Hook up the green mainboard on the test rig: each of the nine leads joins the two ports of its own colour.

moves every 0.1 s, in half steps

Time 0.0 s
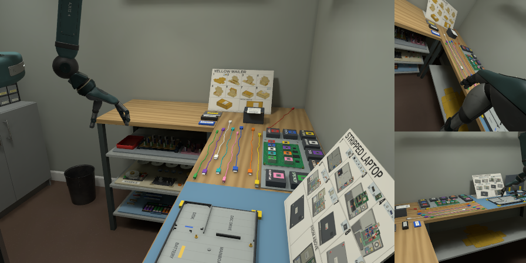C520 R420574489500600501594500535096t515488623i521606624m504606625e404434479

hold
R500502500
R500510500e500510500
R500522500e500522500
R500534500e499534498
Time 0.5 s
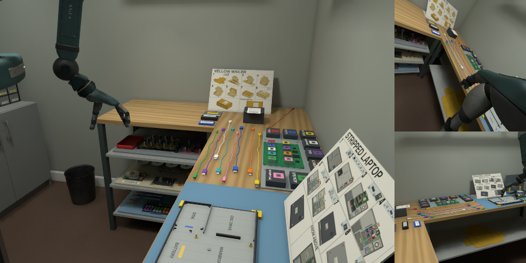C520 R420577489500600501594500535096t515488623i521606624m504606625e404436479

R500542500e500544500
R500552500e506552501
R500554500e507556502
R500552500e506552501
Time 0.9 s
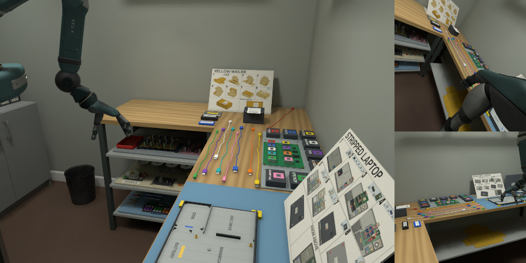C520 R420587489500600501594500535096t515488623i521606624m504606625e405447479

R500546500e500546500
R500544500e499544498
R500544500e499544498
R500544500e500544500
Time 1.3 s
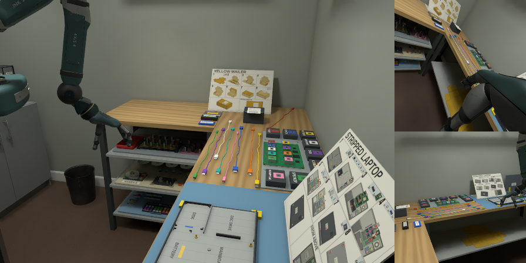C520 R420596489500600501594500535096t515488623i521606624m504606625e405457479

R500544500e502544499
R499542498e500542500
R500542500e500542500
R500540500e499540498
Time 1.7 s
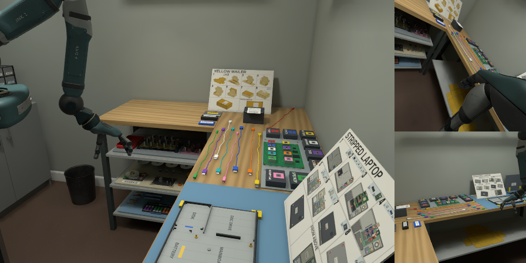C520 R420605489500600501594500535096t515488623i521606624m504606625e405466479

R500540500e499540498
R500540500e499540498
R500544500e500544500
R500546500e500546500
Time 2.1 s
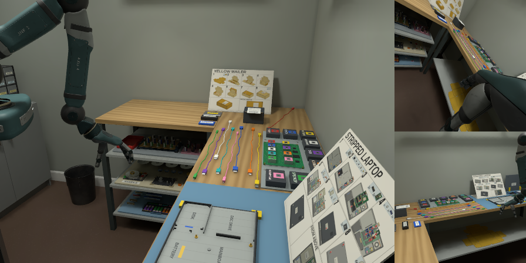C520 R420614489500600501594500535096t515488623i521606624m504606625e405474479

R500546500e500546500
R500544500e500544500
R500538500e496538498
R500530500e489530496
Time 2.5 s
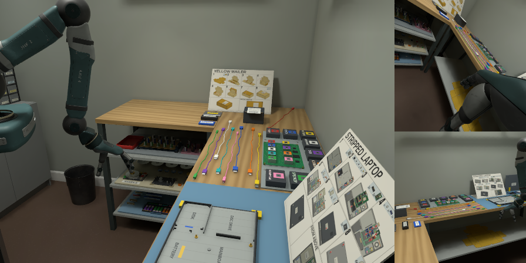C520 R420623489500600501594500535096t515488623i521606624m504606625e405483479

R500520500e492518496
hold
hold
hold
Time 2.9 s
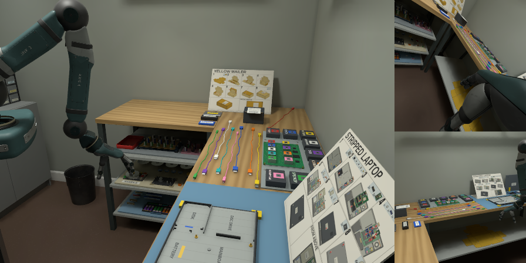C520 R420626489500600501594500535096t515488623i521606624m504606625e403485479

hold
hold
Ri499500500m500493500
Ri497500500m500467494
Ri495500500m501445473
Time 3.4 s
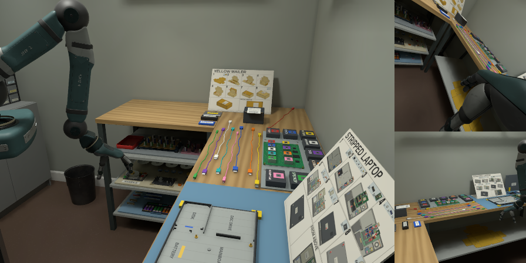C520 R420626489500600501594500535092t515488623i519606624m504584623e404486479

Ri495500500m502449457
Rm502472460
Rm501491478
Rm500498492
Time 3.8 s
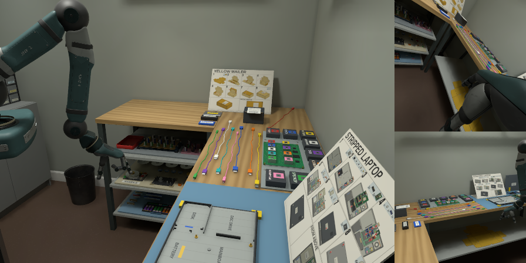C520 R420626489500600501594500535072t515488623i515605624m506544579e404486479

Rm500499494
Rm500500496
hold
hold
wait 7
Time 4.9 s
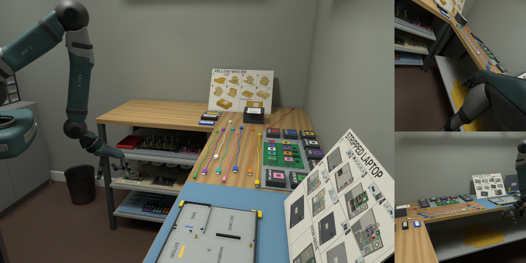C520 R420626489500600501594500535072t515488623i515605624m506544575e404486479

R511498514497492502500
R520496530491484504500t500502501i500499501
R513492540486474508500
R497492540483470508500i500498501
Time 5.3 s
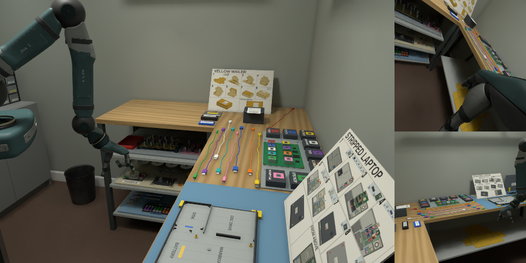C520 R422625495496600493588506547069t515489623i515603625m506544575e400483481

R489490538482466509500
R486490538482466509500t500502500i500499500
R489490541484466509500
R486492541484466509500t500503501i500497501
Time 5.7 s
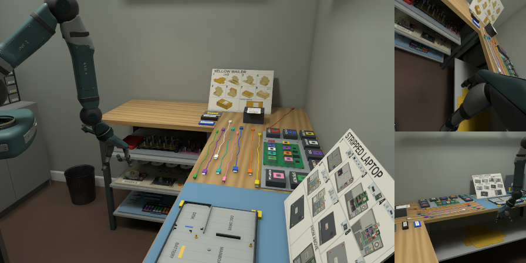C520 R419623502494598479573518565067t515491623i515602625m506544575e394479485

R486492541484466509500t500502501i500499500
R485490539484466509500t500502501
R485492539484466509500
R486492541484466509500i500499500
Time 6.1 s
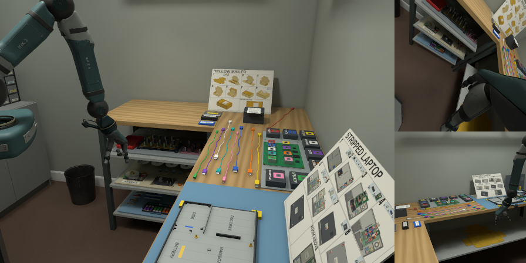C520 R416621509495594466554531578064t515493625i515601625m506544575e390477489

R485492539484466509500t500503501i500494502m500500499
R485490539486466508500t500502500i500498501
R483492538486466508500t500503501i500494501
R485492539486464508500t500501499i500500499
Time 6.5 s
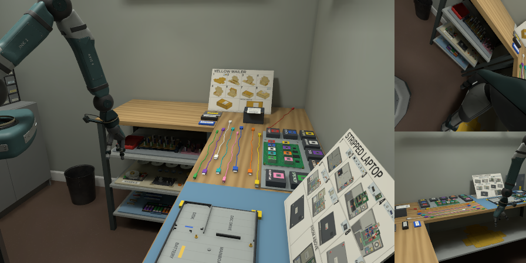C520 R414619516499590456531542585058t515496625i515595626m506544574e386477493

R483492541486464508500t500502500i500497500
R482492539486466508500t500501499i500502499m500500501
R482492536486466511500t500503501i500495501m501500500
R483492538486466511500t500501499i500500499m500500501
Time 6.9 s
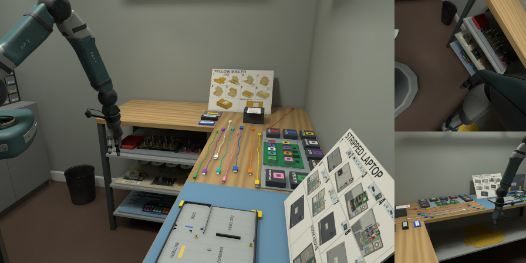C520 R410617524506585447506553585055t515499625i515593626m506544574e383478498

R483492538487466510500t500504500i500495500m500500499
R482492536487464510500t500500499i500502499m499500500
R484492535487464510500t500503500i500496500m500500499
R484492535487466510500t500499500i500501500m500500501
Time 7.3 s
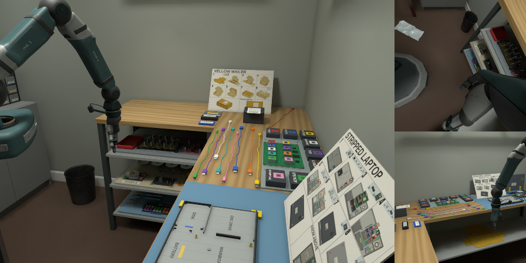C520 R407616531515580442481560578051t515501625i516591626m506544574e380480503

R481492535487466510500i500501500
R480490533488466511500t500499500
R479490531487466512500
R476492531487464512500t500499500
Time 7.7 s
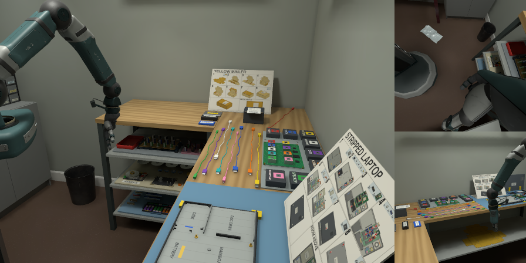C520 R403613538523576439459564565053t516500625i515593626m506544575e378483509

R475492529488464511500t500504500i500495500m500500499
R471492527488466511500t500501500i500499500
R469490526488466511500t500507500i500493500
R468492524488466511500t500499500i500502500
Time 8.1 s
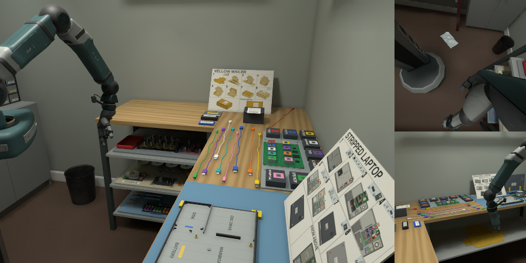C520 R397612544533573440439564546047t516504625i516588626m506544574e374487514

R468492524490466513500
R467492525488466514500
R464492525488466514500
R464490522488466514500
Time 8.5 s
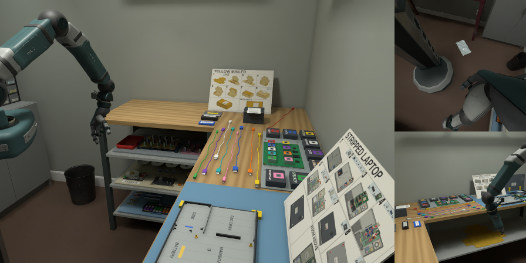C520 R390610549540572443424561524051t516501625i515592626m506544574e370490519

R464490522488466514500
R465490524488466514500
R465492524488466514500
R465492524487466515500
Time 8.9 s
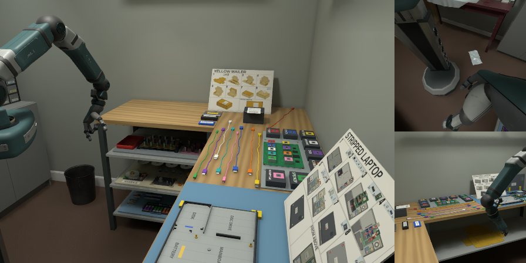C520 R383608554546572448416553499051t516501625i515592626m506544574e364494524

R465490524487468515500
R465490524488468517500
R463490523488468517500
R463490523486468518500
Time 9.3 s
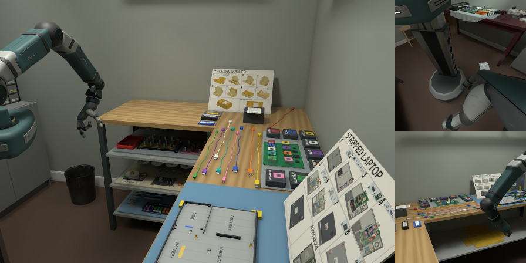C520 R375606560550573453413542474051t516501625i515592626m506544574e359499528

R464490525486468518500
R464490525486470518500
R464490525486470518500
R464490525485470519500
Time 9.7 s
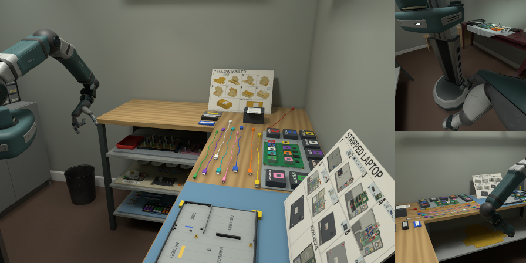C520 R367604565550575456417527451051t516501625i515592626m506544574e354506533

R464490525485470519500
R462490526485472519500
R464490525485474519500
R467492523486476518500
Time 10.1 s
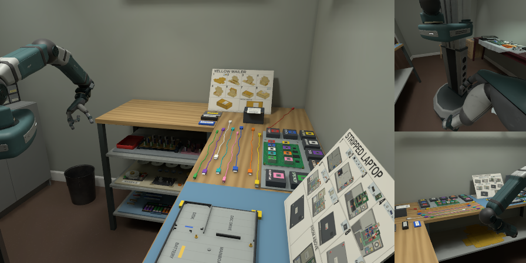C520 R360602570548577457426509433051t516501625i515592626m506544574e348515537

R473492521488480517500
R481494515491486512500
R488498507495492506500
hold
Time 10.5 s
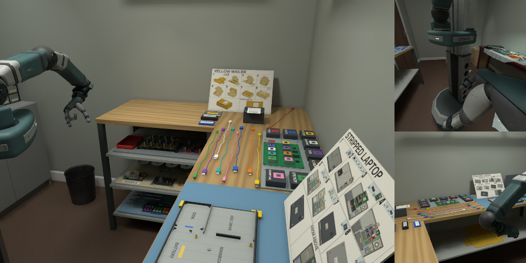C520 R356601573546578458432500426051t516501625i515592626m506544574e345522538

R500500500
hold
hold
hold
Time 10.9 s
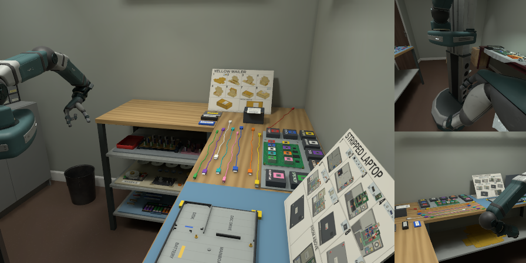C520 R356601573546578457432500427051t516501625i515592626m506544574e345522539

B506500497
B516500490
B528500483
B539499476
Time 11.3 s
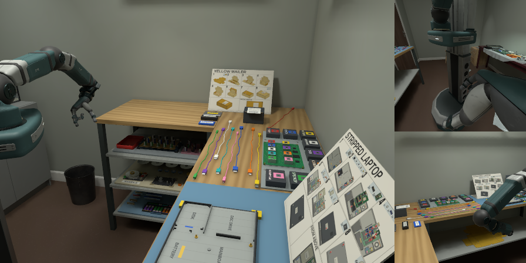C520 R367601575545578456430500429051t516501625i515592626m506544574e353522540

R504500499 B549499470
B557498465
B563498462
R504500499 B567497460
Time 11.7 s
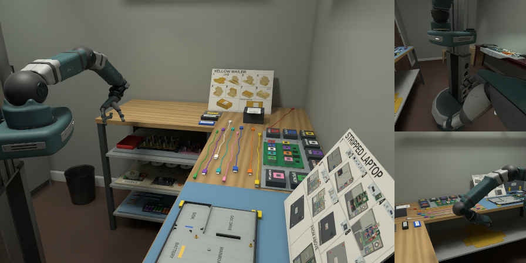C520 R403601577540578452423500436051t516501625i515592626m506544574e383522544

B570497459
B570497459
B568497461
B563498463
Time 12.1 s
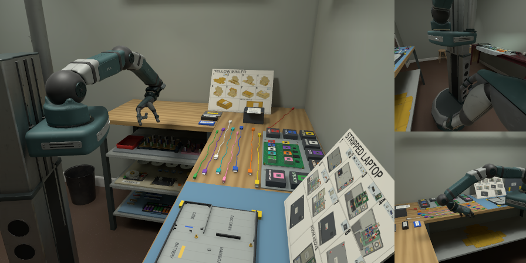C520 R445601575534578447416500446051t516501625i515592626m506544574e421522545

B557498466
B549498471
B540499476
B529499484
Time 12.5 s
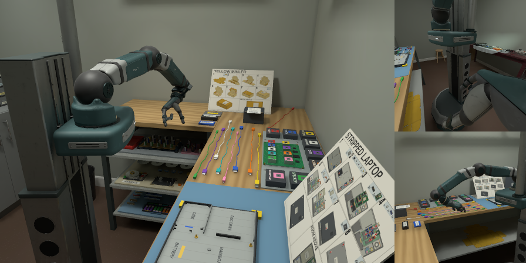C520 R473601571529578445412500453051t516501625i515592626m506544574e449522542

R493498500 B518499490
B507500494
B502500492
B502500481
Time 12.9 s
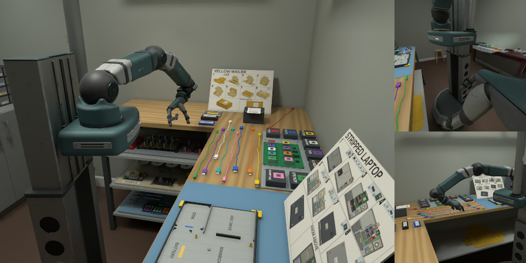C520 R478601570529578444411500455051t516501625i515592626m506544574e456522541

R502500499 B505499467
B506499455
B508499446
R500500497 B509499438
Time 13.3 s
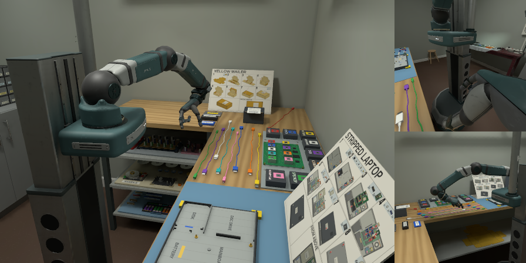C520 R495601559521578441405500467051t516501625i515592626m506544574e467522535

B511499431
R505500496 B511499425
B512499421
B512499419
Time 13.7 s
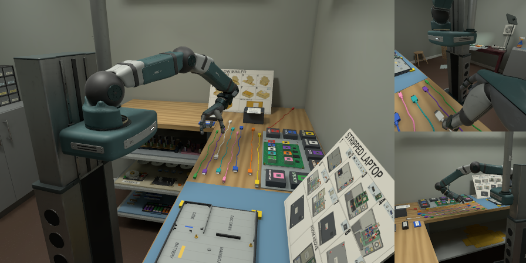C520 R518601537507578438401500489051t516501625i515592626m506544574e485522520

B512499418
B511499420
B511499424
B510499430
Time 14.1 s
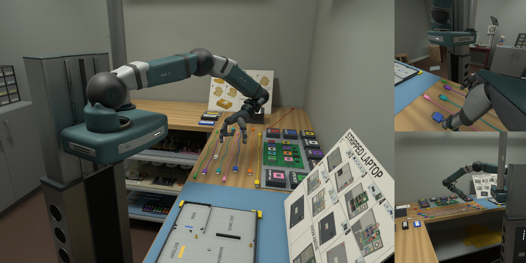C520 R537601509493578438401500512051t516501625i515592626m506544574e501522500

B509499437
R498500501 B508499446
B507499455
B505499467
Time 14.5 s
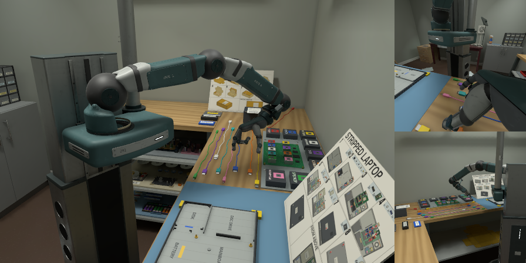C520 R545601489483578440404500526051t516501625i515592626m506544574e509522485

R500500503 B503499479
R498498504
R498498504
hold
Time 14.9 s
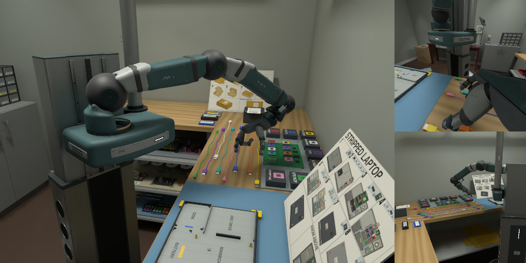C520 R546601487482578440404500528051t516501625i515592626m506544574e511522481

hold
hold
R501518492501500502500 B500500500
R501538484501502504500
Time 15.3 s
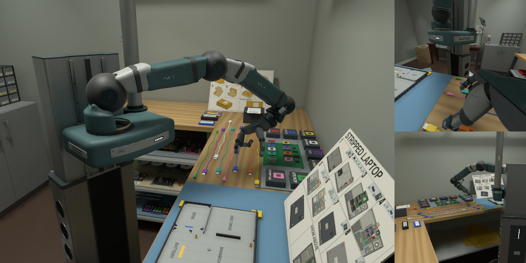C520 R546603486481578440404499529051t516501625i515592626m506544574e511523481

R503558475502502509500
R504568472503502510500
R502560476503502508500
R499544483
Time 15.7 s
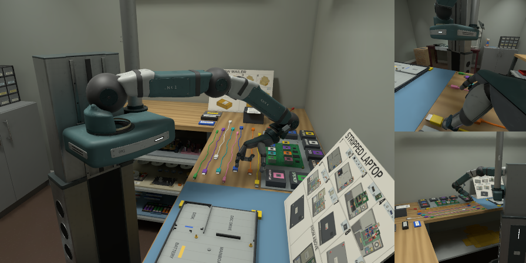C520 R547615481476577442405493530051t516501625i515592626m506544574e514536478

R500524493501500502500
R500508497
hold
hold
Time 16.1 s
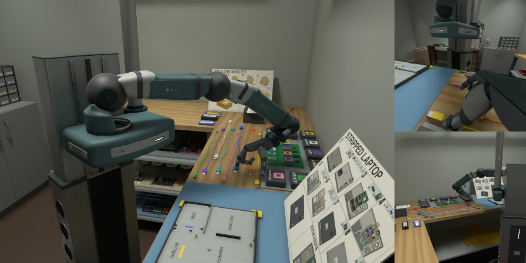C520 R547617480475578442405492530051t516501625i515592626m506544574e514539477

R498500487500502503500
R497502472502504506500
R496512465503504508500
R497522472502504506500
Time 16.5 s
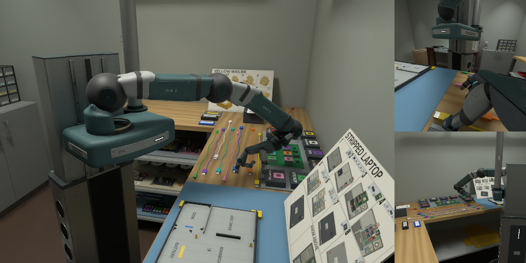C520 R546619475471577444406488532051t516501625i515592626m506544574e515540475

R498526484
R496522495501500502500
R493518500t497498499
R486516498501498502500
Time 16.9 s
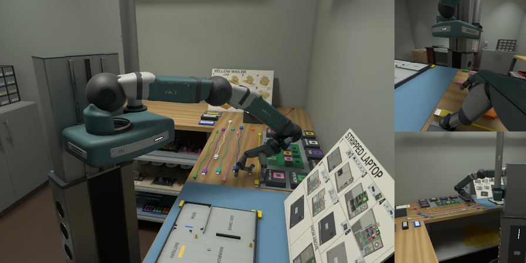C520 R545622475471577443406489532053t523499624i515592626m506544574e515542474

R480514497t492500499
R475512497501496504500t490503500
R472512499t489506501
R472508499501496504500t491505500
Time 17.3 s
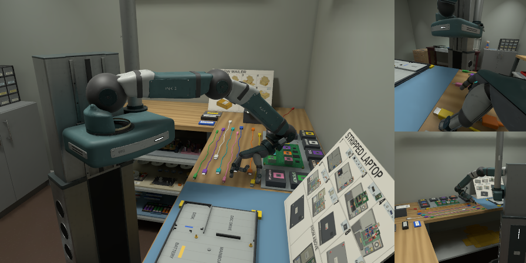C520 R541623476472577442405489530057t521496624i515592626m506544574e514537476

R472506499502496503500t490507500
R474506499502496503500t489509500
R479504499502496503500t488509500
R482504496t487509500
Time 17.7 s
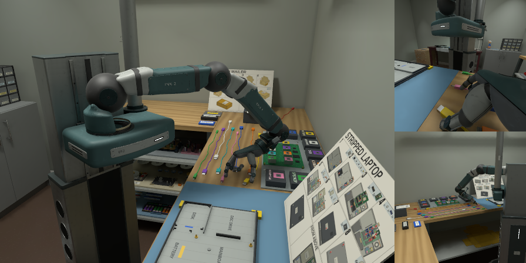C520 R536623477474577442405489528054t519498624i515592626m506544574e513531478

R489494496t487509500
R498484494t492509500i500497498
R506476495t499510494i500489485
R512474499500502500500t505511485i500487482
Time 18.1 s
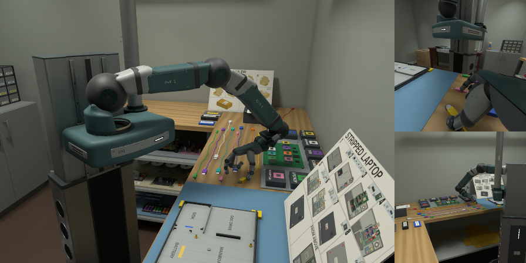C520 R536619477474577442405488528038t513510621i515582617m506544574e513528478

R516486505498502497500t505508484i501490486
R520500510497502492500t502507488i501490494
R524510512497502492500t501510495i501490499
R524512512497504490500t501509498
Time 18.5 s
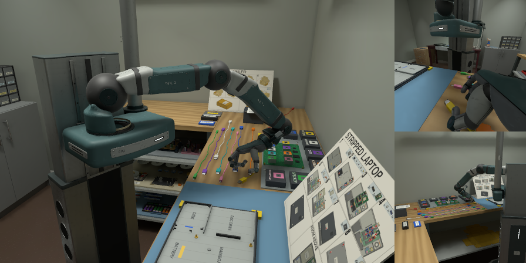C520 R541619479476577441405493530021t516521607i517570608m506544574e513530478

R521514511497504490500t501510499i500495500
R518512511498502491500t500500499i500499500
R514510509498502494500t500499499i501496498m500500499
R510508507499502496500t501500500i500498500m500500501
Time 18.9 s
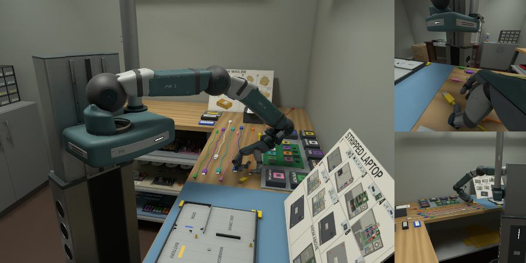C520 R544622481479578441405499532015t517524606i518566607m506544573e513535478

R506504505t500502500m500500501
Rt501504500
R500500500t500502499i501497499m500500499
Rt500506498i501492497m500500497
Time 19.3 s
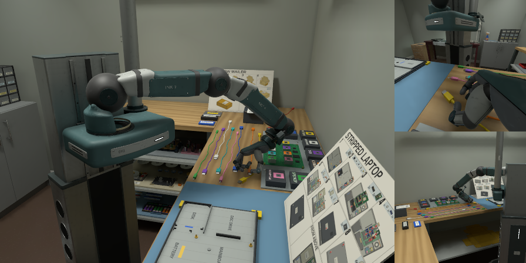C520 R545622481480578441405500532010t518528606i518564607m506543574e513536479

R498500497t500501500i500498499m500501500
R494504489497504500500t500500501i499502501m500500501
R490510480496506501500m500500502
R482516473498506501500
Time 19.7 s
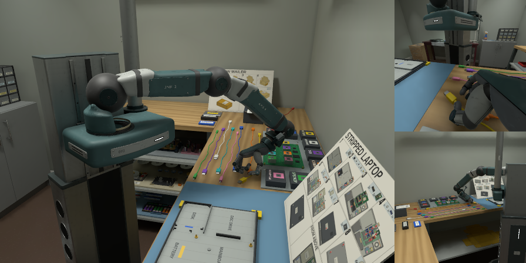C520 R543623479478577440406500535010t517529606i518564608m506543574e514535478

R479522473500504500500
R484524482
R490524490500502500500
R495520496
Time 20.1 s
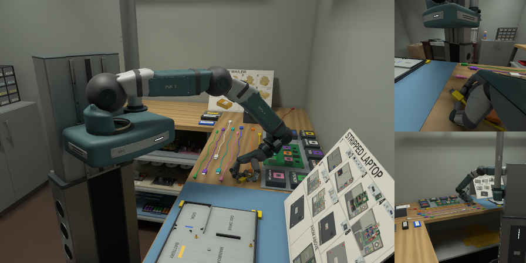C520 R540627475476577440407500536010t518529606i518564607m506543574e514534476

R499516498
R500516500t499505500i500496501
R500516500i500497502
Rt499504501
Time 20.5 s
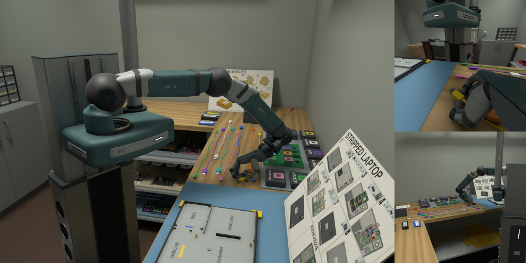C520 R540628475477577440407500536006t519532606i518563606m506543574e514535476

Rt498498500i499501501
Rt499502499i500498500m500500499
Rt499506497i500494498m500500497
Rt500509497i501491498
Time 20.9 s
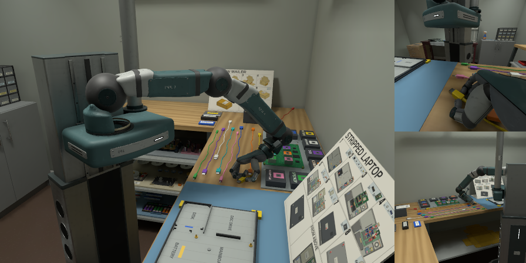C520 R540628475476577441407500536004t519533604i518562605m506544572e514535476

Rm500500497
Rm500500497
Rt499508498i501493499m500500497
Rt499508497m500500497
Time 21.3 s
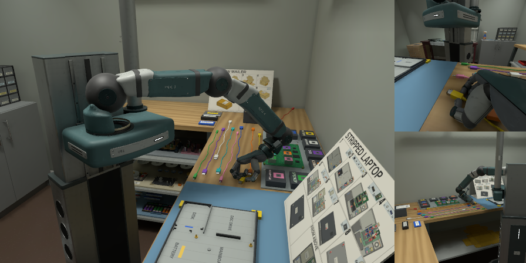C520 R541628475477577441407500536003t520534605i519561605m506544569e514535476

hold
Rt499508497i501492498m500500497
R500498503t500514493i502486495m500500497
R500474507500498500500t501521487i503480489
R507442522500496497500t502522486i504479487m500501498
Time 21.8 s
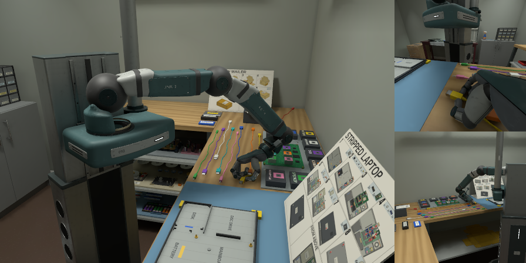C520 R541626475477577440407500536002t519535606i519561607m506544565e514533476

R515416543498494491500t502521488i504481488m500501498
R526420553498496481500t501517491i502484491m500500497
R533440553498502471500t500513493i502488493m500501497
R535454546501506464500t500511494i502489494
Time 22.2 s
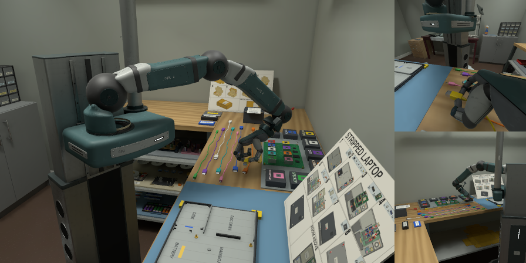C520 R546611485488579440407512534002t519535606i519561608m506545562e511521480

R535460543504508462500m500501500
R538460544505510461500
R538462544505510461500
R538462544507512462500
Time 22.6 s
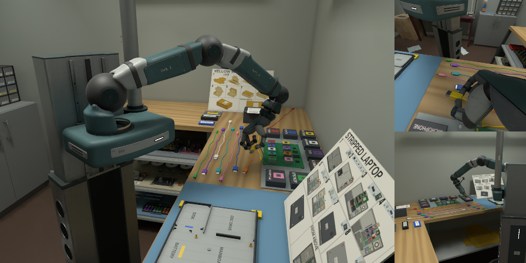C520 R554603495506581442416535541003t518535606i518561607m506546562e506510482

R537462542509512463500
R537462542509512463500
R538464544512514463500
R538468544513514465500
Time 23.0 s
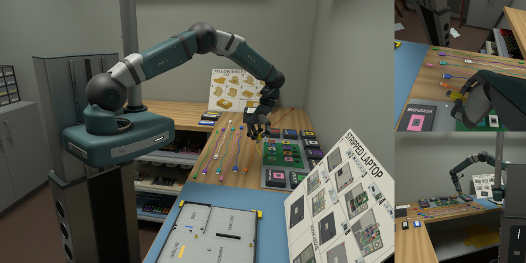C520 R562595505522581446432552551003t518535606i518561607m506546562e502501483

R537472542513514465500t501512493i502488493m500499501
R537474542516516465500t501515491i503485491
R538474544517516467500t502517490i504483490m500500501
R537476545517514467500t502520488i504481488
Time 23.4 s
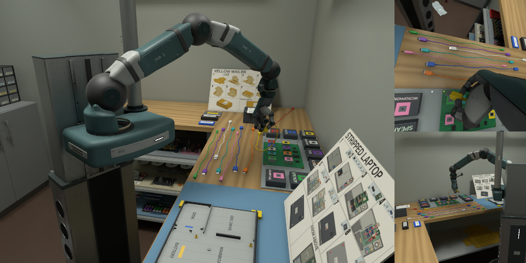C520 R571590514536580452452560564003t519535606i518560607m506545563e498495483

R535478543519514468500t502522486i504479486
R537476542521516469500t502524484i505478484
R537476545521516469500t503524484
R537476545524516469500
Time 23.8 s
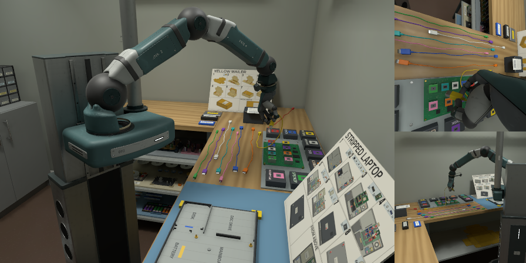C520 R579585523548577459474558577003t519535606i519561608m506545563e495491484

R537478545525514471500
R535478543525514471500
R535478543527514472500
R535476543528514474500
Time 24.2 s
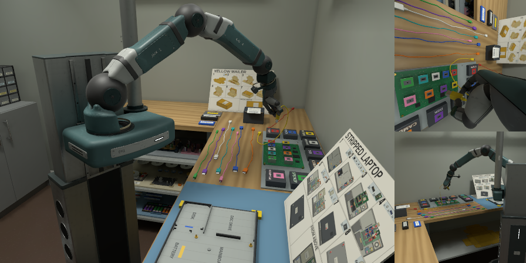C520 R587580533560573467493546589003t519535606i518560608m506545563e493489484

R537478545528512474500
R537478545529512475500
R535480543529512475500
R534478542529510475500
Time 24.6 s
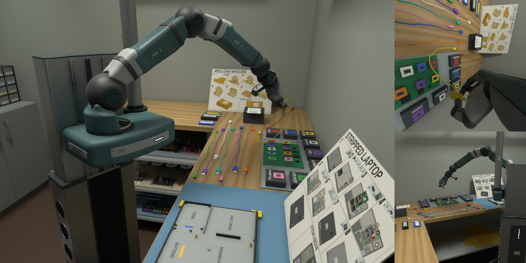C520 R595575542569568475508527596003t519535606i518560608m506545563e493490485

R533480540529508478500
R528484534525508481500
R523488527521506484500
R515490519514504489500
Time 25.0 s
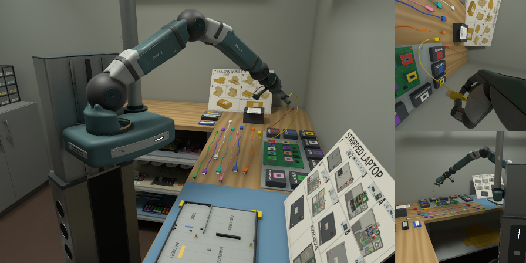C520 R602571549576562483516507598003t519535606i518560608m506545563e494492487

Rt502522485
Rt502518489i504482488m500500499
Rt501515492i503485491m500501498
Rt501511494i503489493
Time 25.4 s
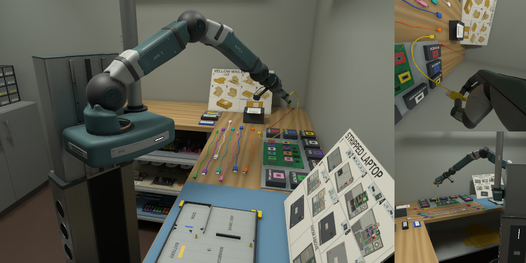C520 R603571551578561484517504599003t519535606i518560608m506546562e494493487

hold
Rm500499501
hold
hold
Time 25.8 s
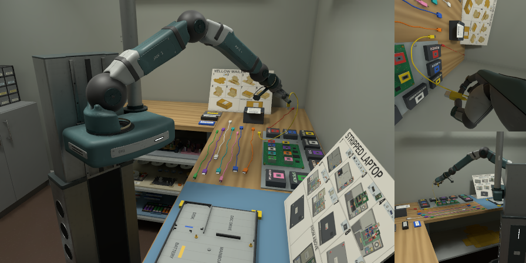C520 R603571551578561484517504599003t519535606i521560607m506545562e494493487

hold
hold
R503522500
R504546502498500501500
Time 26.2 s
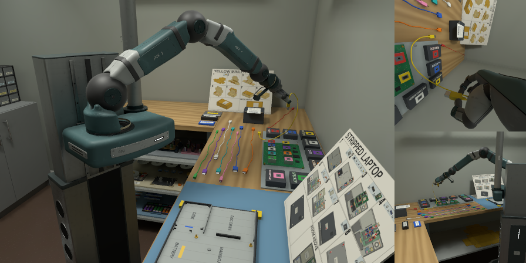C520 R603572551578561484517504599003t519535606i521560607m506545562e495494488

R507570502
R508582504498500504500
R508590504
R508590504497500502500
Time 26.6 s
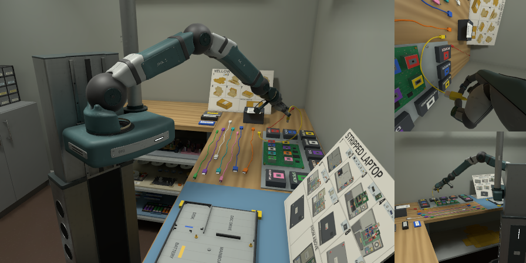C520 R604588551576563483517506598002t519535606i521560607m506545562e499504491

R505584504497500502500t502510495i499488493
R505572504
R502554503498500501500
R501538502
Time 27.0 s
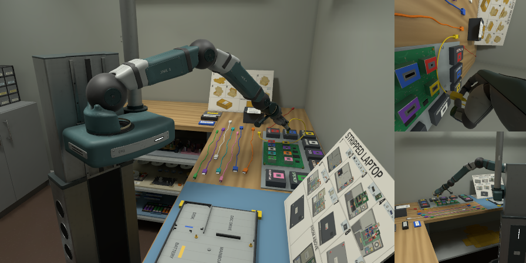C520 R606604552575564482516508598003t519534606i518560607m506545562e503516493

R501520502
R500506500
hold
hold
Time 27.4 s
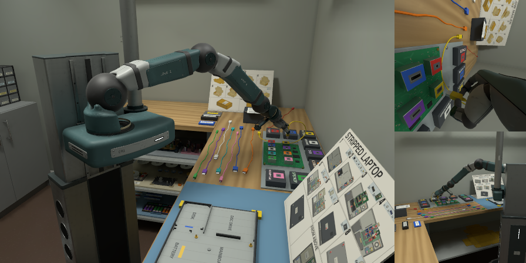C520 R606606552575564482516508598003t520534606i518560607m506545562e503518493

hold
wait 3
R500506500498500501500
R498514501
R498518501498500501500
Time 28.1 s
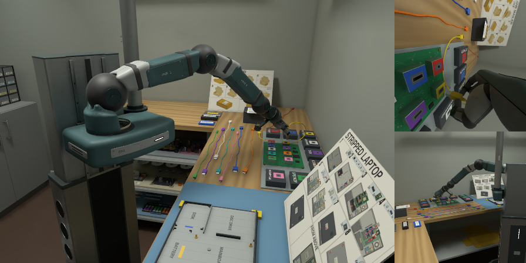C520 R606608552575564482516509598003t520534606i518560607m506545562e503519493

R498518501
R500518500
R500518500
R500514500
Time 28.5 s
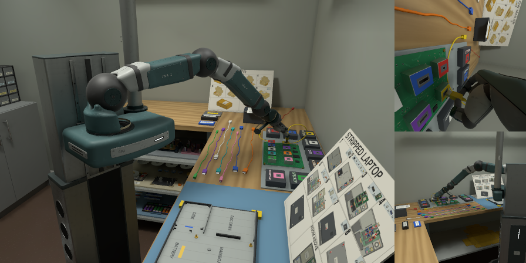C520 R606611552575564482516509598003t520534606i518560607m506545562e504522494

R497512500t501512494
R499512498498500501500t501515492i503486491
R499510498t502518491i504484490
Rt502520489i504482488
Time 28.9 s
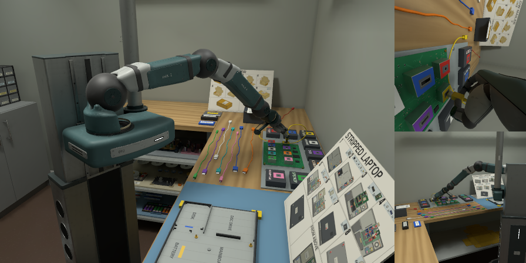C520 R606612552575564482516509598003t519534607i518560607m506545562e504523494

Rt502522487i504480486
Rt502524484i505478484
Rt503524484
hold
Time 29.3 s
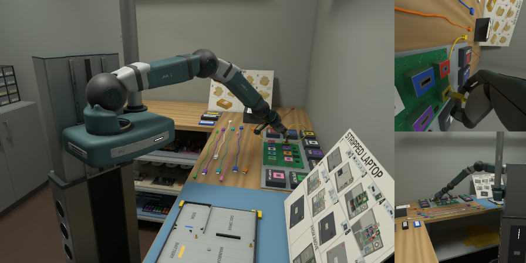C520 R606612552575564482516509598003t519534607i518560607m506545562e504523494

hold
R499494498
R499486498
R502486499t502523485i505479485
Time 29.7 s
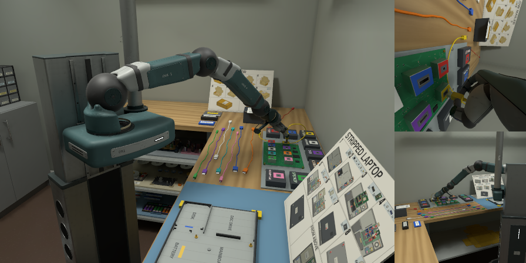C520 R606611552574564482516509598003t520534607i518560607m506545562e504521494

Rt501519488i504483488m500500499
Rt500515491i503486491m500501498
Rt500511494i502490494m500501499
hold
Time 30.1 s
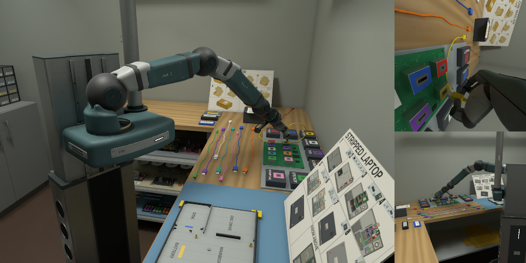C520 R606610552574564482516509598004t520534607i518560607m506546561e504521493

Rm500499501
hold
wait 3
R500506500503502500500
R503514500507504502500
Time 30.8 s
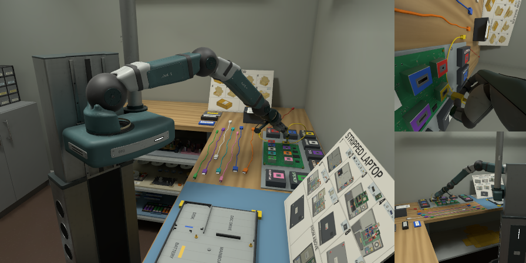C520 R606611552574565482517508598003t520534607i518560607m506545562e504521494

R503516500506504501500
R500514500503502500500
R497512500t500513494i503488493m500500501
Rt501515492i503486491
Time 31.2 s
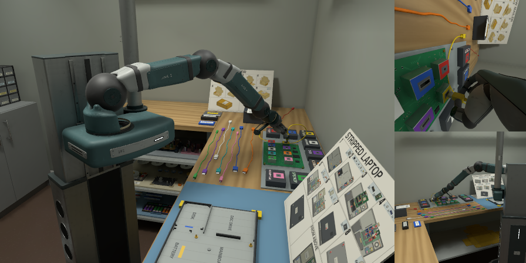C520 R606612553574565482518506598003t518534607i520560607m506545562e504523494

Rt502517490i503484489
Rt503520488i502482487
Rt504522487i503480486
Rt504525484i505478484
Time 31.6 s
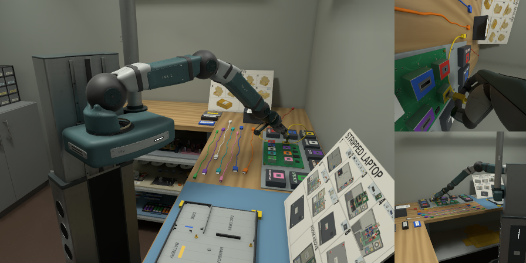C520 R606613553574565482518506598003t518534607i518560607m506545563e504523494

hold
hold
hold
hold
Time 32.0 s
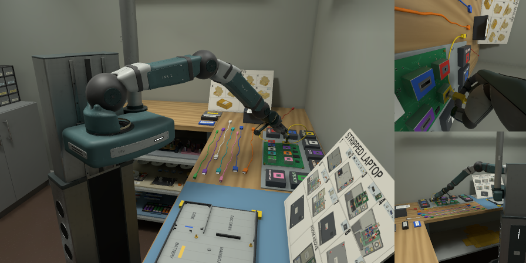C520 R606613552574565482518506598003t518534607i518560607m506545563e504523494

R500494500
R500484500
R502484499t503523485i504480486
Rt503519488i504483489m500501499
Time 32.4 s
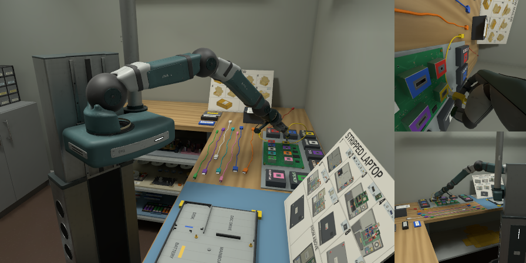C520 R606611552574565482518506598003t518534607i519560607m506545562e504522494

R499498498t502515491i502486491m500501498
Rt502511494i502490494
Rm500499500
Ri497489493
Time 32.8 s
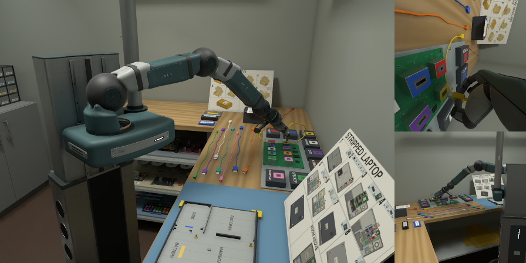C520 R606610552574565482518506598003t519534607i519560607m506545561e504521493

hold
Ri502490494m500500501
hold
R499506498505500496500
R498514497508502491500
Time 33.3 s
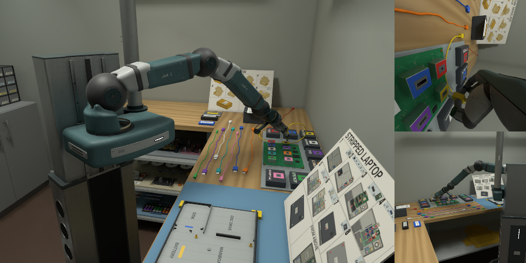C520 R606611552575565483518504598003t519534607i518560607m506545562e504522493

R496518495508502491500
R498516497
R499512498502500499500
Rt502514493i503487493
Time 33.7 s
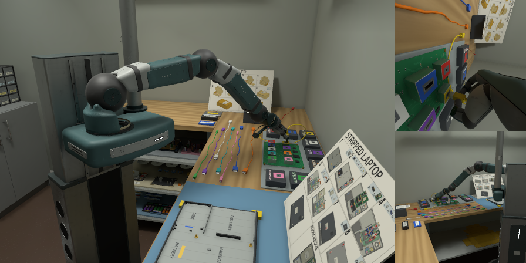C520 R606613552577562485519500598003t519534606i518560606m506545562e504523494

Rt502516491i503485491
Rt503519489i503483489
Rt504521487i501480486
Rt505523485i503479485
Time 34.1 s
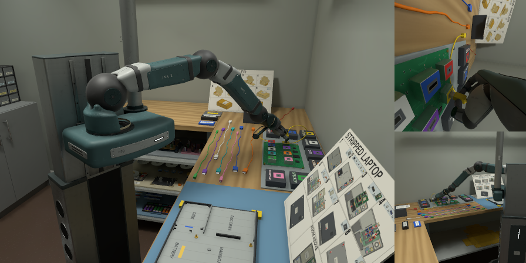C520 R606614552576563485519501598003t518534606i518560607m506545562e504523493

Rt505525484
hold
R501502502
R501508502
R501514502
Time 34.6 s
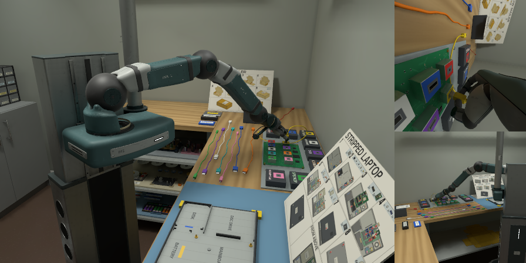C520 R606614552577563485519501598003t518534607i519560607m506545562e504523493

R501518502
R502522499
R502524499
R502526499
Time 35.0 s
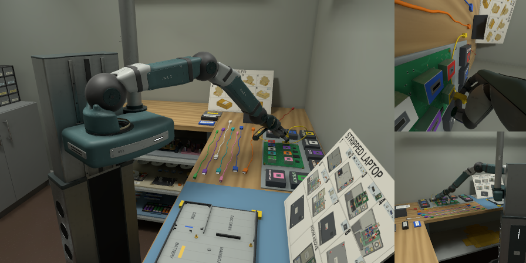C520 R606615552577562485519500598003t518534606i518560607m506545562e505525494

R500526500t503524483
hold
hold
hold
hold
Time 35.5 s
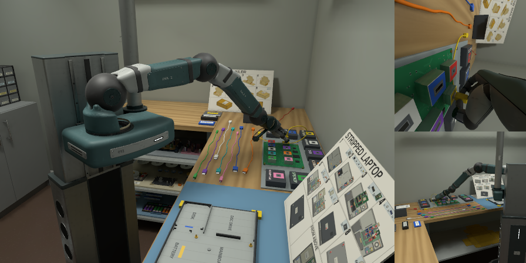C520 R606616552577562485519500598003t516535605i518560607m506545562e505526494

R499522498
R499526498
R499530498498500501500
R500530500
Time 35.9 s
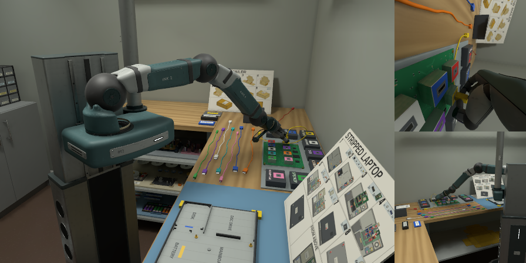C520 R606617552577562485520499598003t516535605i518560607m506545562e505527494

hold
hold
R500530500
R500534500
hold
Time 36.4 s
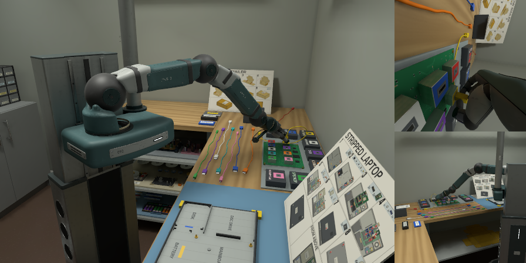C520 R606617552577562485520499598003t516535605i518560607m506545562e505527494

hold
hold
R502516499t503513494i503488494
R502502499t501500500i500499500
R502498499t500498500i499502500
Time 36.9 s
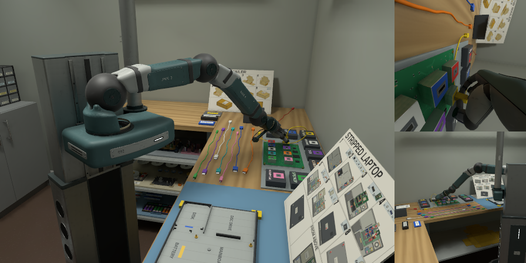C520 R606617552576563485520500598003t516535605i520560608m506545562e505526494

R500496500t500496501i498504500
R500494500
Rt500498500
hold
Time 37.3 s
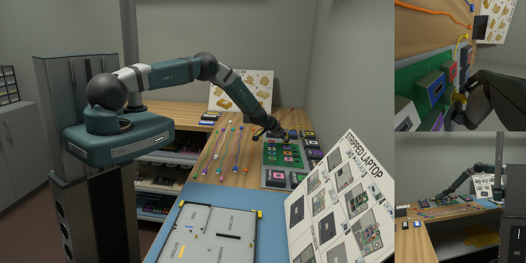C520 R605616552577563485519500598008t516531606i518564608m506545562e505525494

Rm500499503
Rt501500500m500499507
Rt501499500m500498507
Rm500500506
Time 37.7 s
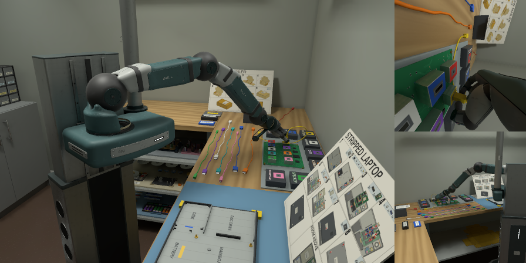C520 R605616552577562485519500598008t516530606i518564608m506543567e505525494

Rm500500506
R503494500m500501505
R504482499501502502500
R507474500502502503500m500501505
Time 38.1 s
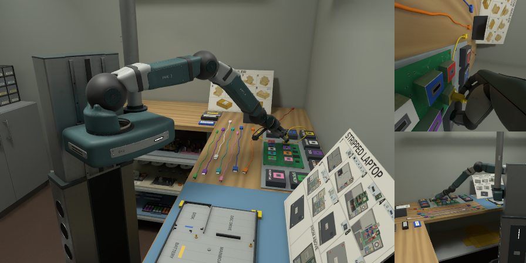C520 R605615552577563485519500598009t517530606i518564608m506544572e504524494

R504476499501502504500
R503482500t501500501m500500503
Rm499500503
hold
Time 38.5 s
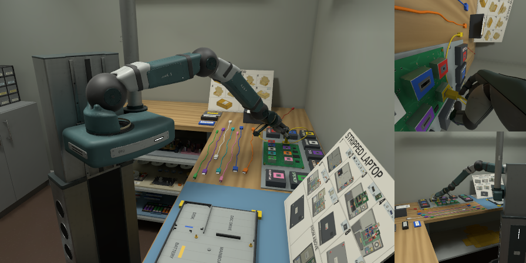C520 R606611552575564484520500598009t517530607i518564608m506544576e504521493

Rt500505500i500495500m499500500
Rm500500498
Ri500495500
Rt500502500i500495500
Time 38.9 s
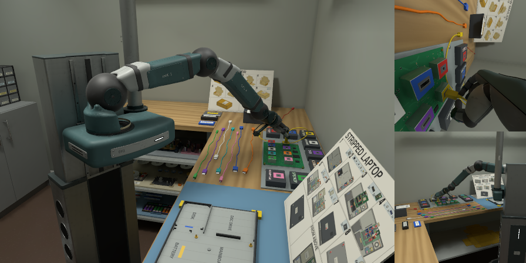C520 R606611552575564484520500598002t517534607i518559608m506543574e504521493

Ri500495500
Ri500500499
Rt501508495i502490494m500500499
Rt502518489i504482488m500500497
Rt504524483i506476482
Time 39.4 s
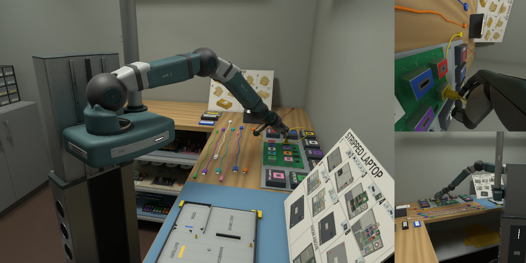C520 R606611552575564484520500598001t517534607i518558608m506544572e504521493

Rm500500497
Rt504525482i506476481m500500497
Rm500500497
Rm500500497
hold
R500506500i506475481m500500497
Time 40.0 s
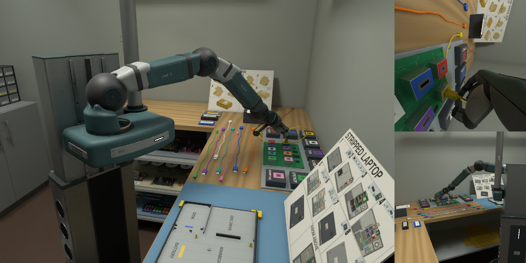C520 R606611552575564484520500598001t517535607i518558609m506544567e504521493

R499514498
R499520498m500500497
R499526498
R498532497
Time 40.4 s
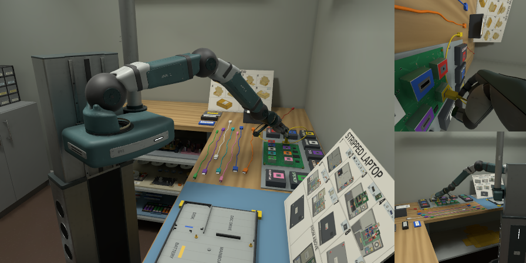C520 R606611552576563485520499598001t517535607i518558609m506544564e504522493

R498538497m500501498
R498538497
R494536499498500504500t503524484i505478484
hold
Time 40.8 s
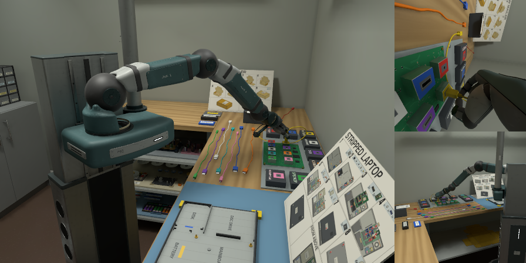C520 R606612551576564485521498598000t518537605i519554606m506545562e504523493

R494536502
hold
R496528501t503522485i505480486m500500501
R500510500t501513492i502490493m500499504
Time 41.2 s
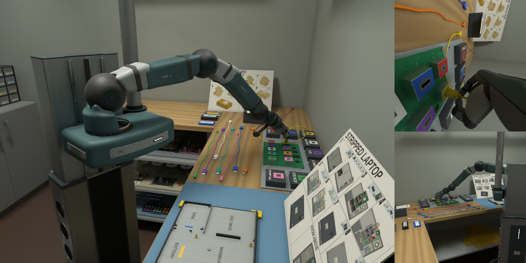C520 R606611551575564485521498598000t518537606i519554607m506545562e504523493

R502500499t500500499i500504499m500499510
R502498496t499493500i498510500m500499507
R499496498t499492501i498512501m500500507
Rt499493501i498509501m500501506
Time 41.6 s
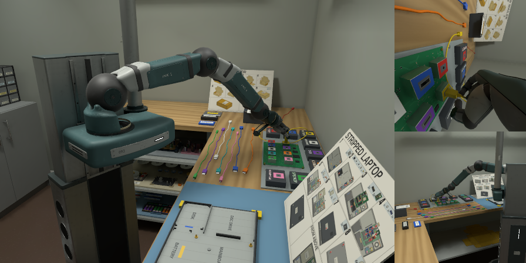C520 R606611551575565484521500598006t518532606i518562607m506543571e504521493

R498496501t500498500i500503500m500501504
R500498497i500499500m500501504
hold
hold
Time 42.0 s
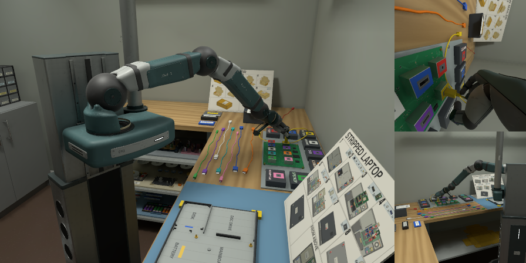C520 R606610551575564484521500598009t518530606i518565608m506544576e504520493

hold
R500500503
R498498501m500500499
R487480502500498500500
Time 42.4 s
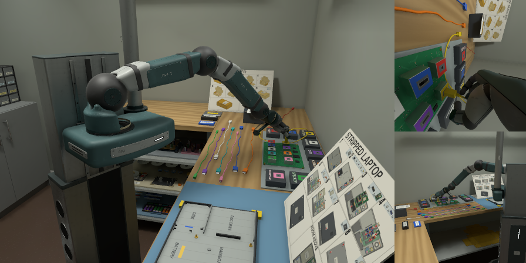C520 R606610551575564484521500598009t518530606i518564608m506544576e504520493

R474456505
R466424508500496500500m500500499
R465406507t500499500i500501500
R469404509506502505500
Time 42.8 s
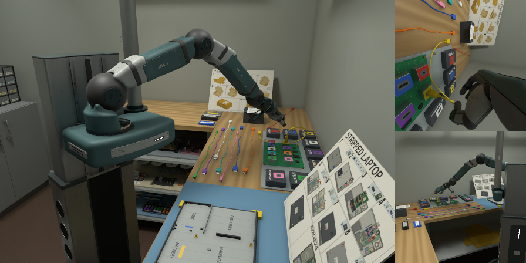C520 R599594552575564486519499598010t518529606i518565608m506544575e500506492

R472418513512508513500t500497500i500503500
R481450515519514518500
R489482516523518520500t499496500i499504500
R492502516524520522500
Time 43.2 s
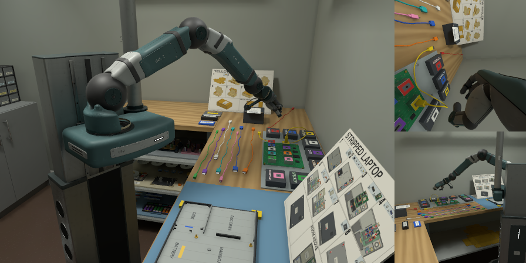C520 R595586556565575489529489595015t517526606i517568608m506544575e495498491

R493506518525520523500t499496500i499503500
R492506516525520523500
R492504516526520521500t500496500i500503500
R492506516526522521500
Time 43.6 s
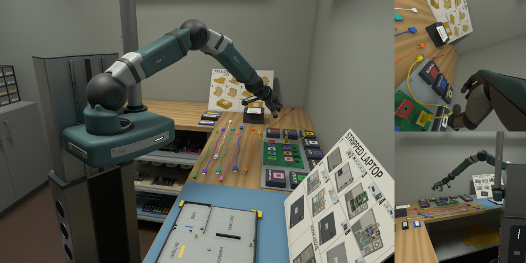C520 R593588559551586495545478586021t517522606i517571608m506544575e496499492

R492506516524522522500t500497501i500504500
R491506514524522522500
R491506514524522522500t499497500i499504499
R491506514524522522500t499497500i499502500
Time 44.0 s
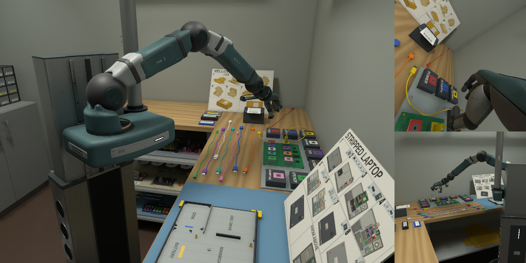C520 R591589563536593504562473574026t516519607i516576607m506544575e496501493

R492506516524522522500t499496500i499503500
R492506516524522522500
R491508514523522520500t499497502i499504503
R491508514521522521500t499497503
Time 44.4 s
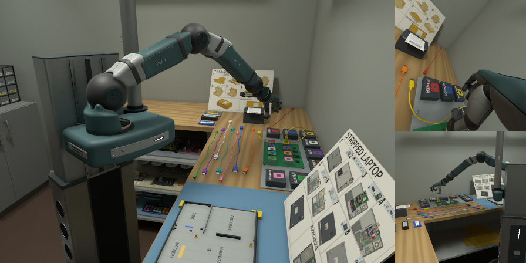C520 R589591566522596515577473558031t515515608i515579609m506544575e496502494

R491508514523522523500t499496504i499504505
R492506513524524522500t500497504i500502503
R492508513523524520500t500497504i500503505
R491508514523524520500
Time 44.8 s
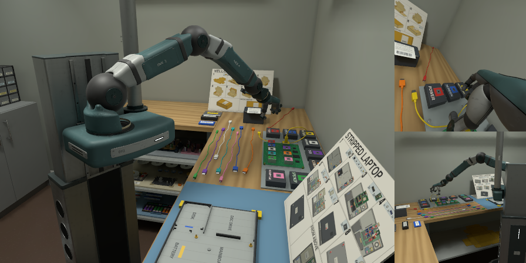C520 R587593570511595528589478540038t515511613i515583615m506544575e496504495

R491508514521524521500t500498504i500503505
R491508514521524521500t500498504
R490510513521524521500t500497504i500502504
R490510513521524521500t500498505i500502504
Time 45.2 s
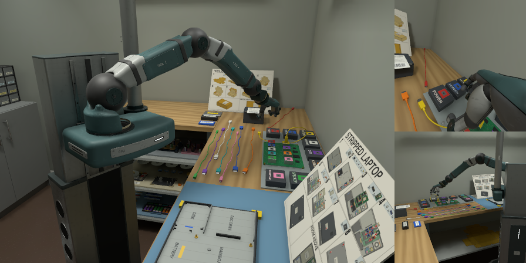C520 R584594573502591542597489521042t515508618i515587620m506544575e496506496

R491508514521524521500t500497504i500502504
R491508514521524521500t501497505i500503504
R489510516521526521500i500503503
R487514515521526521500t501497503i500503502
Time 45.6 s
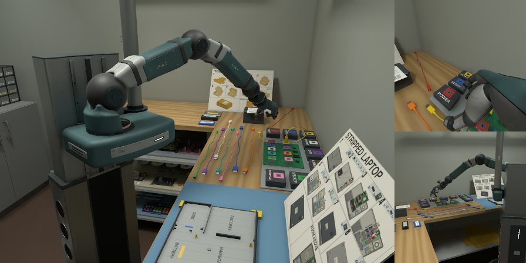C520 R582596577497583556600503502048t516504623i515591625m506544575e496507497

R486522518520524520500t501497502
R482544526514516515500t501497501
R480566533509506508500t499499500
R480570533504500505500
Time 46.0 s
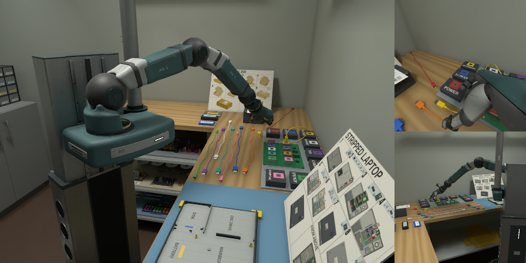C520 R578606583494577563599513494051t516501625i515592625m506544575e496514501

R484558525501498502500
R490532513
hold
R500500500
hold
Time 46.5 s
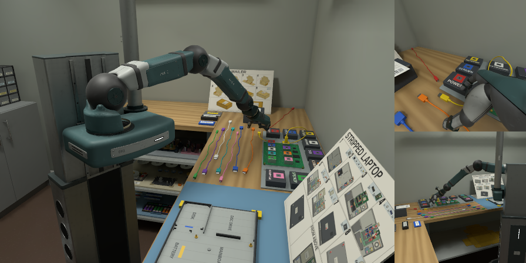C520 R576612586493577563599513495051t515502624i515592625m506544575e496520503

R500500500
R498504511500498500500
R497508525500496500500
R495510536500496500500
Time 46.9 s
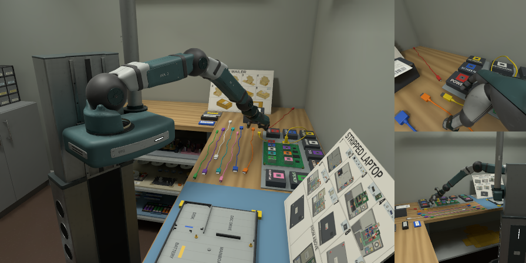C520 R576613589492577563599513496051t515502624i515592625m506544575e496523504

R494512542502494499500
R493522538
R495532529500496500500
R498532514
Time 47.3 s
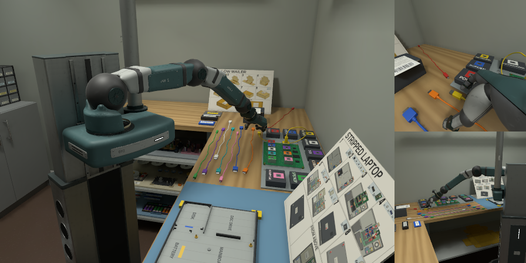C520 R575618596490577563599513499051t515502624i515592625m506544575e495532507

R499524506
R494514502
R486508501
R478508504500498500500
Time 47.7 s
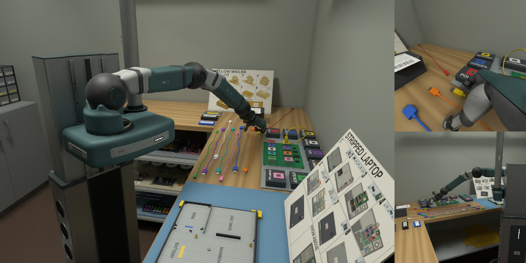C520 R574620596491577563599512500053t515502624i516595625m506544575e495535507

R472510506498496501500
R469504509
R469500506500496500500
R474500505
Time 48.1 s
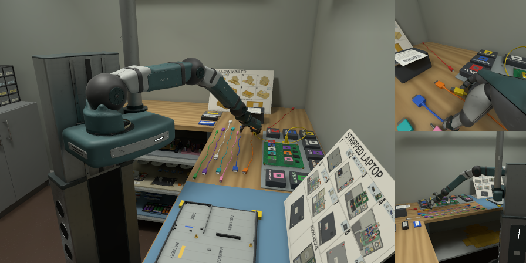C520 R568622597489577563599512502052t515502624i515593625m506544575e494531508

R479498506500498500500
R488490504
R496480501t500502499i500496498
R503472498t501508495i501488486
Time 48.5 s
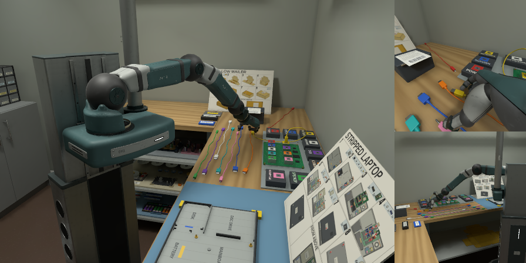C520 R566619598488577563599512503048t515503624i515589624m506544575e493528509

R506472495t501512487i501487483
R510482490499500496500t500511484i501490486
R513494485501498492500t500509487i501491494
R513506480500498490500t500511493i501490498
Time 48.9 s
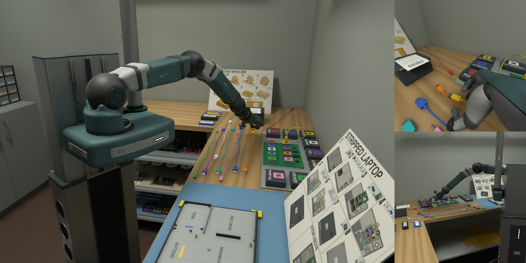C520 R568616595491577563600509504026t516517608i516573608m506544575e493525508

R514510479500498490500t501509498i501492500
R514510482500498490500t502510499i501495500
R512512483501498492500t500502500i500499500
R509510486501498492500t500499499i501497498m500500498
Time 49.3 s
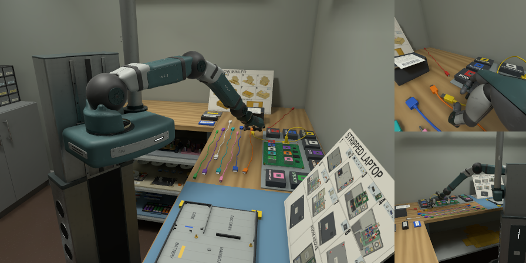C520 R571619592495578563600502505014t517526607i517567608m506544574e495525506

R509508488t500499500i500498500m500500499
R505504494500500497500t501502500m500499500
R502502496t501504500m500500501
Rt500503499i500496499m499500500
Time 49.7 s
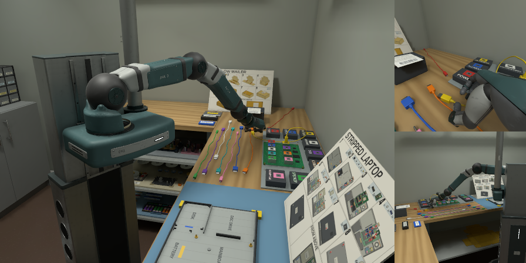C520 R572619591496578563600500506012t518528606i517565608m506543574e495526506

Rt500502500i500499500m500500501
Rt500502499i501497499m500500499
R503508490t500500501i500501500m500500501
R505518484500502500500
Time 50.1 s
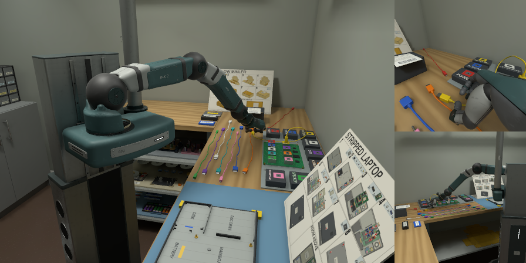C520 R572621590497578563600500505009t518529606i518564607m506543574e495526506

R504526489m500500501
R502526503
R501520514500498500500
R501510517
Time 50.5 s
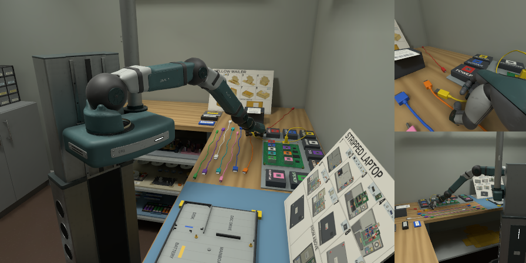C520 R573625591496578563600500505010t518529607i518565607m506543575e496531506

R500504520500498500500
R500500523500498500500
R501500524500496500500
R502500526
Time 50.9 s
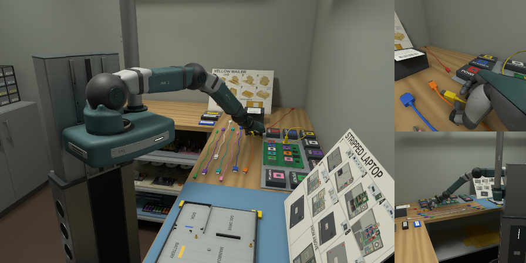C520 R573625595495578563600500507010t518529607i518565607m506543575e495536507

R501500524502498499500
R500500520502498499500
R500504513
R499506506
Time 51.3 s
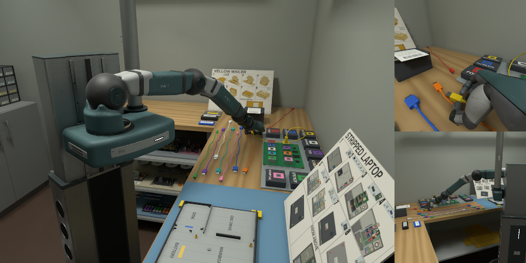C520 R573626599495577563600500508010t518529607i518565607m506543575e494541508

R498506501
hold
Rt500505500i500496501
hold
Ri501495500
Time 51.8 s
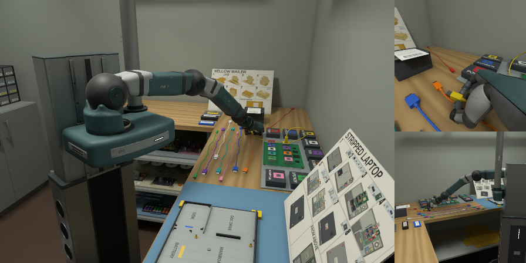C520 R573626599495577563600500508006t518532607i518562608m506543575e494541508

Ri501494500
Rt499498499i500498499
Rt500503497i501494497m500500498
Rt501509495i502490494m500500497
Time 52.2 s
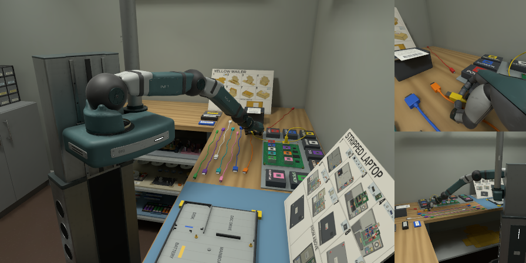C520 R573627599495577563600500508004t518532606i518559608m506543574e494542508

Rt501511495i502489494m500500497
Rm500500497
Rm500500497
Rt501511495m500500497
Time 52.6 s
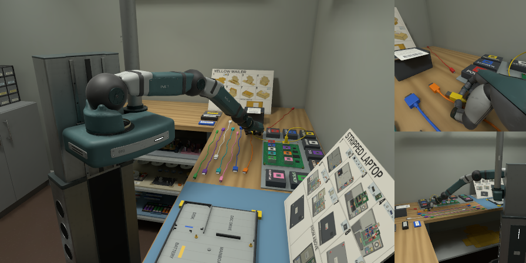C520 R573627599495577563600500508003t518533606i518559608m506543570e494541508

Rm500500497
hold
Rt501513494i503487493m500500497
R500496500t502520488i504480487m500500497
R500490500t503524485i504476483
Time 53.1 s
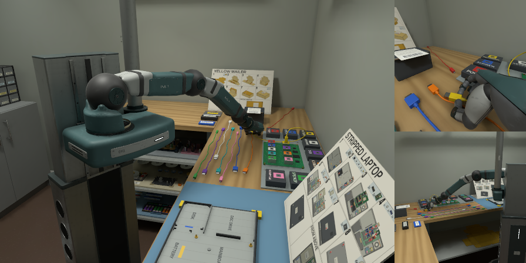C520 R573626599495577563600500508002t518534606i522559609m506543566e494541508

R500486500t503524484i502476482m500501498
R500486500t504525484
R500486500i505476481m500501498
R500486500m500501499
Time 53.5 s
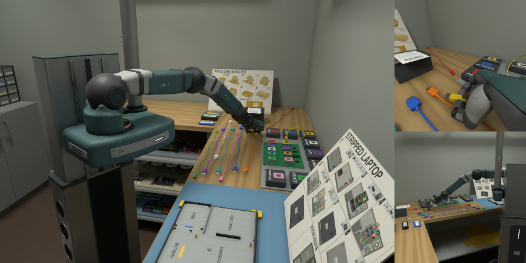C520 R573624599495577563600500508003t517534607i518559609m506544563e494539508

R500490500
hold
hold
hold
R501472494
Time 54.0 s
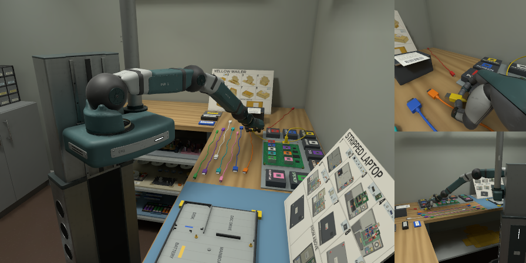C520 R573623599495577563600500508003t517534607i518559609m506545563e494538508

R504444489497500500500
R512422473494500499500
R514422459489498498500
R507438460481490495500
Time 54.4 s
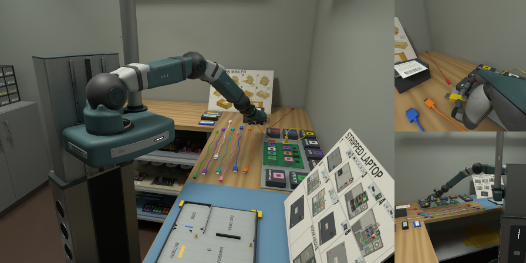C520 R575609594495580560600499509003t517534607i518559609m506545563e495523506

R497464467472482493500
R492478476468476494500
R490478477469476496500
R489478476469474496500
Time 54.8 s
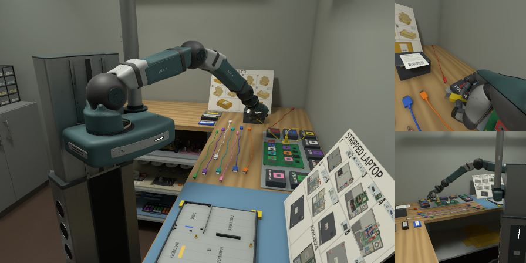C520 R574604588492590542597498523003t517534607i518559609m506545563e494515503

R489478476471474495500
R489482476472474496500
R492480476472472496500
R491480474472472499500
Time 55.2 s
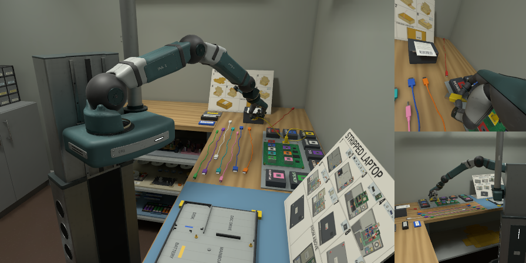C520 R572600582489597520591501542003t517534607i518559609m506545563e494511502

R489480476473472498500
R489480476474470499500
R489482476474470499500
R489482476476470501500
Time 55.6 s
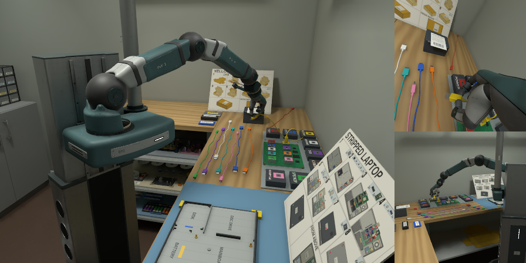C520 R570596576489599499580510559003t517534607i518559609m506545563e494509501

R489482476476468501500
R489480476476468501500
R488482474477468503500
R489482473478468501500
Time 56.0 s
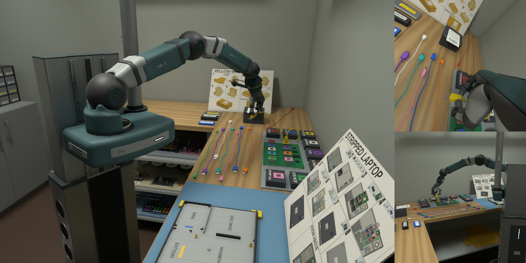C520 R568592570491598480565521573003t517534607i518559609m506545563e494508501

R491482474480468503500
R489482476480466503500
R488484474479466506500
R488484474481466505500
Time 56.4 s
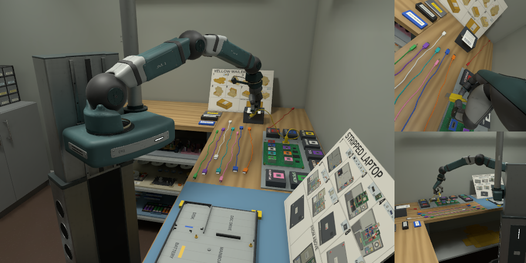C520 R566589564496593464546534582003t517534607i518559609m506545563e494508501

R488482474482466506500
R488482474482466506500
R487484472483466508500
R487484472483466508500
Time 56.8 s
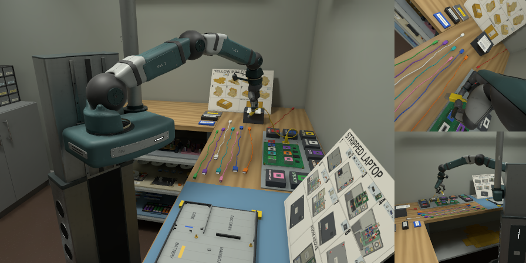C520 R564585558502588453523546586003t517534607i518559609m506545563e494508500

R488482471484466509500
R488482471484464509500
R488482471487464510500
R488484474487468510500
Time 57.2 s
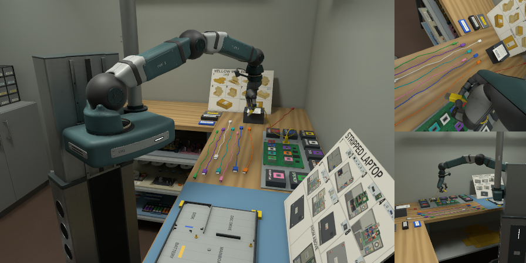C520 R562581552511583445498555583003t517534607i518559609m506545563e494507500

R489486476490470510500
R490488480492474509500
R492490483493480508500
R494494489
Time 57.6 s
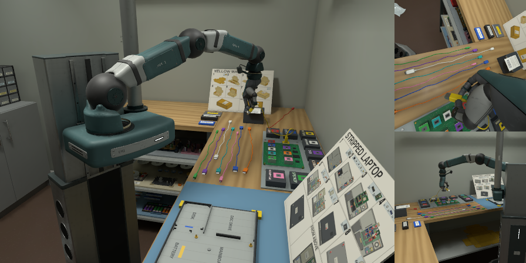C520 R560579548516580442480560578003t517534607i518559609m506545563e494506499

hold
hold
R500500500500500500500
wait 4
R500498497 B500500501
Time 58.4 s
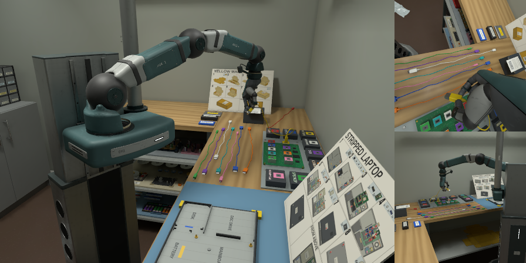C520 R560578547517580442478560577003t517534607i518559609m506545563e494506499

hold
R500500497 B500500503
R502500496 B500500504
R502500496500502500500 B500500505
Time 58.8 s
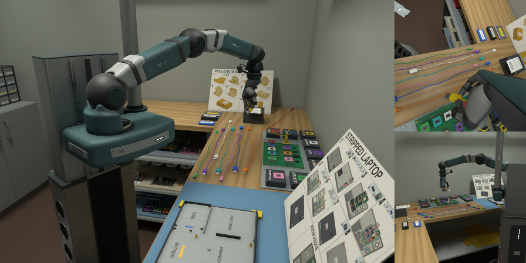C520 R560578548517580442478560577003t517534607i518559609m506545563e494506499

R504498495 B500500505
R506500491500502500500 B500500506
R507500490500502500500 B500500507
R507500490500502500500 B500500508
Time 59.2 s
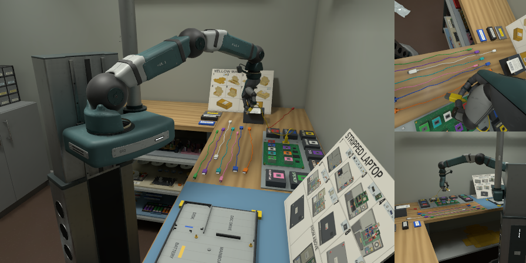C520 R559579548517580442478560577003t517534607i518559609m506545563e494506500

R508498487500502500500 B500500509
R509498486500502500500 B500500510
R509498483500504500500 B500500511
R511500482500504500500 B500500511
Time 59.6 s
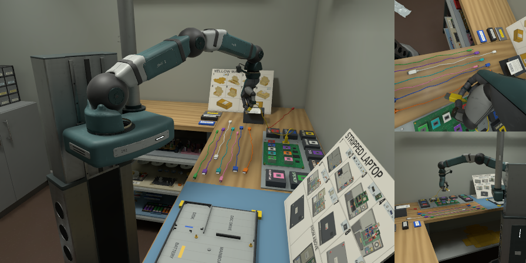C520 R559578549517580442477560576003t517534607i518559609m506545563e494506500

R513500480500504500500 B500500512
R514500479500504500500 B500500512
R515498476500506500500 B500500513
R515498476500506500500 B500500514
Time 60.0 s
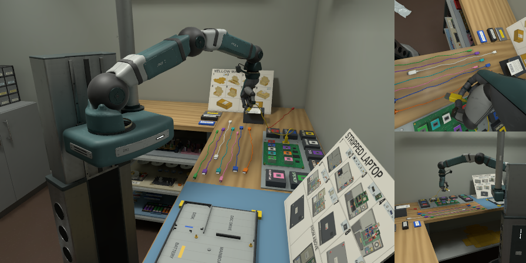C520 R558578550517580442477560576003t517534607i518559609m506545563e494505501

R516500475500506500500 B500500516
R518502474500504500500 B500500516
R518500471500506500500 B500500516
R519498468500506500500 B500500517
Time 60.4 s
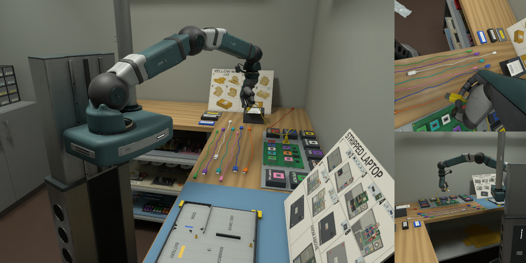C520 R558579551518580442476560576003t517534607i518559609m506545563e493504501

R520498467500506500500 B500500518
R521500469500506500500 B500500519
R523500467500508500500 B500500519
R523500465500508500500 B500500520
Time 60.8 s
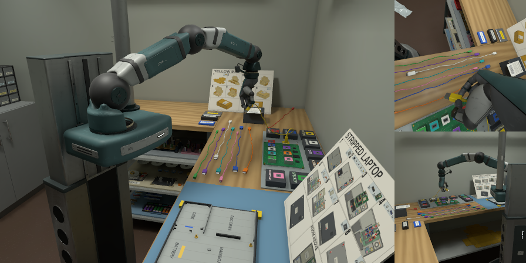C520 R558579551518580443476560576003t517534607i518559609m506545563e493503502

R522498463500508500500 B500500520
R524498462500508500500 B500500521
R525500461500508500500 B500500521
R527500459500508500500 B500500522
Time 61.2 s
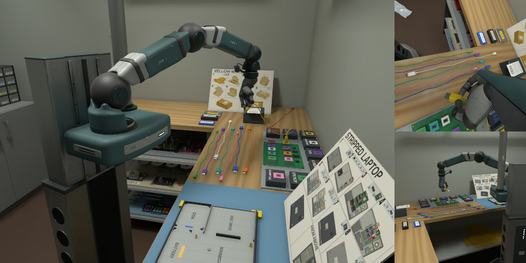C520 R557578551518580443476560576003t517534607i518559609m506545563e493502502

R527500459500508500500 B500500522
R527498459500508500500 B500500523
R529500458500508500500 B500500524
R527500457500510500500 B500500524
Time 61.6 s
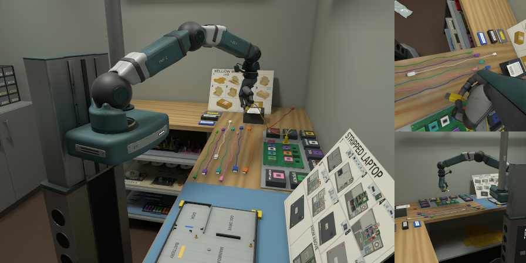C520 R557578552519580443475560576003t517534607i518559609m506545563e493501503

R529500455500510500500 B500500524
R530498454500510500500 B500500524
R530498454500508500500 B500500525
R530500454500510500500 B500500526
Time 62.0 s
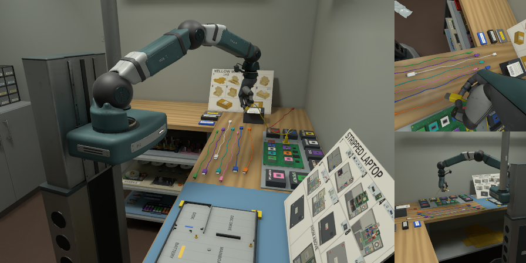C520 R557578552519580443475560576003t517534607i518559609m506545563e493499504

R532500453500510500500 B500500526
R532500453500510500500 B500500526
R532498450500510500500 B500500526
R532498450500510500500 B500500526
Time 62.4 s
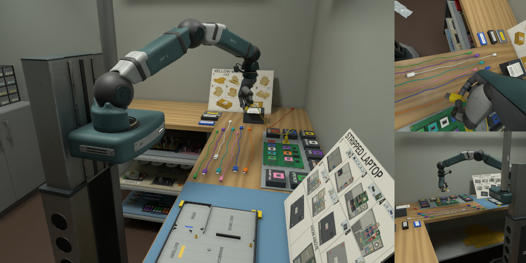C520 R556578553519580443475560576003t517534607i518559609m506545563e493498504

R532498450500510500500 B500500526
R534500449500510500500 B500500526
R534500449500510500500 B500500527
R534500449500510500500 B500500527
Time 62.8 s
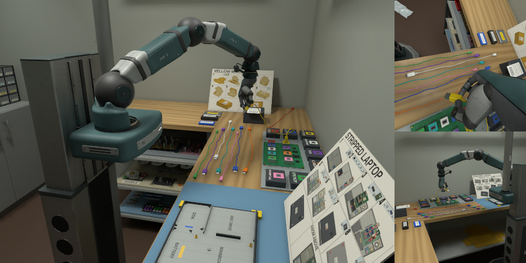C520 R557578552519580443475560576003t517534607i518559609m506545563e493497505

R532500450500510500500 B500500527
R532500450500512500500 B500500526
R534498449500512500500 B500500527
R534498449500510500500 B500500527
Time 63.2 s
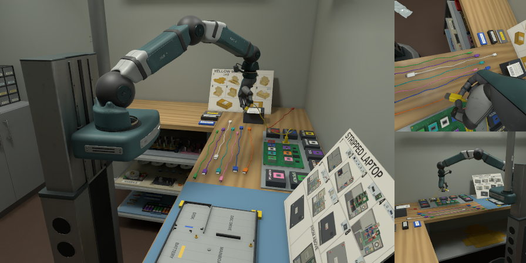C520 R556578553518580443475560576003t517534607i518559609m506545563e493496505

R534500449500510500500 B500500527
R534500449500510500500 B500500526
R534500449500510500500 B500500526
R534500449500512500500 B500500526
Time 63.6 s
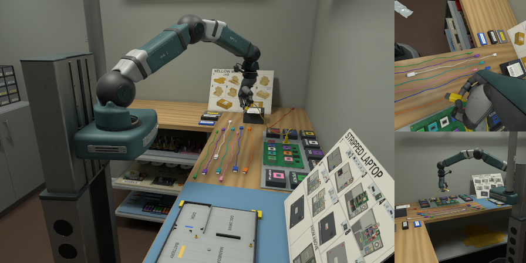C520 R556578553519580443475560576003t517534607i518559609m506545563e493495505

R534500449500512500500t503525482 B500500527
R532498450500510500500 B500500526
R532498450500510500500 B500500526
R532500450500510500500 B500500525
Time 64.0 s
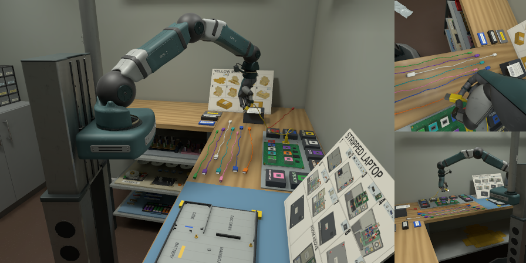C520 R556578552518580443475560576003t516534606i518559609m506545563e493494506

R534500452502510499500 B500500525
R534500452502510499500 B500500524
R532498450500510500500 B500500525
R531500451500510500500 B500500524
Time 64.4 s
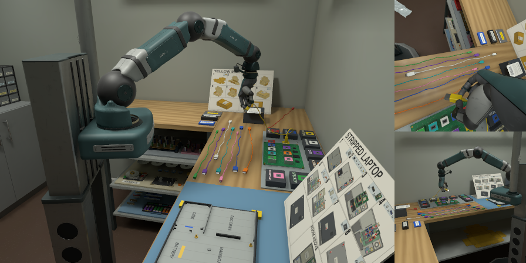C520 R557578552519580443476560576003t516535606i518559610m506545563e493493506

R530500454500510500500 B500500524
R530500454500510500500 B500500523
R530498454500510500500 B500500523
R529500455500510500500 B500500522
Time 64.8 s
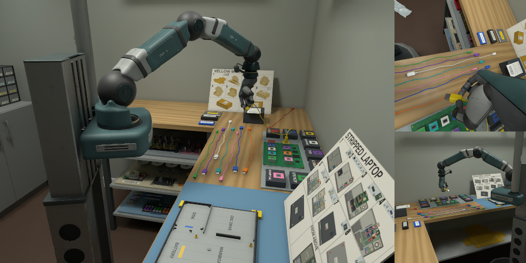C520 R557578552519580443476560576003t516535606i518559610m506545563e493492506

R529500458500508500500 B500500522
R529500458500508500500 B500500521
R529498458500508500500 B500500521
R529500458500508500500 B500500520
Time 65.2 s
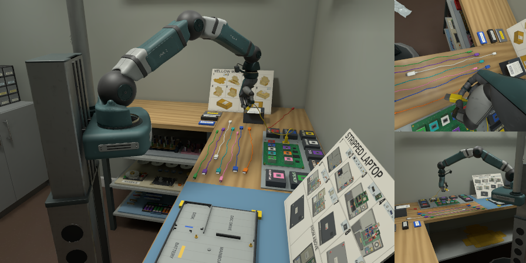C520 R557578551518580443476560576003t516535606i518559610m506545563e493492507

R527500459500508500500 B500500520
R525500461500508500500 B500500519
R525498463500508500500 B500500518
R523498465500508500500 B500500517
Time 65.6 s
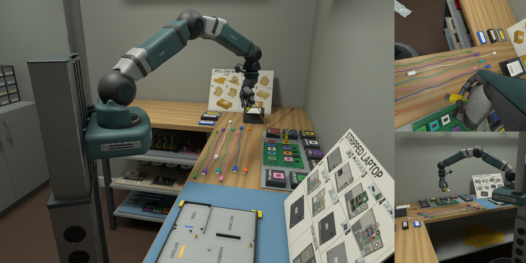C520 R558578551518580443476560576003t515535606i518559610m506545563e493491507

R523500465500508500500 B500500517
R522500466500508500500 B500500516
R520500467500506500500 B500500515
R521498469500506500500 B500500515
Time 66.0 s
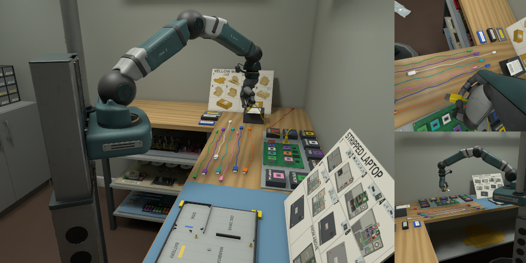C520 R558578550518580443477560576003t515535606i518559610m506545563e493491507

R520500470500506500500 B500500514
R518500471500506500500 B500500513
R517500472500506500500 B500500512
R518500474500506500500 B500500512
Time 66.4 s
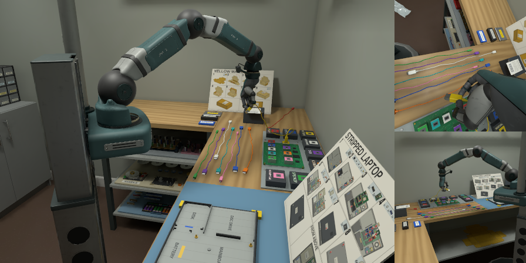C520 R559578549518580443477560577003t515535606i518559610m506545563e493491507

R516500475500504500500t506524483i506475480 B500500511
R514500479500504500500 B500500510
R514498479500504500500 B500500509
R513500480500504500500 B500500508
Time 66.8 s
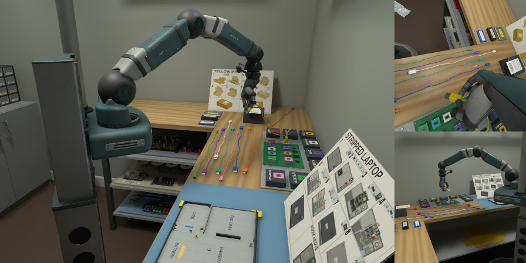C520 R559578549517580442477560577003t517534606i518559610m506545563e493491507

R511500482500504500500 B500500508
R509500483500504500500 B500500507
R509500486500504500500 B500500506
R509500486 B500500505
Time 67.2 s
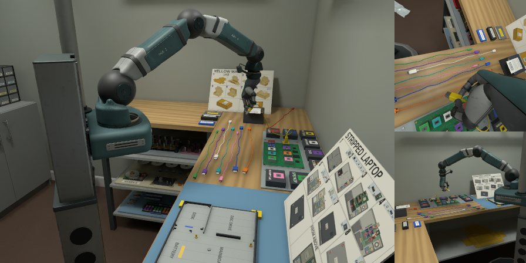C520 R559578548517580442478560577003t519534607i518559609m506545563e493491507

R509500488500502500500 B500500504
R507498490500502500500 B500500503
R506500491
R504500492500502500500 B500500501
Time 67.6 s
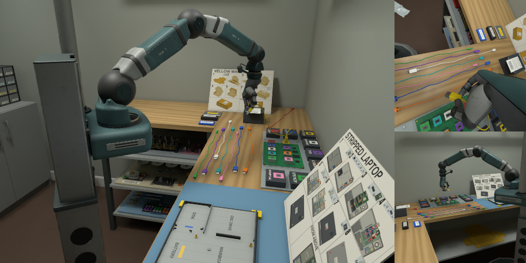C520 R560578547517580442478560577003t519534607i518559609m506545563e494491506

R500500500500500500500
R495498504 B501500500
R493500500 B503500500
R491500494 B505500500
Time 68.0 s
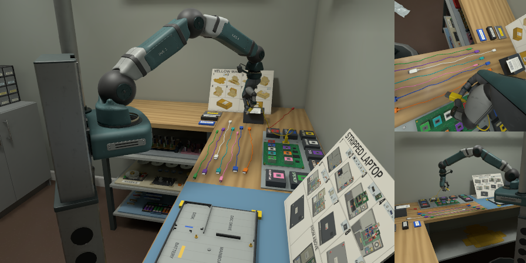C520 R560578547517580442478560577003t519534607i518559609m506545563e494490506

R490500493 B507500500
R485500494 B508500500
R482500493 B510500500
R478500491 B511500500
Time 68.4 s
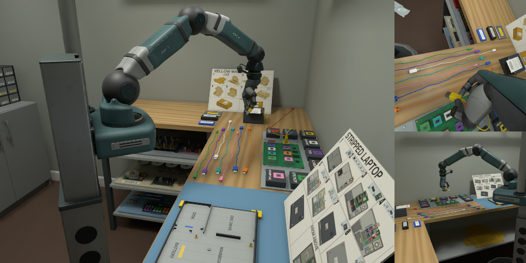C520 R560578547517580442478560577003t519534607i518559609m506545563e495487507

R477498490 B513500500
R474500489 B514500500
R472500489t501525482 B515500499
R472500489 B515500499
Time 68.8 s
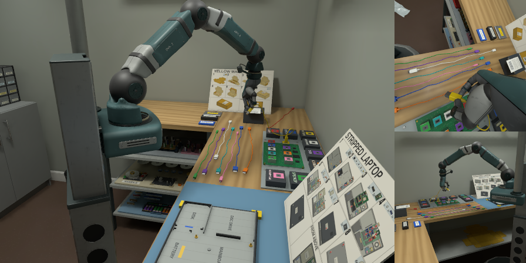C520 R560578547517580442478560577003t519534607i518559609m506545563e497483507

R470498487 B516500500
R468500487 B517500500
R468500487 B517500500
R469500486 B517500500
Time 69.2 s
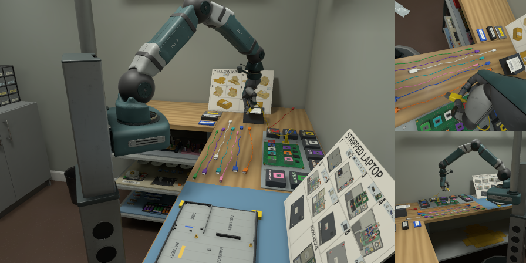C520 R560578547517580442478560577003t518534607i518559609m506545563e499478508

R469500486 B517500500
R468500487 B517500500
R470500487 B517500500
R470498487 B516500500
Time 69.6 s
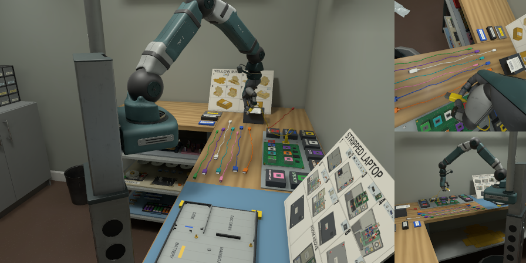C520 R560578547517580442478560577003t518534607i518559610m506545563e501474508

R472500489 B515500500
R474500489 B513500500
R477500490 B512500500
R481498492 B511500500
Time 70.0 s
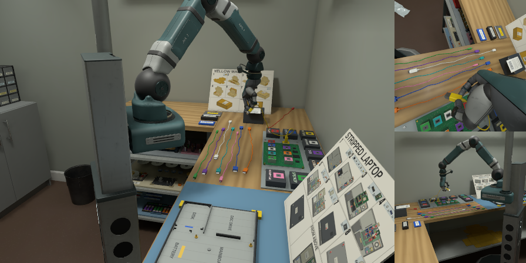C520 R560578547517580442478560577003t517534607i518559610m506545563e503471509

R482500493 B510500500
R485500494 B508500500
R488500494t502524483 B506500500
R492498496 B505500500
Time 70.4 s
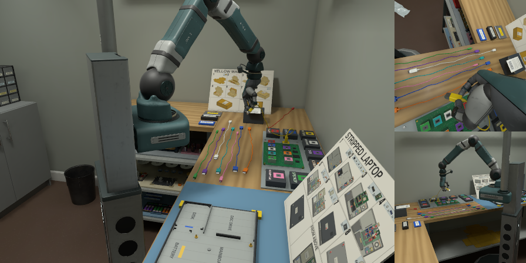C520 R560578547517580442478560577003t517534607i518559610m506545563e505469509

hold
hold
R502500496500502500500 B500500504
R504500492 B500500509
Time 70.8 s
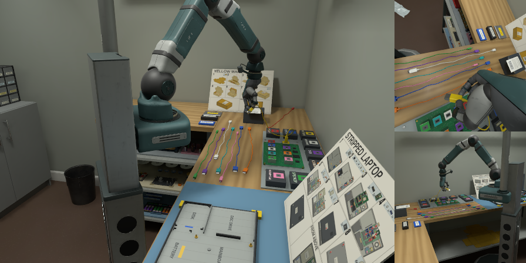C520 R560578547517580442478560577003t516534606i518559610m506545563e505469509

R507500492500502500500 B500500515
R507500492500502500500 B500500517
R509498488500504500500 B500500518
R511500484500504500500 B500500515
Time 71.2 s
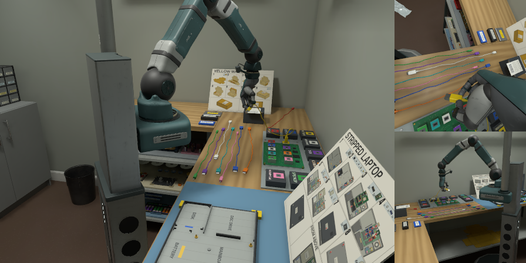C520 R558578550518580443476560576003t515534606i518559610m506545563e504469511

R512500483500504500500 B500500511
R512500483500504500500 B500500506
R511500484500504500500
R510500487500504500500
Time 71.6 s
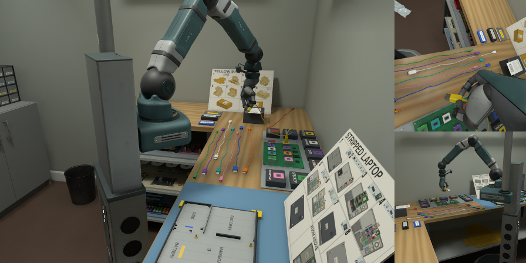C520 R559578549518580443477560577003t515534606i518559610m506545563e504469510

R509500488
R505500494500502500500
R502498496
hold
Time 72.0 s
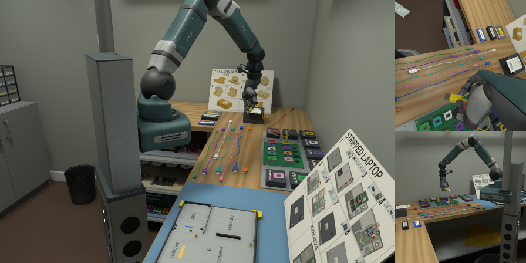C520 R560578547517580442478560577003t515534606i518559610m506545563e505469510

hold
hold
hold
R522496509505502494500
R546494518512506486500
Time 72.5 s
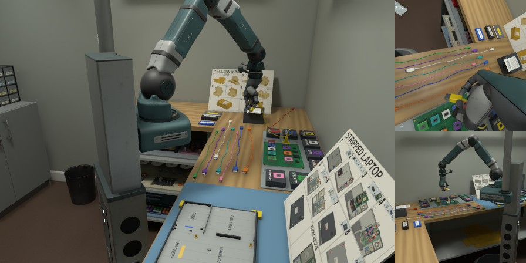C520 R563578549518581444481559579003t515534606i518559610m506545563e505469510

R569490525517510477500
R583490530524510472500
R588488533524510469500
R589488535524510469500
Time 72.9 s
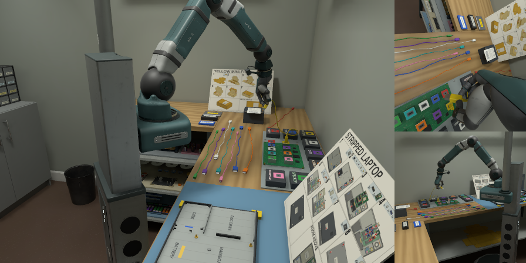C520 R580576556530584455497548588003t515534606i518559610m506545563e508470509

R592488535524510469500
R592488535526508468500
R592488535525508466500
R592488535525508466500
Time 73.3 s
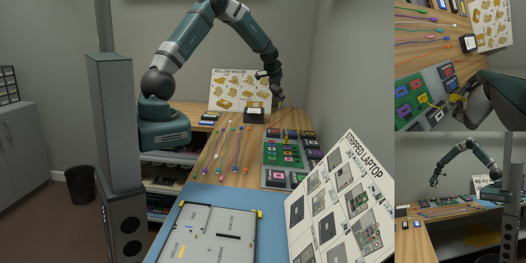C520 R599573564546583467512531594003t515534606i518559610m506545563e512474510

R592488535525508466500
R592490535525506466500
R591492537525506466500
R592492538525506466500
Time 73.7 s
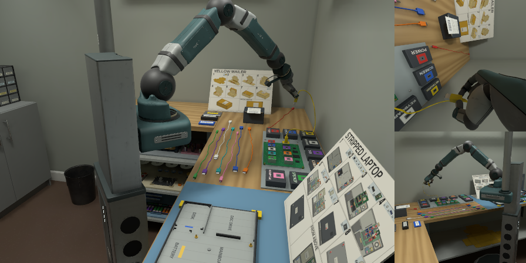C520 R619571572562575478521510597003t515534606i518559610m506545563e519480512

R593500537525506466500
R593516537526506468500
R581546534521504471500
R566576528516502478500
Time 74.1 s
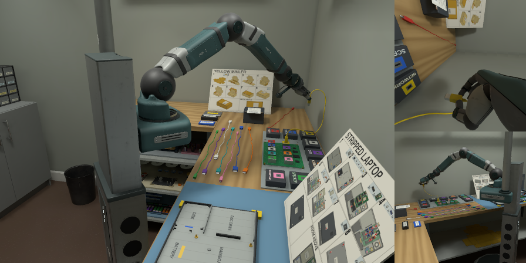C520 R637576579575564487525491596003t515534606i518559610m506545563e528493517

R543600520509502486500
R524610512
R512606509502500496500t505524483i506475479
R506592505
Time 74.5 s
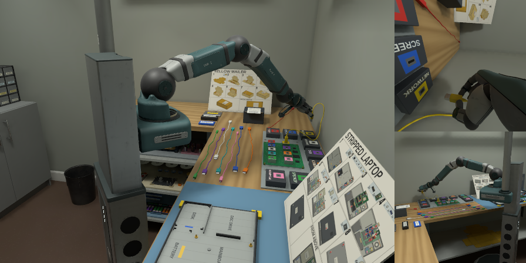C520 R643597581578561488525486596003t515534606i518559610m506545563e536512521

R505572504
R504550502
R501526502
hold
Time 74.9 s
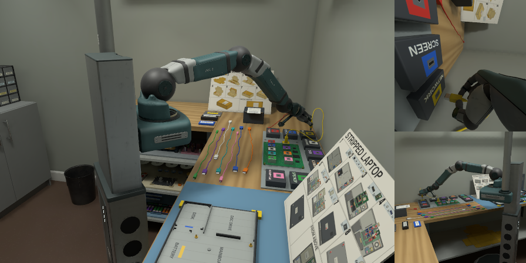C520 R643606582578561488525486596003t516534606i518559610m506545563e538521522

hold
hold
hold
hold
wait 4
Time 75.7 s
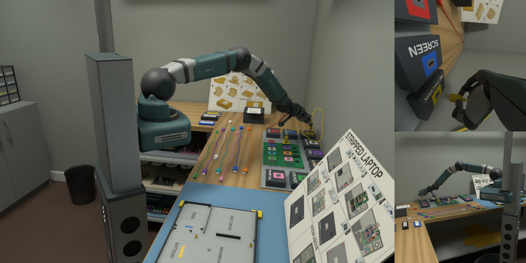C520 R643606582579561488525486596003t516534606i518559610m506545563e538521522

R500508500501500502500
R500518500500500503500
R499524498
R497522500
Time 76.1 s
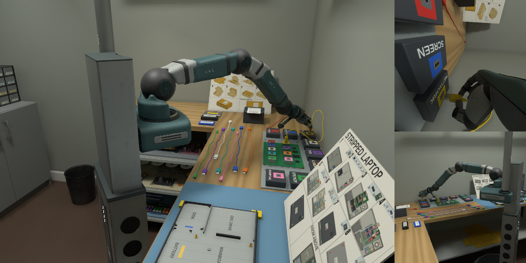C520 R643610582578562488525487596003t516534606i518559610m506545563e538524522

R498518501
R500514500t506524483
R500510500
hold
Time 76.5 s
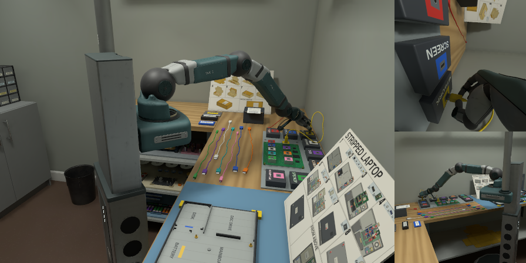C520 R643612582578562488525486596003t517534606i518559610m506545563e538526523

hold
hold
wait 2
R500508500
R500514500
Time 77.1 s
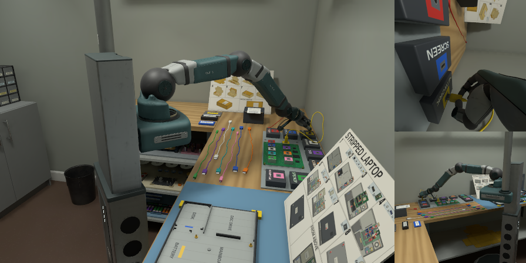C520 R643612582578562488525486596003t517534606i518559610m506545563e538526523

R500518497
R500520497
R500524497
R499526498
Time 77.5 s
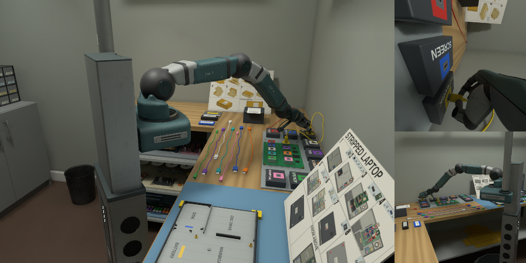C520 R643613582578561488525486596003t516534606i518559610m506545563e539528523

R498526497
hold
R500518497
hold
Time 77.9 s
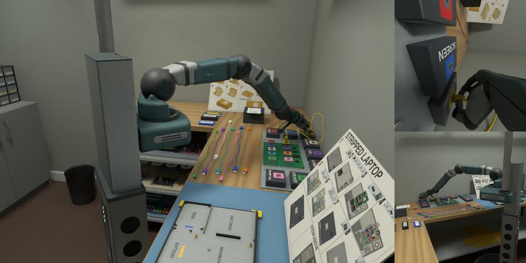C520 R643615582578561488525486596003t516534606i518559610m506545563e539529523

hold
R500514497
R500516497
hold
hold
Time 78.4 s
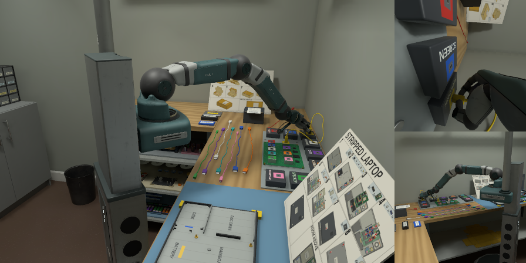C520 R643615582578561488525486596003t516534606i518559610m506545563e539529523

R500520497
R500522497
hold
hold
R499508498t503513493i503486491
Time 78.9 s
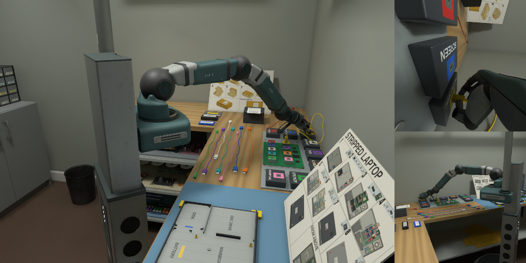C520 R643616582578561488525486596003t515534606i518559610m506545563e539530523

R500500500t501500500i500499500
R500496500t500498500i500502500
Rt499495500i499505500
R499496498t500494501i499507499m500499503
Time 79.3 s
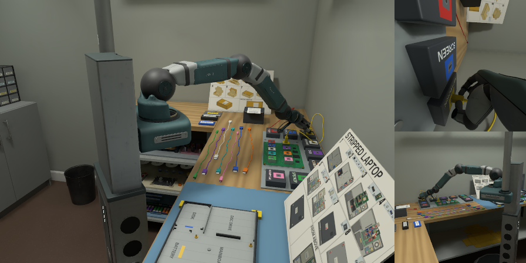C520 R643615582578562488525487596006t516532606i519562610m506545563e539529523

R499496498t501495500i499504498m500499507
Rt501500500i499501499m500498507
R500500500t502502500i500499499m500499507
R500500500t501502500m500500505
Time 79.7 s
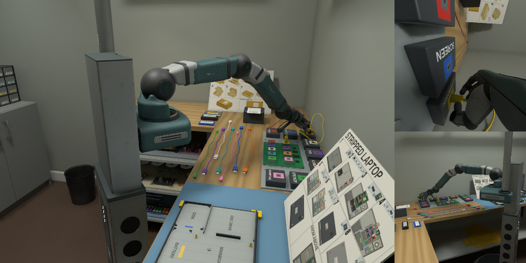C520 R643615582578562488525487596010t517529606i517565608m506543571e539528523

hold
R497496500i500499500
R484478502m500500501
R471454505500498500500
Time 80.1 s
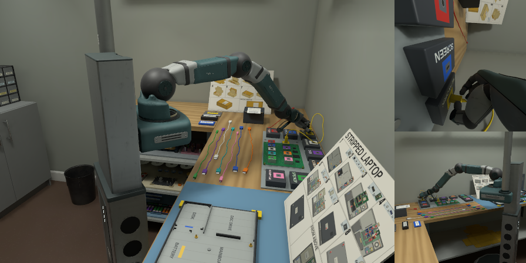C520 R642613582578562488525487596009t517530606i518564608m506543574e538526523

R465424507500496500500
R464406502498496501500
R460406493492496506500
R454422482484494509500
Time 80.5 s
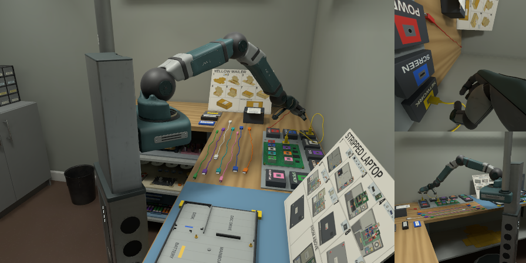C520 R634596582577562489522489597009t517530606i518564608m506543574e533507522

R449454473475492514500
R451486465471490517500
R451504462467488520500
R451508459467488520500t500499500i500501500
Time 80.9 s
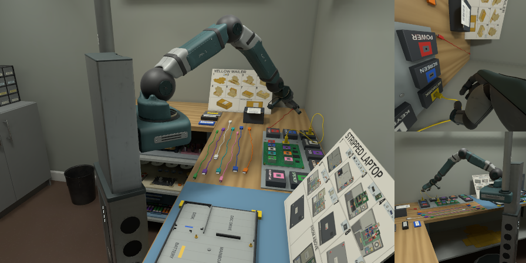C520 R623591576572567482516510598009t517530606i518564608m506543574e527494519

R451508459467486520500
R451508459469486521500
R451508459470486523500
R451510459471484522500
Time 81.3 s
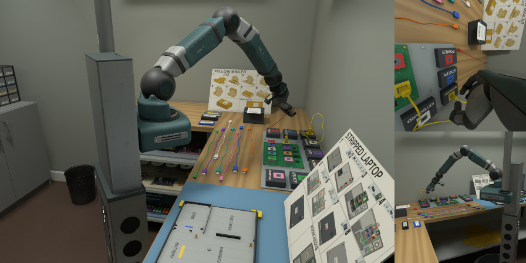C520 R612593567564572473503533594010t517529606i518565608m506543574e524488516

R451510459471484522500
R450508460473484523500
R451508462473484523500
R453508461474482525500t500499500
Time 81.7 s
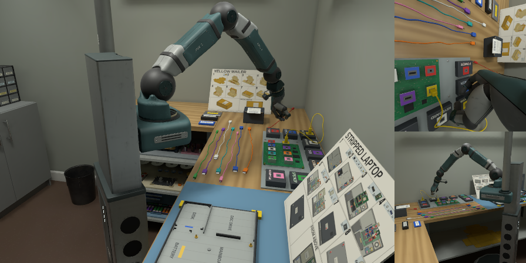C520 R602595559557575466486550586010t517529606i518565608m506543574e522484515

R451508459474482525500
R451508459477482525500
R451508459477482525500
R451508459478482527500
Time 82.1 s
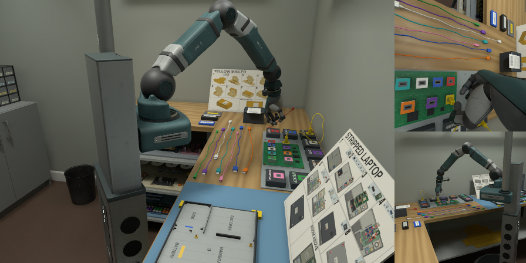C520 R591596550549578460465559573011t517528606i518565608m506543574e521483514

R451508459479480529500
R451508459481480527500t500499500i499501500
R451508459482482529500
R450508460482482529500i500501500
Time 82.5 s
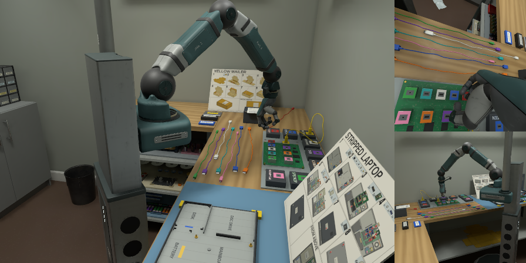C520 R581598541540580455444560558011t517528606i517566608m506543574e521483513

R450510460483482531500
R450510460484482532500
R451510459486482531500
R453510461487482532500
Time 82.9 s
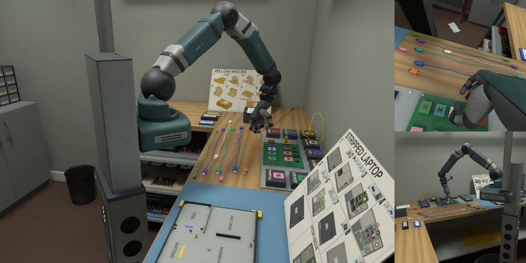C520 R570600533529582451425551542012t517528606i518566608m506543574e523485514

R450508460488482534500
R450508460488484534500t500499500i500501500
R450508460490484533500
R451510459491486534500
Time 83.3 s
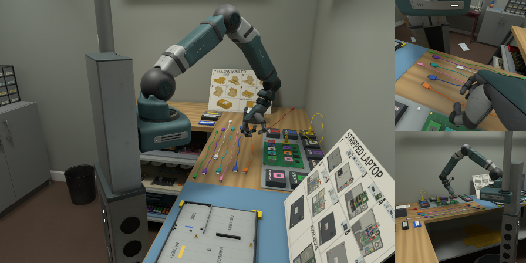C520 R559602524515583447411535528013t517527606i518567608m506543574e525487514

R451510459492486536500
R451512459492486536500
R449516459495488536500
R447526457495490534500
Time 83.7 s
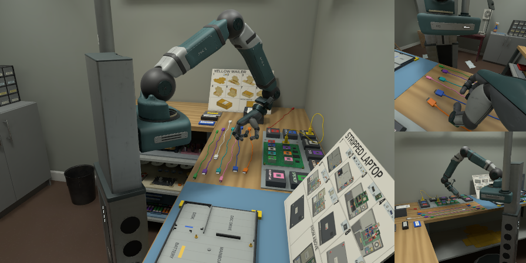C520 R548604515500582443402512518013t517527606i518567608m506543574e528492514

R453548461497494525500
R459566466498498514500
R468566474499502506500
R477552483
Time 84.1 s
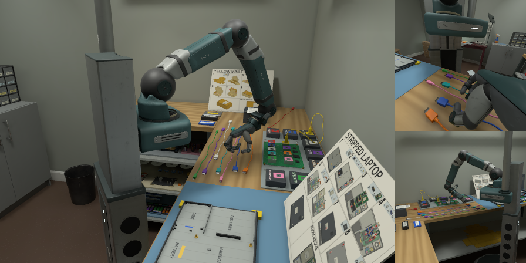C520 R539616508491581442401500516013t517527606i518567608m506543574e533499515

R487530490
hold
hold
hold
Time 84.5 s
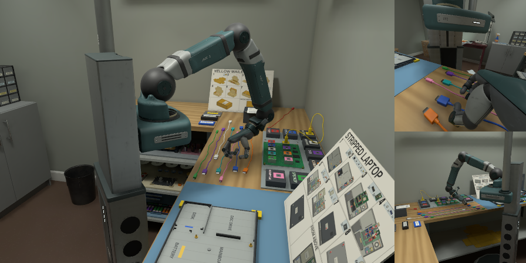C520 R538620507490581442401500516013t517527606i518567608m506543574e534502515

R504510495500502500500
R505520486500506500500
R502526483500506500500
R501526484500506500500
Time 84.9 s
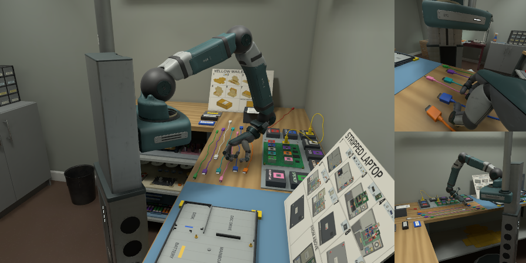C520 R538623505489581442402500519013t517527606i518567608m506543574e536504514

R498520487
R498510484502504499500
R496504475502508499500
R495502471500510500500
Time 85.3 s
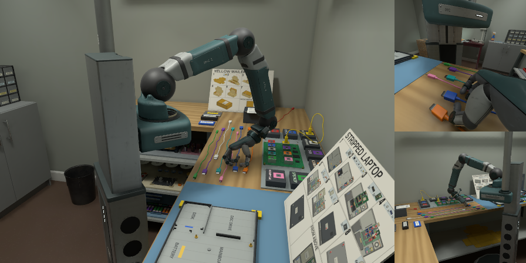C520 R538626501487581443403500523013t517527606i518567608m506543574e538506511

R495504481
R498506491
Rt500499500
R500502500
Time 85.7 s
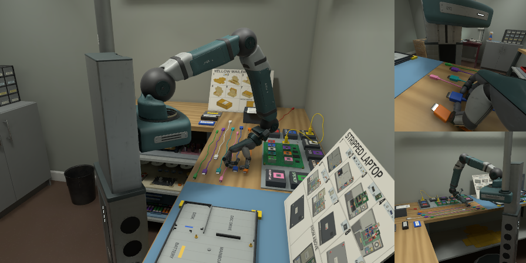C520 R537627498485581444403500526013t517527606i518567608m506543574e539506509

Rt500505500i500495500
Rt500505500
Ri500495500
Rt500503500i501494500
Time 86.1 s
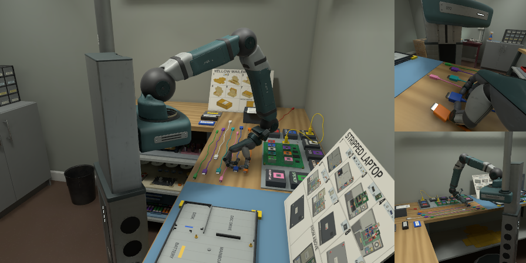C520 R537627499485581443403500525008t518530607i518563608m506543574e539506509

Rt500499500i501498499
Rt500504498i501494497m500500498
Rt501508496i502491495m500500497
Rt501510495i502490494m500500497
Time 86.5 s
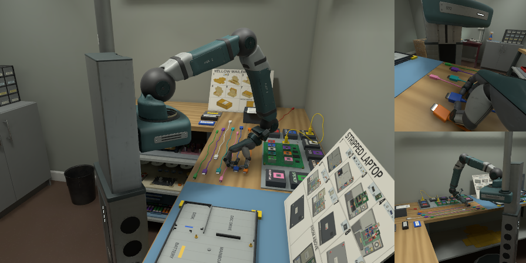C520 R537627498485581443403500525007t518530606i518561608m506543572e539506509

Rt501511495i502488494m500500497
Rm500500497
Rm500500497
Rm500500497
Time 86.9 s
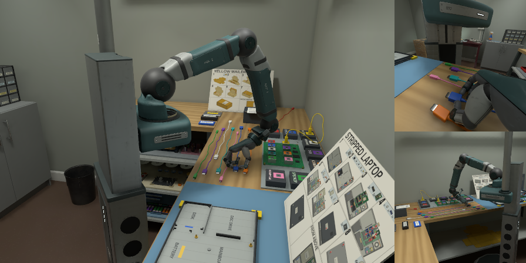C520 R537627498485581443403500525006t518531607i518561608m506543569e539506509

hold
R500496500t501513494i503485492m500500497
R501474504t502521488i505479486
R503448510499498498500t502524485i504476482m500501497
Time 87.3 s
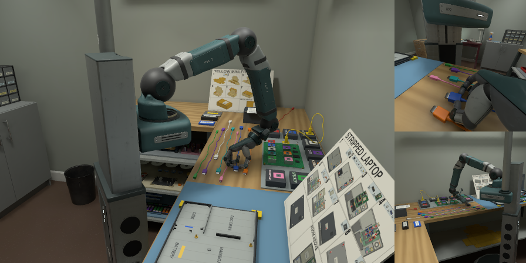C520 R537625499485581443403500525006t518531607i520561609m506544565e539504509

R509424528500494493500t502526484i504475482
R514416545500492487500m500501498
R519430541500498477500
R523452530503506468500
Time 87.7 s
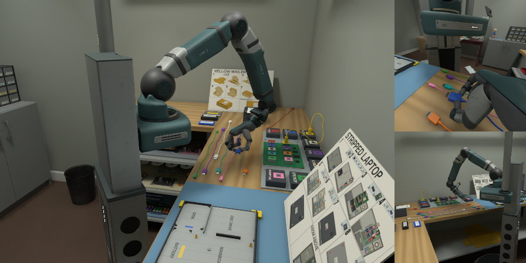C520 R540609506495582443403509522007t518531607i518561609m506545563e530491511

R527464522505512464500
R526464521505514464500
R526464521506514465500
R526464521508514464500
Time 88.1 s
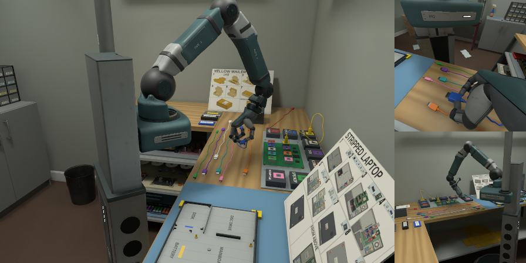C520 R546602511512583446411533531007t518531607i518561609m506545563e521479508

R526466521511516464500
R527468522511516464500
R527470522512516466500
R526474521513518468500
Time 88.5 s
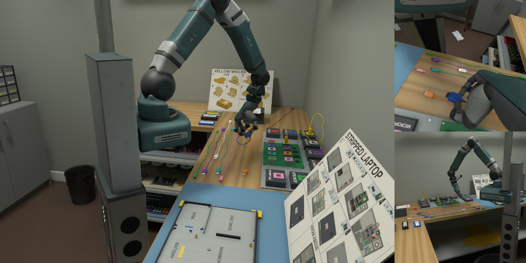C520 R552595516527583450426551544007t518531607i518561609m506545563e512471504

R526480521515518466500
R526486521516518468500
R527492522516518468500
R527496522517518469500
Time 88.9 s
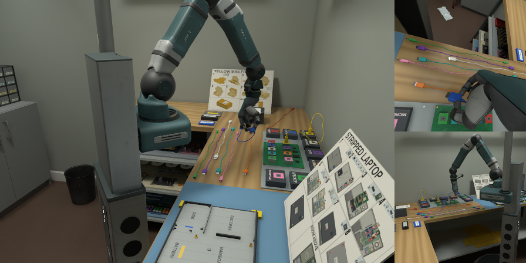C520 R558592521539580455446560559007t518531607i518561609m506545563e506466501

R526500521520518470500
R524500522520518470500
R525500523521518471500
R525498523524518472500
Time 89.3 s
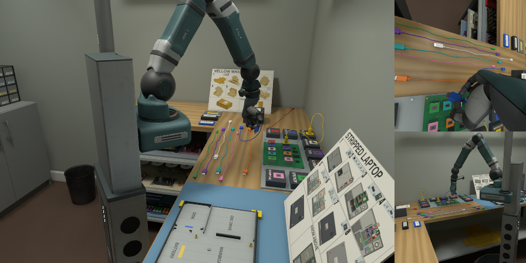C520 R564592525550577460467560573007t518531607i518561609m506545563e503464500

R525500523524518472500
R525500523525518473500
R525500523525516473500
R524500522526516475500
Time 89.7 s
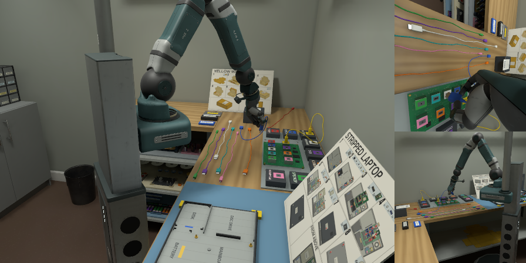C520 R569592530559573466488550586007t518531607i518561609m506545563e503464500

R524500522526516475500
R526500521529516475500
R527500522529514475500
R527502522529514475500
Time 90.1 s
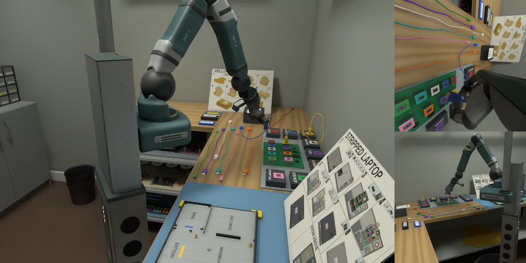C520 R575591535568568472506532594007t518531607i518561609m506545563e505466501

R525500523530512477500
R525502523530512477500
R527510522533510477500
R530522523531510479500
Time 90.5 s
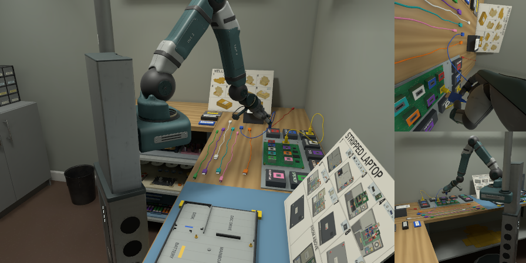C520 R581592540576562481518509598007t518531607i518561609m506545563e512471506

R526546521522506486500
R522568519511502492500
R515566513
R509548508
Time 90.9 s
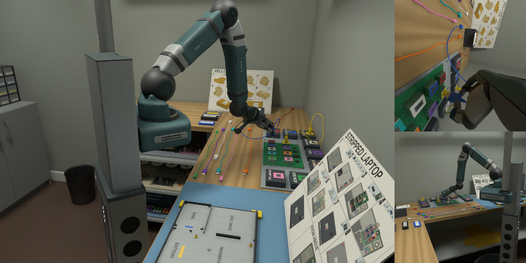C520 R586603544580558485521497598007t518531607i518561609m506545563e523484512

R502524503
R500508503
hold
hold
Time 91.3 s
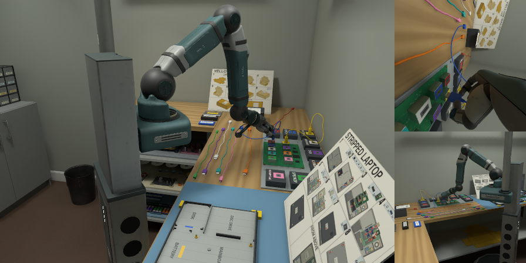C520 R586606544580558485521497598007t518531607i518561609m506545563e525487514

hold
R497508500498498497500
R494518499496496495500
R493524500
R496524501499498498500
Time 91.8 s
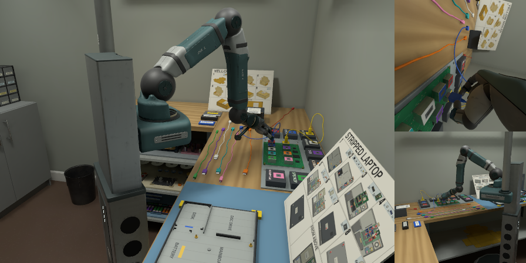C520 R585609544581556485519498598007t518531607i518561609m506545563e526490515

R498520501
R500516500
R500508500
hold
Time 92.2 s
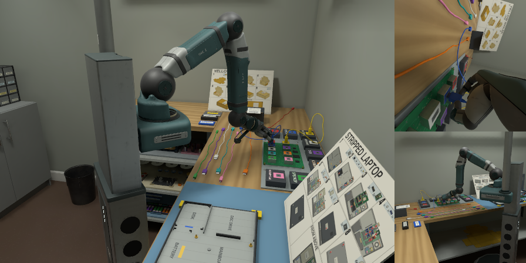C520 R585612545582556486519498598007t518531607i518561609m506545563e528493516

Rt502525483i506474480
hold
hold
hold
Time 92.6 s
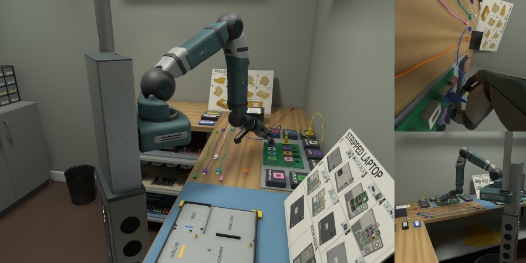C520 R585612545582556486519498598007t517531607i518561609m506545563e528493516

R499508498
R500512497
R500516497
R499520496
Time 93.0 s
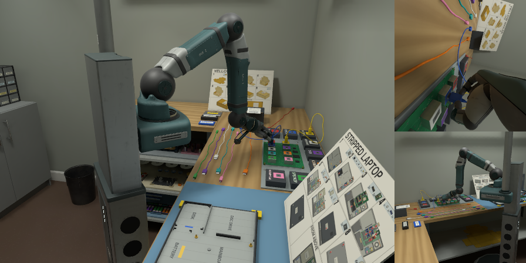C520 R585613545582556486519498598006t516531607i518561609m506545563e528494517

hold
hold
hold
R500512497
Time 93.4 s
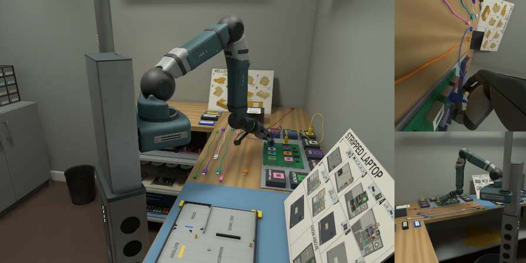C520 R585614545582556486519498598006t516532607i518562609m506545563e529495517

R500514497
hold
hold
R499504498t504520489i505478485
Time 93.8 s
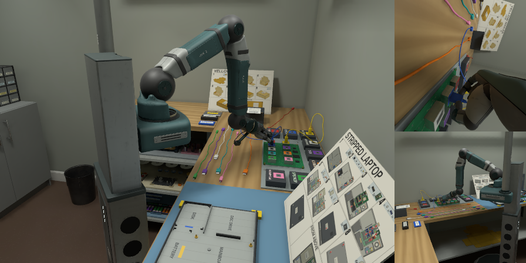C520 R585614544582556486519497598006t516532607i518562609m506545563e529495517

R499498498t501508496i502490495
R500496500t500499500i500501500
R500496500t500497501i500503500
R500496500t499495501i499505500
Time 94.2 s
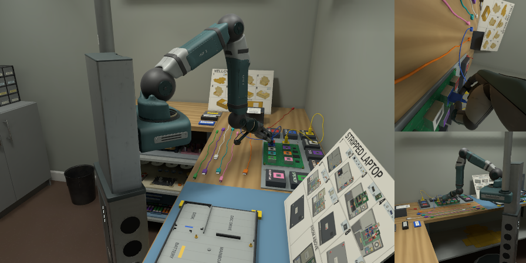C520 R585614544581556485519498598008t516530607i518563610m506545563e529494517

Rt500494501i499506499m500499505
R500498500t501498499i500503499m500499506
R497498500m500500506
Ri500499499m500500506
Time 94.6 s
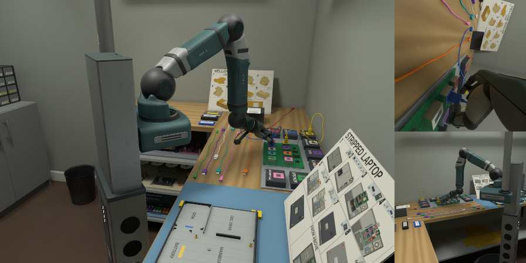C520 R585613544582556485519498598014t516526607i518568609m506544568e528494517

R500498500t501501499m500500505
Rm500500504
hold
R497496500
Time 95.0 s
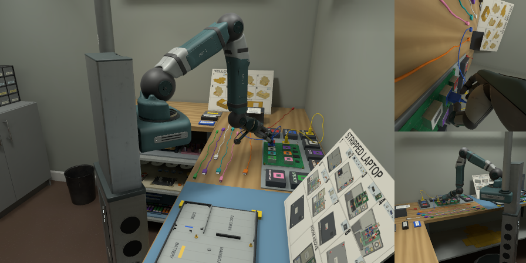C520 R585613544582556486519498598013t517527606i517567608m506544574e528493516

R484478502500498500500
R469454506500496500500
R460426507500494500500
R459408509500494500500
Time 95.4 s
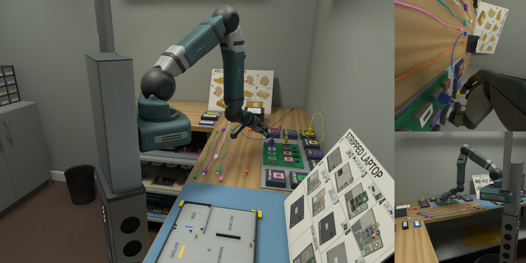C520 R580604546582556488516498599013t517527606i517567608m506544574e522485515

R455408524506494505500
R450426546513494510500
R444458568518494517500
R440486583523494523500
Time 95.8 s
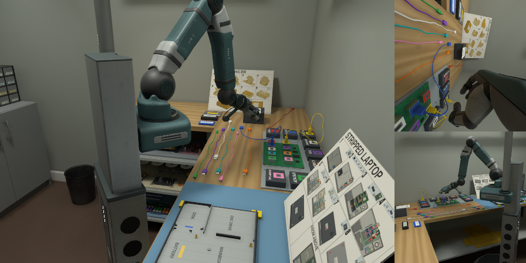C520 R569589554578562496512491599013t517527606i517567608m506544574e508472512

R439500592523496527500
R439502594523496527500
R437504596521496527500
R436506594519496528500
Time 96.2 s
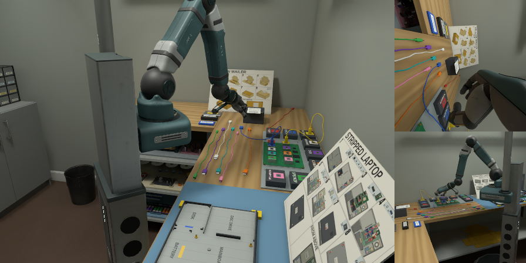C520 R556590573565576509512478597013t517527606i517567608m506544574e502471517

R437504596520498530500
R436502594520498530500
R436504594517498529500
R436506594516500531500t500499500
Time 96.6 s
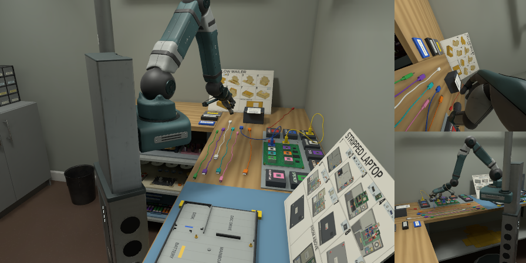C520 R543591592548586520517469594013t517527606i517567608m506544574e497473524

R433506594514500532500
R431504590514502532500
R423504584514502532500
R418504577511502532500
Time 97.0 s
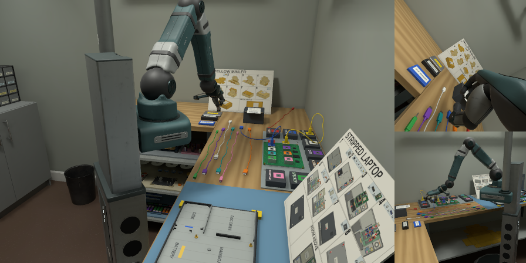C520 R529593611527592528526465590014t517526606i517567608m506544574e492476531

R410506566509500531500
R404504558509500531500
R399504549507500530500
R396506542507500530500
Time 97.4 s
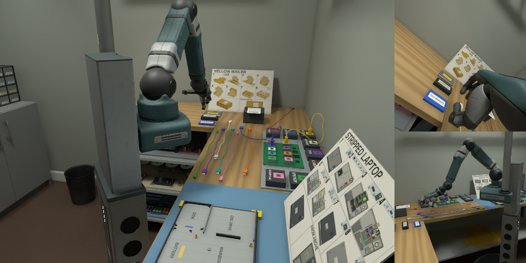C520 R509594623507594533534467588014t517526606i517567608m506544574e485479536

R393506538506500528500
R392506537503498528500
R392506537502498529500
R392506537502500529500
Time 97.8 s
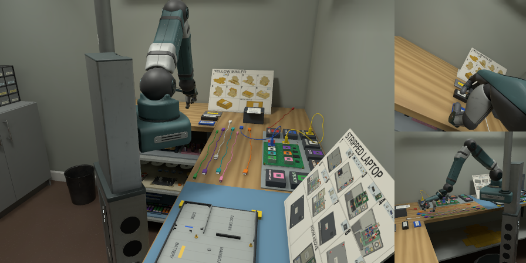C520 R487595631488593535539472587014t517526606i517567608m506544574e477481540

R394506536502500529500
R392504537501500527500
R392506537499502528500
R394506536496502528500
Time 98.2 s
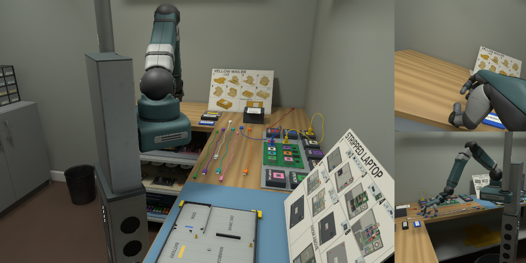C520 R464596638470588535545481587014t517526606i517567608m506544574e469484544

R394506536496502528500
R395504537498502527500
R400506533497502525500
R407506530495502524500
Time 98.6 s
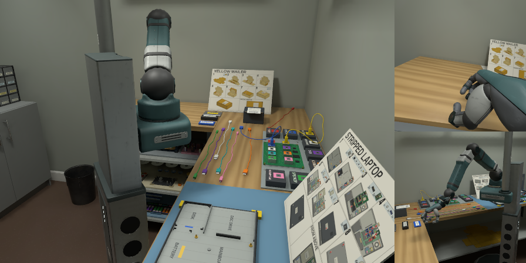C520 R443598645454582533549492587014t517526606i517567608m506544574e460489547

R424504525496502518500
R442502519497502515500
R467502510
hold
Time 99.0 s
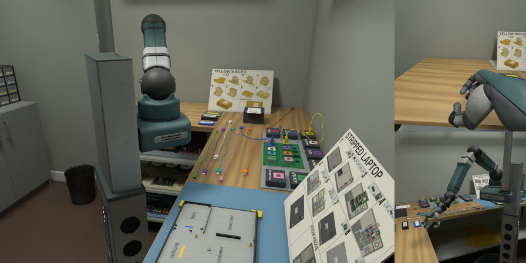C520 R430598649446578532551500586014t517526606i517567608m506544574e455493549

hold
hold
B500500498
B499500491
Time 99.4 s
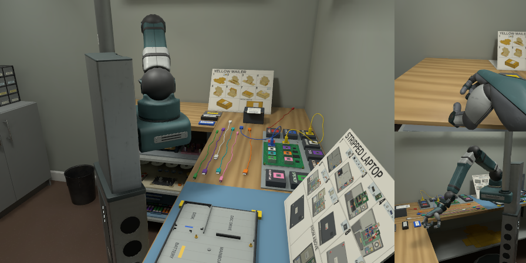C520 R430598649446578532551500586014t517526606i517567608m506544574e455493549

B499500481
B498500470
R503498500 B498500461
B497500451
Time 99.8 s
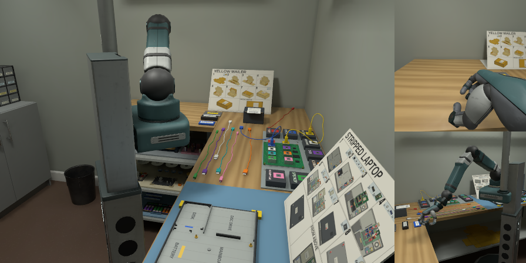C520 R446598650449578537559500581014t517526606i517567608m506544574e461493549

B497500443
R502500499 B496500436
R502500499501502502500 B496500429
R502500499 B495500424
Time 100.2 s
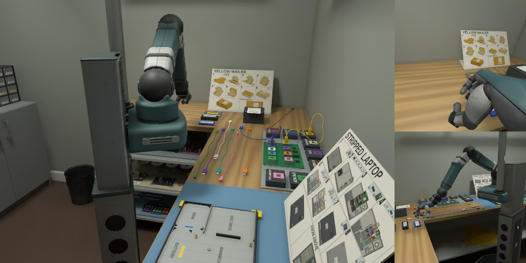C520 R479598648457578546573500568014t517526606i517567608m506544574e473493546

R502500499500500500500 B495500419
R502500499 B495500417
B495500415
B495500415
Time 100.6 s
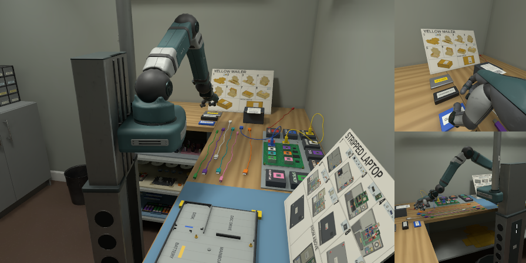C520 R518598636469578555587500549014t517526606i517567608m506544574e488493538

B495500415
B495500417
B495500421
B496500426
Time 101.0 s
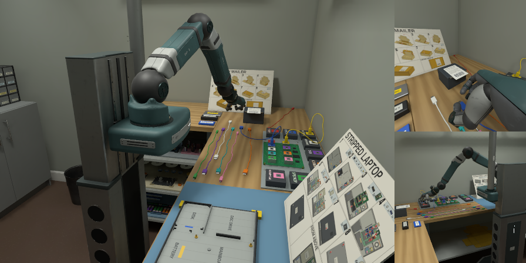C520 R553598616483578561596500527014t517526606i517567608m506544574e501493527

B496500431
B496500438
R500500500 B496500446
B497500455
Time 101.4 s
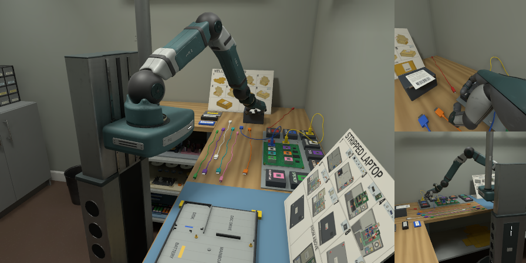C520 R575598596494578563599500510014t517526606i517567608m506544574e509493517

R498500501 B498500465
B499500475
B499500485
R498498501 B498500494
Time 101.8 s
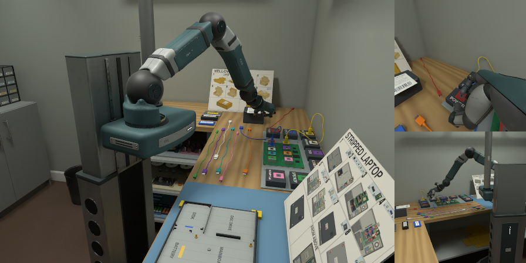C520 R582598588498578563600500504014t517526606i517567608m506544574e512493512

B492500496
B481500492
B469501484
B457501477
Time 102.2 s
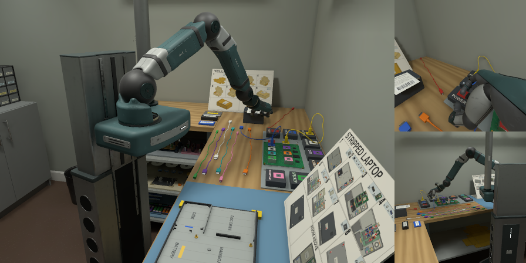C520 R577598588499578563600500501014t517526606i517567608m506544574e507493515

R499500498 B448501474
B440502471
B435502467
B432502467
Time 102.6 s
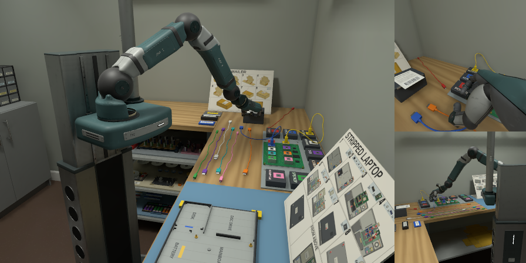C520 R566598590505578563600500492014t517526606i517567608m506544574e490493522

B431502467
R500500500 B432502467
B436502469
B442502472
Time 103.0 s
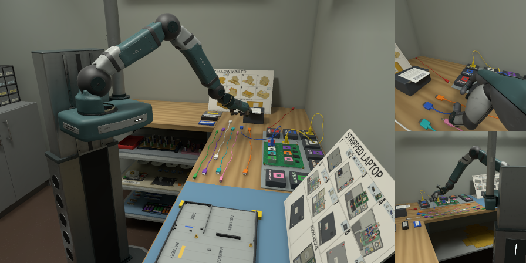C520 R553598593511578562599500483014t517526606i517567608m506544574e471493533

B450502476
B459501481
R500500503 B471501488
R500500500 B483501493
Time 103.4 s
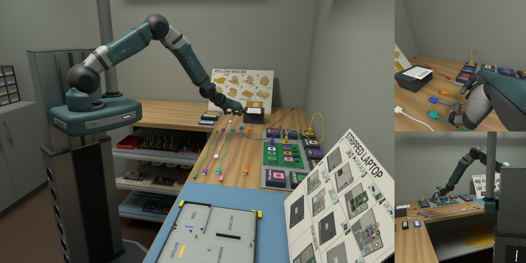C520 R546598596514578561598500478014t517526606i517567608m506544574e460493540

hold
hold
R502500499
hold
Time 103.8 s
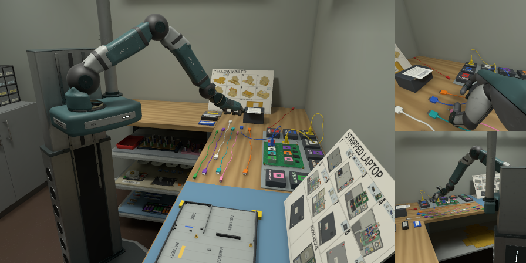C520 R546598596514578561598500478014t517526606i517567608m506544574e459493541

hold
hold
R510516513500498500500 B500500500
R521532527
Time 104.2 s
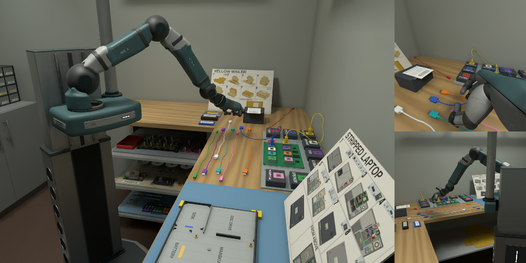C520 R547600597514578561598500479014t517526606i517567608m506544574e459494541

R534550542500496500500
R541560547
R542564551500496500500
R540562553500496500500
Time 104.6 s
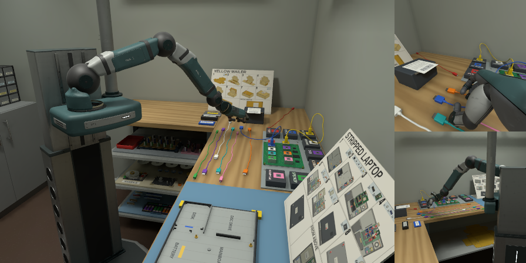C520 R555613608511578561598501481014t517526606i517567608m506544574e465509547

R533552543
R525538529502498499500
R514518515
R505506504
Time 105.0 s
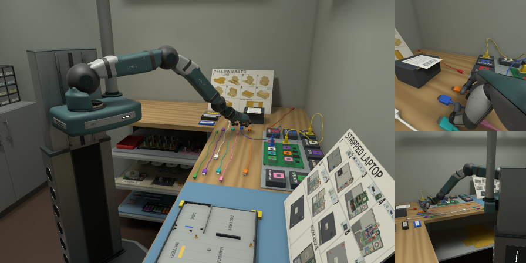C520 R559619613511578562598500483014t517526606i517567608m506544574e467522550

hold
hold
hold
hold
R504502515500498500500
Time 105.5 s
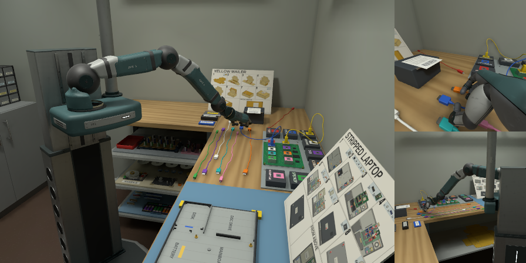C520 R559619613511578562598500483014t517526606i517567608m506544574e467523550

R507508532500496500500
R507516540500496500500
R508522534500496500500
R507524522
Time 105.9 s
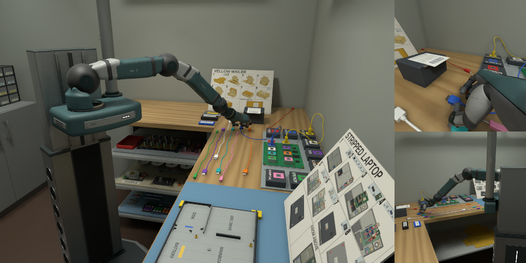C520 R561623621509578562599500485014t517526606i517567608m506544574e467530552

R504524512
R501520504
R498514501
Ri500501500
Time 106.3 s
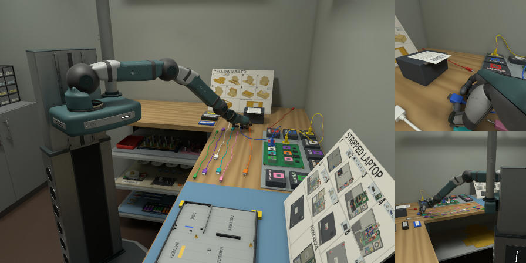C520 R561625622510577563599499486014t518526606i518566607m506544574e467535553

Rt500505500i500496500
hold
Ri500496501
Rt499503500i500496501
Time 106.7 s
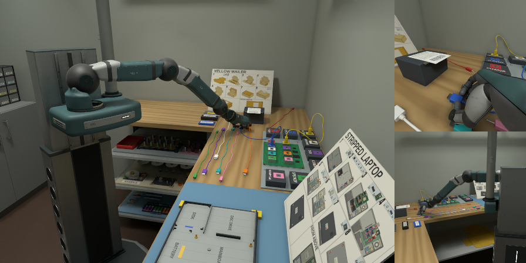C520 R561625621510578562599499486008t519530607i518562607m506544574e467535553

Rt499503500i500496501
Ri500501500
Rt499502498i500497498
Rt499506496i501493496m500500497
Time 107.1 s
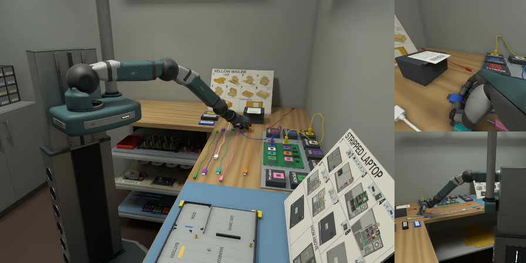C520 R562625621510578562599499486007t519530607i518561607m506544574e467535553

R497512502t500510495i502490495
Rm500500497
Rt500511494i502489495m500500497
Rm500500497
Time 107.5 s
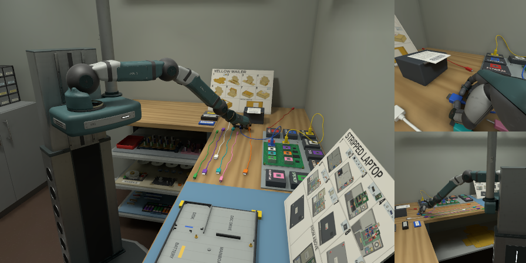C520 R562625621509578562599499486007t519530607i519561607m506544569e467535553

Rm500500497
Rt500508496i501492496
Rt500503499i500497499m500500501
Rt500499500i500501500
Rt500496501i500503500
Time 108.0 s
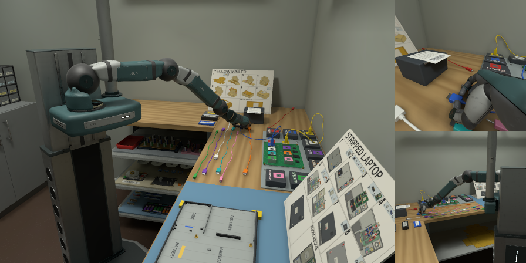C520 R561625621509578562599499486007t520530607i519561607m506544568e467535553

Rt500494500i500505500
Rt499495500
Ri499505501
Ri499504501
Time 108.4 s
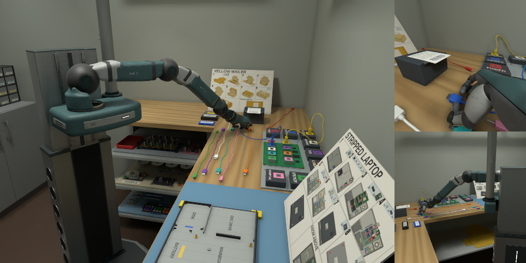C520 R562625621510577562599499486014t520525607i519565607m506544569e467536553

hold
hold
hold
R497496500t499499500i499503502
R495482496
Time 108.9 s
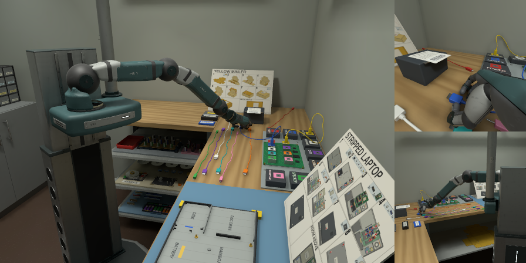C520 R561625621509578562599500486015t519525607i519566607m506544569e467535553

R493472480501502502500i499502501
R488468464500504500500t499501500m500500502
R489476458500504500500i499499499m500500504
R491486469500504500500t499502499m500500504
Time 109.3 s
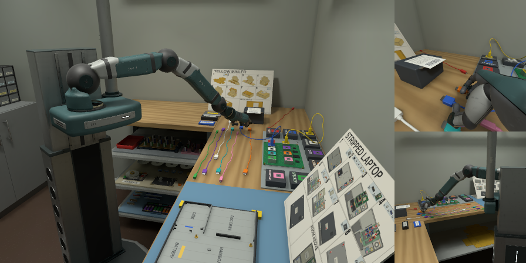C520 R560620615511578562599500483016t518525607i517568608m506544571e467525551

R495496484m500500503
R498498494
Rm500500501
hold
R500502500
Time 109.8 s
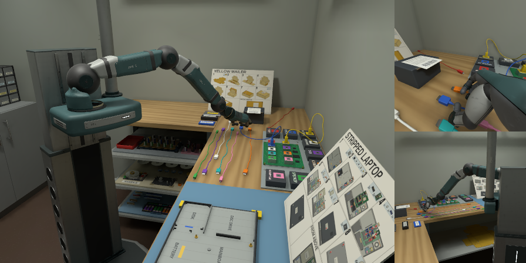C520 R559619613511578562598500483014t517526606i517567608m506544574e467523550

R498512497
R495522496
R498528501
R503526510
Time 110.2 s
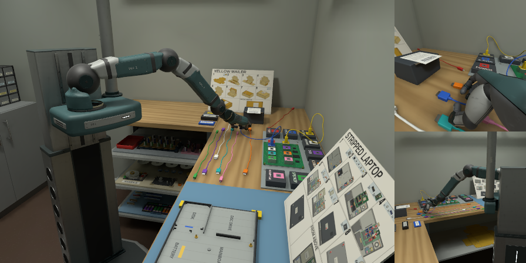C520 R559624613511578562598500483014t517526606i517567608m506544574e468525550

R504520515500498500500
R503510518
R503506520500498500500t499500501
R505506524500498500500
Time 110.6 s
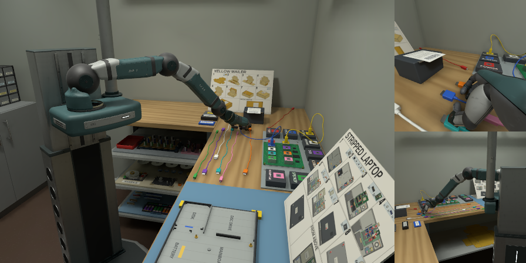C520 R560625617510577562599500484014t518526606i517567608m506544574e467530551

R508506527500496500500
R507508525
R505510516
R503514508
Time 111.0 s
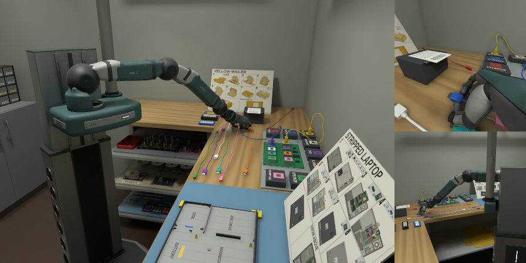C520 R561626622509578563599501485014t518526607i517567608m506544574e467535553

Rt498500500
Rt497500500
R500510497
Rt499505500i501495500
hold
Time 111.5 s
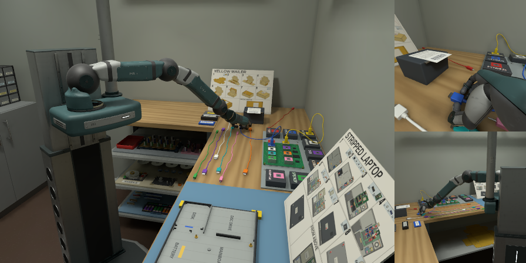C520 R561626622509577563599501485014t518526607i517566608m506544574e467535553

Ri500495500
Ri500495500
Rt498504499i500495500
Rt498500499i500499500
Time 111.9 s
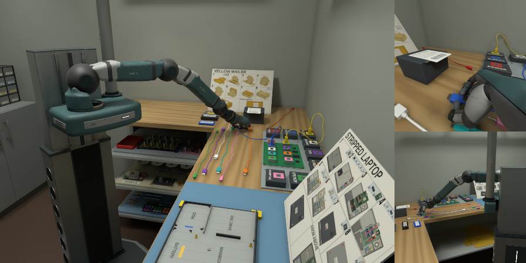C520 R561626622509577563599501485008t520528607i518561608m506544574e467536553

Rt498503498i501497498m500500499
Rt498508496i501494496m500500497
Rt499511495i502491495
Rt498510496m500500497
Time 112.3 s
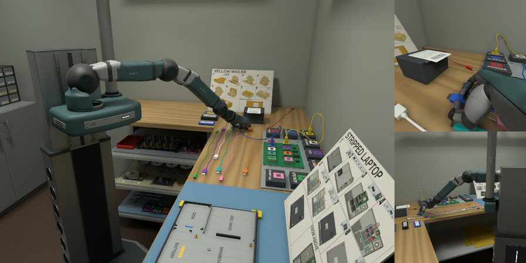C520 R561626622509577563599501485007t521530606i518560607m506544571e467536553

Rt498511495i502489495m500500497
Rm500500497
Rm500500497
hold
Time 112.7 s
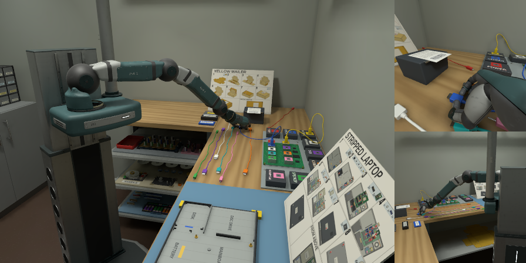C520 R561626622509577563599500485007t521530607i518561608m507544568e467536553

Rm500500497
Rt499505497i501494497m500500499
Rt500499500i500499500m500500501
Rt500498500i500502500
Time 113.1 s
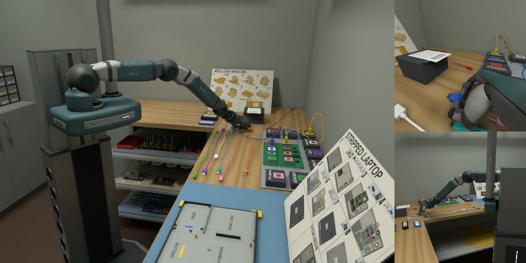C520 R561626622509577563599500485007t522530607i518561608m507544567e467536553

Rt499495501i499504500
Rt497495500i499507500m500500502
Rt495495500m500500504
Rt494496499m500500505
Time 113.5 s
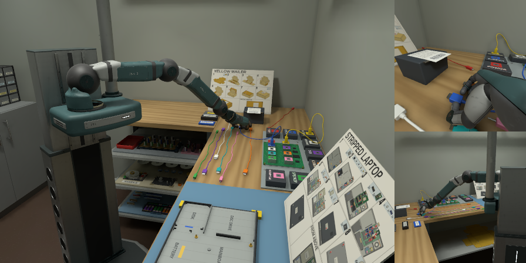C520 R561626622509577563599500485015t521525607i517567608m507544570e467536553

Rt494498499m500500504
Rt494499500m500500503
hold
Rt495500500
hold
Rt495501500
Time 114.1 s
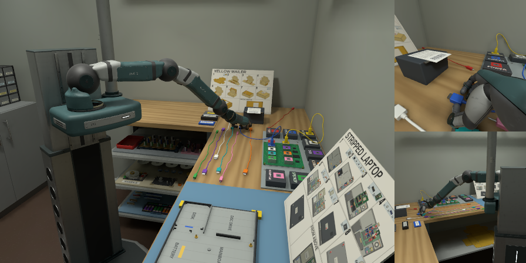C520 R561626622509577563599501485017t518524606i517568608m506543574e467536553

R498500497t495501500
R498486497
R496476485t495501499
R491470469499502498500
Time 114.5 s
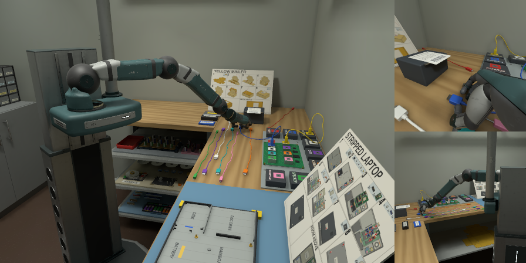C520 R561623621509578562599501485016t513525606i517568608m506543574e467532553

R489474458499504498500t502502500
R491482462500504500500t504501501
R493492475
hold
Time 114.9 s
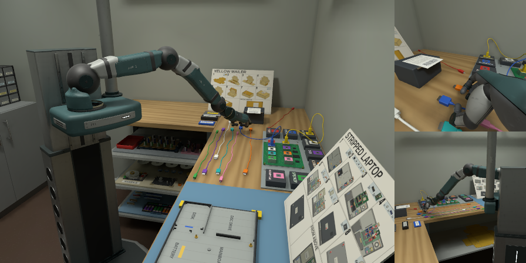C520 R559620614511578562599500483015t516526607i517568608m506543574e467523550

R498498497t501501500
R499500498500500500500
R500500500
R499506498
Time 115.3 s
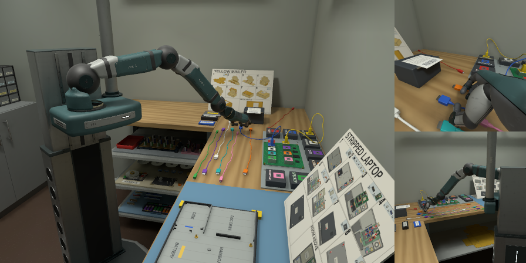C520 R559620613511578562598500483014t517526607i517568608m506543574e467523550

R496516495
R496524498
R499528506
R502522513
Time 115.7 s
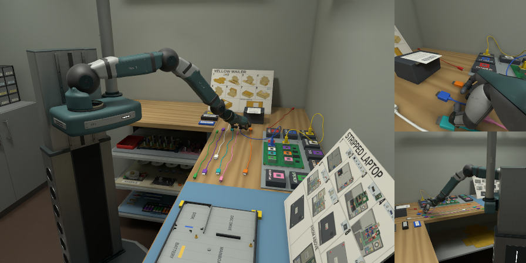C520 R558624613511578562599500483014t517526607i517568608m506543574e467526550

R504516515500498500500
R503508518
R504508522500498500500
R505506526500496500500t499499500
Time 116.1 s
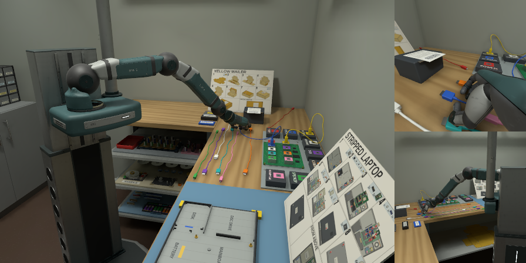C520 R559625617510578562599501484014t518527606i517568608m506543574e467530552

R508506527
R507508522
R504512512
R502512503
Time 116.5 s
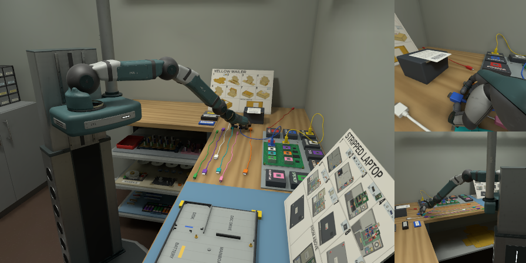C520 R560626622508578562599501486015t518526606i517568608m506543574e467534553

hold
R502508499499498498500t498500500
hold
Rt499505500i501495500
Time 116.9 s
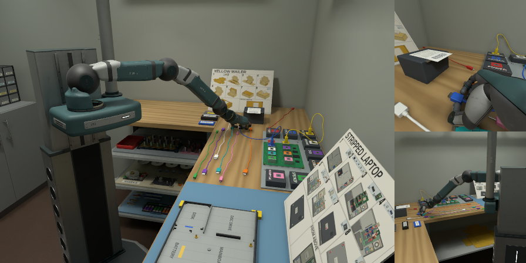C520 R560626622508578562599501486015t518526606i517568608m506543574e467535553

hold
Ri500495500
Ri501495500
Rt498503500i500495500
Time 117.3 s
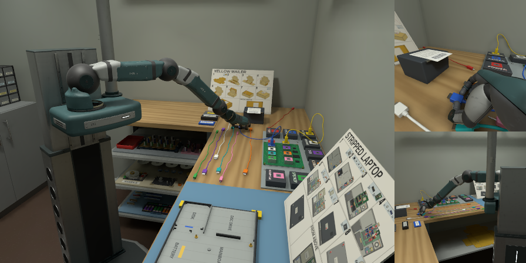C520 R560626622508578562599501486009t520529607i518562608m507543574e467535553

Rt498499500i500499500
Rt498503498i501497498m500500499
Rt498507496i501493496m500500497
Rt499511495i502491494
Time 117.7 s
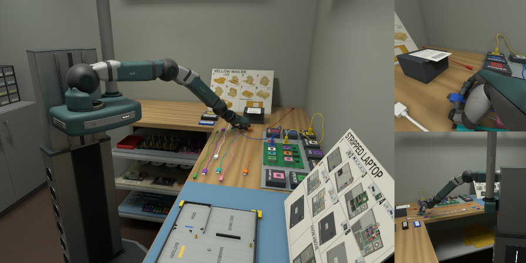C520 R561626622508578562599500486007t520530606i518561608m507544573e467535553

Rt499509496m500500497
Rt499511496i502488495m500500497
Rm500500497
Rm500500497
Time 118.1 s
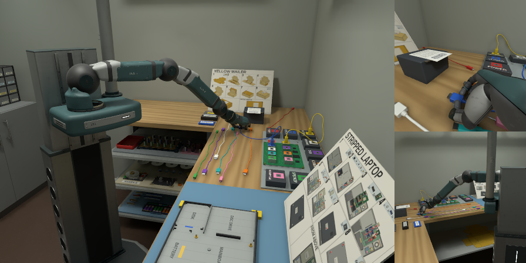C520 R561626622509578562599500486007t520530607i518561608m507544569e467535553

hold
Rm500500497
R498492497t500517491i504483490m500500497
R500466493500502500500t501524485i505477483
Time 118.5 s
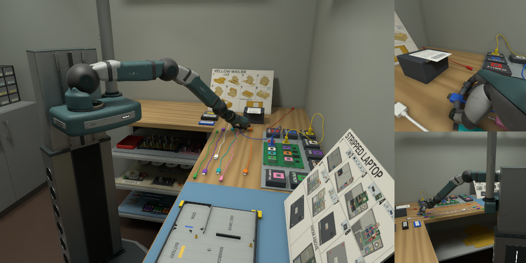C520 R560626622509578562599500486007t519531607i518561609m507544565e467535553

R507436480499502498500t501523486i505477484m500501498
R514416459495500496500t501520489i505479487m500501498
R520422450488496491500t500516492i503482490m500501497
R523442455479488486500t500514493i503485491m500501498
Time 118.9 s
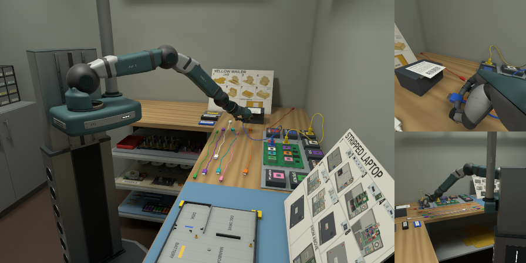C520 R563611615511580559599496486007t519531607i518561609m507545563e467521549

R522458463472480483500t500513493i503486491
R523464465471480482500
R521464464471480482500m500500501
R522466463471480482500
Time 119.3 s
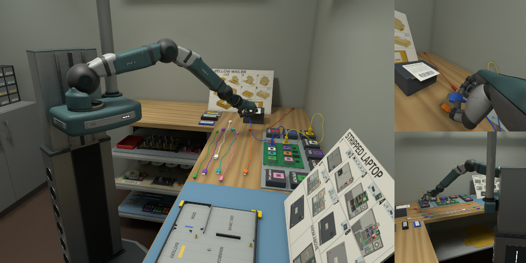C520 R568604607515588544598482502007t519531607i521561609m507545562e467515546

R523466465469480483500
R522466466469480483500
R522464466469480483500
R521466464469480483500
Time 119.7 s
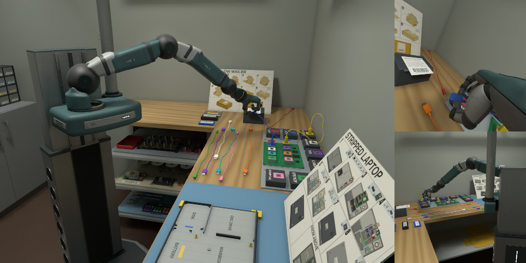C520 R573597599521594527594473522007t519531607i521561609m507545562e467511543

R522466466469480483500
R522466466469480483500
R522468466471482485500
R521468464471482485500
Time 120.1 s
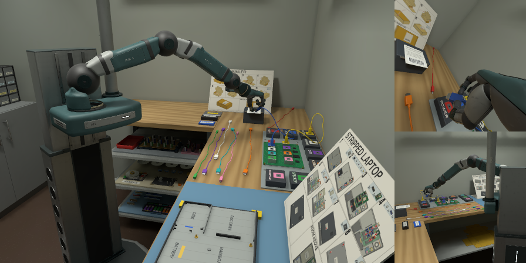C520 R578590591530595510586468541007t519531607i521561609m507545562e468508540

R521468464469482483500t501512494
R521468464468480484500
R521470464468482484500
R521468464469482486500
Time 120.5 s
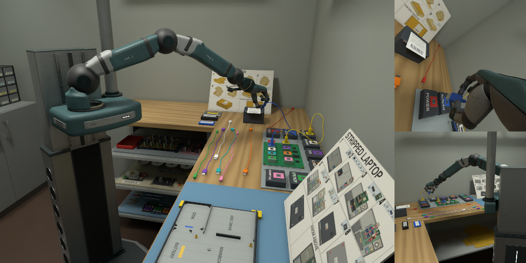C520 R583584584541591494575470559007t519531607i521561609m507545562e468505537

R521468464469482486500
R522468466468482484500
R521470464468482484500
R522472463466482485500
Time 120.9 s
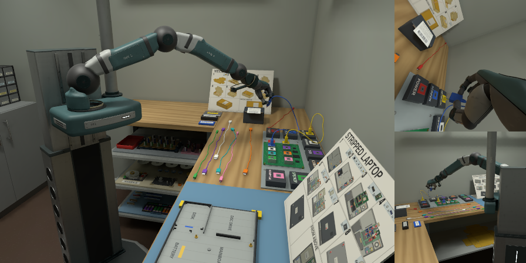C520 R588577576552583481563477574007t519531607i521561609m507545562e468504535

R522470463468482487500t502512494i500485491
R521470464468484487500
R519470465469484486500
R519472465470486487500
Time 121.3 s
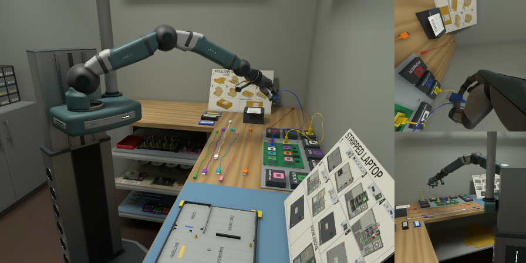C520 R592571569563571470552490585007t520531607i520560609m507545562e468503532

R517476469474488489500
R513482475478490491500
R508488484485492494500
hold
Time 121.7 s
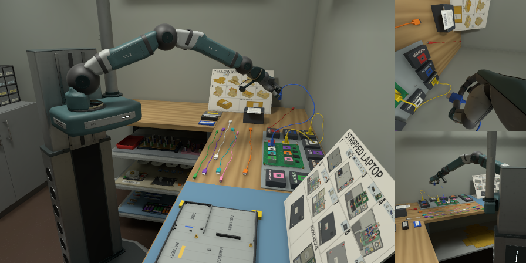C520 R596566563570562464545501589007t521531607i520560609m507545562e468502531

hold
R500500497500500500500
hold
R499500498
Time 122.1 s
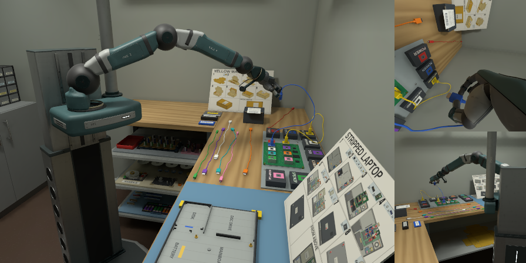C520 R596566563571561464544501590007t521531607i520560609m507545562e468502531

hold
hold
hold
hold
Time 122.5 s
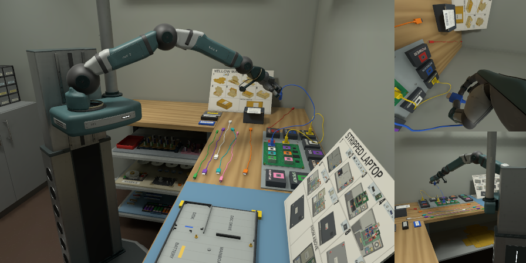C520 R596566563571561464544501590007t521531607i520560609m507545562e468502531

hold
hold
hold
hold
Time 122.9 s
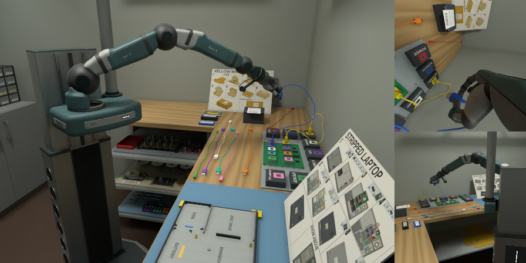C520 R596566563571561464544501590007t521531607i520560609m507545562e468502531

hold
hold
hold
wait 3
B504500503
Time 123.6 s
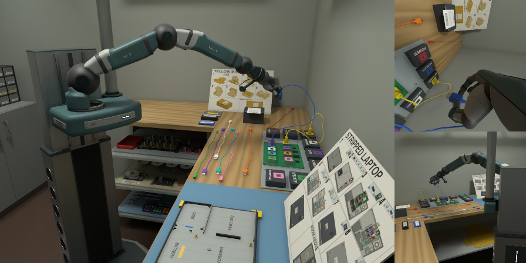C520 R596566563571561464544501590007t521531607i520560609m507545562e468502531

B514500512
Rt502512495 B528501525
R504502499 B541501537
R503502500 B552502545
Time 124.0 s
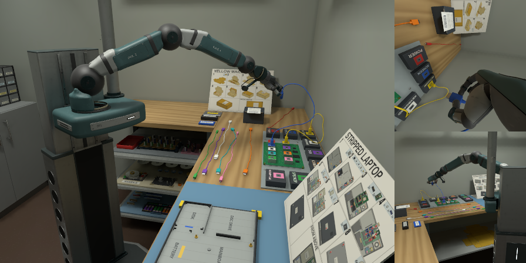C520 R600566570573561469539501592007t521530607i520560609m507545562e475502529

B560503551
R498500501 B564503556
B565503556
B562503553
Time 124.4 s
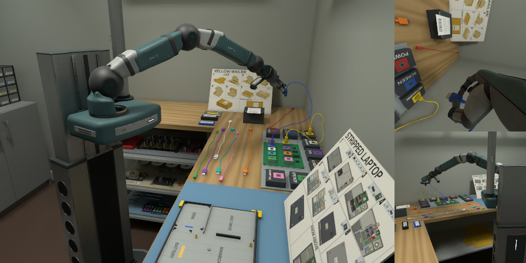C520 R609566585577561480524501597007t522530608i520560609m507545562e491502526

B556503549
B546502540
B534501528
R499498498 B520501516
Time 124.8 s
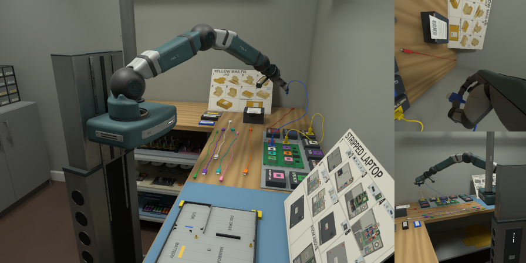C520 R614566599578561490512501599007t522530608i520560609m507545562e504502526

R500498497
R499498498
hold
hold
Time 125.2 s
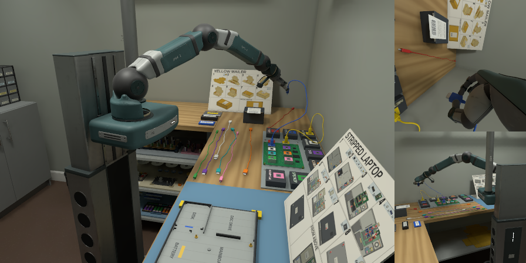C520 R614566600579561490511501599007t522530608i520560609m507545562e506502526

hold
hold
hold
hold
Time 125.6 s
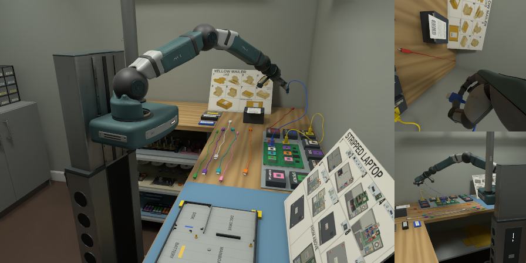C520 R615566600579561490511501599007t522530608i520560609m507545562e506502526

hold
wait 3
R511506482499502498500
R524518462496502495500
R531540451496504495500
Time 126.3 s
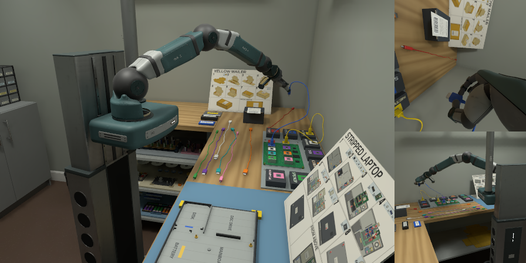C520 R617568596579560489512502599007t522530608i520560609m507545562e507502524

R529562455496504495500
R520582470
R509594483
R504596489
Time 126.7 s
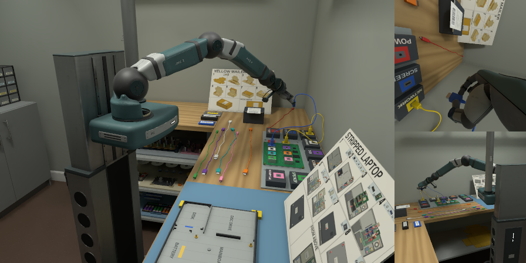C520 R621583590580558486515504599007t522530608i520560609m507545562e511510524

R506594491500502500500
R504588492
R504578492
R501558494
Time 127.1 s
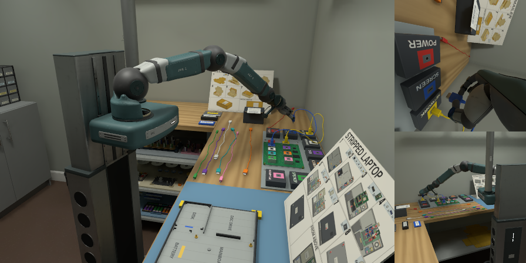C520 R622602588580558485516504599007t522530608i520560609m507545562e514522525

R502538496
R502520499
hold
hold
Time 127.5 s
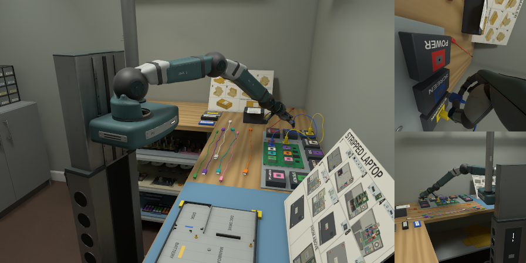C520 R623607587580558485516504599007t522530608i520560609m507545562e515527525

hold
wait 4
R497508500498500501500
R497518500497500502500
R497524500
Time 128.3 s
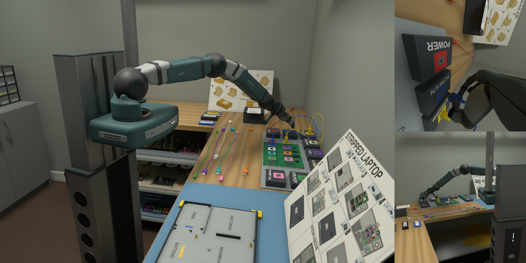C520 R622609587580559485515505599007t522530608i520560609m507545562e515528525

R499522498
R500518500500500500500
R500514500
R500510500
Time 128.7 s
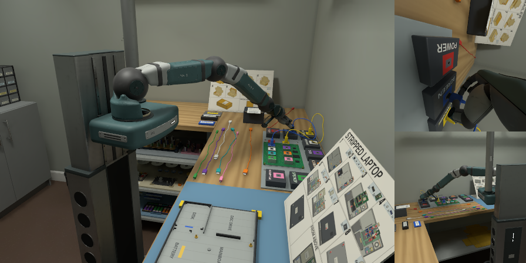C520 R622612587579559485515505599007t522530608i520560609m507545562e515531526

Rt501515493i502484489
Rt501518491i502482487
Rt502521489i504480485
Rt502523487i505479484
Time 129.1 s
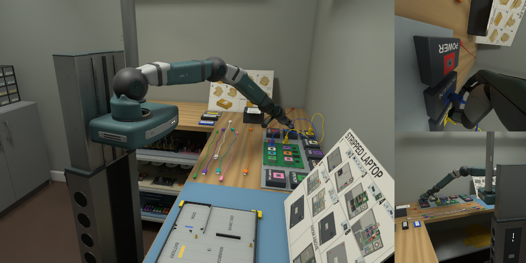C520 R622613587579559485515505599007t522530608i518560609m507545562e515532526

Rt502525485i506477482
Rt501527484i506476481
hold
hold
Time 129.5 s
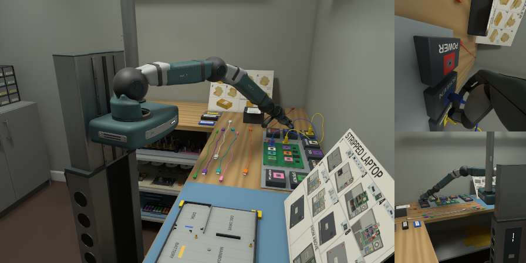C520 R622613587579559484515505599007t522530608i518560608m507545562e515532526

hold
R500510500
R500516500
R500522497
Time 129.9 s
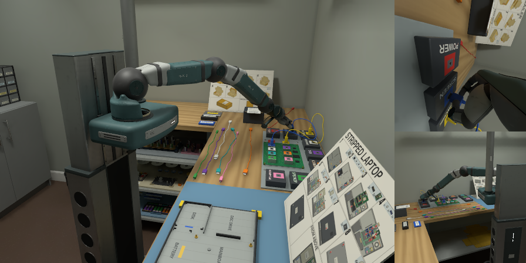C520 R622613587580559485515505599007t521530608i518560608m507545562e515532526

R500526497
R500524497
hold
R500516497
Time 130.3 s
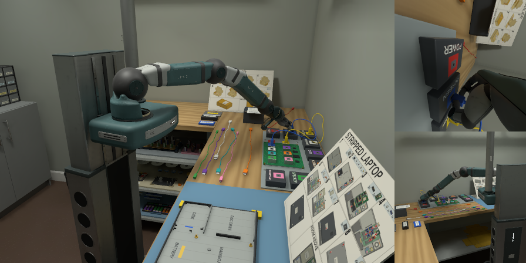C520 R622615587580559485515505599007t521530608i518560608m507545562e515533526

hold
hold
hold
hold
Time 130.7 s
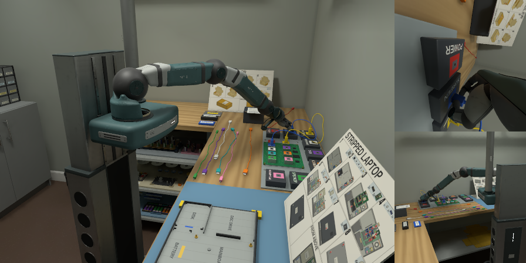C520 R622615587579559485515505599007t521530608i518560608m507545562e516534526

hold
hold
R500512497
R500516497
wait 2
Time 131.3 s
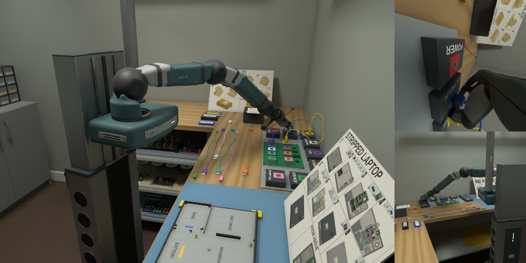C520 R622615587580559485515505599007t521530608i518560608m507545562e516534526

hold
R499506498t501514493i503486492
R499498498t501500500i500499500
R499496498t500498500i500502500
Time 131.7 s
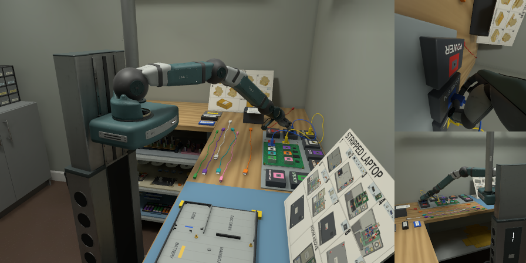C520 R622615587579559484515505599008t522530608i519560609m507545562e515533526

Rt499495502i499504500
R500498500t498494500i499507499m500499503
R500498500t497497499m500499506
R497496500t497501498i499503499
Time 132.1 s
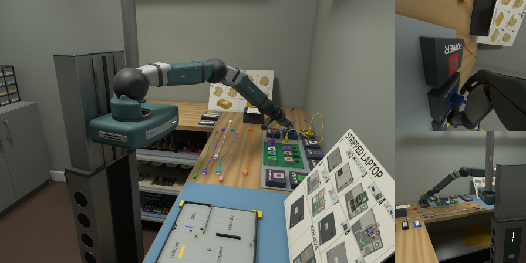C520 R622615587579559484515505599016t519525608i517567608m507544566e515533526

R497496500m500500506
Ri500499500m500500506
Rm500499505
hold
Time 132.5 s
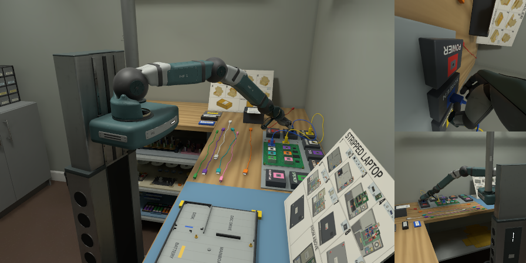C520 R622614587579559485515505599013t518527607i517567608m507544573e515532526

hold
R484476502500498500500
R469450506m500500501
R460420507500496500500
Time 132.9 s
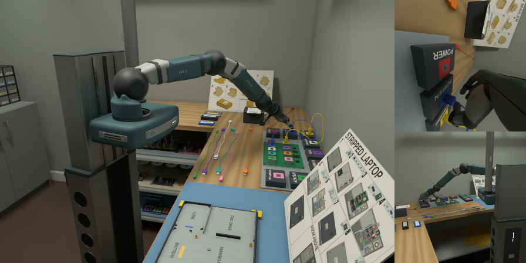C520 R618608588580559486514505599013t518527607i517567608m507543574e514525526

R464406502501498502500
R471404479505504506500
R478416451510512510500t499501500
R489444423515522513500
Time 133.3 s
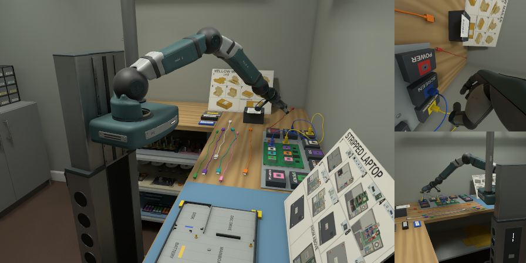C520 R612590582576563485518501598013t517527607i517567608m507543574e509505523

R499472406519528515500
R504488396519530515500
R506492395519530515500t500500499i500499499
R504490396521530514500i500499500
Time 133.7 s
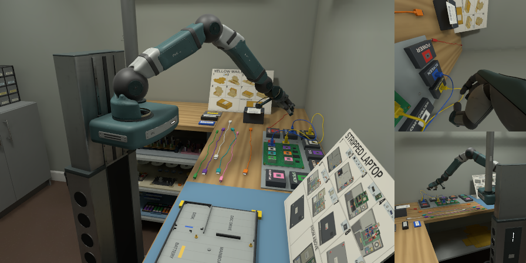C520 R612587561565573480539491592012t517528606i517566608m507543574e508494514

R504492396521532514500
R505492398521532514500
R505492398520532513500
R504492399520532510500
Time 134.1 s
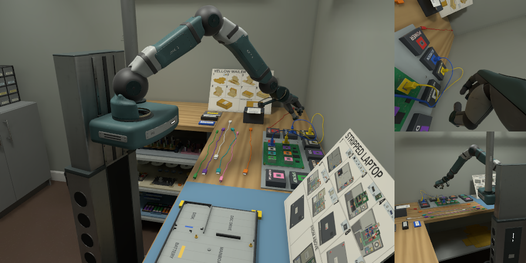C520 R612586541553582478560482578012t517528606i517566608m507543574e508488505

R504490399520532510500
R504492399520532510500
R502492400520532510500i500499500
R502492400520532510500t500501501
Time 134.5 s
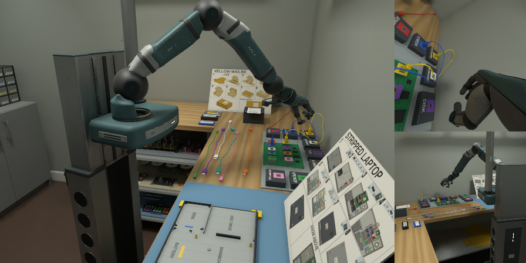C520 R612585521542589481577476559012t517528606i517565608m507543574e507484496

R502492400520532507500
R501492402520532507500
R499492403520532507500
R494492406522532506500
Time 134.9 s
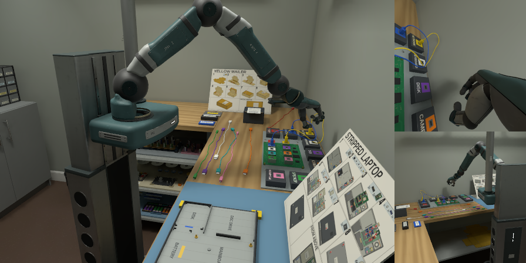C520 R612583502533593486589474536011t517528607i517565608m507543574e507481488

R488494408521532504500
R482492411521532504500
R476494413521532504500
R470492415522532503500
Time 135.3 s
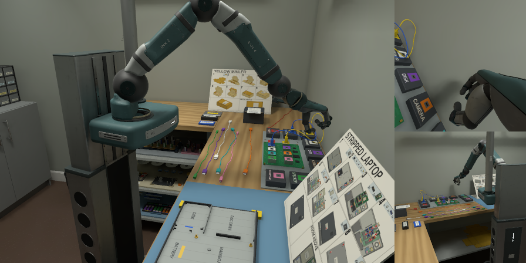C520 R608582485528596494596473510011t517528607i517565608m507543574e504478481

R465494418522532503500
R461492422522532503500
R456494423522532503500
R455494424521532501500
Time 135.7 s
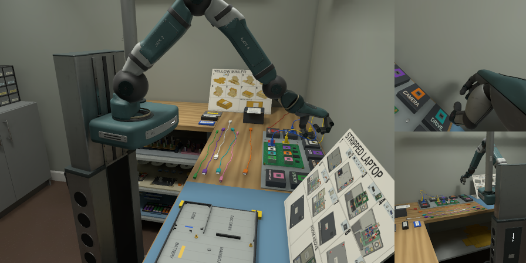C520 R600581470526596503595475484011t517528607i517565608m507543574e499473475

R456494425521532501500
R456494425522534499500
R454494427522534499500
R454494427520532500500
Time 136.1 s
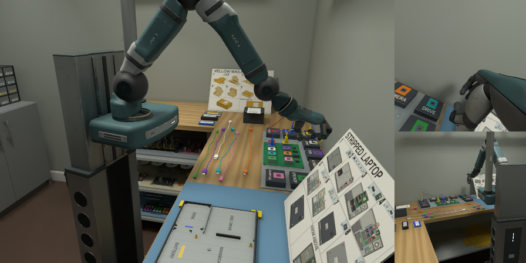C520 R591579455529595512588479458011t517528607i517565608m507543574e494470470

R456494428520532500500
R456494428520534497500
R456494428520534497500
R454494430520534497500
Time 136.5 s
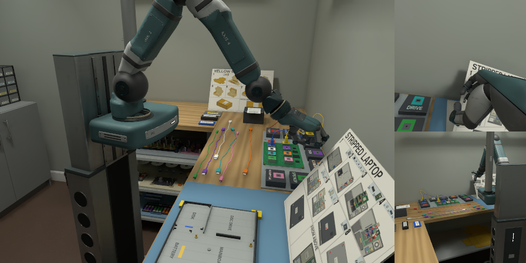C520 R582578441534592519575486435011t517528607i517565608m507543574e489467465

R454496430519534495500
R455496431519534495500
R455496431518532497500
R458494434516532495500
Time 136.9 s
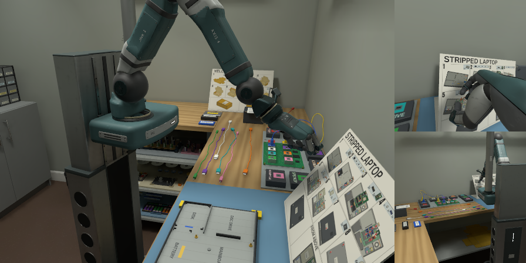C520 R574577428542588522557494418011t517528607i517565608m507543574e484465461

R460496440516530495500
R468496451512524496500
R475498461508518497500
R485498477504510499500
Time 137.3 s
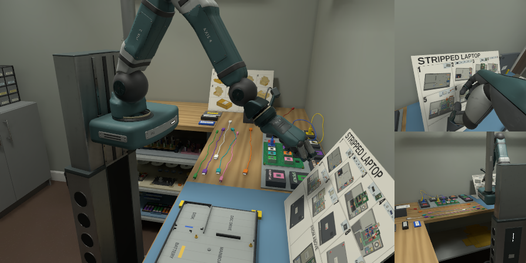C520 R568576419548585522543499410011t517528607i517565608m507543574e481464459

hold
hold
R499500498500500500500
hold
B496500502
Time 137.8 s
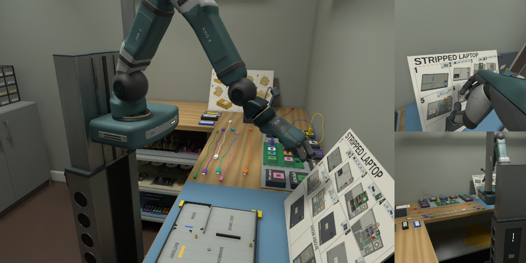C520 R568576418548585522542500409011t517528607i517565608m507543574e480464459

B488500506
R498500501 B479500512
B470499521
B462499529
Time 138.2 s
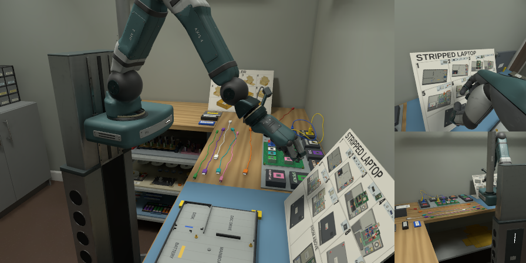C520 R562576423548585523543500410011t517528607i517565608m507543574e474464462

R500498503 B454498533
B448497535
B442497538
R498500501 B437496538
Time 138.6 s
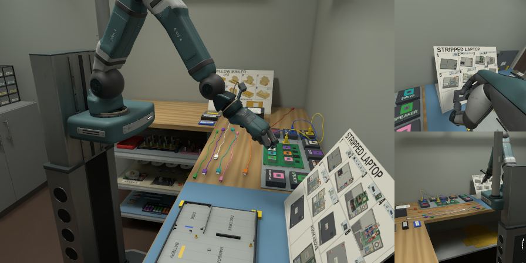C520 R547576443545585527551500414011t517528607i517565608m507543574e457464474

B432496539
B429495540
B427495539
B425495538
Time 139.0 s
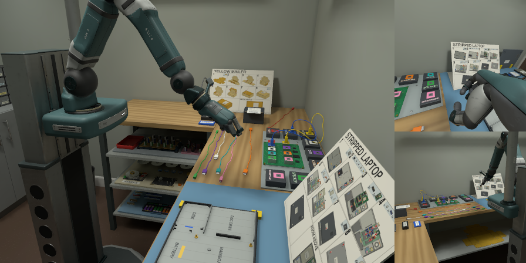C520 R525576468542585532561500420011t517528607i517565608m507543574e431464489

B425496535
B426496534
B429496534
B432496532
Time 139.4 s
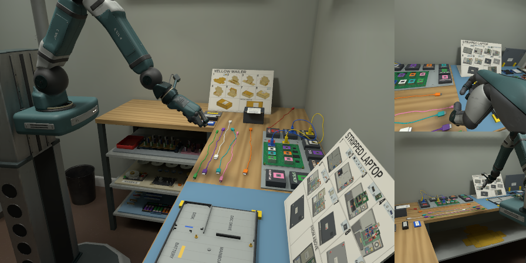C520 R498576490538585536569500427011t517528607i517565608m507543574e402464501

B436497529
B441497526
B447498523
B454498521
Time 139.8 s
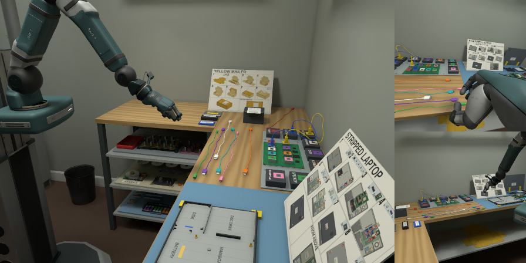C520 R474576505535585540575500434011t517528607i517565608m507543574e378464507

B462498517
R500500497 B470498513
R503502498 B478499506
B487499501
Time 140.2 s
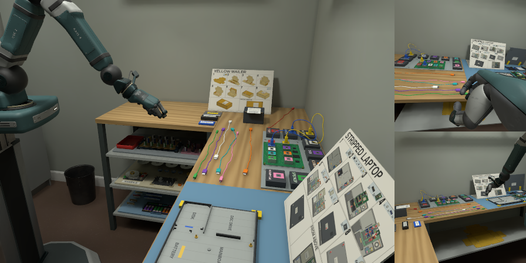C520 R461576513533585541578500437011t517528607i517565608m507543574e365464510

B496499500
B506499507
B516499518
B527500532
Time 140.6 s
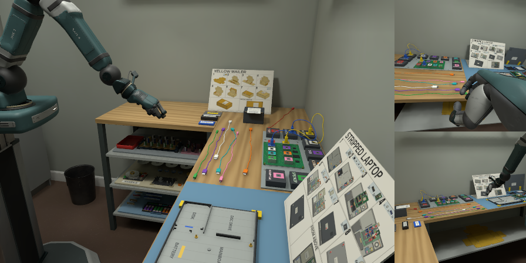C520 R462576513533585541578500437011t517528607i517565608m507543574e367464510

R504502502 B536501546
R502500503 B544502556
B552503563
R501500502 B559504569
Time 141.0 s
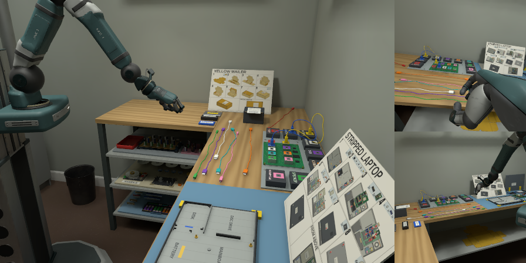C520 R478576534528585545585500448011t517528607i517565608m507543574e383464519

B565505574
B569506577
R498500501 B572506578
B573507578
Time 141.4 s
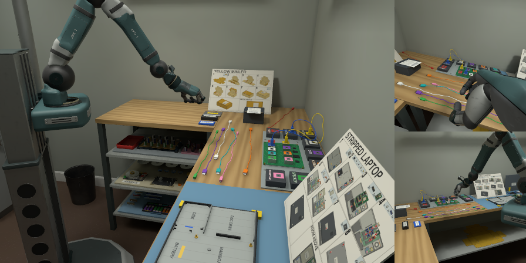C520 R498576571518585550594500467011t517528607i517565608m507543574e408464537

B573507577
B571507573
B568506567
B563505562
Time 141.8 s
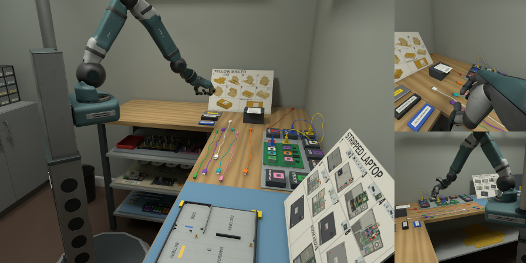C520 R510576614506585552599500488011t517528607i517565608m507543574e430464562

B557505555
B549504548
B541503539
R499498498 B532503529
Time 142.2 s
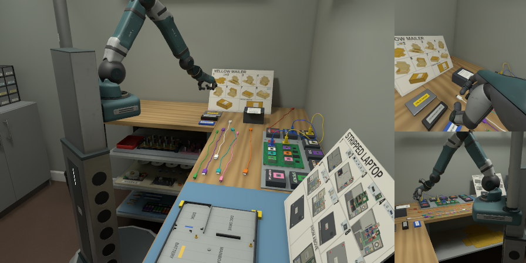C520 R514576646498585553600500503011t517528607i517565608m507543574e442464581

R500498497 B522502520
B512502509
R499498496
hold
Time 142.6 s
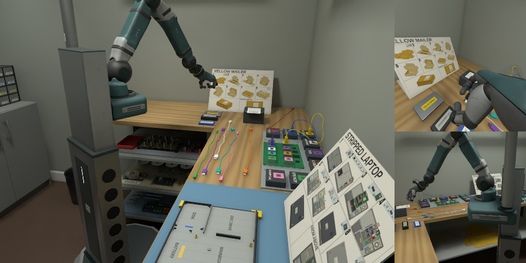C520 R515576654497585553600500506011t517528607i517565608m507543574e446464587

hold
hold
hold
hold
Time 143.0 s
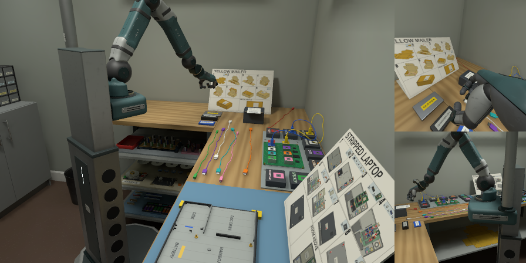C520 R515576654497585553600500506011t517528607i517565608m507543574e446464587

hold
hold
hold
hold
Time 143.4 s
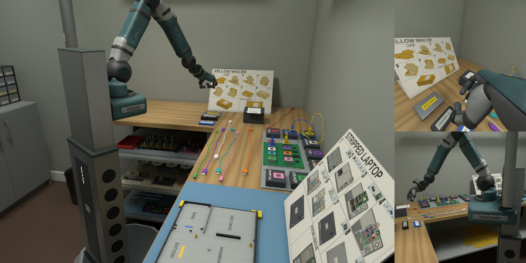C520 R515576654497585553600500507011t517528607i517565608m507543574e445464587

R523508490500504500500 B500500500
R547516479500510500500
R573524467500514500500
R587530459500516500500
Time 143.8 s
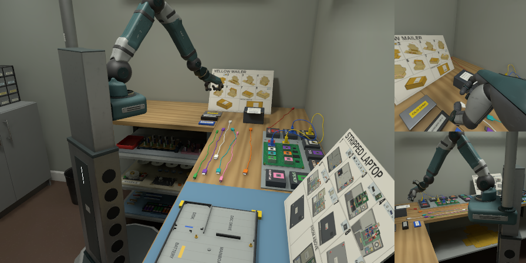C520 R525580650500585553600500500011t517528607i517565608m507543574e450467588

R593532457500518500500
R595532456500516500500
R596532455500516500500
R598532453500516497500
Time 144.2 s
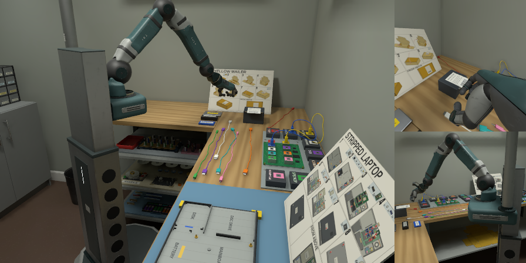C520 R545586642506585552599501488011t517528607i517565608m507543574e462474588

R598530453500516497500
R595530453500514500500
R595532453500514500500
R596532455499514498500
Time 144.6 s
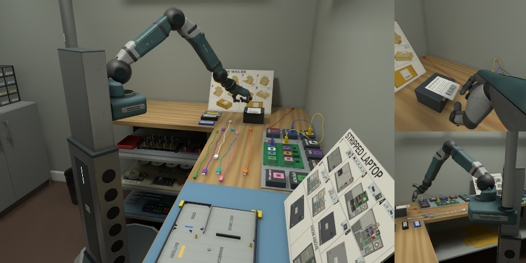C520 R565593633511585552598501478011t517528607i517565608m507543574e473484587

R596532455500512497500
R595532453500512497500
R593538454500512500500
R586546457500510500500
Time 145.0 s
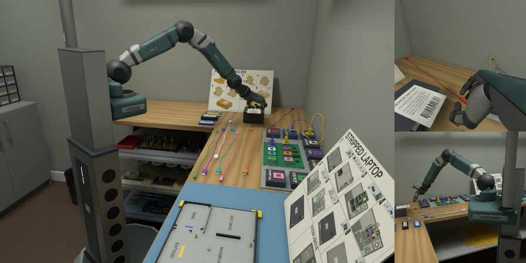C520 R584600625515585550595501470011t517528607i517565608m507543574e484497584

R572560466500508500500
R554568472500506497500
R537564479500504497500
R525552486
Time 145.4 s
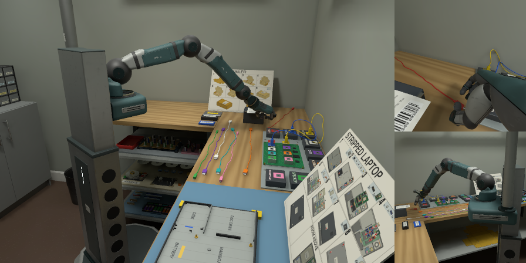C520 R595613620518585550594500466011t517528607i517565608m507543574e491513583

R514530492500502500500
hold
hold
hold
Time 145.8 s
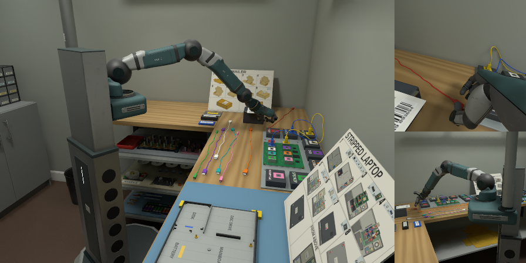C520 R596616619518585550594500466011t517528607i517565608m507543574e493517582

R510514493
R517528489500502500500
R518536497
R513534508502500499500
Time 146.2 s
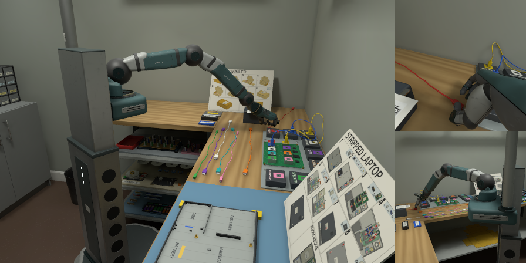C520 R599621619518585550594501465011t517528607i517565608m507543574e494523582

R507530512
R503528508
R501520502
R502514499
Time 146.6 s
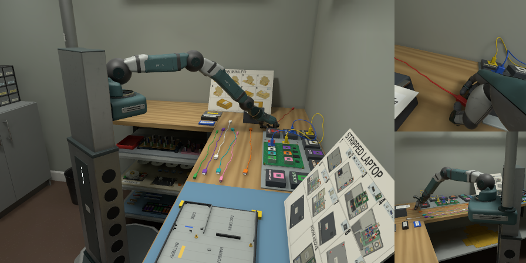C520 R600626620518585550594500465010t517528607i517565608m507543574e495529583

R500506500
hold
Rt501505500i501495500
hold
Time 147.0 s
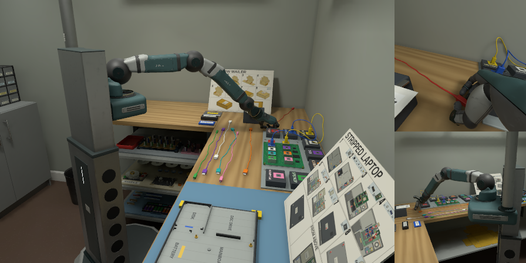C520 R600626620519585550594500465007t517531607i518563608m507543573e495530583

Ri501495500
Ri500495500
Rt500501500i500495500
Rt500502499i500500499
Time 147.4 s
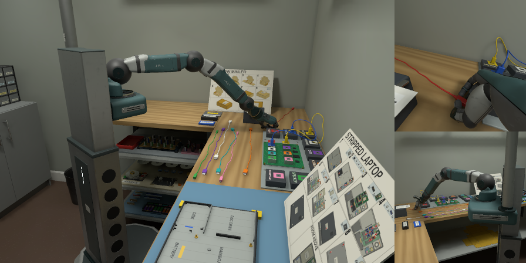C520 R600626620519585550594500465002t518533607i518558609m507543573e495530583

Rt500502498i501497498m499501500
Rt501506496i502493496m500500498
Rt501508495i502490495m500500497
Rm500500497
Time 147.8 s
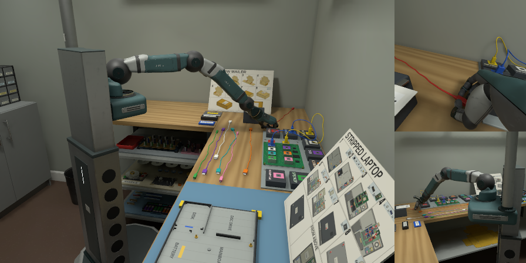C520 R600627620518585550594500465001t518534606i519557607m507543571e495530583

Rt501510495i501490495m500500497
Rt501507497i501493497m500500497
Ri501492497m500500497
R500500500t501509496i502491495m500500497
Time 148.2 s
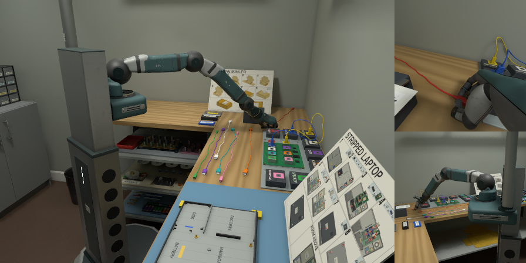C520 R600627620519585550594500465001t518534606i519557608m506544567e495530583

R500490500t501510495i502490494m500500497
R499476498t501508496i501491495m500500497
R486456485498500501500t501505498i500494497
R471446469t501503498i499495497m500501498
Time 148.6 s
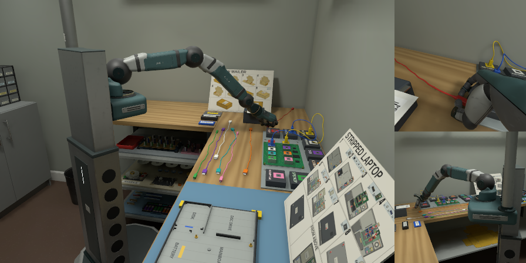C520 R598621618518585549594500465001t518534606i519557608m506544564e494525582

R460448455496502501500
R456460448496502501500t501505498i501494497m500501499
R452474444494502502500t500506497i501493496
R451486439492502503500t500507497i501492496
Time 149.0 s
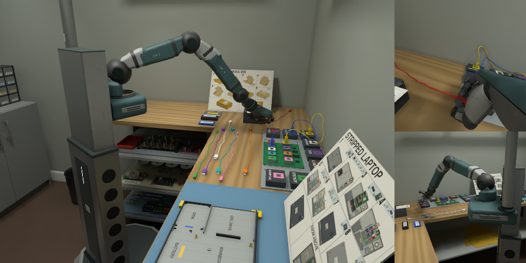C520 R589614606519587546593499464002t518534606i518557608m506545563e491509578

R450492438491500504500t501508496i502491495
R452494436491500504500t501509495i502490494
R453496435491500504500t501508496i502491494
R455496434491502504500t501509496i501490494
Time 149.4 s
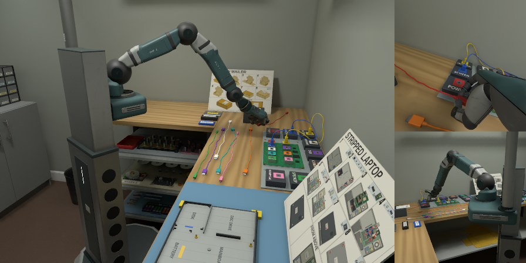C520 R579612593517590540593499463002t518534606i519557608m506545563e488499572

R456498433492502506500t500506497i501493496
R458498431491502504500t500505498i501494497
R460500430491502504500t500504498i501495497
R461500429491502504500t501504498
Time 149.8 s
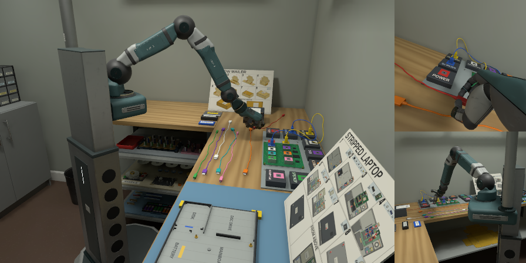C520 R570612578515593534592499461002t518534606i518557608m506545563e485493566

R463500428491502504500
R463502428489502506500
R464504427489502506500
R466504425491504504500
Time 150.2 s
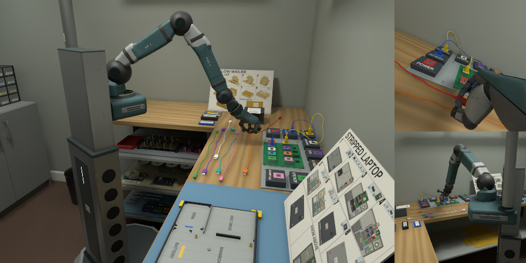C520 R563613563512595527592499460002t518534606i518557608m506545563e483489560

R467504424491504504500
R469506426491504504500
R470508425491504504500
R472510423491504504500
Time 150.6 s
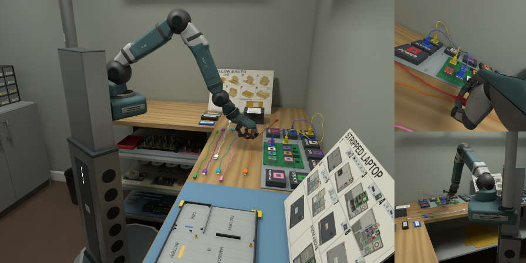C520 R556614548511597521590499457002t518534606i518557608m506545563e481487553

R474512427492504506500
R478512434494504505500i501494496
R480510445492502503500
R485508457494502502500i501495497
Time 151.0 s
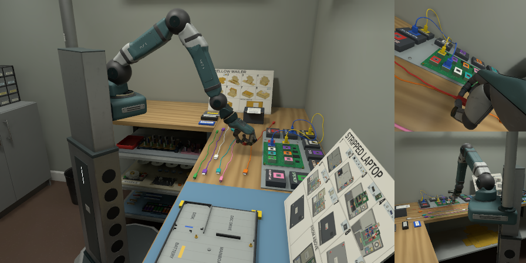C520 R552617535508598516590500456002t518534606i518557608m506545563e480488546

R491504474
hold
hold
hold
R495504486498502501500
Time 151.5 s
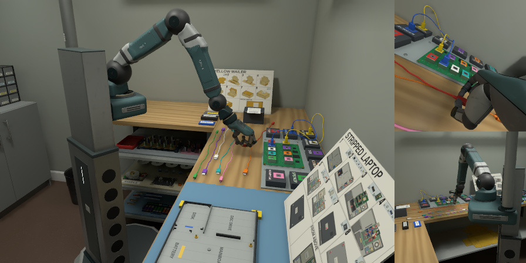C520 R551617533508598516589500455002t518534606i518557608m506545563e480488545

R489506476
R483510465497504502500
R481512459497504502500
R480514455497506502500
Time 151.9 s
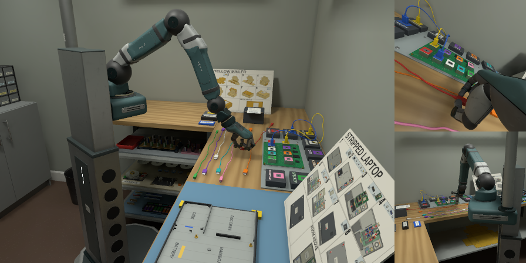C520 R548619527507599514588500453002t518534606i518557608m506545563e479489541

R480514455496506501500
R479514453496506501500
R479514456497506502500
R481520462
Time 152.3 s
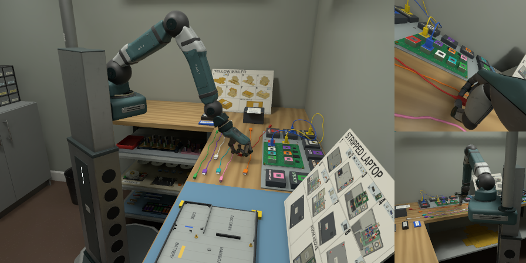C520 R544622518507599511586500449002t518534606i518557608m506545563e479491536

R485524471498504501500
R491522482
R496516491
hold
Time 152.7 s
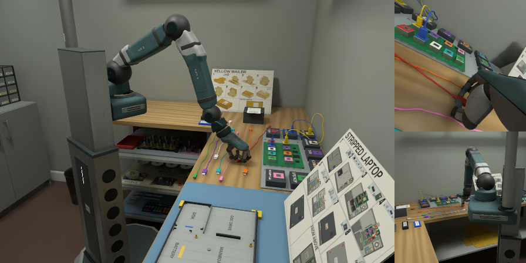C520 R543626514506599510585500448002t518534606i518557608m506545563e480494533

R498504497
R499502498500500500500t500503499
hold
hold
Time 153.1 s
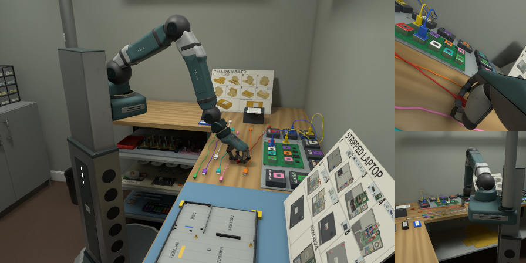C520 R542627513506599510585500448002t518534606i519557608m506545563e480494533

Rt500501499i500498499
Rt500499500i500501500
Rt500496501i499503500
Rt500494501i499505500
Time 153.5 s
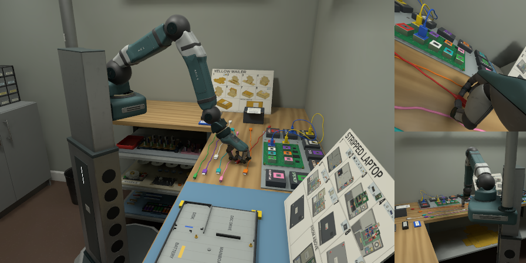C520 R542627513506599510585500448004t518532607i518558608m506545563e480494533

Rt499492501i499509500m500499505
Rt499497499i499507500m500499506
Rm500500506
Ri500501500m500500506
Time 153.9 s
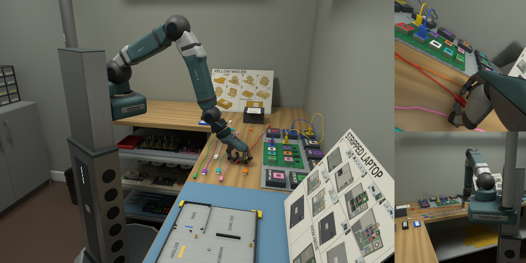C520 R542627513506599510585500448013t518527606i517566608m506544568e480494533

Rt500501500m500500506
hold
hold
R500486500
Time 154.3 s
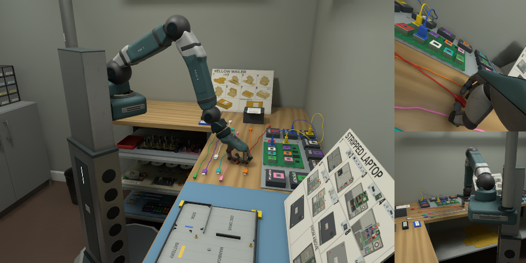C520 R542627513506599510585500448013t518527606i517567608m506544574e480494533

R500470500
R504454505
R504448509500498500500
R506454511
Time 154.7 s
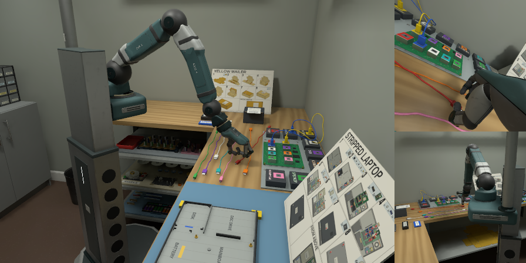C520 R543619514506599510586500448013t518527606i517567608m506544574e477488535

R506468511500498500500
R505482506
hold
hold
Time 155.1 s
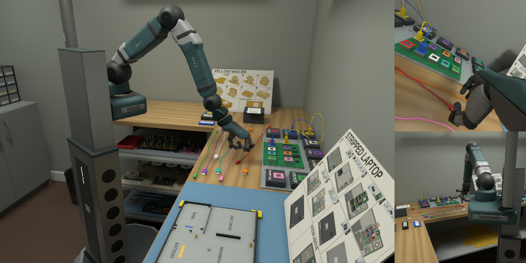C520 R544614515506599511586500449013t518527606i517567608m506544574e475485537

hold
R500474500
R502446503
R509426518502498499500
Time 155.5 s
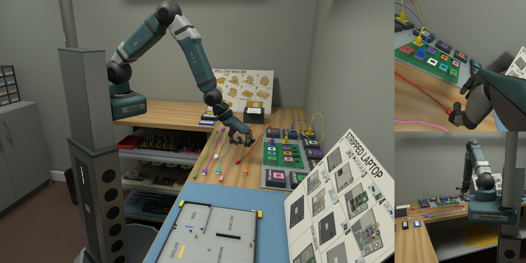C520 R544607516507599511586500449013t518527606i517567608m506544574e472481538

R519428538505498496500i500499500
R534454565507498492500t500501500
R545484586510496490500
R551504597510496490500
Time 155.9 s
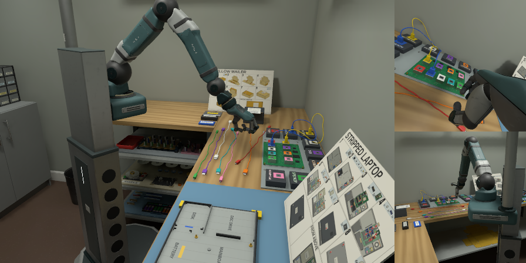C520 R551599530512598516587498451012t518528607i517566608m506544574e469476545

R552508598512496489500i500499500
R551506600513496490500
R551506600513496490500
R551506597513496490500
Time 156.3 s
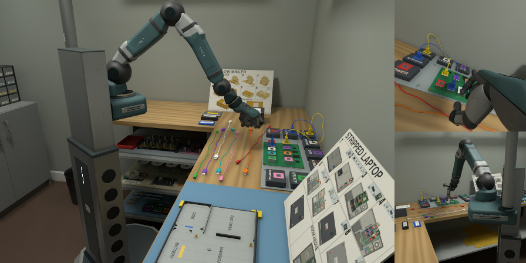C520 R562600550517595525588496453011t518528606i517565608m506544574e475480552

R551508597516498491500
R552506598516498491500t500501500
R549508598516498491500t500500499
R549508598516498491500t500501500
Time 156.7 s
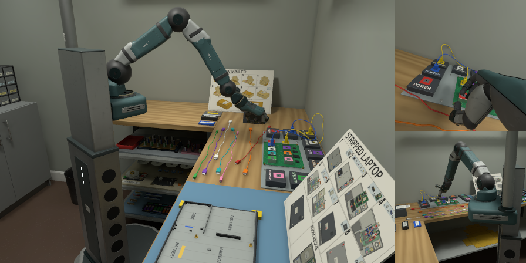C520 R572602570523591535589496454010t518529606i517565608m506544574e480486560

R551506597517498492500i500499500
R551506597515498493500t500502500i500497499m500500499
R550506595517500492500t500499500i500499500m500500501
R550508595518500494500t500501500
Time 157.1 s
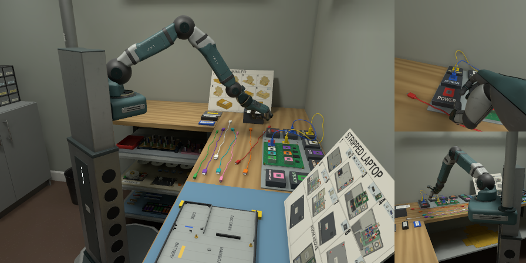C520 R583603590526585546589497454009t518530606i518564608m506544574e485493569

R550508595518500494500m500500501
R550516595516500495500
R548526589515498496500i500499500
R539546574510498497500
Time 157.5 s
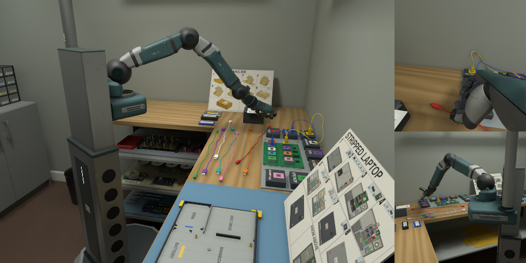C520 R593607610528579555589500455008t518531606i518564608m506544575e489504577

R528562554506498498500
R518566537503496498500
R513554523
R507530512
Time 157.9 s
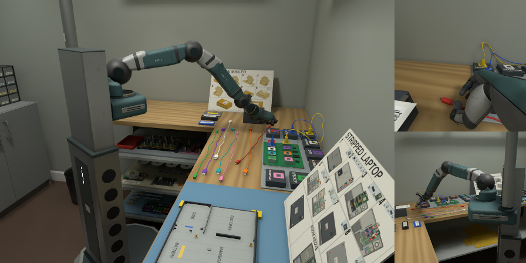C520 R597619617527578557590500457008t518531606i518563608m506544575e493519581

R502510503500500500500
hold
hold
R508504507
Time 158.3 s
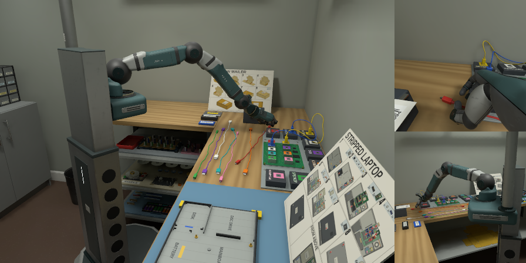C520 R597619617527578557590500457008t518531606i518563608m506544575e494520582

R514508515500498500500
R518516524500496500500
R516520528
R511524522500498500500
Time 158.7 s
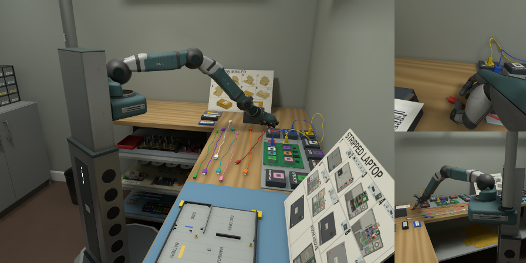C520 R600623623526578557591500459008t518531606i518563608m506544575e494526583

R506524511
R502522503
R501514502
R500508500
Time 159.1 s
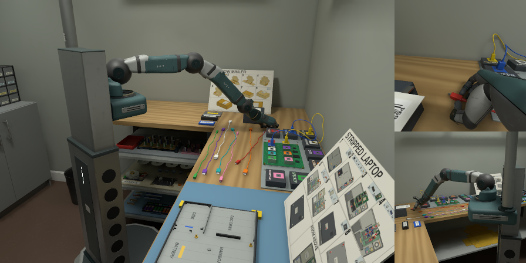C520 R601627623525578558591500459008t518531606i518563608m506544575e495532584

hold
hold
Rt500504500i501495500
hold
Rt500504500i501495500
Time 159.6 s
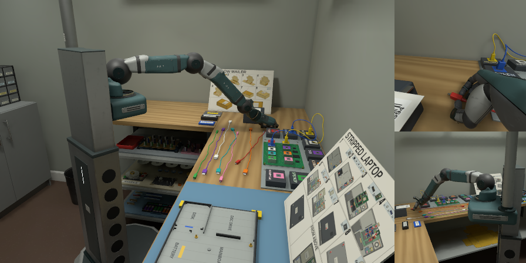C520 R601627623526578558591500459003t518533607i518560608m506544575e495532584

Ri500495500
Rt500500499i500498499m500500499
Rt501504497i501494496m500500497
Rt501509495i502491494
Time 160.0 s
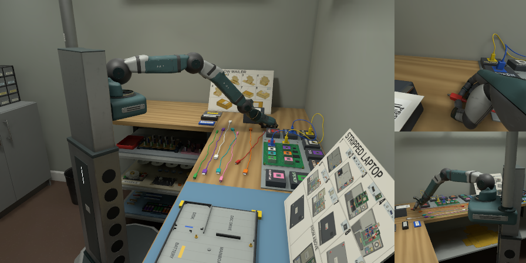C520 R601627623526578558591500459002t518534606i518557608m507544573e495532584

Rt501511495i502490494m500500497
Rm500500497
Rm500500497
Rm500500497
Ri502489494m500500497
hold
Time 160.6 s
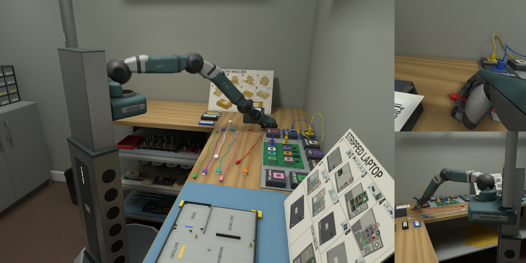C520 R601627623526578558591500459001t518534606i518557608m507544568e495532584

R499486498t502516491i504484490m500500497
R496460495t503523485i505478484m500500497
R491434482496500498500t503524484i505478483
R485420467492498496500t503525483i505477482m500501498
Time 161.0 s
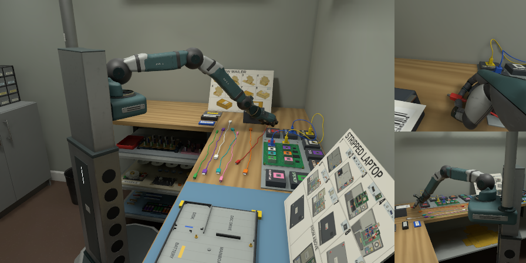C520 R600620622526578557591499459001t518534606i519557608m507544564e494524583

R485430464485492494500
R492456473477484493500i505476482
R499480486471478492500
R503486488470476490500
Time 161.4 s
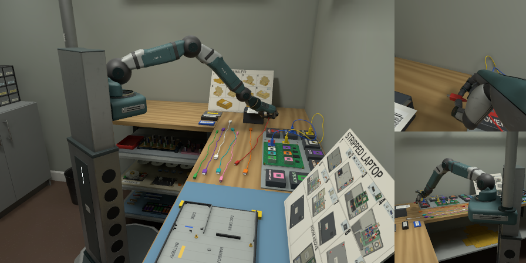C520 R598610615526584547594489469001t517535607i519557609m507545563e492513580

R503486488469478489500
R502484489469478489500
R502486489470478490500
R502486489470478490500
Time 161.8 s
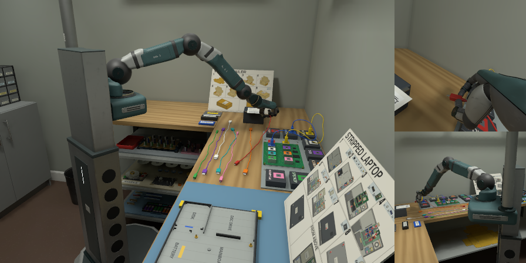C520 R599607612526591532596476489001t517535607i519557609m507545563e491511580

R503484488469478489500
R503484488469478489500
R502486489469478489500
R500488490469478489500
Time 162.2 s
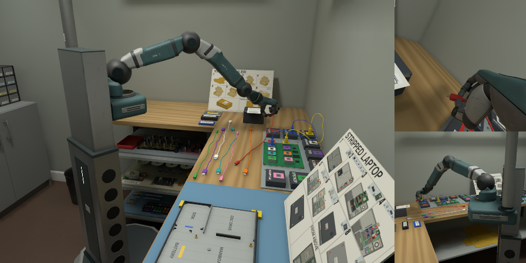C520 R599604609530594516594468510001t517535607i519557609m507545563e491508579

R502486489469478489500
R502486489470480490500
R500486487468480491500
R500488487467478490500
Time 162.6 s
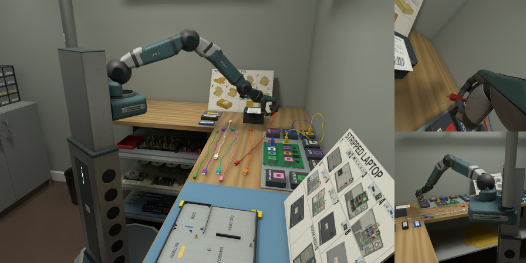C520 R600601606536593500589466531001t517535607i519557609m507545563e490506578

R500488487467478490500
R502488489469480489500
R502488489469480489500
R500488487467480490500
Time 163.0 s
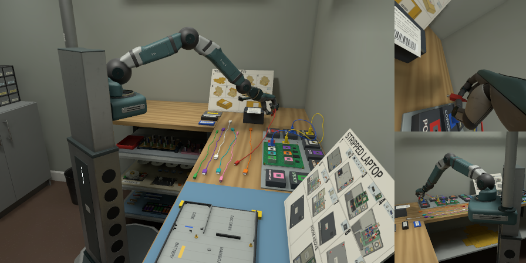C520 R600599603545588484579468552001t517535607i519557609m507545563e489504578

R500488487467480490500
R500488487467480490500
R500488487467482490500
R500488487467482490500
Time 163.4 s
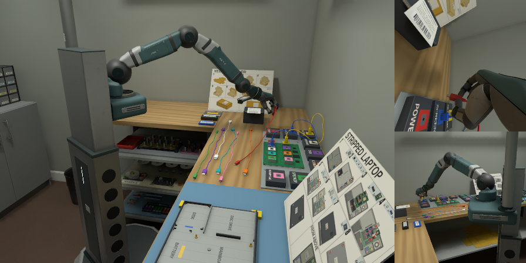C520 R601596600555579472569477569001t517535607i519557609m507545563e488502578

R499490486467482490500
R499490486466482488500
R501494484466482488500
R502500483467482490500t504525483i505476480m500500499
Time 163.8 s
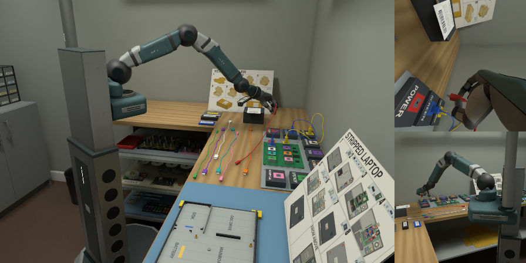C520 R601593597565566462557490581001t517535607i519557609m507545563e488501577

R503524480473488491500
R503556478484494495500
R501570479
R502558483497502500500
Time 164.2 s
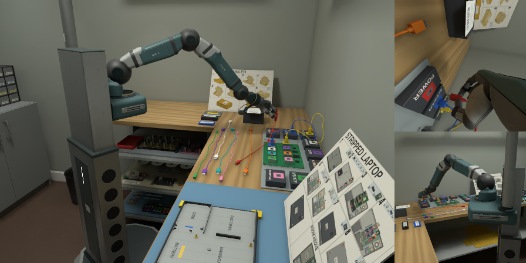C520 R602602592570558458552499585001t517535607i519557609m507545562e491507576

R500534490
R499514496
hold
hold
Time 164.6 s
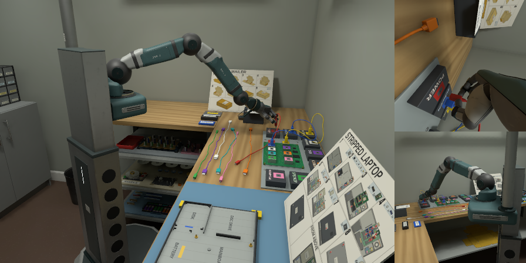C520 R602607591570557457553499585001t517535607i519557609m507545562e492510576

hold
R498508501506504498500
R497518502512506496500
R498524501510506497500
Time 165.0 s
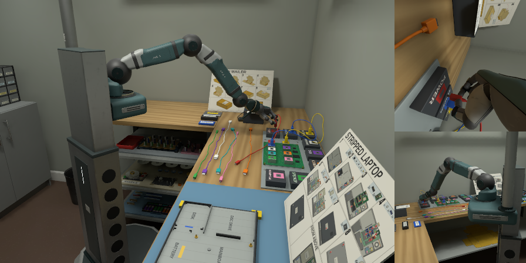C520 R602609591570558458555494584001t517535607i519557609m507545562e492512576

R498522501506504498500
R500518500
R500514500502500499500
hold
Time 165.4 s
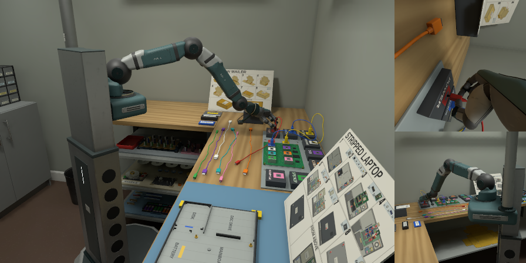C520 R602612591570558459555492583001t517535607i519557609m507545562e493515576

R498506501
hold
hold
R499512498
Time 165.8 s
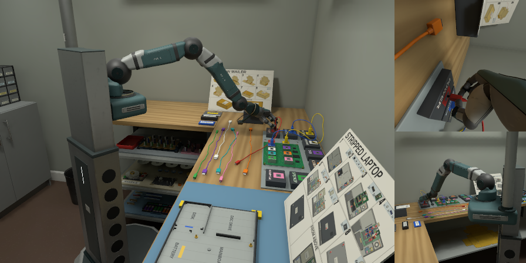C520 R602612591570558459555492583001t517535607i519557609m507545562e493515576

R499518498
R499522498
R498526497
hold
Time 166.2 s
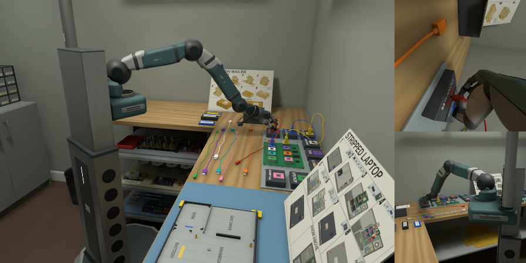C520 R602615591570558459555491583001t516535606i519557609m507545562e494517576

hold
hold
hold
R500504500t505520487i504480484
R501498502t502508496i501491495
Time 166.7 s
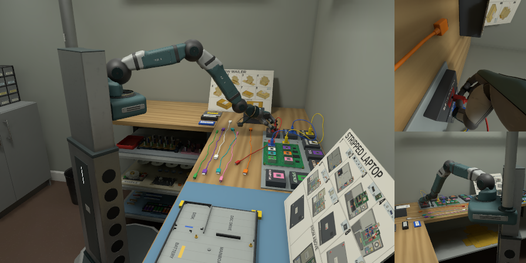C520 R602615591570559459555491583001t516535606i519557609m507545562e494517576

Rt500499500i500501500
Rt500497500i500503500
Rt500495502i500505500
R500500500t500496501
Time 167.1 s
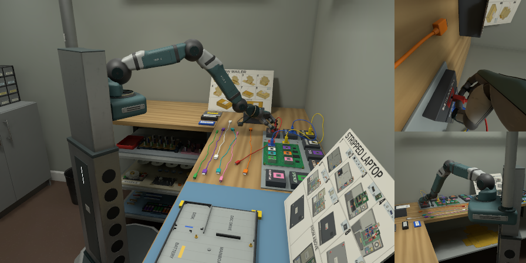C520 R602615591570559459555492583005t516532607i519560609m507545562e494517576

Rt501499500i500503500m500499502
Rt501502499i500501499m500499506
Rm500500507
Rt501501499m500500506
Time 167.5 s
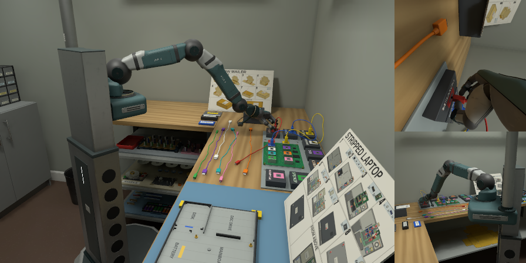C520 R602615592570559459555492583006t517532607i518562608m507544567e494517577

R500498500500500503500m500500506
R502484496497500512500
R505472494495500519500
R504474495497500515500
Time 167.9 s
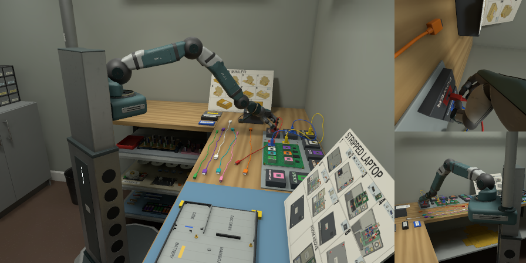C520 R602612591566563458556498583006t517532606i518562608m507544573e493514576

Rm499500501
hold
Rt500505501i500495500m500500501
hold
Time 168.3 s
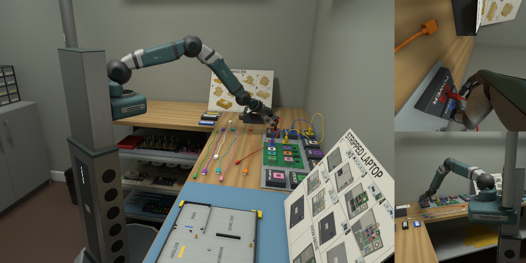C520 R602611591564564457556500583005t517533606i518561608m506544574e493513576

Rt500504500i500495500
Ri500494500
Rt501500498i501496498
Rt502509493i503489492m500500497
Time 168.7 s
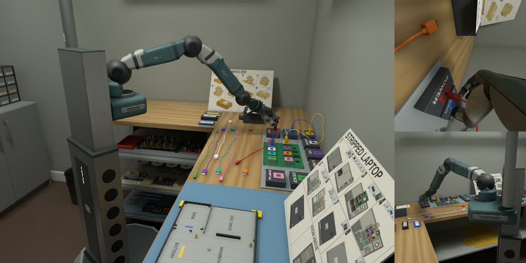C520 R602611591564564457556500583000t517535607i518556609m507544574e493513576

Rt503518488i504483487
Rt502519488i502483487m500500497
Rt503522486i501481487m500500497
Rt503518489i502484490m500500497
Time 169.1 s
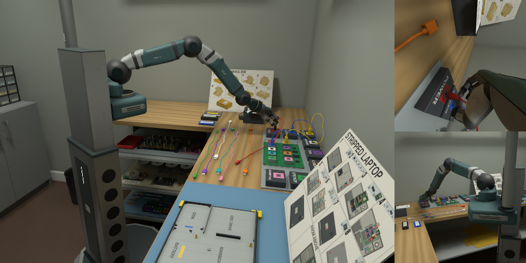C520 R602611591564564457556500583001t517534607i519556607m507544571e493513576

Rt503515492i502487493m500500497
Rt503516491i503486492m500500497
Rt503519489i503484490m500500497
Rt503521486i504482487m500500497
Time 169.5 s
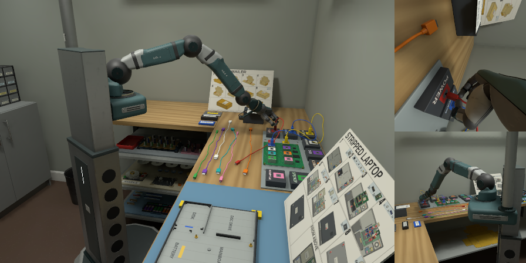C520 R602611591564564457556500583001t517534607i519555608m507544567e493513576

R500504500t503517490i503485490m500500497
R500510500i503486491m500500497
R499518498t503519489i503484489m500501498
R498524497t503521487i504482487
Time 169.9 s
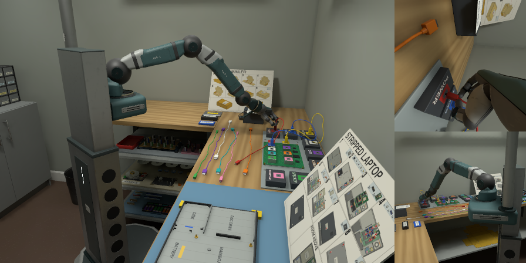C520 R602611591564564457556499583001t516534607i519556608m507544563e493513576

R498528497t505523485i505480485
R499530498t506525482i505478482
R498530497t507527481i506477482
hold
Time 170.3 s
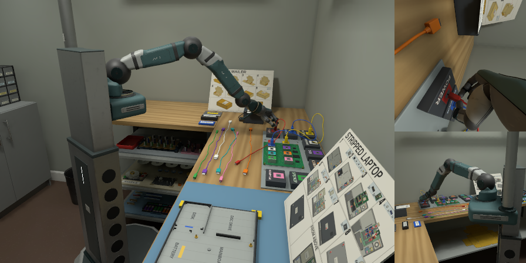C520 R602612590564564457556499583001t514534607i519556608m507545563e493515576

hold
R497514500t504516491i503486491
R500500500t500502499i500498499
R502498499t500498500i500502500
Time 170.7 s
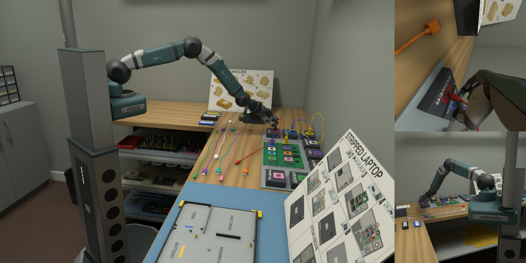C520 R602612591564564457556500583001t514534607i519556608m507545563e493514576

Rt500496500i499504500
Rt500495501i499505500
Rt500497500
Rt501500500i500503500m500500502
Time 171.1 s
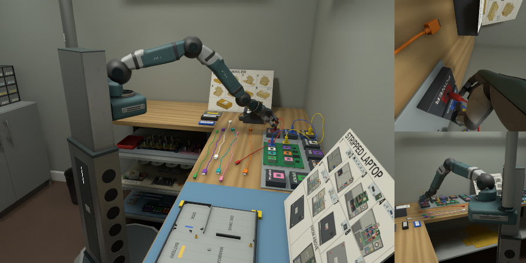C520 R602612590563564457556500583008t514529608i518561608m507545563e493514576

Rt503502499m500499506
hold
Ri500500499m500500506
Rt502501499m500500506
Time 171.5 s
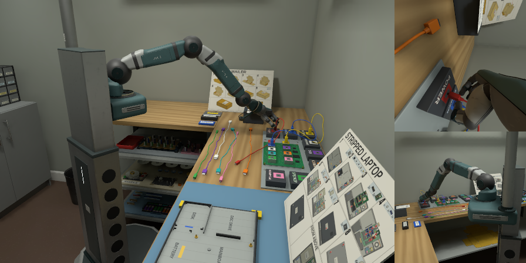C520 R602612590564564457556500583007t516531607i518562608m507544569e493514576

R500494500
R499490498t501505500i500495500m500500503
hold
hold
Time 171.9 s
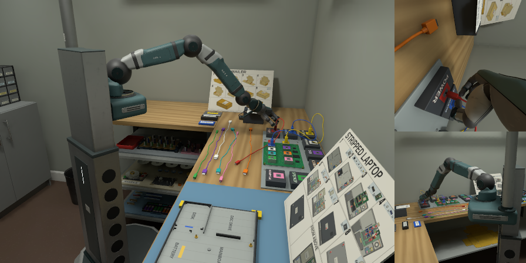C520 R602610590564564457556500583001t518535607i518559608m507544574e493512576

R502500499t500502500i501495500
Ri500500501
R500500500500500500500t501501498i501496498
Rt501511492i502488491m500500498
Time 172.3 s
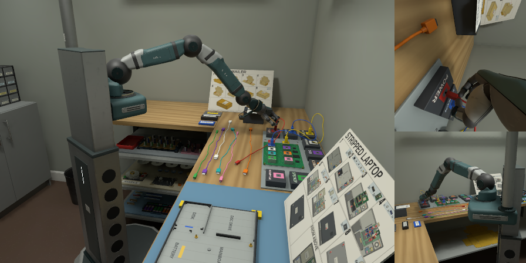C520 R602610590564564457556500583000t518536607i519557608m507544574e493512576

Rt503519486i505480485m500500497
Rt503523484i503478483m500500497
Rt504525483i501477483m500500497
Rt504525482m500500497
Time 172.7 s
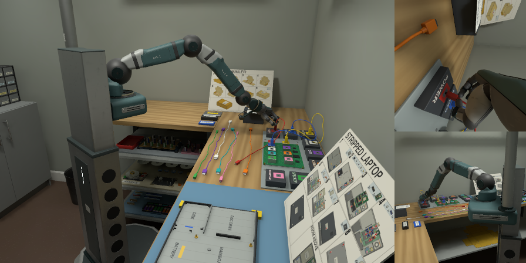C520 R602610590564564457556500583000t517535607i519556607m507544570e493512576

Rt504526481i505477483m500500497
Rm500500497
hold
R500508500t505527480i506477482m500500497
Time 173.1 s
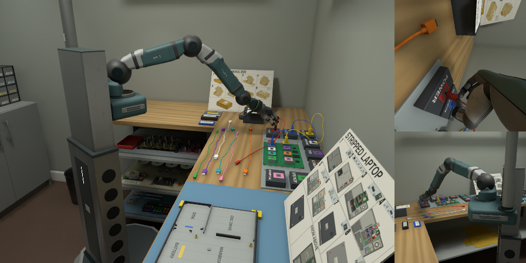C520 R602610590564564457556500583000t517535608i519555608m507544567e493512576

R500512500
R500518500m500500497
R498524501
R498528501
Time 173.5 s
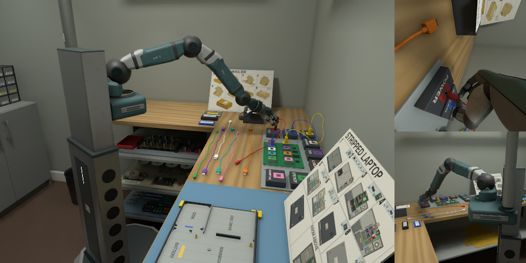C520 R602611590564564457556499583000t515535608i519555608m507544564e493513576

R498530501
R498532501
R497532502
R497530502
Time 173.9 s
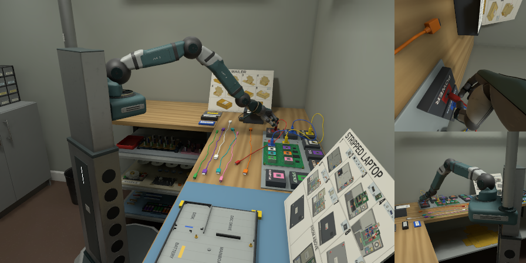C520 R602612590564564457556499583001t513534608i519555608m507544563e493514576

hold
hold
R498514501t508526482i505478484m500501500
R500500500t507516490i503488492m500500504
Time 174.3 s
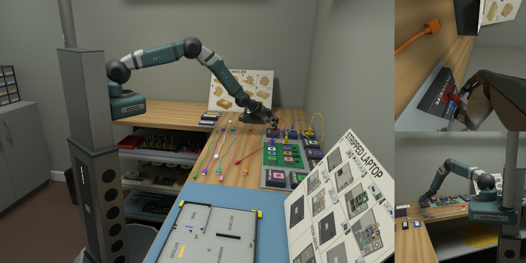C520 R602612590564564458556499583001t513534608i519555608m507544563e493514576

R502498499t505503496i500501498m499501508
Rt505498499i499506500m499501508
Rt504498499i499507500m500500507
Rt503497500i499506501m500499504
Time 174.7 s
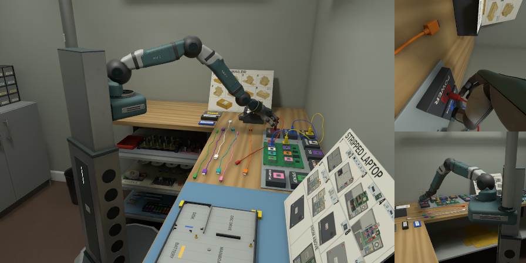C520 R602612590563564457556500583004t517533606i518560608m506545572e493513576

Ri500502500
hold
Rt499500500i500499500
hold
Rt499501500
R501494502
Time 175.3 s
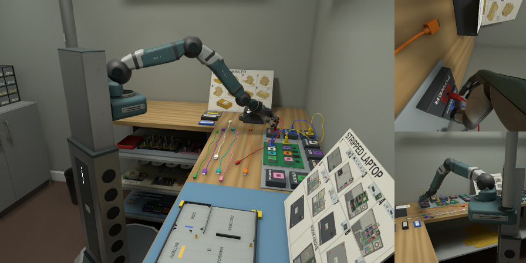C520 R602612590564564457556500583006t518532606i518562608m506544574e493513576

R501490502t500505500i501495500
R501492502
Ri500495500
Ri500495500
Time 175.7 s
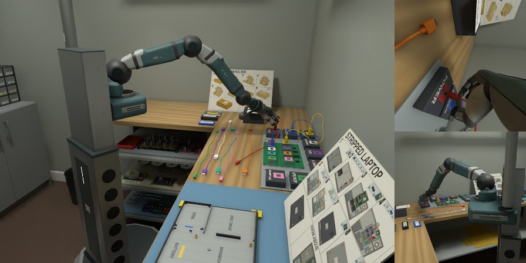C520 R603610591564564457556500583000t517536606i519558608m506544574e493513576

Rt501501499i501496498
Rt502511493i503487492m500500498
Rt503520486i505481485m500500497
Rt503523484i505479483m500500497
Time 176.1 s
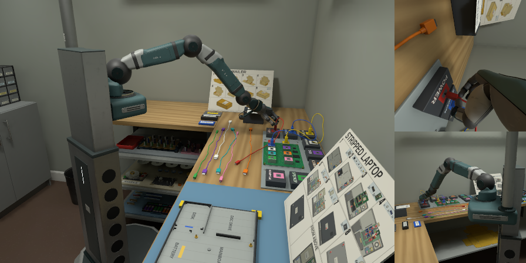C520 R603610591564564457556500583000t518535606i518557608m506544572e493513576

Rt503525483i506477482m500500497
Rt503524483m500500497
Ri506476481m500500497
Rm500500497
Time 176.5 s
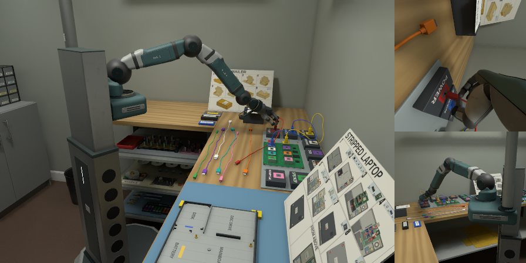C520 R603610591564564457556500583000t518536606i518557609m506544568e493512576

hold
Ri506476480m500500497
R500506500
R500512500
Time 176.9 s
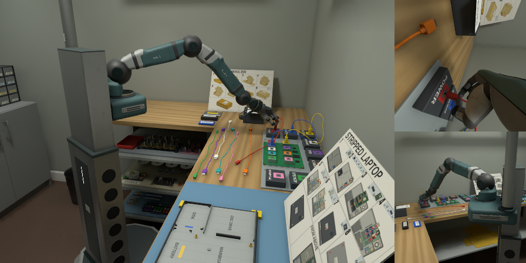C520 R603610591564564457556499583000t518536607i518557609m506544565e493513576

R498518501m500501498
R498522501498500501500
R497526500
R497530500
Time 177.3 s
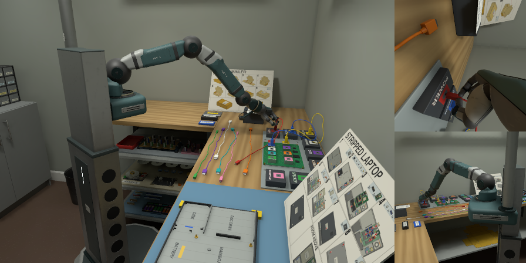C520 R602612591564564458556499583000t517537606i518557610m506545563e493514576

R496534498
R497532500
hold
R499532498
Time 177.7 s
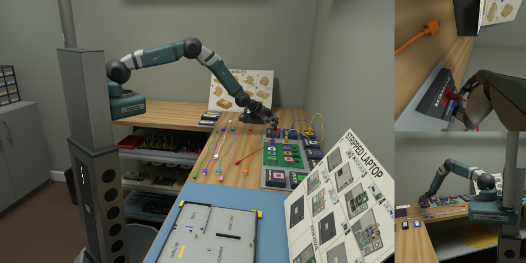C520 R602612591565564458556499583000t516536606i518557609m506545563e493515576

R499532498498500504500
hold
R499528498t504518489i505480486
R499514498t501507497i501492496
R500500500t500499500i500501500
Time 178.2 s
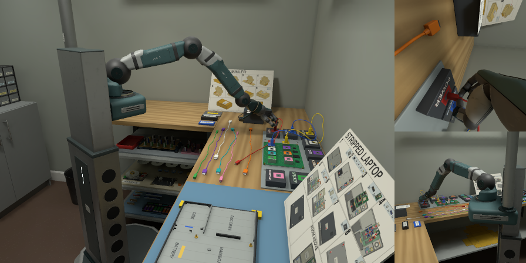C520 R602612591564564458556499583000t515536606i518557610m506545563e493514576

R502496499t500497500i499503500
Rt500494500i499506500
R500494500t501494501i499507499m500499505
R500494500t502498501i500504499m500498507
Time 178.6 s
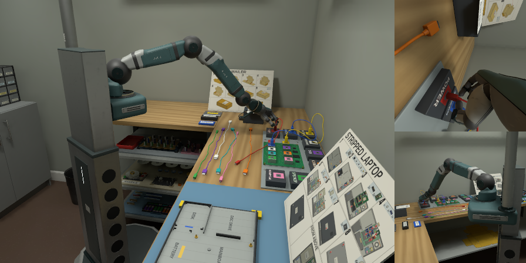C520 R602612591564564458555500583007t516531606i518562609m506544564e493513576

Ri500501499m500498507
Ri500499499m500500506
Rm500501504
Rm500500502
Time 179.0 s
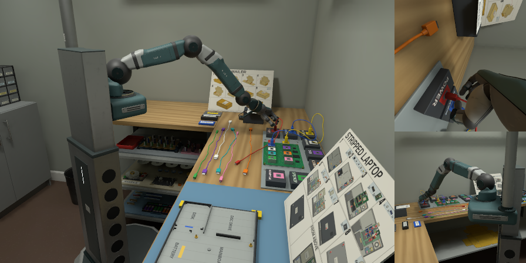C520 R602611591564564458555500583007t517531607i518563608m506543572e493513576

R497496502m500501502
R486476508500498500500
R475452517
R470422520500496500500
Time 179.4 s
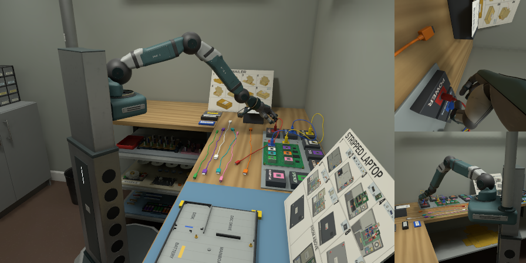C520 R600606593564564458555500584007t517531606i518563608m506544574e491508577

R469404521498496501500
R457406530495492506500
R444424545491486512500
R430456560486482518500
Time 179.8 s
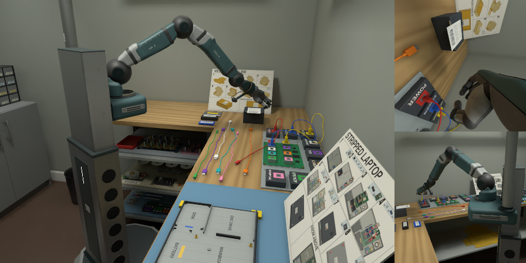C520 R591588600565565460549505587007t517531606i518563608m506544574e482491578

R424486568481478522500
R420502571480474523500
R419506572480474523500
R419506572480472523500
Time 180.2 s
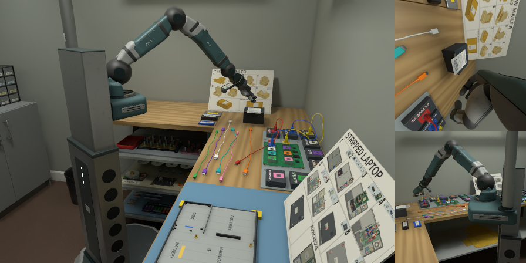C520 R574587613561569462531523592007t518531606i518563608m506544574e474483583

R420508573480472523500
R422508572480472523500
R423506571481472522500
R425504570480470520500
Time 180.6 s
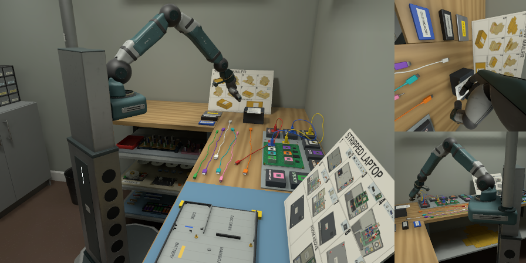C520 R558588628558573464508539592007t518531606i518563608m506544574e468480589

R424506568480470520500
R424506568482470519500
R426506569482470519500
R428506567482470519500
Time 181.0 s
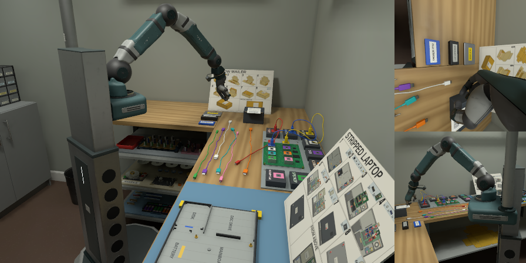C520 R542589641556575466482551584007t518531606i518563608m506544574e464480596

R427506566481470517500t500499500
R427506566482468516500
R427506563482468516500
R426506559482468516500
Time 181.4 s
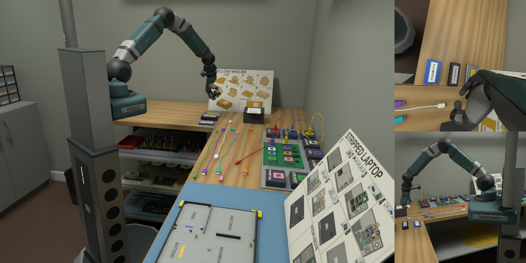C520 R527591654555578468458558570008t517531606i518563608m506544574e460482604

R426506554481470517500
R425504547481470517500
R425506540479470516500
R423506531479470516500
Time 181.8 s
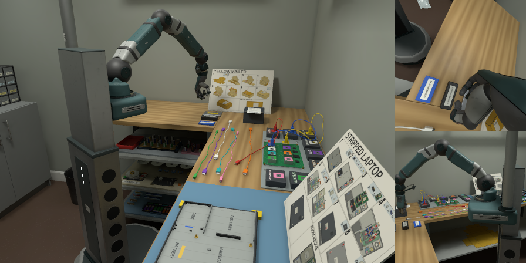C520 R512592664553579469438561550008t517531606i518563608m506544574e456485612

R423506524479470516500
R421506515479470516500
R420506511479470516500
R421506505479470516500
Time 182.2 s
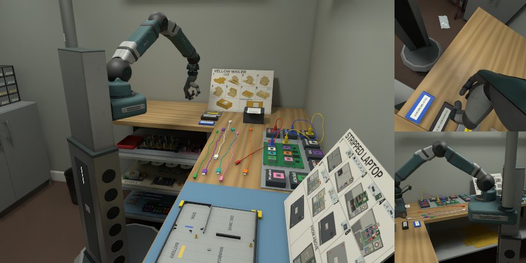C520 R495593667550581469423558525008t517531606i518563608m506544574e451487618

R420506501478470517500
R422506499478470517500
R422506499479470516500
R423506498479470516500
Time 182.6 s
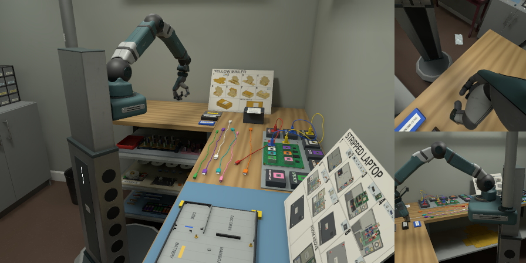C520 R478594668548581467414550499008t517531606i518563608m506544574e445489623

R423506498479470516500
R426506499479470516500
R426506499478470517500
R426506499478470517500
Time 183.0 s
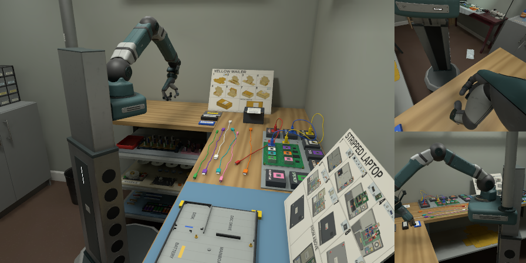C520 R462596667546582465412538473008t517531606i518563608m506544574e437492628

R426506499478470514500
R426508499478470514500
R426506499478470514500
R427506500478470514500
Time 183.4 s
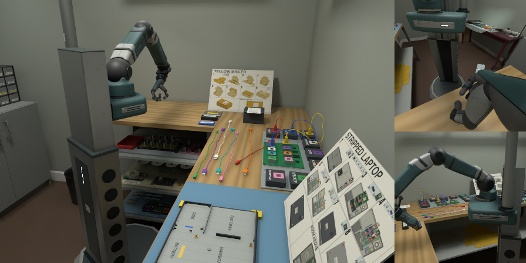C520 R445597667546581463417523449008t517531606i518563608m506544574e429497634

R427506500478470514500
R430506500477472513500
R437506500478474511500
R447506500483480511500
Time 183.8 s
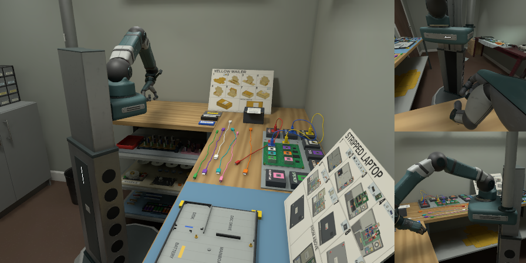C520 R431598667546579459428507431008t517531606i518563608m506544574e419504639

R462504499488484507500
R479502499492492503500
hold
hold
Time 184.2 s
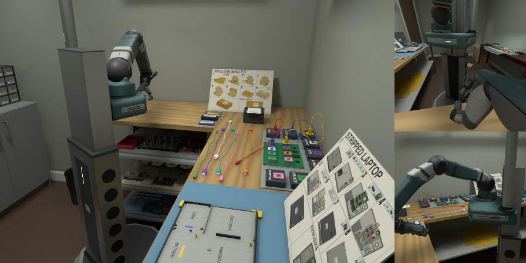C520 R425598667547578458433500425008t517531606i518563608m506544574e415507640

hold
hold
hold
B500500498
B500500492
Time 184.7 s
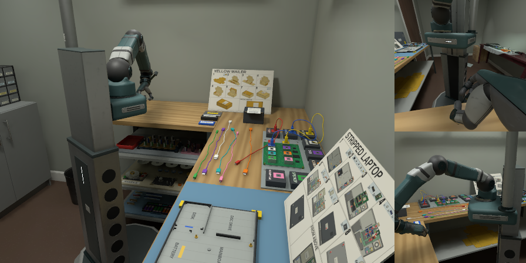C520 R425598667547578458433500426008t517531606i518563608m506544574e415507640

B500500483
B500500473
B500500464
R502500499 B500500456
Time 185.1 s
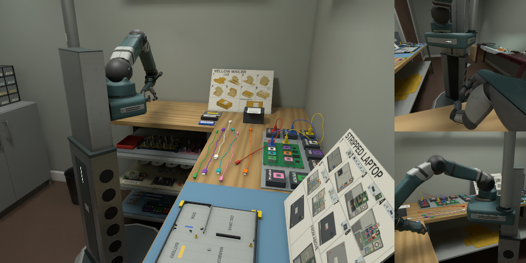C520 R433598665544578455428500430008t517531606i518563608m506544574e422507639

B500500448
R504500499 B500500441
B500500435
R502500499 B500500429
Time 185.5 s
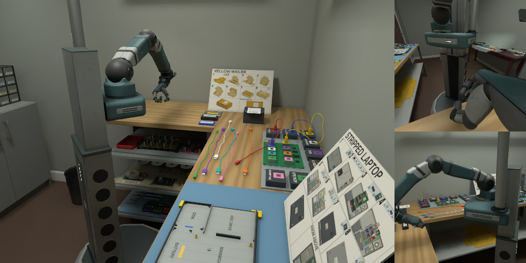C520 R452598658536578448418500443008t517531606i518563608m506544574e436507635

B500500424
B500500420
R502500499 B500500417
B500500414
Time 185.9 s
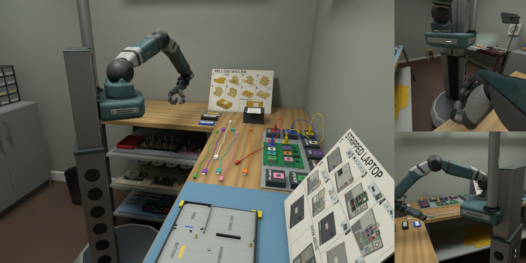C520 R475599644523578441407500463008t517531606i518563608m506544574e454507625

R502500499500500500500 B500500413
B500500414
B500500414
B500500416
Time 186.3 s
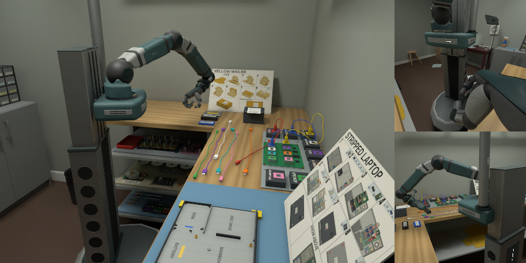C520 R496599623508578438401500487008t517531606i518563608m506544574e471507609

B500500419
B500500424
B500500429
B500500434
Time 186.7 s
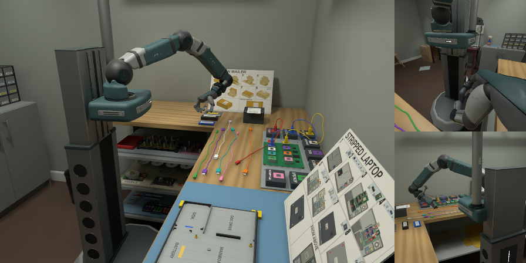C520 R509599600494578437400500510008t517531606i518563608m506544574e482507593

R498500501 B500500440
B500500447
B501500455
R498498501 B501500464
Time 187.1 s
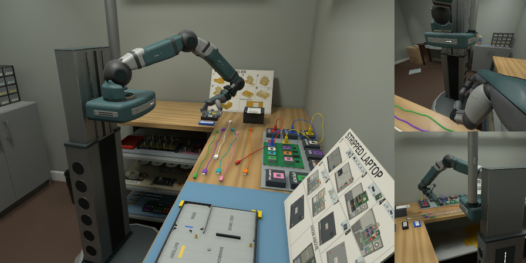C520 R516599583484578439403500525008t517531606i518563608m506544574e488507580

B500500473
B499500482
R498500504 B500500491
B504500492
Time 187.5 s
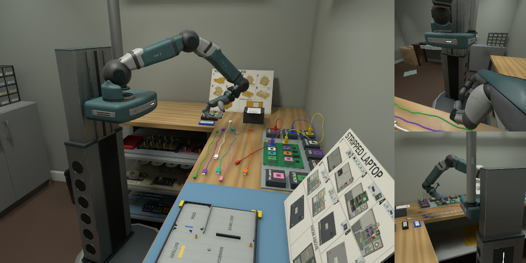C520 R517598576481578440405500531008t517531606i518563608m506544574e489507575

B514500481
B526499463
R505502494 B536499447
R504502492 B544498436
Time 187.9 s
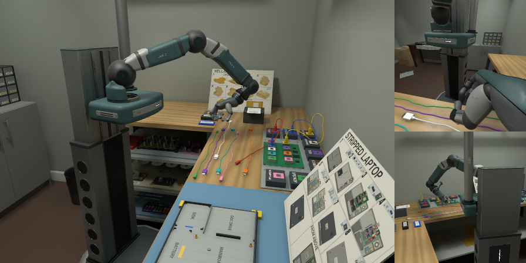C520 R528599562475578442408500539008t517531606i518563608m506544574e499507563

B548497431
B548497430
B544498437
B536498448
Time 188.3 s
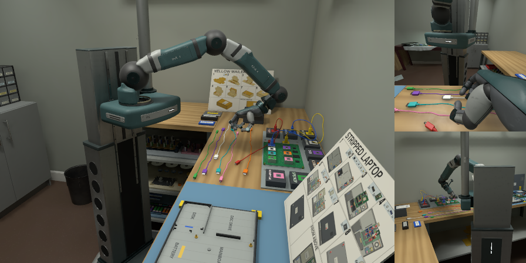C520 R545599528464578448417500556008t517531606i518563608m506544574e517507535

B526499461
B514499479
hold
R499498508
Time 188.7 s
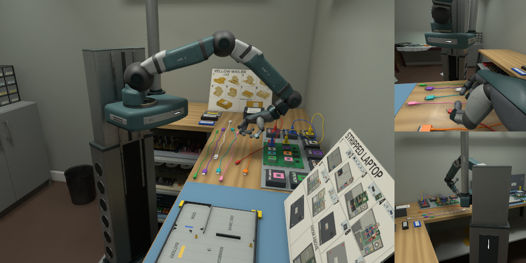C520 R549599514461578451422500562008t517531606i518563608m506544574e522507523

R499498506
hold
hold
hold
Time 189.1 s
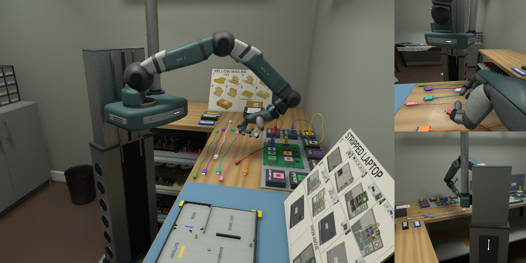C520 R549599515461578450422500562008t517531606i518563608m506544574e522507523

R498504501
R496522505500498500500
R494546509
R491570514500496500500
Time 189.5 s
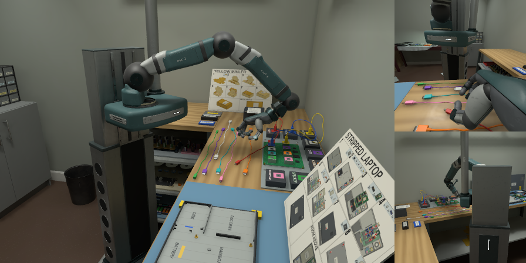C520 R548603516461577450421500561008t517531606i518563608m506544574e523510524

R489586516502494499500
R491576514
R493556510500496500500
R495528506
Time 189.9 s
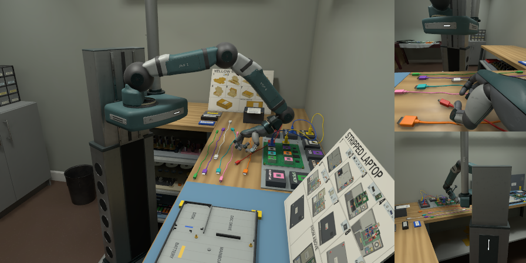C520 R547618519463578449419500559008t517531606i518563608m506544574e526519527

hold
R499500498
hold
hold
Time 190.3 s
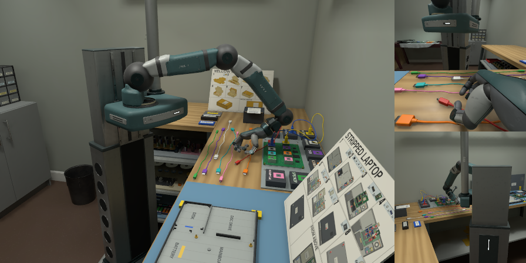C520 R546619519463578449419500559008t517531606i518563608m506544574e526520527

hold
R493504485500504500500
R485508471500508500500
R479516463500510500500
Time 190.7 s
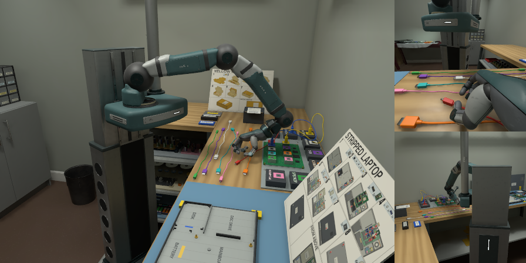C520 R544620516461578450421500561008t517531606i518563608m506544574e526520525

R479520469500508500500
R485524481500506500500
R493524490
R498522497
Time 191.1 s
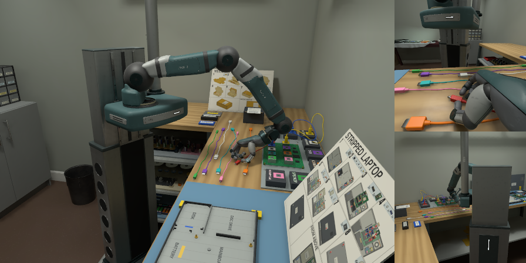C520 R542625512459578452423500564008t517531606i518563608m506544574e526521521

R500514500
R500506500
hold
Rt500505500i501495500
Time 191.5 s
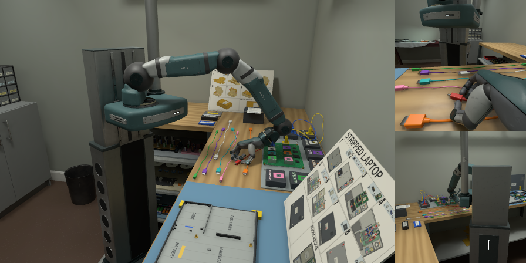C520 R542627512459578452423500564008t517531606i518563608m506544574e527523521

hold
Ri501495500
Ri500495500
Rt500500499i500497499
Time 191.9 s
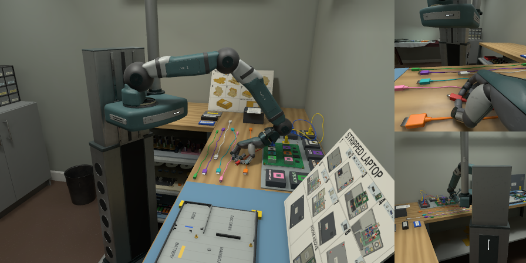C520 R542627512459578452423500564002t518534607i518558609m506544574e527523521

Rt501505497i501493496m500500497
Rt501510494i502489493
Rt501511495m500500497
Rm500500497
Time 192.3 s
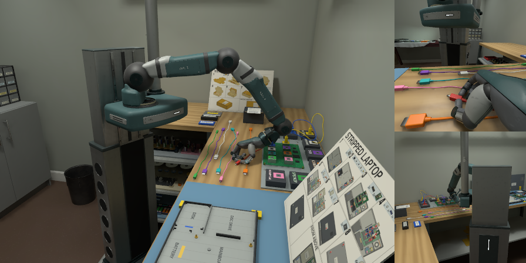C520 R542627512459578452423500564001t518535606i518557608m506544571e527523521

Rm500500497
Rm500500497
Rm500500497
hold
R500496500t501513493i503487492m500500497
R502474503t503520487i505480486m500500497
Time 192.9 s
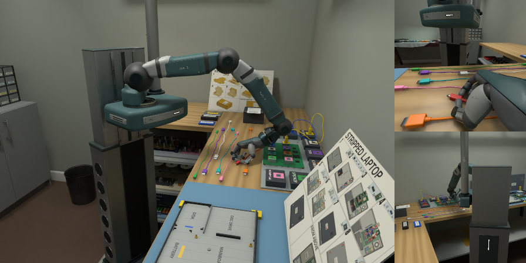C520 R542627512459578452423500564001t518535606i518557608m507544566e527523521

R506448511499498498500t503524484i505477483
R517426522498496494500t503525483m500501498
R527418532496494488500i506477482
R529434525493500478500
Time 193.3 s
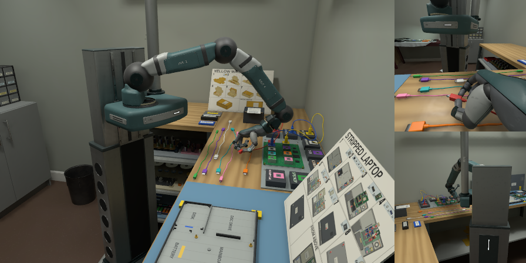C520 R545613516464579450422504562001t518535607i519557609m507545563e524512524

R522456513489508468500
R518468504488514464500
R517470502491514464500
R520472503492514463500
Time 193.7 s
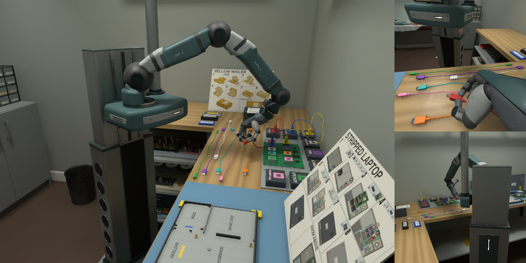C520 R550605518480581446430527567001t518535607i518557609m507545563e518497526

R520472503492516463500
R520470503493516465500
R518470504495516464500
R518472504495516464500
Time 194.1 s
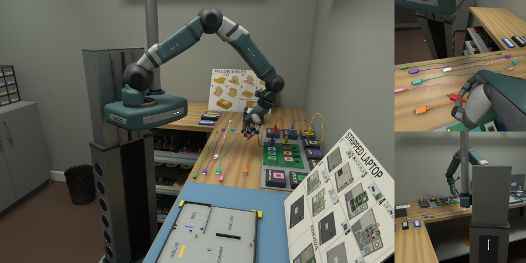C520 R555600519495582443448546572001t518535607i518557609m507545563e510485526

R518472504496518465500
R520472503498518464500
R520472503499518463500
R520472503501518464500
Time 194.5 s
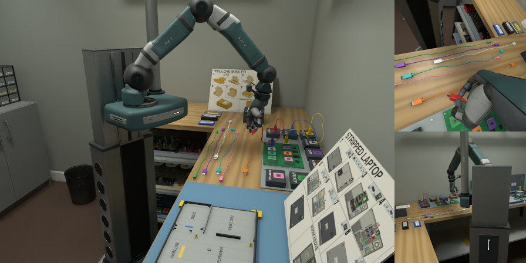C520 R559594520508581442471558576001t518535607i518557609m507545563e501476525

R520470503502518466500
R518472504503518465500
R518472504503518465500
R518472504505518464500
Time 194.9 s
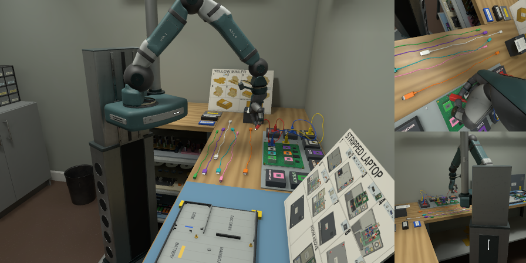C520 R564588521521578441497560580001t518535607i518557609m507545563e493469525

R519472505506516465500
R519472505508516464500
R519472505509518466500
R518474504509518466500
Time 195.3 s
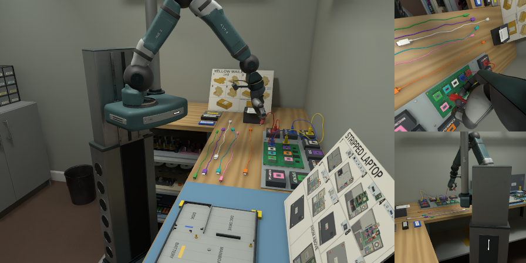C520 R568582522533575442522554581001t518535607i518557609m507545563e485464524

R520474503511516464500
R521474504511516464500
R519472505513514465500
R519474505513514465500
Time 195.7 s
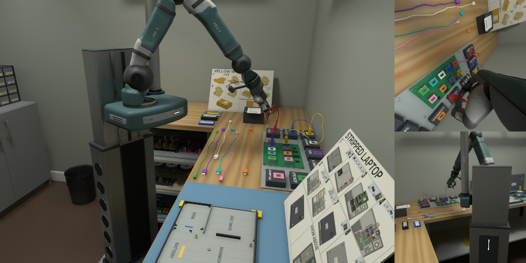C520 R573576523544570444543539582001t518535607i518557609m507545563e480462524

R518474504515514466500
R518474504515514466500
R520474503516512465500
R518476504515510466500
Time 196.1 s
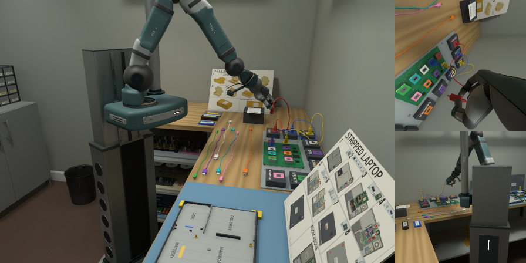C520 R577570524555564447558517580001t518535607i518557609m507545563e478461524

R517478502514508469500
R514482502512506476500
R511486502511504482500
R506492501506502488500
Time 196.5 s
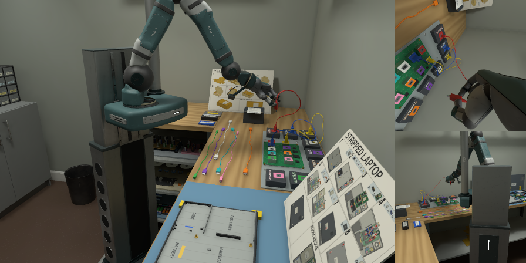C520 R581566524563558449563499577001t518535607i518557609m507545563e480461524

hold
R500500500500500500500
hold
hold
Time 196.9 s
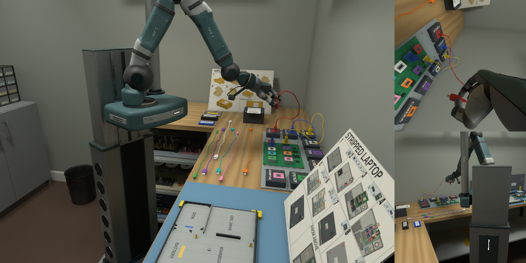C520 R581566524564558449564497577001t518535607i518557609m507545563e480462524

hold
hold
hold
B497500500
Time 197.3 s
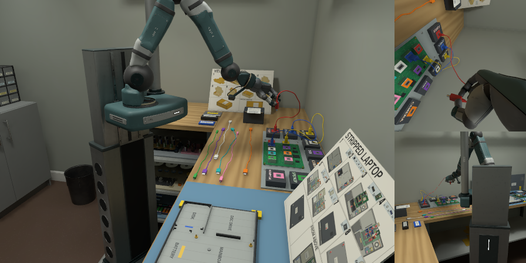C520 R581566524564558449564497577001t518535607i518557609m507545563e480462524

B486500500
R498498501 B471500498
B456501492
B447501489
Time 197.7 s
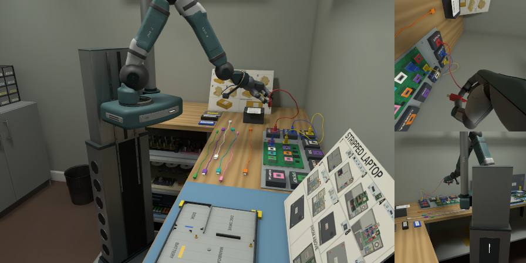C520 R574566534565558450562497578001t518535607i518557609m507545563e472462532

B443502490
B445502492
B453502493
B466502496
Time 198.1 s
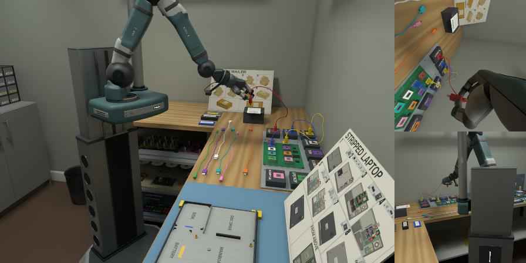C520 R556566548565557450563497578001t518535607i518557609m507545563e456462546

B482502496
hold
hold
hold
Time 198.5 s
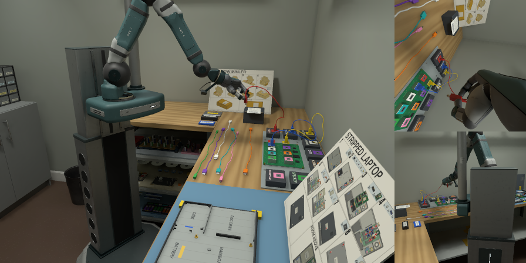C520 R554566549564558449564497577001t518535607i518557609m507545563e452462549

hold
hold
hold
hold
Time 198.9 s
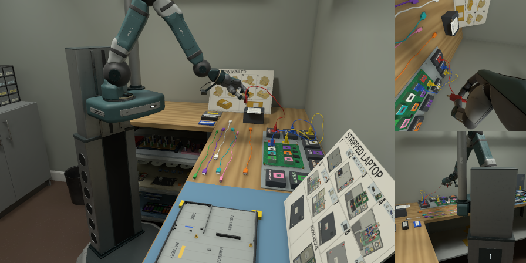C520 R554566549564558449564497577001t518535607i518557609m507545563e452462549

hold
R525502503 B500500500
R553506507502500499500
R582510513503500498500
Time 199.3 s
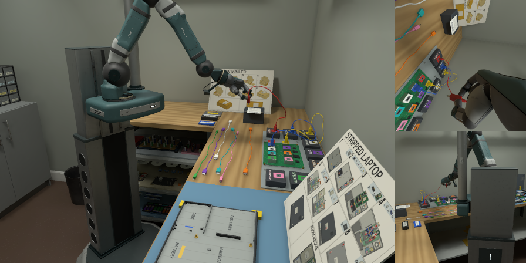C520 R559566550564558450564496577001t518535607i518557609m507545563e456463549

R598512516505500496500
R601524517
R592542515503500498500
R574566514503500498500
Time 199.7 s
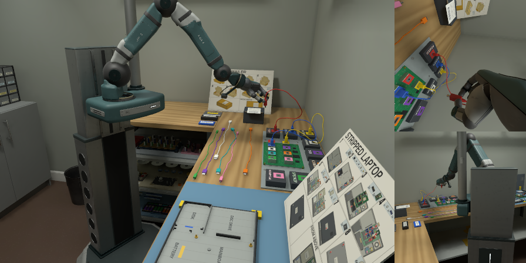C520 R578572553565558451564494577001t518535607i518557609m507545563e470473551

R553586510
R530600507
R516606505
R509600506
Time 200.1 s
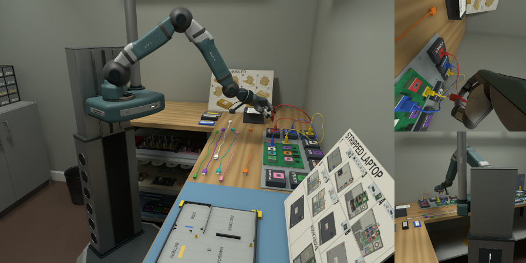C520 R587591555565558451564492577001t518535607i518557609m507545563e484488552

R507588502
R504566502
R504544502
R501522502
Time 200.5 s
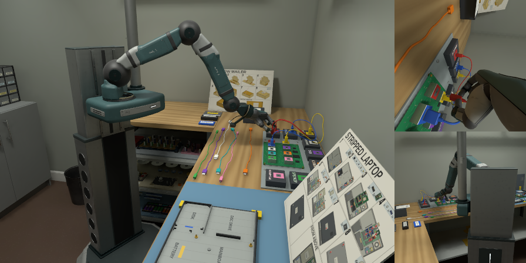C520 R588606555566558452564492577001t518535607i518557609m507545563e491499553

hold
hold
hold
hold
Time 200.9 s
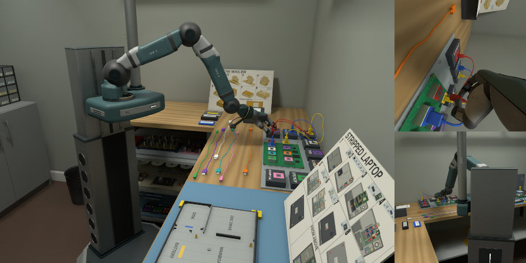C520 R588606555566558452564492577001t518535607i518557609m507545563e491500553

hold
hold
hold
R498510501500500503500
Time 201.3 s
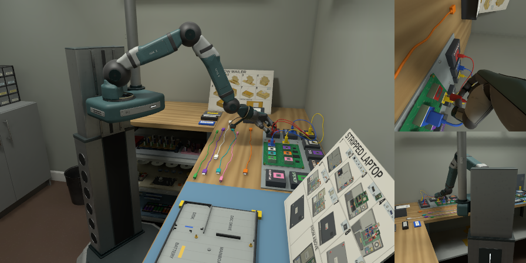C520 R588607555566558452564492577001t518535607i518557609m507545563e491500553

R498518501
R498524501498500504500
R500522500
R500518500
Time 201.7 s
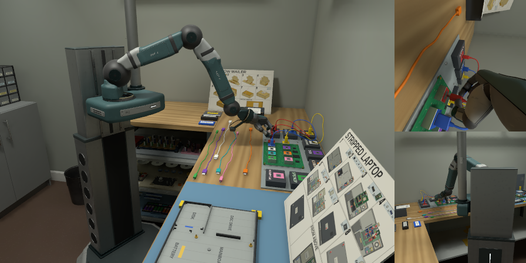C520 R588611555564559451563494577001t518535607i518557609m507545563e492502553

R500514500500500500500
R500508500
hold
hold
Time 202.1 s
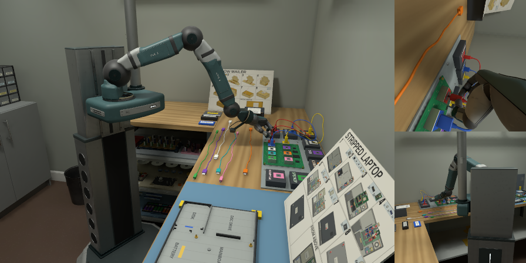C520 R588612555565559451563494577001t517535607i518557609m507545563e493504553

hold
hold
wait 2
R499510498
R499516498
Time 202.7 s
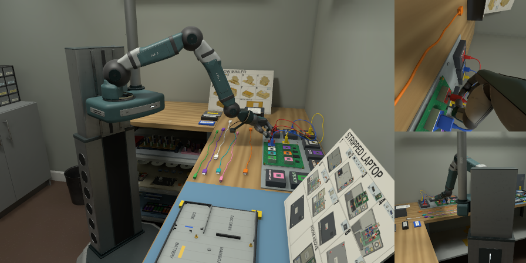C520 R588613555565559451563494577001t517535607i518557609m507545563e493504553

R499520498
R496524498
Ri506476480
hold
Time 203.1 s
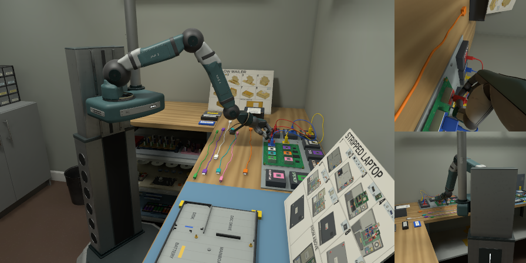C520 R588615555565559451563494577001t516535606i518558609m507545563e494506553

hold
hold
R499502498t503513493i503486492
R500498500t499500500i500499500
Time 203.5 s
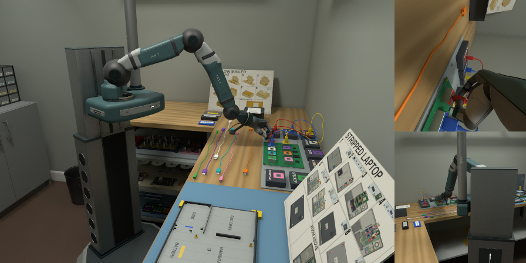C520 R587615555564559451563494577001t516535606i518558609m507545563e494506553

Rt500498500i500502500
Rt500496500i500505500
hold
Ri500502500
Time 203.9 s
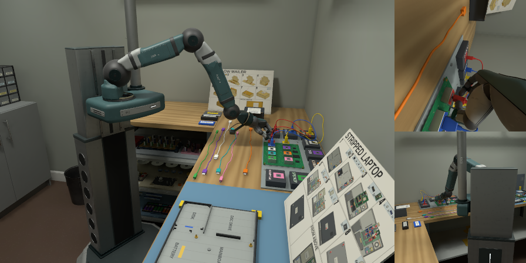C520 R588615555564559451563494577007t516532606i518562609m507545563e494506553

Rt501500500i500501499m500499505
Rm500500506
Ri500500499m500500506
Rt501500500m500500506
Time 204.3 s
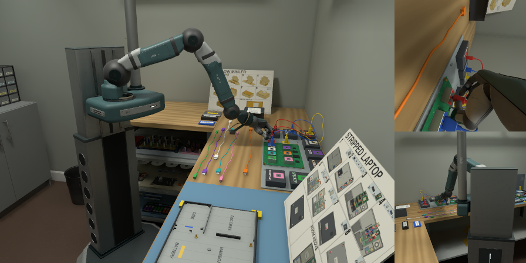C520 R588615555564559451563494577006t516532606i518562608m507545569e494506553

R500498500m500499505
R502488496499500506500
R505480494500502513500
R505478494500502513500
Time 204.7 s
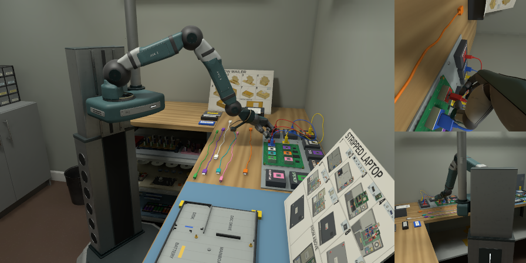C520 R588612555561562451564498577006t517532607i518562608m507544574e493503553

R504484495500502510500
R502490496
R500496497
hold
Rt500505500i500495500
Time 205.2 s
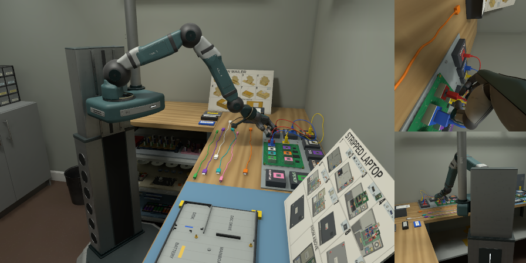C520 R588611554559564451564500577006t517532607i518562608m507544574e492501552

hold
Ri500495500
Ri501495500
Rt500498500i500499500
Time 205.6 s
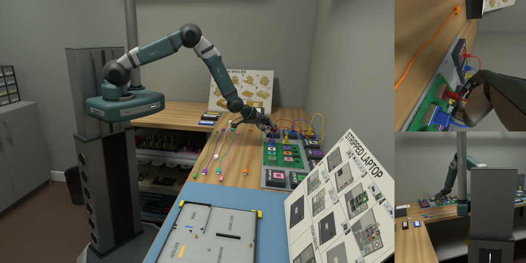C520 R588611554559564451564500577000t517536607i518557609m507544574e492501552

Rt501506495i502491494m500500499
Rt503516489i504484488m500500497
Rt503523484i505478483
Rm500500497
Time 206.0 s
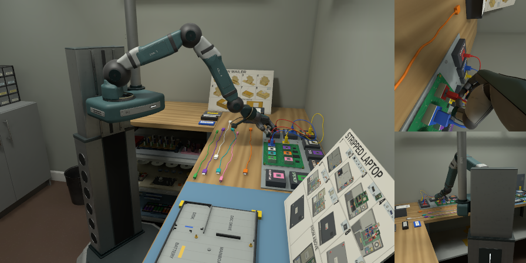C520 R588611554559564451564500577000t517535606i518556608m507544571e492501552

Rt504524483i506477482m500500497
Rm500500497
Rm500500497
hold
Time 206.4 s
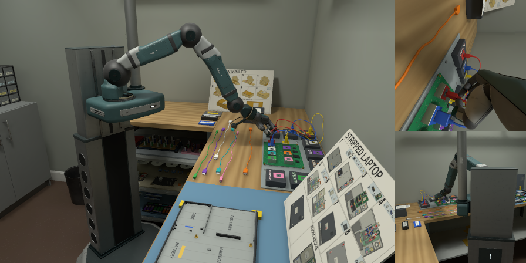C520 R588611554559564451564500577000t518536606i518556609m507544567e492501552

R500502500i506476481m500500497
R500506500
R500512500m500500497
R499518498
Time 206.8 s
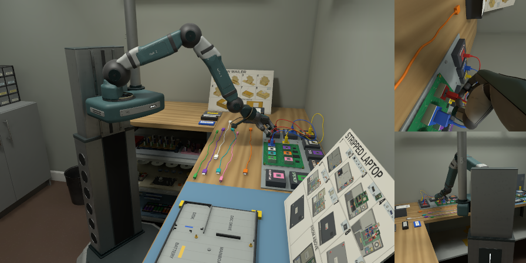C520 R588611554559564451564500577000t517536606i518556609m507544564e492501552

R497524500
R497530500m500501499
R499528498
hold
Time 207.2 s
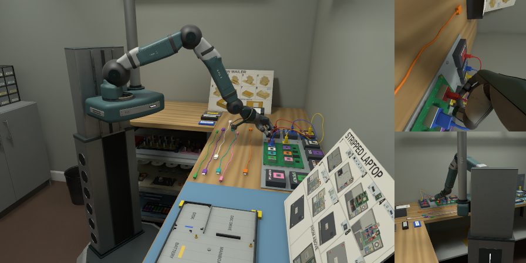C520 R588612554560564451564499577000t516536605i518557610m507545563e493503552

hold
R497512500t504518489i505480486
R498500501t501507497i501492496
R500496500t500499500i500501500
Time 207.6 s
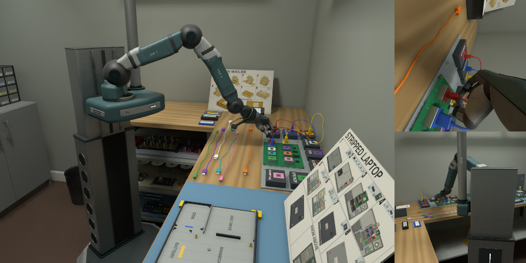C520 R588612555559565451564500577000t517536606i518557610m507545563e492502553

R500496500t500497500i500503500
R500494500t500494501i499506500
R498496501500500500500t500495500i499507499m500499505
Rt501498500i500504498m500498507
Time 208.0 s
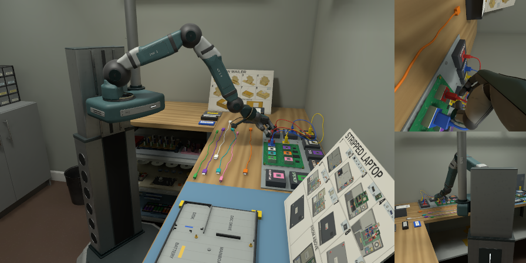C520 R588611555559564451564500577007t516531606i518563609m507544565e492501553

Rt501500500m500499509
Ri500499499
Rm499501504
R497496500
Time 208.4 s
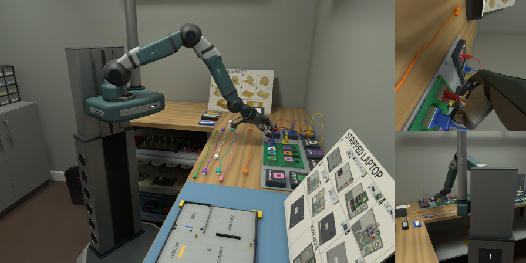C520 R588611555559564451564500577007t517531606i518563608m506544573e492501553

R489476508500498500500
R478450517500496500500m500500501
R473420523500496500500
R470404523498494501500
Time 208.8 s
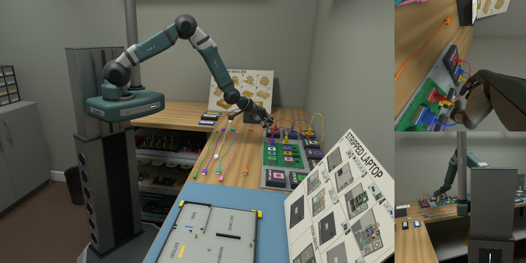C520 R584599558560564452562500578007t517531606i518563608m506543574e487493554

R461406525494492509500
R451424525491490517500
R444456525485486524500
R443488524482482529500
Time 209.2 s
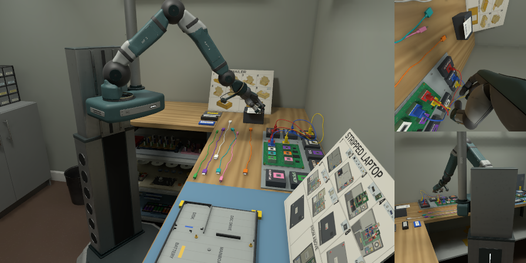C520 R573586564556567452554514583007t517532606i518563608m506543574e475478555

R441504522481482532500
R443506521483482531500t500499500i500501500
R441506522483480531500
R441508522483478531500
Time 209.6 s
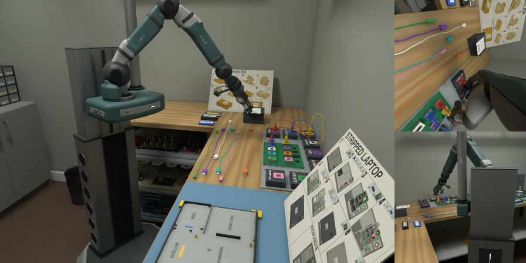C520 R561588568548572450537535586008t517531606i518564608m506544574e470473557

R443508524483478531500
R443508524485478529500
R444506522485478529500
R444506522485476529500
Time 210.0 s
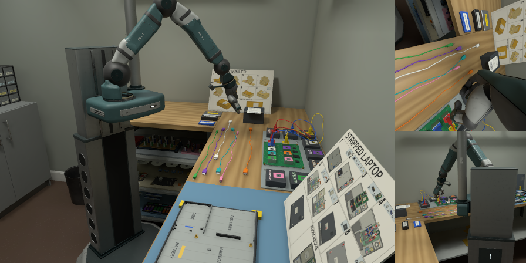C520 R549589572541575449514550585008t517531606i518564608m506544574e466471559

R444506522486476531500
R444506522487476530500t500499500
R444506522486476528500
R444508522489476528500
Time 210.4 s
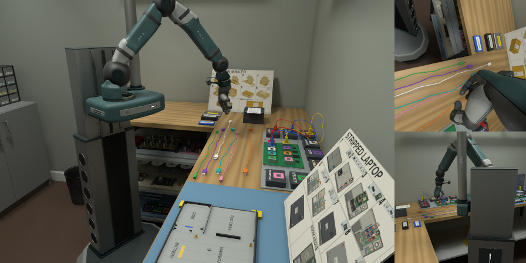C520 R537591576535578448488559580008t517530606i518564608m506544574e465471562

R445508520487476530500
R446506521489474528500i500501500
R446506521489474528500
R446506521489474528500
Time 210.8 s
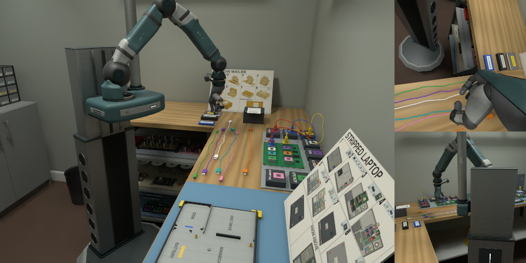C520 R525592581529580447461560570009t517530606i518565608m506544574e465472566

R447508520489474528500
R447508520491474527500t500499500
R446508518491472527500
R448506517491472527500
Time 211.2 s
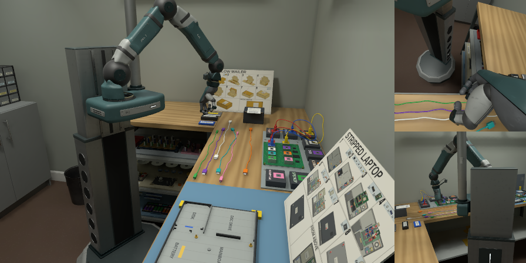C520 R514594585524581447437555555010t517529606i518565608m506544574e465474570

R449506519489472528500
R449506519490474530500
R451506518491474527500
R449508516491474527500
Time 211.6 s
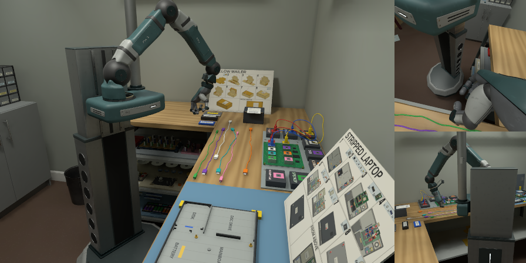C520 R503595589518582445418544538010t517529606i518565608m506544574e466477576

R449508516492472529500
R451506518492472529500t500499500i500501500
R451506518491474527500
R451508518491474527500
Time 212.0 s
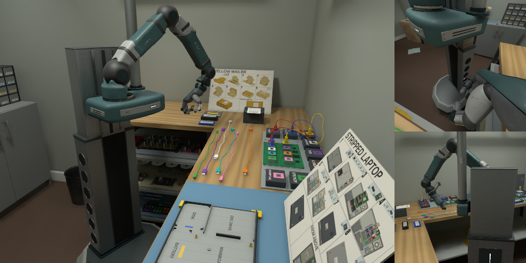C520 R492596593513581443406528518011t517529606i518566608m506544574e466481584

R451508518492472529500
R452508516492472529500
R455506517491476527500
R458506514490478523500
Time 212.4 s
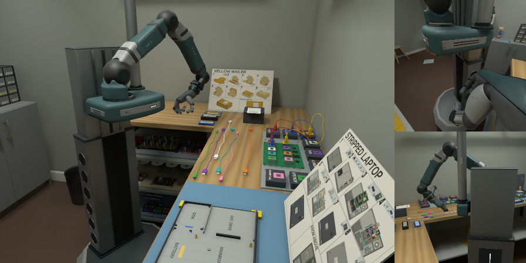C520 R482598596509579439400509498011t517528606i518566608m506544574e465486592

R466506511492482519500
R474504509495486514500
R485502504497492510500
hold
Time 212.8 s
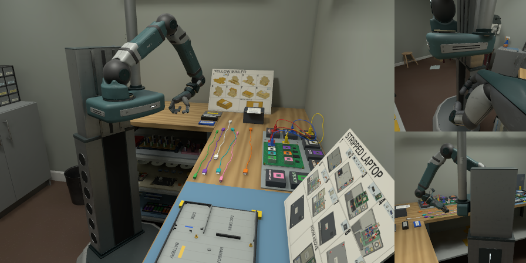C520 R477599598507578437401500489011t517528606i518566608m506544574e464490597

hold
hold
hold
B507500496
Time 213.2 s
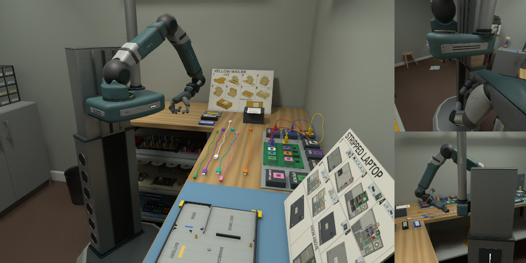C520 R477599598507578437401500489011t517528606i518566608m506544574e464490597

B519500490
R503500498 B534499483
B547499477
B556499474
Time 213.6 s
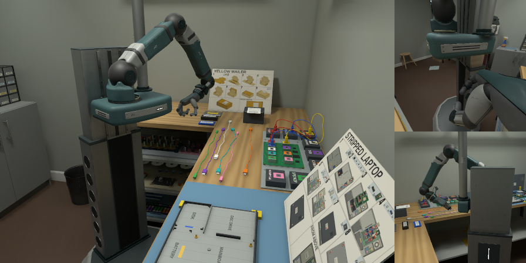C520 R490599583504578437400500494011t517528606i518566608m506544574e474490586

B562498471
R500500497 B564498468
B564498469
B560499473
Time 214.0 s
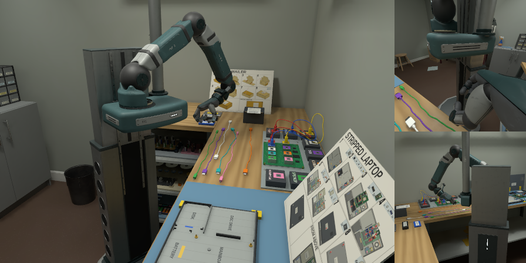C520 R510599556498578437400500503011t517528606i518566608m506544574e495490561

B552499475
B542499480
B529499485
B515500493
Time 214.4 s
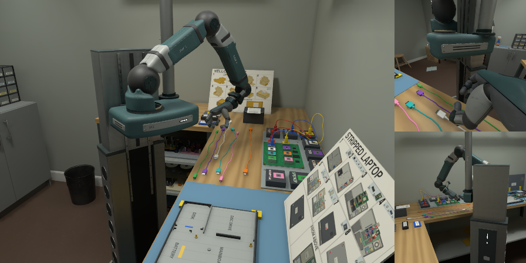C520 R522599539494578437400500509011t517528606i518566608m506544574e508490543

hold
hold
hold
R500500500
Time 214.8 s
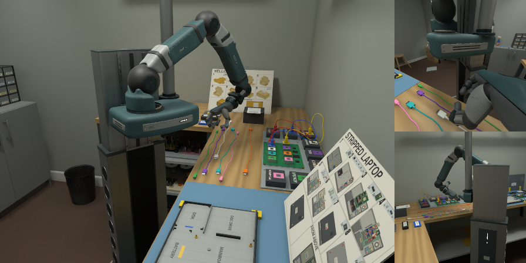C520 R521599540495578437400500508011t517528606i518566608m506544574e509490542

hold
hold
hold
hold
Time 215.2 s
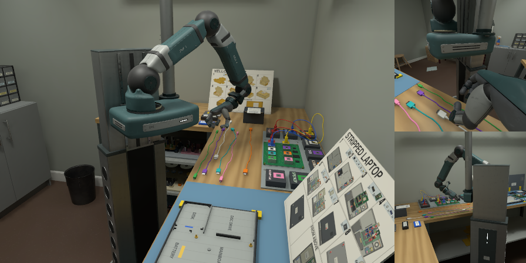C520 R521599540495578437400500508011t517528606i518566608m506544574e509490542

R501522494500502500500
R502548489500504500500
R502574483500506500500
R504584479502506499500
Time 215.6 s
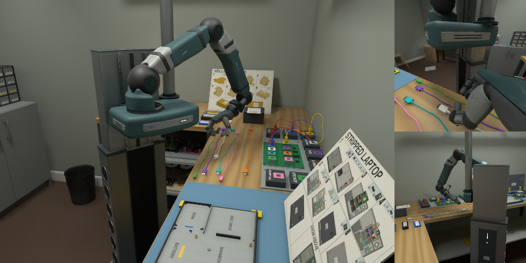C520 R522610537493577437401500511011t517528606i518566608m506544574e512496543

R501576482502504499500
R500556487502504499500
R501530494
hold
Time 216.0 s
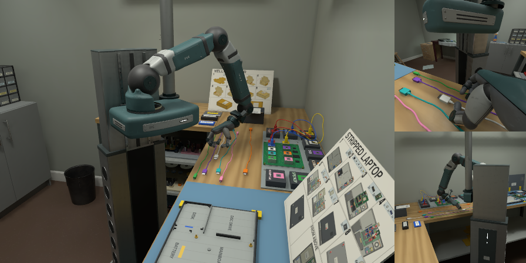C520 R522620535492578438401500514011t517528606i518566608m506544574e517504543

hold
hold
hold
R495502484500504500500
R493508468500508500500
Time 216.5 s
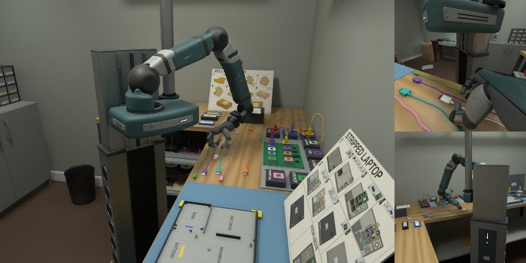C520 R521620533490578438401500516011t517528606i518566608m506544574e518504542

R493514460500510500500
R493520465500510500500
R495524476
R496526488500504500500
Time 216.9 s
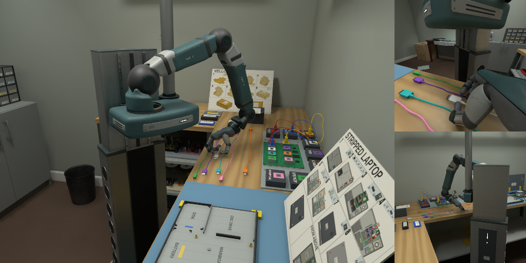C520 R520624527487578439402500521011t517528606i518566608m506544574e521506538

R496520495
R499514498
R500508500
hold
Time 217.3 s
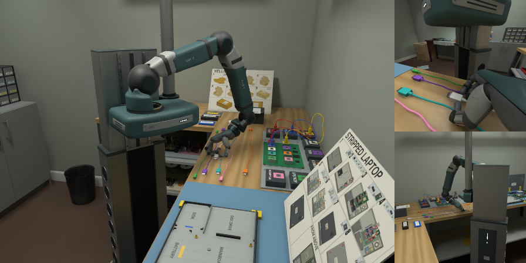C520 R520627527486578439402500522011t517528606i518566608m506544574e522508538

Ri499500500
Rt500505500i500495500
hold
hold
Ri500495500
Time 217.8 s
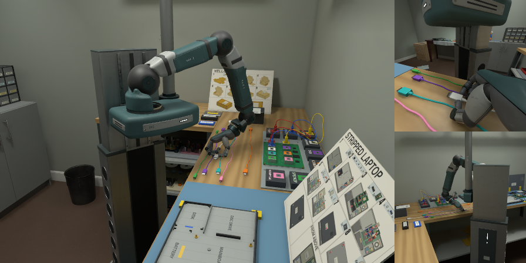C520 R520627527486578439402500522005t518533606i518562608m506544574e522508538

Rt500498499i500498499
Rt501503498i501494498m500500498
Rt501508496i502491496m500500497
Rt501510496i502490496m500500497
Rm500500497
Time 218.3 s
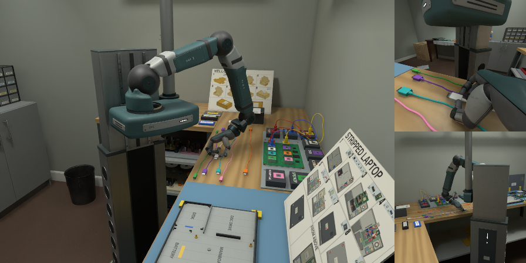C520 R520627527486578439402500522004t518533606i519561607m506544571e522508538

Rt500510496i501489495m500500497
Rm500500497
Rt501510495i502489495m500500497
hold
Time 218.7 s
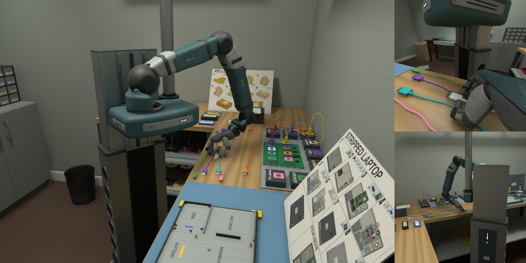C520 R520627527486578439402500522004t518533606i518561608m506544568e522508538

R501488504t502517491i504483491m500500497
R500462507500498500500t503524485i505477484m500500497
R505434519500496497500
R509418536501494492500t503525484i506476483m500501498
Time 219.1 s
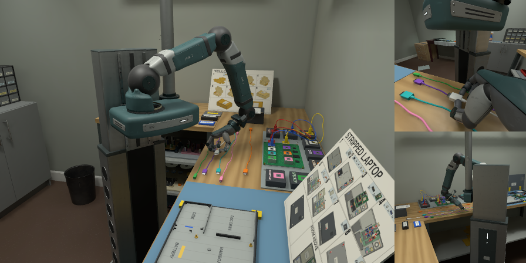C520 R521620529488578439402501520004t519533607i518560608m506544564e519502538

R516424541501496482500t502525483
R519446528502504473500
R522464516505512466500
R523470510506514465500
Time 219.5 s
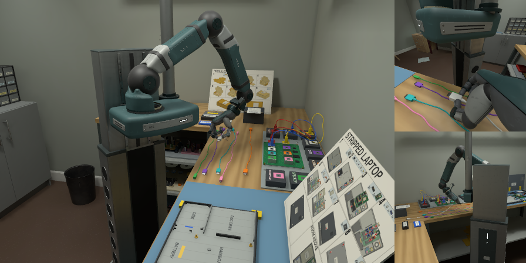C520 R525608535501580441404518522004t519533607i518560609m506545563e511489537

R522470513506516465500
R521472514508516464500
R521472511509516466500
R521472511510518467500
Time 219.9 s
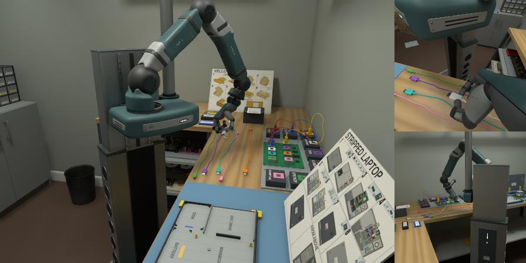C520 R530602538515582444415539534004t519533607i518560609m506545563e503478533

R521472511510518467500
R522472513512518466500
R522470513513518468500
R521470511514520469500
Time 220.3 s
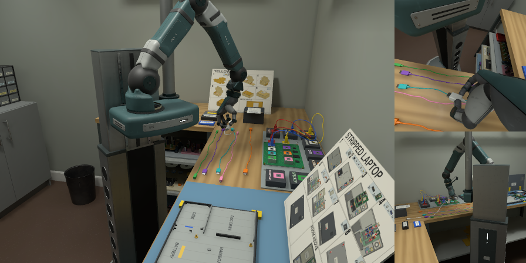C520 R535596541527581448431554549004t519533607i518560609m506545563e495470528

R521472511514520469500
R522472513517520469500
R522472513517520469500
R521472511518520471500
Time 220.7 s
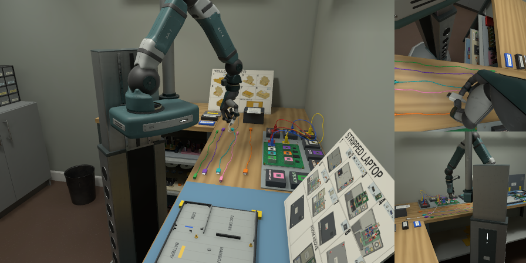C520 R540590544538580453452560564004t519533607i518560609m506545563e487464523

R521472511518518471500
R522472513521518471500
R521474514521520471500
R521474514522520473500
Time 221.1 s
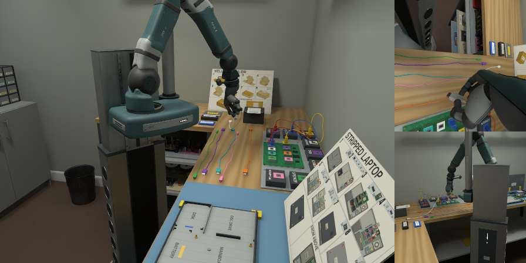C520 R545584547547577458475558578004t519533607i518560609m506545563e480460519

R522472513522518473500
R522472513523518475500
R520472513523518475500
R521472514526516475500
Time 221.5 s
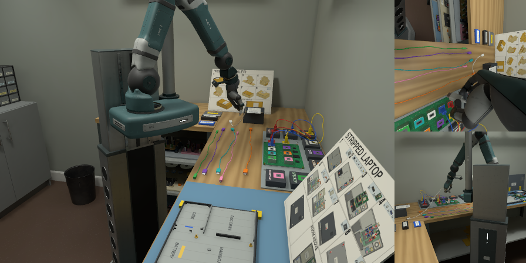C520 R550578550556575464496546589004t519533607i518560609m506545563e475458515

R522472513526516475500
R521474511527516477500
R522474513527516477500
R522474513529514475500
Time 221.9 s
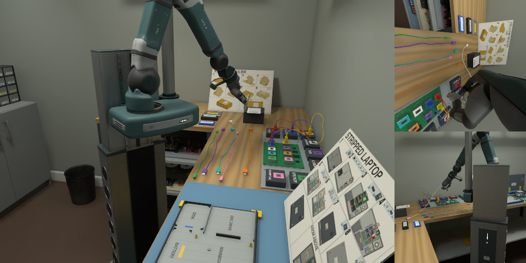C520 R555573553564571471513528595004t519533607i518560609m506545563e472457514

R521474511527512477500
R520476510527512479500
R517478509524510482500
R513484508519508485500
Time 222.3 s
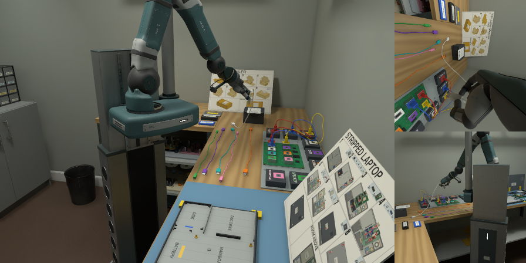C520 R559567555572566478524506597004t519533607i518560609m506545563e472457513

R509488506513504490500
R504494502506502495500
hold
hold
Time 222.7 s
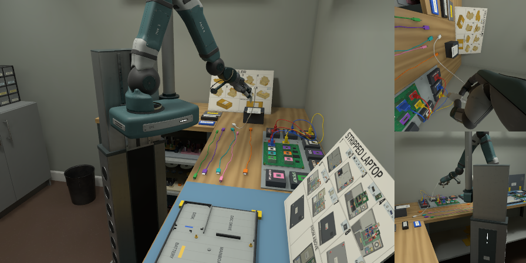C520 R561566556574564480526499596004t519533607i518560609m506545563e473457514

hold
hold
hold
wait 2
B503500502
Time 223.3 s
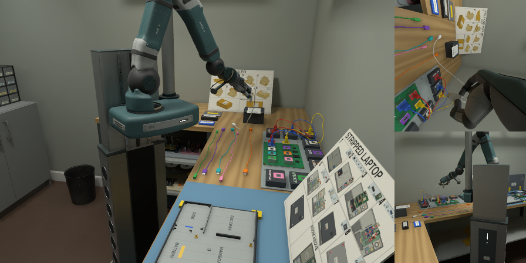C520 R561566556574564480526499596004t519533607i518560609m506545563e473457514

B514500506
B529500513
B544501519
B554501524
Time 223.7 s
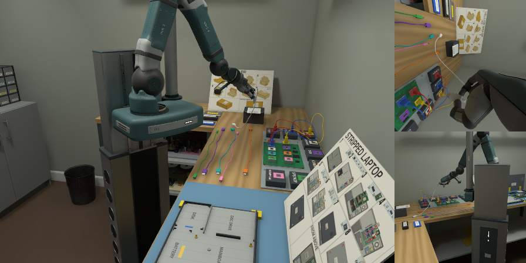C520 R565566552575564483523500597004t519533607i518560609m506545563e479457507

B558501526
B556501524
B548501522
B534500516
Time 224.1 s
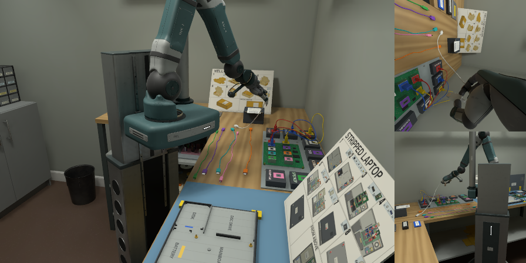C520 R577566542576564488516499599004t519533607i518560609m506545563e493457491

B517500508
hold
hold
hold
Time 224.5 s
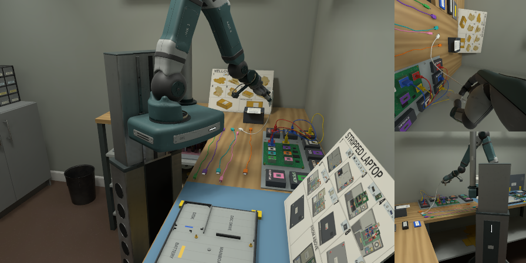C520 R578566541576564489515499599004t519533607i518560609m506545563e496457488

hold
hold
hold
R500500500
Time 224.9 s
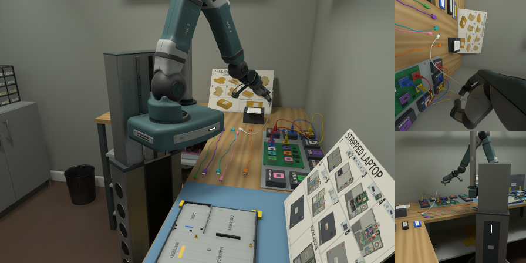C520 R578566541576564489515499599004t519533607i518560609m506545563e496457488

hold
hold
hold
R504524492499500498500
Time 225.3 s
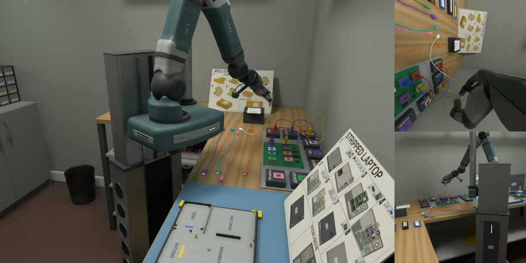C520 R578566541576564489515499599004t519533607i518560609m506545563e496457489

R508552484496502498500
R513580478496502498500
R515596473495504496500
R514604472495504496500
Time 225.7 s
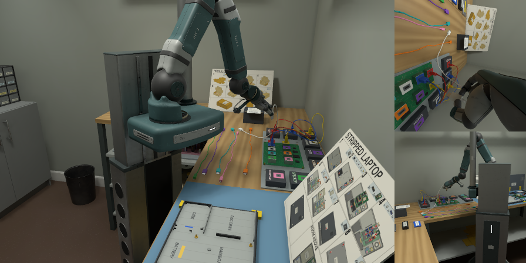C520 R581583536577562485517502599004t519533607i518560609m506545563e509463496

R512604473495502496500
R508598484
R504586492499500498500
R500566497
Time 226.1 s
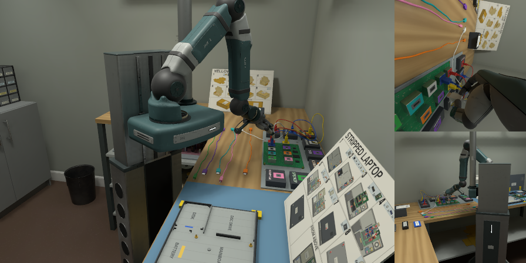C520 R583602533578560483518504598004t519533607i518560609m506545563e527477505

R499546498500500500500
R497524500
hold
hold
R500498500
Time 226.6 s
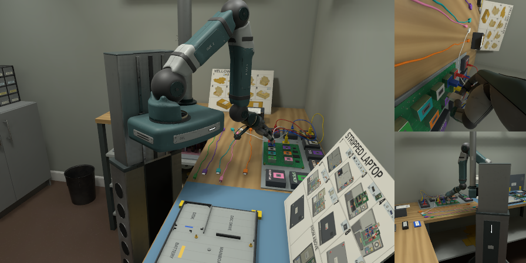C520 R583607533578560483518504598004t519533607i518560609m506545563e531483508

R500500500
R500508500503502500500
R499516498
R499522498503502500500
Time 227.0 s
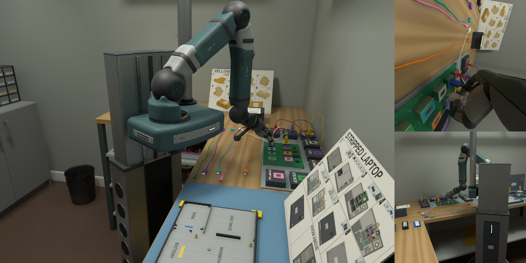C520 R582609533578561483519503598004t519533607i518560609m506545563e532485509

R499522498
R500518500
R500514500
R500508500
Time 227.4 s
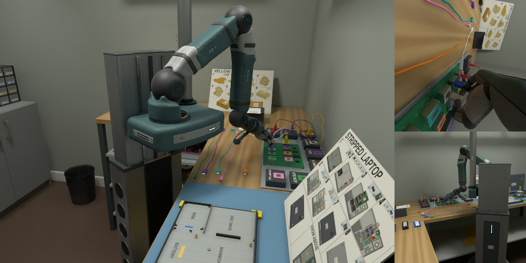C520 R583612533578561484519502598004t519533607i518560609m506545563e534488510

hold
hold
hold
hold
R499508496
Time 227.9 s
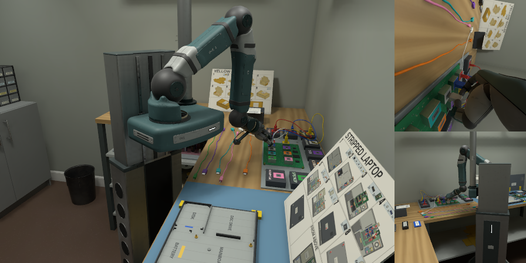C520 R583612533578561484519502598004t519533607i518560609m506545563e535488510

R499512496
R499512496
hold
Ri506475481
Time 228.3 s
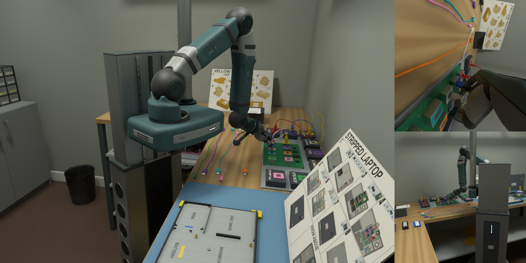C520 R582613533578561484519502598004t518533607i518561609m506545563e535489511

hold
R500504497t502519488i505480487
R502500499t500507497i501492497
R500498500t500499500i500501500
R500496500t500496501i500503500
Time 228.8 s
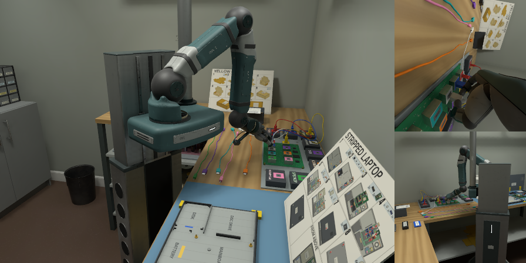C520 R582613533578561483519502598005t518532607i518561609m506545563e535489510

Rt500496500i500504500
hold
hold
Ri499502500
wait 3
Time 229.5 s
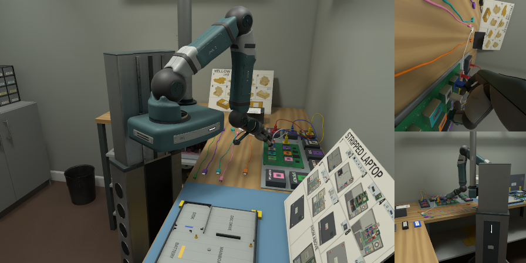C520 R582612533578561483519502598010t518529607i517564609m506545563e535489510

R509494498504506505500
R515490496506508508500t499506499i501495499m500499511
R512490496505508506500i501494499
hold
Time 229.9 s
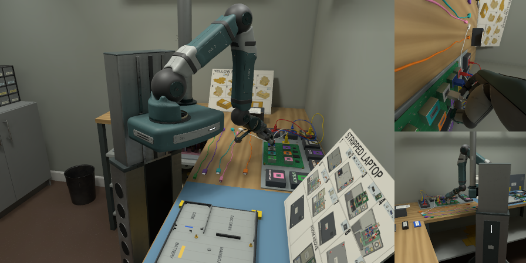C520 R584611532575564482523500597005t518533606i518561608m506543571e534486509

Rt500502499i500496498
Rt502512493i503487492m500500498
Rt503521487i505479486m500500497
Rt503524484i505477483m500500497
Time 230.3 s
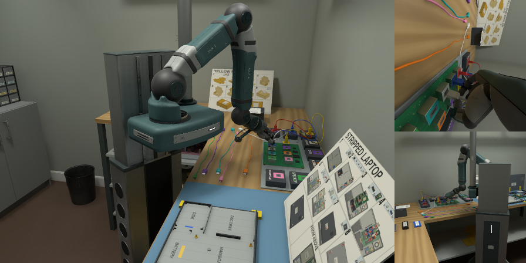C520 R584611532575564482523500597003t518533606i519560608m506544572e534486509

R498500501500500500500t503522486i504478485m500500497
Rt503519488i504481488m500500497
R501496502t502515491i503485491m500500497
R500494500t502513492i503486492m500500497
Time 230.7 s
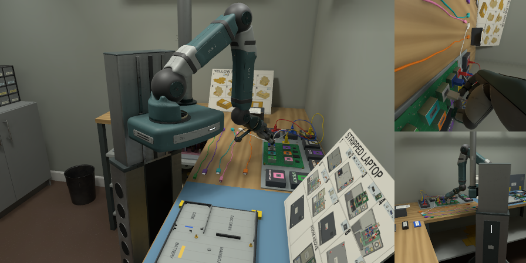C520 R584611532574564482523500597003t517533607i519560608m506544568e534486509

R500496500t502515491i503485491m500500497
Rt502517490i502483490m500500497
Rt502517490i503484490m500500497
Rt502513493i503488493m500500497
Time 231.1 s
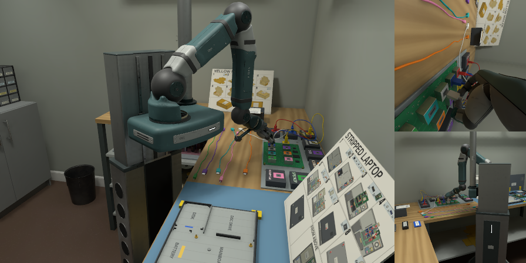C520 R584610532575564482523500597003t517533607i518559608m506544564e533486508

Rt501512493m500501498
R499506498t502514492i502487492
R499510498t502516491i500485491m500501500
R499514498t503518489i499483489
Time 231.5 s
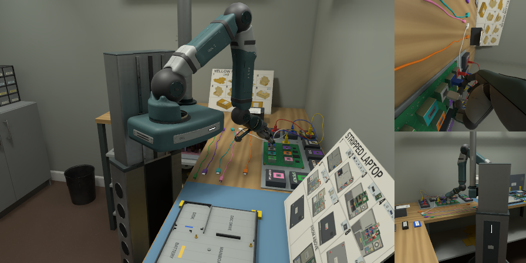C520 R584611533575564483523500597004t516533607i523560608m506545562e534486509

R498518497t504520488i499480487
R498518497t506520487i502479486
R498518497
R499516498
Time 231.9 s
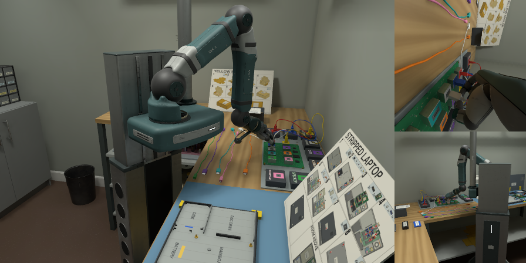C520 R584612532575564483523500597004t515533606i518560608m506545563e535488509

hold
hold
hold
hold
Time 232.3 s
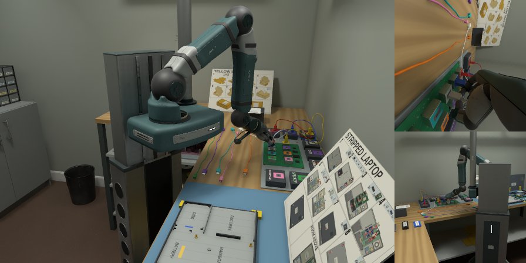C520 R584613533575564483523500597004t515533606i518560608m506545563e535488510

hold
R502504499t503512494i502488493
R502500499t500501500i500499500
R502498499t500498500i500502500
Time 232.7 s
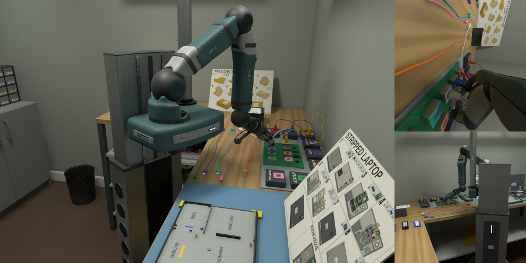C520 R584613533574564483523500597004t515533606i518560608m506545563e535488510

R502500499t500496501i500504500
hold
Rt500498500
Rt500500499
hold
Ri499503501
Ri499504501
hold
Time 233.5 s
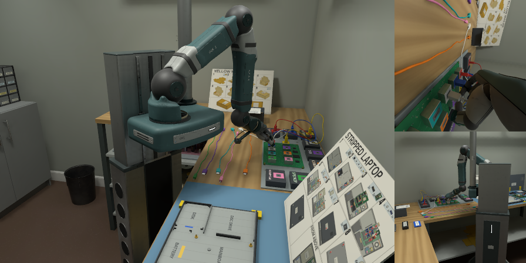C520 R584613533575564483523500597009t515530606i518563608m506545563e535488510

Ri499504501
hold
R500496497
R502490496t502505500i500497500m500499512
R502492496i501495500
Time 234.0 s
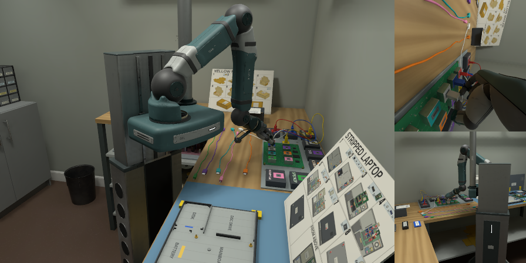C520 R584612532575564482523500597006t516532606i518563608m506543569e534487509

R500496497t502504500
Ri501495500
Rt501501499i501495498
Rt502511494i502486492m500500497
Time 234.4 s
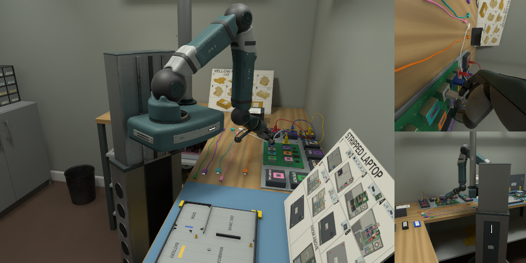C520 R584611532575564482523500597003t517534606i518560609m506544574e534486509

Rt503521487i504478484
Rt504524484i506476482m500500497
Rm500500497
Ri506475482m500500497
Rt504524483m500500497
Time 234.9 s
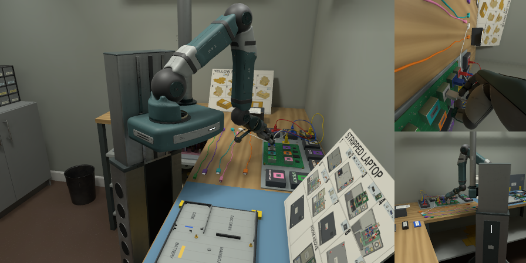C520 R584611532574564482523500597003t517534607i518560609m507544569e534486509

Rm500500497
hold
Ri506475481m500500497
R500506500
R500512500m500500497
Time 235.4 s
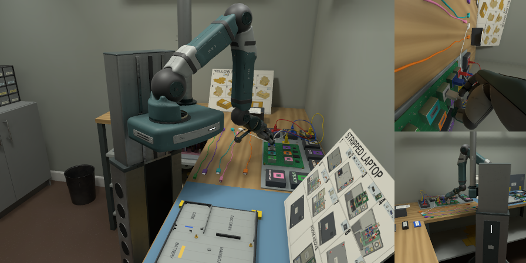C520 R584611532575564482523500597002t517534607i518560609m507544565e534486509

R498518501
R498522501
Rm500501499
hold
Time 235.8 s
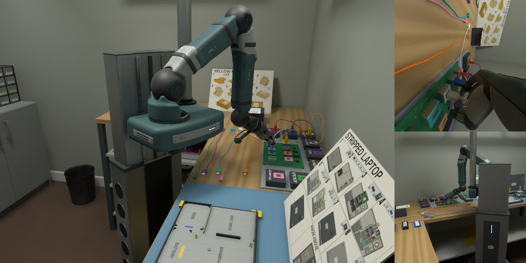C520 R584612533575564483523499597003t515534606i518560609m507544563e535488509

hold
R499508498t503513493i503486492
R500500500t501500500i500499500m500499500
R500498500t500498500i500502500
R500498500t499495501i499504500
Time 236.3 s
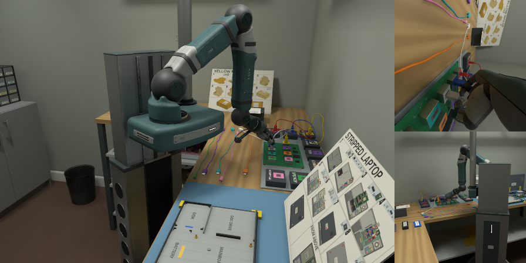C520 R584612533574565483523500597004t516533607i518560609m507544563e534487509

Rt500494500i499507499m500500503
Rt501497500i499505499m500499506
R500498500t502499499i500502499m500499507
R498496501m500500506
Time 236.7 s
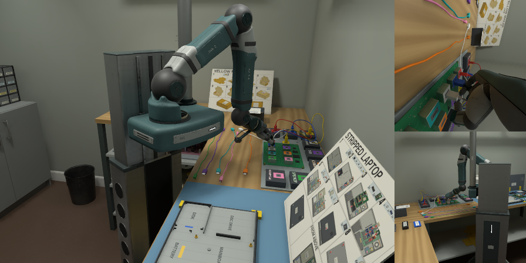C520 R584612533574564483523500597010t516529606i517566608m507543568e534487509

Rt501500500i500499500m500501505
Rm500501504
hold
hold
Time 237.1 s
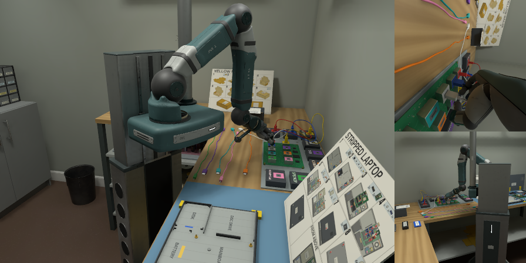C520 R584611533574564483523500597011t517529606i517565608m507544573e534487509

R485478504500498500500
R471452505500494500500
R465422507500494500500
R466404508500494500500
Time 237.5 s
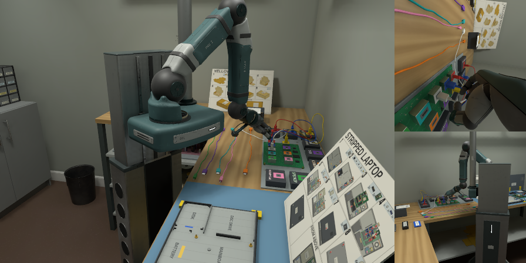C520 R579603534575564485520500598011t517529606i517565608m507544574e527478507

R474402515506498505500
R483416523514504512500
R496446531521512517500
R505476534526516521500
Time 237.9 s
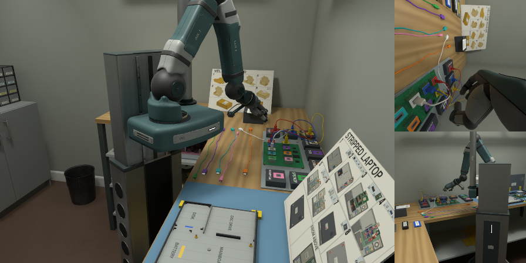C520 R575586538570571489523493597011t517529606i517565608m507544574e511465499

R509494536527518522500
R511496537527518522500
R509496538526518521500
R509496538526518521500
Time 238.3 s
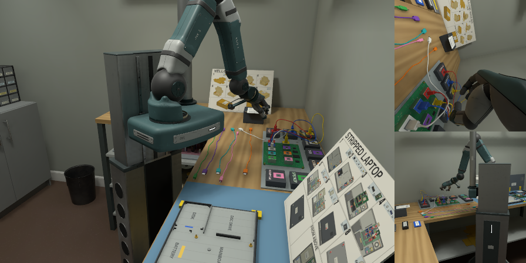C520 R577585546557582495537480591011t517529606i517565608m507544574e511465500

R511498537527518522500
R509498536527520522500
R508496534524520522500
R509496536524518522500
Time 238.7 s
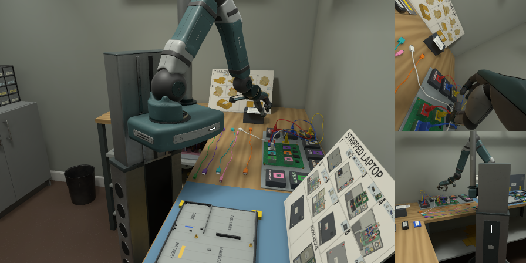C520 R578585554542591504553472580011t517529606i517565608m507544574e512466501

R509496536524520522500
R509498536525520523500
R508498534524520522500
R508498534526520521500i500501500
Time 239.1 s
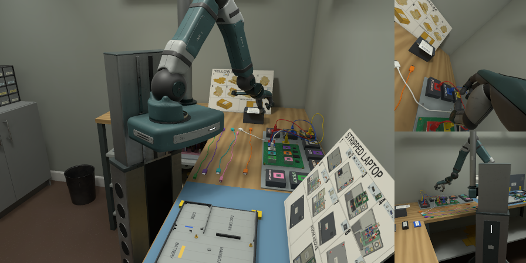C520 R580585561528595515568469566011t517529606i517565608m507544574e513467504

R508498534524520522500
R509498536524520522500
R509498536524520522500t500499500
R508498534524520522500
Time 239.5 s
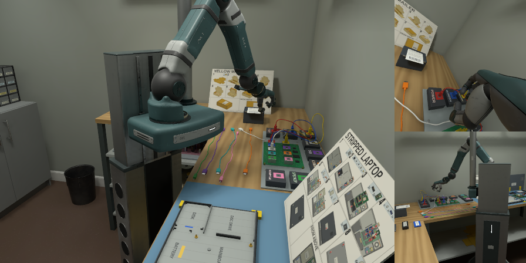C520 R581584569516595528582471550011t517529606i517566608m507544574e515469506

R508498534523522523500
R508498534523522523500
R508500534523522523500
R508500534524522522500
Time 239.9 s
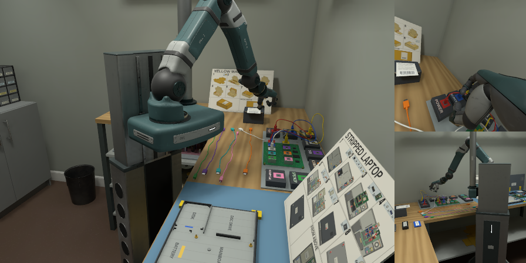C520 R582584577505591542592480532012t517528606i517566608m507544574e516472509

R508500534524522522500
R508500534523520523500
R507500532521520521500
R507500530519518518500
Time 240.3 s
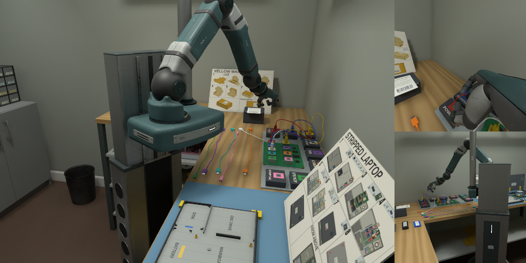C520 R584584585499583556598492515012t517528606i517566608m507544574e518474512

R505500524515514516500
R505498519512512513500
hold
R501500502
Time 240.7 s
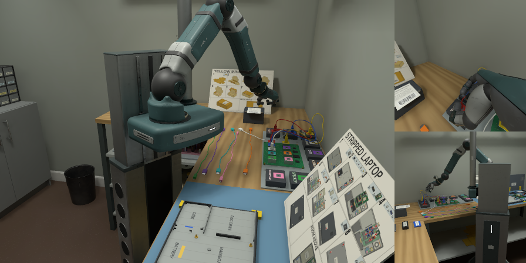C520 R585584589496578563600500506012t517528606i517566608m507544574e518476514

R500500500500500500500
hold
B499500500
B490500504
B475500511
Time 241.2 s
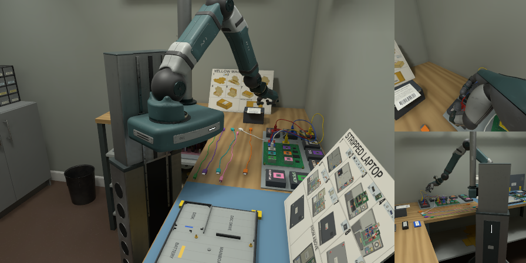C520 R584584590496578563600500507012t517528606i517566608m507544574e517476515

R497500502 B460499518
B452499520
B454499519
B465500513
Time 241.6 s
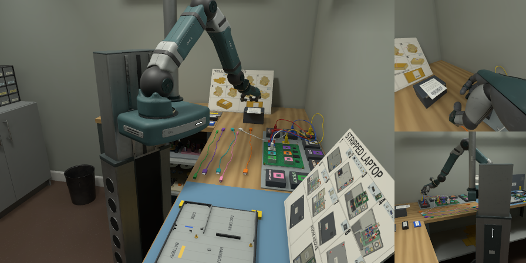C520 R564584610492578562599500512012t517528606i517566608m507544574e503476530

B483500507
hold
hold
hold
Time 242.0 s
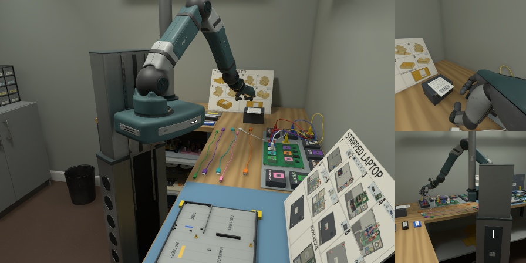C520 R561584613492578562599500513012t517528606i517566608m507544574e500476534

hold
hold
hold
hold
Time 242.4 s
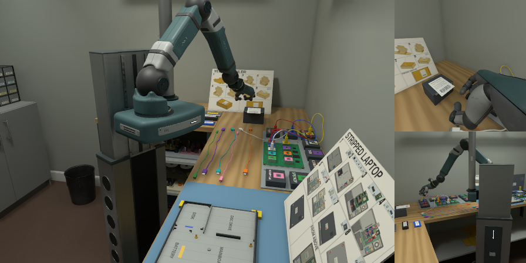C520 R561584614492578562599500514012t517528606i517566608m507544574e500476534

hold
R501526494
R505556486500502500500
R508586481500504500500
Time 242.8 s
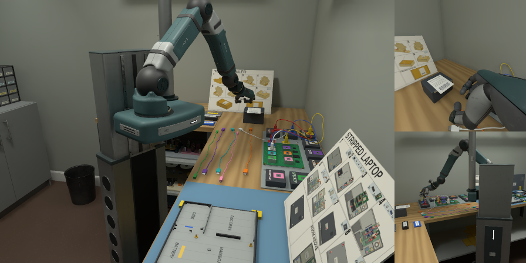C520 R561589613492578562599500513012t517528606i517566608m507544574e502479536

R509602478500504500500
R506612475500504500500
R508610474500504500500
R509590478500504500500
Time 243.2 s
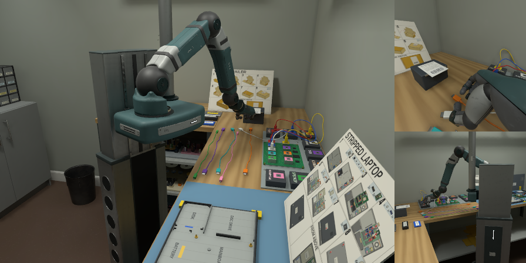C520 R562611608493578562599500510012t517528606i517566608m507544574e511493542

R505564484
R503534490500502500500
hold
hold
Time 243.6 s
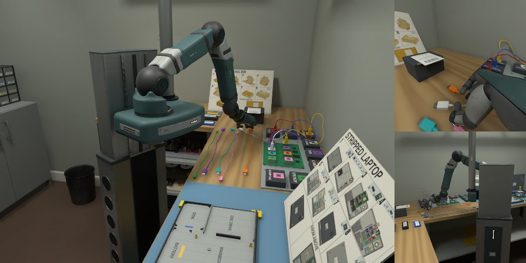C520 R563620606494578562600500509012t517528606i517566608m507544574e514499544

hold
hold
R495502514499496498500
R489508528497494500500
R485516534497492500500
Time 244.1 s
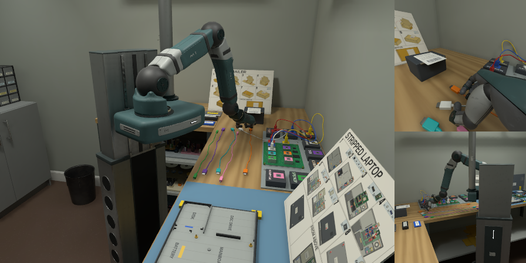C520 R562620609493578562599500511012t517528606i517566608m507544574e514500546

R486520531498494501500
R490522523500496500500
R494524512
R498520504
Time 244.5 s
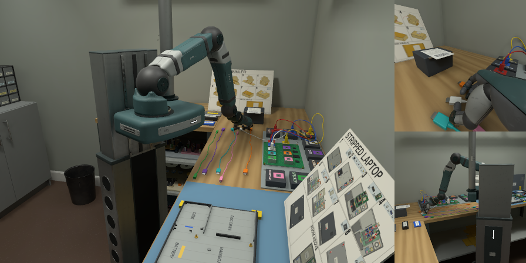C520 R560625614491579561599500514012t517528606i517566608m507544574e513505549

R498514501
R500506500
hold
hold
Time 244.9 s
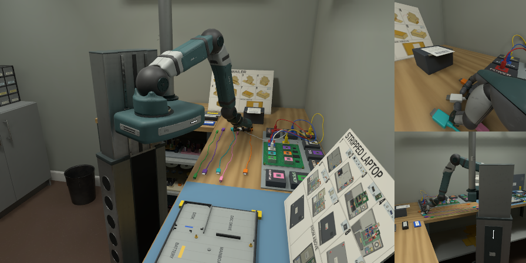C520 R560627614491579561599500515012t517528606i517566608m507544574e514506549

Rt501505500i501495500
hold
Ri500495500
Rt500499500i500499500
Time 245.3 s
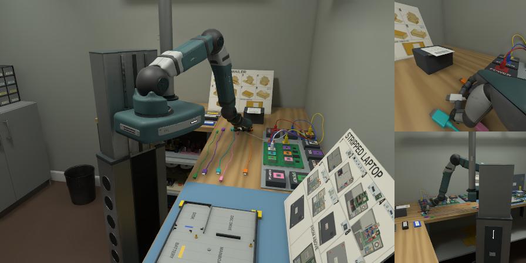C520 R560627614491579561599500515006t518531607i518562608m507544574e514506549

Rt500502498i501495497m500500499
Rt500507496i501491495m500500497
Rt501511495i502489494
Rm500500497
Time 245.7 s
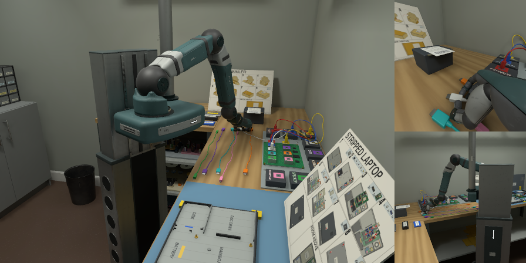C520 R560627614491579561599500515005t518532606i518560607m507544571e514506549

Ri502490495m500500497
Rm500500497
Rm500500497
Rm500500497
hold
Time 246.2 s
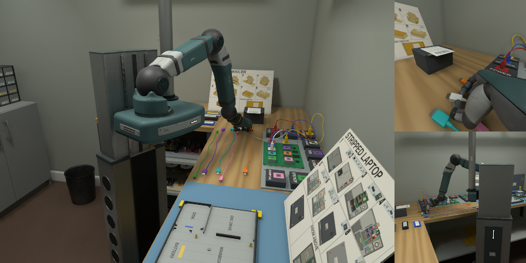C520 R560627614491579561599500515005t518532606i518560607m507544566e514506549

Rm500500497
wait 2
Rm500501498
R500486497t501516491i503484491m500501499
R501462494t502523485i505478485
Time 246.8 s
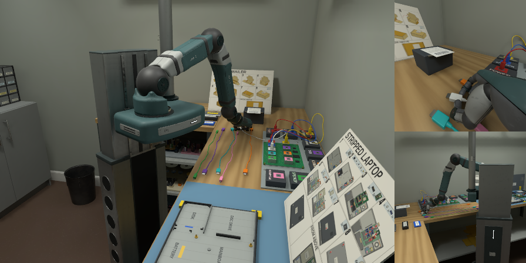C520 R560625613491579561599500514005t518532607i518560608m507545563e514506549

R504436482499500498500t502524484i505477484
R508420461496502495500t502525484i505476484
R512424450492498489500
R514442452485490481500i505476483
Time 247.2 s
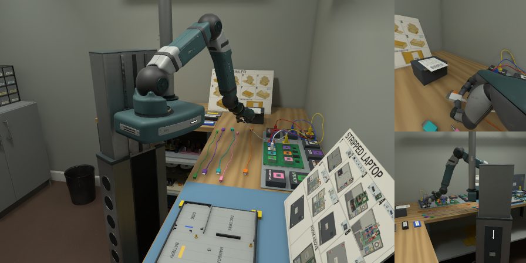C520 R562610605495581558599495516005t519532607i518560609m507545563e511493542

R513458458480484477500
R511464462479482476500
R511464462479480476500
R511464462478480474500
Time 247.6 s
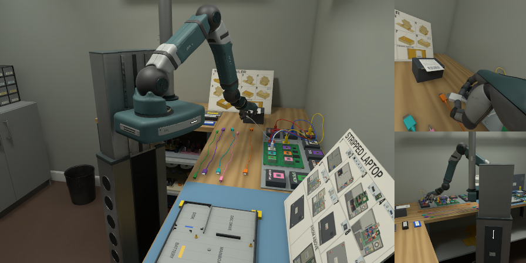C520 R565603597504589545593481530005t519532607i519559609m507545563e509485536

R512466463478482474500
R512468463477482477500
R511466462477482477500
R511466462477482477500
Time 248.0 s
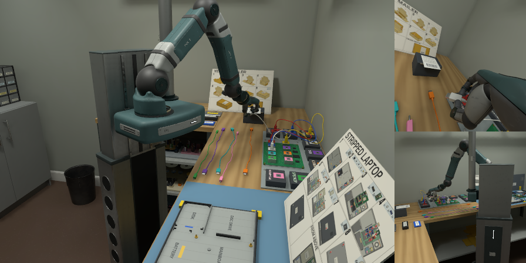C520 R568596589515594531584471546005t519532607i519560609m507545563e507479530

R511466462476482475500
R512468463476482475500
R511468462476484475500
R511468462476484478500
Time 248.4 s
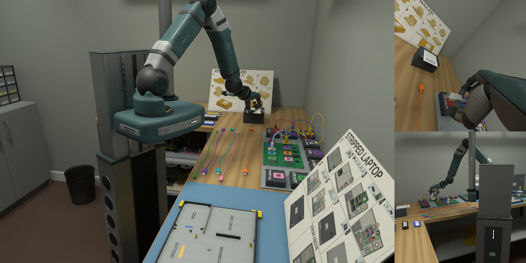C520 R571589580529594518572466561005t519532607i519560609m507545563e504473525

R511468462476484478500
R511468462475484477500
R511468462475484477500
R511468462473484478500
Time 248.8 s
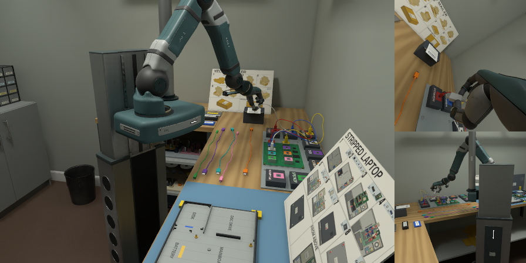C520 R574583572543590506558467574005t519532607i519560609m507545563e500469520

R511470462473486478500
R511470459473486478500
R513468460473486478500
R510470460473486478500
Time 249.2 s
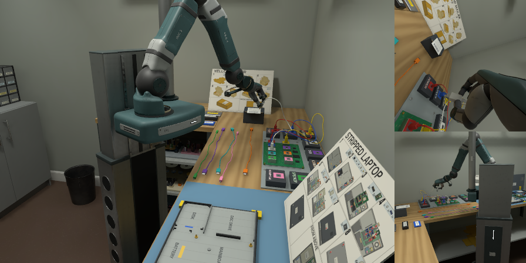C520 R577576564557582495545474585005t519532607i519560609m507545563e497465515

R510470460473486478500
R513470460471488479500
R513472460473488481500
R512472463474488482500
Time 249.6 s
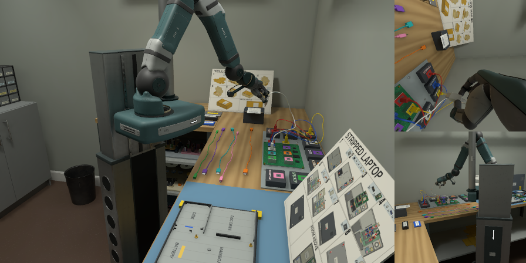C520 R579570556570570486534486593005t519532607i519560609m507545563e493462510

R509476468477490483500
R508482474482492486500
R505488481488496491500
hold
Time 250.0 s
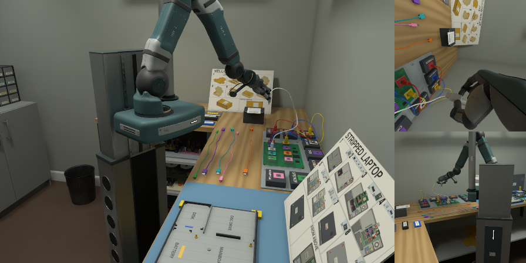C520 R581566551576562482528494596005t519532607i519560609m507545563e491460508

hold
hold
hold
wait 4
R524500512497496490500
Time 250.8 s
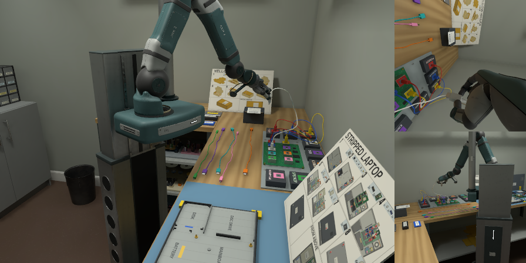C520 R581566551576562482528494596005t519532607i519559609m507545563e490460507

R544502522497494482500
R537502519498496487500
hold
hold
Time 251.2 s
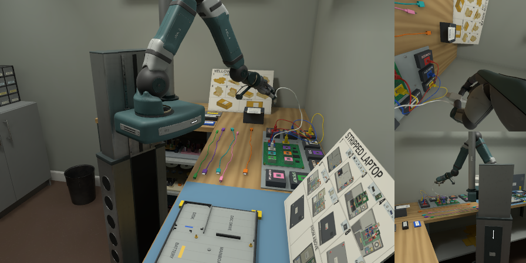C520 R588566554581556483525493597005t519532607i519560609m507545563e496463510

hold
hold
hold
R500500500
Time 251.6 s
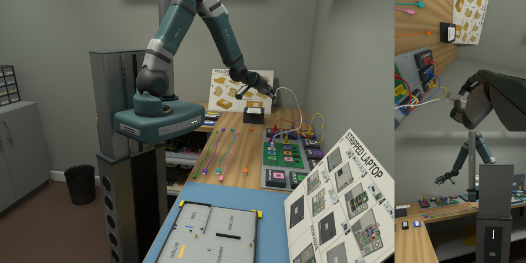C520 R587566554581556483525493597005t519532607i519559609m507545563e495463510

hold
Ri505476481
hold
hold
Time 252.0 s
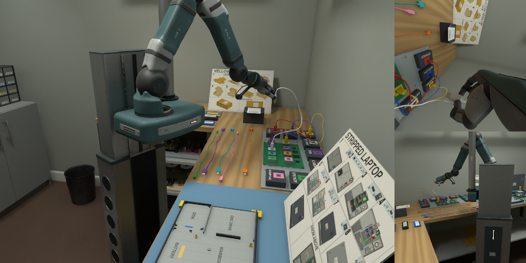C520 R588566554581556483525493597005t519532607i518559609m507545563e496463510

hold
hold
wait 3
B508500502
B523500506
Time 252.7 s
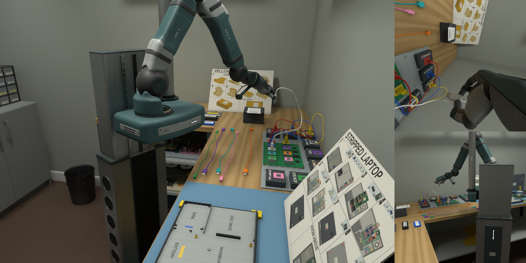C520 R588566555581555483525493597005t519532607i518559609m507545563e496463510

B539500509
B549500511
B550500511
B543500511
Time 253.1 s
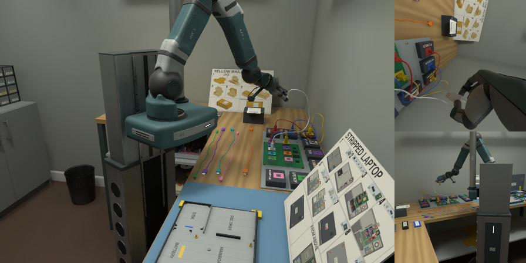C520 R600566546582556485522493597005t519532607i518559609m507545563e509463499

B528500507
hold
hold
hold
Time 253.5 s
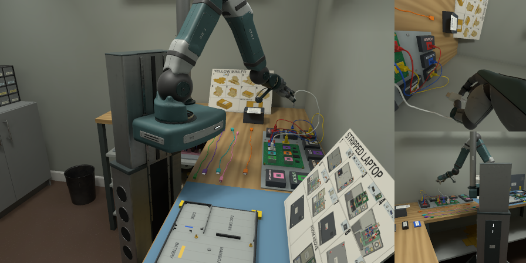C520 R604566543582556486521493598005t519532607i518559609m507545563e515463495

hold
hold
hold
hold
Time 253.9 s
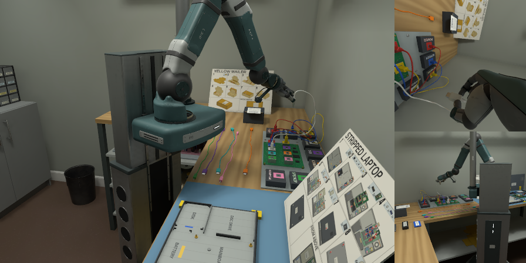C520 R604566543582556486521493598005t519532607i518559609m507545563e514463495

hold
hold
hold
hold
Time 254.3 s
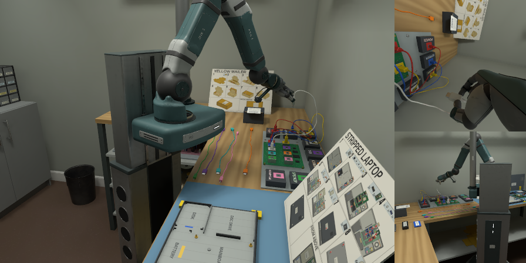C520 R604566543582556486521493598005t519532607i518559609m507545563e514463495

hold
hold
hold
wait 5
R524502509500500497500
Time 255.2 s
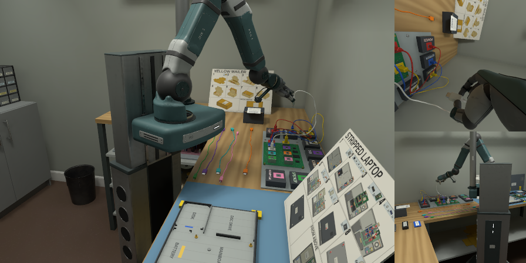C520 R605566543582555486521493598005t519532607i518559609m507545563e514463495

R551504521
R580510532501502494500
R595510539500502493500
R601510541501502492500
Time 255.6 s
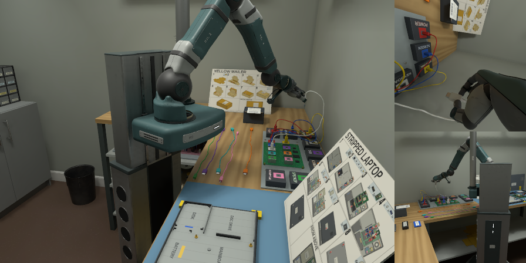C520 R622567550584552486521492597005t519532607i518559609m507545563e524470500

R599508541501502492500
R583508533
R558506524499500496500
R530502513
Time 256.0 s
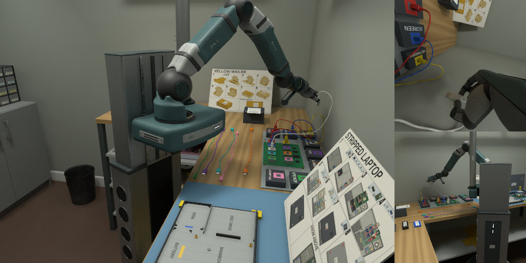C520 R637569556586549485522492597005t519532607i518559609m507545563e533479504

R509500506500500497500
hold
hold
hold
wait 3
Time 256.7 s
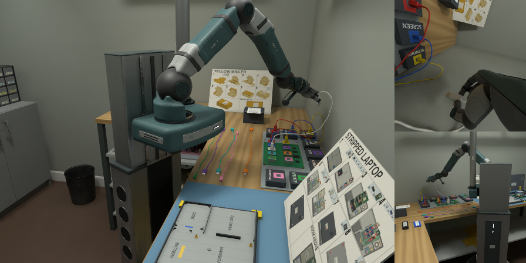C520 R638569557586548485522491597005t519532607i518559609m507545563e534480505

R499524498
R496552495500500503500
R497580492498502507500
R496594491498502507500
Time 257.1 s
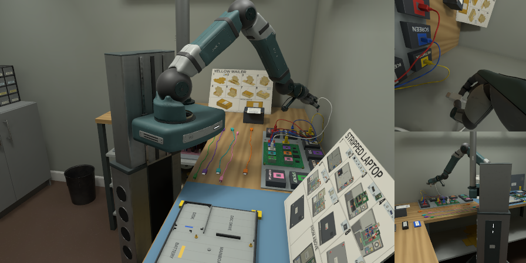C520 R637578556585550485522492597005t519532607i518559609m507545563e538484507

R494602492498502507500
R495602494
R498594497500500503500
R497582500
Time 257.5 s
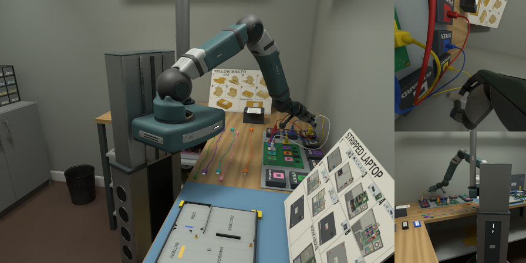C520 R636599555583553483523494597005t519532607i518559609m507545563e545497511

R497562500
R499544498
R499522488500502500500
R500508480
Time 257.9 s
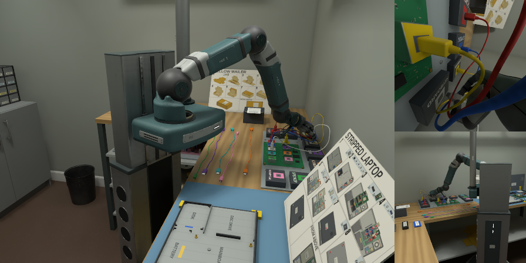C520 R636609554583553483524494597005t519532607i518559609m507545563e548504512

R499498483500502500500
hold
hold
hold
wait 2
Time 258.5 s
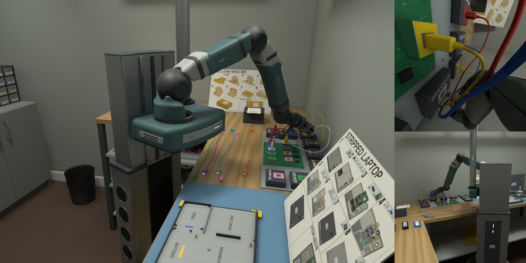C520 R636609552583553482525494597005t519532607i518559609m507545563e549503511

R502500499
hold
hold
R499498498
hold
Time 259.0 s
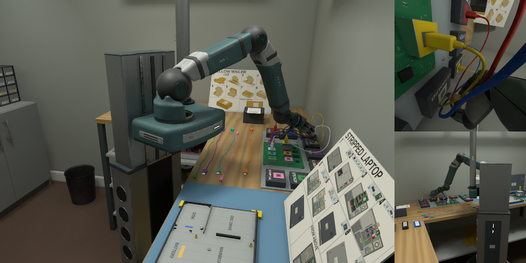C520 R636609551583553482525494597005t519532607i518559609m507545563e549503511

hold
hold
R500500500
hold
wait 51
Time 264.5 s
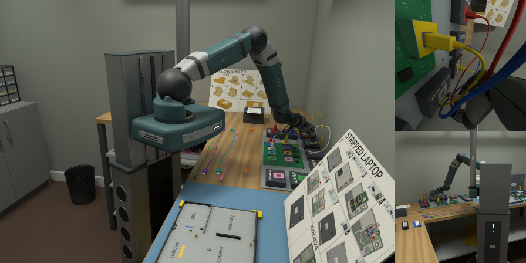C520 R636609551583553482525494597005t519532607i518559609m507545563e549503511

R499508498497500502500
R497516500494498505500
R497518500
R498514501
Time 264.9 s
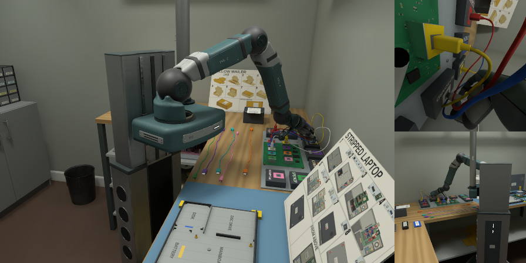C520 R636612551582554481524497597005t519532607i518559608m507545563e549504511

R500510500t503527482
hold
hold
hold
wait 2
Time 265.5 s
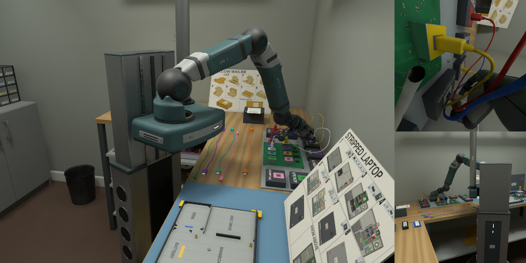C520 R636612552582554481524497597005t518532607i518560609m507545563e549505512

hold
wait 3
R500508497
R499514496
R499520496
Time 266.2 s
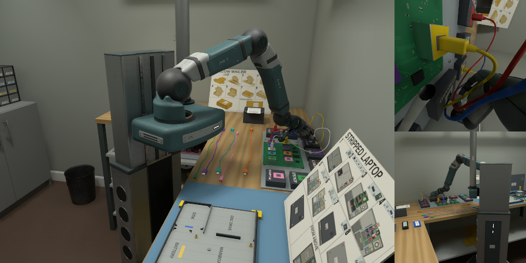C520 R636613551582554481524497597005t517533607i518560609m507545563e550506512

R500520497
R500518497
hold
R498510497
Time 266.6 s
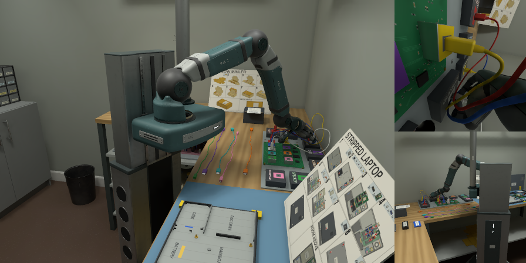C520 R636615551582554481524497597004t516533607i518560609m507545563e550507512

hold
hold
hold
hold
R499510496
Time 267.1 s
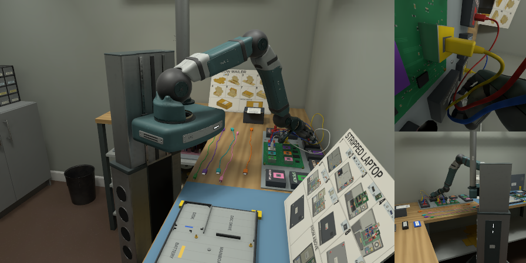C520 R636615552582554481524497597004t516533607i518560609m507545563e550507512

R499514496
hold
hold
R500506497t505526482i505475482
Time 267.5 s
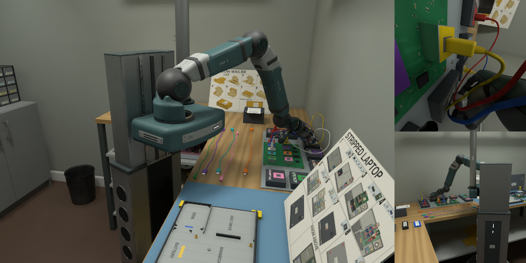C520 R636615552582554481524497597004t516533607i518560609m507545563e550507512

R499498498t504520488i504481487m500499502
Rt503508496i501494495m500500506
R500498497t502498500i499503499m500499510
Rt502496501i499505499m500499509
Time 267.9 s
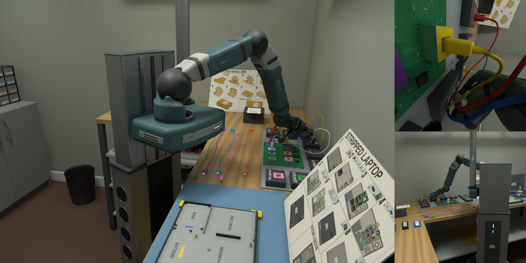C520 R636615551582554481524498597005t517532607i518562608m507544571e550507512

Rt502496500
Ri500503499
Rt500500499i500501500
R500500500i500499500m499501501
hold
Ri500499500
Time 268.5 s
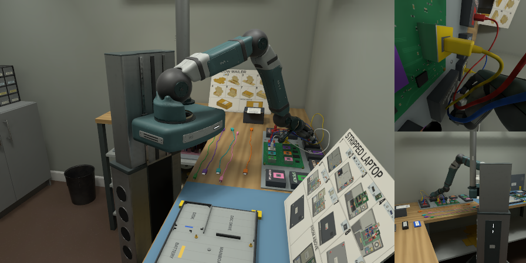C520 R636614551582554481524497597009t518530606i518564608m506544574e550507512

hold
R502498499500500503500
R506488498501504514500
R511476494503510523500
R508480494502508519500
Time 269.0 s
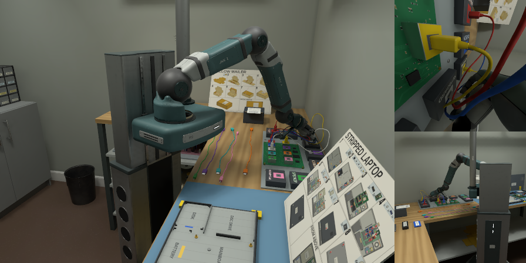C520 R637613551576561479527499596010t518530606i518565608m506544574e549504511

R503490498
hold
Rt500505500i501495500
hold
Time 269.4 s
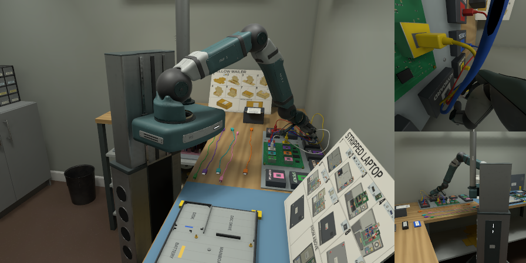C520 R637612551574564478529500596008t518530606i518564608m506544574e549502510

Ri500499500
Ri500501499
R499502498t500501500
Rt500501500
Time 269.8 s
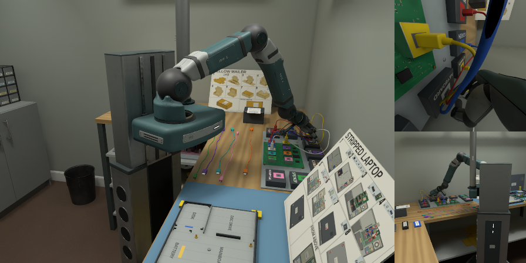C520 R637611551574564478529500596004t518535607i518564608m506544575e549502510

Rt500499499i500497499m500499499
Rt501507495i502489495m500499497
Rt502516490i503481490
Rt503522486i505477485m501500497
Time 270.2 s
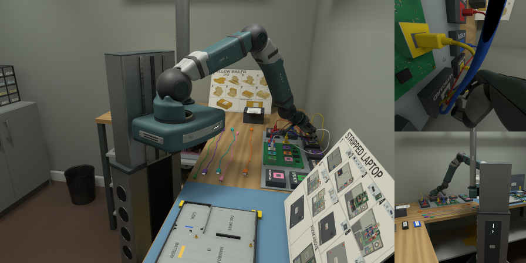C520 R637611551574564478529500596002t518535606i520562607m506543572e549502510

Rm501500497
Rt503522485m500500497
Rt504523484i505477485m500500497
Rm500500497
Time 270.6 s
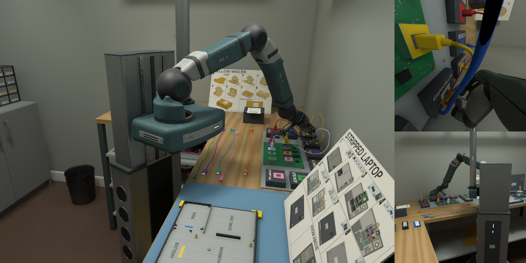C520 R637611551574564478528500596002t517535607i518561607m506543568e548502510

Rm500500497
hold
R500508497m500500497
R500512497
R499518498
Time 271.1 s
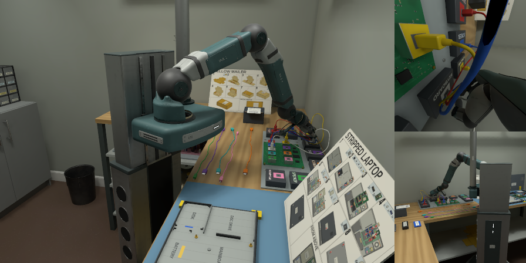C520 R637611551574564478529499596002t517535607i518562607m506543564e549502510

R498522497m500501499
R498526497
R496528495
R496530495
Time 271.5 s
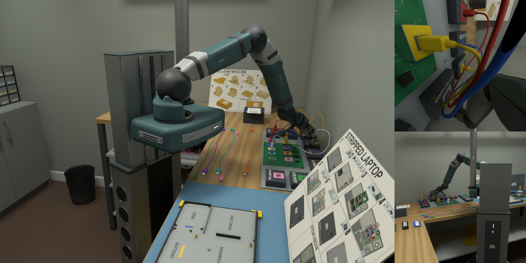C520 R637613551574564479529499596003t515535606i518562608m506544563e549504511

R498524494
hold
hold
R500508497t503512493i503487493
R502500499t500501500i500499500
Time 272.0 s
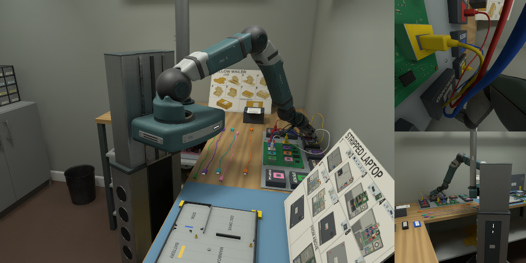C520 R637613551574564478529499596002t515536606i518562608m506544563e549504511

R502498499t500498500i500502500
R500498500t499496500i499504500
R502498499
R502498499500500500500
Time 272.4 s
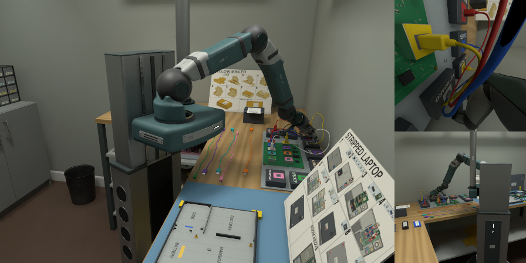C520 R637613551574564478528500596008t515532606i518565608m506544563e549503511

R500496500t501497500m500499505
R497496500t502498501m500499507
Rt502498501i500499500m500500508
Rt502499500m500500506
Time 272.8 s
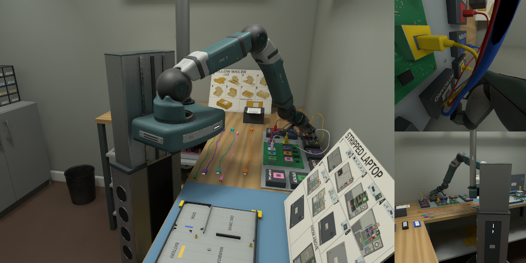C520 R637612551574564478528500596009t516530607i518565608m506543571e549503511

Rt501499500m500500504
Rm500500503
hold
Rm500501502
R500504500
R498508501
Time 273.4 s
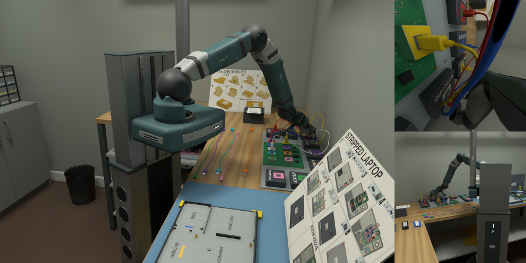C520 R637612551574564478528500596010t517529607i518565608m507544574e549503511

R498512501m499500501
R498512501
R500510500
hold
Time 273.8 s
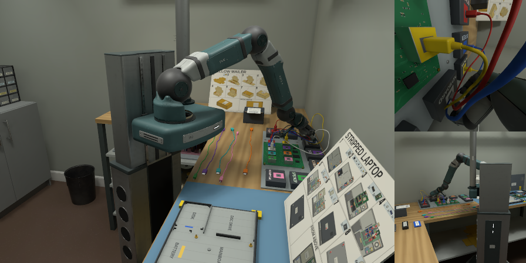C520 R637614551574564479528500596010t517529607i518565608m506544575e549504511

R499504498
Rt500505500i500495500
R500502500m501500500
Ri501494500
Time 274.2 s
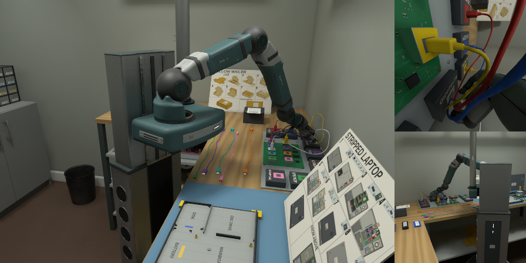C520 R636615551574564478528500596005t517532607i518562609m506543574e549504511

Rt501500500i500499499
Rt501502498i501495497m500500499
Rt501506496i502491495m500500497
Rt501510495i502488494m500500497
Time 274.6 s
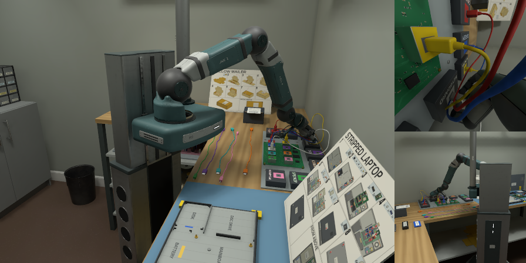C520 R637615551574564478528500596004t518533606i518561608m507544572e549504511

Rm500500497
Rm500500497
Ri502488494m500500497
Rm500500497
Rt501512495i503486493m500500497
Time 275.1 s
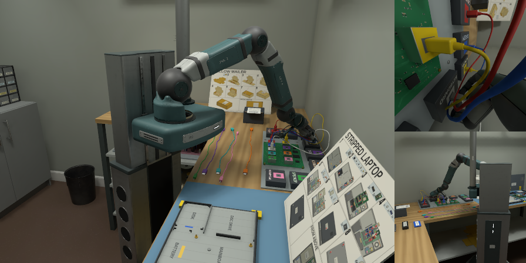C520 R636615551574564479528500596004t518533606i518561608m507544568e549504511

Rt502519489i504480487m500500497
Rt503523486i506476483m500500497
Rt503523485i505475482m500500497
Rt503524485m500501498
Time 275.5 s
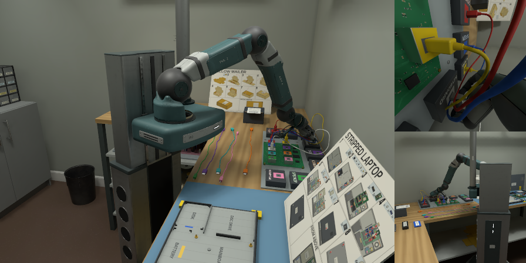C520 R636615551574564479528500596004t518534606i518561609m507544564e549504511

hold
Rm500501499
hold
R502496499
R502490499
R502484499
R499480498
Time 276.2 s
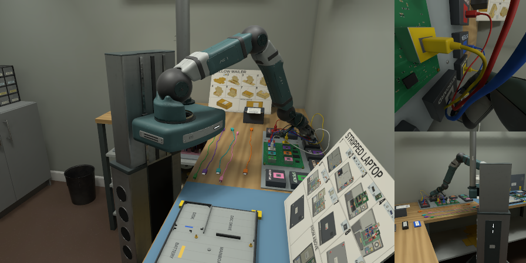C520 R636614551573565478528500596004t519534606i518561609m507545563e549504511

R500476500
R500474500
R496484498
R500492500
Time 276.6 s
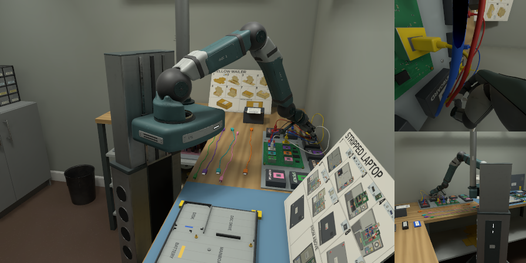C520 R636610551574564479528500596004t518534607i518561609m507545563e548501510

hold
hold
hold
hold
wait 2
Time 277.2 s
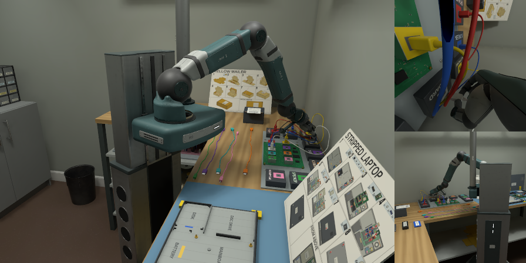C520 R637609551574564478528500596004t518534607i518561609m507545563e548500510

R497500500
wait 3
R500500500
hold
R495506504503500500500
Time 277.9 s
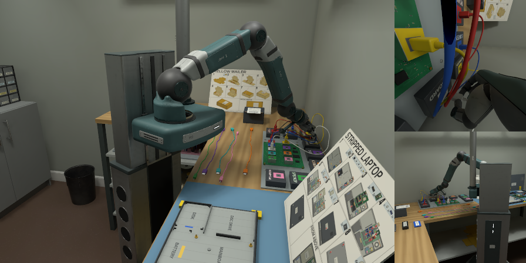C520 R636609551574564479528500596004t518534607i518561609m507545563e548500510

R491512504507502500500
R497514500
R508510491502502499500
R519504485500504500500
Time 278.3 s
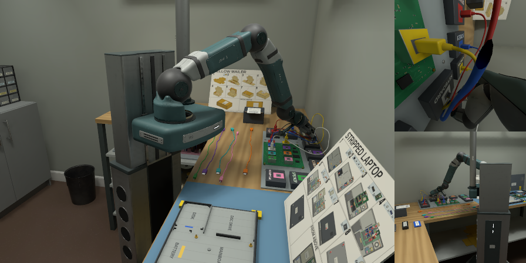C520 R637612551574564479530497595004t518534607i518561609m507545563e548502511

R521500484
R514498489500502500500
hold
R497500502
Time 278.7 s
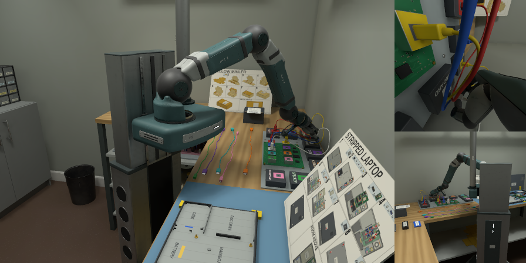C520 R639612549573565478531497595004t518534607i518561609m507545563e549503509

R489500508500498500500
R486500511
R487500510500498500500
R492500506
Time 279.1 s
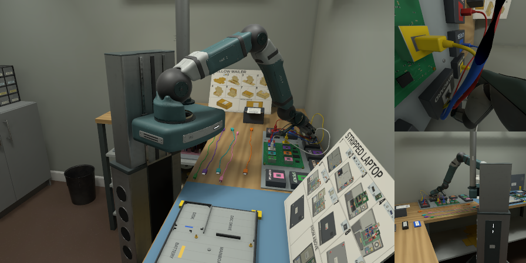C520 R637612551573565479530497595004t518534607i518561609m507545563e549503510

hold
hold
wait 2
R499506498502498493500
R496510498502498486500
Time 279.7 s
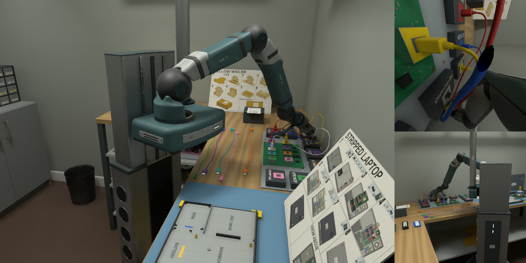C520 R637612551574564480530496595004t518534607i518561609m507545563e549503511

R496510498502498489500
Ri506475480
R498506497
hold
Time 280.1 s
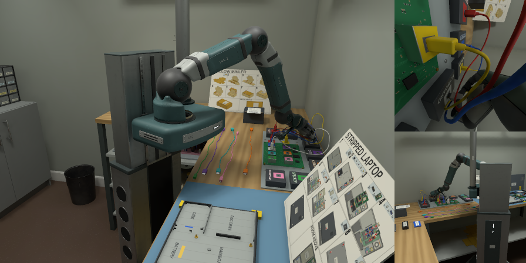C520 R636613551578560481528493596004t518534606i518561609m507545563e549504511

hold
R498512497
R498518497
R496522495
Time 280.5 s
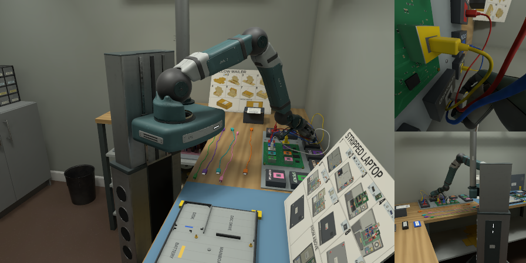C520 R636614551578560481529493596003t517534606i518561609m507545563e550505511

R496522495
R496520495
hold
hold
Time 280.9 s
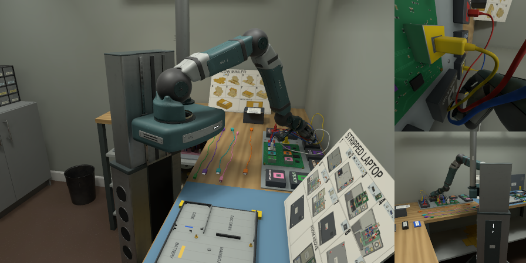C520 R637615551578560481529493596003t516535606i518561609m507545563e550506511

hold
hold
hold
hold
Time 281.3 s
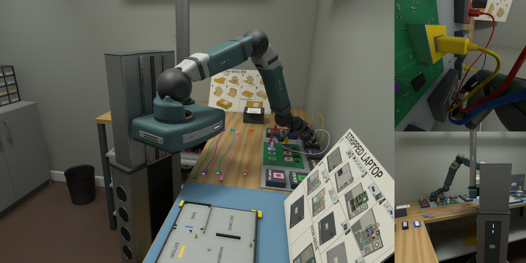C520 R637615551578560481529493596003t516535606i518561609m507545563e550507511

hold
R495512496
R495514496
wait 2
R498506497t504521487i505476483m500500501
R499498498t503511494i503486491m500499505
R500496500t501499500i500499497m500498508
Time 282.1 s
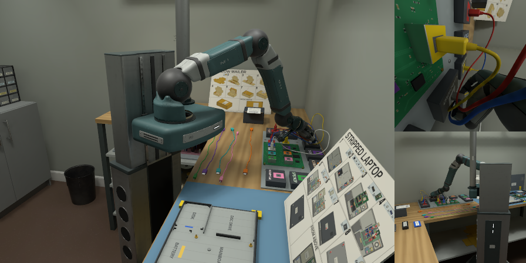C520 R637615551578560481529493596003t517535606i518561609m507545564e550506511

R499496498t501494501i500504498m500500506
Rt501494502i500505499m499500506
Rt500494501i499504499m499500505
R500496500t500498500
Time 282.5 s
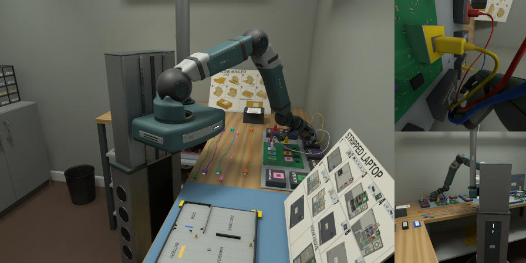C520 R636615551578560481529494596011t518528607i518565608m506543573e550506511

Rt500500499i499500500
R500498500i500499500
Rm500501501
Rt500501500i500499500
Rm501501501
R497496500
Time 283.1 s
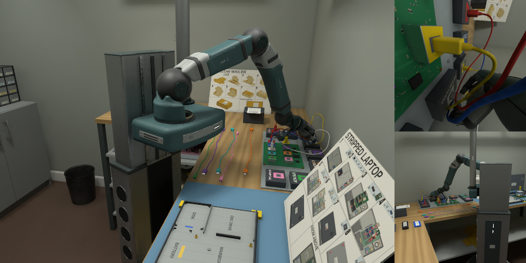C520 R636614551578560481529494596011t518529607i517565608m506544575e550506511

R482476503500498500500
R470452507
R463424508500496500500
R463406508501496502500m500500499
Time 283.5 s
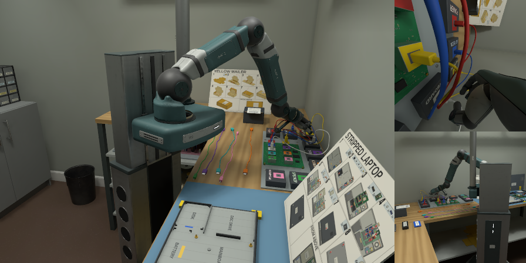C520 R630603552578560483526494596011t518529607i517565608m507544575e545497510

R465404507509502506500
R466416505516506511500m499499499
R470446503522512516500
R474476502526516521500
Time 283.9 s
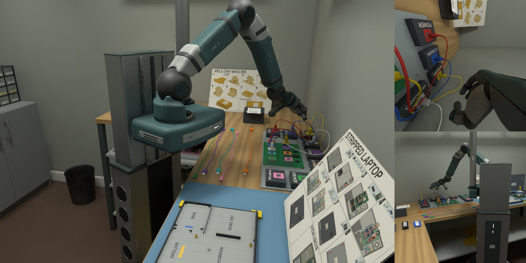C520 R623588553572568486532484593010t518529607i518565608m506543574e536483507

R478492501528518524500
R478494501529518521500
R477492500529518521500
R477494500529518521500
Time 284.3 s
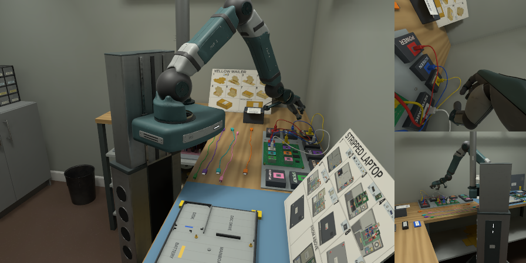C520 R618588554558581493548473584010t518529607i518565608m506543574e533479506

R477494500529520521500
R477494500529520521500
R477494500527520522500
R477494500526520521500
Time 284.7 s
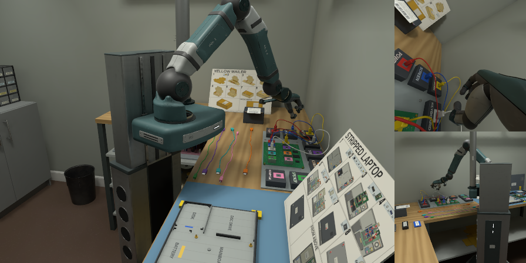C520 R613587554545589503563466569010t518529607i518565608m506543574e531476504

R477496500526520521500
R477496500527520519500
R477494500527520519500
R476496501526520521500t500499500i500501500
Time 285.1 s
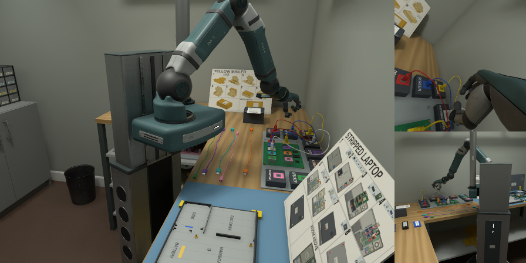C520 R608586555533593515577464552010t518529607i518565608m506543574e528474503

R476496501526520521500
R476496498526522521500
R476496498526522521500
R476498498526522521500
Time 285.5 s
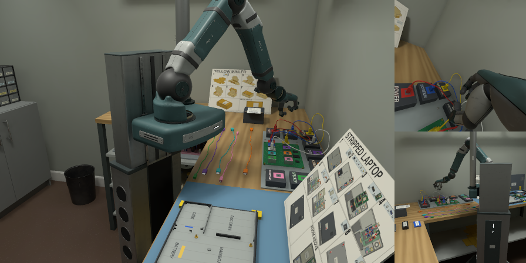C520 R602585555521593529589469534011t518528607i518566608m506543574e526472502

R476496501526522521500
R476496501526522521500
R474496499526522521500
R476498498526522521500
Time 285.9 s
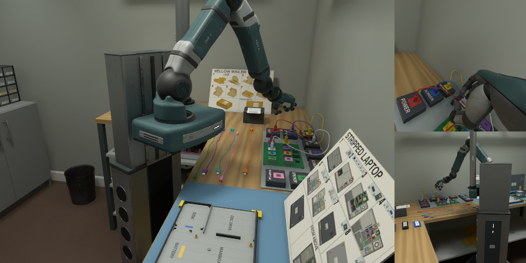C520 R597584555513589543597479514011t518528607i518566608m506543574e524470501

R476498498526522521500
R474498499526522521500
R474498499525520519500
R477498500521518517500
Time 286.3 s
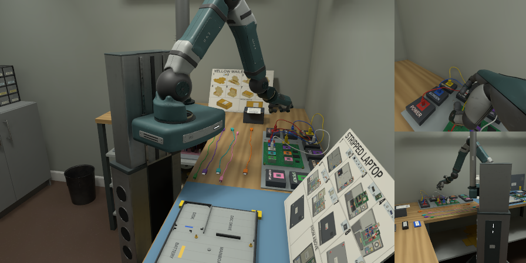C520 R592584556509582557600492496011t518528607i518566608m506543574e522469501

R482498499517516515500
R487498500514512512500
R493500500508508507500
R496500501
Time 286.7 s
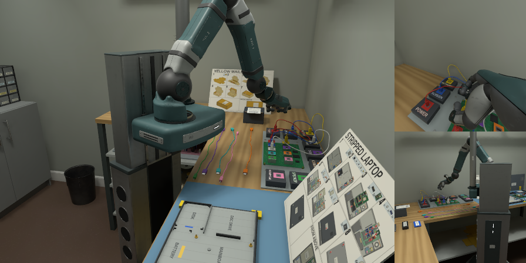C520 R589583556507578563599500488011t518528607i518566608m506543574e521468500

R498500501500500500500
hold
hold
B494500499
B485500497
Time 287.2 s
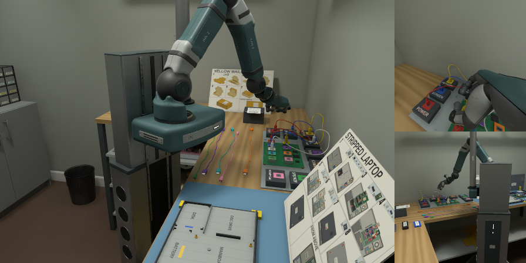C520 R588584557507578563599500488011t518528607i518566608m506543574e520468501

B473500494
B462500491
B452501488
B444501486
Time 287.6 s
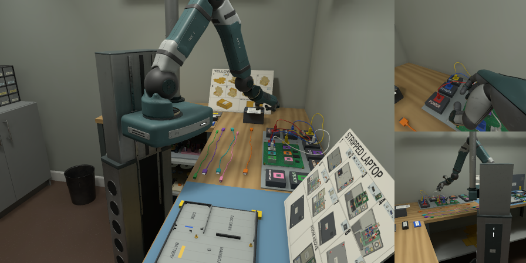C520 R577583565509578562599500486011t518528607i518566608m506543574e509468509

B438501487
B433501488
B430501487
B429501487
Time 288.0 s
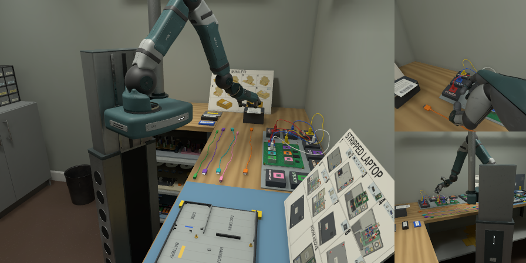C520 R559583580511578562599500483011t518528607i518566608m506543574e490468526

B431501488
B434501488
B439501489
B445501491
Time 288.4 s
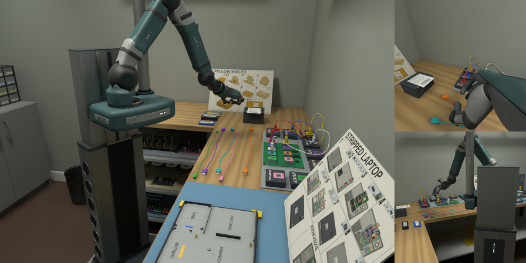C520 R542583594513578561598500479011t518528607i518566608m506543574e471468543

B453501493
B463501495
B474501497
B485500499
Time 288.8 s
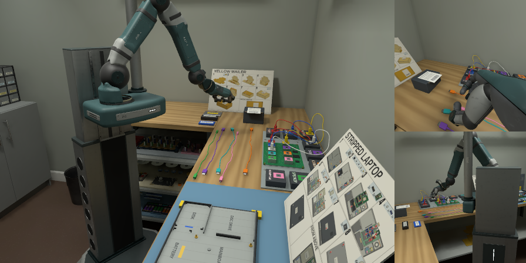C520 R533583602514578561597500478011t518528607i518566608m506543574e460468554

hold
hold
hold
hold
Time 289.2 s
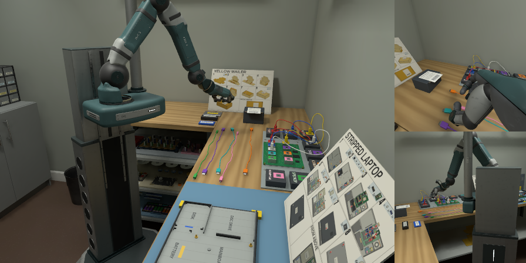C520 R533583603514578561598500478011t518528607i518566608m506543574e459468555

hold
R500526503
R501556504
R499588508500498500500
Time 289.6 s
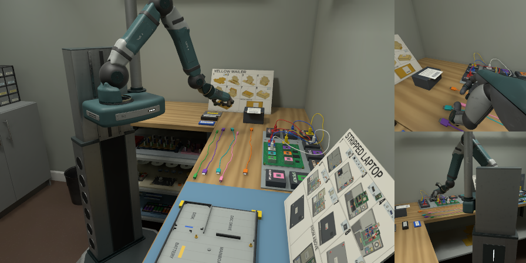C520 R533591603514578561598500478011t518528607i518566608m506543574e463471557

R498604511
R497610510500498500500
R499608508500498500500
R499588506
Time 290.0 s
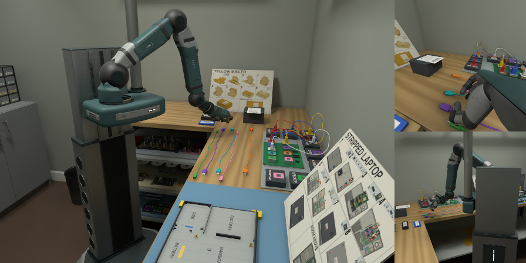C520 R533613606513578562598500480011t518528607i518566608m506543574e476487565

R499564506
R500534503
hold
hold
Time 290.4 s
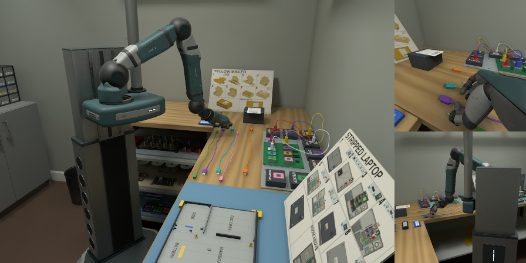C520 R533619606513578562598500480011t518528607i518566608m506543574e481495568

R499498498
hold
hold
R505504514500498500500
R511508527500496500500
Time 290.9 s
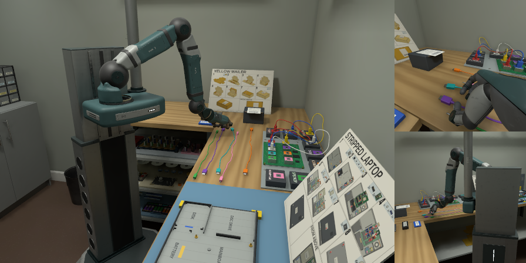C520 R533620608512578562598500481011t518528607i518566608m506543574e481495568

R512516536500494500500
R508520534500494500500
R505524524
R502524513
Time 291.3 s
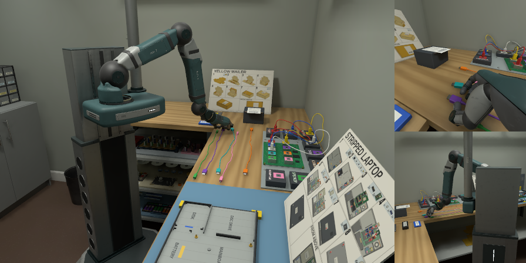C520 R535624614510578562599500484011t518528607i518566608m506543574e481500572

R501520504
R500514500
hold
hold
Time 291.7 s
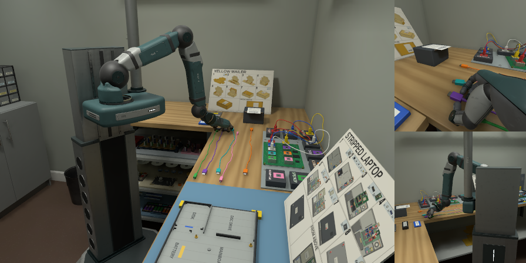C520 R535627614510578562599500484011t518528607i518566608m506543574e483503573

R500500500t499500500
Rt500505500i501495500
hold
Ri500495500
Ri500495500
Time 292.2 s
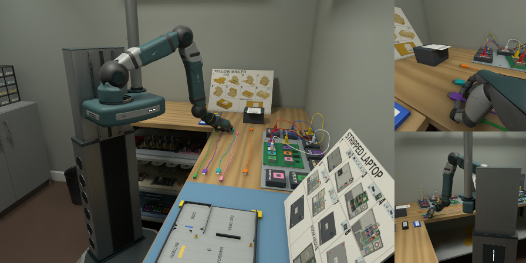C520 R535627614510578562599500484005t518532607i518562608m506543574e483503573

Rt499500499i500498499
Rt500504497i501494497m500500498
Rt501507496i502492495m500500497
Rt501504498i501496498m500500497
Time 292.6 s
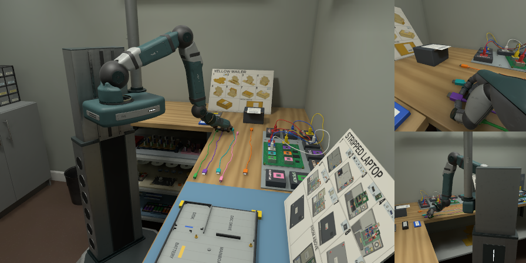C520 R535627614510578562599500484004t518532606i518560607m506543572e483503573

Rt500504499i501495498m500500497
Rm500500497
Rm501500497
Rm501500497
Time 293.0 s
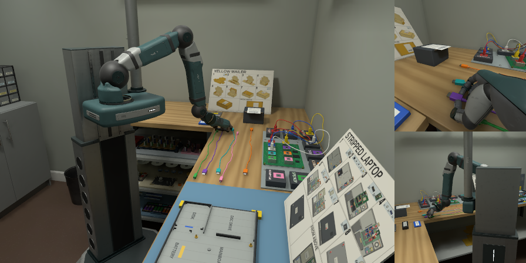C520 R535627614510578562599500484004t518532606i519560608m506543568e483503573

hold
R499486498t500507497i501492496m500500497
R498460494t501511495i502489494m500501498
R495434481499500498500i502488494m500501498
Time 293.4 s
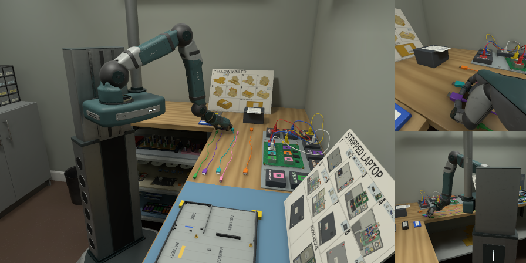C520 R535624614510578562599500484004t518533606i518560608m507543565e481500572

R489418463494500495500t501512494m500501498
R487424460487494492500m500501498
R491444472480486487500t501514493i502485492
R493460485475480484500t502517491i503483490
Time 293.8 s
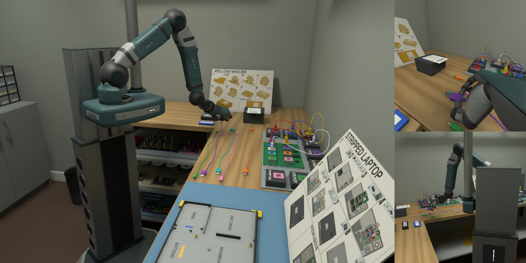C520 R533609607512582556599493489004t518533606i521560608m507545563e475486565

R496468488474476482500t501513494i500487492
R496468488474476482500t502512494
R494468489474478482500i501488492
R494468489474478482500
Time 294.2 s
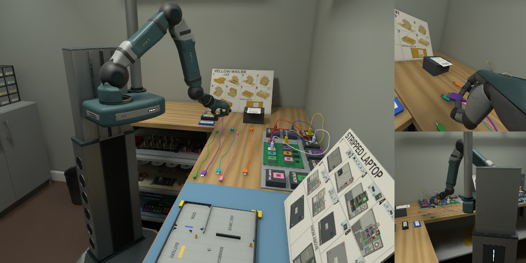C520 R532603604515589542598480507005t518532607i518560608m507545563e471480562

R494468489472478483500
R493468488472478483500
R493468488474478482500
R493470488474478482500
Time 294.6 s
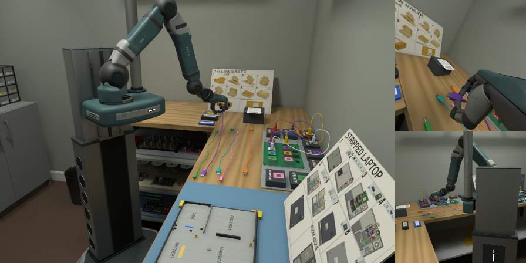C520 R531596600522594527592471528005t519532607i518560608m507545563e466474559

R496470488472478483500
R496470488472478483500
R493470488472478483500
R493470488474478482500
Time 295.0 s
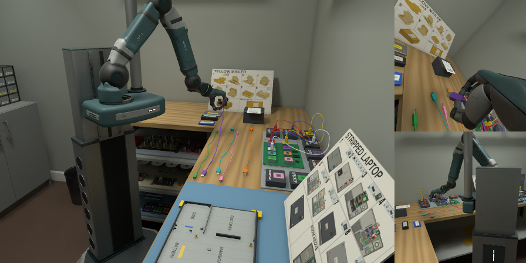C520 R530590597530594513582467548005t519532607i518560608m507545563e461470557

R493470488474478482500
R493470488472480483500
R493470488472480483500
R493472488472480483500
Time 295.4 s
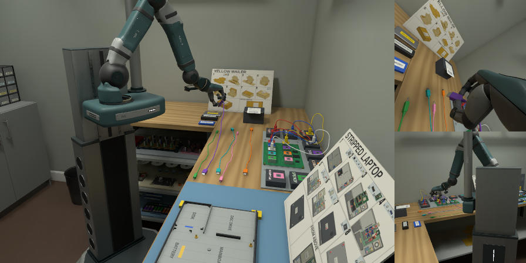C520 R530584594541591500569469565005t519532607i518560608m507545563e455465554

R493472488472480483500
R493472488474480482500
R493472488473480481500
R492472486471480482500
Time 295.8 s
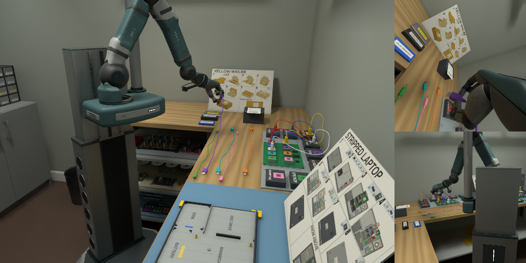C520 R529578591554584490554475580005t519532607i518560608m507545563e450462551

R495472486471480482500
R493472485471480482500
R493472485472482483500
R493472485472482483500
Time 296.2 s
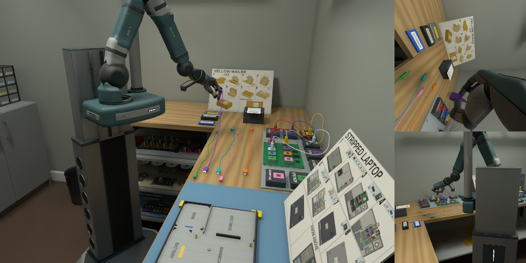C520 R528572588566573483539486591005t519532607i518560608m507545563e444459548

R495474486475482484500
R494480489478486484500
R496484491482488489500
R497488492487492492500
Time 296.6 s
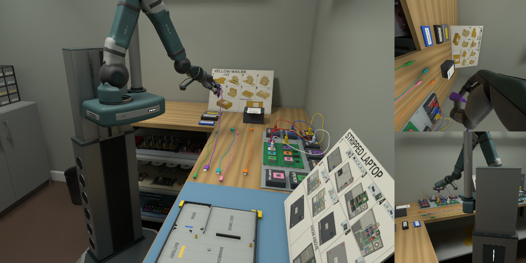C520 R527567586576562479528498596005t519532607i518560608m507545563e440457546

hold
hold
Rt499512494
hold
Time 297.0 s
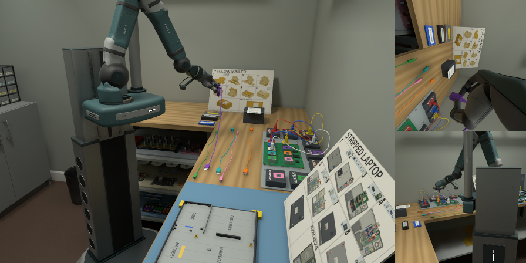C520 R527566585577560479527500596005t519532607i518560608m507545563e439457545

hold
hold
hold
hold
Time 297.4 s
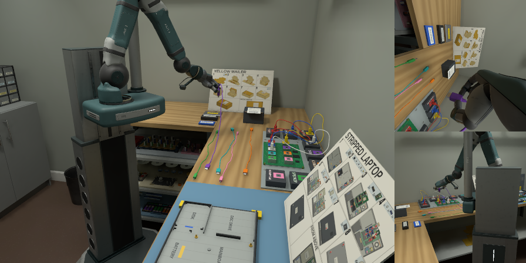C520 R527566585577561479527500596005t517532607i518560608m507545563e439457545

hold
hold
hold
hold
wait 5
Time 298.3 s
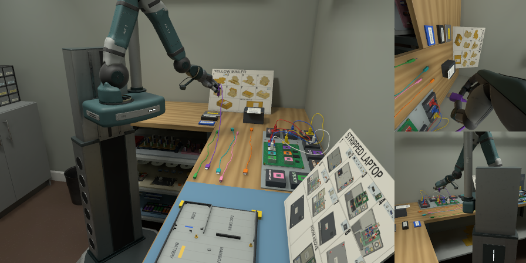C520 R527566585577561479527500596005t517533607i518560608m507545563e439457545

B502500500
B509500499
B520500499
B532500499
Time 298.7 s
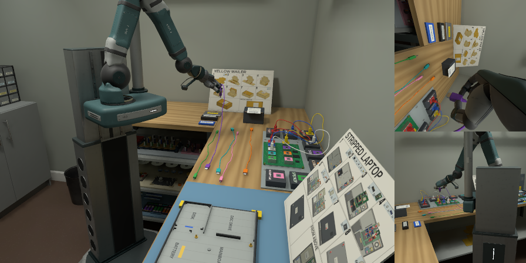C520 R530566581577560479527500596005t517533607i518560608m507545563e442457542

B543500499
B552500499
B559500499
B564500499
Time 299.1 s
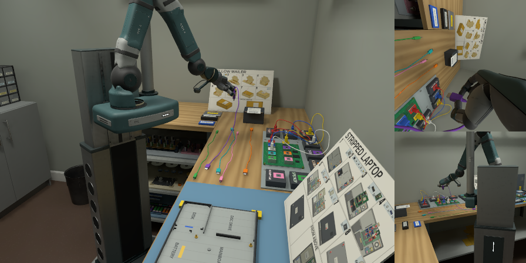C520 R546566565577560479527500596005t517533607i518560608m507545563e455457528

B568500498
B570500498
B570500498
B568500498
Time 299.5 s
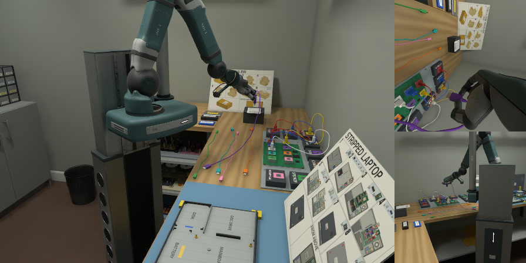C520 R566566543577561478528500596005t517533607i518560608m507545563e475457506

B563500497
B557500498
B549500498
B540500499
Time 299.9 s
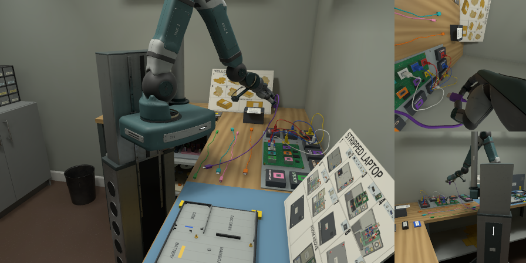C520 R582566525576561478528500596005t517533607i518560608m507545563e491457489

B529500499
B517500499
hold
hold
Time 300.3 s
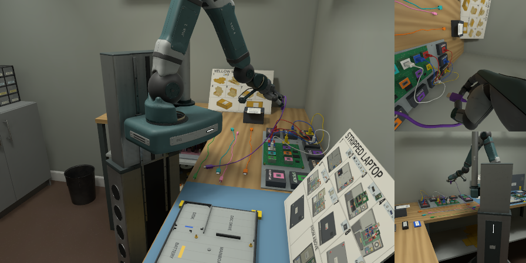C520 R586566521576561478528500596005t517533607i518560608m507545563e497457482

hold
hold
hold
hold
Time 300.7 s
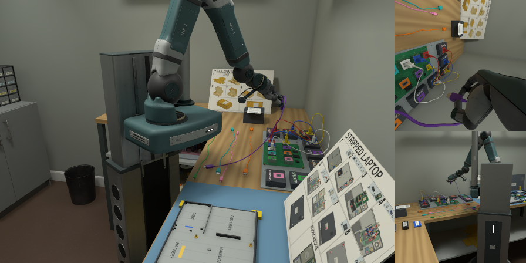C520 R586566521576561478528500596005t517533607i518560608m507545563e497457482

hold
hold
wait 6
R501502502
R508520511502498499500
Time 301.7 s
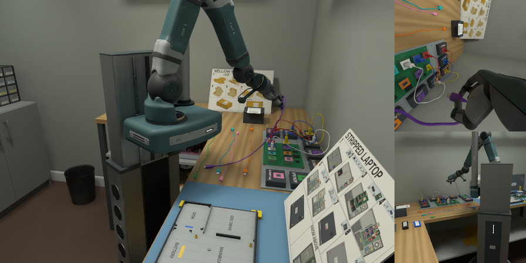C520 R586566521577560478528499596005t517533607i518560608m507545563e497457483

R519540525
R529562538500496497500
R535574549502494496500
R534580552504494495500t502513493i503486491
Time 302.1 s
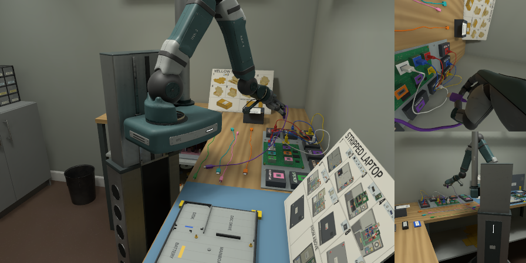C520 R592579529578559481525498597005t517533607i518560608m507545563e511464491

R536578551504494495500t502516492i503484490
R530566543t503518490i504482488
R520548533500496497500t503520488i504480486
R509524518t503523486i504478484
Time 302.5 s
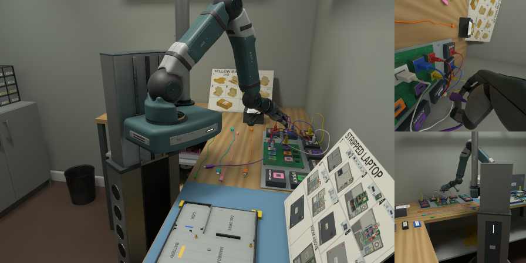C520 R598592537580558484522496597005t518532607i518560608m507545563e524476500

Rt502519489i504481487
Rt501515492i503484490m500501498
Rt500512494i502488493
R498500501m500500499
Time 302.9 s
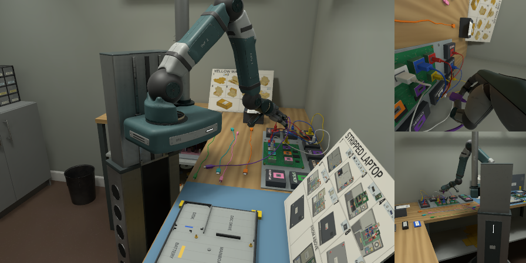C520 R598592538580557484522496597005t518532607i518560608m507546561e525477501

Rm500500501
hold
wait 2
R500502500
R500518500498500501500
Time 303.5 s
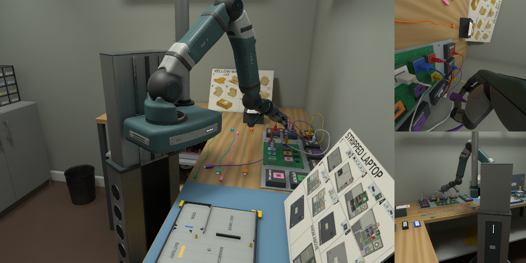C520 R598592538580558484522496597005t518532607i518560608m507546562e525477501

R500540500497498502500
R500562500492498503500
R500570500492496503500
R500558500492498503500
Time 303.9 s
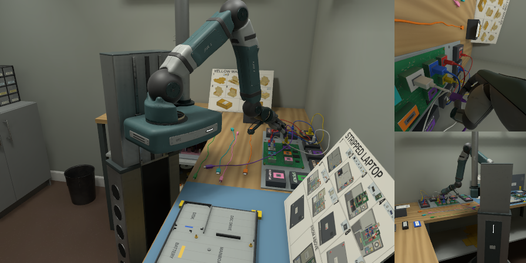C520 R598603538579558483521500598005t518532607i518560608m507546562e531485505

R500538500
R510518497
R519506495500502500500
R516500498
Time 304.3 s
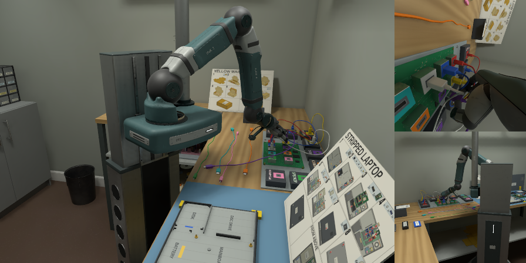C520 R600609537579559482521503598005t518532607i518560608m507546562e534489506

R506498498
R500498500500500500500
hold
hold
hold
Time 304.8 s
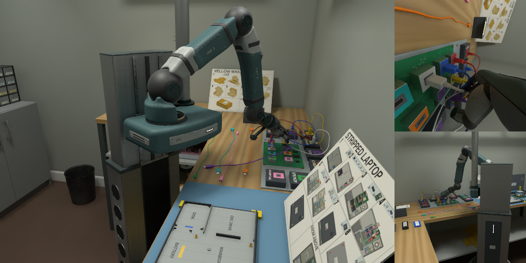C520 R601608537579559481521503598005t518532607i518560608m507546562e534489506

hold
hold
R499506498
R498514497
R499518498
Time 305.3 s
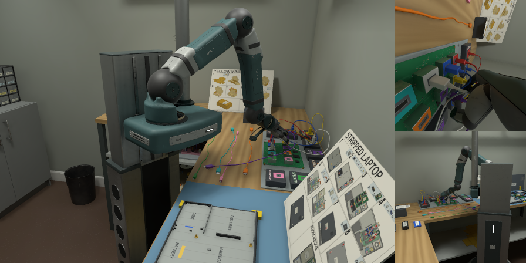C520 R601610537579559481521503598005t518532607i518560608m507546562e534490506

R499518498501500502500
R500514500
R500510500
R499508498500500500500t501514492i503486492
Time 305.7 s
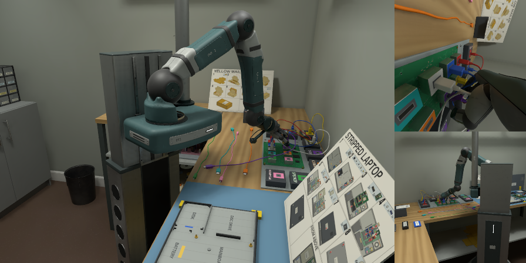C520 R601612537578559481522502598005t517532607i518560608m507546562e536492507

Rt502517491i504484490
Rt502519489i504482488
Rt503521487i505479486
Rt503524485i505478484
Rt504526483i506476482
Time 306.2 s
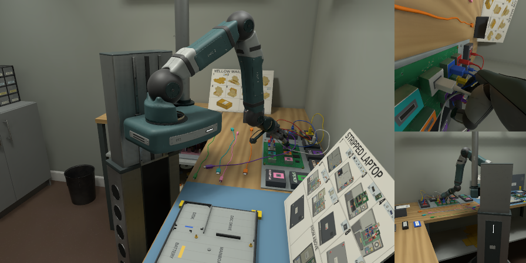C520 R601613537578559481522502598005t517533607i518560608m507546562e536492507

hold
hold
R499492498
R499484498
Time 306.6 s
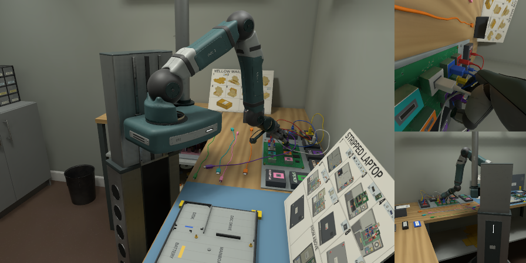C520 R601612537578560481522503598005t518533607i518560608m507546562e535492506

R500484500t503525484i506477483
Rt502521487i505480487m500500499
Rt501517490i504483490m500500498
Rt500513493i502487493m500500499
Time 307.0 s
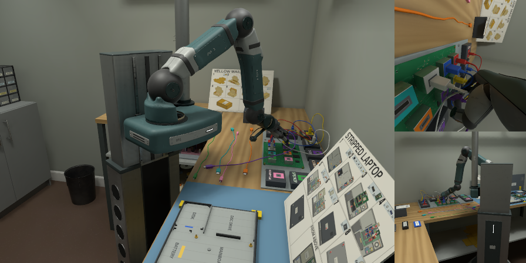C520 R601610537578559481522502598005t519533607i518560609m507546561e535490506

Ri503487493
Rm500500501
hold
hold
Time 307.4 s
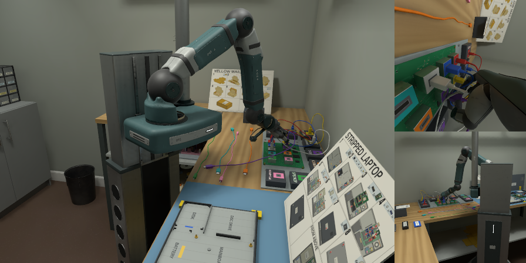C520 R601610537578559481522502598005t517533606i521560609m507546561e535490506

hold
hold
hold
R497506500
R497514500
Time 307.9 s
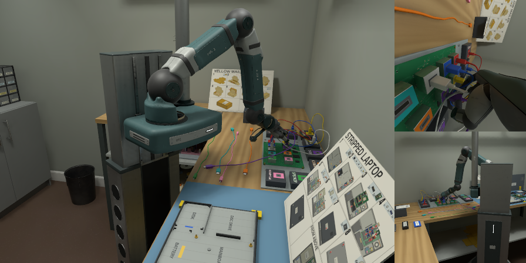C520 R601611537578559481522502598005t517533606i521560609m507546562e535491506

R497516500
R499512498
Rt503515492i500484490m500499501
Rt504517491i501482489
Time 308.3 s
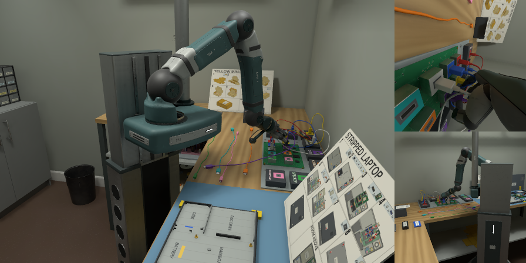C520 R600612537578559481522502598004t515533606i521560609m507545562e536492507

R500508500t505520489i502480487
Rt505522486i504478484
Rt506525484i506476482
Rt506526483i506475481
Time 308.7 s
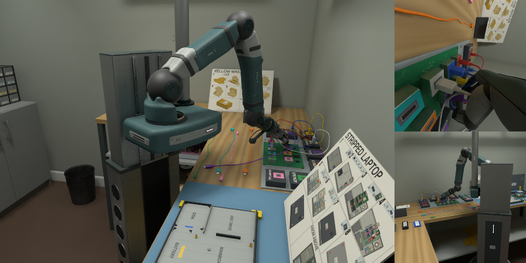C520 R600613537578560481522502598004t515533607i518560609m507545562e536492507

R499498498
R499488498
R502484499
Rt505523486i505477484
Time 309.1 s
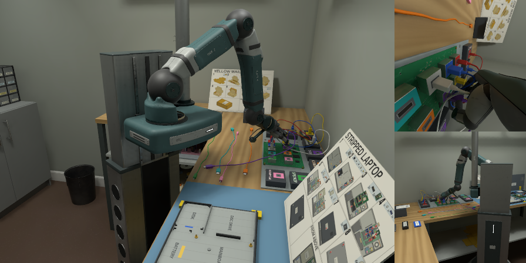C520 R600611537578560481522503598004t516533607i518560609m507545562e535491506

Rt504519489i504480487m500501498
Rt503515492i503484490
Rt502513493i502486492m500501499
Rm500500501
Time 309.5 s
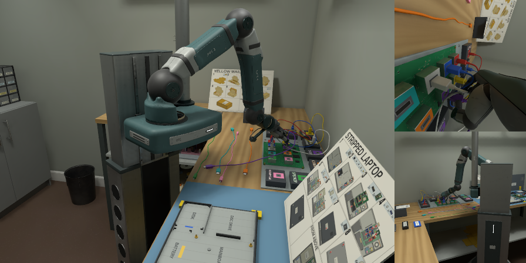C520 R600610537578559481522502598005t517533607i518560609m507546561e535490506

R501504502
R504510502
R504512502
R503512500
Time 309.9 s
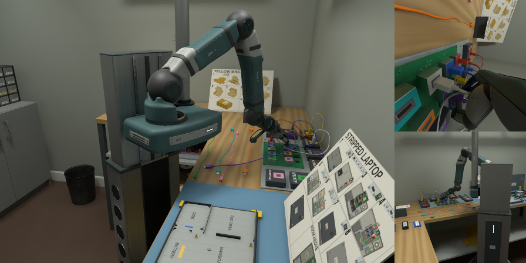C520 R601612537578559481522502598005t517533607i518560609m507546562e536492506

hold
hold
Rt503516491i504484490
Rt503519490i504482488
Rt503522487i505478485
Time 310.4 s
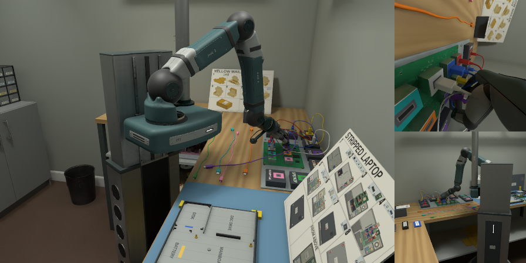C520 R601613537578559481522502598005t517533607i518560609m507546562e536493507

R499508498t504524485i506477483
R499512498t504527482i506475480
R498516497
R498520497
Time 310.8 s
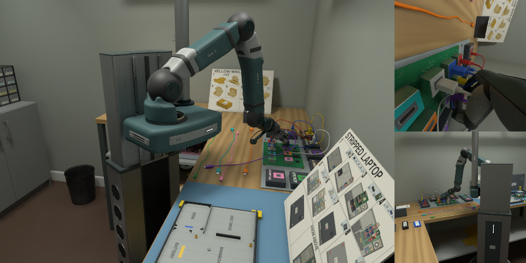C520 R601614537578559481522502598005t516533607i518560609m507546562e536493507

hold
hold
hold
R498516494
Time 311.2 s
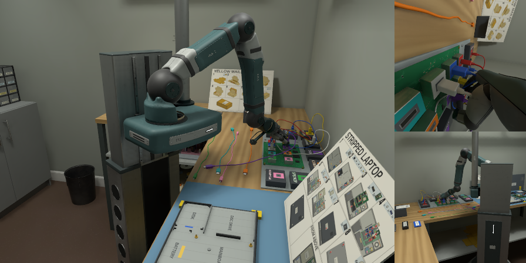C520 R601614538578560481522502598004t514533606i518560609m507546562e537494507

R498518494
hold
hold
R498508497t506523485i505476482m500499502
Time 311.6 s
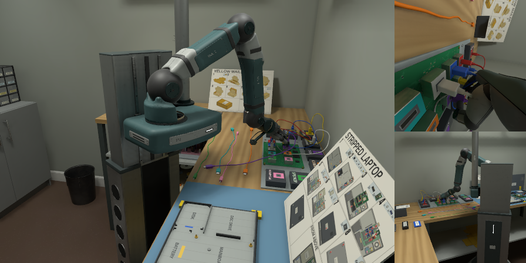C520 R601614538578560481522502598004t514534606i518560609m507546562e537494507

R499500498t505513493i503486491m500499505
R499498498t504501500i500499497m500497508
Rt503496501i498504498m499500506
Rt502495501i496505498m499500506
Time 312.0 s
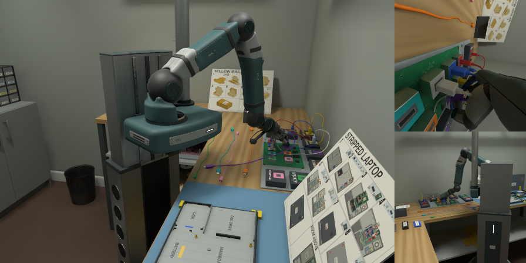C520 R601614538578560481522502598006t517531607i518562608m506544570e536493507

Ri498504499m500500505
Rt501498499i499501500m500500502
Rt501499499m500500502
Ri500499500
Ri500499500
hold
Rt500501500
R500500497
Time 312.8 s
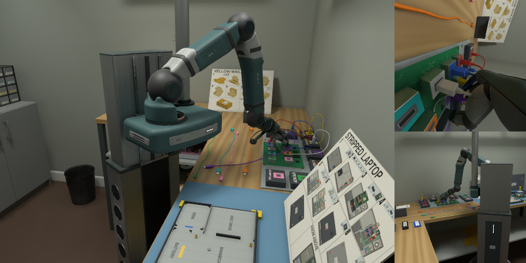C520 R601614538578560481522502598010t518529606i518564608m506543574e536493507

R502490493504504505500
R504482489507510510500t500505500i501495500
hold
R502494496i500501500
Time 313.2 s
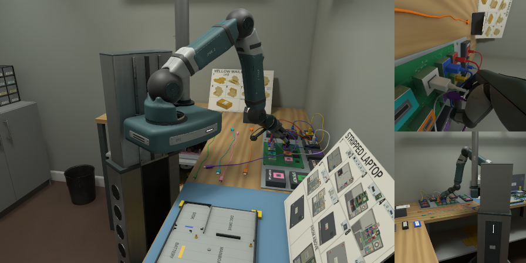C520 R602612536574564480526500597005t518532606i518561608m506543574e535491505

R499500498500500500500i499502500
Rt500507496i501490495m500500499
Rt502515491i504481489m500500497
Rt503522486i506476484
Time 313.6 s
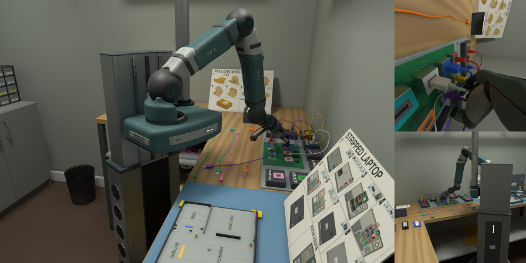C520 R601612536574564480526500597004t518534606i518561607m506543572e535491505

R500498500m500500497
R500496500t503523485i506476484m500500497
R500496500m500500497
R500494500m500500497
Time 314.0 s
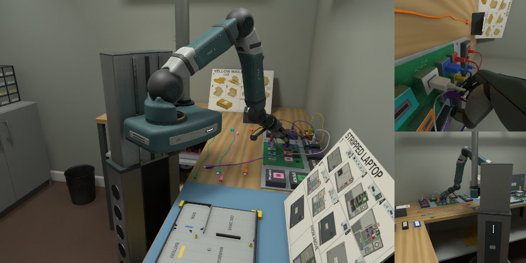C520 R601611536574564480526500597003t519534607i518560609m506544569e535490505

Ri505477483m500500497
Rt502521485i505479485m500500497
Rt502520486i504481486m500500497
Rt502518489i504483490m500500497
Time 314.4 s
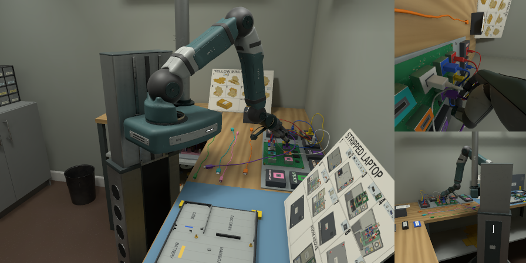C520 R602610536574564480526500597000t518536606i519556606m506544565e534490505

Rt501516490i503484491m500501498
R500506500t501515491i503485492
R500510500t501514491i503486492m500501499
R499516498t501512493i502488494
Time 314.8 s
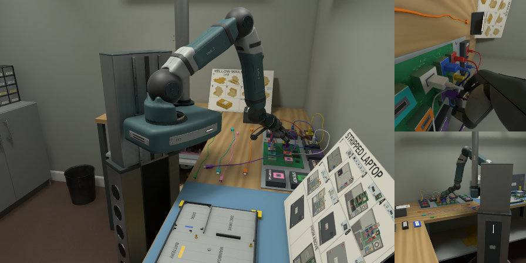C520 R602610536574564480526500597000t518536606i519556607m506545563e535490505

R497520500t501510494i502490495
R497524500t500509495i501492496
R496526498t500508496
R496526498i501493497
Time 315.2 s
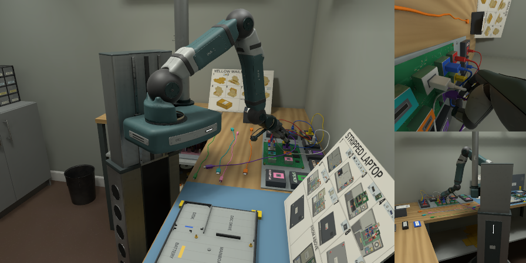C520 R602611536575563480526499597000t518535606i519555606m506545563e535491505

R496526498
hold
Ri501493498
hold
R495526496t502515492i502488495m500500501
R495528496t503522485i504481488
R495530496t504525482i505479485
hold
hold
R495532496t504525482m500500499
R495534496
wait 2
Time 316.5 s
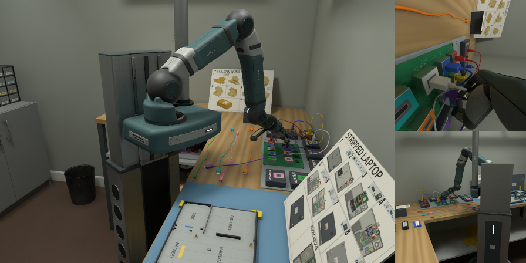C520 R602611536575564481526498596000t517535607i519555606m506545563e536491506

R499518498497500502500t503523484i504481487m500500501
R500502500t502513494i502491495m500499505
R502500499t501500498i500504500m500498508
Rt500494501i499509501m500500506
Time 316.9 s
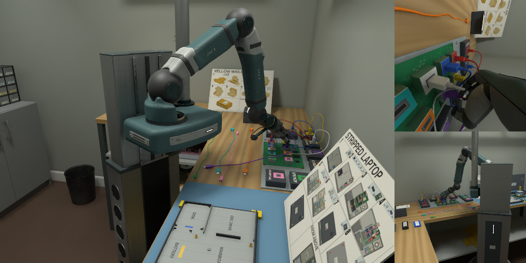C520 R602611536574565480526500596000t518535606i520557606m506543569e535490505

Rt499493501i498510502m500500506
R500500500t499494501i498509502m500500505
Rt500498499i499504501m500500504
Ri499500500m500500503
Rt500501499m500501502
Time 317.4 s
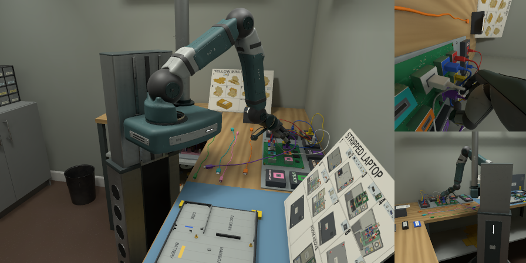C520 R602611536574564480526500597010t518529606i517566608m506543574e535490505

Ri500498500
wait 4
Rm499500500
hold
hold
R500504500
R497504500t500504500i501495499
hold
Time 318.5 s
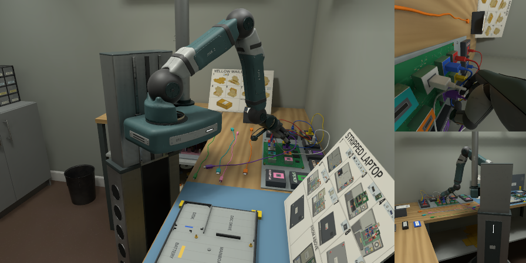C520 R602612536574564480526500597008t517531606i518564608m506543574e535491505

Rt500504500i500495500m501500500
Ri499500500
Rt500502500
Ri500501499
Rt501499499i501496498
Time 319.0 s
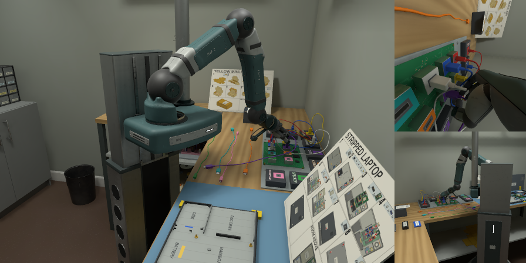C520 R602612536574564480526500597002t517535606i518562608m507543574e535491505

Rt501507495i502489494m500500498
Rt502515491i504482490m500500497
Rt502518489i504481488m500500497
Rt502520488i504481488m500500497
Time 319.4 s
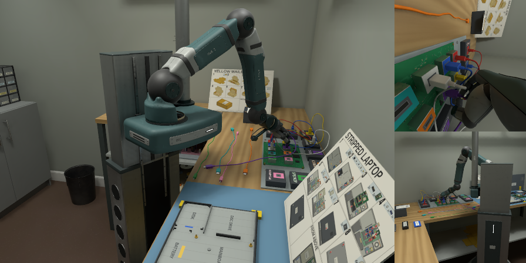C520 R602611536574564480526500596000t519536605i519556607m507543571e535491505

Rt502520488m500500497
R497500502t502518489i504483489m500500497
R497498502t501517490i503484490m500500497
Rt500514492i503486492m500500497
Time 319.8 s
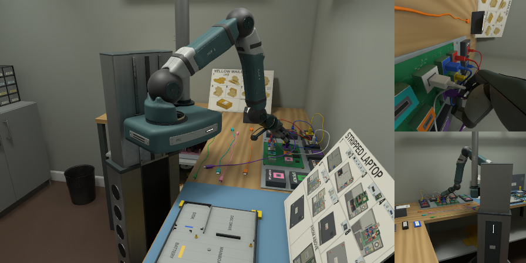C520 R602611536574564480526500596000t519537606i519556608m507543567e535490505

Rt500512494i502488494m500500497
Rt500510495i502490495m500500497
Rt499507496i501493496
Rt499506497i499494497m500501498
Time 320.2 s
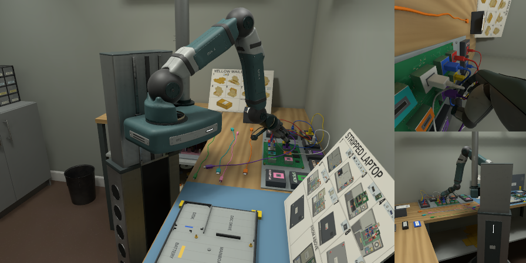C520 R602611536574564480526500596000t519536607i520556608m507544564e535490505

Rt499504498i499496498
R497504500m500501500
R497510500t500503498i500497498m500500502
R497514500t500502499i500497499m500500504
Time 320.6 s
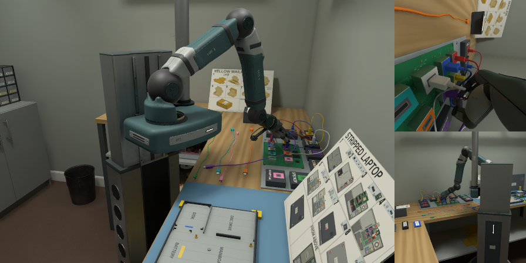C520 R602611536574564480526500597000t517536607i519556608m507544564e535490505

R497518500i500498499m500499504
R497522500m500499504
R496526498t500503498i500497499
R496526498t501505498i501496499m499500500
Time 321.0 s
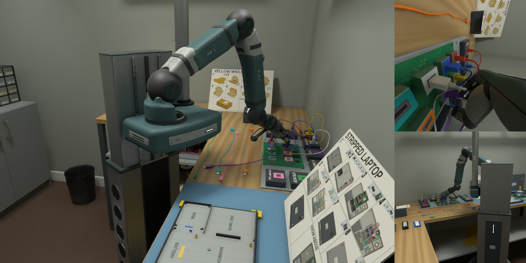C520 R602611536575564481526498596000t517536606i519555607m507543568e536491506

Rt501506497i501495499m500501498
Rt501505498m500500497
Rt501503499i500498500m500500497
Rt501502499i500499500m500501498
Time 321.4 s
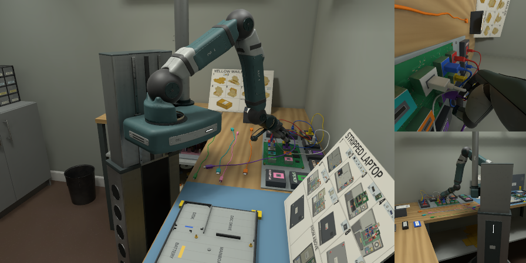C520 R602611537575564481526498596000t517538606i519553606m507544565e536491506

Rt501501500i500500501m500501500
Rm500500502
R495528494t501506498i501496499m500499503
R495530494t502514492i502489493
Rt504521485i504482487m500501500
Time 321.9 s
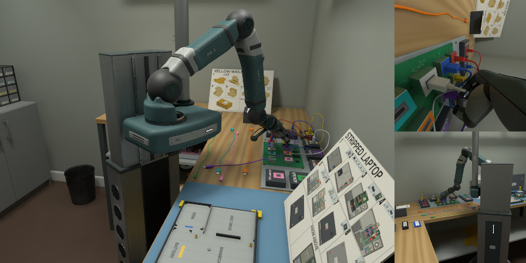C520 R602611537575564481526498596000t517539605i520552605m507543567e536491506

Rt504523484i504480486m500501498
hold
R492530489m500500497
Rt506522484i504481486m500501498
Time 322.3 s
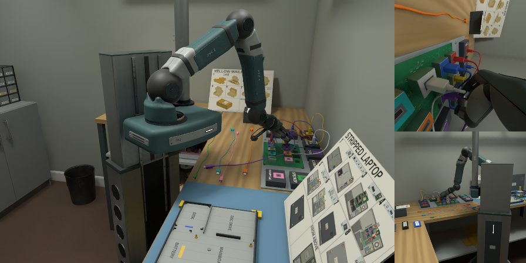C520 R602611538575564481526498597000t514542604i520551606m507544564e535491506

R493532488t507522484
R493536488t508521485i505481485
Rt508521485i505480485m500500499
hold
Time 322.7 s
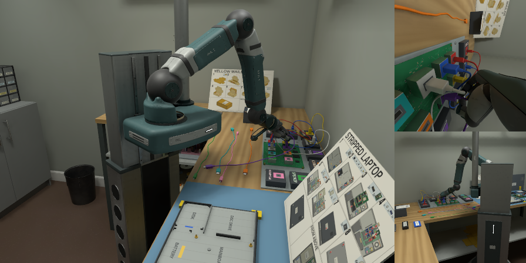C520 R603611538575564481526498597000t512545604i520548605m507545563e535491506

Rt509521484i505480484
Rt510521485i505481485
R487536482
hold
R488536484t510519485i504481484
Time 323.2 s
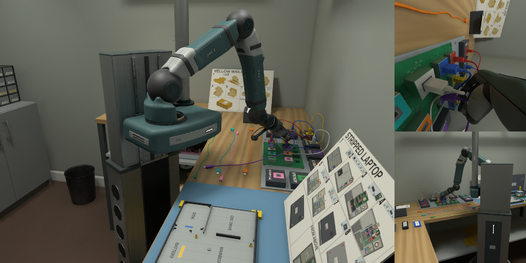C520 R603611538575564481526498597000t511549603i520547605m507545562e535492506

R493522490t509513490i503486489m500500502
R499506498496498501500t505498499i500501498m500499507
R501500502496498501500t505484503i498515502m500497508
Rt503481504i497518503m499499508
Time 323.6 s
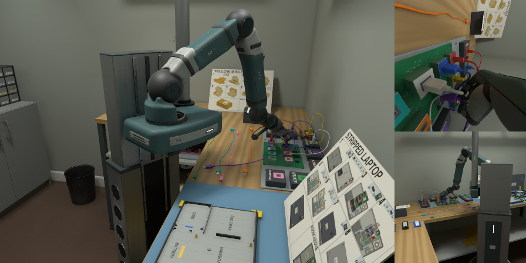C520 R603611539574565481525500597000t510545603i520549605m507543568e535491506

Rt507480505
Rt507485503m500501504
Rt507490500
Rt502500499
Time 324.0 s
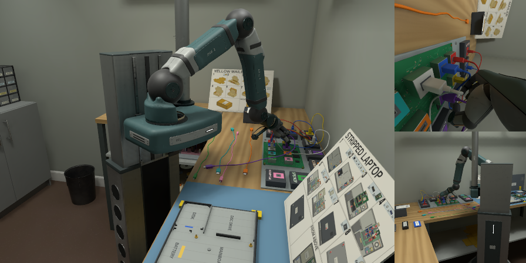C520 R603611539574564481525500597014t519524608i518564608m506543574e535491506

Rt499504499
Rt498506499
hold
Rt499504499
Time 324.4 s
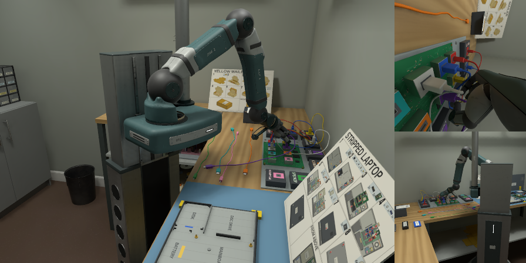C520 R603611538574564481525500597010t518529606i518564608m507544574e535491506

R500500500
R488482501500498500500
R474458505500496500500t500500501
R466426508500496500500
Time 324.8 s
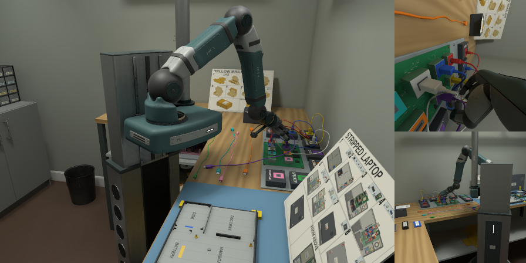C520 R601607539574564481524500597008t517531606i518564608m507544574e532487505

R466406508500496500500t500499500
R464402505494494505500
R460416500486490511500
R461446495477488515500
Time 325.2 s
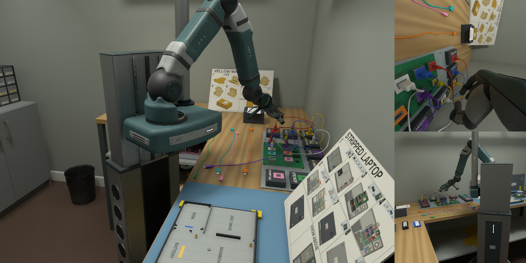C520 R593589540573566482519506598009t517530606i518564608m507544574e518471499

R466480491472486519500
R469498489470486523500
R469502489470486523500
R468502487470484523500
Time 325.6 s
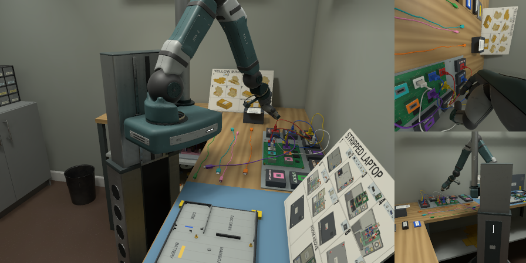C520 R586586538566571475506528596009t517530606i518564608m507544574e511466496

R468504487471484525500t500499500
R469502489473484523500
R469502489473482523500
R467502490474482525500
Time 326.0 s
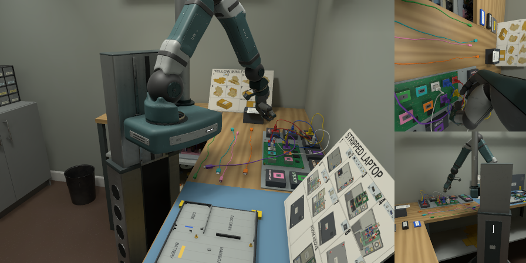C520 R579587535557575468489546588009t517529606i518564608m507544574e509465495

R467504490474482525500i500501500
R469504489475480524500
R469504489477480525500
R469502489477480525500
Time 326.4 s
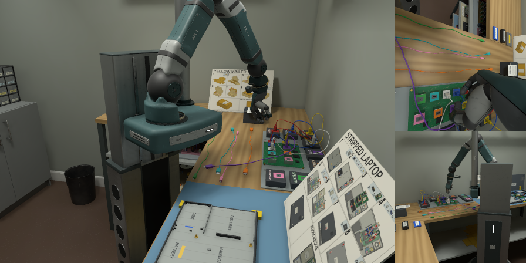C520 R572588532549578461468557575010t517529606i518565608m507544574e509465497

R469502489478480527500
R469504489478480527500
R469504489479480529500
R469502489479480529500
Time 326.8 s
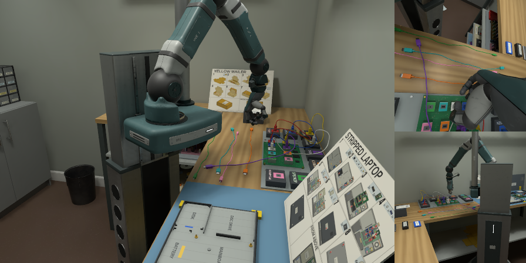C520 R565589529540580455447560559010t517529606i518565608m507544574e512468500

R468504487479480529500
R468504487482480529500
R470504487482480529500t500499500
R469502489483480531500
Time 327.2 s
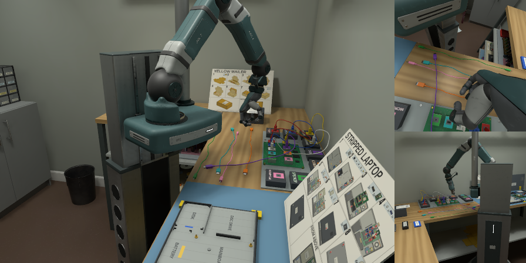C520 R558589527531581450427554542010t517529606i518565608m507544574e515471503

R469504489483480531500
R469504489483480531500
R469504489484482532500
R469504489484482532500
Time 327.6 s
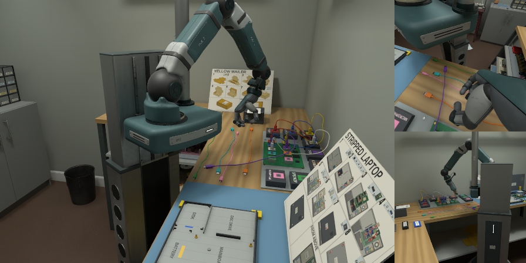C520 R551590524521580444412540524011t517528606i518565608m507544574e518476508

R469504489484482532500
R469504489485482534500
R469504489487482532500
R470506487487484532500
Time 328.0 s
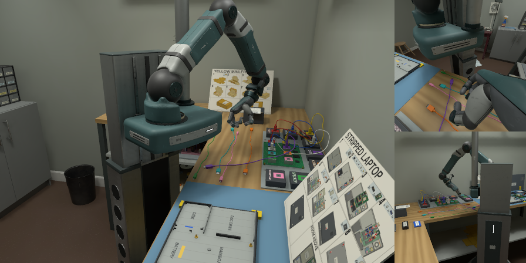C520 R544591521511577438402520509011t517528606i518565608m507544574e522482513

R472504489487486530500i500501500
R477504493489488526500
R482502493493492520500
R489502496494496512500
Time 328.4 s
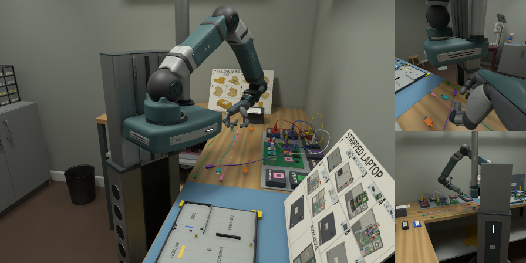C520 R539591519502574432400502499011t517528606i518566608m507544574e524488517

R495500496498498504500
hold
hold
hold
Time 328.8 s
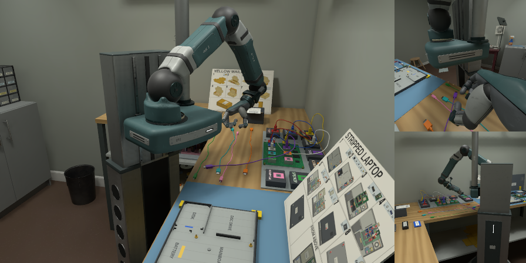C520 R538591519501573432400500498011t517528606i518566608m507544574e524488518

B498500496
B495500489
R500500500500500500500 B491500478
B487500468
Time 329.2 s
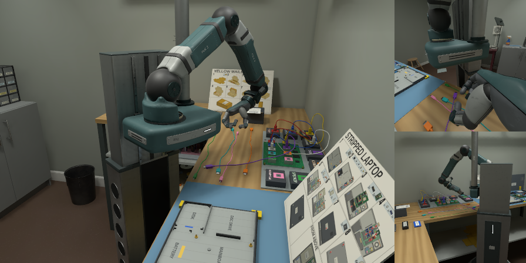C520 R538591518498573432400500502011t517528606i518566608m507544574e524488517

B482501458
B478501450
R499500498 B475501443
B472502436
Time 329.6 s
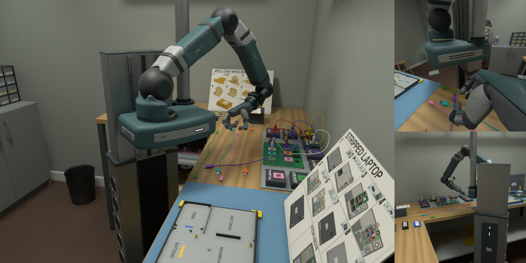C520 R537591513488573433401500517011t517528606i518566608m507544574e523488515

B469502428
B467502424
R500500500 B466503421
B464503417
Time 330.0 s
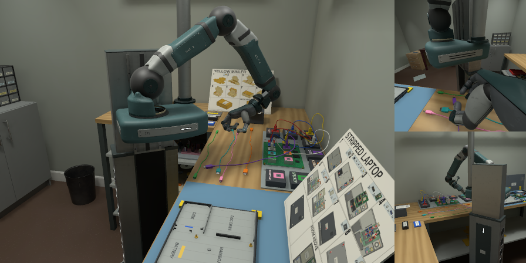C520 R534591507473573437408500539011t517528606i518566608m507544574e521488512

B463503416
B463503417
B464503416
R500500500500500500500 B465503418
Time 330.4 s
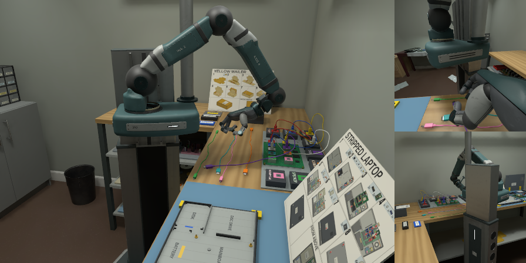C520 R529591502459573446420500560011t517528606i518566608m507544574e518488510

B466503421
R500500500 B467503425
B470502432
B473502438
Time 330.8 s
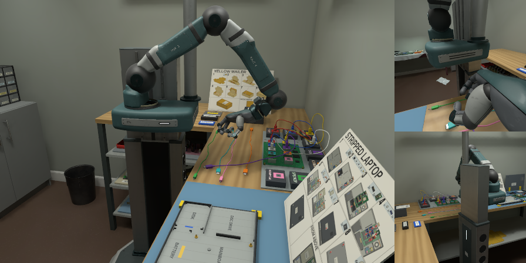C520 R524591498449573455435500576011t517528606i518566608m507544574e514488508

B476502445
B479502452
B483501462
B487501471
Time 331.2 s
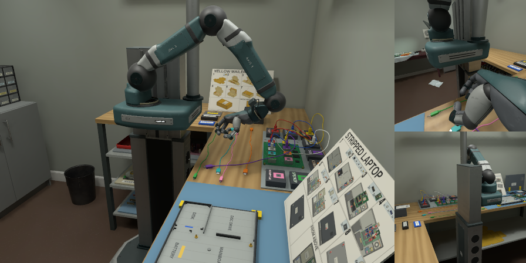C520 R521591496443573463445500584011t517528606i518566608m507544574e512488508

B491501480
R501498502 B496501489
B494501503
B485501518
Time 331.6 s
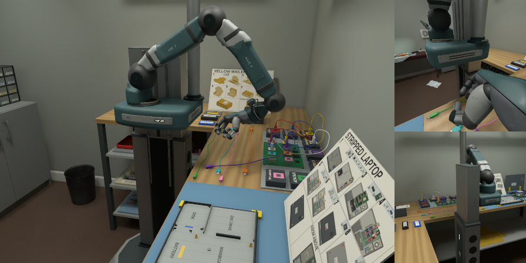C520 R521591497443573464446500584011t517528606i518566608m507544574e512488509

R500500503 B475500532
R502500509 B475500536
B486500524
hold
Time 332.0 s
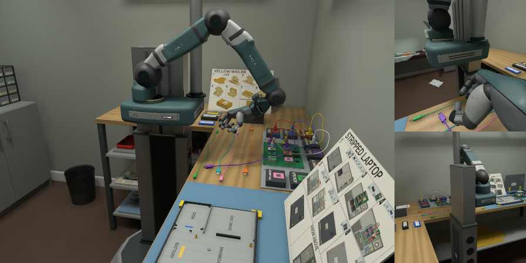C520 R526591512445573459440500580011t517528606i518566608m507544574e517488522

hold
hold
hold
hold
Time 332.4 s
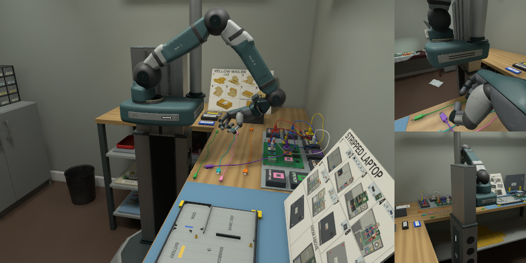C520 R526591511445573459440500580011t517528606i518566608m507544574e517488522

hold
R499500498
hold
hold
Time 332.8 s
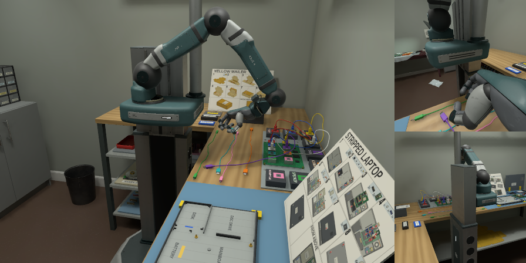C520 R526591510445573460441500580011t517528606i518566608m507544574e516488521

R495520494500502500500
R492544489500504500500
R487568482502506499500
R485580481502506499500
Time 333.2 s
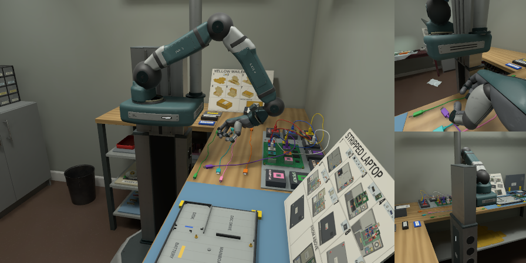C520 R524601508444574462443500582011t517528606i518566608m507544574e519493519

R481586479502508499500
R484584479500508497500
R487568482500506497500
R490548487500504497500
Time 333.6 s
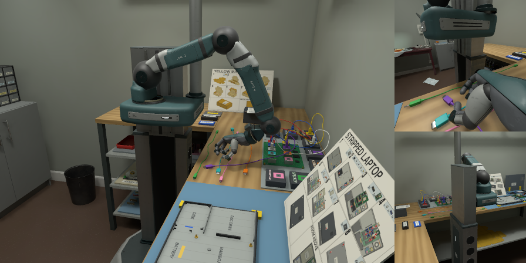C520 R521617504443574465448500585011t517528606i518566608m507544574e524504513

R495526494
hold
R498500501500500500500
hold
R497500500
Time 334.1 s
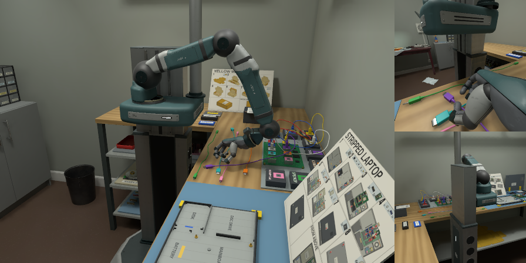C520 R520619503443574466448500586011t517528606i518566608m507544574e524506512

R483504498500502500500
R468508497500506500500
R461514495500506500500
R465520494500506500500
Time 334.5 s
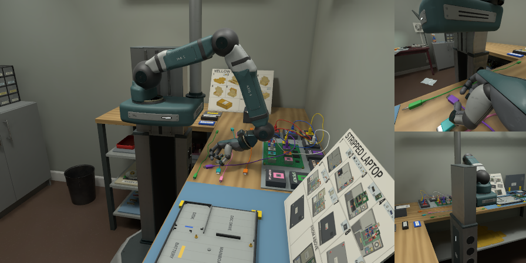C520 R514622503441574468451500587011t517528606i518566608m507544574e523506510

R476524495500506500500
R488524497
R494520499
R499514498
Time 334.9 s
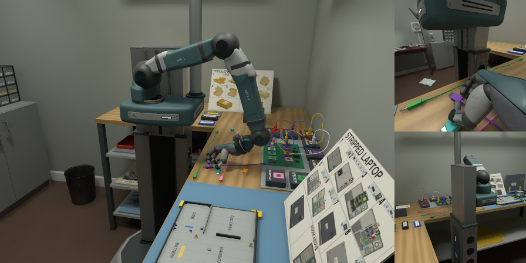C520 R512625502441574468453500588011t520529606i518566608m507544574e524508507

R499512498t498504501i500495500
hold
Ri501495500
Rt496503500i501495500
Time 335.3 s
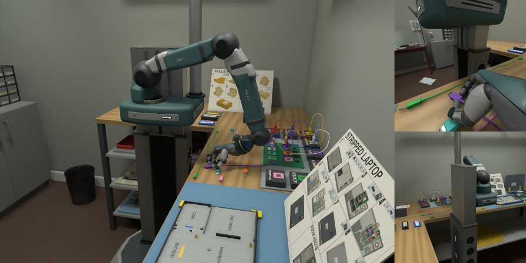C520 R512626502442575468453501588006t522531607i518561608m507544574e524508508

Rt496503500i501495500
Rt496500499i500498499
Rt496504498i500496497m500500498
Rt497508496i502492494m500500497
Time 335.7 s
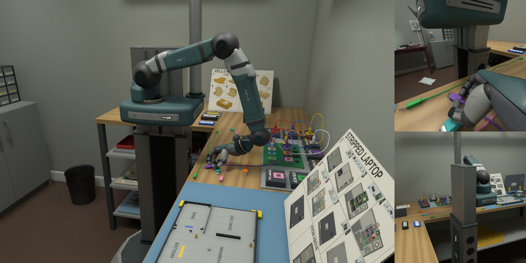C520 R512626502442575468453501588005t522531606i518559608m507544573e524508507

Rt497510496i502491495m500500497
Rt497511495i502490495m500500497
Rm500500497
Rm500500497
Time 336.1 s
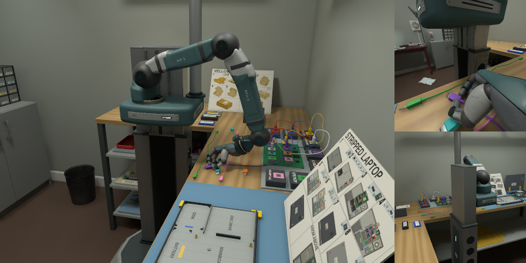C520 R512626502441575468453501588004t522532606i519559608m507544569e524509507

Rm500500497
hold
Ri502489494m500500497
Rt498505498i500494498m500500499
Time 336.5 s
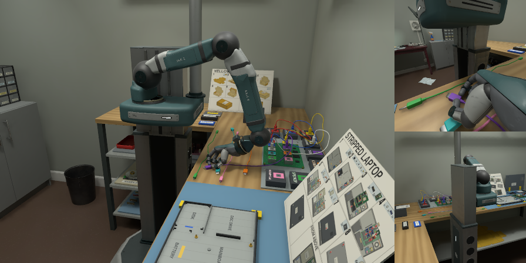C520 R512626502441575468453501588004t522532606i519559608m507544566e524509507

Rt500499500i499500500m500500501
Rt500498500i499502500m500500502
Rt499495500i500505500
Rt499494501i500505500
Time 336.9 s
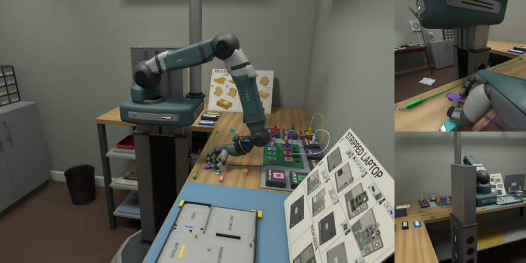C520 R512626502441575468453501588008t524529606i518562608m507544568e524509507

hold
Rt498497501
Rt497498500
Rt496498500
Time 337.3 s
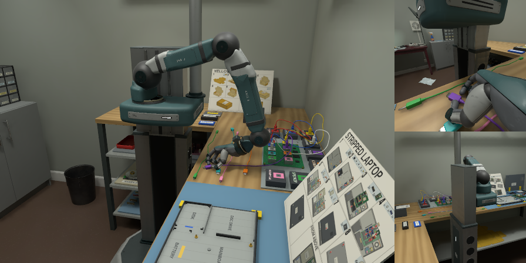C520 R512626502441574468453501588012t524527606i518565608m507544568e524509507

hold
Rt495498501
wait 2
R502490499t495498501
R506476498
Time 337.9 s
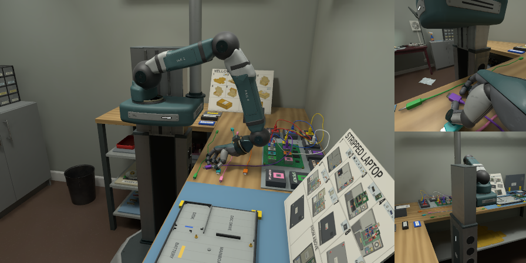C520 R512626502441575468453501588013t522526606i518565608m507544568e524508507

R522468503501496502500
R536470508501492502500t500502500i500501500m500500503
R540478510500492500500t500503500m500500504
R533488507500494500500t499503500m500500505
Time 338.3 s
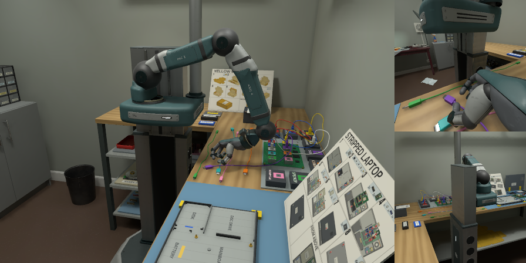C520 R518620503442574466449500586013t519526607i518565608m507544570e524506511

R518496504500496500500
R506498501
Ri499500500m500500501
hold
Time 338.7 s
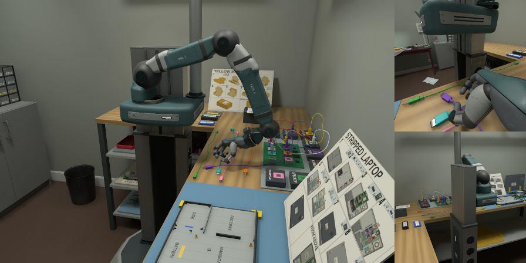C520 R520619504443574465448500585012t518528607i518566608m507544573e524506512

R498502501
R498512501
R498522501
R494528499
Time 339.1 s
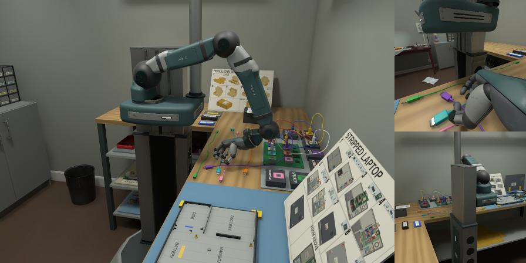C520 R520621504443574465448500585011t518528607i517566608m507544574e525508512

R488528497500502500500
R484520495500504500500
R484512495
R481504495500504500500
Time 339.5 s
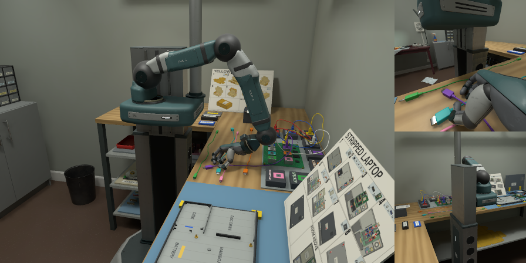C520 R517626503442574466450500586011t518528607i517566608m507544574e525511510

R477500493500506500500
R473500491500506500500
R473502491500506500500
R481504495500504500500
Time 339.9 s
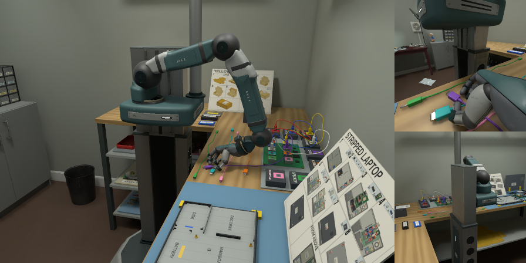C520 R512626501441574469453500588011t518528607i517566608m507544574e524509507

R490506497
R497506500t499499500
R499504498500500500500t499499500
hold
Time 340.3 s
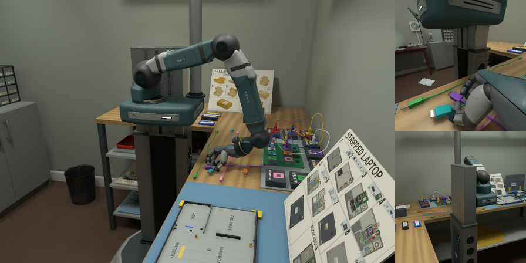C520 R511627501440574470454500589011t518528606i517566608m507544574e524510506

Rt499504501i501494500
hold
Ri501494500
Rt499499500i500499499
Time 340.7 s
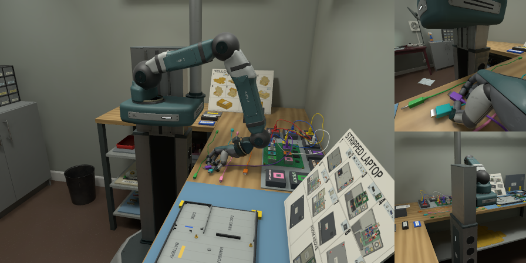C520 R511627501441574470454500589007t518530607i518561609m507544574e524509506

Rt500503498i501495497
Rt500508496i502491495m500500497
R498502501t500511495i502489494
Rt500510496m500500497
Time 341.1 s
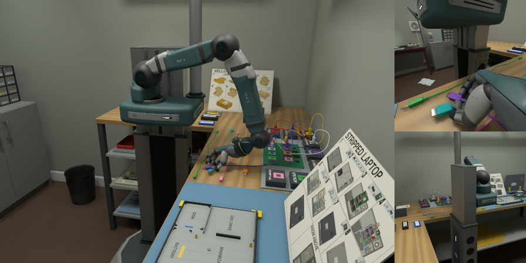C520 R511627501441574470454500589005t519532606i519560608m507544571e524510506

Rt500510496i502489495m500500497
Rm500500497
Rt500510495i502488494m500500497
hold
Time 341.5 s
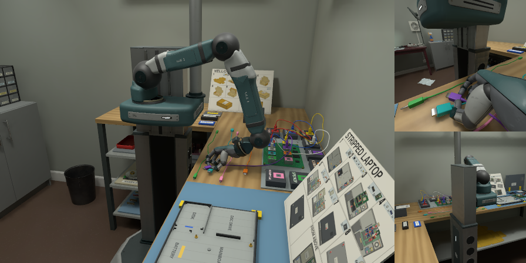C520 R511627501441574470454500589004t519532606i520560609m507544568e524510506

Rt500511495m500500497
hold
hold
R504474502t500513493i502485491m500501498
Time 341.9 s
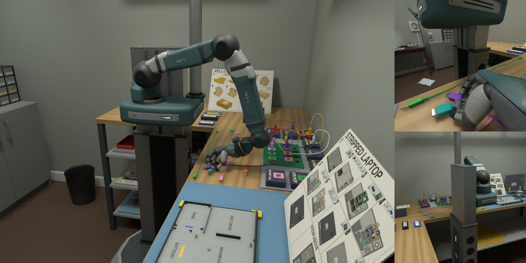C520 R511627501441574470454500589004t519532606i519560609m507544565e524510506

R511446504500496500500t501521488i504478485
R531424514496492495500t502524485i503475482
R547420522490490490500t504524485
R557434525484494482500t505525484i504475480m500500499
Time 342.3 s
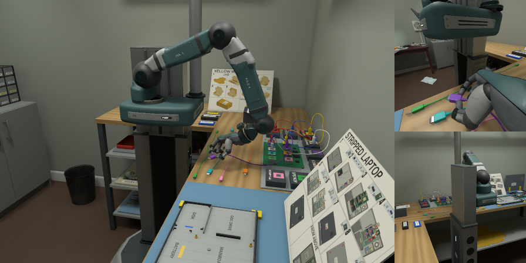C520 R517613503445576465450504587004t516533606i519560610m507545564e520498512

R553454523478498474500
R549466521477502470500
R549468518477504467500
R549468518479506466500
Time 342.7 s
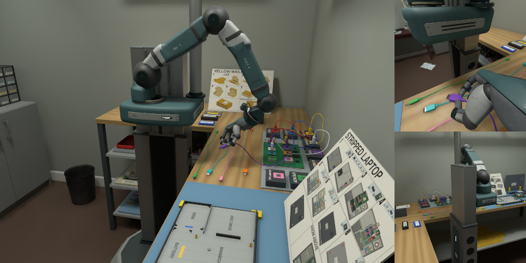C520 R529605508461579453454528584004t517533607i518560610m507545563e515486521

R549468518481508465500
R549468518483508465500
R551470517485510464500
R551470517488510464500
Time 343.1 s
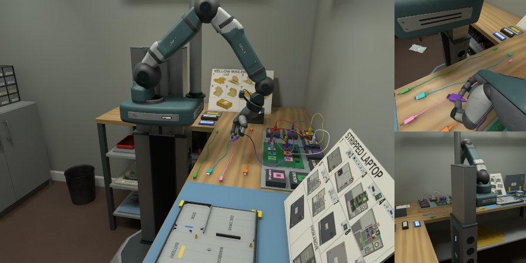C520 R540599512478580445469548582004t518533607i518560610m507545563e507477526

R551470517489512463500
R551468517491512462500
R548468516492514463500
R548470516495514464500
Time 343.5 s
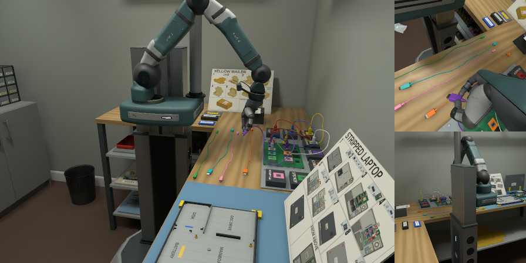C520 R551592516494580441491559580004t518533607i518560610m507545563e499470530

R549470518497514462500
R550470520497514462500t501525483
R549470518499514463500
R551470517501514462500
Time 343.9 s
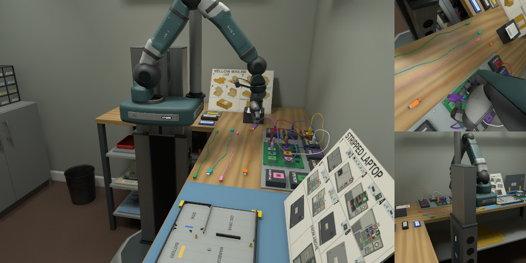C520 R562586519509579439515559579004t517533607i518560610m507545563e493466532

R549470518503514460500
R549470521504514462500
R549470521505514464500
R549472518507514462500
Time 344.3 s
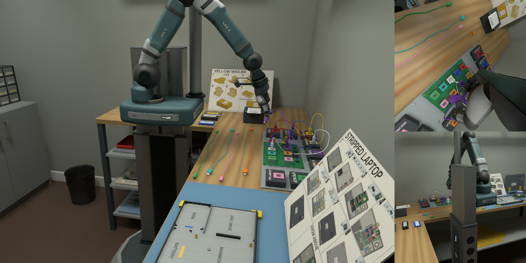C520 R572580523523576440538550578004t515533607i518560610m507545563e489463534

R549472518508514461500
R547470519509512463500
R547472519511512464500
R549472518512510463500
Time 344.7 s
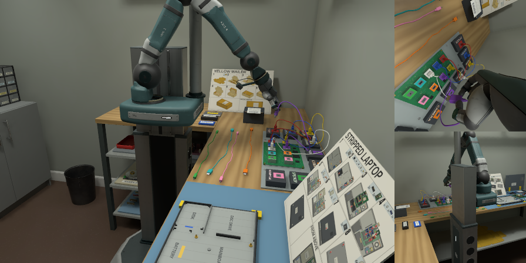C520 R583574527537572442557532576004t515533607i518560610m507545563e487462535

R549474518512510463500
R545474519513508465500
R541476517513508468500
R532480513511506474500
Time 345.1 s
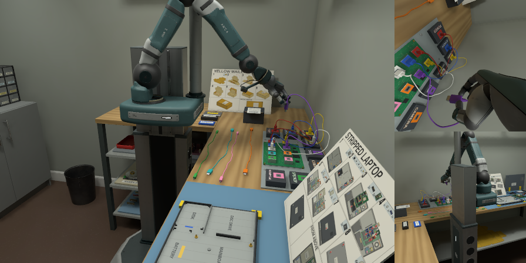C520 R593568530550567446567509574004t515533607i518560610m507545563e489463536

R526486511507504480500
R515492506505502486500
hold
hold
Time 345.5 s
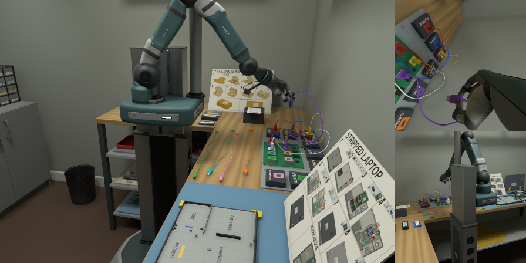C520 R597566532556564447569500572004t514533607i518560610m507545563e491464536

hold
hold
hold
hold
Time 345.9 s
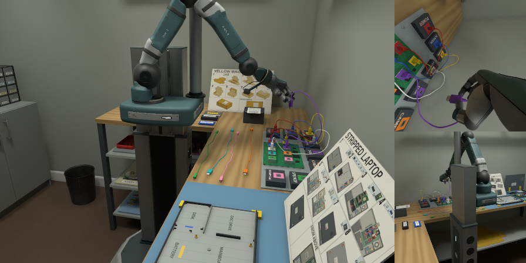C520 R597566532556564447569500572004t514533607i518560610m507545563e491464536

hold
hold
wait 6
B506500501
B516500502
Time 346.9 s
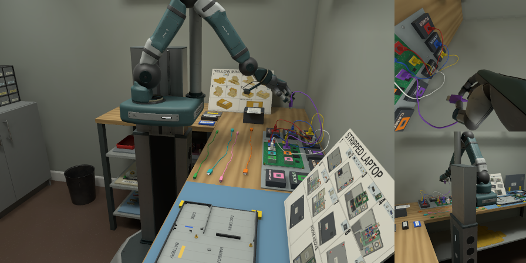C520 R597566532556564447569500573004t514533607i518560610m507545563e491464535

B529500502
B540500500
B549500501
B557500503
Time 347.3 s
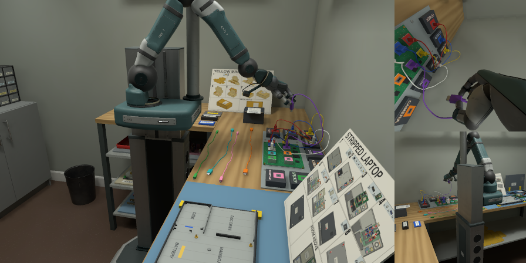C520 R594566519557564448568500574004t514533607i518560610m507545563e488464521

B563500505
B568500506
B570500507
B569500507
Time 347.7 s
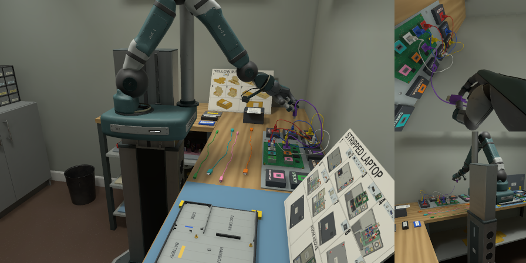C520 R589566494558564449566500575004t514533607i518560610m507545563e483464495

B566500507
B561500507
B554500507
B546500506
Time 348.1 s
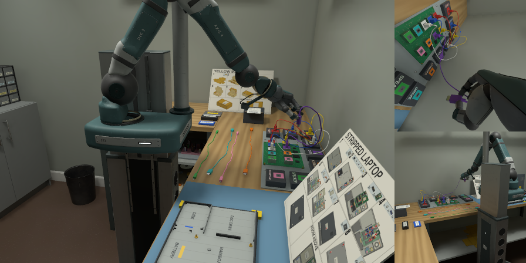C520 R585566472559564450565499576004t514533607i518560610m507545563e479464471

B536500504
B524500503
B512500502
B505500505
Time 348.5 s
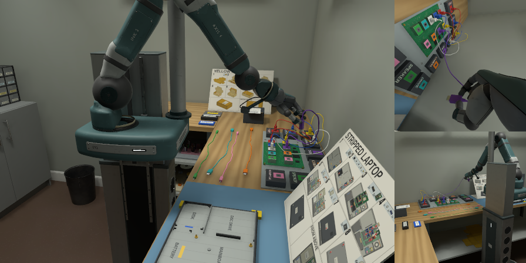C520 R583566462559564451564499576004t514533607i518560610m507545563e477464460

B506500515
B513500529
R499498498 B521500542
B527501552
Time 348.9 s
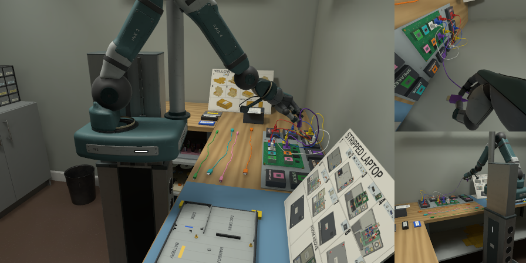C520 R583566468562564455559500581004t514533607i518560610m507545563e477464458

B531501562
R500500503 B535502570
B538502575
B541503579
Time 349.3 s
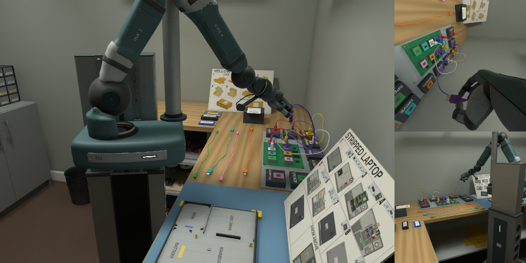C520 R580566482570564468542500591004t514533607i518560610m507545563e478464452

B541503580
B540503579
R500500503498500501500 B538503575
B535502569
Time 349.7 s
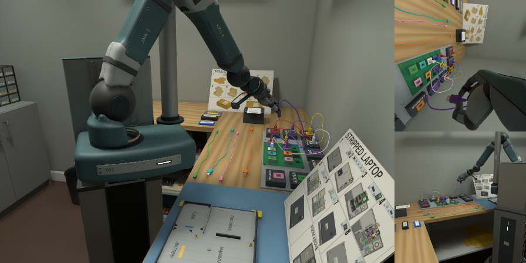C520 R573566498575564485520500598004t514533607i518560610m507545563e481464445

R500500500500500500500 B531502561
B526501551
B521501541
R500500500 B515501528
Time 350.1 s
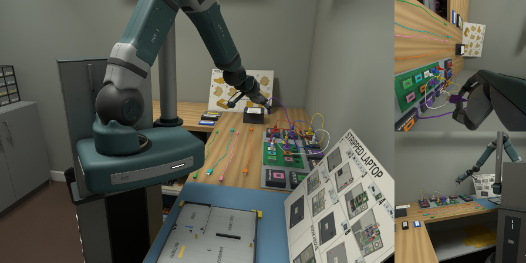C520 R567566507577564496505500600004t514533607i518560610m507545563e484464440

B508500515
R500500497
hold
hold
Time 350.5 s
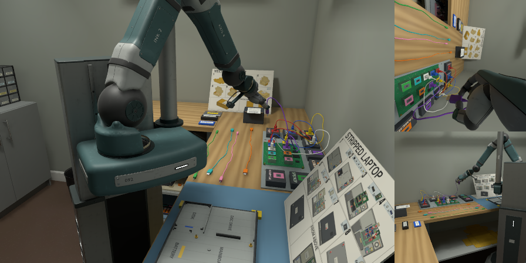C520 R566566508577564498503500600004t514533607i518560610m507545563e485464439

hold
hold
hold
hold
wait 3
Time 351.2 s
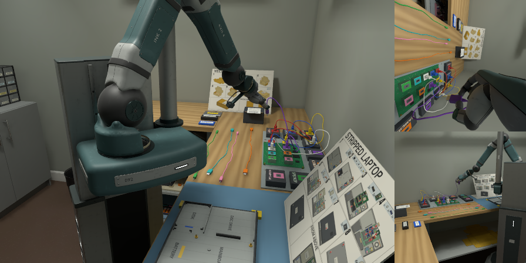C520 R566566508577564498503500600004t514533607i518560610m507545563e485464440

hold
hold
R525500506503504500500
R551502514504506499500
R580504522506510501500
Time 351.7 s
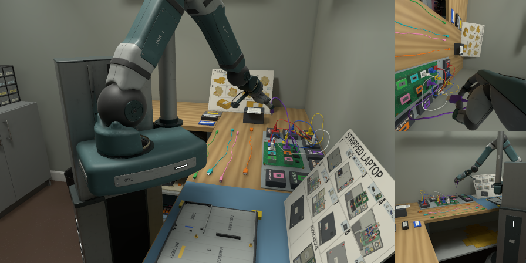C520 R573566510577564497506498600004t514533607i518560610m507545563e487466441

R595506526507510500500
R602506528507512500500
R602506528509512498500
R603504527510512500500
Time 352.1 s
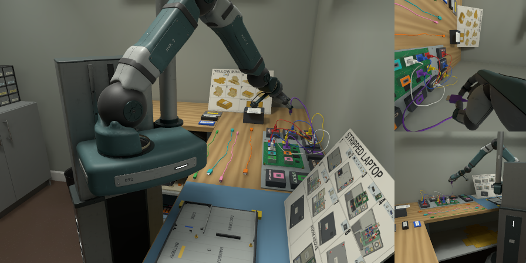C520 R594568515576565494514493599004t514533607i518560610m507545563e498475447

R603504527509510498500
R602504528509510498500
R602504528509510498500
R596504527509508498500
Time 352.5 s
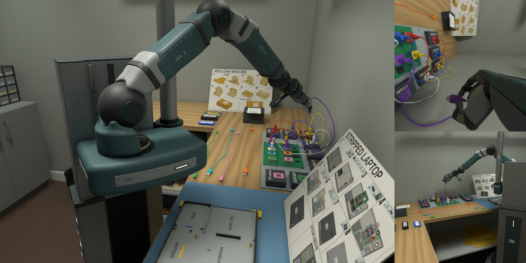C520 R615569521575565493521487597004t514533607i518560610m507545563e510488452

R587504525509508498500
R571502521506506498500
R555500516506504498500
R530500510
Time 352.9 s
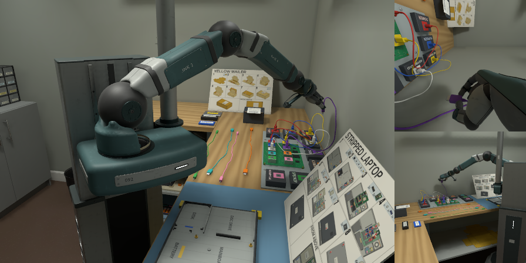C520 R629569525575566492525483595004t514533607i518560610m507545563e517501455

hold
R500498500
hold
hold
hold
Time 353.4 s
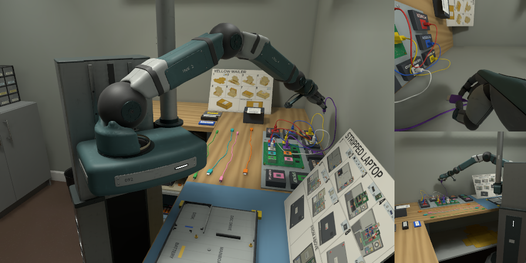C520 R630569525575565492525482595004t514533607i518560610m507545563e518503455

hold
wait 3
R499522498
R498548494
R498576491499500498500
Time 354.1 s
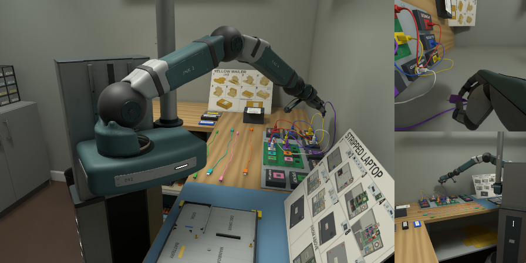C520 R629576525576565492525483595004t514533607i518560610m507545563e519505455

R497590490
R497596490
R497594490
R498588494500500500500
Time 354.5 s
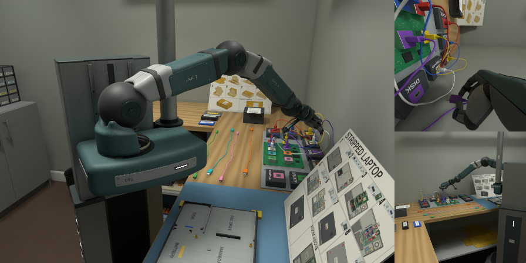C520 R629595523576565492525483595004t514533607i518560610m507545563e522515457

R498578497
R497558500
R499540498
R500520500
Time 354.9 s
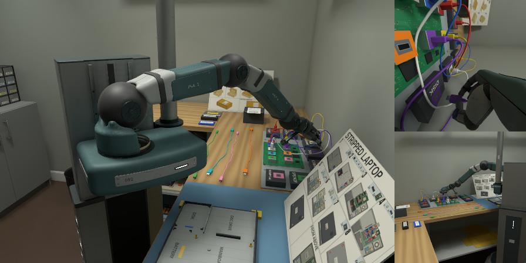C520 R629607522576565492525483595004t514533607i518560610m507545563e524524458

hold
hold
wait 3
R499498498
hold
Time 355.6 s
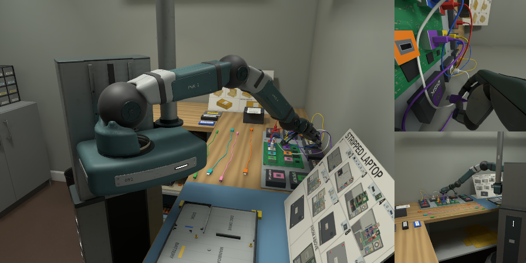C520 R629607523576565492525483595004t514533607i518560610m507545563e524524458

hold
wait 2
R500506500498500501500
R500514500
R498518501500500503500
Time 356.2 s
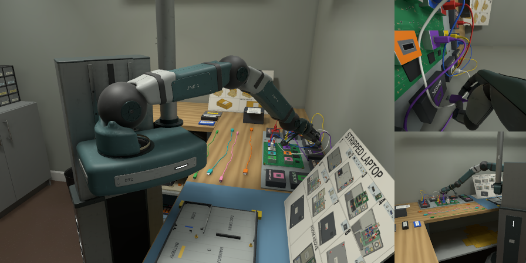C520 R629608522576565491525484595004t514533607i518560610m507545563e524525458

R498516501500500503500
R500514500
R500516500
R500516500
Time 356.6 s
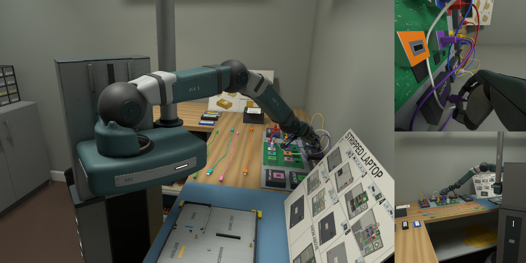C520 R629612523575566491525484595004t514533607i518560610m507545563e524528458

R500512500
hold
hold
hold
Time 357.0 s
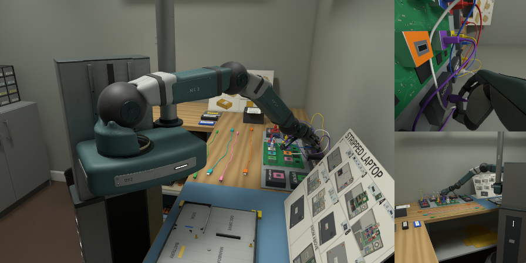C520 R629612523575566491525484595004t514533607i518560610m507545563e525529458

R500496500
R500486500
R500486500
hold
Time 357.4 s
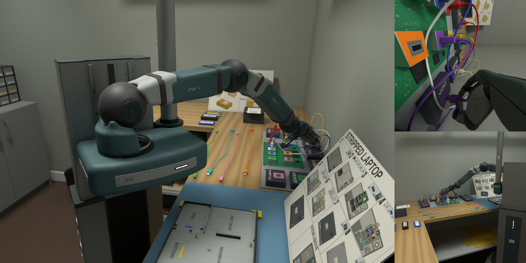C520 R629610523575566491525484595004t514533607i518560610m507545563e524528458

R499498498
hold
R500500500
R502506499499500498500
R504514499498498497500t506525482i506474480
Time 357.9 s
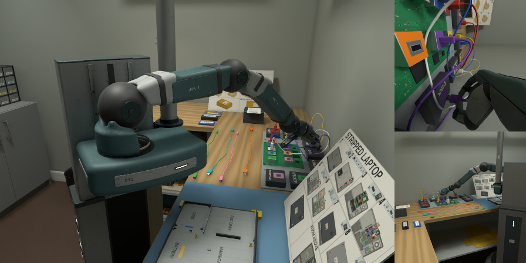C520 R629611523575566491525484596004t514533607i518560610m507545563e524528458

R503516500
R501510502
R500510500
hold
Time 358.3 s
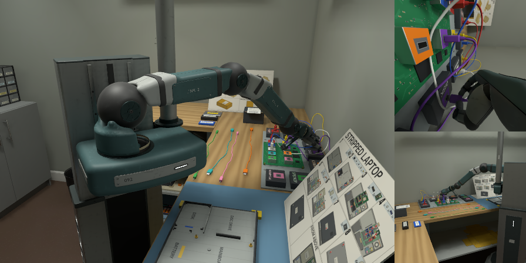C520 R629612523576564491524485596004t514534606i518560610m507545563e525530458

hold
R500498500
R500490500
R502488499
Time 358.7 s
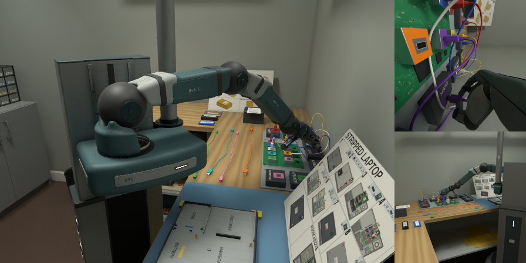C520 R629612523576565491524485596004t514534607i518560610m507545563e524529458

hold
hold
hold
R496506501
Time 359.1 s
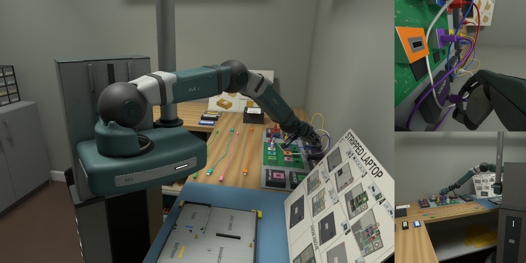C520 R629610523576565491524485596004t515534607i518560610m507545563e524528458

R493510500
R494514499502500499500
R499512498
hold
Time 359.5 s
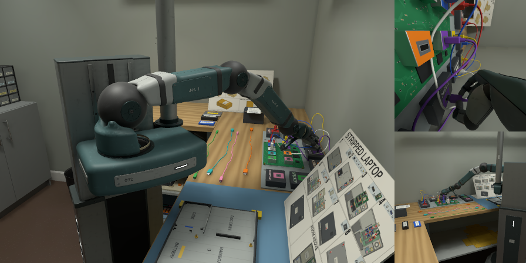C520 R629612523576564491524484596004t515534606i518560610m507545563e524529458

hold
hold
hold
hold
R499514498
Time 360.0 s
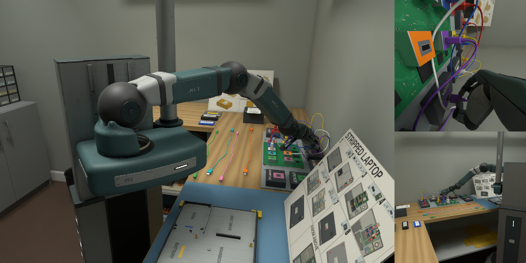C520 R629612523576564491524484596003t514534606i518560610m507545563e524529458

R499520498
R500526497
R500528497
Rt507523484
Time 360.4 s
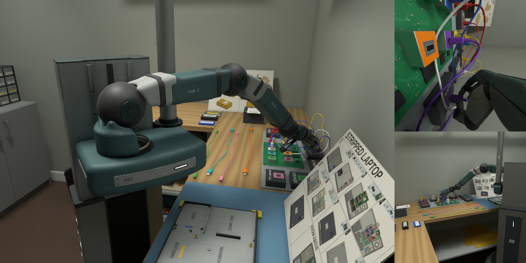C520 R628614523577564492524483596003t514534606i518561610m507545563e525531459

R500524497
hold
hold
R502528496
R502532496
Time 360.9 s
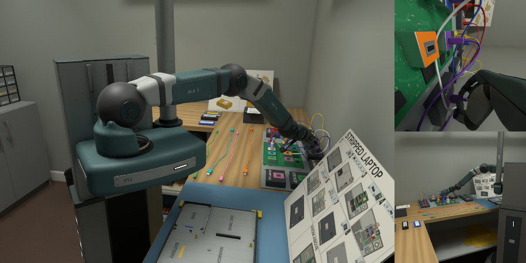C520 R628614523577564492524483596003t513534606i518561610m507545563e525531459

hold
hold
R500514497
hold
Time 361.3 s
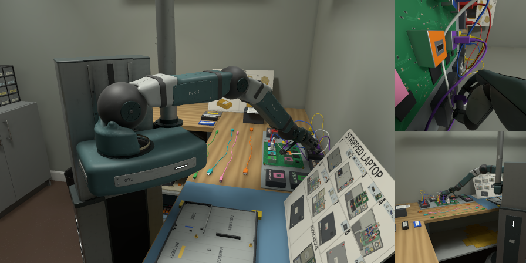C520 R629617522576564491524484596003t514534606i518561610m507545563e525533459

hold
R500504500t503514493i503483490
R500498500t500501499i500498499
R500496500t499498500i499502500
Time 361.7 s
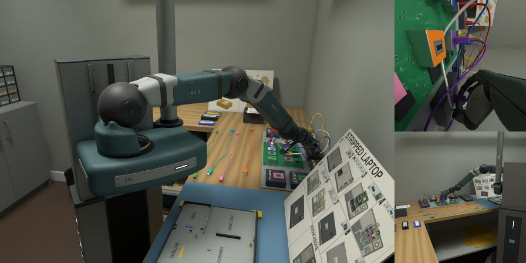C520 R629616522576564491524484596004t515534606i518561611m507545563e525533459

Rt499496501i499504500
Rt500493501i499508499m500499502
R500498500t502494501i500505498m500499506
R498496501t503499499i500502498m500498507
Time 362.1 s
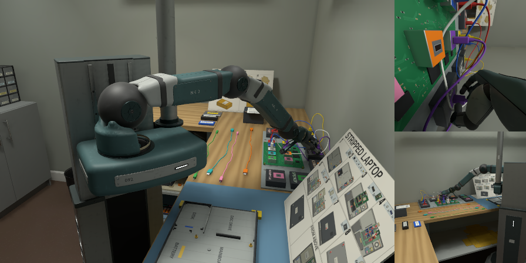C520 R629616523576564491524484596014t515527607i518567609m507543567e525532459

Ri500498498m500499507
Ri500498499m499500506
Rt501501500
hold
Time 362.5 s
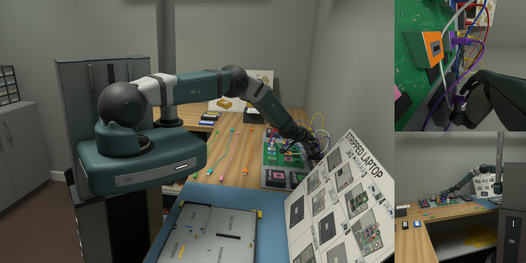C520 R629616523576564491524484596010t517529606i518566608m506543573e525532459

hold
R486476501
R471450502500498500500
R464420505500496500500
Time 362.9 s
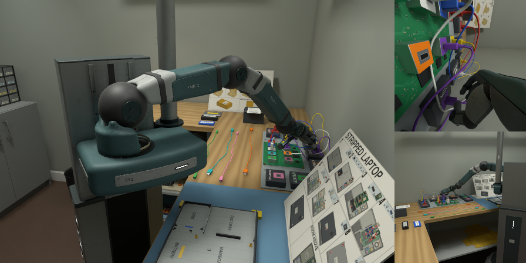C520 R625609523576564492523484596010t517529606i518566608m506543574e524525459

R464408502501498502500
R468402501505502506500
R470412500511506512500
R474442499519512518500
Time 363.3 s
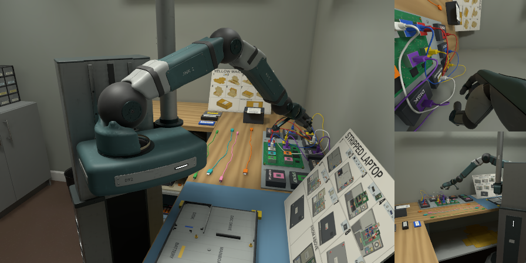C520 R618591523573569495526480594010t517529606i518566608m506543574e518506457

R482472496523516523500
R486490495524518525500
R486492495525518523500
R484494495524518522500
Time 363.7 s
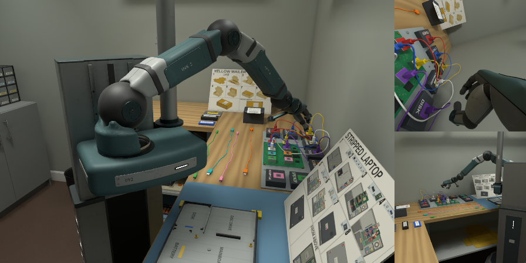C520 R614589523559580500542470586010t517529606i518566608m506543574e516501455

R485492494524518522500
R485494494525518523500
R485494494525520523500
R485494494524520522500
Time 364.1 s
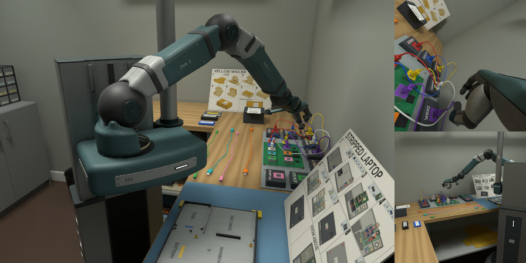C520 R611588522546589508558464573010t517529606i518566608m506543574e515497454

R485494494524520522500
R485494494524520522500
R485494494524520522500
R485494494524520522500
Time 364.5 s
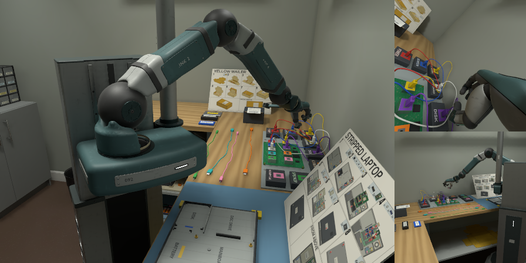C520 R607587521533593518573463557010t517529606i518566608m506543574e514494453

R485496494523520523500t500499500
R485496494523520520500
R485496494523520520500
R484496492523520520500
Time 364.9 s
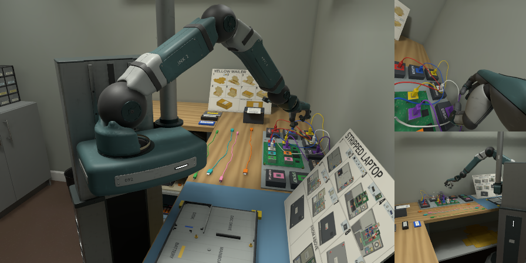C520 R604586520522593529586467540011t517528606i518566608m506543574e513492452

R484494492524522522500
R482496493524522522500
R484496495523522523500
R484496495521522521500
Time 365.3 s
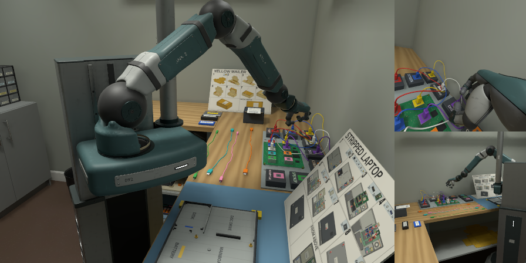C520 R600585519513590542595477520011t517528606i518566608m506543574e511489450

R484496492523522520500
R484498492523522520500
R482496493523522520500
R484496495520520520500
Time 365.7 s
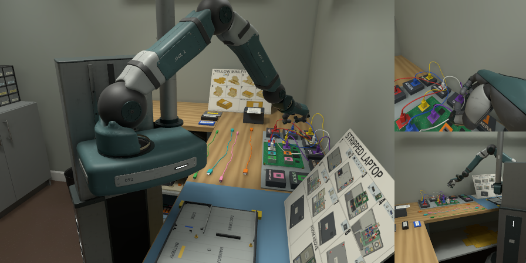C520 R596584518508583555599489502011t517528606i518566608m506543574e510486449

R485498494519520518500
R488500494517516515500
R490498497513512510500
R493498498506506505500
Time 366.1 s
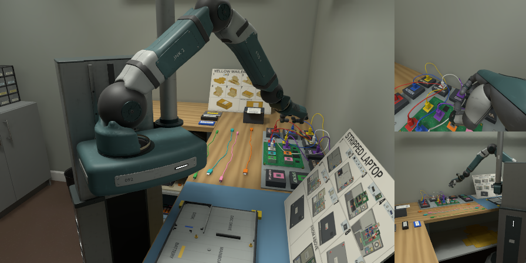C520 R594583518506578563600499491011t517528606i518566608m506543574e509485449

hold
hold
hold
B498500500
B492500499
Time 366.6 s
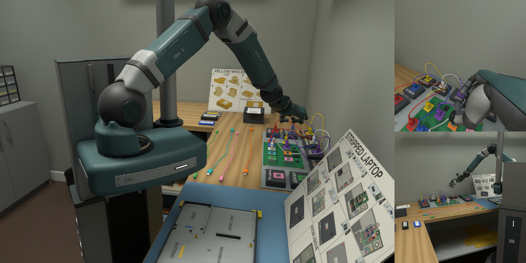C520 R594583518506578563600500491011t517528606i518566608m506543574e508485449

B482500499
B472500499
B463500498
B455500497
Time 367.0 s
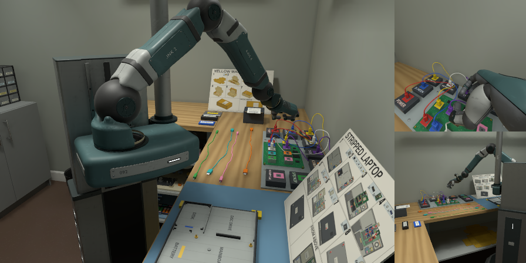C520 R587583529506578563600499491011t517528606i518566608m506543574e503485458

B447500497
B440500498
B435500498
B431500498
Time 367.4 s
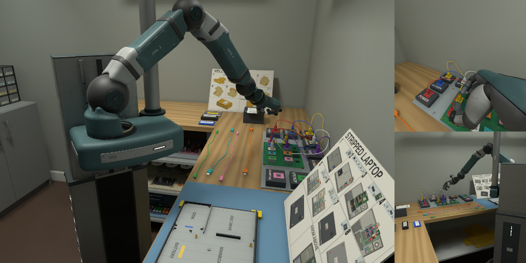C520 R575583550507578563600499490011t517528606i518566608m506543574e492485478

B429500499
B427500499
B427500499
B428500499
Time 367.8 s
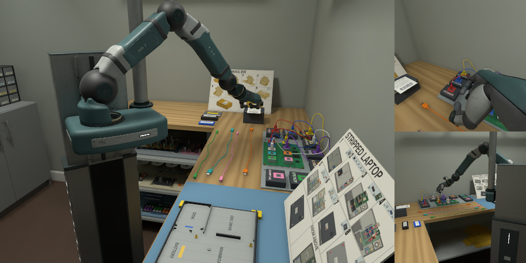C520 R561583576507578563600499490011t517528606i518566608m506543574e477485504

B431500499
B435500499
B440500499
B446500499
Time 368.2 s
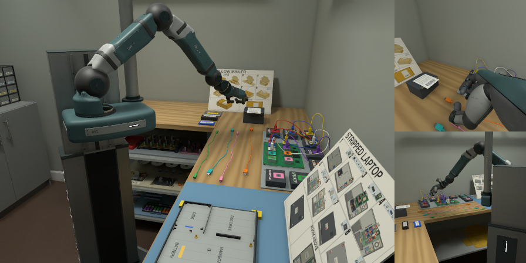C520 R548583599507578563599499490011t517528606i518566608m506543574e464485528

B454500499
B462500499
B471500500
B480500500
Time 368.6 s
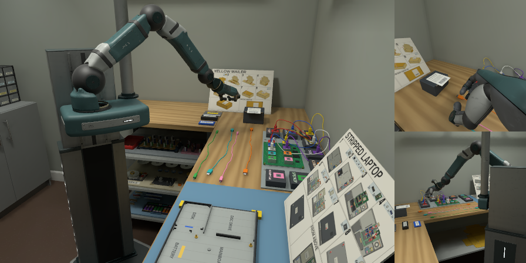C520 R541583611507578562599499490011t517528606i518566608m506543574e455485542

B491500500
hold
hold
hold
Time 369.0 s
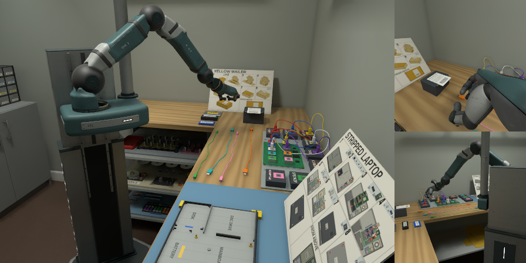C520 R541583611507578563599499489011t517528606i518566608m506543574e454485544

hold
R516514498500502500500 B500500500
R536532491500504500500
R554548489500506500500
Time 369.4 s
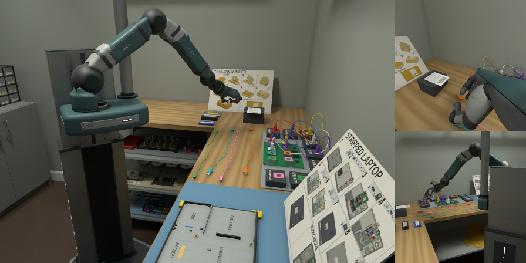C520 R545588611508578562599500488011t517528606i518566608m506543574e457488544

R565556486500508500500
R569562485500508500500
R571564484500508500500
R566566485500508500500
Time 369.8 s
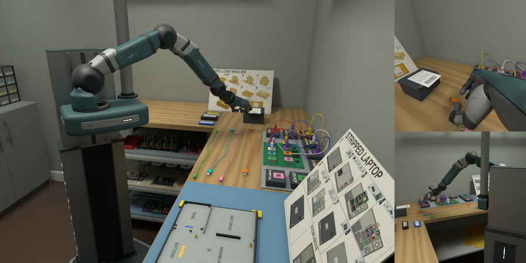C520 R559601609511578562598500482011t517528606i518566608m506543574e466502546

R561568484
R552570486502506499500
R542570489
R533560490502504499500
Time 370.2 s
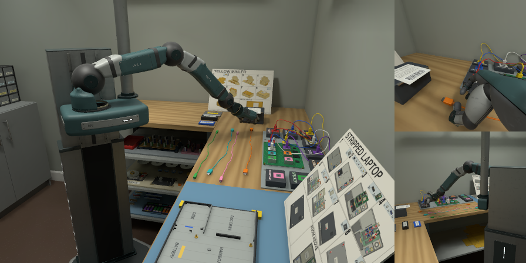C520 R569615607513578561598500479011t517528606i518566608m506543574e473519546

R524546492
R512524493
hold
hold
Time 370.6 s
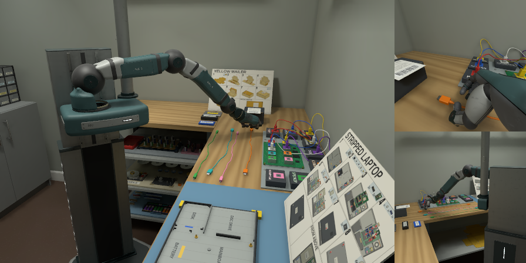C520 R572620606514578562598500478011t517528606i518566608m506543574e474526546

R500498500
R501500502
R507504515500498500500
R510506530500496500500
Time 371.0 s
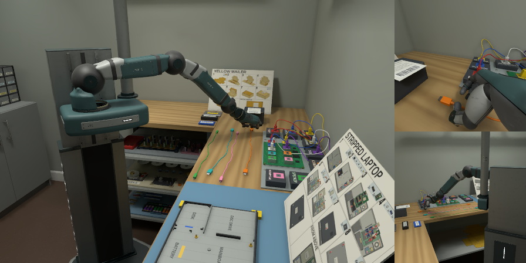C520 R573620608513578562598500479011t517528606i518566608m506543574e474527546

R509514536500496500500
R510520533500496500500
R507526522
R502526513
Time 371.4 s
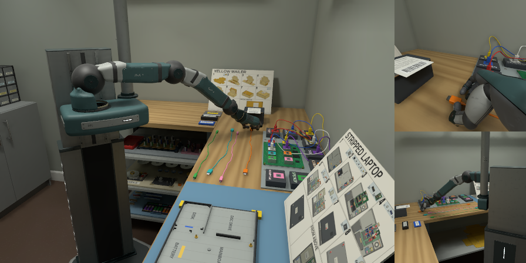C520 R574624614512578562598500481011t517528606i518566608m506543574e474537548

R499520506
R498514501
hold
hold
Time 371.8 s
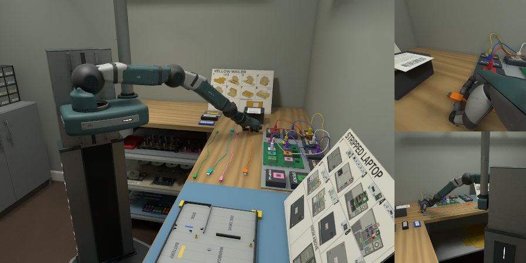C520 R574627614512578562598500481011t517528606i518566608m506543574e474541548

hold
Rt500505500i500495500
hold
Ri500495500
Ri501495500
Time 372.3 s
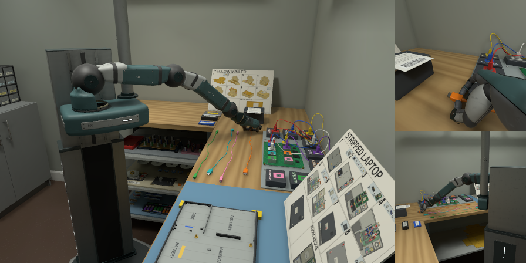C520 R574627614512578562598500481005t517532607i518562608m506543574e474541548

Rt500499499i500498499
Rt500503497i501494496m500501498
R500500500t501508495i502491494m501500497
Rt501511496i502489495m501500497
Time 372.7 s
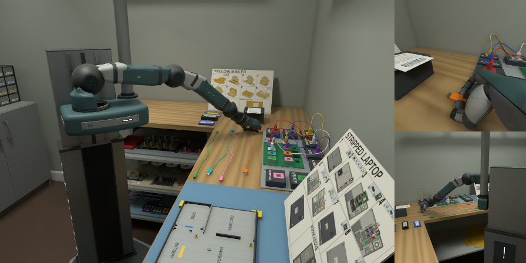C520 R574627614512578562598500481005t518532606i518560607m506543571e474541548

Rt501510496m500500497
Rm500500497
Rm500500497
Rm500500497
hold
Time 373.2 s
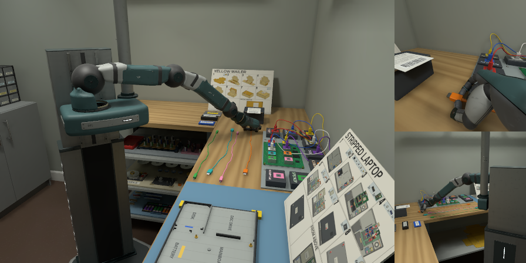C520 R574627614512578562598500481004t518532606i518560608m507543567e474541548

R499486498t502516491i504484490m500500497
R498460494t503523485i505477483m500501498
R494434479499500498500t503524485m500501498
R487418462494498495500t503525484i506476482m500501498
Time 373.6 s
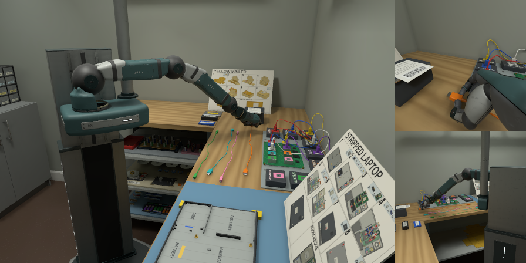C520 R574618612513578561598499481004t519533607i519560608m506544564e474532548

R481426459487492492500
R479448469479484489500
R479468479473478485500
R479474483472476483500
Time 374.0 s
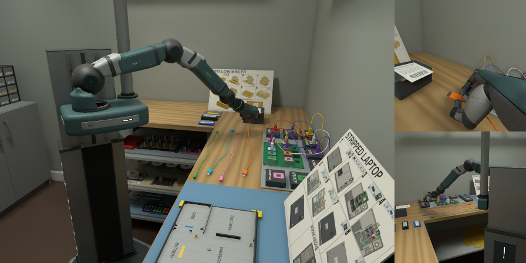C520 R569608605514585551599488494004t519533607i518560608m506545563e472515545

R481474485474476482500
R478474484474476482500
R478474484473478485500
R479474486473478485500
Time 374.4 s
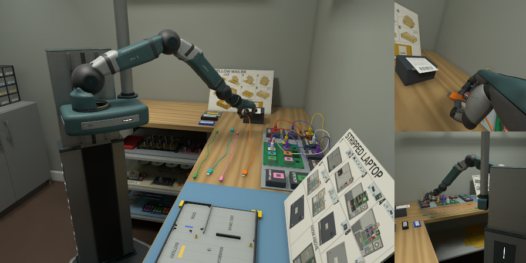C520 R565603601518591537596476513004t519533607i518560608m506545563e470507543

R479474486472478483500
R478476484472476483500
R478476484472478483500
R478476484472478483500
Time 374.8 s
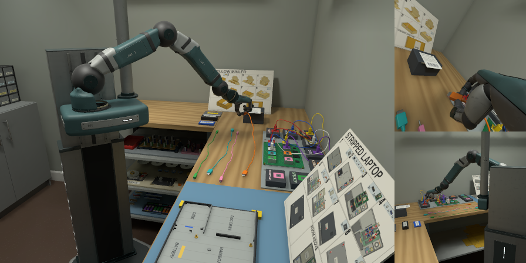C520 R561598597525594522589469534004t519533607i518560608m506545563e467499542

R478476484472478483500
R479476486474478482500
R478476484474478482500
R478476484472478483500
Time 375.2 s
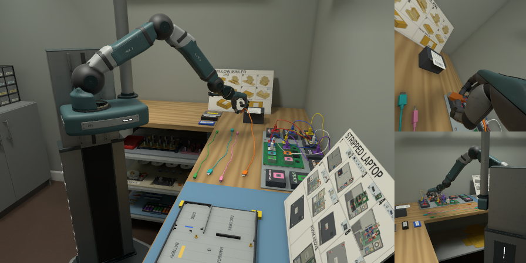C520 R557593593535593508577466554004t519533607i518560608m506545563e463493540

R478476484472478483500
R478476484472478483500
R477478483472478483500
R478478481472480483500
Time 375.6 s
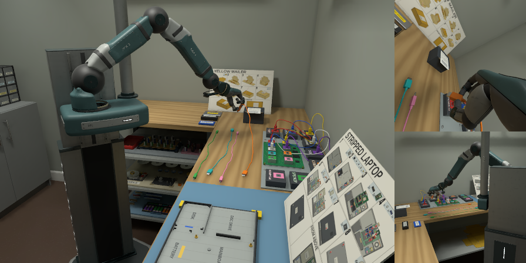C520 R553588589546589496563470571004t519533607i518560608m506545563e459487539

R478478481474480482500
R478478481472480483500
R477478483471480482500
R478478481471480482500
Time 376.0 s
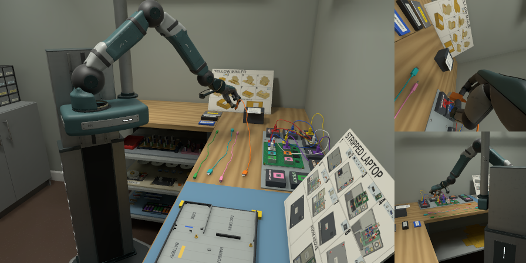C520 R549583585559580487548478585004t519533607i518560608m506545563e455481537

R478480481471480482500
R478480481471480482500
R478480481472482483500
R479480483475482484500t501525483
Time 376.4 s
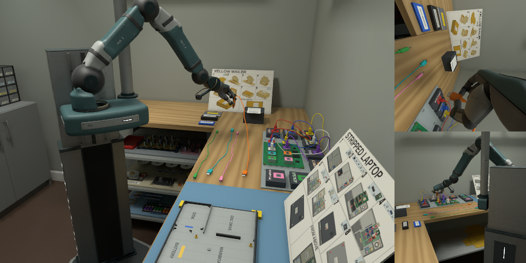C520 R545579581571568482534490594004t519533607i518560608m506545563e451476535

R483482485478484484500
R488488487482488489500
R491492492488492494500
R496496495
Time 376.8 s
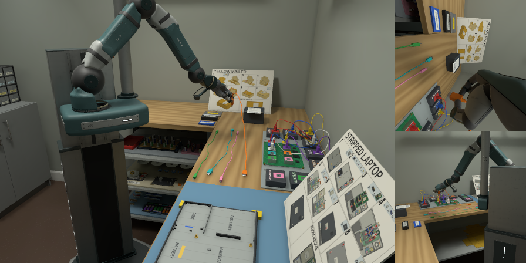C520 R543576579577561480526499597004t518533607i518560609m506545563e448474534

R499498498499500498500
hold
R500500500500500500500
hold
B505500500
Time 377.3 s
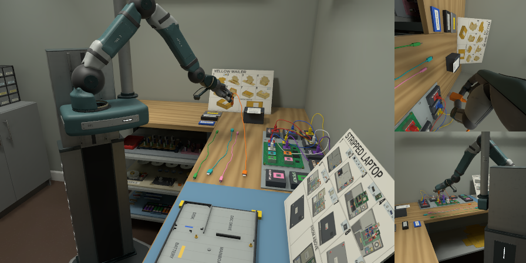C520 R543576579577560480526499597004t518533607i518560609m506545563e448474534

B514500500
B526500500
B537500500
R500500497 B548500500
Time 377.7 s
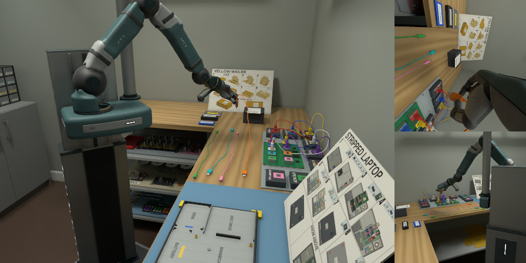C520 R549576568577560480526499597004t518533607i518560609m506545563e453474525

B556500500
B562500500
B566500499
B569500499
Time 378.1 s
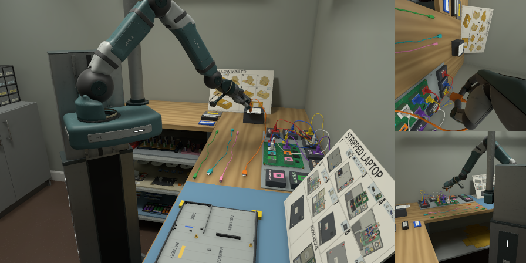C520 R561576545577560480526499597004t518533607i518560609m506545563e465474504

B570500500
B569500500
B565500500
B559500499
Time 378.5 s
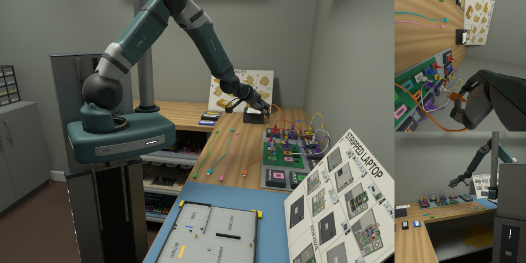C520 R575576521577560480526499597004t518533607i518560609m506545563e478473479

B552500500
B543500500
B533500500
B522500499
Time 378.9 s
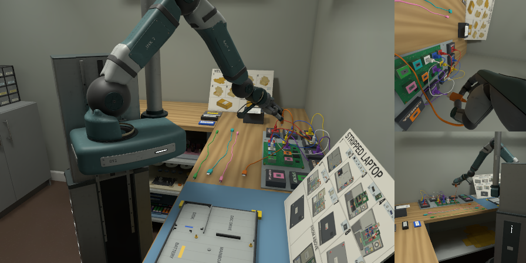C520 R583576506577560480526499597004t518533607i518560609m506545563e487474462

B511500500
hold
hold
hold
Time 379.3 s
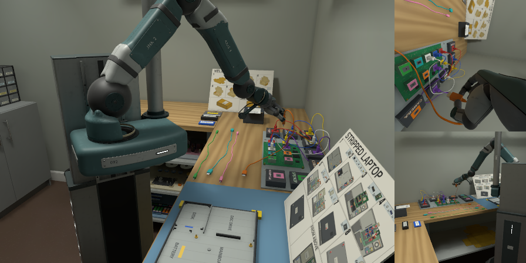C520 R584576505577560480526499597004t518533607i518560609m506545563e489474460

hold
R516492518498498501500
R533484543497494500500
R551482564496492501500
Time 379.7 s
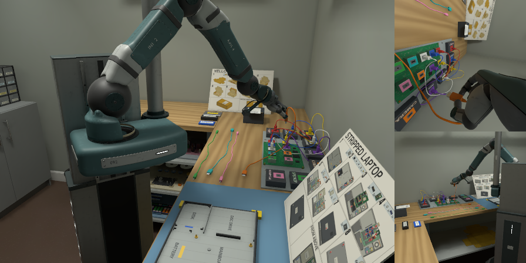C520 R588574510578560481524501597004t518533607i518560609m506545563e490475461

R557492572496492501500
R549528561496494501500
R530570543497496500500
R511600522
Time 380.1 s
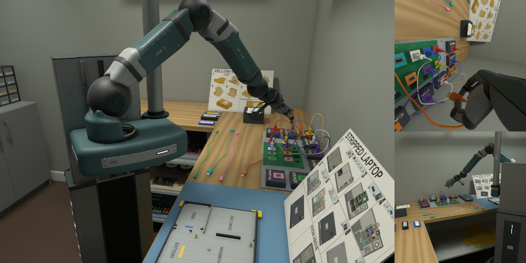C520 R597582521578560482520504598004t518533607i518560609m506545563e497485468

R502608509
R498602501
R497590500500500500500
R498568501
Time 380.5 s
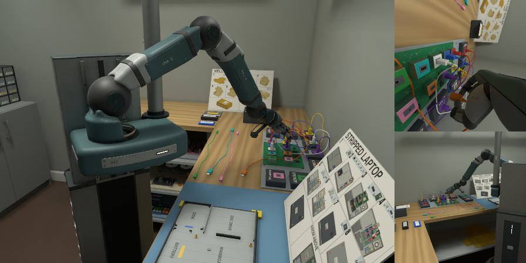C520 R597603521578560482520504598004t518533607i518560609m506545563e504498472

R498546501
R498522501
hold
R497500500
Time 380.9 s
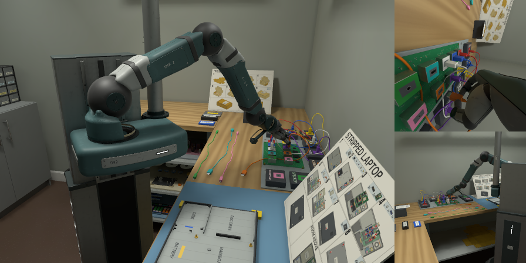C520 R597607522578560482520503598004t518533607i518560609m506545563e506502474

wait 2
R500500500
hold
R498500501
hold
R500500500
hold
R500500500
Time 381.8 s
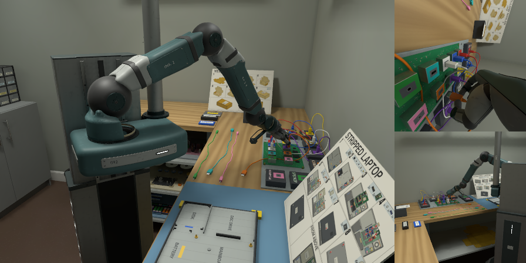C520 R597607522578560482520503598004t518533607i518560609m506545563e506502474

R500504500
R498512501500500503500
R498520501498500504500
R500522500
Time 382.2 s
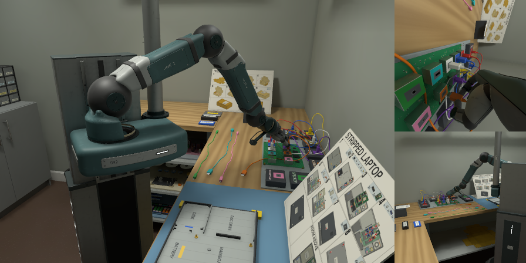C520 R597610522577562482520505598004t518533607i518560609m506545563e507504474

R500520500
R499518498
R500512500
hold
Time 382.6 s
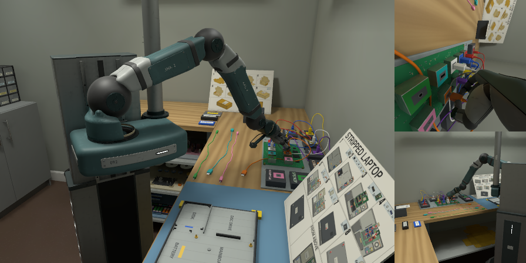C520 R597612522577561482520504598004t517533607i518560609m506545563e508506475

R499506498
hold
hold
hold
hold
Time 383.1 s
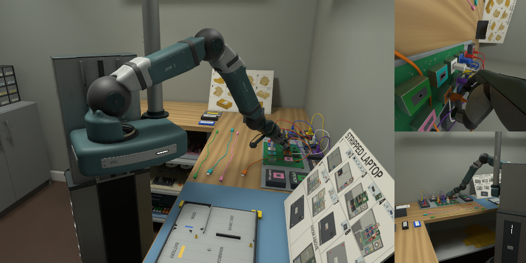C520 R597613522577561482520504598004t517533607i518560609m506545563e508506475

R499512498
R498518497
R496522495500500503500
R498524494
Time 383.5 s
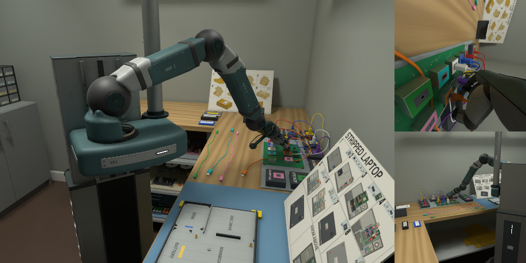C520 R597614522577562482520504598004t515533607i518561609m506545563e508507475

R498522494498500501500
hold
R496514495
hold
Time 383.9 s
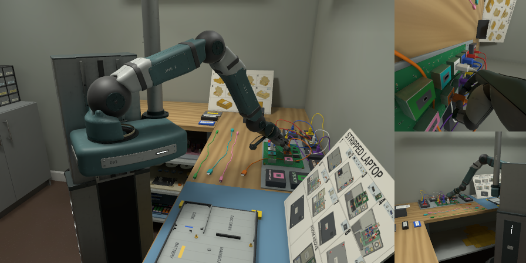C520 R597615522576562482520503598004t515533606i518561609m506545563e508508475

hold
hold
hold
hold
R498506497t506523486i506476483m500500501
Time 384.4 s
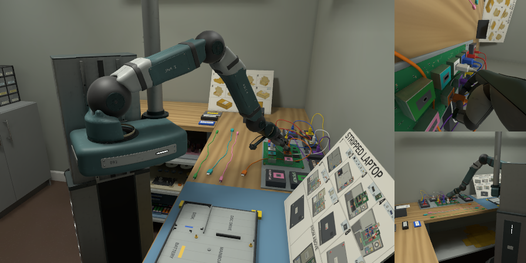C520 R597615522576562482520503598004t515534606i518561609m506545563e508508475

R500500500t504513493i503486491m500499505
R502498499t503501498i501499497m500501507
Rt502496500i500504499m500499509
Rt502496500i500504499m500499507
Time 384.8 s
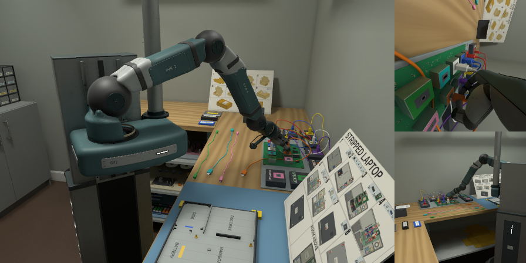C520 R597614522576563482520504598005t517533606i518562608m507544570e508508475

Rt501496501i499504500
hold
Rt500501500
Rt500501500
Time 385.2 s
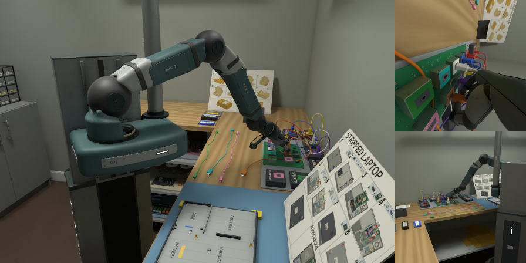C520 R597614522576562482520504598010t518529607i517566608m507543574e508508475

hold
Ri500499499
hold
R500498500500500500500
R503488498506504501500i500499500
R505480494510508503500
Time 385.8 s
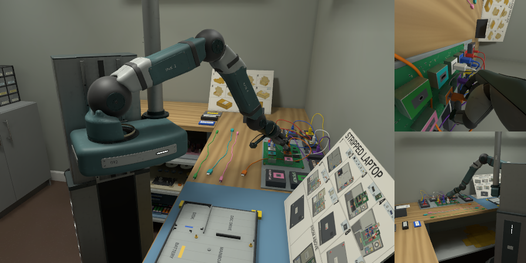C520 R598613522575564482522502598009t518530607i518565607m507543574e508507475

R505482494508506501500
hold
hold
Rt500504500i501496501
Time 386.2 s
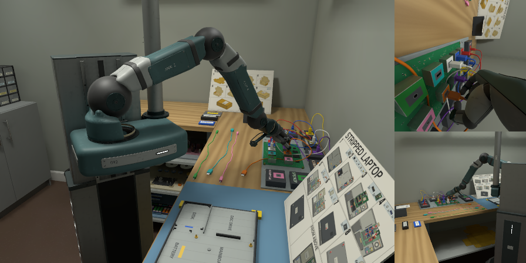C520 R598611521574564482524500597008t518530607i518564607m507543574e508506474

hold
Ri501495500
Rt500498499i500499499
Rt501508495i501491495m500500498
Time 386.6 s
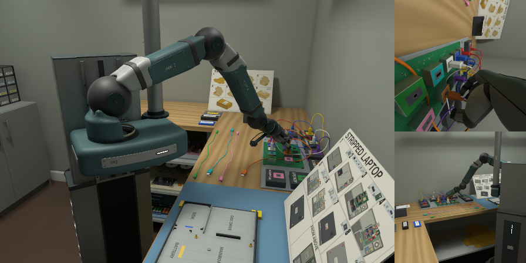C520 R598611521575564482524500597005t518532607i518561608m507543574e508506474

Rt502517490i503483489m500500497
Rt503524485i505479485m500500497
R498498501t503523486m500500497
R498496501t503524485i505477485m500500497
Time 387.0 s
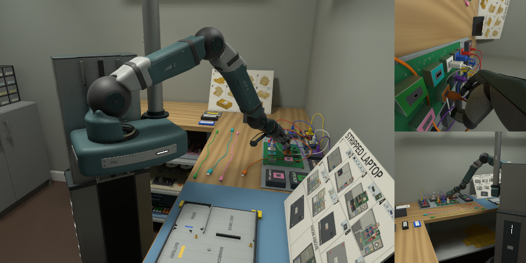C520 R598611521574564482524500597003t518533607i518561608m507543570e508506474

R500494500i505477484m500500497
Rt503524483m500500497
hold
Rt503523484i505478485m500500497
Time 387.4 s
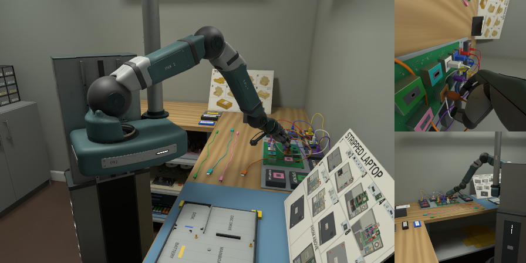C520 R598610521575564482524500597003t518533607i518560608m507543567e507505474

hold
Rt502522485i504479485m500500497
R500500500i505479486m500501498
R500504500t502521486i505480486
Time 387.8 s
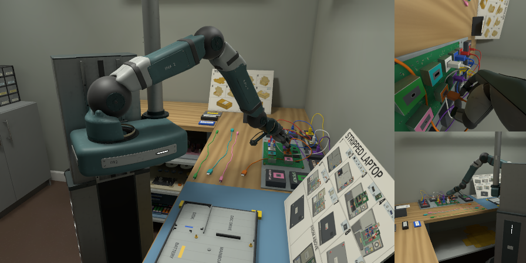C520 R598610521575564482524500597003t518534607i518560608m507544564e507505474

R499510498i504480487m500501499
R499516498t502520487m500501499
R499522498
R499526498
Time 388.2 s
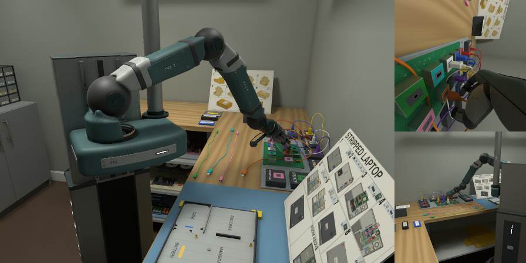C520 R598612522575564482524499597004t517534607i518561608m507545563e508506474

R498530497
R496528495
R498522497
hold
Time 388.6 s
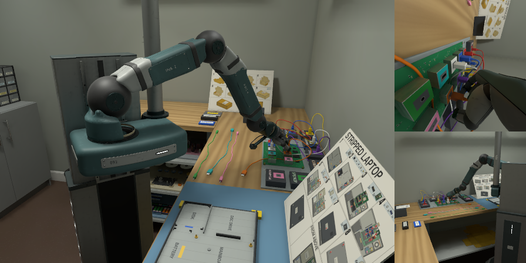C520 R598614522575564482524499597004t515534605i518561608m507545563e508508475

Rt506521488i505479485
hold
hold
hold
hold
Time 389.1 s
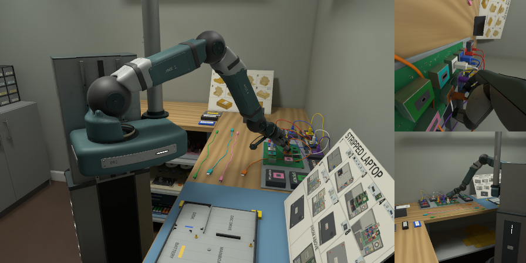C520 R598614522575564482524499597003t516534605i518561608m507545563e508508475

R499504498t504517491i504481488
R500500500t502508497i502491496
R500500500t500499500i500501500
Rt500497501i500503500
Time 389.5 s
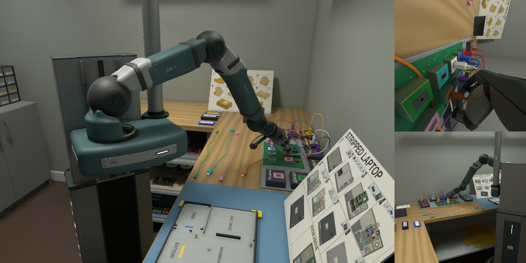C520 R598614522575564482524500597005t515533606i518562609m507545563e508508475

Rt500497500i499503500
hold
R500498500
Rt501499500i500501499m500499505
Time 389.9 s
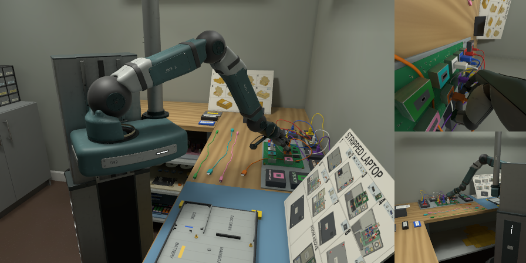C520 R598614522575564482524500597008t515531606i517564609m507545563e508508475

Rm500499506
Rt502499501m500500506
Rm500500506
Rm500500505
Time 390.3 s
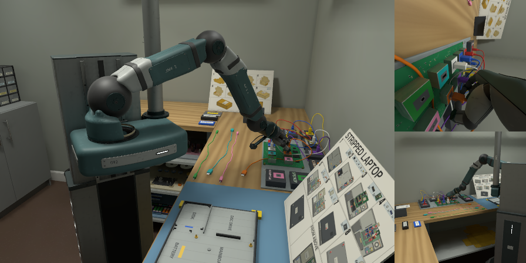C520 R598614522575564482524500597009t517530606i518565608m507544571e508508475

R500498500m500499504
R500488497
R499478496t500505500i500495500
R499482496
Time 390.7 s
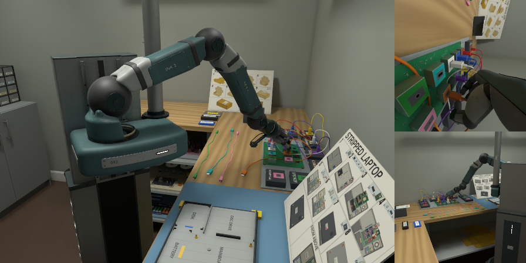C520 R598611521575564482524500597006t517532607i518563608m507543574e508506474

Ri501495500
Rt501502498i501496498
Rt502511493i503488493m500500498
Rt502520487i504480486m500500497
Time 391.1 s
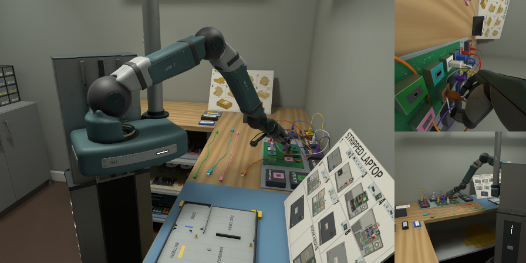C520 R598611521575564482524500597003t518533606i519561608m507543573e508505474

Rt502523486i504478485m500500497
R499498498t503524485i504477484m500500497
Rt502521487i503479487m500500497
R500496500t502517490i503483490m500500497
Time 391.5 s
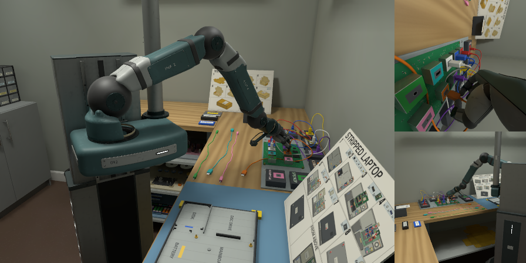C520 R598611521575564482524500597003t518534607i519561608m507543569e507505474

R498498501t501513492i502486492m500500497
Rt501511494i502489494m500500497
Rm500500497
hold
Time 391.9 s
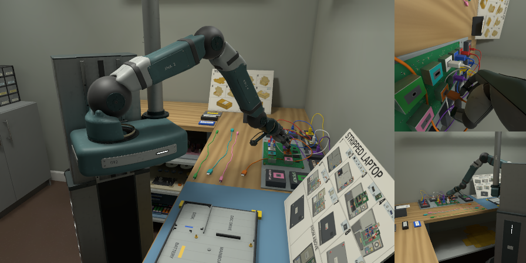C520 R598610521575564482524500597003t518534607i519561608m507543565e507505474

Rt500510494m500501498
hold
R500504500
R499510498t502513493i501487493m500501499
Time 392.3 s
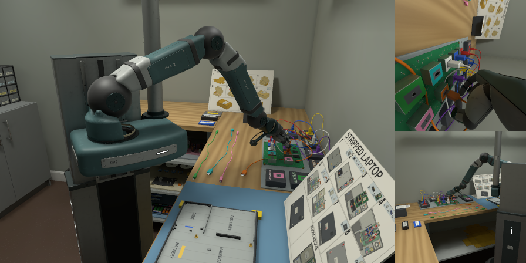C520 R598610521575564482524500597004t517533607i519560608m507544564e507505474

R499516498t503515491i502486491
R499522498t504517490i503484490
R500526500t504520488i504483489
R498528501t505522486i504480487
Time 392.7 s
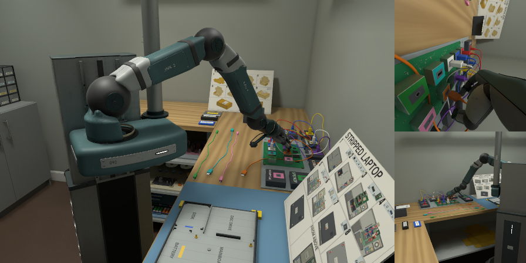C520 R598612521575564482524499597005t515533607i518560608m507545563e508506474

R497532500t505523485i505479486
hold
hold
Rt504522486
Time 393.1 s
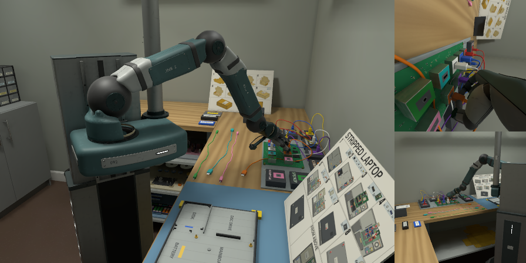C520 R598614521575564482524499597005t516533606i518560608m507545563e508508475

hold
Rt503519489i504482488
R500504497t501509496i502492496
R500500500t500499500i500501500
R500498500t500497500i500503500
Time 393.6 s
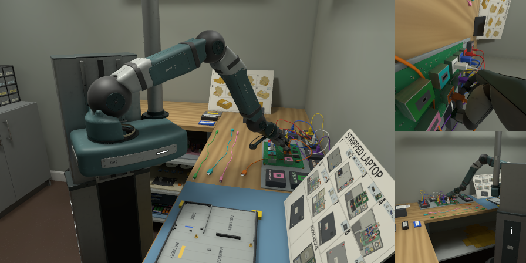C520 R598614522574564482524500597006t516532606i518561608m507545563e508508475

Rt500496500i499503500
hold
Rt500499500i499502500m500499502
Rt501500500m500499505
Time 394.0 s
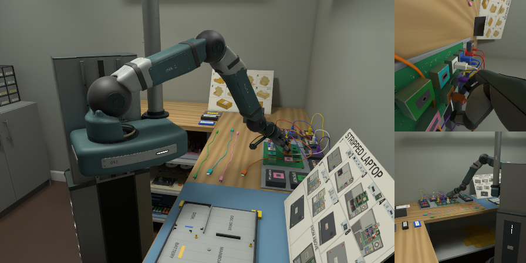C520 R598614521575564482524500597010t516529606i517564608m507544564e508508474

Ri500500499m500498507
Rm500499507
Rm500500506
hold
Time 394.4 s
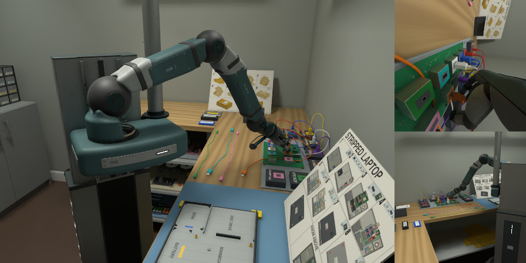C520 R598614521575564482524500597009t517529606i518564607m507543572e508508474

hold
R500488500m500500501
R500478497t500505500i500495500
R499480498
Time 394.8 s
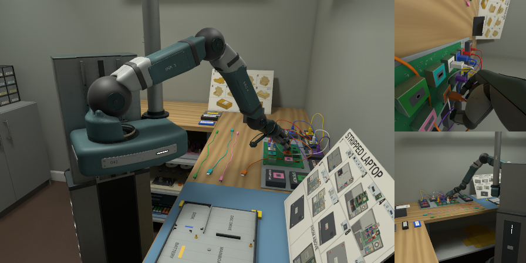C520 R598611521575564482524500597006t517531606i518562608m507543574e508506474

R499492498
Rt501501499i501497499
Rt502507496i502492495m500500498
Rt502513493i503487492m500500497
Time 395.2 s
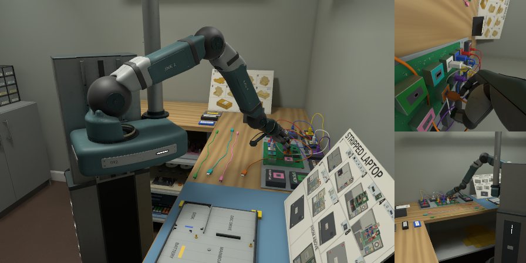C520 R598611521575564482524500597004t518533606i519560607m507543573e507505474

Rm500500497
R500500500t501512494i501489494m500500497
R500498500t501513493i501487493m500500497
R500496500t501512494i501488494m500500497
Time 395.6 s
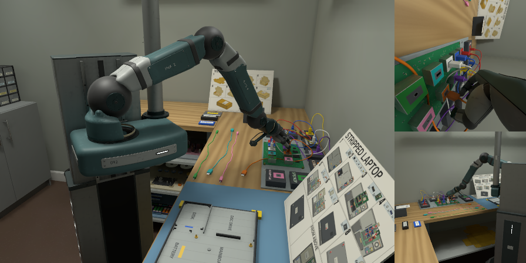C520 R598611521575564482524500597003t518533607i518560607m507543569e507505474

Rm500500497
Rm500500497
Rt502515491i503486492m500500497
Rt502517490i503485491m500500497
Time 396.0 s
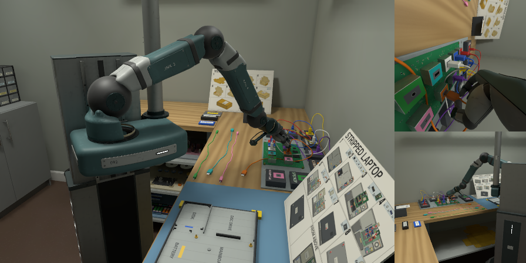C520 R598610521575564482524500597003t518533607i518559608m507543565e507505474

Rt503519488i504483489m500501498
Rt503521486i504480487
R499508498t503522485i504480486m500501499
R500516500t503522486
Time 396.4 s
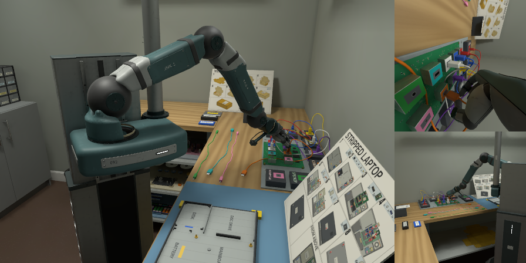C520 R598610521575564482524500597004t517533607i518559608m507545563e507505474

R498522501i504480487
R497526500
R497532500
R499532498t505520487i504481487
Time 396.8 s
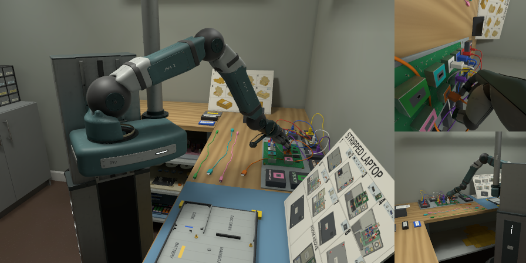C520 R598612521575564482524499597004t514533607i518560609m507545563e508506474

R499528498
hold
hold
hold
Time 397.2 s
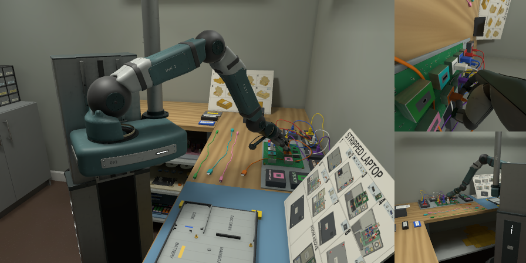C520 R597614522575564482523499597004t516533606i518561609m507545563e508508475

R500504500t502516491i503483490
R498498501t501506497i501494497
Rt500499500i500501500
R500496500t500497500i499503500
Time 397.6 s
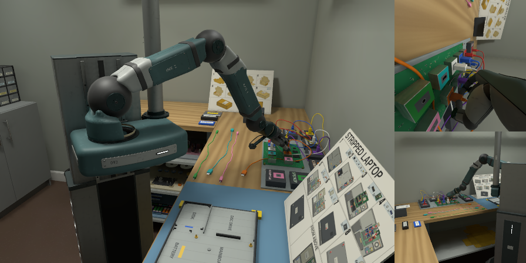C520 R597614522574564482523500597005t517533606i518562609m507545563e508507475

Rt499495502i499505500
Rt500496501
R499498498t500499500m500499503
Rt501500499m500499506
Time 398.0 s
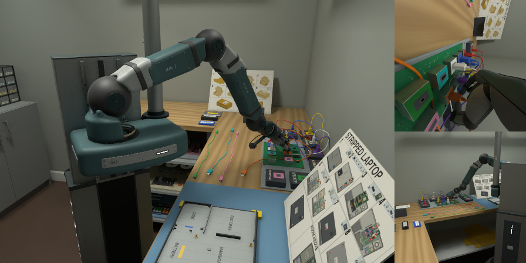C520 R597613522575564482523500597011t516529607i518566609m507544564e508507475

R497498500i500500499
Ri500499499m500500506
Rm499500506
hold
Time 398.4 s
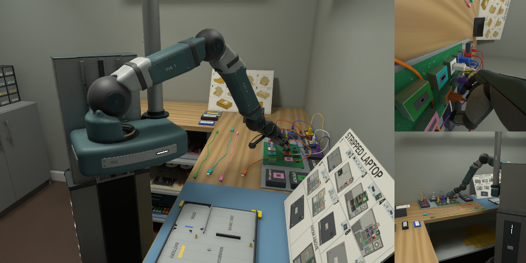C520 R597613522575564482523500597010t517529606i518565608m506543572e508507475

R498496501
R485476504500498500500m500500501
R472450506500496500500
R465420507500496500500
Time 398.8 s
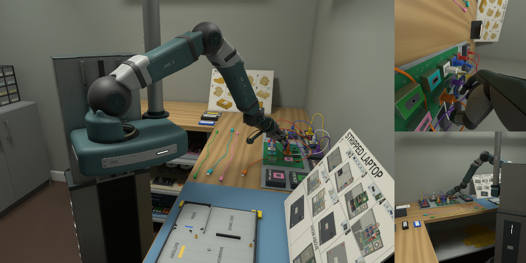C520 R593607523575564484522500598010t517529606i518565608m506543574e505502474

R465402507498496501500
R464402499489494506500
R464416489481492512500
R469448479475490517500
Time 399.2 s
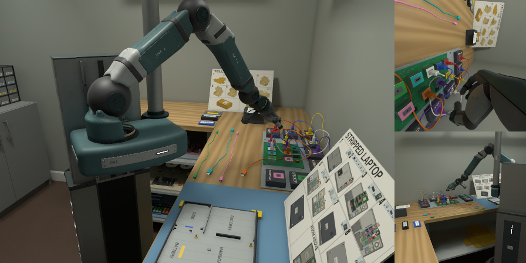C520 R586588522573566482517509598010t517529606i518565608m506543574e496486470

R474478472470488520500
R476494468469488521500
R476496468469486521500
R474494469470486523500
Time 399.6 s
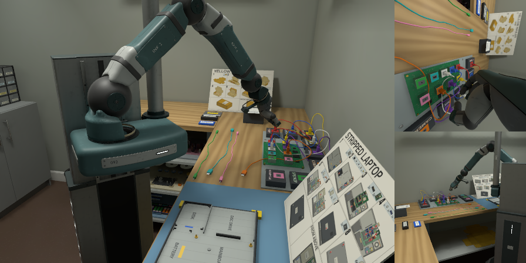C520 R580587515565571473504533594010t517529606i518565608m506543574e492480467

R474496469470486523500
R476496468471484525500
R476496468473484523500
R474496469474484525500
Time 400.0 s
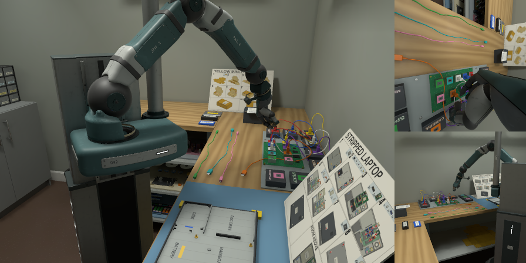C520 R575586509557575465487550586010t517529606i518565608m506543574e492479466

R474496469475484527500
R476496468475482527500
R476496468476482528500
R475496467477482530500
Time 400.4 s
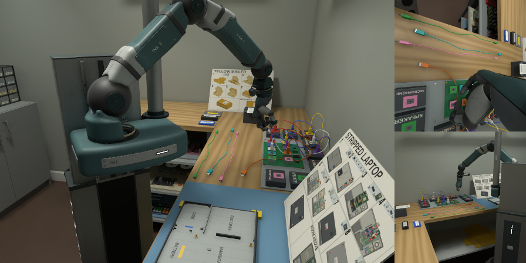C520 R569586502547578458466560573010t517529606i518565608m506543574e493480466

R476498468479482529500t500499500i500501500
R476498468480482530500
R476496468481482532500
R475496467483482531500
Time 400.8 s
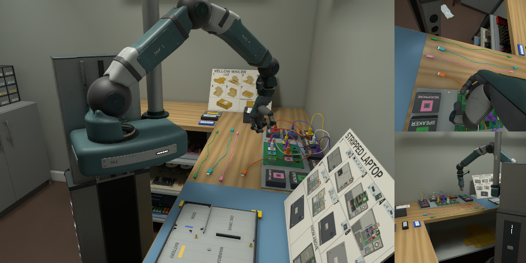C520 R563585495536580453444559558011t517528606i518566608m506543574e496483466

R474498469484482532500
R474498469485482534500
R476498468487482535500
R476496468488484534500
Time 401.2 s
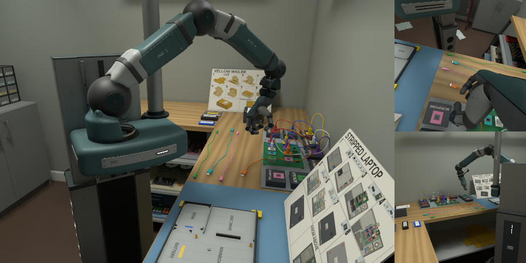C520 R558585488523583449424549544011t517528606i518566608m506543574e500487467

R474496469489484536500
R473498471491484534500
R474498469492486536500
R476498468493486538500
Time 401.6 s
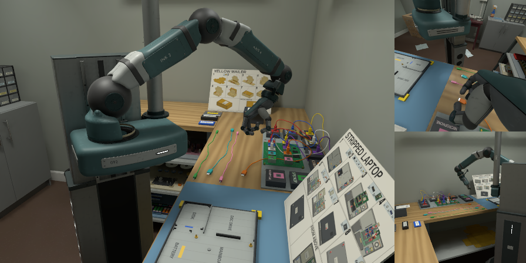C520 R552584481508583445410530532011t517528606i518566608m506543574e504493467

R476498468493488538500
R475498471497490535500
R478498474497490532500
R481498479499492528500
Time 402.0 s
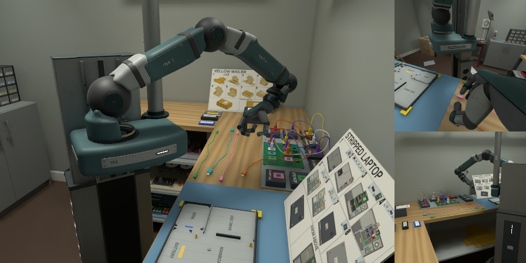C520 R547584475492582443403507524011t517528606i518566608m506543574e508499467

R487498482499494521500
R493500490500498513500
R496500498
R498500501
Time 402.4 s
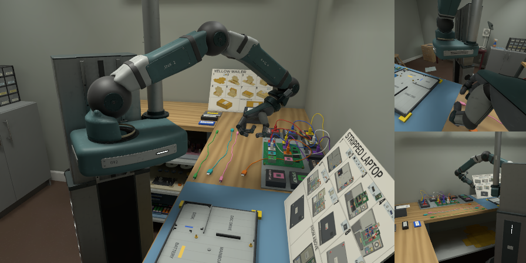C520 R546583473487581443402500522011t517528606i518566608m506543574e510502466

hold
hold
B498500493
B495500480
R499500498 B492500463
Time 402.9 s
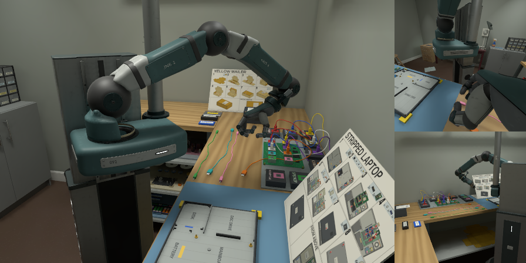C520 R546583472486581443403500524011t517528606i518566608m506543574e510501465

B489501449
B487501438
R500500497 B485501430
B483501426
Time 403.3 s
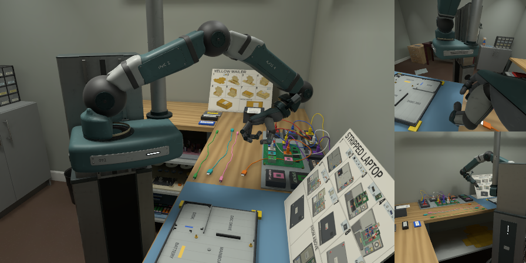C520 R546583457476581446408500540011t517528606i518566608m506543574e510501457

B483501424
B483501425
B485501430
B486501438
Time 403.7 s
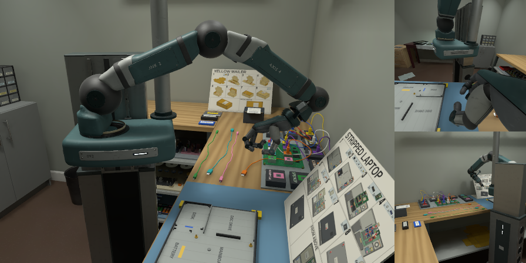C520 R543584439465581453419500559011t517528606i518566608m506543574e507501446

B489501449
B492501462
R500498503 B495500477
B497500493
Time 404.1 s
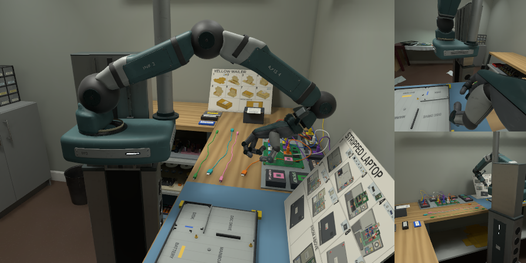C520 R540583429460581457427500568011t517528606i518566608m506543574e505501441

R501500504 B496500510
B491500528
R501500504 B484500544
R500498507 B479499558
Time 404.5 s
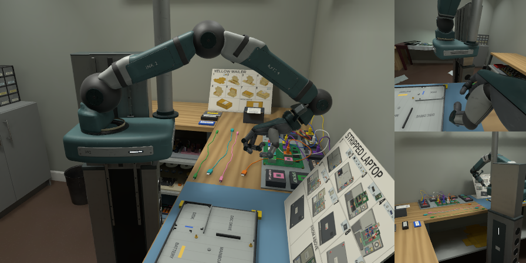C520 R542584439463581455422500563011t517528606i518566608m506543574e506502449

B475499568
R498500504500500500500 B474498574
B473498574
R500500503 B475498571
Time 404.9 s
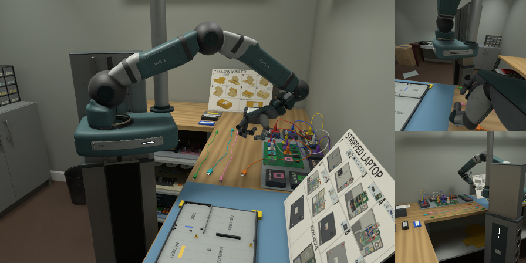C520 R543584474473581448411500546011t517528606i518566608m506543574e506502476

R500498500500500500500 B477499561
B482499549
R499500496 B487500534
B493500518
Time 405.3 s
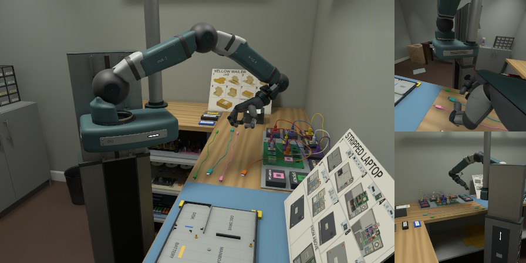C520 R540583499481581444405500532011t517528606i518566608m506543574e503502496

R501500494
hold
R501500494
hold
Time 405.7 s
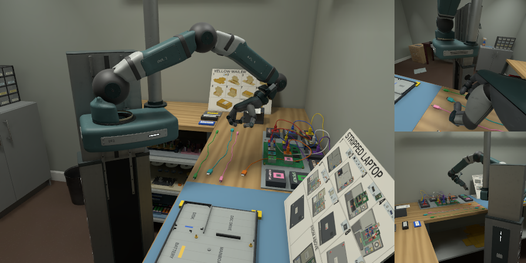C520 R539583500481581444405500531011t517528606i518566608m506543574e503502497

hold
R506526498500500500500
R515556496500502500500
R522588496
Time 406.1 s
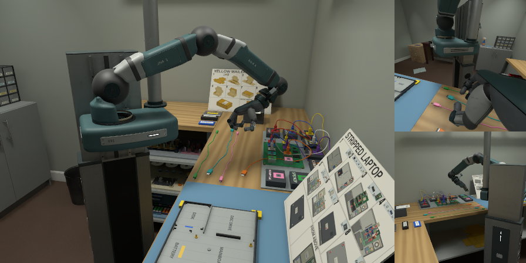C520 R541589499481581444405500532011t517528606i518566608m506543574e505506496

R526604495500504500500
R527612492
R525608493502504499500
R522588496
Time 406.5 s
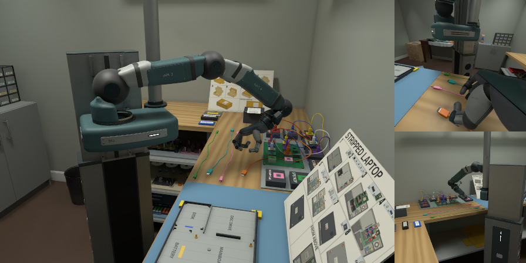C520 R546611498479581445406499535011t517528606i518566608m506543574e511527496

R514564499500502497500
R507534500
hold
hold
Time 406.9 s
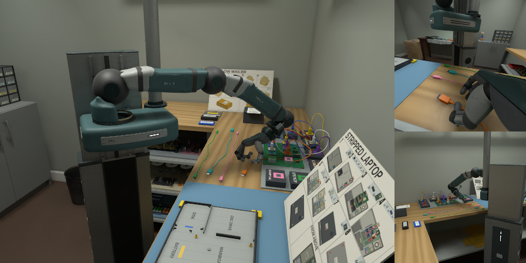C520 R548620498479581445407500536011t517528606i518566608m506543574e512537496

hold
R500500500
R499500498
R493504488500502500500
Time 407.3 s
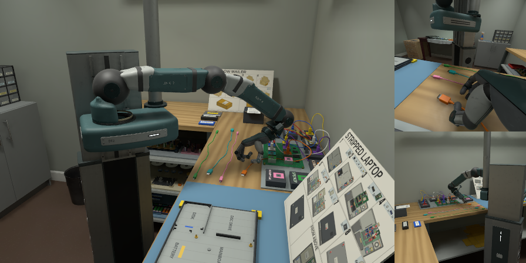C520 R548620498479581445407500536011t517528606i518566608m506543574e512537496

R488508474500506500500
R485516467500506500500
R486522468500506500500
R490524477500504500500
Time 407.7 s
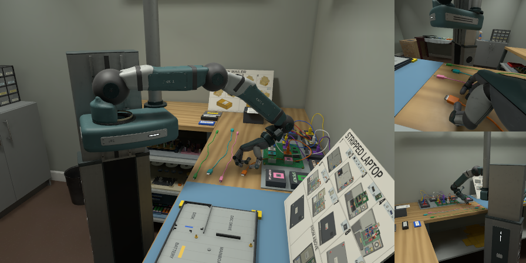C520 R545623491477581446408500540011t517528606i518566608m506543574e513534493

R495524486
R498520494500502500500
R500514500
hold
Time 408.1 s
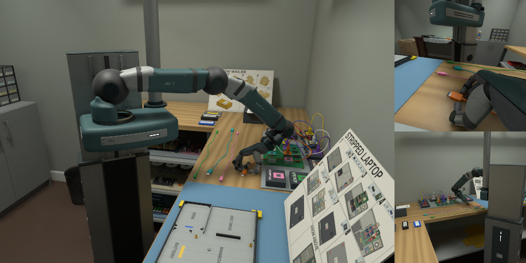C520 R545627490476581446409500541011t517528606i518566608m506543574e513537491

R498502501
hold
Rt500505500i500495500
hold
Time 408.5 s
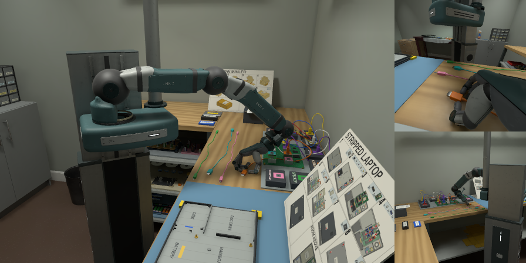C520 R545627490476581446409500540008t517530606i518564608m506543574e513537491

Ri500495500
Ri501495500
Rt500499499i500498499
Rt501503498i501495497m500500498
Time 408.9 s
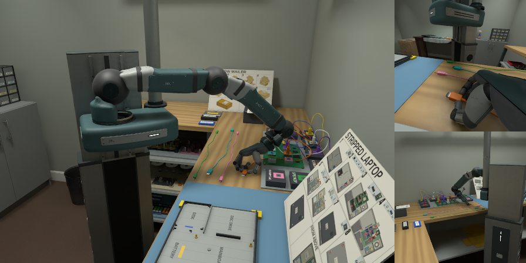C520 R545627490476581446409500540006t517531606i518561608m506543574e513537491

Rt501507496i501492495m500500497
Rt502509496i502491495m500500497
Rt501510496i502490495m500500497
Ri502489495m500500497
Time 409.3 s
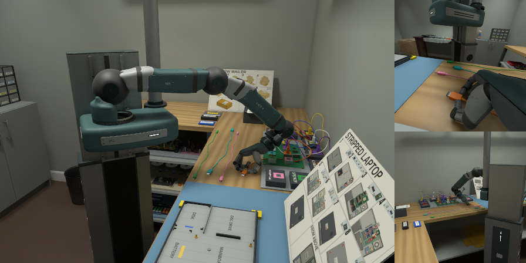C520 R545627490476581446409500540004t518532606i518560608m506543570e513537491

Rm500500497
Rm500500497
hold
R501486502t501517491i503484490m500500497
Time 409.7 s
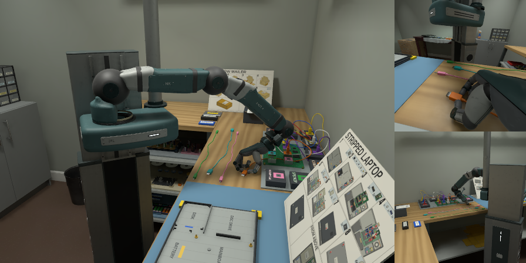C520 R545627490476581446409500540004t518532606i518560608m506543567e513537491

R505462504500500500500t502524485i505478484
R516436511500498497500t503524485i505477484m500501498
R528420524500498493500t504525485i504476483m500501498
R530426533498500484500t504525484
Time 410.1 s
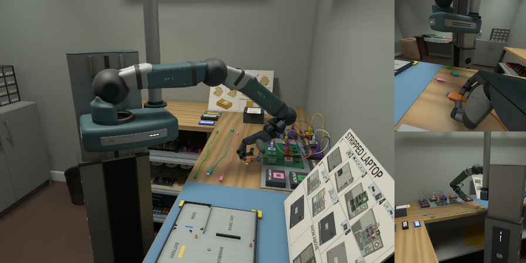C520 R549614494480582446408504540004t518533607i518560609m506544564e512530493

R519446535495504474500m500501499
R508464534497506467500
R504468532498508464500
R504470532499510463500
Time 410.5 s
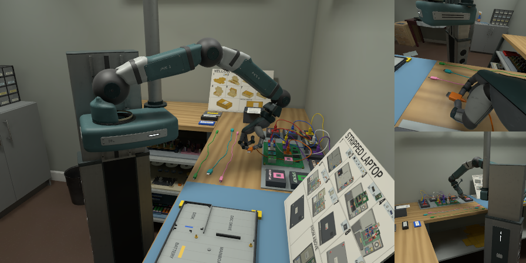C520 R552606501497583445414526544005t518533607i518560609m506545563e508514496

R504470532502510463500
R505470529502510463500
R505470529505512464500
R505470529506512465500
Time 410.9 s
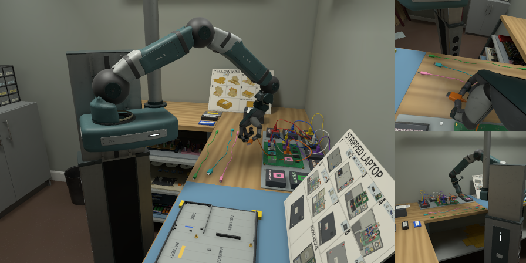C520 R553600508515583446427546551005t518533607i518560609m506545563e501498497

R505470529506512465500
R506472531509514466500
R506472531509514466500
R506470531512514466500
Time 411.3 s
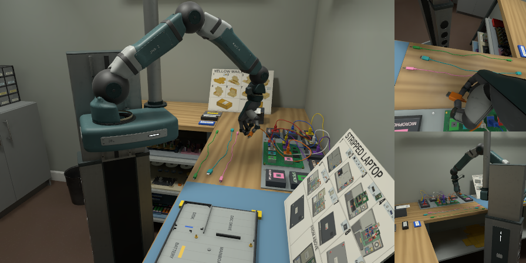C520 R555594515530581449445558561005t518533607i518560609m506545563e492486497

R504470532513512468500
R504472532514514469500
R504472532516514468500
R504472532517514469500
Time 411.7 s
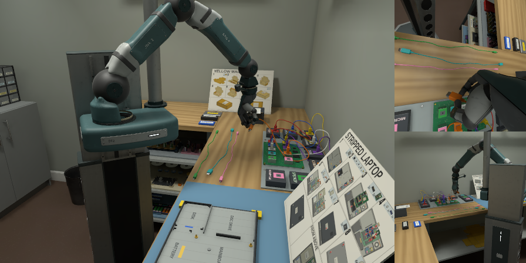C520 R557588522543578454466561572005t518533607i518560609m506545563e484477496

R504472532520514470500
R505472534520514470500
R505472534521512471500
R504472532522512473500
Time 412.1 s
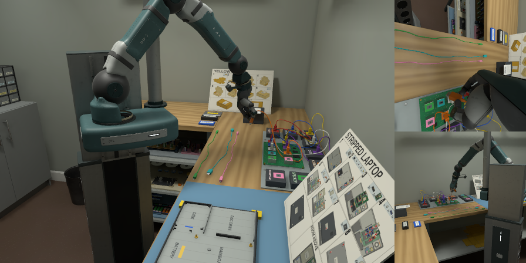C520 R558582529555574461485555582005t518533607i518560609m506545563e477471495

R504472532524512472500
R504472532525512473500
R504474532526512475500
R505474534526512475500
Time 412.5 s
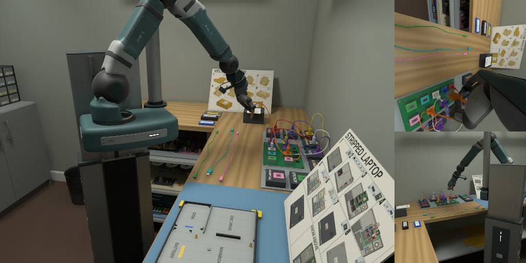C520 R560576535565569468502540592005t519533607i518560609m506545563e472467494

R504474532527510477500
R504472532527510477500
R504474532530508477500
R506476531529508478500
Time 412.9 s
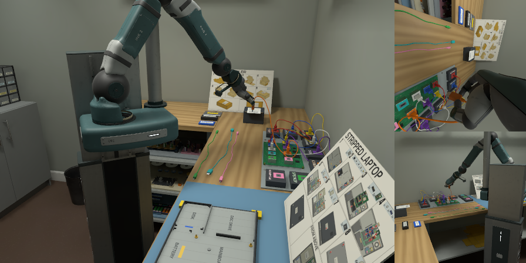C520 R561571542574564478514519597005t519533607i518560609m506545563e469466494

R505476529527506479500
R504478525525504483500
R502484519520504487500
R502490513513502490500
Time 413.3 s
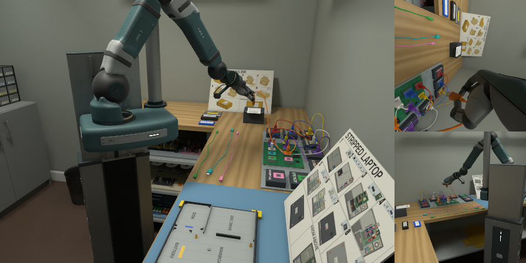C520 R562566547579559485518501598005t519533607i518560609m506545563e468466495

R500494507506500495500
Rt502525483i506476481
hold
hold
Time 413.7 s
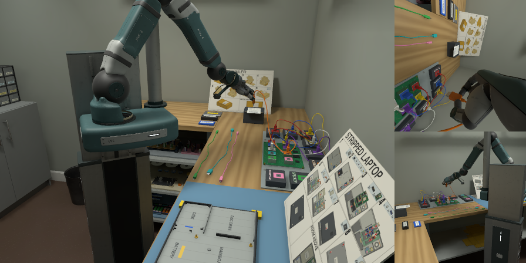C520 R562566548580558486518499598005t518533607i518560609m506545563e468466495

hold
hold
hold
hold
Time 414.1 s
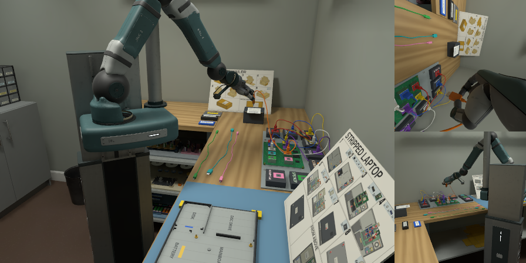C520 R562566548580558486518499598005t518533607i518560609m506545563e468466495

B503500493
B508500479
R502500496 B515499461
R502500493 B521499446
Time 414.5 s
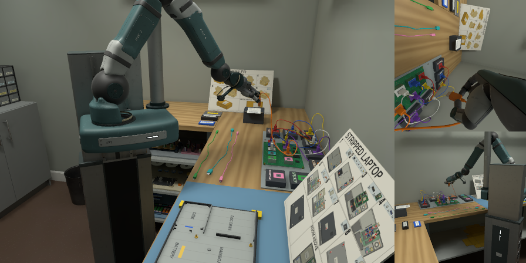C520 R568566534579558480525499597005t518533607i518560609m506545563e470466490

R501500494 B525499435
R499500498500500500500 B527498428
R499500498 B528498424
B528498426
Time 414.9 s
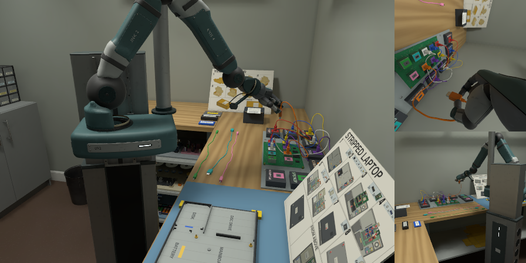C520 R579566493573558464544499590005t518533607i518560609m506545563e474466471

B526498433
R498498501 B522498443
B516499457
R500498503 B510499475
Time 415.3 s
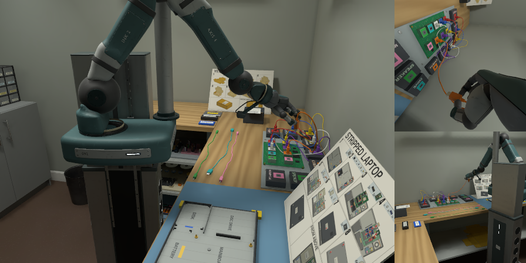C520 R581566461567558454557499582005t518533607i518560609m506545563e474466454

R499500506 B505499492
R499500506 B508500510
B516500526
B528501541
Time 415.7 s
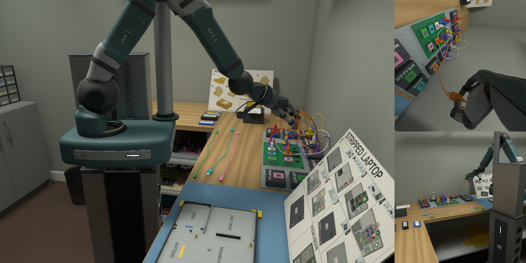C520 R580566463569558456554499584005t518533607i518560609m506545563e474466451

R499500496 B538501554
R500500500t501525483 B546502565
R501500502500500500500 B550503573
B553503577
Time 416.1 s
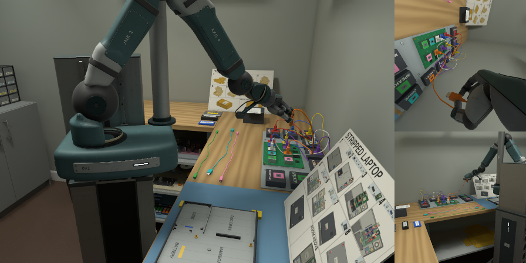C520 R579566472576558470537499593004t517533607i518560609m506545563e476466441

B553503576
R500500500 B551503572
B545503567
B539502556
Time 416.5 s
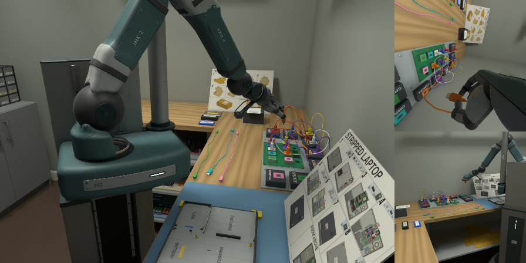C520 R575566482580558486518499598004t517533607i518560609m506545563e480466430

R498500501 B530502542
B519501527
R500500500 B508501512
R500500500
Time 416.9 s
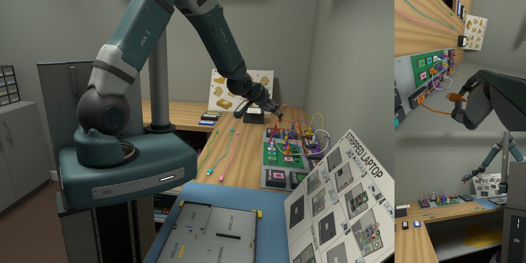C520 R573566485581558491511499599004t516533607i518560609m506545563e483466426

hold
hold
hold
hold
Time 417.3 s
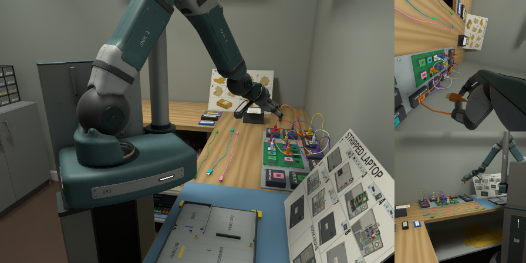C520 R573566484581558491512499599004t516533607i518560609m506545563e483466426

hold
R526502505502502499500
R556504510503506500500
R585506516503508500500
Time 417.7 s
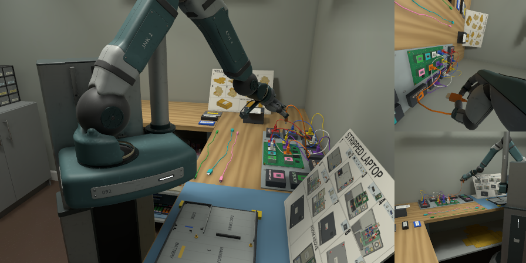C520 R581567486581558489514498599004t516533607i518560609m506545563e486468427

R602506518504510499500
R609506518504510499500
R609506518504508499500
R603506517504508499500
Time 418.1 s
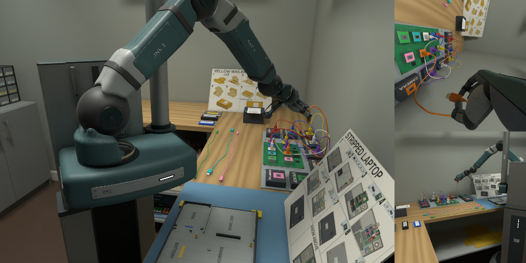C520 R603568489580559486521496598004t516533607i518560609m506545563e498478431

R595504519506508498500
R579504515
R560502510503504498500
R532500506
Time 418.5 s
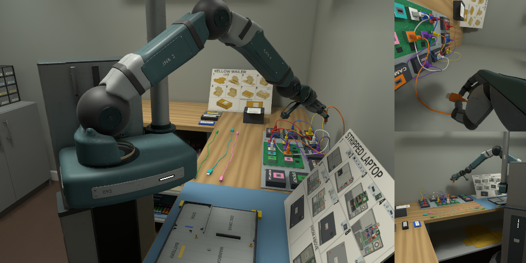C520 R618569492580559484525493597004t516533607i518560609m506545563e507489434

hold
hold
R498500501
hold
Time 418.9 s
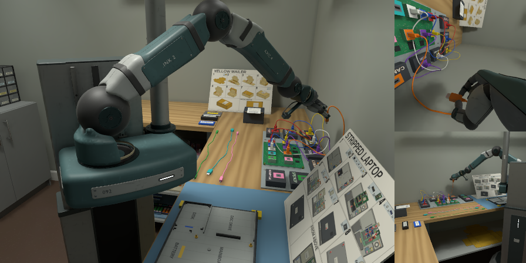C520 R619569492580558484524493597004t516533607i518560609m506545563e507490434

hold
hold
R503522500
R506548501
R511576502
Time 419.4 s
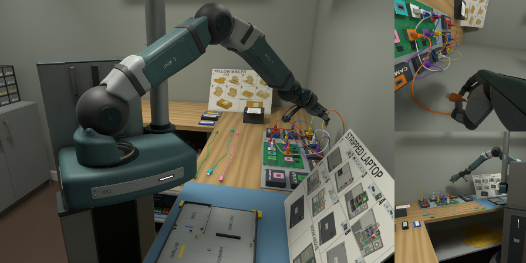C520 R619574493580558484524493597004t516533607i518560609m506545563e509493435

R511588502502502499500
R511596502
R511594502
R508588501500500500500t504524484i506475480
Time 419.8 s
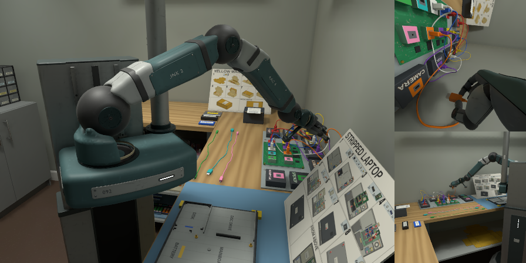C520 R622593493580558484525492596004t516533607i518560609m506545563e515506438

R503578500
R500558500
R498540501
R498520501
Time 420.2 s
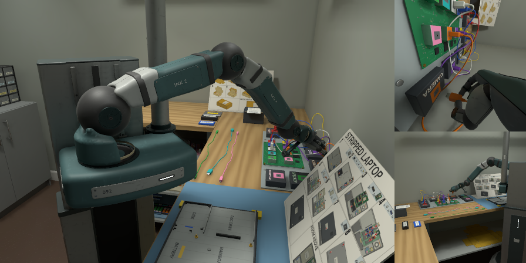C520 R622606493580558484525492596004t517533607i518560609m506545563e518516440

hold
hold
hold
hold
R500508500
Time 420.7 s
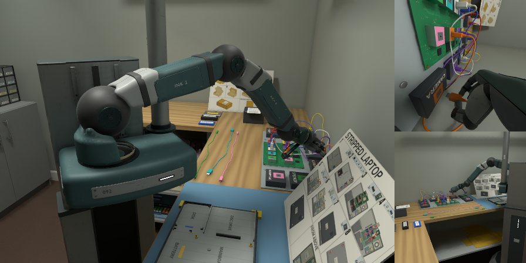C520 R622607493580558484525492596004t517533607i518560609m506545563e518516440

R499518498499500498500
R497524500
R497524500499498498500
R498518501
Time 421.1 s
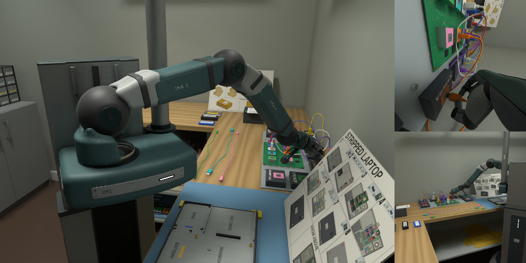C520 R622611493580557484525493597004t517533607i518560609m506545563e519520440

R500514500
R500508500
R499506498500500500500
R499506498
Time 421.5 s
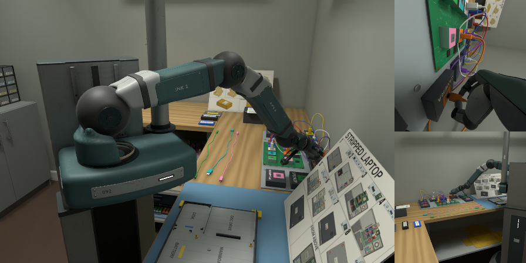C520 R622612493581557484524492597004t517533607i518560609m506545563e519521441

hold
hold
R499512498
R499518498
R498524497
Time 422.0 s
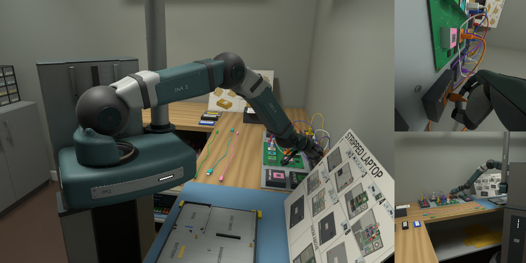C520 R622613493581556484524492597004t516533607i518560609m506545563e519522441

R499528496
R499526496
hold
hold
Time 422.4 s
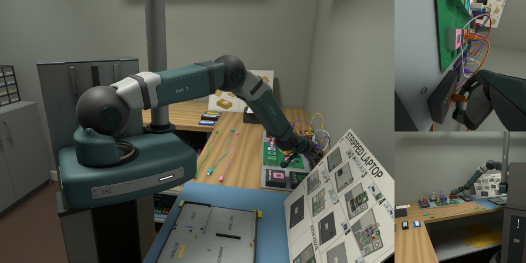C520 R622615493581557484524492597004t514533606i518560609m506545563e519523441

hold
R499504498t504513494i503486492
R500498500t500501500i500499500
Rt499497500i499502500
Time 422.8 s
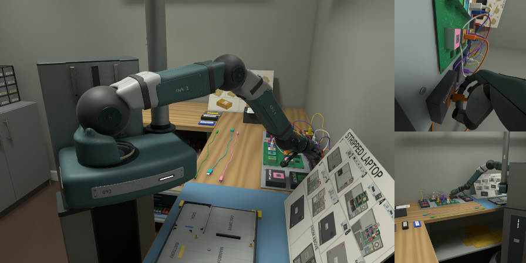C520 R622614493581557484524492597004t515533606i520561609m506545563e519523441

R500500500t499495501i497504500
Rt500496500
Rt500498500i499502500
Rt502500499i499502499m500499504
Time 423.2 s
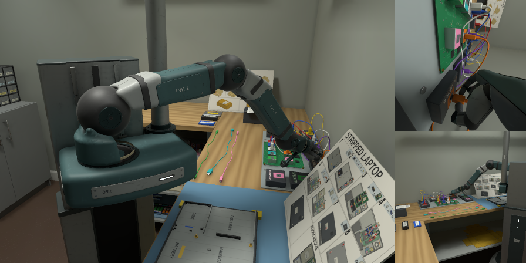C520 R622614493581557484524492597010t514529607i518564609m506545563e519523441

Ri499501499m500498507
Rt503501500m500498508
Ri500499499m500500506
Rm500501504
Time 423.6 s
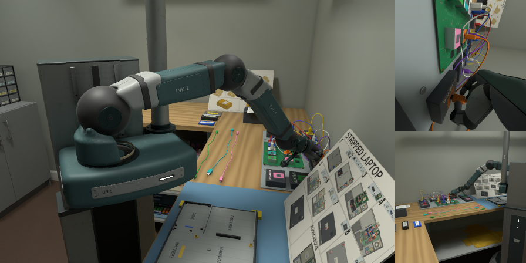C520 R622614493581557484524492597009t517530606i518565608m506543572e519523441

Rm500501503
R500498500498500501500m500500502
R505488496494502512500
R508476494490502520500
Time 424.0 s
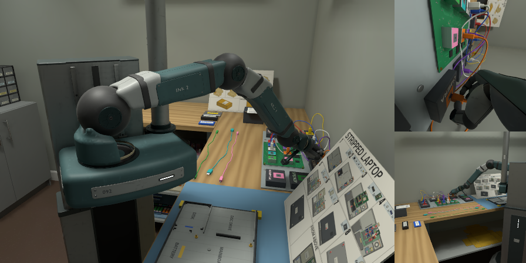C520 R623613493578561482525496597008t517530607i518564608m506543574e519522441

R505480494492502516500
R502490496
hold
R500500500t500504500i500495500
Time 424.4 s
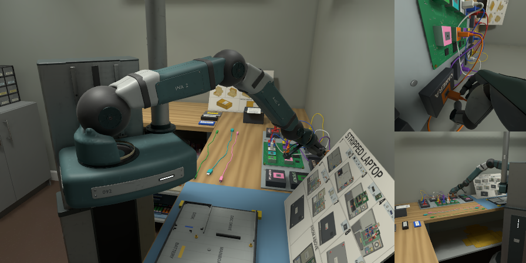C520 R623611492574564480526500597008t517530607i518564608m506543574e519520440

hold
Rt500504500i500495500
Rt500498500i500499500
Rt501508495i502491495m500500499
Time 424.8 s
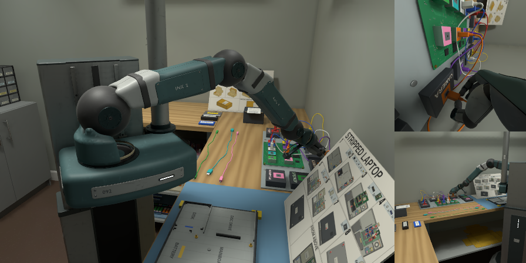C520 R623611492574564480526500597005t517532607i518561608m506543574e519520440

Rt503517490i504483489m500500497
Rt503524485i505478485
R500498500m500500497
R500496500m500500497
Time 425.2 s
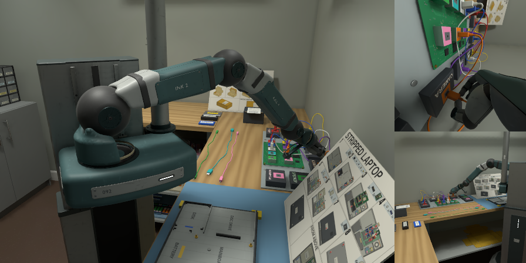C520 R623611492574564480526500597003t517533607i518560608m506544571e519520440

Rt502520488i504481488m500500497
R500494500t502516490i503484490m500500497
Rt501512493i502488493m500500497
Rt501511493m500500497
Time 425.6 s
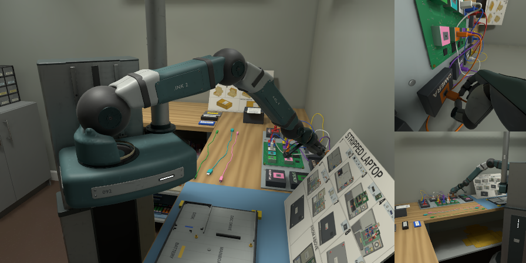C520 R623610492574564480526500597003t517533607i518560608m506544567e519519440

Rt501510495i501490494m500500497
Rt501509495m500500497
Rt501512494i502489494m500501498
R500506500t502515492i503486492
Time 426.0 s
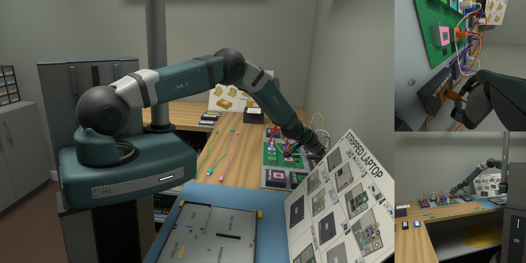C520 R623610492574564480526500597003t517533607i518560608m506544563e519519440

R500510500t502517490i503484490m500501499
R500516500t503519489i504483489
R499520498t503521487i504481487
R498524497
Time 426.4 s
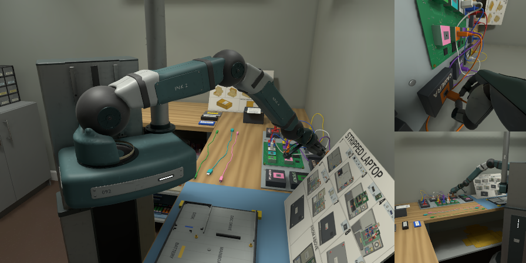C520 R623611492575563480526499597004t516533607i518560608m506545563e519520440

R497528500500500503500
R497532500
R496534498
R498530497
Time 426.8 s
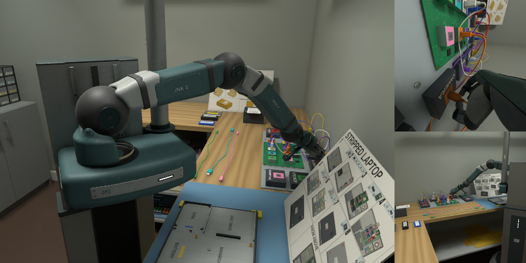C520 R623613492575564481526499597004t514533607i518560608m506545563e519522440

hold
hold
R499512498t504513493i503488493
R500500500t500501500i500498500
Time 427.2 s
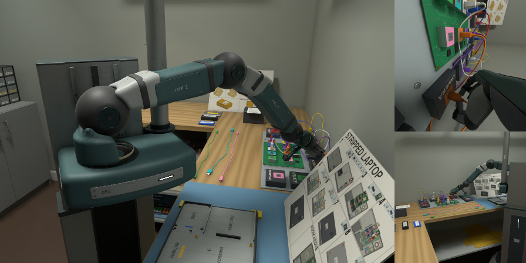C520 R623613492574564480526499597004t514533606i520560608m506545563e519522440

R500498500t500498500i499502500
Rt499496502i498504500
Rt500496501
Rt500498500m500500501
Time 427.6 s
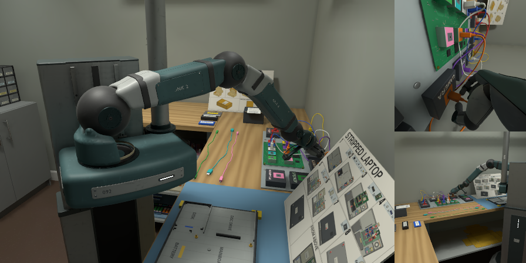C520 R623613492574564480526500597010t513529608i518564608m506545563e519521440

Rt502500499m500499505
Rt503501499m500498507
Rm500498508
Rt502500500m500500506
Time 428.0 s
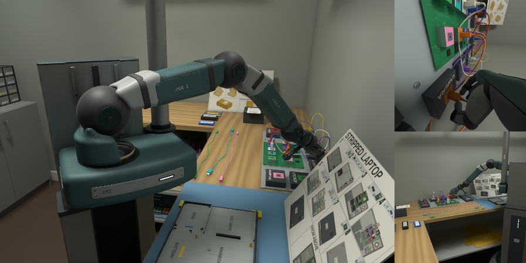C520 R623613492574564480526500597008t516530607i518564608m506543571e519521440

Rm500501504
Rt501500500
Rm500500502
R500494497m500500501
R500488497t501505500i501494500
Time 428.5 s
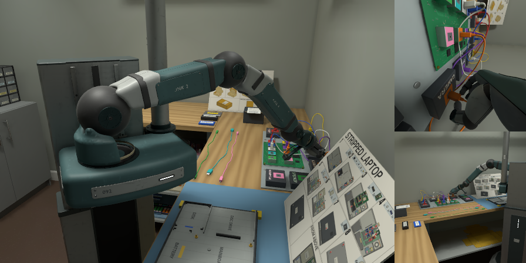C520 R623613492574564480526500597009t517530607i518564608m506543574e519521440

R500490497
Ri500494500
Ri500499499
Rt499498500i500498499
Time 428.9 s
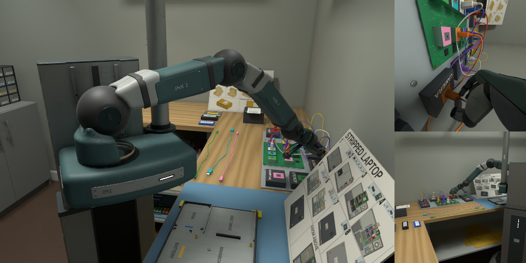C520 R623611492574564480526500597003t518534607i518561609m506543574e519519440

Rt500506495i502489494m500500499
Rt502516490i504481488m500500497
Rt503522485i506476482
Rm500500497
Rt503524484i506475482m500500497
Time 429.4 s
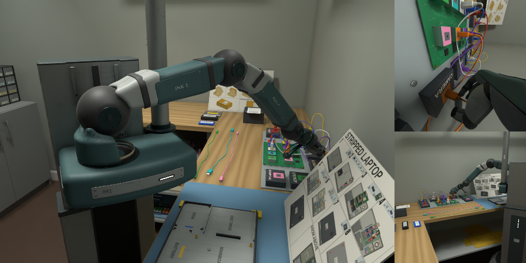C520 R623611492574564480526500597002t518534606i518560609m506543571e519520440

Rm500500497
Rm500500497
Ri506475481m500500497
R500502497
R500508497m500500497
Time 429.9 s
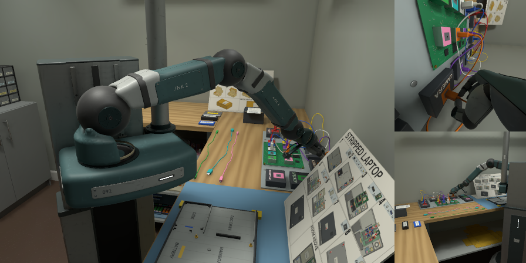C520 R623611492574564480526500597002t518534607i518560609m507544566e519519440

R499514498
R499520498
R499526498m500501498
R497532500
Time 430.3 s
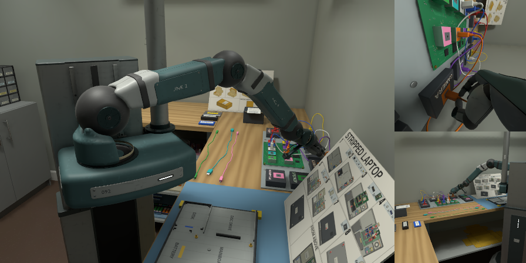C520 R623611493575564481526499597002t516535606i518560610m507544563e519520440

R497536500
R499534496
R499534496
hold
hold
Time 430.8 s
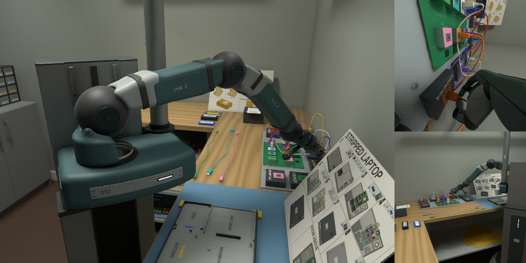C520 R623612493575563481526498597003t515534606i518560609m507545563e519521440

R500516497t503513493i503485491
R500500500t501500500i500499500
R500498500t499498500i499502500
R500496500t499496500i498504500
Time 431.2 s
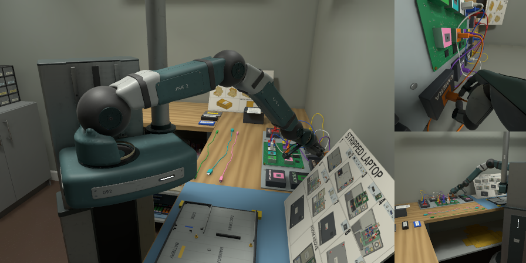C520 R623612493574565480526500597004t515533606i518561610m507545563e519520440

Rt500494500i499508499m500499503
Rt502496500i500505499m500499506
R499498498i500502498m500500507
R497496500t502500500i500499499m500500506
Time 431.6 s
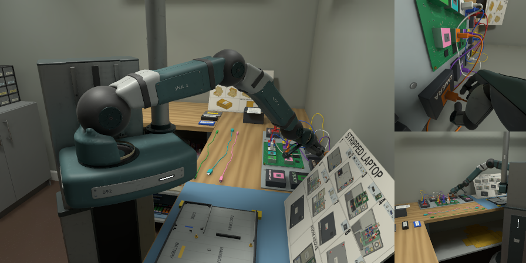C520 R622611493574564480526500597011t516528606i518566608m507544569e519520440

Rm500500505
Rm500500504
hold
hold
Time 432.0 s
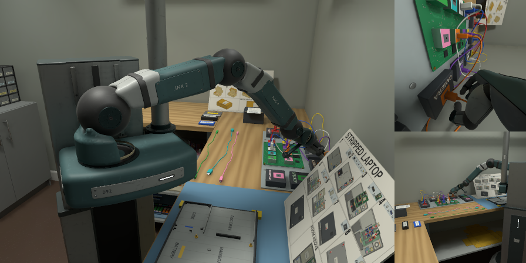C520 R622611493574564481526500597011t517528606i517565608m507544574e519519440

R485478504500498500500
R472452506500496500500
R464422509
R466408508
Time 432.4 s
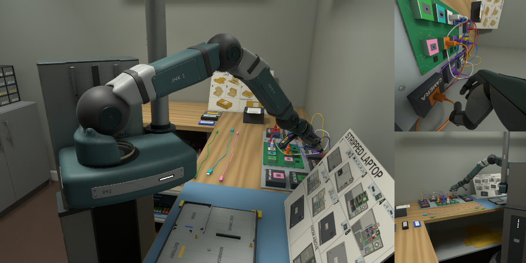C520 R617600494575564482524499597011t517528606i517565608m507544574e516510440

R470404507506502505500
R472414506512506509500
R478444504518512514500
R484474502523518517500
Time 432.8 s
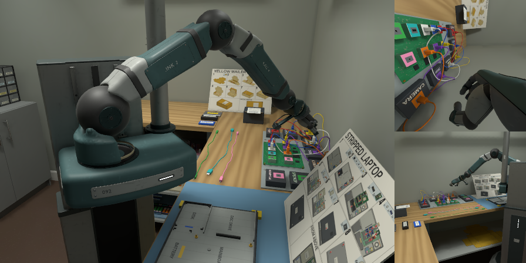C520 R611585496569571485530492595011t517528606i517565608m507544574e509496438

R491492502527520519500
R491498502527520519500
R488498501525520519500
R488496501525520519500
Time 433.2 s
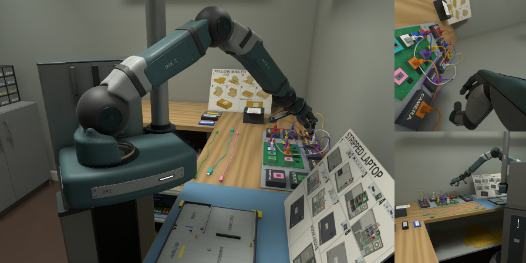C520 R609585496556582490545480587011t517528606i517565608m507544574e509494437

R488496501526520518500
R488496501526522518500
R490496500526522518500
R490498500526522518500
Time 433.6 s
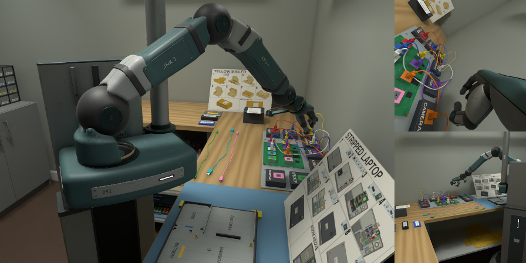C520 R606585497544590498561472574011t517528606i517565608m507544574e508492436

R487498500526522518500
R487498500525522519500
R490496500523520517500
R490498500525522516500
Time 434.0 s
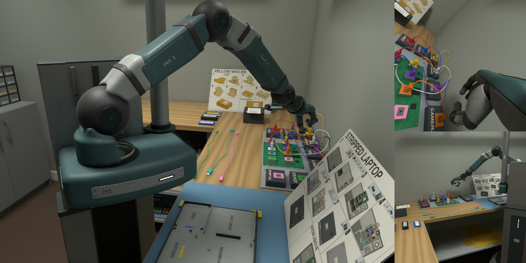C520 R603584497532594509575469559011t517528606i517565608m507544574e507491436

R487498500526522518500
R487498500526522518500
R487498500523522517500
R489500498523522517500
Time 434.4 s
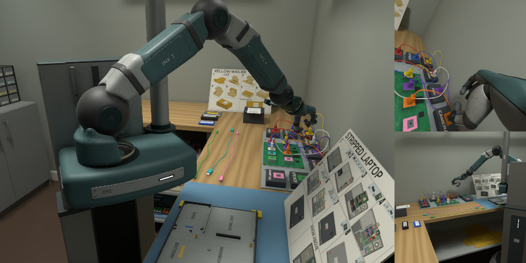C520 R600584498522595522587470540011t517528606i517565608m507544574e506489435

R490498500525522516500
R488498501526522518500
R487500500526522518500
R486500498525522519500t500499500
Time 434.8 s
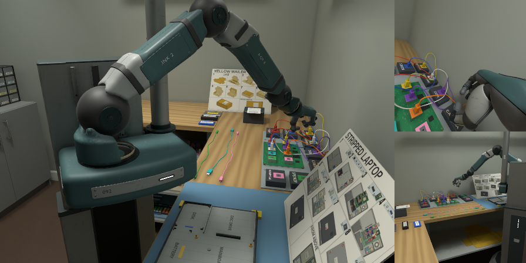C520 R598584498515592537595476521011t517528606i517565608m507544574e505488435

R487500500523522517500
R487500500525522516500
R487500500525522516500
R486500498523522517500
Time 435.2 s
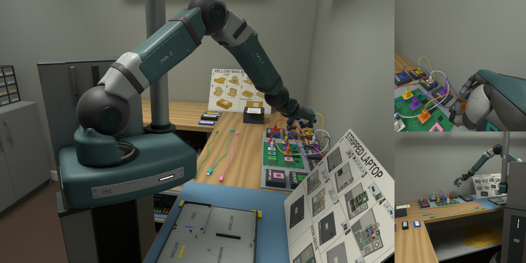C520 R595584499511586550599487502012t517528606i517565608m507544574e505486434

R487500500523522517500
R487500500522520516500
R490500500517516512500
R493500500512512509500
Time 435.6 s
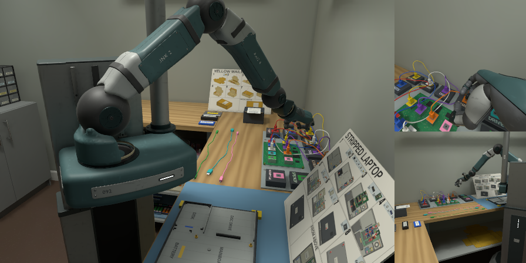C520 R593583499509579561599498488012t517528606i517565608m507544574e504485434

R496500501506506505500
R497500500
hold
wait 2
B500500500
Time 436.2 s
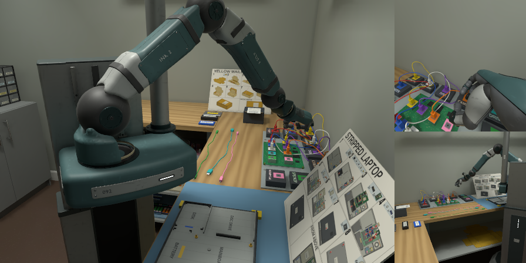C520 R592584499509578562599500486012t517528606i517565608m507544574e503485434

B494500502
B484500506
B472500515
R498500504500500500500 B462499527
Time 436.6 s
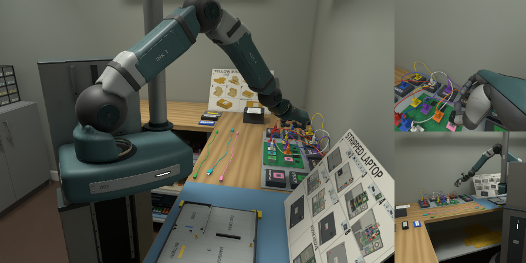C520 R589583505509578562599500486012t517528606i517565608m507544574e501485439

R498500504 B452498533
B443497536
B436496536
B432495536
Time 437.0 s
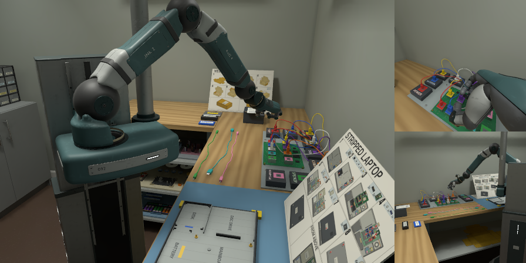C520 R570584539504578563600500493012t517528606i517565608m507544574e489485463

B430495534
B430495531
B432495528
B437496525
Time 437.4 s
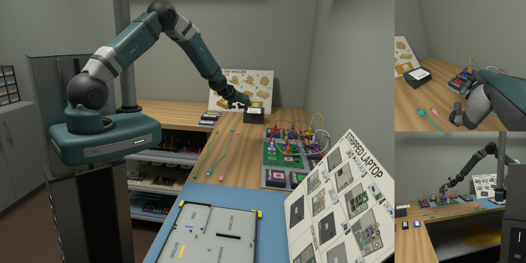C520 R544584575498578563600500503012t517528606i517565608m507544574e470485493

B443496520
B451497516
B460497511
B471497506
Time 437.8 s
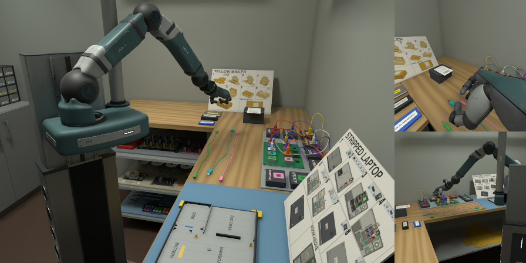C520 R526584598495578562600500508012t517528606i517565608m507544574e455485513

B483497502
hold
hold
hold
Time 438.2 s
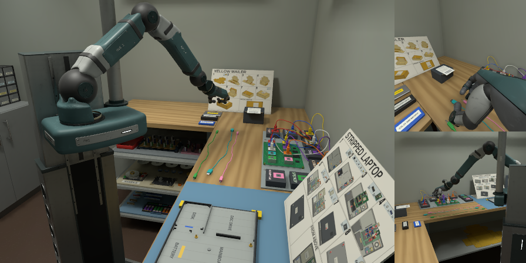C520 R526584598495578563600500507012t517528606i517565608m507544574e453485516

R498500501
hold
hold
hold
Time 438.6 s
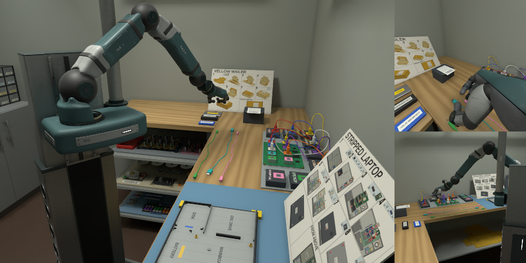C520 R525584599495578562600500508012t517528606i517565608m507544574e453485516

hold
R511520502500502500500 B500500500
R525544503
R538568507500504500500
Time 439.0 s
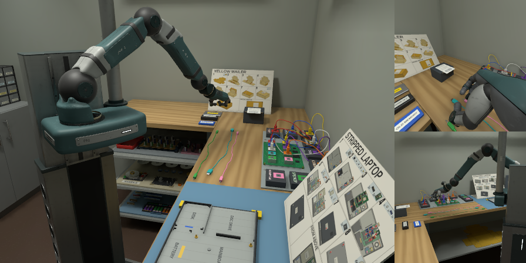C520 R528589600496578562600500507012t517528606i517565608m507544574e455489518

R546580508500504500500
R548588506500504500500
R549588505502504499500
R546582505502504499500
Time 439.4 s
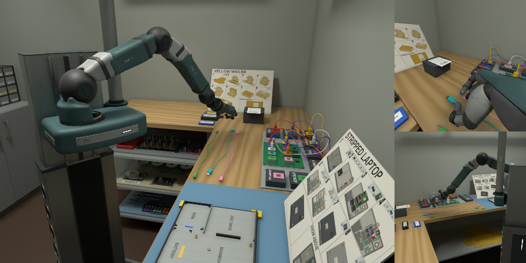C520 R538607602497578563600500504012t517528606i517565608m507544574e463505523

R544574505502504499500
R537562502500504500500
R528548501
R517526499
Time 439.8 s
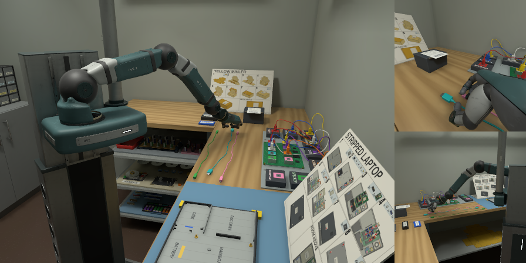C520 R545619603498578562600500502012t517528606i517565608m507544574e468519524

R506508498
hold
hold
hold
hold
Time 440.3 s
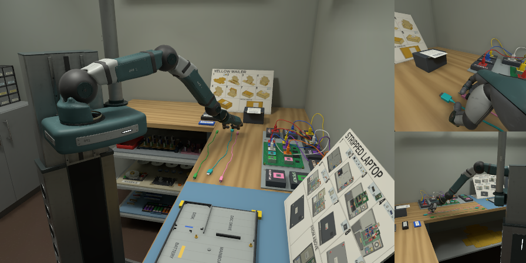C520 R545619603499578563600500502012t517528606i517565608m507544574e468521524

R504504515
R509508531500498500500
R509516538500496500500
R507520535
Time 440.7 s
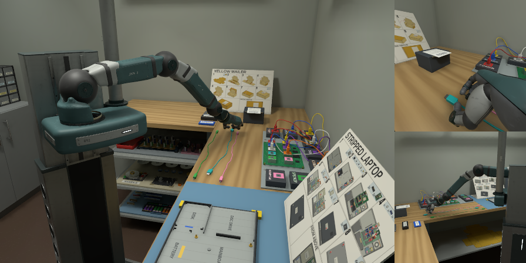C520 R546622609497578562600500504012t517528606i517565608m507544574e468527526

R503524523
R501524512
R502520503502500499500
R500514500
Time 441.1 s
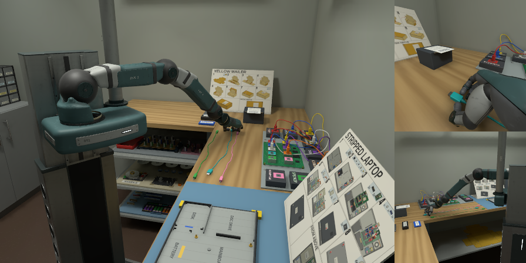C520 R547626612497578563600500504012t517528606i517565608m507544574e468534527

hold
R499506498
Rt501505500i501495500
R499504498
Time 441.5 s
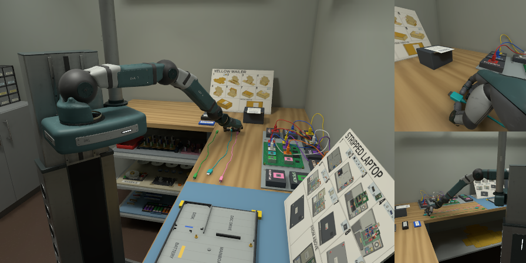C520 R547626612498578563600499504008t517530606i518563608m506544574e468535527

Ri500495500
Rt500500501i500499500
Rt500501499i500496498
Rt500505497i501493496m500500497
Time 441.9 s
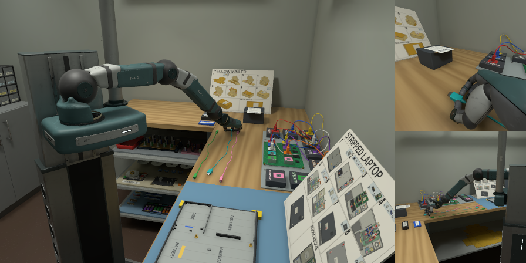C520 R547626611498578563600499504006t518531606i518561608m506543573e468535527

Rt501509495i502490495
Rm500500497
Rt501510496i502489495m500500497
Rm500500497
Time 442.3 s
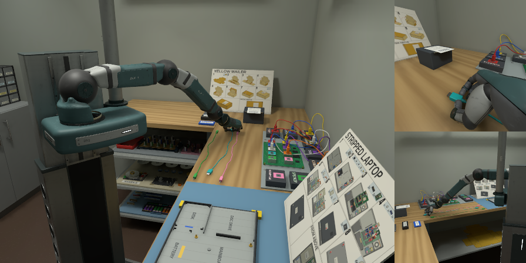C520 R547626611498578563600499504005t518532606i518560608m506544570e468535527

Rm500500497
Rm500500497
hold
Rm500500497
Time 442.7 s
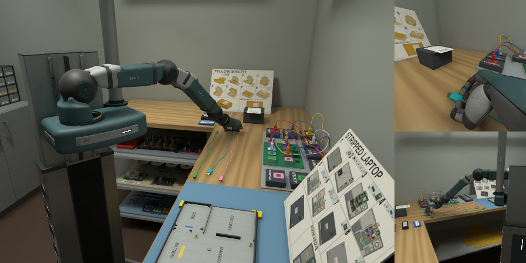C520 R547626611498578563600500504005t518532606i518560608m506544566e468535527

hold
R498490497t502516491i504483490m500501498
R495466494t503523486i505477484
R494436482499500498500t503522487i505478485m500501498
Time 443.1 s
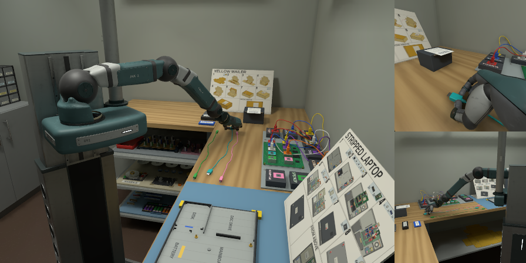C520 R547622611498578563600500504005t518532606i518560608m506545564e468531527

R491418462495498496500t502519489i504480487m500501498
R492422453490494490500t501516492i503484490m500501497
R496442458482486483500t501515493i503485491
R499460468477480480500t502517491i503482489m500499500
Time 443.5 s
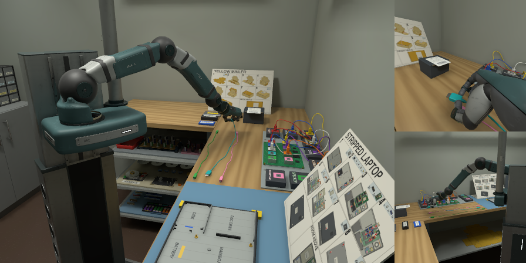C520 R546608602501583556599491511005t517533607i518560609m506546561e467513523

R502466473476478478500i503483489m500499501
R504468472476478478500t502513494i503486492
R503468470476478478500t502512494i503487492
R502468473476480478500
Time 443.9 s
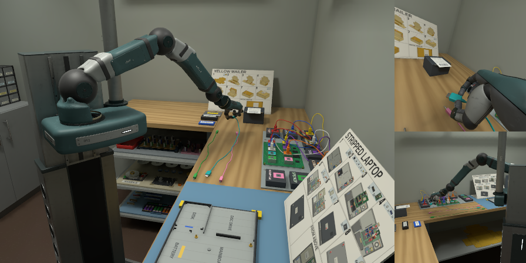C520 R547602595507591542593479529005t518533607i520560609m506545562e466506520

R502468473477480480500
R502468473477480480500
R501468472476480478500
R501468472476478478500
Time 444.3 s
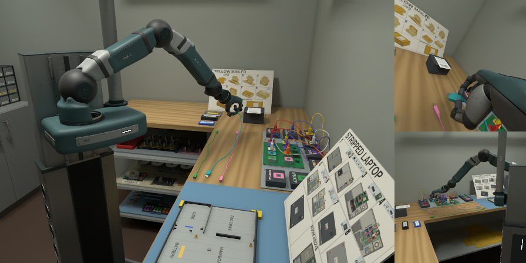C520 R548596589517594528584471546004t518533606i521560609m506545562e464499517

R501470472476480478500
R502470473476480478500
R502468473476480478500
R501470472474480479500
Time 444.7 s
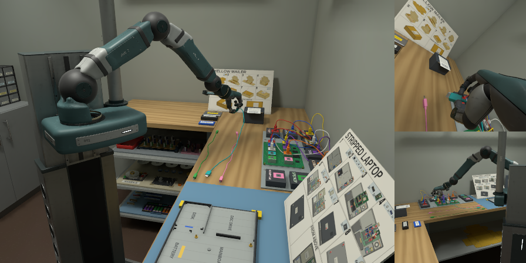C520 R549589583529594515571468563004t518533606i521560609m506545562e462493513

R503470470474480479500
R503470470476480478500
R503472470476482478500
R503470470474482479500
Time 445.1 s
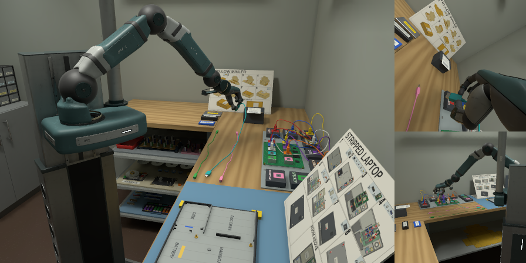C520 R550583576542591504556471577004t518533606i521560609m506545562e460487510

R501470472474482479500
R501470472474482479500
R503472470474482479500
R501472469473482481500
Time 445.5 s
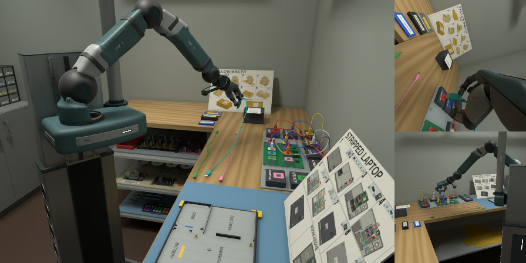C520 R551577570556583494541478589004t518533606i521560609m506545562e457482507

R501472469474482479500
R501472469474482479500
R501472469473482478500
R503472470473482481500
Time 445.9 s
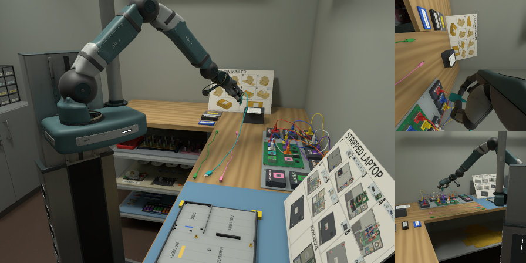C520 R551571564569571488526491596004t518533606i521560609m506545562e454478504

R504476472475484481500
R503478475478488484500
R501482479483490488500t503512495
R501488484488494491500
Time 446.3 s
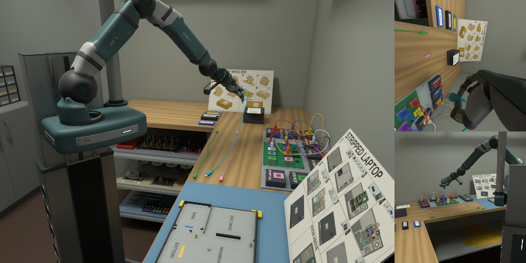C520 R552566559577562485517502598005t518533607i521560609m506545562e452475501

hold
hold
hold
R500500500500500500500
hold
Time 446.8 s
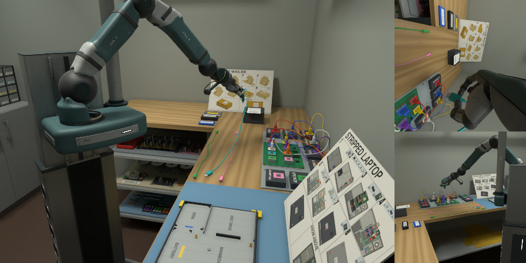C520 R552566559578561485517503599005t518533607i521560609m506545562e452474501

B501500500
B509500499
B523500498
B539500498
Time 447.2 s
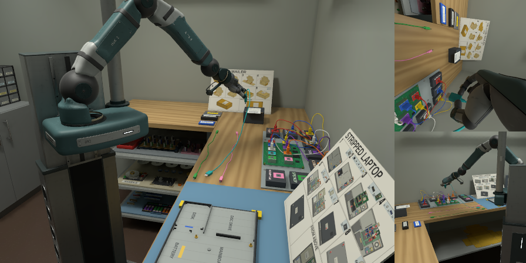C520 R556566553578560484517503598005t518533607i521560609m506545562e454474497

B551500499
B557500499
B557500498
B553500497
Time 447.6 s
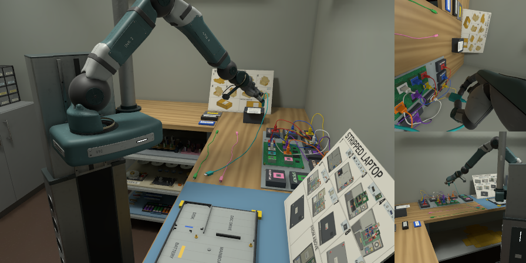C520 R572566534578561484518503598005t518533607i521560609m506545562e469474480

B543500497
B528500498
hold
hold
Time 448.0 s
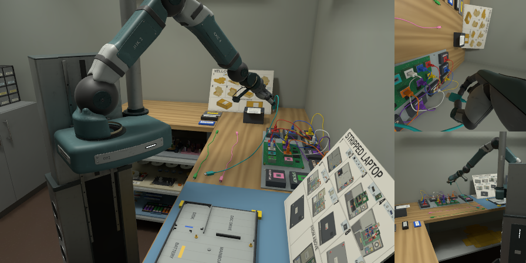C520 R578566526578561484518503598005t518533607i521560609m506545562e477474469

Rt504512494
hold
hold
hold
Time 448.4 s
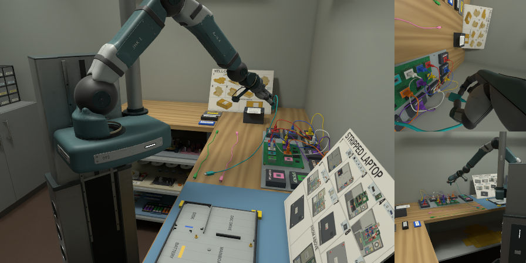C520 R578566526578561484518503598005t520532607i521560609m506545562e476474470

hold
hold
hold
hold
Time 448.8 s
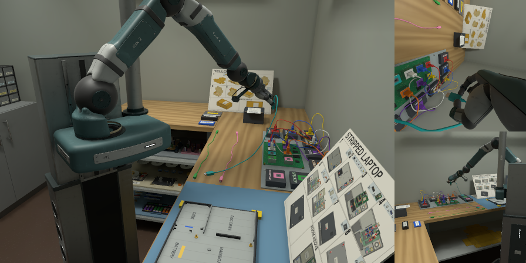C520 R578566526578561483518503598005t520532607i521560609m506545562e476474470

hold
hold
hold
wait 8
R502524496502502499500
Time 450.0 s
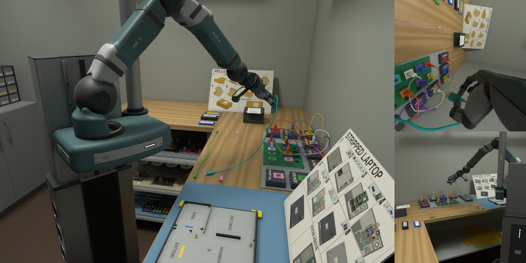C520 R578566526578561483518503598005t520532607i521560609m506545562e476474470

R504552492503502498500
R507580490505504496500
R508596487505504496500
R508604487505504496500
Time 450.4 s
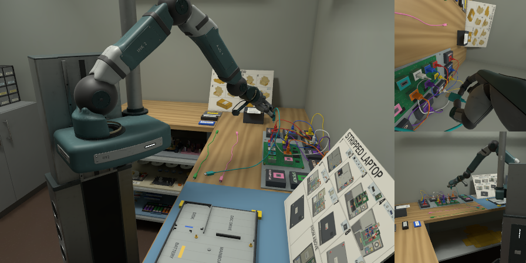C520 R579581524579560483521500598005t520532607i521560609m506545562e483482473

R507604490505502496500
R502596493503502498500
R500582497
R499562498
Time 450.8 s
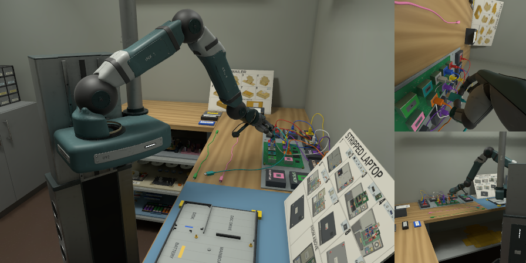C520 R580600522579559483522497597005t520532607i521560609m506545562e492494477

R500544500t502512495i500487491
R500522500
hold
hold
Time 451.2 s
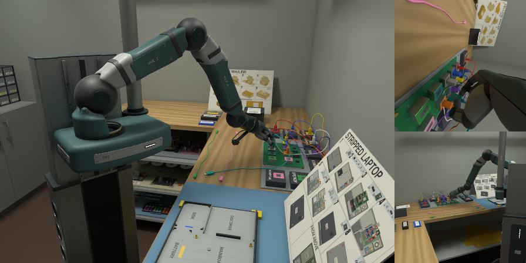C520 R581606522579559483522497597005t520532607i518559608m506545562e494499478

hold
hold
R498506501492498503500
R497512500488494507500
R497516500484494509500
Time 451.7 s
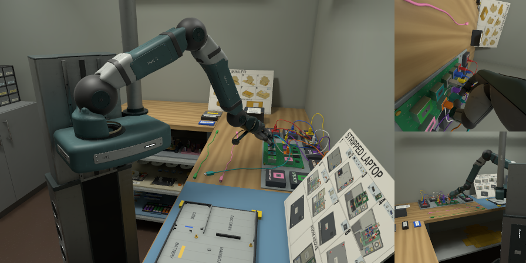C520 R580608522578560482521502598005t520532607i518559608m506545562e494499478

R498516501486494508500
R498518501491496504500
R498518501
R500516500
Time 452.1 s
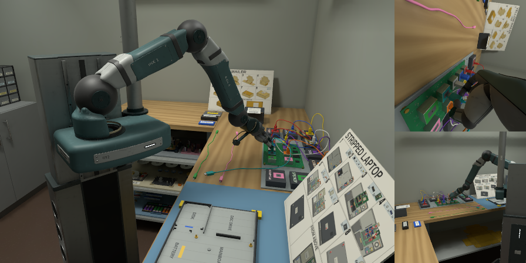C520 R580611522577561480518510598005t520532607i518559608m506545562e494501479

R500510500
R499508498t501514493i503487492
Rt500516492i503485491
R499506498498500501500t501519490i503482488
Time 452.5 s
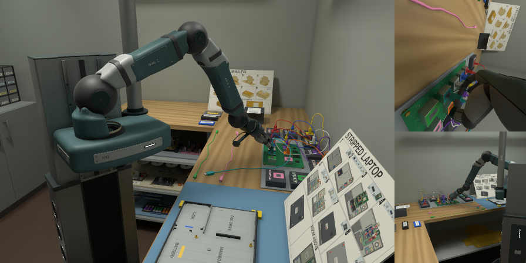C520 R580612523577561480518509598005t520532607i522560608m506545562e495501479

Rt502520489i501479485
Rt504523487i504478484
Rt503525484i506476482
hold
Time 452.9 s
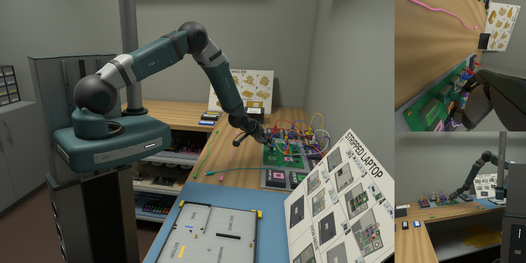C520 R580612522577561480518510598005t520532607i518560608m506545562e495501479

hold
hold
hold
R499510496
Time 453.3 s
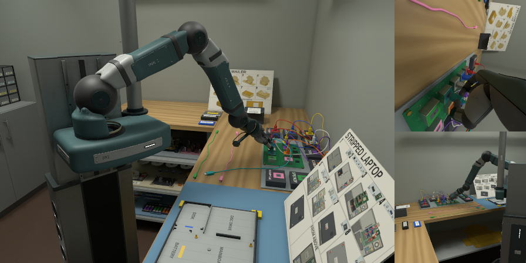C520 R580612522577561480518510598005t520532607i518559608m506545562e495501479

R498514494
R498514494
hold
R499512496
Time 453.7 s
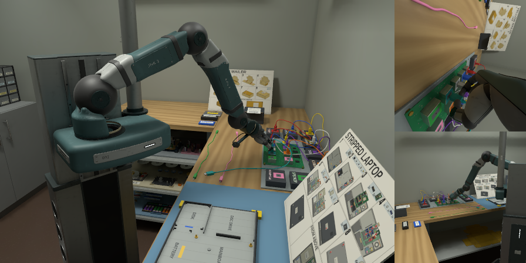C520 R580613522577561480518510598005t519532607i518560608m506545562e495502479

hold
hold
hold
R499504498t501515492i503485491
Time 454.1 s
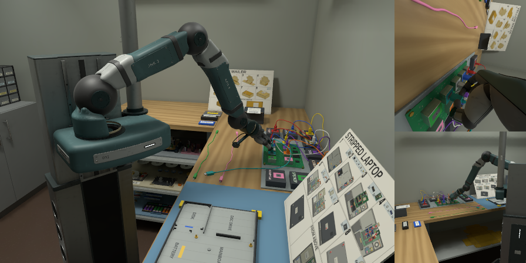C520 R580613522577561480518510598005t520532607i518560608m506545562e495502479

R500498500t500501499i500498499
R500498500t500498500i500502500
Rt500496501i499504500
Rt500496500
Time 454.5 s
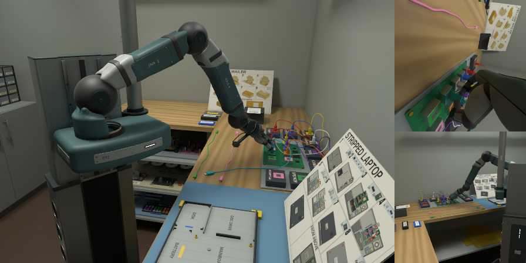C520 R580613522576561480518510598008t520530607i518561608m506545562e495502479

hold
R498500501t500500499
Rt500501500
hold
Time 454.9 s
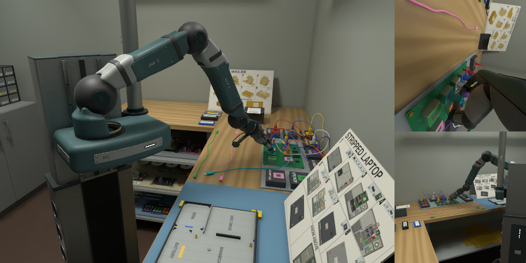C520 R579613522576561480518510598010t520529607i518563608m506545562e495502479

Ri499501500
hold
hold
R509492496511508502500
R516486491521516501500t498506499i500495500m500499512
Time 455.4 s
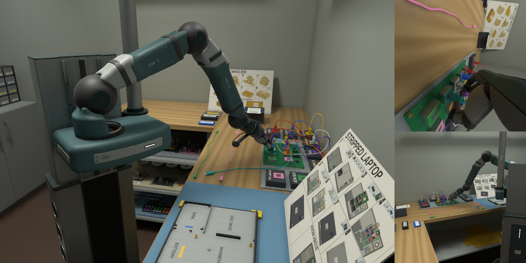C520 R580612522575563480521506598009t520529607i518563608m506545562e495502479

R514488492518514501500
R506496495i501495500
Rt500502498i501496497m500500503
Rt502512493i503487491m500500498
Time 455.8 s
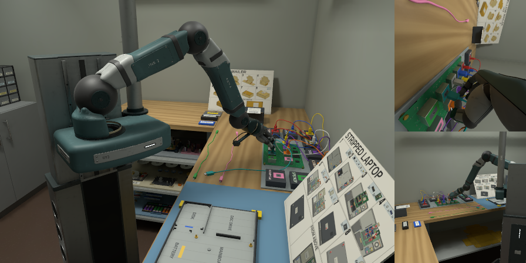C520 R581611521574564481525500597004t518532606i518560608m506544574e495501478

Rt503521487i505480485m500500497
Rt503524485i505478484m500500497
R499498498t502522488i504480487m500500497
R500496500t502520488i504481488m500500497
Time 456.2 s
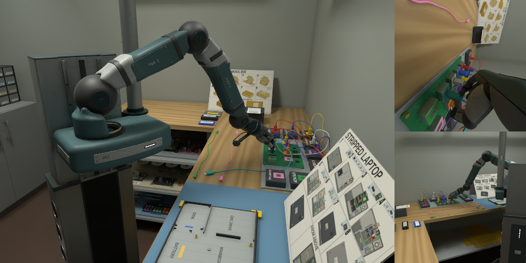C520 R581611521574564481525500597004t518533607i518560608m506544570e495501478

Rt503522486i505479486m500500497
R500494500t502519489i504482489m500500497
Rt501515491i503486491m500500497
Rt501513492i503487492m500500497
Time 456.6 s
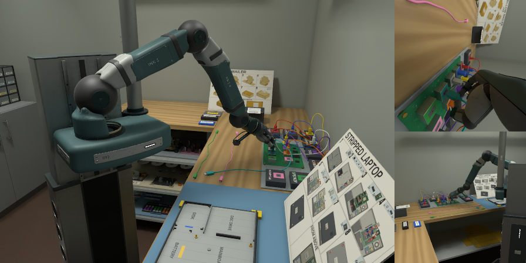C520 R581610521574564481525500597004t519533607i518559608m506544566e495500478

Rt501512493i503488493m500500497
R500502500t500509495i501491495m500500497
Rt501511494i500489493m500501498
R499504498t502514492i501487491
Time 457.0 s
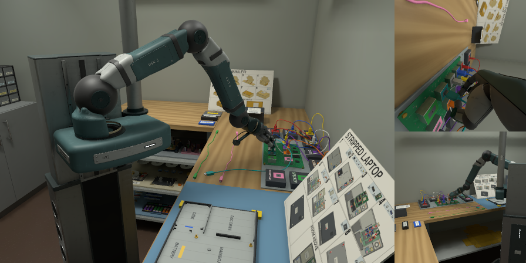C520 R581610521574564481525500597004t518533607i520559608m507544563e495500478

R500510500t502516491i502485490
R499516498t502518489i499483489
R499522496t504522487i497480487
R499522496t507522486i501479486
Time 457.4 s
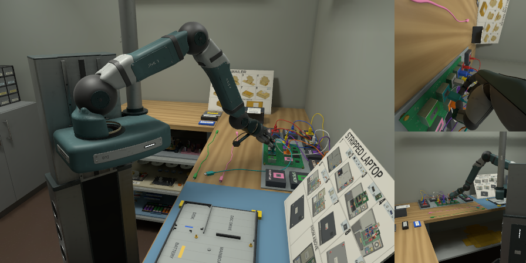C520 R582612521574564481525499597004t515533606i519560608m506545562e495502478

R498524497
R497524500
hold
Rt505521487
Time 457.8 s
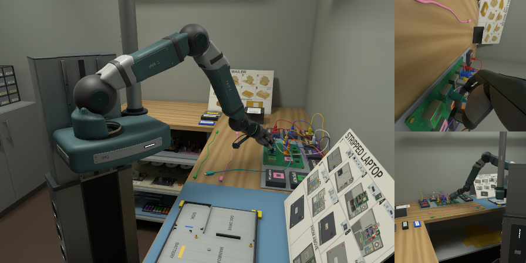C520 R581614521574564481525499597005t519533607i518560608m506545562e496503479

hold
hold
R502506499498500501500t501519489i504482489
R500498500t500508496i501492496
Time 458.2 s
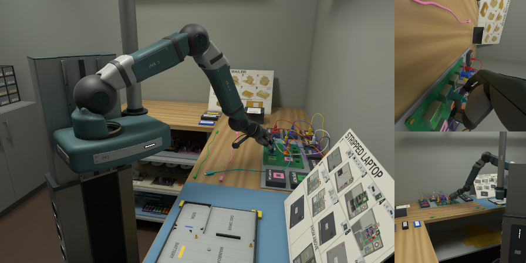C520 R581614522574564481525500597004t518533607i518560608m506545562e496503479

R502498499t500499500i500501500
Rt501497500i500503500
Rt501496500i500504500
R503500498t500497500
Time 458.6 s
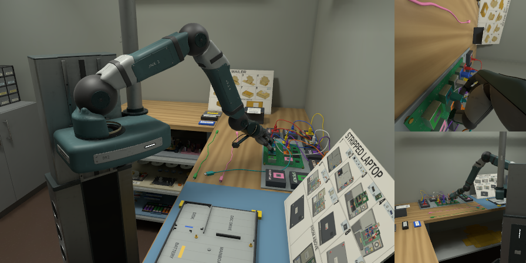C520 R581613522574564481525500597008t519529607i518561608m506545562e496503479

R503500498
Rt500501500i499503501
Rt500501500i499504501
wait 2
R503494498i499503501
R505488496t499505500i500496500m500499512
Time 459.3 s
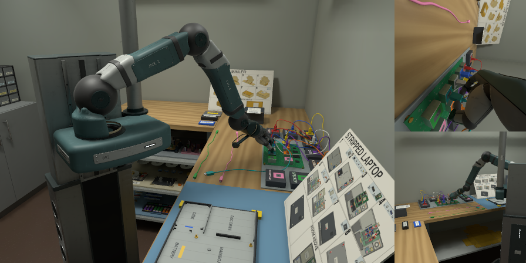C520 R581613522574564481525500597010t518529607i517564608m506545562e496502479

R505488496
Rt499505500i501494499
Rt500503498i501495497
Rt502512493i503487492m500500498
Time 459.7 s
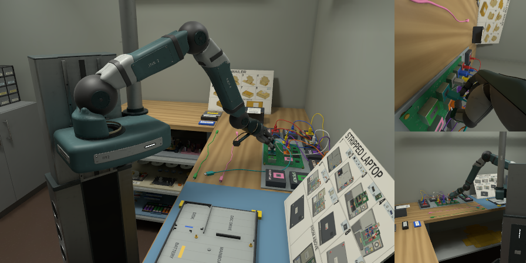C520 R582611521574564481525500597004t517533607i518560608m507544574e495501478

Rt503521486i505479485m500500497
Rt503524484i505477484m500500497
R500498500t503523485i504478485m500500497
R500496500t502520488i504481488m500500497
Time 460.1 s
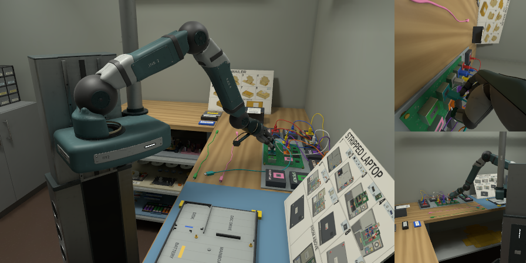C520 R582611521574564481525500597003t518533607i518560608m507544571e495501478

Rt502516490i503484490m500500497
R500494500t501511493i502488493m500500497
Rt501510494i502489494m500500497
Rt501512493i502487493m500500497
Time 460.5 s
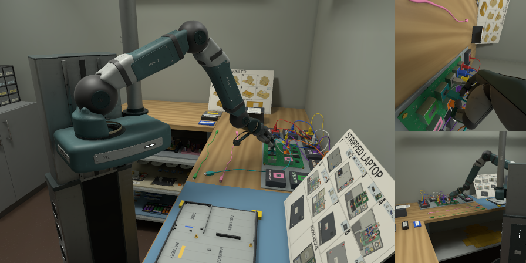C520 R582610521574564481525500597003t518533607i518560608m507544567e495501478

Rt501510495i502490495m500500497
Rm500500497
Rm500501498
R500504500
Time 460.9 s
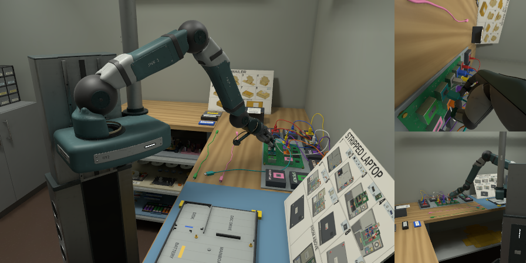C520 R582610521574564481525500597004t517533607i518560608m507544563e495501478

R500510500
R499514498t501510494i502489494
R497518500t502513493i502488493
R497522500t503515492i503486492
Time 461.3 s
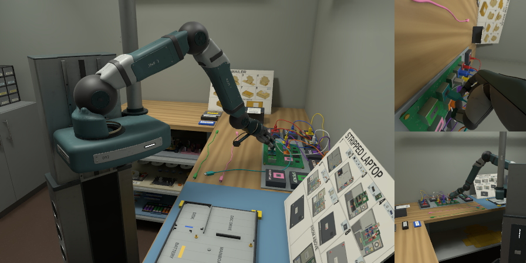C520 R582612521574564481525500597004t516533607i518560608m507545563e496502478

R497524500t504517490i504484490
R499524498t505519489i504482488
R499520498t506521487i505480486
R499516498
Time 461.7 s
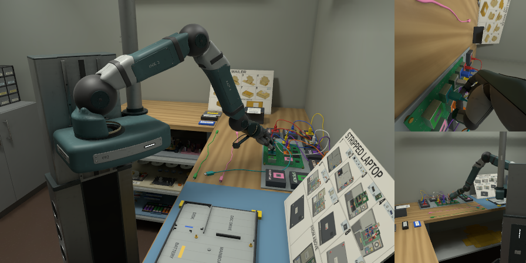C520 R581613521574564481525499597004t515533606i518560608m507545563e496503479

Ri505479486
Rt506521488
Rt506524485i506477483
R500518500
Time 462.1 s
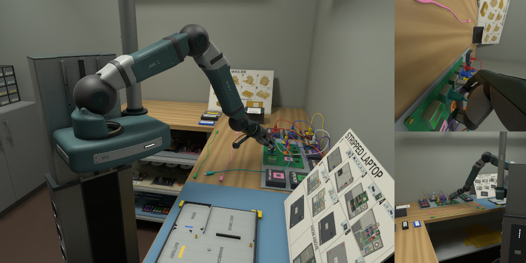C520 R581613522574564481525499597004t515533606i518560608m507545563e496503479

R500520500
hold
hold
R502510499t504514493i503486492
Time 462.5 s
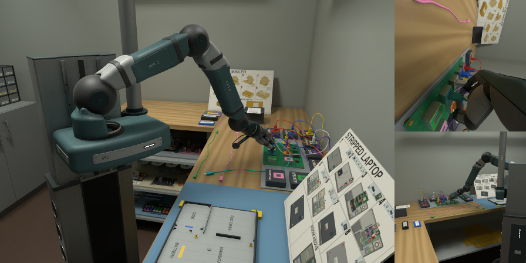C520 R581614522575564482525498597004t514533606i518560609m507545563e496504479

R502500499t500501499i500498499
R503498498t500498500i500502500
R503498498t500496500i499504500
Rt500495501i499505500
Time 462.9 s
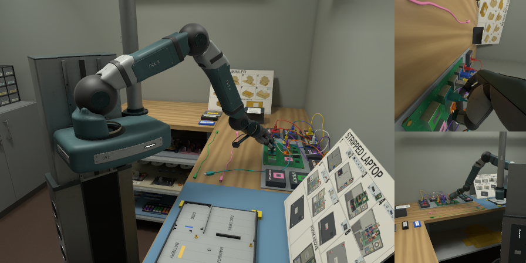C520 R581613522574565481525500597006t514531606i518560609m507545563e496503479

R505500496
R502500496t500500499i499504500
R500498497i499504500
Ri499504500
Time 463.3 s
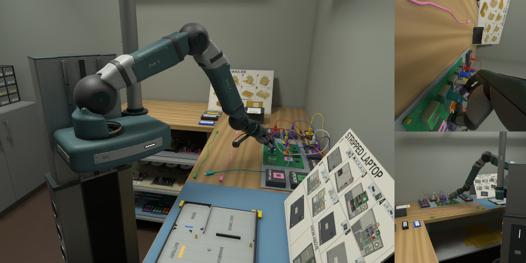C520 R581613522574564481525500597010t514529606i518564608m507545563e496502479

hold
hold
hold
R487478502500498500500
R472452506500496500500
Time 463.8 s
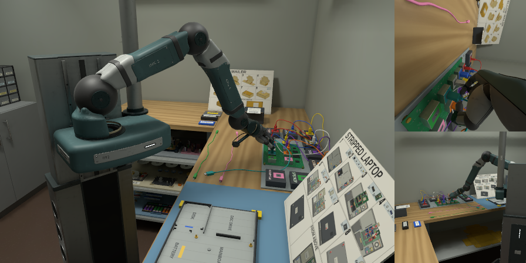C520 R580611522574564481524500597011t514529606i517566608m507545563e495501479

R466420508500496500500t501500500m500499503
R466404505498496501500t502500501i500499500m500499507
R468404497492494506500t503499501m500498507
R468418487483492511500m500500506
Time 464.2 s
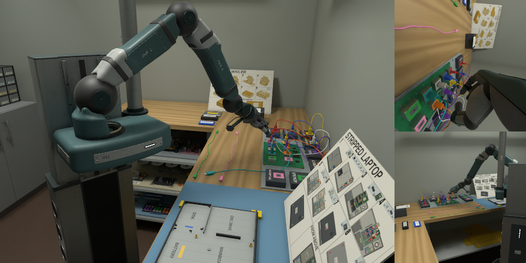C520 R573594523574565483521502598010t516529606i517566608m507543569e486486475

R471450475475492517500m500500505
R477480467470492520500t501500500
R481500462470490523500
R481502462470490523500
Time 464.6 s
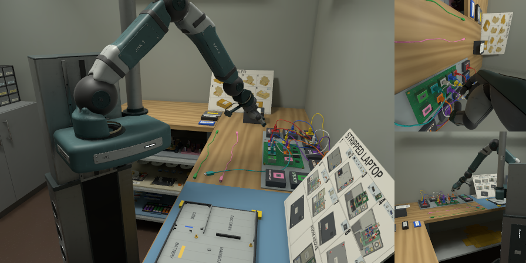C520 R568588517567570474513524596010t517529607i517566608m507543573e480478471

R479502463471488525500
R479500463471488525500
R481500462472488526500
R481500462473486528500
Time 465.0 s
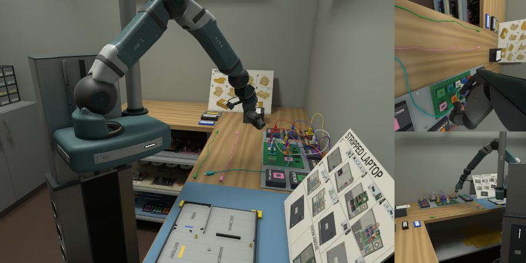C520 R563588509557574465498544590010t517529607i517566608m507543574e479476469

R480502460473486528500
R480504460476486528500
R481502462477486530500
R479502463477486530500
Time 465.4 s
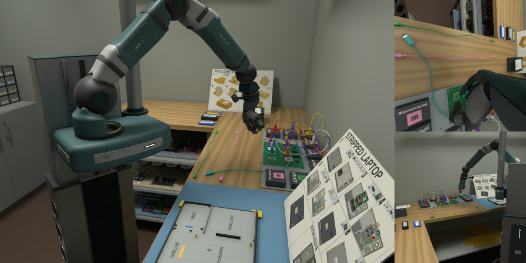C520 R558589501547577457479557579010t517529607i517566608m507543574e481477468

R478502461480484530500
R480502460481484532500t500499500
R481502462483484531500
R481502462484486532500
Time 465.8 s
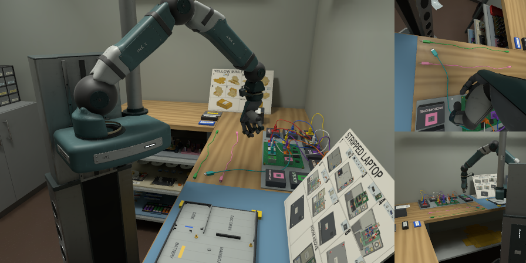C520 R554589492535580451458560567011t517528606i517566608m507543574e485480468

R480502460485486534500
R478502461487486535500
R478502461489486536500
R478504461489486536500
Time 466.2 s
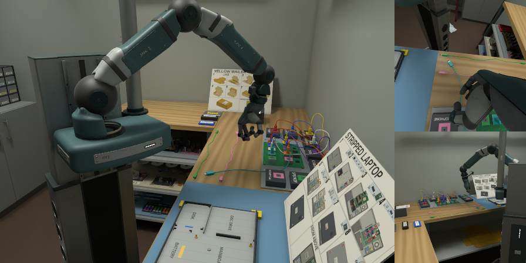C520 R549590484521581446437554556011t517528606i517566608m507543574e490486467

R479502463492486536500
R479504463493488538500
R479504463493490538500
R479504463496490538500
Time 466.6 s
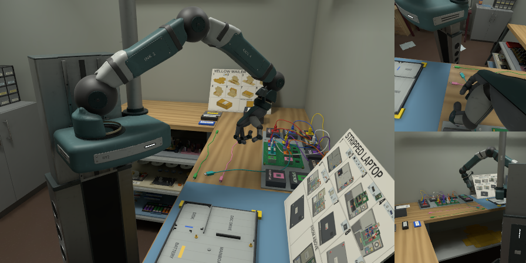C520 R544590476505582443420538547011t517528606i517566608m507543574e496493466

R479502463498490537500
R479502463499492538500
R481502465501492537500
R483504468501494534500
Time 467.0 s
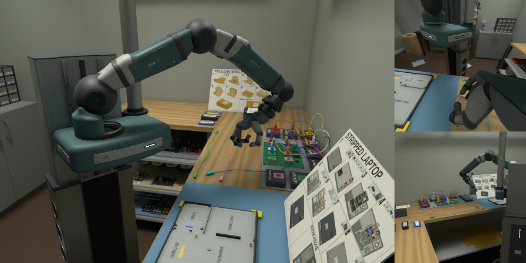C520 R540591467487580442410515541011t517528606i517566608m507543574e501501464

R485504474501496527500
R488502481501498522500
R493500490501498512500
hold
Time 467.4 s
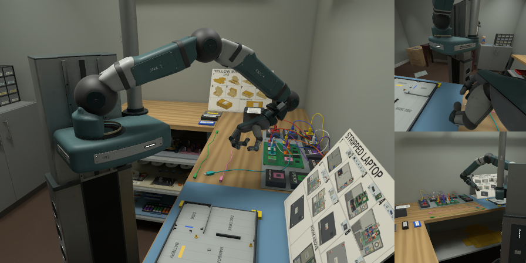C520 R537591463476578442408500539011t517528606i517566608m507543574e504506463

hold
hold
R500500500
B499500494
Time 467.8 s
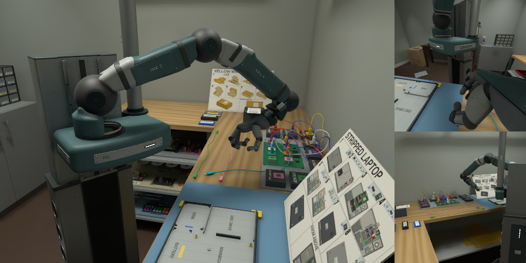C520 R537591463476578442408500539011t517528606i517566608m507543574e504506463

B498500482
B497500467
R500500497 B495500455
R499500496 B494500444
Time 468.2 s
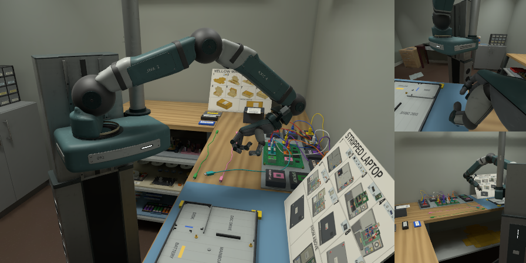C520 R537591453470578445412500548011t517528606i517566608m507543574e504506457

B493500435
B493501427
R500500497 B492501423
R500500497 B492501421
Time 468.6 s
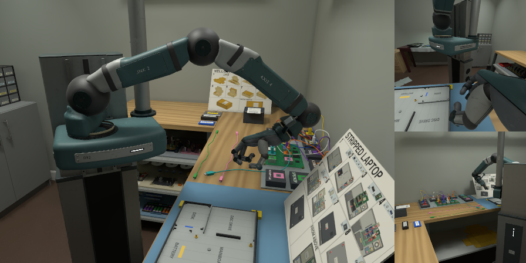C520 R532591430459578453424500565011t517528606i517566608m507543574e502506442

B492501421
B492501423
B492501429
B493500437
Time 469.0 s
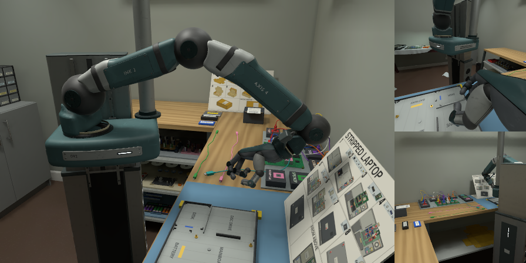C520 R523591409450578463440500580011t517528606i517566608m507543574e496506427

B494500445
B496500456
R501500502 B497500468
B498500482
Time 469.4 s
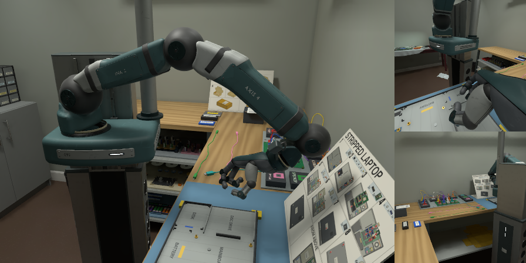C520 R517591399446578469450500586011t517528606i517566608m507543574e491506419

B497500494
R501498504 B492500501
B482500502
B471500502
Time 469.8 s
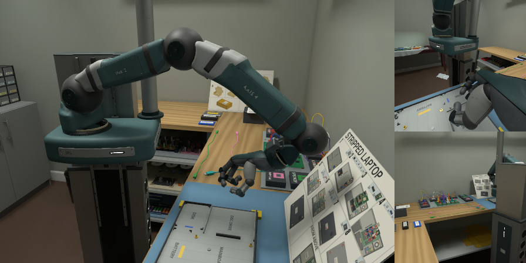C520 R517591403446578469450500587011t517528606i517566608m507543574e490506422

B460500503
R500500503 B451500503
B444500503
B438500504
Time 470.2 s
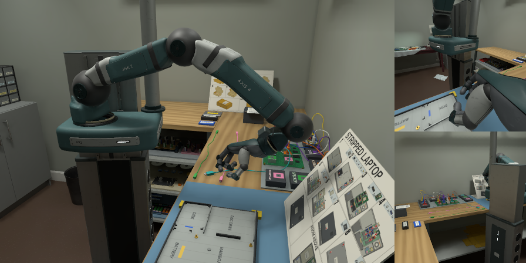C520 R517591425446578468449500586011t517528606i517566608m507543574e490506441

B433500504
B430500504
B428500503
B429500504
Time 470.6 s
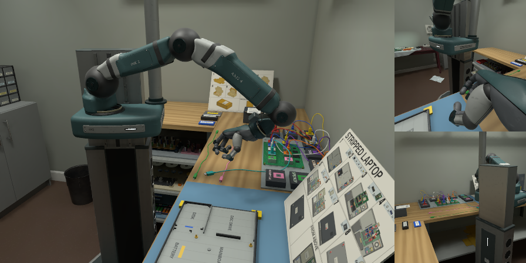C520 R516591455446578468449500586011t517528606i517566608m507543574e490506470

B431500503
B435500503
B439500503
B447500503
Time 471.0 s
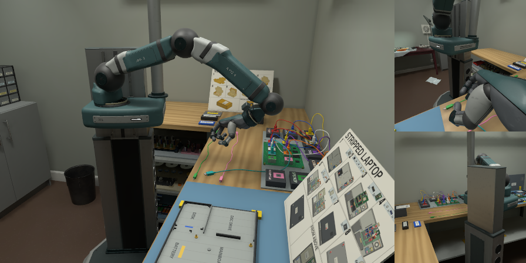C520 R515591483447578467448500585011t517528606i517566608m507543574e489506498

B455500503
B464500502
B474500501
B485500500
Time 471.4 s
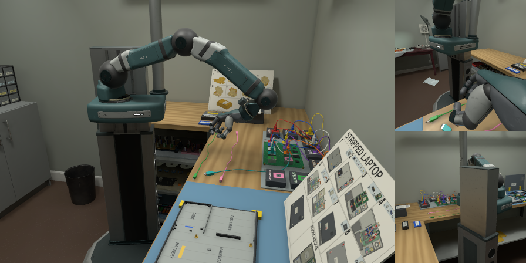C520 R515591497447578467447500585011t517528606i517566608m507543574e488506514

hold
hold
hold
hold
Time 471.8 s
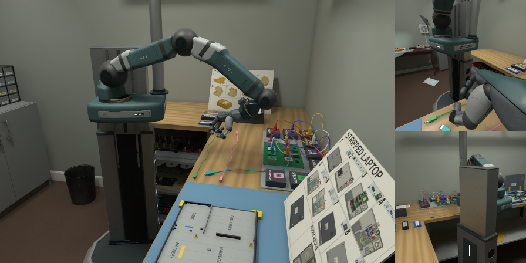C520 R515591497447578467447500585011t517528606i517566608m507543574e488506516

hold
R504520495 B500500500
R508544491500502500500
R513568488
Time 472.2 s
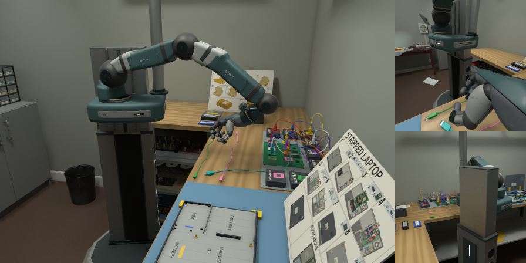C520 R516597496446578467448500585011t517528606i517566608m507543574e489510515

R516582485500502500500
R517588482500502500500
R517586482500502500500
R513570488
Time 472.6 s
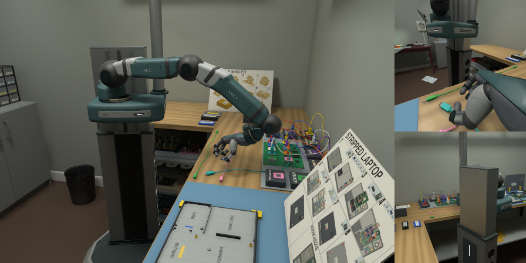C520 R520614492445578469450499586011t517528606i517566608m507543574e493528512

R508550491499502498500
R505526496
hold
hold
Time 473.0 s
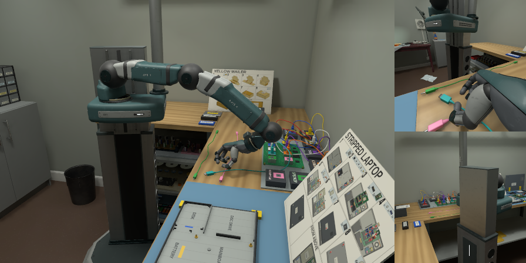C520 R520619492445578469450500587011t517528606i517566608m507543574e493536511

hold
R485504494500502500500
R469508489500504500500
R462514486500506500500
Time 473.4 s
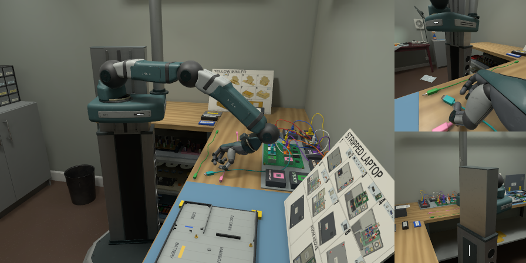C520 R517621490445578470452500588011t517528606i517566608m507543574e493534510

R466520485500506500500
R477524490
R488524494500502500500
R494520499
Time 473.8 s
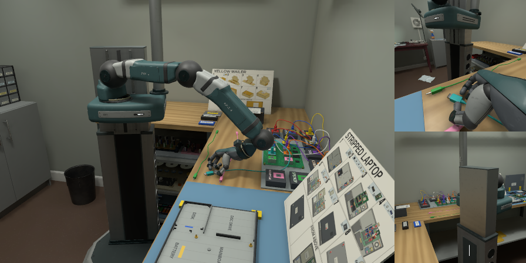C520 R512625489444578471454500589011t518528606i517566608m507543574e492533507

R497514500
R500510500
hold
hold
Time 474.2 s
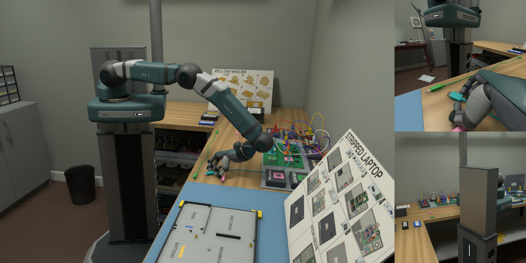C520 R512627489444578471454500589011t518528606i517566608m507543574e492535507

Rt500505500i501495500
hold
Ri501494500
Rt500501500
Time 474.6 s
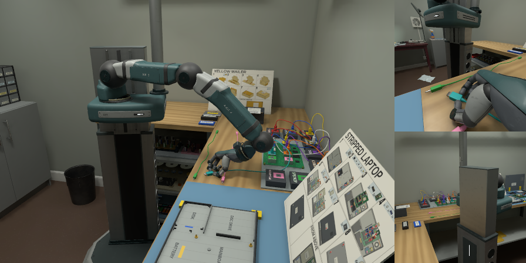C520 R512627489444578471454500589005t518532607i518561609m507543574e492535507

Rt500501498i500496497
Rt500505496i501493495m500500497
Rt501509495i502491494
Rm500500497
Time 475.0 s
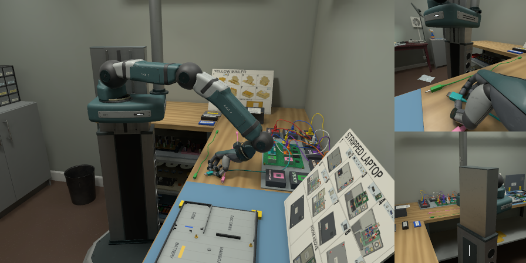C520 R512627489444578471454500589004t518532606i518560607m507543571e492535507

Rt501510496i502489495m500500497
Rm500500497
Rm500500497
R500494500t501512494i503487493m500500497
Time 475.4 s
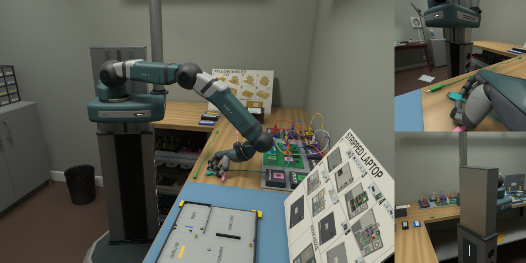C520 R512627489444578471454500589004t518532606i518560608m507543567e492535507

R503472500t502520488i504480487m500500497
R509448506500498500500t503524485i504477483
R525428519496494495500t503524485i502476482m500501498
R541422534491492492500t504525485i504475482m500501498
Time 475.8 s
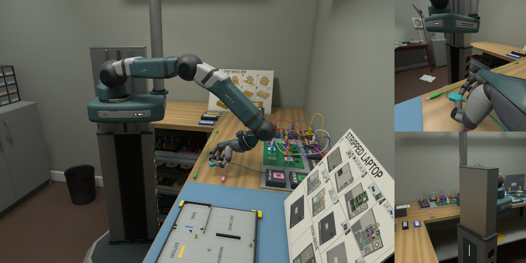C520 R516616491447579469452503588004t517533606i519560609m507544564e492528509

R542438549485494484500t504525484
R532460556479496476500m500501499
R527472555477500470500
R526474553479500469500
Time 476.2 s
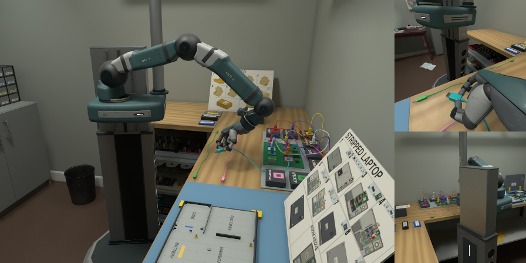C520 R524607502462581456453524585004t518533607i518560609m507545563e491510519

R526476553480502467500
R526476553482502466500
R526474553483504465500
R526474553485504464500
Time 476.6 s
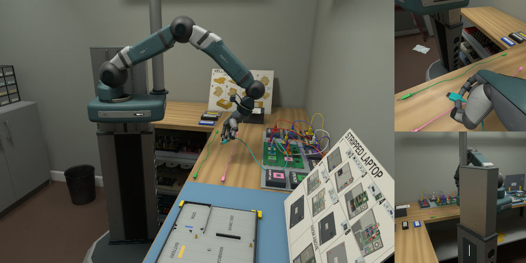C520 R530602514481582446463545581004t518533607i518560609m507545563e486495529

R526474553488504464500
R527476555489504463500
R528476554492506463500
R527474552494508462500
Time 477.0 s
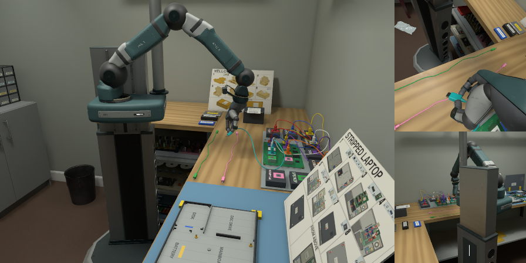C520 R536597526500581441480558579004t518533607i518560609m507545563e479484537

R527474552497508462500
R527476555498506461500
R528476557501508462500
R526476558504508462500
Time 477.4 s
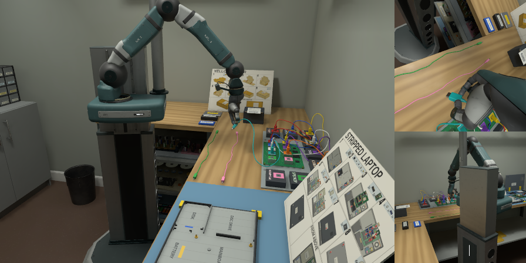C520 R543592537518578441501560580004t518533607i518560609m507545563e471476542

R526476558507508462500
R526476558507508462500
R528476557509508463500
R529478558512508463500
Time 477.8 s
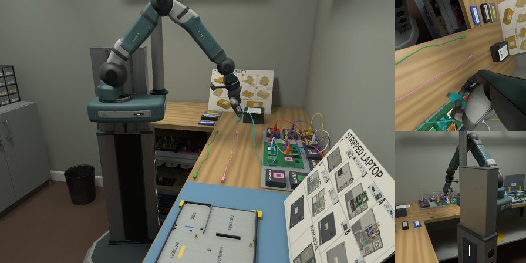C520 R549587549535575444521552583004t518533607i518560609m507545563e465471546

R526478558513508465500
R526476558516506465500
R525476556516506465500
R527478555519506465500
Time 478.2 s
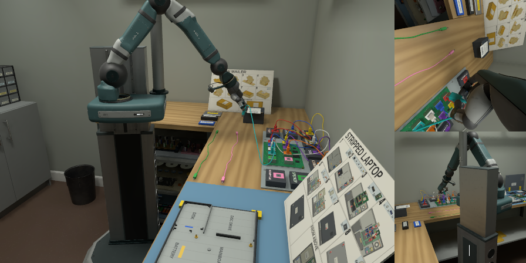C520 R555582560550570450536535586004t518533607i518560609m507545563e462469550

R527478555520506467500
R526478553520504467500
R524480552520504470500
R524482547519502473500
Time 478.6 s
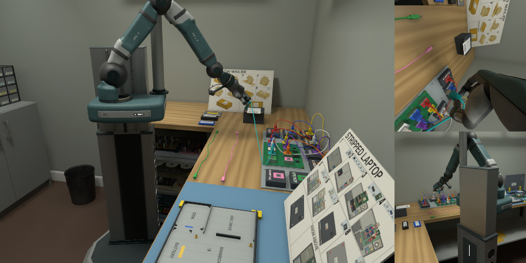C520 R561578571563565458545513588005t520532608i518559609m507545563e462469553

R517484539516502478500
R513486530514500482500
R506492518
R502496509502500496500
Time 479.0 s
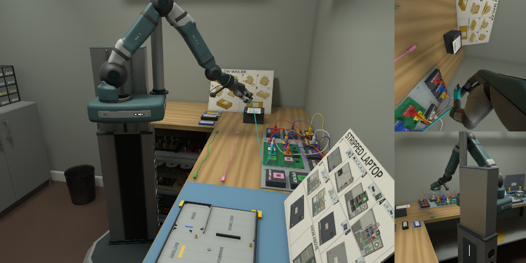C520 R564576576569561462547502588004t520532607i518558609m507545563e464471555

hold
hold
hold
hold
R498504501507504502500
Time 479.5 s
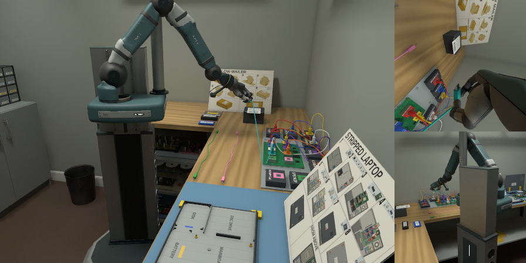C520 R564576576569561462547501588004t520533607i518558609m507545563e464471555

R499510498513510508500
R499516498521516511500
R498520497527520515500
R499524496529522515500
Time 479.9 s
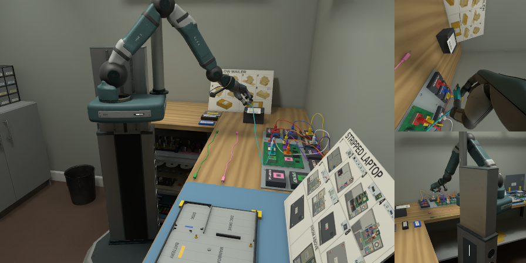C520 R563580576559573466557492582004t520533607i518558609m507545563e465472555

R499524496528522514500
R499524496527522515500
R499524496527522515500
R499524496528524514500
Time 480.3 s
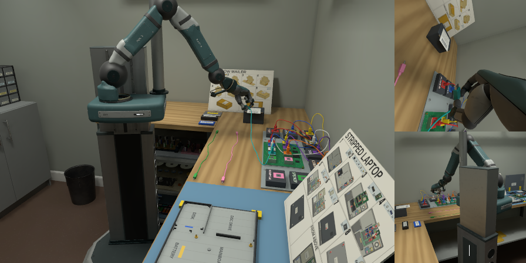C520 R563585575546585473571484569004t520533607i518558609m507545563e467474554

R499524496527524512500
R499524496527524512500
R498522494527524512500
R498524494525524513500
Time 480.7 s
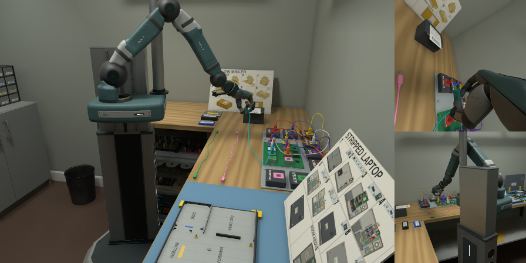C520 R562591575534593483583479551004t520533607i518558609m507545563e470476554

R498524494525524513500
R499522496527526512500
R500522497527526509500
R502522499526526508500
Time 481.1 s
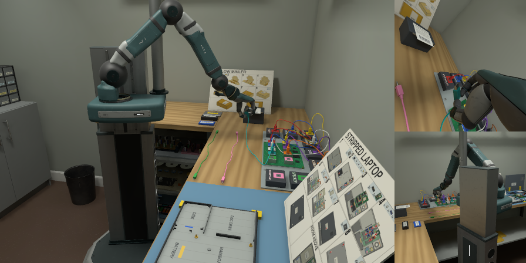C520 R562596574524597496593478531004t520533607i518558609m507545563e473479553

R502520499526526508500
R502518499528526507500
R502520499528526507500t501525483i506477481
R503518500528526504500
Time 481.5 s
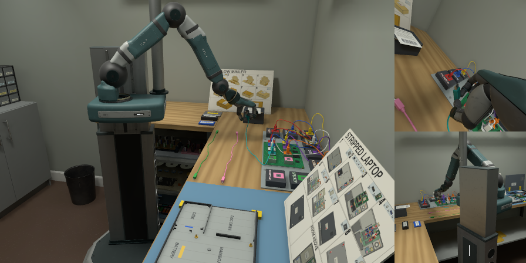C520 R562600575519597511597480509004t519533607i518558609m507545563e476482553

R504518502528526504500
R504518502528526504500
R503518500528526504500
R503518500528526504500
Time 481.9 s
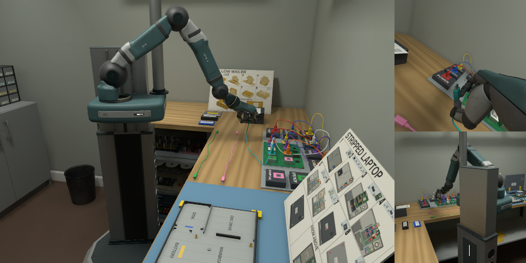C520 R563604576520594528598483487004t519533607i518558609m507545563e478485553

R503518500528526504500
R503518500528526504500
R501520502528524504500
R502520503528524504500
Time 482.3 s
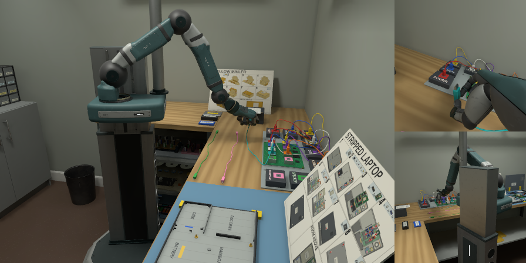C520 R564607577523588542594491467004t519533607i518558609m507545563e481488553

R502522503528524504500
R505536504524520505500
R505554504518514504500
R508556504
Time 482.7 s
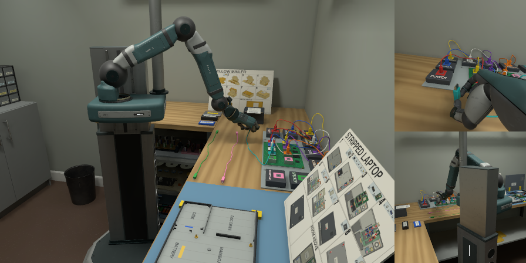C520 R565616578527581552589500454004t519533607i518558609m507545563e485495554

R507546502503502500500
R504526502
hold
hold
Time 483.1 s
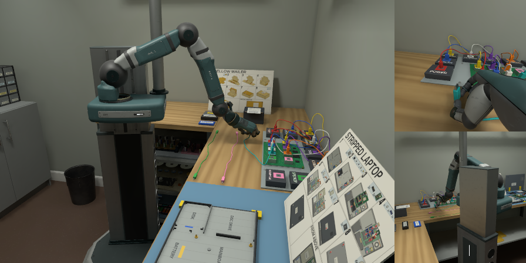C520 R566621579527581552589500454004t519533607i518558609m507545563e488500555

hold
hold
R502500506t500523484i505478482m500500499
R504502515500498500500t499520488i504481486
R505504524500496500500t499516491i504484489
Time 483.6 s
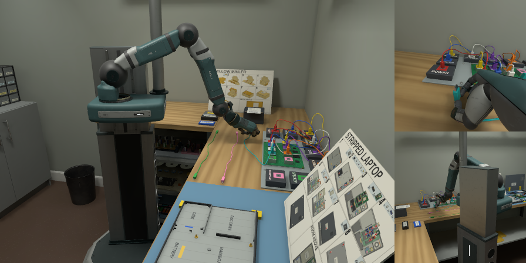C520 R566621581526581553589500455004t517533607i519559609m507545562e488501556

R506504528500494500500t500513493i503486491
R506506531500494500500t501511494i503488492
R506508531500494500500t501510494i502489493
R506510531t501509494i502490493
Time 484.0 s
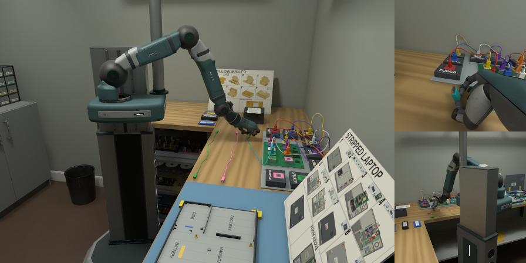C520 R567622587524581553591500459004t515533607i519559609m507545562e489503559

R507508530500496500500t501509495i499491494
R507510530500496500500t501508496
R507510530500496500500
R506512528500496500500t502507496
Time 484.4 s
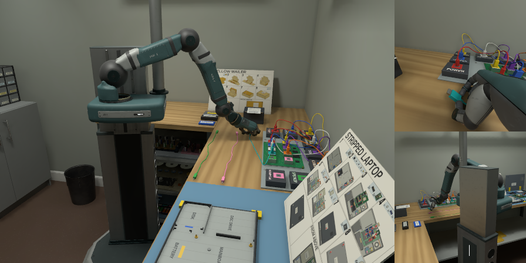C520 R569624593522581554592501461005t515533607i518560608m507545562e489506561

R507510525500496497500
R503508520i502490495
R501506514500498500500
R502502509t502507497
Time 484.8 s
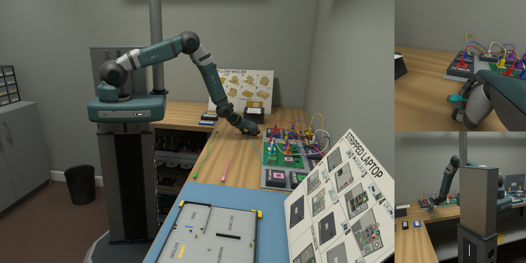C520 R570626596522581555593500463005t515533606i518560609m507545562e490508563

Ri502490495
hold
hold
R493484480500502500500t503509496i502488494m500500501
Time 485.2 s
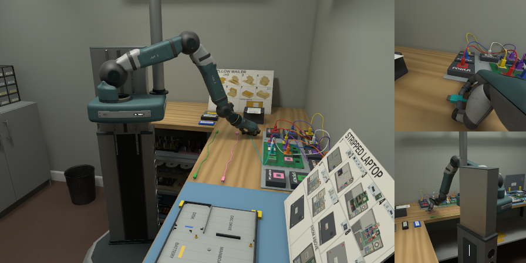C520 R569626596521581555593500463005t515533606i518560609m507545562e490508563

R484464459500506500500t504517491i504481488m500500502
R477438440499508498500t505525485i506476482
R470424435495506496500t504525484i506476482
R474432447485494494500t504526483m500500499
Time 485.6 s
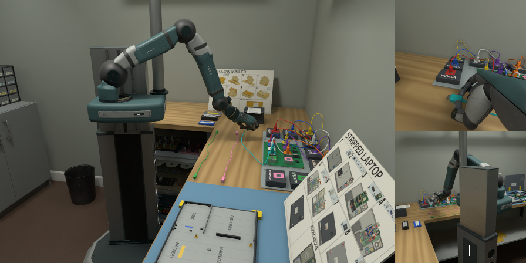C520 R565613585525582552592497460005t517532607i518560608m507545564e486497558

R482452466476484491500
R490468480470478490500
R492474486470476490500
R492476489470476490500
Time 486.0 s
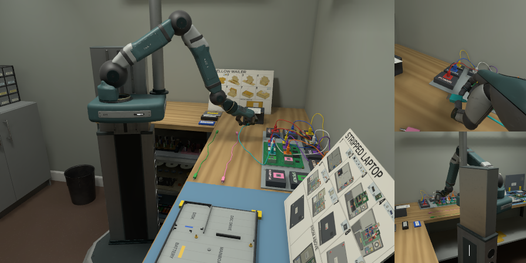C520 R563607580525589538596484476005t517532607i518560608m507545563e481489555

R493476490469476489500
R493480490469476489500
R494480489469478489500
R492480489470478490500
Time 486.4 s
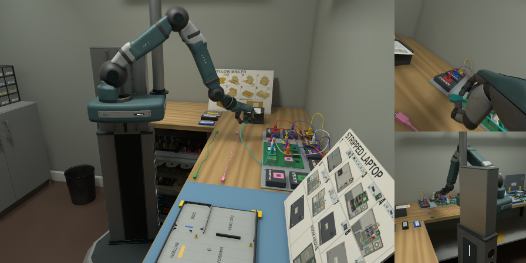C520 R561603577527594522596473498005t517532607i518560608m507545563e479485554

R492478489470478490500
R493478490469478489500
R493480490469478489500
R493480490469478489500
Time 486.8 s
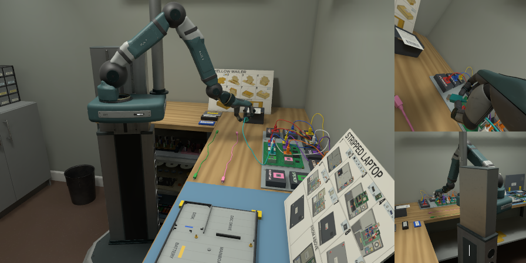C520 R560598574533594506592467520005t517532607i518560608m507545563e476482553

R490480490469478489500
R490480490469478489500
R492480489469480489500
R492482489469480489500
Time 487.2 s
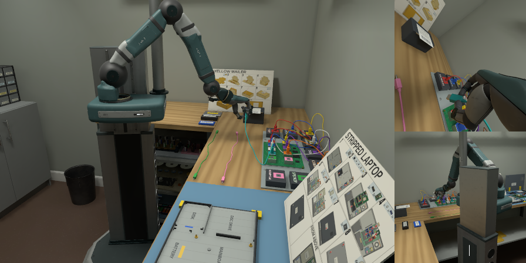C520 R559594571541591490585466541005t517532607i518560608m507545563e473478553

R492482489467480490500
R490482490467480490500
R490480490467480490500
R492482489467480490500
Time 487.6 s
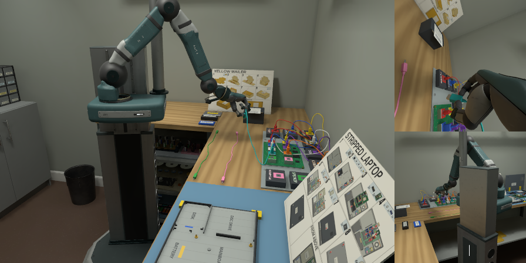C520 R557590569550583476575472560005t517532607i518560608m507545563e470476552

R492482489468480487500
R492482489468482487500
R490482487467482490500
R490484487467484490500
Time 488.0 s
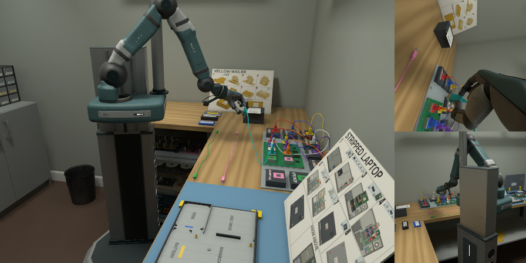C520 R556586566561571466563482575005t517532607i518560608m507545563e467473552

R493484488470484490500
R494488489476488491500
R495492494482492493500
R498496497490496497500
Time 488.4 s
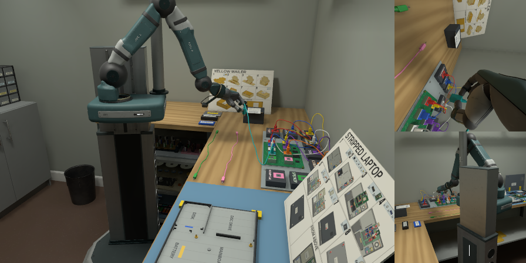C520 R555583564568562460556491582005t517532607i518560608m507545563e466472551

R499498498
hold
hold
hold
B504500500
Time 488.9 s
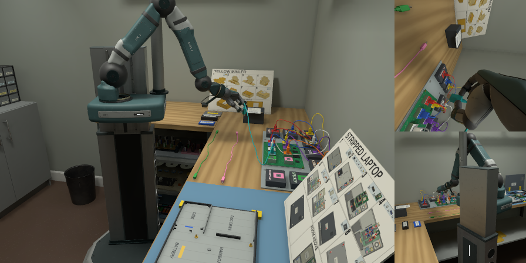C520 R555583564568562460556491582005t517532607i518560608m507545563e466472551

B512500499
B522500499
B531500498
B540500497
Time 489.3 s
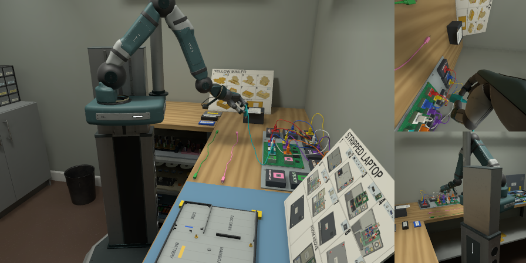C520 R555583553568562460556491582005t517532607i518560608m507545563e466472543

B547500496
B554500496
B560500496
B565500495
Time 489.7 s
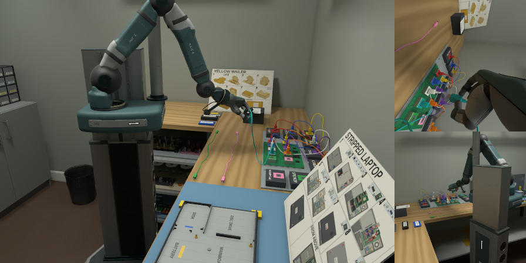C520 R557583529567562459557491582005t517532607i518560608m507545563e467472521

Rt504526482 B569500494
B572499494
B574499495
B574500496
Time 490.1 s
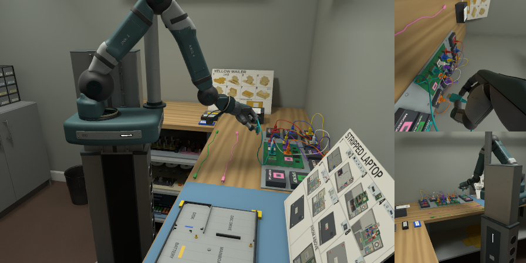C520 R558583496567562458559491581005t518532607i518560608m507545563e468472491

B573500497
B571500495
B568499494
B564500495
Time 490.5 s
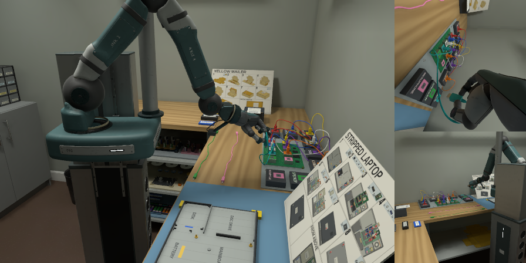C520 R558583465566562457560491580005t518532607i518560608m507545563e468472461

R500498500499500498500 B559500497
B552500498
B545500496
B537500497
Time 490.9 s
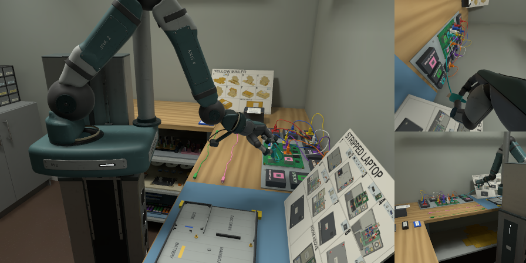C520 R559583443566561457560491579005t518532607i518560608m507545563e469472438

R500500503 B530500497
B521500498
B511500499
B506500503
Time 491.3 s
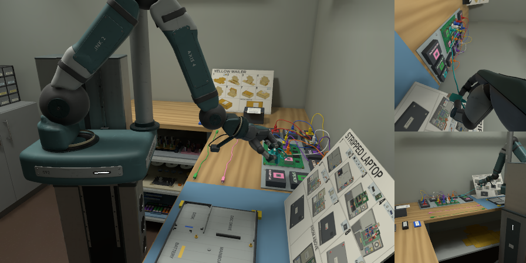C520 R559583435566561456560491579005t518532607i518560608m507545563e469472428

B511500514
B524500529
R499500496 B538501543
B549502555
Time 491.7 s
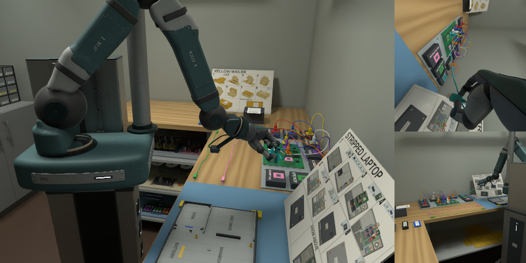C520 R558583437570561462553491584005t518532607i518560608m507545563e469472423

R498500501 B557503565
R500500503500500500500 B563504571
B566504575
B566504574
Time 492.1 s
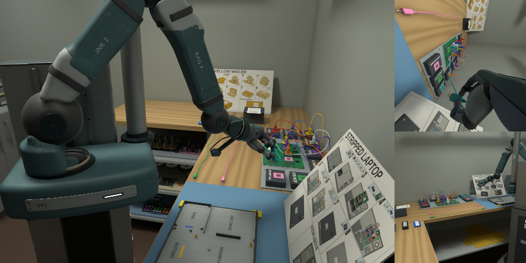C520 R557583440576561478535491593005t518532607i518560608m507545563e473472409

B563504570
B557504564
B549503555
B538502541
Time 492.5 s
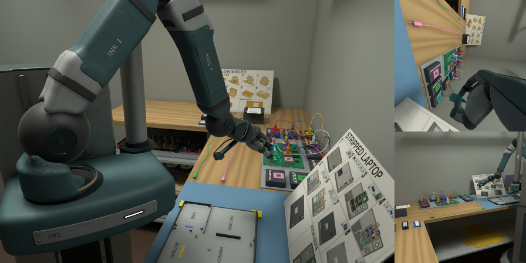C520 R556583443579561492517491598005t518532607i518560608m507545563e479472397

R498500501 B526501527
R500500500 B512501513
hold
hold
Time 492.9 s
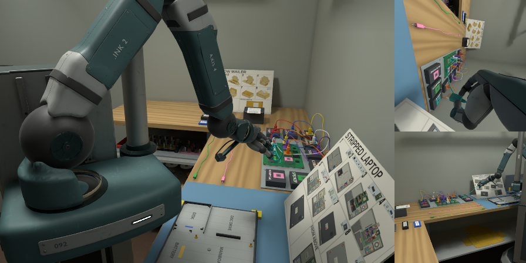C520 R556583443579561494514491599005t518532607i518560608m507545563e482472393

hold
hold
R525502506
R551504517497502500500
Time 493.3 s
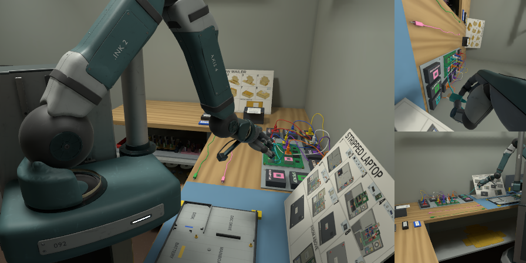C520 R559583444579561493515491599005t518532607i518560608m507545563e482473393

R578508526496504501500
R593510530496504501500t502526481i505476483
R598510533496504501500
R599508535496504501500
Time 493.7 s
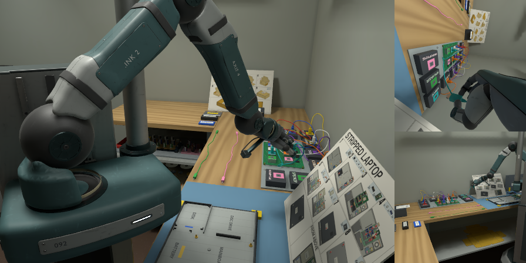C520 R578586450578561489517495598004t518533607i519560609m507545563e490480396

R601508534496504501500
R601510534496502501500
R599510535496502501500
R598512533496502501500
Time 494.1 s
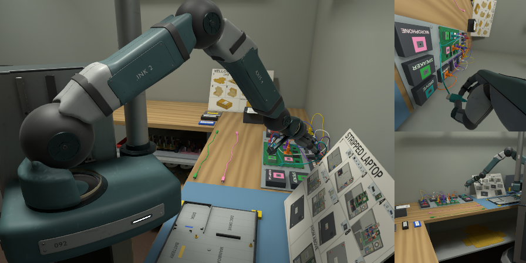C520 R599588457577562486519499598004t517533607i519560609m507545563e499492400

R589530531496502501500
R576552527
R553568520
R530574513
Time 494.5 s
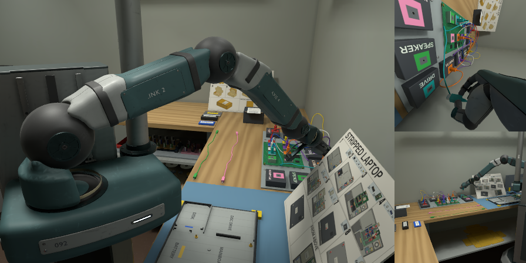C520 R613599462577562483520501598004t517533607i519560609m507545563e507511403

R513562508
R506544505
R502522503500500500500
hold
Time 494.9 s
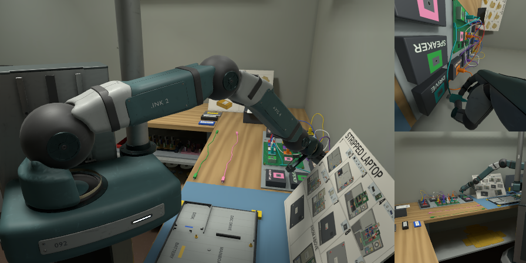C520 R615607463577562483520501598004t517533607i519560609m507545563e510520404

hold
hold
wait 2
R499508498510504497500
R498518497522510496500
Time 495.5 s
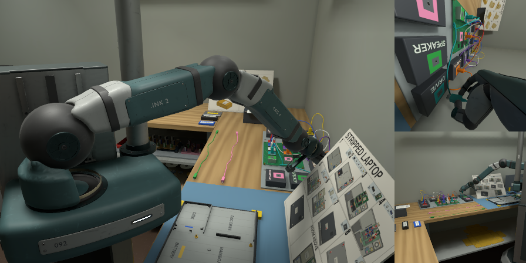C520 R615607463577562484521498598004t517533607i519560609m507545563e510521405

R498524497520510497500
R499522498513506498500
R498520501
R498514501
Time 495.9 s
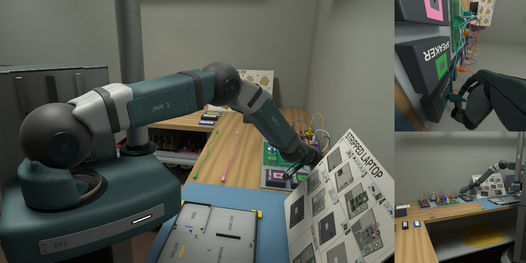C520 R614612463577562487526488596004t517533607i519560609m507545563e510524405

R500508500500500500500
hold
hold
hold
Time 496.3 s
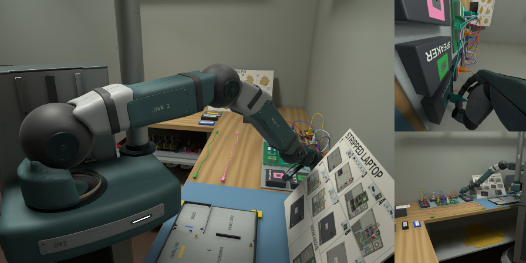C520 R615612463577562488526487596004t516534607i519560610m507545563e511525405

Rt506525482i505475481
hold
hold
R500510500
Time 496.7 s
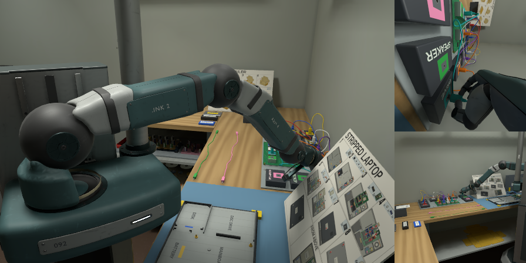C520 R614612463577562487526487596004t517533607i518560609m507545563e511525405

R499518498
R499524498
R499528498
R499526496
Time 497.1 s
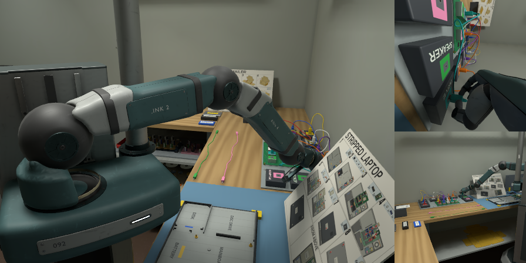C520 R614613463578561488526487596004t516534607i518561609m507545563e511526405

R499524496t505524483
hold
hold
hold
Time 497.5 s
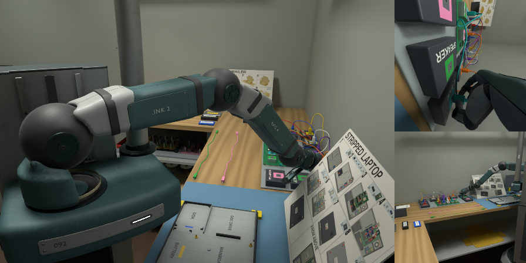C520 R614615463578562488526487596004t516534606i518561610m507545563e511527405

R500514497
R500518497
hold
R500518497
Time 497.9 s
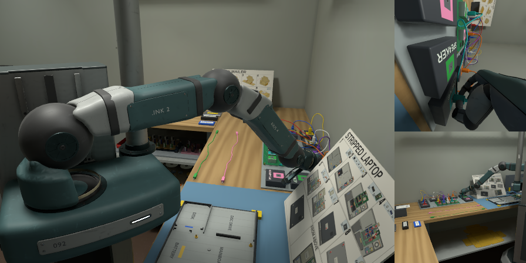C520 R614616463578562488526487596004t515534606i518561610m507545563e511528405

hold
hold
R500520497
R500524497
hold
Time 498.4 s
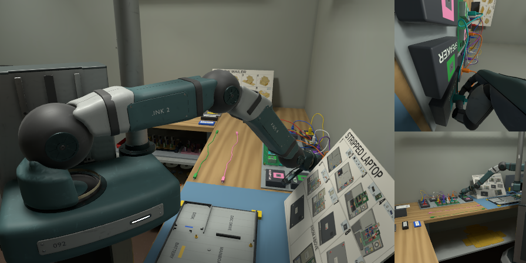C520 R614616463578562488526487596004t515534606i518561610m507545563e511529405

hold
R500510497t504519489i504479486
R499500498t501507497i501492496
R499498498t500499500i500501500
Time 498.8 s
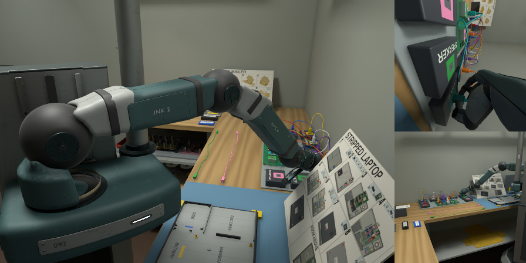C520 R614616463577562488526487596004t516534606i518561610m507545563e511528405

Rt499497500i499503500
Rt500495500i500505500
hold
Rt501499500i500503499m500499502
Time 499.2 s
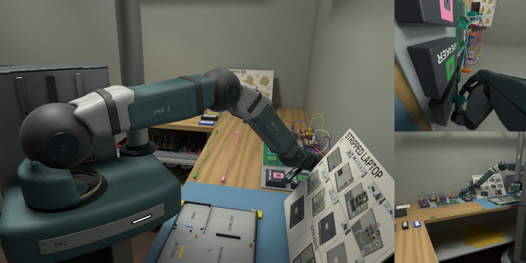C520 R614616463577562487526488596011t515529606i518565610m507545563e511527405

Rt502501500i500500499m500499506
Rt502501500i500499499m500498507
R502500499i500499499m500499507
Ri500499499m499500505
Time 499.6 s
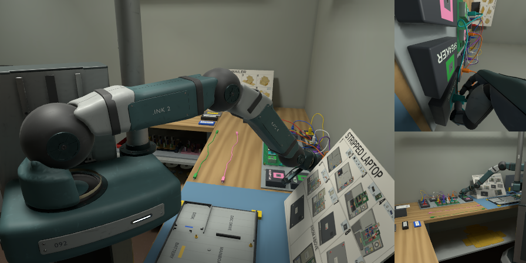C520 R614616463577562487526488596009t517530606i518565609m507543570e511527405

Rm499501504
R500498500498500501500
R503488500492498503500
R507478500485496507500
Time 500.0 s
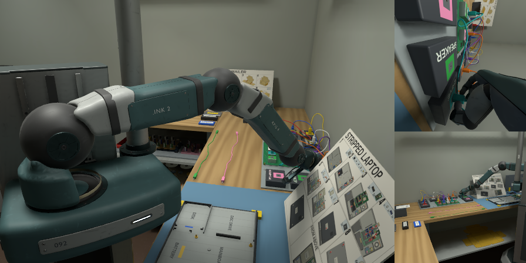C520 R615615463577563486525490596009t517530606i518565608m506543574e511527405

R506476498483494508500
R505482496486496505500
hold
hold
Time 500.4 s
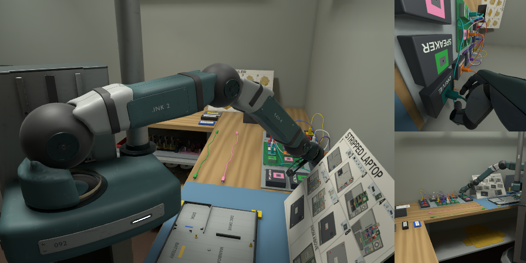C520 R616611462575564483523500597009t517530606i518565608m506544574e511525404

R500500500
Rt501504500i501495500
hold
Rt500504500i500495500
hold
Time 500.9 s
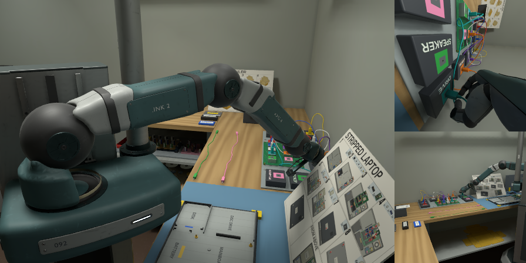C520 R616611462575564483523500597004t518533606i518561608m506544574e511525404

Rt500502500i500500499
Rt500498500i500499499
Rt501506496i502490495m500500499
Rt502514491i504482490m501500497
Rt503521486i505477484
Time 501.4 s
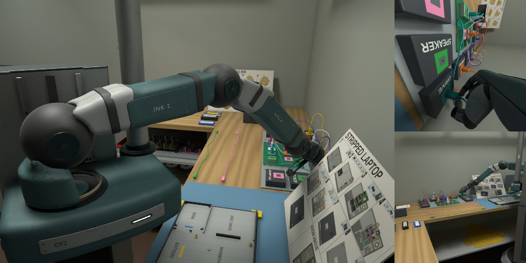C520 R616611462575564483523500597003t518534606i518560608m506544572e511525405

Rt503523485i505477483m500500497
Rm500500497
Rm500500497
Rm500500497
Rm500500497
hold
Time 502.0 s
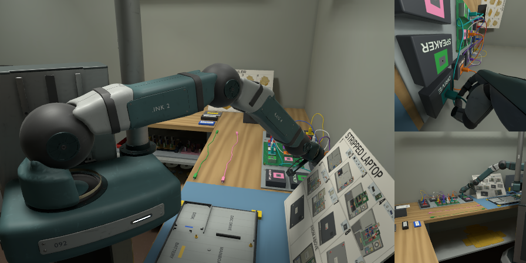C520 R616611462575564483523499597002t518535606i518560609m506544566e511525404

R498504501m500500497
R497510500
R497516500498500501500
R499522498m500501498
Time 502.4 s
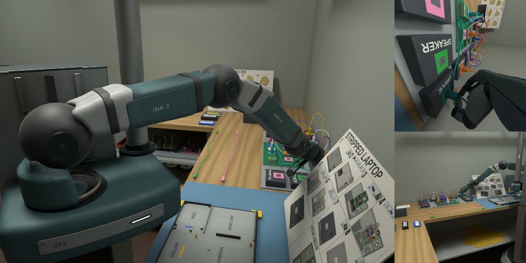C520 R616611462575564483523499597002t517535606i518560609m506544564e511525405

R499528498
R498534497
R498536497
hold
hold
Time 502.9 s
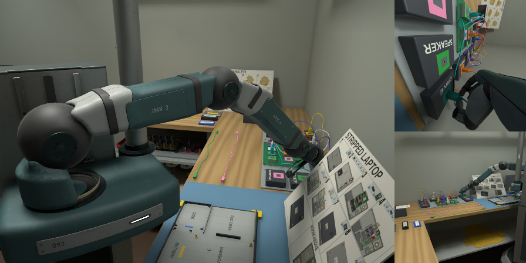C520 R616612462575563483523499597003t515534606i518560609m506545562e511526405

R499516498t503512493i503486492
R500500500t501500500i500499500
R500496500t500498500i499502500
R500496500t500496500i499505500
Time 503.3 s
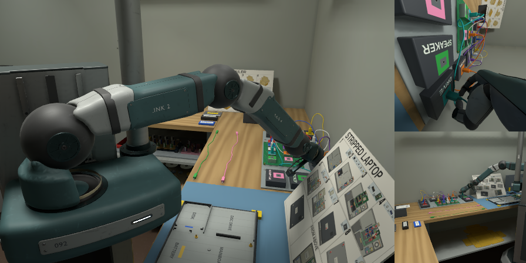C520 R616612463574565483523500597004t515533606i518560609m506545562e511525405

Rt499495501i499505500
R502496499t500497500m500499502
R499496498t502499500i500501499m500499506
R497494500t502500500m500500507
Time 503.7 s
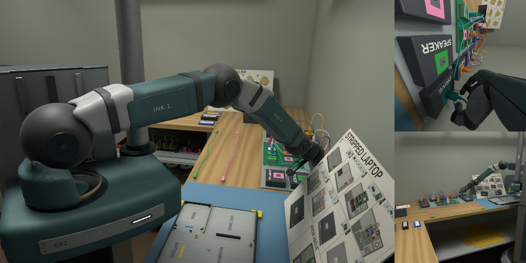C520 R616612462575564483522500597010t515529606i517565609m506544565e511525405

Rm500500506
Rt501500500m500500506
hold
Rm500500503
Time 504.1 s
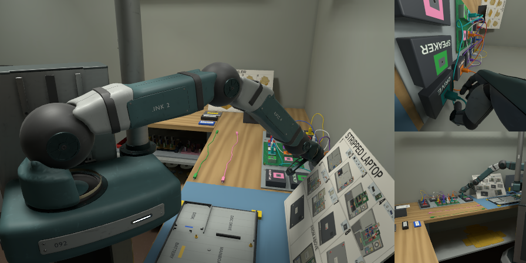C520 R615611462575564483522500597010t517529606i518565608m506544573e510524405

hold
hold
hold
R499500498
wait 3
R487476502500498500500
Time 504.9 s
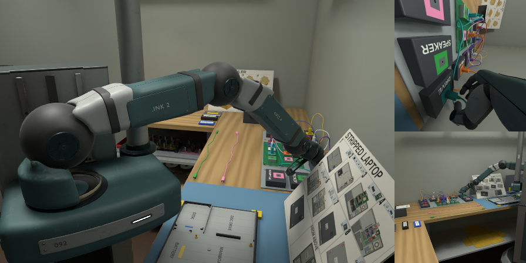C520 R615611462575564483522500597010t517529606i518565608m506544574e510524405

R472452506
R464422509500496500500
R465408507
R469402506506502505500
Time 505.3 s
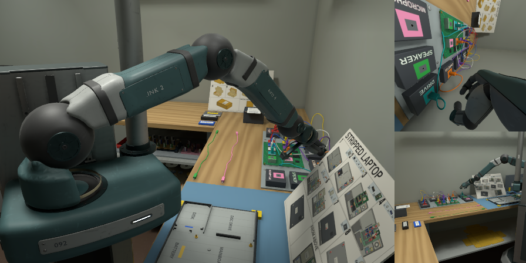C520 R608595464575564485520500598010t517529606i518565608m506544574e506509404

R472414503513508510500
R478444501519514515500
R485476497523518517500
R489492496525520519500
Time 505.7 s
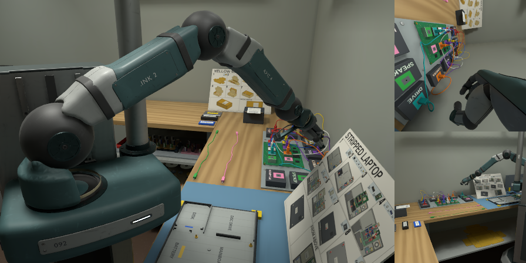C520 R604585464566574487531489594010t517529606i518565608m506544574e502498402

R489496496526522521500
R488496497526522521500
R488498497526522518500i500499500
R490496497526520518500
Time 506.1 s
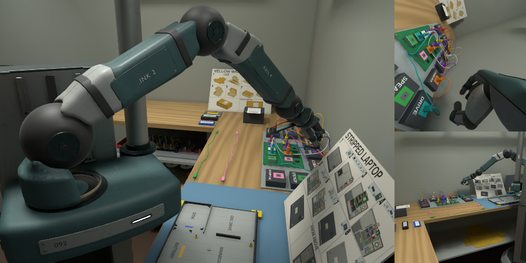C520 R601585464553584493547477585010t517529606i518565608m506544574e501496401

R489496496525520519500
R488496497525522519500
R488498497525522519500
R488498497525522519500
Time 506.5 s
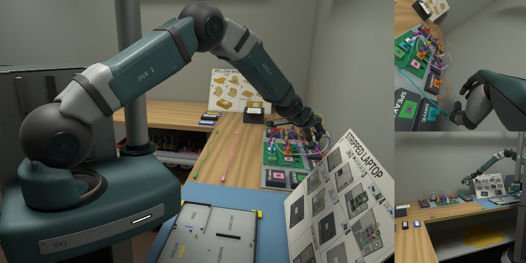C520 R598585463540592502563471572010t517529606i518564608m506544574e500494400

R488496494526522518500
R488496494526522518500
R488498494525522519500i500499500
R488498497525522519500
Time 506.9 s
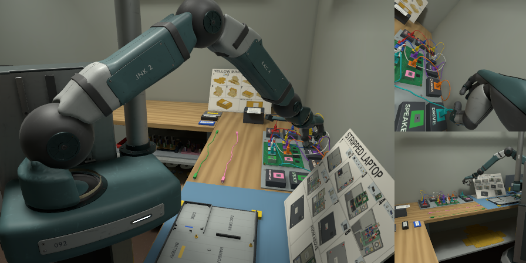C520 R595584463529595513577469555009t517529606i518564608m506544574e499492399

R488498497523522517500
R488498494525522516500
R488498494525522516500t501501500
R486500495525522519500
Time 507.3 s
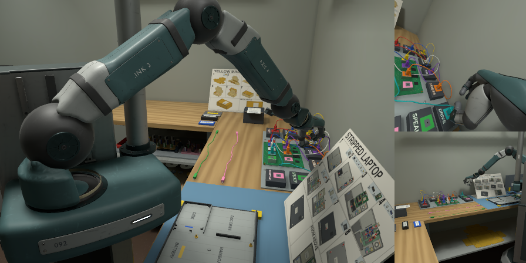C520 R592584462520594526588471536009t518530606i518564608m506544574e498490398

R486500495525522519500t500501500
R488500494525522519500
R488498494525522516500
R488498494525524516500
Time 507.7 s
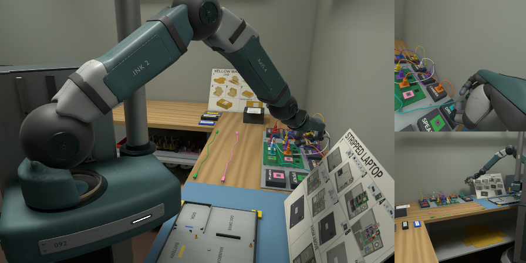C520 R589584462513591540596478517008t517530606i518564608m506544574e498488397

R485500494525524519500
R486500495525524519500
R486500495523522517500
R486500495522522516500
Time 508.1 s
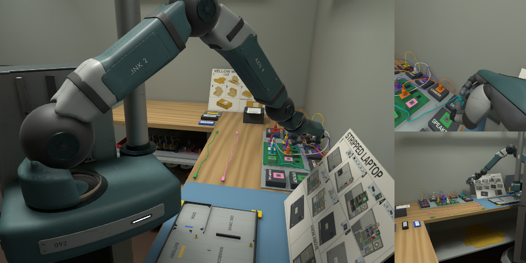C520 R586583461509584554599490498008t517530606i518564608m506544574e496486396

R486500495521520514500i500499500
R489500496517516512500
R493500498513512510500
R496500498
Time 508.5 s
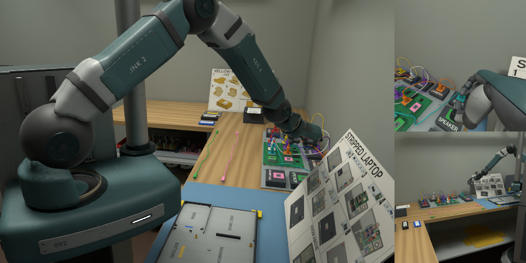C520 R585583461509578562599500486008t517531606i518563608m507544574e496485396

R497500500503502500500
hold
R500500500500500500500
B500500500
B497500500
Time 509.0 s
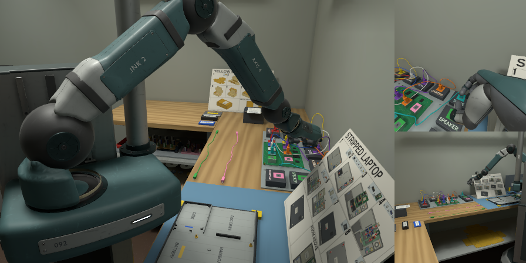C520 R584583461509578562599500486008t517531606i518563608m507544574e496485396

B491500500
B484500501
B476500506
B470499509
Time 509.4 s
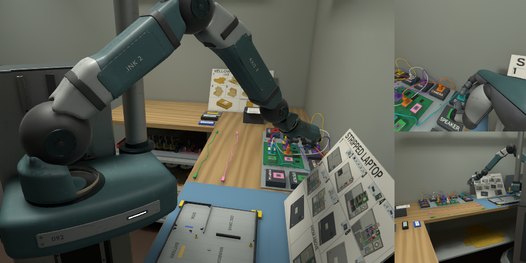C520 R583583463510578562599500484008t517531606i518563608m507544574e493485399

B463499512
B457499512
B451498510
B446498510
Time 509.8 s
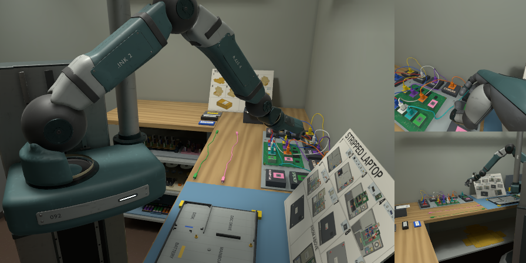C520 R575583479510578562599500484008t517531606i518563608m507544574e485485415

B441498508
B437497506
B433497505
B430497502
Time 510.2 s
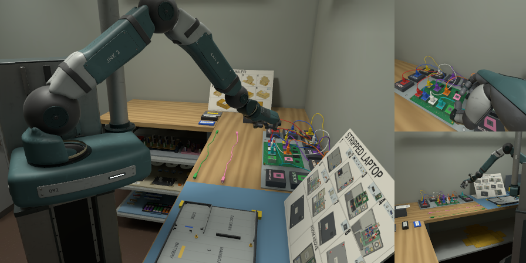C520 R561583504509578562599500486008t517531606i518563608m507544574e472485438

B427498499
B425498498
B424498497
B423498497
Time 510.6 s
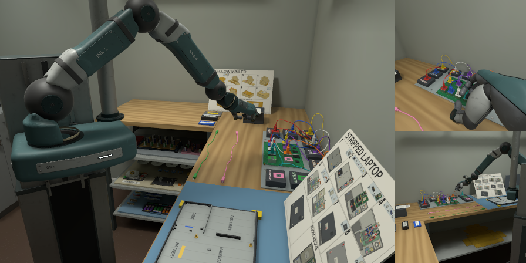C520 R546583531509578562599500486008t517531606i518563608m507544574e457485466

B423499496
B424499496
B425499496
B428499497
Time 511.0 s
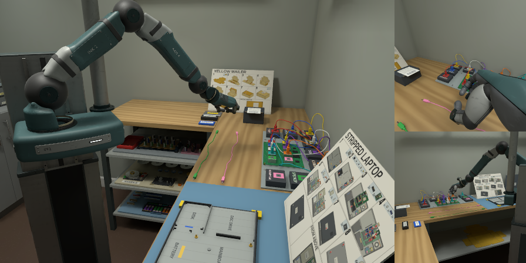C520 R531583558509578562599500486008t517531606i518563608m507544574e442485493

B430499497
B433499497
B437499497
B441500496
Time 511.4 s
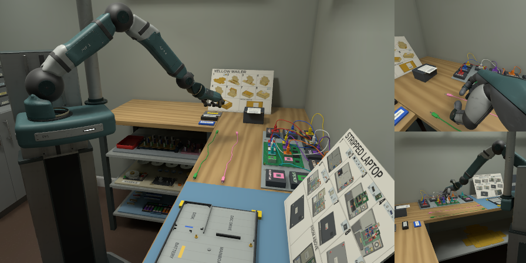C520 R517583583509578562599500486008t517531606i518563608m507544574e429485518

B446500496
B451500497
B457500498
B463500497
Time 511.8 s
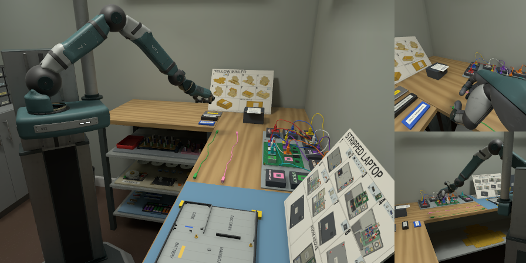C520 R508583601509578562599500486008t517531606i518563608m507544574e419485536

B470500497
B477500497
B483500498
B490500499
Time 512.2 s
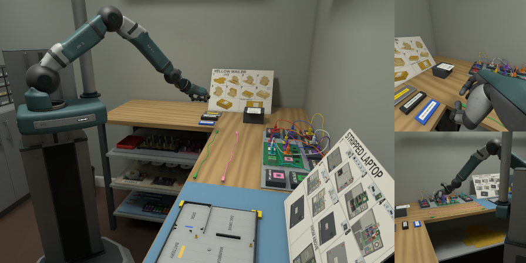C520 R503583609510578562599500485008t517531606i518563608m507544574e414485544

hold
hold
hold
hold
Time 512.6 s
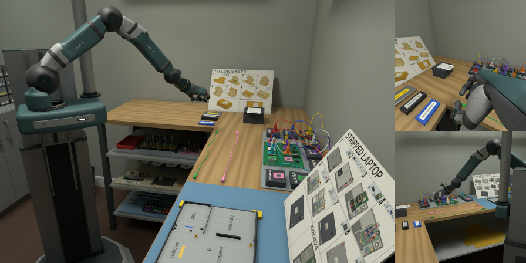C520 R503583609510578562599500485008t517531606i518563608m507544574e413485545

R511520494500502500500 B500500500
R526544485500504500500
R540568477500506500500
R545582473500508500500
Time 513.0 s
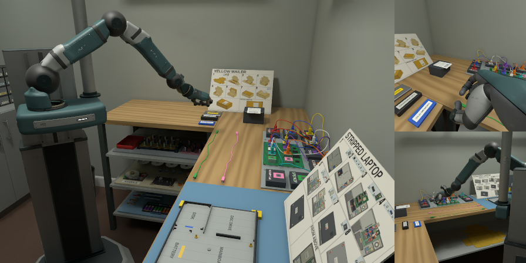C520 R508591607511578562598500482008t517531606i518563608m507544574e418491546

R547588472500508500500
R550586470500508500500
R547582469500508500500
R542574473502508499500
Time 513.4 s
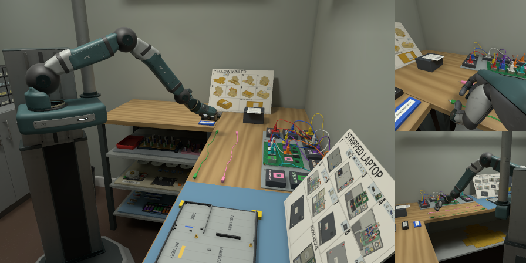C520 R518609602514578561597500477008t517531606i518563608m507544574e427507546

R535562476
R528548481500504500500
R516526488
R505508494
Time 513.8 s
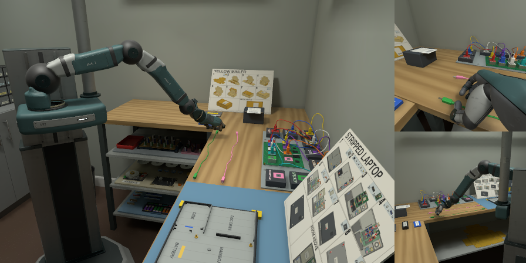C520 R524620598516578561597501474008t517531606i518563608m507544574e431517545

hold
hold
R504502509
R509508521500498500500
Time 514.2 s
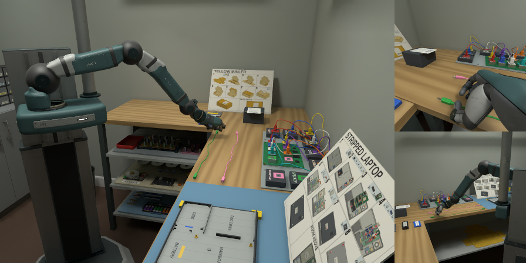C520 R524620599516578561597500474008t517531606i518563608m507544574e431518545

R509516528500496500500
R510520530
R507524522502498499500
R502524513
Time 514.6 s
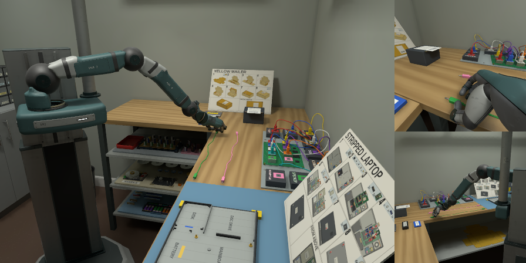C520 R526624604515578561597500476008t517531606i518563608m507544574e432525548

R499520506499498498500
R498514501
R500506500500500500500
hold
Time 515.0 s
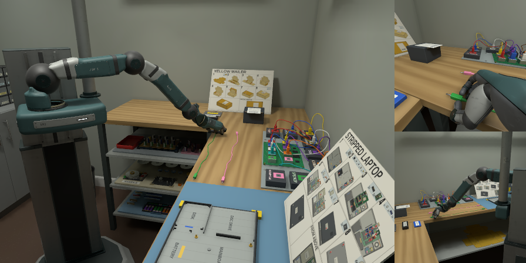C520 R526627605515578561597500477008t517531606i518563608m507544574e432528548

hold
R499500498t500505500i500495500
hold
Ri500495500
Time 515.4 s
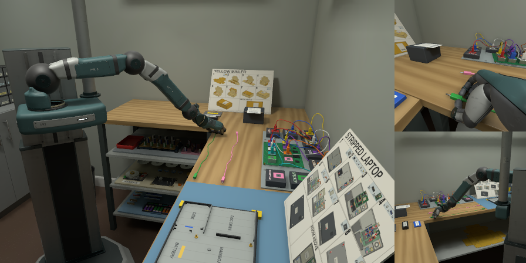C520 R526627605515578561597500477002t517534606i518559608m507544574e432528548

Ri500495500
Rt500498499i500498499
Rt501503497i501495496m500500498
Rt501508495i502492494m500500497
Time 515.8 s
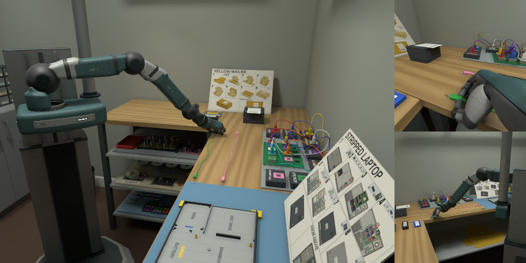C520 R526627605515578561597500477001t518534605i519557607m507544573e432528548

Rt501510495i502490494m500500497
Ri502490495m500500497
Rt501510496m500500497
Rm500500497
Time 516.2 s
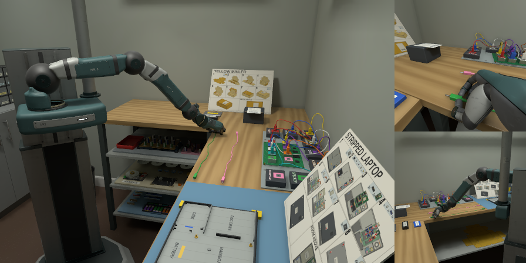C520 R526627605515578561597500477000t518535606i519556608m507544569e432528548

Rm500500497
hold
R500496500t501512493i502488492m500500497
R499474496t503520488i504481487
R496446488t503523484i504478483m500501498
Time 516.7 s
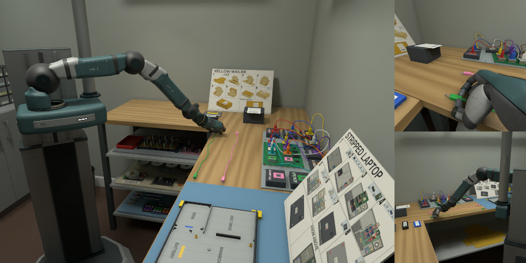C520 R526625605515578561597500477000t518535606i519557608m507544565e432526548

R491424472496500498500t503524484i505477483m500501498
R486418458491496494500t503525483i505477482
R484436462484488489500
R485458477476482485500
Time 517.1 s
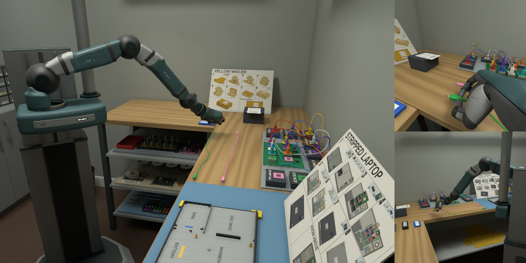C520 R524610598517581557598494480000t517535606i519556609m507545563e429510544

R486474485473478485500
R488474487472476483500
R486474485472476483500
R485474487472478483500
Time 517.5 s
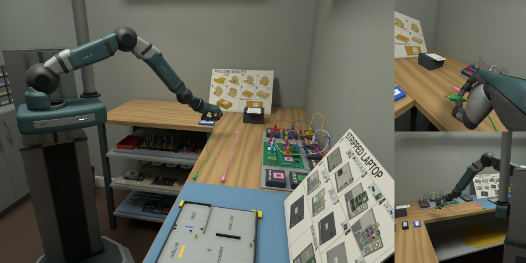C520 R521605594519588543598480498000t517535606i519556609m507545563e427503543

R485476487473478485500
R483476485473478485500
R485474484472478483500
R486474485472478483500
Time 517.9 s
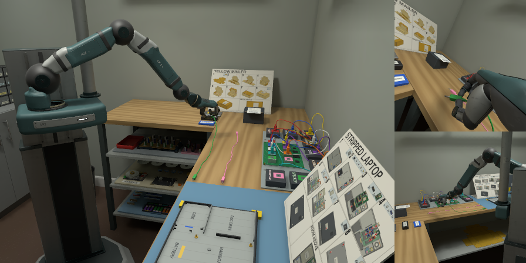C520 R518600590524593529594470518000t517535606i519557609m507545563e424497541

R485476487472478483500
R485476487472478483500
R485476487471478485500
R485476487471480485500
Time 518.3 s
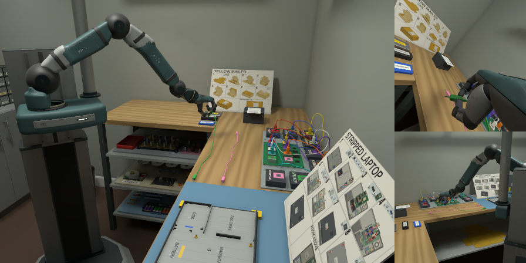C520 R515595586532594514585465539000t517535606i519557609m507545563e421491540

R483478485473480485500
R483478485472480483500
R485476484472480483500
R485476484472480483500
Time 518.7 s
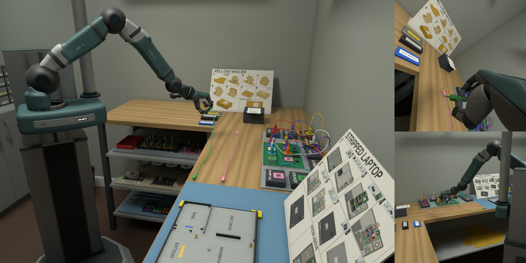C520 R513591583542591501574465558000t517535606i519557609m507545563e418486538

R485478484471480485500
R483478485471480485500
R483478485471480482500
R483478485471480482500
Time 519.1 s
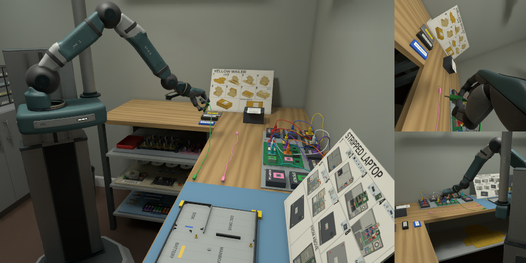C520 R510586579554583489560470574000t517535606i519557609m507545563e414482537

R485480484471482485500
R485478484471482485500
R484480482469482483500
R484478482471482482500
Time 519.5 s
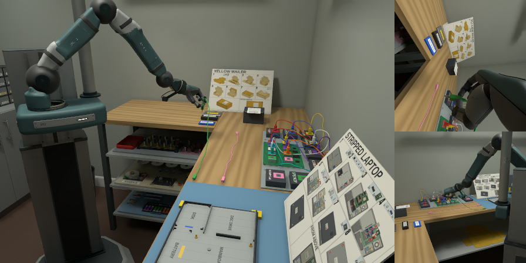C520 R507581575566573481546481587000t517535606i519556609m507545563e411478535

R487480482472484483500
R488482484473486485500
R489486486479488489500
R492488489484492489500
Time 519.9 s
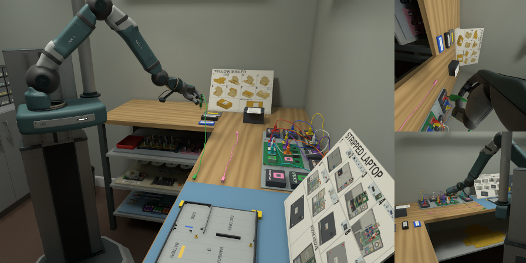C520 R505577572576561476535493593000t517535606i519557609m507545563e408474534

R495494494491496494500
R499498498496498498500
hold
Rt505524483i506476481
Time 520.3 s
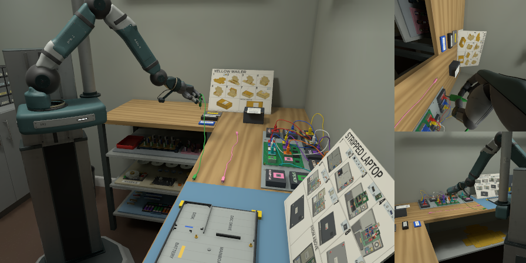C520 R504576571578558475533496594000t517535606i519557609m507545563e407474534

hold
hold
hold
hold
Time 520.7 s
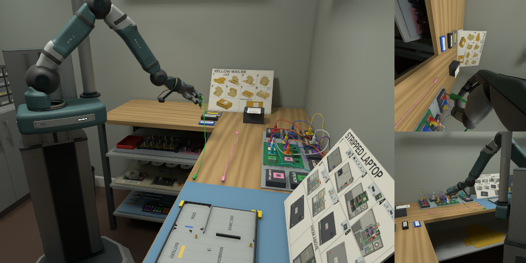C520 R504576571578558475533496594001t519535607i518556609m507545563e407474534

hold
B502500499
B508500498
B518500495
B529500493
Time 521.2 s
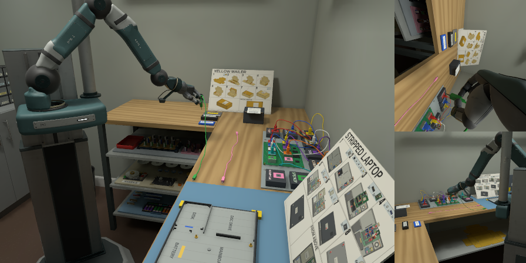C520 R506576568578558475533496594001t519535607i518556609m507545563e409474530

B540500490
B548500488
B556499485
B562499484
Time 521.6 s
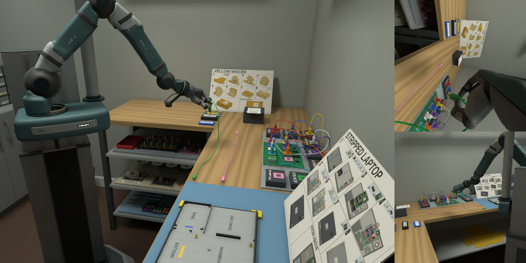C520 R516576546577558472537496593001t519535607i518556609m507545563e418474512

B567499484
B570499484
B571499482
B571499482
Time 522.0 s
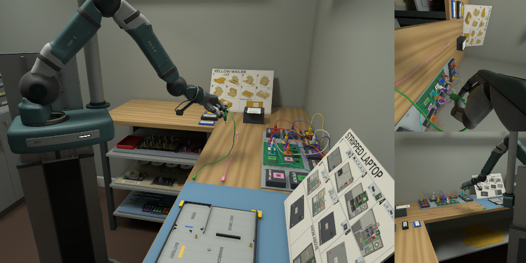C520 R530576512575558469541496591001t519535607i518556609m507545563e430474483

B569499482
B566499483
B561499484
B555499486
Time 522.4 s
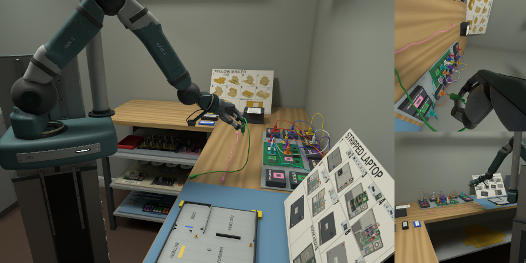C520 R542576478574558465546496589001t519535607i518556609m507545563e440474455

B546499489
B537499492
B527500494
B517500497
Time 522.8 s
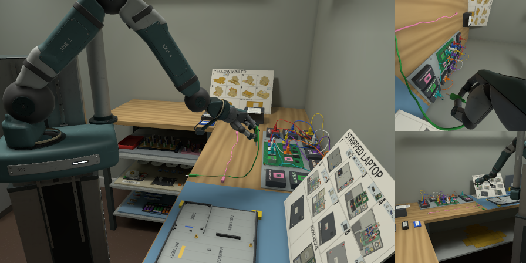C520 R548576458573558463548496588001t519535607i518556609m507545563e446474438

Rt502525482 B508500499
B507500504
B515500512
B526500522
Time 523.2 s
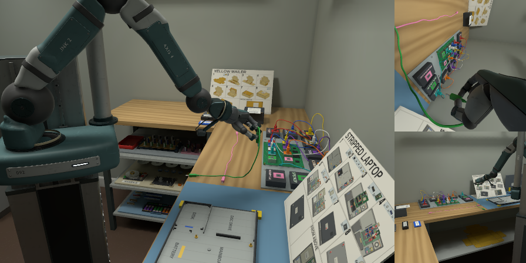C520 R549576457573558464547496588000t519535607i518556609m507545563e447474434

B537501531
B546501539
R500500503 B554502546
B561503551
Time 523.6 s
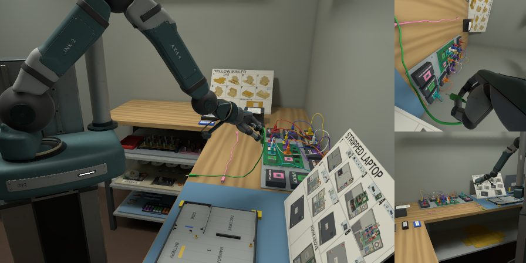C520 R553576456576558471538496592000t519535607i518556609m507545563e453474423

B566503556
R500500500 B569503556
B571504558
B572504560
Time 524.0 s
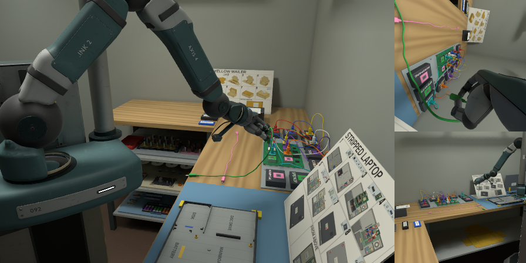C520 R558576457580558484522496597000t519535607i518556609m507545563e466474409

B570504557
R500500500500500500500 B566503553
B561503550
B555503545
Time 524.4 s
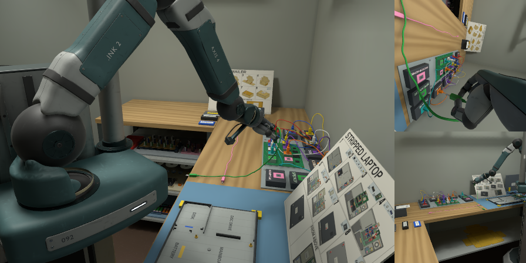C520 R563576458581558497506496600000t519535607i518556609m507545563e480474396

B547502539
R500500500 B538501529
B528501522
B517501515
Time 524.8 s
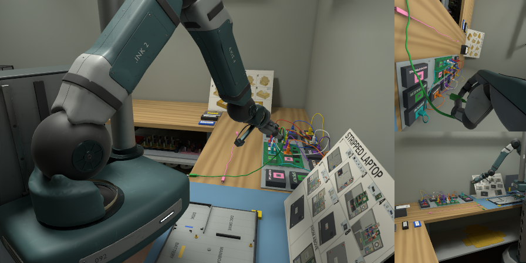C520 R567576459581558505497496600000t519535607i518556609m507545563e489474389

R500498500
hold
hold
hold
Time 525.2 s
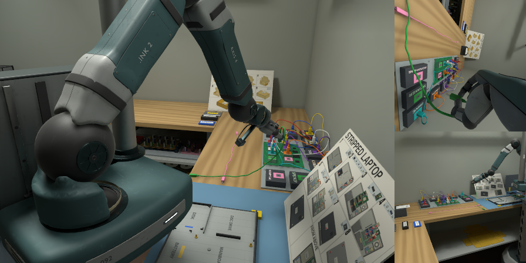C520 R567576460581558506496496600000t519535607i518556609m507545563e490474389

R502500503
R503506523500498500500
R506514548499494498500
R511522574499492498500
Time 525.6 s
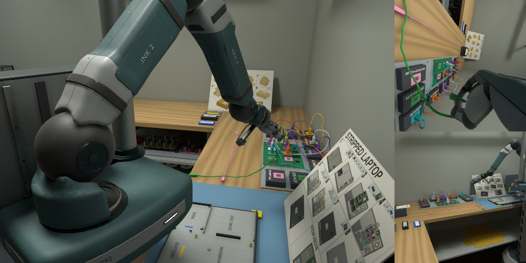C520 R568577464581558507494496600000t519535607i518556609m507545563e491476391

R516526591499490498500
R515528599499490498500
R512528602499490498500
R512528602499490498500
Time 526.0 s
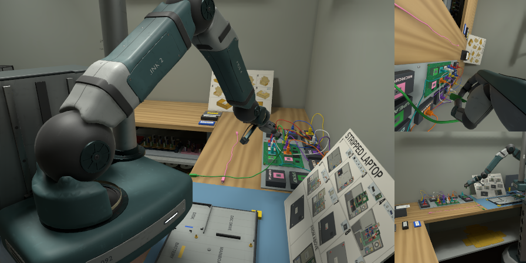C520 R571583484581557512487497599000t519535607i518556609m507545563e495488401

R512528602499490498500
R511526597499490498500
R509522588499492498500
R507518572499494498500
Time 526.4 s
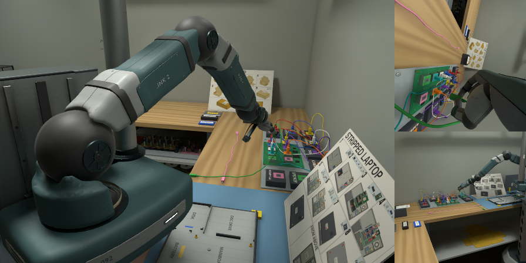C520 R574588503581556516481499598000t519535607i518556609m507545563e497502411

R505514556
R500508533502498499500
R497502512502498499500
hold
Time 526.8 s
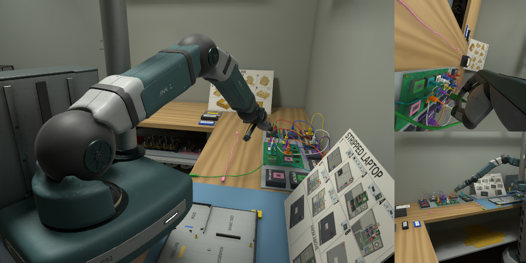C520 R575590511581556518479499598000t519535607i518556609m507545563e498509414

hold
R500500500
Rt501525482i506476480
hold
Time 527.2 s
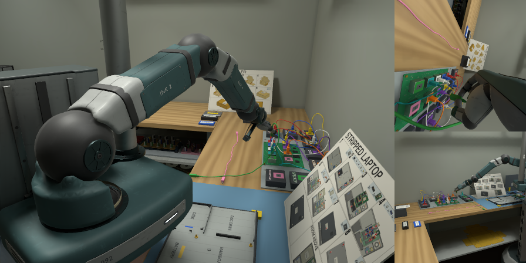C520 R575590511581556518479499598000t518535607i518556609m507545563e498509414

hold
hold
R510486497500502500500
R522472493
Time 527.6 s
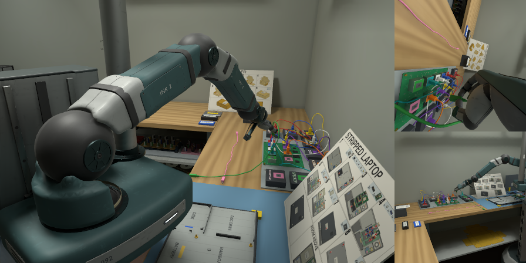C520 R576588511581556517480499598000t516535607i519556609m507545563e498509414

R534458489500504500500
R542452486500506500500
R551450484500508500500t505526482i506475480
R554456482500508500500
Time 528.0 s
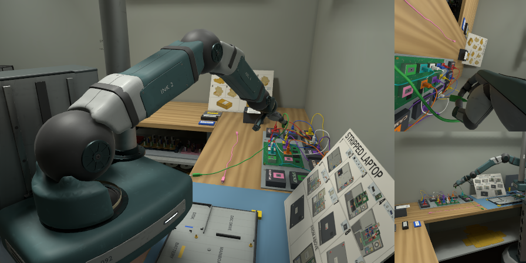C520 R585579508582556514484499599000t517535607i518556609m507545563e500507411

R554464482500508500500
R551470484500506500500
R545476486500506500500
R534482489500504500500
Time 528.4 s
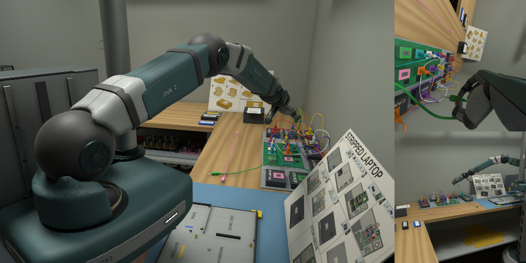C520 R595574505582556510489499599000t517535607i519556610m507545563e503509409

R520490493
hold
hold
hold
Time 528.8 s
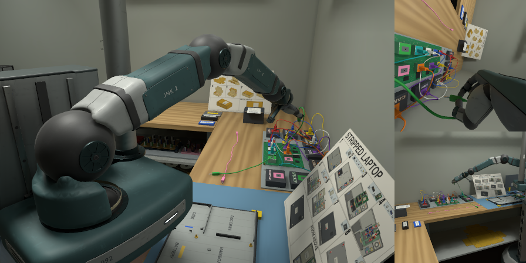C520 R597573504582556509489500599000t517535607i519556610m507545563e504510409

R499498498500500500500
hold
hold
R500500500
R498502501
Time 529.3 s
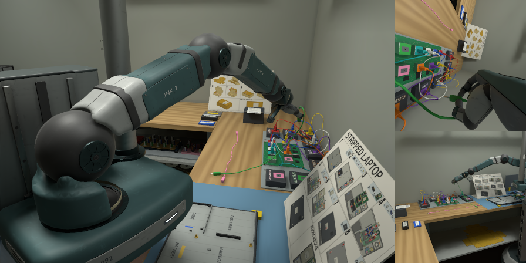C520 R597573504582556509489500599000t517535607i519556610m507545563e504509409

R484510505503498500500
R463522511503496500500
R441532518504494502500
R427542523505494504500
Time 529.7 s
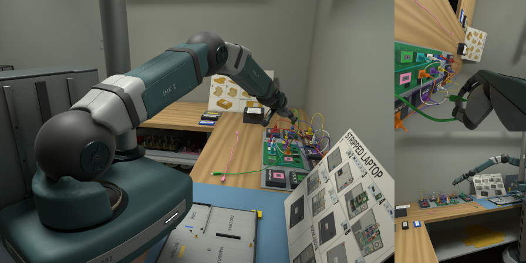C520 R590577506582556512487498599000t517535607i519556610m507545563e502508410

R423548524507492502500
R425552524507492502500
R443566518504494502500
R464580512501496502500
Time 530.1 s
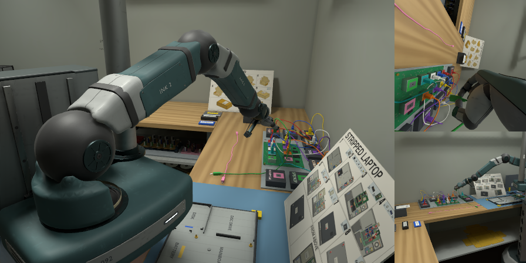C520 R576588511580557518482493598000t517535607i519556610m507545563e498508413

R484584505
R494576502
R497560500
R500542500
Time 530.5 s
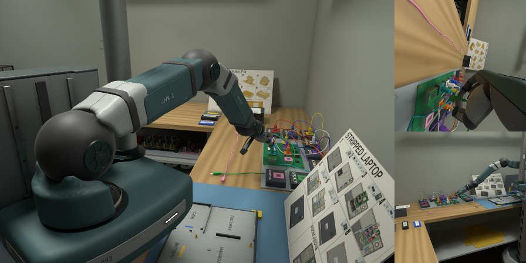C520 R574604511580558519482493598000t517535607i519556610m507545563e499519416

R513522500500502500500
R526508501
R523500500500502500500
R512500499
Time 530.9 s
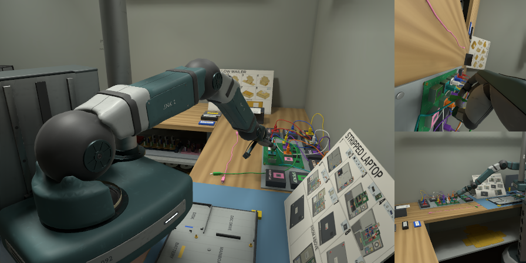C520 R578607512580558518483493598000t517535607i519556610m507545563e501524416

hold
hold
R497504500512506506500
R497512500520510510500
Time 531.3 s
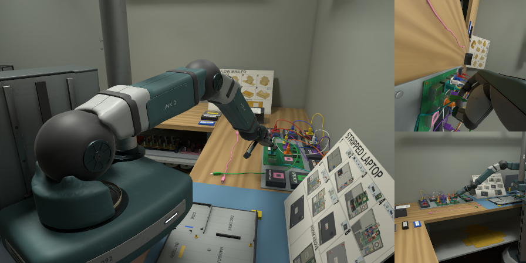C520 R578607512579558518484490598000t517535607i519556610m507545563e501524416

R497518500516508508500
R499518498508504504500
R499516498
R500512500
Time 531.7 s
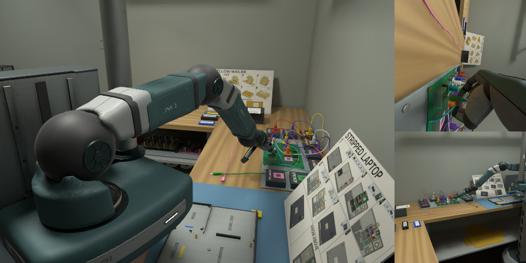C520 R577611512577560520489482598000t517535607i519556610m507545563e501527417

hold
hold
hold
hold
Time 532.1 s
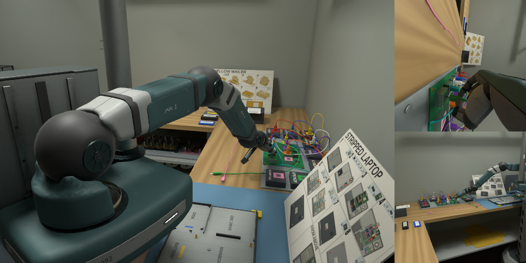C520 R577611512577560520489482598000t516536607i518556610m507545563e501528417

hold
R500508500t505526481i506474478
R499514498
R499520498
R500522497
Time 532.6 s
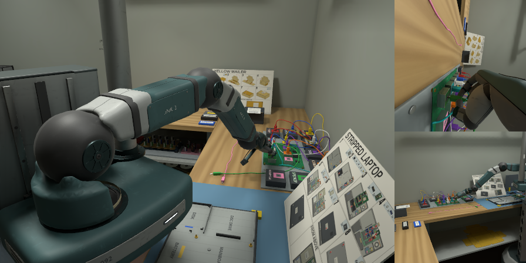C520 R577613512578560520488482598000t516536606i519556610m507545563e502529417

R500522497
R500526497
hold
hold
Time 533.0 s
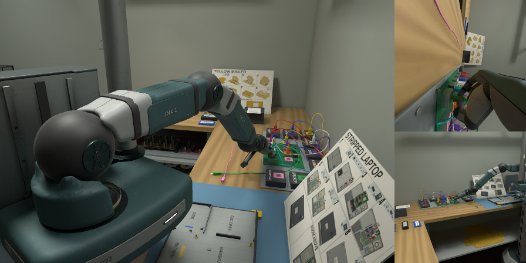C520 R577615512578560520489482598000t514536606i519557610m507545563e502531417

hold
hold
R499504498t506520488i504479484
R500498500t502507497i501492496
R500496500t500499500i500501500
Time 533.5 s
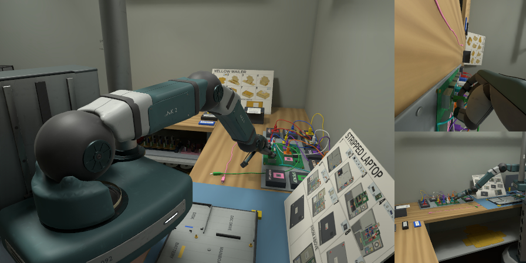C520 R577615512577560520489482598000t514536606i519557610m507545563e502530417

Rt500497500i500503500
Rt500495500i500506500
Rt502495500i499506498m500499505
Rt502498500i499503498m500498507
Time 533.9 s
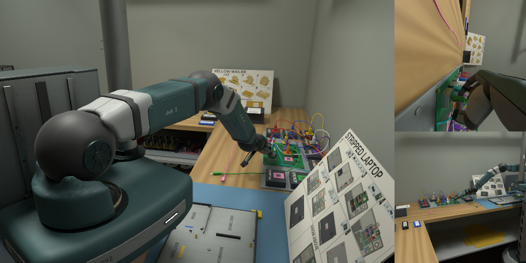C520 R577615512577560520489482598006t514531606i518562610m507544564e502530417

Rt503501500i500500498m500498507
Rm500500506
hold
Ri500499500m500501503
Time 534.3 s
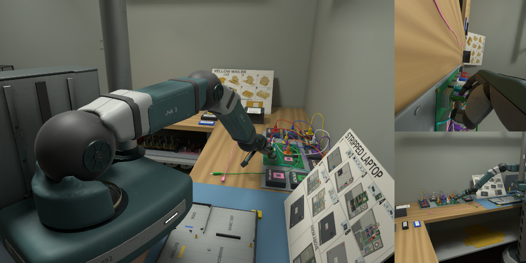C520 R577615512577560520489482598005t517532606i518562608m507543573e502530417

hold
R498500501
hold
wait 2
R503490498486496501500
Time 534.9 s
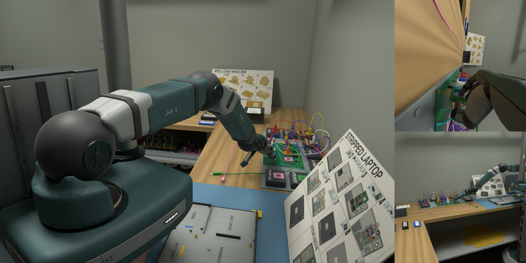C520 R577615512577560520488482598005t517533606i518561608m507544574e502530417

R508480497474494502500
R509476498474494502500
R507482500480496503500
hold
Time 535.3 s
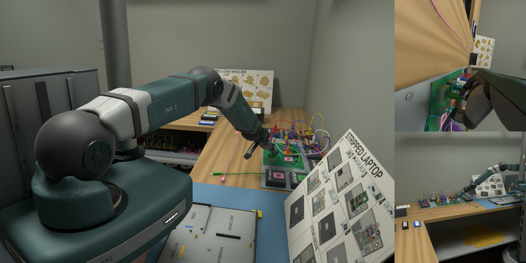C520 R579611511576564513485498599005t517533606i518561608m507544574e502528417

Rm499500501
hold
R499498498500500500500t500504500i500495500
hold
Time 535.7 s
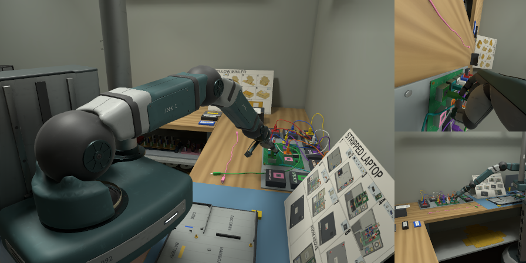C520 R579611511576564512484500599002t517534606i518559608m506543575e502527417

R500500500t500504500i500495500
Ri500500499
Ri500500499
Rt500501500
Rt500502500
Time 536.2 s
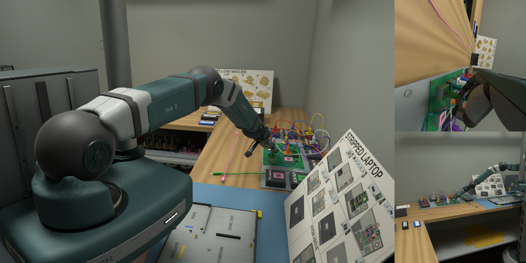C520 R579611511576564512484500599000t517537606i518558608m506543575e502527417

Rt500503500
Rt500501500
Rt502508495i502491495m500500498
Rt503517488i504482489m500500497
Rt504524482i505477483
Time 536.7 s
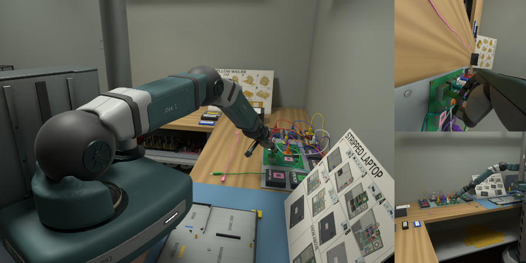C520 R579611511576564512484500599000t517538606i518558608m506544572e502527417

Rm500500497
Ri505476483m500500497
Rm500500497
Ri505476482m500500497
hold
Rt504524481m501500497
R500506500
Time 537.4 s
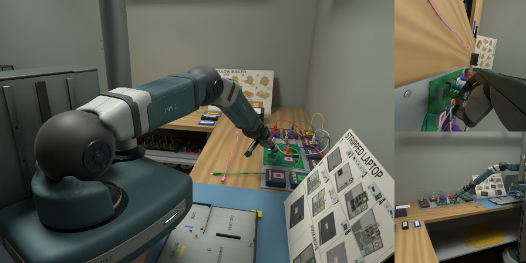C520 R579611511576564512484500599000t517538607i518558609m506544567e502527417

R499512498m500500497
R499518498
R499522498
R499528498m500501498
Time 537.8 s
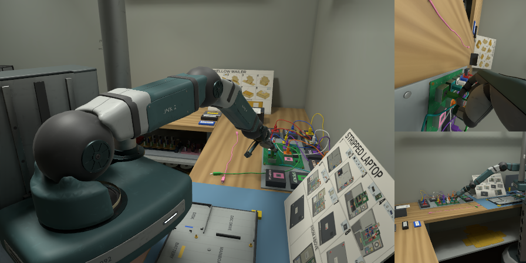C520 R579611512576564513484499599000t517538607i518558609m506544564e502528417

R500534497
R500534497
R500534497
hold
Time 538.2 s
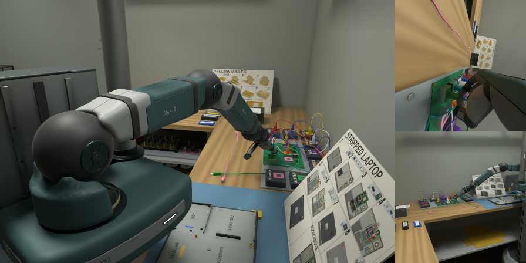C520 R578612511576563513484498599000t515538607i518558609m506545563e502530417

R500532497
hold
hold
R500514497t504514492i503487492
R499500498t501500500i500499500
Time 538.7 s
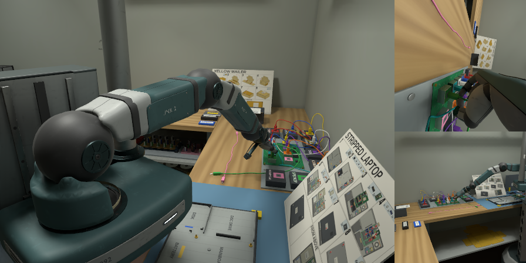C520 R578612511576564513484499599000t515538607i518558609m506545563e502529417

R500496500t500498500i500502500
Rt500495500i500505500
R499494498t500495500
Rm500499502
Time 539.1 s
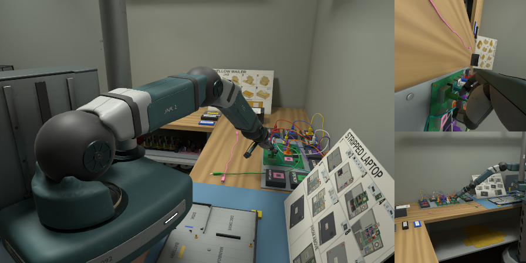C520 R578612511576564512484500599005t515533607i518562609m506545563e501528417

R500496500t502498500m500499506
Ri500500499m500499508
Ri500499499m500499507
Rm500500505
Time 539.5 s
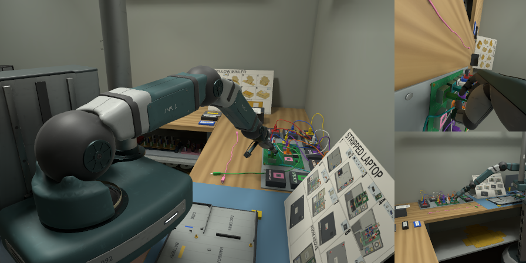C520 R578611511576564512484500599006t517532607i518562608m506543571e501527417

R496496498m500500504
R483476498500498500500t501500500
R471452495500496500500
R465420494
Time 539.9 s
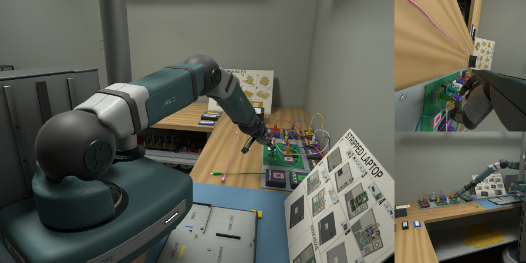C520 R574605511576564514483500598006t517532607i518562608m506543574e500521416

R466404491498496501500
R466404478490496503500
R465422461481494505500
R468454444470492507500
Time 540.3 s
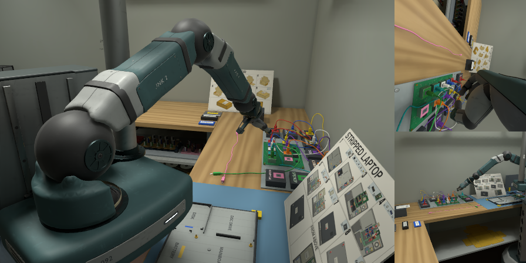C520 R567587505574566511479508597006t518532607i518562608m506543574e495502412

R472486433464490509500
R477504430462490509500
R477508430461490512500
R476508428462490513500
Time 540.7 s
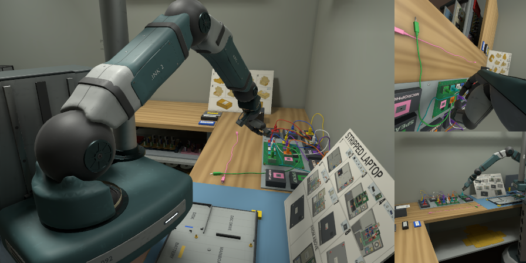C520 R561588490569572498471531590006t518532607i518562608m506543574e493492407

R477508427462488513500t500499500
R477508427462488513500
R477508427464486515500
R477508427465486517500
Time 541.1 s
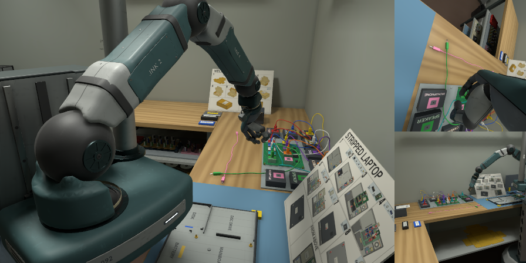C520 R556589475564576486459549577006t518531607i518562608m506543574e492487403

R477508427465486519500
R477508427465488519500
R477508427467486520500
R476508425469486521500
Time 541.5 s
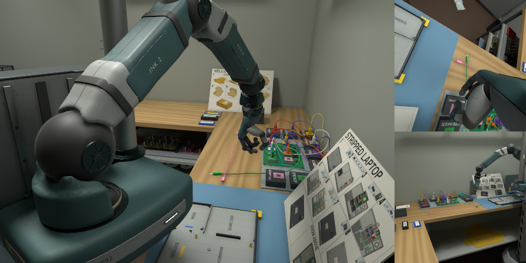C520 R551591460556579473445559559006t518531607i518562608m506543574e493486401

R476508425468486524500
R476510425468486524500
R477510427469486526500i500501500
R476510425472488526500
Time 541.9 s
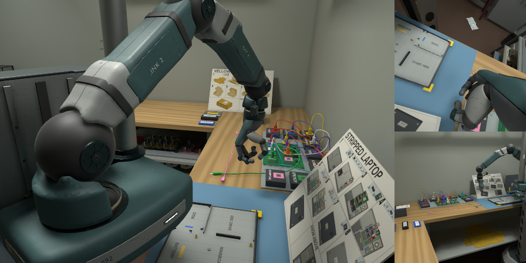C520 R546593444546580462430559540007t518531607i518563608m506543574e495486400

R474510427473488528500
R474510427475488529500
R477508427474488532500
R476508425476490531500
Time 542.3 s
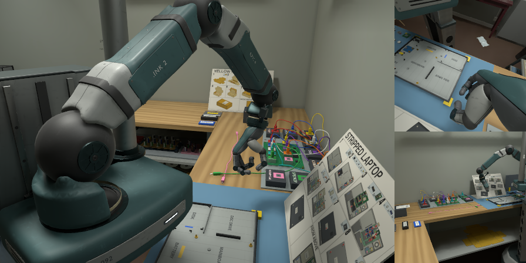C520 R540595429533581451416549523007t518531607i518563608m506543574e498488399

R476510425477492533500
R474510427478492534500
R476510428479492536500
R476508428482494536500
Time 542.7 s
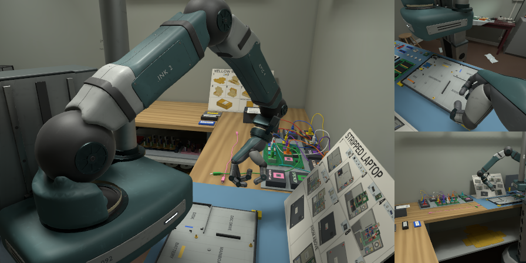C520 R535597413517579441405529512007t518531607i518563608m506543574e503491397

R477508427484496535500
R478508431485498534500
R478510439487500532500
R482508451491500527500
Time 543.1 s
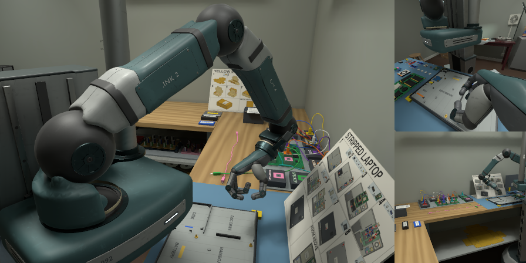C520 R530598399499575434401507509007t518531607i518563608m506543574e509496395

R485506461494500522500
R493502478
R497500492
hold
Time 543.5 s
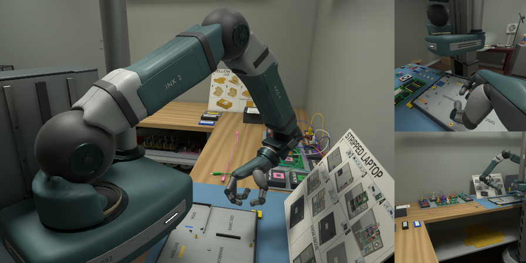C520 R528599395494573432400500509007t518531607i518563608m506543574e512498393

hold
hold
B498500496
B495500489
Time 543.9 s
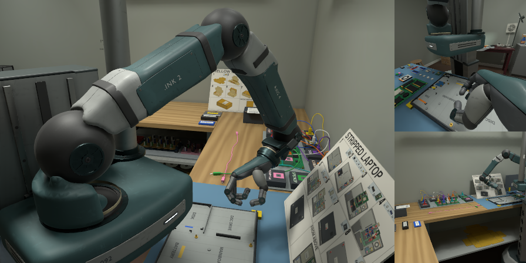C520 R528599394493573432401500510007t518531607i518563608m506543574e511498393

B491500480
B488500473
B484500466
R500500497 B481501460
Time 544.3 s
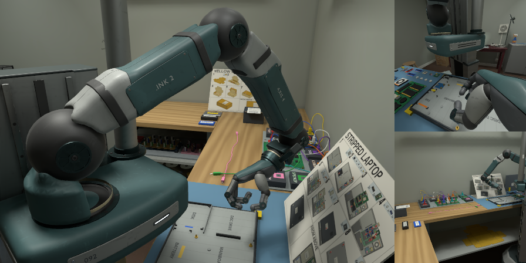C520 R527599389487573433402500520007t518531607i518563608m506543574e511498390

B478501453
B475501447
R500500500498500501500 B472501441
B470501435
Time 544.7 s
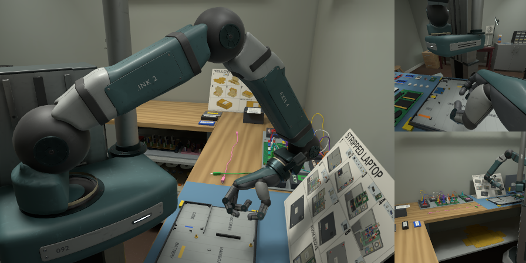C520 R524599381475573437407500537007t518531607i518563608m506543574e508498385

R500500500500500500500 B469502430
B467502425
B465502422
B464502420
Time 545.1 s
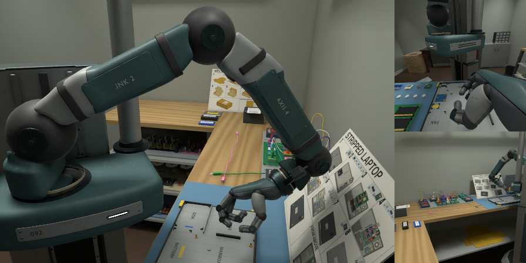C520 R517599372461573444418500557007t518531607i518563608m506543574e503498380

B464502416
B464503415
B464503414
B464503416
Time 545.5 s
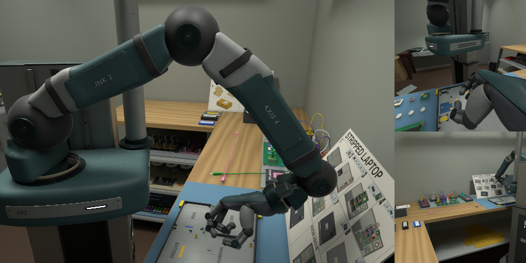C520 R508599363449573455434500575007t518531607i518563608m506543574e496498375

B465503419
B466502421
B468502425
B470502429
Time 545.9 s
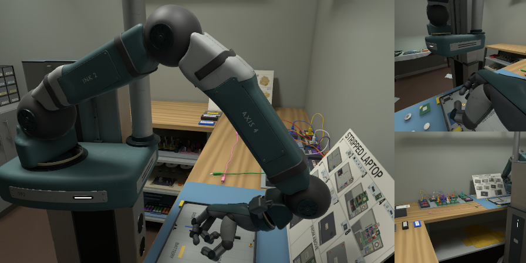C520 R497599358440573468453500588007t518531607i518563608m506543574e488498372

B472502433
B474502440
B477501447
B479501453
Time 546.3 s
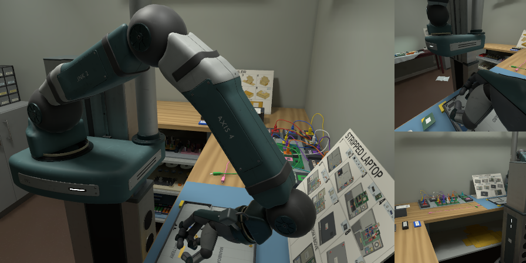C520 R489599356435573479469500595007t518531607i518563608m506543574e482498371

B483501460
B486501466
R501500502 B490501475
B493501483
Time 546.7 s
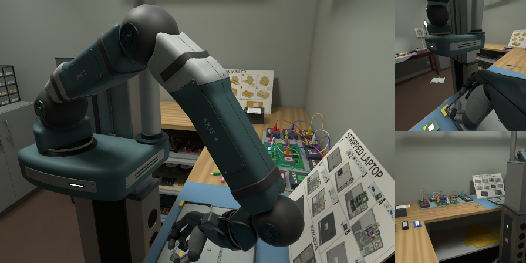C520 R485599356434573485477500597007t518531607i518563608m506543574e479498371

B497501491
B497501497
B491501499
B481501502
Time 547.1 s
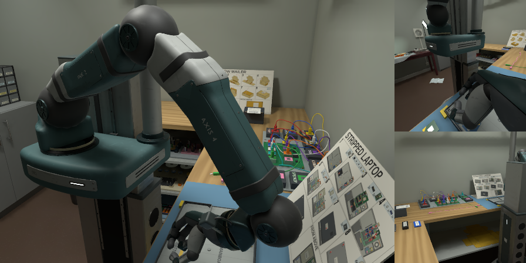C520 R485599357433573486479500598007t518531607i518563608m506543574e479498372

B472500507
B464500513
B456499515
B448499515
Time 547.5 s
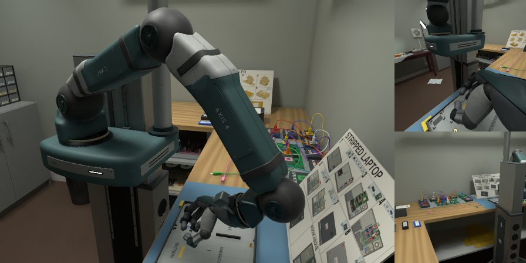C520 R492599372434573485477500597007t518531607i518563608m506543574e484498386

B442499517
B437498516
B433498517
B430498516
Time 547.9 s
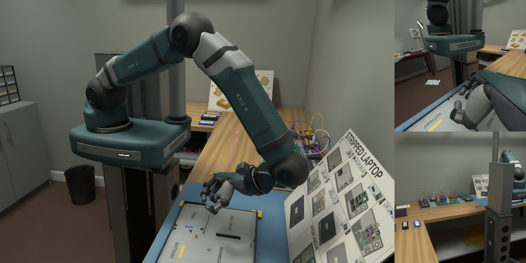C520 R504599400434573482474500596007t518531607i518563608m506543574e496498412

B427498515
B426498515
B426498514
B426498513
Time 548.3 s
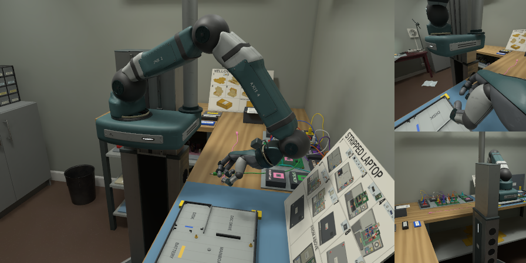C520 R517599432435573479469500595007t518531607i518563608m506543574e507498443

B428498512
B432498510
B436498509
B441499507
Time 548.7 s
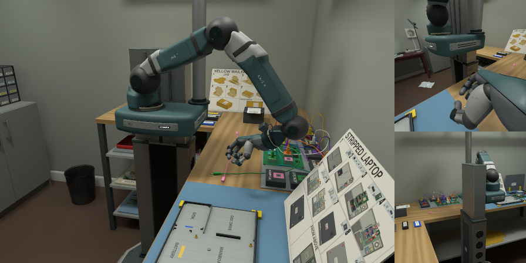C520 R527599461436573477466500594007t518531607i518563608m506543574e517498473

B447499506
B454499507
B462499506
B470499503
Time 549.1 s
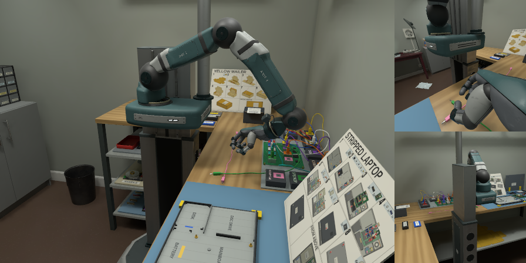C520 R532599481436573475464500593007t518531607i518563608m506543574e523498493

B478499502
B486499501
hold
hold
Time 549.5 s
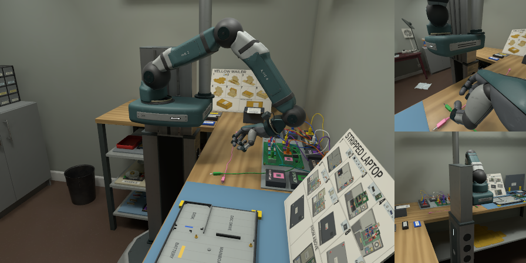C520 R534599485436573475464500593007t518531607i518563608m506543574e525498500

hold
hold
hold
hold
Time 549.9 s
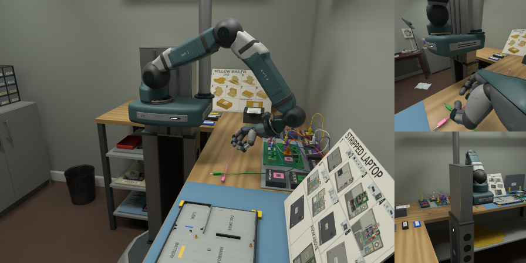C520 R534599485436573476464500593007t518531607i518563608m506543574e525498499

hold
R492522503 B500500500
R484548505
R478574507502500499500
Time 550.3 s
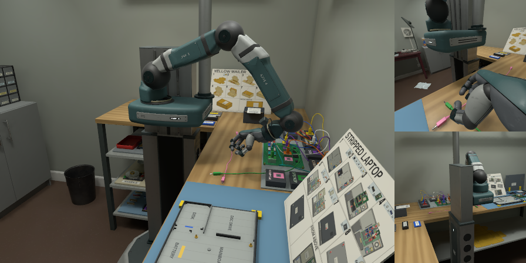C520 R532605486436573476464500593007t518531607i518563608m506543574e526500499

R475584507500500497500
R478574507500500497500
R482554506
R490530503
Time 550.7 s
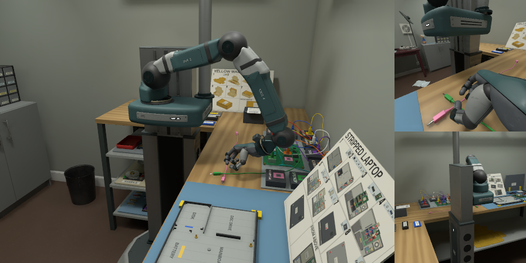C520 R527619487437574476464500593007t518531607i518563608m506543574e529509497

hold
hold
hold
R473498501500504500500
R447500500500508500500
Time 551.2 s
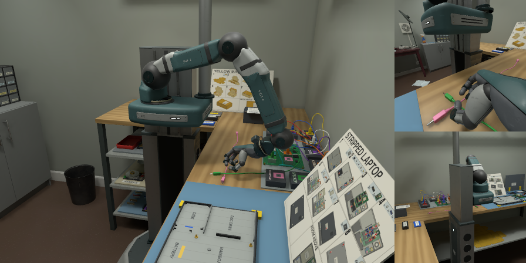C520 R526619487437574477465500594007t518531607i518563608m506543574e528508496

R442504499500510500500
R450510498500510500500
R469518499
R484522499500504500500
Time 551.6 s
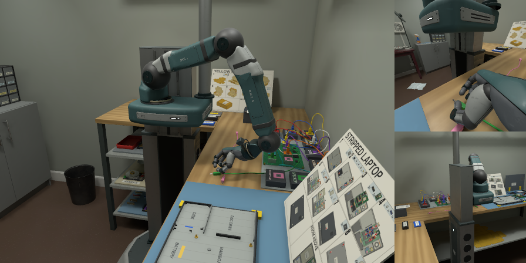C520 R516622487436574481471500596007t518531607i518563608m506543574e525506492

R494524502
R500522500
R508514501500498500500
R514506502500496500500
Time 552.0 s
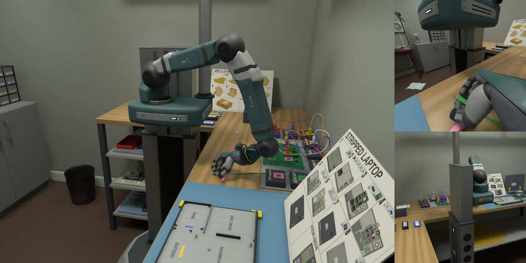C520 R515626487436574481472500596007t519531607i518563608m506543574e526510491

R518504501
R517504499500496500500
R512504499t497500500
R506506501
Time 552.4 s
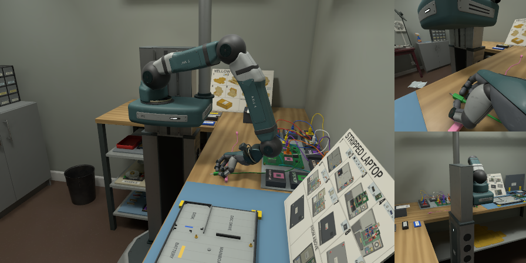C520 R518626487436574480470500595007t520531607i518563608m506543574e527511492

hold
Rt496505500i500495500
Rt496505500
Ri500495500
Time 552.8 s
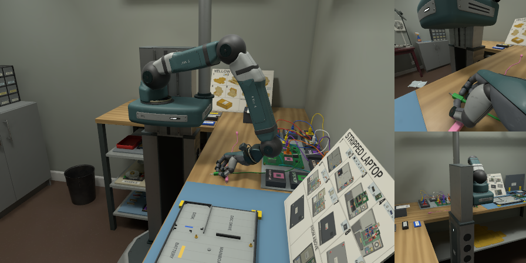C520 R518626487437574479470501595002t519535607i518560608m506543574e527511492

Rt498500500i500495500
Rt500500498i501496498m500500499
Rt500505496i501493495m500500497
Rt501509495i502491494
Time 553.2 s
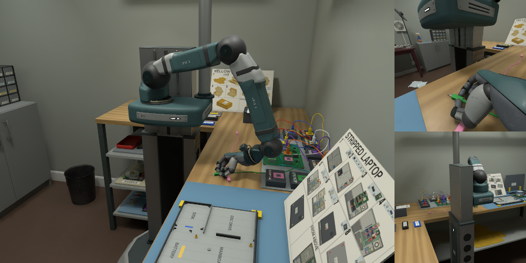C520 R519627487436574480469500595000t519535606i518557608m506543573e528512492

R500500500t500505497i501495497m500500497
Rt500502499i501498498m500500497
Rm500500497
Rm500500497
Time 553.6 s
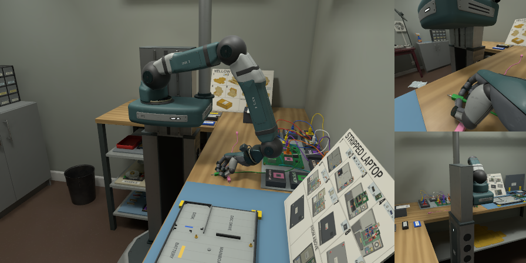C520 R519627487436574480469500595000t519535605i519558607m506543569e528512492

R500496500t500505499i501494498m500500497
R504474502500498500500t500509497i501491496m500500497
R511446504499496498500t501511496i502489495m500500497
R527424509495494496500t501511495i502488494
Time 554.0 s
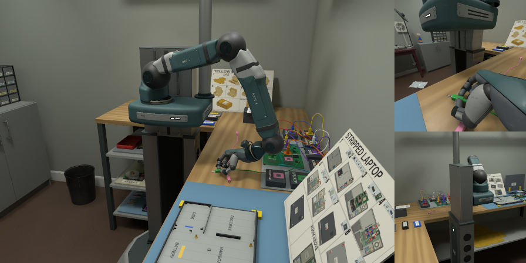C520 R520621487437575479468500595000t518536606i519557608m506543565e527507494

R544418512491492492500m500501498
R549430505482498486500i499488492
R544450495477506480500t502511494
R539462488473510475500t502513493i498487491m500501499
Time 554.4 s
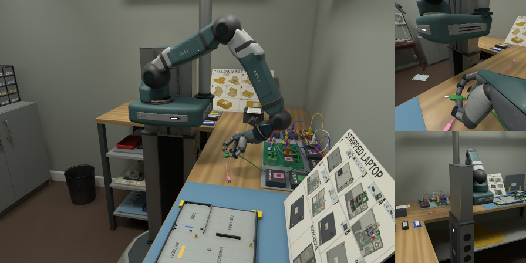C520 R529607488445577469468514594000t517536606i526556608m506544564e523494501

R538464487475512474500t503516491i495486490
R538464487475512474500t504515491m500501499
R536464488475514474500t504511494i501488492
R536466488475514471500
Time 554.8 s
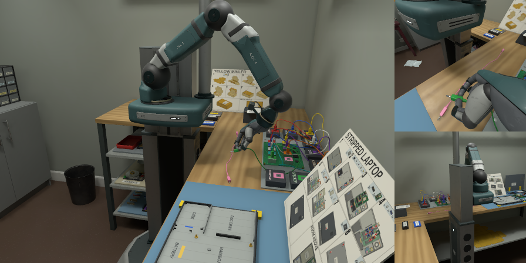C520 R538600485456580459481536591000t519536606i520557609m506545563e516483505

R538466487477516470500
R538466487478516471500
R538468487480516470500
R538470487480516470500
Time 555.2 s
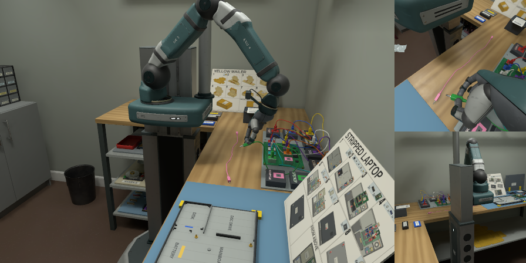C520 R546594482468581450500552585000t519536606i520557609m506545562e509474510

R538472487481516469500
R538474487483516468500
R538476487483516468500
R537478489486518468500
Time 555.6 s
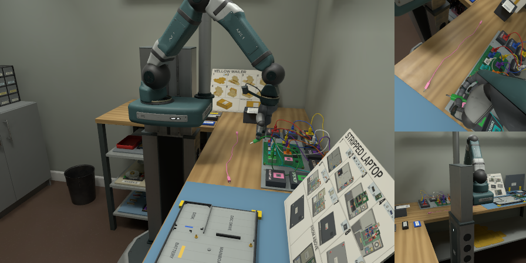C520 R554588479480580443523560577000t519536606i520557609m506545562e503469513

R537478489486518468500
R538478487487516467500
R538478487487516467500
R537478489489516466500
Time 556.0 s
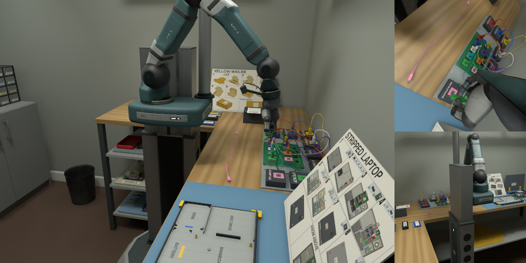C520 R563584476491578438546559567000t519536606i520557609m506545562e498465515

R537478489491516464500
R539480488491516464500
R538480487493516465500
R538478487493516465500
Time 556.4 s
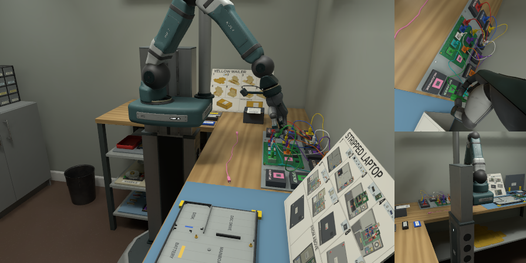C520 R571579474502575434567548557000t519536606i520557609m506545562e495463517

R537478489493514465500
R537478489494514462500
R537480489494514462500t503513494i501487491
R538480487497512462500t503515492i501485489
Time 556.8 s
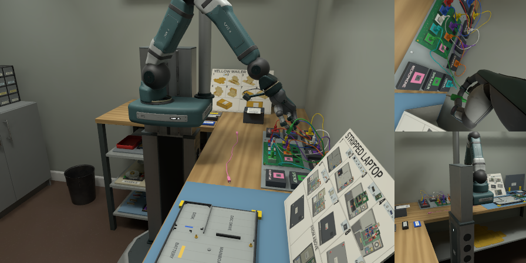C520 R579574471514570430583530547001t519536606i520557609m506545562e494463517

R538480487497512462500t503513493i501487491
R536482488498510464500t502513493i502488492
R532484489497508467500i501487492
R527486492499506473500t502515492i500484489
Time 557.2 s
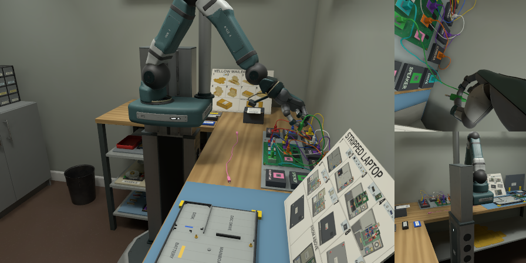C520 R587570468525564427591509540000t520536606i523557608m506545562e496464516

R521488494499504478500
R510492497500502487500t503511494i500488491
Rt503512494i501488492
R500500500i502489493
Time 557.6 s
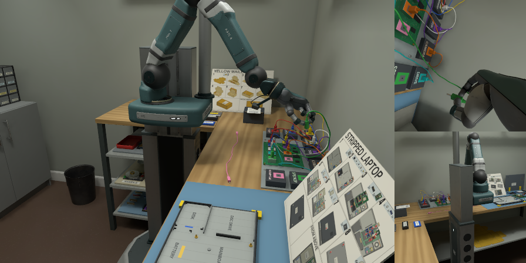C520 R590568467530561427593500538001t521535607i519556608m506545562e498465516

Rt501512494
hold
hold
hold
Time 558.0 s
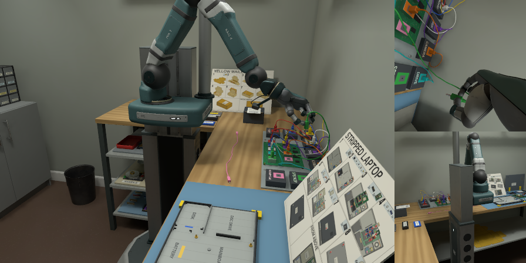C520 R590569467530561427593500538001t521535607i520557608m506545562e498465516

R499500498500500500500
hold
hold
hold
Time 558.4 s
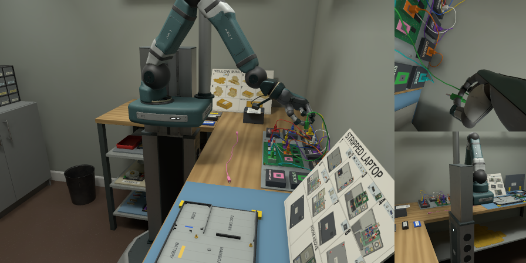C520 R590569467530561427593500538001t521535607i520557608m506545562e498465515

R502522499498500501500
R506548498498498501500
R510574497500498503500
R510588497498498504500
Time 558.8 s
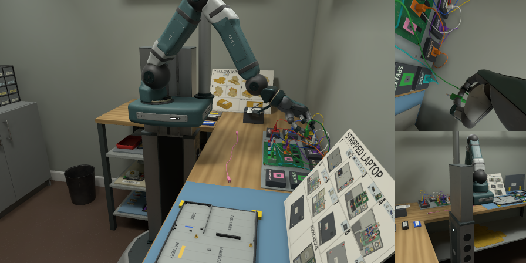C520 R591577467530561427592501538001t521535607i520557608m506545562e504470513

R510594497498498504500
R510594497497498502500
R507588500498498501500
R503576500
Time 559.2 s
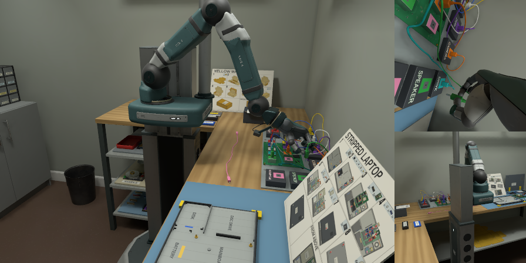C520 R593597466529561426592504540001t521535607i520557608m506545562e516482507

R501556502
R500538500
R498520501
hold
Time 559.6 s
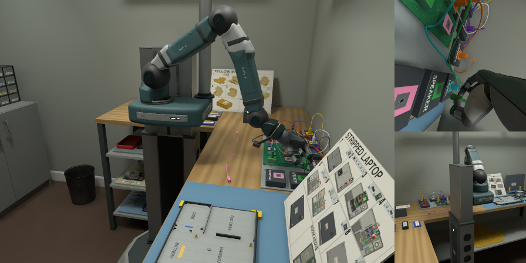C520 R593605466529561426592504540001t521535607i520557608m506545562e521488505

hold
hold
R501510502
R500520503
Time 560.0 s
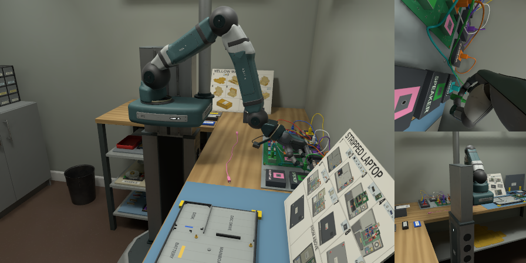C520 R593607466530561426592504540001t521535607i520557608m506545562e521489505

R500524503
R500522503499498498500
R498520501
R500516500
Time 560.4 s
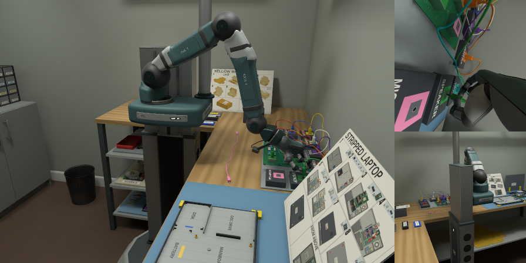C520 R593611467530560426592503540001t521535607i520557608m506545562e524493504

R500508500500500500500
hold
Rt501514492i502486491
Rt501513493i502487492
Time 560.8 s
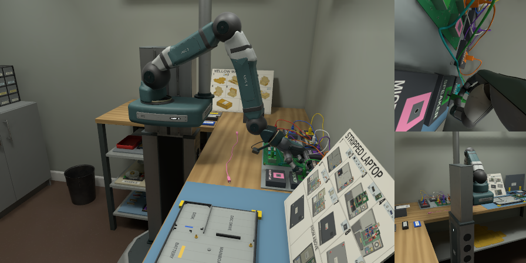C520 R593612467530560426592503540001t521535607i519557608m506545562e524493504

Rt501516491i502485490
Rt502518489i504484488
Rt502520487i504482486
R500502500t502520488i504482487
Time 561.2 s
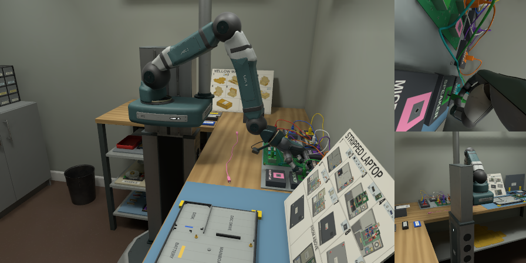C520 R593612467530560426592503540001t521535607i519557608m506545562e524493504

Rt502519488
Rt502521486i504481485
Rt502524484i505479483
Rt503525483i506478482
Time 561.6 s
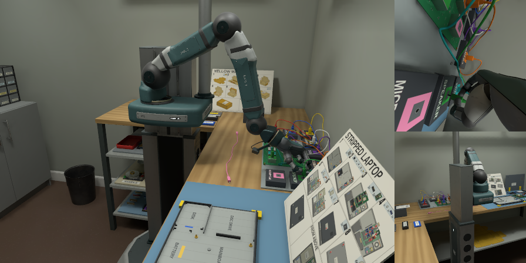C520 R593612467530560426592503540001t521535607i519557608m506545562e524493504

hold
hold
R502504499t502525483
R502510499
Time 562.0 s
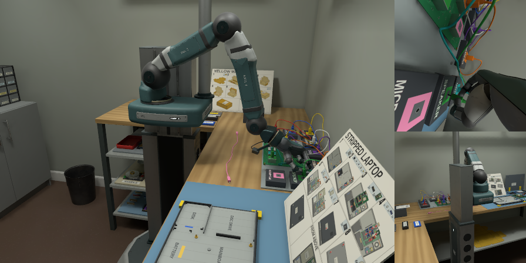C520 R593612467530560426592503540001t521535607i518557608m506545562e524494504

R500514500
R499518498
R499516498
R499518498
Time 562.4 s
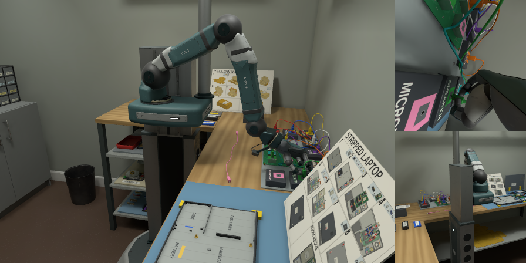C520 R593614467530560426592503540001t520535607i518557608m506545562e525495504

R499516498
R499516498
Rt501524482
hold
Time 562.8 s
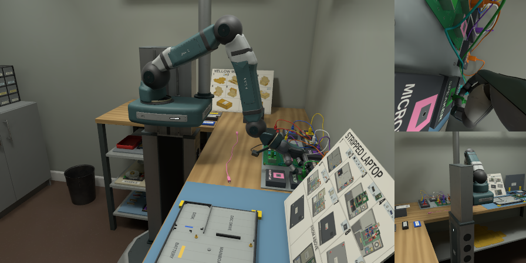C520 R593615467530560426592503540001t519535607i518557608m506545562e526496503

hold
hold
R500502500t502518489i504483489
R500498500t500506497i501494497
Rt500499500i500501500
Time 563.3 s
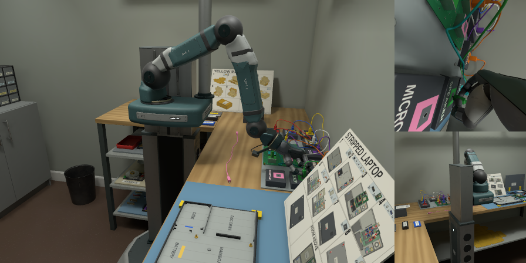C520 R593615467530560426592504540001t518535607i518557608m506545562e526496504

R502498499t500496501i500503500
Rt500496501
Rt500497500i500502500
Rt500500499i500502500m500499503
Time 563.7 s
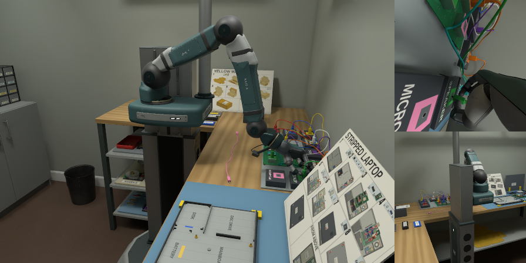C520 R594615467530560426592503540006t518532607i518560608m506545563e526496503

Rm500499506
hold
Rt499501500m500500506
R500498500m500500505
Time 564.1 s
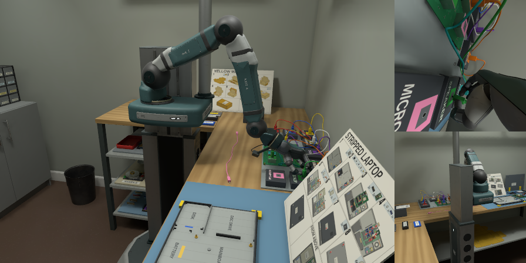C520 R594615466530560426592503540005t518533606i518561608m506544570e526496503

R498488497504504499500i500500499m500499505
R498478494509506498500
R498478494509508498500
R499484496507506500500
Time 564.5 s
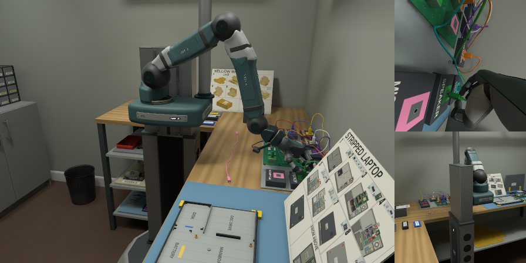C520 R593611466528563428593500537004t517533607i518561607m506543574e524493504

R499490498
R499496498
Rm500500501
Rt500504500i500495501
hold
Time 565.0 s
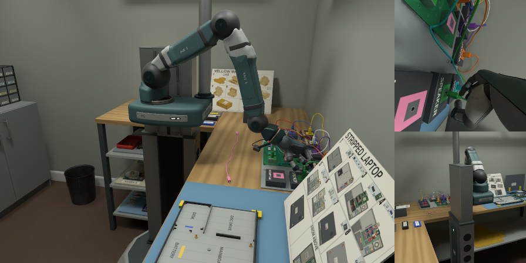C520 R593610465527564428593500536003t517534607i518560608m506543574e523492504

Rt500504500i500495500
Ri500500499
hold
Rt500497499i500498499
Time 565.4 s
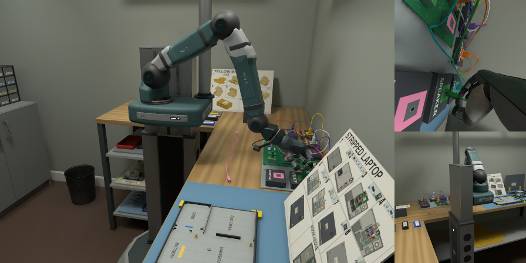C520 R593610465527564428593500536000t517538607i518558608m506543574e523492504

Rt501506495i502489495m500500498
Rt502516489i504481488m500500497
Rt504522484i506477482m500500497
Rt504523484i506476482m500500497
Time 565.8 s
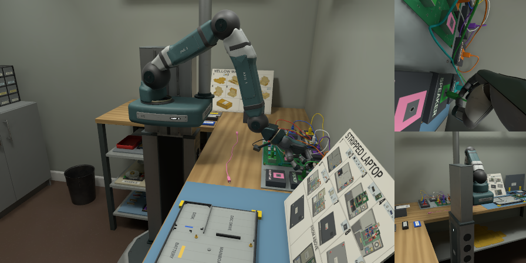C520 R593610465527564428593500536000t518537605i518557608m507543572e523492504

Rm500500497
Rt503522485i506476481m500500497
Rt502520488i506475479m500500497
Rm500500497
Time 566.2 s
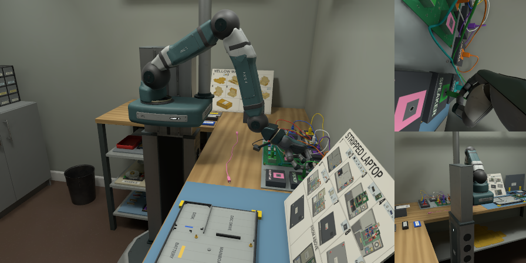C520 R593610465527564428593500536000t520541603i518556610m507543568e523492504

hold
Rm500500497
R500506500
R500512500
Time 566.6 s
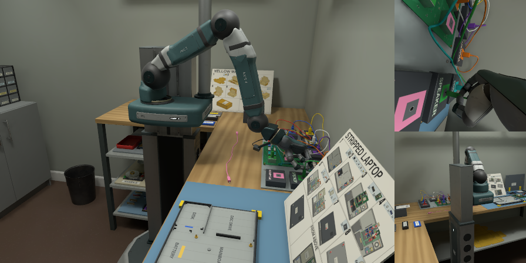C520 R593610465527564428593500536000t519541603i518557610m507543564e523492504

R497516500i506474479m500501498
R497522500
R497526500
R496530501501500502500
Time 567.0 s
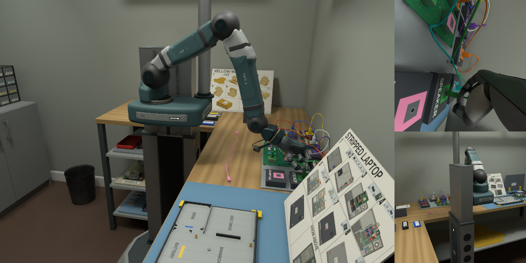C520 R593611465528564428593499536000t518541603i518556610m507544563e523492504

R494532499
hold
hold
R497512500t503519488i506476481m500501501
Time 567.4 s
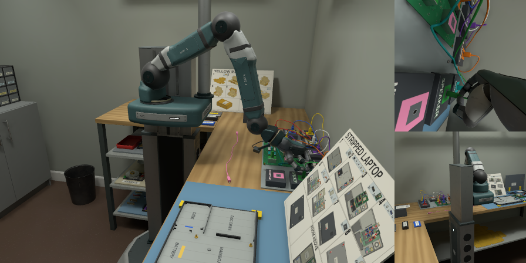C520 R593611465528564428594499535000t518541604i518556610m507544563e524493503

R498500501t502509495i504486489m500500504
R500498500t500497501i500500496m500499509
R497498500t499491502i499506498m500499507
R497496500t499491503i499507499
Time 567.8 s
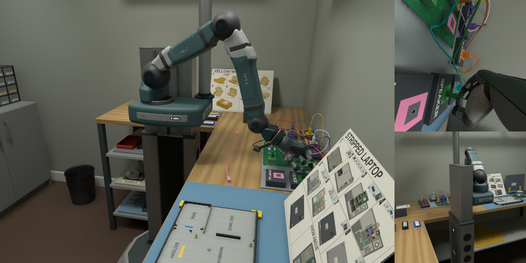C520 R593611466527565429593500536001t518536605i518559607m507544571e523492504

R498494501t499492502i499506499m500500502
Rt500498501i500502500m499500502
Rm499500502
R499500498m500500502
Rm500500502
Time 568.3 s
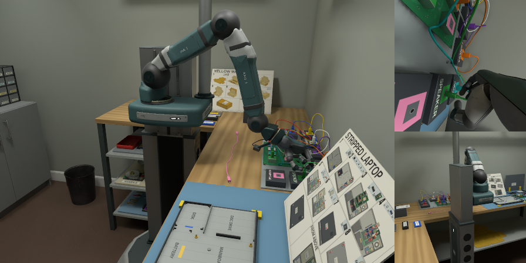C520 R593610466527564429593500536006t518532607i518563608m506543573e523492504

R500500500
hold
R496488508
R490466520500498500500
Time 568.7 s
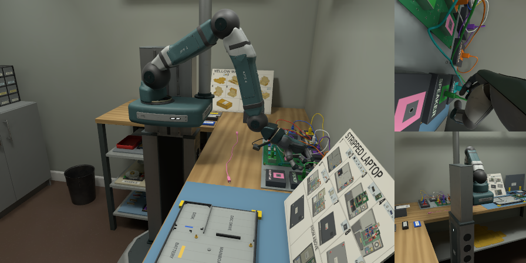C520 R593609466528564429593500536006t518532607i518563608m506543574e523491504

R487438530500496500500
R487412532500494500500
R487402532504498499500
R488406534512504496500
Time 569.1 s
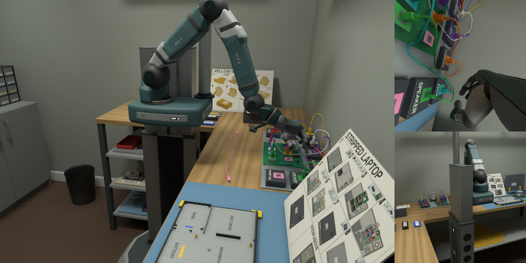C520 R590591473530566431592499538006t518532607i518563608m506543574e513478511

R489430531521510494500
R491464527528514491500
R495488524532518489500
R495498524533520490500
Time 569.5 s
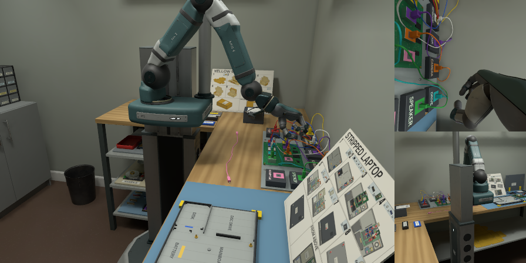C520 R588585479528577442595486526006t518532607i518563608m506543574e506470515

R494496522533520490500
R493496523533520490500
R493498523533520490500
R493498523531520491500
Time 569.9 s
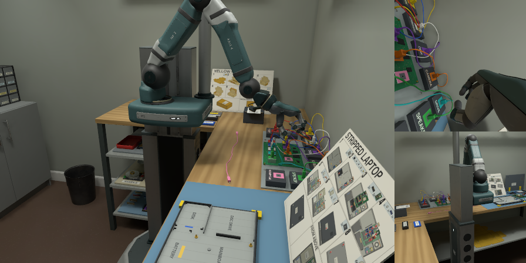C520 R587585485526587458597475508006t518532607i518563608m506543574e504468516

R493496523531520491500
R493496523531520491500
R493498523531520491500
R493498523531520491500
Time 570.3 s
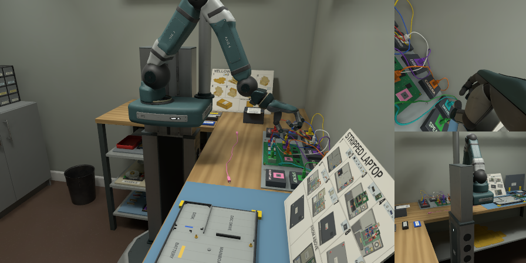C520 R585584490526593474595470488006t518532607i518563608m506543574e502467518

R493498523533520490500
R493498523533520490500
R493500523531520491500
R493500523531520491500
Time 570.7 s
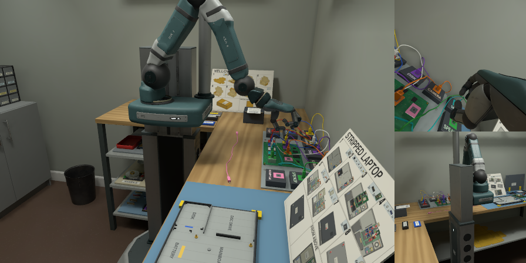C520 R584584496530595492589469467006t518532607i518563608m506543574e501466519

R493500523531520491500t500499500
R493498523532520493500
R493498523532522493500
R491500524532522493500
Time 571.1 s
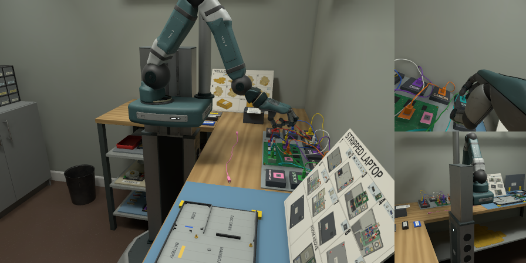C520 R582584501535593509581475448007t518531607i518563608m506543574e500465520

R491502524531520491500
R491500524531520491500
R491500524532522493500
R490500523532522493500
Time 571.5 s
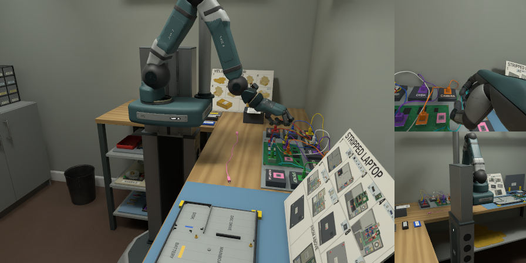C520 R581584507542587524571485431007t518531607i518563608m506543574e499465521

R491500524531520494500
R493500523529518495500
R493502520525516496500
R493502518519514495500
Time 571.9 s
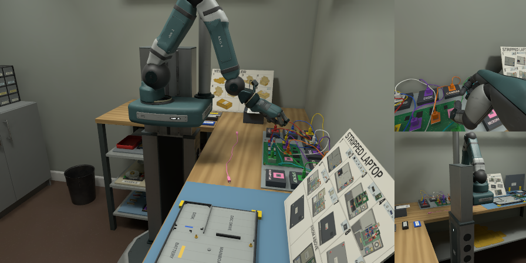C520 R579584511549580535561497421007t518531607i518563608m506543574e499464523

R496500511513508498500
R499500506507504500500
hold
R498500501
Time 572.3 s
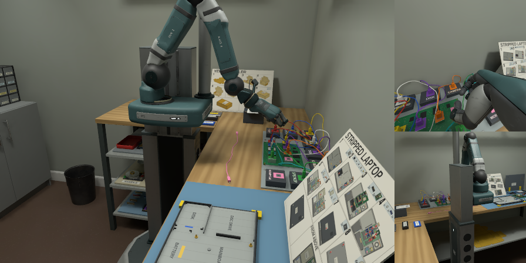C520 R579584512551578537559500419007t518531607i518563608m506543574e499464523

hold
B503500500
B512500500
B524500501
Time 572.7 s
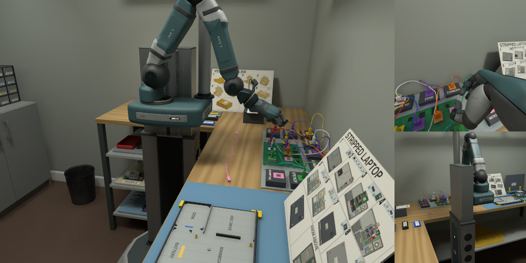C520 R578583510551578537559500419007t518531607i518563608m506543574e498464522

B537500502
B548500503
B557500503
B563500504
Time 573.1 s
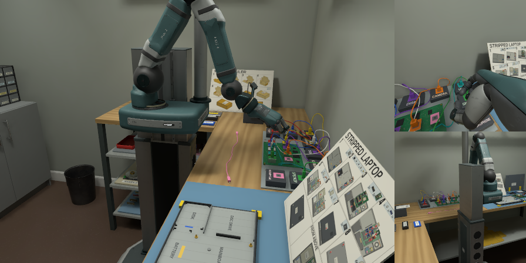C520 R574583491550578537559500419007t518531607i518563608m506543574e494464504

B567500504
B568500504
B565500504
B560500504
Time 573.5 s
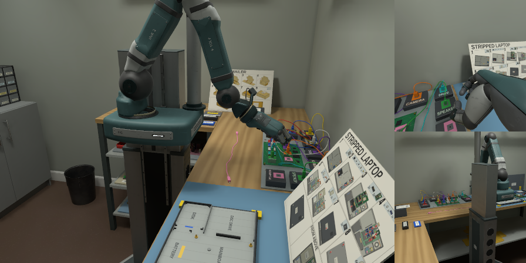C520 R568583465550578538560500420007t518531607i518563608m506543574e488464477

B552500503
B542500502
B530500502
B517500501
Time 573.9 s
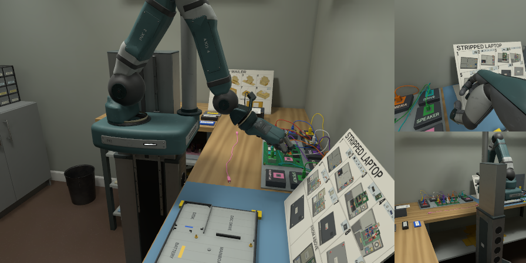C520 R564584450550578539561501421007t518531607i518563608m506543574e484464460

B504500502
B490500510
B477500523
B465499537
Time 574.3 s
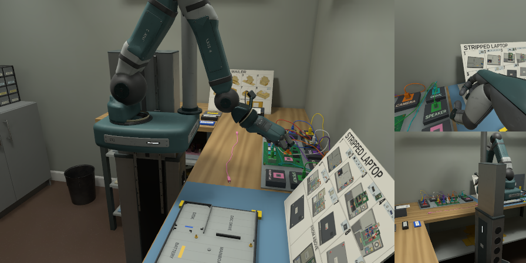C520 R567584460548578541564501423007t518531607i518563608m506543574e485464464

R501500504 B455498549
B446497559
R501498504 B439497565
B435496570
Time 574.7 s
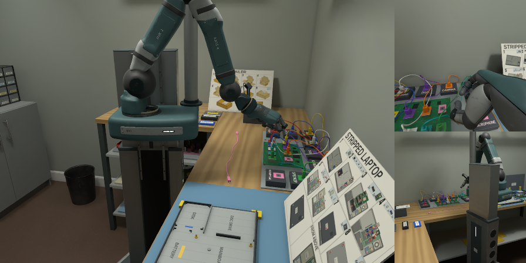C520 R572583504540578548576501436007t518531607i518563608m506543574e491464491

B432496575
B432495575
B434496571
B440496565
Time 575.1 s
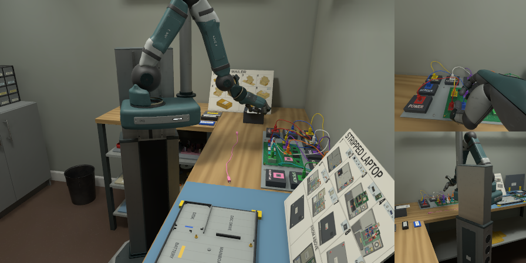C520 R568583559529578556588500453007t518531607i518563608m506543574e491464528

B447497557
B456498548
R499500496 B466499535
B478499523
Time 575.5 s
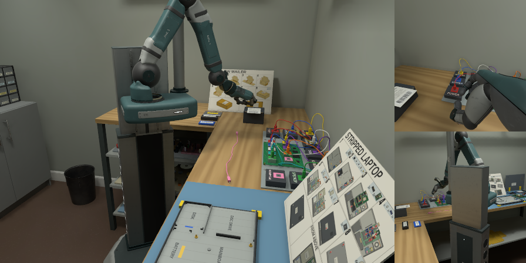C520 R559583590522578559594500465007t518531607i518563608m506543574e487464553

B491499510
R501500494
hold
hold
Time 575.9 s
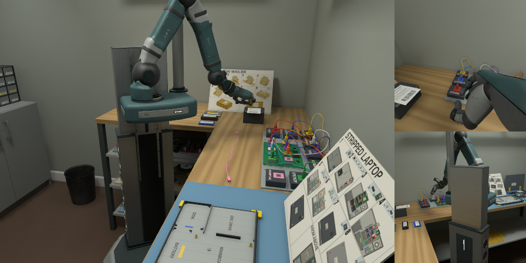C520 R559583591521578559594500465007t518531607i518563608m506543574e486464556

hold
hold
hold
R494526499 B500500500
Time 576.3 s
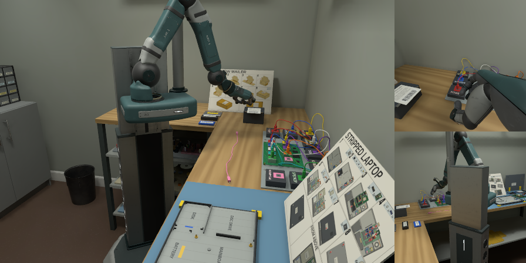C520 R559584591522578559594500466007t518531607i518563608m506543574e486464556

R489556498
R483588498
R480604497
R478612497
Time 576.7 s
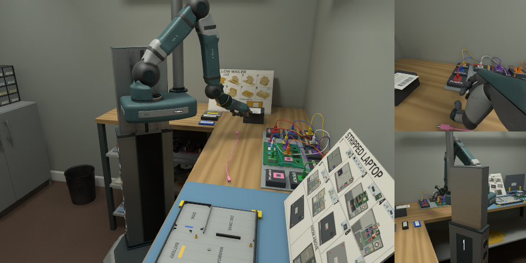C520 R555602591521578559594501466007t518531607i518563608m506543574e499474561

R478608497
R482590496499498498500
R488566497
R493534498500500500500
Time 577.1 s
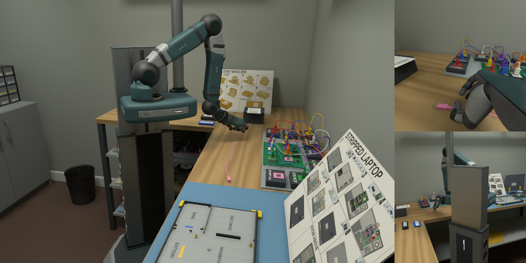C520 R552619591521578559594500467007t518531607i518563608m506543574e513491567

hold
hold
hold
R499504516500496500500
R500508533500492500500
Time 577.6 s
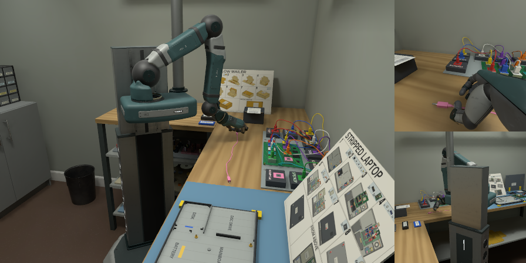C520 R552620591520578559595500467007t518531607i518563608m506543574e514493567

R502516539500492500500
R503520538500492500500
R502524526
R501524514
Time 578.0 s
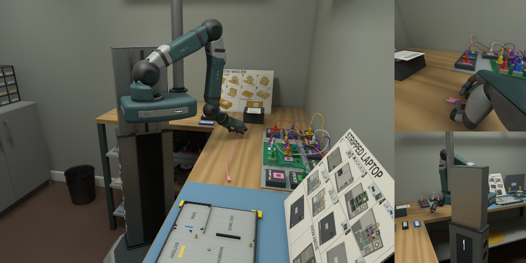C520 R552624599517578560596500473007t518531607i518563608m506543574e515497572

R501520504
R500514500
R500506500500500500500
hold
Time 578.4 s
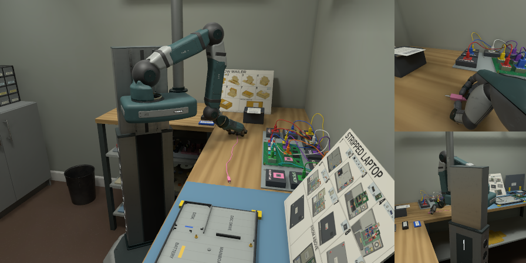C520 R552627599517578561596500473007t518531607i518563608m506543574e516500573

Rt500505500i500495500
hold
Ri500495500
Ri501495500
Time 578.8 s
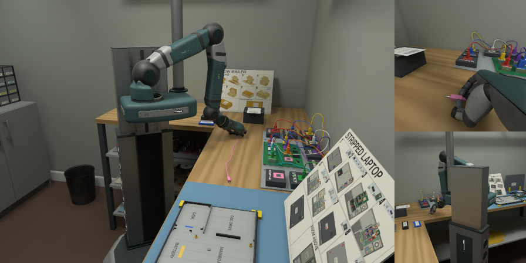C520 R552627599517578561596500473001t518535607i518559608m506543574e516500573

Rt500500499i500497499
Rt500505496i501493496m500500497
Rt501510494i502490494
Rt501507496i502492496m500500497
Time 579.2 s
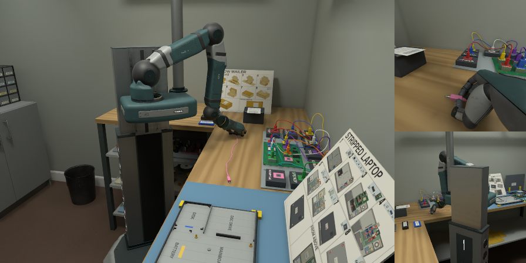C520 R552627599517578561596501473000t518535606i518557608m506543572e516500573

Rt501504498i501495498m500500497
Rm500500497
Rt500504498m500500497
Rm500500497
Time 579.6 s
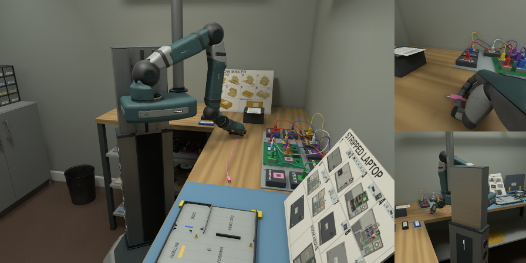C520 R552627599517578561596501473001t518535606i519557608m506543568e516500573

hold
Rm500500497
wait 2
Rm500501498
R498488497t500507497i501493496
R498464494t501511495i502489494m500501499
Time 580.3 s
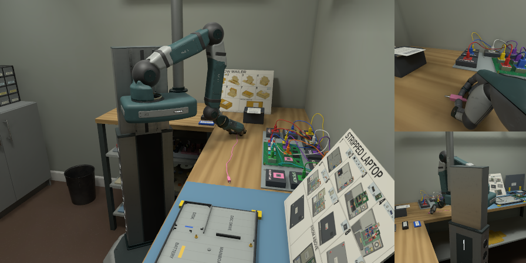C520 R552626599517578561596500473001t518535606i519557608m506544563e516499573

R497438482499502498500t501512494
R495420464495502496500
R496424452487498492500i502488493
R504444459479490489500t502514493i503487492
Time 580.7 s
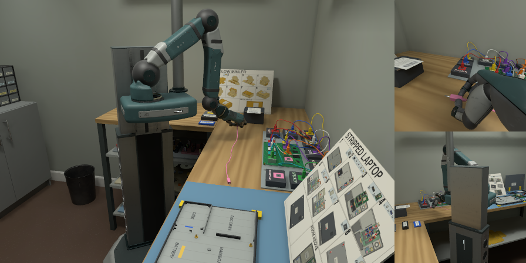C520 R552612593520580557596496472000t518535606i521556608m506545563e509485566

R510464470473484485500t501516491i501485490
R513472475471482485500t501513493i498489492m500501499
R512472473469482486500t502512493
R512472473469482486500i502488492
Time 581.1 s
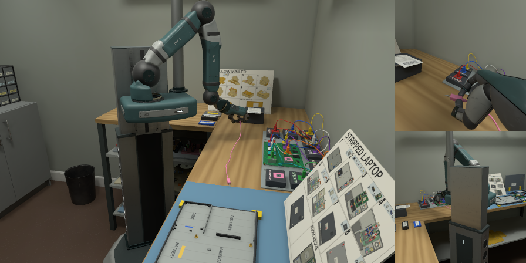C520 R554606586522588542597482486001t517535607i518557608m506545563e504479561

R512472473469482486500
R512474476469482486500
R511474474469482486500
R511474474469482486500
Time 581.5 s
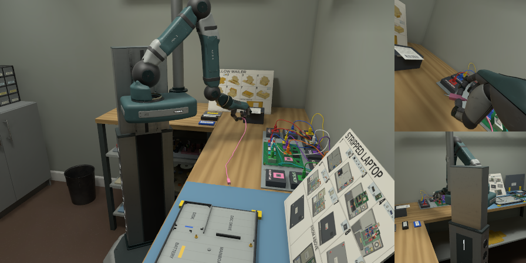C520 R557600580527593526595471504001t518535606i523556608m506546562e500474557

R511474474468482487500
R512474473468482487500
R512474473468482487500
R511474474468484487500
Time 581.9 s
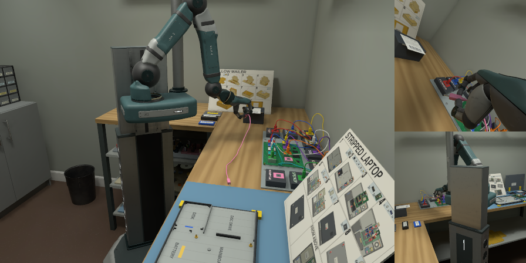C520 R559595574534594508590465524001t518535606i523556608m506546562e496470554

R511474474469484489500
R511476474467484490500
R511476474466484488500
R511476474466484488500
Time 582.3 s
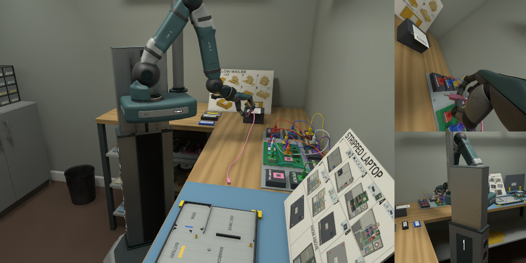C520 R562590568542590491583465543001t518535606i523556608m506546562e492467552

R511476474466484488500
R511476474467484490500
R509478473467486490500
R509478473467486490500t502512494
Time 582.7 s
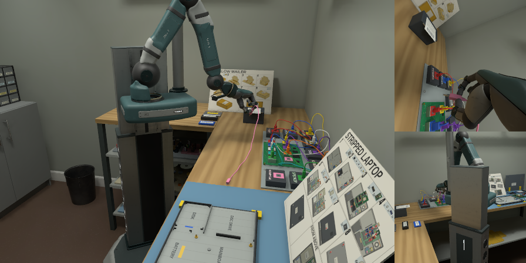C520 R565585563551582476575471560001t518535606i523556608m506546562e489465550

R509478473466486488500
R511476474464486489500
R511478474466486491500
R509480476468488491500
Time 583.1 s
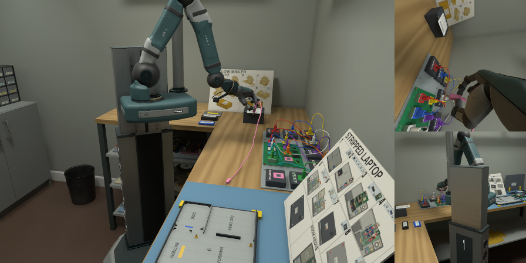C520 R567579557560570463566482573001t518535606i523556608m506546562e486463548

R507482477471490492500t503512493
R507486480478492494500
R505490486485494497500
R502496493492498499500
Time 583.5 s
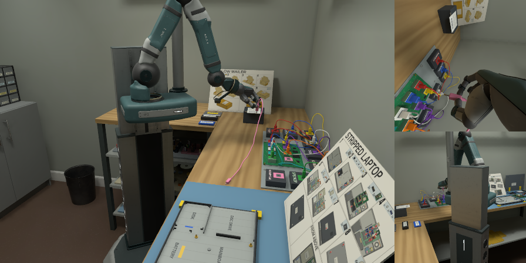C520 R569576553566561456561492579001t519535606i523556608m506546562e485462547

hold
hold
hold
hold
hold
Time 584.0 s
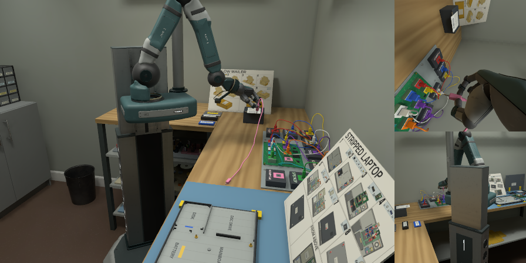C520 R569576553566560455560493579001t519535606i523556608m506546562e485462547

B506500492
B518500478
B532499460
R501500492 B543498445
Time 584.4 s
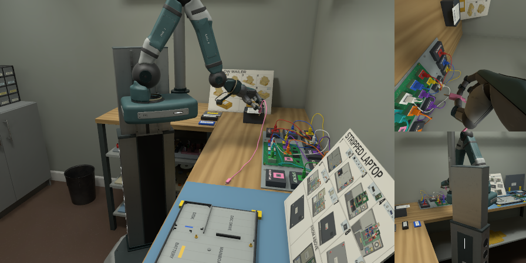C520 R571576540564560451565493576001t519535606i523556608m506546562e486462538

R501500494 B551497435
Rt504513493 B556497430
R499500498 B556496430
B552497434
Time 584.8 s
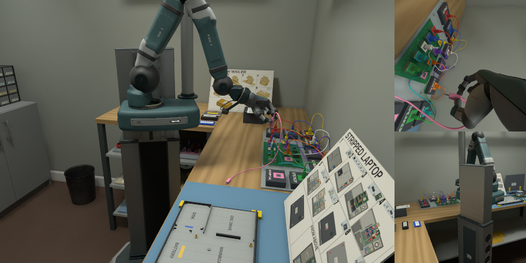C520 R571576492553560440579493561001t520535606i523556608m506546562e487462508

B545497444
B534498458
B521499473
R501498504 B510499493
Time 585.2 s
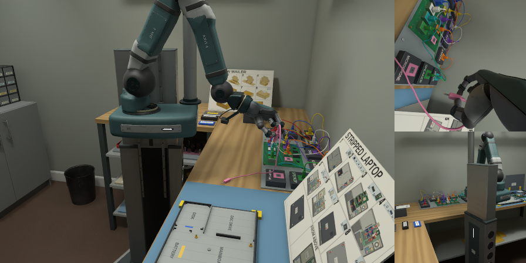C520 R565576461544560434586492551001t520535606i523556608m506546562e485462488

R500498507 B510500511
B521500528
B535501545
R500502493500500500500 B547502560
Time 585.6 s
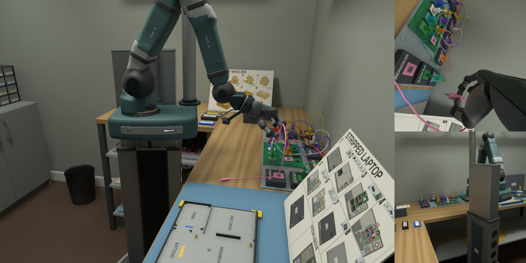C520 R568576462549560436582493556001t520535606i523556608m506546562e486462483

R502500499 B554503570
R502500506 B557504573
B555504571
R500500500500500500500 B549503563
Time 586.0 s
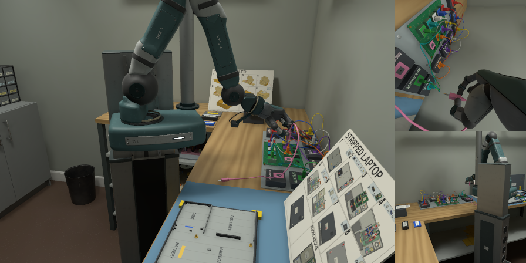C520 R577576464561560448569493572001t520535606i523556608m506546562e493462469

B539502550
B527501536
R498500501 B514501518
hold
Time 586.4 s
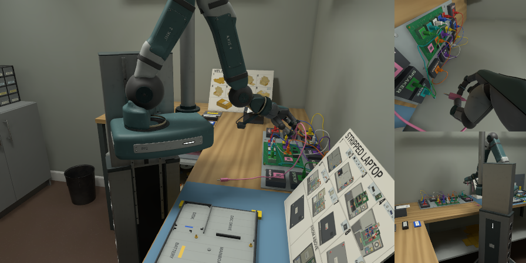C520 R582576466566560455561493579001t520535606i523556608m506546562e498462461

R497500500
hold
R500500497
hold
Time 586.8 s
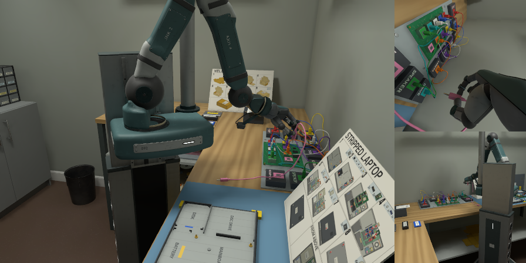C520 R582576466566560454561493579001t520535606i523556608m506546562e498462461

hold
hold
hold
hold
R505508524500494500500
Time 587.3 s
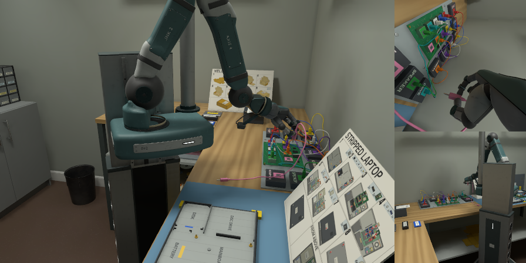C520 R582576466566560454561493579001t520535606i523556608m506546562e498462461

R515516549500488500500
R523526576498482501500
R527530592498480501500
R528532599499478498500t503514492i499487491
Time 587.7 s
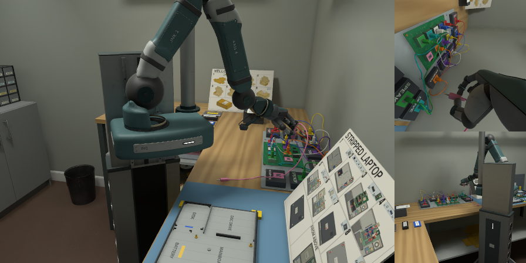C520 R586581479570560461553494585001t520535606i523556608m506546562e504466467

R529534601499480498500t503517490i499484489
R527532598500480500500t503519488i501483488
R523528590500482500500t503521486i504482488
R517522575500486500500t502524484i504480486
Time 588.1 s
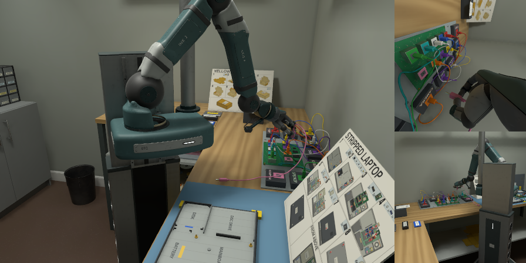C520 R592587499575559470541495591001t521535606i519556608m506546562e511473475

R512518559500490500500t502526482i505479484
R507510535500494500500t502524483i505480485
Rt502520486i504483488m500500499
R498500504t502516490i503486492m500500498
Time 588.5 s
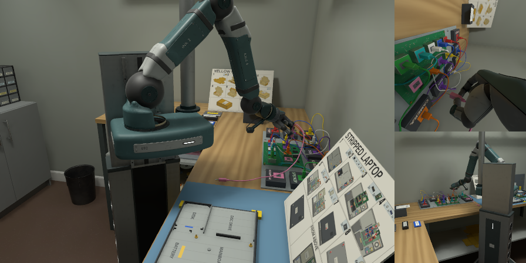C520 R594590507576559473537495593001t521535607i518556608m506546562e513476479

Rt501512492i502490494
Rm501500500
Rm500500501
hold
R498498501
hold
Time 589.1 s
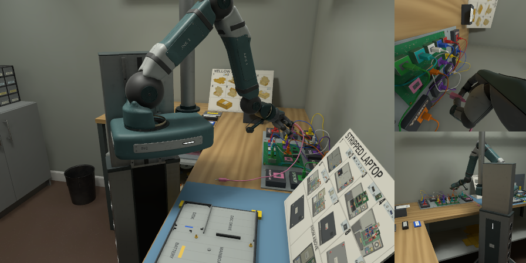C520 R594590507576559474536495593001t521535606i518556608m506546562e513476479

hold
R500500500
hold
R500510500497498500500
R500526500493496500500t500513493i502489494m500499501
R498548501490494503500
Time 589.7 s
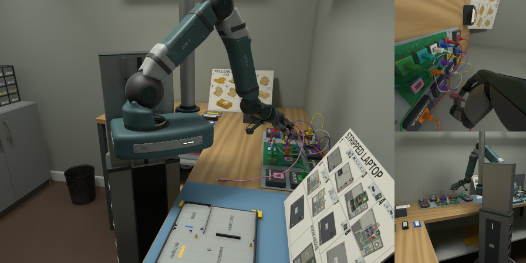C520 R594592507576559473535497594001t521535606i518556608m506545562e515478480

R498564501487494502500
R498562501488494501500
R500546500491494502500
R497526500493496500500
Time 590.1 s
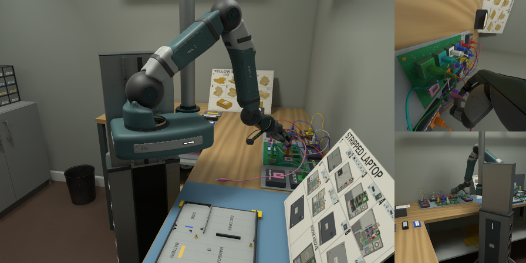C520 R594604507577557472531505595000t521535607i518556608m506545562e521485483

hold
R498502501500500500500
R500500500
Rt499513493
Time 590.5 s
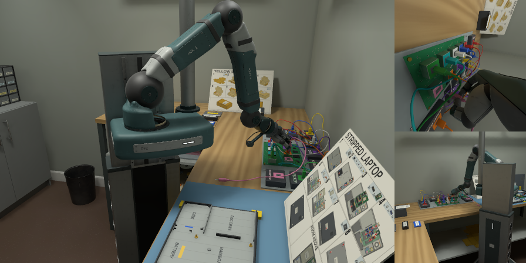C520 R594605507577557471531506595000t521535607i519556608m506545562e522486483

R499504498
R497512500500500503500
R497520500
R499522498500500503500
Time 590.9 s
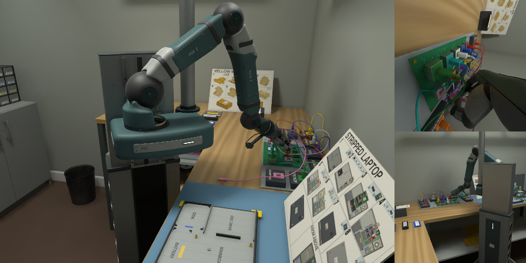C520 R594608507576558471531507595000t520535607i518556608m506545563e523488484

R499520498
R499518498
R500512500
Rt499513493i502488493
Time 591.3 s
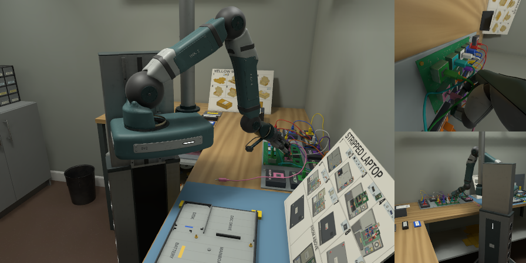C520 R594611507576558471531507595000t520535607i519557608m506545563e525491484

Rt500514492i503486492
Rt500516490i501484489
Rt501518488i499481486
R498500497t503520487i503479484
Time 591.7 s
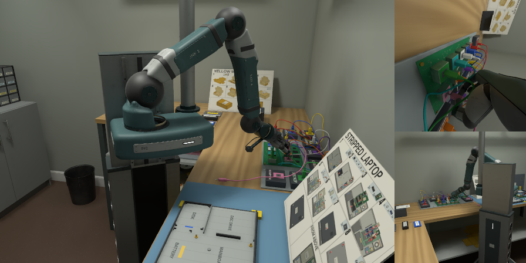C520 R594611507576558471531507595000t518536606i519558609m506545563e525491485

Rt503522485i504477482
Rt503524483i505475480
Rt503523484i505476482
Rt502520487i504479485
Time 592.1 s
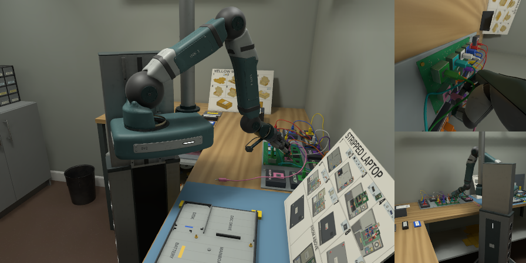C520 R593611507576558471531507595000t518536607i519557609m506545562e525491485

Rt503522485i505477483
Rt502519488i504480486m500501499
Rt502517489i504481487
Rt502514492i503484490
R499504498t502513493i503486491
R499508498t501513493m500500501
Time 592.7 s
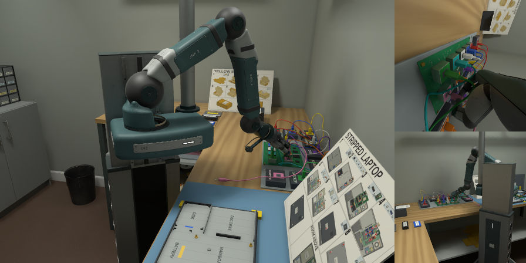C520 R593612507576558471531507595001t518536607i518557609m506546562e525491485

R500512497t501514492i503485491
R500514497t502517490i504483489
R500516497t503519488i505480486
R499516498t503521486i505478484
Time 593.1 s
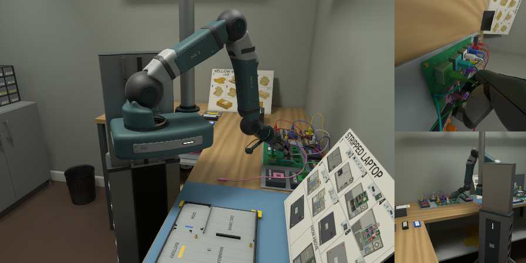C520 R594613507576558471531507595000t517536607i518557609m506546563e526493485

R499516498t504523484i506476482
R498514497498500501500t504525482i506475480
hold
Rt505525482
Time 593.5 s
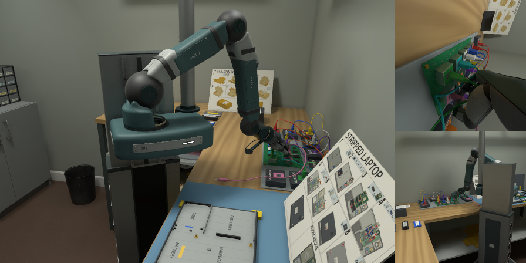C520 R593614507576558471531506595000t516536607i518557609m506546563e526493485

hold
hold
hold
hold
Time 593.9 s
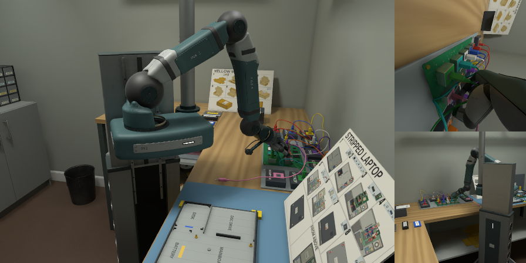C520 R593614507576559471531506595000t516536607i518557609m506546563e526493485

hold
hold
Rt505526480i506475480
hold
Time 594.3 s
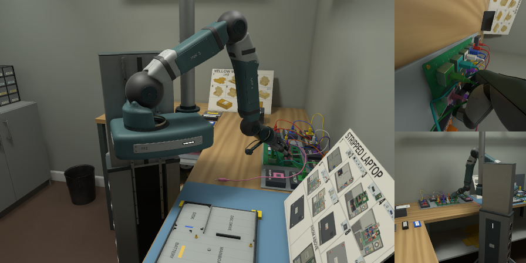C520 R593615507576559471531506595000t516536608i518556609m506546563e526493485

hold
R500508493
R498512491
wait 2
R500514490
R500518490
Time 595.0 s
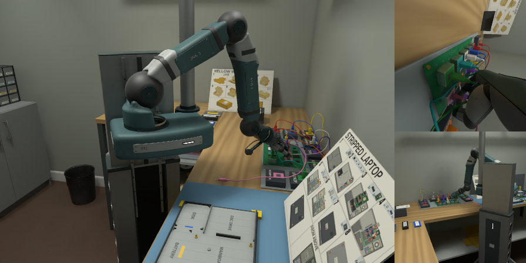C520 R593615507576558471531506595000t516536607i518557609m506546563e526494485

hold
hold
hold
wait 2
R499506496t505525482i506476482m500499501
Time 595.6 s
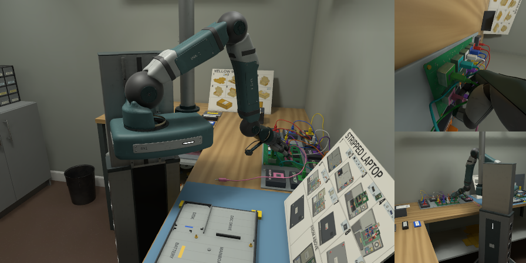C520 R593615507576558471531506595000t516536608i518557609m506546563e526494485

R500500500t503516490i503486490m500499504
R500498500t502503497i501499497m500500507
R500496497t501496499i499506498m500499509
R500496497t501496499i499507499m500499508
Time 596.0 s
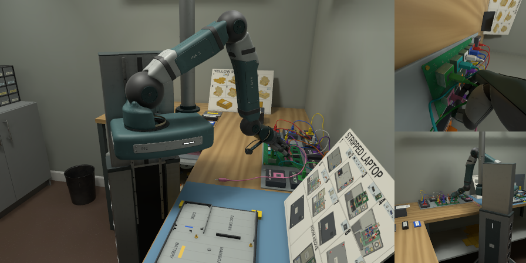C520 R593614508576559471531507595004t517533607i518559607m506544571e526493485

R500496497499500498500t501497499i498507500m500499504
R501498494i499504500m500500502
hold
Rt500501500
hold
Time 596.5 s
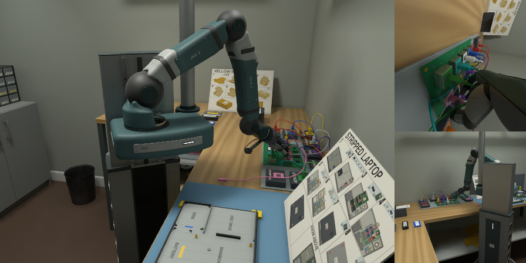C520 R593614508576559472530507595008t518531606i518564607m506544574e525493486

R501496494
R489480498499498498500t500504499i500497499m500500499
R475456504499496498500t500508496i501493497m500500497
R469426509499496498500t501510495i502490496
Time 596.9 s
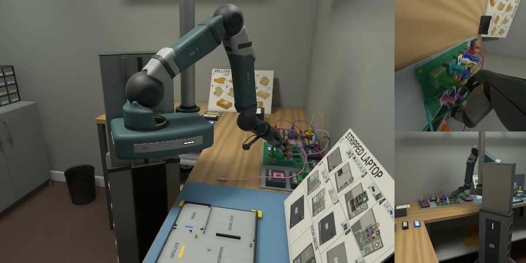C520 R589608509577558473528507596000t518537604i518560606m506544572e523489485

R466408508498496501500t500499500i500500501m500500501
R468406494493496508500t500493503i499504503
R473416475487498512500
R480446455480500520500m500500501
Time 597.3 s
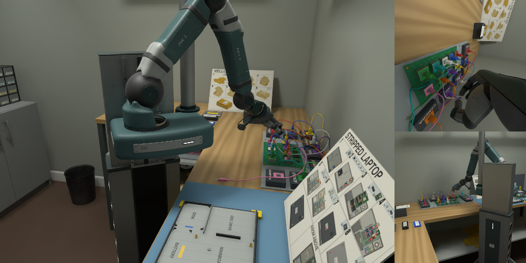C520 R583590506574561471525514596005t518532606i518562608m506544574e508472480

R486474438477502525500
R491492432475502529500
R491494429475502529500
R491494429477502530500
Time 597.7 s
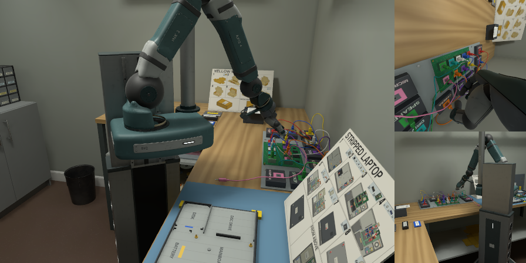C520 R580588492561568459521536591006t518531606i518562608m506544574e501466472

R491494426479502531500i500501500
R493496425480500533500
R493494425481500535500
R491494426484500535500
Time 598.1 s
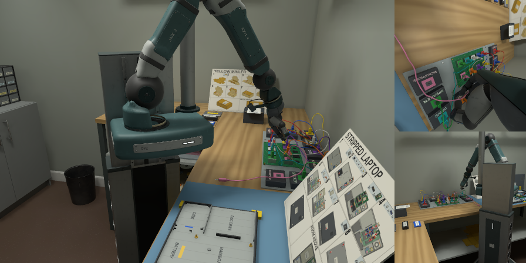C520 R578587478544574449511552585007t518531606i518563608m506544574e500464467

R490494424487500535500
R491496422488500537500
R490496424491500537500
R487496427492500539500
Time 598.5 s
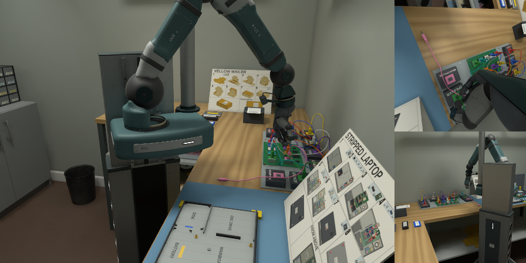C520 R575586462525578443496560580007t518531606i518563608m506544574e503465463

R482496431493498538500
R478496434496498538500
R474496439499498538500
R470498445501498537500
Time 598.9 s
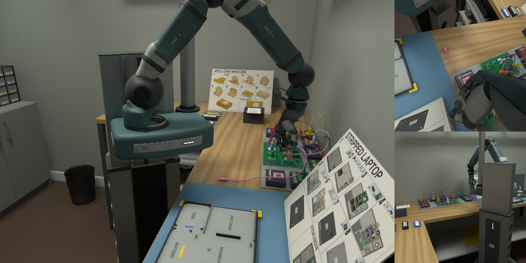C520 R570586449504581441478558578007t518531606i518563608m506544574e509469458

R466498448503496538500
R464496449506496538500
R464496452506498538500
R465496454508500537500
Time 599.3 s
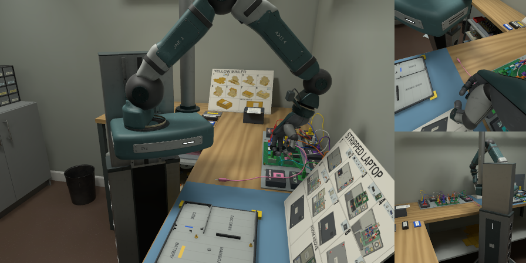C520 R561585438484582444462547580007t518531606i518563608m506544574e515474452

R465498454511500537500
R466498453512500536500
R466498453514500535500
R466496453515502533500
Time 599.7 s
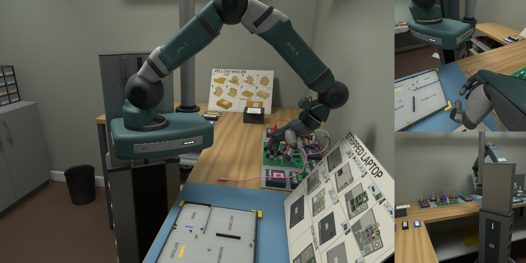C520 R554584427463580452452528583007t518531606i518563608m506544574e521480445

R465496454517504532500
R469498456519504531500
R471498459518504527500
R477500467516504521500
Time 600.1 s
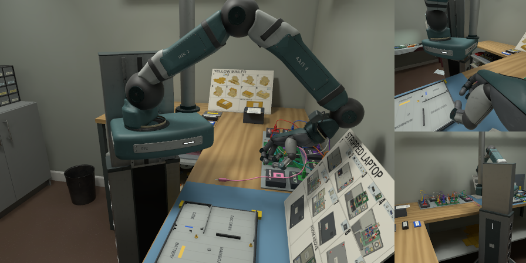C520 R547583418446576464451506587007t518531606i518563608m506544574e525488436

R482500476512504516500
R489500488507502510500
hold
hold
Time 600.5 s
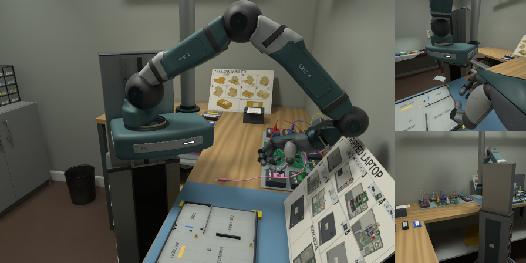C520 R544583416441575468452500588007t518531606i518563608m506544574e526491432

hold
hold
hold
B498500497
B494500486
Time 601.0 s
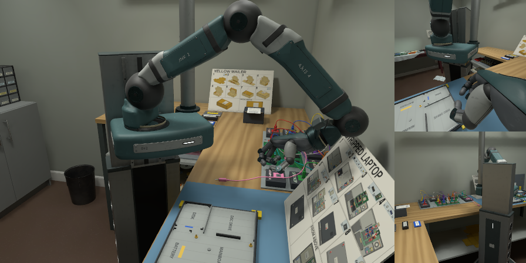C520 R544584416441575468452500588007t518531606i518563608m506544574e526491432

B486500472
B479501459
R497498500 B473501450
B469501443
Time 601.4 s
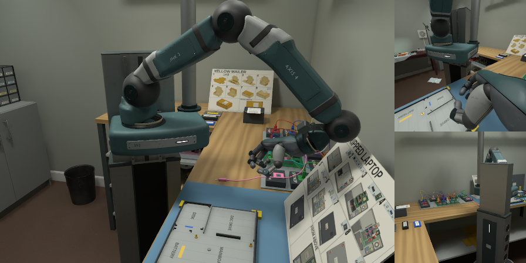C520 R534583412438575476464500593007t518531606i518563608m506544574e518491431

B465501437
R500500500 B464501432
B465501431
B467501433
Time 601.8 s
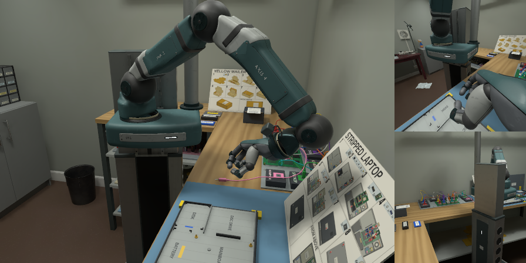C520 R517583412434575489484500599007t518531606i518563608m506544574e506491433

B470501440
B476501450
B482500463
B490500478
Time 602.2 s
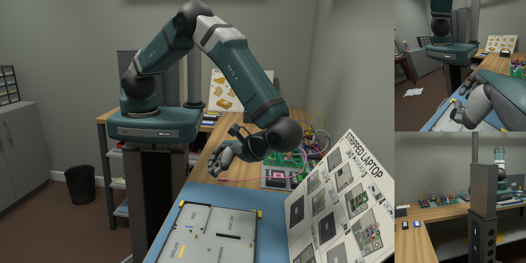C520 R505583414433575499499500600007t518531606i518563608m506544574e497491436

B494500492
R503500500 B490500507
B477499522
B462498540
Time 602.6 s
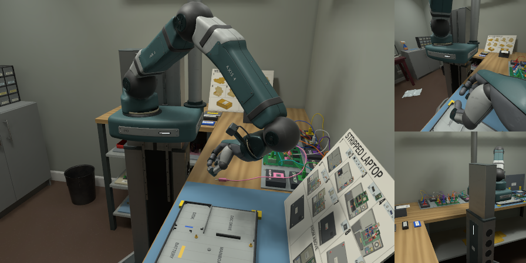C520 R507584418433575499498499600007t518531606i518563608m506544574e498491442

R503498510 B450497554
R503498508 B442496562
B438496566
R500498503500500500500 B438495565
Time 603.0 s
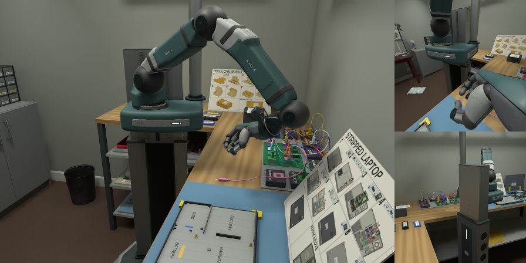C520 R523583452434574488482500598007t518531606i518563608m506544574e510491473

B442496560
B451497550
B463498536
B478498522
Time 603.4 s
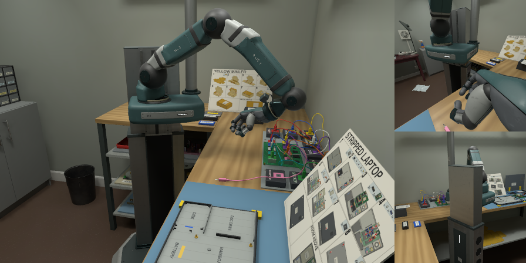C520 R532583485437574478467500594007t518531606i518563608m506544574e516491503

R500502493
R498502491
hold
hold
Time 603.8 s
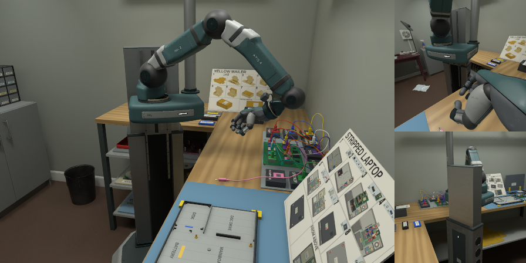C520 R532584486437574478466500594007t518531606i518563608m506544574e516491506

hold
hold
hold
R500520493500502500500 B500500500
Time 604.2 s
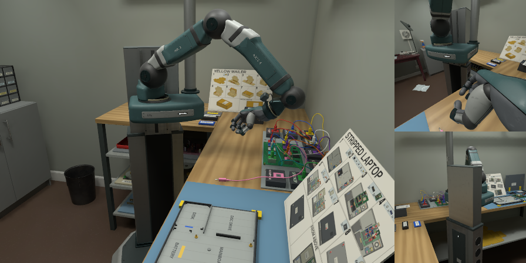C520 R532583487437574477466500594007t518531606i518563608m506544574e516491506

R499544486500504500500
R499568476500506500500
R500580470500508500500
R498586471500508500500
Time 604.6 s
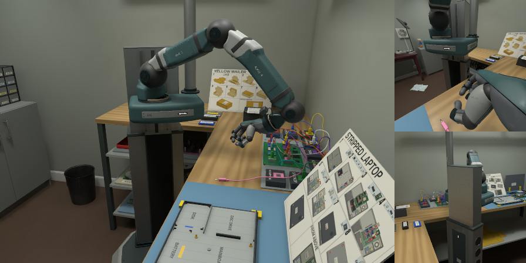C520 R532596482436574480470500595007t518531606i518563608m506544574e520500500

R498588471499508498500
R499584473499506498500
R501576474500506500500
R500562480500504500500
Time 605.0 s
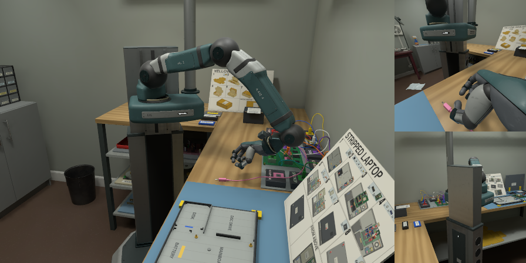C520 R532613477435574484475499597007t518531606i518563608m506544574e522515494

R498548484499504498500
R500526493
hold
hold
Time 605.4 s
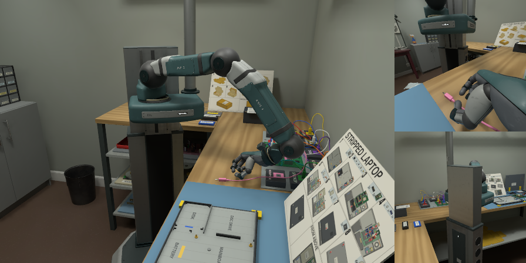C520 R532620474435574484477500597007t518531606i518563608m506544574e523521492

R500498500
R497500500
R483502501500502500500
R468506501500504500500
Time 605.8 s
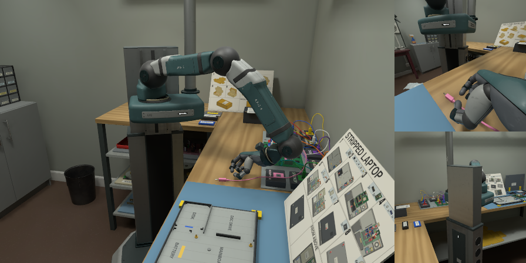C520 R530620475435574485478500597007t518531606i518563608m506544574e522520491

R462514503500506500500
R462520503500506500500
R475524504
R487524502
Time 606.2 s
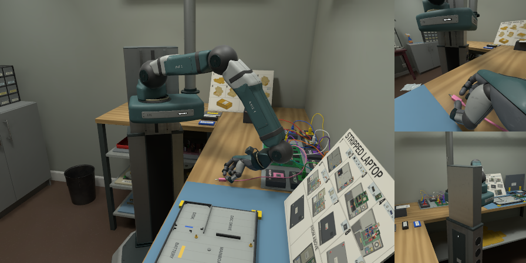C520 R523624475434574487481500598007t518531606i518563608m506544574e520519489

R496520501
R499516498
R499508498500500500500
hold
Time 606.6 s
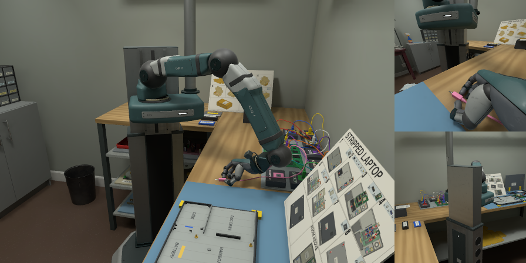C520 R523627475434574488481500598007t518531606i518563608m506544574e520522489

hold
Rt500505500i501495500
hold
Ri501495500
R500500500t500498499i500499499
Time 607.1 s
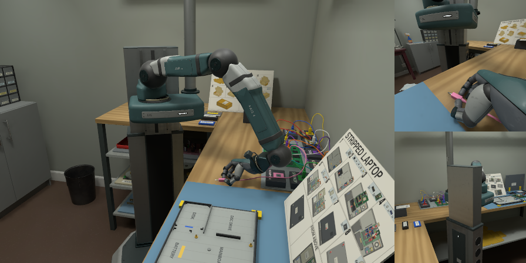C520 R523627475434574487481500598001t518535607i519559608m506544574e520522489

Rt500501498i500496497m500500499
Rt501506496i501493495m500500497
Rt501509495i501491495
Rt501508496m500500497
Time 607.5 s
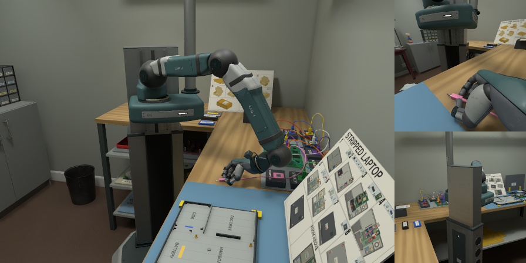C520 R523627475434574487481500598000t518535605i518558607m506544572e520522489

Rt501509496i502491495m500500497
Rm500500497
Ri502490495m500500497
Rt501509496m500500497
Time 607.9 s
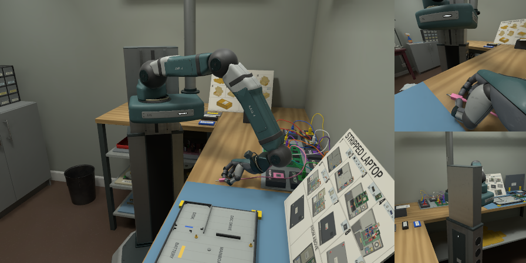C520 R523627475434574487481500598000t518536605i519558607m507544568e520522489

hold
R503486500t502516492i503485491m500500497
R507460502500498500500t503523485i505479484
R518434507499496498500i505478484m500501498
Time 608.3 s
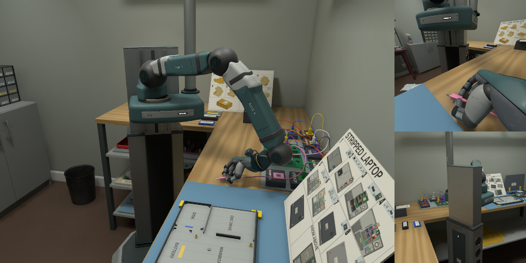C520 R524623475434574487481500598000t518536606i518558608m507544565e520519489

R534418515494492495500t503524484i505477483m500501498
R542422516486494491500
R534440509476502485500i505477482
R526458501471508482500
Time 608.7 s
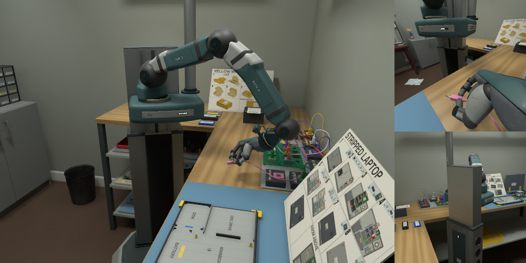C520 R531609478440577478478511597000t517536606i519558609m507545563e519504496

R521464494470512477500
R522464496472512476500
R520464497472512476500
R520464497473512475500
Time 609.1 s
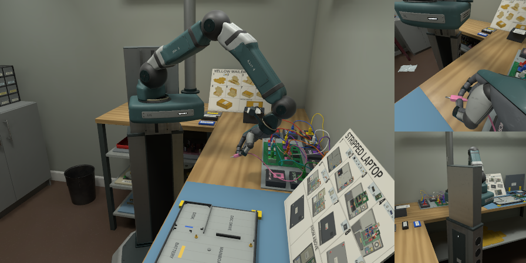C520 R536601477451580466490534594000t516536606i519558609m507545563e514490502

R522464496473514475500
R522466496475514474500
R522468496477514473500
R522468496477516473500
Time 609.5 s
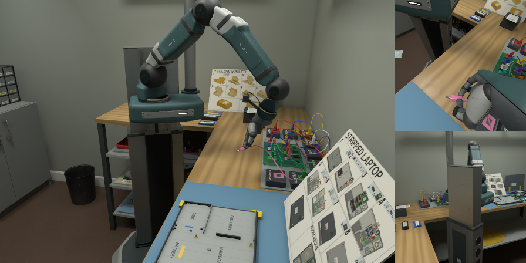C520 R541594476462581455507551586000t516536606i519558609m507545563e507479508

R522470496478516471500
R522474496479516473500
R522476496481516472500
R522476496481516469500
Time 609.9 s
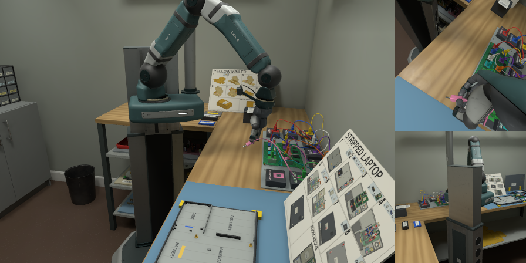C520 R547589475472580447528559576000t516536606i519558609m507545563e500471513

R520476497481516469500
R522476499483516468500
R523476497484516469500
R523478497486516468500
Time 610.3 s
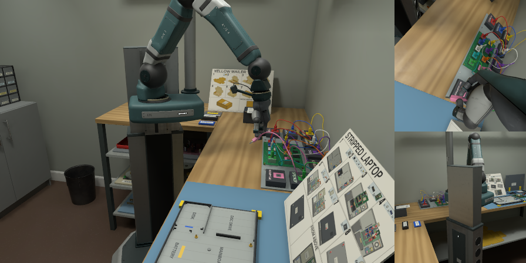C520 R552584474484578440549559564000t516536606i519558609m507545563e493465518

R523478497487516467500
R522478499487516467500
R523478497489514466500
R523478497489514466500
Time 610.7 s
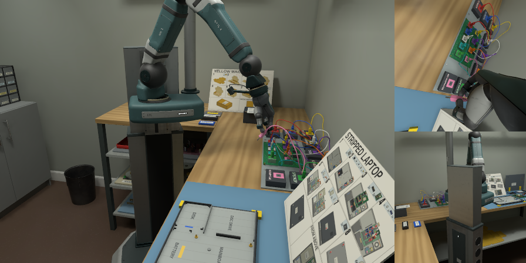C520 R557579473495575435569550552000t516537606i519558609m507545563e487462521

R523478497491514464500t506523484i505476481
R523478497491514464500
R522480499492512463500
R520480497492512463500
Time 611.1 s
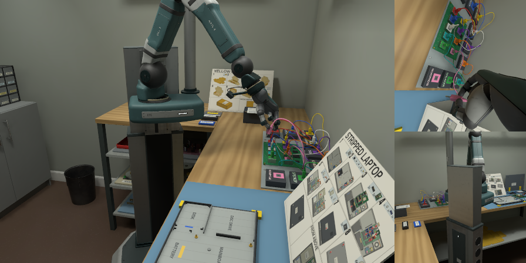C520 R562575472507571430585533542000t517536606i519557609m507545563e484460523

R522480496494512462500
R522480496495510464500
R520480497495508466500
R516484498495506471500
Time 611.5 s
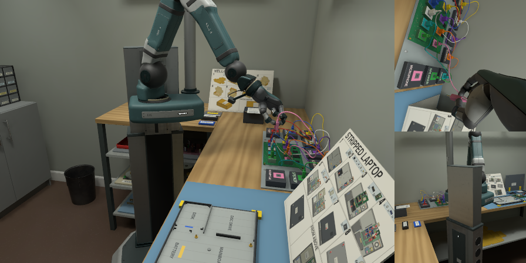C520 R567570471519565427593511534000t518536606i519557609m507545563e484460524

R513486498497506477500
R509492498499504483500
hold
hold
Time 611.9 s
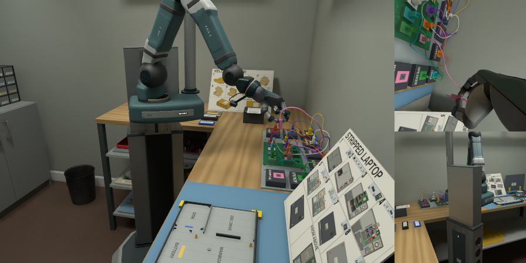C520 R569568471524562425595500531000t518536606i519557609m507545563e485461523

hold
hold
hold
hold
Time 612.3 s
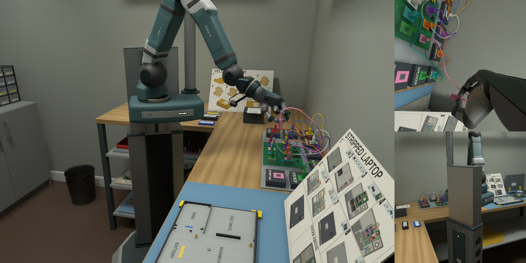C520 R569568471524562425595500531000t518536606i519557609m507545563e485461523

hold
hold
hold
hold
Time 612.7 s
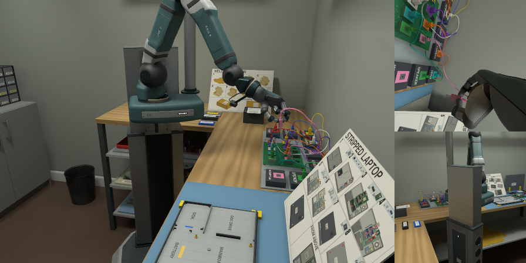C520 R569568471524562425595500531000t518536606i519557609m507545563e485461523

hold
hold
hold
hold
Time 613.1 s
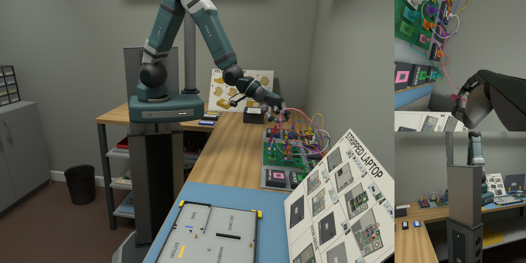C520 R569568471524562425595500531000t518536606i519557609m507545563e485461523

R503522500
R506548501500500497500
R510576500
R513590500502500496500
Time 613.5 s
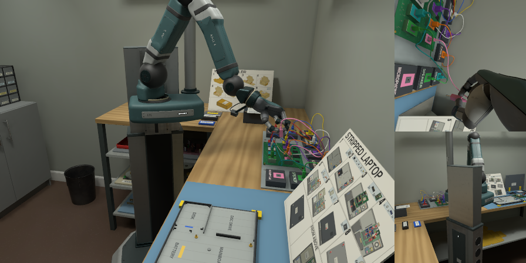C520 R571579471525562425595499531000t518536606i519557609m507545563e492465519

R513596500501500494500
R510594503
R507588502500500497500
R504578502
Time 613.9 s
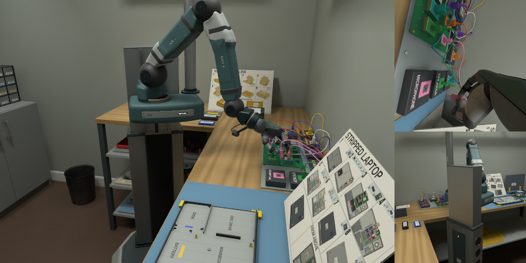C520 R573598471526562426595496530000t518536606i519557609m507545563e507478512

R501560502
R500540503
R498520501
hold
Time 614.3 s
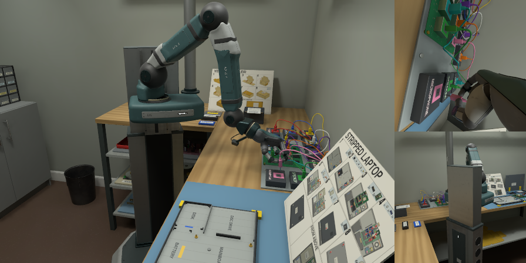C520 R573605471527561426595496530000t518536606i519557609m507545563e513485509

R500500500
hold
R500496500
R497484502
R494470502500500497500
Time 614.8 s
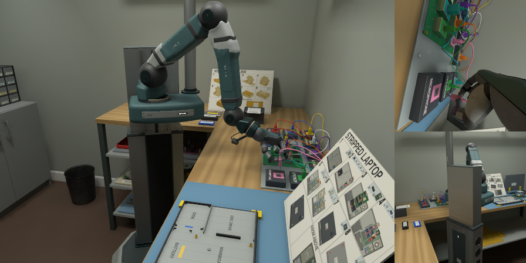C520 R572603472527562426595496530000t518536606i519557609m507545563e513484509

R488454504
R481450505499502498500
R465466507
R453492511500504500500
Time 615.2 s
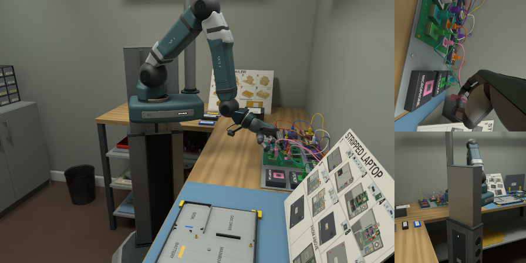C520 R567596473527561425595495529000t518536606i519557609m507545563e507477512

R463524508
R484548502
R500560497500500500500
R514554495
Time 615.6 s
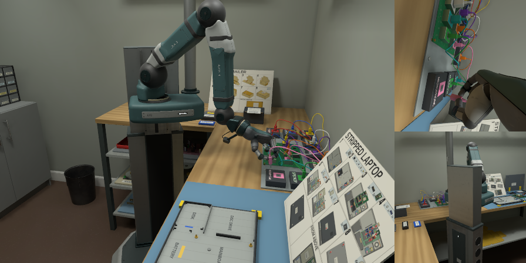C520 R564605473526561425596494529000t518536606i519557609m507545563e511483509

R528534494500498500500
R538512491
R537502492500498500500
R528498494
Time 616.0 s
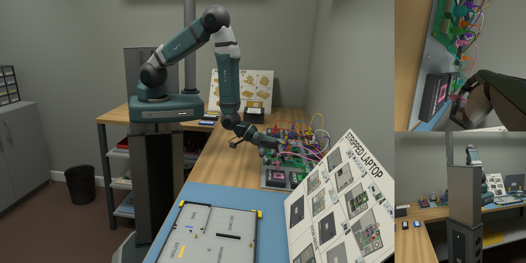C520 R571608472527561426595494530000t518536606i519557609m507545563e515488508

R516498498
hold
R501500502
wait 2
R497506502
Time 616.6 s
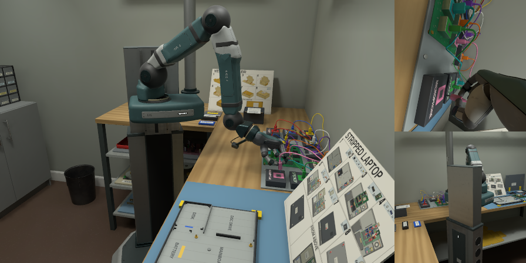C520 R573608471527561426595494530000t518536606i519557609m507545563e515488508

R495512504500498503500
R497514502
R498514501
R500512500
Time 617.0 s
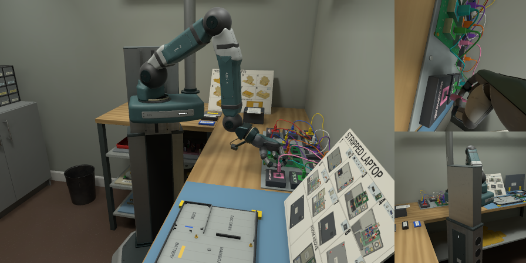C520 R572611472527561426595496531000t518536606i519557609m507545563e516490507

R500510500i505477480
hold
hold
hold
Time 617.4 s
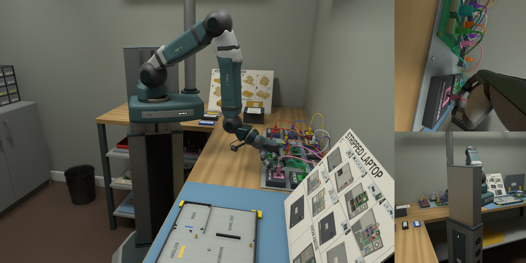C520 R572612472527561426595495531000t518536606i519557609m507545563e517491507

R500508500
R499512498
R499516498
R499516498
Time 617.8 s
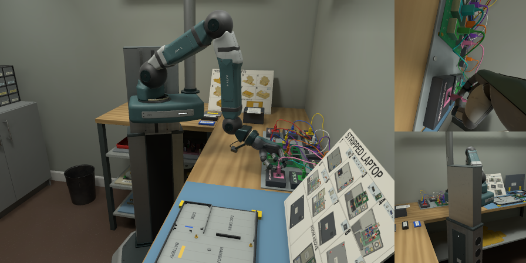C520 R572613472527561425595495531000t518536606i519557608m507545563e518492507

R497520500
R497524500501500502500
hold
hold
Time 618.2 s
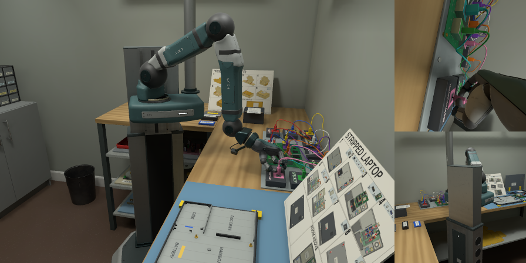C520 R572615472527561426595495531000t518536606i519557608m507545563e519494506

hold
R498502501t502513493i502486491
R500500500t499500500i500499500
R500500500t499498500i499502500
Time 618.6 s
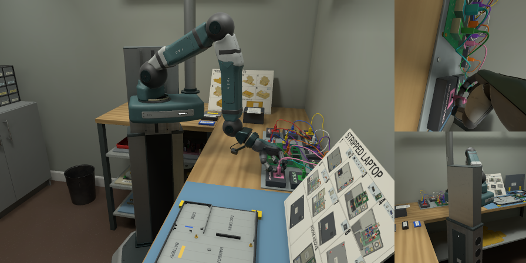C520 R572615472527561426595495531000t518536606i521557608m507545563e519494506

Rt500496500i499504500
Ri499503500
hold
Rt500500501i499501500m500499504
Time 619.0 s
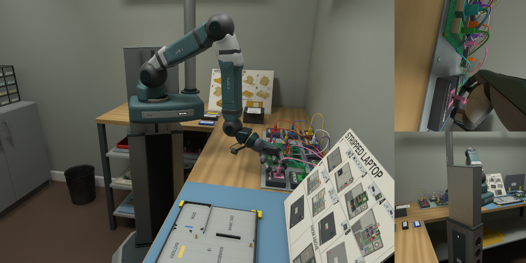C520 R572615472527561426595496531005t518532606i518561609m507545563e519494506

Rt500501500m500498507
Ri500500499m500499509
hold
R500498500m500501504
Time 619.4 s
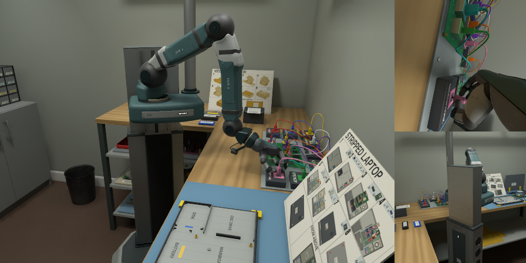C520 R572615472527561426595496531004t518533606i518561608m507543572e519494506

R500488497502500503500
R501478492503500508500m500500502
R501478492503500508500
R501482494502500506500
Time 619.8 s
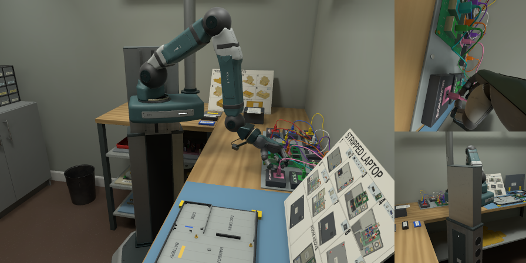C520 R573611471524564427595499530004t518533606i518561608m507543574e516490507

hold
R499496498t500499500
hold
Rt500504500i500495500
hold
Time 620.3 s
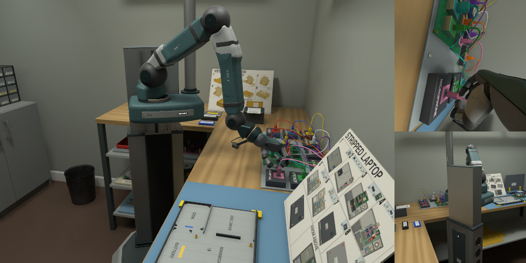C520 R572610470523564427595500530003t518533606i518560608m507543574e515488507

hold
Rt500502500i500499500
Rt500497500
Rt501507495i502490494m500500498
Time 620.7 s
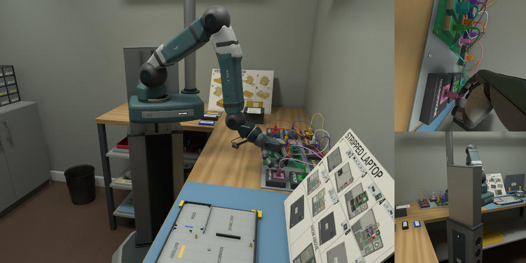C520 R572610470523564427595500530000t518536606i518557608m507543574e515488507

Rt502516489i504482488m500500497
Rt503523484i505477483m500500497
Rm500500497
Rt503523484m500500497
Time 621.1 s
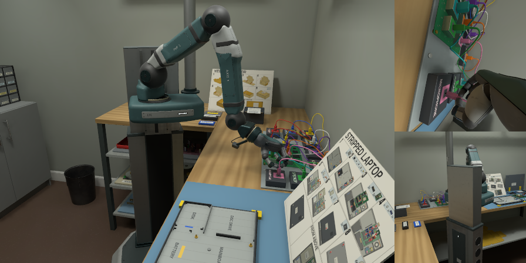C520 R573610470523564427595500530000t518537606i519556609m507543570e515488507

Rt503523483i506476481m500500497
Rm500500497
hold
R499504498m500500497
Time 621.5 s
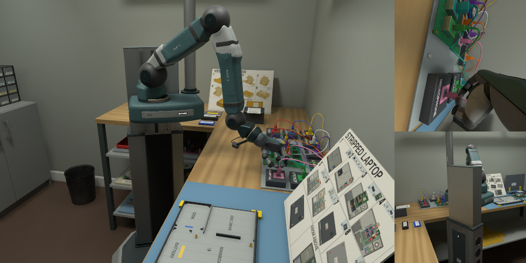C520 R572610471523564427595500530000t518537606i518556609m507543567e515488507

R499510498
R497514500i506476480m500500497
R496518498501500502500
R496522498t503521486i506475478m500501498
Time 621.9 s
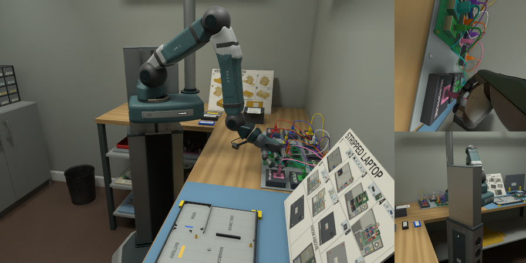C520 R573611470523564427595499530000t518540602i518557610m507544564e516489507

R496522498
R494522499501500502500
hold
hold
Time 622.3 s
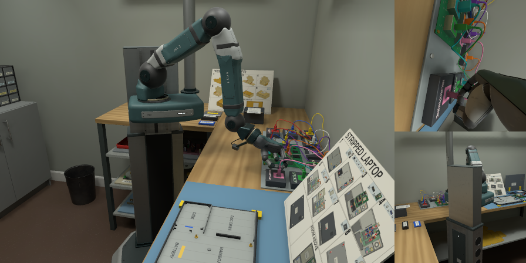C520 R572612470524564427596498530000t518540602i518557610m507544563e516490507

R497508500t503520489i506474479m500501500
R500500500t502514494i505480485m500500502
R500498500t501502500i502493493m500499507
R500496500t500492504i500504497
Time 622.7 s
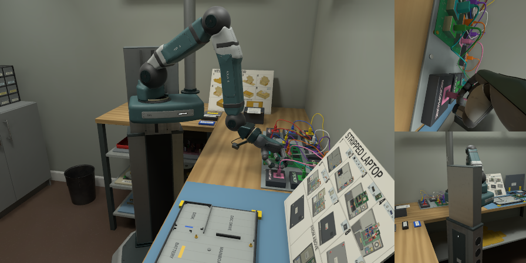C520 R572611471523565427595499530000t519540604i518557610m507544567e515489507

Rt499491504i500506497m499500505
R498496501t499491504i499506499
Rt499496501i499503500m500500502
R500498500m500500502
Rt500501499m500500502
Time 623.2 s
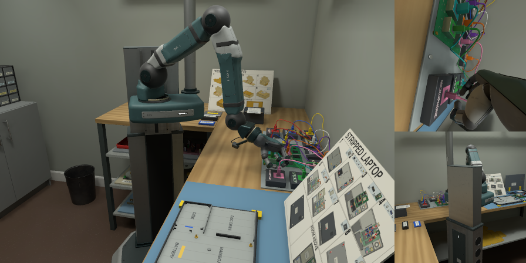C520 R572611471523565427595500530007t517531607i518563607m506544571e515488508

Rm500500502
Ri500499500m500500502
Rm500500502
R498488507500498500500
R493468520500496500500
R490440530500496500500
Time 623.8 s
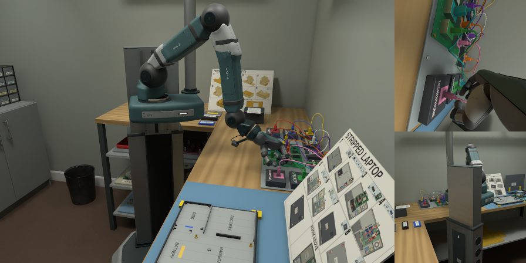C520 R572608472524565427595500531006t518532606i518562607m506544574e514485509

R489418531500494500500
R486404528t500498500i500502500
R482398526500496500500
R477402523t499491501i499508500
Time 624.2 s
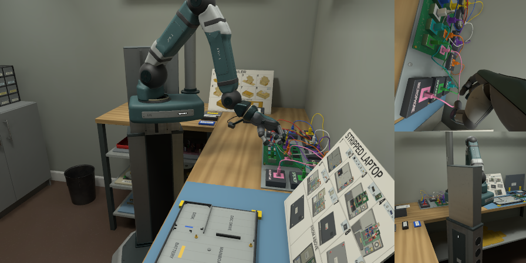C520 R569589479526564428594500534008t517531606i518563607m506544574e500470518

R468412517
R463428511t499490500i499510500
R468442507500502500500
R478462504
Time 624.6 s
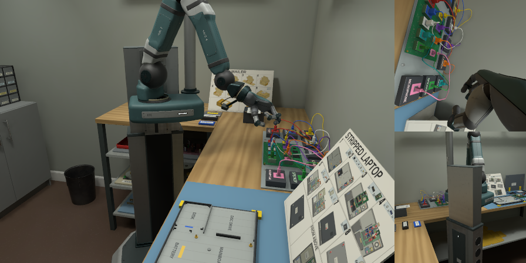C520 R562574482526564428594500534023t516520607i517574608m506544574e484460525

R490482500
hold
hold
hold
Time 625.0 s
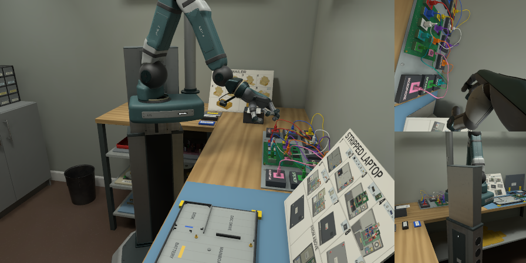C520 R561571482526564428594500534025t516519607i517575608m506544574e481458527

hold
hold
hold
hold
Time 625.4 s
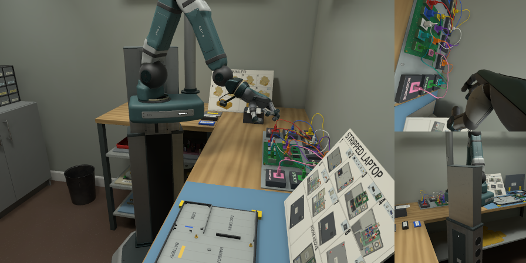C520 R561571482526564428594500534025t516519607i517575608m506544574e481458527

hold
hold
hold
hold
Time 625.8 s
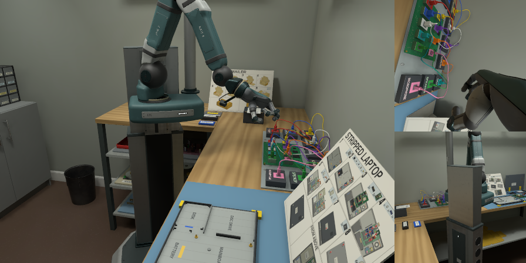C520 R561571482526564428594500534025t516519607i517575608m506544574e481458527

done
